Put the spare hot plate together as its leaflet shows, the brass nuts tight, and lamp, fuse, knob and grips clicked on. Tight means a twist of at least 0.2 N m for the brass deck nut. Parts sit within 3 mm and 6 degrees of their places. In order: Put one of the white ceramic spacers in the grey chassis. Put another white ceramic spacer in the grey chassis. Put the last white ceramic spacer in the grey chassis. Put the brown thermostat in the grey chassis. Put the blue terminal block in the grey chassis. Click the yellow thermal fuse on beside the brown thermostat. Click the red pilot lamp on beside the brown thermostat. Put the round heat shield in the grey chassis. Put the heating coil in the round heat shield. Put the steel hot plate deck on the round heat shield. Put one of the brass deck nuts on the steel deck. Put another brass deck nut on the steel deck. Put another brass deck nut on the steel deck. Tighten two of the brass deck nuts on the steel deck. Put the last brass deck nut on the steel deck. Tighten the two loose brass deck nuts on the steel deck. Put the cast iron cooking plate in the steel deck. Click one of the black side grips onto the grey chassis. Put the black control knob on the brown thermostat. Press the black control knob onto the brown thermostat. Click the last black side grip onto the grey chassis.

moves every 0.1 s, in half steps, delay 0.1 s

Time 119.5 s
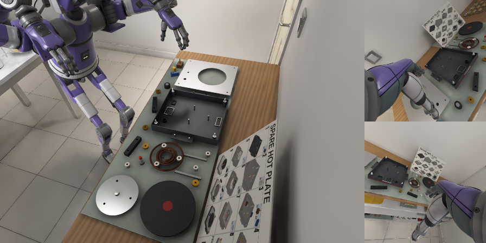C548 R393610421500600500577500437096t515488623i521606624m504606625r487607622e300577433 L483628483500600500423500564096t515512623i521394624m504394625r487393622e474612567

hold
B501499501
B504495505
B509490509
B514484514
B518479519
B522475523
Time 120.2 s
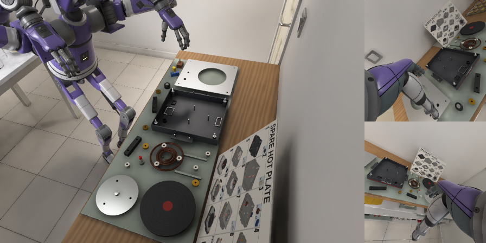C548 R397610416500600499579499439096t515488623i521606624m504606625r487607622e304577423 L484628481500600500421500562096t515512623i521394624m504394625r487393622e473612564

B525472527
B528469530
B531466532
B533463534
B534462536
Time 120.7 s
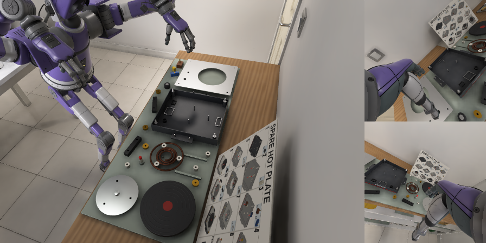C548 R410610401500600499585499447096t515488623i521606624m504606625r487607622e318577397 L490628474500600500415500553096t515512623i521394624m504394625r487393622e471612555

B535462536
B535462536
B533463535
B532464534
B530467531
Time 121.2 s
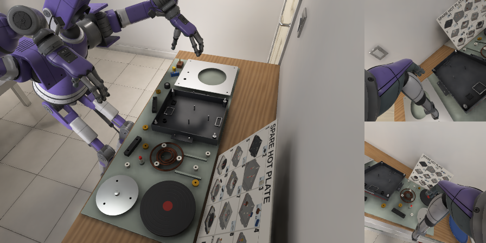C548 R430610381500600500592500460096t515488623i521606624m504606625r487607622e337577368 L500628465500600500409500541096t515512623i521394624m504394625r487393622e469612544

B528470529
B524473526
B520477522
B516481517
B512486513
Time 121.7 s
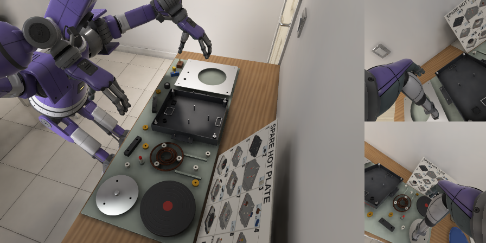C548 R444610371500600500595500467096t515488623i521606624m504606625r487607622e353577349 L506628461500600500406500533096t515512623i521394624m504394625r487393622e469612536

B508491508
hold
hold
hold
hold
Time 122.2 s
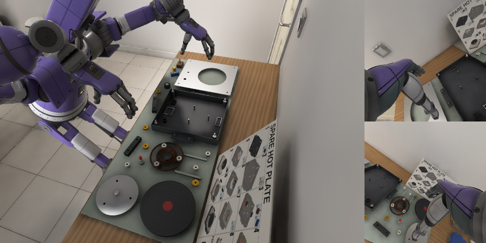C548 R447610369500600500595500469096t515488623i521606624m504606625r487607622e356577346 L507628460500600500405500531096t515512623i521394624m504394625r487393622e469612535

hold
hold
hold
hold
Rm500499500
Ri498500500m500485500r500492501
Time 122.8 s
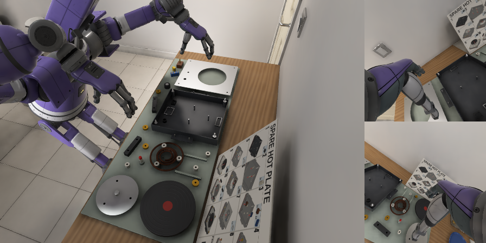C548 R447610369500600500595500469096t515488623i521606624m504606625r487607622e356577346 L507628460500600500405500531096t515512623i521394624m504394625r487393622e469612535

Ri496500500m500453485r500462496
Ri495500500m501445465r502437471
Rm502458453r502446450
Ri498500500m502482464r503472454
Rr501495472
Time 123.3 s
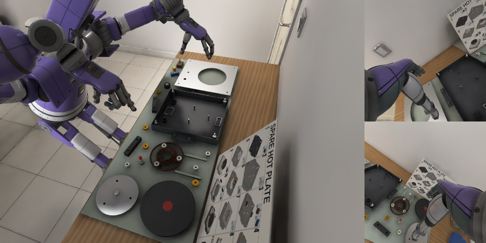C548 R447610369500600500595500469072t515488623i516604624m506545580r490540577e356577346 L507628460500600500405500531096t515512623i521394624m504394625r487393622e469612535

Rr500500490
Rr500501495
R500494500t500505501i500495501m500500499 L503504508500502500500
R500482500t500511501i500489501 L507514524500506500500
R500480500t500512501i500489501 L512526545500512500500
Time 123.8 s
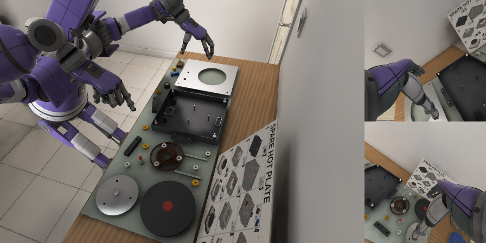C548 R447608369500600500595500469064t515493624i516599625m506544574r490540566e356576347 L508629462500600500406500533096t515512623i521394624m504394625r487393622e468613537

R499488503t500513500i500488500 L518536565500518500500
Rt500512500i500487500 L523544579500526500500
Rt500513500i500487500 L528550590500532500500
Rt500514500i500487500 L529554594500536500500
Rt500512500i500488500 L529556594500534500500
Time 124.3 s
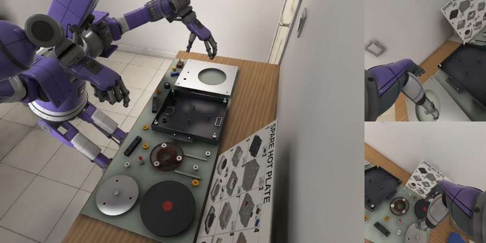C548 R447607369500600500595500469034t515513624i516580625m506544574r490540566e356576347 L514640482500600500416500554096t515512623i521394624m504394625r487393622e456622553

Rt500510500i500489500 L525558585500530500500
Rt500508500i500496500 L520558564500524500500
Rt500502500i500497500 L513552540500516500500
Rt500503500i499498500 L505544518
Rt501509498i501488498m500500499r500500499 L502530506
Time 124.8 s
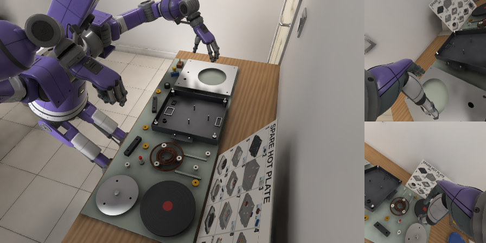C548 R447607369500600500595500469019t515523624i516570625m506544574r490540566e356576347 L519654496500600500427500569096t515512623i521394624m504394625r487393622e448626561

Rt500501500i500499500m500500501r500499500 L500514500
Rt500510498i501490498m500500499r500500499
Rt499497501i499505501m500500501r500500501
hold
R500500500502500499500
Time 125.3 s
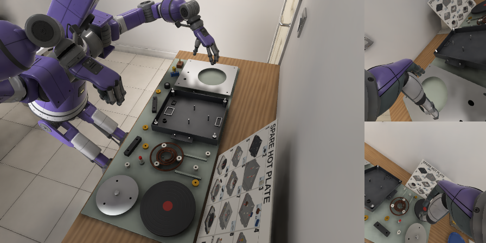C548 R447607369500600500595500469012t515528624i516566625m506544574r490540566e356576347 L519656496500600500427500568096t515512623i521394624m504394625r487393622e448626561

R500500500509502499500
R499502503519506496500
R500502507534512493500e485520489
R501500512549518490500e476526487
R502494513565522489500e475540481
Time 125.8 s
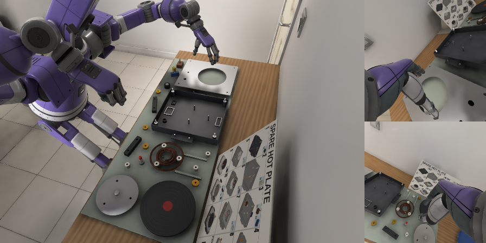C548 R447607371506597522592503462015t515525624i515568625m506544575r490540566e353580345 L519656496500600500427500568096t515512623i521394624m504394625r487393622e448626561

R505486514581526487500e475554474 Le497492502
R509476513597530489500e477566470 L500500500
R515462511610532490500e478576469
R519450504626532493500e483588468
R524436488641530500500e494598467
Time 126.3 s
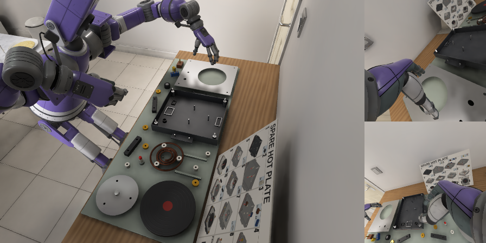C548 R451597377529543586582535455015t515525624i515568625m506544575r490540566e347598337 L519656497500600500427500568096t515512623i521394624m504394625r487393622e448625561

R530432469650524506500e508604470
R538434449661516515500e525608473
R551444433671506525500e539616475
R567468422676494536500e561612482
R590500423676482546500e576604491
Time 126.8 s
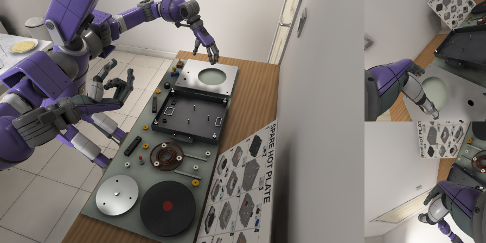C548 R463578362544429554569566530015t515525624i515568625m506544575r490540566e354625331 L519656496500600500427500568096t515512623i521394624m504394625r487393622e448625561

R616532436678472557500e597594499
R640562459674466564500e609574507
R662594485670464577500
R671620511659468585500
R660632528644478588500
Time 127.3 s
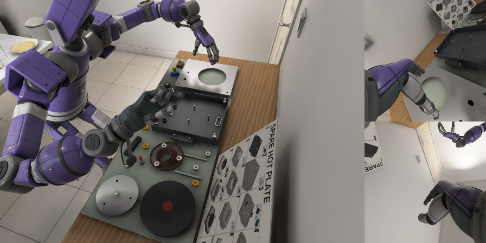C548 R501597350586463464531481593016t515525624i515568625m506544575r490540566e383643333 L519656496500600500427500568096t515512623i521394624m504394625r487393622e448625561

R631632538622490588500
R605626542605500588500e591472527
R572612540584508583500e578458524
R546600539572516579500e568454524
R526590541564520578500e562454525
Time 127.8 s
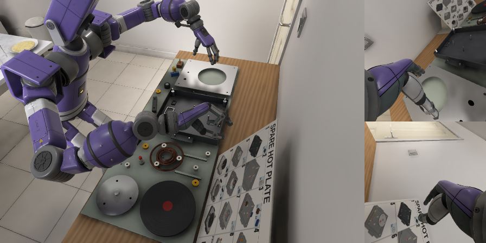C548 R526632361575561473564444552016t515525624i515568625m506544575r490540566e406637340 L519656497500600500427500568096t515512623i521394624m504394625r487393622e448625561

R507570539552524571500e554452526
R493556536543526565500e547450526
R484544530533526558500e543456526
R479530526528526551500e537458525
R477522523522524546500e532464524
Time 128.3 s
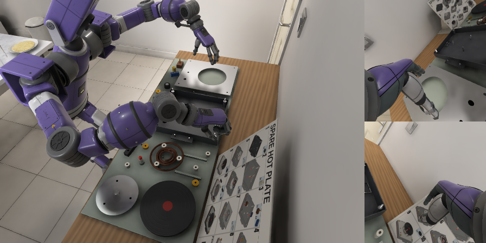C548 R523648370526596492595476517016t515525624i515568625m506544575r490540566e418626346 L519656496500600500427500568096t515512623i521394624m504394625r487393622e448625561

R476510519516522537500e524464520
R479506515511518529500e519470516
R484502509506516523500e515474514
R489502505503510515500
R495500503503506508500
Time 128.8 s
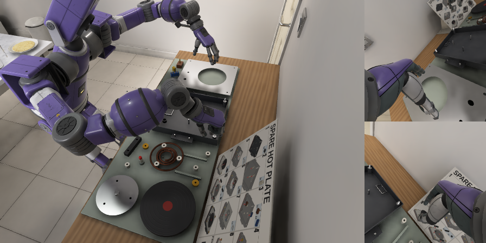C548 R517650374501600499600499501016t515525624i515568625m506544575r490540566e423619350 L519656497500600500427500568096t515512623i521394624m504394625r487393622e448625561

R497500502
R500500500500500500500
hold
R500500500
R500508500
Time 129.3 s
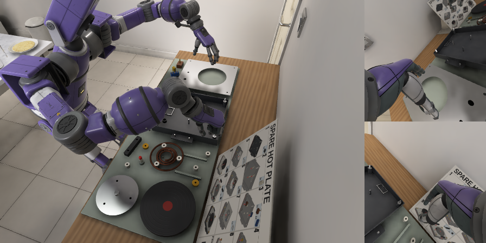C548 R516650374500600500600500500016t515525624i515568625m506544575r490540566e423619350 L519656496500600500427500568096t515512623i521394624m504394625r487393622e448625561

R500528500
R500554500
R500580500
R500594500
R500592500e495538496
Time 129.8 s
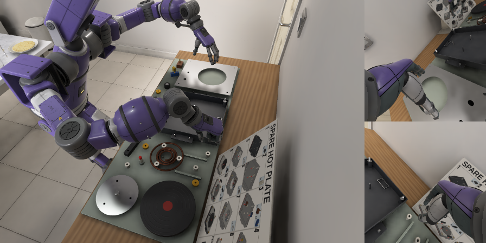C548 R516665374500600500600500500016t515525624i515568625m506544575r490540566e422626349 L519656496500600500427500568096t515512623i521394624m504394625r487393622e448625561

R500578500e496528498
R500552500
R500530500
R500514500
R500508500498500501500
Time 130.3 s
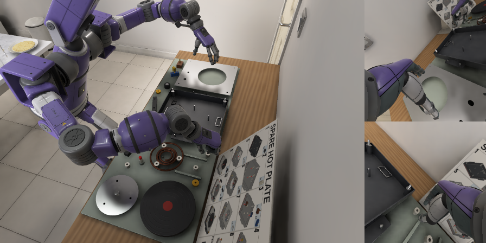C548 R517677374500600500600500500016t515525624i515568625m506544575r490540566e421631349 L519656496500600500427500568096t515512623i521394624m504394625r487393622e448625561

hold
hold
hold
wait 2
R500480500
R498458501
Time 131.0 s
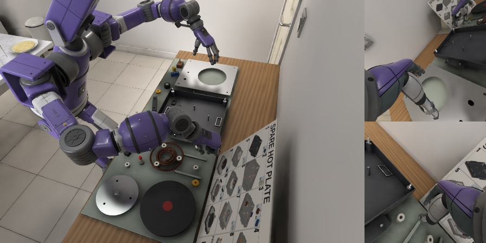C548 R516677374500600500600500500016t515525624i515568625m506544575r490540566e421631349 L519656496500600500427500568096t515512623i521394624m504394625r487393622e448625561

R488436508
R476434519
R461470535
R449516543
R461550532e481520486
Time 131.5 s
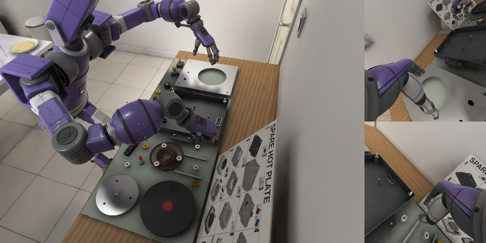C548 R509667380500600499600500500016t515525624i515568625m506544575r490540566e418628346 L519656497500600500427500568096t515512623i521394624m504394625r487393622e448625561

R481558515e488520494
R496548505
R500530500
R500514500
R500506500
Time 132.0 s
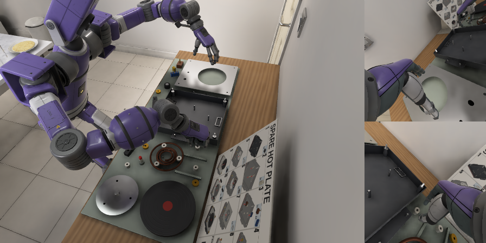C548 R507677382500600500600500500016t515525624i515568625m506544575r490540566e417631345 L519656496500600500427500568096t515512623i521394624m504394625r487393622e448625561

R500502500
hold
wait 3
R498504508
R499510516
R497520514
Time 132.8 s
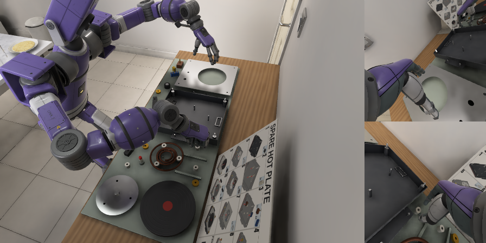C548 R507678384500600499600500500016t515525624i515568625m506544575r490540566e417632346 L519656496500600500427500568096t515512623i521394624m504394625r487393622e448625561

R500524507
R500526500
R500522500
R500514500
hold
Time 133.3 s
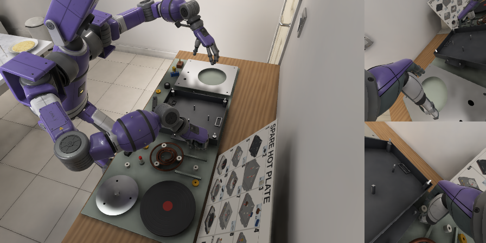C548 R507684385500600500600500500016t515525624i515568625m506544575r490540566e417635346 L519656496500600500427500568096t515512623i521394624m504394625r487393622e448625561

hold
Rt501504500i500497500
Rt500506500i500495500
Rt500506500i500495500
Rt500505500i500495500
Rt500505500i500495500
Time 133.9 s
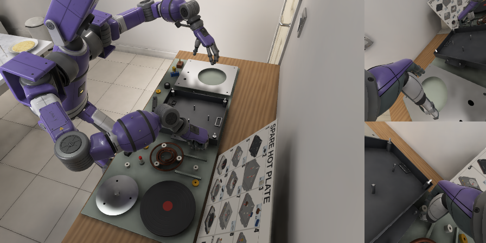C548 R507684385500600500600500500007t515532625i515563626m506544575r490540566e417635346 L519656496500600500427500568096t515512623i521394624m504394625r487393622e448625561

Rt500504500i500495500
Rt500501499i500498499
Rt500505498i501494498m500500498r500500498
Rt501509497i502491497m500500497r500500497
Ri501492498
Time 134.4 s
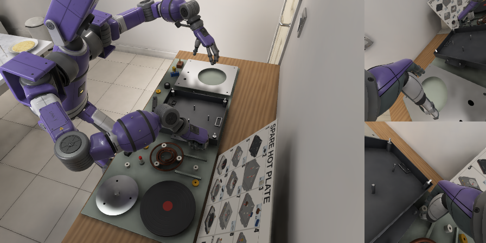C548 R507684385500600500600500500004t515533624i516560625m506544573r490540564e417635346 L519656496500600500427500568096t515512623i521394624m504394625r487393622e448625561

Rm500500497r500500497
Rm500500497r500500497
Rm500500497
R500496500m500500497r500500497
R500480500
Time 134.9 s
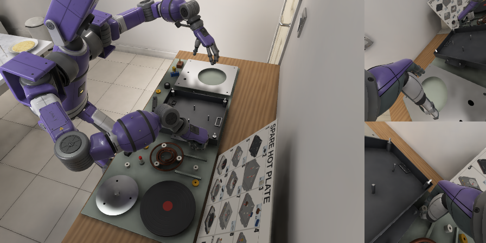C548 R507684385500600500600500500004t515533624i515561626m506544569r490540561e417635346 L519656496500600500427500568096t515512623i521394624m504394625r487393622e448625561

R500456500m500500497r500501497
R501430502e503464498
R504416509m500500497r500501498e508456502
R515420539e528460519
R526438572m500500497r500501498e547470540
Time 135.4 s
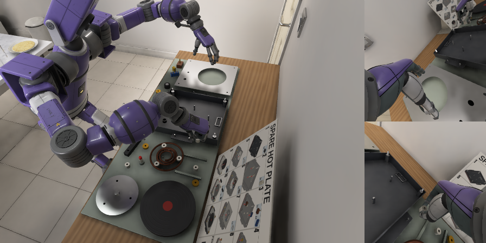C548 R508667387500600500600500500004t515533624i515561626m507544565r490541557e420627347 L519656496500600500427500568096t515512623i521394624m504394625r487393622e448625561

R536466597e560480558
R540488606e562490569
R539504609e564494578
R537512603
R529526577
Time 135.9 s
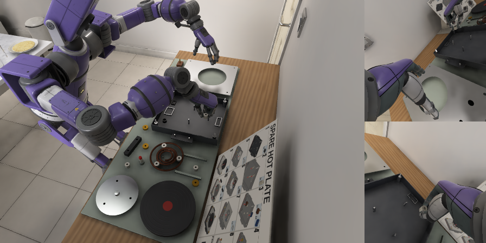C548 R518664414499600499600501500004t515533624i515561626m507544563r490542556e436624365 L519656496500600500427500568096t515512623i521394624m504394625r487393622e448625561

R516540545
R506540520
R503528505
R500514500
R500508500
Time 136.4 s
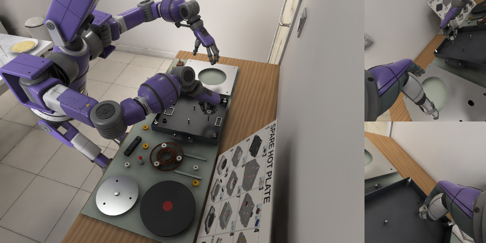C548 R520672420500600499600500500004t515533624i515561626m507544563r490542556e438628370 L519656496500600500427500568096t515512623i521394624m504394625r487393622e448625561

R500504500
hold
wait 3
R500502500
R498504501501500497500
R498510501
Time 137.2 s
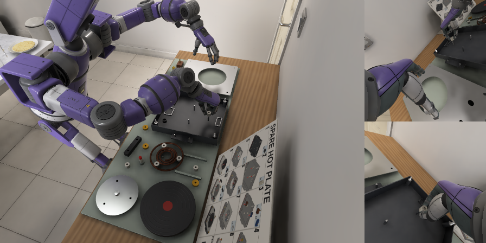C548 R520672420500600500600500500004t515533624i515561626m507544563r490542556e438629370 L519656497500600500427500568096t515512623i521394624m504394625r487393622e448625561

R498512501501500497500
R500512500
R500512500
R500512500
R500512500
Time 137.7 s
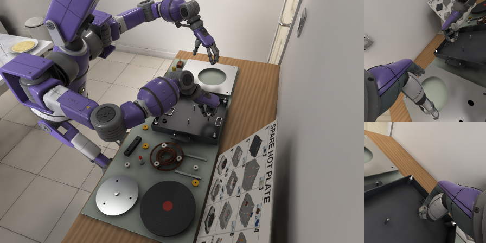C548 R520675420502600500600498500004t515533624i515561626m507544563r490542556e438631369 L519656497500600500427500568096t515512623i521394624m504394625r487393622e448625561

R500512500
R500512500
R500512500
R500512500
R500512500
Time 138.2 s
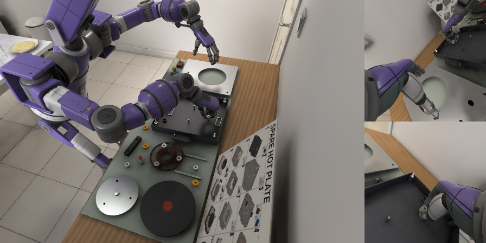C548 R520679420502600500600498500004t515533624i515561626m507544563r490542556e438632369 L519656496500600500427500568096t515512623i521394624m504394625r487393622e448625561

R500512500
R500512500
R500512500
hold
hold
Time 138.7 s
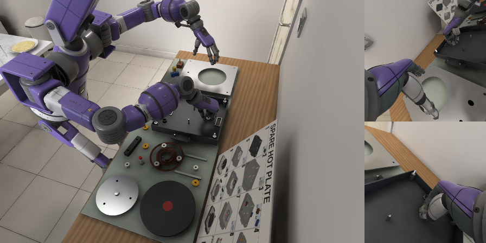C548 R520681420502600500600498500004t515533624i515560625m507544563r490542556e437634370 L519656496500600500427500568096t515512623i521394624m504394625r487393622e448625561

R500500500
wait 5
Rt501505499i501495499m500501500r500501500
Rt500501500i500499500m500501500r500501500
Rt500499500i500501500m500499500r500499500
Rt500498500i500501500m500499500r500499500
Rt500498500i500502500
Rt500497500i499503500
Rt500496500i499505500m500500502r500499503
Rm500499507r500499505
Ri500502500r500499508
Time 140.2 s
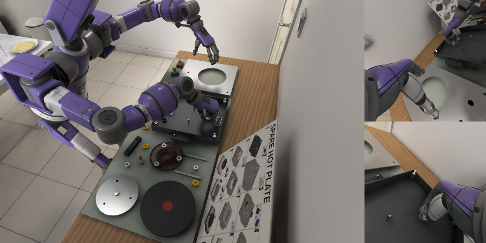C548 R520681420502600500600498500011t515528624i515566626m507544564r490541557e437634370 L519656496500600500427500568096t515512623i521394624m504394625r487393622e448625561

Rm500500504
R500498500m500500502r500499505
R500494500m500500502
R500482500t500497500i500501499m499499503
R500464500m499500502
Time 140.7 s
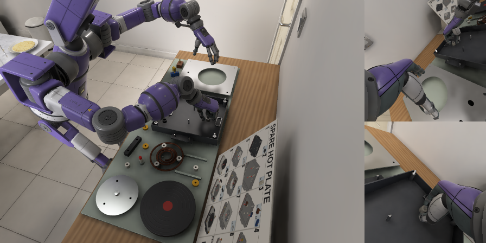C548 R520680420502600500600498500013t515527624i515567626m507543571r490540565e437633369 L519656496500600500427500568096t515512623i521394624m504394625r487393622e448625561

R498442494500498500500t500498500m500500502
R495424475500496500500i500501500m500501502
R487424443500494500500
R478456408501492502500e457478435
R471484381501490502500e445492424
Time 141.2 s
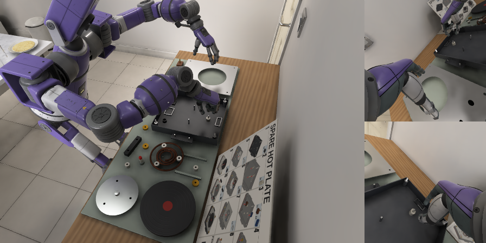C548 R518665412502600500600498503016t515525624i515569625m506543574r490540566e433626361 L519656497500600500427500568096t515512623i521394624m504394625r487393622e448625561

R469496368498488501500e434502422
R469498371498488501500e432504430
R469500371501488502500e437504441
R470504372501488502500e439506450
R470510372500488500500e444508458
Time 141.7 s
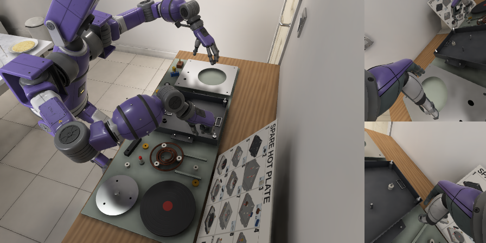C548 R510664380501600500599499513016t515525624i515569625m506543574r490540566e416627345 L519656497500600500427500568096t515512623i521394624m504394625r487393622e448625561

R474526389498490501500
R482552425498492501500
R491566462498494501500
R498554487
R501534497
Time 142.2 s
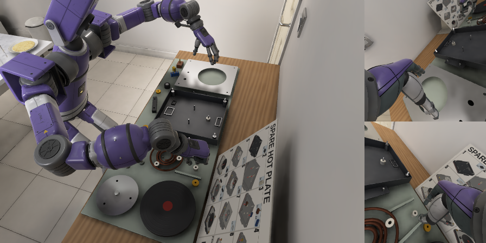C548 R505674359500600500598500521016t515525624i515569625m506543574r490540566e408633340 L519656496500600500427500568096t515512623i521394624m504394625r487393622e448625561

R500518500500500500500
R501508502
hold
hold
hold
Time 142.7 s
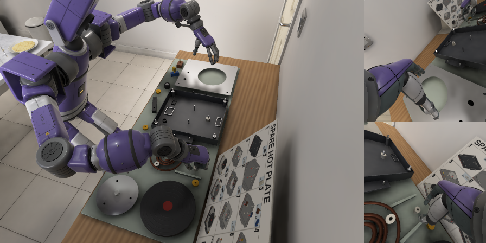C548 R505678359500600499598500521016t515525624i515569625m506543574r490540566e408634340 L519656496500600500427500568096t515512623i521394624m504394625r487393622e448625561

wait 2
R497504509
R494510516
R495518513
R496524505
R500526500
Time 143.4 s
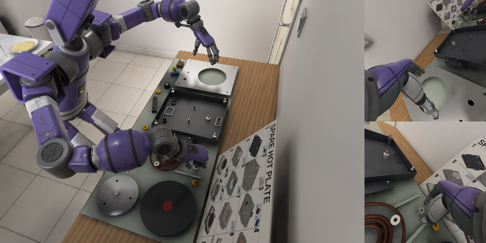C548 R504681362500600499598500521016t515525624i515569625m506543574r490540566e408635340 L519656497500600500427500568096t515512623i521394624m504394625r487393622e448625561

R502522499
R500512500
hold
hold
Rt500503500i500498500
Rt500505500i500496500
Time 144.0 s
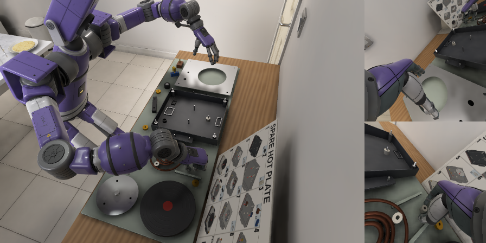C548 R504684362500600500598500521016t515525624i515569625m506543574r490540566e408636340 L519656496500600500427500568096t515512623i521394624m504394625r487393622e448625561

Rt500505500
Rt500505500i500496500
Rt500504500i500496500
Rt500504500i500496500
Rt500504500i500496500
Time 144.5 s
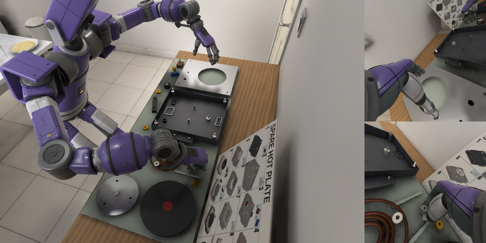C548 R504684362500600500598500521006t515532624i515564625m506543574r490540566e408636340 L519656496500600500427500568096t515512623i521394624m504394625r487393622e448625561

Rt500501500i500499500
Rt501504499i501496499
Rt501508497i501492497m500500497r500500497
hold
Rt501509498i501491498m500500497r500500497
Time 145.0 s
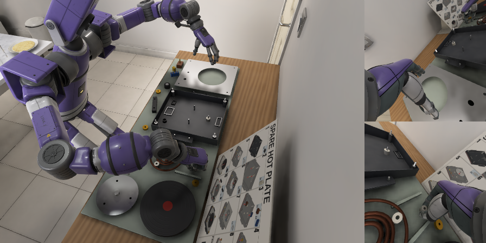C548 R504684362500600499598500521004t515534624i516561625m506543572r490540564e408636340 L519656496500600500427500568096t515512623i521394624m504394625r487393622e448625561

Ri501492498m500500497r500500497
Rm500500497
Rm500500497r500500497
R500496500
R500478500m500500497r500501497
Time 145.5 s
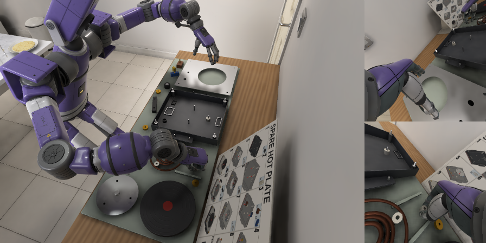C548 R504684362500600499598500521003t515534625i515561625m506543568r490540560e408636340 L519656496500600500427500568096t515512623i521394624m504394625r487393622e448625561

R500454500e502476496
R499428503500504500500e505466497
R499412513500510500500m500500497r500501499e506458498
R496420547500516500500
R490446585501520502500
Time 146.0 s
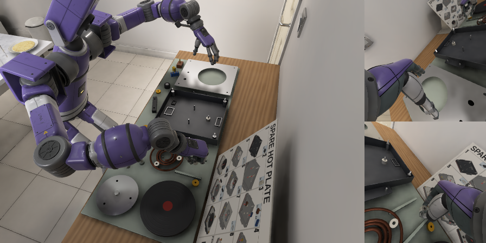C548 R504668363500600499599500516004t515534625i515561625m507544564r490541557e409628340 L519656496500600500427500568096t515512623i521394624m504394625r487393622e448625561

R488472613501522502500m500501499r500501499
R488490620500524500500
R487500626500526500500e552490537
R486500627500526500500
R486502624501524502500
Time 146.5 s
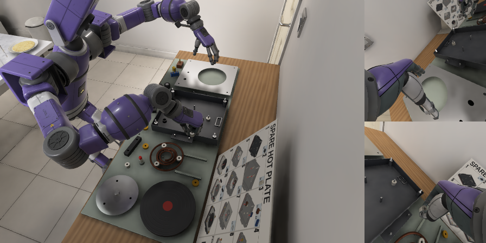C548 R500663396500600499600500493004t515534625i515561625m507545563r490542556e420626347 L519656496500600500427500568096t515512623i521394624m504394625r487393622e448625561

R487508611501522502500
R490526587500518500500
R493542561500512500500
R498542528500506500500e514512517
R498530508e503508505
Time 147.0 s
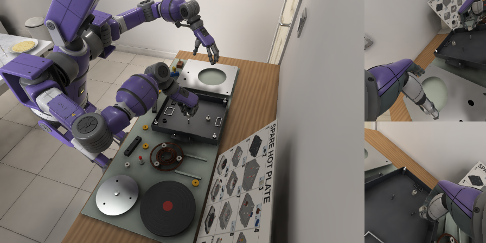C548 R498669415500600499598500480004t515534625i515561625m507545563r490542556e430628358 L519656497500600500427500568096t515512623i521394624m504394625r487393622e448625561

R500516500
R499508498
hold
hold
R500500500
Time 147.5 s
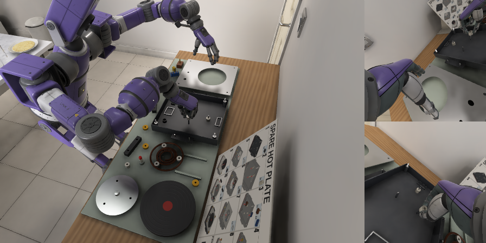C548 R498672415500600499598500480004t515534625i515561625m507545563r490542556e430629358 L519656497500600500427500568096t515512623i521394624m504394625r487393622e448625561

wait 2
R500502500
R503504501
R503508501
R501510502
R500512500
R500512500
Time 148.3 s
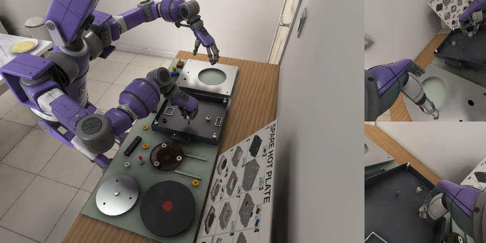C548 R499674415500600499598500480004t515534625i515561625m507545563r490542556e430630358 L519656497500600500427500568096t515512623i521394624m504394625r487393622e448625561

R500512500
R500512500
R500512500
R500512500
R500512500
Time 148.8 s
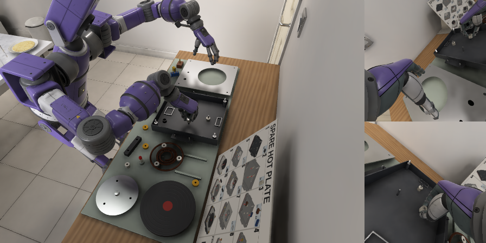C548 R499677415500600499598500480004t515534625i515561625m507545563r490542556e430632358 L519656497500600500427500568096t515512623i521394624m504394625r487393622e448625561

R500512500
R500512500
R500512500
R500512500
R500510500
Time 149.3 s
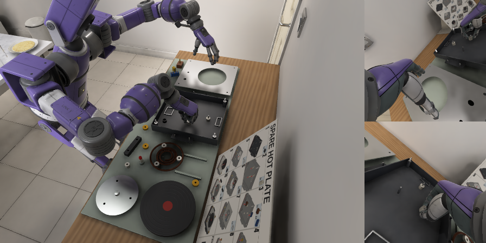C548 R499680415500600499598500480004t515534625i515561625m507545563r490542556e430634359 L519656496500600500427500568096t515512623i521394624m504394625r487393622e448625561

R500506500
hold
hold
Rt501506498i501495499 L504488509
Rt500502500i500498500 L508478521
Rt500499500i500501500 L513480540
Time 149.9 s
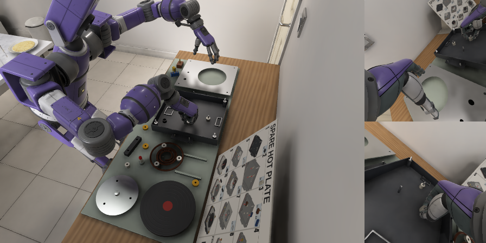C548 R499681415500600500598500480005t515534625i515562626m507545563r490542556e430634359 L519654498500600500427500568096t515512623i521394624m504394625r487393622e448625561

Rt500498500i500501500 L516496552
Rt500498500i500502500 L512514542
Rt500498500i500502500 L508522526
R500496500t500495500i499504500m500500502r500499502 L503516508
R500488500i500503500m500500504r500499505
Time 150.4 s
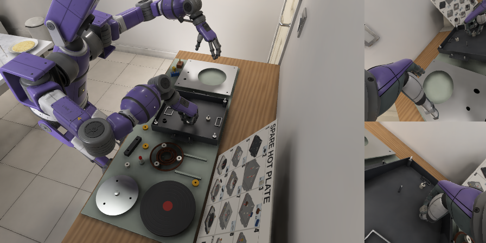C548 R499681415500600500598500480010t514530625i515565626m507545563r490542556e430634359 L522656507500600500427500568096t515512623i521394624m504394625r487393622e445625563

R500470500m500499504r500498506
R499454498m500499507r500499506e501472497
R490434490500494500500t501498500i500502500m500500505r500499505e493460486
R476426480500488500500m500501504e479458470
R449442455501480502500m500500502r500500502
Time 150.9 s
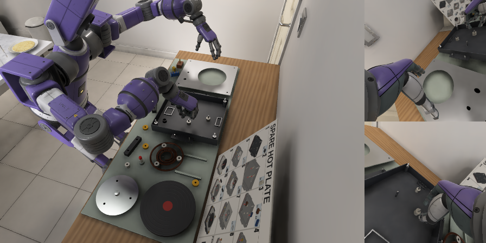C548 R497668414500600500599500484015t515526625i515568626m507544571r490540565e428627356 L522656507500600500427500568096t515512623i521394624m504394625r487393622e445625563

R426466432500474500500m500500502
R413488417500468500500m499500502
R410498416501464502500m499500502
R407500416501462502500e365498428
R409500417501462502500m500500501e361492443
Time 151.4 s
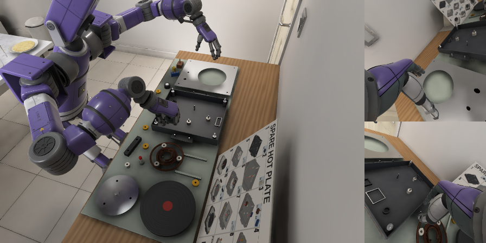C548 R476664395500600500599500511016t515525625i515569626m506543574r490540566e401627336 L522656507500600500427500568096t515512623i521394624m504394625r487393622e445625563

R407500416500460500500e352492454
R409502415500460500500e353490471
R411502418501462502500e360490485
R413504417501464502500
R419518422501468502500
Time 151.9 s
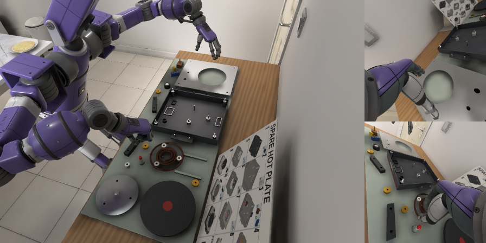C548 R452664373500600500590500544016t515525625i515569626m506544574r490540566e364624330 L522656507500600500427500568096t515512623i521394624m504394625r487393622e445625563

R429534433500472500500
R453552457498478501500
R477560477498484501500
R495550493
R501532497
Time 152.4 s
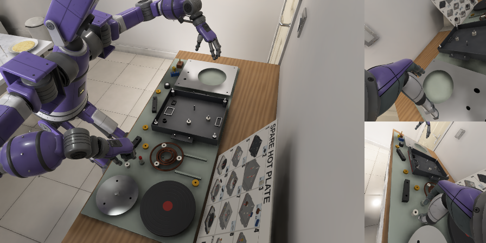C548 R441676364500600500581500559016t515525625i515569626m506544574r490540566e351624332 L522656507500600500427500568096t515512623i521394624m504394625r487393622e445625563

R500516500
hold
R500502500
hold
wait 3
R495506506
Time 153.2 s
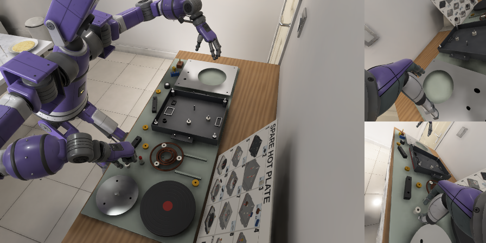C548 R441678364500600500581500559016t515525625i515569626m506544574r490540566e352624332 L522656507500600500427500568096t515512623i521394624m504394625r487393622e445625563

R488510511
R490518510
R495524503
R500526500
R502520499
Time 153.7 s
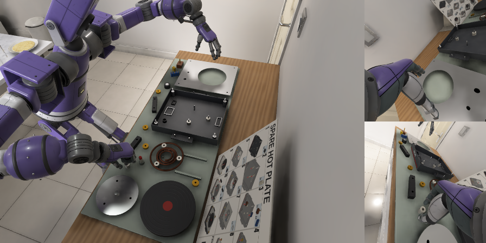C548 R440682365500600500581500559016t515525625i515569626m506544574r490540566e351624332 L522656507500600500427500568096t515512623i521394624m504394625r487393622e445625563

R500512500
hold
hold
Rt500504500i500496500
Rt500506500i500494500
Ri500494500
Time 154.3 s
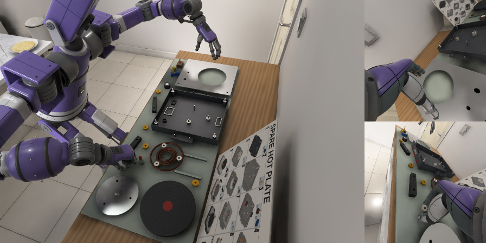C548 R440684365500600500581500559012t515528625i516566626m506544574r490540566e351624332 L522656507500600500427500568096t515512623i521394624m504394625r487393622e445625563

Rt500505500i500494500
Rt499505500i500494500
Rt499505500i500493500
Rt500503499i500496499
Rt501507497i501493497m500500499r500500499
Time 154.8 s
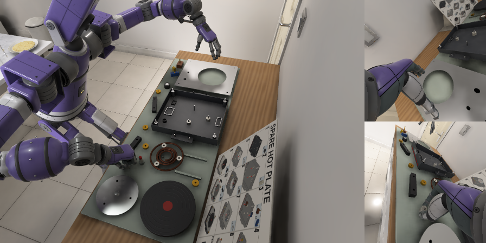C548 R440684365500600500581500559005t515532625i515561627m506544574r490540566e351624332 L522656507500600500427500568096t515512623i521394624m504394625r487393622e445625563

Rt502510496i502491496m500500497r500500497
hold
Ri501490497m500500497r500500497
Rt501509498m500500497r500500497
Rm500500497
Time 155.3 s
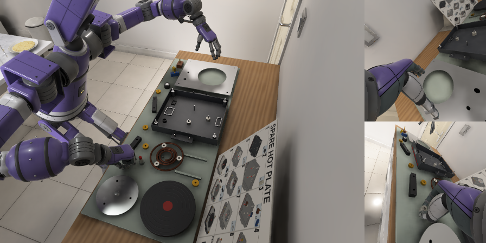C548 R440684365500600500581500559004t515533624i516560625m506544570r490540562e351624332 L522656507500600500427500568096t515512623i521394624m504394625r487393622e445625563

R500496500m500500497r500500497
R500478500
R501454502m500500497r500501497
R503426505
R511410512500502500500
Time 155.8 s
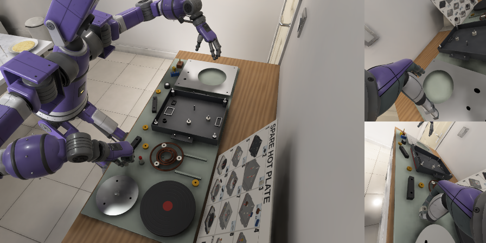C548 R440675366500600500581500559004t515533625i516559625m506544566r490541558e350623332 L522656507500600500427500568096t515512623i521394624m504394625r487393622e445625563

R533422538501504502500m500500497r500501499
R561446567501506502500
R580474588500506500500e617510487
R584492593500506500500t501510497m500501499r500501499e631508499
R585500594500508500500e633504510
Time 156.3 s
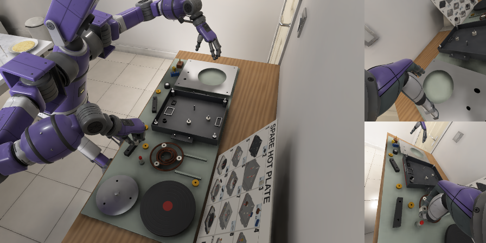C548 R455663382500600499584500555004t515533624i516560625m506544563r490542556e373625329 L522656507500600500427500568096t515512623i521394624m504394625r487393622e445625563

R583502596500508500500
R586500596501508497500
R585502594500508500500
R585502594500510500500
R587502593501510497500e614498567
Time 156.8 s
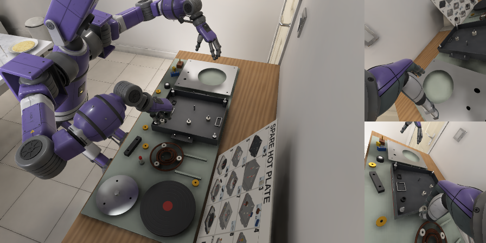C548 R477663406499600499588501548005t515533624i516560626m506545563r490543556e407626339 L522656507500600500427500568096t515512623i521394624m504394625r487393622e445625563

R587502593501508497500e605494574
R584500593501506497500
R583502591500506500500
R580508588500506500500
R564526568501506497500
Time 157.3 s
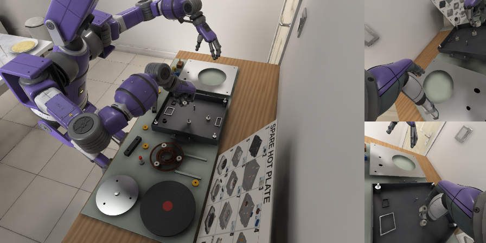C548 R499664430499600499590501543005t515533624i516560626m506545563r490543556e432626360 L522656507500600500427500568096t515512623i521394624m504394625r487393622e445625563

R544542545501504497500
R521542520e512516521
R508532504
R502518499
R501510497
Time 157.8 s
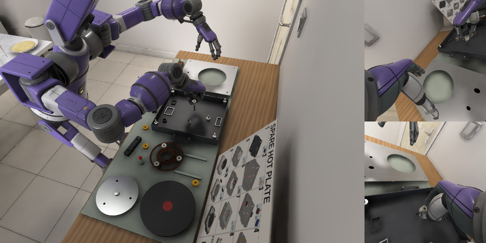C548 R505672436500600500591500541005t515533624i516560626m506545563r490543556e436629367 L522656507500600500427500568096t515512623i521394624m504394625r487393622e445625563

hold
hold
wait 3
R500502500
R502506499501500497500
R502508499
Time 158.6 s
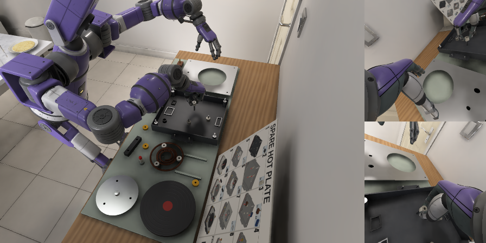C548 R505673436501600500591499541005t515533624i516560626m506545563r490543556e436630367 L522656507500600500427500568096t515512623i521394624m504394625r487393622e445625563

R500510500
R500512500
R500512500
R500512500
R500512500
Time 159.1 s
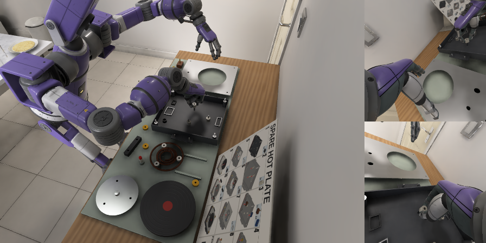C548 R505676436501600500591499541004t515533624i516560626m506545563r490543556e436632366 L522656507500600500427500568096t515512623i521394624m504394625r487393622e445625563

R500512500
R500512500
R500512500
R500512500
R500512500
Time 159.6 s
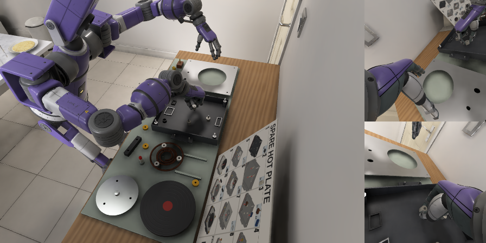C548 R505679436501600500591499541004t515533624i516560626m506545563r490543556e436633367 L522656507500600500427500568096t515512623i521394624m504394625r487393622e445625563

R500512500
R500512500
R500510500
R500508500
hold
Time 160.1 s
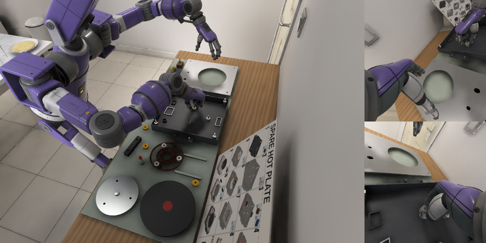C548 R505681436501600500591499541004t515533624i516560626m506545563r490543556e435635367 L522656507500600500427500568096t515512623i521394624m504394625r487393622e445625563

hold
R500500500
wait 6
Li499500500m500513500r500505501
Li497500500m500539491r500528499
Li495500500m501556468r501560478
Li495500500m502547454r502559452
Lm502523460r504534447
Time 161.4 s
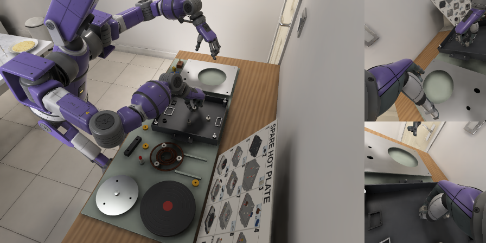C548 R505681436501600500591499541005t515533624i516560626m506545563r490543556e435635367 L522656507500600500427500568078t515512623i517395624m505444606r486440612e445625563

Lr502509470
Lm500501492r500501491
Lr500500496
Rt501506498i501494498 L495500503t500496501i500509502m500500499
Rt500501500i500499500 L481502511t500491502i500515502
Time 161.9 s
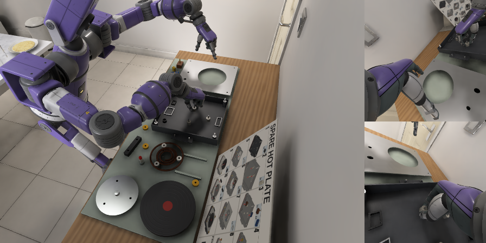C548 R505681436501600500591499541005t515533624i516560626m506545563r490543556e435635367 L522656507500600500427500568070t515511623i515396624m506456574r490460567e445625563

Rt500499500i500501500 L463504523500502500500t500489501i500516501
Rt500499500i500502500 L443506537500504500500t500487500i500512500
Rt500498500i500502500 L428508547500506500500t500490500i500511500
Rt500498500i499502500 L416512554500506500500t500489500i500512500
Rt500495500i499505500m500500502r500499502 L406514558500506500500t500488500i500512500
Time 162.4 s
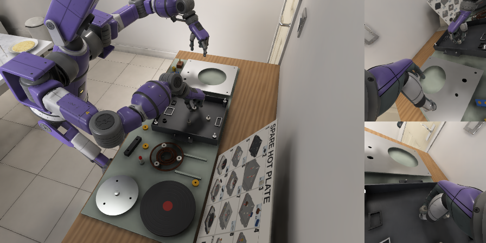C548 R505681436501600500591499541008t515530624i516562626m506545563r490543556e435635367 L509657515500600500429500571044t515496625i515417626m506456574r490460566e428621572

R500494500t500497500m500498506r500499505 L408518557498506501500t500489500i500512500
R500484500m500499504r500499505 L424526548499506503500t500490500i500512500e410484518
R500466500m500499507r500499506 L450538533t500491500i500506500
R500446500500502500500r500499505 L473544517500504500500t500490500i500506500
R502418499500504500500m500500505r500499504 L488538508t500489500
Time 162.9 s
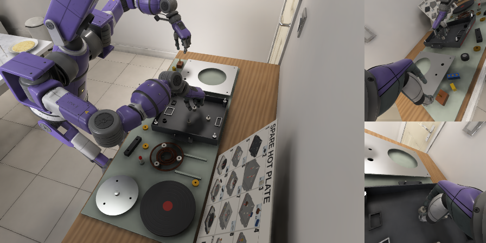C548 R505677436501600500591499541013t515527624i515567626m506543570r490541562e436632366 L490664527500600500432500573020t515480625i515433626m506456574r490460566e408617577

R498402494500506500500 L497524502t500492498i501512497r500500499
R489396474500506500500m500500502 L500512500t500499500i500501500r500499500
R477414446499508503500r500500501e477450463 L500506500t500499500i500501500r500500501
R464448413499510503500e453466435 Lt501483495i502513495m500500498r500500499
R456480392500512500500 Lt500498500i500498500m500501500r500501500
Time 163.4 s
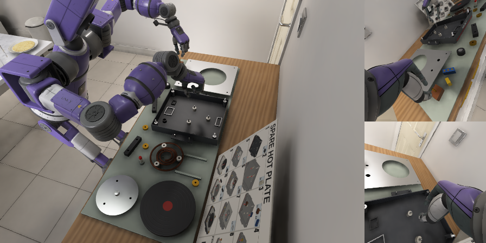C548 R502654428501600500593499536013t515527624i515567626m507543574r490540566e431620360 L490669528500600500433500574009t515472624i516439625m506456574r490460566e408617577

R453496379500514500500 Lm500500501
R452502382501514502500 Lr500500501
R452500382499514503500 Li499496501
R451502381498512501500e407502436
R452500382498512501500
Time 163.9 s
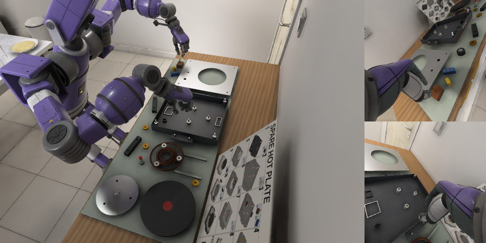C548 R490653398501600500597499524013t515527624i515567626m507543574r490541566e410622340 L490669528500600500433500574009t515470624i516437625m506456575r490460566e408617577

R451500381501512502500
R451500381501512502500
R456500387500510500500
R460502401498508501500
R467508418498506501500
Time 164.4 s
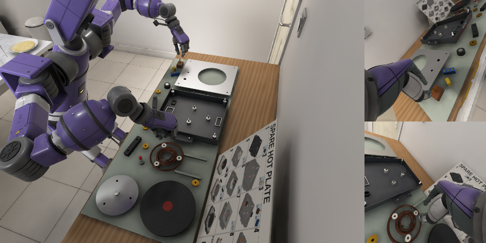C548 R476653366501600500599499514013t515527624i515567626m507543574r490541566e386623331 L490669528500600500433500574009t515470624i515437625m506456575r490460566e408616577

R479518449498504501500
R489520471
R496514488
hold
hold
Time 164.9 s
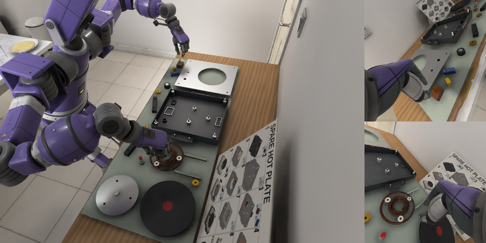C548 R473656358500600499599500512013t515527624i515567626m507543574r490541566e380624330 L490669528500600500433500574009t515470624i515437625m506456575r490460566e408616577

L495506493
L492512491498498501500
L493518493
L496520498
L500524500
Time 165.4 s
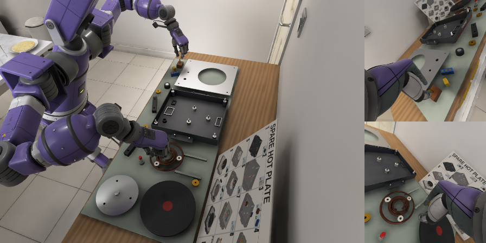C548 R473656358500600499599500512013t515527624i515567626m507543574r490541566e381624330 L488672526500600499432500573009t515470624i515437625m506456575r490460566e407616577

L500526500
L500522500
L498518501
L500510500
hold
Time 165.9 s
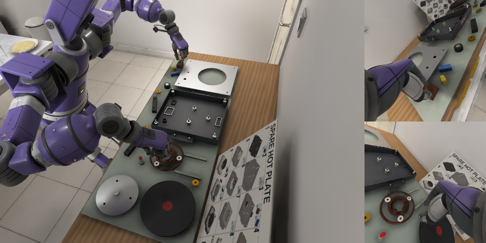C548 R473656358500600499599500512013t515527624i515567626m507543574r490541566e381624330 L488677526500600499432500574009t515470624i515437625m506456575r490460566e408616577

hold
Lt500497500i500502500
Lt500495500i501504500
Li501505500
Lt500496500i501505500
Lt500496500i500505500
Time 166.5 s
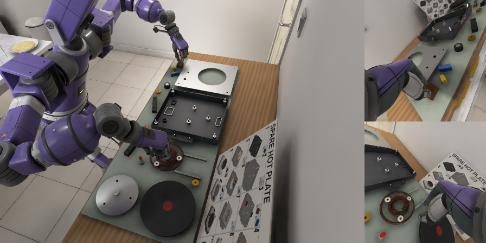C548 R473656358500600499599500512013t515527624i515567626m507543574r490541566e381624330 L488677526500600499432500574001t515465624i516442625m506456575r490460566e408616577

Lt500496500i500505500
Lt500496500i500505500
Lt500499500
Lt500496498i501504498m500500499r500500499
Lt501491497i502508496m500500497r500500497
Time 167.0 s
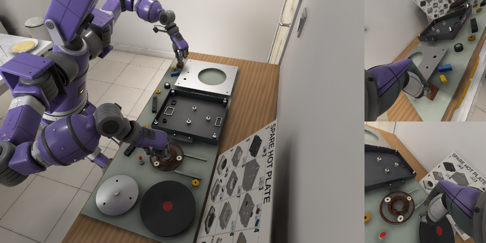C548 R473656358500600499599500512013t515527624i515567626m507543574r490541566e381624330 L488677526500600499432500574000t515463624i516446626m506456574r490460566e408616577

hold
Lt501491497i501508497m500500497r500500497
Lm500500497r500500497
Lm500500497r500500497
Li501509497m500500497r500500497
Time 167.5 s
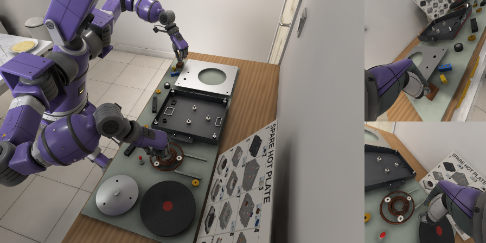C548 R473656358500600499599500512013t515527624i515567626m507543574r490541566e381624330 L488677526500600499432500574000t515461624i516446625m506456570r490460561e408616577

L500496500
L500476500m500500497r500499497
L500452500
L499424496
L499408484m500500497r500499498
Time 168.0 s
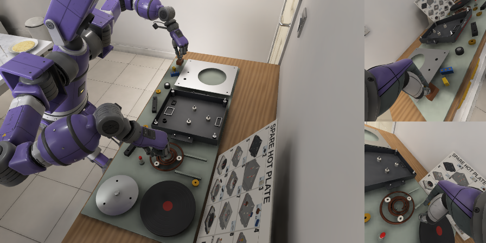C548 R473656358500600499599500512013t515527624i515567626m507543574r490541566e381624330 L488668526500600499432500574000t515462624i516446625m506456566r490459558e407616577

L495420447e525510497
L489448408t501491497r500499499
L487474380m500499498r500499499
L487492375
L485500369500500500500
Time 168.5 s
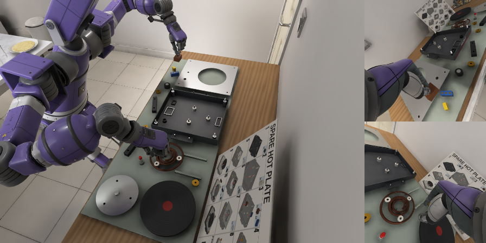C548 R473656358500600499599500512013t515527624i515567626m507543574r490541566e381625330 L486656503500600500432500574000t515462624i516446625m506455563r490457556e419618575

L486500371500500500500
L485500367
R500502500 L486500368
Re497492499 L485500369e623526414
L485498369e617518402
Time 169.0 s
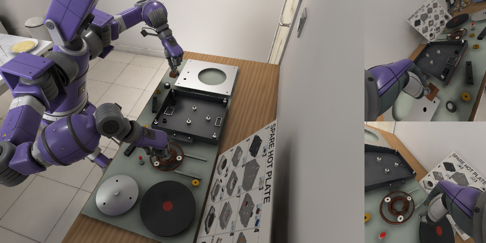C548 R473656359500600499599500512013t515527624i515567626m507543574r490541566e381624330 L482656470500600500432500574000t515462624i516446625m506455563r490457555e450626559

L485498369e608510386
L486502371
L486514378
L486528388
L488550423
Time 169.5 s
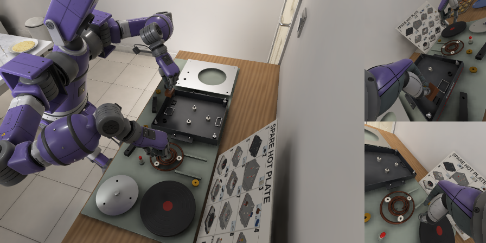C548 R473656358500600499599500512013t515527624i515567626m507543574r490541566e380623330 L478658438499600500432499574000t515462624i516446625m506455563r490457555e472630529

L494566460
L499556491
L500538500
L500518500
L500510500
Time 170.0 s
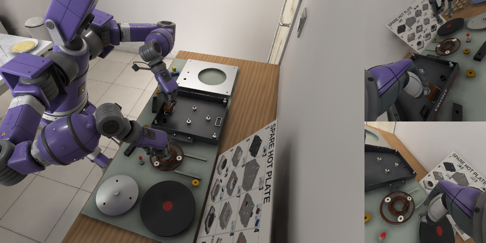C548 R473656359500600499599500512013t515527624i515567626m507543574r490541566e380623330 L477670433500600500432500574000t515462624i516446625m506455563r490457555e473637525

hold
hold
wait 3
L500502500500498500500
L501504502499494498500t502491497
L501506502496490498500
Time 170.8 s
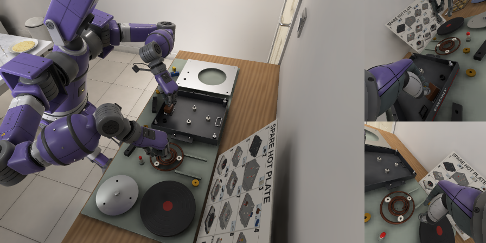C548 R473656358500600499599500512013t515527624i515567626m507543574r490541566e380624330 L477671433500600500432500573000t515462624i516446625m506455562r490457555e472638525

L501506502496490498500
L500506500499492498500
L500508500
L500512500e500500500
L500512500e499500503
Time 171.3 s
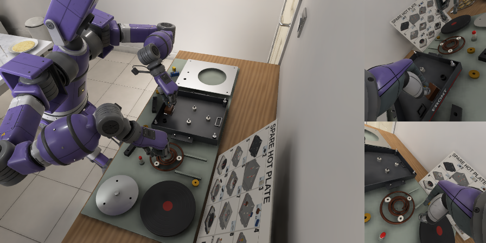C548 R473656358500600499599500512013t515527624i515567626m507543574r490541566e380624330 L477673433501600498427502568000t515462624i516446625m506455562r490457555e472639525

L500510500
hold
hold
hold
L500500500t501495499i501505499
Lt500499500i500501500
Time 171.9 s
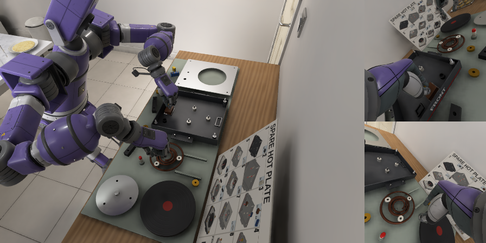C548 R473656358500600499599500512013t515527624i515567626m507543574r490541566e380624330 L477674433501600498427502569000t515462624i516446625m506455562r490457555e472639525

Lt500501500i500499500
Lt500501500i500498500
Lt500502499i500498499
Lt500502500i499497500
Lt500503500
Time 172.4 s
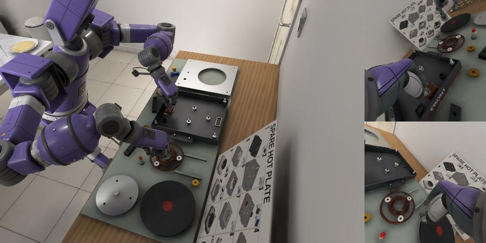C548 R473656358500600499599500512013t515527624i515567626m507543574r490541566e380624330 L477674433501600498427502569000t515464624i516444625m506455562r490457555e472639525

Lt500501500i499497500m500500502r500501503
L500498500t500501500i500497500m500503504r500501505
L500494500t500501500m500501505r500501506
L500482500m500501508r500501506
L499464503r500501505
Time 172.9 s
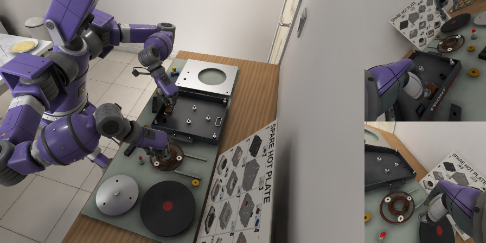C548 R473656358500600499599500512013t515527624i515567626m507543574r490541566e380624330 L477673433501600498427502568003t515466624i516440625m507457567r490459561e472638525

L500454517502512499500t500506500i499495500m500500505r500501504
L502454545502530496500t500511500i499489500
L503466571504546495500t500516500i499485500m500500502
L503482585505554494500t500516500i500484500
L503494585507558493500
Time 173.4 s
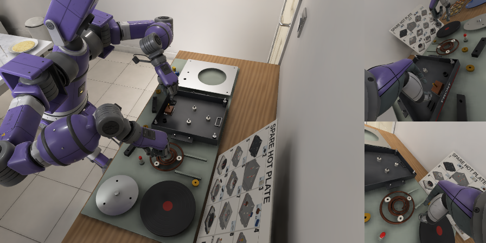C548 R473656358500600499599500512013t515527624i515567626m507543574r490541566e380624330 L478664444504600500445503583022t515479624i515427625m507457574r490460566e466632541

L501500579504558492500
L501502575504558492500
L502502574503558491500
L504502573502558492500
L504500573502560492500
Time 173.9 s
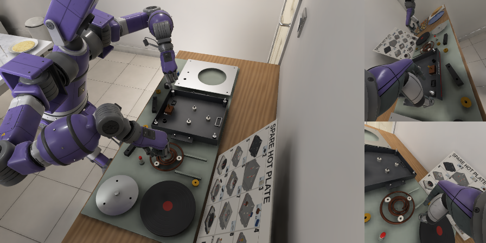C548 R473656358500600499599500512013t515527624i515567626m507543574r490541566e380624330 L479664464512599499493502600035t515487624i515419625m507457574r490460566e450629559

L503500571502560492500
L502500569499560491500
L500502570499558491500
L502500574498558490500
L502500574497558492500
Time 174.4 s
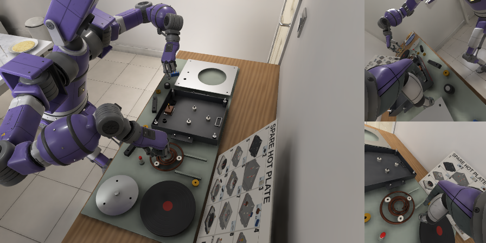C548 R473656358500600499599500512013t515527624i515567626m507543574r490541566e380624330 L480663482517598490543501590035t515487624i515419625m507457574r490460566e442627565

L503502578495560493500
L504508580495560493500
L505516584494558492500
L503532571495554493500
L503554549497548495500
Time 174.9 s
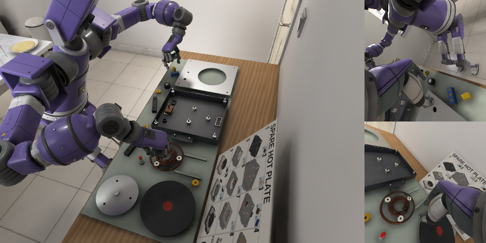C548 R473656358500600499599500512013t515527624i515567626m507543574r490541566e380624330 L481665501516596476582501558035t515487624i515419625m507457574r490460566e438627567

L503560525498536497500
L501548509e509502496
L501528502502506499500e503498498
L500512500
L500506500
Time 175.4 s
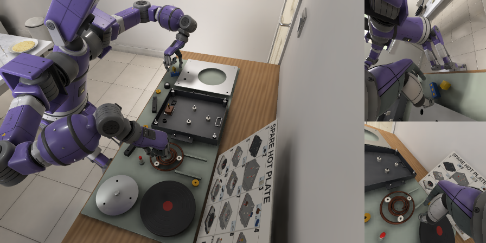C548 R473656358500600499599500512013t515527624i515567626m507543574r490541566e380623330 L481676506512595471592500539035t515487624i515419625m507457574r490460566e440628566

hold
hold
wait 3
L497506499
L494512499
L496518501
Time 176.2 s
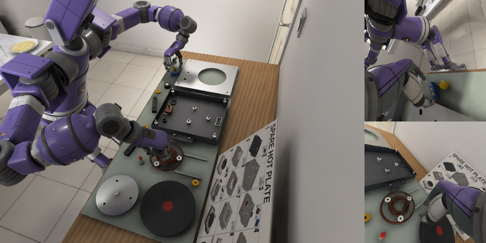C548 R473656358500600499599500512013t515527624i515567626m507543574r490541566e380624330 L481677506512595471592500539035t515487624i515419625m507457574r490460566e440628566

L498524501
L500526500
L500522500t500496500i500503500
L501514502t500494500i500505500
L504506502
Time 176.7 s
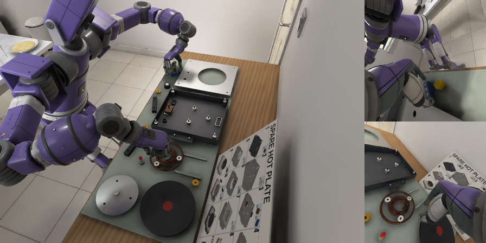C548 R473656358500600499599500512013t515527624i515567626m507543574r490541566e380623330 L480683506512595471592500539032t515486624i515420625m507457574r490460566e440629566

L506500501t500500501i500501500
Lt500496500i500505500m500500499r500500499
L503500501t500499500i500502500m499500500r500500501
Lt500497500i500503500r500500501
Lt500494499i500507499m500500499r500500499
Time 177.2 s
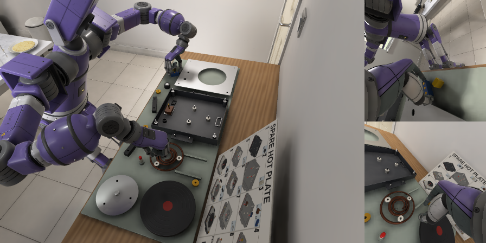C548 R473656358500600499599500512013t515527624i515567626m507543574r490541566e380623330 L481683506512595471592500539026t515482624i515425626m506457574r490460566e440629566

Lt501489498i501511498m500500497r500500497
Li501511498
Lt500488498i501512498m500500497r500500497
Lm500500497r500500497
Lm500500497
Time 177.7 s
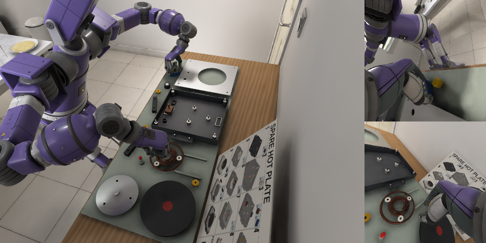C548 R473656358500600499599500512013t515527624i515567626m507543574r490541566e380623330 L481683506512595471592500539024t515481624i515426625m506457570r490460562e440630566

Lm500500497r500500497
L500486500
L500466500t501488498m500500497r500499497
L502438499500496500500
L502416496500492500500m500500497r500499498
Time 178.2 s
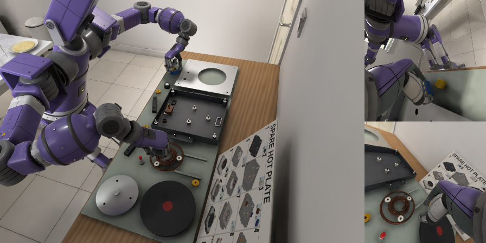C548 R473656358500600499599500512013t515527624i515567626m507543574r490541566e380624330 L481677506512595472592500540024t515481624i515426625m506457565r490459558e440628566

L512414475500486500500
L531430440500478500500
L549458410500474500500m500499499r500499499
L558482394500472500500e570514447
L559496389498470501500
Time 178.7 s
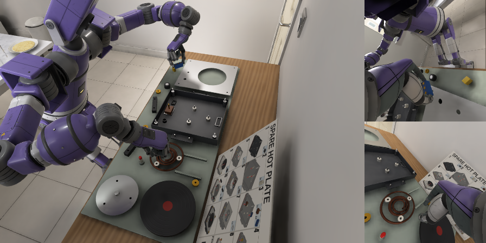C548 R473656358500600499599500512013t515527624i515567626m507543574r490541566e380624330 L490662490517595475583500556025t515481624i515426625m506456563r490458556e450629559

L561500387500466500500
L561502387499466498500
L561502387499466498500
L562502386499464498500e552500427
L562500386499464498500
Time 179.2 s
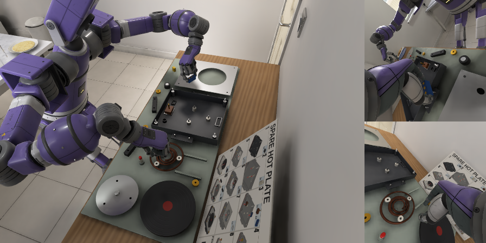C548 R473656358500600499599500512013t515527624i515567626m507543574r490541566e380624330 L506662461523595481562500578025t515481624i515426625m506456563r490458556e466632541

L561500387499464498500
L562502386499466498500
L562502386499466498500
L562504389501468497500
L560510390501470497500e523486396
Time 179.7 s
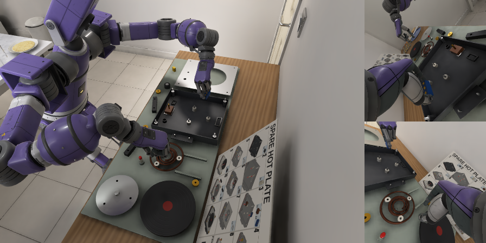C548 R473656358500600499599500512013t515527624i515567626m507543574r490541566e380624330 L521662433527596489537500593025t515481624i515426625m506456563r490458556e476631516

L556526398501472497500
L544546423501476497500
L526564457499482498500
L511566485499488498500
L504548499
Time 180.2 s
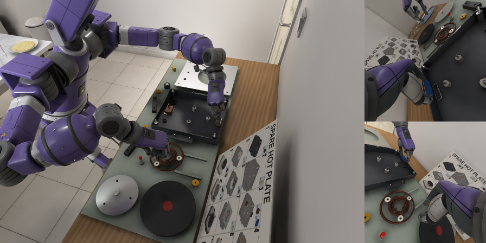C548 R473656358500600499599500512013t515527624i515567626m507543574r490541566e380624330 L530673416529596494519500598025t515481624i515426625m506456563r490458556e478633499

L501528502
L501514502
hold
hold
hold
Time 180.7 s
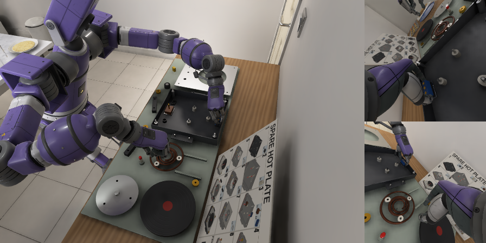C548 R473656358500600499599500512013t515527624i515567626m507543574r490541566e380624330 L530677416530595494519500598025t515481624i515426625m506456563r490458556e477635499

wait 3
L500502500500504500500
L500508500501508502500
L500512500501510502500
L500512500
L501512502
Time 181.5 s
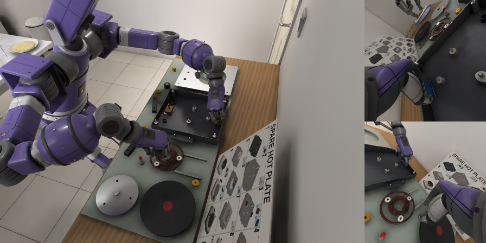C548 R473656358500600499599500512013t515527624i515567626m507543574r490541566e380624330 L530679417529596493524500597025t515481624i515426625m506456563r490458556e477636498

L500510500
L500510500
hold
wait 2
Lt500489498i502512498m500499500r500499500
Lt500492499i502508499
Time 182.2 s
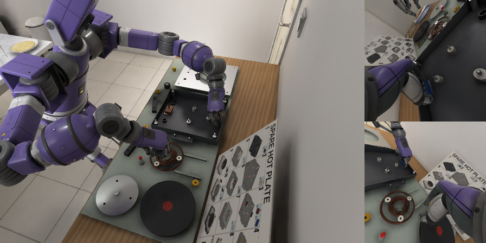C548 R473656358500600499599500512013t515527624i515567626m507543574r490541566e380624330 L530680417529595493524500597025t515481624i515426625m506456563r490458556e477637498

L500502500t500498500i500502500m501500500r499500500
Lt500501500i499499500m500501500r500501500
Lt500501500i499499500
Lt500502500i500498500
L500502500t500502500i500498500
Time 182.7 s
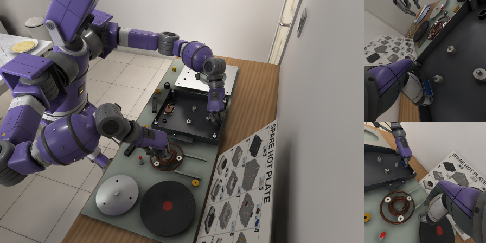C548 R473656358500600499599500512013t515527624i515567626m507543574r490541566e380624330 L530681417529596493524500597028t514483624i514424625m506456563r490458556e477637498

Lt500504500i500496500
hold
Lm500500503r500501502
Lm500500506r500501505
L500498500t501500500i501500500m500500507r500502507
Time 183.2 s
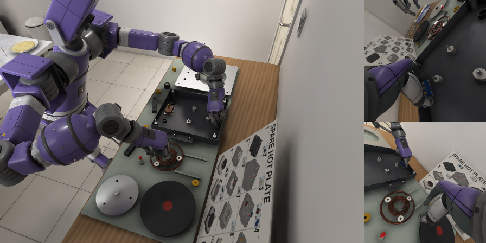C548 R473656358500600499599500512013t515527624i515567626m507543574r490541566e380624330 L530681417529596493524500597033t514486624i514420625m506456566r490459558e477637498

L500494500m500500506r500501506
L500486500m500500505r500501505
L500468500m500500504r500500503
L498448504t500497500i500503500e505468507
L493430517499496503500t500491500i500509500e504460524
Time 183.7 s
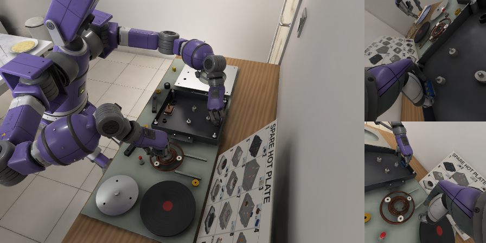C548 R473656358500600499599500512013t515527624i515567626m507543574r490541566e380624330 L530674417529595493524500597032t515486624i515421625m506456574r490460566e477634499

L483426539501490504500t500497500i500503500
L466448570500484507500t500493499i500507499m500500499r500500499
L452472599500478507500t500498500i500504500m500500501r500500501
L447494613501474509500t500497500
L444500616502472510500t500497500m500500501r500500501e459498626
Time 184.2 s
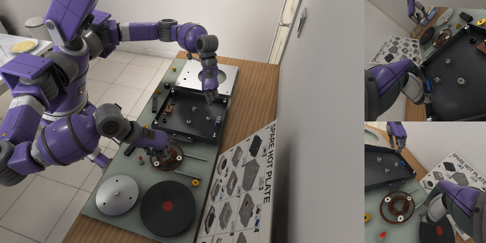C548 R473656359500600499599500512013t515527624i515567626m507543574r490541566e380624330 L521663436525597498508500600020t515478624i515430625m506456574r490460566e475629522

L444502612501472512500i500503500r500500499e450494617
L445502614499472513500t500493499i500508498m500500497r500500497e441494611
L445502614499472513500t500501500i500501499m500501500r500500499e432492606
L446502615499470513500t500501500i500498500m500500501r500500501
L446502615499468513500t500502501
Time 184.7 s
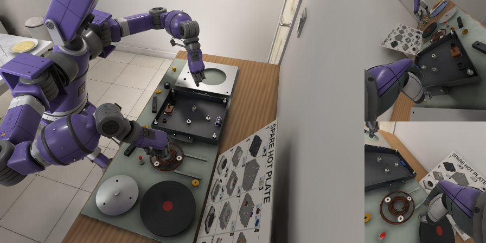C548 R473656358500600499599500512013t515527624i515567626m507543574r490541566e380623330 L506663466516599502483501598015t515475624i516433625m506457574r490460565e459628551

L445500614499470513500
L444500616496470512500
L444502616496470512500
L445502614497472509500
L445502611497474509500
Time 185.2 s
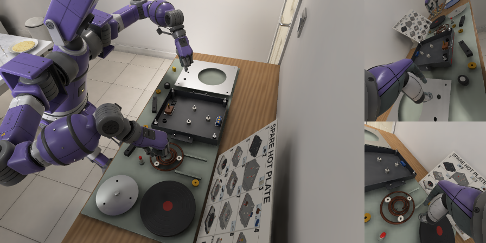C548 R473656359500600499599500512013t515527624i515567626m507543574r490541566e380624330 L492664495506600502457500590017t515476625i516431625m506456575r490460566e431622571

L447508613497476509500e374474539
L453518601496478508500e388480524
L467540572497482507500e421488513
L482554537498488504500e463496503
L495552513e488498501
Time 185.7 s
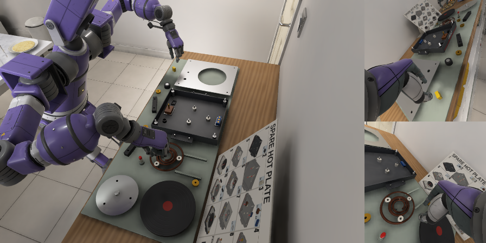C548 R473656359500600499599500512013t515527624i515567626m507543574r490541566e380624330 L482671516500600500442500581017t515476625i516431625m506456575r490460566e408618577

L499532503
L500516500
L500506500
L500504500
hold
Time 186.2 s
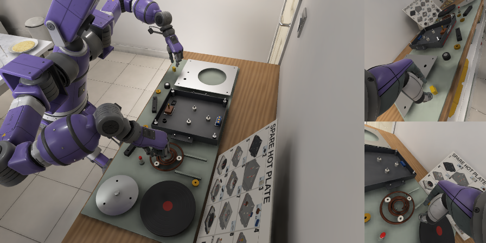C548 R473656358500600499599500512013t515527624i515567626m507543574r490541566e380624330 L482676517500600500442500581017t515476625i516431625m506456575r490460566e408617577

hold
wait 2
L495504496
L490510492
L491518494
L496524498
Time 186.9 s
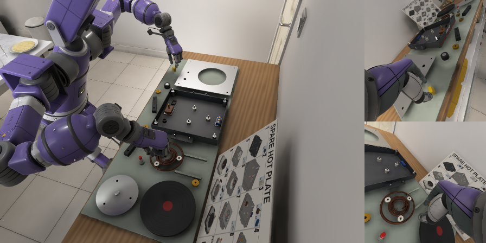C548 R473656358500600499599500512013t515527624i515567626m507543574r490541566e380624330 L480678516500600500442500581017t515476625i516431625m506456575r490460566e407617577

L498526501
L501522502
hold
L500504500
hold
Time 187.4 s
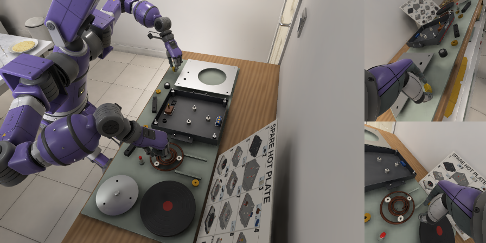C548 R473656358500600499599500512013t515527624i515567626m507543574r490541566e380624330 L480682516500600500442500581017t515476625i516431625m506456575r490460566e408617577

Lt500494500i500504500
hold
Lt500494500
Lt500495500i500504500
Lt500495500
Lt500495500i500504500
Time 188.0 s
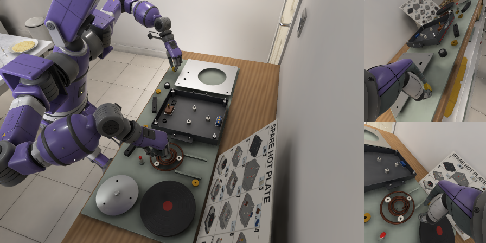C548 R473656358500600499599500512013t515527624i515567626m507543574r490541566e380624330 L480682516500600500442500581007t515468625i516435626m506456575r490460566e408617577

Lt500497499i500503499m500500499
Lt501493497i501508497m500500497r500500498
Lt501488495i502512496r500500497
Lm500500497
Lm500500497r500500497
Li501511497m500500497r500500497
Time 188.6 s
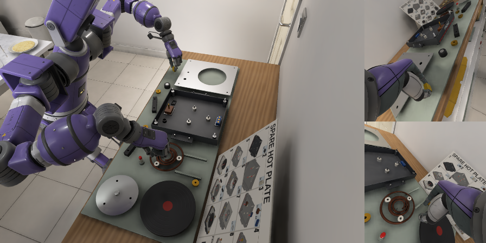C548 R473656358500600499599500512013t515527624i515567626m507543574r490541566e380624330 L480682516500600500442500581005t515467624i516437625m506456571r490460563e408617577

Lm500500497
Lt501489497m500500497r500500497
hold
L500488500m500500497r500499497
L500464500
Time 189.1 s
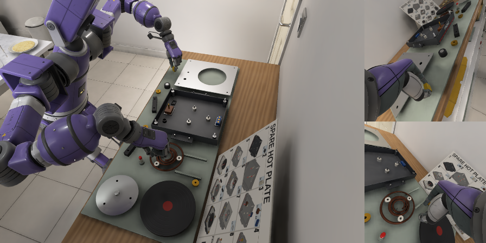C548 R473656358500600499599500512013t515527624i515567626m507543574r490541566e380624330 L480681516500600500442500581005t515467624i516437625m506456567r490459559e408617577

L501436497500504500500m500500497r500499498
L500412493500512500500
L502414467500524500500
L505432426500534500500m500499499r500499499
L506462389501540502500
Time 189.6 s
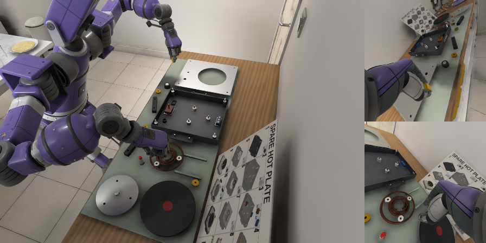C548 R473656359500600499599500512013t515527624i515567626m507543574r490541566e380624330 L480662509500600500455500589005t515467624i516437625m506456563r490458557e413618576

L505486375501542502500
L505496370498546501500e629530454
L505500370497548499500e629524440
L504500368499548498500e628520421
L504500366500546500500e625522406
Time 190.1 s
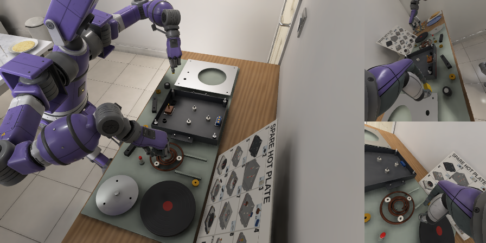C548 R473656359500600499599500512013t515527624i515567626m507543574r490541566e380624330 L481661475500600500494500600006t515467624i516437625m507455563r490458556e446625562

L504506373500542500500e607518401
L504518376499540498500
L502536401499536498500
L502560440498528501500
L500564476498518501500
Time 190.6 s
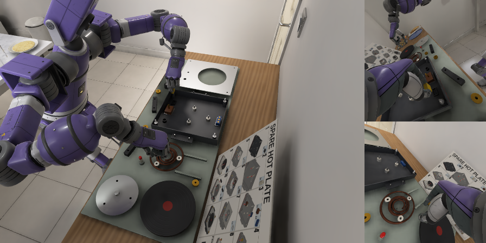C548 R473656358500600499599500512013t515527624i515567626m507543574r490541566e380624330 L482667449500600501527500596006t515467624i516437625m507455563r490458556e467631539

L498550494
L500528500
L501514502
hold
hold
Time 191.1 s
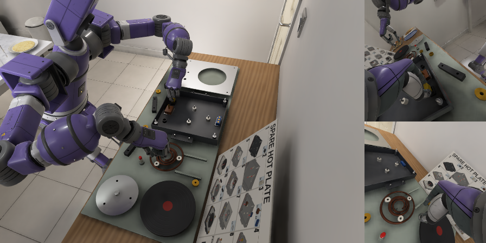C548 R473656358500600499599500512013t515527624i515567626m507543574r490541566e380624330 L482675448499600500530500595006t515467624i516437625m507455563r490458556e467635538

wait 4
L500502500
L498508501499500498500
L499512503497498499500
L499512503
L501510502
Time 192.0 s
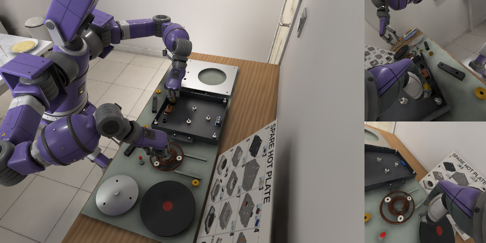C548 R473656358500600499599500512013t515527624i515567626m507543574r490541566e380624330 L482677448500600499529501596006t515467624i516437625m507455563r490458556e466636539

hold
L500502500
hold
hold
L500502500t501485495i502515495r500499500
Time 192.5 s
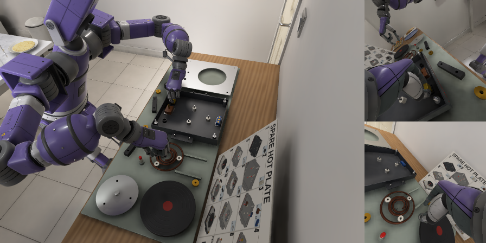C548 R473656358500600499599500512013t515527624i515567626m507543574r490541566e380624330 L482677448500600499529501596006t515467624i516437625m507455563r490458556e466636539

L500506500t501481493i503520493
L500508500t502480493
L500510500
L500512500
L500516500
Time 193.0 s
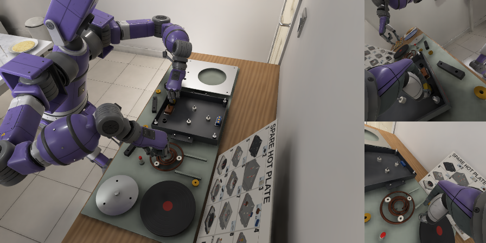C548 R473656359500600499599500512013t515527624i515567626m507543574r490541566e380624330 L482678448500600498529502596005t515466624i515437625m507455563r490457556e466636539

L500518500
L500520500e500500500
L500500500e500500500
hold
hold
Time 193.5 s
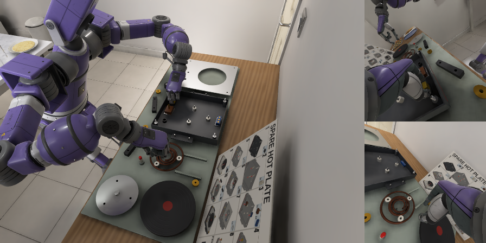C548 R473656358500600499599500512013t515527624i515567626m507543574r490541566e380624330 L482678448500600499529501596005t515466624i515437625m507455563r490457556e466636539

hold
hold
hold
L502496499
L500492500
hold
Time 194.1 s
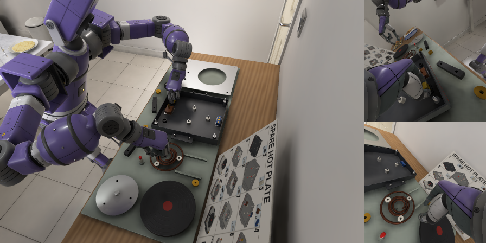C548 R473656358500600499599500512013t515527624i515567626m507543574r490541566e380624330 L482678448500600499529501596005t515466624i515437625m507455563r490457556e466636539

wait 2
Lt501485495i502515495
Lt500495499i501505499
Lt500501500i500499500
Lt500501500i500499500
Lt500502500i500498500
Lt500502500i500498500
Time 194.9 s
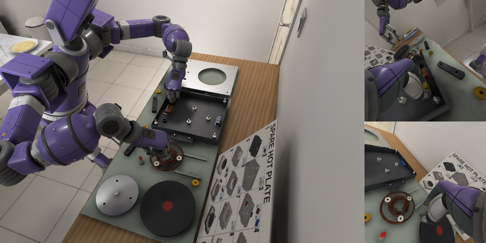C548 R473656358500600499599500512013t515527624i515567626m507543574r490541566e380624330 L482677448500600499529501596009t515469624i515435625m507455563r490457556e466636539

Lt500506500i500495500m500500502r500501501
Li500496500m500501505r500501505
Li500498500m500502507r500503507
Lt500502500m500501507r500502507
Lm500500503r500501505
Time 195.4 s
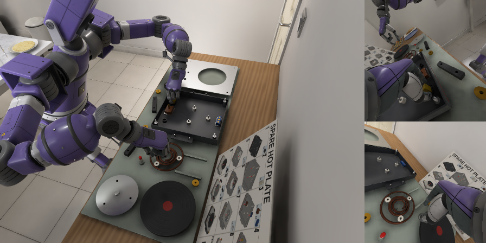C548 R473656358500600499599500512013t515527624i515567626m507543574r490541566e380624330 L482677448500600499529501596016t515475624i515431625m507457570r490460563e466636539

L500496500m500500502r500500503
L500490500m500500502
L500480500
L500472500m500500502
L500468500m500500502
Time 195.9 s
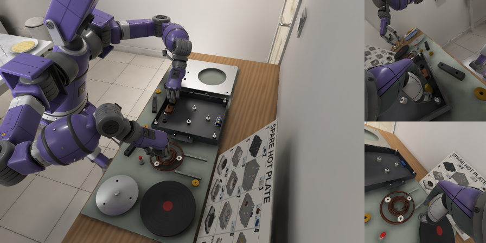C548 R473656358500600499599500512013t515527624i515567626m507543574r490541566e380624330 L482675448500600499529501596016t515475624i515431625m507457573r490460565e466635539

L500470500
L500480500
hold
hold
hold
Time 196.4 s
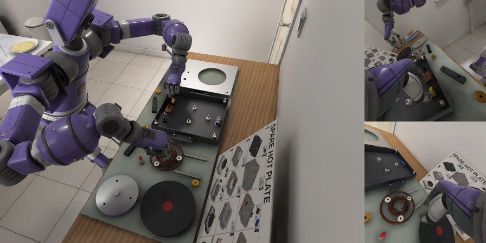C548 R473656358500600499599500512013t515527624i515567626m507543574r490541566e380624330 L482670448500600499529501596016t515475624i515431625m507457574r490460565e467633539

Lt505499500i500496501m500500501
Lt528487498i500479500m499499514r500501507
Lt547467486i501451491m497470546r498492534
Lt547448469i505441479m496418544r495451554
Lt522440457i509450473m499398515r492407532
Lt496450461i509472479m501423486r492409501
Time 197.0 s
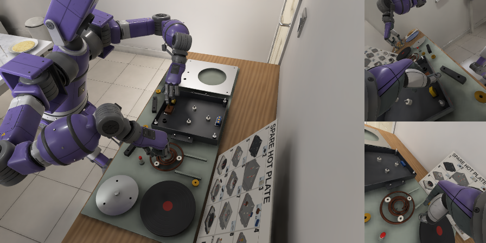C548 R473656358500600499599500512013t515527624i515567626m507543574r490541566e380624330 L482670448500600499529501596035t571417589i522364604m503369620r483393620e467633539

Lt486470477i507489490r499445481
Lt493490491i502501501m501493494
Lt497506506i495523519m499522513r502505504
Lt494521513i491555529m499569515r502543517
Lt484534513i492580522m501597481r505586499
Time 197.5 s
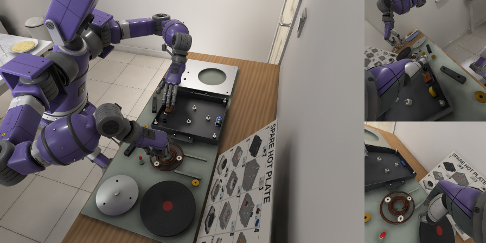C548 R473656358500600499599500512013t515527624i515567626m507543574r490541566e380624330 L482670448500600499529501596010t557405582i520381617m503380623r483374613e467633539

Lt471543503i497568508m503576454r506586462
Lt470539494m503535454r505553451
Lt480524494
Lt489512497i500503499m500501493
Lt496504498i500502500r500501494
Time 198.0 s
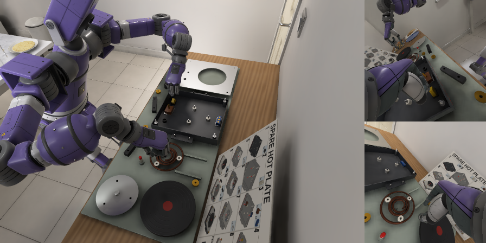C548 R473656358500600499599500512013t515527624i515567626m507543574r490541566e380624330 L482670448500600499529501596000t523453582i517449625m506456575r490460571e467633539

L503502501493500505500t498503498i500504499r500500495
L507506503482500513500
L506510505474500518500t499501499
L506510505469500519500i500501500
L505510504473500517500
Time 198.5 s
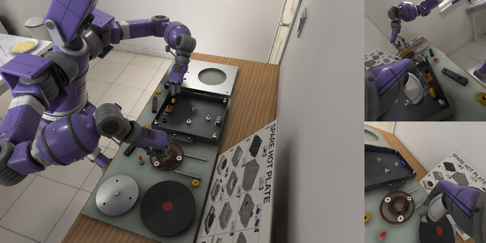C548 R473656359500600499599500512013t515527624i515567626m507543574r490541566e380624330 L482671448489598483528520594000t521456580i517452624m506456574r490460567e463638542

L504512502476500514500
L501510502485500510500
L501508502493500505500
hold
hold
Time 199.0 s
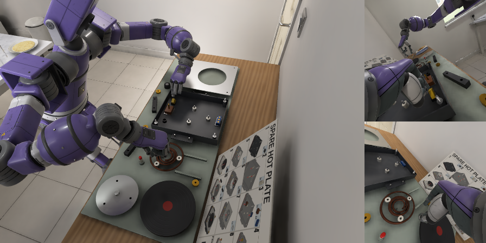C548 R473656358500600499599500512013t515527624i515567626m507543574r490541566e380624330 L483673448482594472526533591000t521456580i517453624m506456574r490460566e461642544

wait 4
L500484500502496499500e500484507
L498470501502488496500
L497468499508468490500
L494476499514448485500
L494480495519438485500
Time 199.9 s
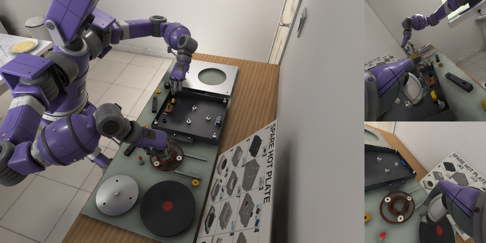C548 R473656358500600499599500512013t515527624i515567626m507543574r490541566e380624330 L483668448491596473513528595000t521456580i517453624m506456574r490460566e459636549

L493484493517438486500
L495486489518438487500
L496488488521436488500
L499488484521434492500
L502488482523434494500
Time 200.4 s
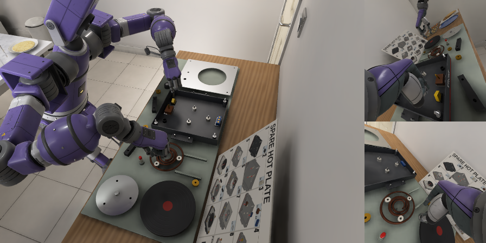C548 R473656359500600499599500512013t515527624i515567626m507543574r490541566e380624330 L482665447512599492463512592000t521456580i517453624m506456574r490460566e463630545

L504490481524434496500
L504492481523436498500e557474390
L502494482524436503500
L501494480525436505500e541460384
L501496477525438507500e528442390
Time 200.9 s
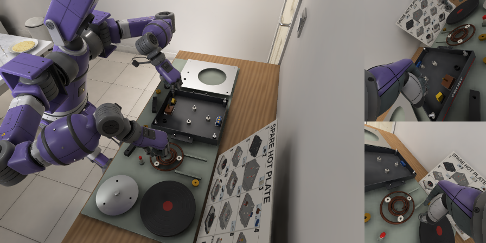C548 R473656359500600499599500512013t515527624i515567626m507543574r490541566e380624330 L482662443510598519419497559000t521456580i517453624m506456574r490460566e476624519

L502494479523442508500e515424402
L504494488513462505500e504448439
Le500476478
hold
L498502501
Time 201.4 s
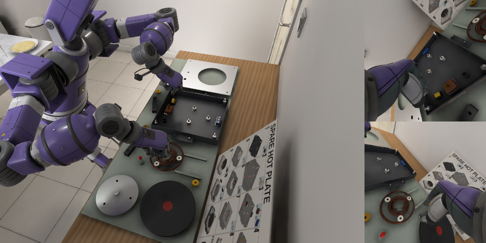C548 R473656358500600499599500512013t515527624i515567626m507543574r490541566e380623330 L482661440497595532405488528000t521456580i517453624m506456574r490460566e477613506

hold
Lt500499508i499490503
Lt498508529i497471505
Lt496532543i497453502
Lt495551534i499453497
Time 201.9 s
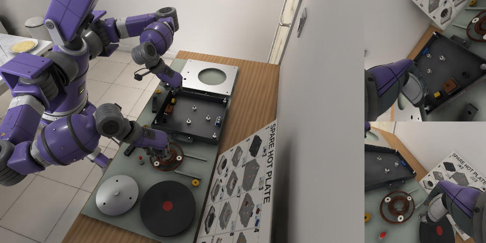C548 R473656358500600499599500512013t515527624i515567626m507543574r490541566e380623330 L482661440497595532405488528000t520458599i515435628m506456574r490460566e477613505

Lt496547515i500468495
Lt498529500
hold
hold
L501502502t500495501i500503501
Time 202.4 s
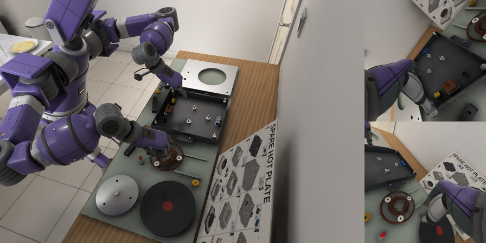C548 R473656358500600499599500512013t515527624i515567626m507543574r490541566e380623330 L482661440497595532405488528071t515511623i515395624m506456574r490460566e477613506

L501506502t500489501i500509501e499494503
L499512503t500488501i500512502e499486506
L501514504t500488500i500512500e498488504
L501514504t500489500i500511500e498492504
L499518506t500489500i500510500e498492504
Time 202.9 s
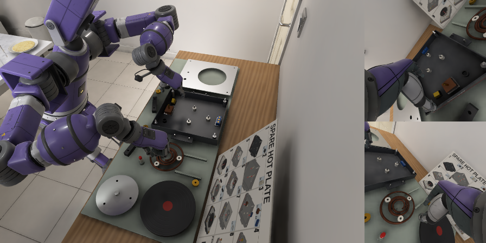C548 R473656358500600499599500512013t515527624i515567626m507543574r490541566e380624330 L482664441497595532405488528049t515497625i515409626m506456574r490460566e477612507

L499518506t500488500i500512500e498490504
L500518507t500489500i500511500e498494504
L502516506t500491500i500511500e499498506
L500518507t500491500i500513500
L499516506t500491500i500508500
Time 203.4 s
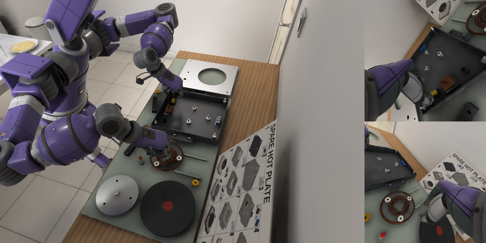C548 R473656358500600499599500512013t515527624i515567626m507543574r490541566e380623330 L483669443497595532405488528022t515479625i515428626m506456574r490460566e477610508

L499516506t500492500i500506500
Lt500496500i500503500
L501504502t500498499i500505499
Lt501491497i502511497m500500498r500499498
L500502500t500499500i500501500m500500501r500500499
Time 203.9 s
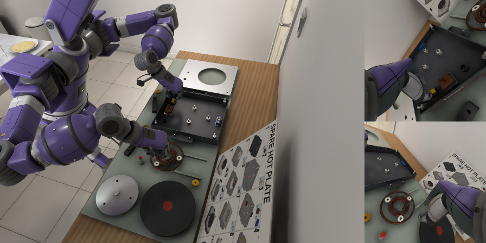C548 R473656358500600499599500512013t515527624i515567626m507543574r490541566e380623330 L482671444497595532405488528011t515472624i515436625m506456574r490460566e477612508

Lm500500501
Lm500500501r500500501
hold
hold
hold
L499510503
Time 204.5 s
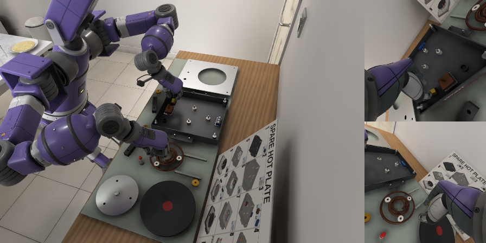C548 R473656358500600499599500512013t515527624i515567626m507543574r490541566e380623330 L482671444497595532405488528010t515471625i515436626m506456575r490460566e477612508

L497520507
L497526509
L497526509502500499500
L498524508
L499522506t500496500i500503500
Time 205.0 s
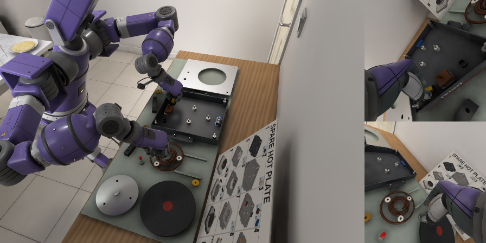C548 R473656358500600499599500512013t515527624i515567626m507543574r490541566e380623330 L482677446498594533405488528010t515471625i515436626m506456574r490460566e477615509

L498512504t500494500i500505500
Lt500494500i501506500
Lt500495500i501506500
L500500500t500495500i501506500
Lt500496499i500504499
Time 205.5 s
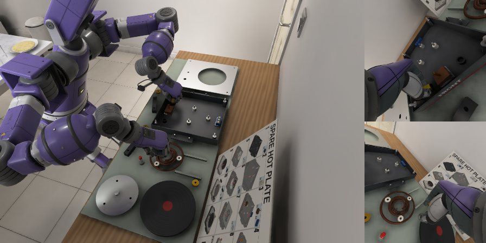C548 R473656358500600499599500512013t515527624i515567626m507543574r490541566e380623330 L482678446498594533405488528002t515466625i516441626m506457574r490460566e477616510

Lt501491497i501508497m500500497r500500498
L500500500t501487495i502513495r500500497
L499494498i502513495m500500497
L497488495498500501500t501486496i502515495m500500497r500500497
L497486495490500502500m500500497r500500497
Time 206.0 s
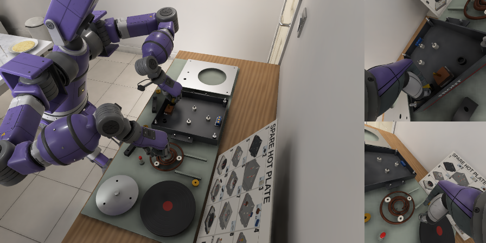C548 R473656358500600499599500512013t515527624i515567626m507543574r490541566e380623330 L481677446498594533405488528000t515464624i516442626m506456571r490460563e477616510

L499486498480500506500m500500497
L502490506472498509500m500500497r500499497
L504494509469498512500e484510572
L504498512466498511500m500500497r500499497e479516578
L504498512466500511500e474520579
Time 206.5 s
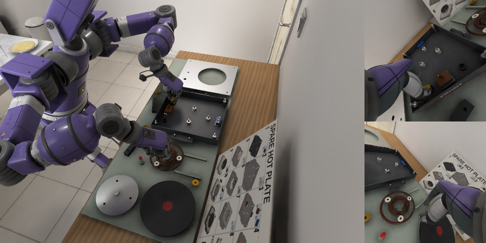C548 R473656358500600499599500512013t515527624i515567626m507543574r490541566e380624330 L481675446490599510405487530000t515464625i516442626m506456567r490458559e474618524

L505500514466500514500m500500497r500499498e469520578
L506500515468500513500
L504498512474498508500
L503500508483498507500m500499498r500499499
L502500503491500504500
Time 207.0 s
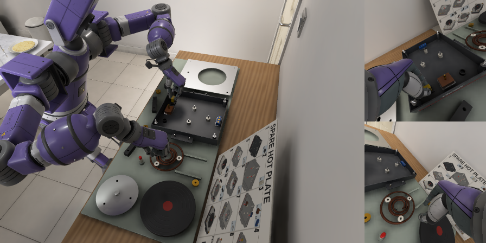C548 R473656359500600499599500512013t515527624i515567626m507543574r490541566e380624330 L482675448480597486407486533000t515464625i516442626m506456564r490457556e467622539

hold
hold
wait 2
L500502500499498498500
L500504500498498497500
L498506501497496495500
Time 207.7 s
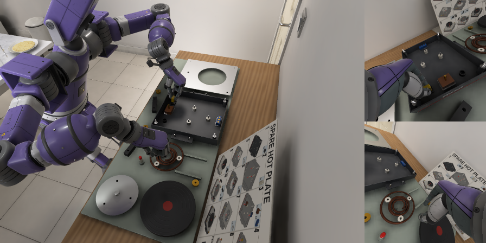C548 R473656358500600499599500512013t515527624i515567626m507543574r490541566e380624330 L482675448481597483406487532001t515464625i516442626m506455563r490457556e466623541

L498506501497496495500
L500506500497496495500
L500506500
L500506500
L500506500
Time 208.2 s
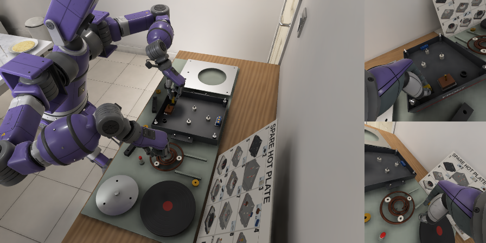C548 R473656358500600499599500512013t515527624i515567626m507543574r490541566e380624330 L482677448485597481405491530001t515464625i516442626m506455563r490457556e466625541

L500508500
L499508498
L500500500
hold
hold
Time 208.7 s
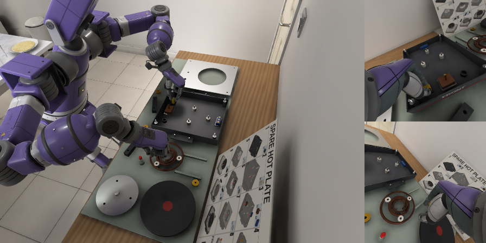C548 R473656358500600499599500512013t515527624i515567626m507543574r490541566e380624330 L482677448485597481405491530001t515464625i516442626m507455563r490457556e466625541

hold
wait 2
Lt502484494i503517493m500500501
Lt503474488i505526487r500501501
L499504498t505466483i507534481
L499506498t505466483
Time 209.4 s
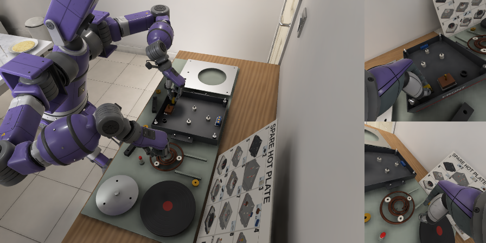C548 R473656358500600499599500512013t515527624i515567626m507543574r490541566e380624330 L482677448485597481405491530000t515464624i516443626m507455563r490457556e466625541

L498508501i507534481r500499499
L498510501m500500499
L500512500
L500514500
L498518501
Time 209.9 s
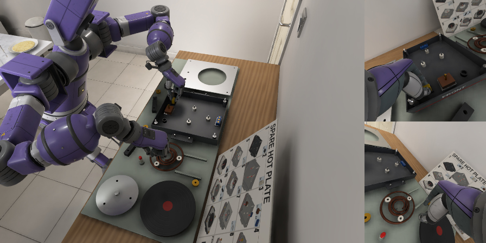C548 R473656358500600499599500512013t515527624i515567626m507543574r490541566e380624330 L482678448485597480405491531000t515463624i516443626m507455563r490457556e466625541

L498520501
L498522501503500501500
L498524501
L498526501
L503500501500500500500
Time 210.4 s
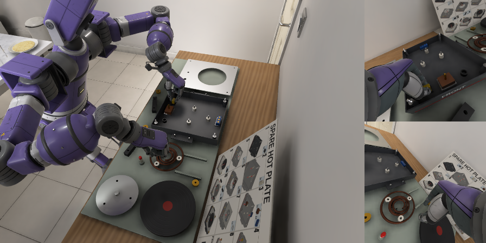C548 R473656358500600499599500512013t515527624i515567626m507543574r490541566e380624330 L482679448486597481405492531000t516463624i516443626m507455563r490457556e466626541

L499500503501500502500
hold
hold
hold
hold
L497498502501500504500
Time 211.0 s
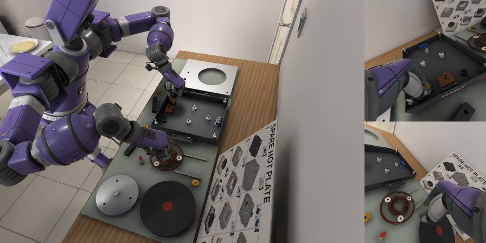C548 R473656358500600499599500512013t515527624i515567626m507543574r490541566e380624330 L483679448485597481405492531000t516463624i516443626m507455563r490457556e466626541

L497496502503500508500t503470486i506530484
L497496502504500509500t503473488i506528486
L497496502503500508500t502475489i505526488
Lt503476490i505525489
L498496501499500503500t502477491i504524490
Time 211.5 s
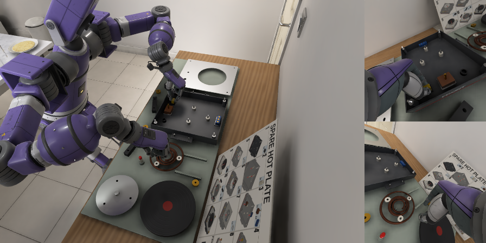C548 R473656358500600499599500512013t515527624i515567626m507543574r490541566e380624330 L482679448480596483406486530000t516463624i516443626m507455563r490457556e467625540

Lt502478491i504523490
hold
L500496500t501484494i501518493
Lt500494498i500506498
L503496501t499500500i500499500
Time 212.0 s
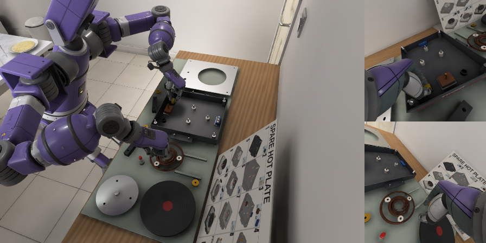C548 R473656358500600499599500512013t515527624i515567626m507543574r490541566e380624330 L482679448479596483406485530001t515464624i516442626m507455562r490457556e467625540

L504490502t500501500
L504482499t500501500i500498500
L504478499t500502500i500498500
L502478499t500505500i499495500m500500502r500501502
L502480499r500501505
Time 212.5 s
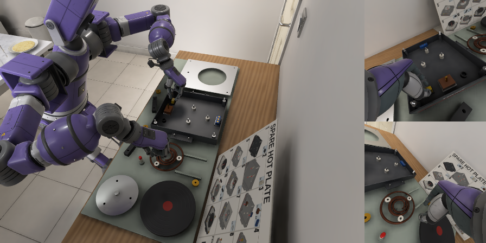C548 R473656358500600499599500512013t515527624i515567626m507543574r490541566e380624330 L483674448479596483406485530006t515467625i517438626m507455563r490457556e467624540

L500484500i499497499m500501507r500501505
L500490500i499499499m500503506r500501505
Lm500501507r500501505
L500498500m500500505r500501504
Lr500501503
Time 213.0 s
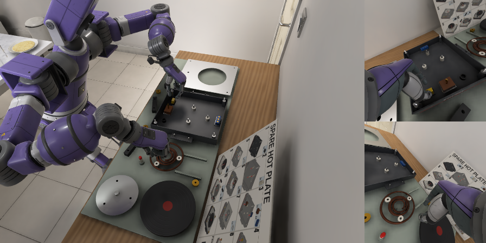C548 R473656358500600499599500512013t515527624i515567626m507543574r490541566e380624330 L483672448479596483406485530010t515471625i515435625m507457572r490459564e467623540

hold
Lm500500501
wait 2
Lt504498500i499496501m499500502
Lt528486496i499477501m499500514r500501507
Lt546468484i502451493m497472545r499492534
Lt545451468i507437479m496420544r495451554
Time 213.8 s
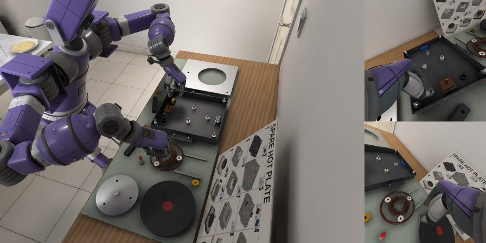C548 R473656358500600499599500512013t515527624i515567626m507543574r490541566e380624330 L483672448479596483406485530010t542459621i515412626m505455593r490461577e467623540

Lt520444458i509451477m497399516r493407532
Lt495453462i508472482m501422487r494405497
Lt491474478i506489491m502465482r497441477
Lt494492494i502500500m502492494
Lt499507506i496520515m500521513r500504503
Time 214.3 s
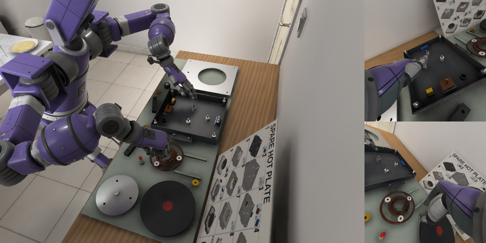C548 R473656358500600499599500512013t515527624i515567626m507543574r490541566e380624330 L483672448479596483406485530026t560398575i526362602m504352608r483357599e467623540

Lt494522513i491552526m500569515r502549521
Lt482535512i492578520m501596481r505591502
Lt470543502i496565508m502577454r507590463
Lt471536494i501543497m502535454r506553451
Lt480523493m501507478
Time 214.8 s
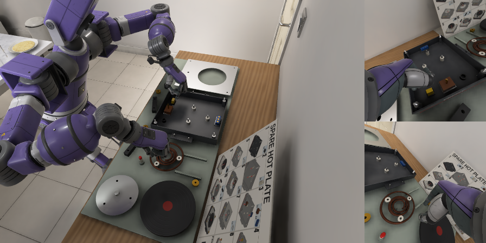C548 R473656358500600499599500512013t515527624i515567626m507543574r490541566e380624330 L483672448479596483406485530000t532443586i516445627m506455581r490459580e467623540

Lt491510495m500501493
Lt496503498i500503499r500500494
L498500501500508493500t498502499i500502499
L497502502499522484500t499502499
L495502503497534475500t499501498r500500498
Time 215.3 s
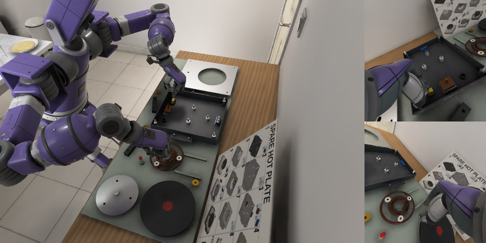C548 R473656358500600499599500512013t515527624i515567626m507543574r490541566e380624330 L483672448483597484408490537000t523456581i517453624m506456575r490460567e466623542

L493504505495538472500t499500499r500500499
L495504506493538473500i500498501e472506537
L496504505490538475500t499499500i500498501e469504539
L495504503487538475500
L495506503487538475500
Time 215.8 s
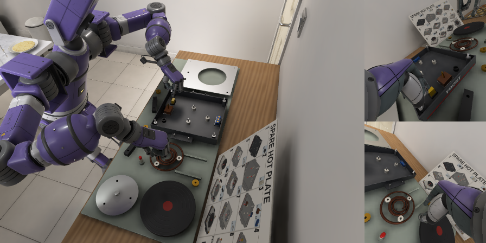C548 R473656358500600499599500512013t515527624i515567626m507543574r490541566e380624330 L482673449500598480426514565000t521456581i518453624m506456575r490460566e459625551

L496506505486538476500
L499506506485536479500
L501508504487526485500
L500506500493512493500
L500506500
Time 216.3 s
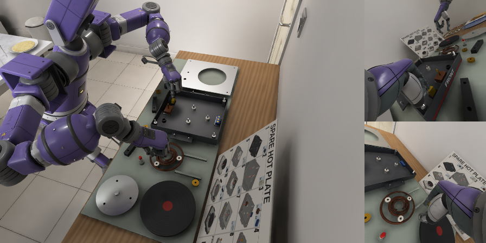C548 R473656359500600499599500512013t515527624i515567626m507543574r490541566e380624330 L482674450509594468448532579000t521456581i518452624m506456575r490460566e452628558

hold
hold
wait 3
L499502498
L499504498
L498508501
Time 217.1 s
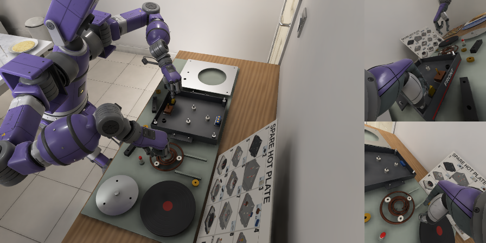C548 R473656358500600499599500512013t515527624i515567626m507543574r490541566e380624330 L482675450509594468448532579000t521456581i518452625m506456575r490460566e452628558

L498508501
L498508501
L498508501
L499512503
L499516503i499500500
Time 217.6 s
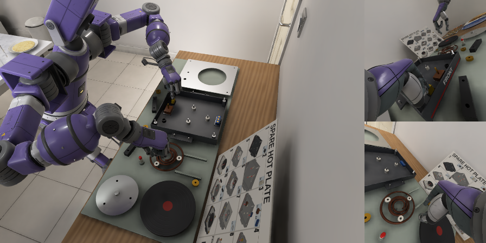C548 R473656359500600499599500512013t515527624i515567626m507543574r490541566e380624330 L481676450510594468448532579000t521456581i517452625m506456575r490460566e451629558

L498518501
L498522501501500502500
L499524503
L499528503i500501500
L500530500
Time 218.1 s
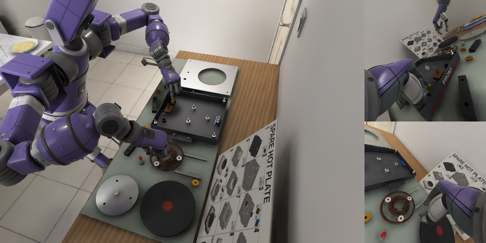C548 R473656359500600499599500512013t515527624i515567626m507543574r490541566e380624330 L481677450510594466449534579000t521456581i517452625m506456574r490460566e451629559

L502502499500500500500
L502502499502500503500
hold
L500502500
hold
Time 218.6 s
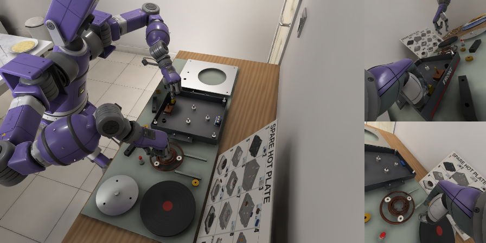C548 R473656358500600499599500512013t515527624i515567626m507543574r490541566e380624330 L481676450509594467448533579000t521456581i517452624m506456574r490460566e451629558

hold
R480506509500498500500i500499500 L500500500503500501500
R455510519500496500500 L498496501
R428518530500492500500 L498490501
R417526535500488500500 L500482500
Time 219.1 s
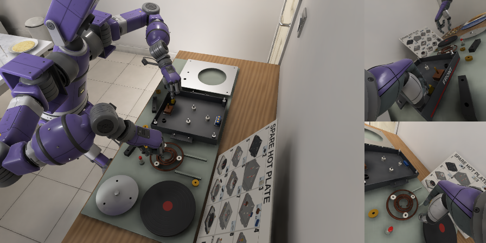C548 R465658362500600499599500515013t515527624i515567626m507543574r490541566e373624329 L481676450509594468448532580000t521456581i517452624m506456574r490460566e451628558

R427546531501488502500 L499468498
R450560523501490502500 L499450498
R474558511 L502428499503498501500
R491542504 L511414505509494503500
R500522500 L531420527515488504500
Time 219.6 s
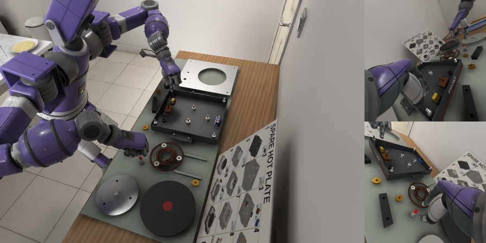C548 R453670367500600499598500522013t515527624i515567626m507543574r490541566e362625330 L482661450509595471447529579000t521456581i517452624m506456574r490460566e451623558

R500512500 L555436552519484506500
Re500500500 L573464571521482510500e492474506
L582486579524482510500
L586496582524482510500
L585500580521484510500
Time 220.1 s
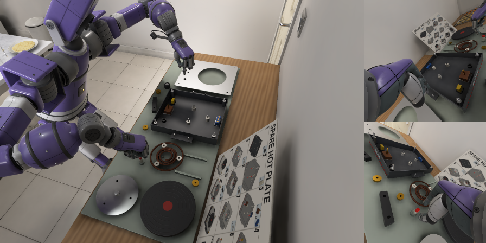C548 R453672367500600499598500522013t515527624i515567626m507543574r490541566e362626330 L500652468505599490433510574000t521456581i517452624m506456574r490460566e451618559

L575502572517486507500
L563508563515488507500
L543516541
L524520520506496501500
L508516509
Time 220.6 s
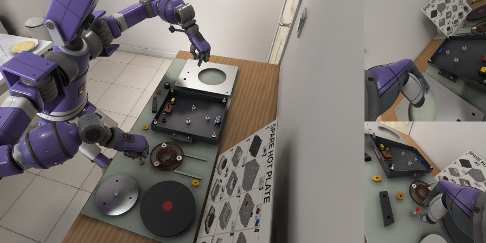C548 R453672367500600499598500522013t515527624i515567626m507543574r490541566e362626330 L513655482499600501427499569000t521456581i517452624m506456574r490460566e452618557

hold
hold
L500500500
R501502502
R498506508
R496510515502500499500
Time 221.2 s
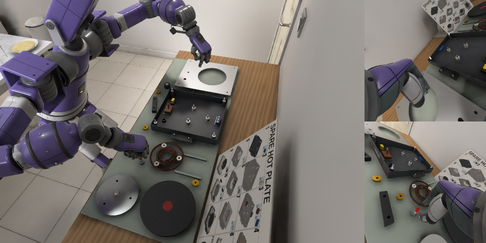C548 R454672367500600499598500522013t515527624i515567626m507543574r490541566e362626330 L514656482500600501427499568000t521456581i517452624m506456574r490460566e452618557

R496520512
R498528504
R500530500
R500528500
R500516500
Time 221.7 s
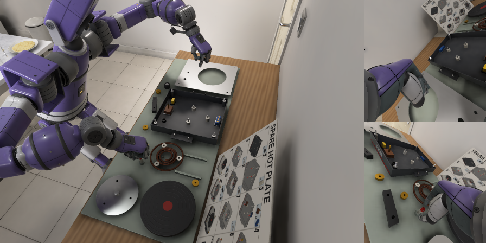C548 R453678369500600500598500522013t515527624i515567626m507543574r490541566e362627330 L514656482500600501427499568000t521456581i517452624m506456574r490460566e452618557

hold
hold
Rt500503500i501495500
Rt500505500i501493500
Rt500505500i501493500
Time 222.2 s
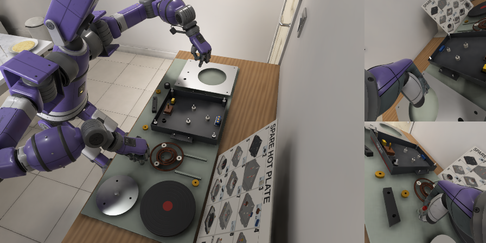C548 R453679369500600500598500522009t515529625i516563626m507543574r490541566e362627330 L514656482500600501427499568000t521456581i517452624m506456574r490460566e452618557

Rt500505500i501493500
Rt500505500i501493500
Rt500505500i501493500
Rt500503499i500495498
Rt501508497i501490496m500500499r500500498
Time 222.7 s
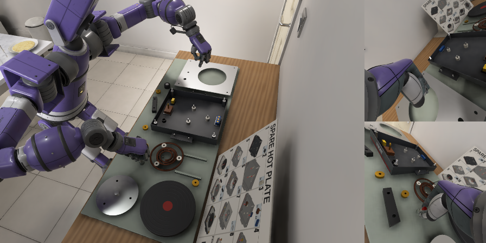C548 R453679369501600500598499522002t515533625i516557627m507543574r490541566e362627330 L514656482500600501427499568000t521456581i517452624m506456574r490460566e452618557

R500502500t501513495i502486494m500500497r500500497
Rt502515495i503485494
Rm500500497r500500497
Rm500500497r500500497
Rm500500497
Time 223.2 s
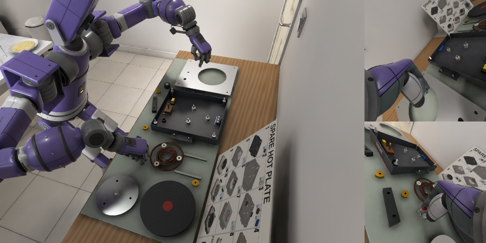C548 R453679369501600500598499522000t515534624i517556626m507543570r490541562e362627330 L514656482500600501427499568000t521456581i517452624m506456574r490460566e452618557

Rm500500497r500500497
hold
R500496500m500500497r500501497
R500478500
R500452500
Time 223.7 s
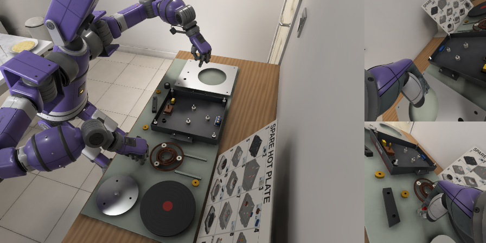C548 R453677369501600500598499522001t515534624i517556626m507544565r490541558e362627330 L514656482500600501427499568000t521456581i517452624m506456574r490460566e452618557

R501424504m500501498r500501498
R505408514
R518422551e557486497
R533446586e595490500 Le499492503
R543474611e619496507
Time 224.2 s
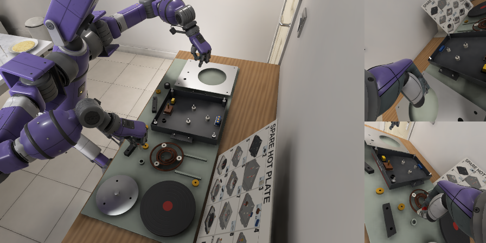C548 R456659378501600500598499522001t515534624i517556626m507545564r490542556e373624329 L514656482500600502427499568000t521456581i517452624m506456574r490460566e452618557

R544492620e630500519
R545500625
R544502620
R542510617
R539522609500500500500e612504563
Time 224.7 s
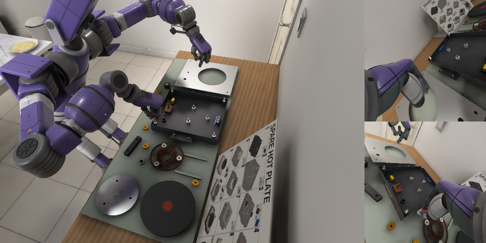C548 R468659409500600500598500521001t515534624i517556626m507545564r490542556e407624339 L514656482500600502427499568000t521456581i517452624m506456574r490460566e452617558

R528546578
R516562540
R504554512
R501536502
R500518500t503514495m500501499r500501500
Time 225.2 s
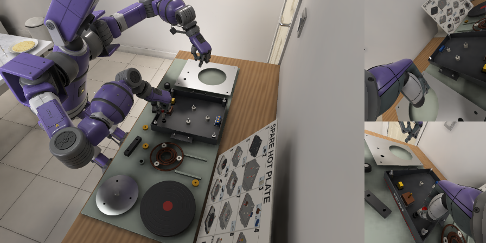C548 R472670420500600500598500521001t515534624i517556626m507545564r490542556e417630346 L514656482500600501427499568000t521456581i517452624m506456574r490460566e452617557

R500510500
hold
hold
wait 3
R502502499499500503500
R501506497499500506500
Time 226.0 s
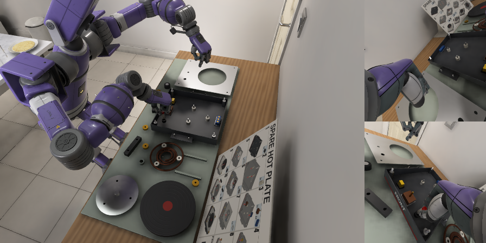C548 R472672420500600500598500521001t516534624i517556626m507546563r490543556e417631346 L514656482500600501427499568000t521456581i517452624m506456574r490460566e452617558

R501510497499500506500
R501512497
R500512500
R500512500
R500512500
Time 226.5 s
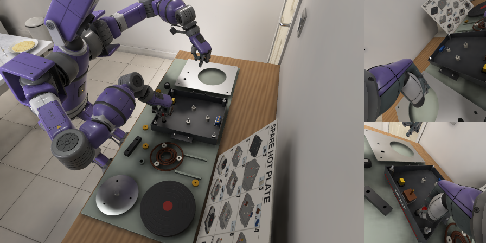C548 R472674419497600499598503521001t516534624i517556626m507546563r490543556e417632346 L514656482500600501427499568000t521456581i517452624m506456574r490460566e452617558

R500512500
R500508500
R500504500
R500500500
hold
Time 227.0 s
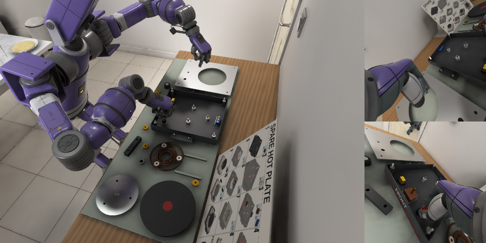C548 R472676419498600499598503521001t516534624i517556626m507546563r490543556e417633346 L514656482500600501427499568000t521456581i517452624m506456574r490460566e452617558

hold
hold
hold
hold
R500502500t504519493i502482492m500499500
R500504500t505527489i504474487
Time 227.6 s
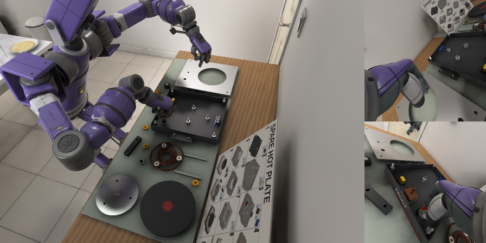C548 R472676419498600499598503521001t516534624i516556626m507545563r490543556e417633346 L514656482500600501427499568000t521456581i517452624m506456574r490460566e452617558

R500508500
R500510500i505474487
R500514500
R499516498
R499518498
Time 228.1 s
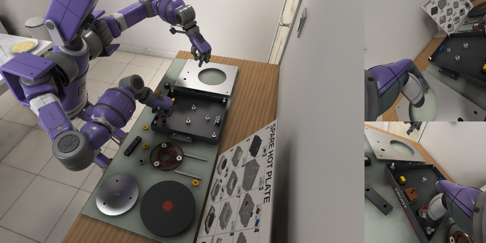C548 R472676420498600500598502521000t517535624i517555625m507545563r490543556e417634346 L514656482500600501427499568000t521456581i517452624m506456574r490460566e452617558

R499520498
R502500499500500500500
R500500500t502527488i505473486
hold
hold
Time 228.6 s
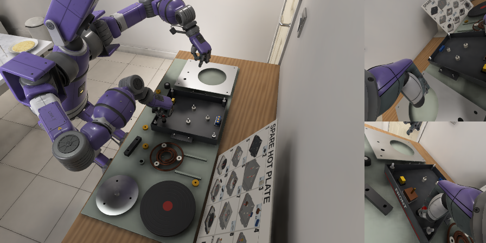C548 R473676420498600500598502522000t517534624i516555625m507545563r490543556e417634346 L514656482500600501427499568000t521456581i517452624m506456574r490460566e452617558

hold
hold
R499498498499500503500
R499494498
hold
hold
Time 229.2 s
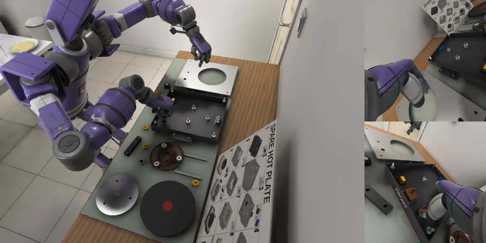C548 R472676420497600499598503521000t516535624i516555625m507545563r490543556e417634346 L514656482500600501427499568000t521456581i517452624m506456574r490460566e452617558

hold
R500500500
hold
hold
hold
R500500500
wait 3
Rt502519493i504480491 L505488514
Rt500506498i501494498 L510476532
Rt500499500i500501500 L517480556
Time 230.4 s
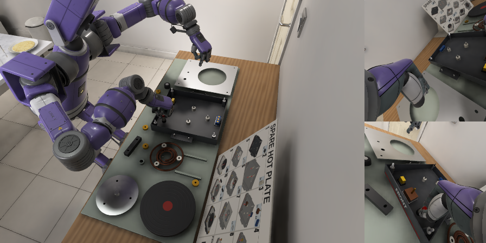C548 R472676420497600499598503521001t516534624i516556626m507545563r490543556e417634346 L515653486500600501427499568000t521456581i517452624m506456574r490460566e451617558

Rt500499500i500501500 L521494568
Rt500498500i500502500 L518512558
Rt500498500i500502500 L512522535
R499492498t500495500i499506500m500500502r500499502 L505518514
R499482498t500497500m500499505r500499505 L501508504
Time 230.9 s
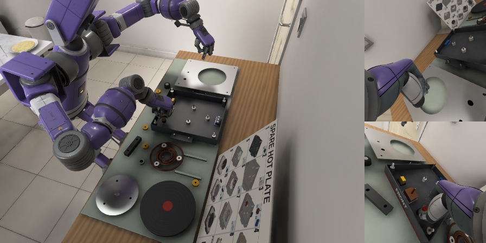C548 R472675419497600499598503521008t516529624i516561626m507545564r490543557e417633346 L518656497500600501427499568000t521456581i517452624m506456574r490460566e447619562

R499466498t499499500m500499504r500499505
R495454493t499500500i499503500m500499507r500499505
R486450466500504500500t499497500i500505499m500500504r500499505
R473454433499508498500m499501504r500499504
R460470404499512498500i500503500m499500502r500499503
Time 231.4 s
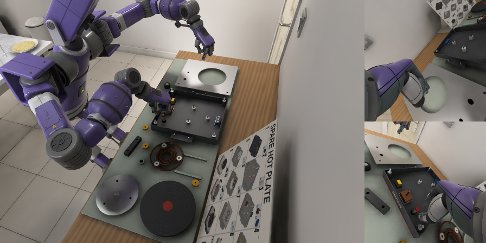C548 R470665413498600499598502519013t515527624i515567625m507544571r490541564e411628342 L519656497500600501427499568000t521456581i517452624m506456574r490460566e447619562

R452488389500514500500m500500502e386486441
R450500382500516500500m500500502e371490448
R450500379499518498500m500500502e364490458
R450502382497518499500e366490471
R450502379498518501500
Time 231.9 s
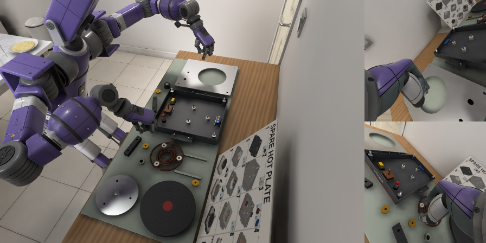C548 R457664383499600499600501504015t515526624i515569626m506543574r490540566e379625330 L518656497500600501427499568000t521456581i517452624m506456574r490460566e447619562

R451500383498518501500
R450500379499518498500
R450498379499518498500
R450502382497518499500
R452506385497516499500
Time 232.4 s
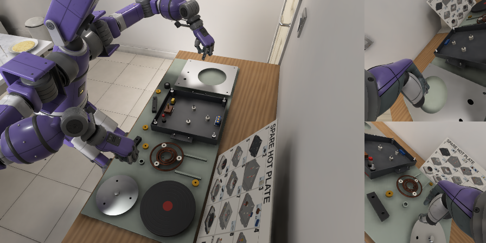C548 R444664352499600498599500489015t515526624i515569626m506543574r490540566e348622332 L518656497500600501427499568000t521456581i517452624m506456574r490460566e447619562

R455514393498514501500
R467536421500512500500e455496516
R480556453500508500500
R492552481
R497536495498502501500
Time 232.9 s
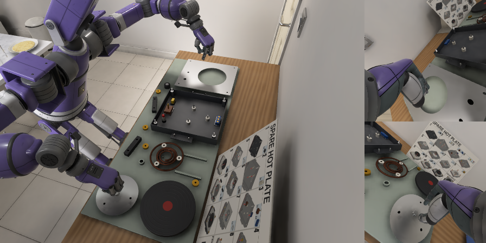C548 R436673335499600498598500480015t515526624i515569626m506543574r490540566e338620336 L518656497500600501427499568000t521456581i517452624m506456574r490460566e447619562

R500518500
R501510502
hold
hold
hold
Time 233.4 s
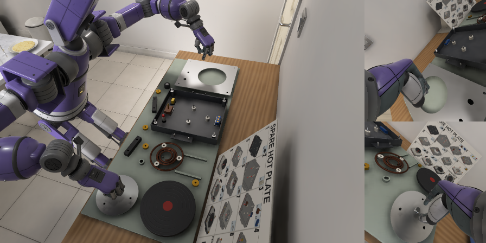C548 R436676335499600497598501480015t515526624i515569626m506543574r490540566e338620336 L518656497500600501427499568000t521456581i517452624m506456574r490460566e447619562

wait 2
R502504506502498499500
R504510512503498498500
R502518510
R501520504
R500520500
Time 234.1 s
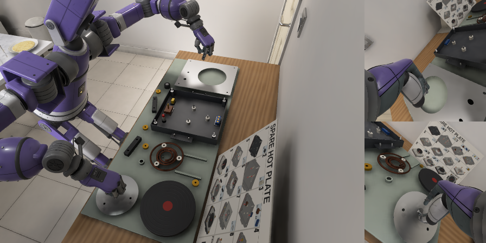C548 R437679337500600499598500481015t515526624i515569626m506543574r490540566e338620336 L518656497500600501427499568000t521456581i517452624m506456574r490460566e447619562

R500518500
hold
R500504500
hold
Rt500504500i500494500
hold
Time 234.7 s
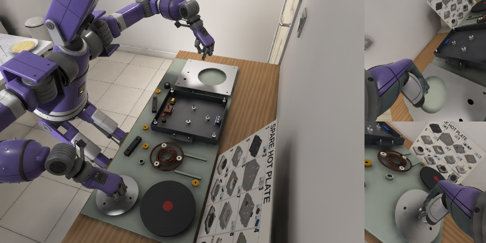C548 R437681337500600499598500481014t515526624i515568626m506543574r490540566e339620336 L518656497500600501427499568000t521456581i517452624m506456574r490460566e447619562

Rt500504500i500494500
Rt500504500i500494500
Ri501494500
Rt500503500i501494500
Rt500501500i500499499
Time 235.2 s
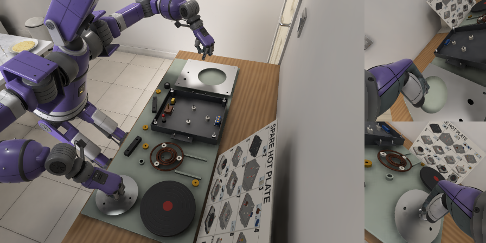C548 R437681337500600499598500481005t515531624i516559626m506544574r490540566e339620336 L518656497500600501427499568000t521456581i517452624m506456574r490460566e447619562

Rt501507498i501492497m500500499
Rt501514495i502485494m500500497r500500497
Rt502520493i504480492
Rm500500497r500500497
Rm500500497r500500497
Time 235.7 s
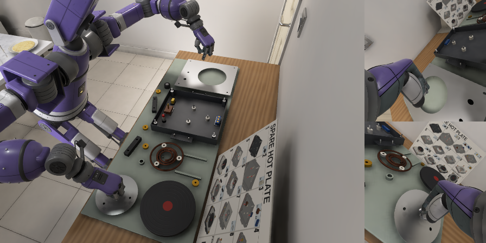C548 R436681337500600499598500481003t515533624i519557625m506544571r490540563e339620336 L518656497500600501427499568000t521456581i517452624m506456574r490460566e447619562

Rm500500497
Rt503519493m500500497r500500497
hold
R500488500t505518494m500500497r500501497
R500464500
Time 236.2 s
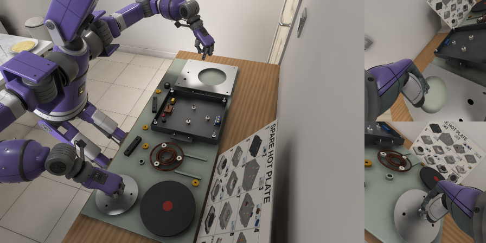C548 R436680337500600499598500481002t514533624i520557625m506544567r490541559e339620336 L518656497500600501427499568000t521456581i517452624m506456574r490460566e447619562

R502434503t506518494i499481492m500500497r500501498
R506410508
R522410528m500501498r500501499
R549436561501500502500i503482493
R570466587
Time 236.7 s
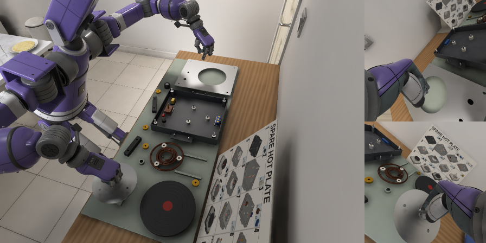C548 R441662343500600499598500480003t518533624i516557625m506545563r490542556e344620334 L518656497500600501427499568000t521456581i517452624m506456574r490460566e447619562

R582486601
R583496603t500519493m500500499r500501499e632520479
R582500604e638514492
R582500601e640510505
R585500604e645506519
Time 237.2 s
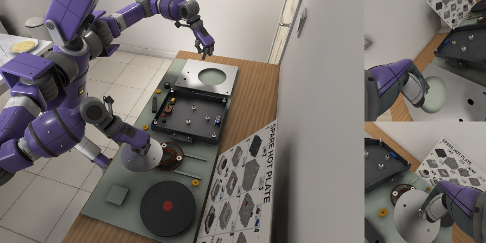C548 R462660368499600499598500480003t518533624i516558626m506545563r490543556e378625330 L518656497500600502427499568000t521456581i517452624m506456574r490460566e447619562

R583500606502498499500
R582500604
R581502602
R582500604
R582498604t500518494i504481492e610494575
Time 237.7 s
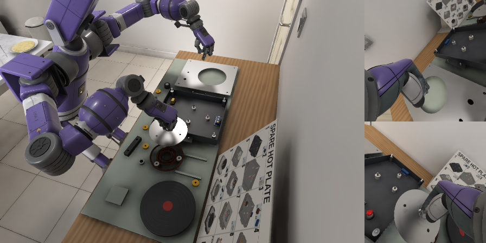C548 R484660395500600500598500481003t517533624i516558626m506545562r490543555e412627342 L518656497500600502427499568000t521456581i517452624m506456574r490460566e447619562

R581498602e601490583
R581500602e590492588
R581504602e583498596
R568518584e563504583
R548544559e538520559
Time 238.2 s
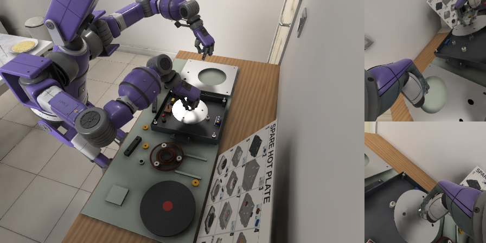C548 R504662420499600500598501481002t514533624i521557626m506545562r490543555e435625364 L518656497500600502427499568000t521456581i517452624m506456574r490460566e447619562

R526552531t505518494i499481492e517528532
R510544510e504524509
R503526501t506518494 L500500500
R499514498
R499504498
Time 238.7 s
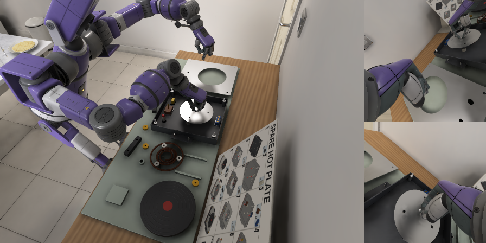C548 R508671424500600500598500481003t516533624i519558626m506545562r490543555e437630368 L518656497500600501427499568000t521456581i517452624m506456574r490460566e447619562

hold
hold
R500500500
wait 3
R500500500499502498500
R500502500496506498500t505519493
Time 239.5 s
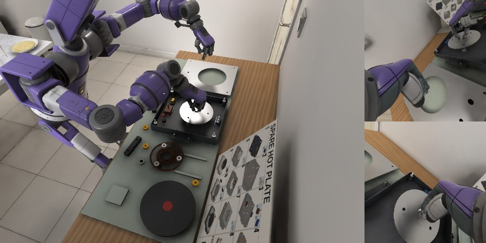C548 R508671424500600500598500481003t517533624i519558626m506545562r490543555e437630368 L518656497500600501427499568000t521456581i517452624m506456574r490460566e447619562

R500504500495508496500
R499504498494508495500
R499506498495506496500
R500510500t501518493i501481492
R500512500
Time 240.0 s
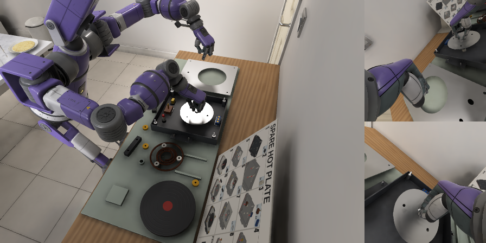C548 R508673424503600496597496475003t520533624i518558626m506545562r490543555e438631370 L518656497500600501427499568000t521456581i517452624m506456574r490460566e447619562

R500500500
hold
hold
hold
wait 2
R500494500
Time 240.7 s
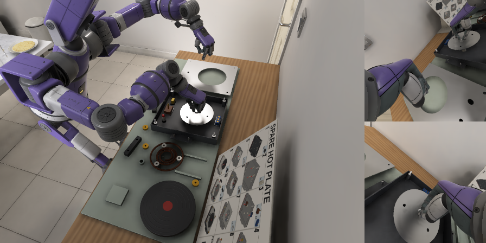C548 R508673424503600496597496475003t519533624i518558626m506545562r490543555e438631370 L518656497500600501427499568000t521456581i517452624m506456574r490460566e447619562

R500490500t500518494
R500490500
hold
hold
hold
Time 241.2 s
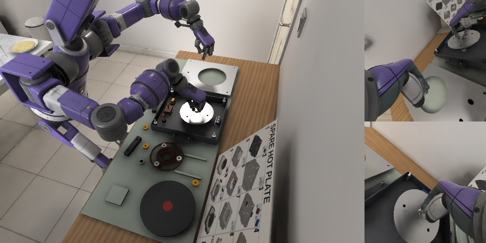C548 R508671424503600495597496475003t518533624i518558626m506545562r490543555e438630370 L518656497500600501427499568000t521456581i517452624m506456574r490460566e447619562

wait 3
R500500500500498500500
R500500500500492500500
R500502500498486501500
R499502498498484501500
R499502498500486500500
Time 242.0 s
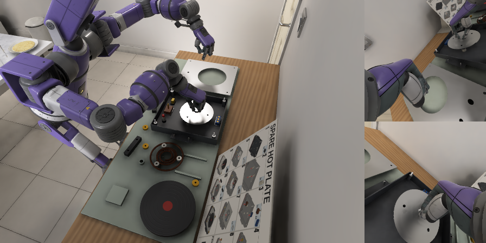C548 R508672424503600495599496483003t518533624i518558626m506545562r490543555e437630368 L518656497500600501427499568000t521456581i517452624m506456574r490460566e447619562

R500502500500486500500
R500504500499488498500
R500506500t500518494
R500510500500498500500
R500512500
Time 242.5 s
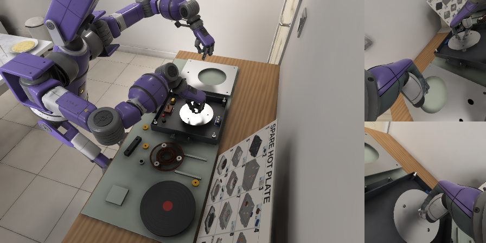C548 R508673423504600495599495491003t518533624i518558626m506545562r490543555e436632367 L518656497500600501427499568000t521456581i517452624m506456574r490460566e447619562

R500512500
R500512500
R500512500
R500510500
hold
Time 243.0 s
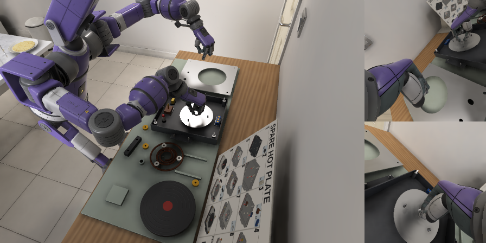C548 R508676423504600495600496491003t518533624i518558626m506545562r490543555e436633367 L518656497500600501427499568000t521456581i517452624m506456574r490460566e447619562

R500500500
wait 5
Rt499515495i501484494
Rt500506498i500494498
Rt500499500i501500500
Ri501501500
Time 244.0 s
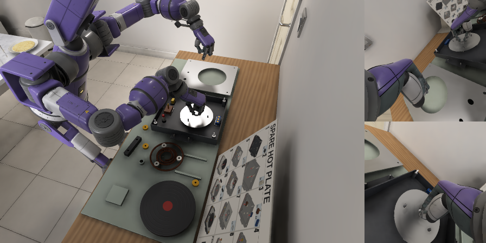C548 R508676423504600495600496491005t517532624i517559626m506545562r490543555e436633367 L518656497500600501427499568000t521456581i517452624m506456574r490460566e447619562

Rt501498500i501502500
Rt500498500i500502500
Rt500495500i500505500m500500501r500499501
Rt499496500i499505499m500499506r500498505
Rt498499500i498504499m500500507r500497506
Ri498502500m500500507r500498507
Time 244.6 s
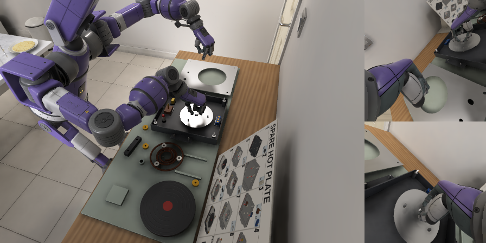C548 R508676423504600495600496491012t517527624i517565625m506544567r490541560e436633367 L518656497500600501427499568000t521456581i517452624m506456574r490460566e447619562

Rm500500506r500499506
R500496500m500499504
R500488500m500500503
R499472498r500500501
R498458497t499498500i499502499m500500501
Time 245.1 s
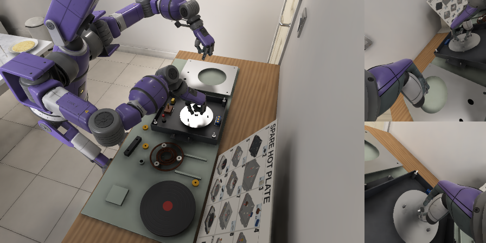C548 R508674423504600495600496491012t516528624i516566626m506544573r490540566e436632367 L518656497500600501427499568000t521456581i517452624m506456574r490460566e447619562

R485448479500496500500t499492500i499508499
R471446452501492502500t500487500i500513500
R454464423501486502500t500483500i500517500
R441484405502482503500t500482500i500517500e422494408
R435498396504480502500t500481500i500518500e406498407
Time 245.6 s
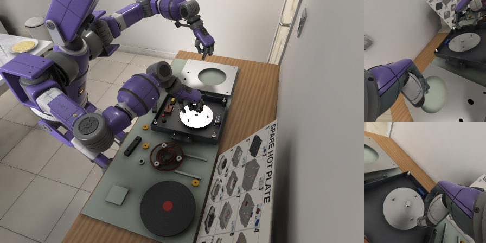C548 R499664409503600496600497500038t515510624i515584625m506543574r490540566e425628353 L518656497500600501427499568000t521456581i517452624m506456574r490460566e447619562

R437500395504480502500t500486500i500513500e397500415
R436500394502478503500e389504424
R437502395503478505500e392500439
R440512400503480505500t500499500i500501500e395500451
R446526408502484503500e401504462
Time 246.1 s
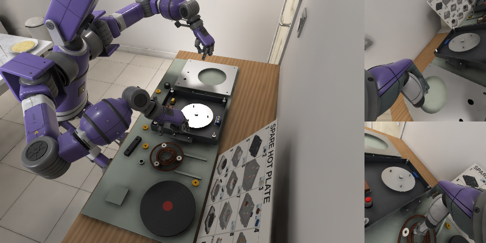C548 R482665383501600499598499518059t515496624i515597625m506543574r490540566e398628335 L518656497500600501427499568000t521456581i517452624m506456574r490460566e447619562

R464544437501488502500
R481560469501490502500
R493554490
R499534498
R500516500
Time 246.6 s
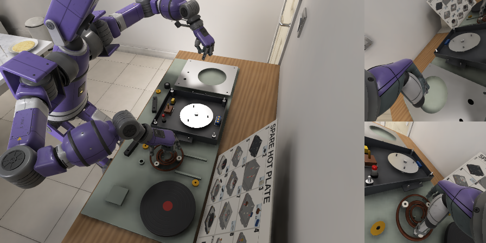C548 R477676374501600500597499526060t515496624i515598625m506543574r490540566e387632332 L519656497500600501427499568000t521456581i517452624m506456574r490460566e447619562

R500508500
hold
hold
R501500502
hold
hold
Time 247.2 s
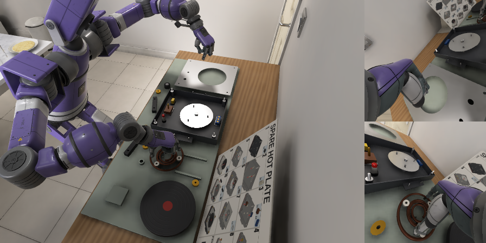C548 R477677375501600500597499525060t515496624i515598625m506543574r490540566e387632332 L518656497500600501427499568000t521456581i517452624m506456574r490460566e447619562

hold
R500506500
R500510500
R500518500
R500522500
R500524500
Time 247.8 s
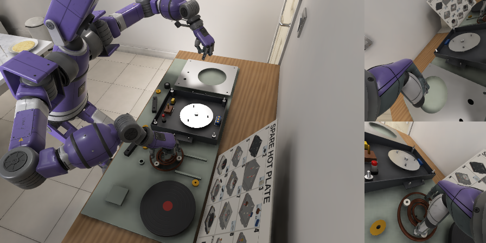C548 R477680375501600500597499525060t515496624i515598625m506543574r490540566e387633332 L518656497500600501427499568000t521456581i517452624m506456574r490460566e447619562

R500520500
R500510500
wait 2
Rt500505500i500494500
hold
Rt500505500i500495500
hold
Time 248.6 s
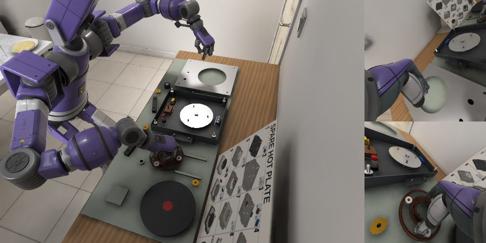C548 R477683374501600500597499525054t515499624i515594625m506543574r490540566e387634332 L518656497500600501427499568000t521456581i517452624m506456574r490460566e447619562

Rt500509501i500491501m500500498r500500498
Rt501516501i501485501m500500497r500500497
Rt501517501i501483501m500500497
Rt500518501i501482501m500500497r500500497
Rm500500497r500500497
Rt500518500m500500497
Rt501518500m500500497r500500497
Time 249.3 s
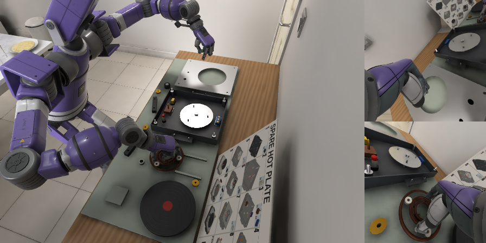C548 R477683375501600500597499525053t515500625i515593626m506544569r490540561e387634332 L518656497500600501427499568000t521456581i517452624m506456574r490460566e447619562

R500488500
R500468500i501482500m500500497r500501497
R501440502
R502414503m500500497r500501498
R512410521e531468506
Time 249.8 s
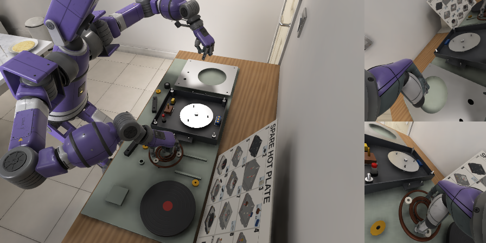C548 R477672375501600500597499525053t515500624i515592625m506544565r490541557e388631332 L518656497500600501427499568000t521456581i517452624m506456574r490460566e447619562

R529426548e556470514
R544454574498502501500m500501499r500502499
R553480587
R555496593500502500500
R556500595
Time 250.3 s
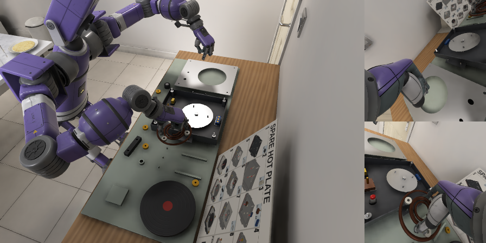C548 R488662393500600500597500524053t515500624i515592625m506545563r490543556e408628339 L519656497500600501427499568000t521456581i517452624m506456574r490460566e447619562

R556498595500502500500e587492559
R557498597500504500500e584490566
R556502595e578494570
R555508593e570502573
R546524577e553510563
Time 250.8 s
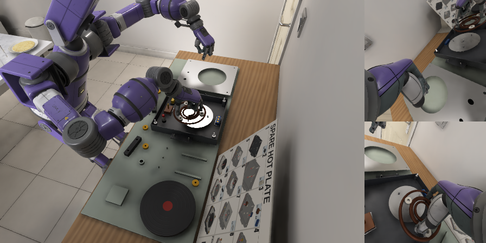C548 R503662417499600500598501522053t515500624i515592625m506545563r490543556e429626356 L518656497500600502427499568000t521456581i517452624m506456574r490460566e447619562

R530546550501502497500e532520543
R515554526
R506542508
R501524502
R500512500500500500500
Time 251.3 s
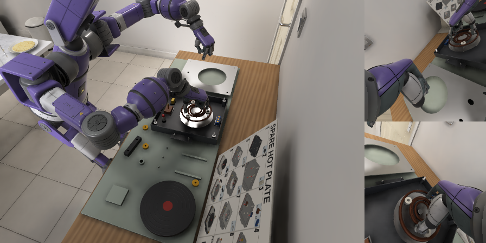C548 R507672424501600500598500521053t515500624i515592625m506545563r490543556e433631362 L518656497500600501427499568000t521456581i517452624m506456574r490460566e447619562

hold
hold
hold
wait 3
R500502500500502500500
R502506499503504501500t502518500i500483500
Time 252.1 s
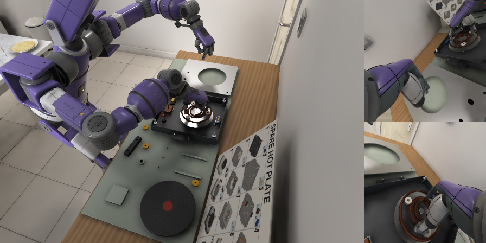C548 R507673424500600500598500521053t515500624i515592625m506545563r490543556e433632362 L518656497500600501427499568000t521456581i517452624m506456574r490460566e447619562

R502508499503504501500
R502510499
R500510500
R500512500
R500510500
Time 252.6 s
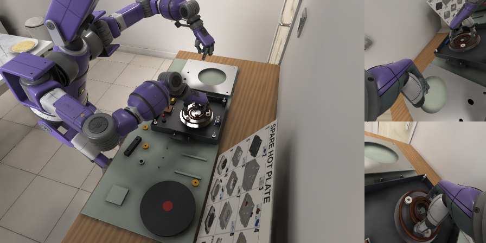C548 R508676424500600501598500519053t516500624i514592625m506545563r490543556e433634362 L518656497500600501427499568000t521456581i517452624m506456574r490460566e447619562

R499512498
R500508500
R500504500
R500500500
hold
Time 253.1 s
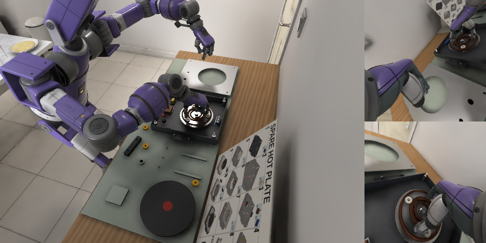C548 R507677424500600501598500519053t516500624i514592625m506545563r490543556e433634362 L518656497500600501427499568000t521456581i517452624m506456574r490460566e447619562

Rt500518501i502483501
hold
hold
hold
Lt500500501i500497501
R500500500 Lt498502516i498479504m500498509r500500503
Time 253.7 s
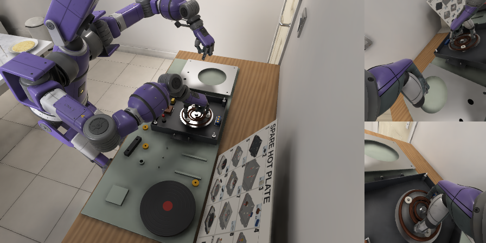C548 R507677424500600501598500519053t516500625i515593625m506545563r490543556e433634362 L518656497500600501427499568000t521456581i517452624m506456574r490460566e447619562

Lt496521537i499451501m499480531r499494523
Lt496551538i502435490m498442539r497462547
Lt495574512i501438478m498420523r496424539
Lt496560493i504464481m500437504r495423517
Lt496534485i504484488m500469494r501450496
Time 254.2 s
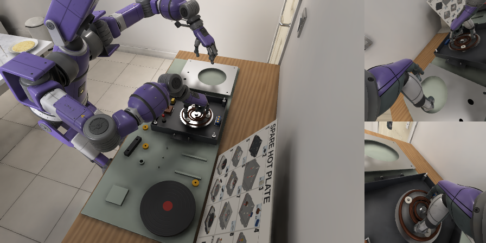C548 R507677424500600501598500519053t516500625i515593625m506545563r490543556e433634362 L518656497500600501427499568096t516515620i517379614m504391616r486408616e447619562

Lt500512491m500488495r502477490
Rt499518500 Lt501504495m500494497r502488493
Rt499511501i500489501 L492502503500498500500t502496504i500503504m500502504r501502503
Rt500502500i500498500 L476506507498492501500t501488509i500509508m500510509r500510509
Rt501499500i500501500 L455510516495484503500i500511509m500512509
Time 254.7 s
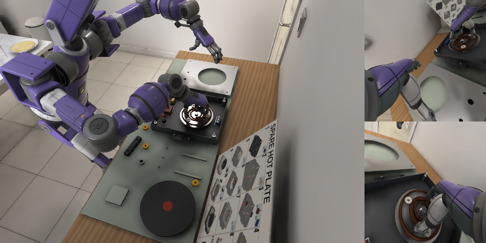C548 R507677424500600501598500519054t515500625i515593625m506545563r490543556e433634362 L517656497500600501426499568096t515534609i521372609m504373611r487374608e445619563

Rt501499500i500501500 L432518525490472507500t500490507i500513510m500513509r500512508
Rt500498500i500502500 L425534528488462508500i500512508m500511507
Rt500498500i500502500 L437564524486456507500t500496502i500507504m500505503r500505503
R500498500 L458582517486458507500t500497501i500506503m500504502r500504503
R500494500 L478586510487466506500t500496502
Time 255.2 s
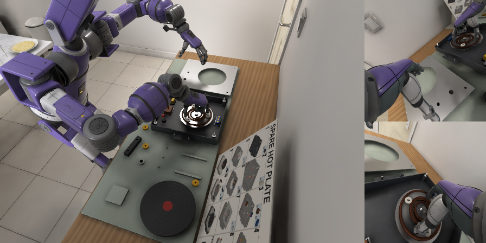C548 R507677424500600501598500519058t516497624i515596625m506545563r490543556e433634362 L502666503496600491410500543096t515520619i521389621m504389623r488388618e429623572

R500484500m500499505r500498504 L494568502492480503500t500499501i500502501
R500464500m500498507r500499505 L500546500497490502500t500497500i500505502m500504501r500501500
R500440500i500501500m500498508r500499505 L500526500t500497501i500501500m500501500
R500414500500502500500m500500506r500499506 L501512502t500493502i500503501m500501500
R491406484m500501504 L500506500t500487504i500506502m500502501
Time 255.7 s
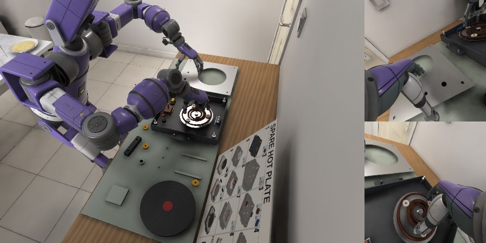C548 R507668424500600501598500519058t516497624i515597625m506542570r490542561e434629363 L500679503495599486405499530096t515515621i521393623m504392624r488391620e428624572

R476414451500502500500t499500500m500501503r500499504e475454464 Lt500481504i500509503m500505501
R458440415500502500500e452468438 Lt500505499i500496499m500498500
R445470392500504500500e428488421
R441494387e419504422 Lt500513497
R441498383500504500500e409506425
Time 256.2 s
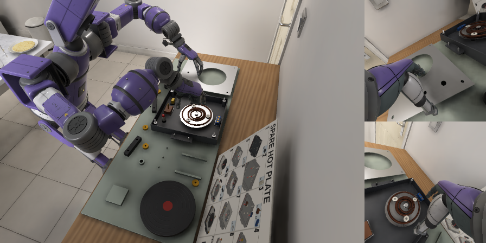C548 R498652406501600501599499516059t515497624i515598625m506543574r490540566e420623348 L500679503495599486405499530096t515513622i521393623m504391624r488391620e428624572

R441504383e404510432
R443498386498504501500e405504444
R442502385e404504452
R442500382498504501500e398502459
R445502390e405500468
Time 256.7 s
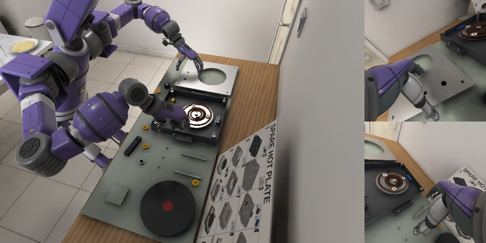C548 R483653376501600500599499514059t515497624i515598625m506543574r490540566e394625333 L500680503495599486405499530096t515515621i521391623m504391624r488391620e428624572

R453502404500502500500
R460510421
R475516449
R488522472
R495514489
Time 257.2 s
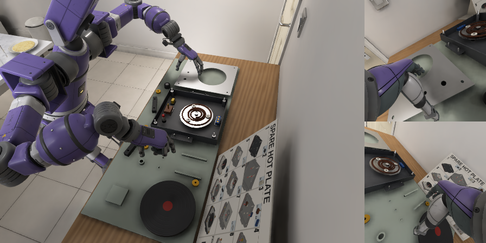C548 R472655356501600500599499512059t515497624i515598625m506543574r490540566e379625330 L500680503495599486405499530096t515515621i521391623m504391624r488391620e428624572

R499504498
hold
hold
L503506501497500499500
L504510499
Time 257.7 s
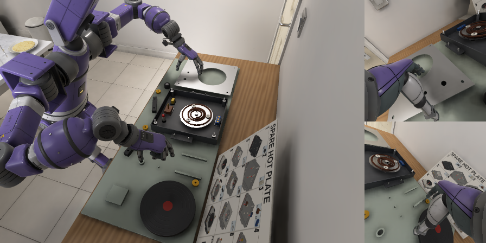C548 R472656356500600500599500512059t515497624i515598625m506543574r490540566e379625330 L500680503495599486405499530096t515515621i521391623m504391624r488391620e428624572

L503514501
L502512499
L500512500
L500508500
L500506500
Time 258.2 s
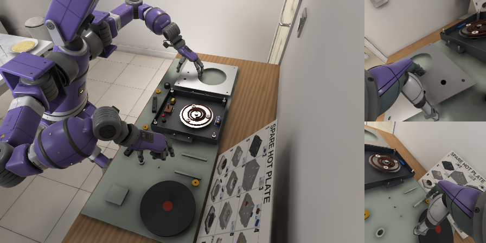C548 R472656356500600500599500512059t515497624i515598625m506543574r490540566e379625330 L501683503495599485405500530096t515515621i521391623m504391624r488391620e428624572

L500502500
hold
Lt500498501i500503501m500503501r500502501
Lt500492503i500508503m500509502r500508502
Lt500489503i500512502m500512501r500511501
Lt500490502m500511500r500511501
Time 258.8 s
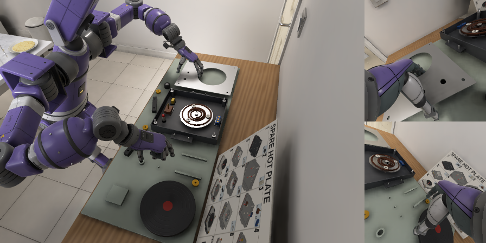C548 R472656356500600500599500512059t515497624i515598625m506543574r490540566e379625330 L501683503495599485405500530096t515511623i521396625m504396625r488396621e428624572

Li500502501m500512500r500512500
Lt500501500i500504501m500501500r500502500
Lt500482503i500514502m500504501r500502500
Lt501463502i500523501m500507500r500504500
Lt501457500i499523501m500510500r500505501
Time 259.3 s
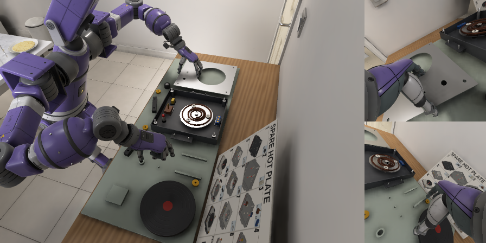C548 R472656356500600500599500512059t515497624i515598625m506543574r490540566e379625330 L501683503495599485405500530088t515507624i521404626m504404626r488404621e428624572

Lt501455500i499528499m500515499r500506501
Lt501453500
L500500500499500498500
Li500527499m501512499
hold
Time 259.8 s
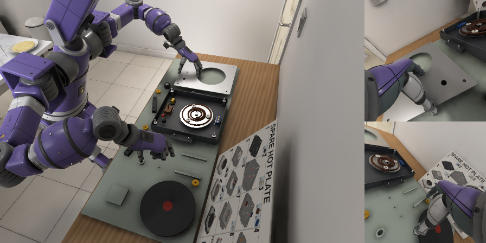C548 R472656356500600500599500512059t515497624i515598625m506543574r490540566e379625330 L501683503494599484405499531085t515506625i521405626m504407626r487405622e429624572

L500496500
L500478500
L500452500
L502426499
L500408493
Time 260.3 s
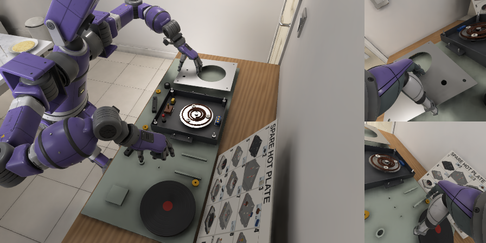C548 R472656356500600500599500512059t515497624i515598625m506543574r490540566e379625330 L501675503494599484405499530085t516506625i521405625m504407626r487405622e428624572

L492416471499500496500
L486432444
L480460422
L477482411499500496500
Re499500498 L475496405e562488467
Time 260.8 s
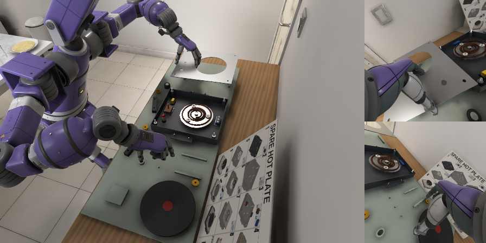C548 R472656356500600500599500512059t515497624i515598625m506543574r490540566e379625330 L497661489495599484405500530085t516506625i521405625m504407626r487405622e437622568

L475498405499500496500e566484459
L475498405498500494500e571484451
L475500405e571486444
L475498405497500495500
L475496405
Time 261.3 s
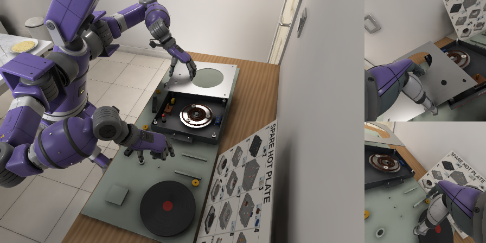C548 R472656356501600500599500512059t515497624i515598625m506543574r490540566e379625330 L490661464498599483405503530085t516506625i521405625m504407626r487405622e455618555

L473498405499500496500t500453500i499528499r501504500
L475496405499500496500
L475496405e560486400
L476498409499500496500e550486404
L478506416e542492405
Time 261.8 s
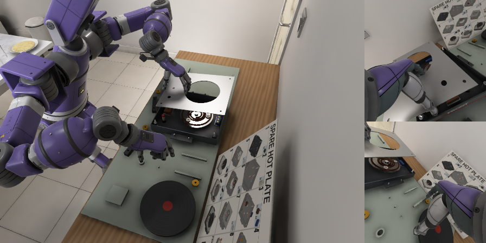C548 R472656356500600500599500512059t515497624i515598625m506543574r490540566e379625330 L484662440499599483405504530085t515506625i521405625m504407626r488405622e471615531

L481512428498500497500e530504421
L488516455498500497500e517508451
L495518482e507506478
L499514498e501504494
L500506500e501508502
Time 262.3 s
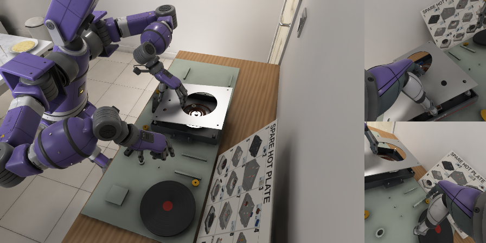C548 R472656356500600500599500512059t515497624i515598625m506543574r490540566e379625330 L481666429500598483405505530085t514506625i521406625m504407626r488405622e475617519

L500500500e500502500
hold
hold
hold
L498504501500500500500t503478489i500509498m500508499r500505500
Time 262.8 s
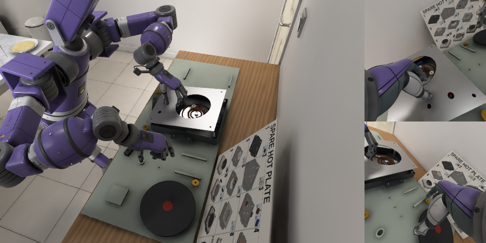C548 R472656356501600500599500512059t515497624i515598625m506543574r490540566e379625330 L481666429500598482405506530023t515463626i520432625m504417625r488409622e475617519

Lt500514499i501498501m500512501r499520500
Lt499524500i501491501m500505500r499514500
Lt498531503i501485501m500495500r500503499
Lt499524501i500483500m500487500r500489499
L500500500t500517500i500486500m500487500r500487500
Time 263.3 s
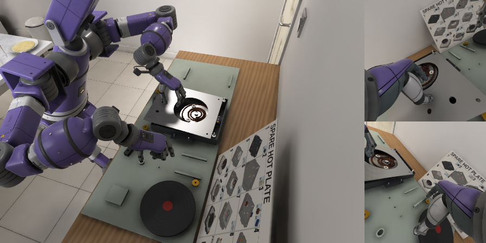C548 R472656356500600500599500512059t515497624i515598625m506543574r490540566e379625330 L481666429500598482405505530052t515486624i521419625m504419625r488419622e475617519

hold
hold
hold
hold
L488490504501500504500t500502500i500498500m500497500r500498500
L474482508504502509500t500508500i500492500m500492500r500492500
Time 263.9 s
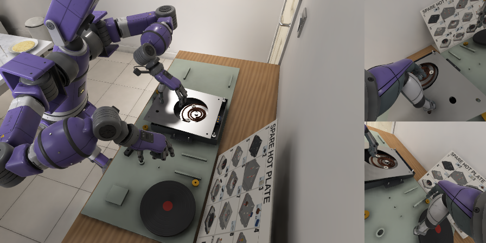C548 R472656356500600500599500512059t515497624i515598625m506543574r490540566e379625330 L481666429500598482405505530070t515496624i521411625m504411625r487410622e475617519

L461486515505504514500t500513500i500489500m500487500r500487500
L455502516507504517500t500516498i500484498m500484499r500484498
L466514511505502514500t500511497i500488497m500488499r500488498
L483516504m500493499
L496512501
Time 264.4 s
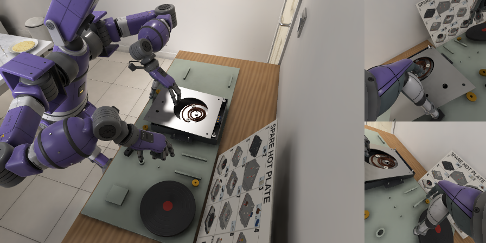C548 R472656356500600500599500512059t515497624i515598625m506543574r490540566e379625330 L472666433488598486405493532096t515513622i521393624m504393624r487392620e475617520

L498508501
Lt500501500
hold
hold
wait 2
L503504501
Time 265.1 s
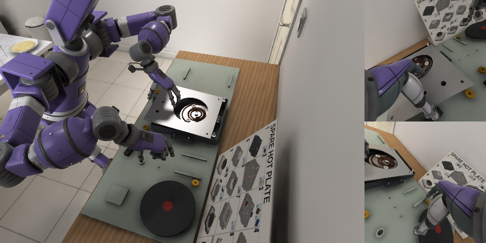C548 R472656356500600500599500512059t515497624i515598625m506543574r490540566e379625330 L471667433488598486405493532096t515515622i521395625m504391624r487391620e475617520

L504510499
L503514498
L500514500
L498510501
L498508501
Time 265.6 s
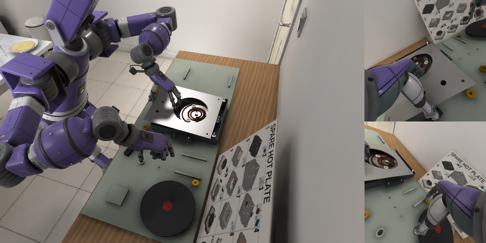C548 R472656356500600500599500512059t515497624i515598625m506543574r490540566e379625330 L472670433488598486405493532096t515515622i521395625m504391624r487391620e475619520

hold
hold
hold
Lt500494502i500506501m500506501r500505501
Lt500489503i500512501m500511501r500511501
Lt500489502i500509500m500511501r500511501
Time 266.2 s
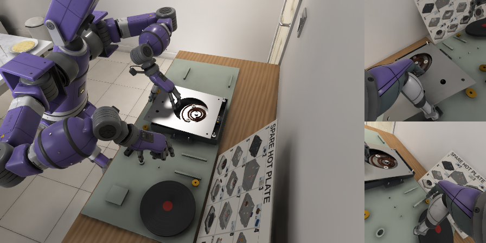C548 R472656356500600500599500512059t515497624i515598625m506543574r490540566e379625330 L472671433488598486405493532096t515512623i521399626m504394625r487393621e475619520

Li500496498m500510500r500511501
Lt500496501i500497500m500501500r500506500
L500500500t500481503i500510503m500503501r500503500
Lt501463501i499521502m500509500r500505501
Lt502451497i499526501m500514500r501508501
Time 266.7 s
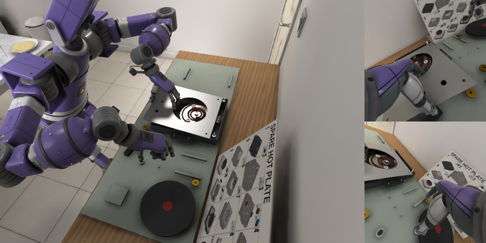C548 R472656356500600500599500512059t515497624i515598625m506543574r490540566e379625330 L472671433488598486405493532087t515504625i521402626m504402625r487402621e475619520

Lt502453497
Lt502454496i499526501m500514499
Lt501454496
hold
hold
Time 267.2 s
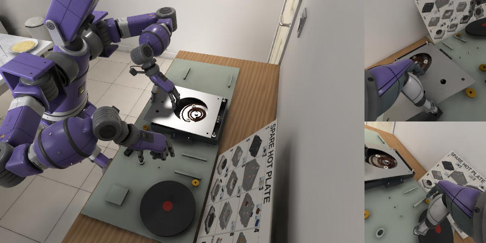C548 R472656356500600500599500512059t515497624i515598625m506543574r490540566e379625330 L472671433488598486405492532086t516503625i520402626m504403625r487403621e475620520

L500480500e499482498
L503462498501500497500e499472498
L519450492498498490500e499468498
L535454488495498482500
L544478486494498480500t499454496i500526501
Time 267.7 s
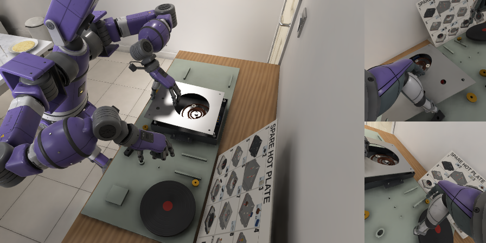C548 R472656356500600500599500512059t515497624i515598625m506543574r490540566e379625330 L475663431493599485405498531086t516503625i520402626m503403625r487403621e475614520

L538504488495498482500
L521518492
L509516496
L502510499
L500504500
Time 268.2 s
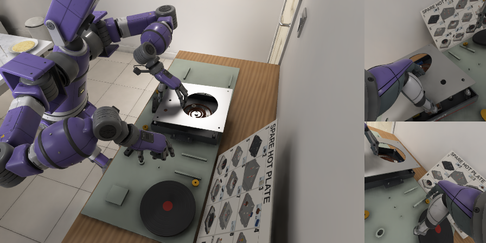C548 R472656356500600500599500512059t515497624i515598625m506543574r490540566e379625330 L481666429500599483405505530086t516503625i521402626m503403625r487403621e475617519

L498500501499500496500
Lt498454496i500526501m501514499
hold
hold
hold
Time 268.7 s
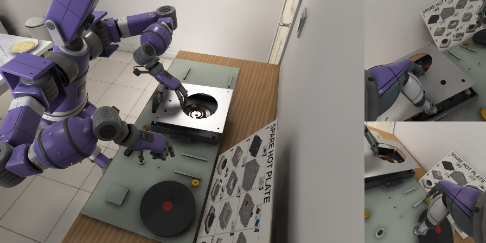C548 R472656356500600500599500512059t515497624i515598625m506543574r490540566e379625330 L481666429500598483405506530086t514504625i521403626m504403625r487403621e475618519

L498498501
L495502503498502497500
L492504503496502498500
L491504504497502499500
L491504504497502499500
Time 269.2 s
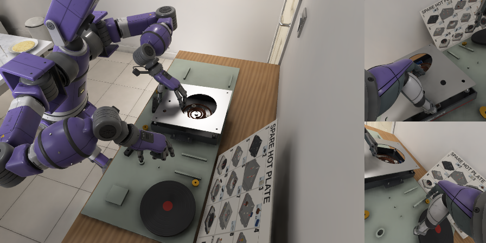C548 R472656356500600500599500512059t515497624i515598625m506543574r490540566e379625330 L480667430500598481405506531086t514504625i521403626m504403625r487403621e475619520

L491504504
L492506503498502497500
L494508502t501454496r500508501
L497508502
L498506501
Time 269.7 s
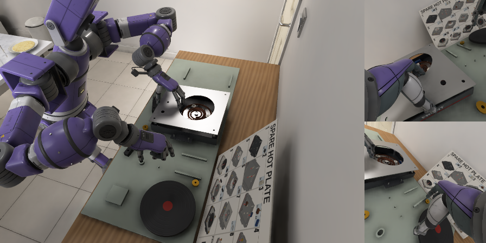C548 R472656356500600500599500512059t515497624i515598625m506543574r490540566e379625330 L478670431500598480406506532086t514504624i521403626m504403625r487403622e475620522

L498504501
L500504500
L500504500
L500506500
L500496500
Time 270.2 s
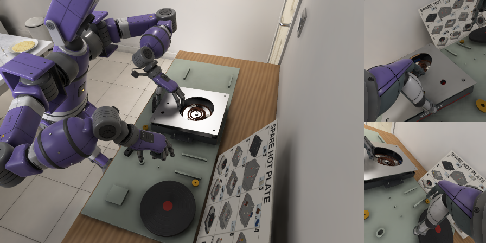C548 R472656356500600500599500512059t515497624i515598625m506543574r490540566e379625330 L478672431499598480406506532086t515504624i521403626m504403625r487403622e475622521

hold
hold
hold
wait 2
L503486501
L506476498
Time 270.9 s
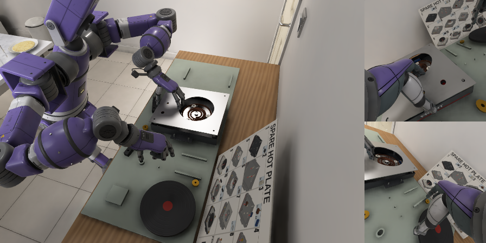C548 R472656356500600500599500512059t515497624i515598625m506543574r490540566e379625330 L478670431499598480406506532086t515504624i521403626m504403625r487403622e475621522

L512472496501498497500
L513480494
L511486495
L506492498499500496500
hold
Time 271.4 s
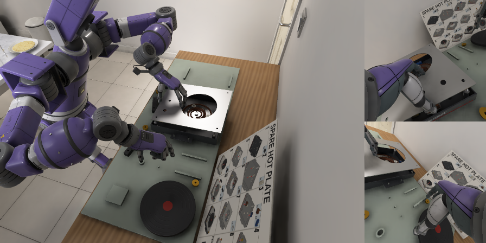C548 R472656356500600500599500512059t515497624i515598625m506543574r490540566e379625330 L481666430500598481405506532086t514504624i521403626m504403625r487403622e475619521

Lt502454496m501513499
L500498500
hold
hold
hold
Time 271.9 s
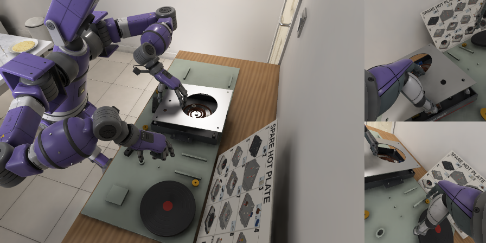C548 R472656356500600500599500512059t515497624i515598625m506543574r490540566e379625330 L481666430500598480405507531086t515504624i521403626m504403625r487403622e475619521

L498498501
L494502502
L492504503
L492506503500498500500
L492506503t500454496
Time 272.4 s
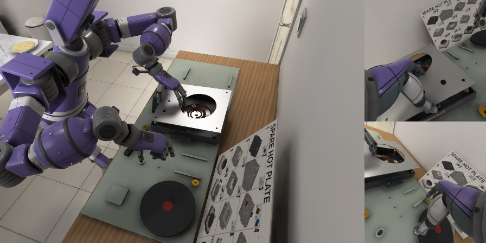C548 R472656356500600500599500512059t515497624i515598625m506543574r490540566e379625330 L479667430500598480405506531086t515504624i521403626m504403625r487403622e475620521

L491506501
L494506502
L496508501
L498508501
L498506501
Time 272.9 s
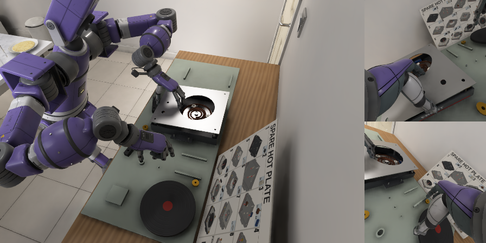C548 R472656356500600500599500512059t515497624i515598625m506543574r490540566e379625330 L478670430500598481405506531086t515504624i521403626m504403625r487403622e475621521

L500504500
L500504500
L500506500
L500506500
Lt499455497i500526501
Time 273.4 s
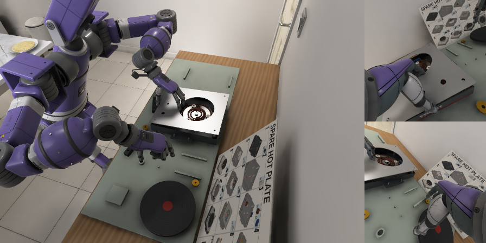C548 R472656356500600500599500512059t515497624i515598625m506543574r490540566e379625330 L478672430499598480405506531086t515504624i521403626m504403625r487403622e475623521

hold
hold
hold
hold
L500498500502502499500
hold
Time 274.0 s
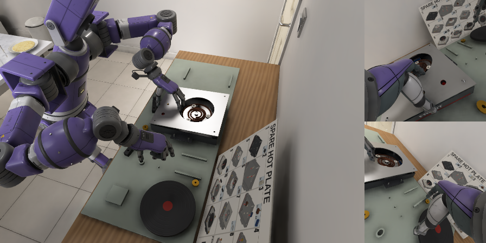C548 R472656356500600500599500512059t515497624i515598625m506543574r490540566e379625330 L478672430499598481405506531086t514504624i521403626m504403625r487403622e475623520

L500498500501500502500
L500498500501500502500e500492500
L500498500501500502500e500492500
L500502500e501496502
L500506500500500500500
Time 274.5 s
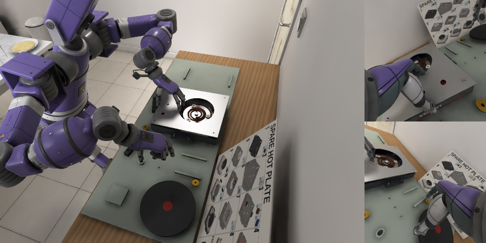C548 R472656356500600500599500512059t515497624i515598625m506543574r490540566e379625330 L478672430496598482405502531086t514504624i521403626m504403625r487403622e475622520

L500506500
L500506500
L500510500
L500510500t501454497i499526501m501512500
L501506502
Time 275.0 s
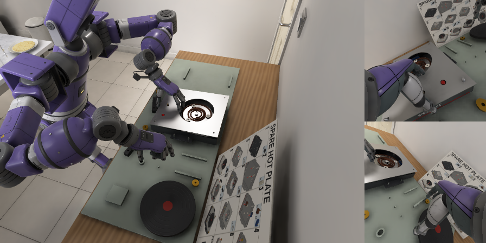C548 R472656356500600500599500512059t515497624i515598625m506543574r490540566e379625330 L478675430497598482405503531085t514504624i521403626m504405625r487404622e475623520

L500498500499500498500
L500496500500500500500
hold
hold
L500498500
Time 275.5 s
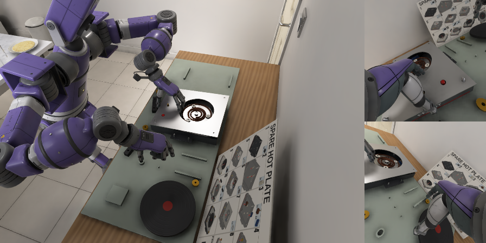C548 R472656356500600500599500512059t515497624i515598625m506543574r490540566e379626330 L478675430496598482405502531085t514504624i521403626m505405626r487404622e475623520

Lt502454497
hold
L500494500501500502500
L500490500
L500488500
L500488500
L501490502
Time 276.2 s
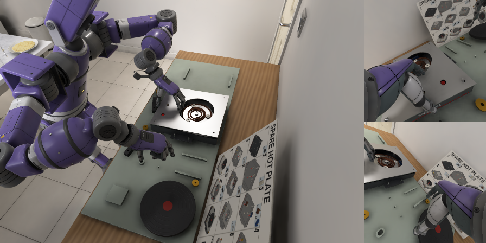C548 R472656356500600500599500512059t515497624i515598625m506543574r490540566e379625330 L478673430495598482405501531085t514504624i521403626m505405626r487404622e475622520

L501492502501500502500t503454497i499527501
L500496500
hold
hold
L500498500499500496500
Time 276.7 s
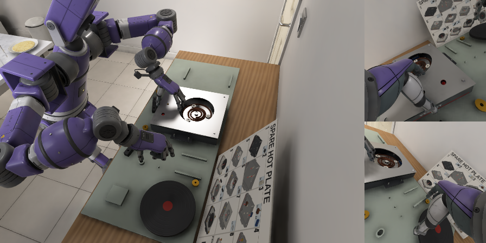C548 R472656356500600500599500512059t515497624i515598625m506543574r490540566e379625330 L478672430493598483405499531085t516504625i521403626m505405626r487404622e475622520

hold
hold
hold
L500488500
L503478501
L507472500495500493500
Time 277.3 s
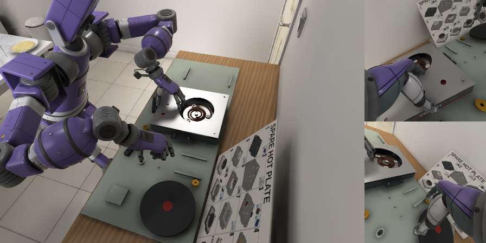C548 R472656356500600500599500512059t515497624i515598625m506543574r490540566e379625330 L478671430494598483405500531085t516504625i521403626m505405626r487404622e475621521

L510474498493502493500
L513478498493502493500
L512484499494500495500
L506490498
L502494499498500497500
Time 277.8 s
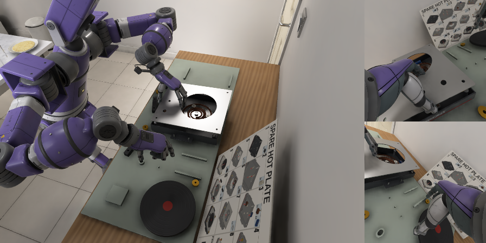C548 R472656356500600500599500512059t515497624i515598625m506543574r490540566e379625330 L481667430497598478405504532085t516504625i521403626m505405626r487405622e475620523

L500496500498500497500t500454497
hold
hold
hold
hold
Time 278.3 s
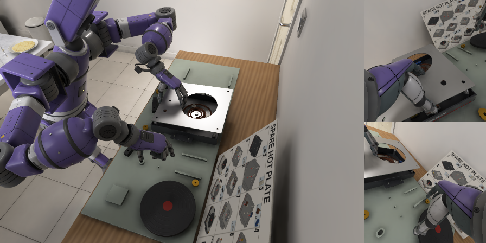C548 R472656356500600500599500512059t515497624i515598625m506543574r490540566e379625330 L481666430497597477405505532085t515504625i521403626m505405626r487405622e474620523

L498498501
L495502503497500499500
L493504505
L492504503494500499500
L492506503
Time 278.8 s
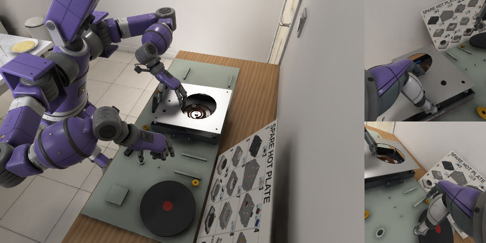C548 R472656356500600500599500512059t515497624i515598625m506543574r490540566e379625330 L480667430496597476405504532085t515504625i521403626m505405626r487405622e474622524

L492508506497500499500
L493508505497500499500
L497506502
L498506501
L498506501
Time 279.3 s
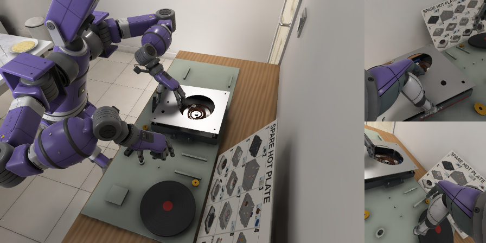C548 R472656356500600500599500512059t515497624i515598625m506543574r490540566e379625330 L478670431495596473405504532085t515504625i521403626m505405626r487405622e474624526

L500506500e500498500
L500506500
L500504500
L500506500
hold
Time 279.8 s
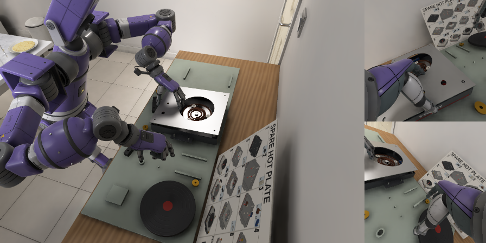C548 R472656356500600500599500512059t515497624i515598625m506543574r490540566e379625330 L478672431495596473405504532085t515504625i521403626m505405626r487405622e474624526

hold
hold
hold
L500498500500500500500
hold
L500498500499500503500
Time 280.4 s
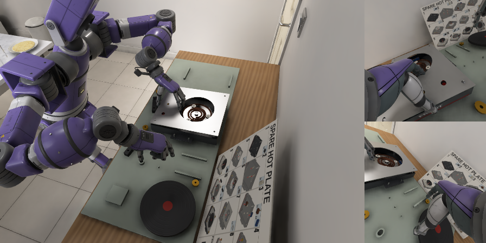C548 R472656356500600500599500512059t515497624i515598625m506543574r490540566e379625330 L478672431494596474405503532085t515504625i521403626m505405626r487405622e474624526

hold
L501498502501500502500
L501500502
L500504500500500500500t500454497m499510499r502506500
L500506500
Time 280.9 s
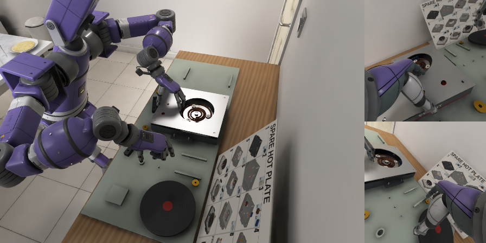C548 R472656356500600500599500512059t515497624i515598625m506543574r490540566e379625330 L478673431491596474405500532085t515504625i521403626m505405626r487405622e474624526

L501506502
L501506502
L500508500
L500506500
L500502500
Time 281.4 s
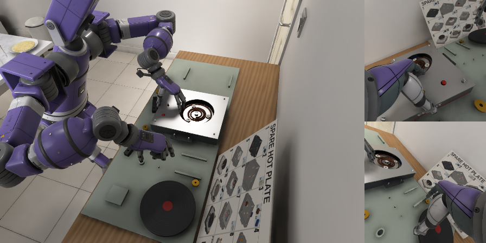C548 R472656356500600500599500512059t515497624i515598625m506543574r490540566e379625330 L478675431491596474405500532085t515504624i521403626m503406626r488405622e474626526

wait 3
Rt500499500i501501500m499500505
Rt500496500i504504500m499505525
Rt500493499i507507499m499530544
Rt500493499i507506499m498554543
Rm500551525
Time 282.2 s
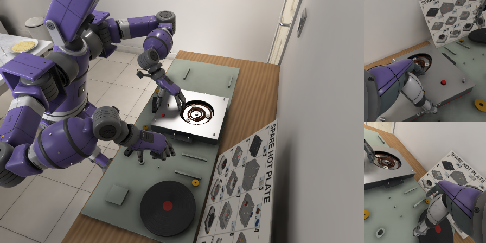C548 R472656356500600500599500512074t515491624i520603625m503558611r490540566e379625330 L478676431491596474405499532085t515504624i521403626m503406626r488405622e474626526

Rm503536507
Ri501501500m502517500
Lt499455497i500528501m501510500r500506500
L500500500500500500500t499468500i500519502m501507500r500504500
L498500501t499491501i500506501m500502500r500501500
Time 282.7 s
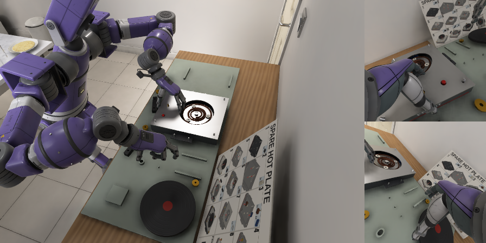C548 R472656356500600500599500512096t515488623i524606624m506606625r490540566e379625330 L478676431491596474405499532085t515504624i521403626m504406626r487405622e474626526

L497498502t500501500i500499500m500499500r501499500
Lt500501500i500499500m499499500r501499500
Lt500501500i500498500m500498500r500498500
Lt500502500i500499500m500498500r500498500
L498498501t500505499i500495499m500491500r500494500
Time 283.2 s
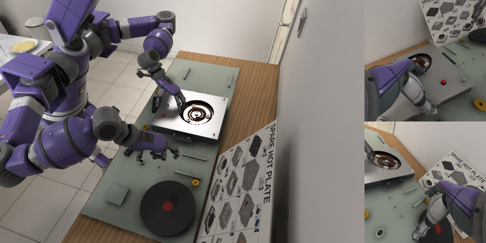C548 R472656356500600500599500512096t515488623i524606624m506607625r490540566e379625330 L478675431490596474405499532090t515507624i521399625m503404626r488403621e473626526

L498494501t500506499i500492498m500487499r500488499
L500486500m501485498r500491499
L503466498i500499499m501485497
R501500504t500507501i500497501m500496500 L504446499m501488497r500495499e500464500
R499502523t500513501i500491501m500491500 L502420503503502501500m500499500r500499500e498448504
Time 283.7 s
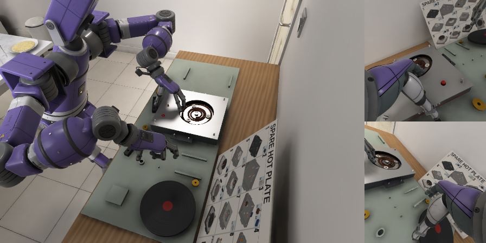C548 R472656356500600500599500512096t515488623i524606624m506607625r490540566e379626330 L478671431491596474405499532096t515513623i521395624m504388624r488392621e473622526

R494500548500498500500t500515501i500489501m500488500 L507408517504506499500m500505501e490444517
R492500573500496500500t500512500i500488500m500488500 L527422549506510498500m500506501e474462554
R491504596500494500500t500512500i500489500m500488500 L545448583508512497500r500501500e454482585
R490504612500492500500t500514500i500489500m500488500 L556474605508514497500e442498596
R489506622500492500500t500516500i500488500m500488500 L559492613508514497500
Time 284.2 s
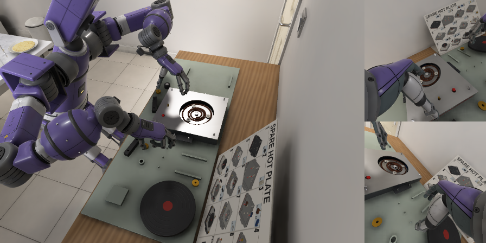C548 R471656373501600500599499515065t515509624i524588626m506589625r490540566e385626331 L484653443491597479408499538096t515513623i521398625m504392625r488392621e466614541

R487506626501490502500t500512500i500489500m500488500 L561500616509516496500
R489502624501490502500t500503500i500488500m500488500 L561500613510516493500
R488504623501490502500t500501500i500495500m500495500e584498534 L560500612510516493500
R489504624500490500500t500502500i500494500m500495500e589492541 L560500614511516495500
R488504623500490500500i500499500m500499500 L560500614509518496500
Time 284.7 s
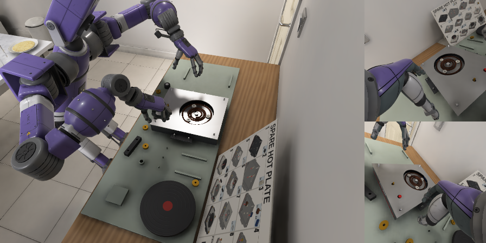C548 R468658405500600500597500523037t515521625i524573626m506573625r490540566e406626338 L500653472493599488414500551096t515513623i521398625m504392625r488392621e450619559

R488504623500490500500t501508498i500495499m500496499r500500498 L560500612508518494500
R488504623500490500500t500502500i500498500m500499500r500500501 L560500612509516492500
R489504624500490500500t500499500i500499500r500500501 L560500614509516492500
R489504622501490502500e584492590 L559502613508514494500
R489504624501490502500e578488599 L559502613508514494500
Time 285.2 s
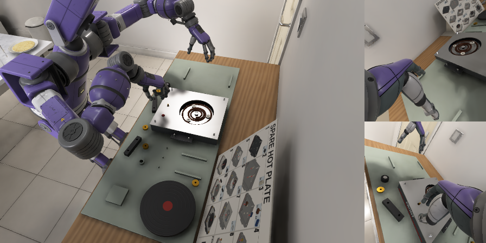C548 R465659436500600500595500532031t515524624i524570625m506571625r490540566e430625358 L516653502497600496422500563096t515513623i521398625m504392625r488392621e443621565

R489506624500490500500 L552502600507512495500
R489514617500490500500 L543506580504508495500
R490540597500492500500 L529516553505504497500
R491564572502494499500 L515522529503502498500
R495576538502494499500 L505514511
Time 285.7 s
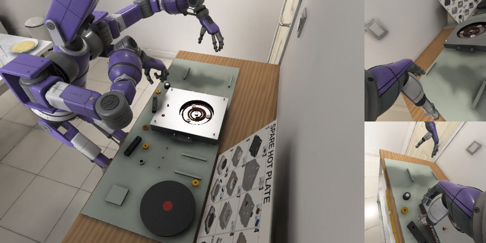C548 R463664465499600499592501539032t515523624i524570625m506571625r490540566e443628382 L527655523500600500427500568096t515513623i521398625m504392625r488392621e443621564

R499570513e499538506
R500552500e497524495
R499530498 Le501496502
R500514500 L500500500
R500508500
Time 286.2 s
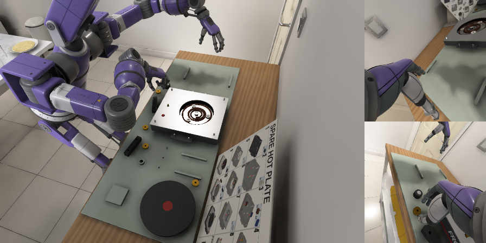C548 R462678469500600500591500541032t515523624i524570625m506571625r490540566e443634382 L528656523500600500427500568096t515513623i521398625m504392625r488392621e443621564

hold
hold
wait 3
R497504507
R495510511
R494518509
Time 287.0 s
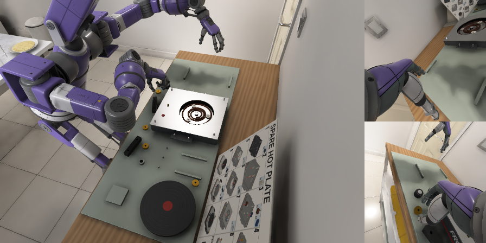C548 R462679469500600500591500541032t515523624i524570625m506571625r490540566e443635383 L528656523500600500427500568096t515513623i521398625m504392625r488392621e443621565

R498522504
R498522501
R500518500
R500510500
hold
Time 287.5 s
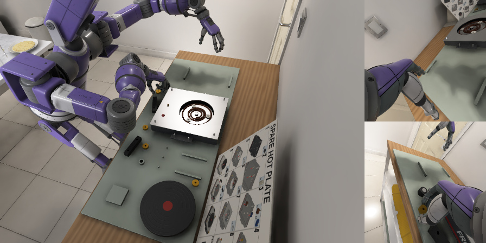C548 R461684470500600500591500541032t515523624i524570625m506571625r490540566e443638384 L528656523500600500427500568096t515513623i521398625m504392625r488392621e443621565

hold
Rt500504500i500495500m500495500
hold
Rt500504500i500495500m500495500
Rt500504500i500495500m500495500
Rt500504500i500495500m500495500
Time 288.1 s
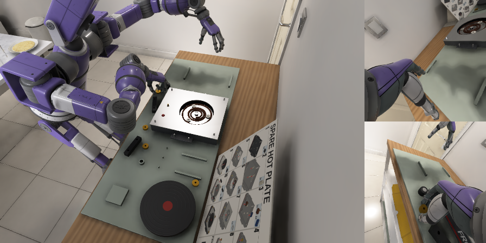C548 R462684470500600500591500541023t515527624i524565625m506566625r490540566e443638384 L528656523500600500427500568096t515513623i521398625m504392625r488392621e443621565

Rt500504500i500494500m500495500
Rt501500500i500499500m501500500
Rt501505499i499498499m500499499r500500499
R500502500t501510497i499496498m500497498r500500497
Rt501513497i499494498m500495498
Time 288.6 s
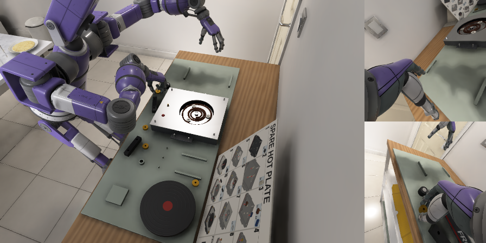C548 R462684470500600500591500541019t515528625i524562626m506563625r490540566e443638384 L528656523500600500427500568096t515513623i521398625m504392625r488392621e443621565

Rt501511497r500500497
Rt501511497i499494498m500494498r500500497
Rr500500497
Rr500500497
hold
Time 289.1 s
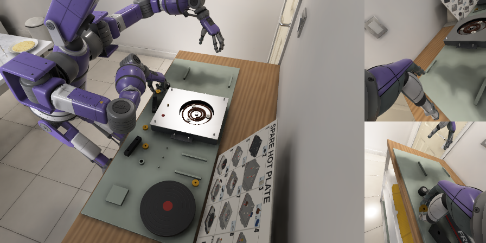C548 R462684470500600500591500541017t515530624i524561625m507562625r490541561e443638384 L528656523500600500427500568096t515513623i521398625m504392625r488392621e443621565

R500488500r500501497
R500464500
R500434500
R502410499r500501498e508444504
R521402488
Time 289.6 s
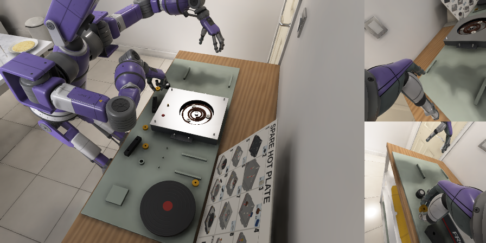C548 R462675470500600500591500541017t515530624i524561625m507562625r490542557e444631384 L528656523500600500427500568096t515513623i521398625m504392625r488392621e443621565

R553416471
R577448456
R582480450
R568504460
R542516476
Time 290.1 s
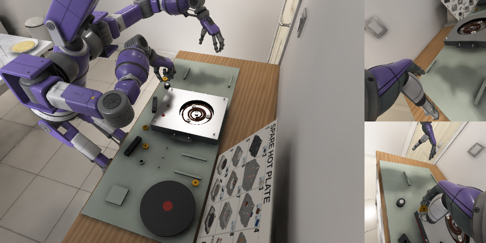C548 R476661461500600500591500541017t515530624i524561625m507562625r490542556e442626377 L528656523500600500427500568096t515513623i521398625m504392625r488392621e443621565

R519516489
R505512497
hold
hold
R500502500
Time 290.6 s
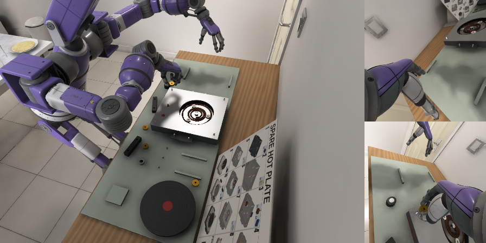C548 R480663459500600500591500541017t515530624i524561625m507562625r490542556e441628376 L528656523500600500427500568096t515513623i521398625m504392625r488392621e443621565

Re500494500
hold
hold
hold
R500502500
R499506503
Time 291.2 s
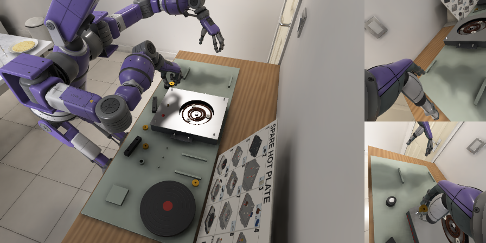C548 R480664459500600500591500541017t515530624i524561625m507562625r490542556e441627376 L528656523500600500427500568096t515513623i521398625m504392625r488392621e443621565

R498510504
R498510504
R497512502
R497512502
R499512503
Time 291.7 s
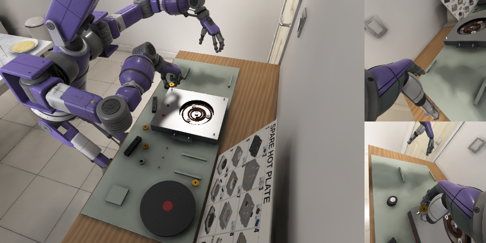C548 R480666460500600500591500541017t515530624i524561625m507562625r490542556e441629376 L528656523500600500427500568096t515513623i521398625m504392625r488392621e443621565

R501512502
R500512500
R500512500
R500512500
R500512500
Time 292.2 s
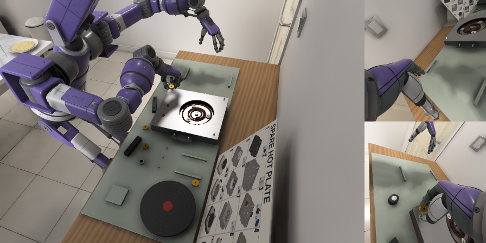C548 R480669460500600500591500541017t515530624i524561625m507562625r490542556e441631376 L528656523500600500427500568096t515513623i521398625m504392625r488392621e443621564

R500510500
hold
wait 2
Lr500501500
Li501496499r500517502
Li502496499m501501500r501550490
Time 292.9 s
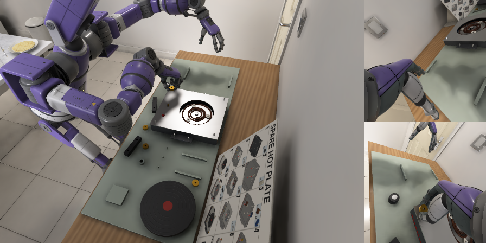C548 R480671460500600500591500541017t515530624i524561625m507562625r490542556e441631376 L528656523500600500427500568096t515513623i521398625m504392625r488393621e443621565

Lt500499500i502497499m502501501r502564460
Lr502547450
Li501500500r502518460
hold
Lr500501493
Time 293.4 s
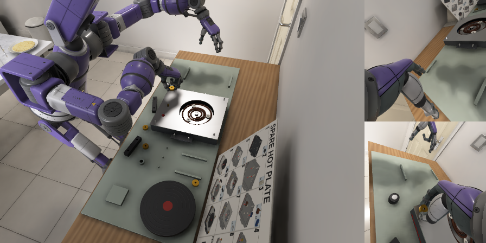C548 R480671460500600500591500541017t515530624i524561625m507562625r490542556e441631376 L528656523500600500427500568096t515512623i523394624m506393626r490460572e443621565

Rt501510497i499496499m499495498r500501500 Lr500499495
Rt500504499i500498499m500498499
Rt500499500i500501500m500501500r500499500
Rt500499500i500501500r500499500
Rt500498500i500502500m500502500
Rt500498500i500502500m500502500
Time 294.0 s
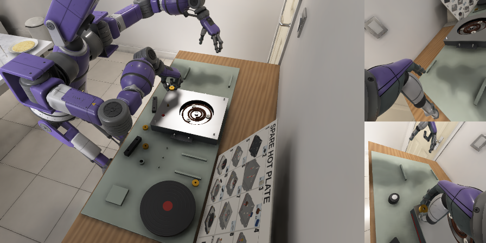C548 R480671460500600500591500541022t515527624i524564625m506565625r490542556e441631376 L528656523500600500427500568096t515512623i524394624m506393626r490460566e443621565

Rt500496500i500504500m500504500
Rt500498500i500504500m500504500r500499502
Ri500504500r500499505
Rr500499505
Rr500499506
Rr500499505
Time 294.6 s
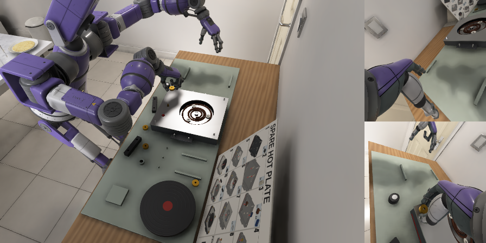C548 R480671460500600500591500541029t515525624i524569625m506568625r490541561e441631376 L528656523500600500427500568096t515512623i524394624m506393626r490460566e443621565

Rr500500504
hold
Rr500500501
R500496500
R500490500
R500472500
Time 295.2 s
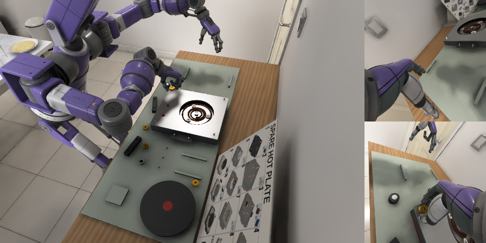C548 R480670460500600500591500541029t515525624i524569625m506568625r490540566e441631376 L528656523500600500427500568096t515512623i524394624m506393626r490460566e443621565

R499454498 L499500498t500494502i500504501m500502500
R496430488e499456491 L492500481t500487502i500510501m500508500
R495416472500502500500e491446477 L480502460500502500500t500483501i500514501m500512500
R492430435500504500500 L465502432500504500500i500512500m500511500
R487460397500506500500 L453502411500504500500t500490500i500511500m500511500
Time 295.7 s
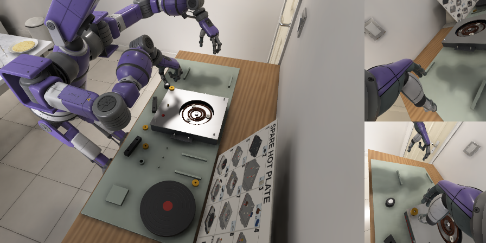C548 R479654454500600500592500540029t515525624i524569625m506569625r490540566e439621371 L524657516500600500428500569074t515496624i524409626m506404626r490460566e442621565

R483490373501506502500 L446502394500506500500t500489500i500511500m500512500
R482498369500506500500 L442502385500506500500t500486500i500511500m500512500
R482502372500508500500e415508406 L440504381500506500500t500487500i500511500m500512500e521492485
R482500372498508501500e408506413 L440504381500506500500t500491500i500511500m500512500e530488477
R482500372498508501500e402506422 L440502381498508501500t500498500i500505500m500511500e540490470
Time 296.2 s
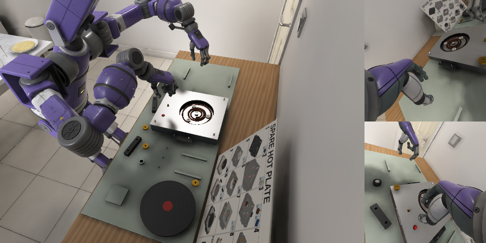C548 R474652421501600500594499534029t515525624i524569625m506569625r490540566e419624346 L509657487501600501431500573040t515479625i523426626m506423626r490460566e446620562

R482500372500508500500e397506433 L440504381498508501500t500498500i500504500m500506500e546492461
R483500370500508500500e394504442 L440506381498508501500i500503499m500501499
R483500370500508500500 L438504382500508500500t501487497i499508498m500505498r500500498
R483500370499510503500 L439502384500508500500t500498500i500501500m500501500r500500501
R482500369498510501500 L438504380498508501500t500502500r500500501
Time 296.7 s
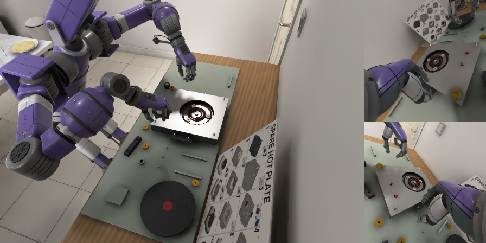C548 R469652388500600500596500527029t515525624i524569625m506569625r490540566e392625333 L493658457501600501437500578024t516471623i523433624m506431624r490460565e460618549

R482500372500508500500 L440504381498508501500t499506501e563488408
R482500372500508500500 L440504381500508500500e559486398
R482500369500510500500 L440502381500508500500i500499500e553484383
R483500370500510500500 L441502383498506501500e543486383
R484500372500508500500 L441504383498506501500e534490377
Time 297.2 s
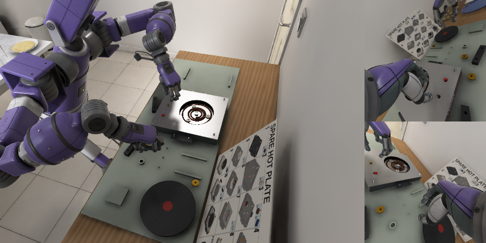C548 R464652354500600501598500519029t515525624i524569625m506569625r490540566e372625329 L477659426500600500442500581032t515477624i523430625m506430625r490459566e474614521

R482500369498508501500 L438504380500508500500e525490371
R482500372497508499500 L441504383499508498500e511490368
R481500374499506498500 L441504383499506498500
R483504385500506500500 L445524392500506500500
R485506398 L449546402498506501500
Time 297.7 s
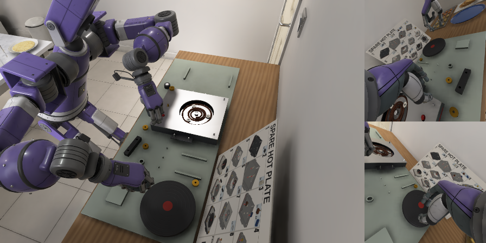C548 R459652322500600501599500513029t515525624i524569625m506569625r490540566e366625329 L461661396500600501447499585032t515477624i523430625m506430625r490459566e477613487

R491514431497504499500 L468568440
R495520462497502499500 L486578473497504499500e497542475
R499516484 L498568497
L501544502
L501526502
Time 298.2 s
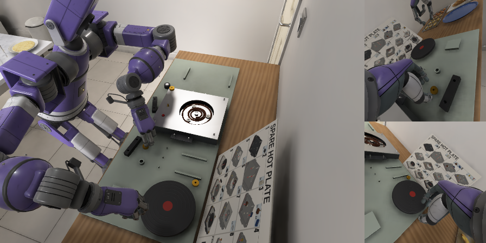C548 R458656312500600500599500512029t515525624i524569625m506569625r490540566e366625329 L457677388500600500449500586032t515477624i523430625m506430625r490459566e475622479

R500500500 L500510500
L501504502
hold
hold
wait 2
L495506496
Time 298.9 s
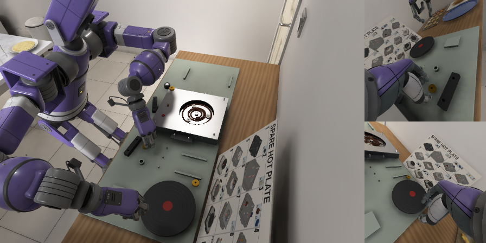C548 R458656311500600500599500512029t515525624i524569625m506569625r490540566e366625329 L457679388500600500449500586032t515477624i523430625m506430625r490459566e476623479

L488510494
L491516494
L496520498
L499520498
L499516498
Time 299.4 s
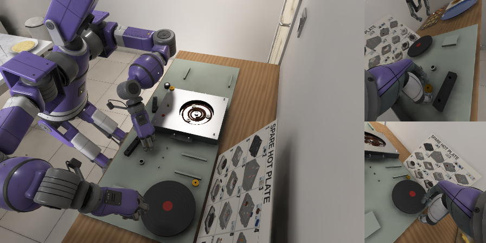C548 R458656311500600500599500512029t515525624i524569625m506569625r490540566e366625329 L455683387500600500449500586032t515477624i523430625m506430625r490459566e475626477

L500510500
hold
hold
L500500500t500497500i500503500m500503500
Lt500495500i500505500m500505500
Lm500505500
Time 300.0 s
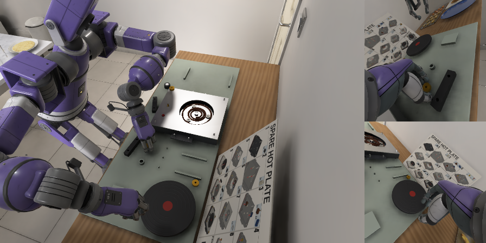C548 R458656311500600500599500512029t515525624i524569625m506569625r490540566e366625329 L455684387500600500449500586027t515474624i523432625m506432625r490459566e475627477

Lt500496500i500505500m500505500
Lt500496500i500505500m500505500
Lt500496500i500505500m500505500
Lt500500499i500501500m500501500
Lt500495499i500502499m500502499r500500499
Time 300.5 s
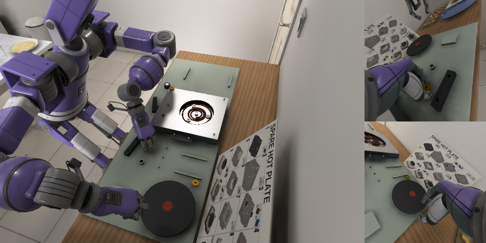C548 R458656311500600500599500512029t515525624i524569625m506569625r490540566e366625329 L455684387500600500449500586019t515472625i524437626m506437626r490459566e475627477

Lt501490497i499503498m500503498r500500497
Lt501488497i499505498m500505497
Lr500500497
Li499506499r500500497
hold
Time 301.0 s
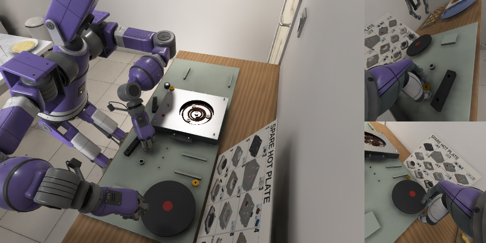C548 R458656311500600500599500512029t515525624i524569625m506569625r490540566e366625329 L455684387500600500449500586018t515470624i523437625m506438625r490459562e475627477

Lr500500497
Lr500500497
L500496500
L500476500r500499497
L500452500e502466503
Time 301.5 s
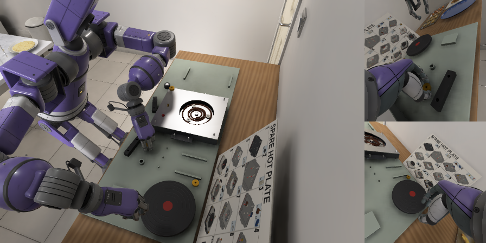C548 R458656311500600500599500512029t515525624i524569625m506569625r490540566e366625329 L455683387500600500449500586018t515470624i523437626m506438625r490459558e475626477

L503422501e500450500
L508406504m500505499r500499499e500444507
Re500496500 L535412522e506448537
L567432544
L594462562
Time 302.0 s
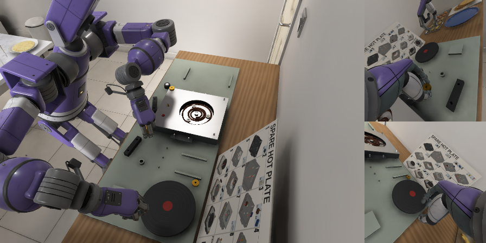C548 R457656311500600500599500512029t515525624i524569625m506569625r490540566e366625329 L462662392500600500449500586018t515470624i523437626m506438625r490458556e476614484

L604488569
L608500571
L609502573
L608500571e496506576
L611500572
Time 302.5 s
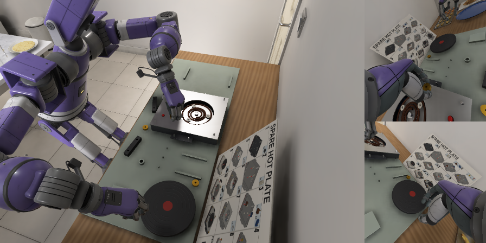C548 R458656311500600500599500512029t515525624i524569625m506569625r490540566e366625329 L489661409500600500449500586018t515470624i523437626m506438625r490458556e478617506

L609498570
L609500573
L608502571502500499500
L607500570e495506521
L608500571e498504511
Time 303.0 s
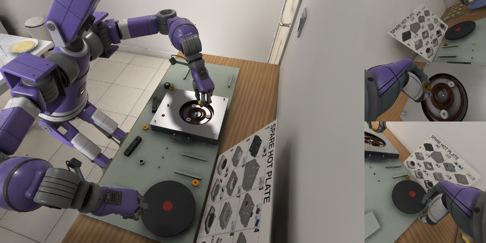C548 R458656311500600500599500512029t515525624i524569625m506569625r490540566e366625329 L518661428500600500449500586018t515470624i523437626m506438625r490458556e476620517

L603500567e499504503
L590506559
L574504546
L545514530
L522516514
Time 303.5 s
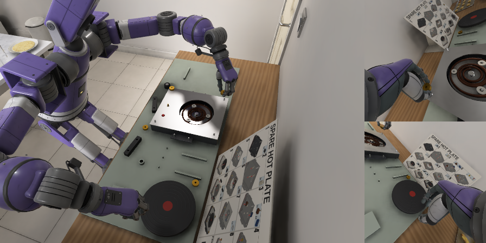C548 R458656311500600500599500512029t515525624i524569625m506569625r490540566e366625329 L539662441500600500449500586018t515470624i523437626m506438625r490458556e477622515

L506512505
L501508502
hold
hold
hold
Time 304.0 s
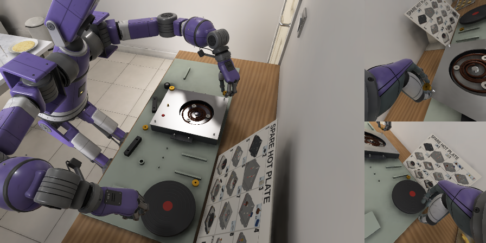C548 R458656311500600500599500512029t515525624i524569625m506569625r490540566e366625329 L540664442500600500449500586018t515470624i523437626m506438625r490458556e477623515

hold
L500500500
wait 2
L500502500
L499508498
L499512498498500501500
L497512499
L498510501
L500510500
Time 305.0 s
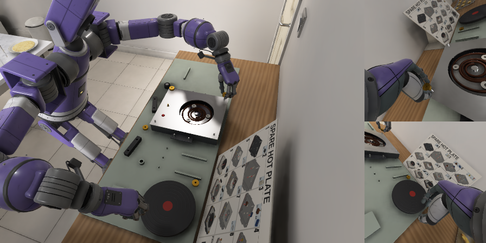C548 R458656311500600500599500512029t515525624i524569625m506569625r490540566e366625329 L539666442500600500449500586018t515470624i523437626m506438625r490458556e477624515

L500512500
L499512498
L500512500
L500512500
L500512500
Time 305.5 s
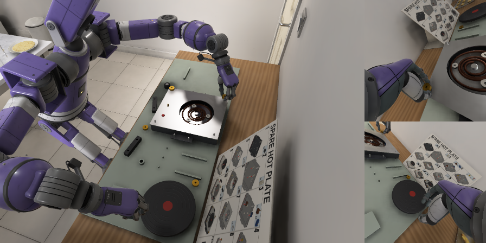C548 R458656311500600500599500512029t515525624i524569625m506569625r490540566e366625329 L539669442500600500449500586018t515470624i523437626m506438625r490458556e477626515

L500512500
hold
L500502500
L500500500
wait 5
R519502514500504500500t500498500i500501500m500502500 Lt500493499i500504499m500503499
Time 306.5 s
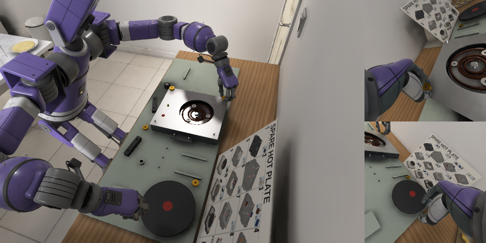C548 R458656311500600500599500512029t515525624i524569625m506569625r490540566e366625329 L539671442500600500449500586018t515470624i523438625m506438625r490458556e476627516

R541504530500508500500 Lt500498500i500501500m500501500
R566506549500514500500 Lt500501500i500499500m500499500
R582506562500522500500 Lt500501500i500498500m500498500
R596508572500528500500 Lt500502500i500498500m500498500
R604510579500532500500 Lt500502500i500497500m500497500
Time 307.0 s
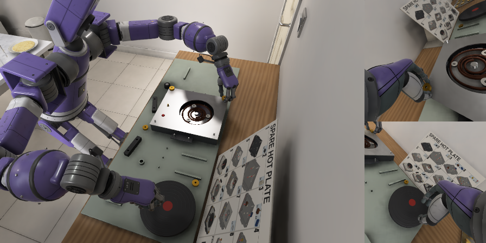C548 R472657322500600500600500499032t515523624i524570625m506570625r490540566e379627330 L539671441500600500449500586021t515472624i524436626m506436626r490458556e476627516

R607510581500534500500e600502521 L500496500t500504500i500496500m500497500
R607512581500534500500 L500488500t500502500i500496500m500496500r500501504
R597530574499532498500 L500468500r500502506
R582554562499530498500 L498448501r500502506
R549574536500526500500 L491426511500496500500r500501505
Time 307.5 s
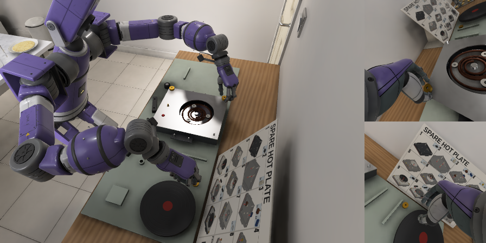C548 R500664343500600500595500468032t515523624i524570625m506570625r490540566e404629337 L539665442500600500449500586029t515475624i524431626m506431626r490460562e477624516

R520580515500518500500 L475418527500490500500r500500504
R501564502499510498500 L451440556500482500500
R498544501 L429468583500478500500r500500502e455478614
R498520501 L419492600500476500500
R500510500 L416500600501476502500
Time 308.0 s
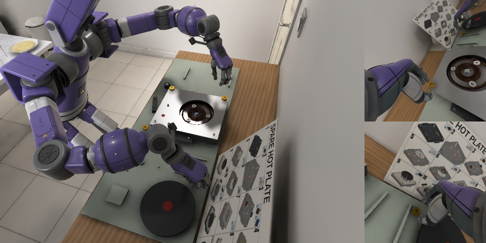C548 R503677345500600499592500460032t515523624i524570625m506570625r490540566e406635339 L528652455501600499439501579029t515475624i524431626m506431626r490460566e469618536

L422506591501480502500
L435506574501484502500
R500500500 L457516550499490503500
L474522530499494503500
L489518512
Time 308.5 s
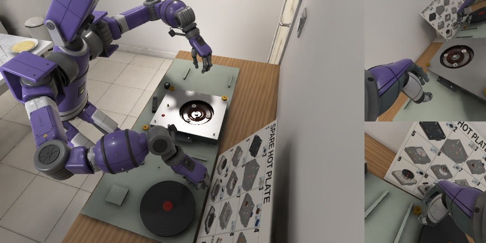C548 R503678345500600499592500460032t515523624i524570625m506570625r490540566e406635339 L512655474501600499427501569029t515475624i524431626m506431626r490460566e456620554

L498508504501500502500
hold
hold
R501504509
R503510515
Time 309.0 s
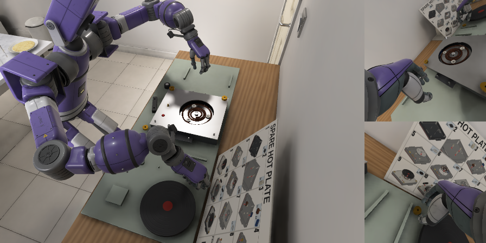C548 R503678345500600499592500460032t515523624i524570625m506570625r490540566e406635339 L511656475500600500427500569029t515475624i524431626m506431626r490460566e455620554

R504518512
R502524503
R500524500
R500520500
hold
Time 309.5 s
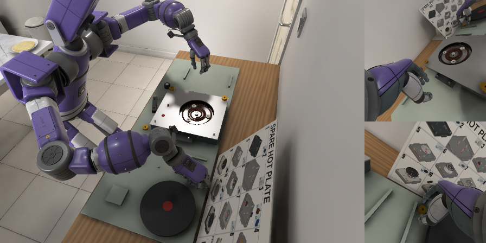C548 R503683347500600499592500460032t515523624i524570625m506570625r490540566e407638340 L512656475500600500427500569029t515475624i524431626m506431626r490460566e455620554

R500504500
hold
Rt500505500i499495500m500495500
hold
Ri500495500m500495500
Rt500504500i500495500m500495500
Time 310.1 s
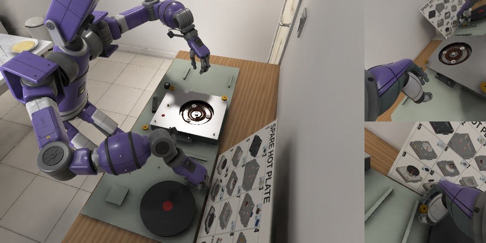C548 R503684347500600499592500460024t515527624i523566625m506566625r490540566e407638340 L511656475500600500427500569029t515475624i524431626m506431626r490460566e455620554

Rt500504500i500495500m500495500
Ri500495500m500495500
Rt500502499i500499499m500499499
Rt501507498i499498499m500498498r500500499
Rt501511497i499497499m500496498r500500497
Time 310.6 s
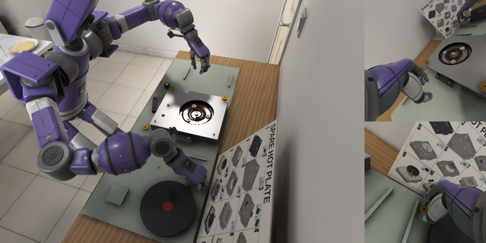C548 R503684347500600499592500460019t515528624i524562625m506563625r490540566e407638340 L511656475500600500427500569029t515475624i524431626m506431626r490460566e455620554

Rt501512497i499495499
Ri499494498m499494498r500500497
Rr500500497
hold
Rm500494498r500500497
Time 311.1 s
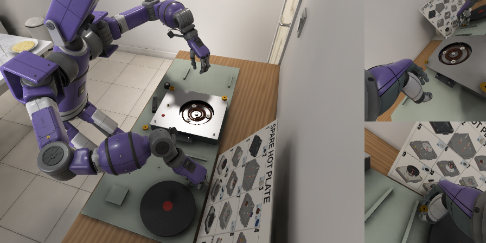C548 R503684347500600499592500460017t515530624i523562625m506563625r490540561e407638340 L512656475500600500427500569029t515475624i524431626m506431626r490460566e455620554

hold
R500488500r500501497
R500466500e502480496
R500434500e504468495
R499408503501496502500t500511497r500501499e505460497
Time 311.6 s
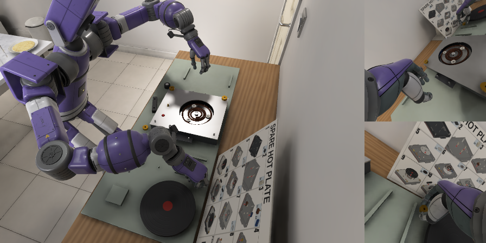C548 R503678347500600499592500460017t515530624i523562625m506562625r490541557e407635340 L512656475500600500427500569029t515475624i524431626m506431626r490460566e455621554

R509402523503492501500e519462506
R524416556500488500500e538466520
R540448589500486500500r499501499e552476532
R551474613500484500500
R553494619500486500500
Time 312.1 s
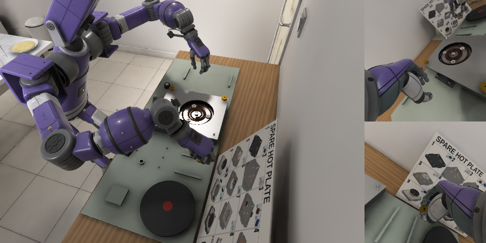C548 R511660363500600500595500470017t515530624i523562625m506562625r490543556e417627345 L512656475500600500427500569029t515475624i524431626m506431626r490460566e455621554

R553500622500486500500
R548502611500488500500
R540504596500490500500e552494557
R530510567499494498500e533496540
R517514539
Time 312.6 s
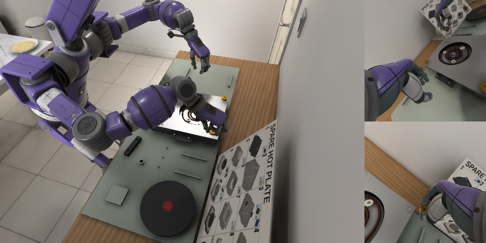C548 R522661390500600499598500479017t515530624i523562625m506562625r489543556e432627360 L512656475500600500427500569029t515475624i524431626m506431626r490460566e455621554

R507518517500498500500
R502512503
R501506502
R500502500502500499500
hold
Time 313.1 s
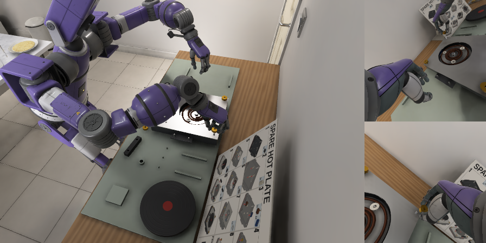C548 R523664391500600500598500480017t515530624i523562625m506562625r489543556e433628361 L512656475500600500427500569029t515475624i524431626m506431626r490460566e455621554

hold
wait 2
R501502502
R499506503
R501510504498500501500
R501512504
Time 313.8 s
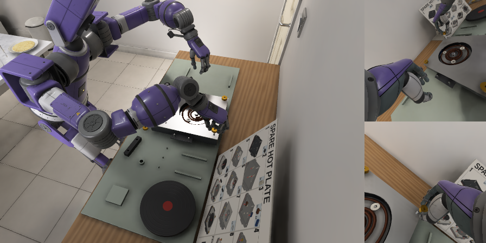C548 R523665391500600500598500480017t515530624i523562625m506562625r489543556e433629361 L511656475500600500427500569029t515475624i524431626m506431626r490460566e455621554

R501512504497500499500
R501512504
R499512503
R499512503
R500512500
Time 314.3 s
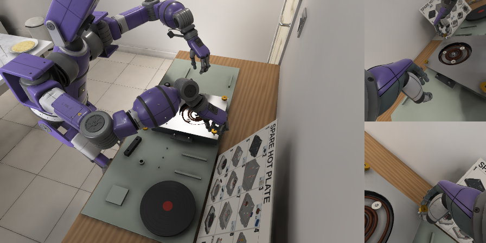C548 R523668392500600499598500480017t515530624i523562625m506562625r489543556e433630362 L512656475500600500427500569029t515475624i524431626m506431626r490460566e455621554

R500512500
R500512500
R500512500
R500510500
hold
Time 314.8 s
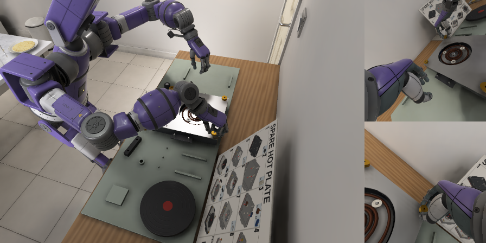C548 R523671392500600499598500480017t515530624i523562625m506563625r489543556e433632362 L512656475500600500427500569029t515475624i524431626m506431626r490460566e455621554

hold
L513502486500498500500t500501500
L527506469500494500500
L542510452500490500500e540492455
L554512441500484500500
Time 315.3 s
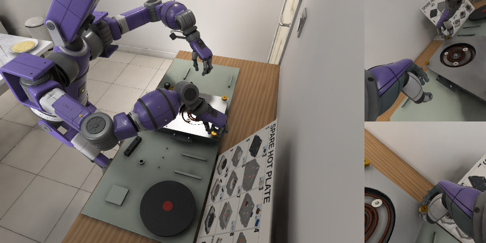C548 R523671392500600499598499480017t515530624i523562625m506563625r489543556e433632362 L516657469500600500425500566030t515476624i524431626m506431626r490460566e460620549

L566512430500480500500
L572514421502478499500
L572514418501478497500
L568514423499480498500
L556518437499484498500e532500417
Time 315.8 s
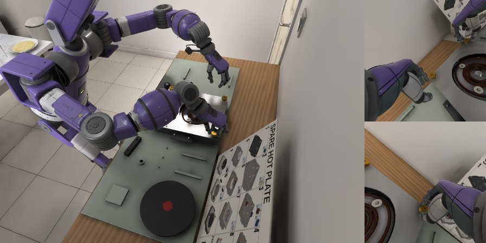C548 R523671392500600499598499480017t515530624i523562625m506563625r489543556e433632362 L534661450499600500414499551030t515476624i524431626m506431626r490460566e473620526

L543518453499488498500
L525518473
L512516489
L503512498
L500506500
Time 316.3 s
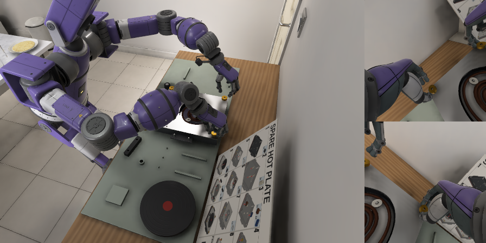C548 R523671392500600499598499480017t515530624i523562625m506563625r489543556e433632362 L540665443500600500412500547030t515476624i524431626m506431626r490460566e476621517

hold
hold
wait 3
Rt500505499i500498500m500497499 L499512496t500498500i500501500m500501500
R499498498503494501500t499500500i500499500m500499500 L496524491
R499498498503460501500t500499500i500501500m500501500 L496530491
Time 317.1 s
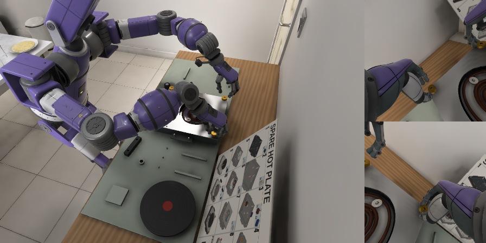C548 R523671392500600499598500480018t515530624i524562625m506563626r489543556e432632361 L540667442500600500412500547029t515475624i524431626m506432626r490460566e476623517

R499500498501424502500t500498500i500501500m500502500 L497526495
R499498498500404500500t500498500i500502500m500502500 L499516498
R500498500502398499500t500497500i500502500m500503500
R501498502501400497500t500499500i499501499
R502500499499406498500t501503500i500497499m500496499r501497510 Lt500498500i500503500m500503500
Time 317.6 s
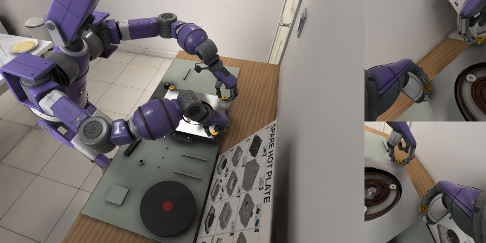C548 R523671392499600500587501548024t514526624i524565626m506566626r489543556e433634363 L539671441500600500412500547027t515474624i524432626m506432626r490460566e476624517

R501498502499430498500t501505500i500495500m500494500 Lt500492500i500506500m500506500
R499500503500458500500t500505500i500496500 Lt500490500i500506500
R500500500500482500500t501500500i500496500m500495500 Lt500498500i500506500m500506500
Rt500504499i500499500m500498499 Lt500498499i500503499m500502499
Rt501511497i499496498m500495497r500501498 Lt501492497i499505498m500504498r500500499
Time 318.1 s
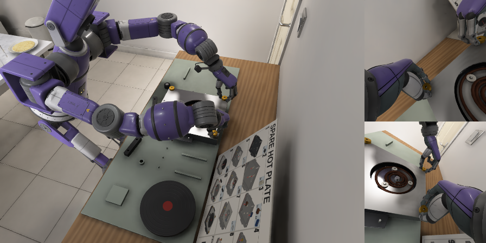C548 R523671392500600500558500581019t515528625i524562626m506562626r490540566e439631372 L539671441500600500412500547019t515471625i524437626m506437626r490460566e476624517

Rt501518494i499493497m500493496r500500497 Lt501484495i499507497m500506496r500500497
R499500498499504498500t501518494 Lt502480494i498509497m499508497
R499500498500530500500t501517495i499492498m500492497r500500497e476508458 L500498500500514500500m499508497r500500497
R500500500500562500500r500500497 L500498500500530500500r500500497
R500500500500582500500 L500498500500538500500i499510497
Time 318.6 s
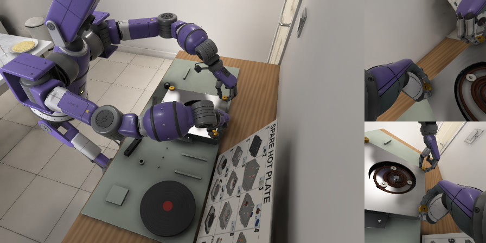C548 R523671392500600500569500572016t514530624i524562625m506562625r490540562e435632365 L539671441500600500415500552016t515469624i524437625m506439625r490460563e476625517

R498500501500592500500t502516495r500500497 L502498499500544500500r500500497
R500500500503598501500e482502478 L502500499500546500500e501504497
R500500500503604501500 L500500500500550500500t500482494i498509497r500499497
R500500500500610500500t503516495m499491496r500501498 L500498500500552500500
R500502500500614500500 L500500500500554500500
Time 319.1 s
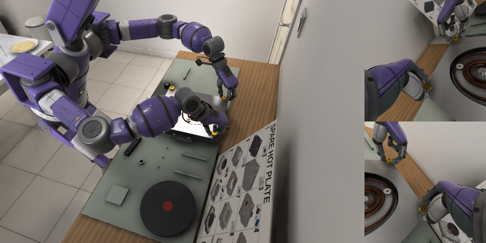C548 R523671392500600500600500495016t514530624i524562625m507562626r490540558e432632361 L539671442500600500443500582015t516469624i524438625m505439625r490459558e476627516

R499500498500618500500 L499500498499556498500r500499498
R499500498499620503500r500501499e549484588 L500498500500556500500
R500500500499622503500t503515496m500492497 L500500500500558500500t499483494
R499500498498594501500t501507498i499496499m500496499 L499500498502546499500t499492498i499504499m500503499
R497500499498550501500t500501500i500501500m500501500r500499501 L499498498502526499500t500501500i500501500m500501500r500501501
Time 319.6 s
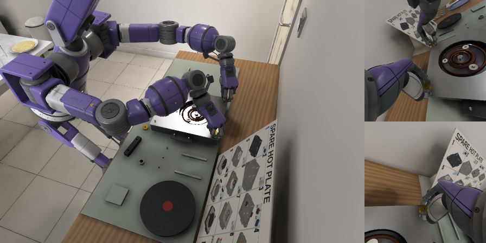C548 R523671392501600501547500412016t515530624i524561625m506561625r490542556e444629382 L539671442500600500488500599015t516469624i524438625m505439625r490458556e478629504

R497500499498520501500t500499500i500502500m500501500 L499498498502512499500i500499500m500499500
R497500499500508500500t500499500i500502500m500502500 L500500500500506500500t500501500i500498500m500498500
R498500501500506500500t500499500i500502500m500502500 L500500500500506500500t500501500i500497500m500497500
R500500500501506502500t500498500i500503500m500504500 L500500500500506500500t500503500i500496500m500497500
R500500500501486502500i500503500m500503500 L500500500500484500500t500504500m501495500r500500504
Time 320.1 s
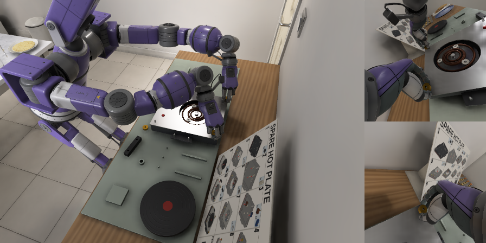C548 R523671392501600500532500405021t514527624i524564625m506564625r490541557e445629386 L539671441500600500499500600021t516472625i524435626m505436626r490459557e478628500

R500500500500452500500 L501500502502450499500t499503500m501497500r500501506e495500569
R500502500500428500500t501500500i500502500m500502500r500500503e467506418 L499500503500426500500t499501500
R500500500500418500500r500499505 L497500499500416500500r500500505
R500500500500416500500r500499506 L499500498498412501500
R500502500500412500500r500500505 L500500500498408501500
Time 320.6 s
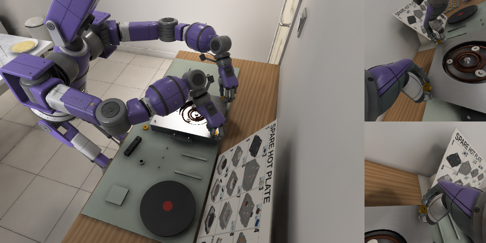C548 R523670392500600500574500433026t515526624i524568625m506567625r490540561e438631369 L539671442500600501449499586027t515475625i524433626m506432626r490460564e476626516

R500500500500406500500r500500504 L500500500499404498500r500500501e499506503
R500498500502402499500 L502500499499398498500
R500500500503402501500 L502500499499396498500
R501500497502400499500e486498480 L502498499500394500500
R502500499502400499500t500505500i500494500m500495500 L502500499500394500500t500493500i499506500m500506500
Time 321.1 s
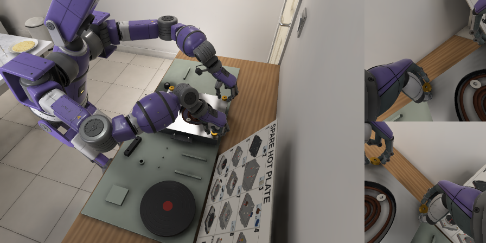C548 R523671392499600500599501511026t515526624i524568625m506567625r490540566e431633359 L539671442500600500401500516027t515475625i524433626m506432626r490460566e477626510

R502498499502400499500t500510500i500489500 L501500502500394500500
R501500502500410500500t500505500i499495500m500495500 L500500500501406502500i500506500m500506500
R500500500499438498500t500501499i499499499m500499499 L498500501501434502500t501499499i500506499m500506499
R500500500500478500500t500507497i499497498m500496498r500500499 L498502501501476502500t502492498i500503499m500503499
R502500499500532500500t501514495i499494498m500494497r500500497 L500502500501534502500t503484496i499504498m500505497r500500498e501496533
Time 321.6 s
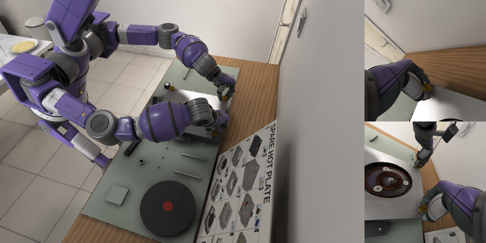C548 R523671392500600500568500573019t516529625i524563625m506564625r490540566e436632367 L539671442501600500416500445019t513473625i524439626m506439626r490460566e478626493

R500500500500576500500t501517495i499492498m500492497 L500502500501578502500i499504498r500500497
R498500501500594500500r500500497 L500500500500598500500t503484495i499505498
R500500500500598500500r500500497 L500500500500604500500t502483495i499507498m500506498r500500497
R501500502500598500500m500492497 L500500500498604501500t502482494i498509497m500506497r500500497e490504573
R500500500500604500500r500500497 L500500500498610501500t501482494m500507497
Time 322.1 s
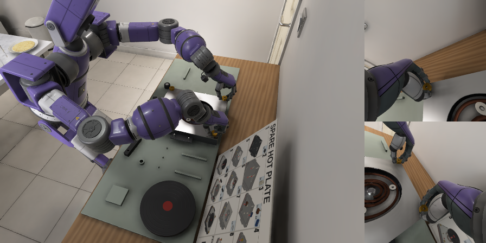C548 R523671392500600499599500514016t515532624i524562625m506563625r490540561e431631359 L539671442500600501401500514016t515470624i524438625m506439625r490460562e477627513

R502500499502602499500 L499500498498606501500i498510497r500500497e492502537
R502500499502600499500r500501497 L499500498498602501500
R501500497500594500500 L499500498498596501500
R501500497501592502500 L499500498498596501500t501483495m499508497r500499498
R499500498500594500500m500493498r500501499e544486588 L499500498500598500500t501484495
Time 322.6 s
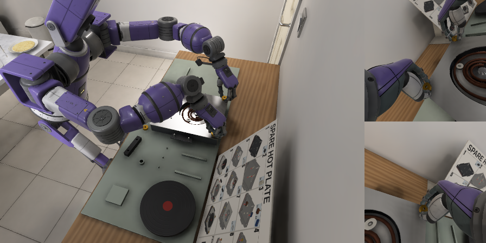C548 R523671392500600500574500433016t515531624i524562625m506562625r490541558e440630373 L539671442500600500449499586016t515469624i524437625m507439625r490459558e477630513

R499500498498576501500t501507498i499497499m500497499 L499500498500578500500t500492498i499505499m500504499r500500499
R499500498498548501500t499500500i500501500m500501500r500500501 L499500498499550498500t501500500i500499500m501500500r500501501
R499500498500500500500t500499500r500499501 L499498498502500499500t500501500m501499500
R499500498500454500500t500499500i500502500m500502500 L498498501502452499500t500501500i500498500m500498500
R499500498500422500500t500499500i500502500m500502500 L498500501500420500500t500501500i500497500m500497500e490494580
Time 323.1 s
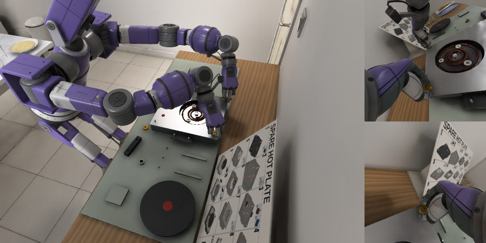C548 R523671392500600500545500411019t515529624i525563625m506564625r490541558e443629379 L539671441500600501484499599020t515472625i523436626m507437625r490460558e478630508

R498500501500412500500t500498500i500503500m500503500 L498500501499412498500t501502500i500496500m500497500
R500500500500410500500e460502425 L499500498500408500500t500503500m500497500
R501500502502404499500t500498499i500502500 L499502498498402501500m500498499e497502514
R499498503502396499500t500499500i500502500m500501500r500500503 L501500497497394499500r500500502e503518486
R499500503502394499500i499502500m500501500r500499505 L503500501499392498500m500499500r500500504
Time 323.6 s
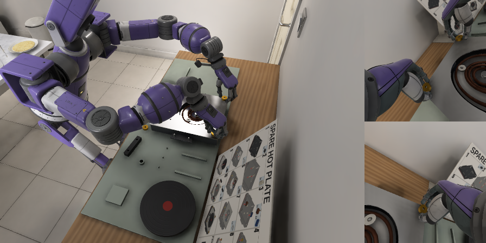C548 R523671392500600499595500468025t515526624i525566625m506567625r490541558e433630362 L539671442499600500418499557027t515474625i524432626m507433625r490460558e476629516

R500498500502396499500r500499506 L502496499500392500500r500500505
R500500500502398499500t500503500i499496500m500497500r500500506 L501500502500394500500t500495500i500504500m500502501r500500506
R501498502502400499500t500509500i500490500m500491500 L500500500500396500500t500494500i500510500m500508500
R501500502502404499500t500503500i500499500m500499500 L501502502503398501500t500494500i500506500m500505500
R501498502502426499500t501507498i499499499m500498499r500500499 L500500500503422501500t501499500i500506500m500506500e499490418
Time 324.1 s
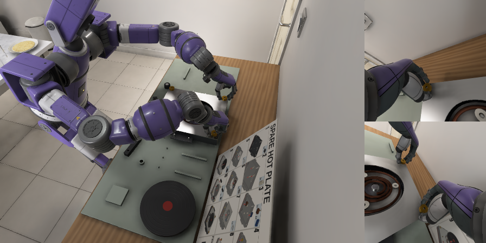C548 R523671392499600500584501555019t515530625i524563626m506564626r490540566e434633364 L539671442500600499405500468020t514472625i524437626m507437626r490460565e478629497

R500500500501460497500t501512496i499498498m500496497r500500497 L498500501501458502500t501495499i500502499m500502499
R500498500499512498500t500516495i499494498m499494497 L498500501500514500500t502489497i499505498m499505498r500500499
R501498502497560499500t499514495r500500497 L500500500500564500500t502482495i498508497m499508496r500500497
R501498502498590501500t499515495i499494498m500493498r500500497 L500500500500594500500t502481494i498510497m499509496
R502498499500598500500m500493498r500500497 L500500500501602502500t500481494r500500497e494502587
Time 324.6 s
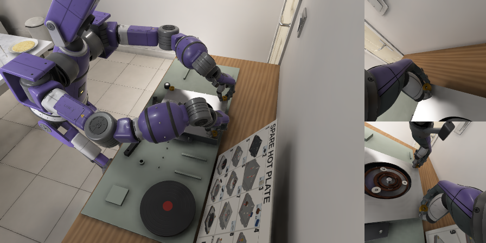C548 R523671392499600499585501553017t515531624i523563625m506564624r490540563e432633361 L539671441500600500405500470017t516470625i524439625m506438625r490460564e478629503

R502500499502600499500r500500497 L500500500500604500500t500482494r500500497
R502500499502604499500r500500497 L500500500498608501500
R502498499500598500500 L501500502498602501500r500500497e490506546
R502498499500576500500r500501498 L501498502500578500500
R501498497499550498500 L501498502499552498500t500483495r500499497e500494510
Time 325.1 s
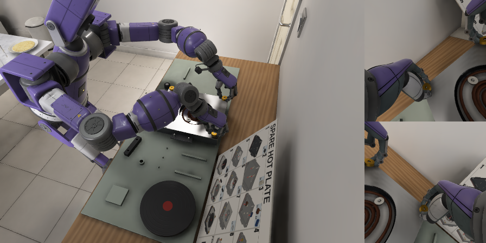C548 R523671392500600500595500470016t515532624i523562624m506564625r490540558e434631363 L539671441500600501417500556016t515469624i524439626m506438625r490460560e476630516

R499498496500534500500t501513496i500495499r500501498 L500498500497536499500
R499498496500532500500t501515496r499501499 L500498500498534501500
R501500497500532500500r499501499 L500498500500532500500t499483495r500499498
R501500497500532500500r500501499 L500498500500532500500
R501500497501534502500r500501499 L500500500500536500500
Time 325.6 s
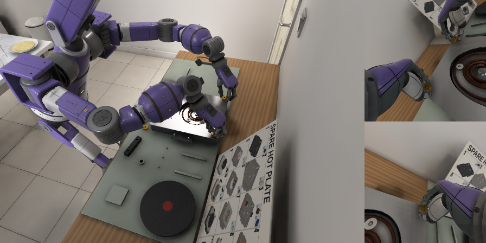C548 R523671392501600500581499442016t515531624i524562625m506563625r490542556e437630369 L539671441501600500440500580016t514469624i524439626m506438625r490458556e476631516

R501500497501552502500 L500500500501556502500
R499500496501576502500e536488573 L501500502503580501500t500485495r499499500
R498500497498576501500t500508498i499498499m500497499 L500500500500578500500t500492498i499505499m500504499r500499500
R498500497498550501500t500501500i500501500m500501500 L500498500499552498500t501500500i500501500m500501500r500501500
R498500497500506500500t500499500 L500498500502506499500t500501500i500499500m500499500r501501500
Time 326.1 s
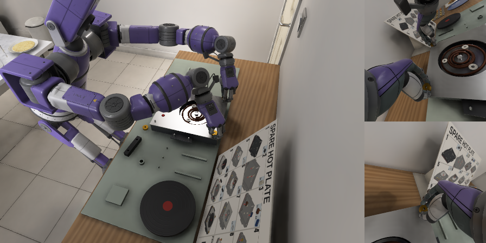C548 R523671392500600500542500409017t515530624i524562625m506564625r490543556e444628383 L539671441500600500489500599016t514470625i524439626m505438625r490457556e478631503

R499500498500458500500t500499500i500502500m500502500 L500500500502456499500t500501500i500499500m500498500
R500500500500426500500t500499499i500502500m500503500e468506422 L500500500500422500500t499501500i500498500e490500577
R498500501501410502500t499499499i500503500 L498500501500408500500t500502500i499497500m500497500
R500502500501404502500i500501500 L500500500500404500500t500504500i499494499m500496500r500501504
R498504501500400500500 L499502498500400500500t501503500r500501505e495514513
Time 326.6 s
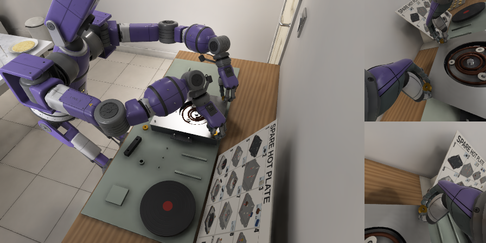C548 R523670392500600500578500438024t515527624i524565625m506567625r490543555e437630368 L539671442500600501442499582023t514473625i524435626m505435626r491458556e476629516

R499502503502394499500t500499500i500501500r500498504 L502500499497392499500i500498500m501498500r499500507
R499500503502390499500r500497506e466506455 L502500499497386499500t501500500r499501506
R500498500502396499500i500502500m500501500r500498508 L502498499499392498500i500501500r500501505
R500498500502398499500t500503501i500498501m500497501r500499507 L499498498500394500500t500494500i500505500m500505500
R501500502502402499500t500508501i500492501m500491501 L500500500501398502500t500493500i500507500m500506500
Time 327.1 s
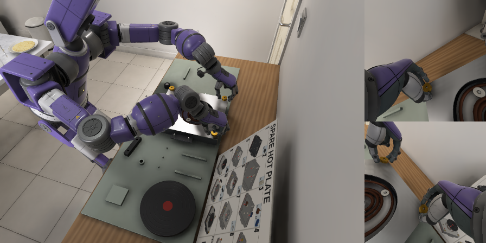C548 R523671392499600499597501524026t515526624i524567625m506567625r490540563e431632360 L539671441500600499400500502027t515475625i524432626m506432626r490460565e478631507

R502498503502404499500t500503500i499500500m500499500 L500500500501400502500m500506500
R501500502502430499500t501508498i499498499m500496498r500501499 L498502501503426501500t500499499i500507499m500506499
R501500502502460499500t501515494i499496497m500495496r500500497 L498502501503458501500t502494498i500503499m500502499
R500500500499482498500t501517494i499493498m500493497 L498502501501482502500t503487496i499505498m500504498r500499498
Rt500517495i499493498m500492497r500500497 L499500498t504480494i498507497m499506497r500500497
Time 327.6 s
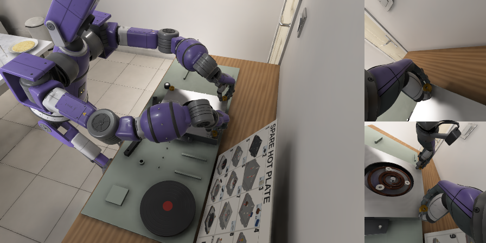C548 R523671392500600501566500575018t517531624i524563625m506563625r490540564e437632368 L539671442500600500418500443018t513472625i524439626m506439625r490460566e478631491

Rr500500497 L500500500t504480494i498509497m499507496
Lr500500497
R503498501500504500500r500501497 L500500500500504500500m500507497r500500497
R502498499500534500500 L502500499500536500500
R502500499500572500500 L501500497500574500500r500500497
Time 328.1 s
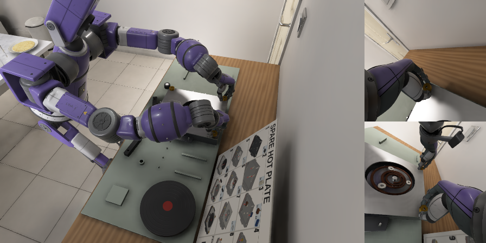C548 R523671392500600500567500574017t516530624i523563625m507563625r490541559e436632366 L539671441500600500417500445016t514469624i524438626m506439625r490460561e478631493

R500502500500592500500r500501497 L499500496500596500500e500504588
R500502500500598500500 L499502496500602500500
R502502499500598500500 L499502496498602501500t502482495r500499498
R502502499502606499500 L499500496498608501500e490504563
R501502497502606499500 L497500495498610501500
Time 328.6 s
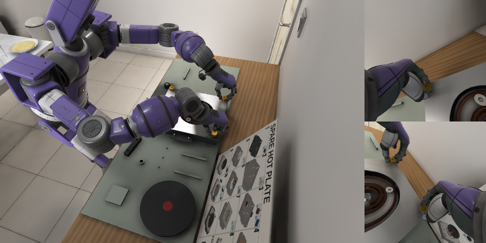C548 R523671392500600499600500502016t516531624i523562624m507563625r490542556e432632360 L539671441500600500403500526016t514469624i524438626m506439625r490459558e477632513

R501502497500602500500 L498500497500606500500i499510497r499499499e496498519
R501500497500598500500 L499502496500602500500
R499500496500596500500 L498500497500598500500
R499502496500598500500 L498500497498602501500t504482494r500499499
R498500497500580500500t500508498i500497500m499496499e536486580 L498500497498586501500t502491498i499505499m500504499
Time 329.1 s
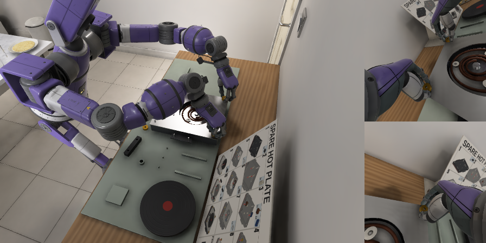C548 R523671392500600500564500423016t516531624i523562624m507563625r490542556e442630377 L539671441500600500461500592016t513469624i524438626m506439625r489458556e477633509

R498500497500552500500t500501500i500501500m500500501 L497500495500556500500t499500500i499500500m500500501r500501500
R498500497500506500500t500499500m500501500 L496500498502506499500t499501500i500499500m500499500r500501501
R499502498500456500500t500499500i500502500m500502500 L497502499503454501500t499500500i500498500m500497500
R500502500500422500500t500499500i500502500m500503500 L498502501501418502500t500500499i500497500m500497499e490504577
R500500500500408500500t499499500i500503500m500503500 L497502499500408500500t501501500i500496500m500497500
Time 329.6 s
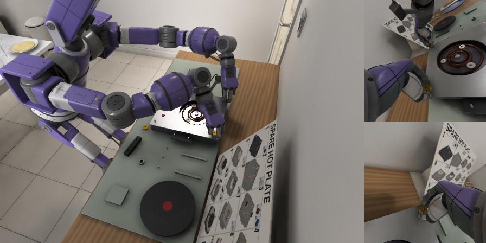C548 R523671392500600500556500417021t516528625i524564625m507565625r490542556e441630375 L539671441500600500471500596021t512473625i524437626m506437625r490458557e477633511

R500500500500404500500 L499500498500404500500t502503499i500495500m500495500r500501503e492506537
R498500501500396500500t499499499i499500500e458506429 L500502500500396500500t502502500r500501505e496524508
R499498503502390499500i500499500 L502500499500388500500i500498500r500501506
R499496503502390499500t500499500i500499500r500499503 L502498499499386498500t501500500r500501506
R500498500502394499500t500499500i500501500r500499505 L502498499499390498500
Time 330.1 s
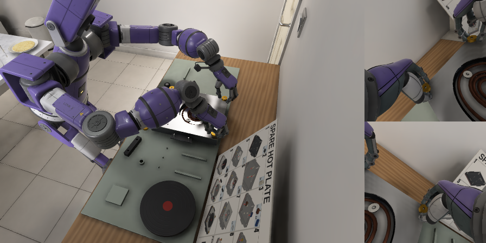C548 R523671392499600499599501489024t515527624i523565625m507567625r490542556e431632360 L539671441500600500407500537028t515475624i524432626m506432625r490460562e477635512

R501498502502398499500t500504500i500498501m500495500r500498510 L501500502500394500500t500494500i500506500m500504500r500500503
R501498502503400498500t500505500i500502501 L501500502501396502500t500489500m500510500
R501500502503406498500m500495500 L498500501501402502500i500507500m500510500e503486403
R501500502501432497500t499500500i500499500m500499500 L498500501503430501500t500501500i500507500m500505500
R501498502499466498500t500506498i500494499m499497499r500500499 L498500501503466501500t501494498i499504499m500503498
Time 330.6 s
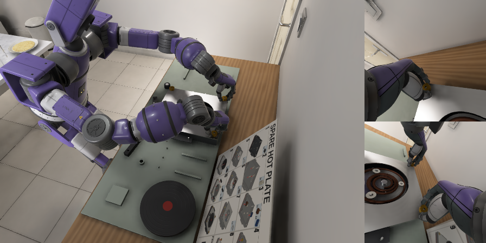C548 R523671392500600501573500568021t516529625i523567626m507563626r490540566e436633366 L539671441500600499412500452018t514470625i524438626m506436627r490460566e477633492

R500500500498522501500t501513496i499491498m499495497r500500497 L498502501501522502500t502487496i499505498m500507496r500500497
R500500500498570501500t501512497i499494499m500496498 L497502499501570502500t503480493i498506497m500509495
R498500501500592500500i499496499r500500497 L498500501500596500500t502484495i499506498m500508496
R499500503501598497500t502511497i499495498m500496499r500500497 L498500501500604500500t500483494i499507497m499508496r500500497e495504591
R501500502502600499500t503513496i499494498m500494498 L498500501499606503500m499509496
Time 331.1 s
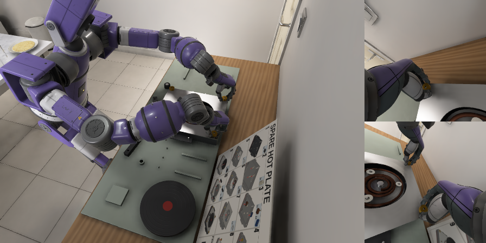C548 R523671392499600500594501534017t514530624i523563625m506563625r490540563e431633359 L539671441501600500400501492016t516469624i524439626m506437625r490460563e477635506

R501500502500606500500t503515496i499493498r500500497 L500500500499610503500r500500497
R501500502500610500500t503515495m500493497r500501497 L500500500498612501500r500499497e492500542
R501498502500606500500 L500498500497608499500
R500500500500602500500r500501497 L503498501498606501500t500484495r500499497
R500500500498600501500e545484583 L502498499500604500500
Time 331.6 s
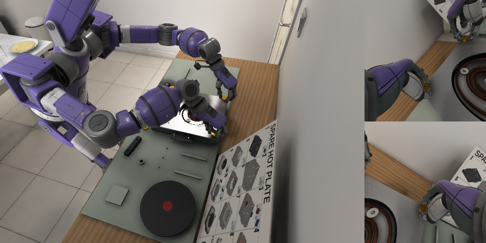C548 R523671392500600501584500446016t514531624i523563625m507562625r490541559e437631369 L539672441500600500436499576015t516468624i524439625m506437625r490459558e476635514

R500498500498596501500t503513496m499495498 L502498499500600500500t499486496i499506499m500507497
R500498500498576501500t501505499i500497499m500498499r500500501 L502498499499578498500t499494498i499502499m500503499r500500501
R500500500498544501500t499500500i500501500m500501500 L501498497497544499500t499500500i500499500m500499500
R500498500498490501500t500499500 L501498497500490500500t499500500m500498500
R500500500500444500500t500499500i500502500m500502500 L502500499503440501500t499500499i500498500m500497500e493508561
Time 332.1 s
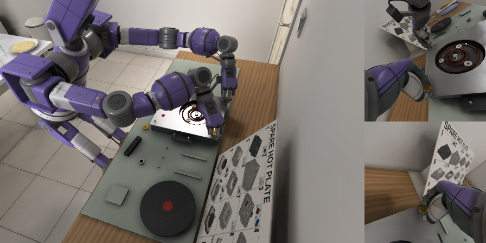C548 R523671392500600500538500408019t513530624i524564625m507563625r490541558e444629382 L539671441500600499492501600018t517472625i524439625m506437625r490458558e478633503

R499500498501416502500t501498500i500502500m500502500 L500502500503412501500t499500499i500497500m500497500
R499500498501406502500t500498500i500503500m500502500e459506416 L497502499500404500500t499501499i500496500m500497500
R500500500500402500500 L497500499500400500500e491522526
R500500500500398500500t500499500m500501500r500500501 L500500500498392501500t500501500
R500500500502394499500m500501500r500499502 L502500499498386501500i500499500r500501503
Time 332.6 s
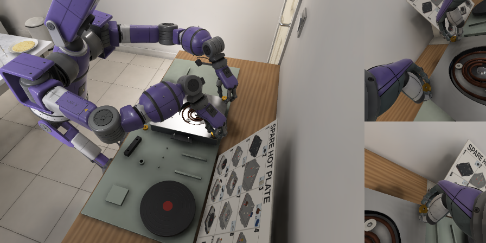C548 R523671392500600499592500461024t514527624i524567625m506566625r490541558e434631363 L539671441500600501423499564024t516473624i524434625m506433625r490458558e476637514

R502498499502394499500t501499500m500501500r500499505 L502498499499390498500i500499500m500499500r500501505
R501500497502396499500t501501500i500499500m500499500r500499507 L500500500502392499500t499500500i499500500m501500500r500501507
R502500499502402499500t501506500i500493500m500496500 L500502500502396499500t499494500i499506500m501506500
R500502500500404500500t501510500i500490500 L500502500501396502500i500505500m501505500
R500502500500414500500t500501500i500495500m500496500 L498500501501410502500t500495499i500502499m500502499
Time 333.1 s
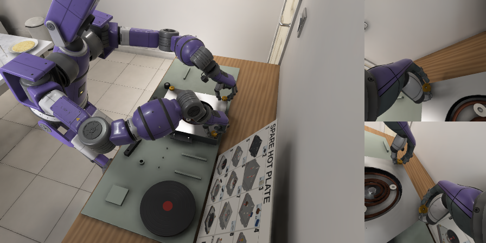C548 R523671392500600500588500548020t515529624i524564626m507564625r490540565e433634362 L539671441501600499403501476020t515471624i523437625m507435625r490460565e477636498

R501500502500444500500t500501499m500499500 L498500501501440502500t502489497i499503499m499504498r500500497
R501500502500490500500t500508497i499496498m500496498r500500499 L498500501503488501500t503484495i499505498m499508496
R500500500500544500500t501516495i499494497m499494497r500500497e477500463 L498500501503546501500i499507498
R499500498500580500500t501519494i499493497m499493497 L498500501501586502500i499507498r500500497
R498498501500594500500t501518495r500500497e473500461 L500500500500600500500t501486496m500507498
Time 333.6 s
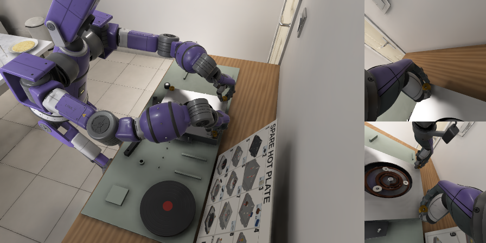C548 R523671392499600500582500558016t515530624i524561625m506563625r490540564e432633361 L539671441500600501407500464016t516468624i524438625m506437624r490460563e477637498

R501498502500598500500t502516496r500500497 L500500500498602501500t500486496r500499497
R501500502500604500500 L500500500498608501500r500499497e491502572
R500500500500608500500t503515495r500501497 L500500500498614501500
R502500499500608500500 L500500500498612501500t500486495r500499497
R502500499500602500500i498492498r500501497 L501500497500606500500e501490504
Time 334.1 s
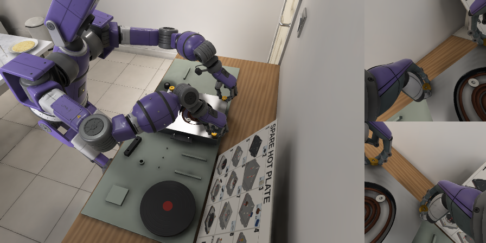C548 R523671392500600500596500473015t514532624i525561625m505563625r490541560e434632364 L539671441500600500416499554016t516468624i524438625m506437625r490459558e476638514

R502500499500602500500 L501500497499604498500
R501498497500598500500 L501500497500600500500
R499500498498590501500t502510497i499495498m500496498 L501500497498592501500t500490497i499504499m500504498r500499500
R499500498498562501500t501503500i500499500m500499500 L501500497500564500500t500498500i500501500m500501500r500499500
R497500499498522501500t500499500i500501500m500501500r500500501 L499498498500524500500t499500500i500499500m500499500r500500501
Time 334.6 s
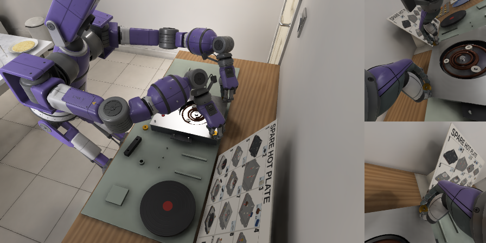C548 R523671392501600500544500410016t514531624i524561625m505563625r490541557e444630383 L539671441500600500486500599017t517470624i524438625m506438624r490457556e478634502

R499500498501470502500t500499500i500502500m500502500e489496466 L499500498502470499500t499501500i500498500m500497500r500501500
R499500498501430502500t500499500i500502500m500502500 L499500498502428499500t499501499i500497500m500497500
R500500500500410500500t500498500i500503500m500503500 L497502499500408500500m500497500
R498500501500404500500m500502500 L496500498498400501500e490522541
R500502500500400500500t500498499 L499500498498396501500e492528510
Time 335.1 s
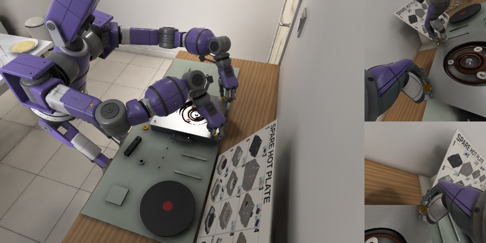C548 R523671392500600500577500436023t514527624i525564625m505566625r490541558e437631368 L539671441500600501446500584023t516473624i524435625m506434624r490458556e476638514

R500500500500392500500t500499500i500502500r500500502 L500500500500388500500i500499500r500501503
R500500500502390499500t501499500i499502500m500501500r500499504 L501500502500388500500t499501501i500498501m500499501r500501505
R500500500502392499500m501501500r500499505 L502500499500390500500r500502506
R500498500502396499500t501503500i499495500m501497500r500499506 L502500499500392500500t499499501i500502501m501502501r500501507
R500498500502398499500t501509500m501491500 L500500500500392500500t500492500i500506500m501505500
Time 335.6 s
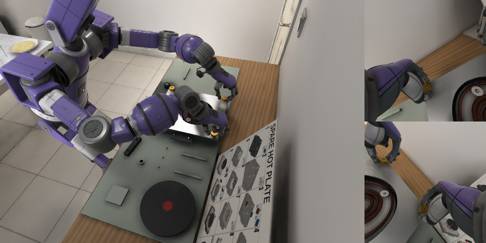C548 R523671392500600499597501524026t515526624i524567625m506567625r490540563e431634360 L539671441500600499400500503025t515473624i524433626m506433625r490460562e476640503

R501500502502406499500t500510500i500495500m500491500 L498500501503400501500t500495500i500507500
R501500502502430499500t500501500i500499500m500501500 L498500501503426501500t499500500i500507500m500501500
R501500502500458500500t499505498i500497499m500499498 L498500501503456501500t502494498i499504498m500503498e498484455
R500500500499482498500t500512496i499494498m500496497r500500497 L497502502501482502500t502487496i498506497m499506497r500500497
Rt500517494i499492497m499492497 Lt503483495i498507497m499507497
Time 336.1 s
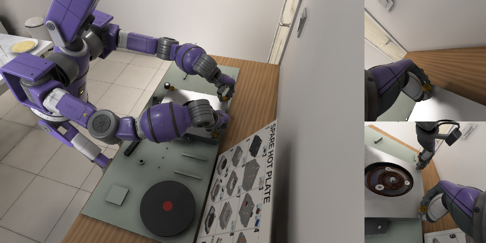C548 R523671392500600500566500575018t516529625i524562625m507563625r490540566e437633368 L539671441501600500418501443018t514471624i524438626m507436625r490460566e476638488

Lt502488497i499506498m500505499
Rt500517495i499493498r500500497 Lt502487496i499508497m500506498r500500497
R502500499500504500500t499517495 L500500500501504502500t502485496i498510497m500507498
R502500499498536501500r500500497e480500468 L500502500501536502500t502484495m500507497r500500497
R501500497498572501500r500501497 L500502500500574500500t502487496i498508498m500506498r500499497
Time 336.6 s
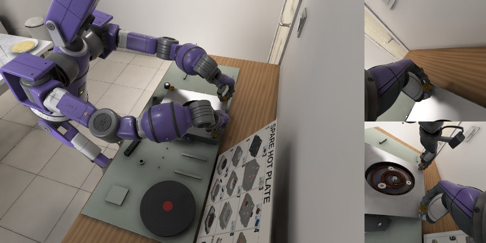C548 R523671392500600500567500574016t516530624i524560625m506562624r490540561e436633366 L539671441500600500417500445017t515469624i524437626m506437625r490460561e477638490

R499502498500592500500 L500502500498596501500
R501502497502596499500t500516495m500492497r500501497 L500502500498600501500t501485495i499510497r500499497
R501502497500602500500e494498492 L499502498500606500500t501484495r500499498e491504579
R501502497500606500500 L499502498500610500500
R501502497500610500500r500501499 L499502498498614501500m500506498r500499499
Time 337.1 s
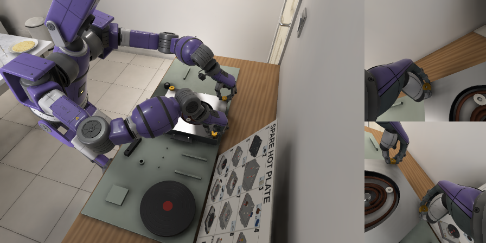C548 R523671392500600500600500502016t514531624i524561625m506563625r490541557e432633360 L539671441500600501404500526016t516469624i525437626m506438625r490458557e476640511

R501502497500610500500 L499502498498612501500e500494517
R499502496500606500500 L501502497500608500500
R498502497500602500500 L499500496500606500500
R498502497498600501500t501513496i499494498m500493497r500501499e542484592 L499500496500604500500t500487496i498508497m500505498r500499500
R498502497499572503500t500505499i499498499m500497499r500501500 L498500497500576500500t500495499i499503499m500502499
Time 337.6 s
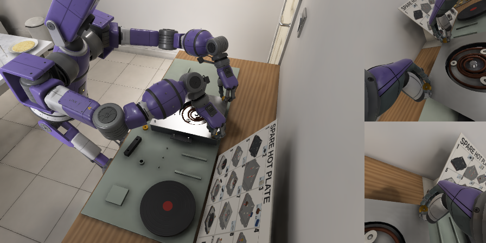C548 R523671392501600500560500420016t515531624i524561625m506563625r490542556e442630378 L539671441500600500467500594016t516469624i525438626m506438625r490458556e477637506

R496500498500538500500t499500500i500501500m500501500r500499500 L498500497500542500500t499500500i500499500m500499500r500501500
R496500498500484500500t499499500r500499501 L498500497500484500500t500500499i500498500m500498500r500501500
R499502498500440500500t499499500i500502500m500502500 L499500498502438499500t500501499i500497500m500497500e491520565
R500502500501412502500t499498500i500502500m500503500 L497502499500410500500t500500499i500497500m500497500
R500502500501400502500t500498499i500503500m500503500 L496500498500400500500t501501500i500496500m500496500e488532545
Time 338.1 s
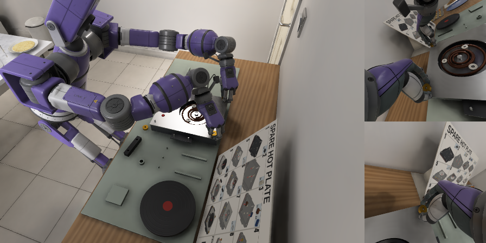C548 R523671392500600499560499420021t515527625i524563625m506564625r490542557e440631373 L539671441500600501465500594022t516473624i524436625m506436625r490458556e476638510

R498500501501394502500t500498499 L499500498498394501500e489540512
R499500503502390499500t500499500 L503498501500388500500t500501500i500497500r500501503
R499498503503388498500 L501500502500384500500t499501500r500501505
R501498502503394498500i500502500r500499503e479500470 L500500500500390500500r500500507
R503496501502398499500t501502500i499498500m500499500r500498509 L502500499500396500500t499499501i499503500m500501501r500501507e509488435
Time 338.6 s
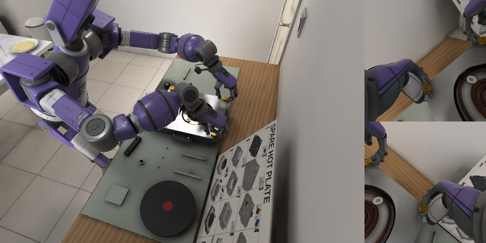C548 R523671392499600499600501500026t514526624i524566625m506567625r490542557e431633359 L539672441500600500403500526027t516474624i525432625m506433625r490459560e475644507

R503496501502398499500t501507500i499495500m500493500 L502500499500396500500t499493501i499508500m500507501
R501496502503400498500t500510500m500491500 L501498502502396499500t500496500i499504500m500502500
R501498502503420498500t500504500i500495500m500496500 L498500501503416501500t501492498i499504499m500504498
R501500502501452497500t500503499i500497499m500499499 L498500501503450501500t502487496i499505498m500506497r500500497
R500500500499500498500t500510496i499495498m500497497r500501498 L498500501501500502500t502484495i499508498m500509497e501492502
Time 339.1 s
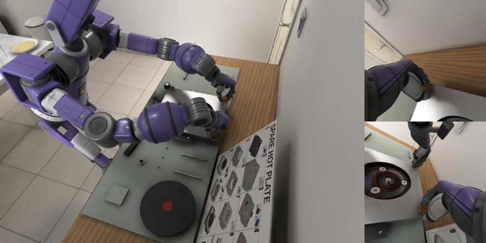C548 R523671392500600500570500572019t515529625i524563626m506563626r490540566e436632367 L539672441500600500415500447018t515469624i523437625m506435625r490460565e476640488

R500500500500554500500t501517494i499493497m500494497r500500497 L498500501501556502500t501491497i500505498m500506498
R500500500500586500500t501518494i499492497 L498498501501590502500t500490497m499506498r500500497
R498500501500598500500m499493498r500500497 L498500501500602500500t499488496i499506498m499507497
R500498500500598500500m499492497r500500497 L500500500500604500500t499487496r500499497
R500500500500606500500 L500500500498610501500t499486495i499507498m500508497r500499497e493500571
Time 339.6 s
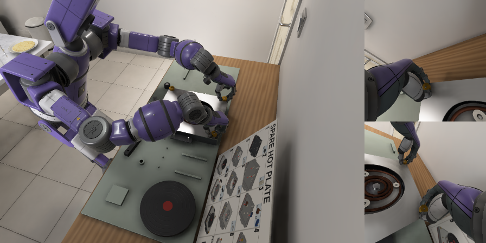C548 R523671392500600499599501516016t515531624i524562625m506563625r490540561e431633359 L539672441500600501401500511016t517468624i524438625m506437625r490460560e476643506

R502500499500610500500r500501497 L500500500498614501500
R502500499502610499500 L500498500498614501500r500499497
R501500497502604499500e539488560 L500498500498608501500
R501498497500602500500t503514496i498493498m500492497r500501498 L502498499497608499500
R501498497498602501500t502512497i498494499m500493498r500501498 L502498499497606499500t499486496r500499499
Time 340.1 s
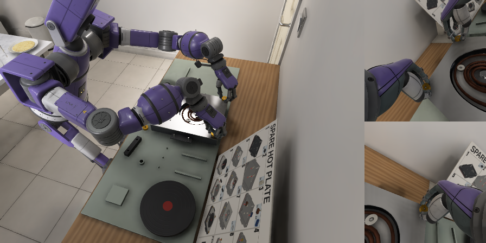C548 R523671392500600500577500436016t515531624i524562625m506563625r490541558e439630371 L539672441499600501445499584016t516469624i524439624m506437625r490458556e476641510

R499500498498584501500t501506498i499497499m500497499r500500499 L501498497499586498500t499492498i499503499m500503499
R498500497500554500500t499501500i501500500m500501500r500499501 L501498497500556500500t500499500i500499500m500499500r500500501
R498500497500504500500t499500500i501501500m500501500 L501498497502506499500t500500499m500498500r500501501
R499500498500454500500t499499500i500502500m500502500e481500448 L499498498502454499500t499501499i500498500m500498500
R500500500500420500500i500502500m500503500 L497502499502418499500t499500499i500497500m500497500
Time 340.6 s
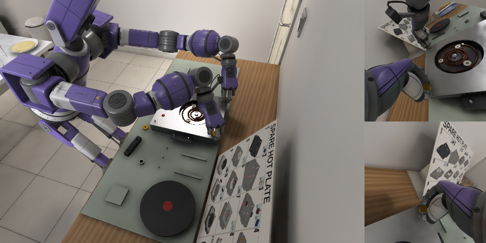C548 R523671392500600500544500410020t516528625i525563625m506564625r490541558e443629379 L539671441500600500486500599020t517472624i524438624m506436625r490458557e477638504

R498500501500406500500t499499499i500502500 L499500498500404500500
R498502501500398500500 L499500498500398500500
R498502501502390499500e457508428 L500500500500390500500
R499498503502388499500i500502500m500501500r500500502 L500502500498386501500
R501498502502392499500i499502500r500499505 L502500499497388499500t500501500i500499500m500499500r500501503
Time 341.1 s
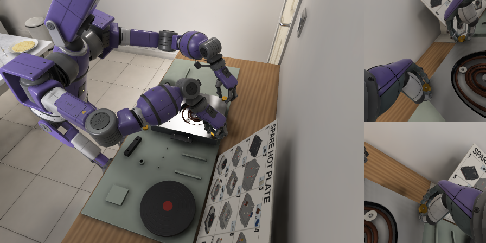C548 R523671392499600499597500474024t515527624i525565625m506567625r490541558e432631361 L539672441500600501414499552022t516472623i524435624m506434625r490458557e475642511

R501500502502396499500t500499501i499502500r500499506 L502500499499392498500t500501501i500498501r500501504
R500500500502400499500t500504501i499495500m500494500r500500506 L502500499502396499500t499497501i500503501m500504501r500501509
R500498500502400499500t500510501i500495500m500490500 L500500500501396502500t499491501i500508501m500510501
R501498502502410499500t500505500i500495500m500495500 L500498500501406502500t500497500i499502500m500502500r500500504
R501500502501438497500t500502499i500498499m500499499 L498500501501436502500t501491497i499503498m500504497r500500499
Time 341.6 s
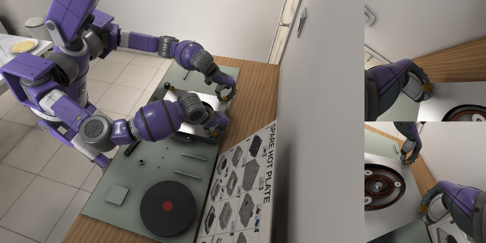C548 R523671392499600500580501560018t515530625i524564626m506562626r490541566e435633365 L539671441500600499408500462018t515470625i524438626m506436627r490460566e476641492

R499500503501478497500t501508497i499495498m500498498r500500499 L498502501503478501500t503484494i499505497m500507495r500500497
R499500498499534498500t502516495i499493498m500494497r500500497 L498500501500534500500
R499500498498576501500t502519494i498492498m500493497e466500448 L498498501500578500500t502485495i499507498m500508497r500500497e503510581
R498500501500596500500r500500497 L498498501500600500500r500500497
R500500500500598500500i498491497m499492497r500500497 L500500500501604502500
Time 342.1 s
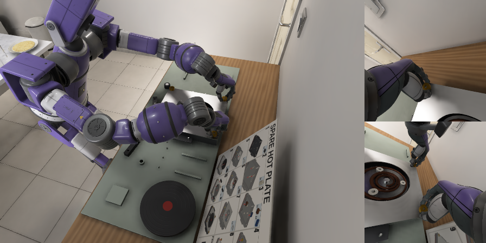C548 R523671392500600499589501546016t514531624i524563625m506562625r490541563e431632360 L539672441500600500403500477016t516468624i524438625m506436625r490460562e476642501

R500500500502600499500t503516495 L500498500499608503500t500486496r500499497
R500500500503608501500r500501497 L500498500498614501500
R500500500500612500500 L499498498497616499500
R500500500500608500500r500501497 L501498497497610499500t499485495r500499497
R500500500500604500500 L501498497500608500500
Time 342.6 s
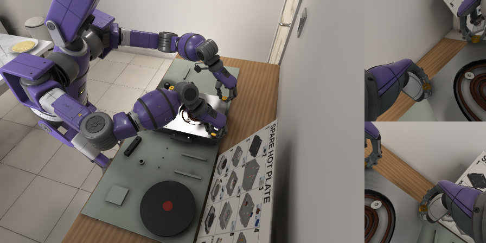C548 R523671392500600500591500458016t515531624i524563625m505562625r490542559e436630366 L539672441500600501426499567016t516468624i524438625m506437625r490459559e475642512

R501500497501600502500 L501498497500604500500
R499500498501592502500t502512496i499494498m500495498r500501499 L501498497500596500500t500489497i499504499m500505499
R499500498498564501500t500504499i500498500m500499500r500500501 L498498497499566498500t500497500i500501500m500501500r500500501
Rt499500500i500501500m500501500 L498498497500528500500t500501500i500499500m500499500
R499498498500474500500t500499500i500502500m500502500 L499500498501474502500i500498500m500498500
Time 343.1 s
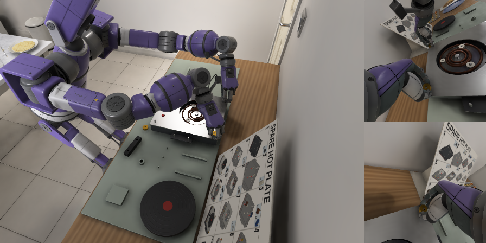C548 R523671392500600500539500408017t515530624i524563625m505562625r490542558e444629383 L539672441500600500491500600018t517471625i524438625m506437625r490458557e477637500

R500500500500434500500t500499500i500502500m500503500e471502427 L499500498501432502500t499500499i500497500m500497500e491524565
R499500498500408500500t500498500i500502500m500503500 L497502499502406499500t500501499i500497500m500497500e486536568
R498500501500398500500t500498500i500502500m500503500 L497500499500396500500
R500500500502390499500 L499502498500388500500
R500502500503388501500 L502500499500384500500t500501500i500499500r500501503
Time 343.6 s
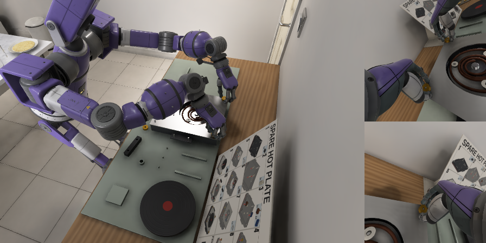C548 R523671392500600499587500451024t514527625i524566625m505566625r490542558e435631364 L539671441500600501430499572024t516473624i524435625m506433625r490458557e475643512

R500498500502390499500i500501500m500501500r500499504 L502500499499386498500i500498500m500499500r500501505
R500498500502392499500m501501500r500499505 L502498499499390498500t499501500r500501505
R500498500502398499500t500505500i499496500m501497500r500499507 L500500500500396500500t499498501i500502501m500503501r500501506
R501498502502402499500t500506500i499494500m501491500 L500500500501396502500t499492501i500509501m500509501e505482416
R501500502502404499500m500496500 L498502501501398502500t500498500i499500500m500501500
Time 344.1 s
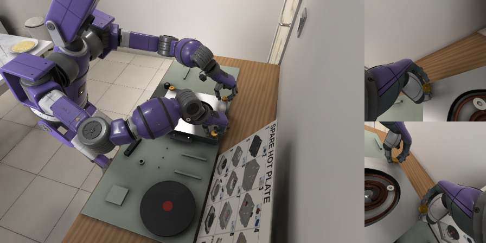C548 R523671392499600499591501540022t515529625i524565625m506565625r490541565e432634361 L539671441500600499401500485024t515473624i524434625m506434626r490460564e476643498

R501500502501428497500t500501500i500499500m499500500 L498500501503426501500t501493498i499502499m500503498r500500499
R498500501501460497500t501507498i500497499m500499499r500500499 L498500501503458501500t502487495i499503497m500505496r500500497
R498500501499482498500t501514496i499495498m500495498r500500497 L498498501i499506498
Ri499495498 L498498501500494500500t502487496i499506498m500506498r500500497
Ri499494498m500493497r500500497 Lt502488497r500500497
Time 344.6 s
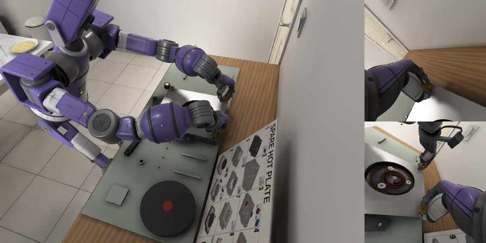C548 R523671392500600500565500576017t515531624i523562625m506564625r490541564e437632368 L539672441500600500418500442017t515469623i524436625m506437625r490460563e476640487

Rt501514496r500500497
Rt501516495i499494498m500492497 Lr500499497
Rt500513496i499496499m500494498r500500497
Rr500501497 Lt501490498i499505499m500504499r500499497
L501498502
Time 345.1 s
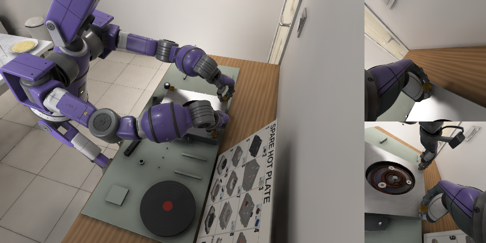C548 R523671392500600500565500576017t515531624i523562625m506563625r490541560e437632368 L539672441500600500419500442017t515469624i524436625m506437625r490459558e476640487

Rt500514496i499495499m500493498r500501497 Lr500499498
Rt500513497i500495499m500494498 Lt501490497
Rr500501498
Rt500513496
R500500500500518500500 L501498502500518500500
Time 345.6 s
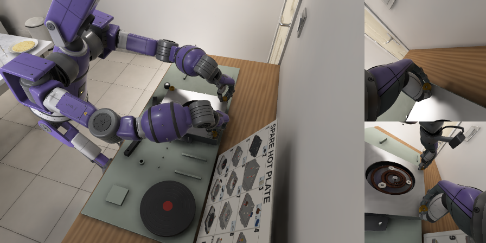C548 R523671392500600500565500576016t515531625i524562625m506563625r490542556e437632368 L539671441500600500418500442018t515469624i523436625m506437625r490458556e476640487

R500500500500556500500e470504453 L501500502500556500500
R500502500500586500500 L501500502500588500500t501489497r500499499
R500502500500596500500t501514496m500493497 L500500500500600500500t501487496i500506498m500504498e499510590
R501502502503598501500t502515495i498494498m500492496 L502500499498602501500t501485495i500507498m500505498r500499500
R500502500503602501500t503517495i498493498m500491496 L502500499498604501500t501484495
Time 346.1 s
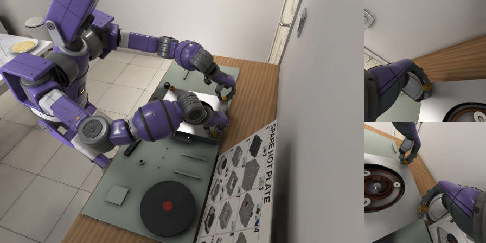C548 R523671392500600499596500527016t514532624i524562625m506563625r490543556e430632359 L539672441500600501400500499017t516469624i524437625m506438625r490457555e476643505

R502502499501606502500 L501500497498610501500i499507498
R502502499500610500500 L501500497498612501500
R502502499500608500500 L501500497497608499500
R501502497500606500500 L501498497497608499500
R501502497500606500500t502515495i498494498m499492497 L501500497499608498500t501486495
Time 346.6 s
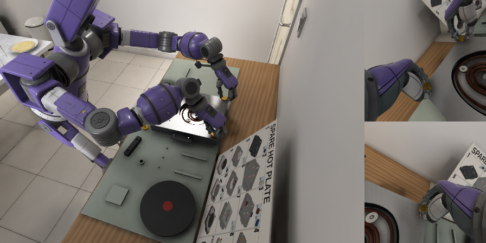C548 R523671392500600500578500438016t514532624i524562625m506563625r490543556e439630371 L539672441500600501441499581017t515469624i524437625m506438625r490457556e476642510

R499502498500580500500t501507498i499497499m500496499 L498500497499582498500t500494498i499503499m500502499
R499500498498548501500t499500500i500501500m500501500 L498498497500550500500t500501500i500499500m500499500
R499500498498492501500t500499500 L498498497500494500500
R499502498500440500500t500499500i500502500m500502500e476504437 L499498498502440499500t500501500i500498500m500498500e492518552
R499502498500408500500t500498500i500502500m500502500 L498502501502406499500t500500499i500497500m500497500
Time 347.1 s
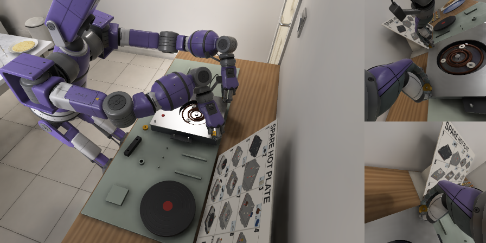C548 R523671392500600500550500413020t514529625i524563625m506564625r490543556e442630377 L539671441500600500475500597021t515472624i524436625m506437625r490457556e476640507

R499500498500396500500t500497500i500504500m500504500 L497500499500394500500t501501500m500497500
R500500500503392501500m500502500 L499502498498392501500
R501498502503390501500r500499502e457506438 L502502499498390501500t500501500
R499498503502388499500r500499505 L502500499500388500500m500499500r500502504
R500496500501394497500r500497506 L500498500500392500500t500501500r500503506
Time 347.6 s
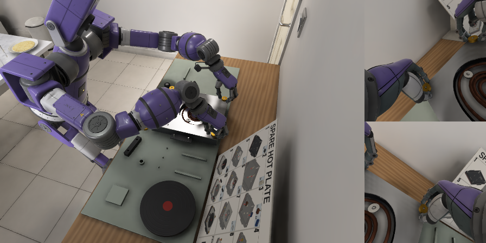C548 R523672392499600499599501487026t514526625i524567625m506567625r490542557e431632360 L539672441500600500407500537025t516473624i524433625m506434625r490457556e475642509

R500498500503396498500t501506500i500496500m500497500r500498508 L500498500500396500500t500497500i500502500m500503500r500503509
R503498501503398498500i500495500m500491500 L501500502500398500500t500491500i500508500m500509500e507484415
R502498503502404499500t501506500i500495500m500495500 L500500500502402499500t500498500i499500500m500501500
R501498502501430497500t500501500i499494500m500501500 L500500500503426501500t501493498i499502499m500501499r500499500
Rt500505499i499498500m500498499 Lt502486495i499502498m500503497r500500497
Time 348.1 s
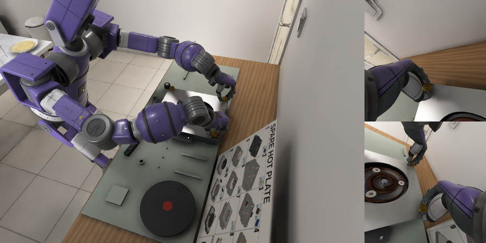C548 R523671392499600500573500568019t515529625i524563626m506563626r490540566e436633366 L539671441501600499412500452020t515472625i523436625m506436625r490460565e476640490

R500500500499524498500t500513496i499496498m500495498r500501498 L498500501501524502500t502485495i499506498m500506497
R500500500498570501500m500493498r500500497 L501500502500572500500t501490497i500504499m500506498r500500497
R500500500500594500500t500513496 L501500502500598500500t500489497i500504499r500500497e500512595
R500500500500598500500t501513496i499494498m499492497r500500497 L501500502500602500500t499487496i500505499m499506498
R500500500500604500500t501515495r500500497 L500500500500606500500t499485496r500499497
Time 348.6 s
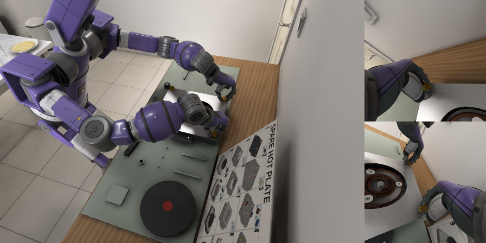C548 R523671392500600499594500534017t515531625i524562625m507564626r490540563e431633359 L539672441500600500400500491017t517469624i523438624m506437624r490460561e476642504

R502500499500610500500t501516495i499493498m499490496 L500500500498614501500i499505499m500507498r500499497
R502500499502610499500t501517495i499492498r500501497 L501500502498614501500
R501500497502608499500 L501500502498610501500r500499498
R501500497500608500500r500501497 L501500502500612500500r500499498
R501500497500606500500t501514496i498494498m500492497e550484590 L502500499498610501500
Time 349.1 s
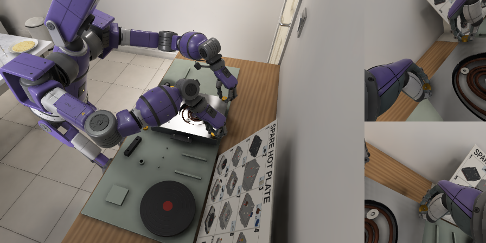C548 R523671392500600500582500443016t515532624i525562625m506563625r490541559e438632370 L539672441500600501436499577016t516469624i523438624m506437625r490458557e475641511

R499500498500592500500t500508498i499497499m500496499r500500499 L502500499497594499500t499492498i500503499m500504498
R499500498498560501500t500501500i499500500m500501500r500500501 L501500497497562499500t500499500i500501500m500501500r500501501
R499500498498510501500t500499500i500501500m500502500 L501500497499514498500t500501500i500499500m500499500
R501500497500454500500t500499500i500501500m500503500 L501500497500456500500t499501500i500498500m500498500
R501502497500414500500t501499500i500502500m500503500e462508414 L500502500500414500500t499501499i500497500m500497500
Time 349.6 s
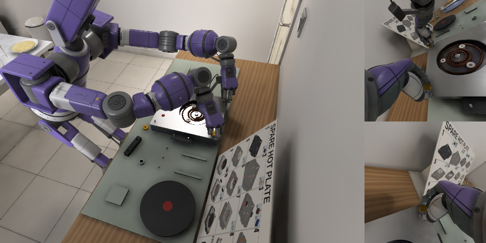C548 R523671392500600500547500412019t515529625i524563625m505564625r490541558e442630378 L539672441500600500479500598019t517471624i524437625m507436625r490459557e477639506

R500502500500396500500t500499499i500503500m500503500 L499500498500394500500e487528548
R498500501500388500500t500498499i500504500m500503500 L499498498498388501500
R498500501503386501500t499497499 L499500498498386501500m500499500
R501498502502388499500m500501500r500499503 L502498499499388498500t500501500m500499500r500500502
R501498502502392499500t500499500r500499505e480506475 L502500499499392498500i500499500m500499500r500501505
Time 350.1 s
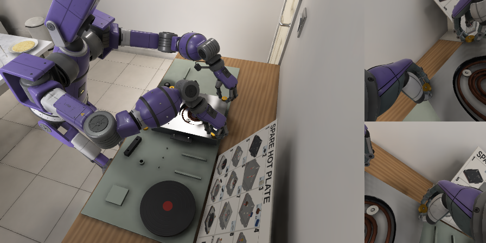C548 R523671392499600499599501484027t515526624i525567625m505568625r490541558e432633360 L539672441500600500409499541023t516472624i524435625m507434625r490459557e475643509

R501498502503396498500t500503500i499497500m501497500r500499507 L502498499500394500500t499500501i500500501m500502500r500501509e508488431
R501496502503398498500t500509500i499494500m501492500 L500500500500396500500t499494501i500506501m500506500
R501500502501400497500t500511500m501490500 L500500500500398500500t499495501i500504501m500502501
R501498502501426497500t500504500i500495500m500499500 L500500500501424502500t500494498i500502499m500503499r501500500
R501500502502456499500i500498499m500498498 L498500501503456501500t501489496i499502498m499505497r500500497
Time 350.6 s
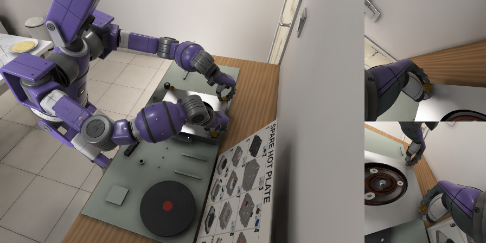C548 R523671392500600500575501567018t516530625i524563626m507563627r490540566e435633366 L539671441501600499412500453019t515471625i524438626m507436626r490460566e476641490

R500500500500512500500t500509497i499496499m499495497r500500498 L498500501503514501500t502484494i499506497m499509496e502496513
R500500500498564501500t500515495i499494498m499492497r500500497 L500500500501564502500m499507497r500500497
R498500501500592500500t500513496i499495499m500494498 L501500502500594500500i499507498m500507498r500500497
R500500500502600499500t500514495i499494498m500493497r500500497 L501498502500604500500
R500500500502604499500t501515495i499493498m500491497r500500497 L500498500498608501500r500500497e494504582
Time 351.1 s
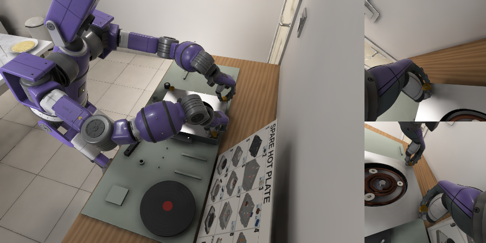C548 R523671392500600500596500528016t515531624i524562625m506564625r490540563e431633359 L539672441500600501400500497016t516469624i524438625m506438624r490460561e476643503

R500502500500608500500 L500500500498612501500r500499497
R502500499500608500500r500501497 L500500500498612501500
R502500499500608500500 L500498500498612501500r500499497
R501500497500608500500 L501498497498610501500
R501500497500608500500r500501498 L501498497498610501500
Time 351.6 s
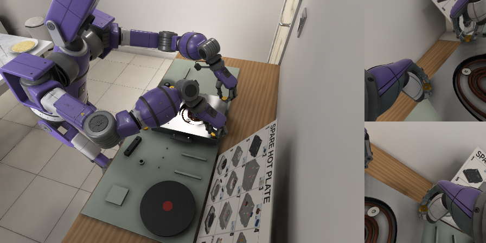C548 R523671392500600500585500447016t515531624i524561625m506563625r490541559e437632369 L539672441500600501433499574016t516468624i524438625m506438625r490459557e475642511

R499500498500598500500t501510497i499496499m500494498e544484591 L501498497499600498500t500491498i499504499m500504499r500499500
R496500498500564500500t500503500i500499500m500499500r500500501 L499498498499566498500t500498500i500501500m500501500r500500501
R497500499498524501500t500499500i500501500m500501500 L498498497499524498500t500501500i500499500m500499500
R499500498498466501500i500502500m500502500r500499501 L499500498502464499500i500498500m500498500
R500500500500420500500t499499500i500502500m500502500 L500500500502420499500t500500499i500497500m500497500
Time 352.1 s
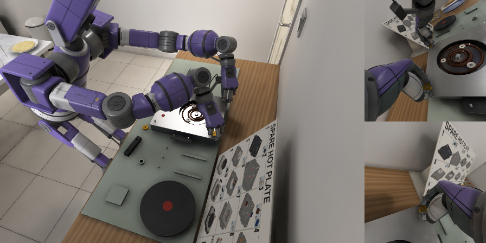C548 R523671392500600499544499410019t516529624i524563626m506564626r490541559e443630380 L539671441500600500482500598019t516472624i524437625m506437625r490459557e477639505

R499500498503398501500t499498500i500503500m500503500 L497500499500398500500t500500499i500497500m500497500
R499500498503394501500t499498500i500503500m500503500e453508415 L499500498498394501500e492506535
R500500500502390499500 L500502500498390501500
R499500503502388499500i500502500r500500502 L503500501500388500500t500501500m500499500r500501502
R499500503502390499500r500500505 L501500497499390498500t499501501m500499500r500501504
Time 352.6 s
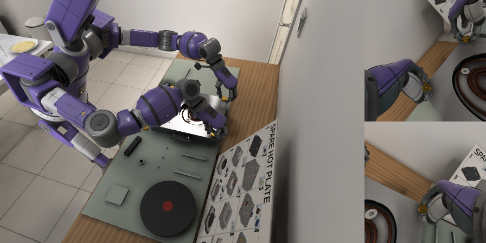C548 R523672392499600500599501487026t515526624i524567626m507568626r490541559e432633361 L539672441499600500407499538023t516472623i524434625m506434625r490459558e475641511

R500498500501394497500t500502500i499498500m500498500r500499507 L502498499499394498500t499502501m501500500r500501508
R502498499501396497500t500506500i499494500m500494500 L500498500500394500500t499495501i500505501m501504501
R503498501503398498500 L500500500501394502500t499491500i500509500m500504500e504482404
R501498502503416498500t500505500i500494500m500494500 L498502501501414502500t500495500i500504500m500505500
R501498502501446497500t500504499i500497499m500498499 L498500501503444501500t501498499m500502499
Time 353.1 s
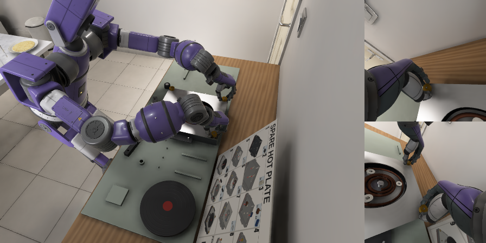C548 R523671392499600500578500563019t515529625i524563626m507564626r490540566e435634365 L539671441500600499410500457018t514470625i525438626m506436626r490460566e476639492

R500498500499474498500t501511497i499495498m500496498r500501498 L498502501503474501500t503491498i498503499m500504499r500500499
Rt501517494i499493497m499494496r500500497 L500500500500492500500t503485496i498507498m500506498r500500497
Rt501513496i499494498m499495498 L500500500500498500500t503486496m500505498
Rt501513496i499492498m500494498r500500497 Li499508498m500505498r500500497
Rr500500497 Lt504485496m499506498r500500497
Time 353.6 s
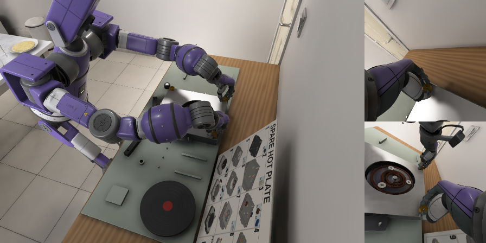C548 R523671392500600500565500576017t515530624i524563626m506562625r490540563e437633368 L539671441500600500419500442017t514469624i524438626m507438625r490460563e476639488

Lt504487496m499505498
Rr500501497 Lr500500497
Lr500499497
R499496503
Rr500501498
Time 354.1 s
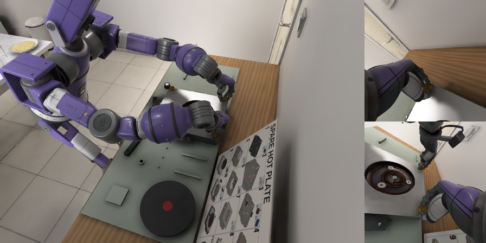C548 R523671392500600500566500575017t515530624i524562626m507562626r490541559e437633368 L539671441500600500418500442016t514470624i524438626m506439625r490459559e476639488

R501498502500498500500 Lr500499498
Rt502516495m499494497r500501498 Lt504484496i498508497m500505498
R500498500500506500500t501514496m500495498r500501498 L500500500500504500500t504486496m500504498
R500498500500540500500t501515496m500495498r500501499e477502463 L500502500500532500500i499507498r500499499
R500498500498576501500t501514496 L500502500500560500500
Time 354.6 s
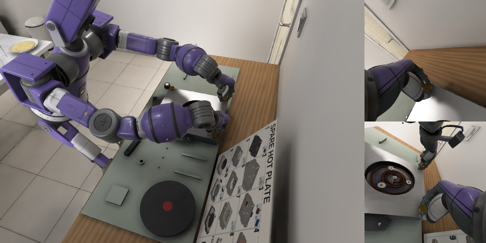C548 R523671392500600500568500573017t515530624i524562626m506562625r490543556e435633365 L539671441500600500417500444016t514470624i524438625m506439625r490458556e476639490

R498500501500594500500t502515496 L500502500498578501500i499508498
R498500501502598499500t503517495i498491497m499493497 L502502499498582501500t502483495i498510497m500505498
R500500500503600501500t503519494i498490497m499492497 L502502499500582500500t502482494i498511496m500506498
R500500500501604502500 L501502497500584500500t502483495i498510497m500505499e494500562
R500500500501606502500 L499500498500584500500t502482494i498511496m500505498
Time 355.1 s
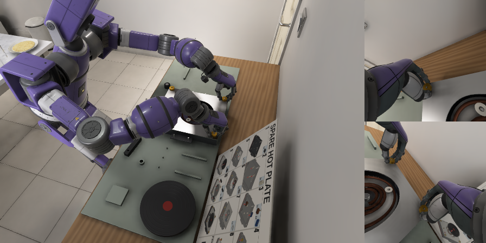C548 R523671392500600500600500499016t514531624i524562626m506562626r490543556e431632360 L539672441500600501400500509016t515469624i524438626m506439625r490457556e476642508

R500500500500606500500t504518494 L499500498498584501500
R502500499500606500500e543486570 L499502498498584501500t502483495i499510497m500505498
R499500498498606501500t503516495i498491497m500493497 L499500498500584500500t502489497i499507498m500503499
R499498498499580503500t501507498i499496499m500497499 L499500498500566500500t501495499i500503499m500501500
R499500498499544503500t499500500i500501500m500501500 L501500497500538500500t501500500i499500500m500500499
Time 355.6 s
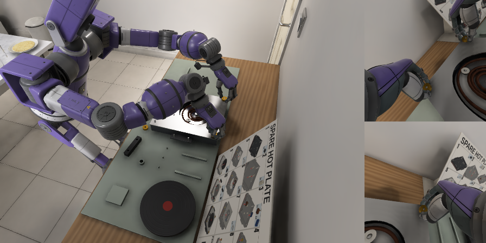C548 R523671392501600500561499421016t514530624i524562626m506562625r490543556e441630376 L539672441500600500432500573016t515469624i524437626m506439625r490457556e475641513

R499500498500488500500t500499500i500501500m500502500 L499500498500492500500t500501500i500499500m500499500
R499500498500434500500t500499500i500502500m500502500 L499502498500448500500t500501500i500498500m500498500
R499500498501404502500t500499500i500502500m500502500e459504419 L497502499500422500500t500501500i500497500m500497500
R498500501500396500500t500496500i500505500m500505500 L499500498500416500500t500503500i500496500m500496500
R498500501500394500500m500504500r500498505 L501500502500414500500
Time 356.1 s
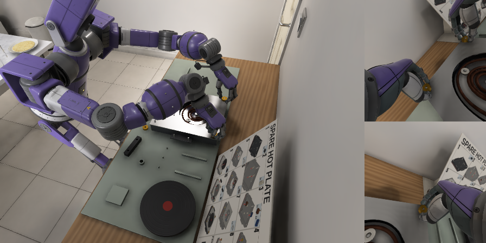C548 R523671392500600500585500448022t514528625i524565626m506565626r490543556e435630365 L539672441500600500414500551022t514472625i523435626m506435625r490457556e475642512

R498502501500394500500t501498500r500497506 L501500502500414500500m500498500
R500500500502398499500t501500500i500500499r500497507 L502500499500418500500t501500500r500502504e508490445
R502500499503400501500t501503500i500496500m500498500r500499506 L502498499502418499500t501497500i500502500m501501500r500503510
R502498499502402499500t501507500i500494500m500493500 L501498502502420499500t501493500i500506500m501507500
R501500502502402499500m500492500 L498502501500420500500m500510500
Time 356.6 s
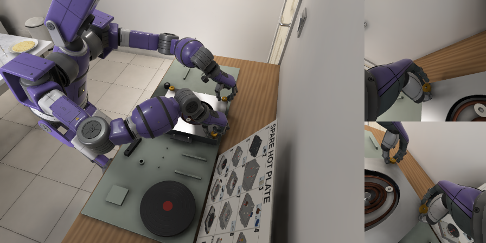C548 R523671392499600499594501535025t515526625i524566626m506567626r490540564e432633360 L539672441500600500402500480025t515473625i523433626m506433625r490460562e477640498

R501500502502420499500t500505500i500493500 L500500500500434500500t500494500i500506500m500505500
R501500502500450500500t500502499i499497499m500499499 L499500498501458502500t500497499i500502499m500501499
R500500500499500498500t501510497i499495498m500497498r500501499 L500500500501498502500t501491497i499505498m500503497r500499499
R499500498498554501500t501517495i498494497m500494497r500500497e472502456 L500500500500542500500t503484495i499507497m499507496r500500497e504502544
R499500498500588500500t501514496i499495498m500495498 L500500500500572500500t503484495i499508498m499508497
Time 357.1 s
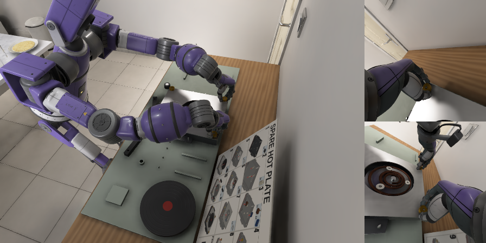C548 R523671392500600500573500568017t515529625i524562625m506562625r490540565e434633364 L539672441500600500414500449017t514470625i524438625m507438625r490460565e476639492

R498500501500598500500t501513496i499493498r500500497 L500500500500582500500t502486496i499506498m500506498r500500497
R500500500502600499500t502515495i499491497m500493497r500500497 L500500500500582500500t501484495i498507498m500507498r500500497
R500500500502602499500t502516494i498490497m500492496 L500500500500582500500t501483494i498508497m500507497
R500500500500604500500t502516495r500501497 L500498500500584500500t500485496i499507498m500506498r500499497
R500500500501606502500r500501497e535484547 L500498500498586501500t500488497i499506499m500505498r500499497
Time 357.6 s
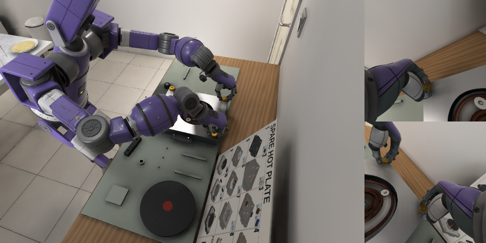C548 R523671392500600500598500479016t515532624i524562625m506562625r490540560e432631361 L539672441500600501403500525016t516469624i524438625m506438625r490460560e476642509

R502498499500604500500 L500500500498584501500i499506498
R502498499500606500500t502516495m500492497r500501498 L499500498498584501500t500487496r500499498e498492518
R499498498500590500500t501509498i499495499m500496499r500500499 L499500498499572498500t500493498i499504499m500503499r500500499
R499498498500560500500t500501500i500499500m499500500r500500501 L499498498499550498500t500499500i500501500m500501500r500500501
R499500498500508500500t500499500i500501500m500501500 L499498498500510500500t500501500i500499500m500499500
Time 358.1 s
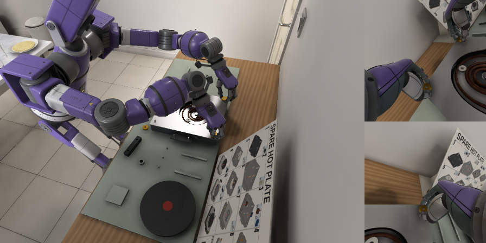C548 R523671392500600500556500417017t515531624i524563626m506562625r490542557e442629377 L539672441500600500436500576017t516470625i524438625m506438625r490459557e475641513

R499500498500452500500i500502500m500502500 L499500498501464502500t500501500i500498500m500498500
R499500498500414500500t500499500i500503500m500503500e461502423 L499500498501432502500t500502500i500497500m500497500
R498500501500396500500t500498500i500503500m500503500 L500500500500416500500t500502500i500497500m500497500
R499500503500396500500i500503500 L500500500501416497500t500504500i500496500m500496500
R501502502500394500500t500498499 L500502500502416499500t500503500m500497500r500501502
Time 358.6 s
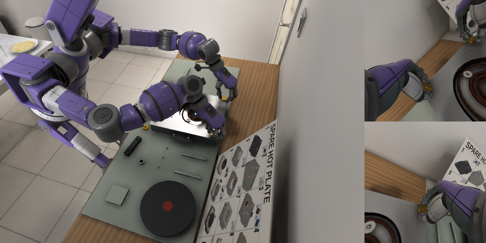C548 R523671392500600499591500458023t515527625i524566626m506566625r490541559e434630363 L539672441500600500410500543024t515473625i524434625m506434625r490459559e475641511

R500500500502394499500m500501500r500499503 L502500499500416500500t500501500r500501504
R500498500502396499500t500499500m500501500r500499505 L502500499500416500500m501500500r500501505
R500498500502398499500t500505500i499494499m500496500r500499507 L501500502500418500500t500493500i500505500m501505500r500500506e506488435
R503498501502400499500t501510501i499494500 L499500503500418500500i500511500m501511500r500500504
R503498501502412499500i499494500m500495500 L499500503503428501500t500494500i500506500m500506500
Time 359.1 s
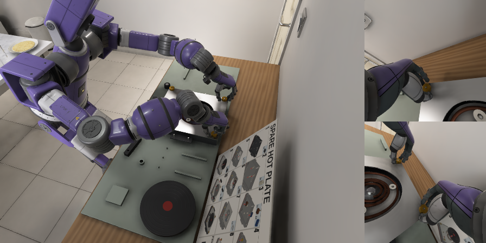C548 R523671392499600499589501545022t515528624i524565625m506565625r490540565e432633361 L539672441500600499404500472023t515472625i524434626m506435626r490460565e477639496

R501500502502436499500t500499500i500501500m500498500 L499500498503448501500t500499499i499506499
R499500503501478497500t500505498i499497499m500498499 L499500498501482502500t501492498i499502499m499504498
R500500500499534498500t500512495i499494498m500495498r500500497e480500468 L500500500500526500500t502486496i499505498m499508496r500500497
R500500500498576501500t500514496 L498500501500562500500t502480494i498508497m499511495
R498500501500596500500t501511497i500496499m500497499e470500457 L498500501500578500500t501484495i499507498m500509496r500500497
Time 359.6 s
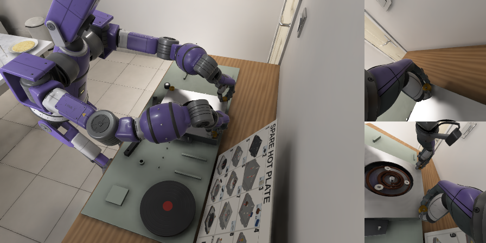C548 R523671392500600500580500560017t515531624i524563625m506562625r490540565e433632361 L539672441500600500410500456017t516470625i524439625m506438626r490460565e477640495

R498500501502598499500t502512496i499494498m500496498r500500497 L500500500500580500500t499482494i498509497m500510496r500500497
R500500500502602499500t503514496i499493498m500494498 L500500500500584500500e494502572
R500500500501602502500t503515495i498492497m500493497r500500497 L500500500498584501500r500500497
R500500500500606500500t504515495m500492497r500501497 L501500502498586501500r500499497
R502500499500606500500 L500500500498586501500
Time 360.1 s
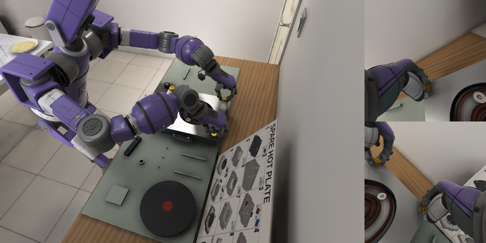C548 R523671392500600500597500477016t513532624i524563625m506563625r490540560e433631362 L539672441500600501404500526016t516469624i523439625m506438626r490460560e476641510

R502500499500604500500r500501497 L500500500500586500500r500499497
R500500500500598500500t503512497i499493498m500495498e544488581 L500498500500580500500t499487496i499506498m500507497
R499498498500572500500t501505499i500498500m500499500r500499500 L500498500497558499500t500496499i500502499m500503499r500501500
R500498500498540501500t501500500i500501500m500501500r500499502 L500498500497534499500t500501500i500499500m500499500r500501502
Rt502499500i500502500m500502500 Lt500501500
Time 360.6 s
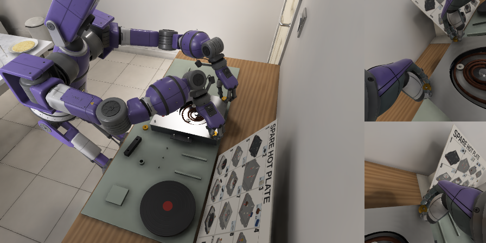C548 R523671392501600500553500415017t512530624i524562625m507562625r490541558e442629378 L539672441500600500438500578017t516470625i524438625m506438626r490459557e475641513

R500500500500504500500t502499500i500503500m500503500 L500500500500506500500t500501500i500498500m500498500
Rt502498500i500503500m500503500 L500500500t500502500i500497500m500498500
Rm500503500 Lt500504500i500495500m500495500r500500501
Rt502499500 Lt499503500r500500504
Rt501499500 Lt499501500m500498500r500500505
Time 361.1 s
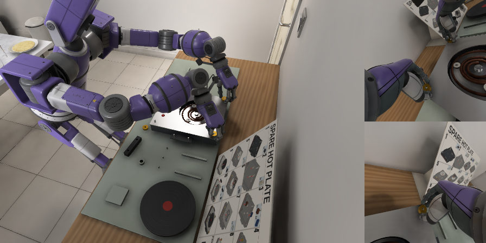C548 R523671392501600500550500413024t513527624i524567625m507567625r490540559e442629379 L539672441500600500442500581026t516474625i524434625m506433626r490460560e475641512

R501502502 Lr500500505
L500502500
R500502500r500500503 Lr500500502
Ri500501500r500500505
Rt501499500r500500505
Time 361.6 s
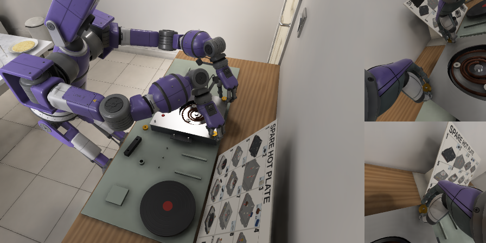C548 R523671392500600500550500414025t514527624i524567625m507567625r490540561e442629379 L539672441500600500442500581027t516474625i524432625m506432626r490460566e475641512

Rr500500504
R500500500500480500500m500501500 L500500500500486500500
R500500500500446500500 L501500502500464500500
R502502499500418500500e464504427 L500500500500448500500
R499502498500406500500 L500502500500442500500
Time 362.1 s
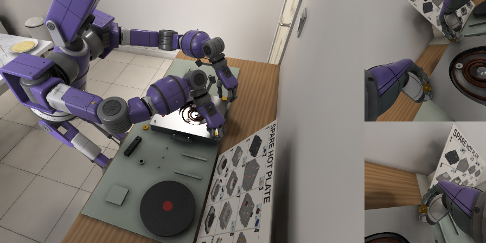C548 R523671392500600500569500428027t515526624i524568625m507568625r490540566e438630370 L539672441500600500429500571027t516474625i524432625m506432626r490460566e475641513

R500500500500406500500 L500502500500442500500e504494492
R500500500500404500500 L500502500500440500500
R500500500502406499500t500505500i500495500m500495500 L499500498500442500500t500494500i500506500m500506500
R500498500503404501500t500510500i500490500m500489500 L499500498500442500500i500510500
R502498499502420499500t500504500i499499500m500498500 L500500500500450500500t500494500i500505500m500506499
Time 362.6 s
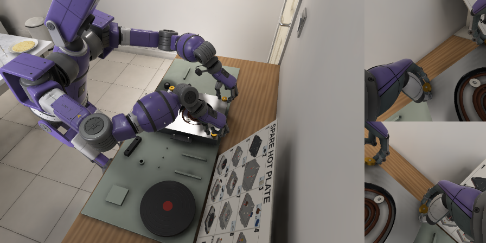C548 R523672392500600499600500503022t515528624i524565625m507566625r490540566e431632359 L539672441500600500403500526022t515472625i524435626m506435626r490460566e476641509

R503498501502450499500t501508497i499497498m499497498r500500498e501500502 L500500500500464500500t500498499m500502499
R499500503502496499500t501515495i498495498m499496497r500500497 L501500502500496500500t501491498i499503499m500505498r500500499
R500500500500546500500t501513496 L501500502500534500500t502485496i499506498m500508497r500500497
R500500500500580500500t500510497i499497499m500497498r500500497 L499500503500560500500t502481494i499508497m500510496
R500500500500594500500t502511496i499496498m500496498r500500497 L500500500500572500500i499508497r500500497e495496535
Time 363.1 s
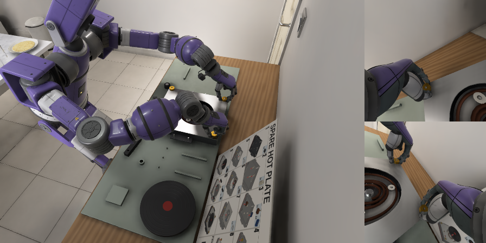C548 R523672392500600500599500512017t514531624i524563625m506563625r490540563e431632359 L539672441500600500402500522017t516470625i524438626m506438626r490460564e476641510

R500500500500594500500t504509498m500497499 L500500500500574500500t500482494i498510497m499510496r500500497
R501500502498596501500t505511497i499494498r500501497e534484549 L500500500500574500500t499482494
R502498503498580501500t503505499i500497500m500498500r500500499 L500500500500562500500t499491498i499505499m500505499r500500499
R502498503500550500500t501500500i500500501m500501500r500500501 L501498502499540498500t501500500i501500500m501500500r500500502
R501498502500526500500t503499500i500501500m500502500 L502498499499522498500t500501500i501499500m501499500
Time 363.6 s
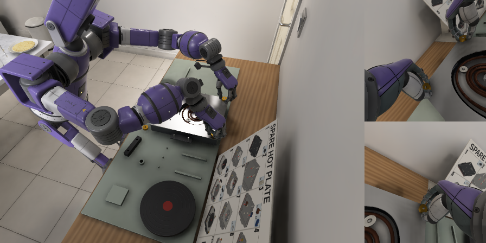C548 R523672392500600500580500441017t509531623i524564625m506562624r490541559e437629368 L539672441500600500431500572017t517469625i524438626m506438626r490460561e475640514

Rt503499500i499502500m500503500 L500500500t500501500i500498500m500498500
Rt501499500r500500501 Lt499501500i500498500m500497500
L500500500t499502500i500497500m500497500
Lt499504499i500497499m500496499
hold
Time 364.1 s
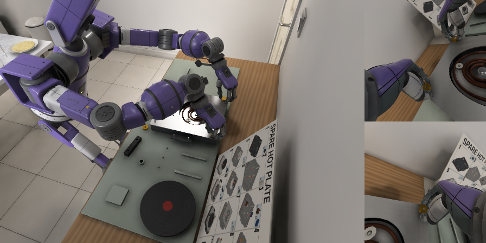C548 R523672392500600500576500435022t512529623i523566625m506565624r490541561e438629369 L539672441501600500435501576024t517473625i524434625m506433626r490460563e475640514

Rt500501500i500499500m500499500 Lt499501500i500498500m500498500r500500501
R500500500500474500500t500498500i500502500m500502500 L500500500501478502500t499500500r500500502
R500502500500432500500 L500500500501442502500t498499500r500500502
R501502497500402500500e458508439 L500500500500416500500i499500500m500501500r500500502
R499500498500392500500t501498500m500501500r500500502 L499500498499408498500t499500500
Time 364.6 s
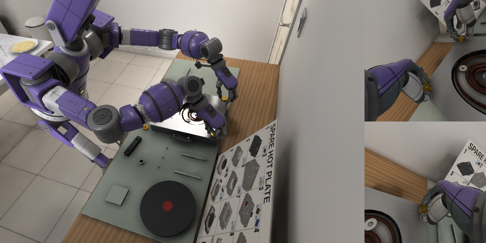C548 R523672392500600500592500461025t512528623i523567625m506567624r490541561e433630362 L539672441500600500418500557027t516474624i524432625m506431626r490460565e475640513

R500498500502394499500t502497501i501501500m500502501r500500503 L500500500500408500500
R500500500502398499500t503497501i501502500r500500503 L500500500500412500500e508492448
R501498502502414499500r500500503 L500500500500416500500
R496500508502444499500i500501500 L500500500500412500500
R494502512501470497500 L500502500500420500500
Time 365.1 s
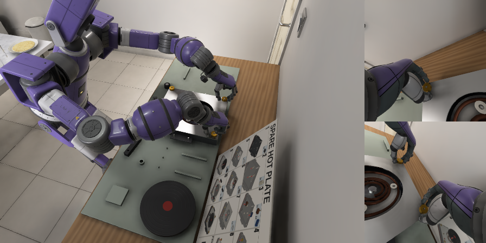C548 R523672392500600500590500543030t514524624i524570625m506569625r490540565e431633360 L539672441500600499402500482027t515474624i523432625m506432626r490460566e477639499

R495508506 L499502498503444501500
R499512503500498500500m501501500 L500500500503470501500
R500516500
R500520500 L501500502500498500500
R500524500t501500500 L500502500
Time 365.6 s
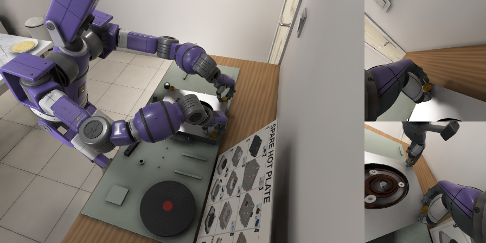C548 R522672394501600500586499551031t514524624i524570625m507570625r490540566e431634360 L539672441500600500414500449027t515474624i523432625m506432626r490460566e476638491

R500526500
Rt502501500
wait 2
Rt502503500i500499500m499498500
Rt502509499i499496500m499495499r500500498
Rt503515497i499493499m499493498r500500497 L505502497
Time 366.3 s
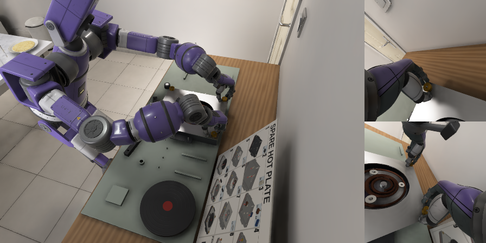C548 R522672394500600500586500551030t514523624i524569625m506568625r490540566e432634361 L539672441500600500414500449027t515474624i523432625m506432626r490460566e476638491

hold
Rt502508498i500496499m500499499r500500497
Rt500503500i500496500m500499501r500500497
Rt500500501i500498500m501500501 L503502501
Rt500498501i500499500r500501497 Lt500498500i500502500m500502500
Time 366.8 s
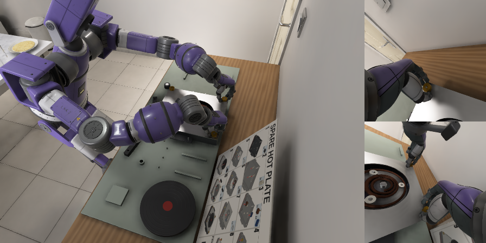C548 R522673394501600501586498550020t515531623i523566625m506565625r490541561e431634360 L539672441500600500414500449027t515474624i523432625m506432626r490460566e476638490

Rm500501500 L504504499t500493500i500507500m500506500
Rt500497501i500501500r500501500 Lt500490500i500510500
Rm500502500r500500502 L503502498500506500500t500498500i500505500m500506500
Rt500496501r500499503 L503502498500516500500t500501500i500500499m500506500
L503504498500526500500t501487496i499507497m500506497
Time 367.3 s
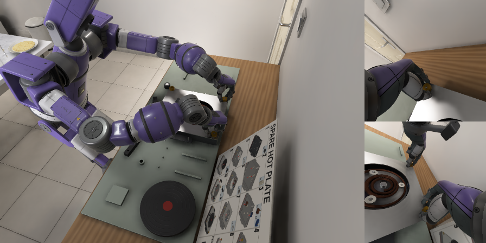C548 R522673394501600500586499550020t515531623i523566625m506566625r490541561e431634360 L539672441500600500412500453019t515472625i524437626m506439626r490460566e477638492

Rr500500502 L502504499500528500500t503473490i498513495m499510494r500500497e503500532
L502502499500526500500t504466486i498516495m499512493
L502502499500526500500t503471489i498514496r500500497
Rt500495502r500500501 L504502499498528501500t502471488i497514495r500500497
L504502499498528501500t502468486i496515494m500514493
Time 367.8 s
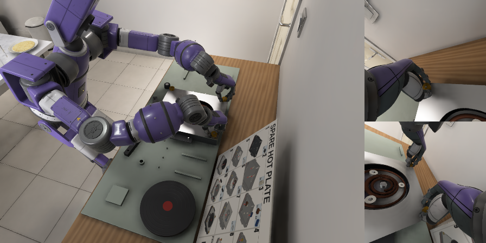C548 R522673394501600500586499550021t515531623i523566625m506566624r490541563e431634360 L539672441500600500403500476014t517468624i525440625m505440625r490460562e477639499

L504502499500518500500t502465484i496517493m500515493r500500497
L503502498500508500500t501465484r500499497
Lt500465484
Lr500499497
Rr500499501 L504502499500502500500
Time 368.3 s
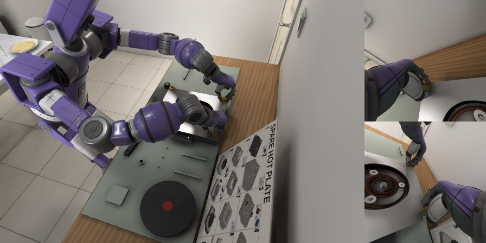C548 R522673394501600500586499550020t515531623i523566625m506567625r490541563e431634360 L539672441500600500401500484013t518468624i524439625m505440625r490458558e477640501

L506502498500526500500
L505502497500558500500t499466484i496518493r500499499
L503502498500562500500
L503502498500548500500
L505502497500536500500t497466484i497519492r500499500
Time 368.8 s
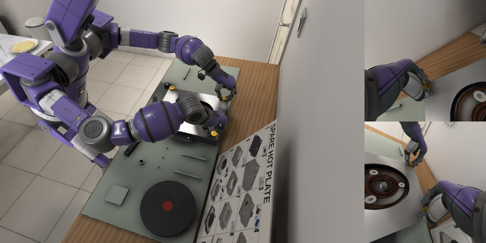C548 R522673394501600500586499550021t515531623i523566625m506567625r490540564e431634360 L539672441500600500402500520013t520468624i523439626m504441624r490457556e476641509

L505502497500534500500e498494518
L505502497500534500500t494466484m501512494
L504502495500534500500
L502502496498532501500
L502502496498532501500t492466483
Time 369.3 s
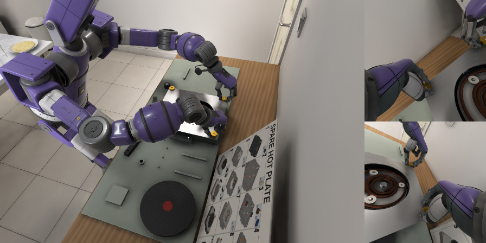C548 R522673394501600500586499550021t515531623i523566625m506567625r490540564e431634360 L539672441500600500411500546013t520468624i523439625m504442624r490457556e475640513

L504502495500532500500
L504502495500534500500
L504502495500524500500t490466483
Li498517493
hold
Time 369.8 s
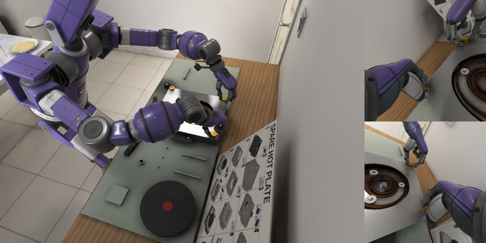C548 R522673394501600500586499550020t515531623i523567625m506567625r490540564e431634360 L539672440500600500423501564012t517468624i522443624m505439625r490457556e475640513

Lt492466484i499512496m501517492
hold
L509500506500510500500
L508502504501524502500i498509496m498517492
L510502508503530501500
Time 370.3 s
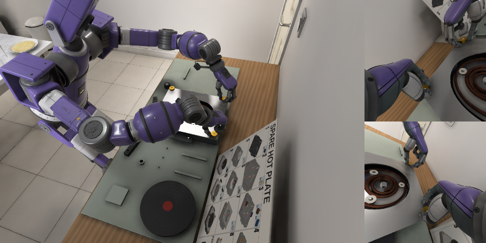C548 R522673394501600500586499550020t515532623i523567625m506567625r490540564e431634360 L538672439500600500430500572010t515467624i523448623m508438626r490457556e475640513

L514502510502530499500t494467484i499504498
L516502509500530500500m498518491
L516502509500532500500t504467484i498508496
L516502509502530499500
L514502510502530499500t501470486
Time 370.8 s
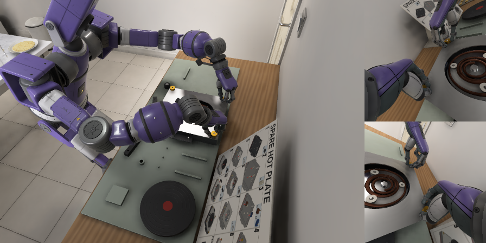C548 R522673394501600500586499550020t515532623i523567625m506567625r490540564e431634360 L538672440500600500450500587002t523461622i523449622m505438625r490457556e476640511

L513500508500520500500t494475488i498508496m501518491
L513500508500508500500
Lt492477489
hold
Lt491477488
L513498508
L513496508
L513486508t489476488
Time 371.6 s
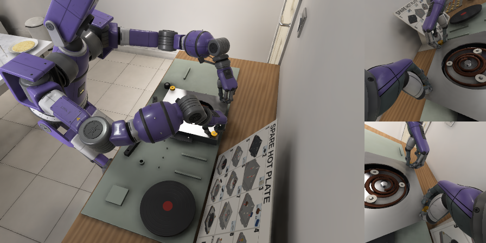C548 R522673394501600500586499550020t515532623i523567625m506567625r490540564e431634360 L538672440500600500459500591002t523460622i522449622m508439625r490457556e476640509

L513474508t491480490i499507497m497515493
L513468508t495491497i500503499m498507497
L511476509t501501500i500499500m500498500
Lt504511503i500494501m502488504r500502503
L503498498t500517503i500486502m501484503r500501505
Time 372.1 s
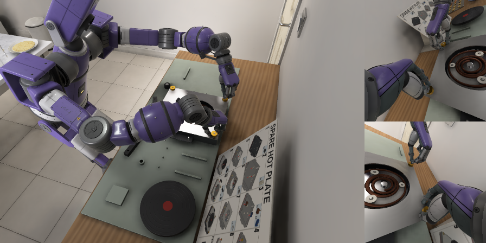C548 R522673394501600500586499551021t515530623i523566625m506567625r490540564e432634360 L539667441500600500458500591000t519459622i523447623m507442623r490457556e477637509

Lt496514502i501486502m499491501r500501505
Lt496510501r500501506
Li501496501
Lt498502500r500501504
Li500499500
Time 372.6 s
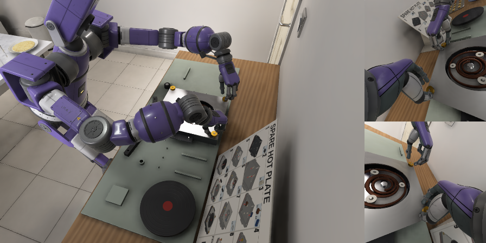C548 R522673394501600500586499551021t515531623i523567625m506567625r490540564e432634360 L540667441500600500458500591029t516475624i524432625m507431625r490459564e477637508

hold
Li500499500
L501502502500482500500e499498516
L501500502500460500500
L502500503500446500500
L501502502500442500500
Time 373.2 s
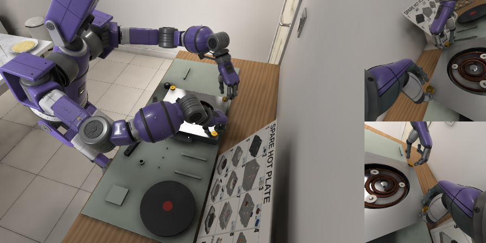C548 R522673394501600500586499551021t515531623i523567625m506567625r490540564e431634360 L539666441500600500443500582029t515475624i524431625m507431625r490459566e476637512

L503502501500442500500
L503502501500442500500
L501500502500444500500
L501500502500444500500e503492491
L502500499500442500500
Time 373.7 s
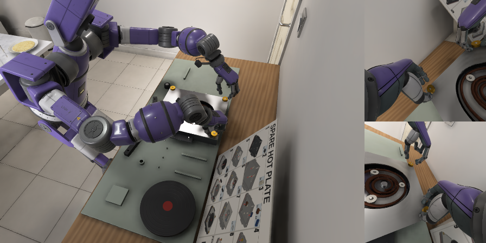C548 R522673394501600500586499551021t515531623i523567625m506567625r490540564e432634360 L539666442500600500410500544029t515475624i524431625m507431625r490459566e476637512

L503500501500442500500
L501502502500444500500
L501502502500444500500
L501502502500444500500
L503500501501450502500
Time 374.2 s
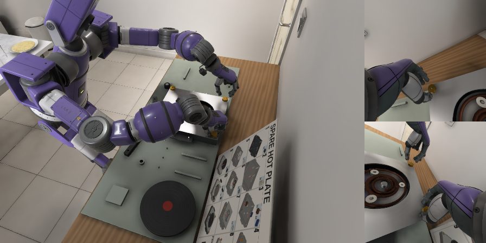C548 R522673394501600500586499551021t515531623i523567625m506567625r490540564e432634360 L539666443501600500400501495030t515475624i524431625m507431625r490459566e477636504

L503500501501468502500
L502502499500486500500
hold
L502502499
hold
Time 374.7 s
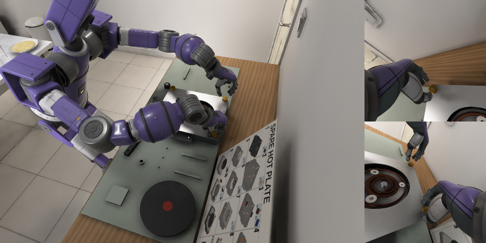C548 R522673394501600500586499551021t515531623i523567625m506567625r490540564e432634360 L539666443500600500403500475030t515475624i524431625m507431625r490459566e477635500

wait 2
L504514492i500501500m500501500
L505524487t501493499i499504499m500504499r500500499e500502490
L506530488t500499500i500501500m500501500r500500501
L504526495t500493499i500504499m500503499r500501500
L502520499t499502501i500499501m500499501r500500501
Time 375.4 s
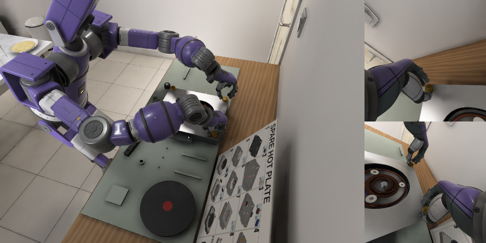C548 R522673394501600500586499551021t515531623i523567625m506567625r490540564e431634360 L540670441500600500403500475024t515472624i524433625m507433625r490459566e477637499

Lt500502501
Lt500503501
Lm500499500
L503502501500496500500
L503502501500474500500
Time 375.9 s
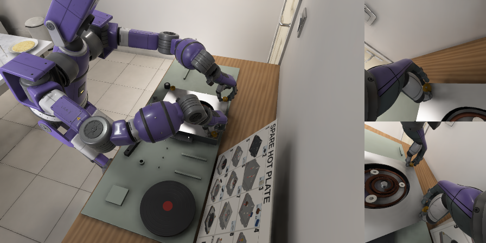C548 R522673394501600500586499551021t515531623i523567625m506567625r490540564e431634360 L540672441500600500403500474027t515474625i523432626m507432625r490459566e477637499

L502502499500454500500
L502502496500454500500
L501502497500470500500
L502500499501486502500
hold
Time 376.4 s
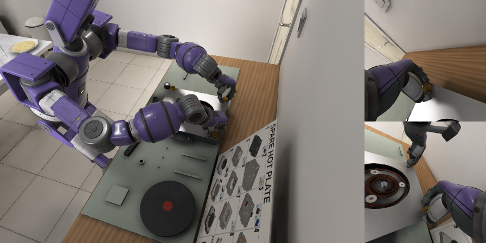C548 R522673394501600500586499551021t515531623i523567625m506567625r490540564e432634360 L540672441500600500415500447027t515474625i523432626m507432625r490459566e477636490

hold
hold
L503504501500498500500t500496500i500505500m500503500
L503504501500502500500t500493500i500507500m500509500
L503504501500528500500i500507500m500505500
L503502501500556500500t500499500i500507500m500506500e503506561
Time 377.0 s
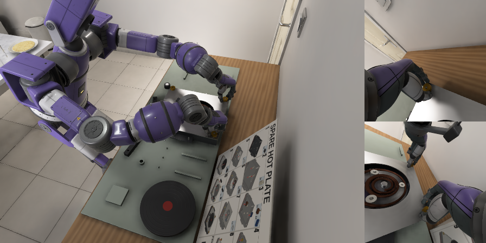C548 R522673394501600500586499551021t515531623i523567625m506567625r490540564e432634360 L540672441500600500414500449019t515471625i524437626m507437626r490459566e477637492

L503504501500558500500t500491497i500505498m499504498r500500499
L503504501500542500500t501477491i498510495m499510495r500500497
L502502499500534500500t502463484i497515493m499514492
L503502501500532500500t502462483i497517493m499515492r500500497
L504502502500532500500t500464484i497518493r500500497
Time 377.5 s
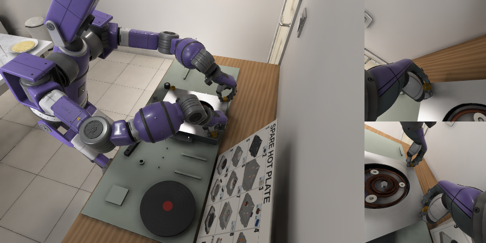C548 R522673394501600500586499551021t515531623i523567625m506567625r490540564e431634360 L540672441500600500401500487015t519469624i523439625m506440625r490459564e477638503

L504500502500532500500t498465484m500514493
L504500502500532500500r500500497
L504502502500532500500t495466484
L503502501500532500500t493466484i498519492m500512494r500499497
L503500501500530500500e499492520
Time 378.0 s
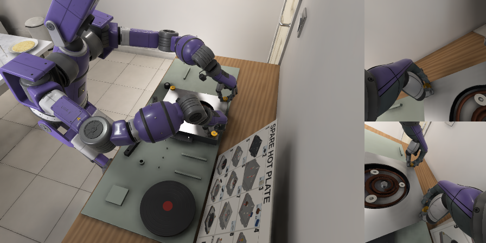C548 R522673394501600500586499551021t515531623i523567625m506567625r490540564e432634360 L540672441501600500401501515013t524468624i523438626m506441624r490459559e476639509

L503500501501520502500t490466484r500499497
L504500502
L504500502500502500500t488468484i497516493m500514493r500499498
hold
Lt487468484i497516494
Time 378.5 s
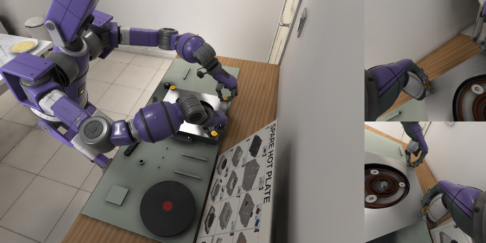C548 R522673394501600500586499551021t515531623i523567625m506567625r490540564e431634360 L540672441501600500403500526011t524466624i524440625m505440624r490458556e476638510

Lt494476490i498512496m500511495
L504498502t495492498i499504499m501504499
L504494502t500501500i500499500m500499500
L504484502
L504474502t499499499i499501499m500501499
L503474501t499499499i499501499m500500499
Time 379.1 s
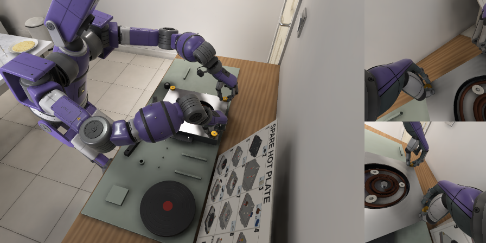C548 R522673394501600500586499551021t515531623i523567625m506567625r490540564e432634360 L540669441501600500403501526014t524468624i525439625m505439624r490457556e476637510

L502484499t497504500i500496500m500496500r500501503
Lt494508501i500492501m501492501r500502506
Lt493507501m501493501r500503507
Lt494505501i499495501r500501506
Lr500500504
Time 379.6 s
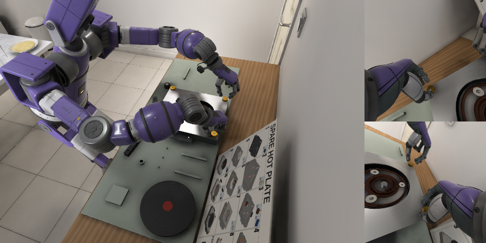C548 R522673394501600500586499551021t515531623i523567625m506567625r490540564e432634360 L540667441501600500403500526028t517475624i524432625m506432625r490460563e477636510

Lt498501500i500499500m501499500r500500503
Lr500500502
hold
L502500499
L502500499500498500500
L503500501498478501500
L501500502498458501500
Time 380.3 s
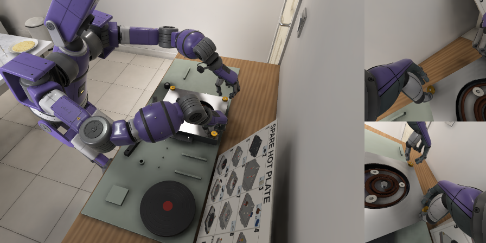C548 R522673394501600500586499551021t515531623i523567625m506567625r490540564e431634360 L540667441501600500403501525030t516476624i524431625m507431625r490460566e477636509

L499500503500446500500
L501500504502446499500
L501500504503452501500
L499500503501464502500
L500502500500478500500
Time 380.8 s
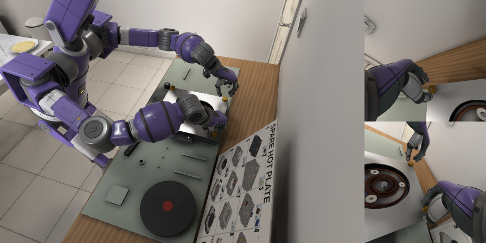C548 R522673394501600500586499551021t515531623i523567625m506567625r490540564e432634360 L539666442500600500402500479030t516476624i524431625m507431625r490460566e478635501

hold
hold
hold
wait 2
L503512493t499499500i500501500m500501500
L505524489t500495499i499503500m500502500
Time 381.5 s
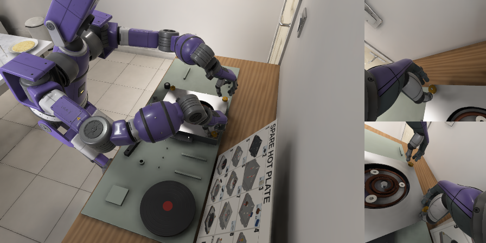C548 R522673394501600500586499551021t515531623i523567625m506567625r490540564e432634360 L539666442501600500403501475030t516476624i524431625m507431625r490460566e477635500

L505532489t500499500i500501500m500501500
L504528495
L503518498
hold
L502502499
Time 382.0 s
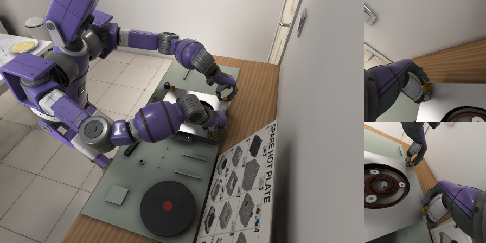C548 R522673394501600500586499551021t515531623i523567625m506567625r490540564e431634360 L540672441501600500403501476027t515474624i524432625m507432625r490460566e477638499

Le502490503
L503502501
hold
L502502499501496502500
L502502499501474502500
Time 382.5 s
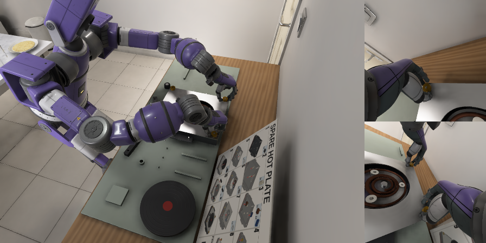C548 R522673394501600500586499551021t515531623i523567625m506567625r490540564e431634360 L540672441500600500403500475027t515474624i524432625m507432625r490460566e477636499

L502500499500454500500
L502500499500456500500
L502502499500472500500
L502502499500488500500
L502502499500496500500
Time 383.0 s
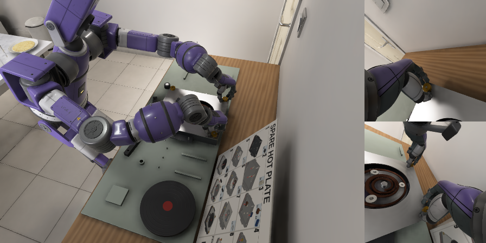C548 R522673394501600500586499551021t515531623i523567625m506567625r490540564e432634360 L540672441500600500414500449027t515474624i524432625m507432625r490460566e477636491

hold
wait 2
L504504499t500498500i500503500m500502500
L504504499500504500500t500492500i500509500m500508500
L503504498500530500500t500497500i500502500m500501500
L502502499500556500500t501486496i499507498m499506498r500500498
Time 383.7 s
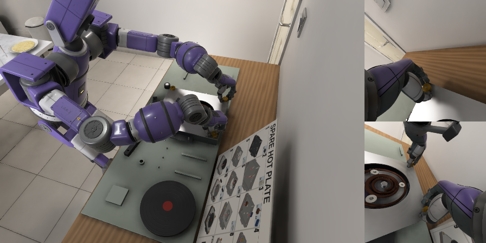C548 R522673394501600500586499551021t515531623i523567625m506567625r490540564e432634360 L540672441500600500413500450019t515471625i524437626m507436625r490460566e477636492

L503502501500556500500t503474490i498511495m499511494r500500497
L504502502500542500500t503466485i497516494m499516493
L504500502500534500500t501468485m500514494r500500497
L504500502500532500500t500468485i498516494m500514494r500500497
L504500502500532500500e499496530
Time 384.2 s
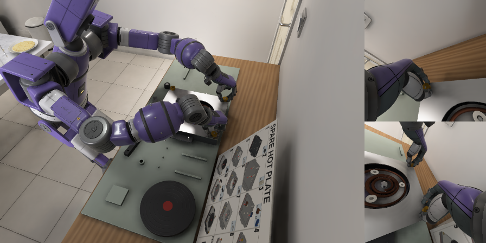C548 R522673394501600500586499551021t515531623i523567625m506567625r490540564e431634360 L540672441500600500401500489014t520467624i523438625m506438624r490460562e477638503

L504500499500532500500t497468485r500499497
L506500501500532500500t495469486
L506500501500532500500
L504500502500532500500t494469485i497513495r500499497
L504500502500530500500
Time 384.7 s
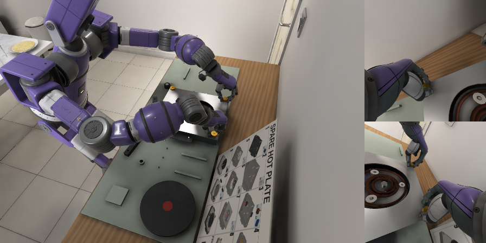C548 R522673394501600500586499551021t515531623i523567625m506567625r490540564e431634360 L540672441500600500402500520011t523466623i525441624m506438624r490459558e476638509

L506500501500520500500t491470486
hold
Lt489471486r500499499
Lt489475488i497508497m499516493
Lt489478489i498505498m499516493r500499500
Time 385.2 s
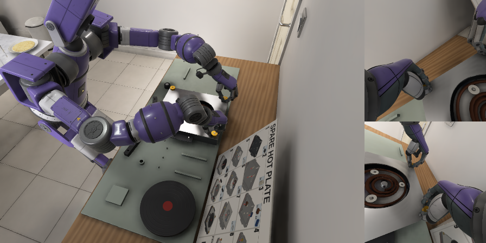C548 R522673394501600501586499551020t516532623i523567625m506567625r490540564e431634360 L539672439501600500404501529002t522460622i523448622m507437624r490457556e476638510

L508498512
L508494512
L507484510
L507472510t494484492i500504498m499512494
L507472510t497495498i500501499m500504498
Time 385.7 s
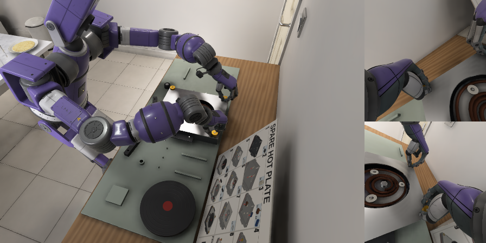C548 R522673395501600501586498551020t516533623i524568625m506568625r490540564e432634360 L539670440500600500404500529000t519459621i522448622m507439624r490457556e476637510

L507478510t501502501i500499500m500498501
L502492499t503514504i500493502m500486504r500502504
Lt500517503i501487502m500487502r500503506
Lt498514502i501487502m500493501r500503507
Lt498509501i501491501r500501506
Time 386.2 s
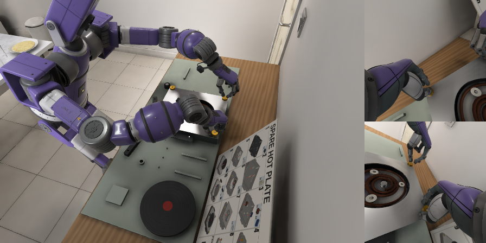C548 R522673395501600501586498551020t516533623i523568625m506568625r490540564e432634360 L540667441500600500404500528020t518469623i523438624m506431625r490459560e477636510

L502500499t498504501r500500504
R497524492
Lr500500501
hold
L502502499500496500500i500499501
L502502503500474500500
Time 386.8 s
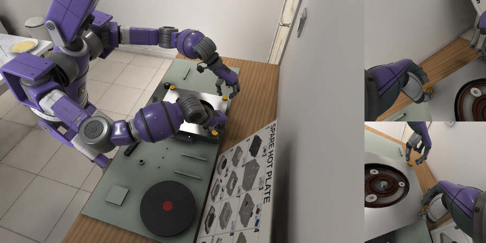C548 R522673395501600501586498551020t516533623i523568625m506568625r490540564e431634360 L540667441501600500404500528029t515475625i524432625m506431625r490460566e477636510

L500500507500452500500e504492481
L500498510500440500500
L500498510500440500500
L499502506501452502500
L499500503501470502500
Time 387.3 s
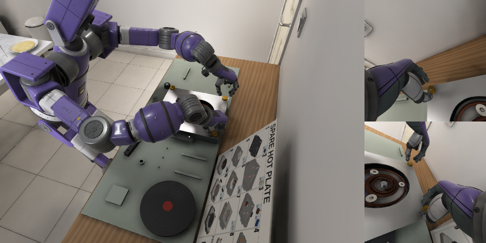C548 R522673395501600501586498551020t516533623i523568625m506568625r490540564e431634360 L540666443500600500401500485030t515475625i524431626m506431625r490460566e477635503

L502500503500484500500
hold
L502502499
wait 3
L502502499
hold
hold
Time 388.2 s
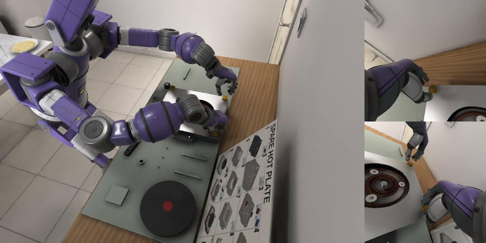C548 R522673395501600501586498551020t516533623i523568625m506568625r490540564e431634360 L539666444500600500403500475030t515475625i524431626m506431625r490460566e477635502

L501502497
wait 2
L502502499
L502508496t500499500i500502500m500502500
L502518489
L503526486m500501500
L503530491
L502524496
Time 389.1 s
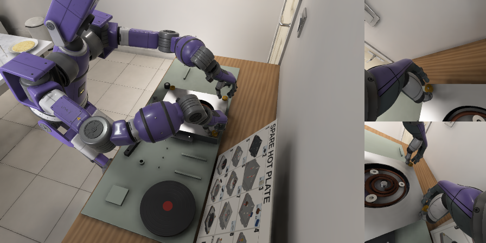C548 R522673395501600501586498551020t516533623i524568625m506568625r490540564e431634360 L540671442500600500403500475027t515475625i524432626m506432625r490460566e477637500

hold
L502504499
L502502499
hold
L502502499501486502500
L502502499501460502500e501490460
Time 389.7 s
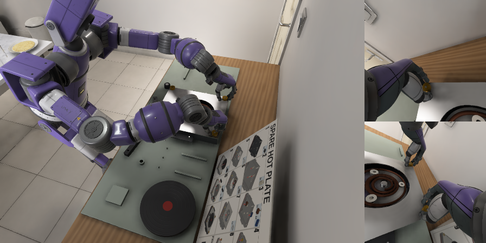C548 R522673395501600501586498551020t516533623i523568625m506568625r490540564e431634360 L539672442500600500404500472027t515475625i524432626m506432625r490460566e477637499

L501500497500450500500
L501500497502460499500
L502502499502478499500
hold
L502502499500498500500
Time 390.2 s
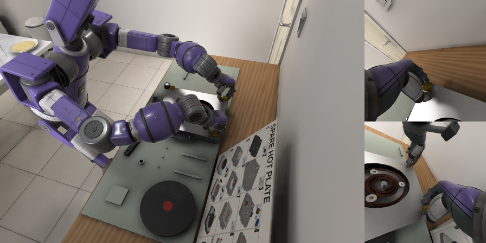C548 R522673395501600501586498551020t516533623i524568625m506568625r490540564e431634360 L539672442500600500415500447027t515475625i524432626m506432625r490460566e477636491

hold
hold
L504502499500498500500t500494500i500507500m500506500
L504504499500500500500t500489500m500511500
L504502499500526500500t500494500i500507500m500505500
L503504498501554502500t500498499i500503499
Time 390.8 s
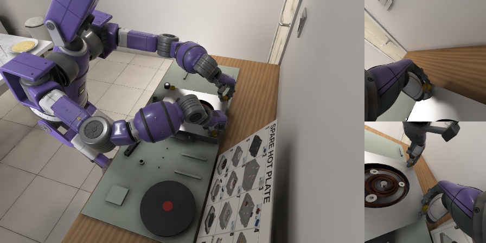C548 R522673395502600501586498551020t516533623i524568625m506568625r490540564e431634360 L540672442501600500413500451018t515470625i524438626m506437627r490460566e477636493

L502504499501556502500t501485495i499508497m500507496r500500499
L502504499500544500500t501472488i498514494m499513493r500500497e500500546
L502502499500536500500t502464483i497518493m499517491
L503502501500532500500r500500497
L503502501500532500500t499466484i496518493r500500497
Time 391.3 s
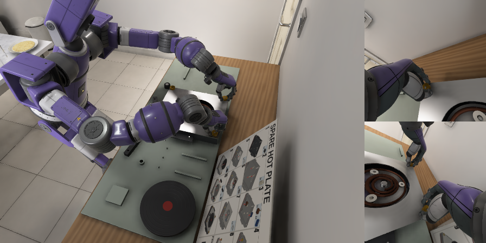C548 R522673395502600501586498551020t516533623i524568625m506568625r490540564e431634360 L540672442500600500401500489012t520467624i525441625m506438625r490460563e477637503

L504502502500532500500t498468485i496516494m499517492
L502500503500532500500t497468485r500500497
L502500503500532500500
L504502502500530500500t495469485r500499497
L505500504500528500500t493470486m502517492
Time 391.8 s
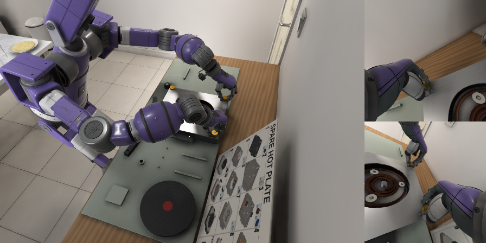C548 R522673395502600501586498551020t516533623i524568625m506568625r490540564e431634360 L540672442501600500401501516009t523465623i524442625m503440624r490460558e476638509

L504500502501520502500
Lt490470485i497515493r500499499
hold
L505502511500498500500t489475487i498508496m498518490r500499499
Li499504499m497519490r500499499
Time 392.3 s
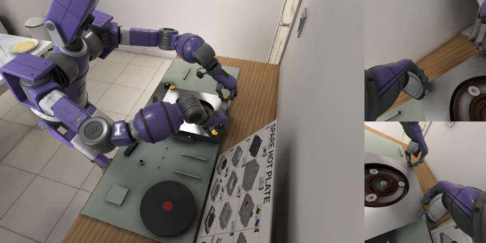C548 R522673394502600501586498551020t517533623i524568625m507568625r490540564e431634360 L539672441500600500403500526002t522461622i522449622m509438625r490458556e476638510

hold
Lt489475487
L508498512t490477488i499508496
L508494512
L508484512
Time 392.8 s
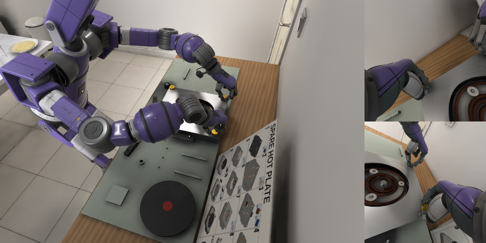C548 R522673395502600501586498551021t518533623i524568625m507569625r490540564e431634360 L539672441500600499403500526002t519461622i522450622m504438625r490457556e476638511

L508474512t494483493i499505498m501515493
L507468510t497494498i499501499m501505498
L506478508t500501500i500499500m500497501
Lt503511502i500493501m499487504r500501503
Lt501516502i501486502m500484502r500501505
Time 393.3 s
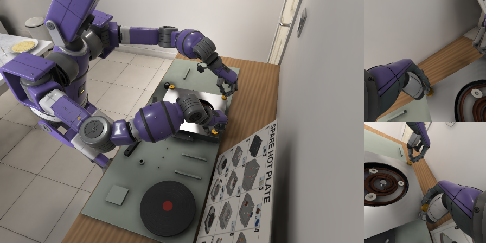C548 R522673395501600501586499551022t517531623i523567625m507569625r490540564e432634361 L540667442500600500403500525003t517461622i523447623m505439625r490458556e477636511

Lt499514502i501485502m501490500r500501506
Lt498509501m501496500r500501506
Lt499504501i500495501r500501505
hold
Lm501501500r500501502
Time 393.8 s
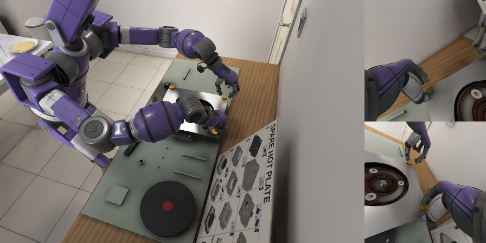C548 R522673395501600501586499551022t517531623i523567625m507569625r490540564e432634360 L540667442500600500403500525029t516475624i523431625m506430625r490460565e477636511

Lt499500500i500499500
L503500501500496500500r500500501
L501500504501476502500
L498498508501454502500e504490481
L497498509500440500500
L498496511500440500500
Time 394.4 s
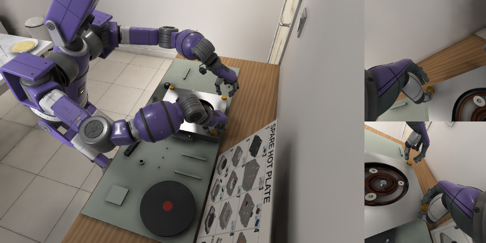C548 R522673395501600501586499551022t517531623i523567625m507569625r490540564e432634361 L539666444500600500400500498029t515475624i524431625m507431625r490460566e477635507

L498500508501456502500
L501498504503474501500
L501500502502488499500
hold
hold
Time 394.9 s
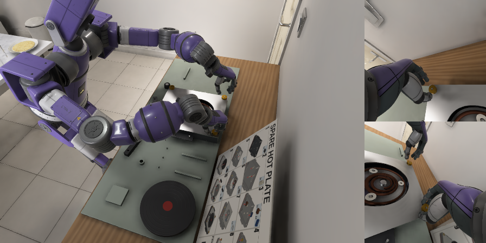C548 R522673395501600501586499551022t517531623i523567625m507569625r490540564e432634361 L539666445500600500403500475029t515475624i524431625m507431625r490460566e477634503

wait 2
L504514492t500498500i500501500m500501500
L506524488t501489498i500505499m499505499r500500498
L506532488t500497500i500501500m500501500r500500499
L503528493t501489497i499506499m500505498r500500498
L502518499t500505501i500498501m500498501r500500501
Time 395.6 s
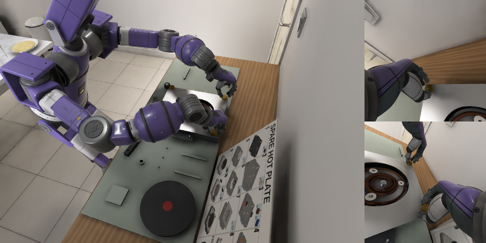C548 R522673395501600501586499551022t517531623i523567625m507569625r490540564e432634361 L539670444500600500403500476020t515469623i523434625m506434624r490460565e477636502

Lt500506501
L504510499t500509502
Lt500505501
L502502499500496500500t500501501
L502500499500470500500t500499500e502490474
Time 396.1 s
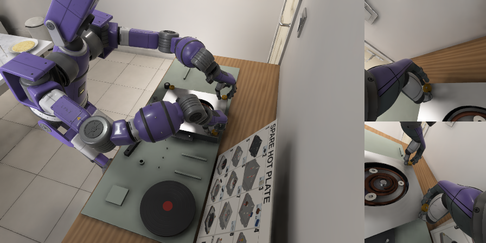C548 R522673395501600501586499551022t517531623i523567625m507569625r490540564e431634361 L539672444500600500403500474029t515476625i523432626m506432625r490460566e477637502

L502500499500446500500
L502500496500448500500
L502502499501468502500t500499500
hold
L502500499500496500500
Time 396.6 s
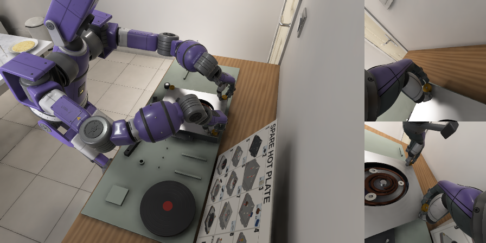C548 R522673395501600501586499551022t517531623i523567625m507569625r490540564e432634361 L539672444499600500417499445027t515474625i523432626m506432625r490460566e477635492

hold
hold
L501504497t500496500i500504500m500503500
L501504497500504500500t500494500i500506500m500509500
L503504498500530500500i500506500m500505500
L503502498500556500500t500497500i500506500m500506500
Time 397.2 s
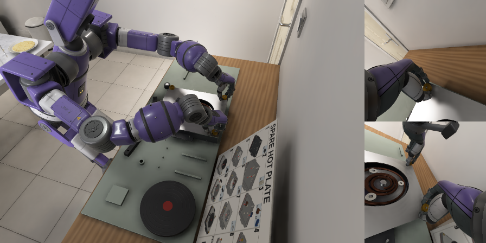C548 R522673395501600501586499551022t517531623i523567625m507569625r490540564e432634361 L539672444500600500416500446020t515471625i524436626m506436626r490460566e477636494

L502502499500558500500t500497499i500502499m500502499
L502502499500542500500t500484495i499507498m500508497r500500499
L502502499500534500500t501471489i498513495m499513494r500500497e500498532
L503502501500532500500t501469487i498514494m499514493
L503502501500532500500t500469487i498515494m500514493r500500497
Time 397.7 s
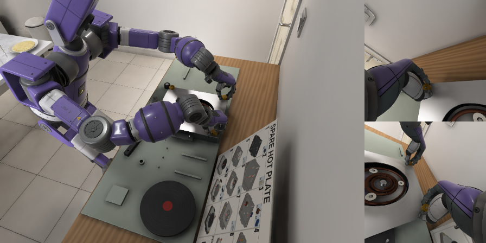C548 R522673395501600501586499551022t517531623i523567625m507569625r490540564e432634361 L539672443500600500401500485015t518469624i524439625m505439625r490460564e477637505

L503502501500532500500t499467484i497516493m500515492r500500497
L503500501500532500500t498466484i496516494m500516492
L503500501500530500500t496467484r500500497
L504500502501530502500t494468485m500517492r500499497
L504500502500530500500
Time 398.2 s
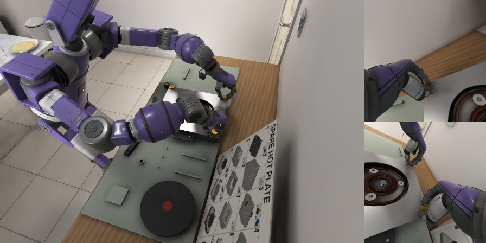C548 R522673395501600501586499551022t517531623i523567625m507569625r490540564e432634361 L539672443500600500401500513011t523466623i523440625m504439625r490460560e476638511

L504500502498518501500t492470485i498516493r500499497
L505500504498508501500t491470485r500499498
Lt489471485m503516491
hold
Lt495478491i498511496m502514493r500499499
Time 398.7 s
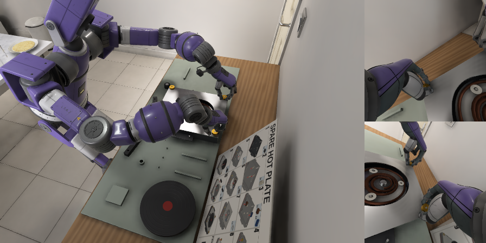C548 R522673395501600501586499551022t517531623i523567625m507569625r490540564e432634361 L539672443500600500403500524010t524465623i524441624m505439625r490458556e476638512

L504498502t496492497i499503499m498507497r500499500
L504494509t501503501i501496502m496502500r500501500
L504484509i501496501r500501501
L503474508m499502499
L502476503t499502500i500498500m499501499
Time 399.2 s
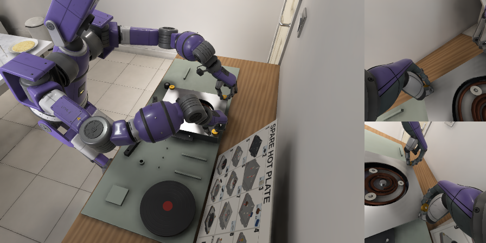C548 R522673394501600501586499551022t517531623i523567625m506569625r490540564e432634361 L539670444500600500403500524010t524465623i524441625m504439625r490458557e476637512

L502482499t496507501i500493501m500494500r500501503
L503492498t494510501i500492501m501492501r500501505
Lt493508501i500493500m502493500r500501506
Li500496500m502496500r500501506
Lt497502500
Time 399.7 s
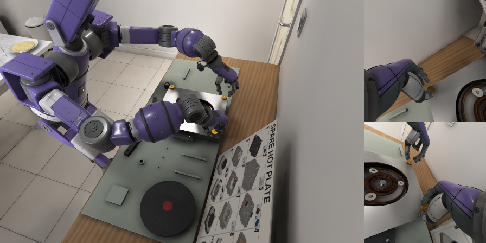C548 R522673394501600501586499551022t517531623i523567625m506569625r490540564e432634361 L540666444500600500403500524027t518474624i524432625m505432625r490459562e476635512

Lt498501500m501499500
Lr500500501
hold
hold
L500500500500478500500e503490493
L499500503500456500500
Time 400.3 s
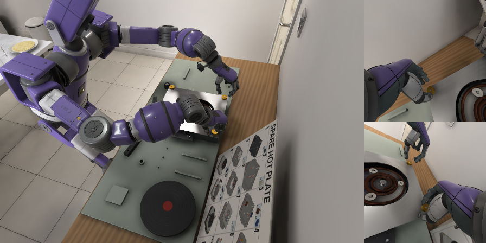C548 R522673394501600500586499551022t517531623i523567625m506569625r490540564e432634361 L539666444500600500402500519030t515475624i524431625m506431625r490460566e476635511

L498498504502446499500
L499500506503446501500
L499500503501456502500
L501502502500468500500
L501502502500482500500
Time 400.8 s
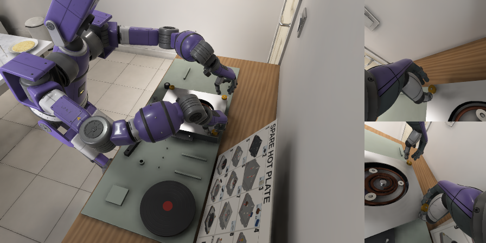C548 R522673394501600501586499551022t517531623i523567625m506569625r490540564e432634361 L539666445500600500402500478030t515475624i524431625m506431625r490460566e477634504

hold
hold
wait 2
L504512492t500497500i500501500m500501500
L506524488t500490498i499505499m500505499r500500499
L505532489t500496500i500502500m500502500r500500501
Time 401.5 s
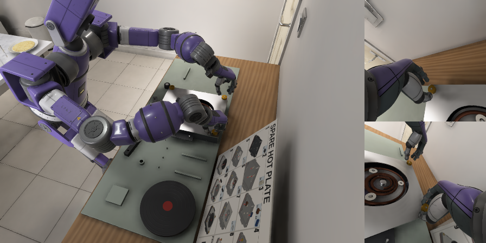C548 R522673394501600500586499551022t517531623i523567625m506569625r490540564e432634361 L539668444500600500403500475025t515472624i524432625m506432625r490460566e477635502

L503528493t500502500i500500501
L501518497i500498501m500498501r500500501
L502508499i500499500
hold
hold
L502502499500470500500
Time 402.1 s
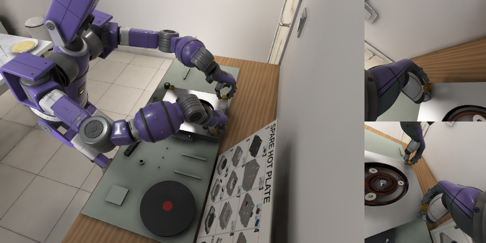C548 R522673394501600501586499551022t517531623i523567625m506569625r490540564e432634361 L539672444500600500403500475027t515474624i524432625m506432626r490460566e477637502

L502502499500444500500
L502500496502448499500e501488446
L502500499503468501500
L502502499501486502500
L502502499500494500500
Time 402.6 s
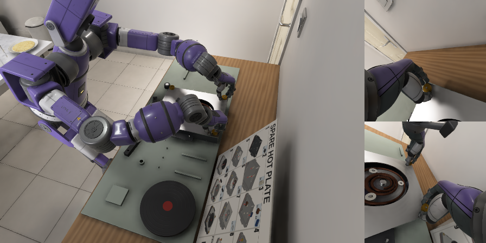C548 R522673394501600501586499551022t517531623i523567625m506569625r490540564e432634361 L539672444500600500416500445027t515474624i524432625m506432626r490460566e477635492

hold
hold
L501504497t500498501i500503500m500503500
L502504496500504500500t500492501i500508500m500509500
L502504496500530500500t500497500i500502500m500502499
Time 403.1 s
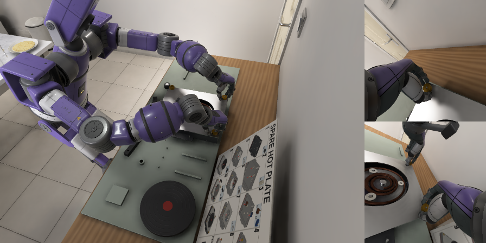C548 R522673394501600501586499551022t517531623i523567625m506569625r490540564e432634361 L539672444500600500417500445022t515472625i524435626m506435626r490460566e477635492

L503502498501556502500t501485496i499507498m500507497r500500498
L502502499501558502500t502476490i498510496m499512494r500500497
L503500501500542500500t503469486i498515494m499516493r500500497
L503500501498534501500t502468485i498515494m499516493r500500497
L503500501498532501500t500469486i498516494m500515493r500500497e498496533
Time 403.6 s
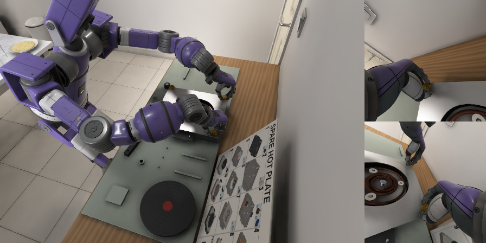C548 R522673394501600501586499551022t517531623i523567625m506569625r490540564e432634361 L539672443500600501402500482014t519467624i523438625m505438624r490460563e477637503

L503500501500532500500t498470486r500500497
L503500501500530500500t497470486r500500497
L503500501500532500500t496470486r500499497
L503500501498532501500
L503500501498532501500t494471486i498513495r500499498
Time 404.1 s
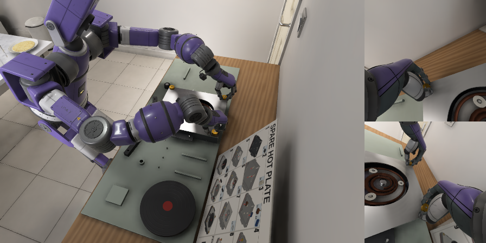C548 R522673394501600501586499551022t517531623i523567625m506569625r490540564e432634361 L539672443500600500401500510012t522466623i524440624m505439624r490459558e476637510

L503500501500528500500
L503500501500520500500t491472487r500499498
hold
Lt489472487r500499499
hold
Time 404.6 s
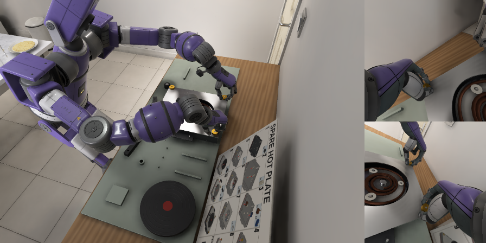C548 R522673394501600501586499551022t517531623i523567625m506569625r490540564e432634361 L539672443500600500403500524011t523465623i524440624m505439624r490458556e476637512

L504500499500496500500t488472486r500499500
L504500499500480500500t487472486
L504500499500464500500
L503500501500460500500t486472486
L504500502500466500500t495479492i498508497m501512495
L505500504500478500500t498492497i499502499m501505498
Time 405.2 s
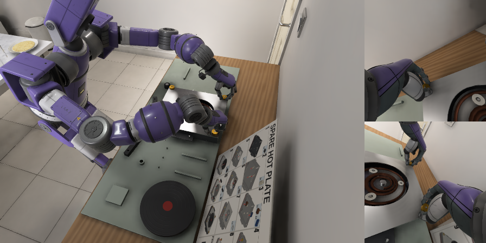C548 R522673394501600501586499551022t517531623i523567625m506569625r490540564e432634361 L539672443500600500400500499012t518466623i524442624m505437625r490457556e477638507

Lt503500500i500499500m500501500e502490496
Lt503500500i500498500m499500500
Lt502500500i500498500m499499500
Lt500501499i500498500m500498499
Lt499505499i500495500m500495500r500501501
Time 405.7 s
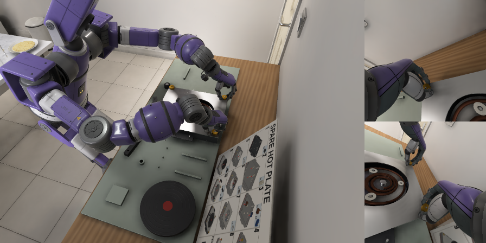C548 R522673394501600501586499551022t517531623i523567625m506569625r490540564e432634361 L539672443500600500400500495017t522469624i525438624m504436625r490457556e477636507

Lt496506500i499493500m501496500r500501505
Lt493506501i499494501m501497501r500503506
Lt495503501i499497501r500502507
Lt497501501r500501505
Lm501500500
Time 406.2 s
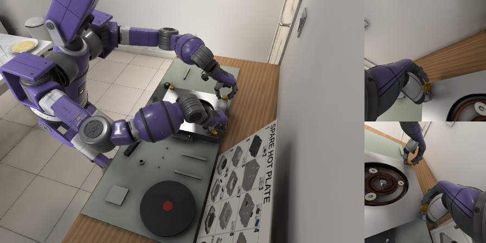C548 R522673394501600501586499551022t517531623i523567625m506569625r490540564e432634361 L539672444500600500400500495030t516476624i524431625m505431625r490460563e477636507

Lr500500502
hold
hold
R498518494 L501500497501540502500i500499500m500499500
R498510494 L501500497501582502500
R498504494t498494501i500501500m500499500 L501500502500600500500
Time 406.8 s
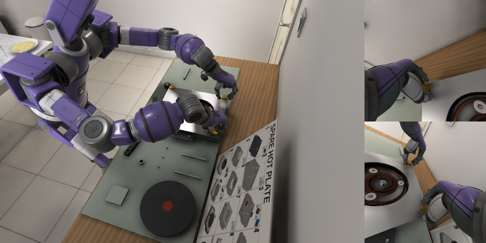C548 R522673394501600501586499551022t517531623i523567625m506569625r490540564e432634361 L539672443499600501401499513030t515476625i523431625m506431625r490460566e476637512

R499498496498496501500t498495501m500499500r500500501 L500500500498602501500
R505496497498468501500r500500502 L502500499498604501500
R513494501500442500500 L501500497497600499500
R511496505500446500500 L495500496497570499500
R505500504500466500500 L489500495497538499500
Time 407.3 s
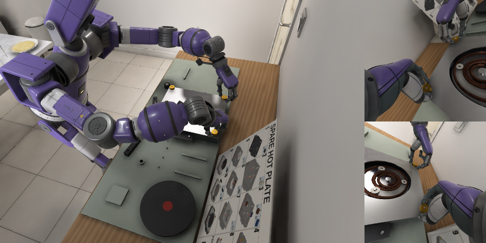C548 R524672394500600500570500571027t516526624i523568625m506568625r490540566e437632368 L539672443499600500447500585030t515476625i523430625m506431625r490460566e476638513

R500500500499484498500 L489506495500516500500
L493512497
R500500500500500500500 L499516498
L500520500
L500524500t501501500
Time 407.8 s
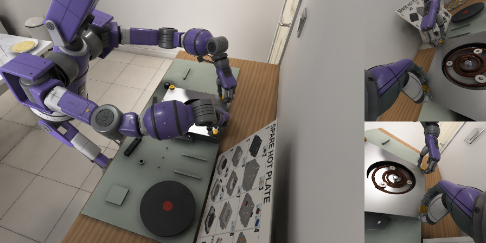C548 R524671394500600500562500578027t516526624i523568625m506568625r490540566e438631371 L538672442500600500456500590031t514476624i523430625m506431625r490460566e476638513

L500526500
L501528502
Lt501500500m500499500
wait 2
Lt501496500i500501500m500502500
Lt502489498i500505499m500505499r500500498
R506502498 Lt502481495i499508498m500509497r500500497
Lt502480495i499509498
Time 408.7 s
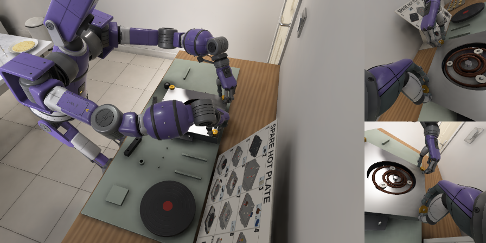C548 R524671394500600500562500578027t516526624i523568625m506568625r490540566e439631371 L538673442500600500456500590023t515473623i523434624m506435624r490460564e476638513

Lt502486497i499505499m500504499r500500497
Lt501494499i500500501m500501500r500500497
Lt500497500i501497501
Rt499502500i500499500m500498500 Lt500501501i501495502m500500501r500500497
R501504497t499508500i500493500m500492500 Lt500502501m500499501r500499498
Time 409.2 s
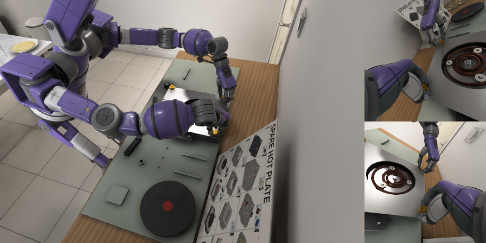C548 R524671394500600500562500578027t515526624i523568625m506568625r490540566e439631371 L538673443500600500456500590017t516469622i523439623m507436624r490460560e476639513

R498504497500502500500t500510500i500490500m500490500 Lt500503501i501495501m500498501
R499504498500510500500t500503499i500501500m500500499 Li501494501r500499501
R502504499500520500500t502512495i499499498m499497497r500500498 Lt500503501r500500502
R502504499501526502500t504525489i498492496m499490494r500500497e483502473 Lr500500503
R503502501501528502500t505532486i498486495m499485493 Lt500504502e499502506
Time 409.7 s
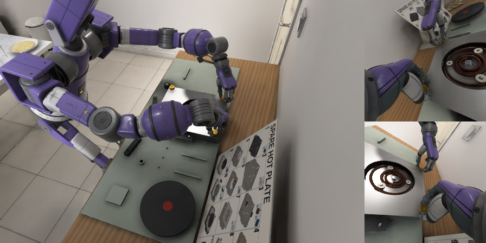C548 R523672394500600500570500572018t514531623i523565624m506564624r490540565e436632366 L538673442500600500456500590019t515470622i523436624m506435624r490459560e476639513

R502500503500526500500t505529487r500500497 L500524500m500497501r500500502
R502500503500526500500t506530487i498484495m500484494r500500497
R504500502500526500500t508531486 Li500497501r500500502
R504500502500526500500r500501497
Ri498487495m499484493
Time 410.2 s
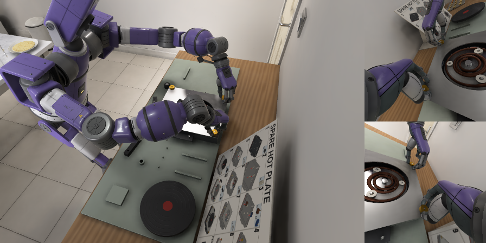C548 R523672394500600500584500554015t511533623i524562624m507563624r490540561e433633362 L538673442500600500456500590022t515471623i524434624m506434624r490459563e476637513

R503502501500506500500
Rt512532485r500501497
Lr500501500
R503502501500506500500
R504502502501526502500t512532486i497487495m498484492r500501499
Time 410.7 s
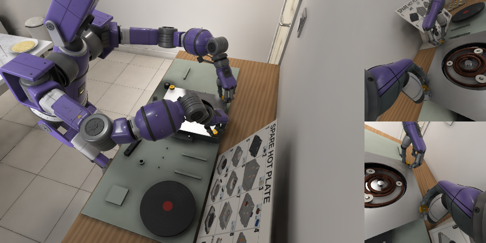C548 R523672394501600500587500549014t510533623i524562624m507563625r490542557e432633361 L538673442500600500456500590022t515471623i523434624m506434624r490459564e476638513

R504502502501546502500
R504502502500548500500t514532485
R504502502500540500500e497488495
R503500505500534500500t515531486i497485494m501488494
R505500507500532500500
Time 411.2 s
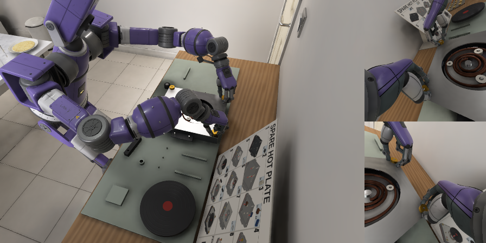C548 R523672394500600500599500515012t508534622i524563624m504560624r490543556e431631359 L538673442500600500456500590022t515471623i523434624m506433624r490460564e476637513

R505500507500532500500t517530486i497484494
R505500507500532500500
R505500507500532500500t519530486i496483494
R504500509501532502500
R505500514501530502500t519528486i497481493m500496498
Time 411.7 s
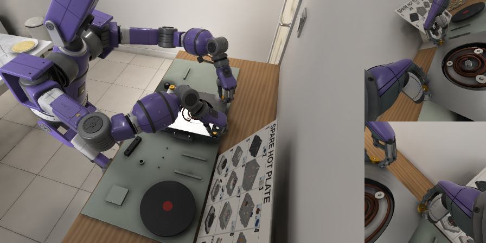C548 R523672392501600499599499490006t509537622i523564625m505552620r490543556e432630361 L538673442500600500456500590023t515472623i523434624m506433624r490460564e476637513

R506500515500528500500i498480492m500502502
R506500515500518500500t510529486i498482494m500495499
hold
Rt511526488i496482494m500493498
Ri497482494m500492497
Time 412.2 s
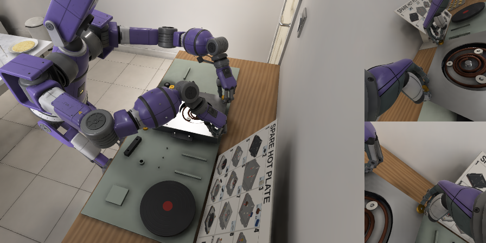C548 R523671392500600499596499473000t508545619i524562625m505553621r490543556e434629363 L538672442500600500456500590024t515472623i523434624m506433625r490460564e476637513

Rt511522490
R503504515t510520492i497483494
R503500515t510515494i497486495m499493497
R503490515503498501500t509510497i497489496m499495498
R503480515t509507498i498490497m500496498e505484504
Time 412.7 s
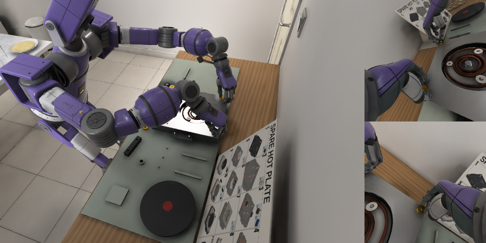C548 R524670393500600499596500473000t507545620i524561625m505555623r490543556e434629363 L538672442500600500456500590024t515472623i523434624m506433625r490460564e476637513

R502474513t509501500i499495498m501500499r500500502
R501480509t504488503i501507501m501508501r500498506
R503492498t502479504i501515502m500513502r500499507
Rt500481503m500513502
Rr500499505
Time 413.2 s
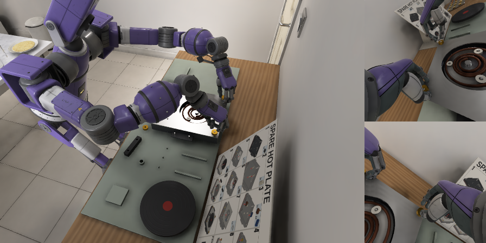C548 R524666394500600500596500474023t515529624i524567625m506567625r490542563e434626363 L538672442500600500456500590023t515472623i524433625m506433625r490460564e476638513

R503502501
Rt500498500
hold
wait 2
R501502497500526500500
R498502494500550500500
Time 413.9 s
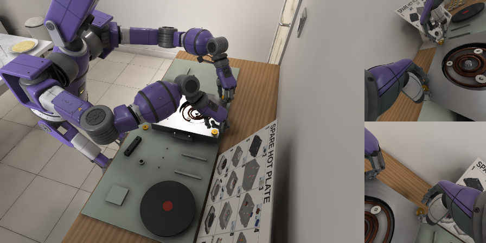C548 R523666394500600500595500468030t515524624i524569625m506570625r490540566e435626364 L538672442500600500456500590023t515472623i523434625m506433625r490460564e476637513

R498500494500562500500
R497500492498562501500
R498500494498552501500
R499502496500538500500e513490525
R502502496500520500500
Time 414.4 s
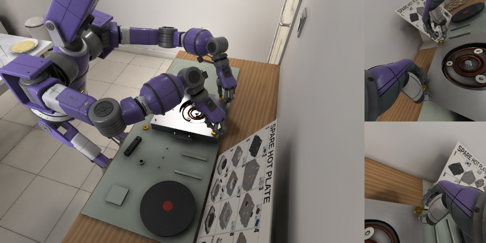C548 R522666393501600500571499430030t515524624i524569625m506570625r490540566e440625372 L538672442500600500456500590023t515472623i523433625m506433625r490460564e476637513

hold
hold
hold
hold
R508514504t500502500i500499500m500498500
R511524509t501511498i499495499m500494498r500500498
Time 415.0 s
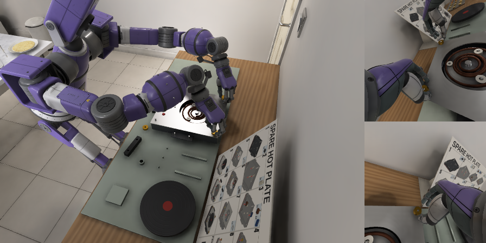C548 R523666393501600500567499426029t515525624i524569625m506569625r490540566e440624373 L538672442500600500456500590023t515472623i523434625m506433625r490460564e476637513

R510532508t500504500i500499500m500498500r501500500
R505528504t500499500
R503520501m500502501r500500501
Rt500496500
hold
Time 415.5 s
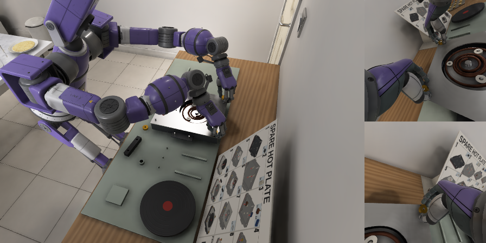C548 R523671394501600500567499426026t515526624i524568625m506567625r490540566e441627375 L538672442500600500456500590023t515472623i523433625m506433625r490460564e476637513

hold
R504502499501460502500t500500501
R504502499501420502500
R501502497500396500500e459506426
R500502500500396500500
R503502501502396499500
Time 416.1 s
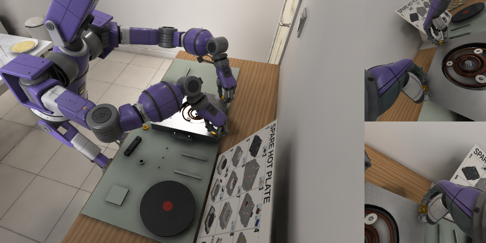C548 R523672394500600499596500471027t515526625i524568625m506568625r490540566e434628363 L538672442500600500456500590023t515472623i523434625m506433625r490460564e476637513

R504502499502402499500
R503500498501430497500
R503500498502460499500
R504502499502482499500
hold
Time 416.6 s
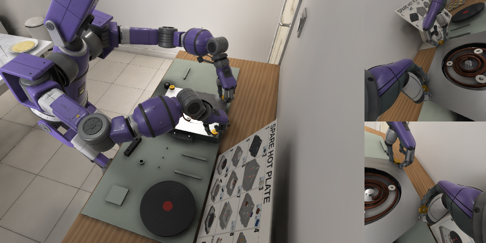C548 R524671394500600500595500532027t515526625i524568625m506568625r490540566e432631360 L538672442500600500456500590023t515472623i523433625m506433625r490460564e476637513

hold
R502502499
Rt500504500i500499500m500498500
R500504500t500506500i500493500m500495500
R500504500499502503500t500506500i500490500m500495500
R500504500499522503500t500501499i500495500m500495500
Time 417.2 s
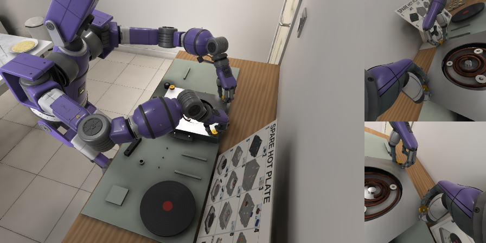C548 R523672394500600500594499533019t515529625i524562625m506564626r490540566e432632360 L538672442500600500456500590023t515472623i523433625m506433625r490460564e476637513

R502504499500546500500t500502499i500499500m500499499e499486496
R502504499500562500500t501515496i499495498m500493497r500500499
R502502499500566500500t503528490i498489496m499486494r500500497
R503502501500554500500t505536484i497482493m499481491
R504502499500542500500t506529488i497486494m499484492r500500497
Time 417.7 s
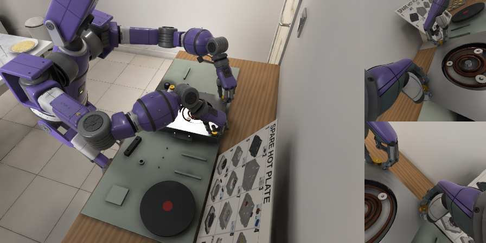C548 R523672395501600500599499486014t511533624i525561625m506564625r490540564e433629361 L538672442500600500456500590023t515472623i523433625m506433625r490460564e476637513

R505502497500534500500t508527489i497487495m499484493r500500497
R503502498500532500500t510531487i496487495m499482492
R503502498499532503500t512534484i496485494m499481491r500500497
R505502497499532503500t514534484r500501497e515486521
R504502495500532500500m499480490
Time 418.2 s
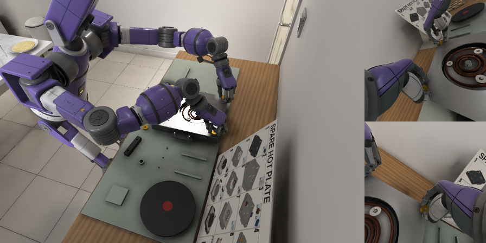C548 R524672395500600500591500460013t507533623i524559625m506564625r490541559e436628366 L538672442500600500456500590023t515471623i524433625m506433625r490460564e476637513

R504502495500532500500t517534484r500501498
R503502498501532502500
R503502501501532502500t518535483i497483493r500501498
R503502501500522500500
Rt520535483r500501499
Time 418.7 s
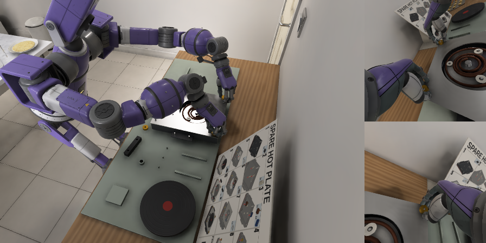C548 R524672394501600500578500438013t507533623i525560625m510564625r490542556e439627370 L538672442500600500456500590023t515472623i523434625m506433625r490460564e476637513

hold
Rt522535483m496480490
Rt519529488i496487495m496483492
R504498502t508512497i498495498m498493498
R504496502t499500500i500501500m499500500
R503486498t495500499i501501500m501500500
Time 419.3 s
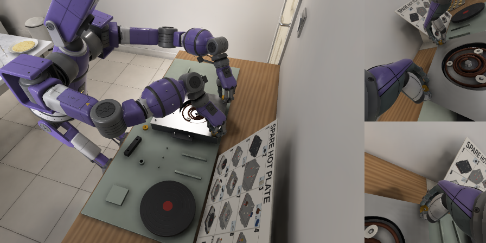C548 R524671395501600500578500438016t512531624i525560625m509565626r490543556e439627371 L538672442500600500456500590023t515472623i524433625m506433625r490460564e476637513

R502474499t495501499m501499499
R502476499t498501499i500501500m501500499
R503484501t502494500i500506500m499505500r500499504
Rt505492501i499508500m498507500r500499505
Rt506493501m497504500r500499505
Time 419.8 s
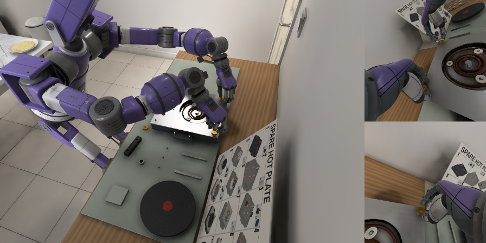C548 R524666395501600500578500437024t509528624i525566625m509569625r490542559e439625371 L538672442500600500456500590023t515472623i523433625m506433625r490460564e476637513

Rt505496501m498500500r500499505
Rt503499500r500499505
hold
Rt501500500
Ri499500500
hold
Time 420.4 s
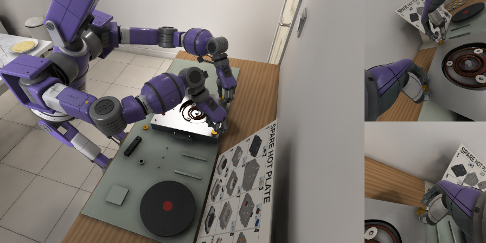C548 R524666395501600500578500437030t515524624i524569625m507569625r490540566e439625371 L538672442500600500456500590023t515472623i523433625m506433625r490460564e476637513

R502502499500502500500
R498500494500514500500
R495498489498526501500
R495498489501524502500
R498500494501514502500
R499502496500506500500
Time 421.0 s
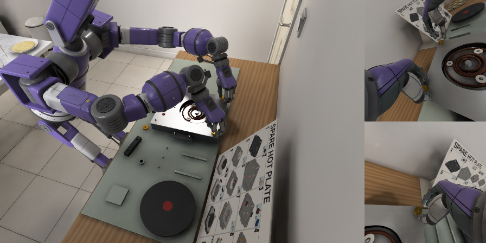C548 R522666393500600500568500426030t515524624i523569625m507569625r490540566e440624373 L538672442500600500456500590023t515472623i523433625m506433625r490460564e476637513

hold
hold
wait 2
R508514504t501501500i500501500
R513524508t501508499i500498500m499496499r500500499
R512530506t500501500i500499500m500499500r500500501
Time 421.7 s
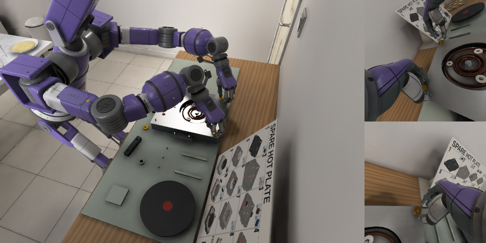C548 R523667393500600500567500426029t515525624i523569625m507569625r490540566e440625374 L538672442500600500456500590023t515472623i523433625m506433625r490460564e476637513

R508528504t500507499i500497500m500497499r500499500
R503520501t500497500i500500501m500501500r500500501
hold
Ri500501500
Rm500501501
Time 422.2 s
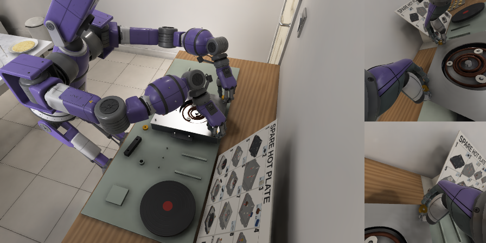C548 R524671394501600500567500426027t515526624i523568626m506568625r490540566e441627374 L538672442500600500456500590023t515472623i523433625m506433625r490460564e476637513

R503502501500494500500
R503502501501460502500e483496465
R503504501501422502500
R503502498500400500500
R502502499500396500500e463510443
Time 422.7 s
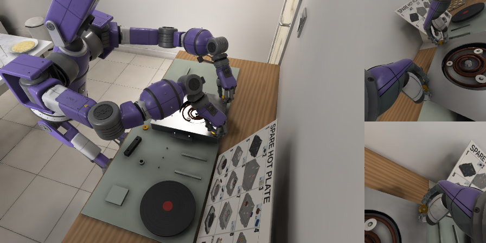C548 R524672394500600500596500471027t515526624i523568625m506568626r490540566e435628365 L538672442500600500456500590023t515472623i523434625m506433625r490460564e476638513

R503500501500400500500
R504500499502404499500
R503502498502430499500
R503502498501458497500
R503502501502482499500
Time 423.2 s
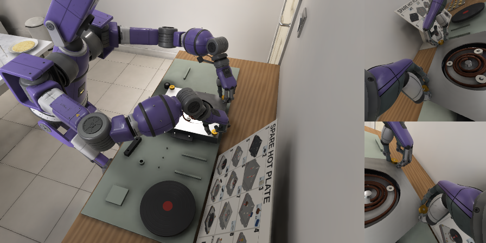C548 R524672394500600500595500530027t515526624i523568625m506568626r490540566e432631360 L538672442500600500456500590023t515472623i523433625m506433625r490460564e476637513

hold
R503502498500500500500
R503502501
Rt500501500i500498500m500497499
R502502499t500507500i500493500m500492499
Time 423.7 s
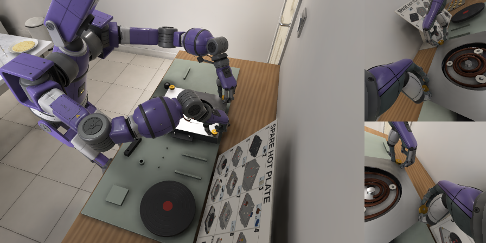C548 R524671394501600500595499532027t515526624i523568625m506568625r490540566e432631360 L538672442500600500456500590023t515472623i523433625m506433625r490460564e476637513

R502504499500502500500t500506500m500495500
R502504499501524502500t500508498i500497499m500497499r500500499
R502504499501548502500t502519493i499493497m499492496r500500497e501482497
R503504498498562501500t503528488i498489495m499486493
R504502499500564500500t504526490r500500497
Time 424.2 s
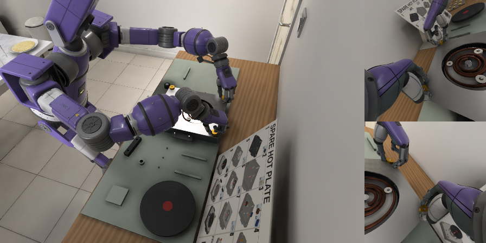C548 R523672394500600500600500505015t514532623i524562624m506562624r490540564e432629360 L538672442500600500456500590023t515472623i523433625m506433625r490460564e476637513

R504502499500554500500t505528488i497487495m500486494r500500497
R506502498500542500500t508530487i497487495m500485493
R505502497498534501500t511530487r500500497
R504502499500532500500r500501497
R504502502500532500500
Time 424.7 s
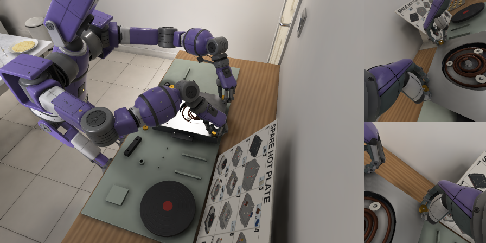C548 R524672394501600500595499468014t510532623i523562624m506561624r490541559e434628364 L538672442500600500456500590023t515472623i523433625m506433625r490460564e476637513

R504502502501532502500t512531486m499487494r500501497
R504502502501532502500
R505502504500532500500t514530486r500501498
R506502505500532500500
R507502503501530502500t516530486i498486495r500501499
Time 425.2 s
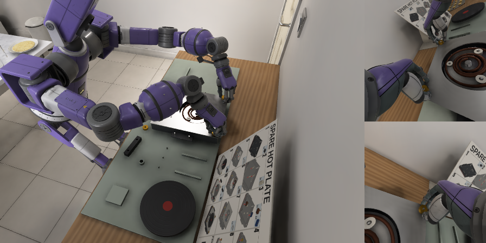C548 R524672394501600500582499443013t507533622i523562624m506561624r490542556e438628369 L538672442500600500456500590023t515472623i523433625m506433625r490460564e476637513

R507502503501520502500
Rt519530486
R507500507500502500500
R508500509t518530486i498485494m500493496
hold
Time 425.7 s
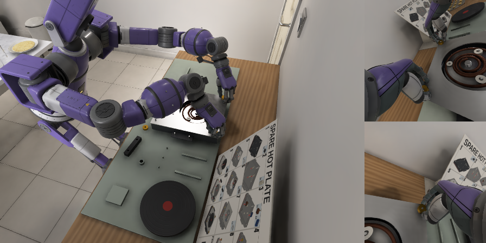C548 R523672393500600499576499435010t510534622i523562624m506556622r490543556e439627371 L538672442500600500456500590024t514472623i523433625m506433625r490460564e476637513

hold
R510500510503490501500e499492498
R508500509503482501500t518530485i497484494m499494497
R508500509502480499500
R508502509502482499500t514525489i498487495m500497498
Rt505510497i500494498m501500500
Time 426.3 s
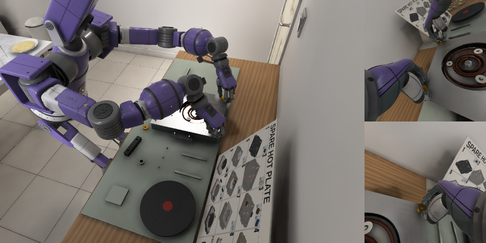C548 R523672393500600499582500443009t513534623i522563625m505553620r490543556e437627368 L538672442500600500456500590024t514472623i523433625m506433625r490460564e476637513

R510502510500494500500t498500500i501500500m501503501
Rt498499500i501501500m500504502
Rt499499500i500501500m500505502
Rt500498500i500502500m500506502
Rt501495500i500505500m501510503r500500501
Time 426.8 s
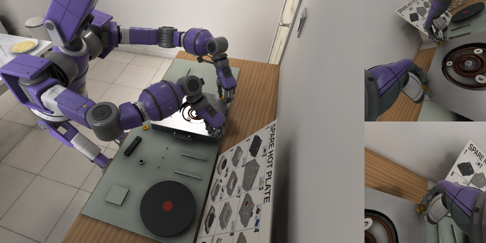C548 R523672393500600499584499445013t510531623i523564625m505554620r490543556e437627368 L538672442500600500456500590024t514472623i523433625m506433625r490460564e476637513

Rt503493501i500506501m501514504r500499505
Rt505494501m501512503r500497506
R503502501t504497501i500501500m501510502r500497507
Rt502500501i500498500m500502501r500499505
Rm500498500r500500504
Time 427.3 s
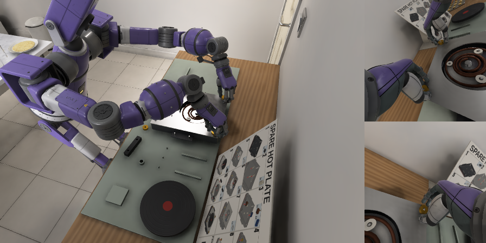C548 R524672394500600499584499446033t515523624i523570625m507572625r490540563e437627368 L538672442500600500456500590024t515472623i524433625m506433625r490460564e476637513

Ri500499500
Rt500501500
hold
R502502499501494502500t500501499i500499500m500499500
R502502499501458502500t500501500
R502500499500416500500t500501500
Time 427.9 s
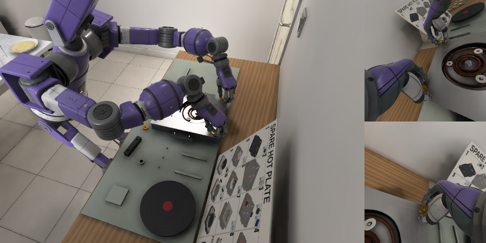C548 R524672394500600500586500449028t515525624i523568625m507568625r490540566e436627366 L538672442500600500456500590024t515472623i524433625m506433625r490460564e476637513

R501500497500396500500e465506449
R502502499502400499500
R504500499502418499500e491504487
R504500499502450499500
R504500499502474499500
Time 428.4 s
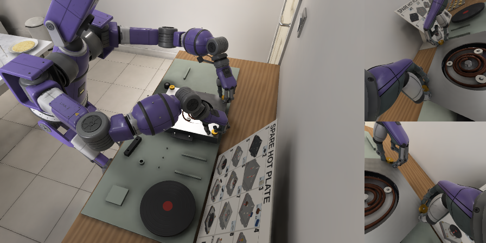C548 R523672394500600500597500526027t515526624i523567625m507568625r490540566e431629360 L538672442500600500456500590024t515472623i523433625m506433625r490460564e476637513

R503502501
R503502501500498500500
R503502501
hold
hold
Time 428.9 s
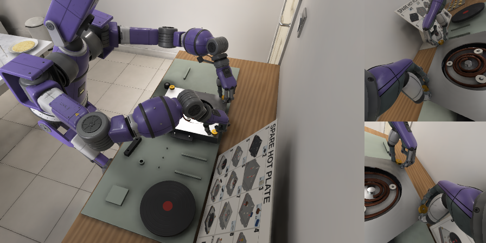C548 R524671394500600500595500532027t515526624i523567625m507568625r490540566e431629360 L538672442500600500456500590024t515472623i523433625m506433625r490460564e476637513

hold
R502504499
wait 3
R501504502t500506500i500495500m500495500
R501504504500504500500t500511500i500490500m500489500
R499504503500526500500t500509498i500497499m500497499
R501504502501550502500t502519493i499492497m499492496r500500498
R502504499501564502500t504531486i498487494m499485492r500500497e506482505
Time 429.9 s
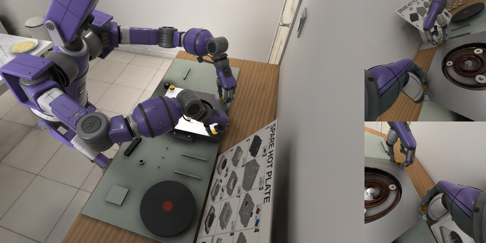C548 R523672394501600500598499521018t514531625i524563625m507565626r490540566e431629359 L538672442500600500456500590024t515472623i523433625m506433625r490460564e476637513

R504502499500564500500t505531485i498485494m499482491
R504502499500552500500t507531486i497484495m499481492r500500497
R504500499500542500500r500500497
R505500497498536501500t511531486i496486495
R505502497498532501500t513531485m499481491r500501497
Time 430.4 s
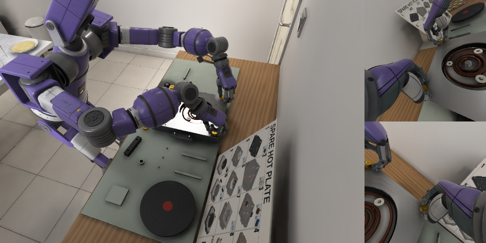C548 R523672395501600500597499476013t509534623i525559625m506565625r490540561e434626363 L538672442500600500456500590024t515472623i524433625m506433625r490460564e476637513

R505502497501532502500
R504502495501532502500t516532485i497488495r500501497
R504502495500534500500
R504502495498534501500t519532485r500501498e514490524
R504502495499534503500
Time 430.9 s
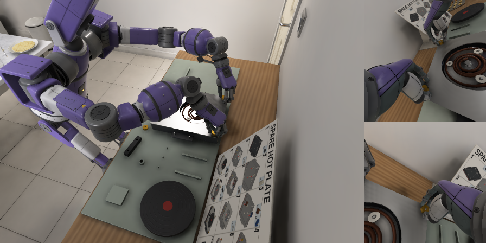C548 R524672395501600500585499448012t506534623i525558624m506565625r490542557e437626368 L538672442500600500456500590024t515471623i524433625m506433625r490460564e476637513

R504502495499532503500
R503500493500522500500t521532485i496488495r500501499
hold
Rt522533484
hold
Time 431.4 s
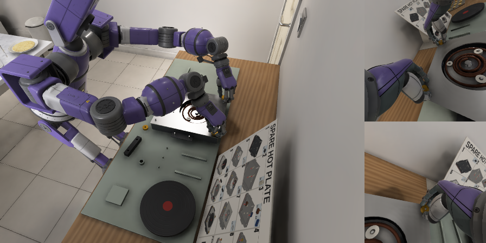C548 R524672395501600500578499437012t507534623i524558624m505565625r490543556e439625371 L538672442500600500456500590024t515472623i524433625m506433625r490460564e476637513

R501502494499500503500t523533483m500480490
R501502494501482502500
R500502493501464502500t518535482i496485494m499477489
R494502495501458502500t492515493i498487495m499483493
R494500502500462500500t493510496m500488495
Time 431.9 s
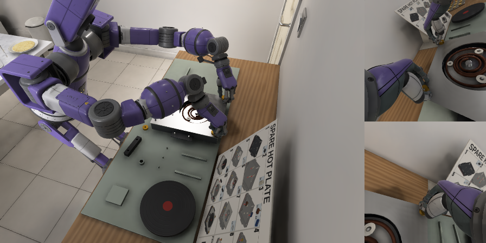C548 R524672393501600500587499450000t530556614i522558624m504556622r490543555e436626366 L538672442500600500456500590024t516473623i523434625m506433625r490460564e476637513

R495502506501476502500t491499502i500492497m501495498r500499502
Rt490481508i501502500m500505501r500499505
Rt489470510i501509501m500512503r500498509
R497504507t487468509m501513502r500498508
Rt487466508m500510502r500499505
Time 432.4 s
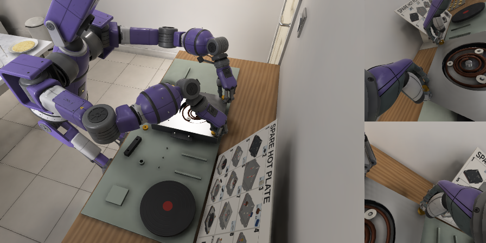C548 R524670394502600500593499462008t521543620i523566625m506566625r490541564e435626364 L538672442500600499456500590024t515471623i523433625m506433625r490460564e476637513

Rt489470504i500503500m500504500r500500502
Rt490473503m500500501r500500501
Rt498493501m500499500
Rt503507500
Rt505511500
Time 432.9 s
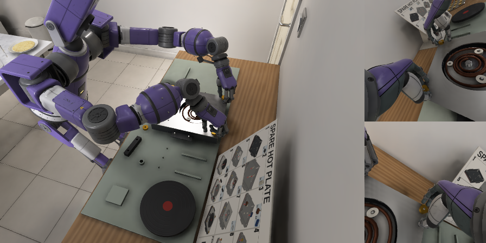C548 R523672394500600500593500462040t511514625i523569625m506569626r490540566e435626364 L538673442500600500456500590024t515472623i523433625m506433625r490460564e476637513

hold
Rt501504500
hold
Rt500501500
hold
R503496501 L499520503
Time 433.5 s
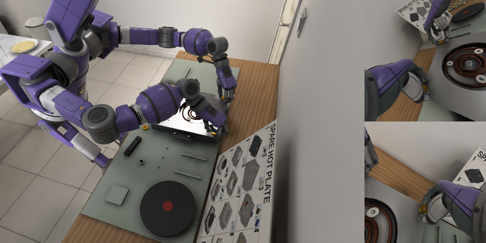C548 R523672394500600500593500462029t515525625i523569625m506569625r490540566e435626364 L538673442500600500456500590024t515472623i523433625m506433625r490460564e476637513

R503488501 L499512503
R503480501 L499506503t500504501i500498501m500499501r500500501
R498476501e499480498 L501498502t500505501i500496501m500497501r500500502
R488472504500502500500 L501492502t499506501m500496501
R472470505500506500500t500499500i500501500m500502500 L500486500i500496500m500496500
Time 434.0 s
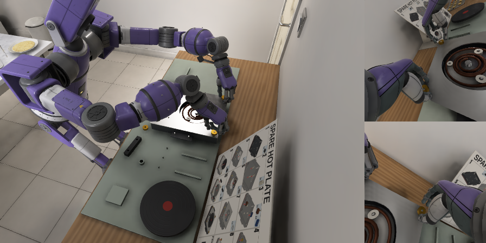C548 R523667394500600500593500462029t515525625i523569625m506569625r490540566e435623364 L538672442499600500456499590031t515476624i523430626m506430626r490460565e476637513

R443482513500514500500 L500480500t500502500
R416490519500520500500m500501500 L500472500
R395498524498528501500e476492468 L500462500
R386500525499534503500e481492476 L497450502500498500500
R380502527499540503500e487496485 L489434512500494500500
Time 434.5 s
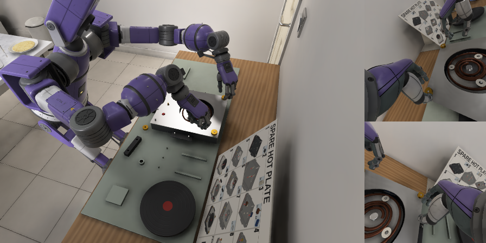C548 R501664399501600500583499445031t515524625i523570625m506570625r490540566e429621357 L538663442499600500456500590035t515478624i523428625m506428625r490460566e477633513

R378502528501540502500e492488491 L476428532500488500500
R377502529501542502500e497454502 L452444560500478500500
R378502528499542503500 L432476584500472500500
R380498527499540503500 L422494595500468500500
R380504527501538504500e500392534 L424502594501470502500e469506570
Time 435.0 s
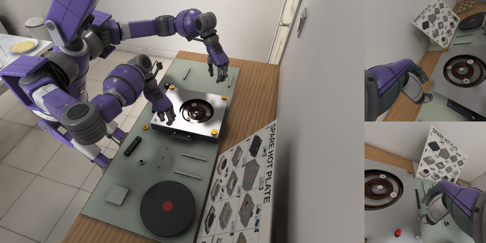C548 R470664407502600500558499419031t515524625i523570625m506570625r490540566e429616357 L525652459501600500439500579035t515478624i523428625m506428625r490460566e470630534

R391520525501536504500e500362549 L432504584501474502500e441496594
R402536517498536504500e505392557 L441508573498480501500
R433556512499528503500e519462548 L458516551498486501500
R472562505499518503500e524506532 L480524524
R493554500e521524517 L494518509
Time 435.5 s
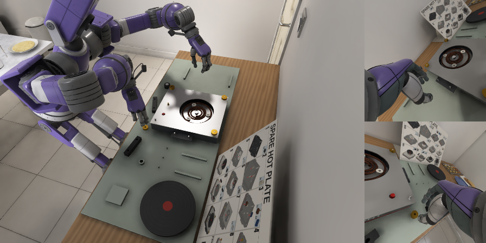C548 R450674411501600500537499407031t515524625i523570625m506570625r490540566e431597367 L512655474500600500427500569035t515478624i523428625m506428625r490460566e458630552

R500536500501504502500
R500518500 L500500500500500500500
R500508500
hold
L500500500
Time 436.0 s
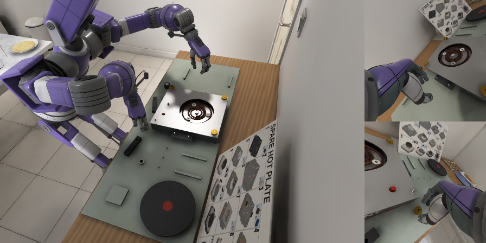C548 R450679411500600500535500406031t515524625i523570625m506570625r490540566e433600368 L512656474500600500427500569035t515478624i523428625m506428625r490460566e457630552

hold
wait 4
R498498501
L498498501
R498498501
hold
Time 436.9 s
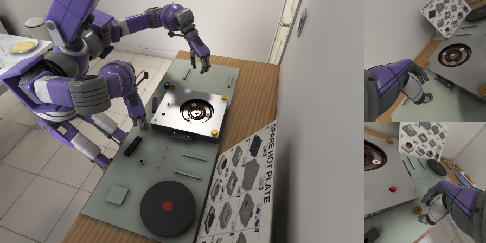C548 R450678411500600500535500406031t515524625i523570625m506570625r490540566e433600368 L512656475500600500427500569035t515478624i523428625m506428625r490460566e457630552

hold
R507504503
R512510504
R509518503
R504522502
R500522500
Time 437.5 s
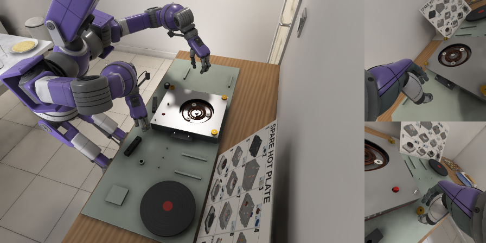C548 R452681412500600500535500406031t515524625i523570625m506570625r490540566e435602369 L512656475500600500427500569035t515478624i523428625m506428625r490460566e457630552

R500518500
R500512500
hold
hold
Rt500504500i500497500m500497500
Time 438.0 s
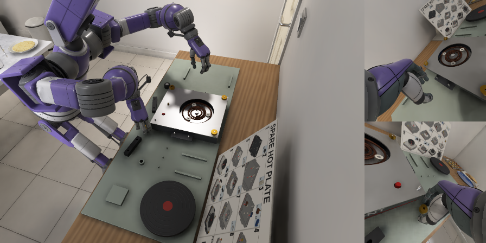C548 R452684412500600500535500406031t515524625i523570625m506570625r490540566e435604370 L512656475500600500427500569035t515478624i523428625m506428625r490460566e457630552

Rt500506500i500495500m500495500
Rt500506500m500495500
Rt500506500i500495500m500495500
Rt500505500i500495500m500495500
Rt500501500i500499500m500495500
Rt500503499i500498499m500499499
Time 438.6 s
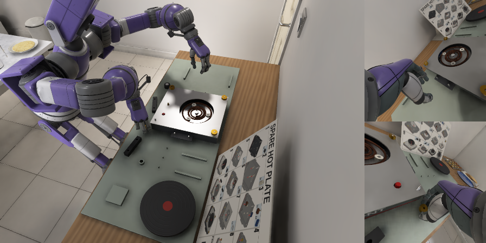C548 R452684412500600500535500406019t515530625i524564626m506563626r490540566e435604370 L512656475500600500427500569035t515478624i523428625m506428625r490460566e457630552

Rt501508498i500497499m500498499r500500499
Rt501513496i499495498m500497498r500500497
Rt502514496i499494498m500495498
Ri499493498r500500497
Rt501511497r500500497
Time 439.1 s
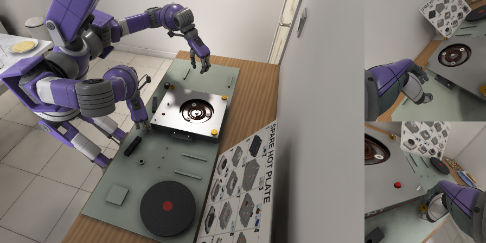C548 R452684412500600500535500406016t515532624i524565625m506563625r490540563e435604370 L512656475500600500427500569035t515478624i523428625m506428625r490460566e457630552

hold
Rr500500497
hold
R500496500r500501497
R500480500
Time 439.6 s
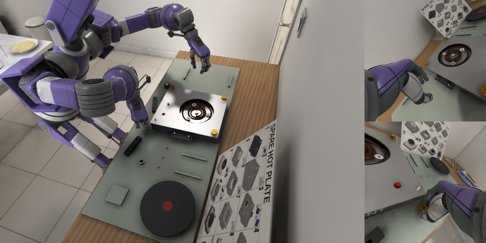C548 R452684412500600500535500406016t515532624i524564625m507563625r490540559e435604370 L512656475500600500427500569035t515478624i523428625m506428625r490460566e457630552

R500458500500498500500
R500434500500488500500r500501498e475452488 L500500500
R503416501500476500500e462440480
R518410497500462500500e451444468
R534418493500452500500e447460459
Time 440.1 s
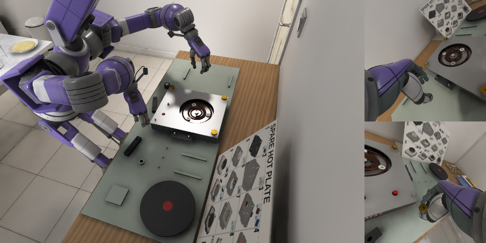C548 R452669412500600500546500411016t515532624i524564625m507563625r490542556e428593365 L512656475500600500427500569035t515478624i523428625m506428625r490460566e457630552

R549452490500456500500e462484463
R558488489500464500500e481508472
R543512492500478500500e496516488
R519518496
R506512501
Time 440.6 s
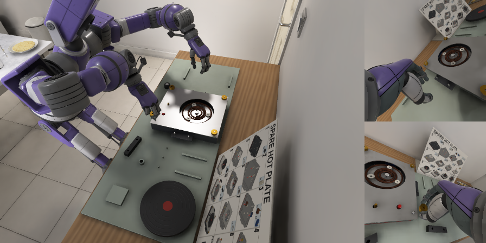C548 R463662410500600500570500429016t515532624i524564625m507563625r490542556e423592359 L512656474500600500427500569035t515478624i523428625m506428625r490460566e457630552

R501508502
R500504500
hold
hold
hold
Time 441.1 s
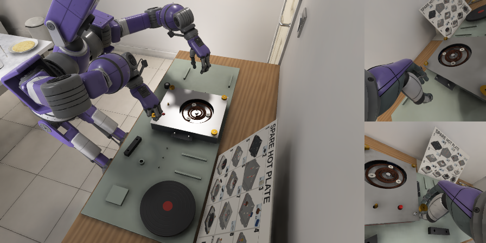C548 R464664410500600500570500429016t515532624i524564625m507563625r490542556e423593359 L512656475500600500427500569035t515478624i523428625m506428625r490460566e457630552

hold
R499502503
R499506506
R499508506
R499510506t502512497r500501500
R500508507
R500508507
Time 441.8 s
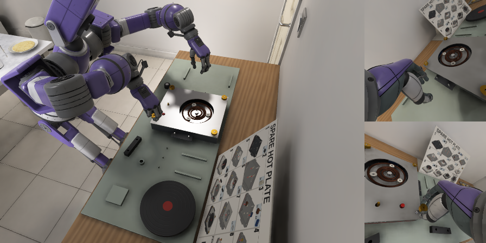C548 R463666411500600500570500429016t515532625i524564625m507563625r490543556e425594361 L512656475500600500427500569035t515478624i523428625m506428625r490460566e457630552

R500510507
R499512506
R499512503
R500512500
R500512500
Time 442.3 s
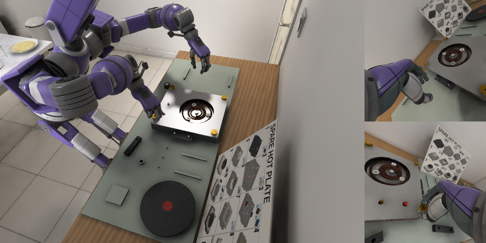C548 R463669412500600500570500429016t515532625i524564625m507563625r490543556e427596362 L512656475500600500427500569035t515478624i523428625m506428625r490460566e457630552

R500512500
R500512500
R500510500
hold
hold
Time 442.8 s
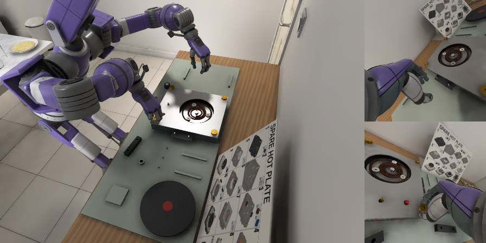C548 R464671412500600500570500429017t515531625i524565625m507563625r490543556e427597362 L512656475500600500427500569035t515478624i523428625m506428625r490460566e457630552

Rt501509497i499494498
Rt500503499i500498499m500498499
Rt500499500i500501500m500501500
Rt500499500i500501500
Rt500498500i500502500m500502500
Rt500498500i500502500m500503500
Rt500494500i500505500m500505500r500500501
Ri500504500r500498505
Ri500501500r500499505
Rt500499500r500499505
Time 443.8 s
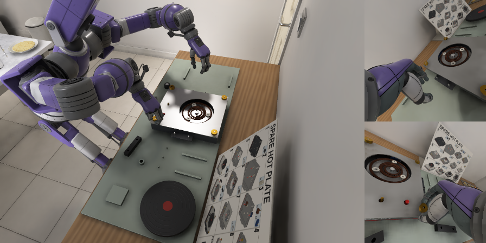C548 R463671412500600500570500429030t515525625i524571625m507569625r490541560e428597362 L512656475500600500427500569035t515478624i523428625m506428625r490460566e457630552

Rr500499505
R500496500r500499505
R500490500
R500476500
R500464500
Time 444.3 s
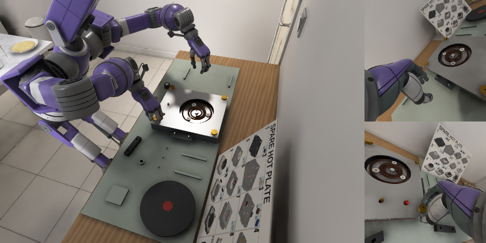C548 R463669412500600500570500429029t515525625i524569625m507569625r490541566e427596362 L512656475500600500427500569035t515478624i523428625m506428625r490460566e457630552

R500456500e484470501
R500456500
R500470500
hold
R500498500
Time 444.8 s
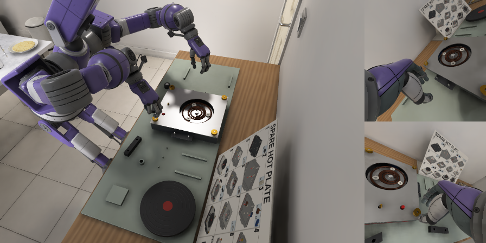C548 R463661412500600500570500429029t515525625i524569625m507569625r490541566e424591361 L512656475500600500427500569035t515478624i523428625m506428625r490460566e457630552

hold
hold
B499496500
B497489500
B495480501
B493473501
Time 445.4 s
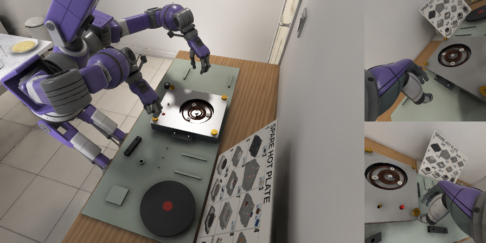C548 R462661410500600500570500429029t515525625i524569625m507569625r490541566e422591358 L510656473500600500427500569035t515478624i523428625m506428625r490460566e455630549

B493469501
B492468501
B493472501
B494478501
B496485501
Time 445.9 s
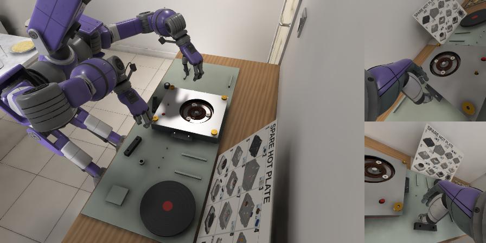C548 R454661397500600500570500429029t515525625i524569625m507569625r490541566e414591345 L502656459500600500427500568035t515478624i523428625m506428625r490460566e447630536

hold
hold
hold
hold
hold
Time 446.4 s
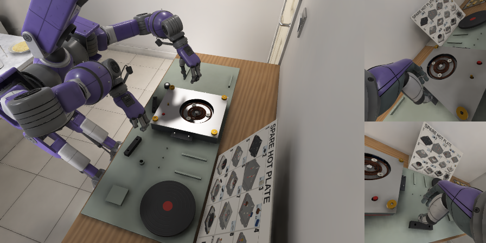C548 R453661395500600500570500429029t515525625i524569625m507569625r490541566e413591344 L501656458500600500427500568035t515478624i523428625m506428625r490460566e446630535

hold
hold
hold
R506500508500476500500 L483504504500476500500t500498500m500501500
R511500516500452500500 L469508507500452500500t501489498i500505499m500505499r500500499
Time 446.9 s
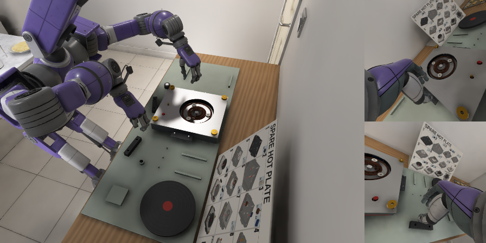C548 R453661396500600500574500433029t515525625i524569625m507569625r490541566e413591343 L499656458500600500423500564035t515478624i523428625m506428625r490460566e445630536

R513500518500440500500 L462510509500440500500t500498500i500502500m500502500r500500501
R511500516500438500500e474512467 L465510510500438500500t500492498i500504499m500504499r500500499
R513502515502438499500e470512464 L467510508500436500500t499504501i500500501m500499501r500500501
R512502514502440499500 L469508507500436500500
R511500512500440500500 L470506506500436500500
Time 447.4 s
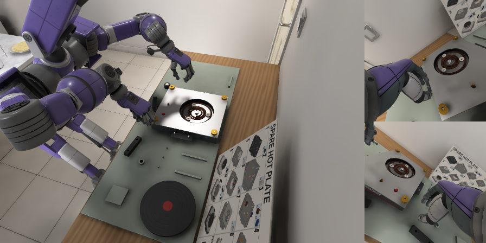C548 R456661400500600500598500481029t515525625i524569625m507569625r490541566e407595335 L490658460500600500401500515028t515473624i523431626m506431625r490460566e446630535

R511500512500440500500 L471508508500436500500
R512500514502440499500e476518473 L471510508501436502500e533494463
R509500513502440499500e480516478 L470512509501436502500e531476464
R509500513502440499500e483514483 L467512506501436502500e528448466
R511500512500440500500 L467516506501440502500e523426470
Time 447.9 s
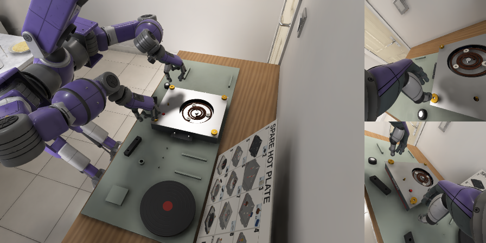C548 R459661404500600500594500534029t515525625i524569625m507569625r490541566e401599329 L482661462500600499409500459030t515475624i523431626m506430626r490460566e453626526

R511502512500440500500 L476518507501454502500e514436478
R509500513502438499500 L483520507500470500500e507464485
R509500513501440497500 L491516504500486500500e504486495
R511502512499440498500 L496510501e502494499
R510504515500440500500 Le501494502
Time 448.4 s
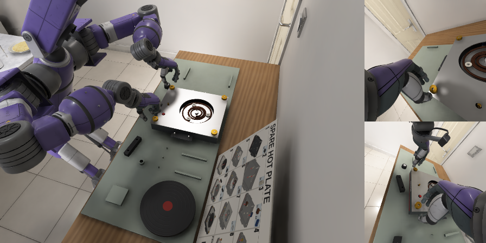C548 R461662407500600500564500577029t515525625i524569625m507569625r490541566e403604328 L478665464500600500421500438030t515475624i523431626m506430626r490460566e455617523

R513500515500438500500
R510504515500438500500
R510504515499440498500
R511506516499438498500
R511508516500440500500e543524538
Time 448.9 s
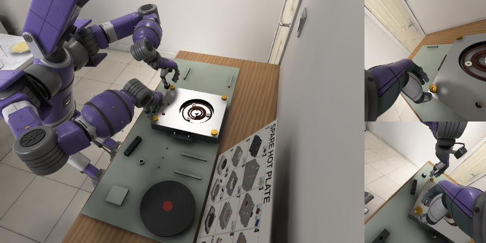C548 R464662411500600500516500599029t515525625i524569625m507569625r490541566e412614333 L478665464500600500421500439030t515475624i523431626m506430626r490460566e455616523

R510512515502456499500
R508514509501476497500
R503514505499488498500
R501508502
R500504500
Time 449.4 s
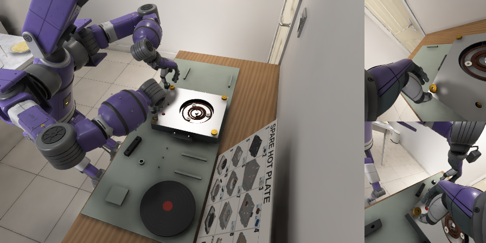C548 R466665413500600500493500600029t515525625i524569625m507569625r490541566e418617339 L478665464500600500421500439030t515475624i523431626m506430626r490460566e455616523

hold
hold
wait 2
R495510496t500501500i499498500m500499500 L504506495t500499500i500501500m500502500
R490522492 L508512490
R490530492 L508520490e506496488
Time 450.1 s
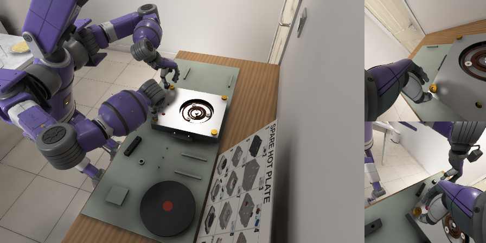C548 R465666413500600500493500600028t515525625i524568625m507569625r490541566e417618337 L479666463500600500421500438029t515475624i523431626m506431626r490460566e455617522

R495528496t500503500i500498500m500498500 L505522494t500497500i500504500m500503500e504492492
R498516501t500509500i500493500m500492500 L503520498t500492500i500506500m500506500e502492496
Rt500506500i500490500m500490500 L502518499t500490500i500507500e502498496
Rt500505500i501500500m500495500 Lt500498500i500507500m500506500e502498499
Rt501505498i500499499m500499499 Lt501497499i500502499m500502499
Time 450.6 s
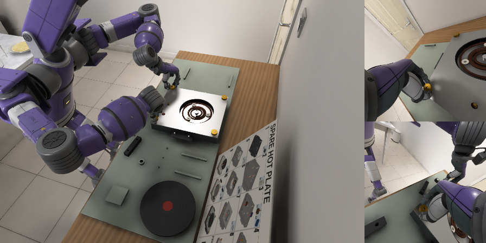C548 R464671412500600500493500600018t515530625i524563626m507563626r490541566e416620337 L480671462500600500421500439019t515471625i524437626m506437626r490460566e456615521

Rt501512496i499496498m499497497r500500498 L500502500t501491497i499504498m500505498r500500499
Rt502516495i498492498m499494497r500500497 L500502500t502483495i499506497m500507496r500500497
R500500500500506500500t501512496i499493498 L500502500500506500500t502480493i499508497m499508496e495494503
R502500499500542500500t501512497i499493498r500500497 L500500500500540500500t502481494r500500497e477480530
R502500499500578500500r500500497e464452469 L500500500500578500500t501482494i499508498r500500497
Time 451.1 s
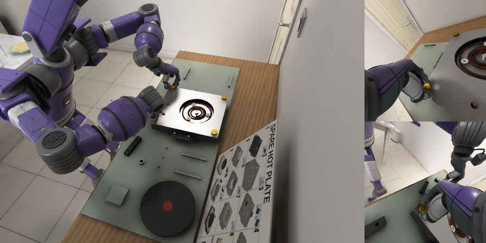C548 R464671412500600500503500600016t515532624i524564625m506563625r490541563e415619335 L480671462500600500415500447016t516469624i524439625m506438625r490460563e454614523

R500498500500592500500t502513496 L500500500500592500500m500508497
R500498500501582502500t502514496i498491498m500494498r500500497e473434489 L501500502500584500500r500500497
R502500499503576501500t502516495i498491497m500493497 L501500502500578500500
R500500500500574500500i498490497r500501497e492438513 L500500500500574500500r500499497
R500500500498576501500 L500500500500576500500
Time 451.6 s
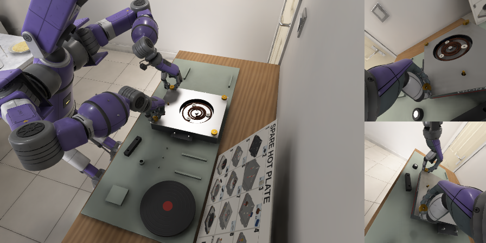C548 R464671412500600500569500572016t515532624i524564625m506563625r490541558e409603333 L480671462500600501401500517016t516469624i524439625m506438625r490459559e440617540

R500500500500578500500r500501498 L502500499498578501500
R502500499502578499500e519486524 L502500499498576501500t500482495r500499498
R502500499500584500500 L502500499498584501500
R502500499500590500500r500501499 L500500500499588498500
R503500498500594500500e548490566 L500500500499594498500t501482494r500499499
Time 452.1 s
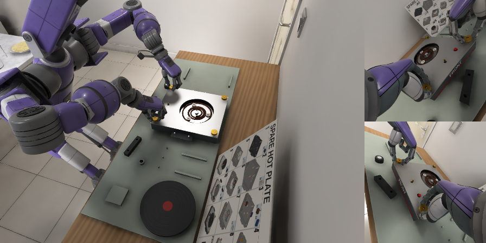C548 R464671412500600500599500517016t515532624i524564625m506562625r490542556e415599341 L480671462499600500431499573016t515470625i524439625m506438625r490458556e431620547

R503500498500594500500 L502500499500594500500
R503500498500596500500e547488582 L502500499500596500500
R503500498500606500500 L502500499500606500500
R502500496498616501500t502516495i498492498m500496499e545504593 L501500497500614500500t500484495i499507498m500507497e566490447
R501500497499594503500t501508498i499497499m500499499 L501500497500594500500t500493498i499503499m500503499
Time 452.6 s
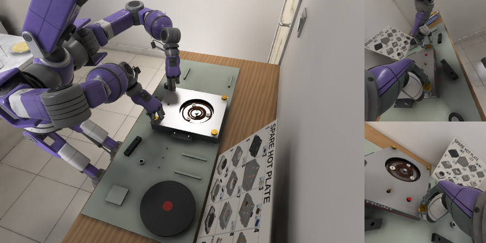C548 R464671412501600500569500428016t514530625i524562625m506561624r490543556e427598361 L480671462500600500520500598016t515469624i524439625m506438625r490457556e440620540

R501500497498554501500t500501500i500501500m500501500 L501500497500556500500t500501500i499500500m500499500
R501500497500490500500t501500500i501502500m500501500 L499500498503490501500i500499500
R502502499501428502500t501499500i500503500m500502500e476490448 L499500498503428501500t499501500i500499500m500498500
R502502499501396502500t501499499i500503500m500503500 L498500501502396499500t499501500i500498500m500497500
R499500498500396500500t500498499i500504500m500504500e456496416 L497500499500398500500t499503500i500496500m500496500
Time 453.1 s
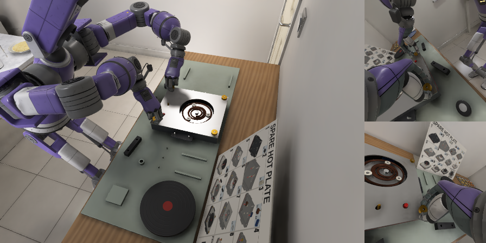C548 R464671412500600500575500434021t515528625i524565625m506563624r490543556e425597358 L480671462500600500511500599021t516472625i524437626m506436625r490457556e438620543

R499500498500398500500i500502500 L500500500498402501500i500495500r500502504
R500500500501402502500t500498500m500501500e450506420 L500500500498406501500r500501505
R500502500501406502500m500501500r500499502 L500500500500408500500i500499500r500501505
R500500500502406499500r500498506 L500500500500408500500r500501506
R498500501503412501500t500501500m500501501r500497507e458502454 L502500499499414498500r500501505
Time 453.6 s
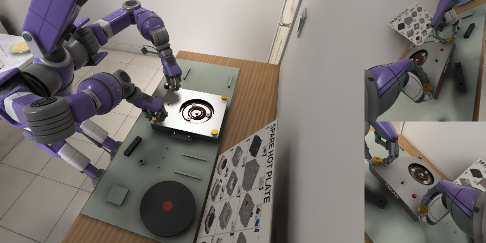C548 R464671412500600499599500515027t515525624i524567625m506566624r490542557e413599339 L480671462500600500432499574027t515475625i524432626m506432625r490459561e432620547

R500500500503416501500t500501500m500501501r500498506e467486474 L502498499499416498500r500501504
R500498500502418499500r500500505 L503498501500418500500
R503496501502424499500 L503500501500422500500
R503498501502430499500e502558479 L502502499500426500500
R503498501502428499500t500502500i500498500m500498500r500500501e510596476 L500500500500426500500t500496500i500504500m500502500
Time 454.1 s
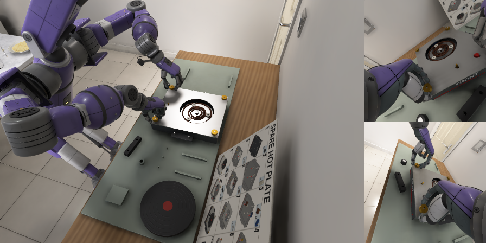C548 R464671412500600499565501576026t515526624i524567625m506567625r490541565e409602334 L480671462500600500401500511027t515475625i524432626m506432625r490460566e442618538

R501502497500418500500t500508500i500492500m500495500e523622491 L500500500501418502500t500494500i500506500m500508500
R499502498500404500500t500510500i500490500m500495500e535610515 L500500500501406502500t500494500i500507500e567486414
R498502501503416501500t500505500i500495500m500495500e524556517 L502500499503418501500t500499500i500507500e554478424
R501498502502444499500i499497499m500498499e524528525 L500500500502446499500t501495499i499503499m500501499
R500500500499494498500t501510497i498495498m500496498r500500498 L498502501500494500500t502488496i499503498m500504497r500500499e503488493
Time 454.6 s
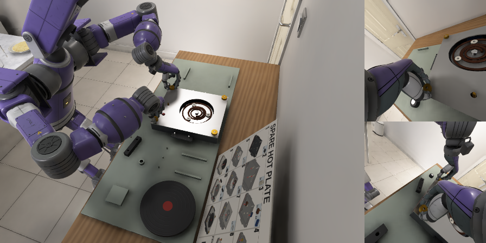C548 R464671412500600501500499600018t515530625i525563626m506563626r490540566e416623336 L480671462500600500417500444019t514472625i524440626m506438626r490460566e455614522

R500500500497550499500t502516495i498491497m500494497r500500497 L497502499501550502500t502484495i499503498m500506497r500500497e472494541
R499500498498588501500t501513496i499492497m500496498 L500500500501588502500i499504499
R500500500500594500500t502511496r500500497 L498500501500596500500t501485496i499506499m500507498r500500497
R500498500502590499500t503512496i498491497m500494498r500500497 L501498502500592500500t500484496i499507498m500508497r500500497
R498500501500586500500t503515495i498490497m500493497 L500500500500588500500t499483495i498509497m499509496
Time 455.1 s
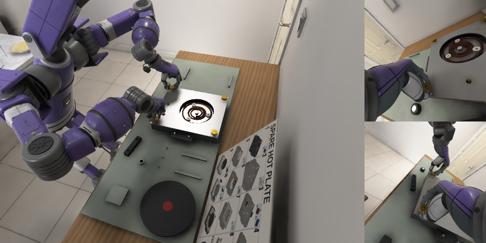C548 R464671412500600499550501586017t514531624i524563625m506563625r490540562e409616331 L480671462500600500400500493016t517469624i524438626m506438625r490460562e444616537

R500500500500590500500t503517495r500500497 L500500500498592501500r500500497
R500500500500592500500t503516495e520516515 L500500500498594501500i498508497r500499497e458516534
R500500500500594500500r500501497 L500500500497596499500
R502500499500594500500 L500500500497596499500
R500500500500594500500e552494557 L499498503497594499500t499483494i499507498r500499498
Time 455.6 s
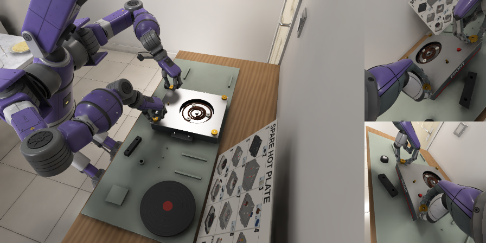C548 R464671412500600500597500524016t515532624i524563626m506562624r490541558e415616336 L480671461499600501427499568016t516469624i523439625m505438625r490459558e432620547

R502500499500594500500r500501498 L501500502499592498500
R502500499500596500500e554490574 L502500499497596499500
R502500499498602501500e553478587 L502498499498600501500t498484495r500499499e544492469
R502500499498612501500e545448600 L502500499500612500500
R502500499498604501500t502510497i499494498m500497499e532436595 L502498499500604500500t499490497i499505498m500505498
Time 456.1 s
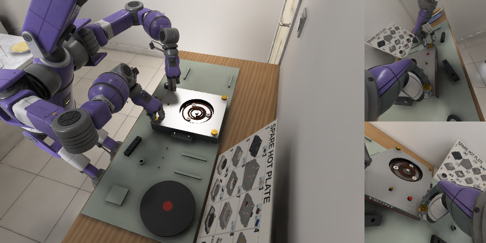C548 R464671412500600501581500442016t515531624i524562625m506562624r490542556e428610356 L480671462500600500502500600016t515469624i524439625m505438625r490458556e439620541

R501498497498572501500t501502500i500499500m500499500e516450565 L502498499498572501500t500498500i500501500m500501500r500501500
R501498497500518500500t501500500i500501500m500501500 L501498497500518500500t500501500i500499500m500499500
R501500497500450500500t501500500i500503500m500502500e481478469 L499500498502450499500t500501500i500498500m500498500
R501500497500404500500t501500499i500503500m500503500 L500500500502404499500t499501500i500498500m500497500
R499500498500392500500t500499499i500504500m500503500e456490419 L500500500500392500500t500502500i500497500m500497500
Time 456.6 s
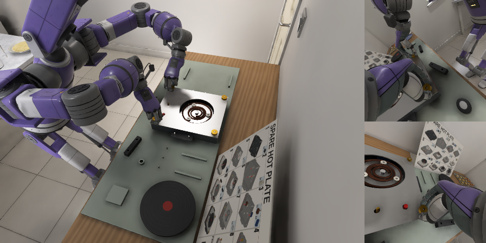C548 R464671412500600500570500429021t515528625i524564625m507563624r490542556e427602358 L480671462500600500520500598020t516472625i524437626m505436625r490458556e439620542

R500500500500396500500t500498499i500503500 L502498499500398500500t500503500i500496500m500497500
R500500500501402502500e450508420 L500500500500404500500
R500500500501406502500i500501500 L500500500499408498500i500497500r500501503
R498500501502406499500i500501500m500501500r500499504e448510432 L500500500499406498500r500501505
R498500501502410499500t500500501m500502501r500498506 L502498499500410500500m501499500r500501507
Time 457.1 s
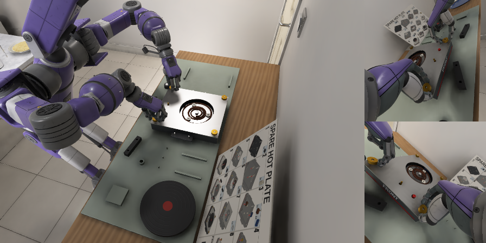C548 R464671412500600499600500508026t515526624i524568625m507566624r490542556e415604339 L480671462500600500438500578027t515475625i524432626m505433625r490459557e431621547

R500500500503410501500i499500500r500498506 L503500501500410500500r500501506
R502500499503410501500r500499506 L503500501499410498500r500500505
R502498499502414499500 L502500499499414498500
R503498501502420499500r500500503 L502498499500420500500
R503498501502420499500t500504500i500497500m500497500r500500502e510572493 L501500502500418500500t500496500i500504500m500503500r500500501e538494464
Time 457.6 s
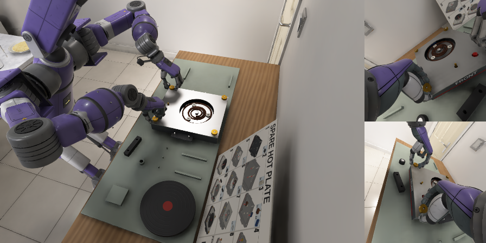C548 R464671412500600499566501575027t515526625i524568625m507567625r490540565e409607332 L480671462500600500401500513028t515475625i524432626m506432625r490460565e442619538

R501500502502412499500t500506500i500492500m500495500e524612503 L501502502501412502500t500491500i500509500m500508500e570482425
R499502498500402500500t500506500i500494500m500495500 L502502499501402502500t500497500i500502500m500501500
R499500498502416499500t500501500i500494500m500495500e526542523 L502498496503416501500t500492498i499503499m500503499r500500499e556474420
R500502500500448500500t500503499i500497499m500499499e525528526 L500502500503448501500t502486495i499505497m500504497r500500497
R498500501498502501500t501509497i499493497m500496498r500500498 L498498501503502501500t502483494i499507497m499507497e500486500
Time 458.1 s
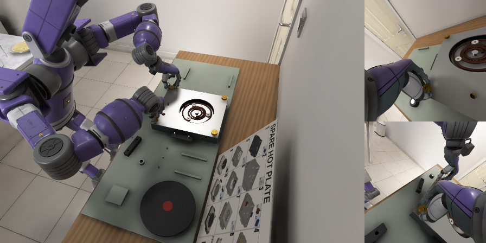C548 R464671412500600501499499600019t515529625i524564626m506563626r490540566e416625336 L480671462500600500418500443019t515471625i523437625m506436625r490460565e455614521

R499502498498560501500t501516495i498491497m499494497r500500497 L500500500501558502500r500500497e467494550
R499500498499594498500t502518494i498490497m499492497 L501498502499592503500t502483495m500506498r500500497
R500498500500598500500i498489497r500500497 L501498502500598500500i499506499
R500500500502592499500t503515495r500500497 L501498502500594500500t500484495r500500497
R500500500502590499500 L502500499500594500500t499484495r500499497
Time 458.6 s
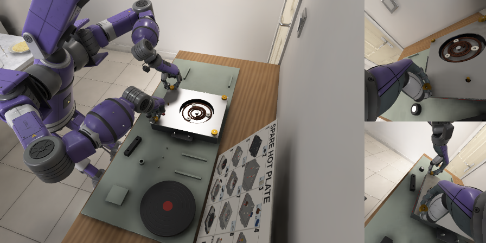C548 R464671412499600499554501584016t514532624i524563626m506562625r490540562e409619330 L480671462500600500400500497016t517469624i524438625m506437624r490460561e443617538

R500500500500590500500t503516495r500500497 L502500499500594500500
R500500500500596500500 L500500500497598499500
R502500499500594500500r500501497 L500498500497594499500r500499498
R502500499500594500500 L503498501498594501500e480502516
R502500499500594500500 L502500499500594500500
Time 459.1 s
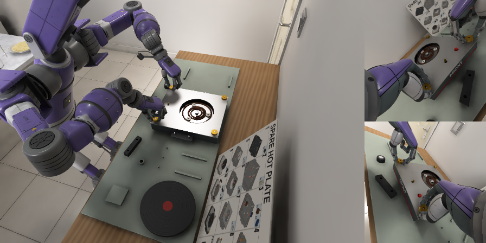C548 R464671412500600500598500518016t515532624i524563626m506561625r490541558e416616337 L480671462500600500430500572016t516469624i524438625m506436625r490458557e431621547

R502500499500594500500i497488496r500501498 L502500499499592498500
R501500497500596500500 L502500499499594498500
R501502497498604501500e550474587 L502500499500604500500e551494465
R499502498499612503500t502516495i498489496m500495498r500501499e540428604 L499498498501614502500t499485496r500499499
R501500497498594501500t501508498i499495498m500498499r500501500e524420591 L499498498500596500500t499493498i499503499m500503499
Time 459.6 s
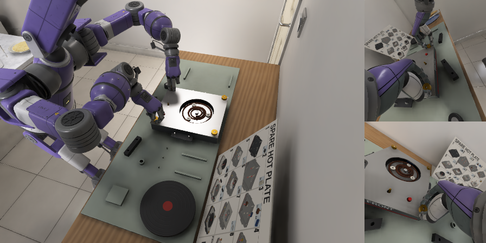C548 R464671412500600501578500437016t515531624i524563626m506561624r490542556e429609358 L480671462500600500508500600016t516469624i524438625m506437624r490458556e440620540

R501498497497560499500t500501500i500501500m500501500r500500501 L501498497500560500500t500501500i500499500m500499500r500501500
R499498498500526500500t500499500r500499501e504486524 L499498498500526500500r500501501
R499500498i500503500m500502500 Lt500501500i500498500m500498500
R502500499500500500500t501499499i500503500m500503500 Lt499501500i500498500m500497500
Rt500498499i500504500m500504500 L499500498503502501500t499501499i500497500
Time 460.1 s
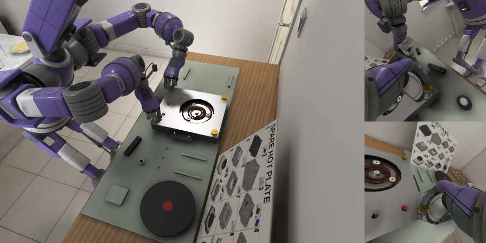C548 R464671412500600500548500412020t515528625i523564625m506562625r490542557e430603365 L480671462500600499545501589021t516472625i524437625m506435625r490458557e445620536

R500500500t500497499m500504500 Lt499501499m500499500
Ri500502500m500502500
R501502502500470500500t500499500r500500501 L501502502500468500500
R505502504500422500500m500501501r500499505e477490450 L501504502502422499500
R502502503500396500500t500501501 L499502503500396500500i500499500
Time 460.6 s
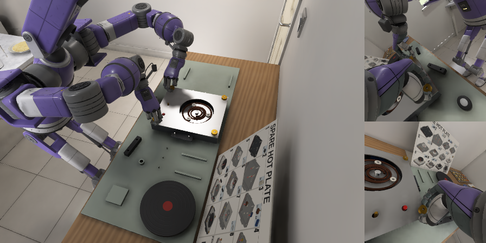C548 R465671412500600500561500421027t515525624i524568625m506566625r490541557e428602361 L480671462500600500531500595025t516473624i524434625m506433625r490458557e441620540

R498500501502396499500r500499506e456490419 L497498499499398498500t500501500m500499500r500501504
R498500501502402499500m501501500r500500505 L500500500499402498500i500499500r500501505
R500498500502404499500r500500504 L502500499498404501500t500501501m500499501r500501506
R500500500501408502500e450512428 L502500499498408501500r500501505
R500500500500410500500 L502498499500410500500i500499500r500501504
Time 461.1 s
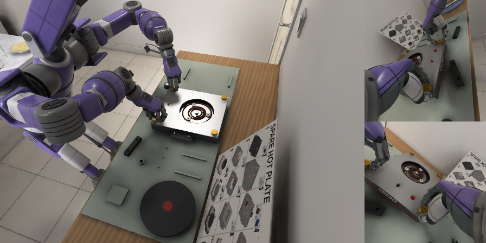C548 R465671412500600500600500497027t515526625i524568625m506568625r490540565e417603341 L480671462500600500447500584027t515474624i524433625m506432625r490459562e431621547

R500498500502412499500e456496455 L501500502499410498500e518488487
R500500500503412501500 L501500502499410498500
R502498499503416501500 L503498501499416498500r500500501e548492467
R502500499502422499500 L502500499500420500500
R504498499502424499500e501540487 L502500499500422500500
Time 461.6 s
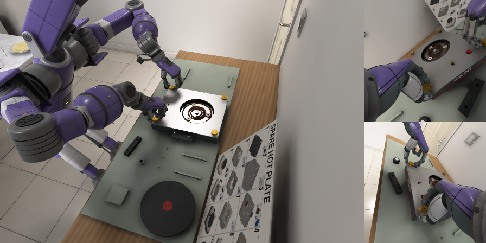C548 R464671412500600500574501567027t515526625i524568625m507568625r490540566e409603334 L480671462500600500403500524027t515474625i524432625m506432626r490460566e440619541

R503500501500422500500t500504500i500496500m500496500e514580488 L500500500501420502500t500496500i500502500m500504500
R500500500500412500500t500506500i500491500m500491500e527614503 L502500499501412502500t500494500i500508500m500506500
R499502498500402500500t500504499i500499499m500499499 L500502500501404502500i500510501
R500500500502418499500t501508498i500499499m500500499r500500499 L500500500502420499500t500500499i500505500m500506500e552484427
R499502503502450499500t501513496i499497498m499499498r500500497e524526525 L500502500501452502500t500497499m500502499e530480455
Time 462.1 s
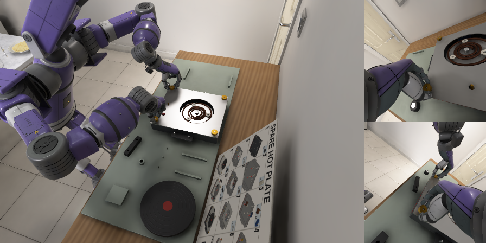C548 R465671412500600500508500600020t515529625i524565625m507563625r490540566e415623336 L480671462501600499413500451019t515471625i524439626m506437626r490460566e454616523

R499500503499508498500t501515495i499494498m499495498 L500500500501506502500t501490497i499503498m500504498r500500499
R498502501498562501500r500500497 L498502501501560502500t502484496i499505498m499505497r500500497
R499498503497590499500t501516496i499493499m500496499r500500497 L498500501500592500500m499506497
R498498504500592500500t503514496i499492498 L498500501500594500500i499505498m500507497r500500497
R499498506502588499500r500500497 L501500502500588500500t499485496i498507498m500507497r500500497
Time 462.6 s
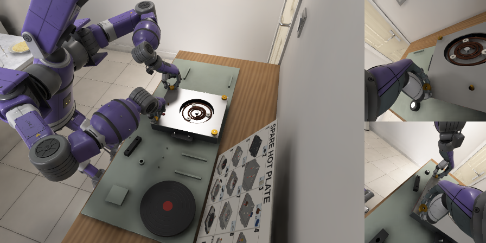C548 R465671412500600499539501592016t513532624i524563625m506561624r490540561e411619331 L480671462500600500402500481016t517469624i524439625m506438625r490460563e446617534

R498500504502588499500t505515495i499494498r500501497e493484497 L501500502500588500500t499484495i498508498m500508497
R498500504500592500500t506515495e510510508 L501500502498592501500t499483495r500500497
R501500504500598500500r500501498 L501500502498598501500i499508497r500499497
R501500504501598497500r500501498 L501500502497598499500
R502498506501594497500 L501500502497594499500
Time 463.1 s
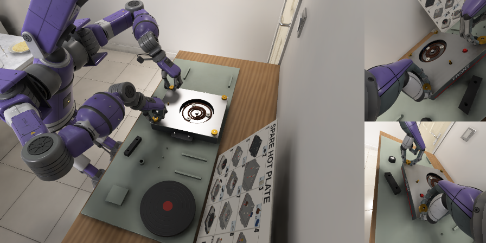C548 R464671412499600500594502535015t513532623i524563625m506561624r490542557e414619334 L480671462500600501419499558016t516469624i524439625m506438625r490459559e432621547

R502498506499594498500e555488562 L501500502498594501500m500509496r500499498e498498504
R503498505499596498500 L503500501498594501500
R503498505499598498500t507515495r500501499e557486585 L502500499498596501500
R503500505499602498500e551454594 L500500500500602500500t499484495r500499499
R503500505499614498500t507514496e542420610 L500500500500614500500m500508497
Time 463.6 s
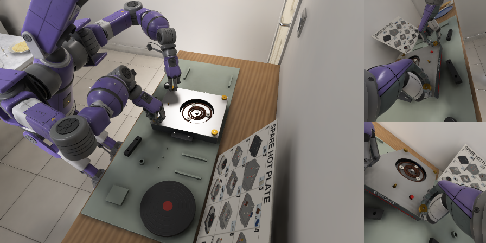C548 R464671412499600501588501453015t513532623i524563625m506561624r490543556e427614352 L480671462500600501489499599015t516469624i524439625m506438625r490458557e437620543

R504498502498596497500t503507498i499497499m500498499e527430591 L500500500497596499500t499492498i499504499m500504499
R504498502498560497500t500499500i500499500m500499500r500499501 L502498499497560499500t501500500i500499500m500501500r500501501
R506498501499496498500t500499500i500501500m500501500e495468511 L502500499500496500500t501501500m500499500
R504498499502432499500t501498500i500502500m500502500e474464462 L502500499503430501500t500501500i500498500m500498500
R503498501501398497500t501499500i500503500 L498500501502396499500t499501500i500498500m500497500
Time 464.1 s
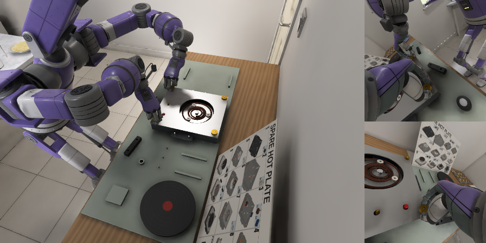C548 R465671412499600500560500420019t512529624i523564625m506563624r490542556e428602361 L480671462500600500533500595019t516471625i524437625m506437626r490458557e441620539

R500498500501394497500i500501500m500501500 L498498501499394498500t500503500i500498500m500496500
R500500500500402500500 L500500500499402498500t500504500i500497500
R502500499500404500500 L502500499498404501500t500502500m500498500r500500502
R500500500502408499500 L499500498498408501500r500501505
R499498498502410499500 L502498499499410498500t499500500i499499500r500501506e503494501
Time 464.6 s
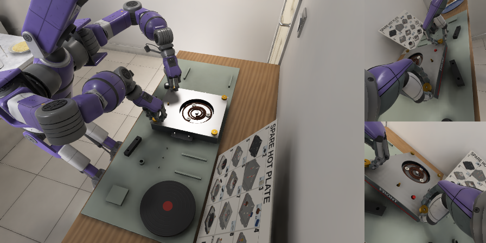C548 R465671412499600499600500497022t513527624i523566625m506564624r490542556e417604341 L480671462500600500446499584027t516475625i525433625m506433626r490459558e431621547

R501498497502410499500t499502499 L502500499499408498500m501499500r500501506
R502500499502410499500 L502500499499410498500
R502502499502416499500e480508482 L503500501500414500500r500500503e550484463
R503498501502418499500t500501500 L503498501500416500500
R503498501502420499500 L501498502500420500500
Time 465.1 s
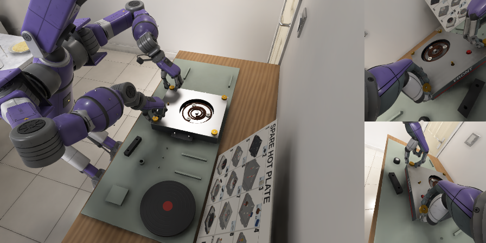C548 R464671412500600499573501568022t513528623i523565625m506564624r490542556e409607333 L480671462500600500402500522027t515475625i524433625m507432626r490460565e440618540

R503498501502418499500t502498501i500498501m500498501r500498510 L500500500501418502500t500494500i500505500m500505500
R502502499500410500500t502498501i500492501m500497501e527584511 L500502500501410502500i500510500m500506500e566480420
R500502500500404500500i500496501 L502502499501404502500t500494500i500505500m500506500
R498502501500426500500i500494499m500495500 L502502499502428499500t500500499i500501500m500506500e545486435
R498500501500460500500t501502500i500496499m501500500 L500502500502460499500t501492498i499503499m500503499e523482462
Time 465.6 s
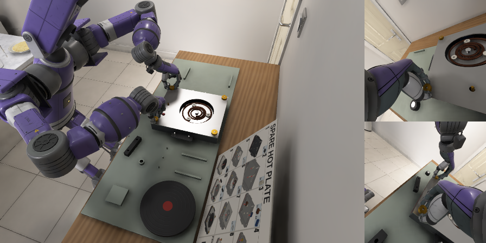C548 R465671412500600500506500600022t515525624i524563626m506562625r490540566e416622336 L480671462500600499414500449019t514472625i524438626m507437626r490460566e455614523

R499500498498522501500t501508499i499494498m500498499r500500499 L499500503501522502500t502486496i499506498m499504497r500500497
R501500497498576501500t501514497i499491498m500496498r500500497e468450471 L500500500499576503500
R502500499499596498500t501517495i498489496m500493497e462420473 L500498500500596500500t502486496i499506498r500500497
R500498500502590499500t502515496r500500497 L498498501499590498500t501485496i499507498m500504499r500500497
R498498501502580499500t504516496i497487496m500492497r500500497e481428501 L500498500499580498500t500484495i499508497m500505498r500500497
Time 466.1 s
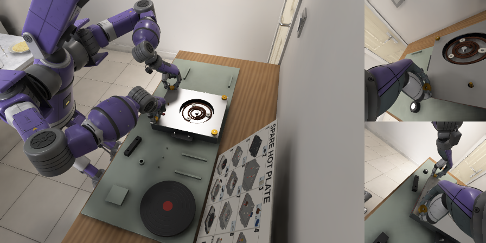C548 R465671412500600499550501587016t513529624i524560626m507559625r490540563e410610332 L480671462500600500400500493016t516470624i524438626m506438625r490460562e445615535

R498500501500576500500 L500498500500578500500t500482495i498510497m500506498r500500497
R498500501500578500500r500500497e504454519 L500498500500580500500r500500497
R498500501501580502500t505517495m499493497r500501497 L503498501499580498500i498509497
R498500501500580500500 L502500499499582498500r500499497
R498500501500586500500t506517495r500501497 L500500500498586501500
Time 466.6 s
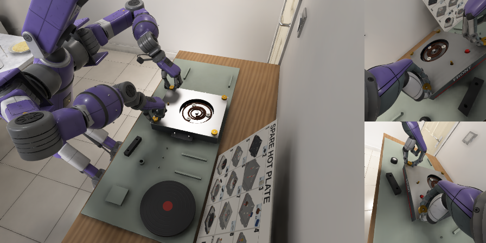C548 R465671412500600500591500541015t513529624i524560626m506559625r490541559e412601337 L480671462500600501415500553015t516469625i524439625m505439625r490460558e433620546

R498500501500590500500e544490557 L500498500498590501500
R498500501500594500500 L500498500498594501500t500483494r500499499
R499500503498594501500r500501499e550486580 L500500500499594498500
R499500503498598501500 L500500500499598498500e539492475
R499500503498606501500 L500498500500606500500
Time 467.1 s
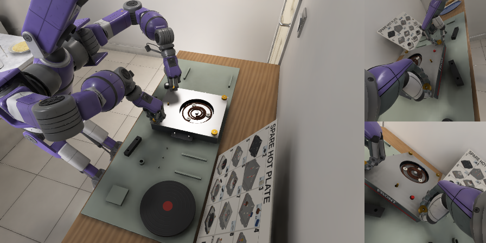C548 R465671412500600500593500464015t513529624i524560626m506559625r490542556e423599353 L480671462500600500478500598015t516469624i524439625m505439625r490458556e435620545

R499500503498614501500t505513496i499491497m500495498r500501500e546514590 L502498499500612500500t500487496i499507498m501505498r500499500
R498500504498582501500t502505499i500497499m500498499r499500500 L499498498498582501500t500496499i499503499m500502499e551494455
Rt501500500i500501500m500501500r500499500 L499498498t500501500i500499500m500499500r500501500
R501500504501468502500t501499500i499502500m500501500r500499500 L499498498502470499500t500501500r500501500
R501500502501414502500t501498500i499502500m500501500e472488442 L500500500502414499500t500501500i500498500m500498500
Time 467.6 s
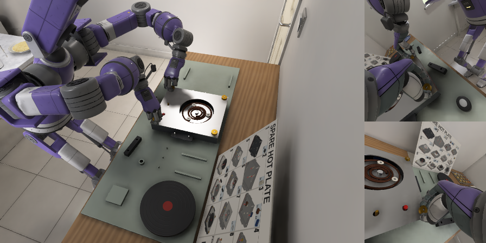C548 R465671412501600500554499416018t512527624i524561626m506561625r490542556e429600364 L480671462500600500540500592019t516471625i524438625m506438625r490458556e443619538

R498500501500392500500t501498500i500502500m500501500 L498500501500392500500t500501500i500498500m500497500
R497500502500398500500t501495500i500506500m500506500r500500502 L498500501499396498500t500503500i500496500m500495500
R498500501500404500500t501497500i500507499m500507499r500499505e454506420 L500500500499402498500m500497500
R502500499500408500500t501500500i500505499r500498506 L500500500498408501500m500498500r500500502
R502498499502408499500t501503500m500502500r500499506e449508430 L500500500498408501500r500501505
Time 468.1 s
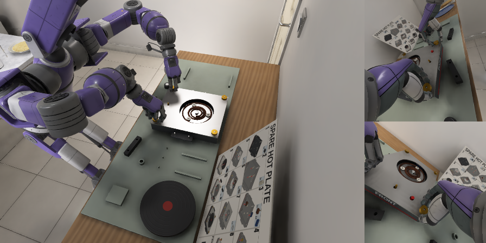C548 R465671412500600499599500488030t514523624i524567626m506567625r490541559e418600344 L480671462500600501455500589026t516474625i524433626m506433625r490458556e431620547

R500500500503412501500r500500505 L502498499500410500500r500501506
R499500498501414502500e461494461 L502498499499412498500i499500500m501499500r500501506
R501502497501418502500i500499500m500499500r500500502 L502500499499416498500r500501505
R502498499502420499500 L503500501500418500500
R503498501502426499500 L503500501500424500500t499500500r500500502
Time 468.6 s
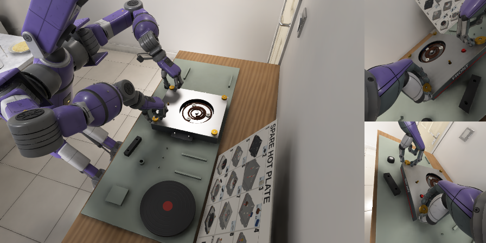C548 R464671412500600499580501560027t514526624i524568625m506568625r490540565e409601335 L480671462500600500406500533027t516475625i524432626m506432625r490460564e438619542

R503498501502428499500e505552487 L500500500500426500500
R503500501500424500500t501504500i500496500m500496500e518594487 L500500500500422500500t500494500i500505500m500504500
R500502500500412500500t501510500i500491500m500490500e528618502 L500500500501412502500t500494500i500506500m500510500e567482422
R499502498500404500500t500503500i500499500m500499500 L500502500501406502500t500494500i500506500m500510500
R500500500502424499500t500508498i499500499m500500499r500500498 L502500499501426502500t500500499m500505500e545486432
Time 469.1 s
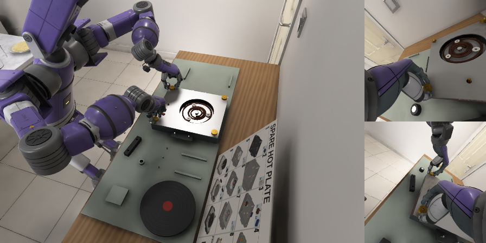C548 R464671412500600500522500598019t516528625i524562626m506562625r490540566e414621334 L480671462500600499407500463019t515471625i524436626m507437626r490460566e453615526

R499502503500456500500t501512495i499497497m500499497r500500497 L500502500501458502500t501492498i500503499m500501499
R498500501500482500500t501515495i499495498m500496498 L498500501501482502500t503485496i499505498m499503497r500500497e510488479
R499498503499494498500t501516495i499493498m500494498r500500497 Lt503481495i499506498m499505497
R499498503r500500497 Lt503486496i499506498m499504497r500500497
Ri499492499 L501500502500500500500m500504498r500500497
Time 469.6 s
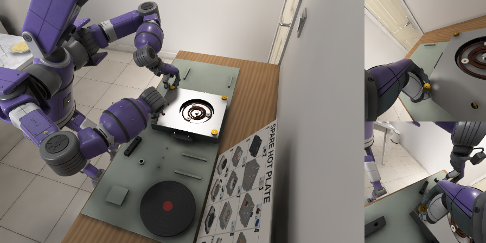C548 R465671412500600500493500600017t516531624i523564624m506561623r490540562e417623337 L480671462500600500421500439017t514470624i524438626m506438625r490460563e456613521

R499498503500506500500r500501497 L501500502500504500500t504484495i499508497m500505497
R498500501498540501500 L500502500500538500500t504482494m500506498r500500497
R500500500497582499500i499493498r500501497e464454466 L499502498500580500500i498508497r500499497
R498500501499596498500 L499500498500594500500
R498500501502586499500e472402491 L500500500500586500500t502483495i498509497r500499497e436512573
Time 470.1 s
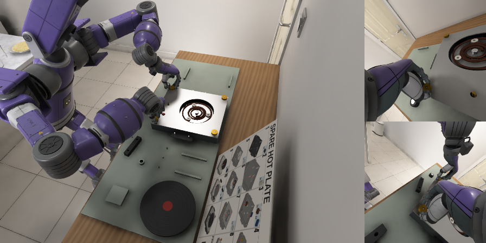C548 R465671412500600499530501596016t514531624i523563625m506561623r490542558e411617332 L480671462500600500405500470016t516469624i524437625m506439624r490459559e449615531

R500500500503578501500t504515496r500501499 L502502499500578500500
R498500501500578500500 L501500497497576499500
R498500501500578500500 L501500497498576501500i499510497r500499499
R501500502500580500500 L501500497498578501500
R501500502500582500500 L499502498500580500500
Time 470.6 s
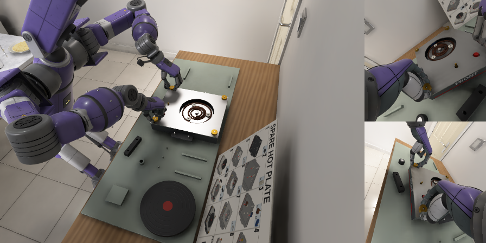C548 R464671412500600500584500554016t513531624i523563625m506561624r490543556e410602335 L480671462500600501407499538016t515469624i524438625m506439624r490458556e435619545

R501500502500590500500t506515496r500501499e540490548 L499502498500588500500
R501500502500596500500 L499502498498592501500
R501500502498596501500e552484576 L499500498498592501500
R503500501498596501500 L499500498500594500500
R503500501498600501500 L499502498500596500500e538492474
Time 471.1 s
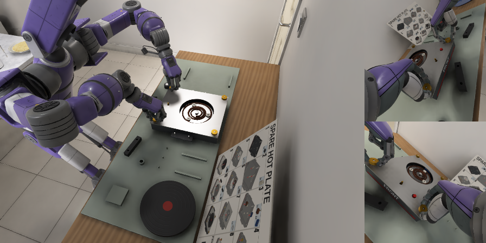C548 R464671412500600501597501476016t514531624i523563625m506561623r490544555e421600350 L480671462500600500461500592016t515469624i524438625m506439624r490457556e433621546

R503500501497606499500 L499502498500602500500
R503500501497608499500t504512496i499495498m500497499e543514587 L498500497500606500500t501487496i498507498m500504498
R503500501498580501500t501504499i500498500m500499500 L498500497498580501500t500496499i499502500m500501500e549494459
Rt500499500i500501500m500501500 Lt500501500i500499500m500499500
R502500499500468500500t501499500i500502500m500502500 L497500499503470501500m500498500
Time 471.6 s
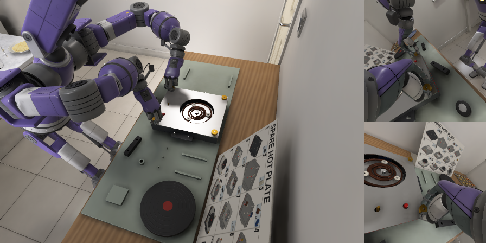C548 R464671412500600501551500414017t513529624i523563625m506561624r490544555e430602365 L480671462500600499536501593017t516471625i524438625m505439625r490457556e443619537

R502500499500414500500t502499500i500503500m500502500e472486442 L497502499503416501500t499500500i500498500m500497500
R499500498499392498500t501499500i500503500m500502500 L498500501500394500500t500501500i500497500m500497500
R497498499499396498500t500499500m500502500 L499500498499400498500t500502500i500496500m500497500
R500500500498404501500m500501500e453504418 L500500500500406500500
R502500499500404500500 L500500500500406500500m500498500r500500501
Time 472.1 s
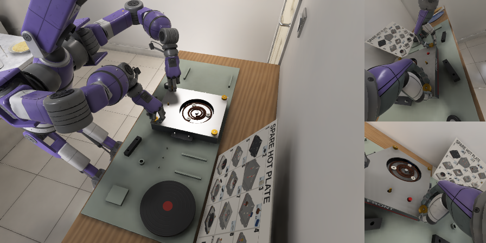C548 R464671412500600500595500470023t514527624i523566625m506564624r490544555e420600348 L480671461500600500467500594024t515474625i524434625m505435624r490457556e432620547

R500500500500404500500t500499500i500501501m500501501r500498504e448510429 L500500500500406500500r500502505
R499500498500406500500i500501500m500502501r500499505e452506441 L502498499499408498500m501498501r500503506
R502500499500412500500t501499500m500502501r500499505e461492461 L502498499499414498500r500502506
R502500499501416502500t501500500r500499505 L503500501499418498500r500500505
R502498499503420501500m500502500r500499504 L503500501500420500500r500500504e548480460
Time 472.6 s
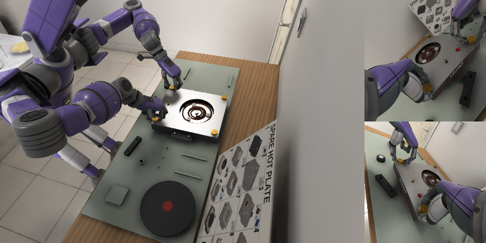C548 R464672412500600499588501548026t514526624i523567625m506566625r490542561e410601335 L480671462500600500410500544027t515474625i524433625m506433625r490460562e436619544

R504496499502424499500i500501500m500501500r500499504 L502500499500424500500
R504498499502426499500r500499503e503556483 L500500500500426500500
R501502502500420500500t500505500i500496500m500495500e514600488 L500502500500422500500t500494500i500505500m500505500e559478435
R498502501500410500500t500510500i500490500m500490500e529622504 L500500500500412500500i500510500
R499500498502406499500t500504499i501500500m500499500 L502498499501410502500t500494500i500505500m500505500
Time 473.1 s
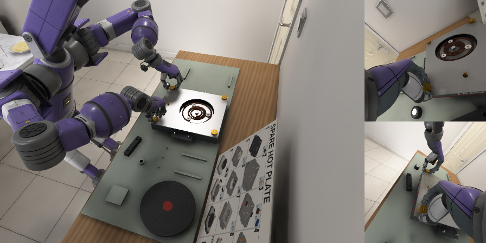C548 R464671412500600499536501593023t515527625i523566625m506565625r490540566e412618333 L480671462501600500403501476022t515472625i524435625m506435626r490460566e450613529

R500502500502428499500t501508497i500500499m500501499r500500498 L500502500501432502500t500500499i499503500m500501500e541490440
Rt501513495i499497497m500499497r500500497 Lt501492498i499502499m500504498e516480467
R498500501497526499500t501513496i498494498m500496498 L498502501500524500500t503485496i498505498m500506497r500500498
R498500501498574501500t501513496i499493498m500495498r500500497 L498500501501570502500t503480494i498508497m499508496r500500497
R499498503500594500500i499493499r500500497e464454469 L498498501500592500500t503482494i498509497
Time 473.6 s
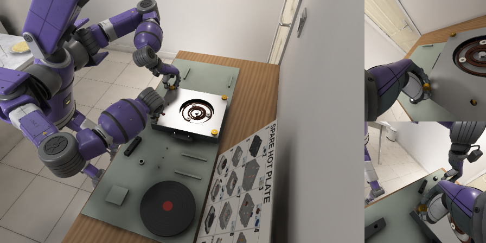C548 R464671412500600500511501599017t514532623i523565624m506563624r490540563e413622333 L480671461500600500412500453017t515469624i524438626m506437625r490460565e452612526

R499498503502592499500 L500500500500592500500t500488497i499507498m500505498r500500497
R498500501500588500500t504513497r500501497 L502500499500588500500t499487496i499508497m500506498r500500497
R499500503500588500500t504514496i499493498m500495499 L500500500498586501500
R499500503500590500500e515490511 L500500500497586499500i499507498r500500497
R499500503500594500500r500501497 L500500500497590499500t500489496i499505498m501505498
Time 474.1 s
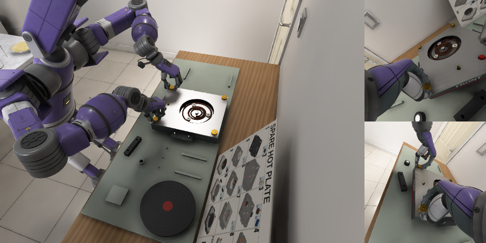C548 R464671412499600500579501561016t513531624i523563625m506561624r490541559e410613332 L480671462499600500404499530016t515469624i524439625m505437625r490460560e436618544

R501500502500594500500 L500500500500592500500t500487496i499506498m501506498r500499497
R501502502499592498500 L502500499500590500500t500485495i498507498m500507497
R501500502499594498500e556490566 L502500499499590498500t501483495m500508497
R501500502499594498500 L500498500499592498500r500499499
R503502501497596499500e554494582 L501498497500594500500i499507498e512494492
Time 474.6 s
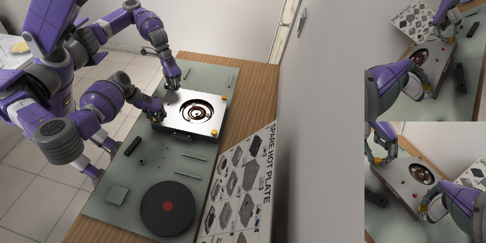C548 R464671412500600501599500483016t513531624i524563625m506561624r490542556e422612344 L480671462500600500454500589016t515469624i524439625m506438625r490459557e432619547

R503502501498604501500t505515496r500501500e551482594 L501500497500602500500r500498499
R503500501498612501500t505514496e542456602 L501500497501610502500t500484495m500507498
R503500501497592499500t502507498i499497499m500498499e527452584 L499498496500592500500t500492498i499503499m500503499r500499500
R503500501497558499500t500500499i500501500m500501500r500499500 L498498497500558500500t499500500i499500500m500499500r500501501
R502500499499494498500t500499500 L499500498500496500500t499500500i500498500m500498500
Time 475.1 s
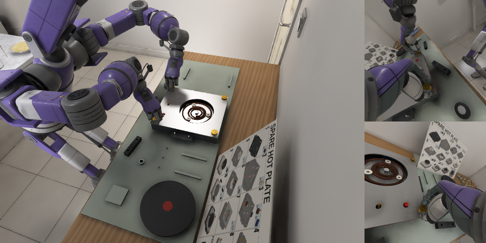C548 R464671412500600500553500415017t513530624i523563624m506561624r490543556e430605364 L480671462500600499534501594017t516470625i524439625m506438625r490457556e443618537

R502500499500432500500t501499500i500502500m500502500e478488454 L499500498503434501500t499501500i500498500m500497500r500501500
R502500499500398500500t501499500i500502500m500502500 L497500499503402501500t499501499i500498500m500497500
R500498500500394500500e455488417 L497500499500398500500t500502499i500497500m500496500
R500498500499400498500i501500500 L499500498500404500500t501502499m500498500
R502500499499404498500i500499500 L500500500500408500500t500502500i500497500r500501502
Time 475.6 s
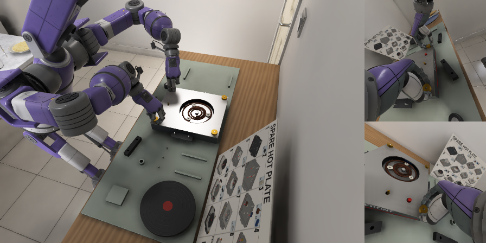C548 R464671412500600500596500471023t513527624i524566624m506564624r490542556e422603348 L480671462500600501466499594025t515474624i524434625m506433625r490458556e433619546

R499502498500404500500e448510429 L500500500498408501500t500501500m500499500r500501505
R499500498502408499500 L502500499497410499500r500501505e504494495
R502498499502412499500t500499500i500501500m500501500r500500501e456498455 L502500499499412498500i500499500r500501506
R502500499501414502500 L503498501500414500500r500500505
R502500499501416502500e477500477 L501500502500418500500
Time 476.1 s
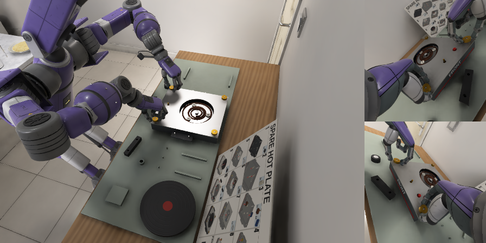C548 R464671412500600499590500543023t513527624i523565624m506565624r490542556e411604335 L480671461500600500412500548027t515475624i524432625m506432625r490460563e435618544

R503498501502420499500t501500500m500501500r500499503 L501500502500422500500r500500502
R503498501503424498500t501500501i500501501m500502501r500499505e499536488 L502500499500424500500
R503500501502424499500t502502501i500499501m500499501r500499509 L502500499501424502500t500498500i500503500m500503500
R502502499500412500500t501508501i500493501m500493501e523610501 L500502500501416502500t500492500i500509500m500509500
R500500500500402500500t501503500i500499500m500499500r500500504e538614523 L500502500501406502500t500496500i500504500m500502500
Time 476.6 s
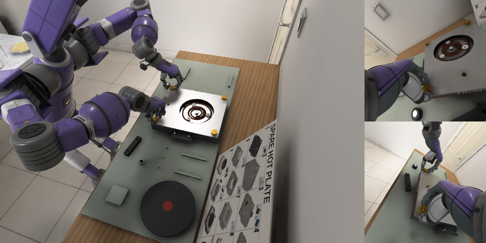C548 R465671412500600500542500591023t515527625i524566625m507566625r490540564e412616333 L480671462500600499402500482025t515474624i524434625m506434625r490460566e449614530

R497502499500418500500t501508498i500498499m500499499r500500499 L500502500502422499500t500495499i499502499m500502499r500500499
R498500501502450499500t501512495i499495497m499498497r500500497 L500500500503452501500t501490497i499503498m500504497r500500497
R498500501499506498500t501515495i499492497m499495498 L498500501501506502500t502485495i499506498m500507497e497486499
R500500500497562499500t501512497i499493498m500496499r500500497 L500500500500560500500r500500497e465490548
R498498501498592501500t501510497i499494498m500498499r500500497 L500498500500590500500t502485496i499507498r500500497
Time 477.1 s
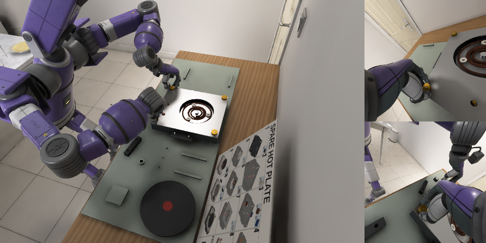C548 R464671412500600500507500600016t515531624i524564625m506562624r490541563e414623334 L480671461500600500414500450017t515469623i524437625m506437624r490460563e452611525

R501500502500596500500t501508498i499495499 L500498500500592500500t501487497
R501500502502590499500t502510497i498494498m500497499r500500497 L500500500500588500500t501486496m500506498r500500497
R500500500502588499500t503513496i498494498 L500500500498588501500r500499497
R498500501501592502500t504514496i499494498r500501497 L500500500498590501500
R499500503501594502500t504515496i499492498m500495499 L502500499500592500500t500486496r500499498
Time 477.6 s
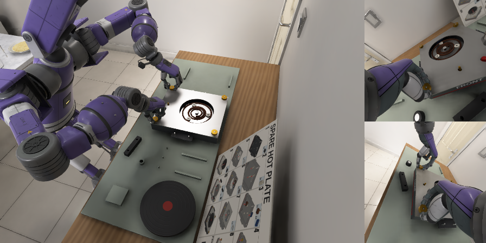C548 R464671412500600500577500563016t513531624i523563625m506562624r490541559e410616331 L480671462499600500404499527016t516469624i524438625m506438624r490459558e436618543

R501500502500594500500r500501498 L501500497499590498500
R501500502500596500500t505515496r500501498 L499500498499592498500
R501500502498596501500 L499500498498592501500t501485495r499499499
R501500502498596501500e557494572 L501500497500592500500
R501500502498596501500 L501500497500594500500e527492479
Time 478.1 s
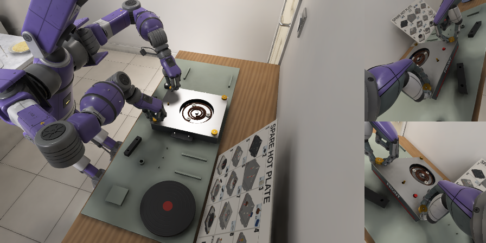C548 R464671412500600501599500485016t513531624i523562625m506561624r490542556e421615344 L480671462500600500453500588016t515469624i524438625m506438624r490458557e432620547

R501502502498604501500e552472593 L499500498500602500500
R501502502498612501500e541434605 L499500498500610500500
R500500500497598499500t503508498i499496499m500498499e527430595 L498500497500596500500t500492498i499503499m500502499
R502498499497562499500t501500500i500501500m500499500 L498498497498562501500t499500500i499500500m500499500
R502500499498528501500t500499500m500501500 L498498497501528502500t499501500i500499500
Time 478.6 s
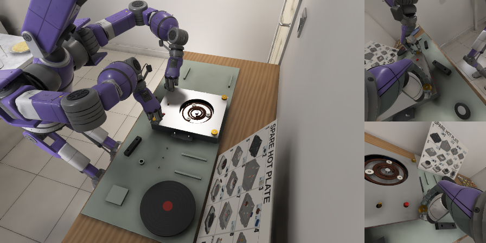C548 R464671412501600500554500416016t512531624i523562625m506561624r490542556e430604364 L480671462501600499533500594017t516470624i524438625m506438624r489458556e443619538

Rt501499500i500502500m500502500 Lt499501500i500498500m500498500
R500500500499504503500t501499500i500503500m500503500 Lt499501499i501497500m500498500
Rt501498500i500503500m500503500 Lm500497500
hold
hold
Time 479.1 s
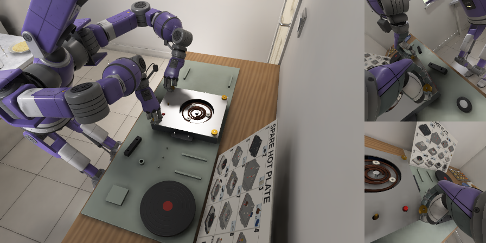C548 R464671412500600500547500412024t512527624i523566625m506565624r490542556e431605365 L480671461500600500540500592024t515473624i524435625m506435624r489458556e444618537

R500502500500452500500e485486471 L501502502500460500500e475494524
R501502502500404500500t502499500m500502500r500499504 L502504503500420500500
R498500501500382500500i500501501m500502501r500498506e456486412 L501500504500402500500r500500501
R498500501500382500500r500498506 L500498500500402500500t500500501i499499500m500499500r500501505
R500500500500388500500t501500500i500501500m500501501r500499506e443504408 L502500499500406500500t500501501m500498501
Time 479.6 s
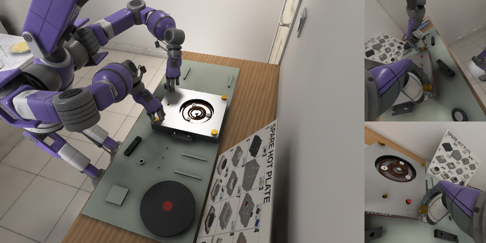C548 R464671412500600500594500466027t514525624i523567626m506567625r490540561e423602350 L480672462500600501479499598024t515473624i524434625m506434624r489458558e434618545

R500500500502392499500 L500502500500408500500i499498501r501501506
R499498498502396499500r500500503e444510429 L500500500499414498500r501501505
R499500498502402499500e452498448 L502498499499418498500
R502500499502406499500r500500501 L503498501500422500500r500500502
R503498501503414501500 L503500501500426500500r500500501
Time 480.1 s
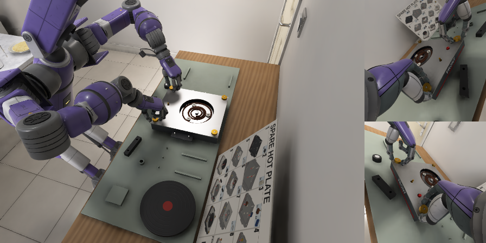C548 R464672412500600499589501545027t514526624i523568625m506567625r490540566e411603335 L480672462500600500423500564027t515474624i523432626m506432625r490460565e433618546

R503498501503420501500 L503500501499432498500
R503498501502424499500i500501500m500499500e502542489 L500500500499434498500t500499500i500502500m501500500r500500501
R503500501501420497500t501506500i500495500m500495500 L500500500500432500500t500493500i500506500m501506500
R502502499500412500500t501511500i500490500e525608505 L500500500501426502500t500495500i500506500m500510500e558476443
R500500500500410500500t500507500m500495500 L502500499500424500500t500495500i500507500m500505500
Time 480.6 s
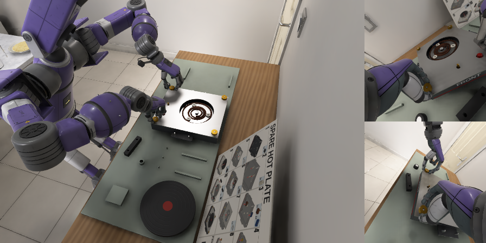C548 R464671412500600499538501593023t515527625i523565625m506565625r490540566e412616333 L480672462500600500400500507021t515472625i523436626m507435625r490460566e443615537

R499502498503436501500t500499499i500495500m500495500 L502500499500446500500t501501500i500502500m500505500
R498500501500472500500t500500499i500498499m500497500 Lt502491498i500504499m500502499r500500499
R498500501498528501500t501511497i499495498m500498498r500500499 L500500500500520500500t504483495i499505497m500505497r500500497
R499500498497572499500t501519496i499493498m500497498r500500497 L500500500500556500500t504478493i499508497m499506496e458508544
R499500498500590500500t502523494i498491497m500494497 L500500500500572500500r500500497
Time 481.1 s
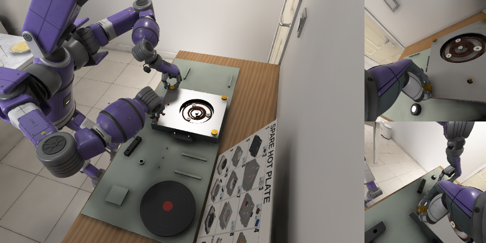C548 R464672412499600500517501599017t514529624i524562626m506561625r490540565e413621333 L480672462500600500401500487017t514471625i524439625m506440625r490460564e445614535

R500500500502590499500t504520494i498490497r500500497 L502500499500572500500i499509497r500500497
R499500503502586499500m500492496r500500497 L502500499500570500500t502482495i498510497m500507498r500500497
R499500503500588500500 L502498499498570501500m500506498r500500497
R499500503501590502500t505519494r500500497 L500500500498572501500r500500497
R501500502500596500500 L499500498500578500500
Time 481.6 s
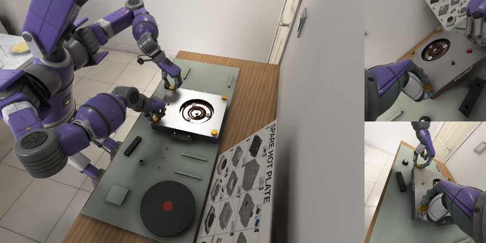C548 R464672412500600500582500558015t513531625i524562626m507561625r490540561e410613332 L480672462500600500413500548016t515470625i523438626m506440625r490459560e433619546

R501500502500606500500t506519494r500501497 L499500498500584500500r500499497
R501500502498614501500 L500500500500590500500
R501500502498616501500e569496589 L500500500500592500500e515494490
R501500502497618499500r500501498e567494597 L499500498500596500500t502482494r499499499
R501500502497620499500e556480605 L497500499500596500500e542490469
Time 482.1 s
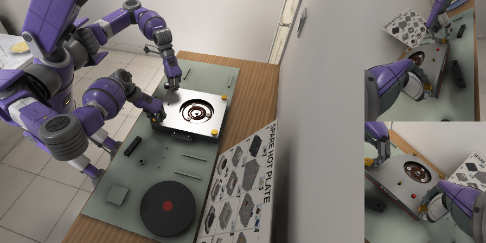C548 R464671412499600501594501466016t514531625i524562626m507561625r490541557e425612349 L481672462500600501471499596016t515469625i523438626m506440625r490458556e434619545

R501500502498616501500t504516495i499492497m499495498r500501499e541450608 L497500499498594501500t501486496i499509498m500505498
R501500502497590499500t502506498i499497499m500498499r500500501e525452585 L497500499498574501500t500495499i500504499m500502499r501500500e542488466
R501498502497544499500t501500500i500501500m500501500r500499501 L497500499500538500500t500501500i500499500m500500499
R500498500498476501500t501499500i500502500r500499501 L498500501502482499500t501501500m500499500
R500500500498418501500t501499500i500502500m500502500e474486445 L498500501502434499500t501502500i499498500m500498500r500501500
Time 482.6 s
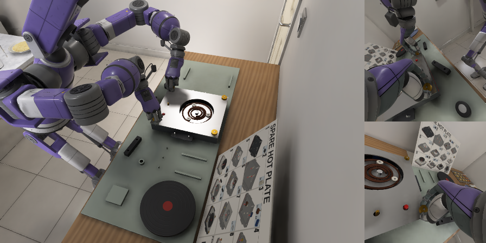C548 R464671412501600500552500414019t513529625i524562626m506562625r490541557e430605363 L480672462500600500526500596018t514471625i524437626m506439625r490458556e441617540

R500500500500388500500t501499500i500503500m500502500 L498500501500410500500t501502500i500497500m500498500
R500500500500384500500t501496500i500505500m500505500r500500501e449494409 L500498500500406500500t500504500i500495500m500495500r500501501
R500500500500386500500t501497500m500505500r500499505 L500500500500410500500t500503500i500497500r500501505
R500500500500386500500m500503501r500499506 L500500500499410498500t500501500m500496500r500500507
R499500498500394500500t501500500r500499506e442514423 L499500498499414498500i500500499m500499500r500500507
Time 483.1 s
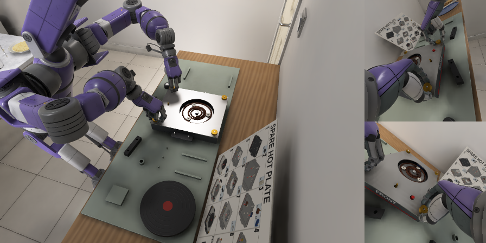C548 R464671412500600500600500494028t514525625i524568625m506568625r490540560e417604341 L480672462500600501451499587028t515475625i523432626m506432625r490459559e431619547

R499500498502404499500r500500504e451492451 L502498499499422498500r500500505
R502500499503410501500t500501500 L503498501499426498500
R503498501501414502500r500500502 L503500501498430501500
R504498499503422501500r500500501 L502500499498436501500r500500501e533484474
R503498501502426499500t500502500i500499500m500499500e501542487 L502500499500440500500t500498500
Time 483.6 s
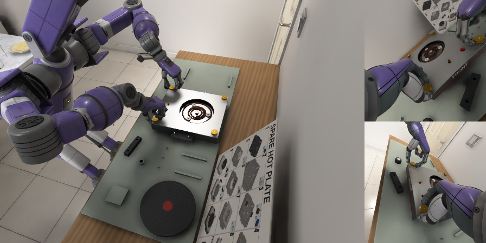C548 R464671412500600499572501570027t515525625i524568625m506568626r490540566e409604333 L480672462500600500408500539028t515474625i523432625m506432625r490459565e436617544

R503500501502420499500t500506500i500493500m500494500 L500500500502436499500t500494500i500505500m500506500
R500502500500412500500t500506500i500489500e525606505 L500500500500430500500i500511500m500511500
R500502500500412500500t500501500i500494500m500494500 L500500500500430500500t500497499i500502500m500500499
R500502500500436500500t500501499i500495499m500494499 L502500499500446500500t501494498m500498499r500500499
R500500500500472500500t501509497i499495498m500497498r500500499 Lt502486496i499499499m500500498r500500497
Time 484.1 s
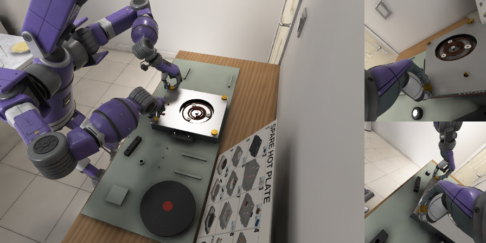C548 R464671412500600500508500600019t515528625i525562626m506562626r490540566e415623335 L480672462500600500402500482020t514472625i524437626m506437625r490459566e448613532

R499500498498530501500t501516495i498492497m500496497r500500497 L500500500500522500500t502482495i499504498m500505498e484500519
R501500497498576501500t502521494i498491497m499495497 L502500499500560500500m500505498r500500497
R500500500500594500500t503519495i498490497r500500497 L503498501500576500500t502482494i499506498m500505498r500500497
R500500500502590499500t504517495i498489496m499492497r500500497 L504498502500574500500t502483495
R500500500502586499500m500493497e488478494 L504498499500572500500r500500497
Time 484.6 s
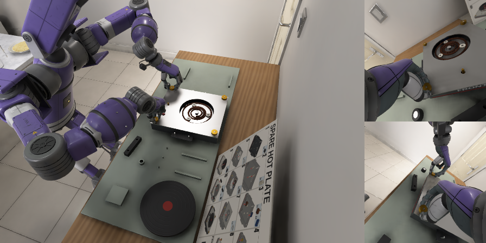C548 R464672412499600500549501587015t513531624i525562626m506561625r490540562e410616331 L480672462500600500401500514017t515469624i523436624m506438624r490459561e439616541

R498500501500588500500r500500497 L504498499498572501500t501484495r500500497
R500500500500592500500 L503500501498576501500e461510527
R501500502500596500500t505517495r500501497 L502500499497578499500r500499498
R501500502500604500500 L502500499497584499500
R501500502498610501500e561492570 L502498499497588499500e493504505
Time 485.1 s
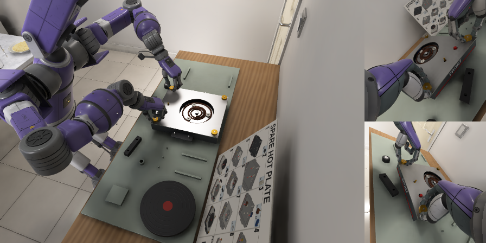C548 R464672412500600500597500525015t513530624i525561625m506561625r490541558e415614336 L480672462499600501430499571017t515468624i523436624m506438624r490459558e431619547

R501500502498614501500r500501498 L502498499497592499500m500506498r499499499
R500500500498616501500e564494596 L502498499499594498500
R498500501498620501500e556470605 L502498499499596498500e524496486
R500500500498618501500t505515496i498492497m500495498r500501500e541444608 L499498498500594500500t500487497i500505499m500505499r500499499
R501500502497588499500t502506499i499497499m500498499e525450585 L499498498498572501500t500495499i500502500m500502500r501500500
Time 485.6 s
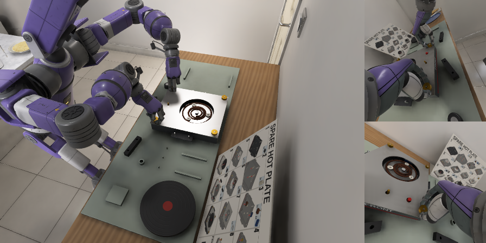C548 R464672412500600501573501431015t513530624i525561625m506560624r490542556e429608360 L480672462501600500504500600016t515468624i523436625m506437624r489457556e439618541

R500500500498542501500t500499500i500501500m500501500r500500501 L501498497498538501500t500501500i499500500m500500499
R500500500500476500500m500501500r500499500e492482491 L499500498500482500500t500501500i499499500m500499500r500501501
R500500500500418500500t501499500i500502500m500502500r500499500 L499500498502434499500t500501500i500498500m500498500
R498498501498388501500t501498500i500503500m500502500e457482418 L498500501502408499500t500501500i500498500m500497500
R498500501498384501500t500497500i500505500m500504500 L500500500500406500500m500499500
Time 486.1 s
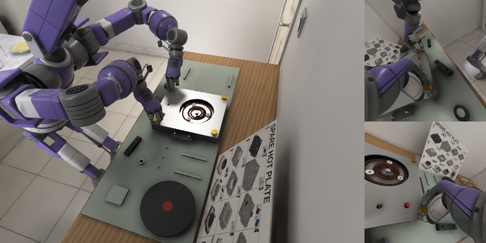C548 R465672412500600500578500438020t513527625i525563625m506563625r490542556e426602355 L480672462500600500498500600021t515471625i523434625m506436624r490458557e436618544

R500500500500386500500t500496499e442502406 L500500500500410500500i500500499
R500500500503388501500t501498500r500500502 L500500500500410500500i500502500
R499500498503394501500t501500500m500501500r500499505e441508426 L500498500499414498500t500502499i500501500m500499500r500500502
R499500498502402499500t501501500i499501500m500501500r500499505 L502500499499420498500r500501503
R502498499500408500500r500499506 L503498501499424498500t500502500r500501503
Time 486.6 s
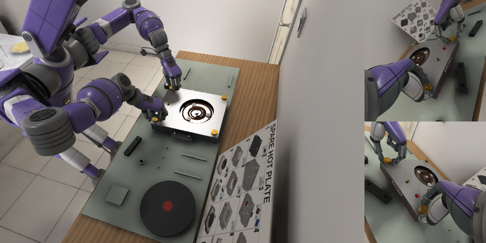C548 R464672412500600499595500530027t514524624i525567625m506567625r490541560e412604336 L480672462500600501428500570023t515472624i523434625m506435624r490458558e432619547

R503498501501414502500t501501500r500500505e484506484 L502500499497430499500i500499500r500501503e528482478
R504498499503422501500r500500504 L502500499498436501500m501499501r500501504
R503500501502424499500t501501500i500499500e500548486 L502500499500438500500t500499500i501499501r500501506
R501502502502416499500t501506500i500494500m500494500e514596493 L500502500500432500500t500495500i501505501m500505501e548480457
R500502500500408500500t500509500i500492500m500493500e527610508 L500500500500428500500i501509500m500505500
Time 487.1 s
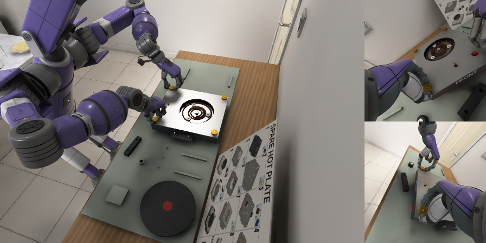C548 R464672413500600500551500586026t515526624i524567625m506567625r490540566e411614332 L480672462500600500402500518025t515473624i523433625m506433625r490460565e441615539

R501498497502412499500t500505499i500499500m500499500 L503496501500430500500t500495500i500506500m500505500
R498502501500440500500t501510497i499499499m500500499r500500497 L501502502501450502500t501500500i500502500m500506500
R499500503500466500500t502514495i499495497m500497497 L501502502501470502500t502493498i499503499m500502499r500500499
R499500503500486500500r500500497 L500502500500488500500t503486496i499506498m500504498r500500497
Rt501515495i499492498m500494498r500500497 Lt504483495i498507497m500504497
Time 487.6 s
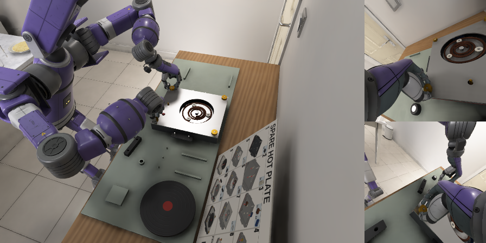C548 R464672412500600501499499600017t516531624i523563624m506562624r490540563e416625336 L480671462500600500404500474018t513472624i524439626m506440625r490460566e449611530

Lt504485496r500500497
Rr500500497 Lt504484496i499507498m499505498r500500497
R499500503499514498500r500501497 L502500499500514500500t505482495i499509497m499506497
R500502500497550499500 L498500497501554502500r500500497
R499502498497584499500t501516496i499494498m500496499r500501497 L497500495501592502500r500499497e435520572
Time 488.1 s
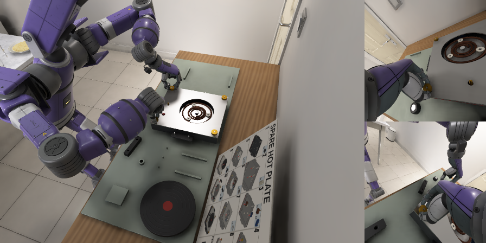C548 R464672412500600500505500600017t515530624i523562625m506561624r490541559e414623334 L480672462500600500402500480016t513471624i524439625m506440624r490460561e446612534

R499500498500594500500t501513496i499495498m500497499r500501498 L498500497498604501500
R499500498502588499500t502515496i499493498m500496499 L498500497497600499500t503484495r500499497
R500502500500584500500m500495498r500501499 L498502497498596501500
R500502500501584502500 L496502498500594500500
R500502500501582502500 L496502498498590501500r500499499
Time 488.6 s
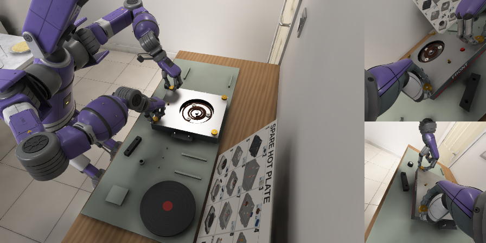C548 R464672412500600499574500567016t514531624i524563625m506562624r490543556e410615331 L480672462500600501422499562016t514469624i524438625m505439625r490459557e432618547

R500502500500582500500 L498500497498588501500
R500502500500582500500 L498500497498590501500e517490486
R502502499500584500500 L496500498498594501500
R502502499498592501500 L496500498501602502500
R502502499498598501500 L496502498501608502500
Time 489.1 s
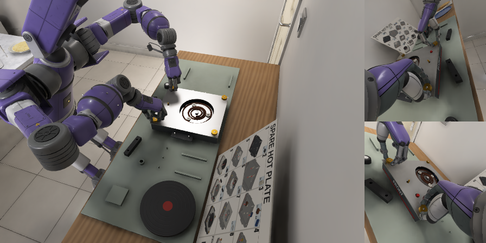C548 R464671412500600501600500501016t514531624i524563625m506562624r490543556e419614341 L480672462501600500491500600016t514470624i524438625m505440624r490458556e437617543

R501502497498602501500e557496585 L496500498501612502500
R499502498498590501500t502508498i499496499m500497499e546480580 L496500498499600503500t502491498i499506499m500503499r500499500
R499502498498560501500t500501500i500499500m500499500 L496500498499566503500t500499500i500501500m500501500r500499500
R499500498498530501500t501499500i500501500m500501500e511482529 L494500499501532502500t500501500i500499500m500499500r500501500
Rt501499500i500502500m500502500 Lt500501500i500498500m500498500r500501500
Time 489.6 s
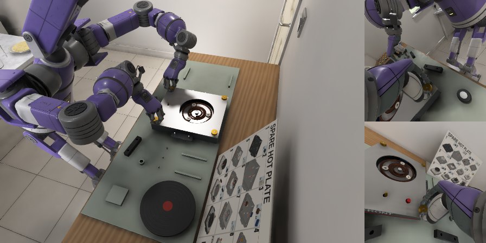C548 R464672412501600500577500436018t513529624i524563625m507562624r490543556e428611355 L480672461500600499562501578018t514472625i524438626m505440625r490457556e449617531

Rt501499500i500503500m500503500 Lt500500499i500497500m500497500
R500502500t501499500i500503500m500503500 Lt500501499i500496500m500496500
Ri500502500 L500500500500502500500t500502499m500496500
R500500500500502500500 Li500498500
R500500500 L500500500500500500500i500499500
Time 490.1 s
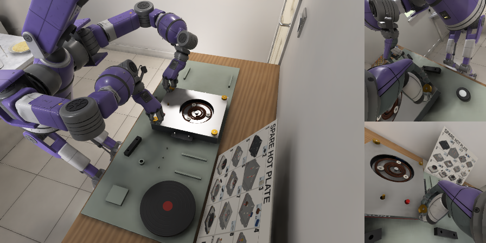C548 R464672412500600500576500435023t514527624i524566625m507565624r490543556e428611356 L480672461500600500565500576025t513475624i524434626m506435624r490458556e449617531

Lt501499501i500498500m500499501r500501504
R500500500500480500500t500498500i500502500m500502500 L501500502500478500500m500498501r500501505
R501500502501438502500 L504500502500434500500r500501505
R501500502500406500500t500498500r500500501e455494424 L504500502500400500500t501499500i499500500m501499500r500501506
R500500500502396499500t501498500i500501500m500502501r500499505 L501500502500388500500
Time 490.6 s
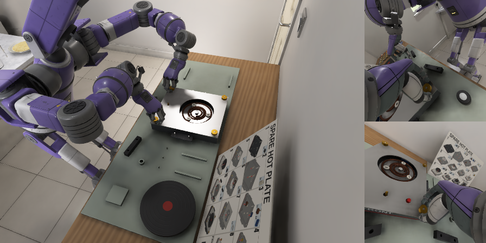C548 R464672412499600500590501457027t514526624i524568625m507567624r490543556e424610348 L480672462500600500540500592027t514474625i524432626m506433625r490459561e443617538

R500498500502396499500i500501500r500497506 L500498500500388500500
R500500500502402499500m500502501r500498507e443510432 L502500499499396498500r500500502
R500498500502412499500r500499505 L502498499499406498500
R502498499502434499500r500500504 L500500500497408499500
R502498499502462499500 L500498500498406501500
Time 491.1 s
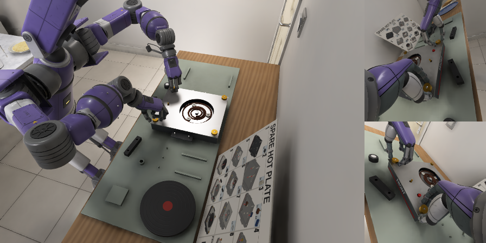C548 R464672412500600500592500539030t515524624i524569625m507569625r490540564e411612333 L480672462500600501451499587026t515474624i523432626m507433625r490460566e431619547

R500502500500482500500 L502500499500408500500
R500506500500492500500 L503500501500402500500
R500510500 L502500499499392498500
R502514499 L502500499500388500500
R500516500 L502500499502388499500e586470414
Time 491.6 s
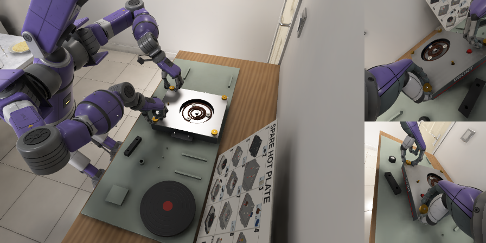C548 R464672412501600500586500550030t515524624i524569625m507569625r490540566e411613332 L480672462500600499402500519026t515474624i523432626m507433625r490460566e441617539

R499520498i500502501 L503500501502414499500
R499524498499500503500m500502501 L503500501502452499500e534476457
Re502508499 L501502502501482502500
Ri500504502m500503502
Rm500503502
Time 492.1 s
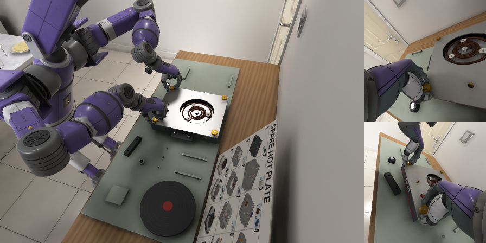C548 R464673413502600501586498551030t515523624i524568625m506568624r490540566e410613332 L480671462501600499405500468026t515474624i523432626m507433625r490460566e450612529

Rm500504502
Rt501502500i500505502m500505502
Ri500506501
Rt501503500 L503502501
Ri500507501m500505501 L506502501
Rm500505502
Rm500505502
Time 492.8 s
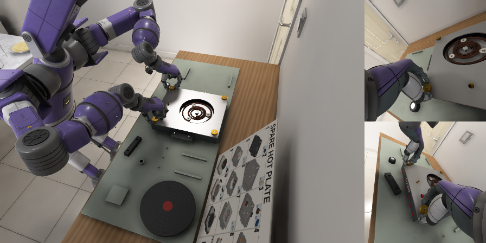C548 R464673413502600501586498551030t514523624i523568625m506569625r490540566e410613332 L480672462500600500405500468027t515474624i523432626m507433625r490460566e450612529

Ri501507502
Rm501506502
Rt502502500i501508502 Lt500495500i500506500m500505500
L502502499500498500500t500490500m500510500
L500504500500502500500t501500500i500506500m500505500
Rm500505502 L503504501500516500500t500501500i500506500m500506500
Ri501509502 L504504502500526500500t501486496i499506498m499506497r500500499
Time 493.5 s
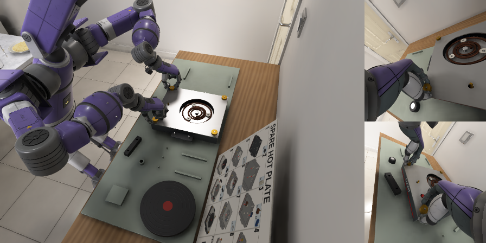C548 R464673412502600501586498551030t515524625i524568625m506570625r490540566e410613332 L480672462500600500404500472020t515473625i524438626m507438626r490460566e449612530

L503502501500532500500t502471490i498512495m499511494r500500497
L502502499500532500500t504460482i497516492m499515491
Ri501510502 L503500501500530500500t504465485i498516493m499514493r500500497
Rt502502500 L504500499500530500500t503475491i498513496m500510496r500500497
Rm500504503 L504500499500532500500i498514495
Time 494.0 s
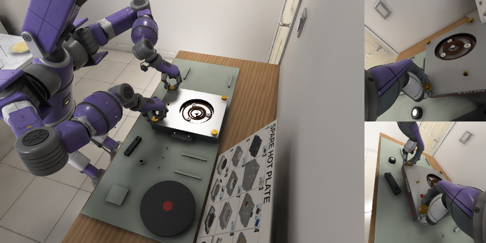C548 R464673412502600501586497551030t515524625i524568625m506570625r490540566e410613332 L480672462500600500400500499014t514469624i524438625m506441624r490460562e444615536

Ri501511502 L504500499500532500500t504473490i497515495r500500497
L504500499498532501500t504470487i497517493m499512494r500499497
L503500498498526501500t503473489i498515494m499510495
Rt502503499i501511501 Lt503470487i498517493m499511494r500499497
L503500498500504500500t504467485i497519493m499512494r500499498
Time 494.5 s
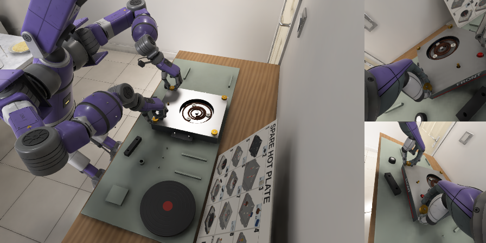C548 R464672413503600501586497551031t515523625i524569626m506570626r490540566e410613332 L480672462500600500402500521014t515469624i525438625m506441624r490459558e439617541

Rm501505502 Lt504465484i496519492m499513493r500499498
Ri501510501 Lr500499499
Ri501509501 L503500498500504500500i497520492r500499499
L503500498500514500500
Ri501508501 L503500498500524500500
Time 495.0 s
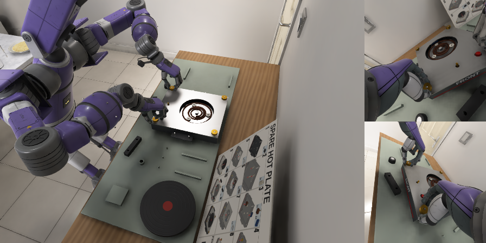C548 R464673412503600501586497551032t515523624i524571626m507570625r490540566e410613332 L480672462501600500403500526014t515469624i524438625m504442624r490457556e438617542

L503500498498528501500
Rt501504500i500507501 L503500498498528501500
Rm500505502 L503500498500528500500
L503500498500530500500
Ri500506501 L506500498500530500500t501466484m501512494
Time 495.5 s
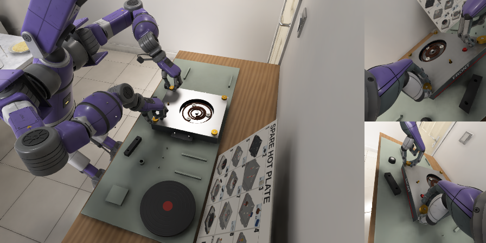C548 R464673412503600501586497551032t515524625i524572626m506570625r490540566e410613332 L480672462500600500413500549013t517468624i525438625m504442624r490457556e434619546

Rm500504502 L506500498500530500500
L505500497500528500500
Ri500505501 L505500497500524500500
Rt501504499 Lt498466484i496520492m501510495
hold
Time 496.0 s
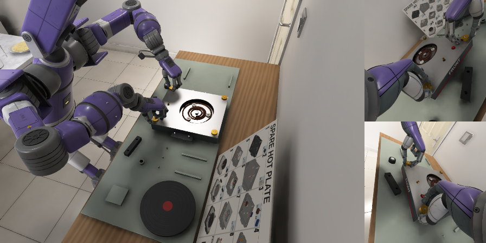C548 R464672413502600501586497551032t515524625i524571626m506570625r490540566e410613332 L480672462501600500425500566012t519468624i525438625m505443624r490457556e432620547

Ri501504501
hold
L502500496500510500500
Ri501504501 L502500496500530500500t496466484
Ri500503501 L504500495499542503500e497494499
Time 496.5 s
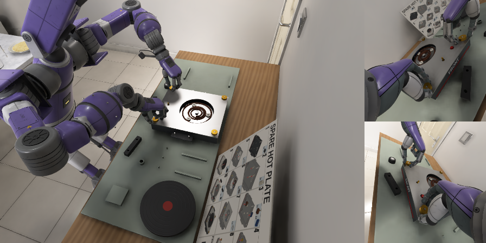C548 R464673413503600501586497551032t515523624i524571626m506570625r490540566e410613332 L480672462501600500431501572012t518468624i526439625m505443624r490457556e431620547

L504500495499540503500
Rt501505499 L504500495500534500500
L502500496500534500500
Ri501503501 L502500496500534500500
Rm501505502 L502500496500532500500t495466484i494520491m501509496
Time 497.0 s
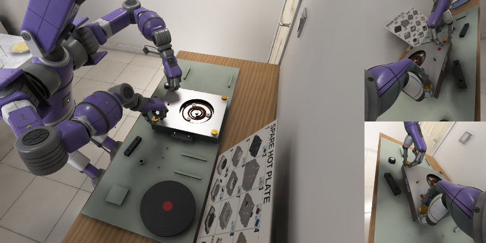C548 R464673413503600501586497551032t515523624i524571626m506570625r490540566e410613332 L481672462501600500456500590012t519468624i526439625m505443624r490457556e432620547

Rt501506499i501502501 L502500496501532502500
L502500496501534502500
L501500494499536503500t493466484
L501500494498534501500
Rt500507499 L499500496500528500500i495522491m500507497
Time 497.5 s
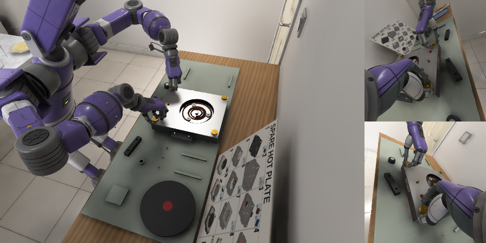C548 R465673413502600501586497550032t515523624i524570626m507569625r490540566e410613332 L482672462501600499482501598008t508464622i525438625m506445623r490457556e435620545

Ri500502501 L497500495501516502500t511467485i495521492m499512493
Rt500507499m500506502 Lt513482492i496517494
Lt511488496m498515493
Ri499500500 L498504508t510491497i497513495m498514494
L498502508t510496500i497512496m499513495
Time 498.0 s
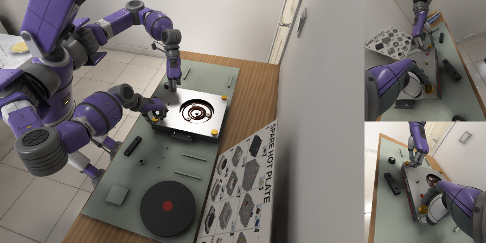C548 R464672412503600502586497551032t515523624i524571626m507570625r490540566e410613332 L481672460501600499489501599000t507446617i524443625m505442626r490457556e436619544

Re508508504 L498500508t509500501i498510497m500511495e498492501
Rt500507499i500499500m500504502 L498494508t509504503i499508498m500509496r500499500
L498484508t509507504i499507498m500507497
L497478507t508507504i499506498m500506497
L501482504t504512504i500496500m500499499r500502504
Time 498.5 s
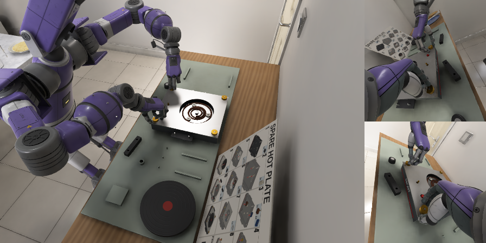C548 R464673413502600501586497550032t515523625i524571625m506570625r490540566e410613332 L481668462501600500489501599000t514453621i523447625m507444625r490456556e436618544

Ri500499500 L503488501t501519504i501487501m500489500r500503507
Lt501520503i502485501m500486501r500503510
Ri500498500 L502500499i500489500r500501507
Lt500507500m500495500
Rt501508498 Li499498500
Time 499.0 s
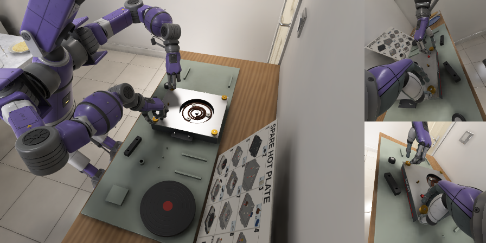C548 R465673413502600501586498550032t515523625i524571625m506570625r490540566e410613332 L481666462500600500489500599028t515475624i524431625m506431626r490460566e436617544

hold
Rm500505502
Ri499497500
Rt501509498
L503502501500490500500
L504502502500468500500
L502500503500450500500
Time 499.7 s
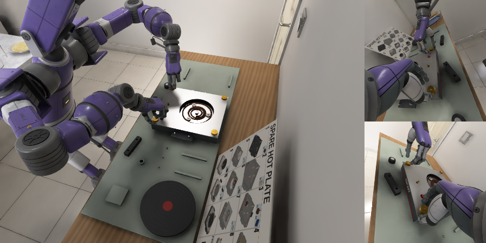C548 R464673413502600501586497551032t515523624i523571625m506570625r490540566e410613332 L481667462500600500484500599030t515475624i524431625m506431625r490460566e434618545

Ri500496500 L502500503500442500500
Rt501510498m501505502 L504500502500440500500
L504500502500440500500
L504500502498440501500
L504500502498440501500
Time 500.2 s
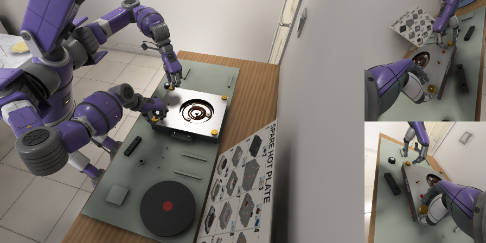C548 R465673413503600501586497550032t515523624i524571625m506570625r490540566e410613332 L481666463500600500438500578030t515475624i524431625m506431625r490460566e431619547

L502500503500442500500
Rt501511498i500495500 L502500503500446500500
L504500502500458500500e512486489
Ri499495500 L503502501500478500500
L504500499
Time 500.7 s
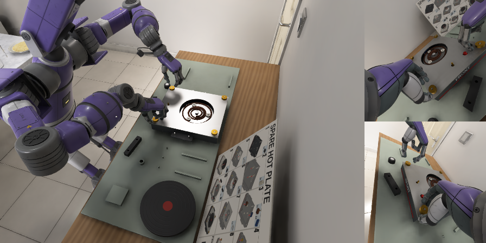C548 R465673413503600502586497550032t515523624i524570626m507570625r490540566e410613332 L481666463501600500410501544030t515475624i524431625m506431625r490460566e433617546

Ri499495500
Rt501512498m500505502 L503502501
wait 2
Ri500494499
Rm500504502
L501508497t500498500i500501500m500501500
L497518492t501491498i499504499m500504498r500500499
Rt502513498 L498526490t500498500i500501500m500501500r500501500
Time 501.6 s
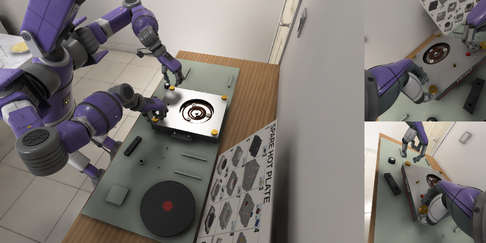C548 R465672413503600501586497550032t515523625i524569626m506570625r490540566e410613332 L481667463501600500410500543028t515475624i524431625m506431625r490460566e434617545

Ri499495499 L500528493t500501500
L501524497
L502514499
Rt502512497i500499500m500503502 Lr500499500
Rm500502502
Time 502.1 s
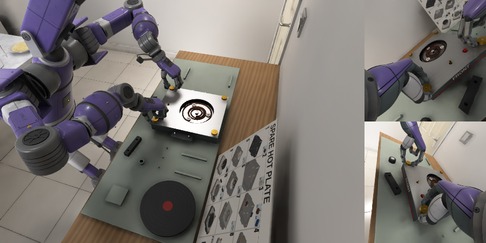C548 R464673413502600500586498551029t515524625i523566625m506571625r490540566e410613332 L480672462501600500410501543027t515474624i524432625m507432625r490460566e435618545

Ri500501500
Ri500502500 L503502501500484500500
Ri500503500m500501502 L503502501501452502500
Ri501504501 L503502498498424501500e553476451
Ri501504501m500501503 L503500498500414500500
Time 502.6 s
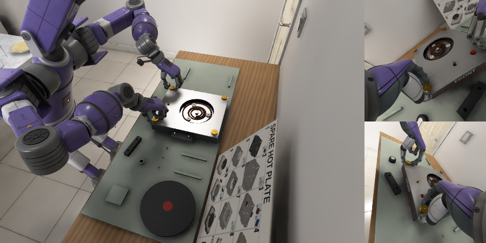C548 R464673413502600500586498551030t515524624i523567624m506571625r490540566e411613332 L480672462500600500401500516027t515474624i524432625m507432625r490459566e440616540

Ri501504502m500500503 L504500499500410500500
Rt502511498i501505502 L506500501500410500500e563474422
Ri501505501 L503502501502424499500
Ri501507501 L503500501503450501500
L502502499501474502500
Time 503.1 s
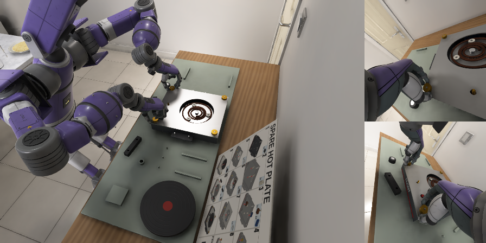C548 R464673412503600501586497551031t515524625i524568625m507571625r490540566e410613332 L480672462501600500413500450027t515474624i524432625m507432625r490459566e453611524

Rm500500502
Rt501511497i500506500
hold
Ri500505501m499499502
Rt501511498 L503502501500498500500t500496500i500505500m500505500
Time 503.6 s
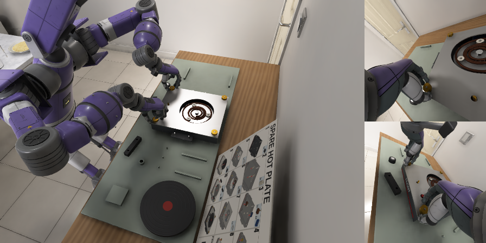C548 R464673413503600501586497551033t515523624i524572625m506571625r490540566e410613332 L480672462500600500415500447027t515474624i524432625m507432625r490459566e454611522

Ri500502501 L504502499500496500500t500491500i500510500m500511500
Ri500501501 L503504498500508500500t500497500i500502500m500502500
L503502498500532500500t501486496i499505498m499505497r500500498
L502502499500554500500t503474490i498510496m499511494r500500497
Rt502512498i501501501 L503502501500562500500t504467485i498515494m499516492
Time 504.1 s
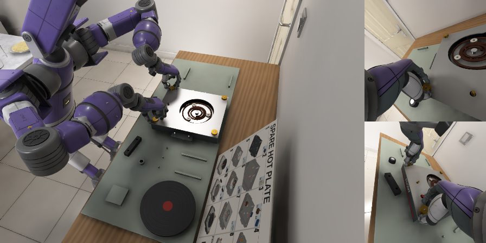C548 R464672413503600501586497551033t515523625i523572626m506570626r490540566e410613332 L480672462500600500407500463016t516468624i524437625m506437625r490459564e451612527

Ri501500500 L506500501500558500500r500500497
L506500501500546500500t500468486i497516494m500516493r500500497e466506538
Rm500500501 L504500499500536500500
Ri500499500 L504500499500532500500t496468485m500513494r500500497
Ri500499500 L503500501500532500500t495468485i498517494
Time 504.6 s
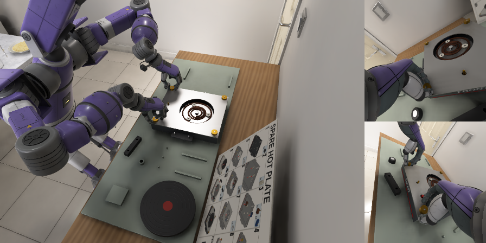C548 R465672413503600501586497551033t515523625i524572626m506570626r490540566e410613332 L480672462500600500400500502014t522467624i522437625m506440624r490459560e443614537

Ri500498500 L503500501498534501500
Rt502512497 L504502499498532501500t492469485r500499497
Rm500499501 L504502502500532500500
Ri500497499 L505500504500532500500t490469485i498514494
L505500504500532500500r500499499
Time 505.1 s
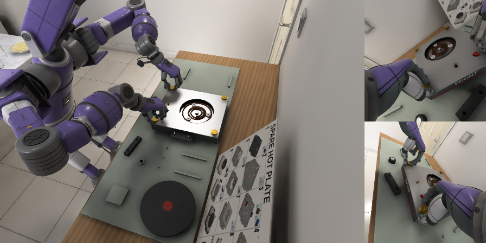C548 R465673413503600501586497551033t515523625i524572626m506570625r490540566e410613332 L480672462500600500405500530011t524466623i523439625m505440624r490458557e437617542

Ri499496499 L504500502500526500500t487470486m501513494r500498499
Ri499497500 L504500502500514500500
Lt484471486m500515493
Rt501512498 Lt495475488
Ri500500501 L509506513t496477488i499511496m499518491
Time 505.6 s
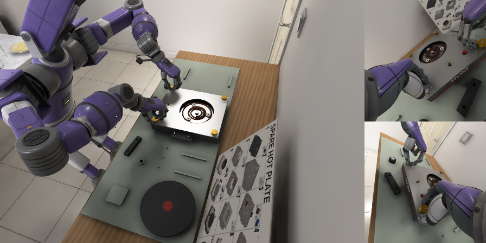C548 R464673412503600501586497551031t515524624i524569625m507571625r490540566e411613332 L480671460501600499409501542000t524456620i522445622m505438625r490456556e435618544

hold
L508504512
Rm500498501 L505496511i497511496m498519491
Ri500501500 L505484511t494478488i497512496
Rm500498501 L505476511t496481490i498510496m499517492r500501501
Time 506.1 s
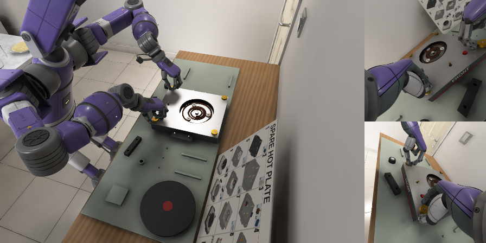C548 R465673413502600501586497551031t515523625i523568625m506570625r490540566e410613332 L480669461501600500409501542000t523452619i523444624m504449621r490457556e435617544

Ri500502500 L504480509t493496498i500502499m502506497r500502504
Rm500498501 L503488501t492516504i500492501m501482506r500501505
Ri500503500 L503496498t492524505i501488501m501477507r500502507
Li501489501r500502507
Ri500503501 Lr500501505
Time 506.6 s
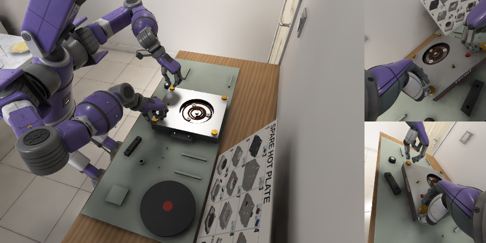C548 R465673413502600500586498551031t515523625i523569625m506570625r490540566e411613332 L480666462501600500409501541024t516472624i524433625m506433625r490460563e435617545

Rt501512497i501503501
Lr500500501
Rm500497501
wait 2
L503500505501502502500
Ri501504501 L506498508500504500500
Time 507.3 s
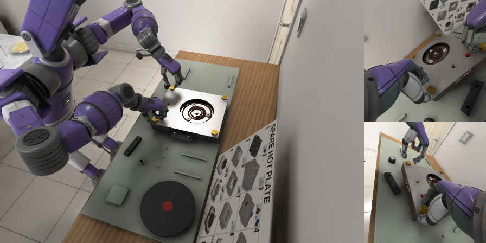C548 R465673413503600501586497551031t515523624i524569625m507570625r490540566e410613332 L480666462500600500409500542030t515476624i524431625m506431625r490460566e435617545

Rm499497501 L506498508500504500500
hold
hold
Rt500512498
hold
Rm500498502
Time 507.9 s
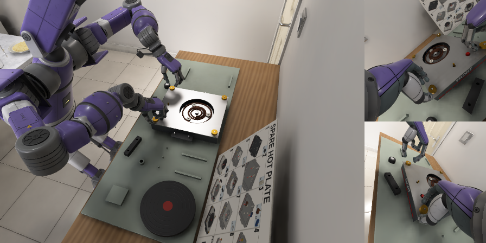C548 R465673413502600501586497551031t515523625i524570625m506569625r490540566e410613332 L481666463500600500410500543030t515476624i524431625m506431625r490460566e433617546

hold
Rm500499501
Ri500504501
hold
Lt500498500i500501500m500501500
L501512494t500493499i499503500m500503500r500500499
Rt500511497m501500501 L500524490t500499500i500501500m500501500r501500500
Ri500503501 L502530492t500492498i499504499m500504499r500500499
L502528496t500502500i500499500m500499500r500500501
L502518499t500502501
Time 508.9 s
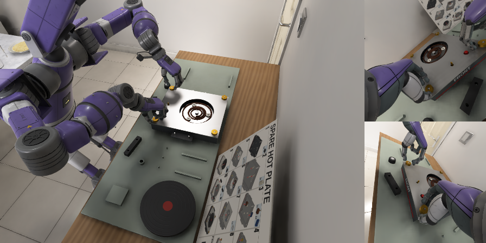C548 R464673412502600501586497551031t515524624i524570625m506569625r490540566e410613332 L480670462500600500410500543021t515470623i523434625m506434625r490460566e435618544

Lt500504501
Rt500511498
hold
Rm500501502 L503502501498494501500
L503502501498466501500e517484483
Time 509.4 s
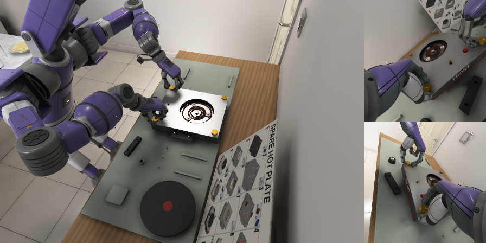C548 R464673412503600501586497551031t515524624i524570625m506569625r490540566e410613332 L480672462500600500409500542027t515475624i524432625m506432625r490460567e435618544

L503502501500434500500
L504500499502416499500
Ri500502501m501502501 L504500499500410500500
L504500499500412500500e566478423
L503502501501414502500
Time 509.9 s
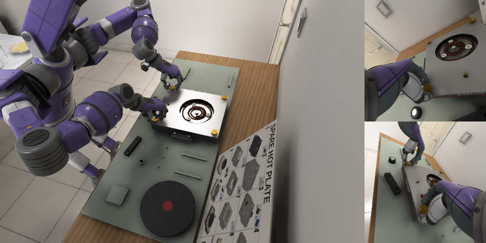C548 R464673413503600501586497551031t515524625i524570626m506569625r490540566e410613332 L480672462500600499403500475027t515475624i524432625m506432625r490460567e448613531

Rt501510498 L503502501503438501500
Rm500503501 L502502499503464501500
L503502501500484500500
L503502501
Le499492498
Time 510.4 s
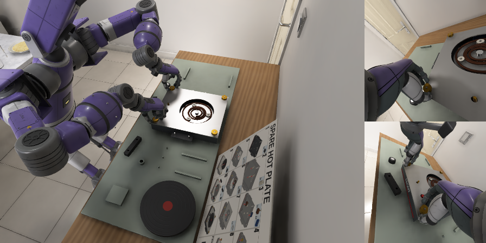C548 R464673413502600501586497551031t515524625i524570626m506569625r490540566e410613332 L480672462500600500416500446027t515475624i524432625m506432625r490460567e454612523

hold
hold
L503502501t500497500i500502500m500502500
Rm500503502 L502504499t500491500i500507500m500508500
Rt501509498 L502504499501522502500t500496500i500504500m500503500
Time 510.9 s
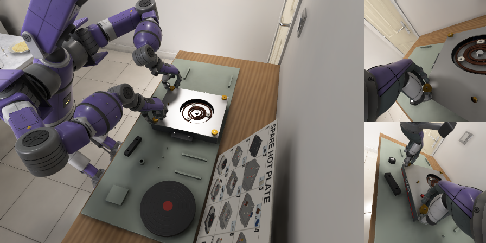C548 R464673413502600502586497551031t515524625i524570626m506569625r490540566e410613332 L480672462500600500416500446022t515472624i524434625m506435625r490460567e454611522

Ri501501501m500504502 L503504501501546502500t501491498i499504499m500503499r500500498
L503502501500560500500t502479492i499508497m500508496r500500497
L503502501500560500500t503467485i498514495m499515493
L506502501500550500500r500500497
Ri500501500m500504501 L506500501499540498500t500468485i498516494m500515493r500500497e467506537
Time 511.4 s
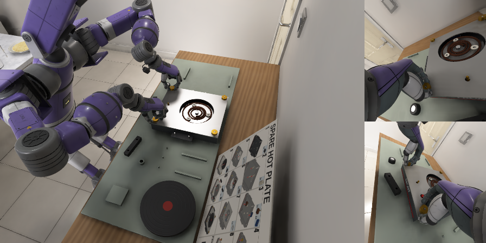C548 R464672412503600502586497550031t515524625i524570626m506569625r490540566e410613332 L480672462500600501401500488014t520467623i523437625m505438624r490460563e447614533

L506500501499534498500t497469486
L506500501498532501500r500500497
L507500503498532501500t495469486m500513494
Rm500504502 L507500503500532500500t494469485i497513495r500499497
Ri500500501 L507500503500532500500
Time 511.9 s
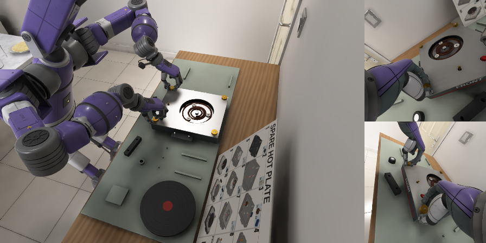C548 R464673412502600501586497551031t515524624i524571625m506570625r490540566e410613332 L480672462500600500402500520012t523466623i524439624m506439624r490459558e440616540

Rt501508499 L507500503500532500500t491469485r500499498
L507500503500532500500
Ri500499501 L506500501500530500500t488470486m500513494r500499498
Ri500499500 L506500501500520500500
Lt485475488m499516493r500499499
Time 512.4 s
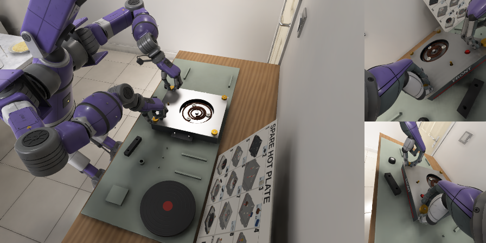C548 R464672412502600502586497551031t515524625i524571626m506570625r490540566e410613332 L480672460501600500409501541001t525456620i523444623m507438624r490458556e436618544

Rt501507498 Lt495477489i498511496m499517493r500499500
L509506513
Rt501506498
Ri500498500 L508504512t494478488i498512495m498519491
L508500512
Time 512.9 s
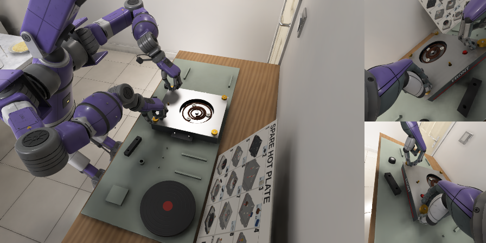C548 R464673412503600502586497551031t515524624i524571625m506570625r490540566e410613332 L480671461500600500409501542000t526454620i524445623m507438625r490457556e436618544

Rt501507499 L508490512
L508478512t495482492i497509497m500514494
L505474511t497494497i499503499m501504498
Ri499498500 L502480506t501503501i500500499m501495502
Rm500505502 Lt497515503i501493500m501483504r500502504
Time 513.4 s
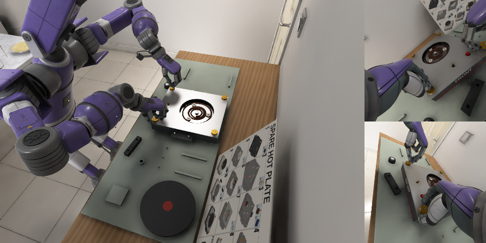C548 R465673413502600501586497550031t515523624i524570625m506569625r490540566e410613332 L480667462500600500409500541000t525454620i524443624m506445623r490457556e435617545

Lt493519503i501488501m501485502r500501505
Rm500506502 Lt492517503i500490502m500492501r500501505
Lt494511502i499494501r500501506
hold
Rt502508499i500498501 Lr500501504
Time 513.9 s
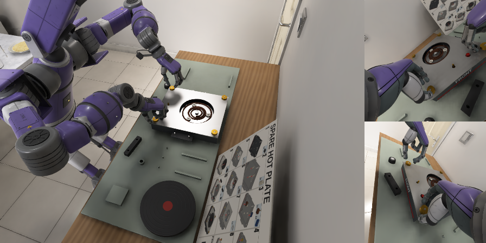C548 R464673413502600501586497551031t515523624i524570625m506569625r490540566e410613332 L480667462500600500409500541028t516474624i524431625m506431626r490459564e435617544

Lt499501500
Lt499501500
Rm501505502 L503500501
L504500502500502500500
Ri500499500 L505498507500504500500
Rt501509499 L505498507498504501500
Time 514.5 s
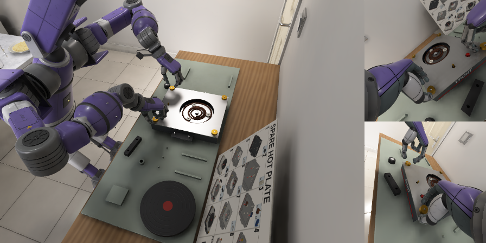C548 R465672413503600502586497551032t515523625i524569626m506571625r490540566e410613332 L481666463501600500410500543030t515476624i523431625m506431626r490460566e434617545

Rm501504502 L505500504
hold
L503502501
R499526498t501508498
Rm500503502
hold
Ri499499500
hold
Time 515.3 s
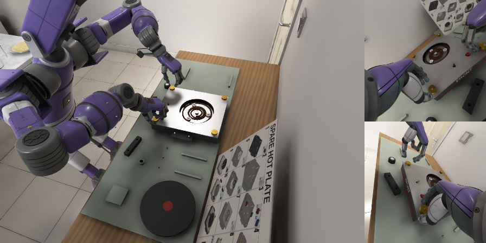C548 R465672413503600501586497551032t515523625i524570626m506571625r490540566e410613332 L481666463500600500410500543030t515476624i523431625m506431626r490460566e433617546

hold
Ri499499499m501502501 L501512494t500498500m500502499
L499524491t500491498i500503499m500505498r500500498
Rm501502502 L499530491t500497499i500501500m500502499r500500499
L499528496t500492498i500504499m500504499r500500498e504500495
Rm500501502 L502518499t500504501i500499501m501498501r500500501
Ri500500501 Lt500504501i500499501
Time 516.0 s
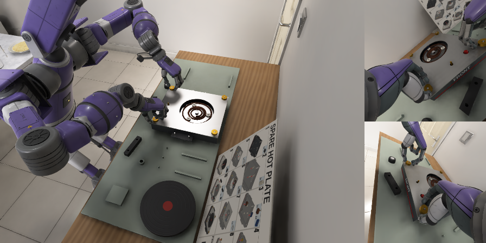C548 R465673412502600500586498551032t515523624i523569625m507571625r490540566e411613332 L480671462500600500410500543021t515470623i523434624m506435624r490460564e435617545

Lt499505502m500497501
Lt499503501
Rm500501502 L503502501500496500500t500501500
Rt500509498i501501501m500500502 L503502501500466500500t500499500
L503502501501432502500
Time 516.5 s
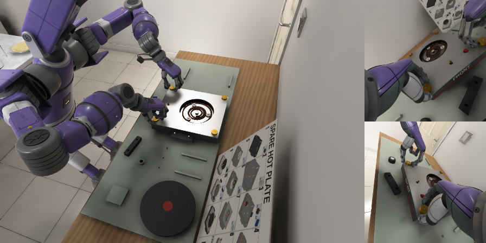C548 R465673412503600501586497551032t515523624i523569625m507571625r490540566e410613332 L480672462500600500408500540028t515475625i524432626m506432625r490460566e436617544

L503502498500414500500t500499500e564472438
Ri501502501m500500502 L503502498502412499500
L503500501502412499500
Rt500510498 L503502501501414502500
Ri501503500 L502500499500438500500e539486441
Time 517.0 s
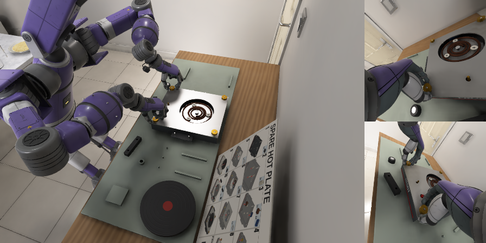C548 R465672412503600501586497551031t515523624i523568625m507570625r490540566e410613332 L480672462500600500406500467027t515474625i524432626m506432625r490460566e451612527

Rm499500502 L502500499500464500500
L503500501502486499500
Ri501503501 L503502501501496502500
L502502499501500502500
Rm500499502
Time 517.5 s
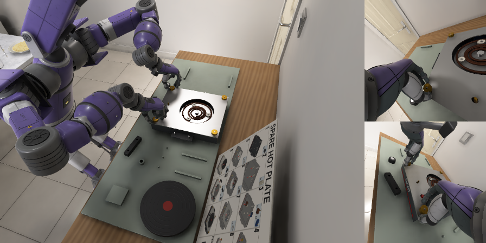C548 R465673413503600501586497551032t515523624i524570625m506571625r490540566e410613332 L480672462500600500416500446027t515474625i524432626m506432625r490460566e454611522

Lt500496500i500504500m500503500
L502504499500498500500t500494500i500506500m500508500
Rt500511498 L502504499500500500500i500506500m500510500
L502504499500522500500t500500499i500506500m500505500
Ri500502500 L503502498500546500500t501492497i500504498m500502498
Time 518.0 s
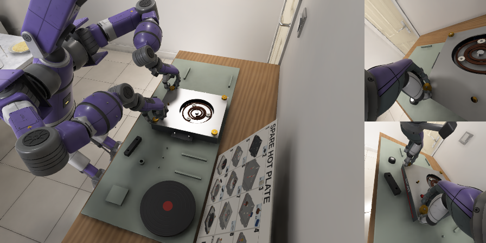C548 R465672413503600501586497551032t515523624i524570625m506570626r490540566e410613332 L480672462501600500414500450018t515471625i524437626m506438626r490460566e454611523

L503502498500560500500t502478492i498510496m500508495r500500498
L502502499500560500500t503466486i497515494m500514492r500500497
L503500501500552500500m499515493e461508546
L504500502500540500500t499472489i498513495m499513494r500500497
Rm500498501 L504500499500534500500t497470487i498516494m499513494r500500497
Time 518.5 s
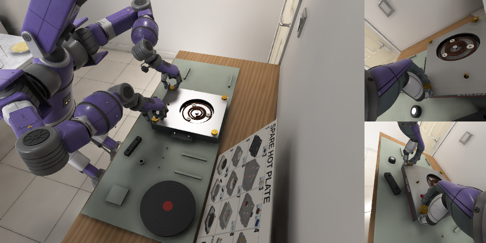C548 R465673413503600501586497551032t515523625i524570625m506571625r490540566e410613332 L480672462501600500400501494014t520468624i523438625m505440624r490460563e445614535

L504500499500532500500t497466484i498518493m500514493
Ri500501501 L503500501498530501500t495466484r500500497
Rt501511498 L504500502498530501500
L505500504500530500500t493469485m501515493r500499497
L507500503500532500500
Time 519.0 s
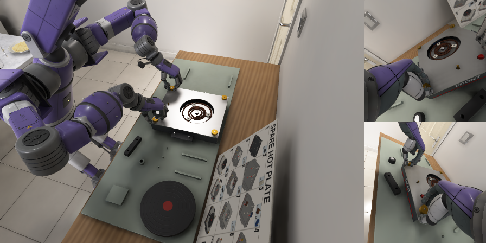C548 R465672413503600501586497551032t515523625i524570626m506571626r490540566e410613332 L480672462500600500402500522011t523465623i524439625m504440624r490459558e439616541

Ri499501500 L507500503500532500500
L505500504500528500500t489470485i497515494r500499499
L505500504500518500500
Rm501497501 Lt485470485r500499499
hold
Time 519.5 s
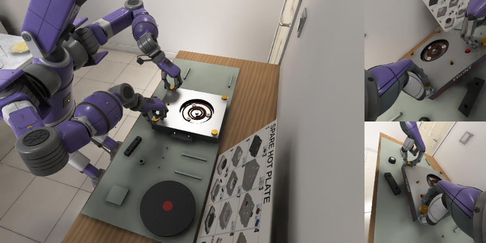C548 R465673413503600501586497551032t515523625i523571625m506571625r490540566e410613332 L480672462501600500408501540010t526465623i523439625m504441624r490458556e435618544

Rt501512498i500500501 Lt483470485r500499499
Rm500497501 Lt489476490i499512496m501511495
L504498502501502502500t495492498i500504499m501504499
L504494502t500501500i500499500m500499500r500501501
Rt500512498 L506484501
Ri501500500 L504474499t499498499i499501499m500501499
L503476501t499499500i499501500m500500499
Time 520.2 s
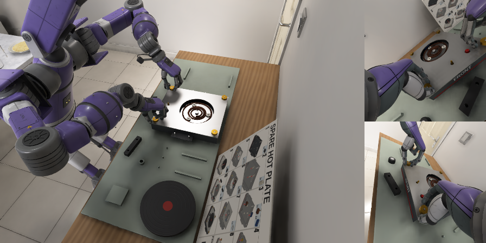C548 R465672413503600501586497551032t515523625i523570626m507570626r490540566e410613332 L480670462501600500409501540013t526467623i524438625m504440624r490458556e435617544

Rt500512497 L502484499t496506500i500495500m501494500r500501503
Rm499498500 Lt493509501i500493500m501491501r500501505
L502498499t492508501m502492501r500502506
Lt493505501r500501506
Li500498501m501498501
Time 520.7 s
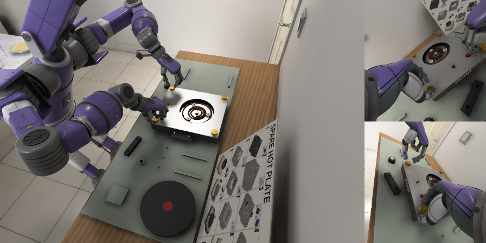C548 R465673412503600501586497551031t515523625i524570626m506569625r490540566e410613332 L480666462500600500409500540027t519474624i523432625m505432625r490460562e435617544

L503502501r500500503
hold
Ri500499499 Lt499500500
Rm500499500
Ri500498500
Rt500511498 L505500504500502500500
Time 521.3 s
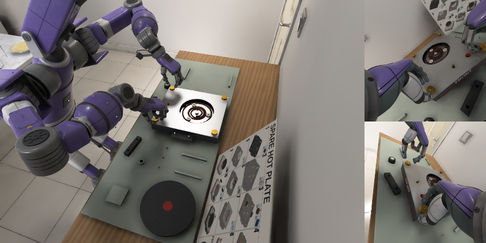C548 R465673412502600501586498550031t515524625i524571625m506569625r490540566e410613332 L480666462500600500409500540030t515476624i523430626m506430626r490460566e435617544

Rm501499501 L506498508500506500500
L506498508
Rm501500501 L505500504
Ri500497500
Rm500501501 L503502501
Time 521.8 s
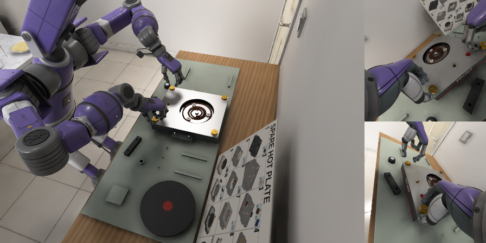C548 R465673412502600501586498550031t515523625i524571625m507568625r490540566e410613332 L481666463500600500410500543030t515476624i523430626m506430626r490460566e433617546

hold
Rm500502501
hold
Ri499497501
Ri499496501m500503502
hold
Li500501500m500501500
Rt500511497 L501512494t500495499i500504499m500503499
Rm500503501 L499524488t500499500i500502500m500502500
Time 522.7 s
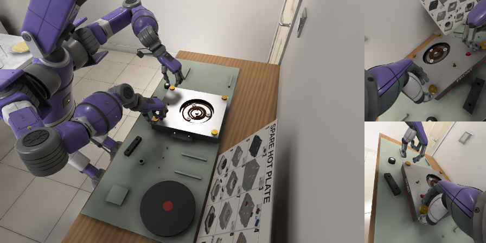C548 R465672413503600502586497550031t514523625i523570626m506569626r490540566e410613332 L481667463501600500410500543028t515475624i523432626m506431625r490460566e434617545

Ri500497499m500504501 L498530490e507498495
Rt501511498 L499528496
L502516499
hold
Ri500496500 L503504501500502500500
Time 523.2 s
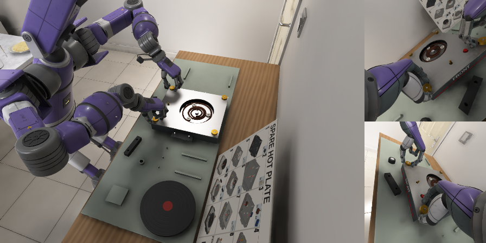C548 R464673413502600501586497550031t514524624i523571625m506569625r490540566e410613332 L480672462500600500410500543027t515474624i523432626m506433626r490460566e435617545

L503502501
hold
Ri500495500m500504502
hold
L504502499500480500500
Rt502511498i500495499m500505501 L504502499500448500500
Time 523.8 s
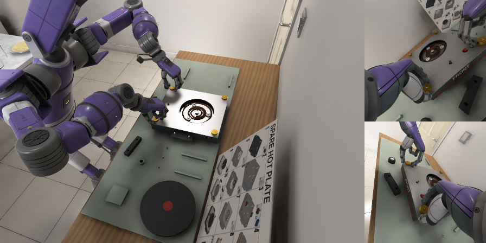C548 R465672413502600501586497550031t514523625i524570626m506569625r490540566e410613332 L480672462501600500408501539027t515474624i523432626m506433626r490460566e435617544

L502502499498424501500
L502502499500414500500e565472436
L503502501501410502500
L504500499501412502500
L503502501500428500500e548486433
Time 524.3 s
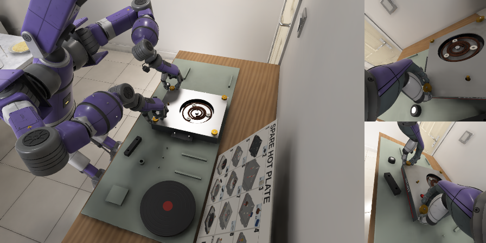C548 R465673412502600501586498550032t515524625i524570625m506570625r490540566e410613332 L480672462500600499405500468027t515474624i523432626m506433626r490460566e450612529

Rm500504502 L503502501502452499500
L503500501502474499500
Ri499494500
Rt502510498m500503502
hold
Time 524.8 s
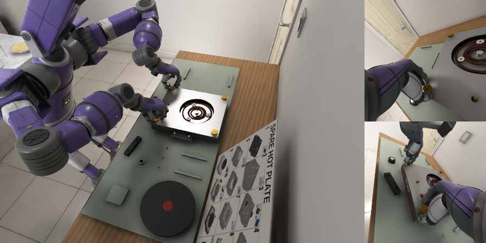C548 R465672413502600501586497550032t515523625i524570626m506570625r490540566e410613332 L480672462501600500415501447027t515474624i523432626m506433626r490460566e454611523

L502502499
Lt500495500i500506500m500505500
L500504500499496503500t500489500
L500504500499508503500t500490500i500506500m500506500
L503504501500534500500t500501500i500502500m500506500
L503502501500554500500t500493497i499506498m500504498
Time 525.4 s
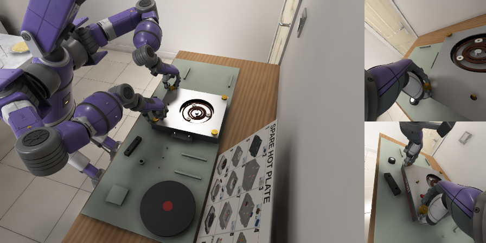C548 R465672412503600502586497551032t515523625i524570626m506570625r490540566e410613332 L480672462500600500411500455018t515470625i524437626m506437626r490460566e453611525

Ri499494499 L503502501500562500500t502479492i498512496m500510495r500499498
L502502499500556500500t503465485i497518493m500514492r500500497e461508546
Rt502511498i499495499 L503502501500546500500t503464483i497519492m499516492
Rm501504502 L504500499500536500500t501464483r500500497
L504500499500532500500t500465484i498520492r500500497
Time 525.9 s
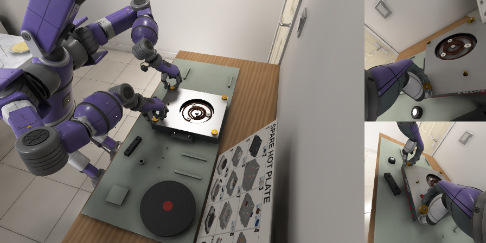C548 R465673413503600501586497551031t515523625i524569625m506570625r490540566e410613332 L480672462500600501400500498015t519468624i523437626m505440624r490460563e444614536

L504500499500530500500t499465484m501513494
Ri500496499 L503500498498530501500m501511494r500500497
L503500498498532501500
Rm501503502 L503500498498532501500
Ri500499500 L506500498500532500500r500499498
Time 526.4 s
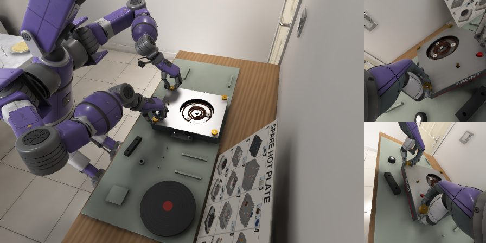C548 R464673412502600500586498550029t515524624i523565624m506571625r490540566e410613332 L480672462500600500403500525013t517467624i526438626m505442624r490460559e438617542

Rt502510498i500501500 L505500497500532500500
Ri500502501 L505500497499526498500
Ri500503501 Lt498466484i495520492m501510495r500499499
hold
Ri500504501m500502502
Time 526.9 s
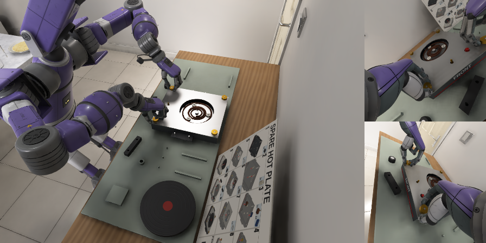C548 R465673412502600500586498551029t515524624i523565625m507571625r490540566e410613332 L480672463501600500409501541013t520467624i525438626m505442623r490458557e435618545

Ri500505501 Lt495466484r500499499
Ri500506501m500501503 L505500497498508501500
Rt502509498i500507501 L505500497499520503500
Ri501507501 L504500495500528500500
Ri501506501 L504500495500532500500t494466484m500509496
Ri501506501 L504500495500534500500
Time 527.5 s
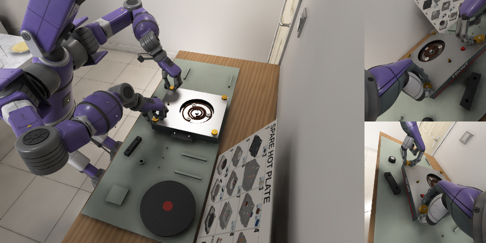C548 R465673412503600500586498551031t515523624i523569625m506570625r490540566e410613332 L480672463501600500415501553012t521468624i524437626m505443623r490457556e432619546

L504500495500536500500t491466484m501507497
L503500493500528500500
Ri501504501m501501502 Lt488466483i496522491
L501500494498506501500
Ri501504502 Lt486466483i497522491
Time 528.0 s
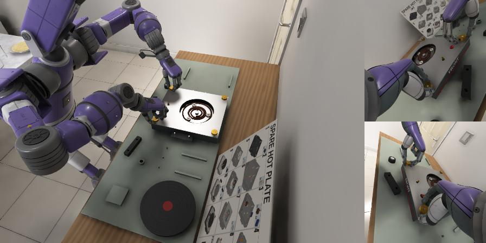C548 R465673412503600500586497551032t515523624i524570625m507570625r490540566e410613332 L481672463501600500427501569012t524467624i523437626m505444624r490457556e431619547

Rm500501503
hold
Rt501510498i500504501 L500500493501490502500
Rm500501502 L500500493501472502500
L500500493500460500500t486466483i495520492m500506497
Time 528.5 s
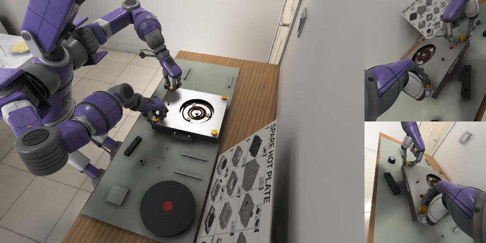C548 R465672412503600501586497551031t515523624i524570626m506570626r490540566e410613332 L481672463501600500424500565012t522467624i526437626m506443624r490457556e432619547

Re509508503 L500500493498460501500e520486486
L503500493498470501500t494482493i497510497m500504498
L505500494500486500500t505500500i501500500m501502499
Rm500501501 Lt506501500i501499500m501502499
Lt505500500i500497500m501500500
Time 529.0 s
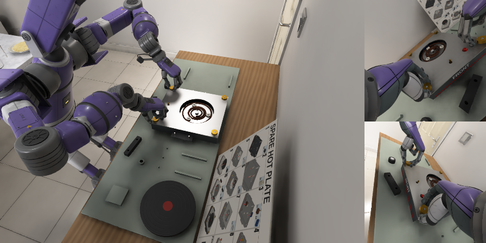C548 R465672412503600501586497551031t515523624i524570626m506570626r490540566e410613332 L480672462501600500410501544016t517470625i526438626m505441625r490457556e434617545

Ri500504500 Lt502500500i500497500m500499500
Lt501501500i500496500m500498500
L501502497t498505499i499494500m500492500r500501504
Lt496505499i498496500m501491500r500501505
Ri501503501 Lt495503500i498498500m501492500r500501505
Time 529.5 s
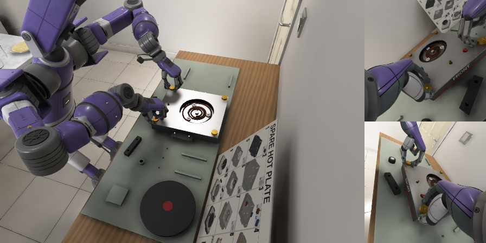C548 R465673412503600501586497551032t515524624i524570625m506571625r490540566e410613332 L480672462501600500410501544026t520474624i526432626m506435625r490458558e435617545

Rt501509499m500500502 Lm501498500r500501505
Lr500501505
Lt499499500r500501504
hold
hold
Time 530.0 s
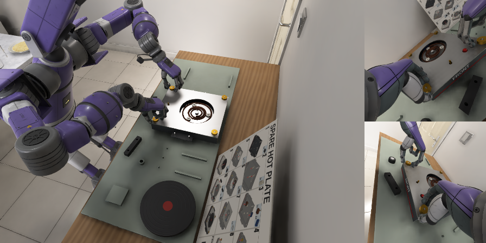C548 R465672412503600501586497551031t515524625i524570625m506570625r490540566e410613332 L480672462501600500410501544030t515476624i524431626m507431625r490459565e435617545

R499518498m500500501 L502502499501534502500t500501500m500499501
R499512498t501507498i501505500m500502501 L502500499501568502500
R500506500t501506498 L503500501498586501500
R500500500498496504500t501506499i500499500m500497500 L503500501497582499500
R500496500499470503500t501508499i499495500 L503498501499560498500
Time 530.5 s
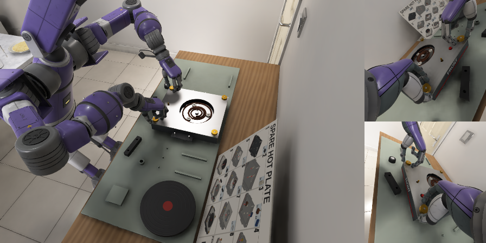C548 R464672412501600500586499551033t515525624i525574625m506572625r490540566e410612332 L480672462500600500439500579031t515476624i524431626m507430626r490460565e431619547

R498496501499442503500t500510498i499493499m500495498r500500497 L502500499500536500500
R500496500500426500500t500507498i499495499 L499506498500516500500
R503496501502428499500t499495501i500499500m500499500r500500501 L500512500
R504498502502446499500t498493501m500501501 L499516503
R504500502500468500500t498493501 L499520503
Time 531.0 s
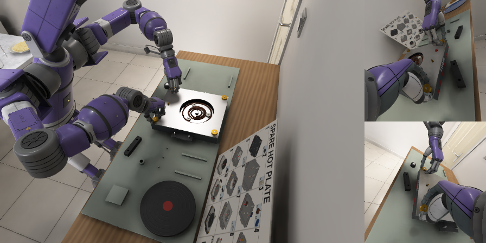C548 R464671412501600500550500587024t516529624i523567625m506567625r490540565e410616331 L480672461501600499458501591031t515477624i524431626m507430626r490460565e432619547

R501502502498484501500t499497500 L499524503501500502500i499499500m499500500
Rt500501500 L499528503
hold
Lt500499501i500499500
L501528504
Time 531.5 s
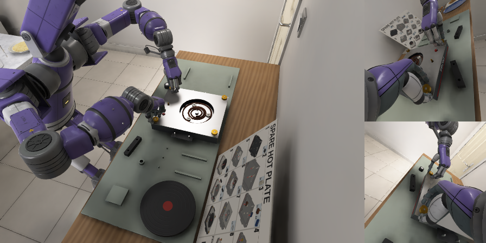C548 R464672412500600500541500591027t515526624i524568625m506568625r490540566e411617332 L480672461500600500459500591031t515477624i524431625m506430625r490460565e433619546

hold
Lt501499500i500499500
hold
R506502501 Lm501500500
R507502500
Lt501498500
Lt501492499i500502500m500503499r500500499
R503502501 Lt501486497i499506499m499506498r500500497
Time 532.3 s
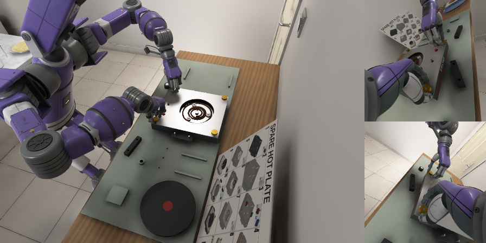C548 R464672412500600500541500591027t515526624i524568625m506568625r490540566e411617332 L480672461500600500459500591031t515477624i524431625m507431625r490460565e433619546

L499528503t502481495i499509498m499509497
Rt500506500i500495500m500495500 Lt501482496m500506498r500500497
R502502499t500510500i500489500m500490500 Lt501489498i500505499m500502500r500500497
R501502497501506502500t501508498i500497499m500497499r500500499 Lt500495500i500499501m500499501
R502502499503516501500t502519493i499494497m499494496r500500497e495486496 Lt500498500i500497501m500498501r500500497
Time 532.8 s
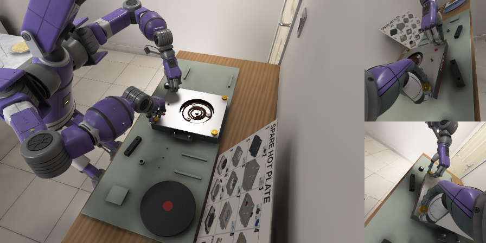C548 R464672412500600500541500591018t515529625i524562626m506563626r490540566e411617332 L480673462500600500458500591018t516470622i523437623m506437623r490459561e432619546

R500504500500526500500t504531486i498490495m499488493 Lt500500501i500496501m500497501e500502500
R501502502500530500500t504532485i498486494m499486493r500500497e494476499 Lt500500501r500499498
R504500502500530500500t506531486i497485495m500484493r500500497 Lt500502501i501495501m500497501r500499500
R504500502500532500500t506531486 Li501496501r500499501
R505500504500532500500r500500497 Lt500502501r500500502
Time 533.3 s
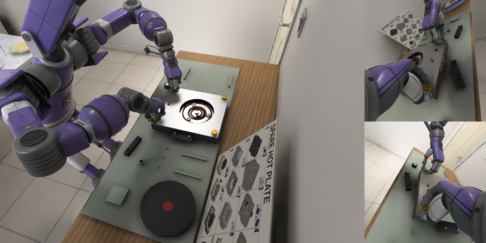C548 R464672412500600500561500579015t513533623i524562624m506563624r490540562e409612331 L480673461500600500458500591022t515472622i523436624m506435624r490459558e433620546

R504500502500532500500t507531486r500501497 Lr500501503
R504500502500532500500 Lt500503502i500496502m500498501
R504500502500532500500t510532486r500501497 Lr500500502
R504500502500526500500 Lr500500502
Lm500498501
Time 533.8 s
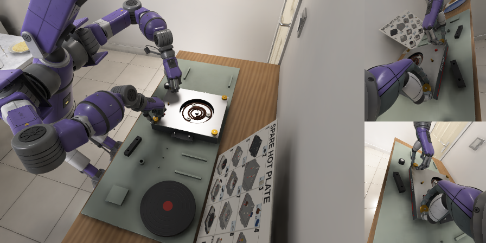C548 R464672412500600500581500558015t510532623i523562624m507563624r490542557e410610332 L480673461500600500458501591022t515472623i523436624m506434624r490459562e432620546

Rt512532486r500501499 Lt500503501i501495501
Lr500500501
hold
R503500501501514502500t513533485r500501499
R503502501501540502500
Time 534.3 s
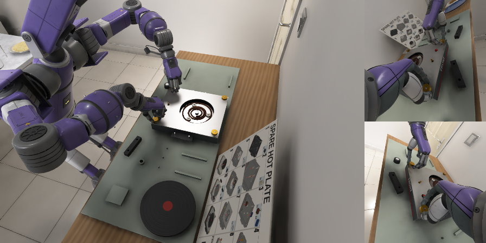C548 R464672412500600500583500556015t511532623i523562624m507563624r490542556e410610332 L480673461500600499458501591023t515472623i523436624m506434624r490459564e432620546

R504502502500552500500
R502502503500546500500
R502502503500538500500e518492519
R502502503498532501500
R504502502498532501500t515533485i498485494m498484493
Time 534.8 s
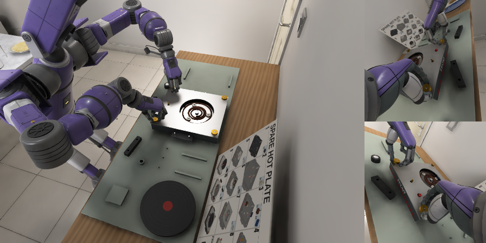C548 R464672412501600500597499523015t510533623i523562624m507563624r490543555e415609337 L480673461500600500458501591023t515473623i523436624m506434624r490459564e432619546

R504502502498532501500
R504502502501534502500
R503502505501532502500t517533484
R505502507500532500500i496484494m500488494
R505500507498532501500e523492533
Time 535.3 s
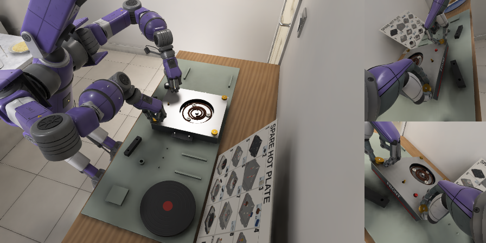C548 R464672412500600500600500495013t509533623i525562624m505560624r490543555e419609342 L480673461501600500458501591023t515473623i523436624m506434624r490459564e432619546

R503500505498526501500t519533484e518492529 Le500500500
R506502501500514500500t509533485
R504502499t500526488m501485493
Rt491512495i499487495m501486494
R497500502499500503500i499486495
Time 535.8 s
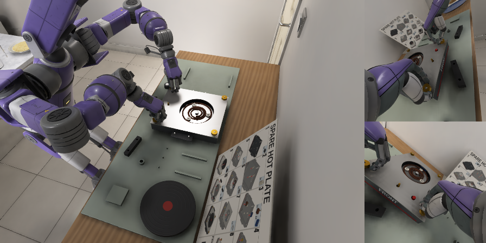C548 R465672413501600500598499481000t528554616i521559624m505558623r490543555e421609345 L481673461500600500459501591024t516473623i523436624m506434624r490459564e432619546

R495500503i499485495m499487494
Rt492513493i499484494m499486493
Ri499483494m499485493
R494498502t493513493
R495490503t492511494m499486493
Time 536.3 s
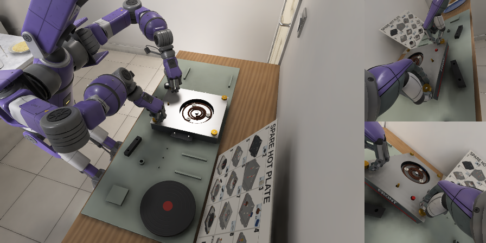C548 R465672412501600500598499480000t527554617i524560625m506557624r490543555e421608345 L481673461500600500459500591024t516473623i523436624m506434624r490459564e432619546

R495480503t492509496i497484494m500487493
R495474503t493506497i498487495m500490494r500500501
R496480505t491493503i499496498m501499498r500498505
R501488502t490477506i501506500m501518505r500497509
R504496499t490472506i501510500m501522506r500499507
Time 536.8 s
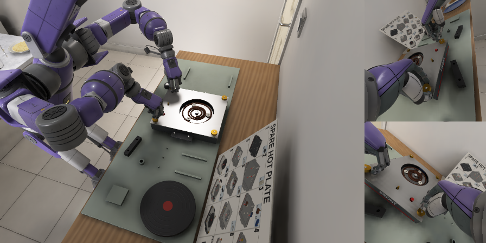C548 R464667413500600500598500481000t523551619i523559625m505550621r490542558e420606345 L480673461501600499458501591024t515473623i523435624m506433624r490459564e432619546

Rr500499506
hold
hold
hold
hold
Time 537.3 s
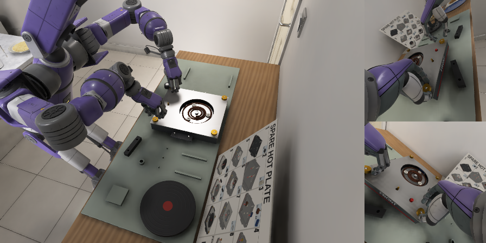C548 R464666413500600500598500481030t515524624i524569625m506569625r490540566e420606345 L480673461501600499458501591024t515473623i523435624m506433624r490459564e432619546

hold
R500500493500498500500
R499498484500496500500
R500498486500496500500
R502500492
hold
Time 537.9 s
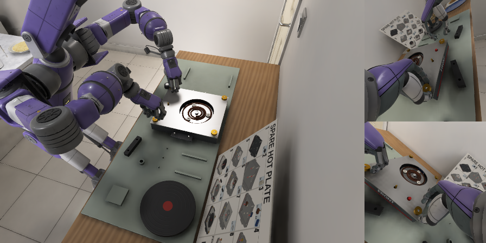C548 R464666411500600500599500483030t515524624i524569625m506569625r490540566e418606342 L480673461501600500458501591024t515473623i523435624m506434624r490459564e432619546

hold
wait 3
R503512505t501503500i500499500m500498500
R505524511t501511498i499495499m500494498r500500498e510502510
R505530511t501504500i499499500m500498499r500501500e512506514
R503526505t500498500m500501500r500500501e507514503
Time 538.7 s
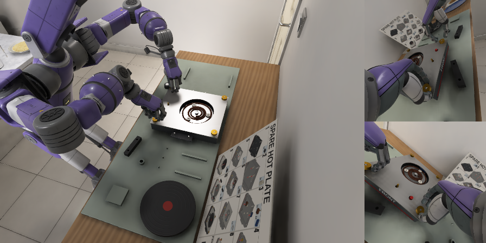C548 R464670412500600500599500483019t516531623i523566625m506565624r490540565e420607344 L480673461501600499458501591024t515473623i523435624m506433624r490459564e432619546

R501518502t499495501i500502501r500500501e504510502
Rt499496501e502508499
R503500501500498500500
hold
hold
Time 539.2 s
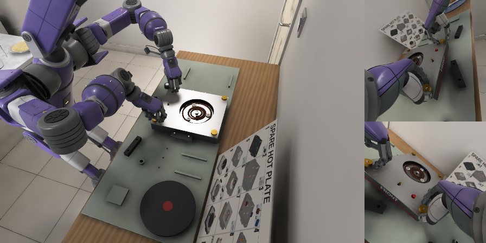C548 R464672412500600500599500484028t515525625i523568626m506568625r490540566e420609344 L480673461501600499458501591024t515473623i523435624m506434624r490459564e432619546

R504502499500458500500
R504502499500416500500t500501500e453504443
R503502498500394500500
R502500499500398500500e455492456
R503500501502424499500
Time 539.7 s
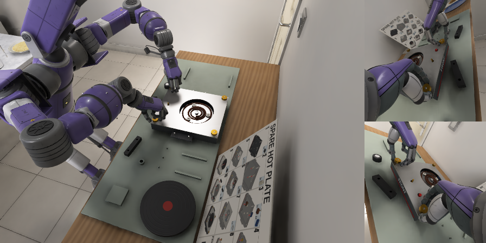C548 R464672412499600499589501546027t515526625i523568626m506568625r490540566e411609334 L480673461501600500458501591024t515473623i523435624m506434624r490459564e432619546

R506498501503456498500
R504500499503482501500
R504500499
hold
hold
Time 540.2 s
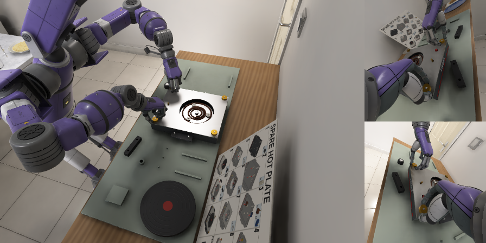C548 R464672412500600500578500563027t515526625i523568626m506568625r490540566e410609332 L480673461501600499458501591024t515473623i523435624m506434624r490459564e432619546

Rt500503500i500497500m500498500
R502504499500502500500t500506500i500491500m500493500
R500504500500524500500i500494500m500490500
R503504501498550501500t500505500i500494500m500496501e515492514
R503502501498564501500t501506498i499494498m500498499
R503502501500564500500t503520493i498488496m500492495r500500498e527490532
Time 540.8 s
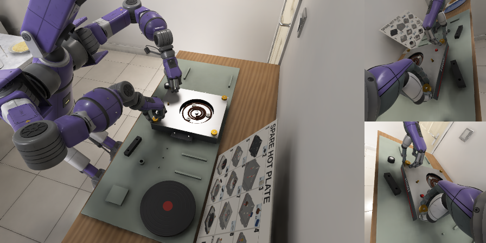C548 R464672412500600500592500538018t513529625i524562626m506563626r490540566e412608335 L480673461501600499458501591024t515473623i523435624m506434624r490459564e433618546

R503502501500554500500t506533486i497483493m499486492r500500497
R503502501500540500500t508536484i497482493m499484492r500500497
R504500502500534500500t511535484i497481493m499483492r500500497
R503500501500532500500t513535484i497482493r500500497
R503500505500530500500i496481492m500486493r500500497
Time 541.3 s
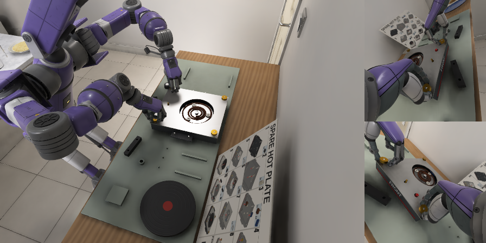C548 R464672412501600500600499501011t508534623i525561626m505559624r490540561e417607341 L480673461501600500458501591024t515473623i523435624m506434624r490459564e432619546

R503500505498530501500t515533485m500487494r500500497
R503500505498532501500
R503500505501532502500t518533485i495481492r500501497e520492532
R505500504501532502500t520533484
R505500504500530500500
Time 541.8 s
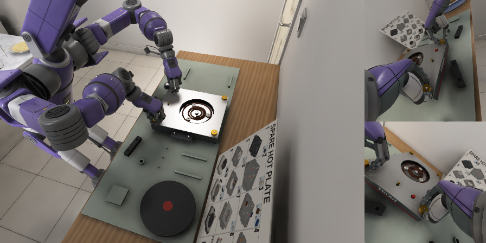C548 R464672412500600500597500474011t505534623i524561625m505559624r490541557e422606347 L480673461501600500458501591024t515473623i523435624m506434624r490459564e432619546

R503500505500520500500t522534483i497480491r500501499
Rt522531485i498479491m500491496
R505500514501500502500i497477490m500496498r500501499
Rt512530486i495479492m500493497r500501499
Rt511529487m500494497
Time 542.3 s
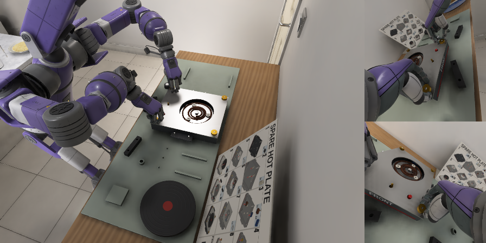C548 R464672411501600499593499464001t506540621i526560626m505551621r490543556e423606349 L480673461501600500458500591024t515474623i523435624m506434624r490459564e433619546

R505500514t510519493i494486495m501500500r500500502
R502500510501494502500t511500501i499499499m501510503r500499505
Rt510486503i500507499m501517504r500497509
Rt511484503i500508499m501517504r500498508
Rt512485502i499507499m501513502
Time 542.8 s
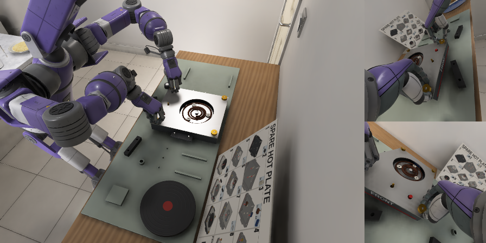C548 R464672412500600500594500466022t512529624i524566625m506566625r490540564e423606349 L480673461501600499458501591024t515473623i523435624m506433625r490459564e432619546

R504502502t506493501i500503501m500504501
Rt500499500i499500500r500500501
Rt498502500i500499500m500498500
R502502499
hold
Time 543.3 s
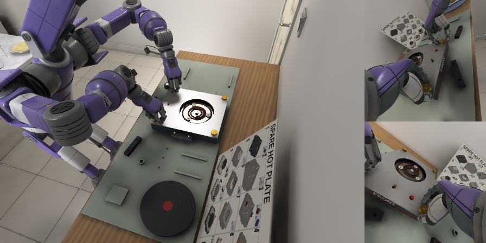C548 R464672412500600500594500467030t516524624i524569625m507569625r490540566e423606349 L480673461501600499459501591024t515473623i523434624m506433625r490459564e432619546

Rt499501500
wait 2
R503502498500466500500t500502499m500498499
R503500498500430500500t501509498i499497499m500495498r500500498e459502441
R502500496500410500500t500502500i500499500m500499500r500499500
R502498499502408499500t500508498i500496499m499497499r500500499e448506439
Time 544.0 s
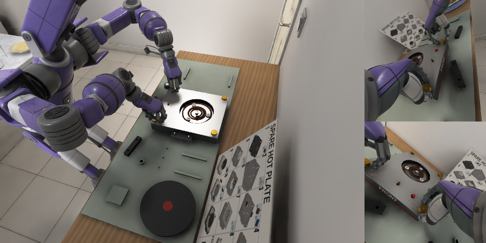C548 R464672412500600499600500497022t516529623i523567625m507566624r490540565e417607340 L480673461501600499459501591024t515473623i523435624m506433625r490459564e432619546

R503500501502410499500t499496501i500501501m500502501r500500501
R504500499502416499500i500501501
R504500499502436499500t499494501
R504500499503462501500t500498500e491498494
hold
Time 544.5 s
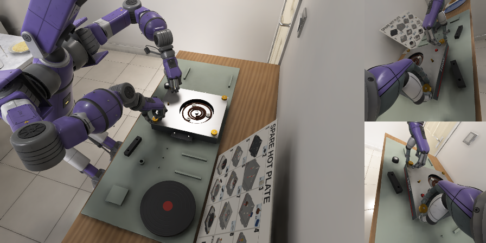C548 R464672412500600500580500560027t515526624i523568626m507568625r490540566e409608332 L480673461501600499459501591024t515473623i523435624m506433625r490459564e432619546

R504500499500496500500
hold
hold
R503502501
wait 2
R502502503
hold
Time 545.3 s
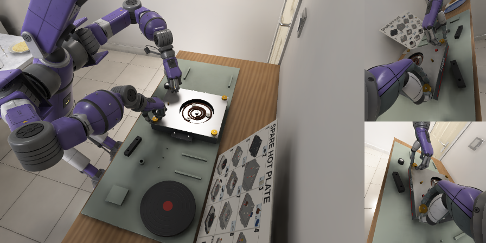C548 R464672412500600500577500563027t515526624i524568626m507568625r490540566e409608332 L480673461501600499459501591024t515473623i523435624m506433625r490459564e432619546

hold
hold
R504502502500504500500t500504500i500494499m500495500
R502504503500514500500t500510500m500490500
R501504504501534502500i500495500m500495500
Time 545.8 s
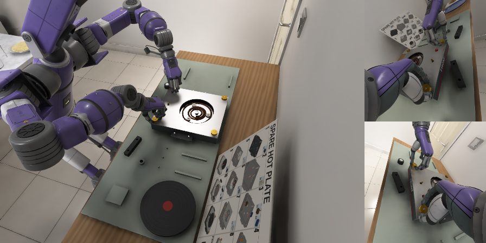C548 R464672413500600500580500560020t515529624i524564625m507564625r490540566e410608333 L480673461501600499459501591024t515473623i523435624m506433625r490459564e432619546

R501502502501554502500t500498500i500496500m500501500
R501504502498566501500t502506498i500498499m499495498
R504502502498566501500t504520493i498492497m499487495r500500498e532492536
R503502501500554500500t505533487i497486495m499481492r500500497
R503502501500540500500t504534484i498485494m499480490
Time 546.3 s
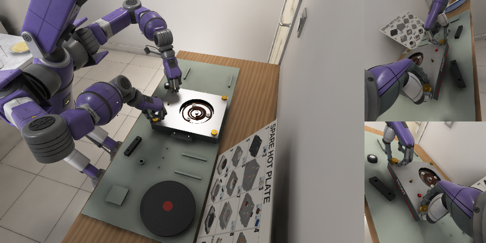C548 R464672413500600500599500514015t515532624i523560624m506563626r490540564e416607339 L480673461501600499459501591024t515473623i524434624m506433625r490459564e432619546

R504502499500532500500t503526489i499490496m499483492r500500497
R504502499498532501500r500500497
R504502499498532501500t504529488i498490497m499481491e519492528
R503502498500532500500t505532485i498489496m498479490r500500497
R503502498500532500500m498478489
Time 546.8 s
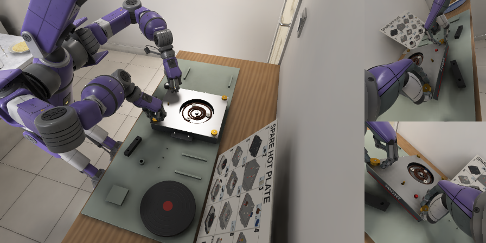C548 R464672413501600500599500486014t512532623i524558624m507564626r490540560e421606345 L480673461501600499459501591024t515473623i524434624m506433625r490459564e432619546

R503502498498532501500t508532485r500501497
R503502498499532503500i497491496
R503502498501530502500
R503502498500520500500t511533485m493477489r500501499
hold
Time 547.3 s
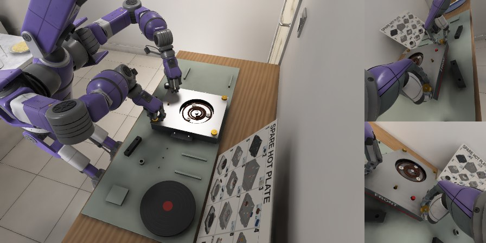C548 R464672414501600500593499462014t509532623i523557624m506565626r490542557e424607351 L480673461501600499459501591024t515473623i524434624m506433625r490459564e433619546

Rt514533485m495476488r500501499
Rt514533485m502479490r500501499
R503502498499504503500
R504502499501514502500e506492515
R504502499500526500500i497487495
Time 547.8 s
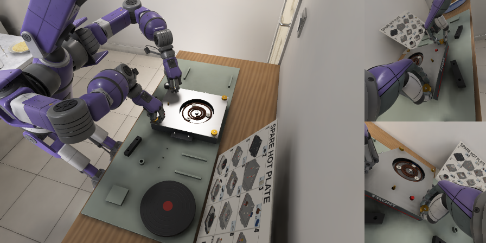C548 R464672413500600500591500459014t511532623i524560624m506563626r490543556e425606352 L480673461501600499459501591024t515473623i523435624m506433625r490459564e432619546

R504502499500532500500
R504502499500534500500
R504502499501536502500t515533485m499479489
R503502501501532502500
R504502502500520500500
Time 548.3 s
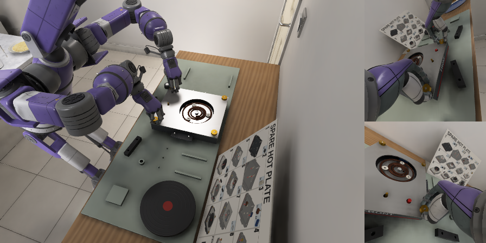C548 R464672413500600500576500435014t509532623i523561625m508563626r490543556e428607358 L480673461501600499459501591024t515473623i523435624m506433625r490459564e433619546

Rt517534484
hold
hold
R504502502501480502500t519534484i497485494m496479489
R502502503501460502500
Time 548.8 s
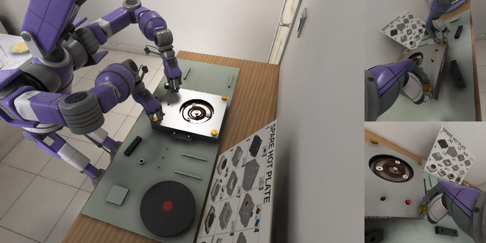C548 R464672413500600500577500436014t510532623i523561625m506562625r490543556e428607357 L480673461501600499459501591024t515473623i523435624m506433625r490459564e432619546

R501500502500456500500e480490465
R505500504500462500500t512526489i498486495m503493496
R508502504500478500500t502509497i499494498m501500500
Rt496499500i500498500m500505502
Rt496498500i500499500m500505502
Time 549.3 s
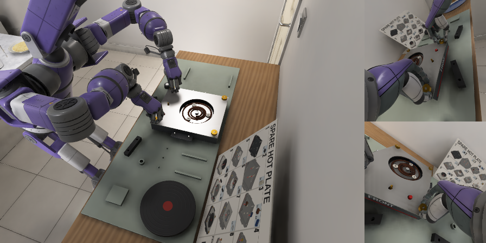C548 R464672412500600499590499457013t514532624i523564625m502555622r490543556e425606351 L480673461501600499458501591024t515473623i523435624m506433625r490459564e432619546

Rt497498500i500500499m500505501
Rt499498499i500502499m500503500
R502502503t500494500i500506500m500506500r500499502
Rt502494500m501508501r500499505
Rt503496501i500503501m504509501r500499505
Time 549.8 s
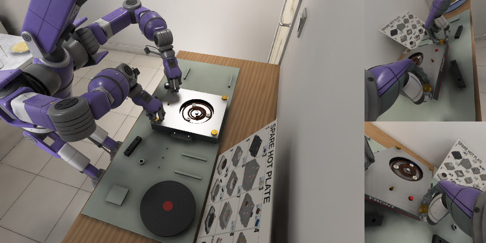C548 R464672413500600499590499457026t512525624i523569625m502564624r490542558e425606352 L480673461501600499459501591024t515473623i523435624m506433625r490459564e432619546

Rt502499500i500499500m504505501r500499506
Ri500499500m503501501r500499505
Rt501501500r500499504
hold
Rr500500501
Rr500500501
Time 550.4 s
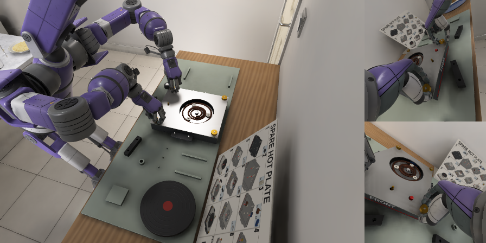C548 R464672413500600500590499457029t515525624i523569625m506569626r490540566e425606352 L480673461501600499459501591024t515473623i523435624m506433625r490459564e432619546

R503500501
R503494501 L499520503
R503486501 L499514503
R503480501 L499506503t500503502i500496501m500498501r500500501
R503476501 L499500503t500504501i500495501m500496501r500500502
R502476499 L499494503t500505501i500495501
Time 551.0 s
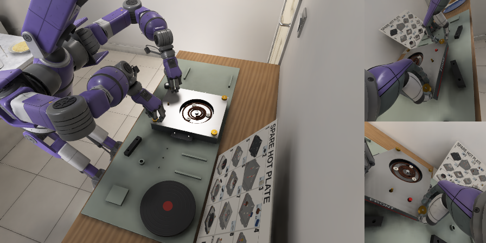C548 R464668413500600499590499457029t515525624i523569625m506569626r490540566e424604351 L480672461500600500459500591028t515474624i523431625m506431625r490459565e432619546

R500478500 L498486501m500496500
R500478500 L500478500
R500478500 L500476500m500499500
R500486500 L500476500
L500476500
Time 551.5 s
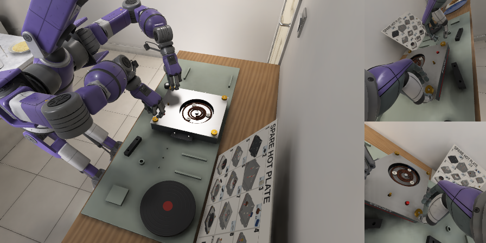C548 R464663413500600499590499457029t515525624i523569625m506569626r490540566e423602351 L480667462500600500458500591035t515478624i524429626m506428625r490459566e432618547

L500476500
L500478500
L500486500
hold
hold
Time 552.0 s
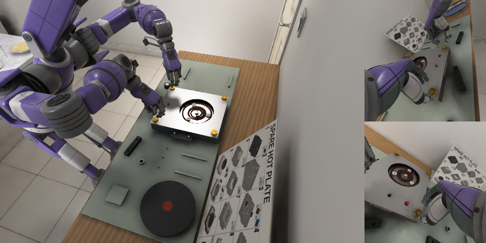C548 R464663413500600499590500457029t515525624i523569625m506569626r490540566e423602351 L480663462500600500458500591035t515478624i524429626m506428625r490459566e432617547

hold
hold
hold
R497500499
L498500501
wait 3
Lt500501500i500498500m500501499
Lt500508501i499489501m500510494
Lt500520501i496478501m499525477
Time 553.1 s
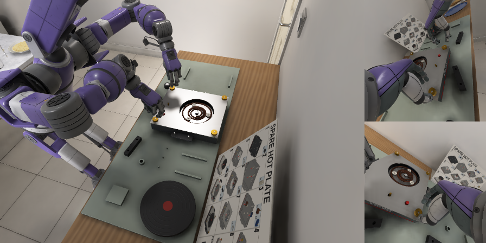C548 R464663413500600499590500457029t515525624i523569625m506569626r490540566e423602351 L480663462500600500458500591036t515479624i524427626m506429625r490459566e432617547

Lt500528500i493471499m500525462
Lt500526498i494477497m500515462
Li495487497m501505473
Lm501500488
Lm500501494
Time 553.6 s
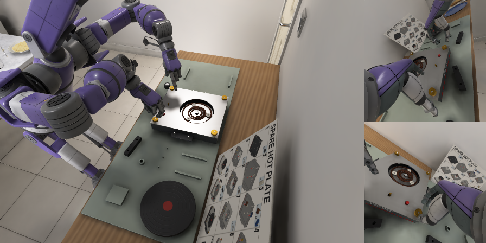C548 R464663413500600499590500457029t515525624i523569625m506569626r490540566e423602351 L480663462500600500458500591070t515511623i516395624m506456578r490459566e432617547

hold
Ri500502501
Rt500493502i499510502m500494497
Rt500480502i497523502m499479478
Rt500469500i494530499m500477462
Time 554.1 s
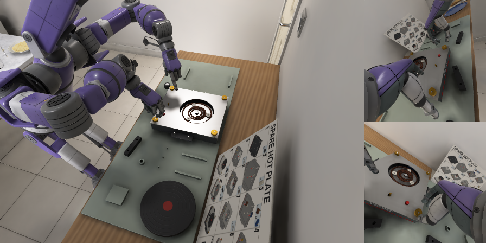C548 R464663413500600499590500457037t515517626i522580628m505560619r490540566e423602351 L480663462500600500458500591071t515512623i515396624m506456574r490459566e432617547

Rt500471497i494526496m501485460
Ri495514496m501495474
Rm500498489
Rm500499494
Rm500500496
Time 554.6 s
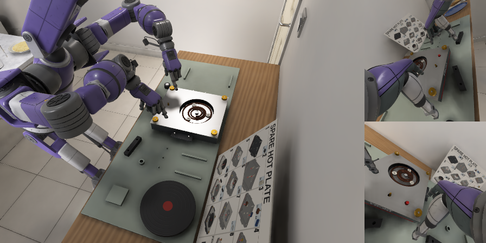C548 R464663413500600499590500457069t515488623i516602625m506543578r490540566e423602351 L480663462500600500458500591071t515512623i515396624m506456574r490459566e432617547

R500500490503498501500e490494490 L501500487
R503500469504498499500 L503500466499496503500
R507500439506498498500 L506500438497490507500e544474465
R508500414509498496500 L508500409494486509500e560466446
R509500394513498494500 L510502391492482510500e570466429
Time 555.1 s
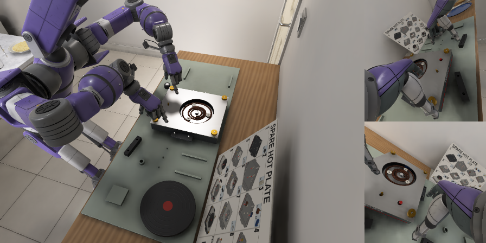C548 R465663402501600504591500459070t515488623i516602625m506544575r490540566e415602340 L481663450496600498453500588071t515512623i515396624m506456574r490459566e440613540

R509502379516498491500 L511502378492478513500e574468417
R510500371519496492500 L510500371489474515500e572470404
R512504370519496492500 L512502370487472516500e564476400
R513500372519496492500 L512502373486472515500
R510502371520496491500 L512502373486470515500
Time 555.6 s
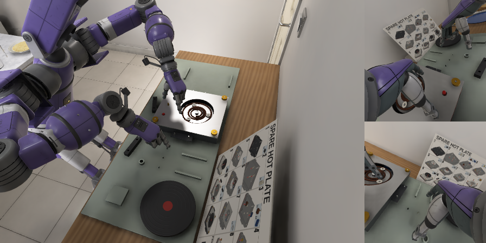C548 R468663370508598519592500462070t515488623i516602625m506544575r490540566e386612318 L483663417484598487435500576071t515512623i515396624m506456574r490459566e457606515

R510502371520496491500 L513502374483470514500
R511502368520496491500e416524478 L512502370481468515500e532500392
R512500370520496491500e438516487 L512502373482468513500e525506392
R512500370520496491500 L512502373481470511500e518512393
R512502370519496492500 L512502373481470511500e510518396
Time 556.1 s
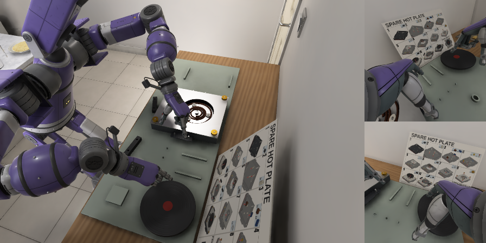C548 R471663338514592538594500465070t515488623i516602625m506544575r490540566e367619312 L485664384478592468417499556071t515512623i515396624m506456574r490459566e465607487

R511504368519496492500 L512502370480470509500e503520388
R513506374517496493500 L512504373483472507500e496526389
R512514377515496494500 L511510376483476507500
R509530401514498495500 L510524396483478504500
R505552433509498496500 L508550427487482502500e484544428
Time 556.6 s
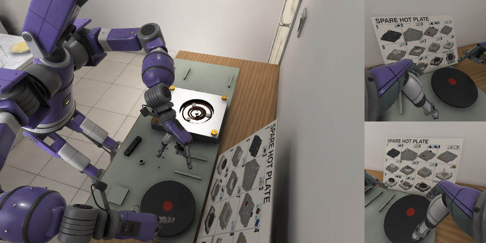C548 R473666307517584552595501469070t515488623i516603625m506544575r490540566e372624313 L487666351480584450407499536071t515512623i515396624m506456574r490459566e463615459

R503558469505498497500 L505560462491486501500
R500544490 L505548489
R502526499 L503530501
R500514500 L501514502
L500506500
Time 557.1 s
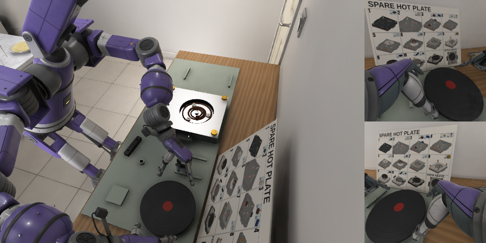C548 R474676303518582555595500470070t515488623i516603625m506544575r490540566e375629314 L487676346482582446405500531071t515512623i515396624m506456574r490459566e462622453

hold
hold
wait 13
R501510502 L502508499
R503520505 L502518496
R503526505 L501526494
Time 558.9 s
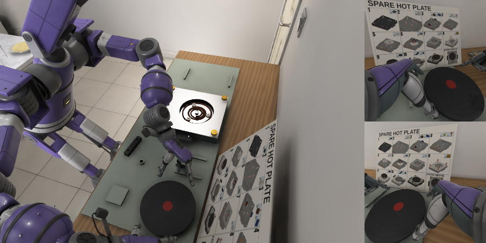C548 R474677304518582554595500469070t515488623i516603625m506544575r490540566e375629314 L488677346482582446405500531071t515512623i515396624m506456574r490459566e461624453

R503526505 L499526496
R502526503 L499526496
R502524506 L498524494
R504514512 L498516490
R504506517 L495504486
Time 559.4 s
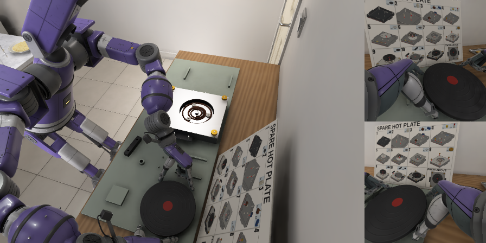C548 R475684305518582554595500469070t515488623i516603625m506544575r490540566e376632314 L487684345482582446405500531071t515512623i515396624m506456574r490459566e460628451

R502502510 L495500489
Rt501500500i500502499
hold
Rt502501500i500502499
R501500504t502501501i500503499 Lt502499501i501499500
R503500508t503502501 L498500494
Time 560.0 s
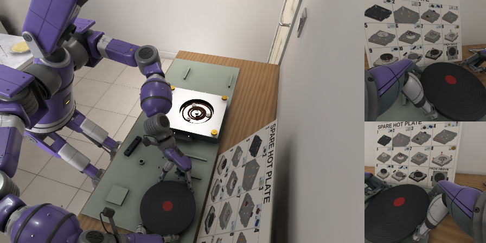C548 R475684307518582554595500469072t514487622i515604624m506544575r490540566e376632314 L487684343482582446405500531073t514513622i515394624m506456574r490459566e460628449

R504500512i501504499 L496500488
R505500514 L495500486t503497501
R505500514t504504501 L494500487i502502501
R506500513t506505501i502498501 L494500487t505495502
R506500513i502496502 L493500486t506494503i503504502
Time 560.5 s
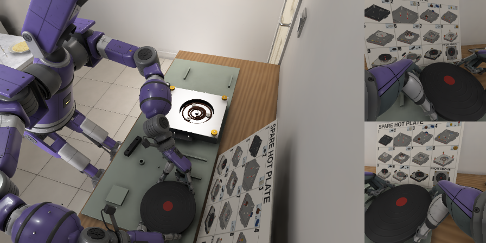C548 R475684308518582554595500469077t511485621i514610622m506544575r490540566e375631314 L487684341483582446405500530077t512516621i514391622m506456574r490459566e459628448

R506500515t509505502i503494503 L491500484t507493503i503505502
R507500517t510505502i503492503 L491500484t508493503
Rt512506502i504491504 Lt510492503i505507503
Ri504490504 Lt511491504
Rt514505502i505489505 Lt512490504i505509504
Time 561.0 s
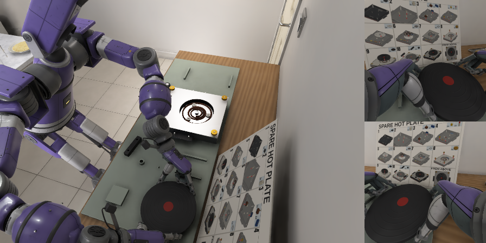C548 R476684309518582554595500469076t510486622i513612621m506544575r490540566e375631314 L487684341483582446405500530078t510516621i513390622m506456574r490459566e459629447

Ri505487505 Lt513489504i505510504
R507498514t515504501i505485506 L489498488t513488504i505511504
R506488515t515505501i505485506 L489488488t514487505i505512505
R506474515t516505501i506484506 L489474488t515487505i505513505e499500498
R507456517i505483506 L489456488t516486505e500496500
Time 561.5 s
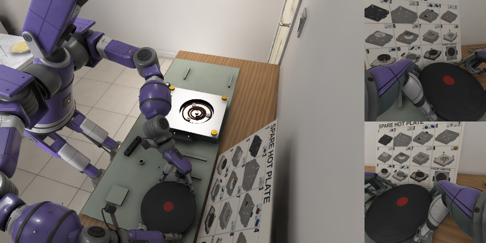C548 R476683309518583554595500469077t512485621i514610622m506544575r490540566e375631314 L487683341483583446405500530078t510516621i514390622m506456574r490459566e459628447

R505442518t513506502i506483506 L488442489t517484505i505514505e501494502
R507428524t511508502i506484505 L490426492t518482506i506514505e502486503
R510424535t508510503i507484505 L495420503t518481506
R517436563t506511503 L503434532t518479506i505514505
R523458593 L509458562t518478506i505515505
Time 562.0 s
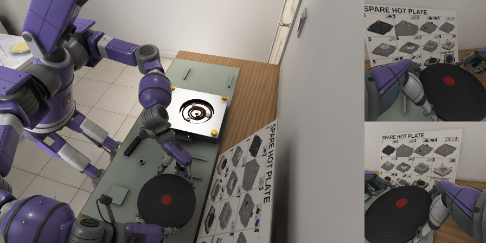C548 R476669310518583553595500468079t511481619i513607623m506544575r490540566e373625313 L487669343483583446405500530079t513518620i515392623m506456574r490459566e462625453

R527480613t503511503 L513478579t517477506e524486581
R528488614t504511504i507484505 L515486582t517475506i505515505e520488581
R527492615t508510504i508483505 L515492585t517474506e515492585
R527492615t511510505 L517492583t516473506i505516505e509496584
R527492615t512510504i509482506e536482509 L517492583t516472506e504496583
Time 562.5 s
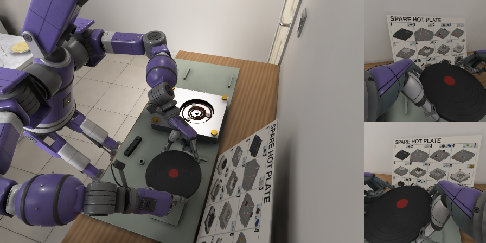C548 R482666333518583553594501467078t507482619i513607623m506544575r490540566e376622314 L493666366483583446405500530078t515518621i515393623m506456574r490459566e467623477

R527494615i509482506e538482510 L515492582t516471506e498496582
R527492615503496498500t511510504i509481506e545482515 L515492582t516470506e494494579
R526494618 L515490582t516469506i505517505e490494577
R524494619t511512505i508481506 L515490582t515468506e484496579
R523492618t511512505 L515492582i504518505e481494574
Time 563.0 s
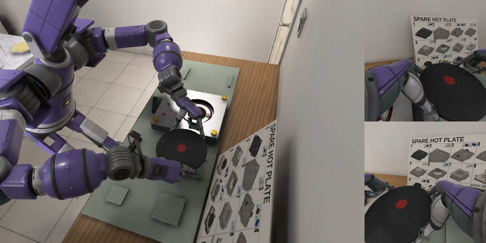C548 R489666357518582554594501467079t508481619i515606623m506544575r490540566e387618317 L499666390483583446405500530077t515517621i515392623m506456574r490459566e465622499

R524492619 L518490582
R523496618t511513505 L517494581
R524492619 L518490582i505520506
R522492619t511513505 L517492581i505521506
R523492621i507480505e570496549 L517492581i505522506e470496555
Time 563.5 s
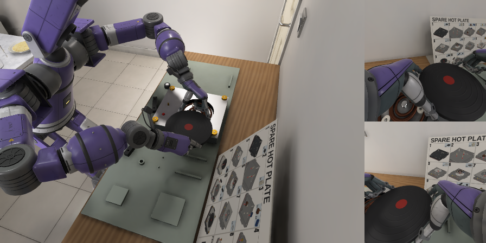C548 R495666381518583553594501466078t508482619i515607623m506544575r490540566e401617324 L505666415483583446405500530077t515515622i515391622m506456574r490459566e458623518

R523492618e568494553 L516492579i505522506e469496551
R520492610t511513505 L516492572i505523507e469498546
R519492604 L514492566
R515496592t511514506i507479506 L510498554i506524507
R512502577 L506504537i506524506
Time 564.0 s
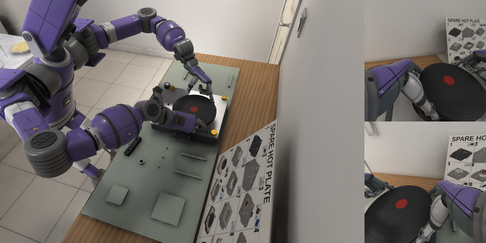C548 R501666404518583553594501467078t507482619i515607623m506544575r490540566e415617336 L511666437483582446405500530076t515516622i515393623m506456574r490459566e449623531

R507506556 L501508516i505524506
R502510538t511515505 L499510498t516470506
R499508527t513515505 L494508487t516471506
R499500523t513514505 L494502485i506524506
Rt513512504 L493496483i506525506
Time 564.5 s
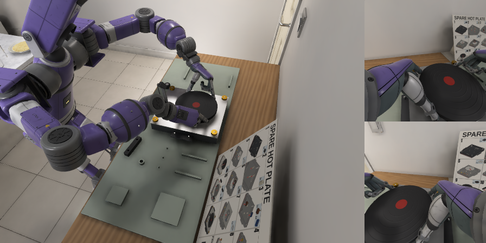C548 R503670410518582554594501467077t506483620i516607623m506544575r490540566e418620339 L513669443483582446405500530076t514516622i515393623m506456574r490459566e448625533

R499492520501494497500t513511504i507478506
Li506526506
Rt513510503i506477506 Lt517470506
Rt513509503
R499490523 Li506526506
Lt516469505i506527506
Rt512509503i505476506
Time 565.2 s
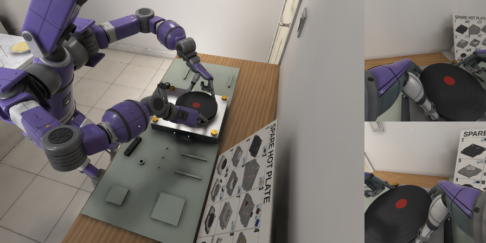C548 R503670410518583553595501467077t507483620i516607623m506544575r490540566e418620339 L513670444483583446405500530076t515516622i515393623m506456574r490459566e448625533

Lt516468505
R500492522 L494494480497502499500
Rt512509503i505476506 L495496479t516467505
R501494519501496497500 L495496479494502499500
R499494520499496496500t513509503i506475506 L495496479t516468505i506528506
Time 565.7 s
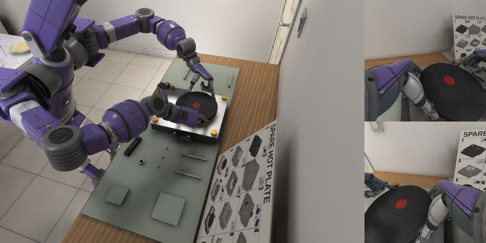C548 R503670410518583553594500467077t507483620i515607623m506544575r490540566e418620339 L513670443483582446405500530076t515515622i515393623m506456574r490459566e448625533

R500498522 L495498482t516469505
R499500523 L493500483t516470505
R499502523 L492502481t516470506
R499500523 L494500480t516471506
R498498521t514510504 L494500480t516472506
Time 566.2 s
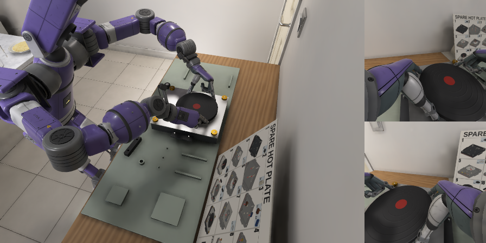C548 R503672410519583552594499467078t507482620i515606624m506544575r490540566e418621339 L513672443484582445405501530076t515516622i515394623m506456574r490459566e448626533

R499498523t514511504 L494498480
R499498523 L492498481t516471506
R499498523t514513504 L492498481t515470506
Rt514513505 Lt515469506
Rt514514505 Lt515468506
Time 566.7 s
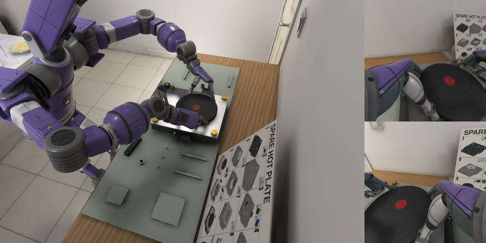C548 R503673410519583552594499467078t508481619i515605624m506544575r490540566e418622339 L513673443484582445405501530076t515517621i515394624m506456574r490459566e448626533

R500500500500500500500 L500498500500500500500
Rt514515505
R499496506i504479504 Li505526505
Rt510515505
Ri502483503 Lt511474504i503522504
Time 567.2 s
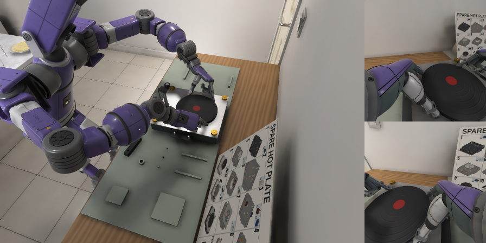C548 R503673408519584551594499466076t512480620i517600626m506544575r490540566e418622338 L514673445484582446404501529070t518512623i518398625m506456574r490459566e447626533

Ri502484503
R499494513i502486503 L495496489t510474505i502521504
R498494511t510516505i502488502 L496496491t510475505i502520504
R498496508i502489502 L497496495i502519504
R497496507i501490502 L498496497t509476505i501518504
R498494504t508515504i501492501 L498496497t509478504
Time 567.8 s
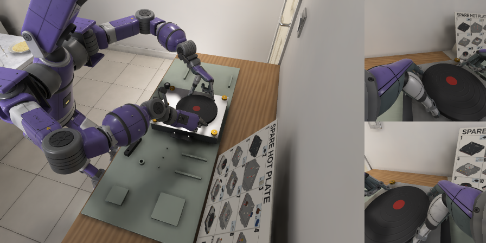C548 R503673407519584552594499467074t513482621i516599626m506544575r490540566e417622338 L514673446484582445404501529063t518507625i517402626m506456574r490459566e447626534

R498496504t508513503i502493501 L499498496t508483503i501512502
R498496504t507510502i502497500 L498500497t508486502i502509502
R498498501t506507501i502499500 L498500497t507488502i502505501
R500498500t505504501i502501500 L499502498t506490501i501502500
R500498500t505503500i502502499 L500502500t505493501i501500500
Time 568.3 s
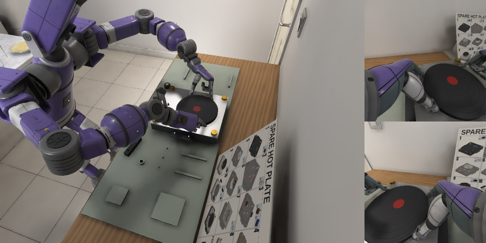C548 R502673407518583552595499468067t515489623i516598626m506544575r490540566e416622337 L514673447484582445404501530057t519504626i517406627m506456574r490459566e447627534

R502498499i501504498 L500500500t504494501i501498499
R502498499t504503500i501505498 Lt502496501i500495499
Ri500507497 Lt501498501i500493498
Ri500508497 Lt500501500i500492497
Ri500509496 Lt499502499i499492497
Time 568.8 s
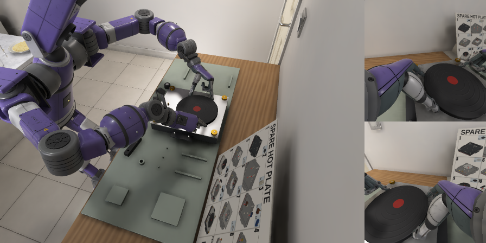C548 R502673406518583552595499468068t516490622i517602625m506544575r490540566e416622337 L514673447483582445405501530060t519504626i517402626m506456574r490459566e447627534

Ri499505498 Lt499503499
Ri499503499 Lt499504499i499493498
Ri499502499 Lt498505499
Lt497505498
hold
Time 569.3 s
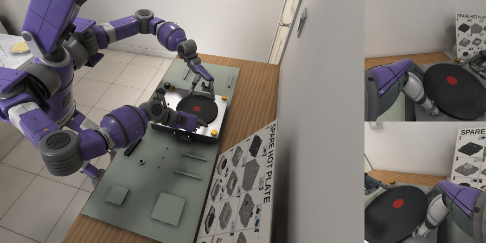C548 R502673406519583552595499468068t516490622i516603625m506544575r490540566e416622337 L514673447484582445405501530069t517510624i516396624m506456574r490459566e447627534

hold
hold
Lt500501500
hold
hold
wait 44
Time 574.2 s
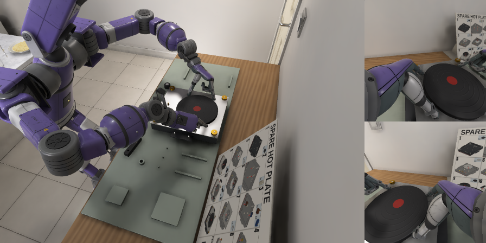C548 R502673406519583552595499468068t516490622i516604624m506544575r490540566e416622337 L514673447484582445405501530071t515512623i516395624m506456574r490459566e447627534

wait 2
R499488496 L503490505
R498474490 L504476509
R493460490497498499500 L503460508
R484456491496492501500t498498501e489466491 L498450504502502499500
R460464489491478501500t497497501e471458476 L497438502512508496500
R436476478485462503500t497497500 L494424509523518491500
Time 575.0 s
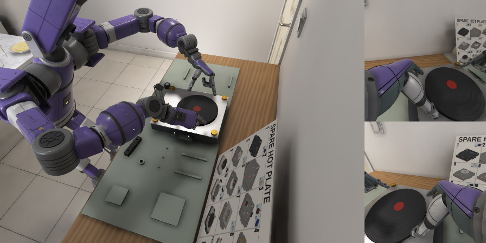C548 R500665405517584551596499471069t518490623i516604624m506544575r490540566e413615334 L515665448484583446405501531071t515512623i516395624m506456574r490459566e446624535

R422488476481452504500 L485432520532526487500
R421498477480448502500t499499500 L473456535540530484500
R426500481478446500500 L469476546542532480500
R429500481479446498500 L467490550538532478500
R429500481478446496500 L464500554537532477500
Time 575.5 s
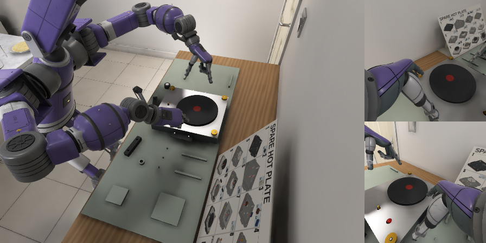C548 R480663399496592538599498514071t515487623i516604624m506544575r490540566e401611325 L509653457487597478415501552071t515512623i516395624m506456574r490459566e444618536

R429500481478446493500 L463506552533530477500
R431500482480448492500e462498480 L471514539523520484500e474498525
R429500481482446491500 L483522524513512491500e480500516
R429500481482448488500 L494516509
R426504481482446488500
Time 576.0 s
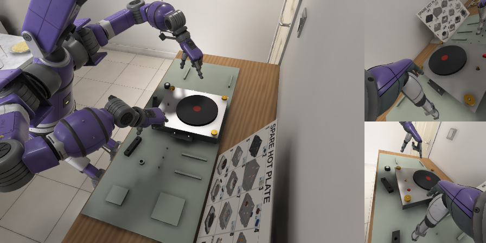C548 R461663393490598517582498558071t515488623i516604624m506544575r490540566e390612319 L503656468500600500426500568071t515512623i516395624m506456574r490459566e438618542

R423516480484446487500
R426530481485448486500 L500500500
R446548486488456486500
R473560492492466488500e489522495
R491552497495482493500
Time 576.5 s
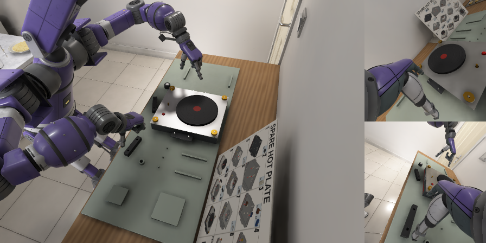C548 R445671388499600502550499587071t515488623i516604624m506544575r490540566e381618315 L503656468500600500426500568071t515512623i516395624m506456574r490459566e438618542

R499532498
R500516500
hold
R500504500
hold
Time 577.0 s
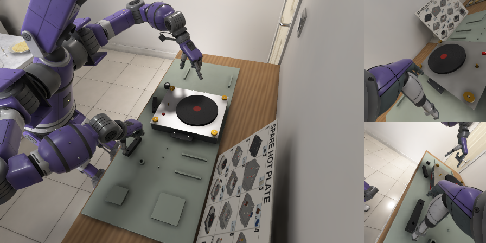C548 R444677388501600500545499589071t515488623i516604624m506544575r490540566e381619315 L503656468500600500426500568071t515512623i516395624m506456574r490459566e438618542

hold
hold
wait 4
R492504496499498503500
R485510493
R487518495
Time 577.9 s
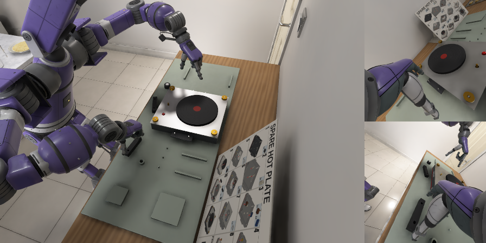C548 R443678387500600500545500590071t515488623i516604624m506544575r490540566e380620315 L503656468500600500426500568071t515512623i516395624m506456574r490459566e438618542

R494524499
R500524500
R500520500
R500512500
hold
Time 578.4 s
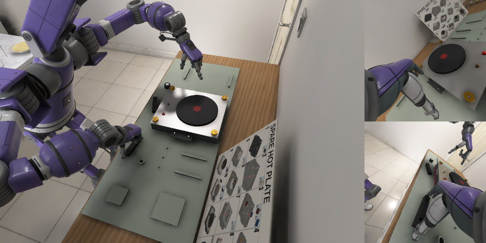C548 R442683387500600500545500590071t515488623i516604624m506544575r490540566e380622315 L503656468500600500426500568071t515512623i516395624m506456574r490459566e438618542

hold
Rt500507502i500497501
Rt500510501i500495501
hold
Rt500501500i500499500
Rt500508503i500493502m500500498r500500499
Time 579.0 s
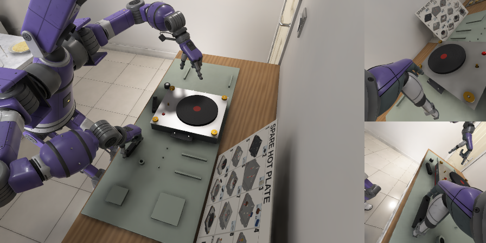C548 R442683387500600500545500590064t515493624i516601625m506544575r490540566e380622315 L503656468500600500426500568071t515512623i516395624m506456574r490459566e438618542

Rt500515504i500487503m500500497r500500497
Rt500522504i500484503m500500497
Rt500522503m500500497r500500497
Rm500500497r500500497
Rt501519503m501500497
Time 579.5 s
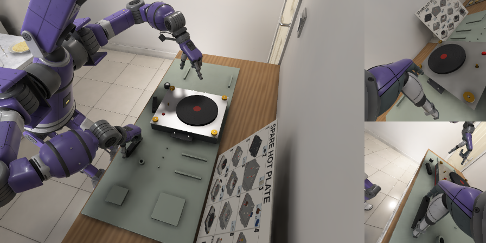C548 R442683387500600500545500590063t515493625i515599626m506544571r490540563e380622315 L503656468500600500426500568071t515512623i516395624m506456574r490459566e438618542

Rm501500497r500500497
R500498500
R500480500t501520503m500500497r500501497
R500454500500504500500
R503426501500518500500m500500497r500501498e489466498
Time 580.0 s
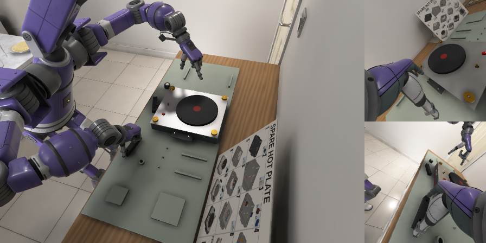C548 R442679387500600500545500589063t515493625i515599626m507544566r490541558e380621315 L503656468500600500426500568071t515512623i516395624m506456574r490459566e438618542

R508412502500532500500e488456501
R531420506500548500500m500501498r500501499
R555442508500556500500
R570470510501560502500
R578486511500562500500
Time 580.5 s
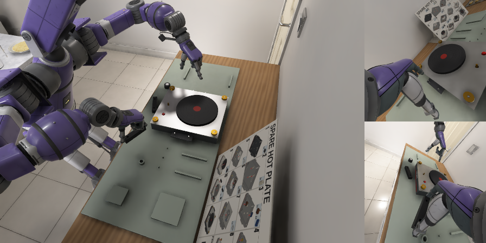C548 R452662388500600500577500564063t515493625i515599626m507545564r490542557e384611317 L503656468500600500426500568071t515512623i516395624m506456574r490459566e438618542

R578498511500562500500
R578502511500564500500e571476539
R578502511500564500500e574476546
R578502511500562500500e576482554
R581502512500562500500e579488562
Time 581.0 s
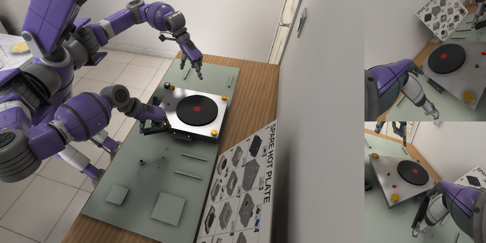C548 R472662391499600501599500513063t515493625i515599626m507545564r490542557e402606327 L503656468500600500426500568071t515512623i516395624m506456574r490459566e438618542

R587504513499560498500e581492571
R581516512497554499500e573498571
R570528510498546501500e561506563
R543530506500528500500
R518526502
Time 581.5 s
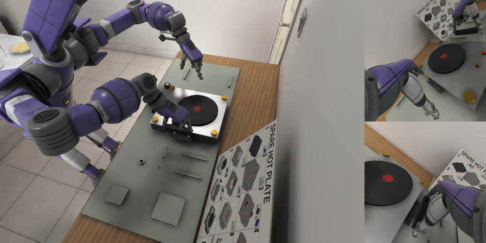C548 R490666394499600500596501471063t515493625i515599626m507545564r490542557e418606342 L503656468500600500426500568071t515512623i516395624m506456574r490459566e438618542

R503518498499502498500
R499510498
R498506501
hold
hold
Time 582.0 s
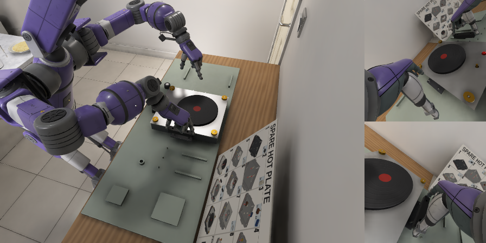C548 R490668394500600500596500471063t515493625i515599626m507545564r490542557e419607343 L503656468500600500426500568071t515512623i516395624m506456574r490459566e438618542

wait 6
R501502502
R503504505
R503508508
R503510508
R502510506502502499500
R502510503
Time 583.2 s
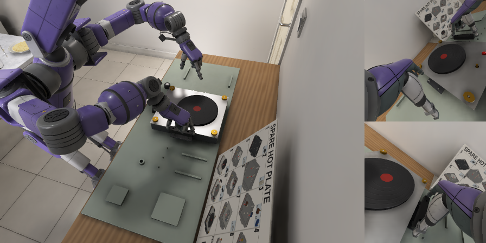C548 R491670395500600500596500471063t515493625i515599626m507545564r490542557e420608344 L503656468500600500426500568071t515512623i516395624m506456574r490459566e438618542

R501512502499500498500
R500512500499500498500
R500512500
R500512500
R500512500
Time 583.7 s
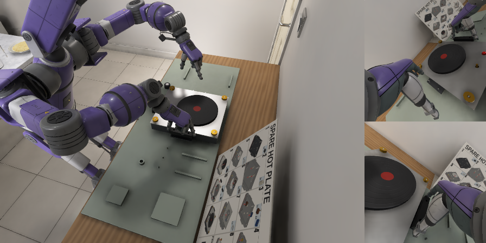C548 R491673395501600500595499470063t515493625i515599626m507545564r490542557e421610344 L503656468500600500426500568071t515512623i516395624m506456574r490459566e438618542

R500512500
R500512500
R500510500
hold
hold
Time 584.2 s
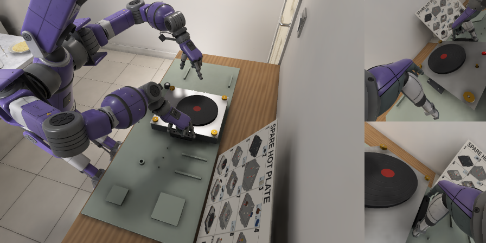C548 R491676395501600500595499470063t515493625i515599626m507545564r490542557e421612344 L503656468500600500426500568071t515512623i516395624m506456574r490459566e438618542

hold
Rt500529502i500476503
R500504500t501544500i502461501
R500508500t501547499i502458500
R500510500r500501499
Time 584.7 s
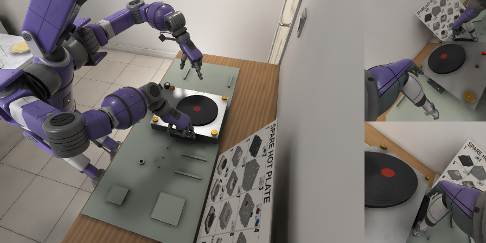C548 R491676395501600500595499470062t515494625i516598626m507545564r490542557e421612344 L503656468500600500426500568071t515512623i516395624m506456574r490459566e438618542

R500514500m500500499
R500516500i502458500
R500520500
R499522498
R499526498t504547499
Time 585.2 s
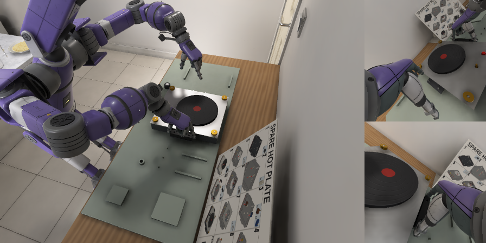C548 R492676396502600500595498470062t513494625i515598626m507545563r490543556e421612344 L503656468500600500426500568071t515512623i516395624m506456574r490459566e438618542

R499528498t503546499i502457499
R499532498
R499534498
R502502499500500500500
R501500497499500503500
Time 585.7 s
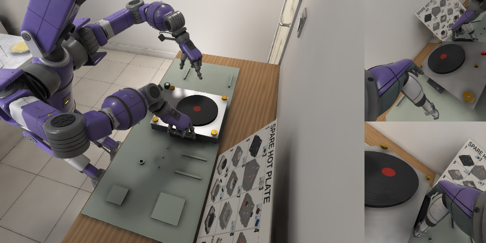C548 R492677396502600500595498470062t513494625i515598626m507545563r490543556e421613344 L503656468500600500426500568071t515512623i516395624m506456574r490459566e438618542

hold
R500504500500500500500
R502504499
hold
R499502498
R499494498
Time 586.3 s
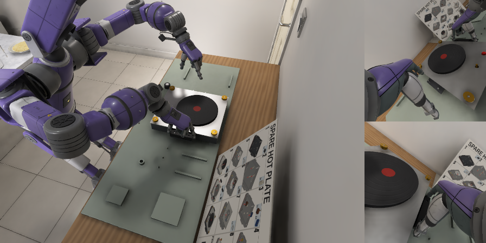C548 R492677395502600500595499470062t514494625i515597626m507545563r490543556e421613344 L503656468500600500426500568071t515512623i516395624m506456574r490459566e438618542

R499488498
R500488500
R500488500
R500490500500500500500
hold
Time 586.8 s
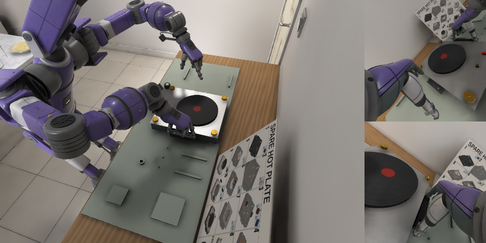C548 R491676395501600500595499470061t514495625i516597626m507545563r490543556e421613344 L503656468500600500426500568071t515512623i516395624m506456574r490459566e438618542

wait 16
Rt501545499i502457499
hold
hold
hold
R500500500
hold
hold
hold
R500500500
hold
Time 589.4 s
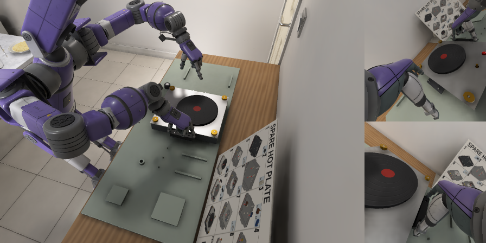C548 R492676395501600500595499470061t514495625i516597626m507545563r490543556e421613344 L503656468500600500426500568071t515512623i516395624m506456574r490459566e438618542

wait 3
Rt500523502i500479502 L483502507500502500500t499489501i499505501
Rt500499500i500499500 L463506516500506500500t499484501i499511501
Ri500501500 L440508529500512500500t500485501i500512501
Rt500499500i500501500 L427510536500516500500t500487500i500508499
Rt500499500i500501500 L410514543500522500500t500487500i500509499
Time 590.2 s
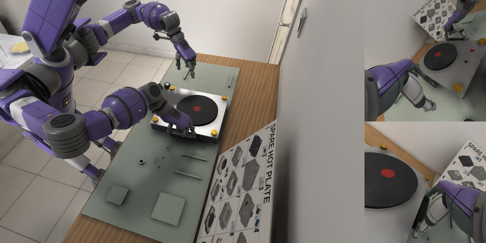C548 R492676395501600500595499470066t514492624i515600626m507545563r490543556e421613344 L492658473500600500432500573048t515495624i515409626m506456574r490459566e429620549

R500498500i500501500 L404520544500524500500t500487500i500511500
R500492500 L417542538501524502500t500495500i500513500
R500482500 L437564529499524503500t500497500i500506500
R499468498i500501500m500500501r500499501 L467572516499518503500t500498500i500505500
R499454498t501499500i500503499m500499505r500498505 L488566508500512500500
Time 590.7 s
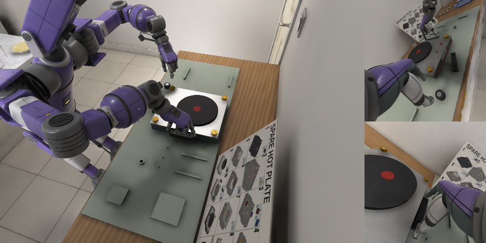C548 R491672395501600500595499470066t514491624i515600626m507545563r490543556e421611343 L474670482500600500447500585030t515484624i515422625m506456574r490459566e412624557

R499432498500496500500i500504499m500499506r500497506 L498546501i500505500
R497416492500492500500t501499500m500500506r500498507e480458489 L500528500t501486498i501516497m500500497r500500498
R480418465498486501500m500500506r500499505e458460464 L500514500t500496500i500504500m501500500r500501500
R463436433498480501500t500499500i500501500m499500505r500500504e436474440 L500506500t500502500i500496500m500500501
R452466407501476502500e415496420
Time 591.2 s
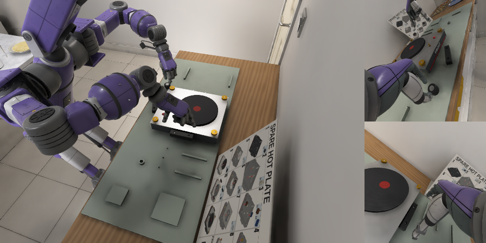C548 R488654388501600500598499479069t515490624i515603625m506544572r490540565e412603336 L474677482500600500449501586020t515478624i515429625m507457574r490460565e411624557

R445488397501476502500m500500502 L501500497r500500501
R441500390501474502500
R443500393500474500500
R445500392500476500500e396528445
R444500395498476501500e400524457
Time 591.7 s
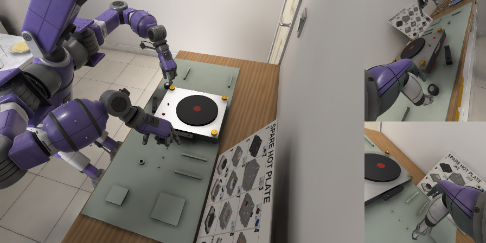C548 R473652361501600500600499501070t515489623i515604624m506544574r490540566e386609318 L474677482500600500449501586027t515482624i515424625m506457574r490460566e412624557

R451504408499480503500e416520470
R459508424500486500500
R475514449500492500500
R485522471
R495516489
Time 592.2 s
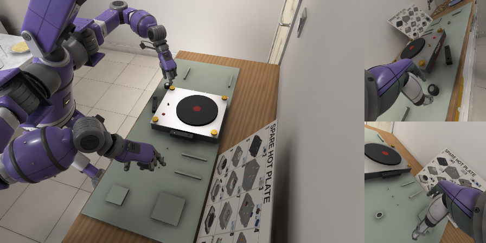C548 R464656344500600500599500513070t515489623i515604624m506544574r490540566e370614313 L474677482500600500449500586027t515482624i515424625m506457574r490460566e412624556

hold
hold
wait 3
R500500500500498500500
hold
hold
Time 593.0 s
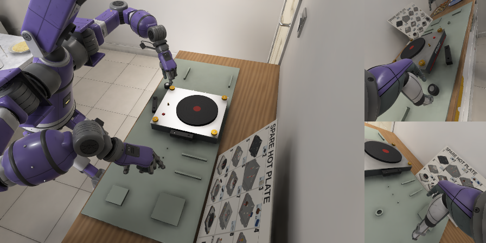C548 R464656344500600500599500513070t515489623i515604624m506544574r490540566e370614313 L474677482500600500449500586027t515482624i515424625m506457574r490460566e412624556

L493506497
L488512494
L489520495
L496524498
L500524500
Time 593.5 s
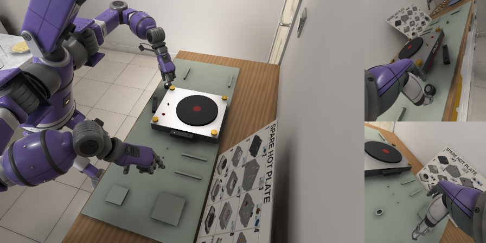C548 R464656344500600500599500513070t515489623i515604624m506544574r490540566e370614313 L472681481500600500449500586027t515482624i515424625m506457574r490460566e411624557

L500520500
L500512500
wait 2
Lt500497500i499502500
Lt500495500i499504500
hold
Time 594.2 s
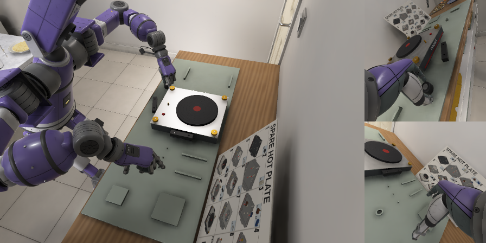C548 R464656344500600500599500513070t515489623i515604624m506544574r490540566e370614313 L472683481500600500449500586025t515481624i515425625m506457574r490460566e412624556

Lt500496500i500504500
Lt500497500i500504500
Lt500497500i500504500
Lt500497500i500504500
Lt500497500i500504500
Lt500499500i500501500
Lt500495499i501505499m500500498r500500498
Lt501491498i502510498m500500497r500500497
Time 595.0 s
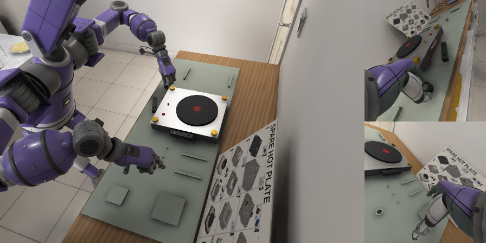C548 R464656344500600500599500513070t515489623i515604624m506544574r490540566e370614313 L472683481501600500449500586017t515475624i515430625m506457574r490460566e412624556

Lt501490497i502511497m500500497
Lt501489497i501511497m500500497r500500497
Lm500500497r500500497
Lm500500497
Li501510498m500500497r500500497
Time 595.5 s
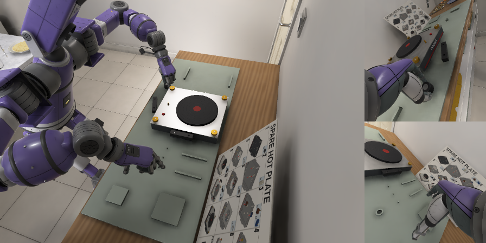C548 R464656344500600500599500513070t515489623i515604624m506544574r490540566e370614313 L472683481500600500449500586015t515474624i515433625m506457569r490460561e412624556

hold
L500494500m500500497r500499497
L500476500
L500452500t501489498m500500497r500499498e496502501
L500424500500496500500e496502501
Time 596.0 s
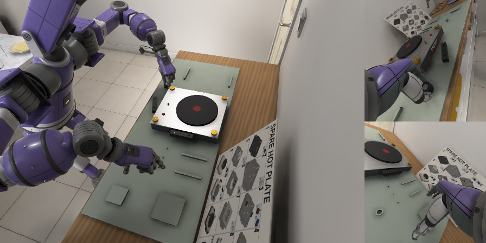C548 R464656344500600500599500513070t515489623i515604624m506544574r490540566e370614313 L472680481501600500449500586015t515474624i515432625m506457565r490459558e411624557

L502410492501494502500e506498498
L505414458501490502500m500499499r500499499
L509432421500488500500
L514464393500486500500e598480456
L516488382498484501500e611476442
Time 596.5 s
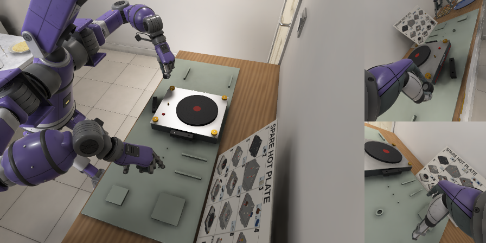C548 R464656344500600500599500513070t515489623i515604624m506544574r490540566e370614313 L474661471500600500443500582015t515474624i515432625m506456563r490458556e424622552

L514498373498484501500e615474427
R500502500 L513502382499486498500e603478421
L510506396499490498500e588484420
L510508420499492498500e562490435
L506512452e535496459
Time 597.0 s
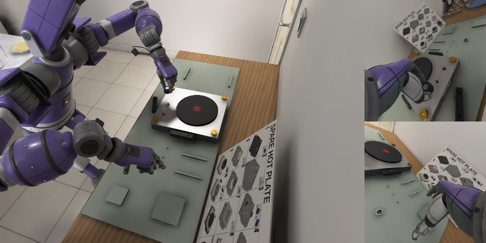C548 R464656344500600500599500513070t515489623i515604624m506544574r490540566e370614313 L477661441500600500434500575015t515474624i515432625m506456563r490458556e448617532

L503516476
L501514494
L500508500
hold
hold
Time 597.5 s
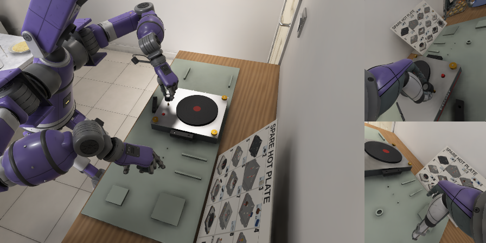C548 R464656344500600500599500513070t515489623i515604624m506544574r490540566e370614313 L477664437500600500433500574015t515474624i515432625m506456563r490458556e450617530

L500500500
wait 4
L499502498
L499506498501498502500
L498510497
L498512497
L498512497
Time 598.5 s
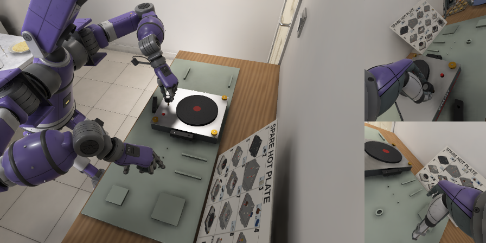C548 R464656344500600500599500513070t515489623i515604624m506544574r490540566e370614313 L477665436500600500432500573015t515474624i515432625m506456563r490458556e451618529

L498512497
L499512498
L499512498501500502500
L500512500
L500512500
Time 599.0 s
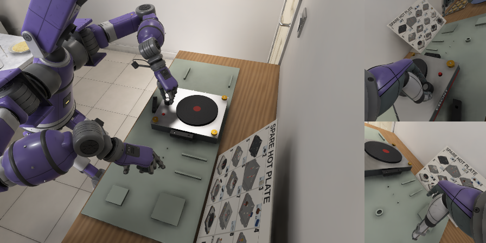C548 R464656344500600500599500513070t515489623i515604624m506544574r490540566e370614313 L476668436499600501432499573015t515474624i515432625m506456563r490458556e451619529

L500512500
L500512500
L500510500
hold
hold
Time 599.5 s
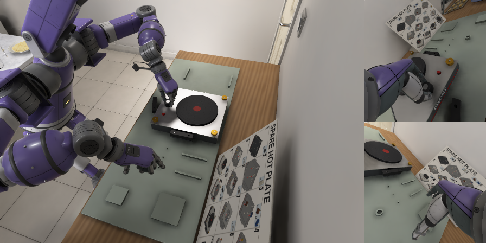C548 R464656344500600500599500513070t515489623i515604624m506544574r490540566e370614313 L477671436499600501432499573015t515474624i515432625m506456563r490457556e451620529

Lt501491498i501509498r500499500
Lt500497499i500503499
Lt500501500i500499500r500501500
Lt500501500i500499500r500501500
Lt500502500i500498500
Lt500502500i500498500
Lt500504500i500496500
Li500498500m500500502r500500502
Lt500503500i500498500m500501506r500501505
Lm500500506r500501506
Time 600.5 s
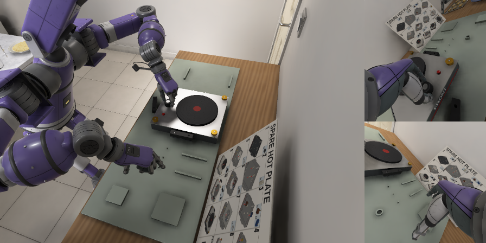C548 R464656344500600500599500513070t515489623i515604624m506544574r490540566e370614313 L476671436499600501432499573023t515479624i515427625m506456567r490459559e451620529

Lm500500506r500501506
L500496500m500500505r500501505
L500490500m500500504
L500480500r500500502
L500472500m500500502
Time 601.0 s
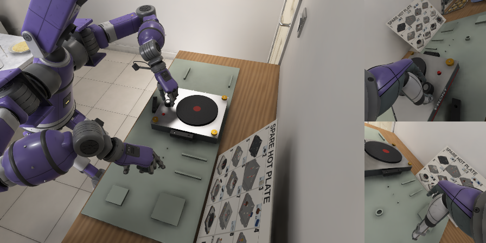C548 R464656344500600500599500513070t515489623i515604624m506544574r490540566e370614313 L476669436499600501432499574024t515480624i515426625m506456573r490460565e451619529

L500468500
L500468500
L500478500
hold
hold
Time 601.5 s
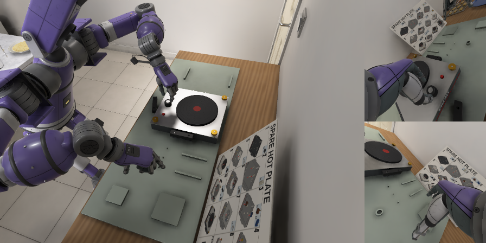C548 R464656344500600500599500513070t515489623i515604624m506544574r490540566e370614313 L476663436499600501432499573024t515480624i515426625m506457574r490460566e451617529

hold
Lt503499501i500497500
Lt526486499i500483500m499499513r500501505
Lt547465487i501457491m498477542r499494530
Lt549446470i507442478m497427547r495456553
Lt524437457i510454477m499397516r494411537
Lt494446459i509473480m500417489r494406504
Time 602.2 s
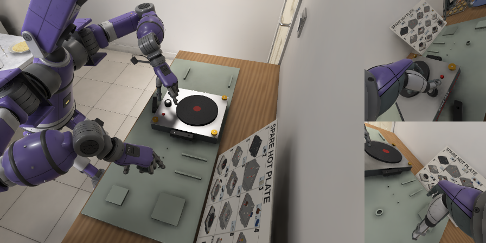C548 R464656344500600500599500513070t515489623i515604624m506544574r490540566e370614313 L476663436499600501432499573031t568439606i518375613m504413626r489439612e451617528

Lt485468476i506490490
Lt493490493i502500500m501490491
Lt498506506i495521518m500513509r499498498
Lt495521513i491553529m499564518r501539517
Lt483534512i492579522m501598489r505585503
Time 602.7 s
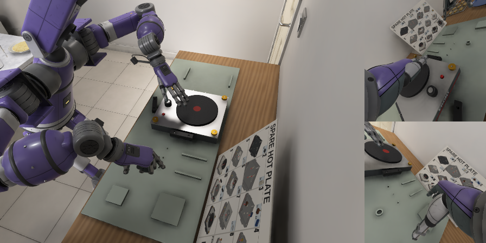C548 R464656344500600500599500513070t515489623i515604624m506544574r490540566e370614313 L476663436499600501432499573022t559402580i523370610m504360613r483362605e451617528

Lt471543502i496567509m502584460r507590467
Lt471538494m505542455r506557449
Lt481524493i500514497m502509474r503518461
Li500504499m500502493
Lt495503497m500500495r500501494
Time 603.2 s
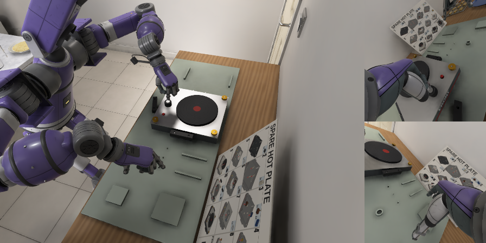C548 R464656344500600500599500513070t515489623i515604624m506544574r490540566e370614313 L476663436499600501432499573000t525452582i516447626m506456578r490460570e451617529

L500502500496506498500t497503498i501504499
L501504504484518491500i501505499
L500508507473528489500
L498510508468532488500
L498510508469534490500
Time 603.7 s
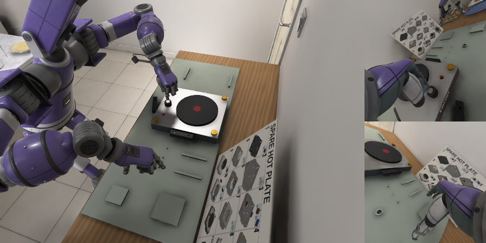C548 R464656344500600500599500513070t515489623i515604624m506544574r490540566e370614313 L477664436504599488443512581000t522456580i517452624m506456575r490460566e444622537

L499510506468532493500
L503510505472526495500e471510525
L502508503483514497500
L501506502
hold
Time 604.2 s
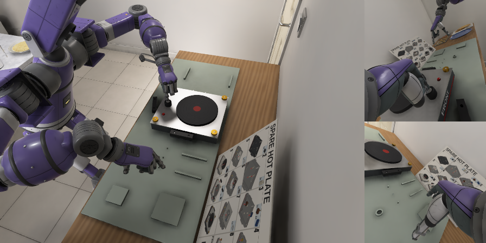C548 R464656344500600500599500513070t515489623i515604624m506544574r490540566e370614313 L477666436504594466462533587000t522456580i518453624m506456574r490460566e438624542

hold
hold
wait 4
L500502500
L502506499
L502510499
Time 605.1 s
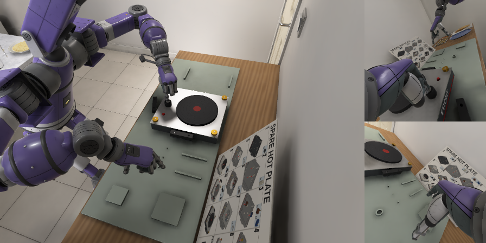C548 R464656344500600500599500513070t515489623i515604624m506544574r490540566e370614313 L477667436504594466462532587000t522456580i518453624m506456574r490460566e438624542

L500512500
L500512500
L498512501
L500516500
L500520500
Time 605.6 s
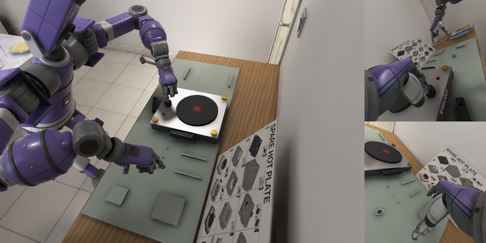C548 R463656344500600500599500513070t515489623i515604624m506544574r490540566e370614313 L477668436504594466462533586000t522456580i517453624m506456574r490460566e438625542

L500524500
L498528501503500501500i499498500
L498532501
L499536503i499497501
L499540503i499497501
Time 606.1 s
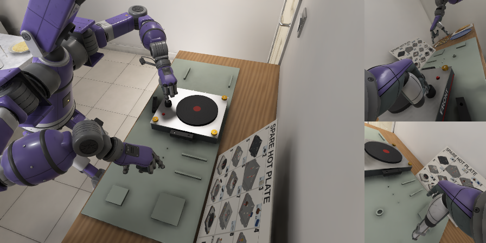C548 R463656344500600500599500513070t515489623i515604624m506544574r490540566e370614313 L477668436506593465463535586000t522456580i517453624m506456574r490460566e438625542

L499544503
L500548500
L502502499504500502500
Li500499500
L505504497501500502500
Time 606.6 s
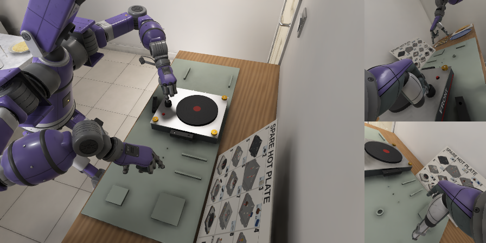C548 R464656344500600500599500513070t515489623i515604624m506544574r490540566e370614313 L477668436506594465463534586000t522456580i517451625m506456574r490460566e438625542

L500504500i500501500
Li500502499
hold
Li500502500
hold
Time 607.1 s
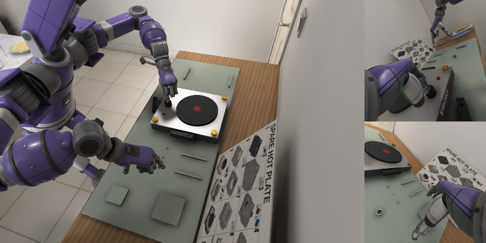C548 R464656344500600500599500513070t515489623i515604624m506544574r490540566e370614313 L477668436505594465463534586000t522456580i517451625m506456574r490460566e438625542

Li500502500
Li501504499
Li500502499
hold
hold
Li500499500
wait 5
Li499498501
hold
hold
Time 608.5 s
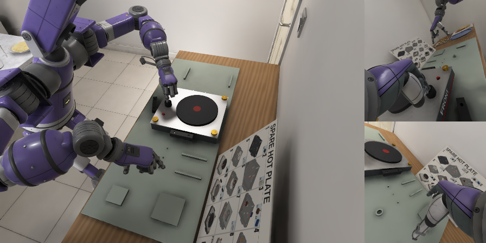C548 R464656344500600500599500513070t515489623i515604624m506544574r490540566e370614313 L477668436505594465462534586000t522456580i517452625m506456574r490460566e438625542

hold
Li499500500
Li499500500
Li499500500
L498504501504500502500i500501500
L498504501507502503500
L500502500505502504500
L500494500
L500486500
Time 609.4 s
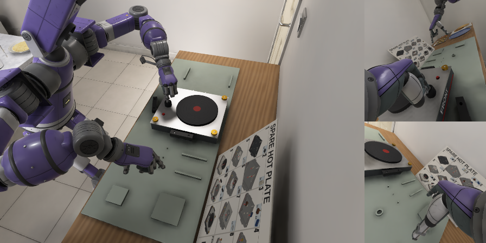C548 R464656344500600500599500513070t515489623i515604624m506544574r490540566e370614313 L477668436503595468463531587000t522456580i517451625m506456574r490460566e439625542

L500474500
L500474500
L500484500
hold
hold
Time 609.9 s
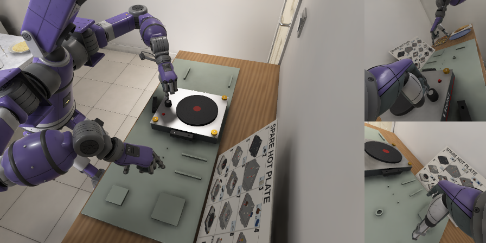C548 R464656344500600500599500513070t515489623i515604624m506544574r490540566e370614313 L477663436503595468463531587000t522456580i517452624m506456574r490460566e439624542

Li500499500
Lt499499506i499492502
Lt498507527i498474505
Lt495530542i497456502
Lt495548536i499453497
Lt496545518i500467495
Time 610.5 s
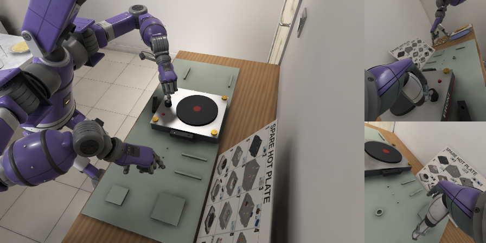C548 R464656344500600500599500513070t515489623i515604624m506544574r490540566e370614313 L477663436503595468463531587032t517481622i514411628m506456574r490460566e439624542

Lt499530502i501483496
Lt499514498
hold
L498500501502500499500
L486500507506504501500
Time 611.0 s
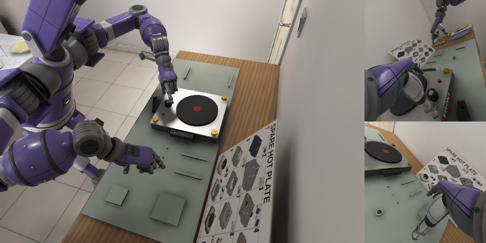C548 R464656344500600500599500513070t515489623i515604624m506544574r490540566e370614313 L477664436503595468463531588071t515511623i515394624m506456574r490460566e439624542

L470500516510512500500t500501500
L451500527517520500500
L435502533527528501500
L432516535532534500500
L438536531532536497500
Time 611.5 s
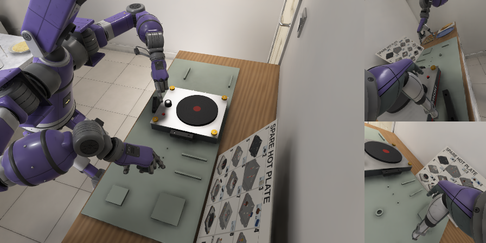C548 R464656344500600500599500513070t515489623i515604624m506544574r490540566e370614313 L464665444499599486481514597072t515512623i515394624m506456574r490460566e436623544

L458552520527530496500e512496492
L477558509520522498500e518502487
L494544502
L500528500504504499500
L500514500
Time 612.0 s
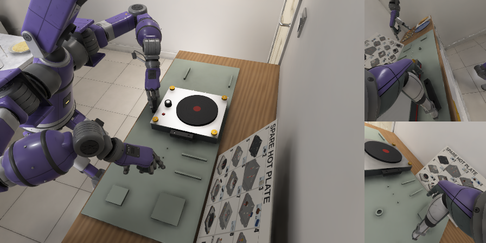C548 R464656344500600500599500513070t515489623i515604624m506544574r490540566e370614313 L458676447500600500497500600072t515512623i515394624m506456574r490460566e439624542

L500506500500500500500
L500502500
hold
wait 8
L502506503
L502512506
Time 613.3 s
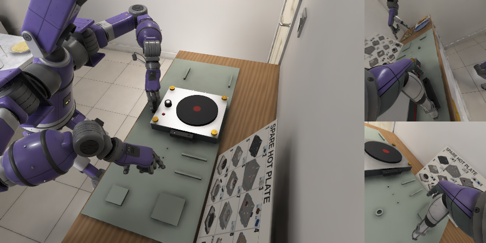C548 R464656344500600500599500513070t515489623i515604624m506544574r490540566e370614313 L458677447500600500497500600072t515512623i515394624m506456574r490460566e439624542

L502518506
L499522503
L500524500
L500522500t500496501i500503501
L502514499t500493501i500505501
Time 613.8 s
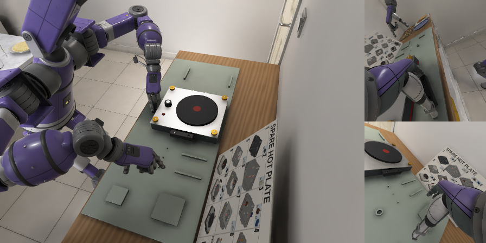C548 R464656344500600500599500513070t515489623i515604624m506544574r490540566e370614313 L458682448500600500497500600072t515512623i515394624m506456574r490460566e438626542

L501506497t500494501
L499500496t500498501i500504501
L499500496t500492503i500510503m500500499r500500499
Lt500485504i500517504m500500497r500500497
Lt500481503i500520503
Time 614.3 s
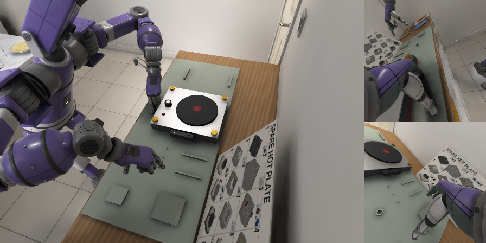C548 R464656344500600500599500513070t515489623i515604624m506544574r490540566e370614313 L458683447500600500497500600065t515508624i515399625m506456574r490460565e439626542

Lm500500497r500500497
L500502500m500500497r500500497
Lm500500497
Lm500500497r500500497
hold
Lm500500497r500499497
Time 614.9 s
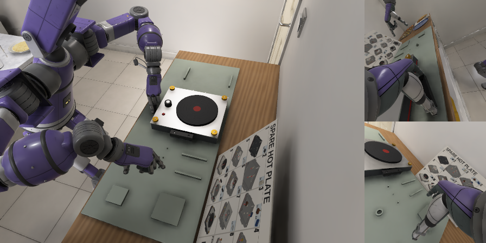C548 R464656344500600500599500513070t515489623i515604624m506544574r490540566e370614313 L458683447500600500497500600063t515507625i515401626m506456568r490460559e439626541

hold
L500498500m500500497r500499498
L500482500
L500460500500498500500m500499498r500499499
L503432501500490500500
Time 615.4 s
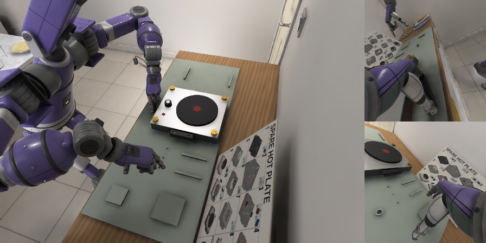C548 R464656344500600500599500513070t515489623i515604624m506544574r490540566e370614313 L458680447500600500496500600063t515507625i515401626m506456564r490459557e439625542

L508414502500478500500
L533418509500462500500m500499499r500499499
L563436517500450500500e495476503
L585464524500442500500e500480500
L591486527500440500500
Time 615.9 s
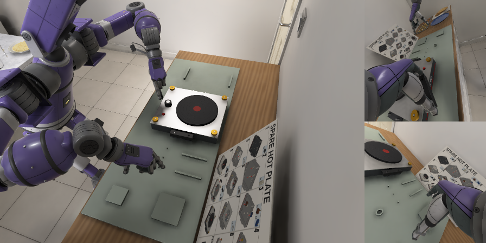C548 R464656344500600500599500513070t515489623i515604624m506544574r490540566e370614313 L472662451500600500458500591064t515507625i515401626m506454563r490457556e437619543

L591500527500440500500
L590500525502442499500
R500500500 L592500524502442499500
L595500524501442497500
L599502526501442497500
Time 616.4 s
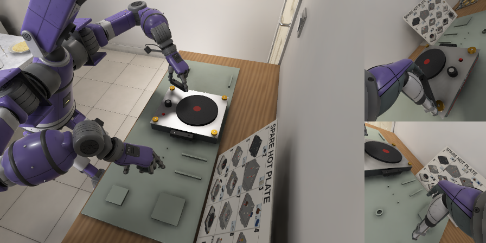C548 R464656344500600500599500513070t515489623i515604624m506544574r490540566e370614313 L493662456500600500421500561064t515507625i515401626m506454563r490457556e442619539

L597504528502446499500
L585514524500456500500
L566526518499466498500e521500478
L537532511501482497500
L512526504
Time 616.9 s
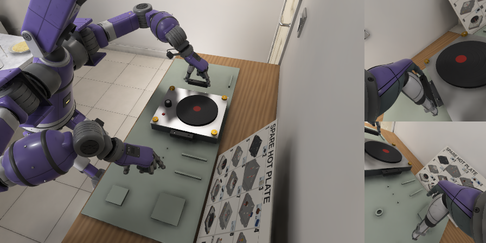C548 R464656344500600500599500513070t515489623i515604624m506544574r490540566e370614313 L512666462500600500405500531064t515507625i515401626m506454563r490457556e448619533

L501518502
L500510500
hold
hold
hold
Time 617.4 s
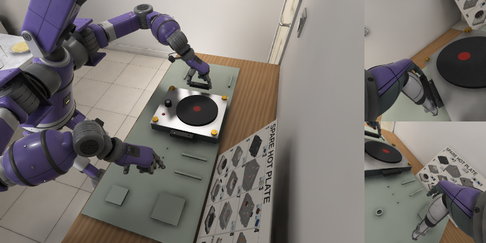C548 R464656344500600500599500513070t515489623i515604624m506544574r490540566e370614313 L512669462500600500405500531064t515507625i515401626m506454563r490457556e448620533

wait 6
L499500498
L498504494
L499506491
L500508490
L500508490
L499508491502498499500
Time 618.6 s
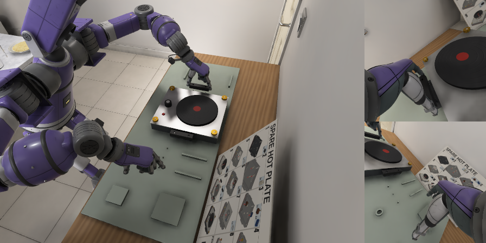C548 R464656344500600500599500513070t515489623i515604624m506544574r490540566e370614313 L512671459500600500405500531064t515507625i515401626m506454563r490457556e449621532

L498510494
L499512498t499481503
L500512500
L500512500
L500512500
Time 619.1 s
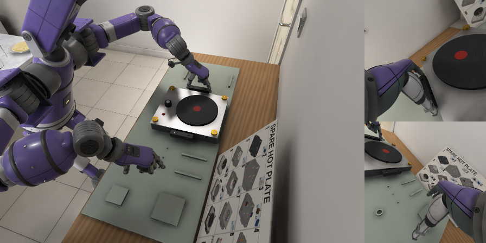C548 R464656344500600500599500513070t515489623i515604624m506544574r490540566e370614313 L512673459501600501405500530064t514507625i515401626m506454563r490457556e449622531

L500512500
L500512500
L500512500
L500510500
L500506500
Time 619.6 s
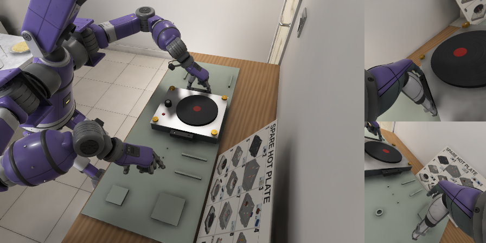C548 R464656344500600500599500513070t515489623i515604624m506544574r490540566e370614313 L512676459501600501405501530064t514507625i515401626m506454563r490457556e449623531

Lt502482503
hold
hold
L500502500t501474503i501525503r500500501
L500504500t501458501i502540500m500501501
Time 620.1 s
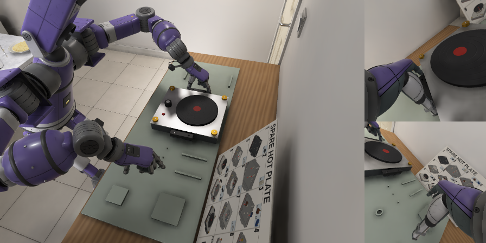C548 R464656344500600500599500513070t515489623i515604624m506544574r490540566e370614313 L512677459501600501405501530064t515507625i515401626m506454563r490457556e449623531

L500508500t501454500i502544499
L500512500
L500514500m500500499r500500499
L499516503
L499520503
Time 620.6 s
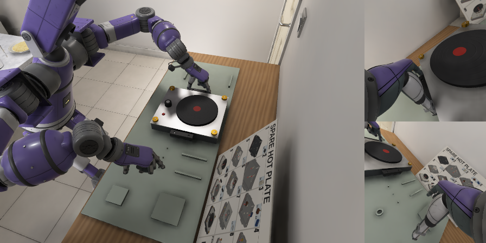C548 R463656344500600500599500513070t515489623i515604624m506544574r490540566e370614313 L512677459501600501405501530062t514506625i514402626m506455563r490457556e449623531

L499522503
L499526503
L499528503
L499530503i504545499
L499534503
L503502501500500500500
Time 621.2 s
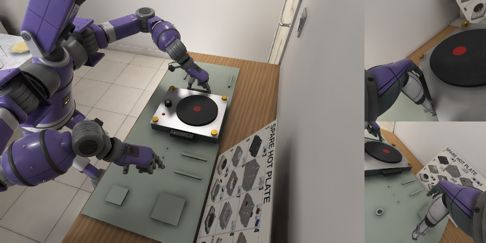C548 R463656344500600500599500513070t515489623i515604624m506544574r490540566e370614313 L512677459502600500405501530063t513506625i514402626m506455563r490457556e449624531

L501502502501500502500
hold
L500504500
hold
hold
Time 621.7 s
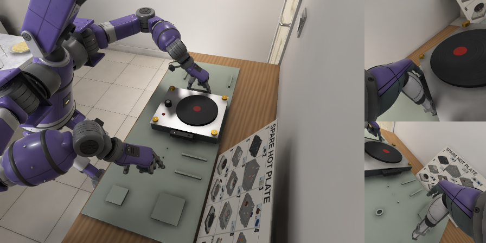C548 R464656344500600500599500513070t515489623i515604624m506544574r490540566e370614313 L512677459501600501404501530062t514506625i515402626m506455563r490457556e449623531

L500496500
L500490500
L500490500
L500490500
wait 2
L500500500
hold
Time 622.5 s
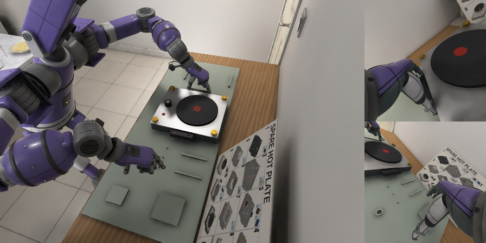C548 R464656344500600500599500513070t515489623i515604624m506544574r490540566e370614313 L512676459501600501404501530062t515506625i516402626m506455563r490457556e449623531

L498498501
hold
L500500500500500500500
hold
hold
hold
hold
hold
hold
hold
Lt501464502i501536501
Lt500486502i500514502
Lt500501500i500499500
Lt500501500
Lt500501500i500499500
Lt500501500i500499500
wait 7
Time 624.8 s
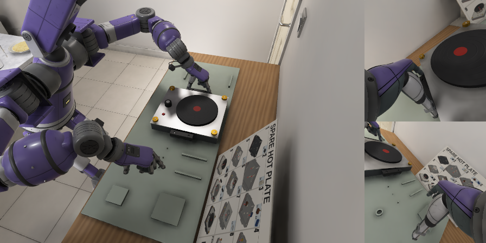C548 R464656344500600500599500513070t515489623i515604624m506544574r490540566e370614313 L512677459501600501404501530068t515510624i516399625m506455563r490457556e449623531

Li501499500
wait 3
L500492500t500499500i499501500
L500480500
L499464498i499499500m500500501r500500501
L499450498i499499500m500501505r500501505
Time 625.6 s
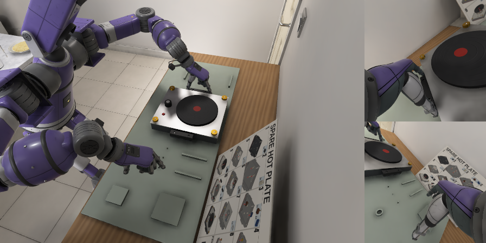C548 R464656344500600500599500513070t515489623i515604624m506544574r490540566e370614313 L512674459501600501404501530066t515508624i516399625m506455563r490457556e449622531

L500428500501502502500t500503499i500497499m500501506r500502507
L500408500501504502500i500497499m500500506r500503507
Re500502500 L497388499500504500500t500503499m500500506r500501505e499458496
L492382503500506500500m500500505r500500503e498458497
L458400512498506501500m500500504r500500502e481466515
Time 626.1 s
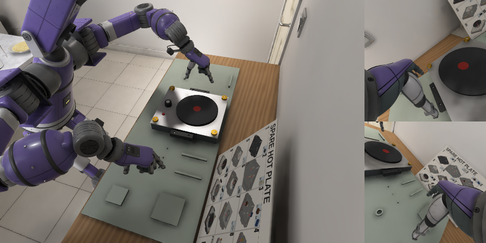C548 R464656344500600500599500513070t515489623i515604624m506544574r490540566e370614313 L512652459501600501405501532071t515511623i515395624m506456571r490460564e449614531

L419434524499506503500e463482538
L395466534500506500500r500500501
L390488535500506500500
R500502500 L398506532499506503500
L416510527499504503500
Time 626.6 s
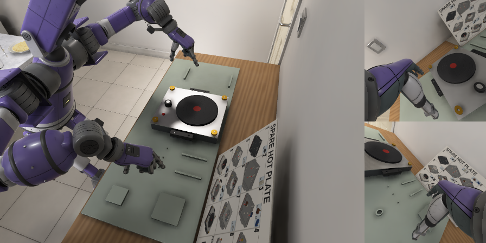C548 R464656344500600500599500513070t515489623i515604624m506544574r490540566e370614313 L490639466501600500407501537071t515512623i515395624m506456574r490460566e436614543

L447516518
L471518508
L491516501
L498510501
hold
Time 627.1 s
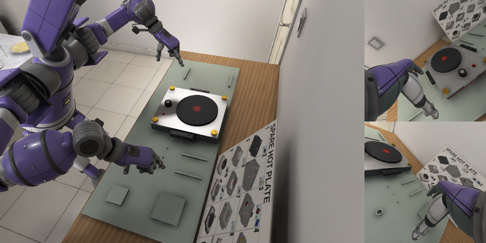C548 R464656344500600500599500513070t515489623i515604624m506544574r490540566e370614313 L480643469500600500408500538071t515512623i515395624m506456574r490460566e431616547

L500502500
hold
hold
hold
hold
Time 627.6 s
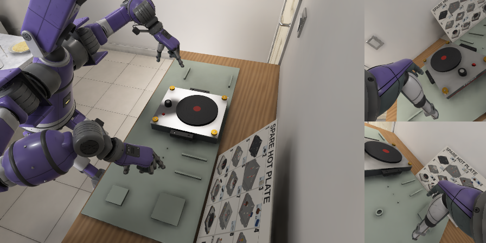C548 R464656344500600500599500513070t515489623i515604624m506544574r490540566e370614313 L480643469500600500408500538071t515512623i515395624m506456574r490460566e431616547

hold
hold
hold
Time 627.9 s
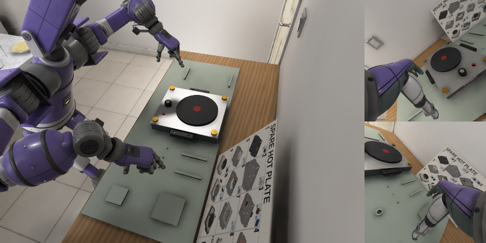C548 R464656344500600500599500513070t515489623i515604624m506544574r490540566e370614313 L480643469500600500408500538071t515512623i515395624m506456574r490460566e431616547

hold
hold
hold
hold
hold
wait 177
done
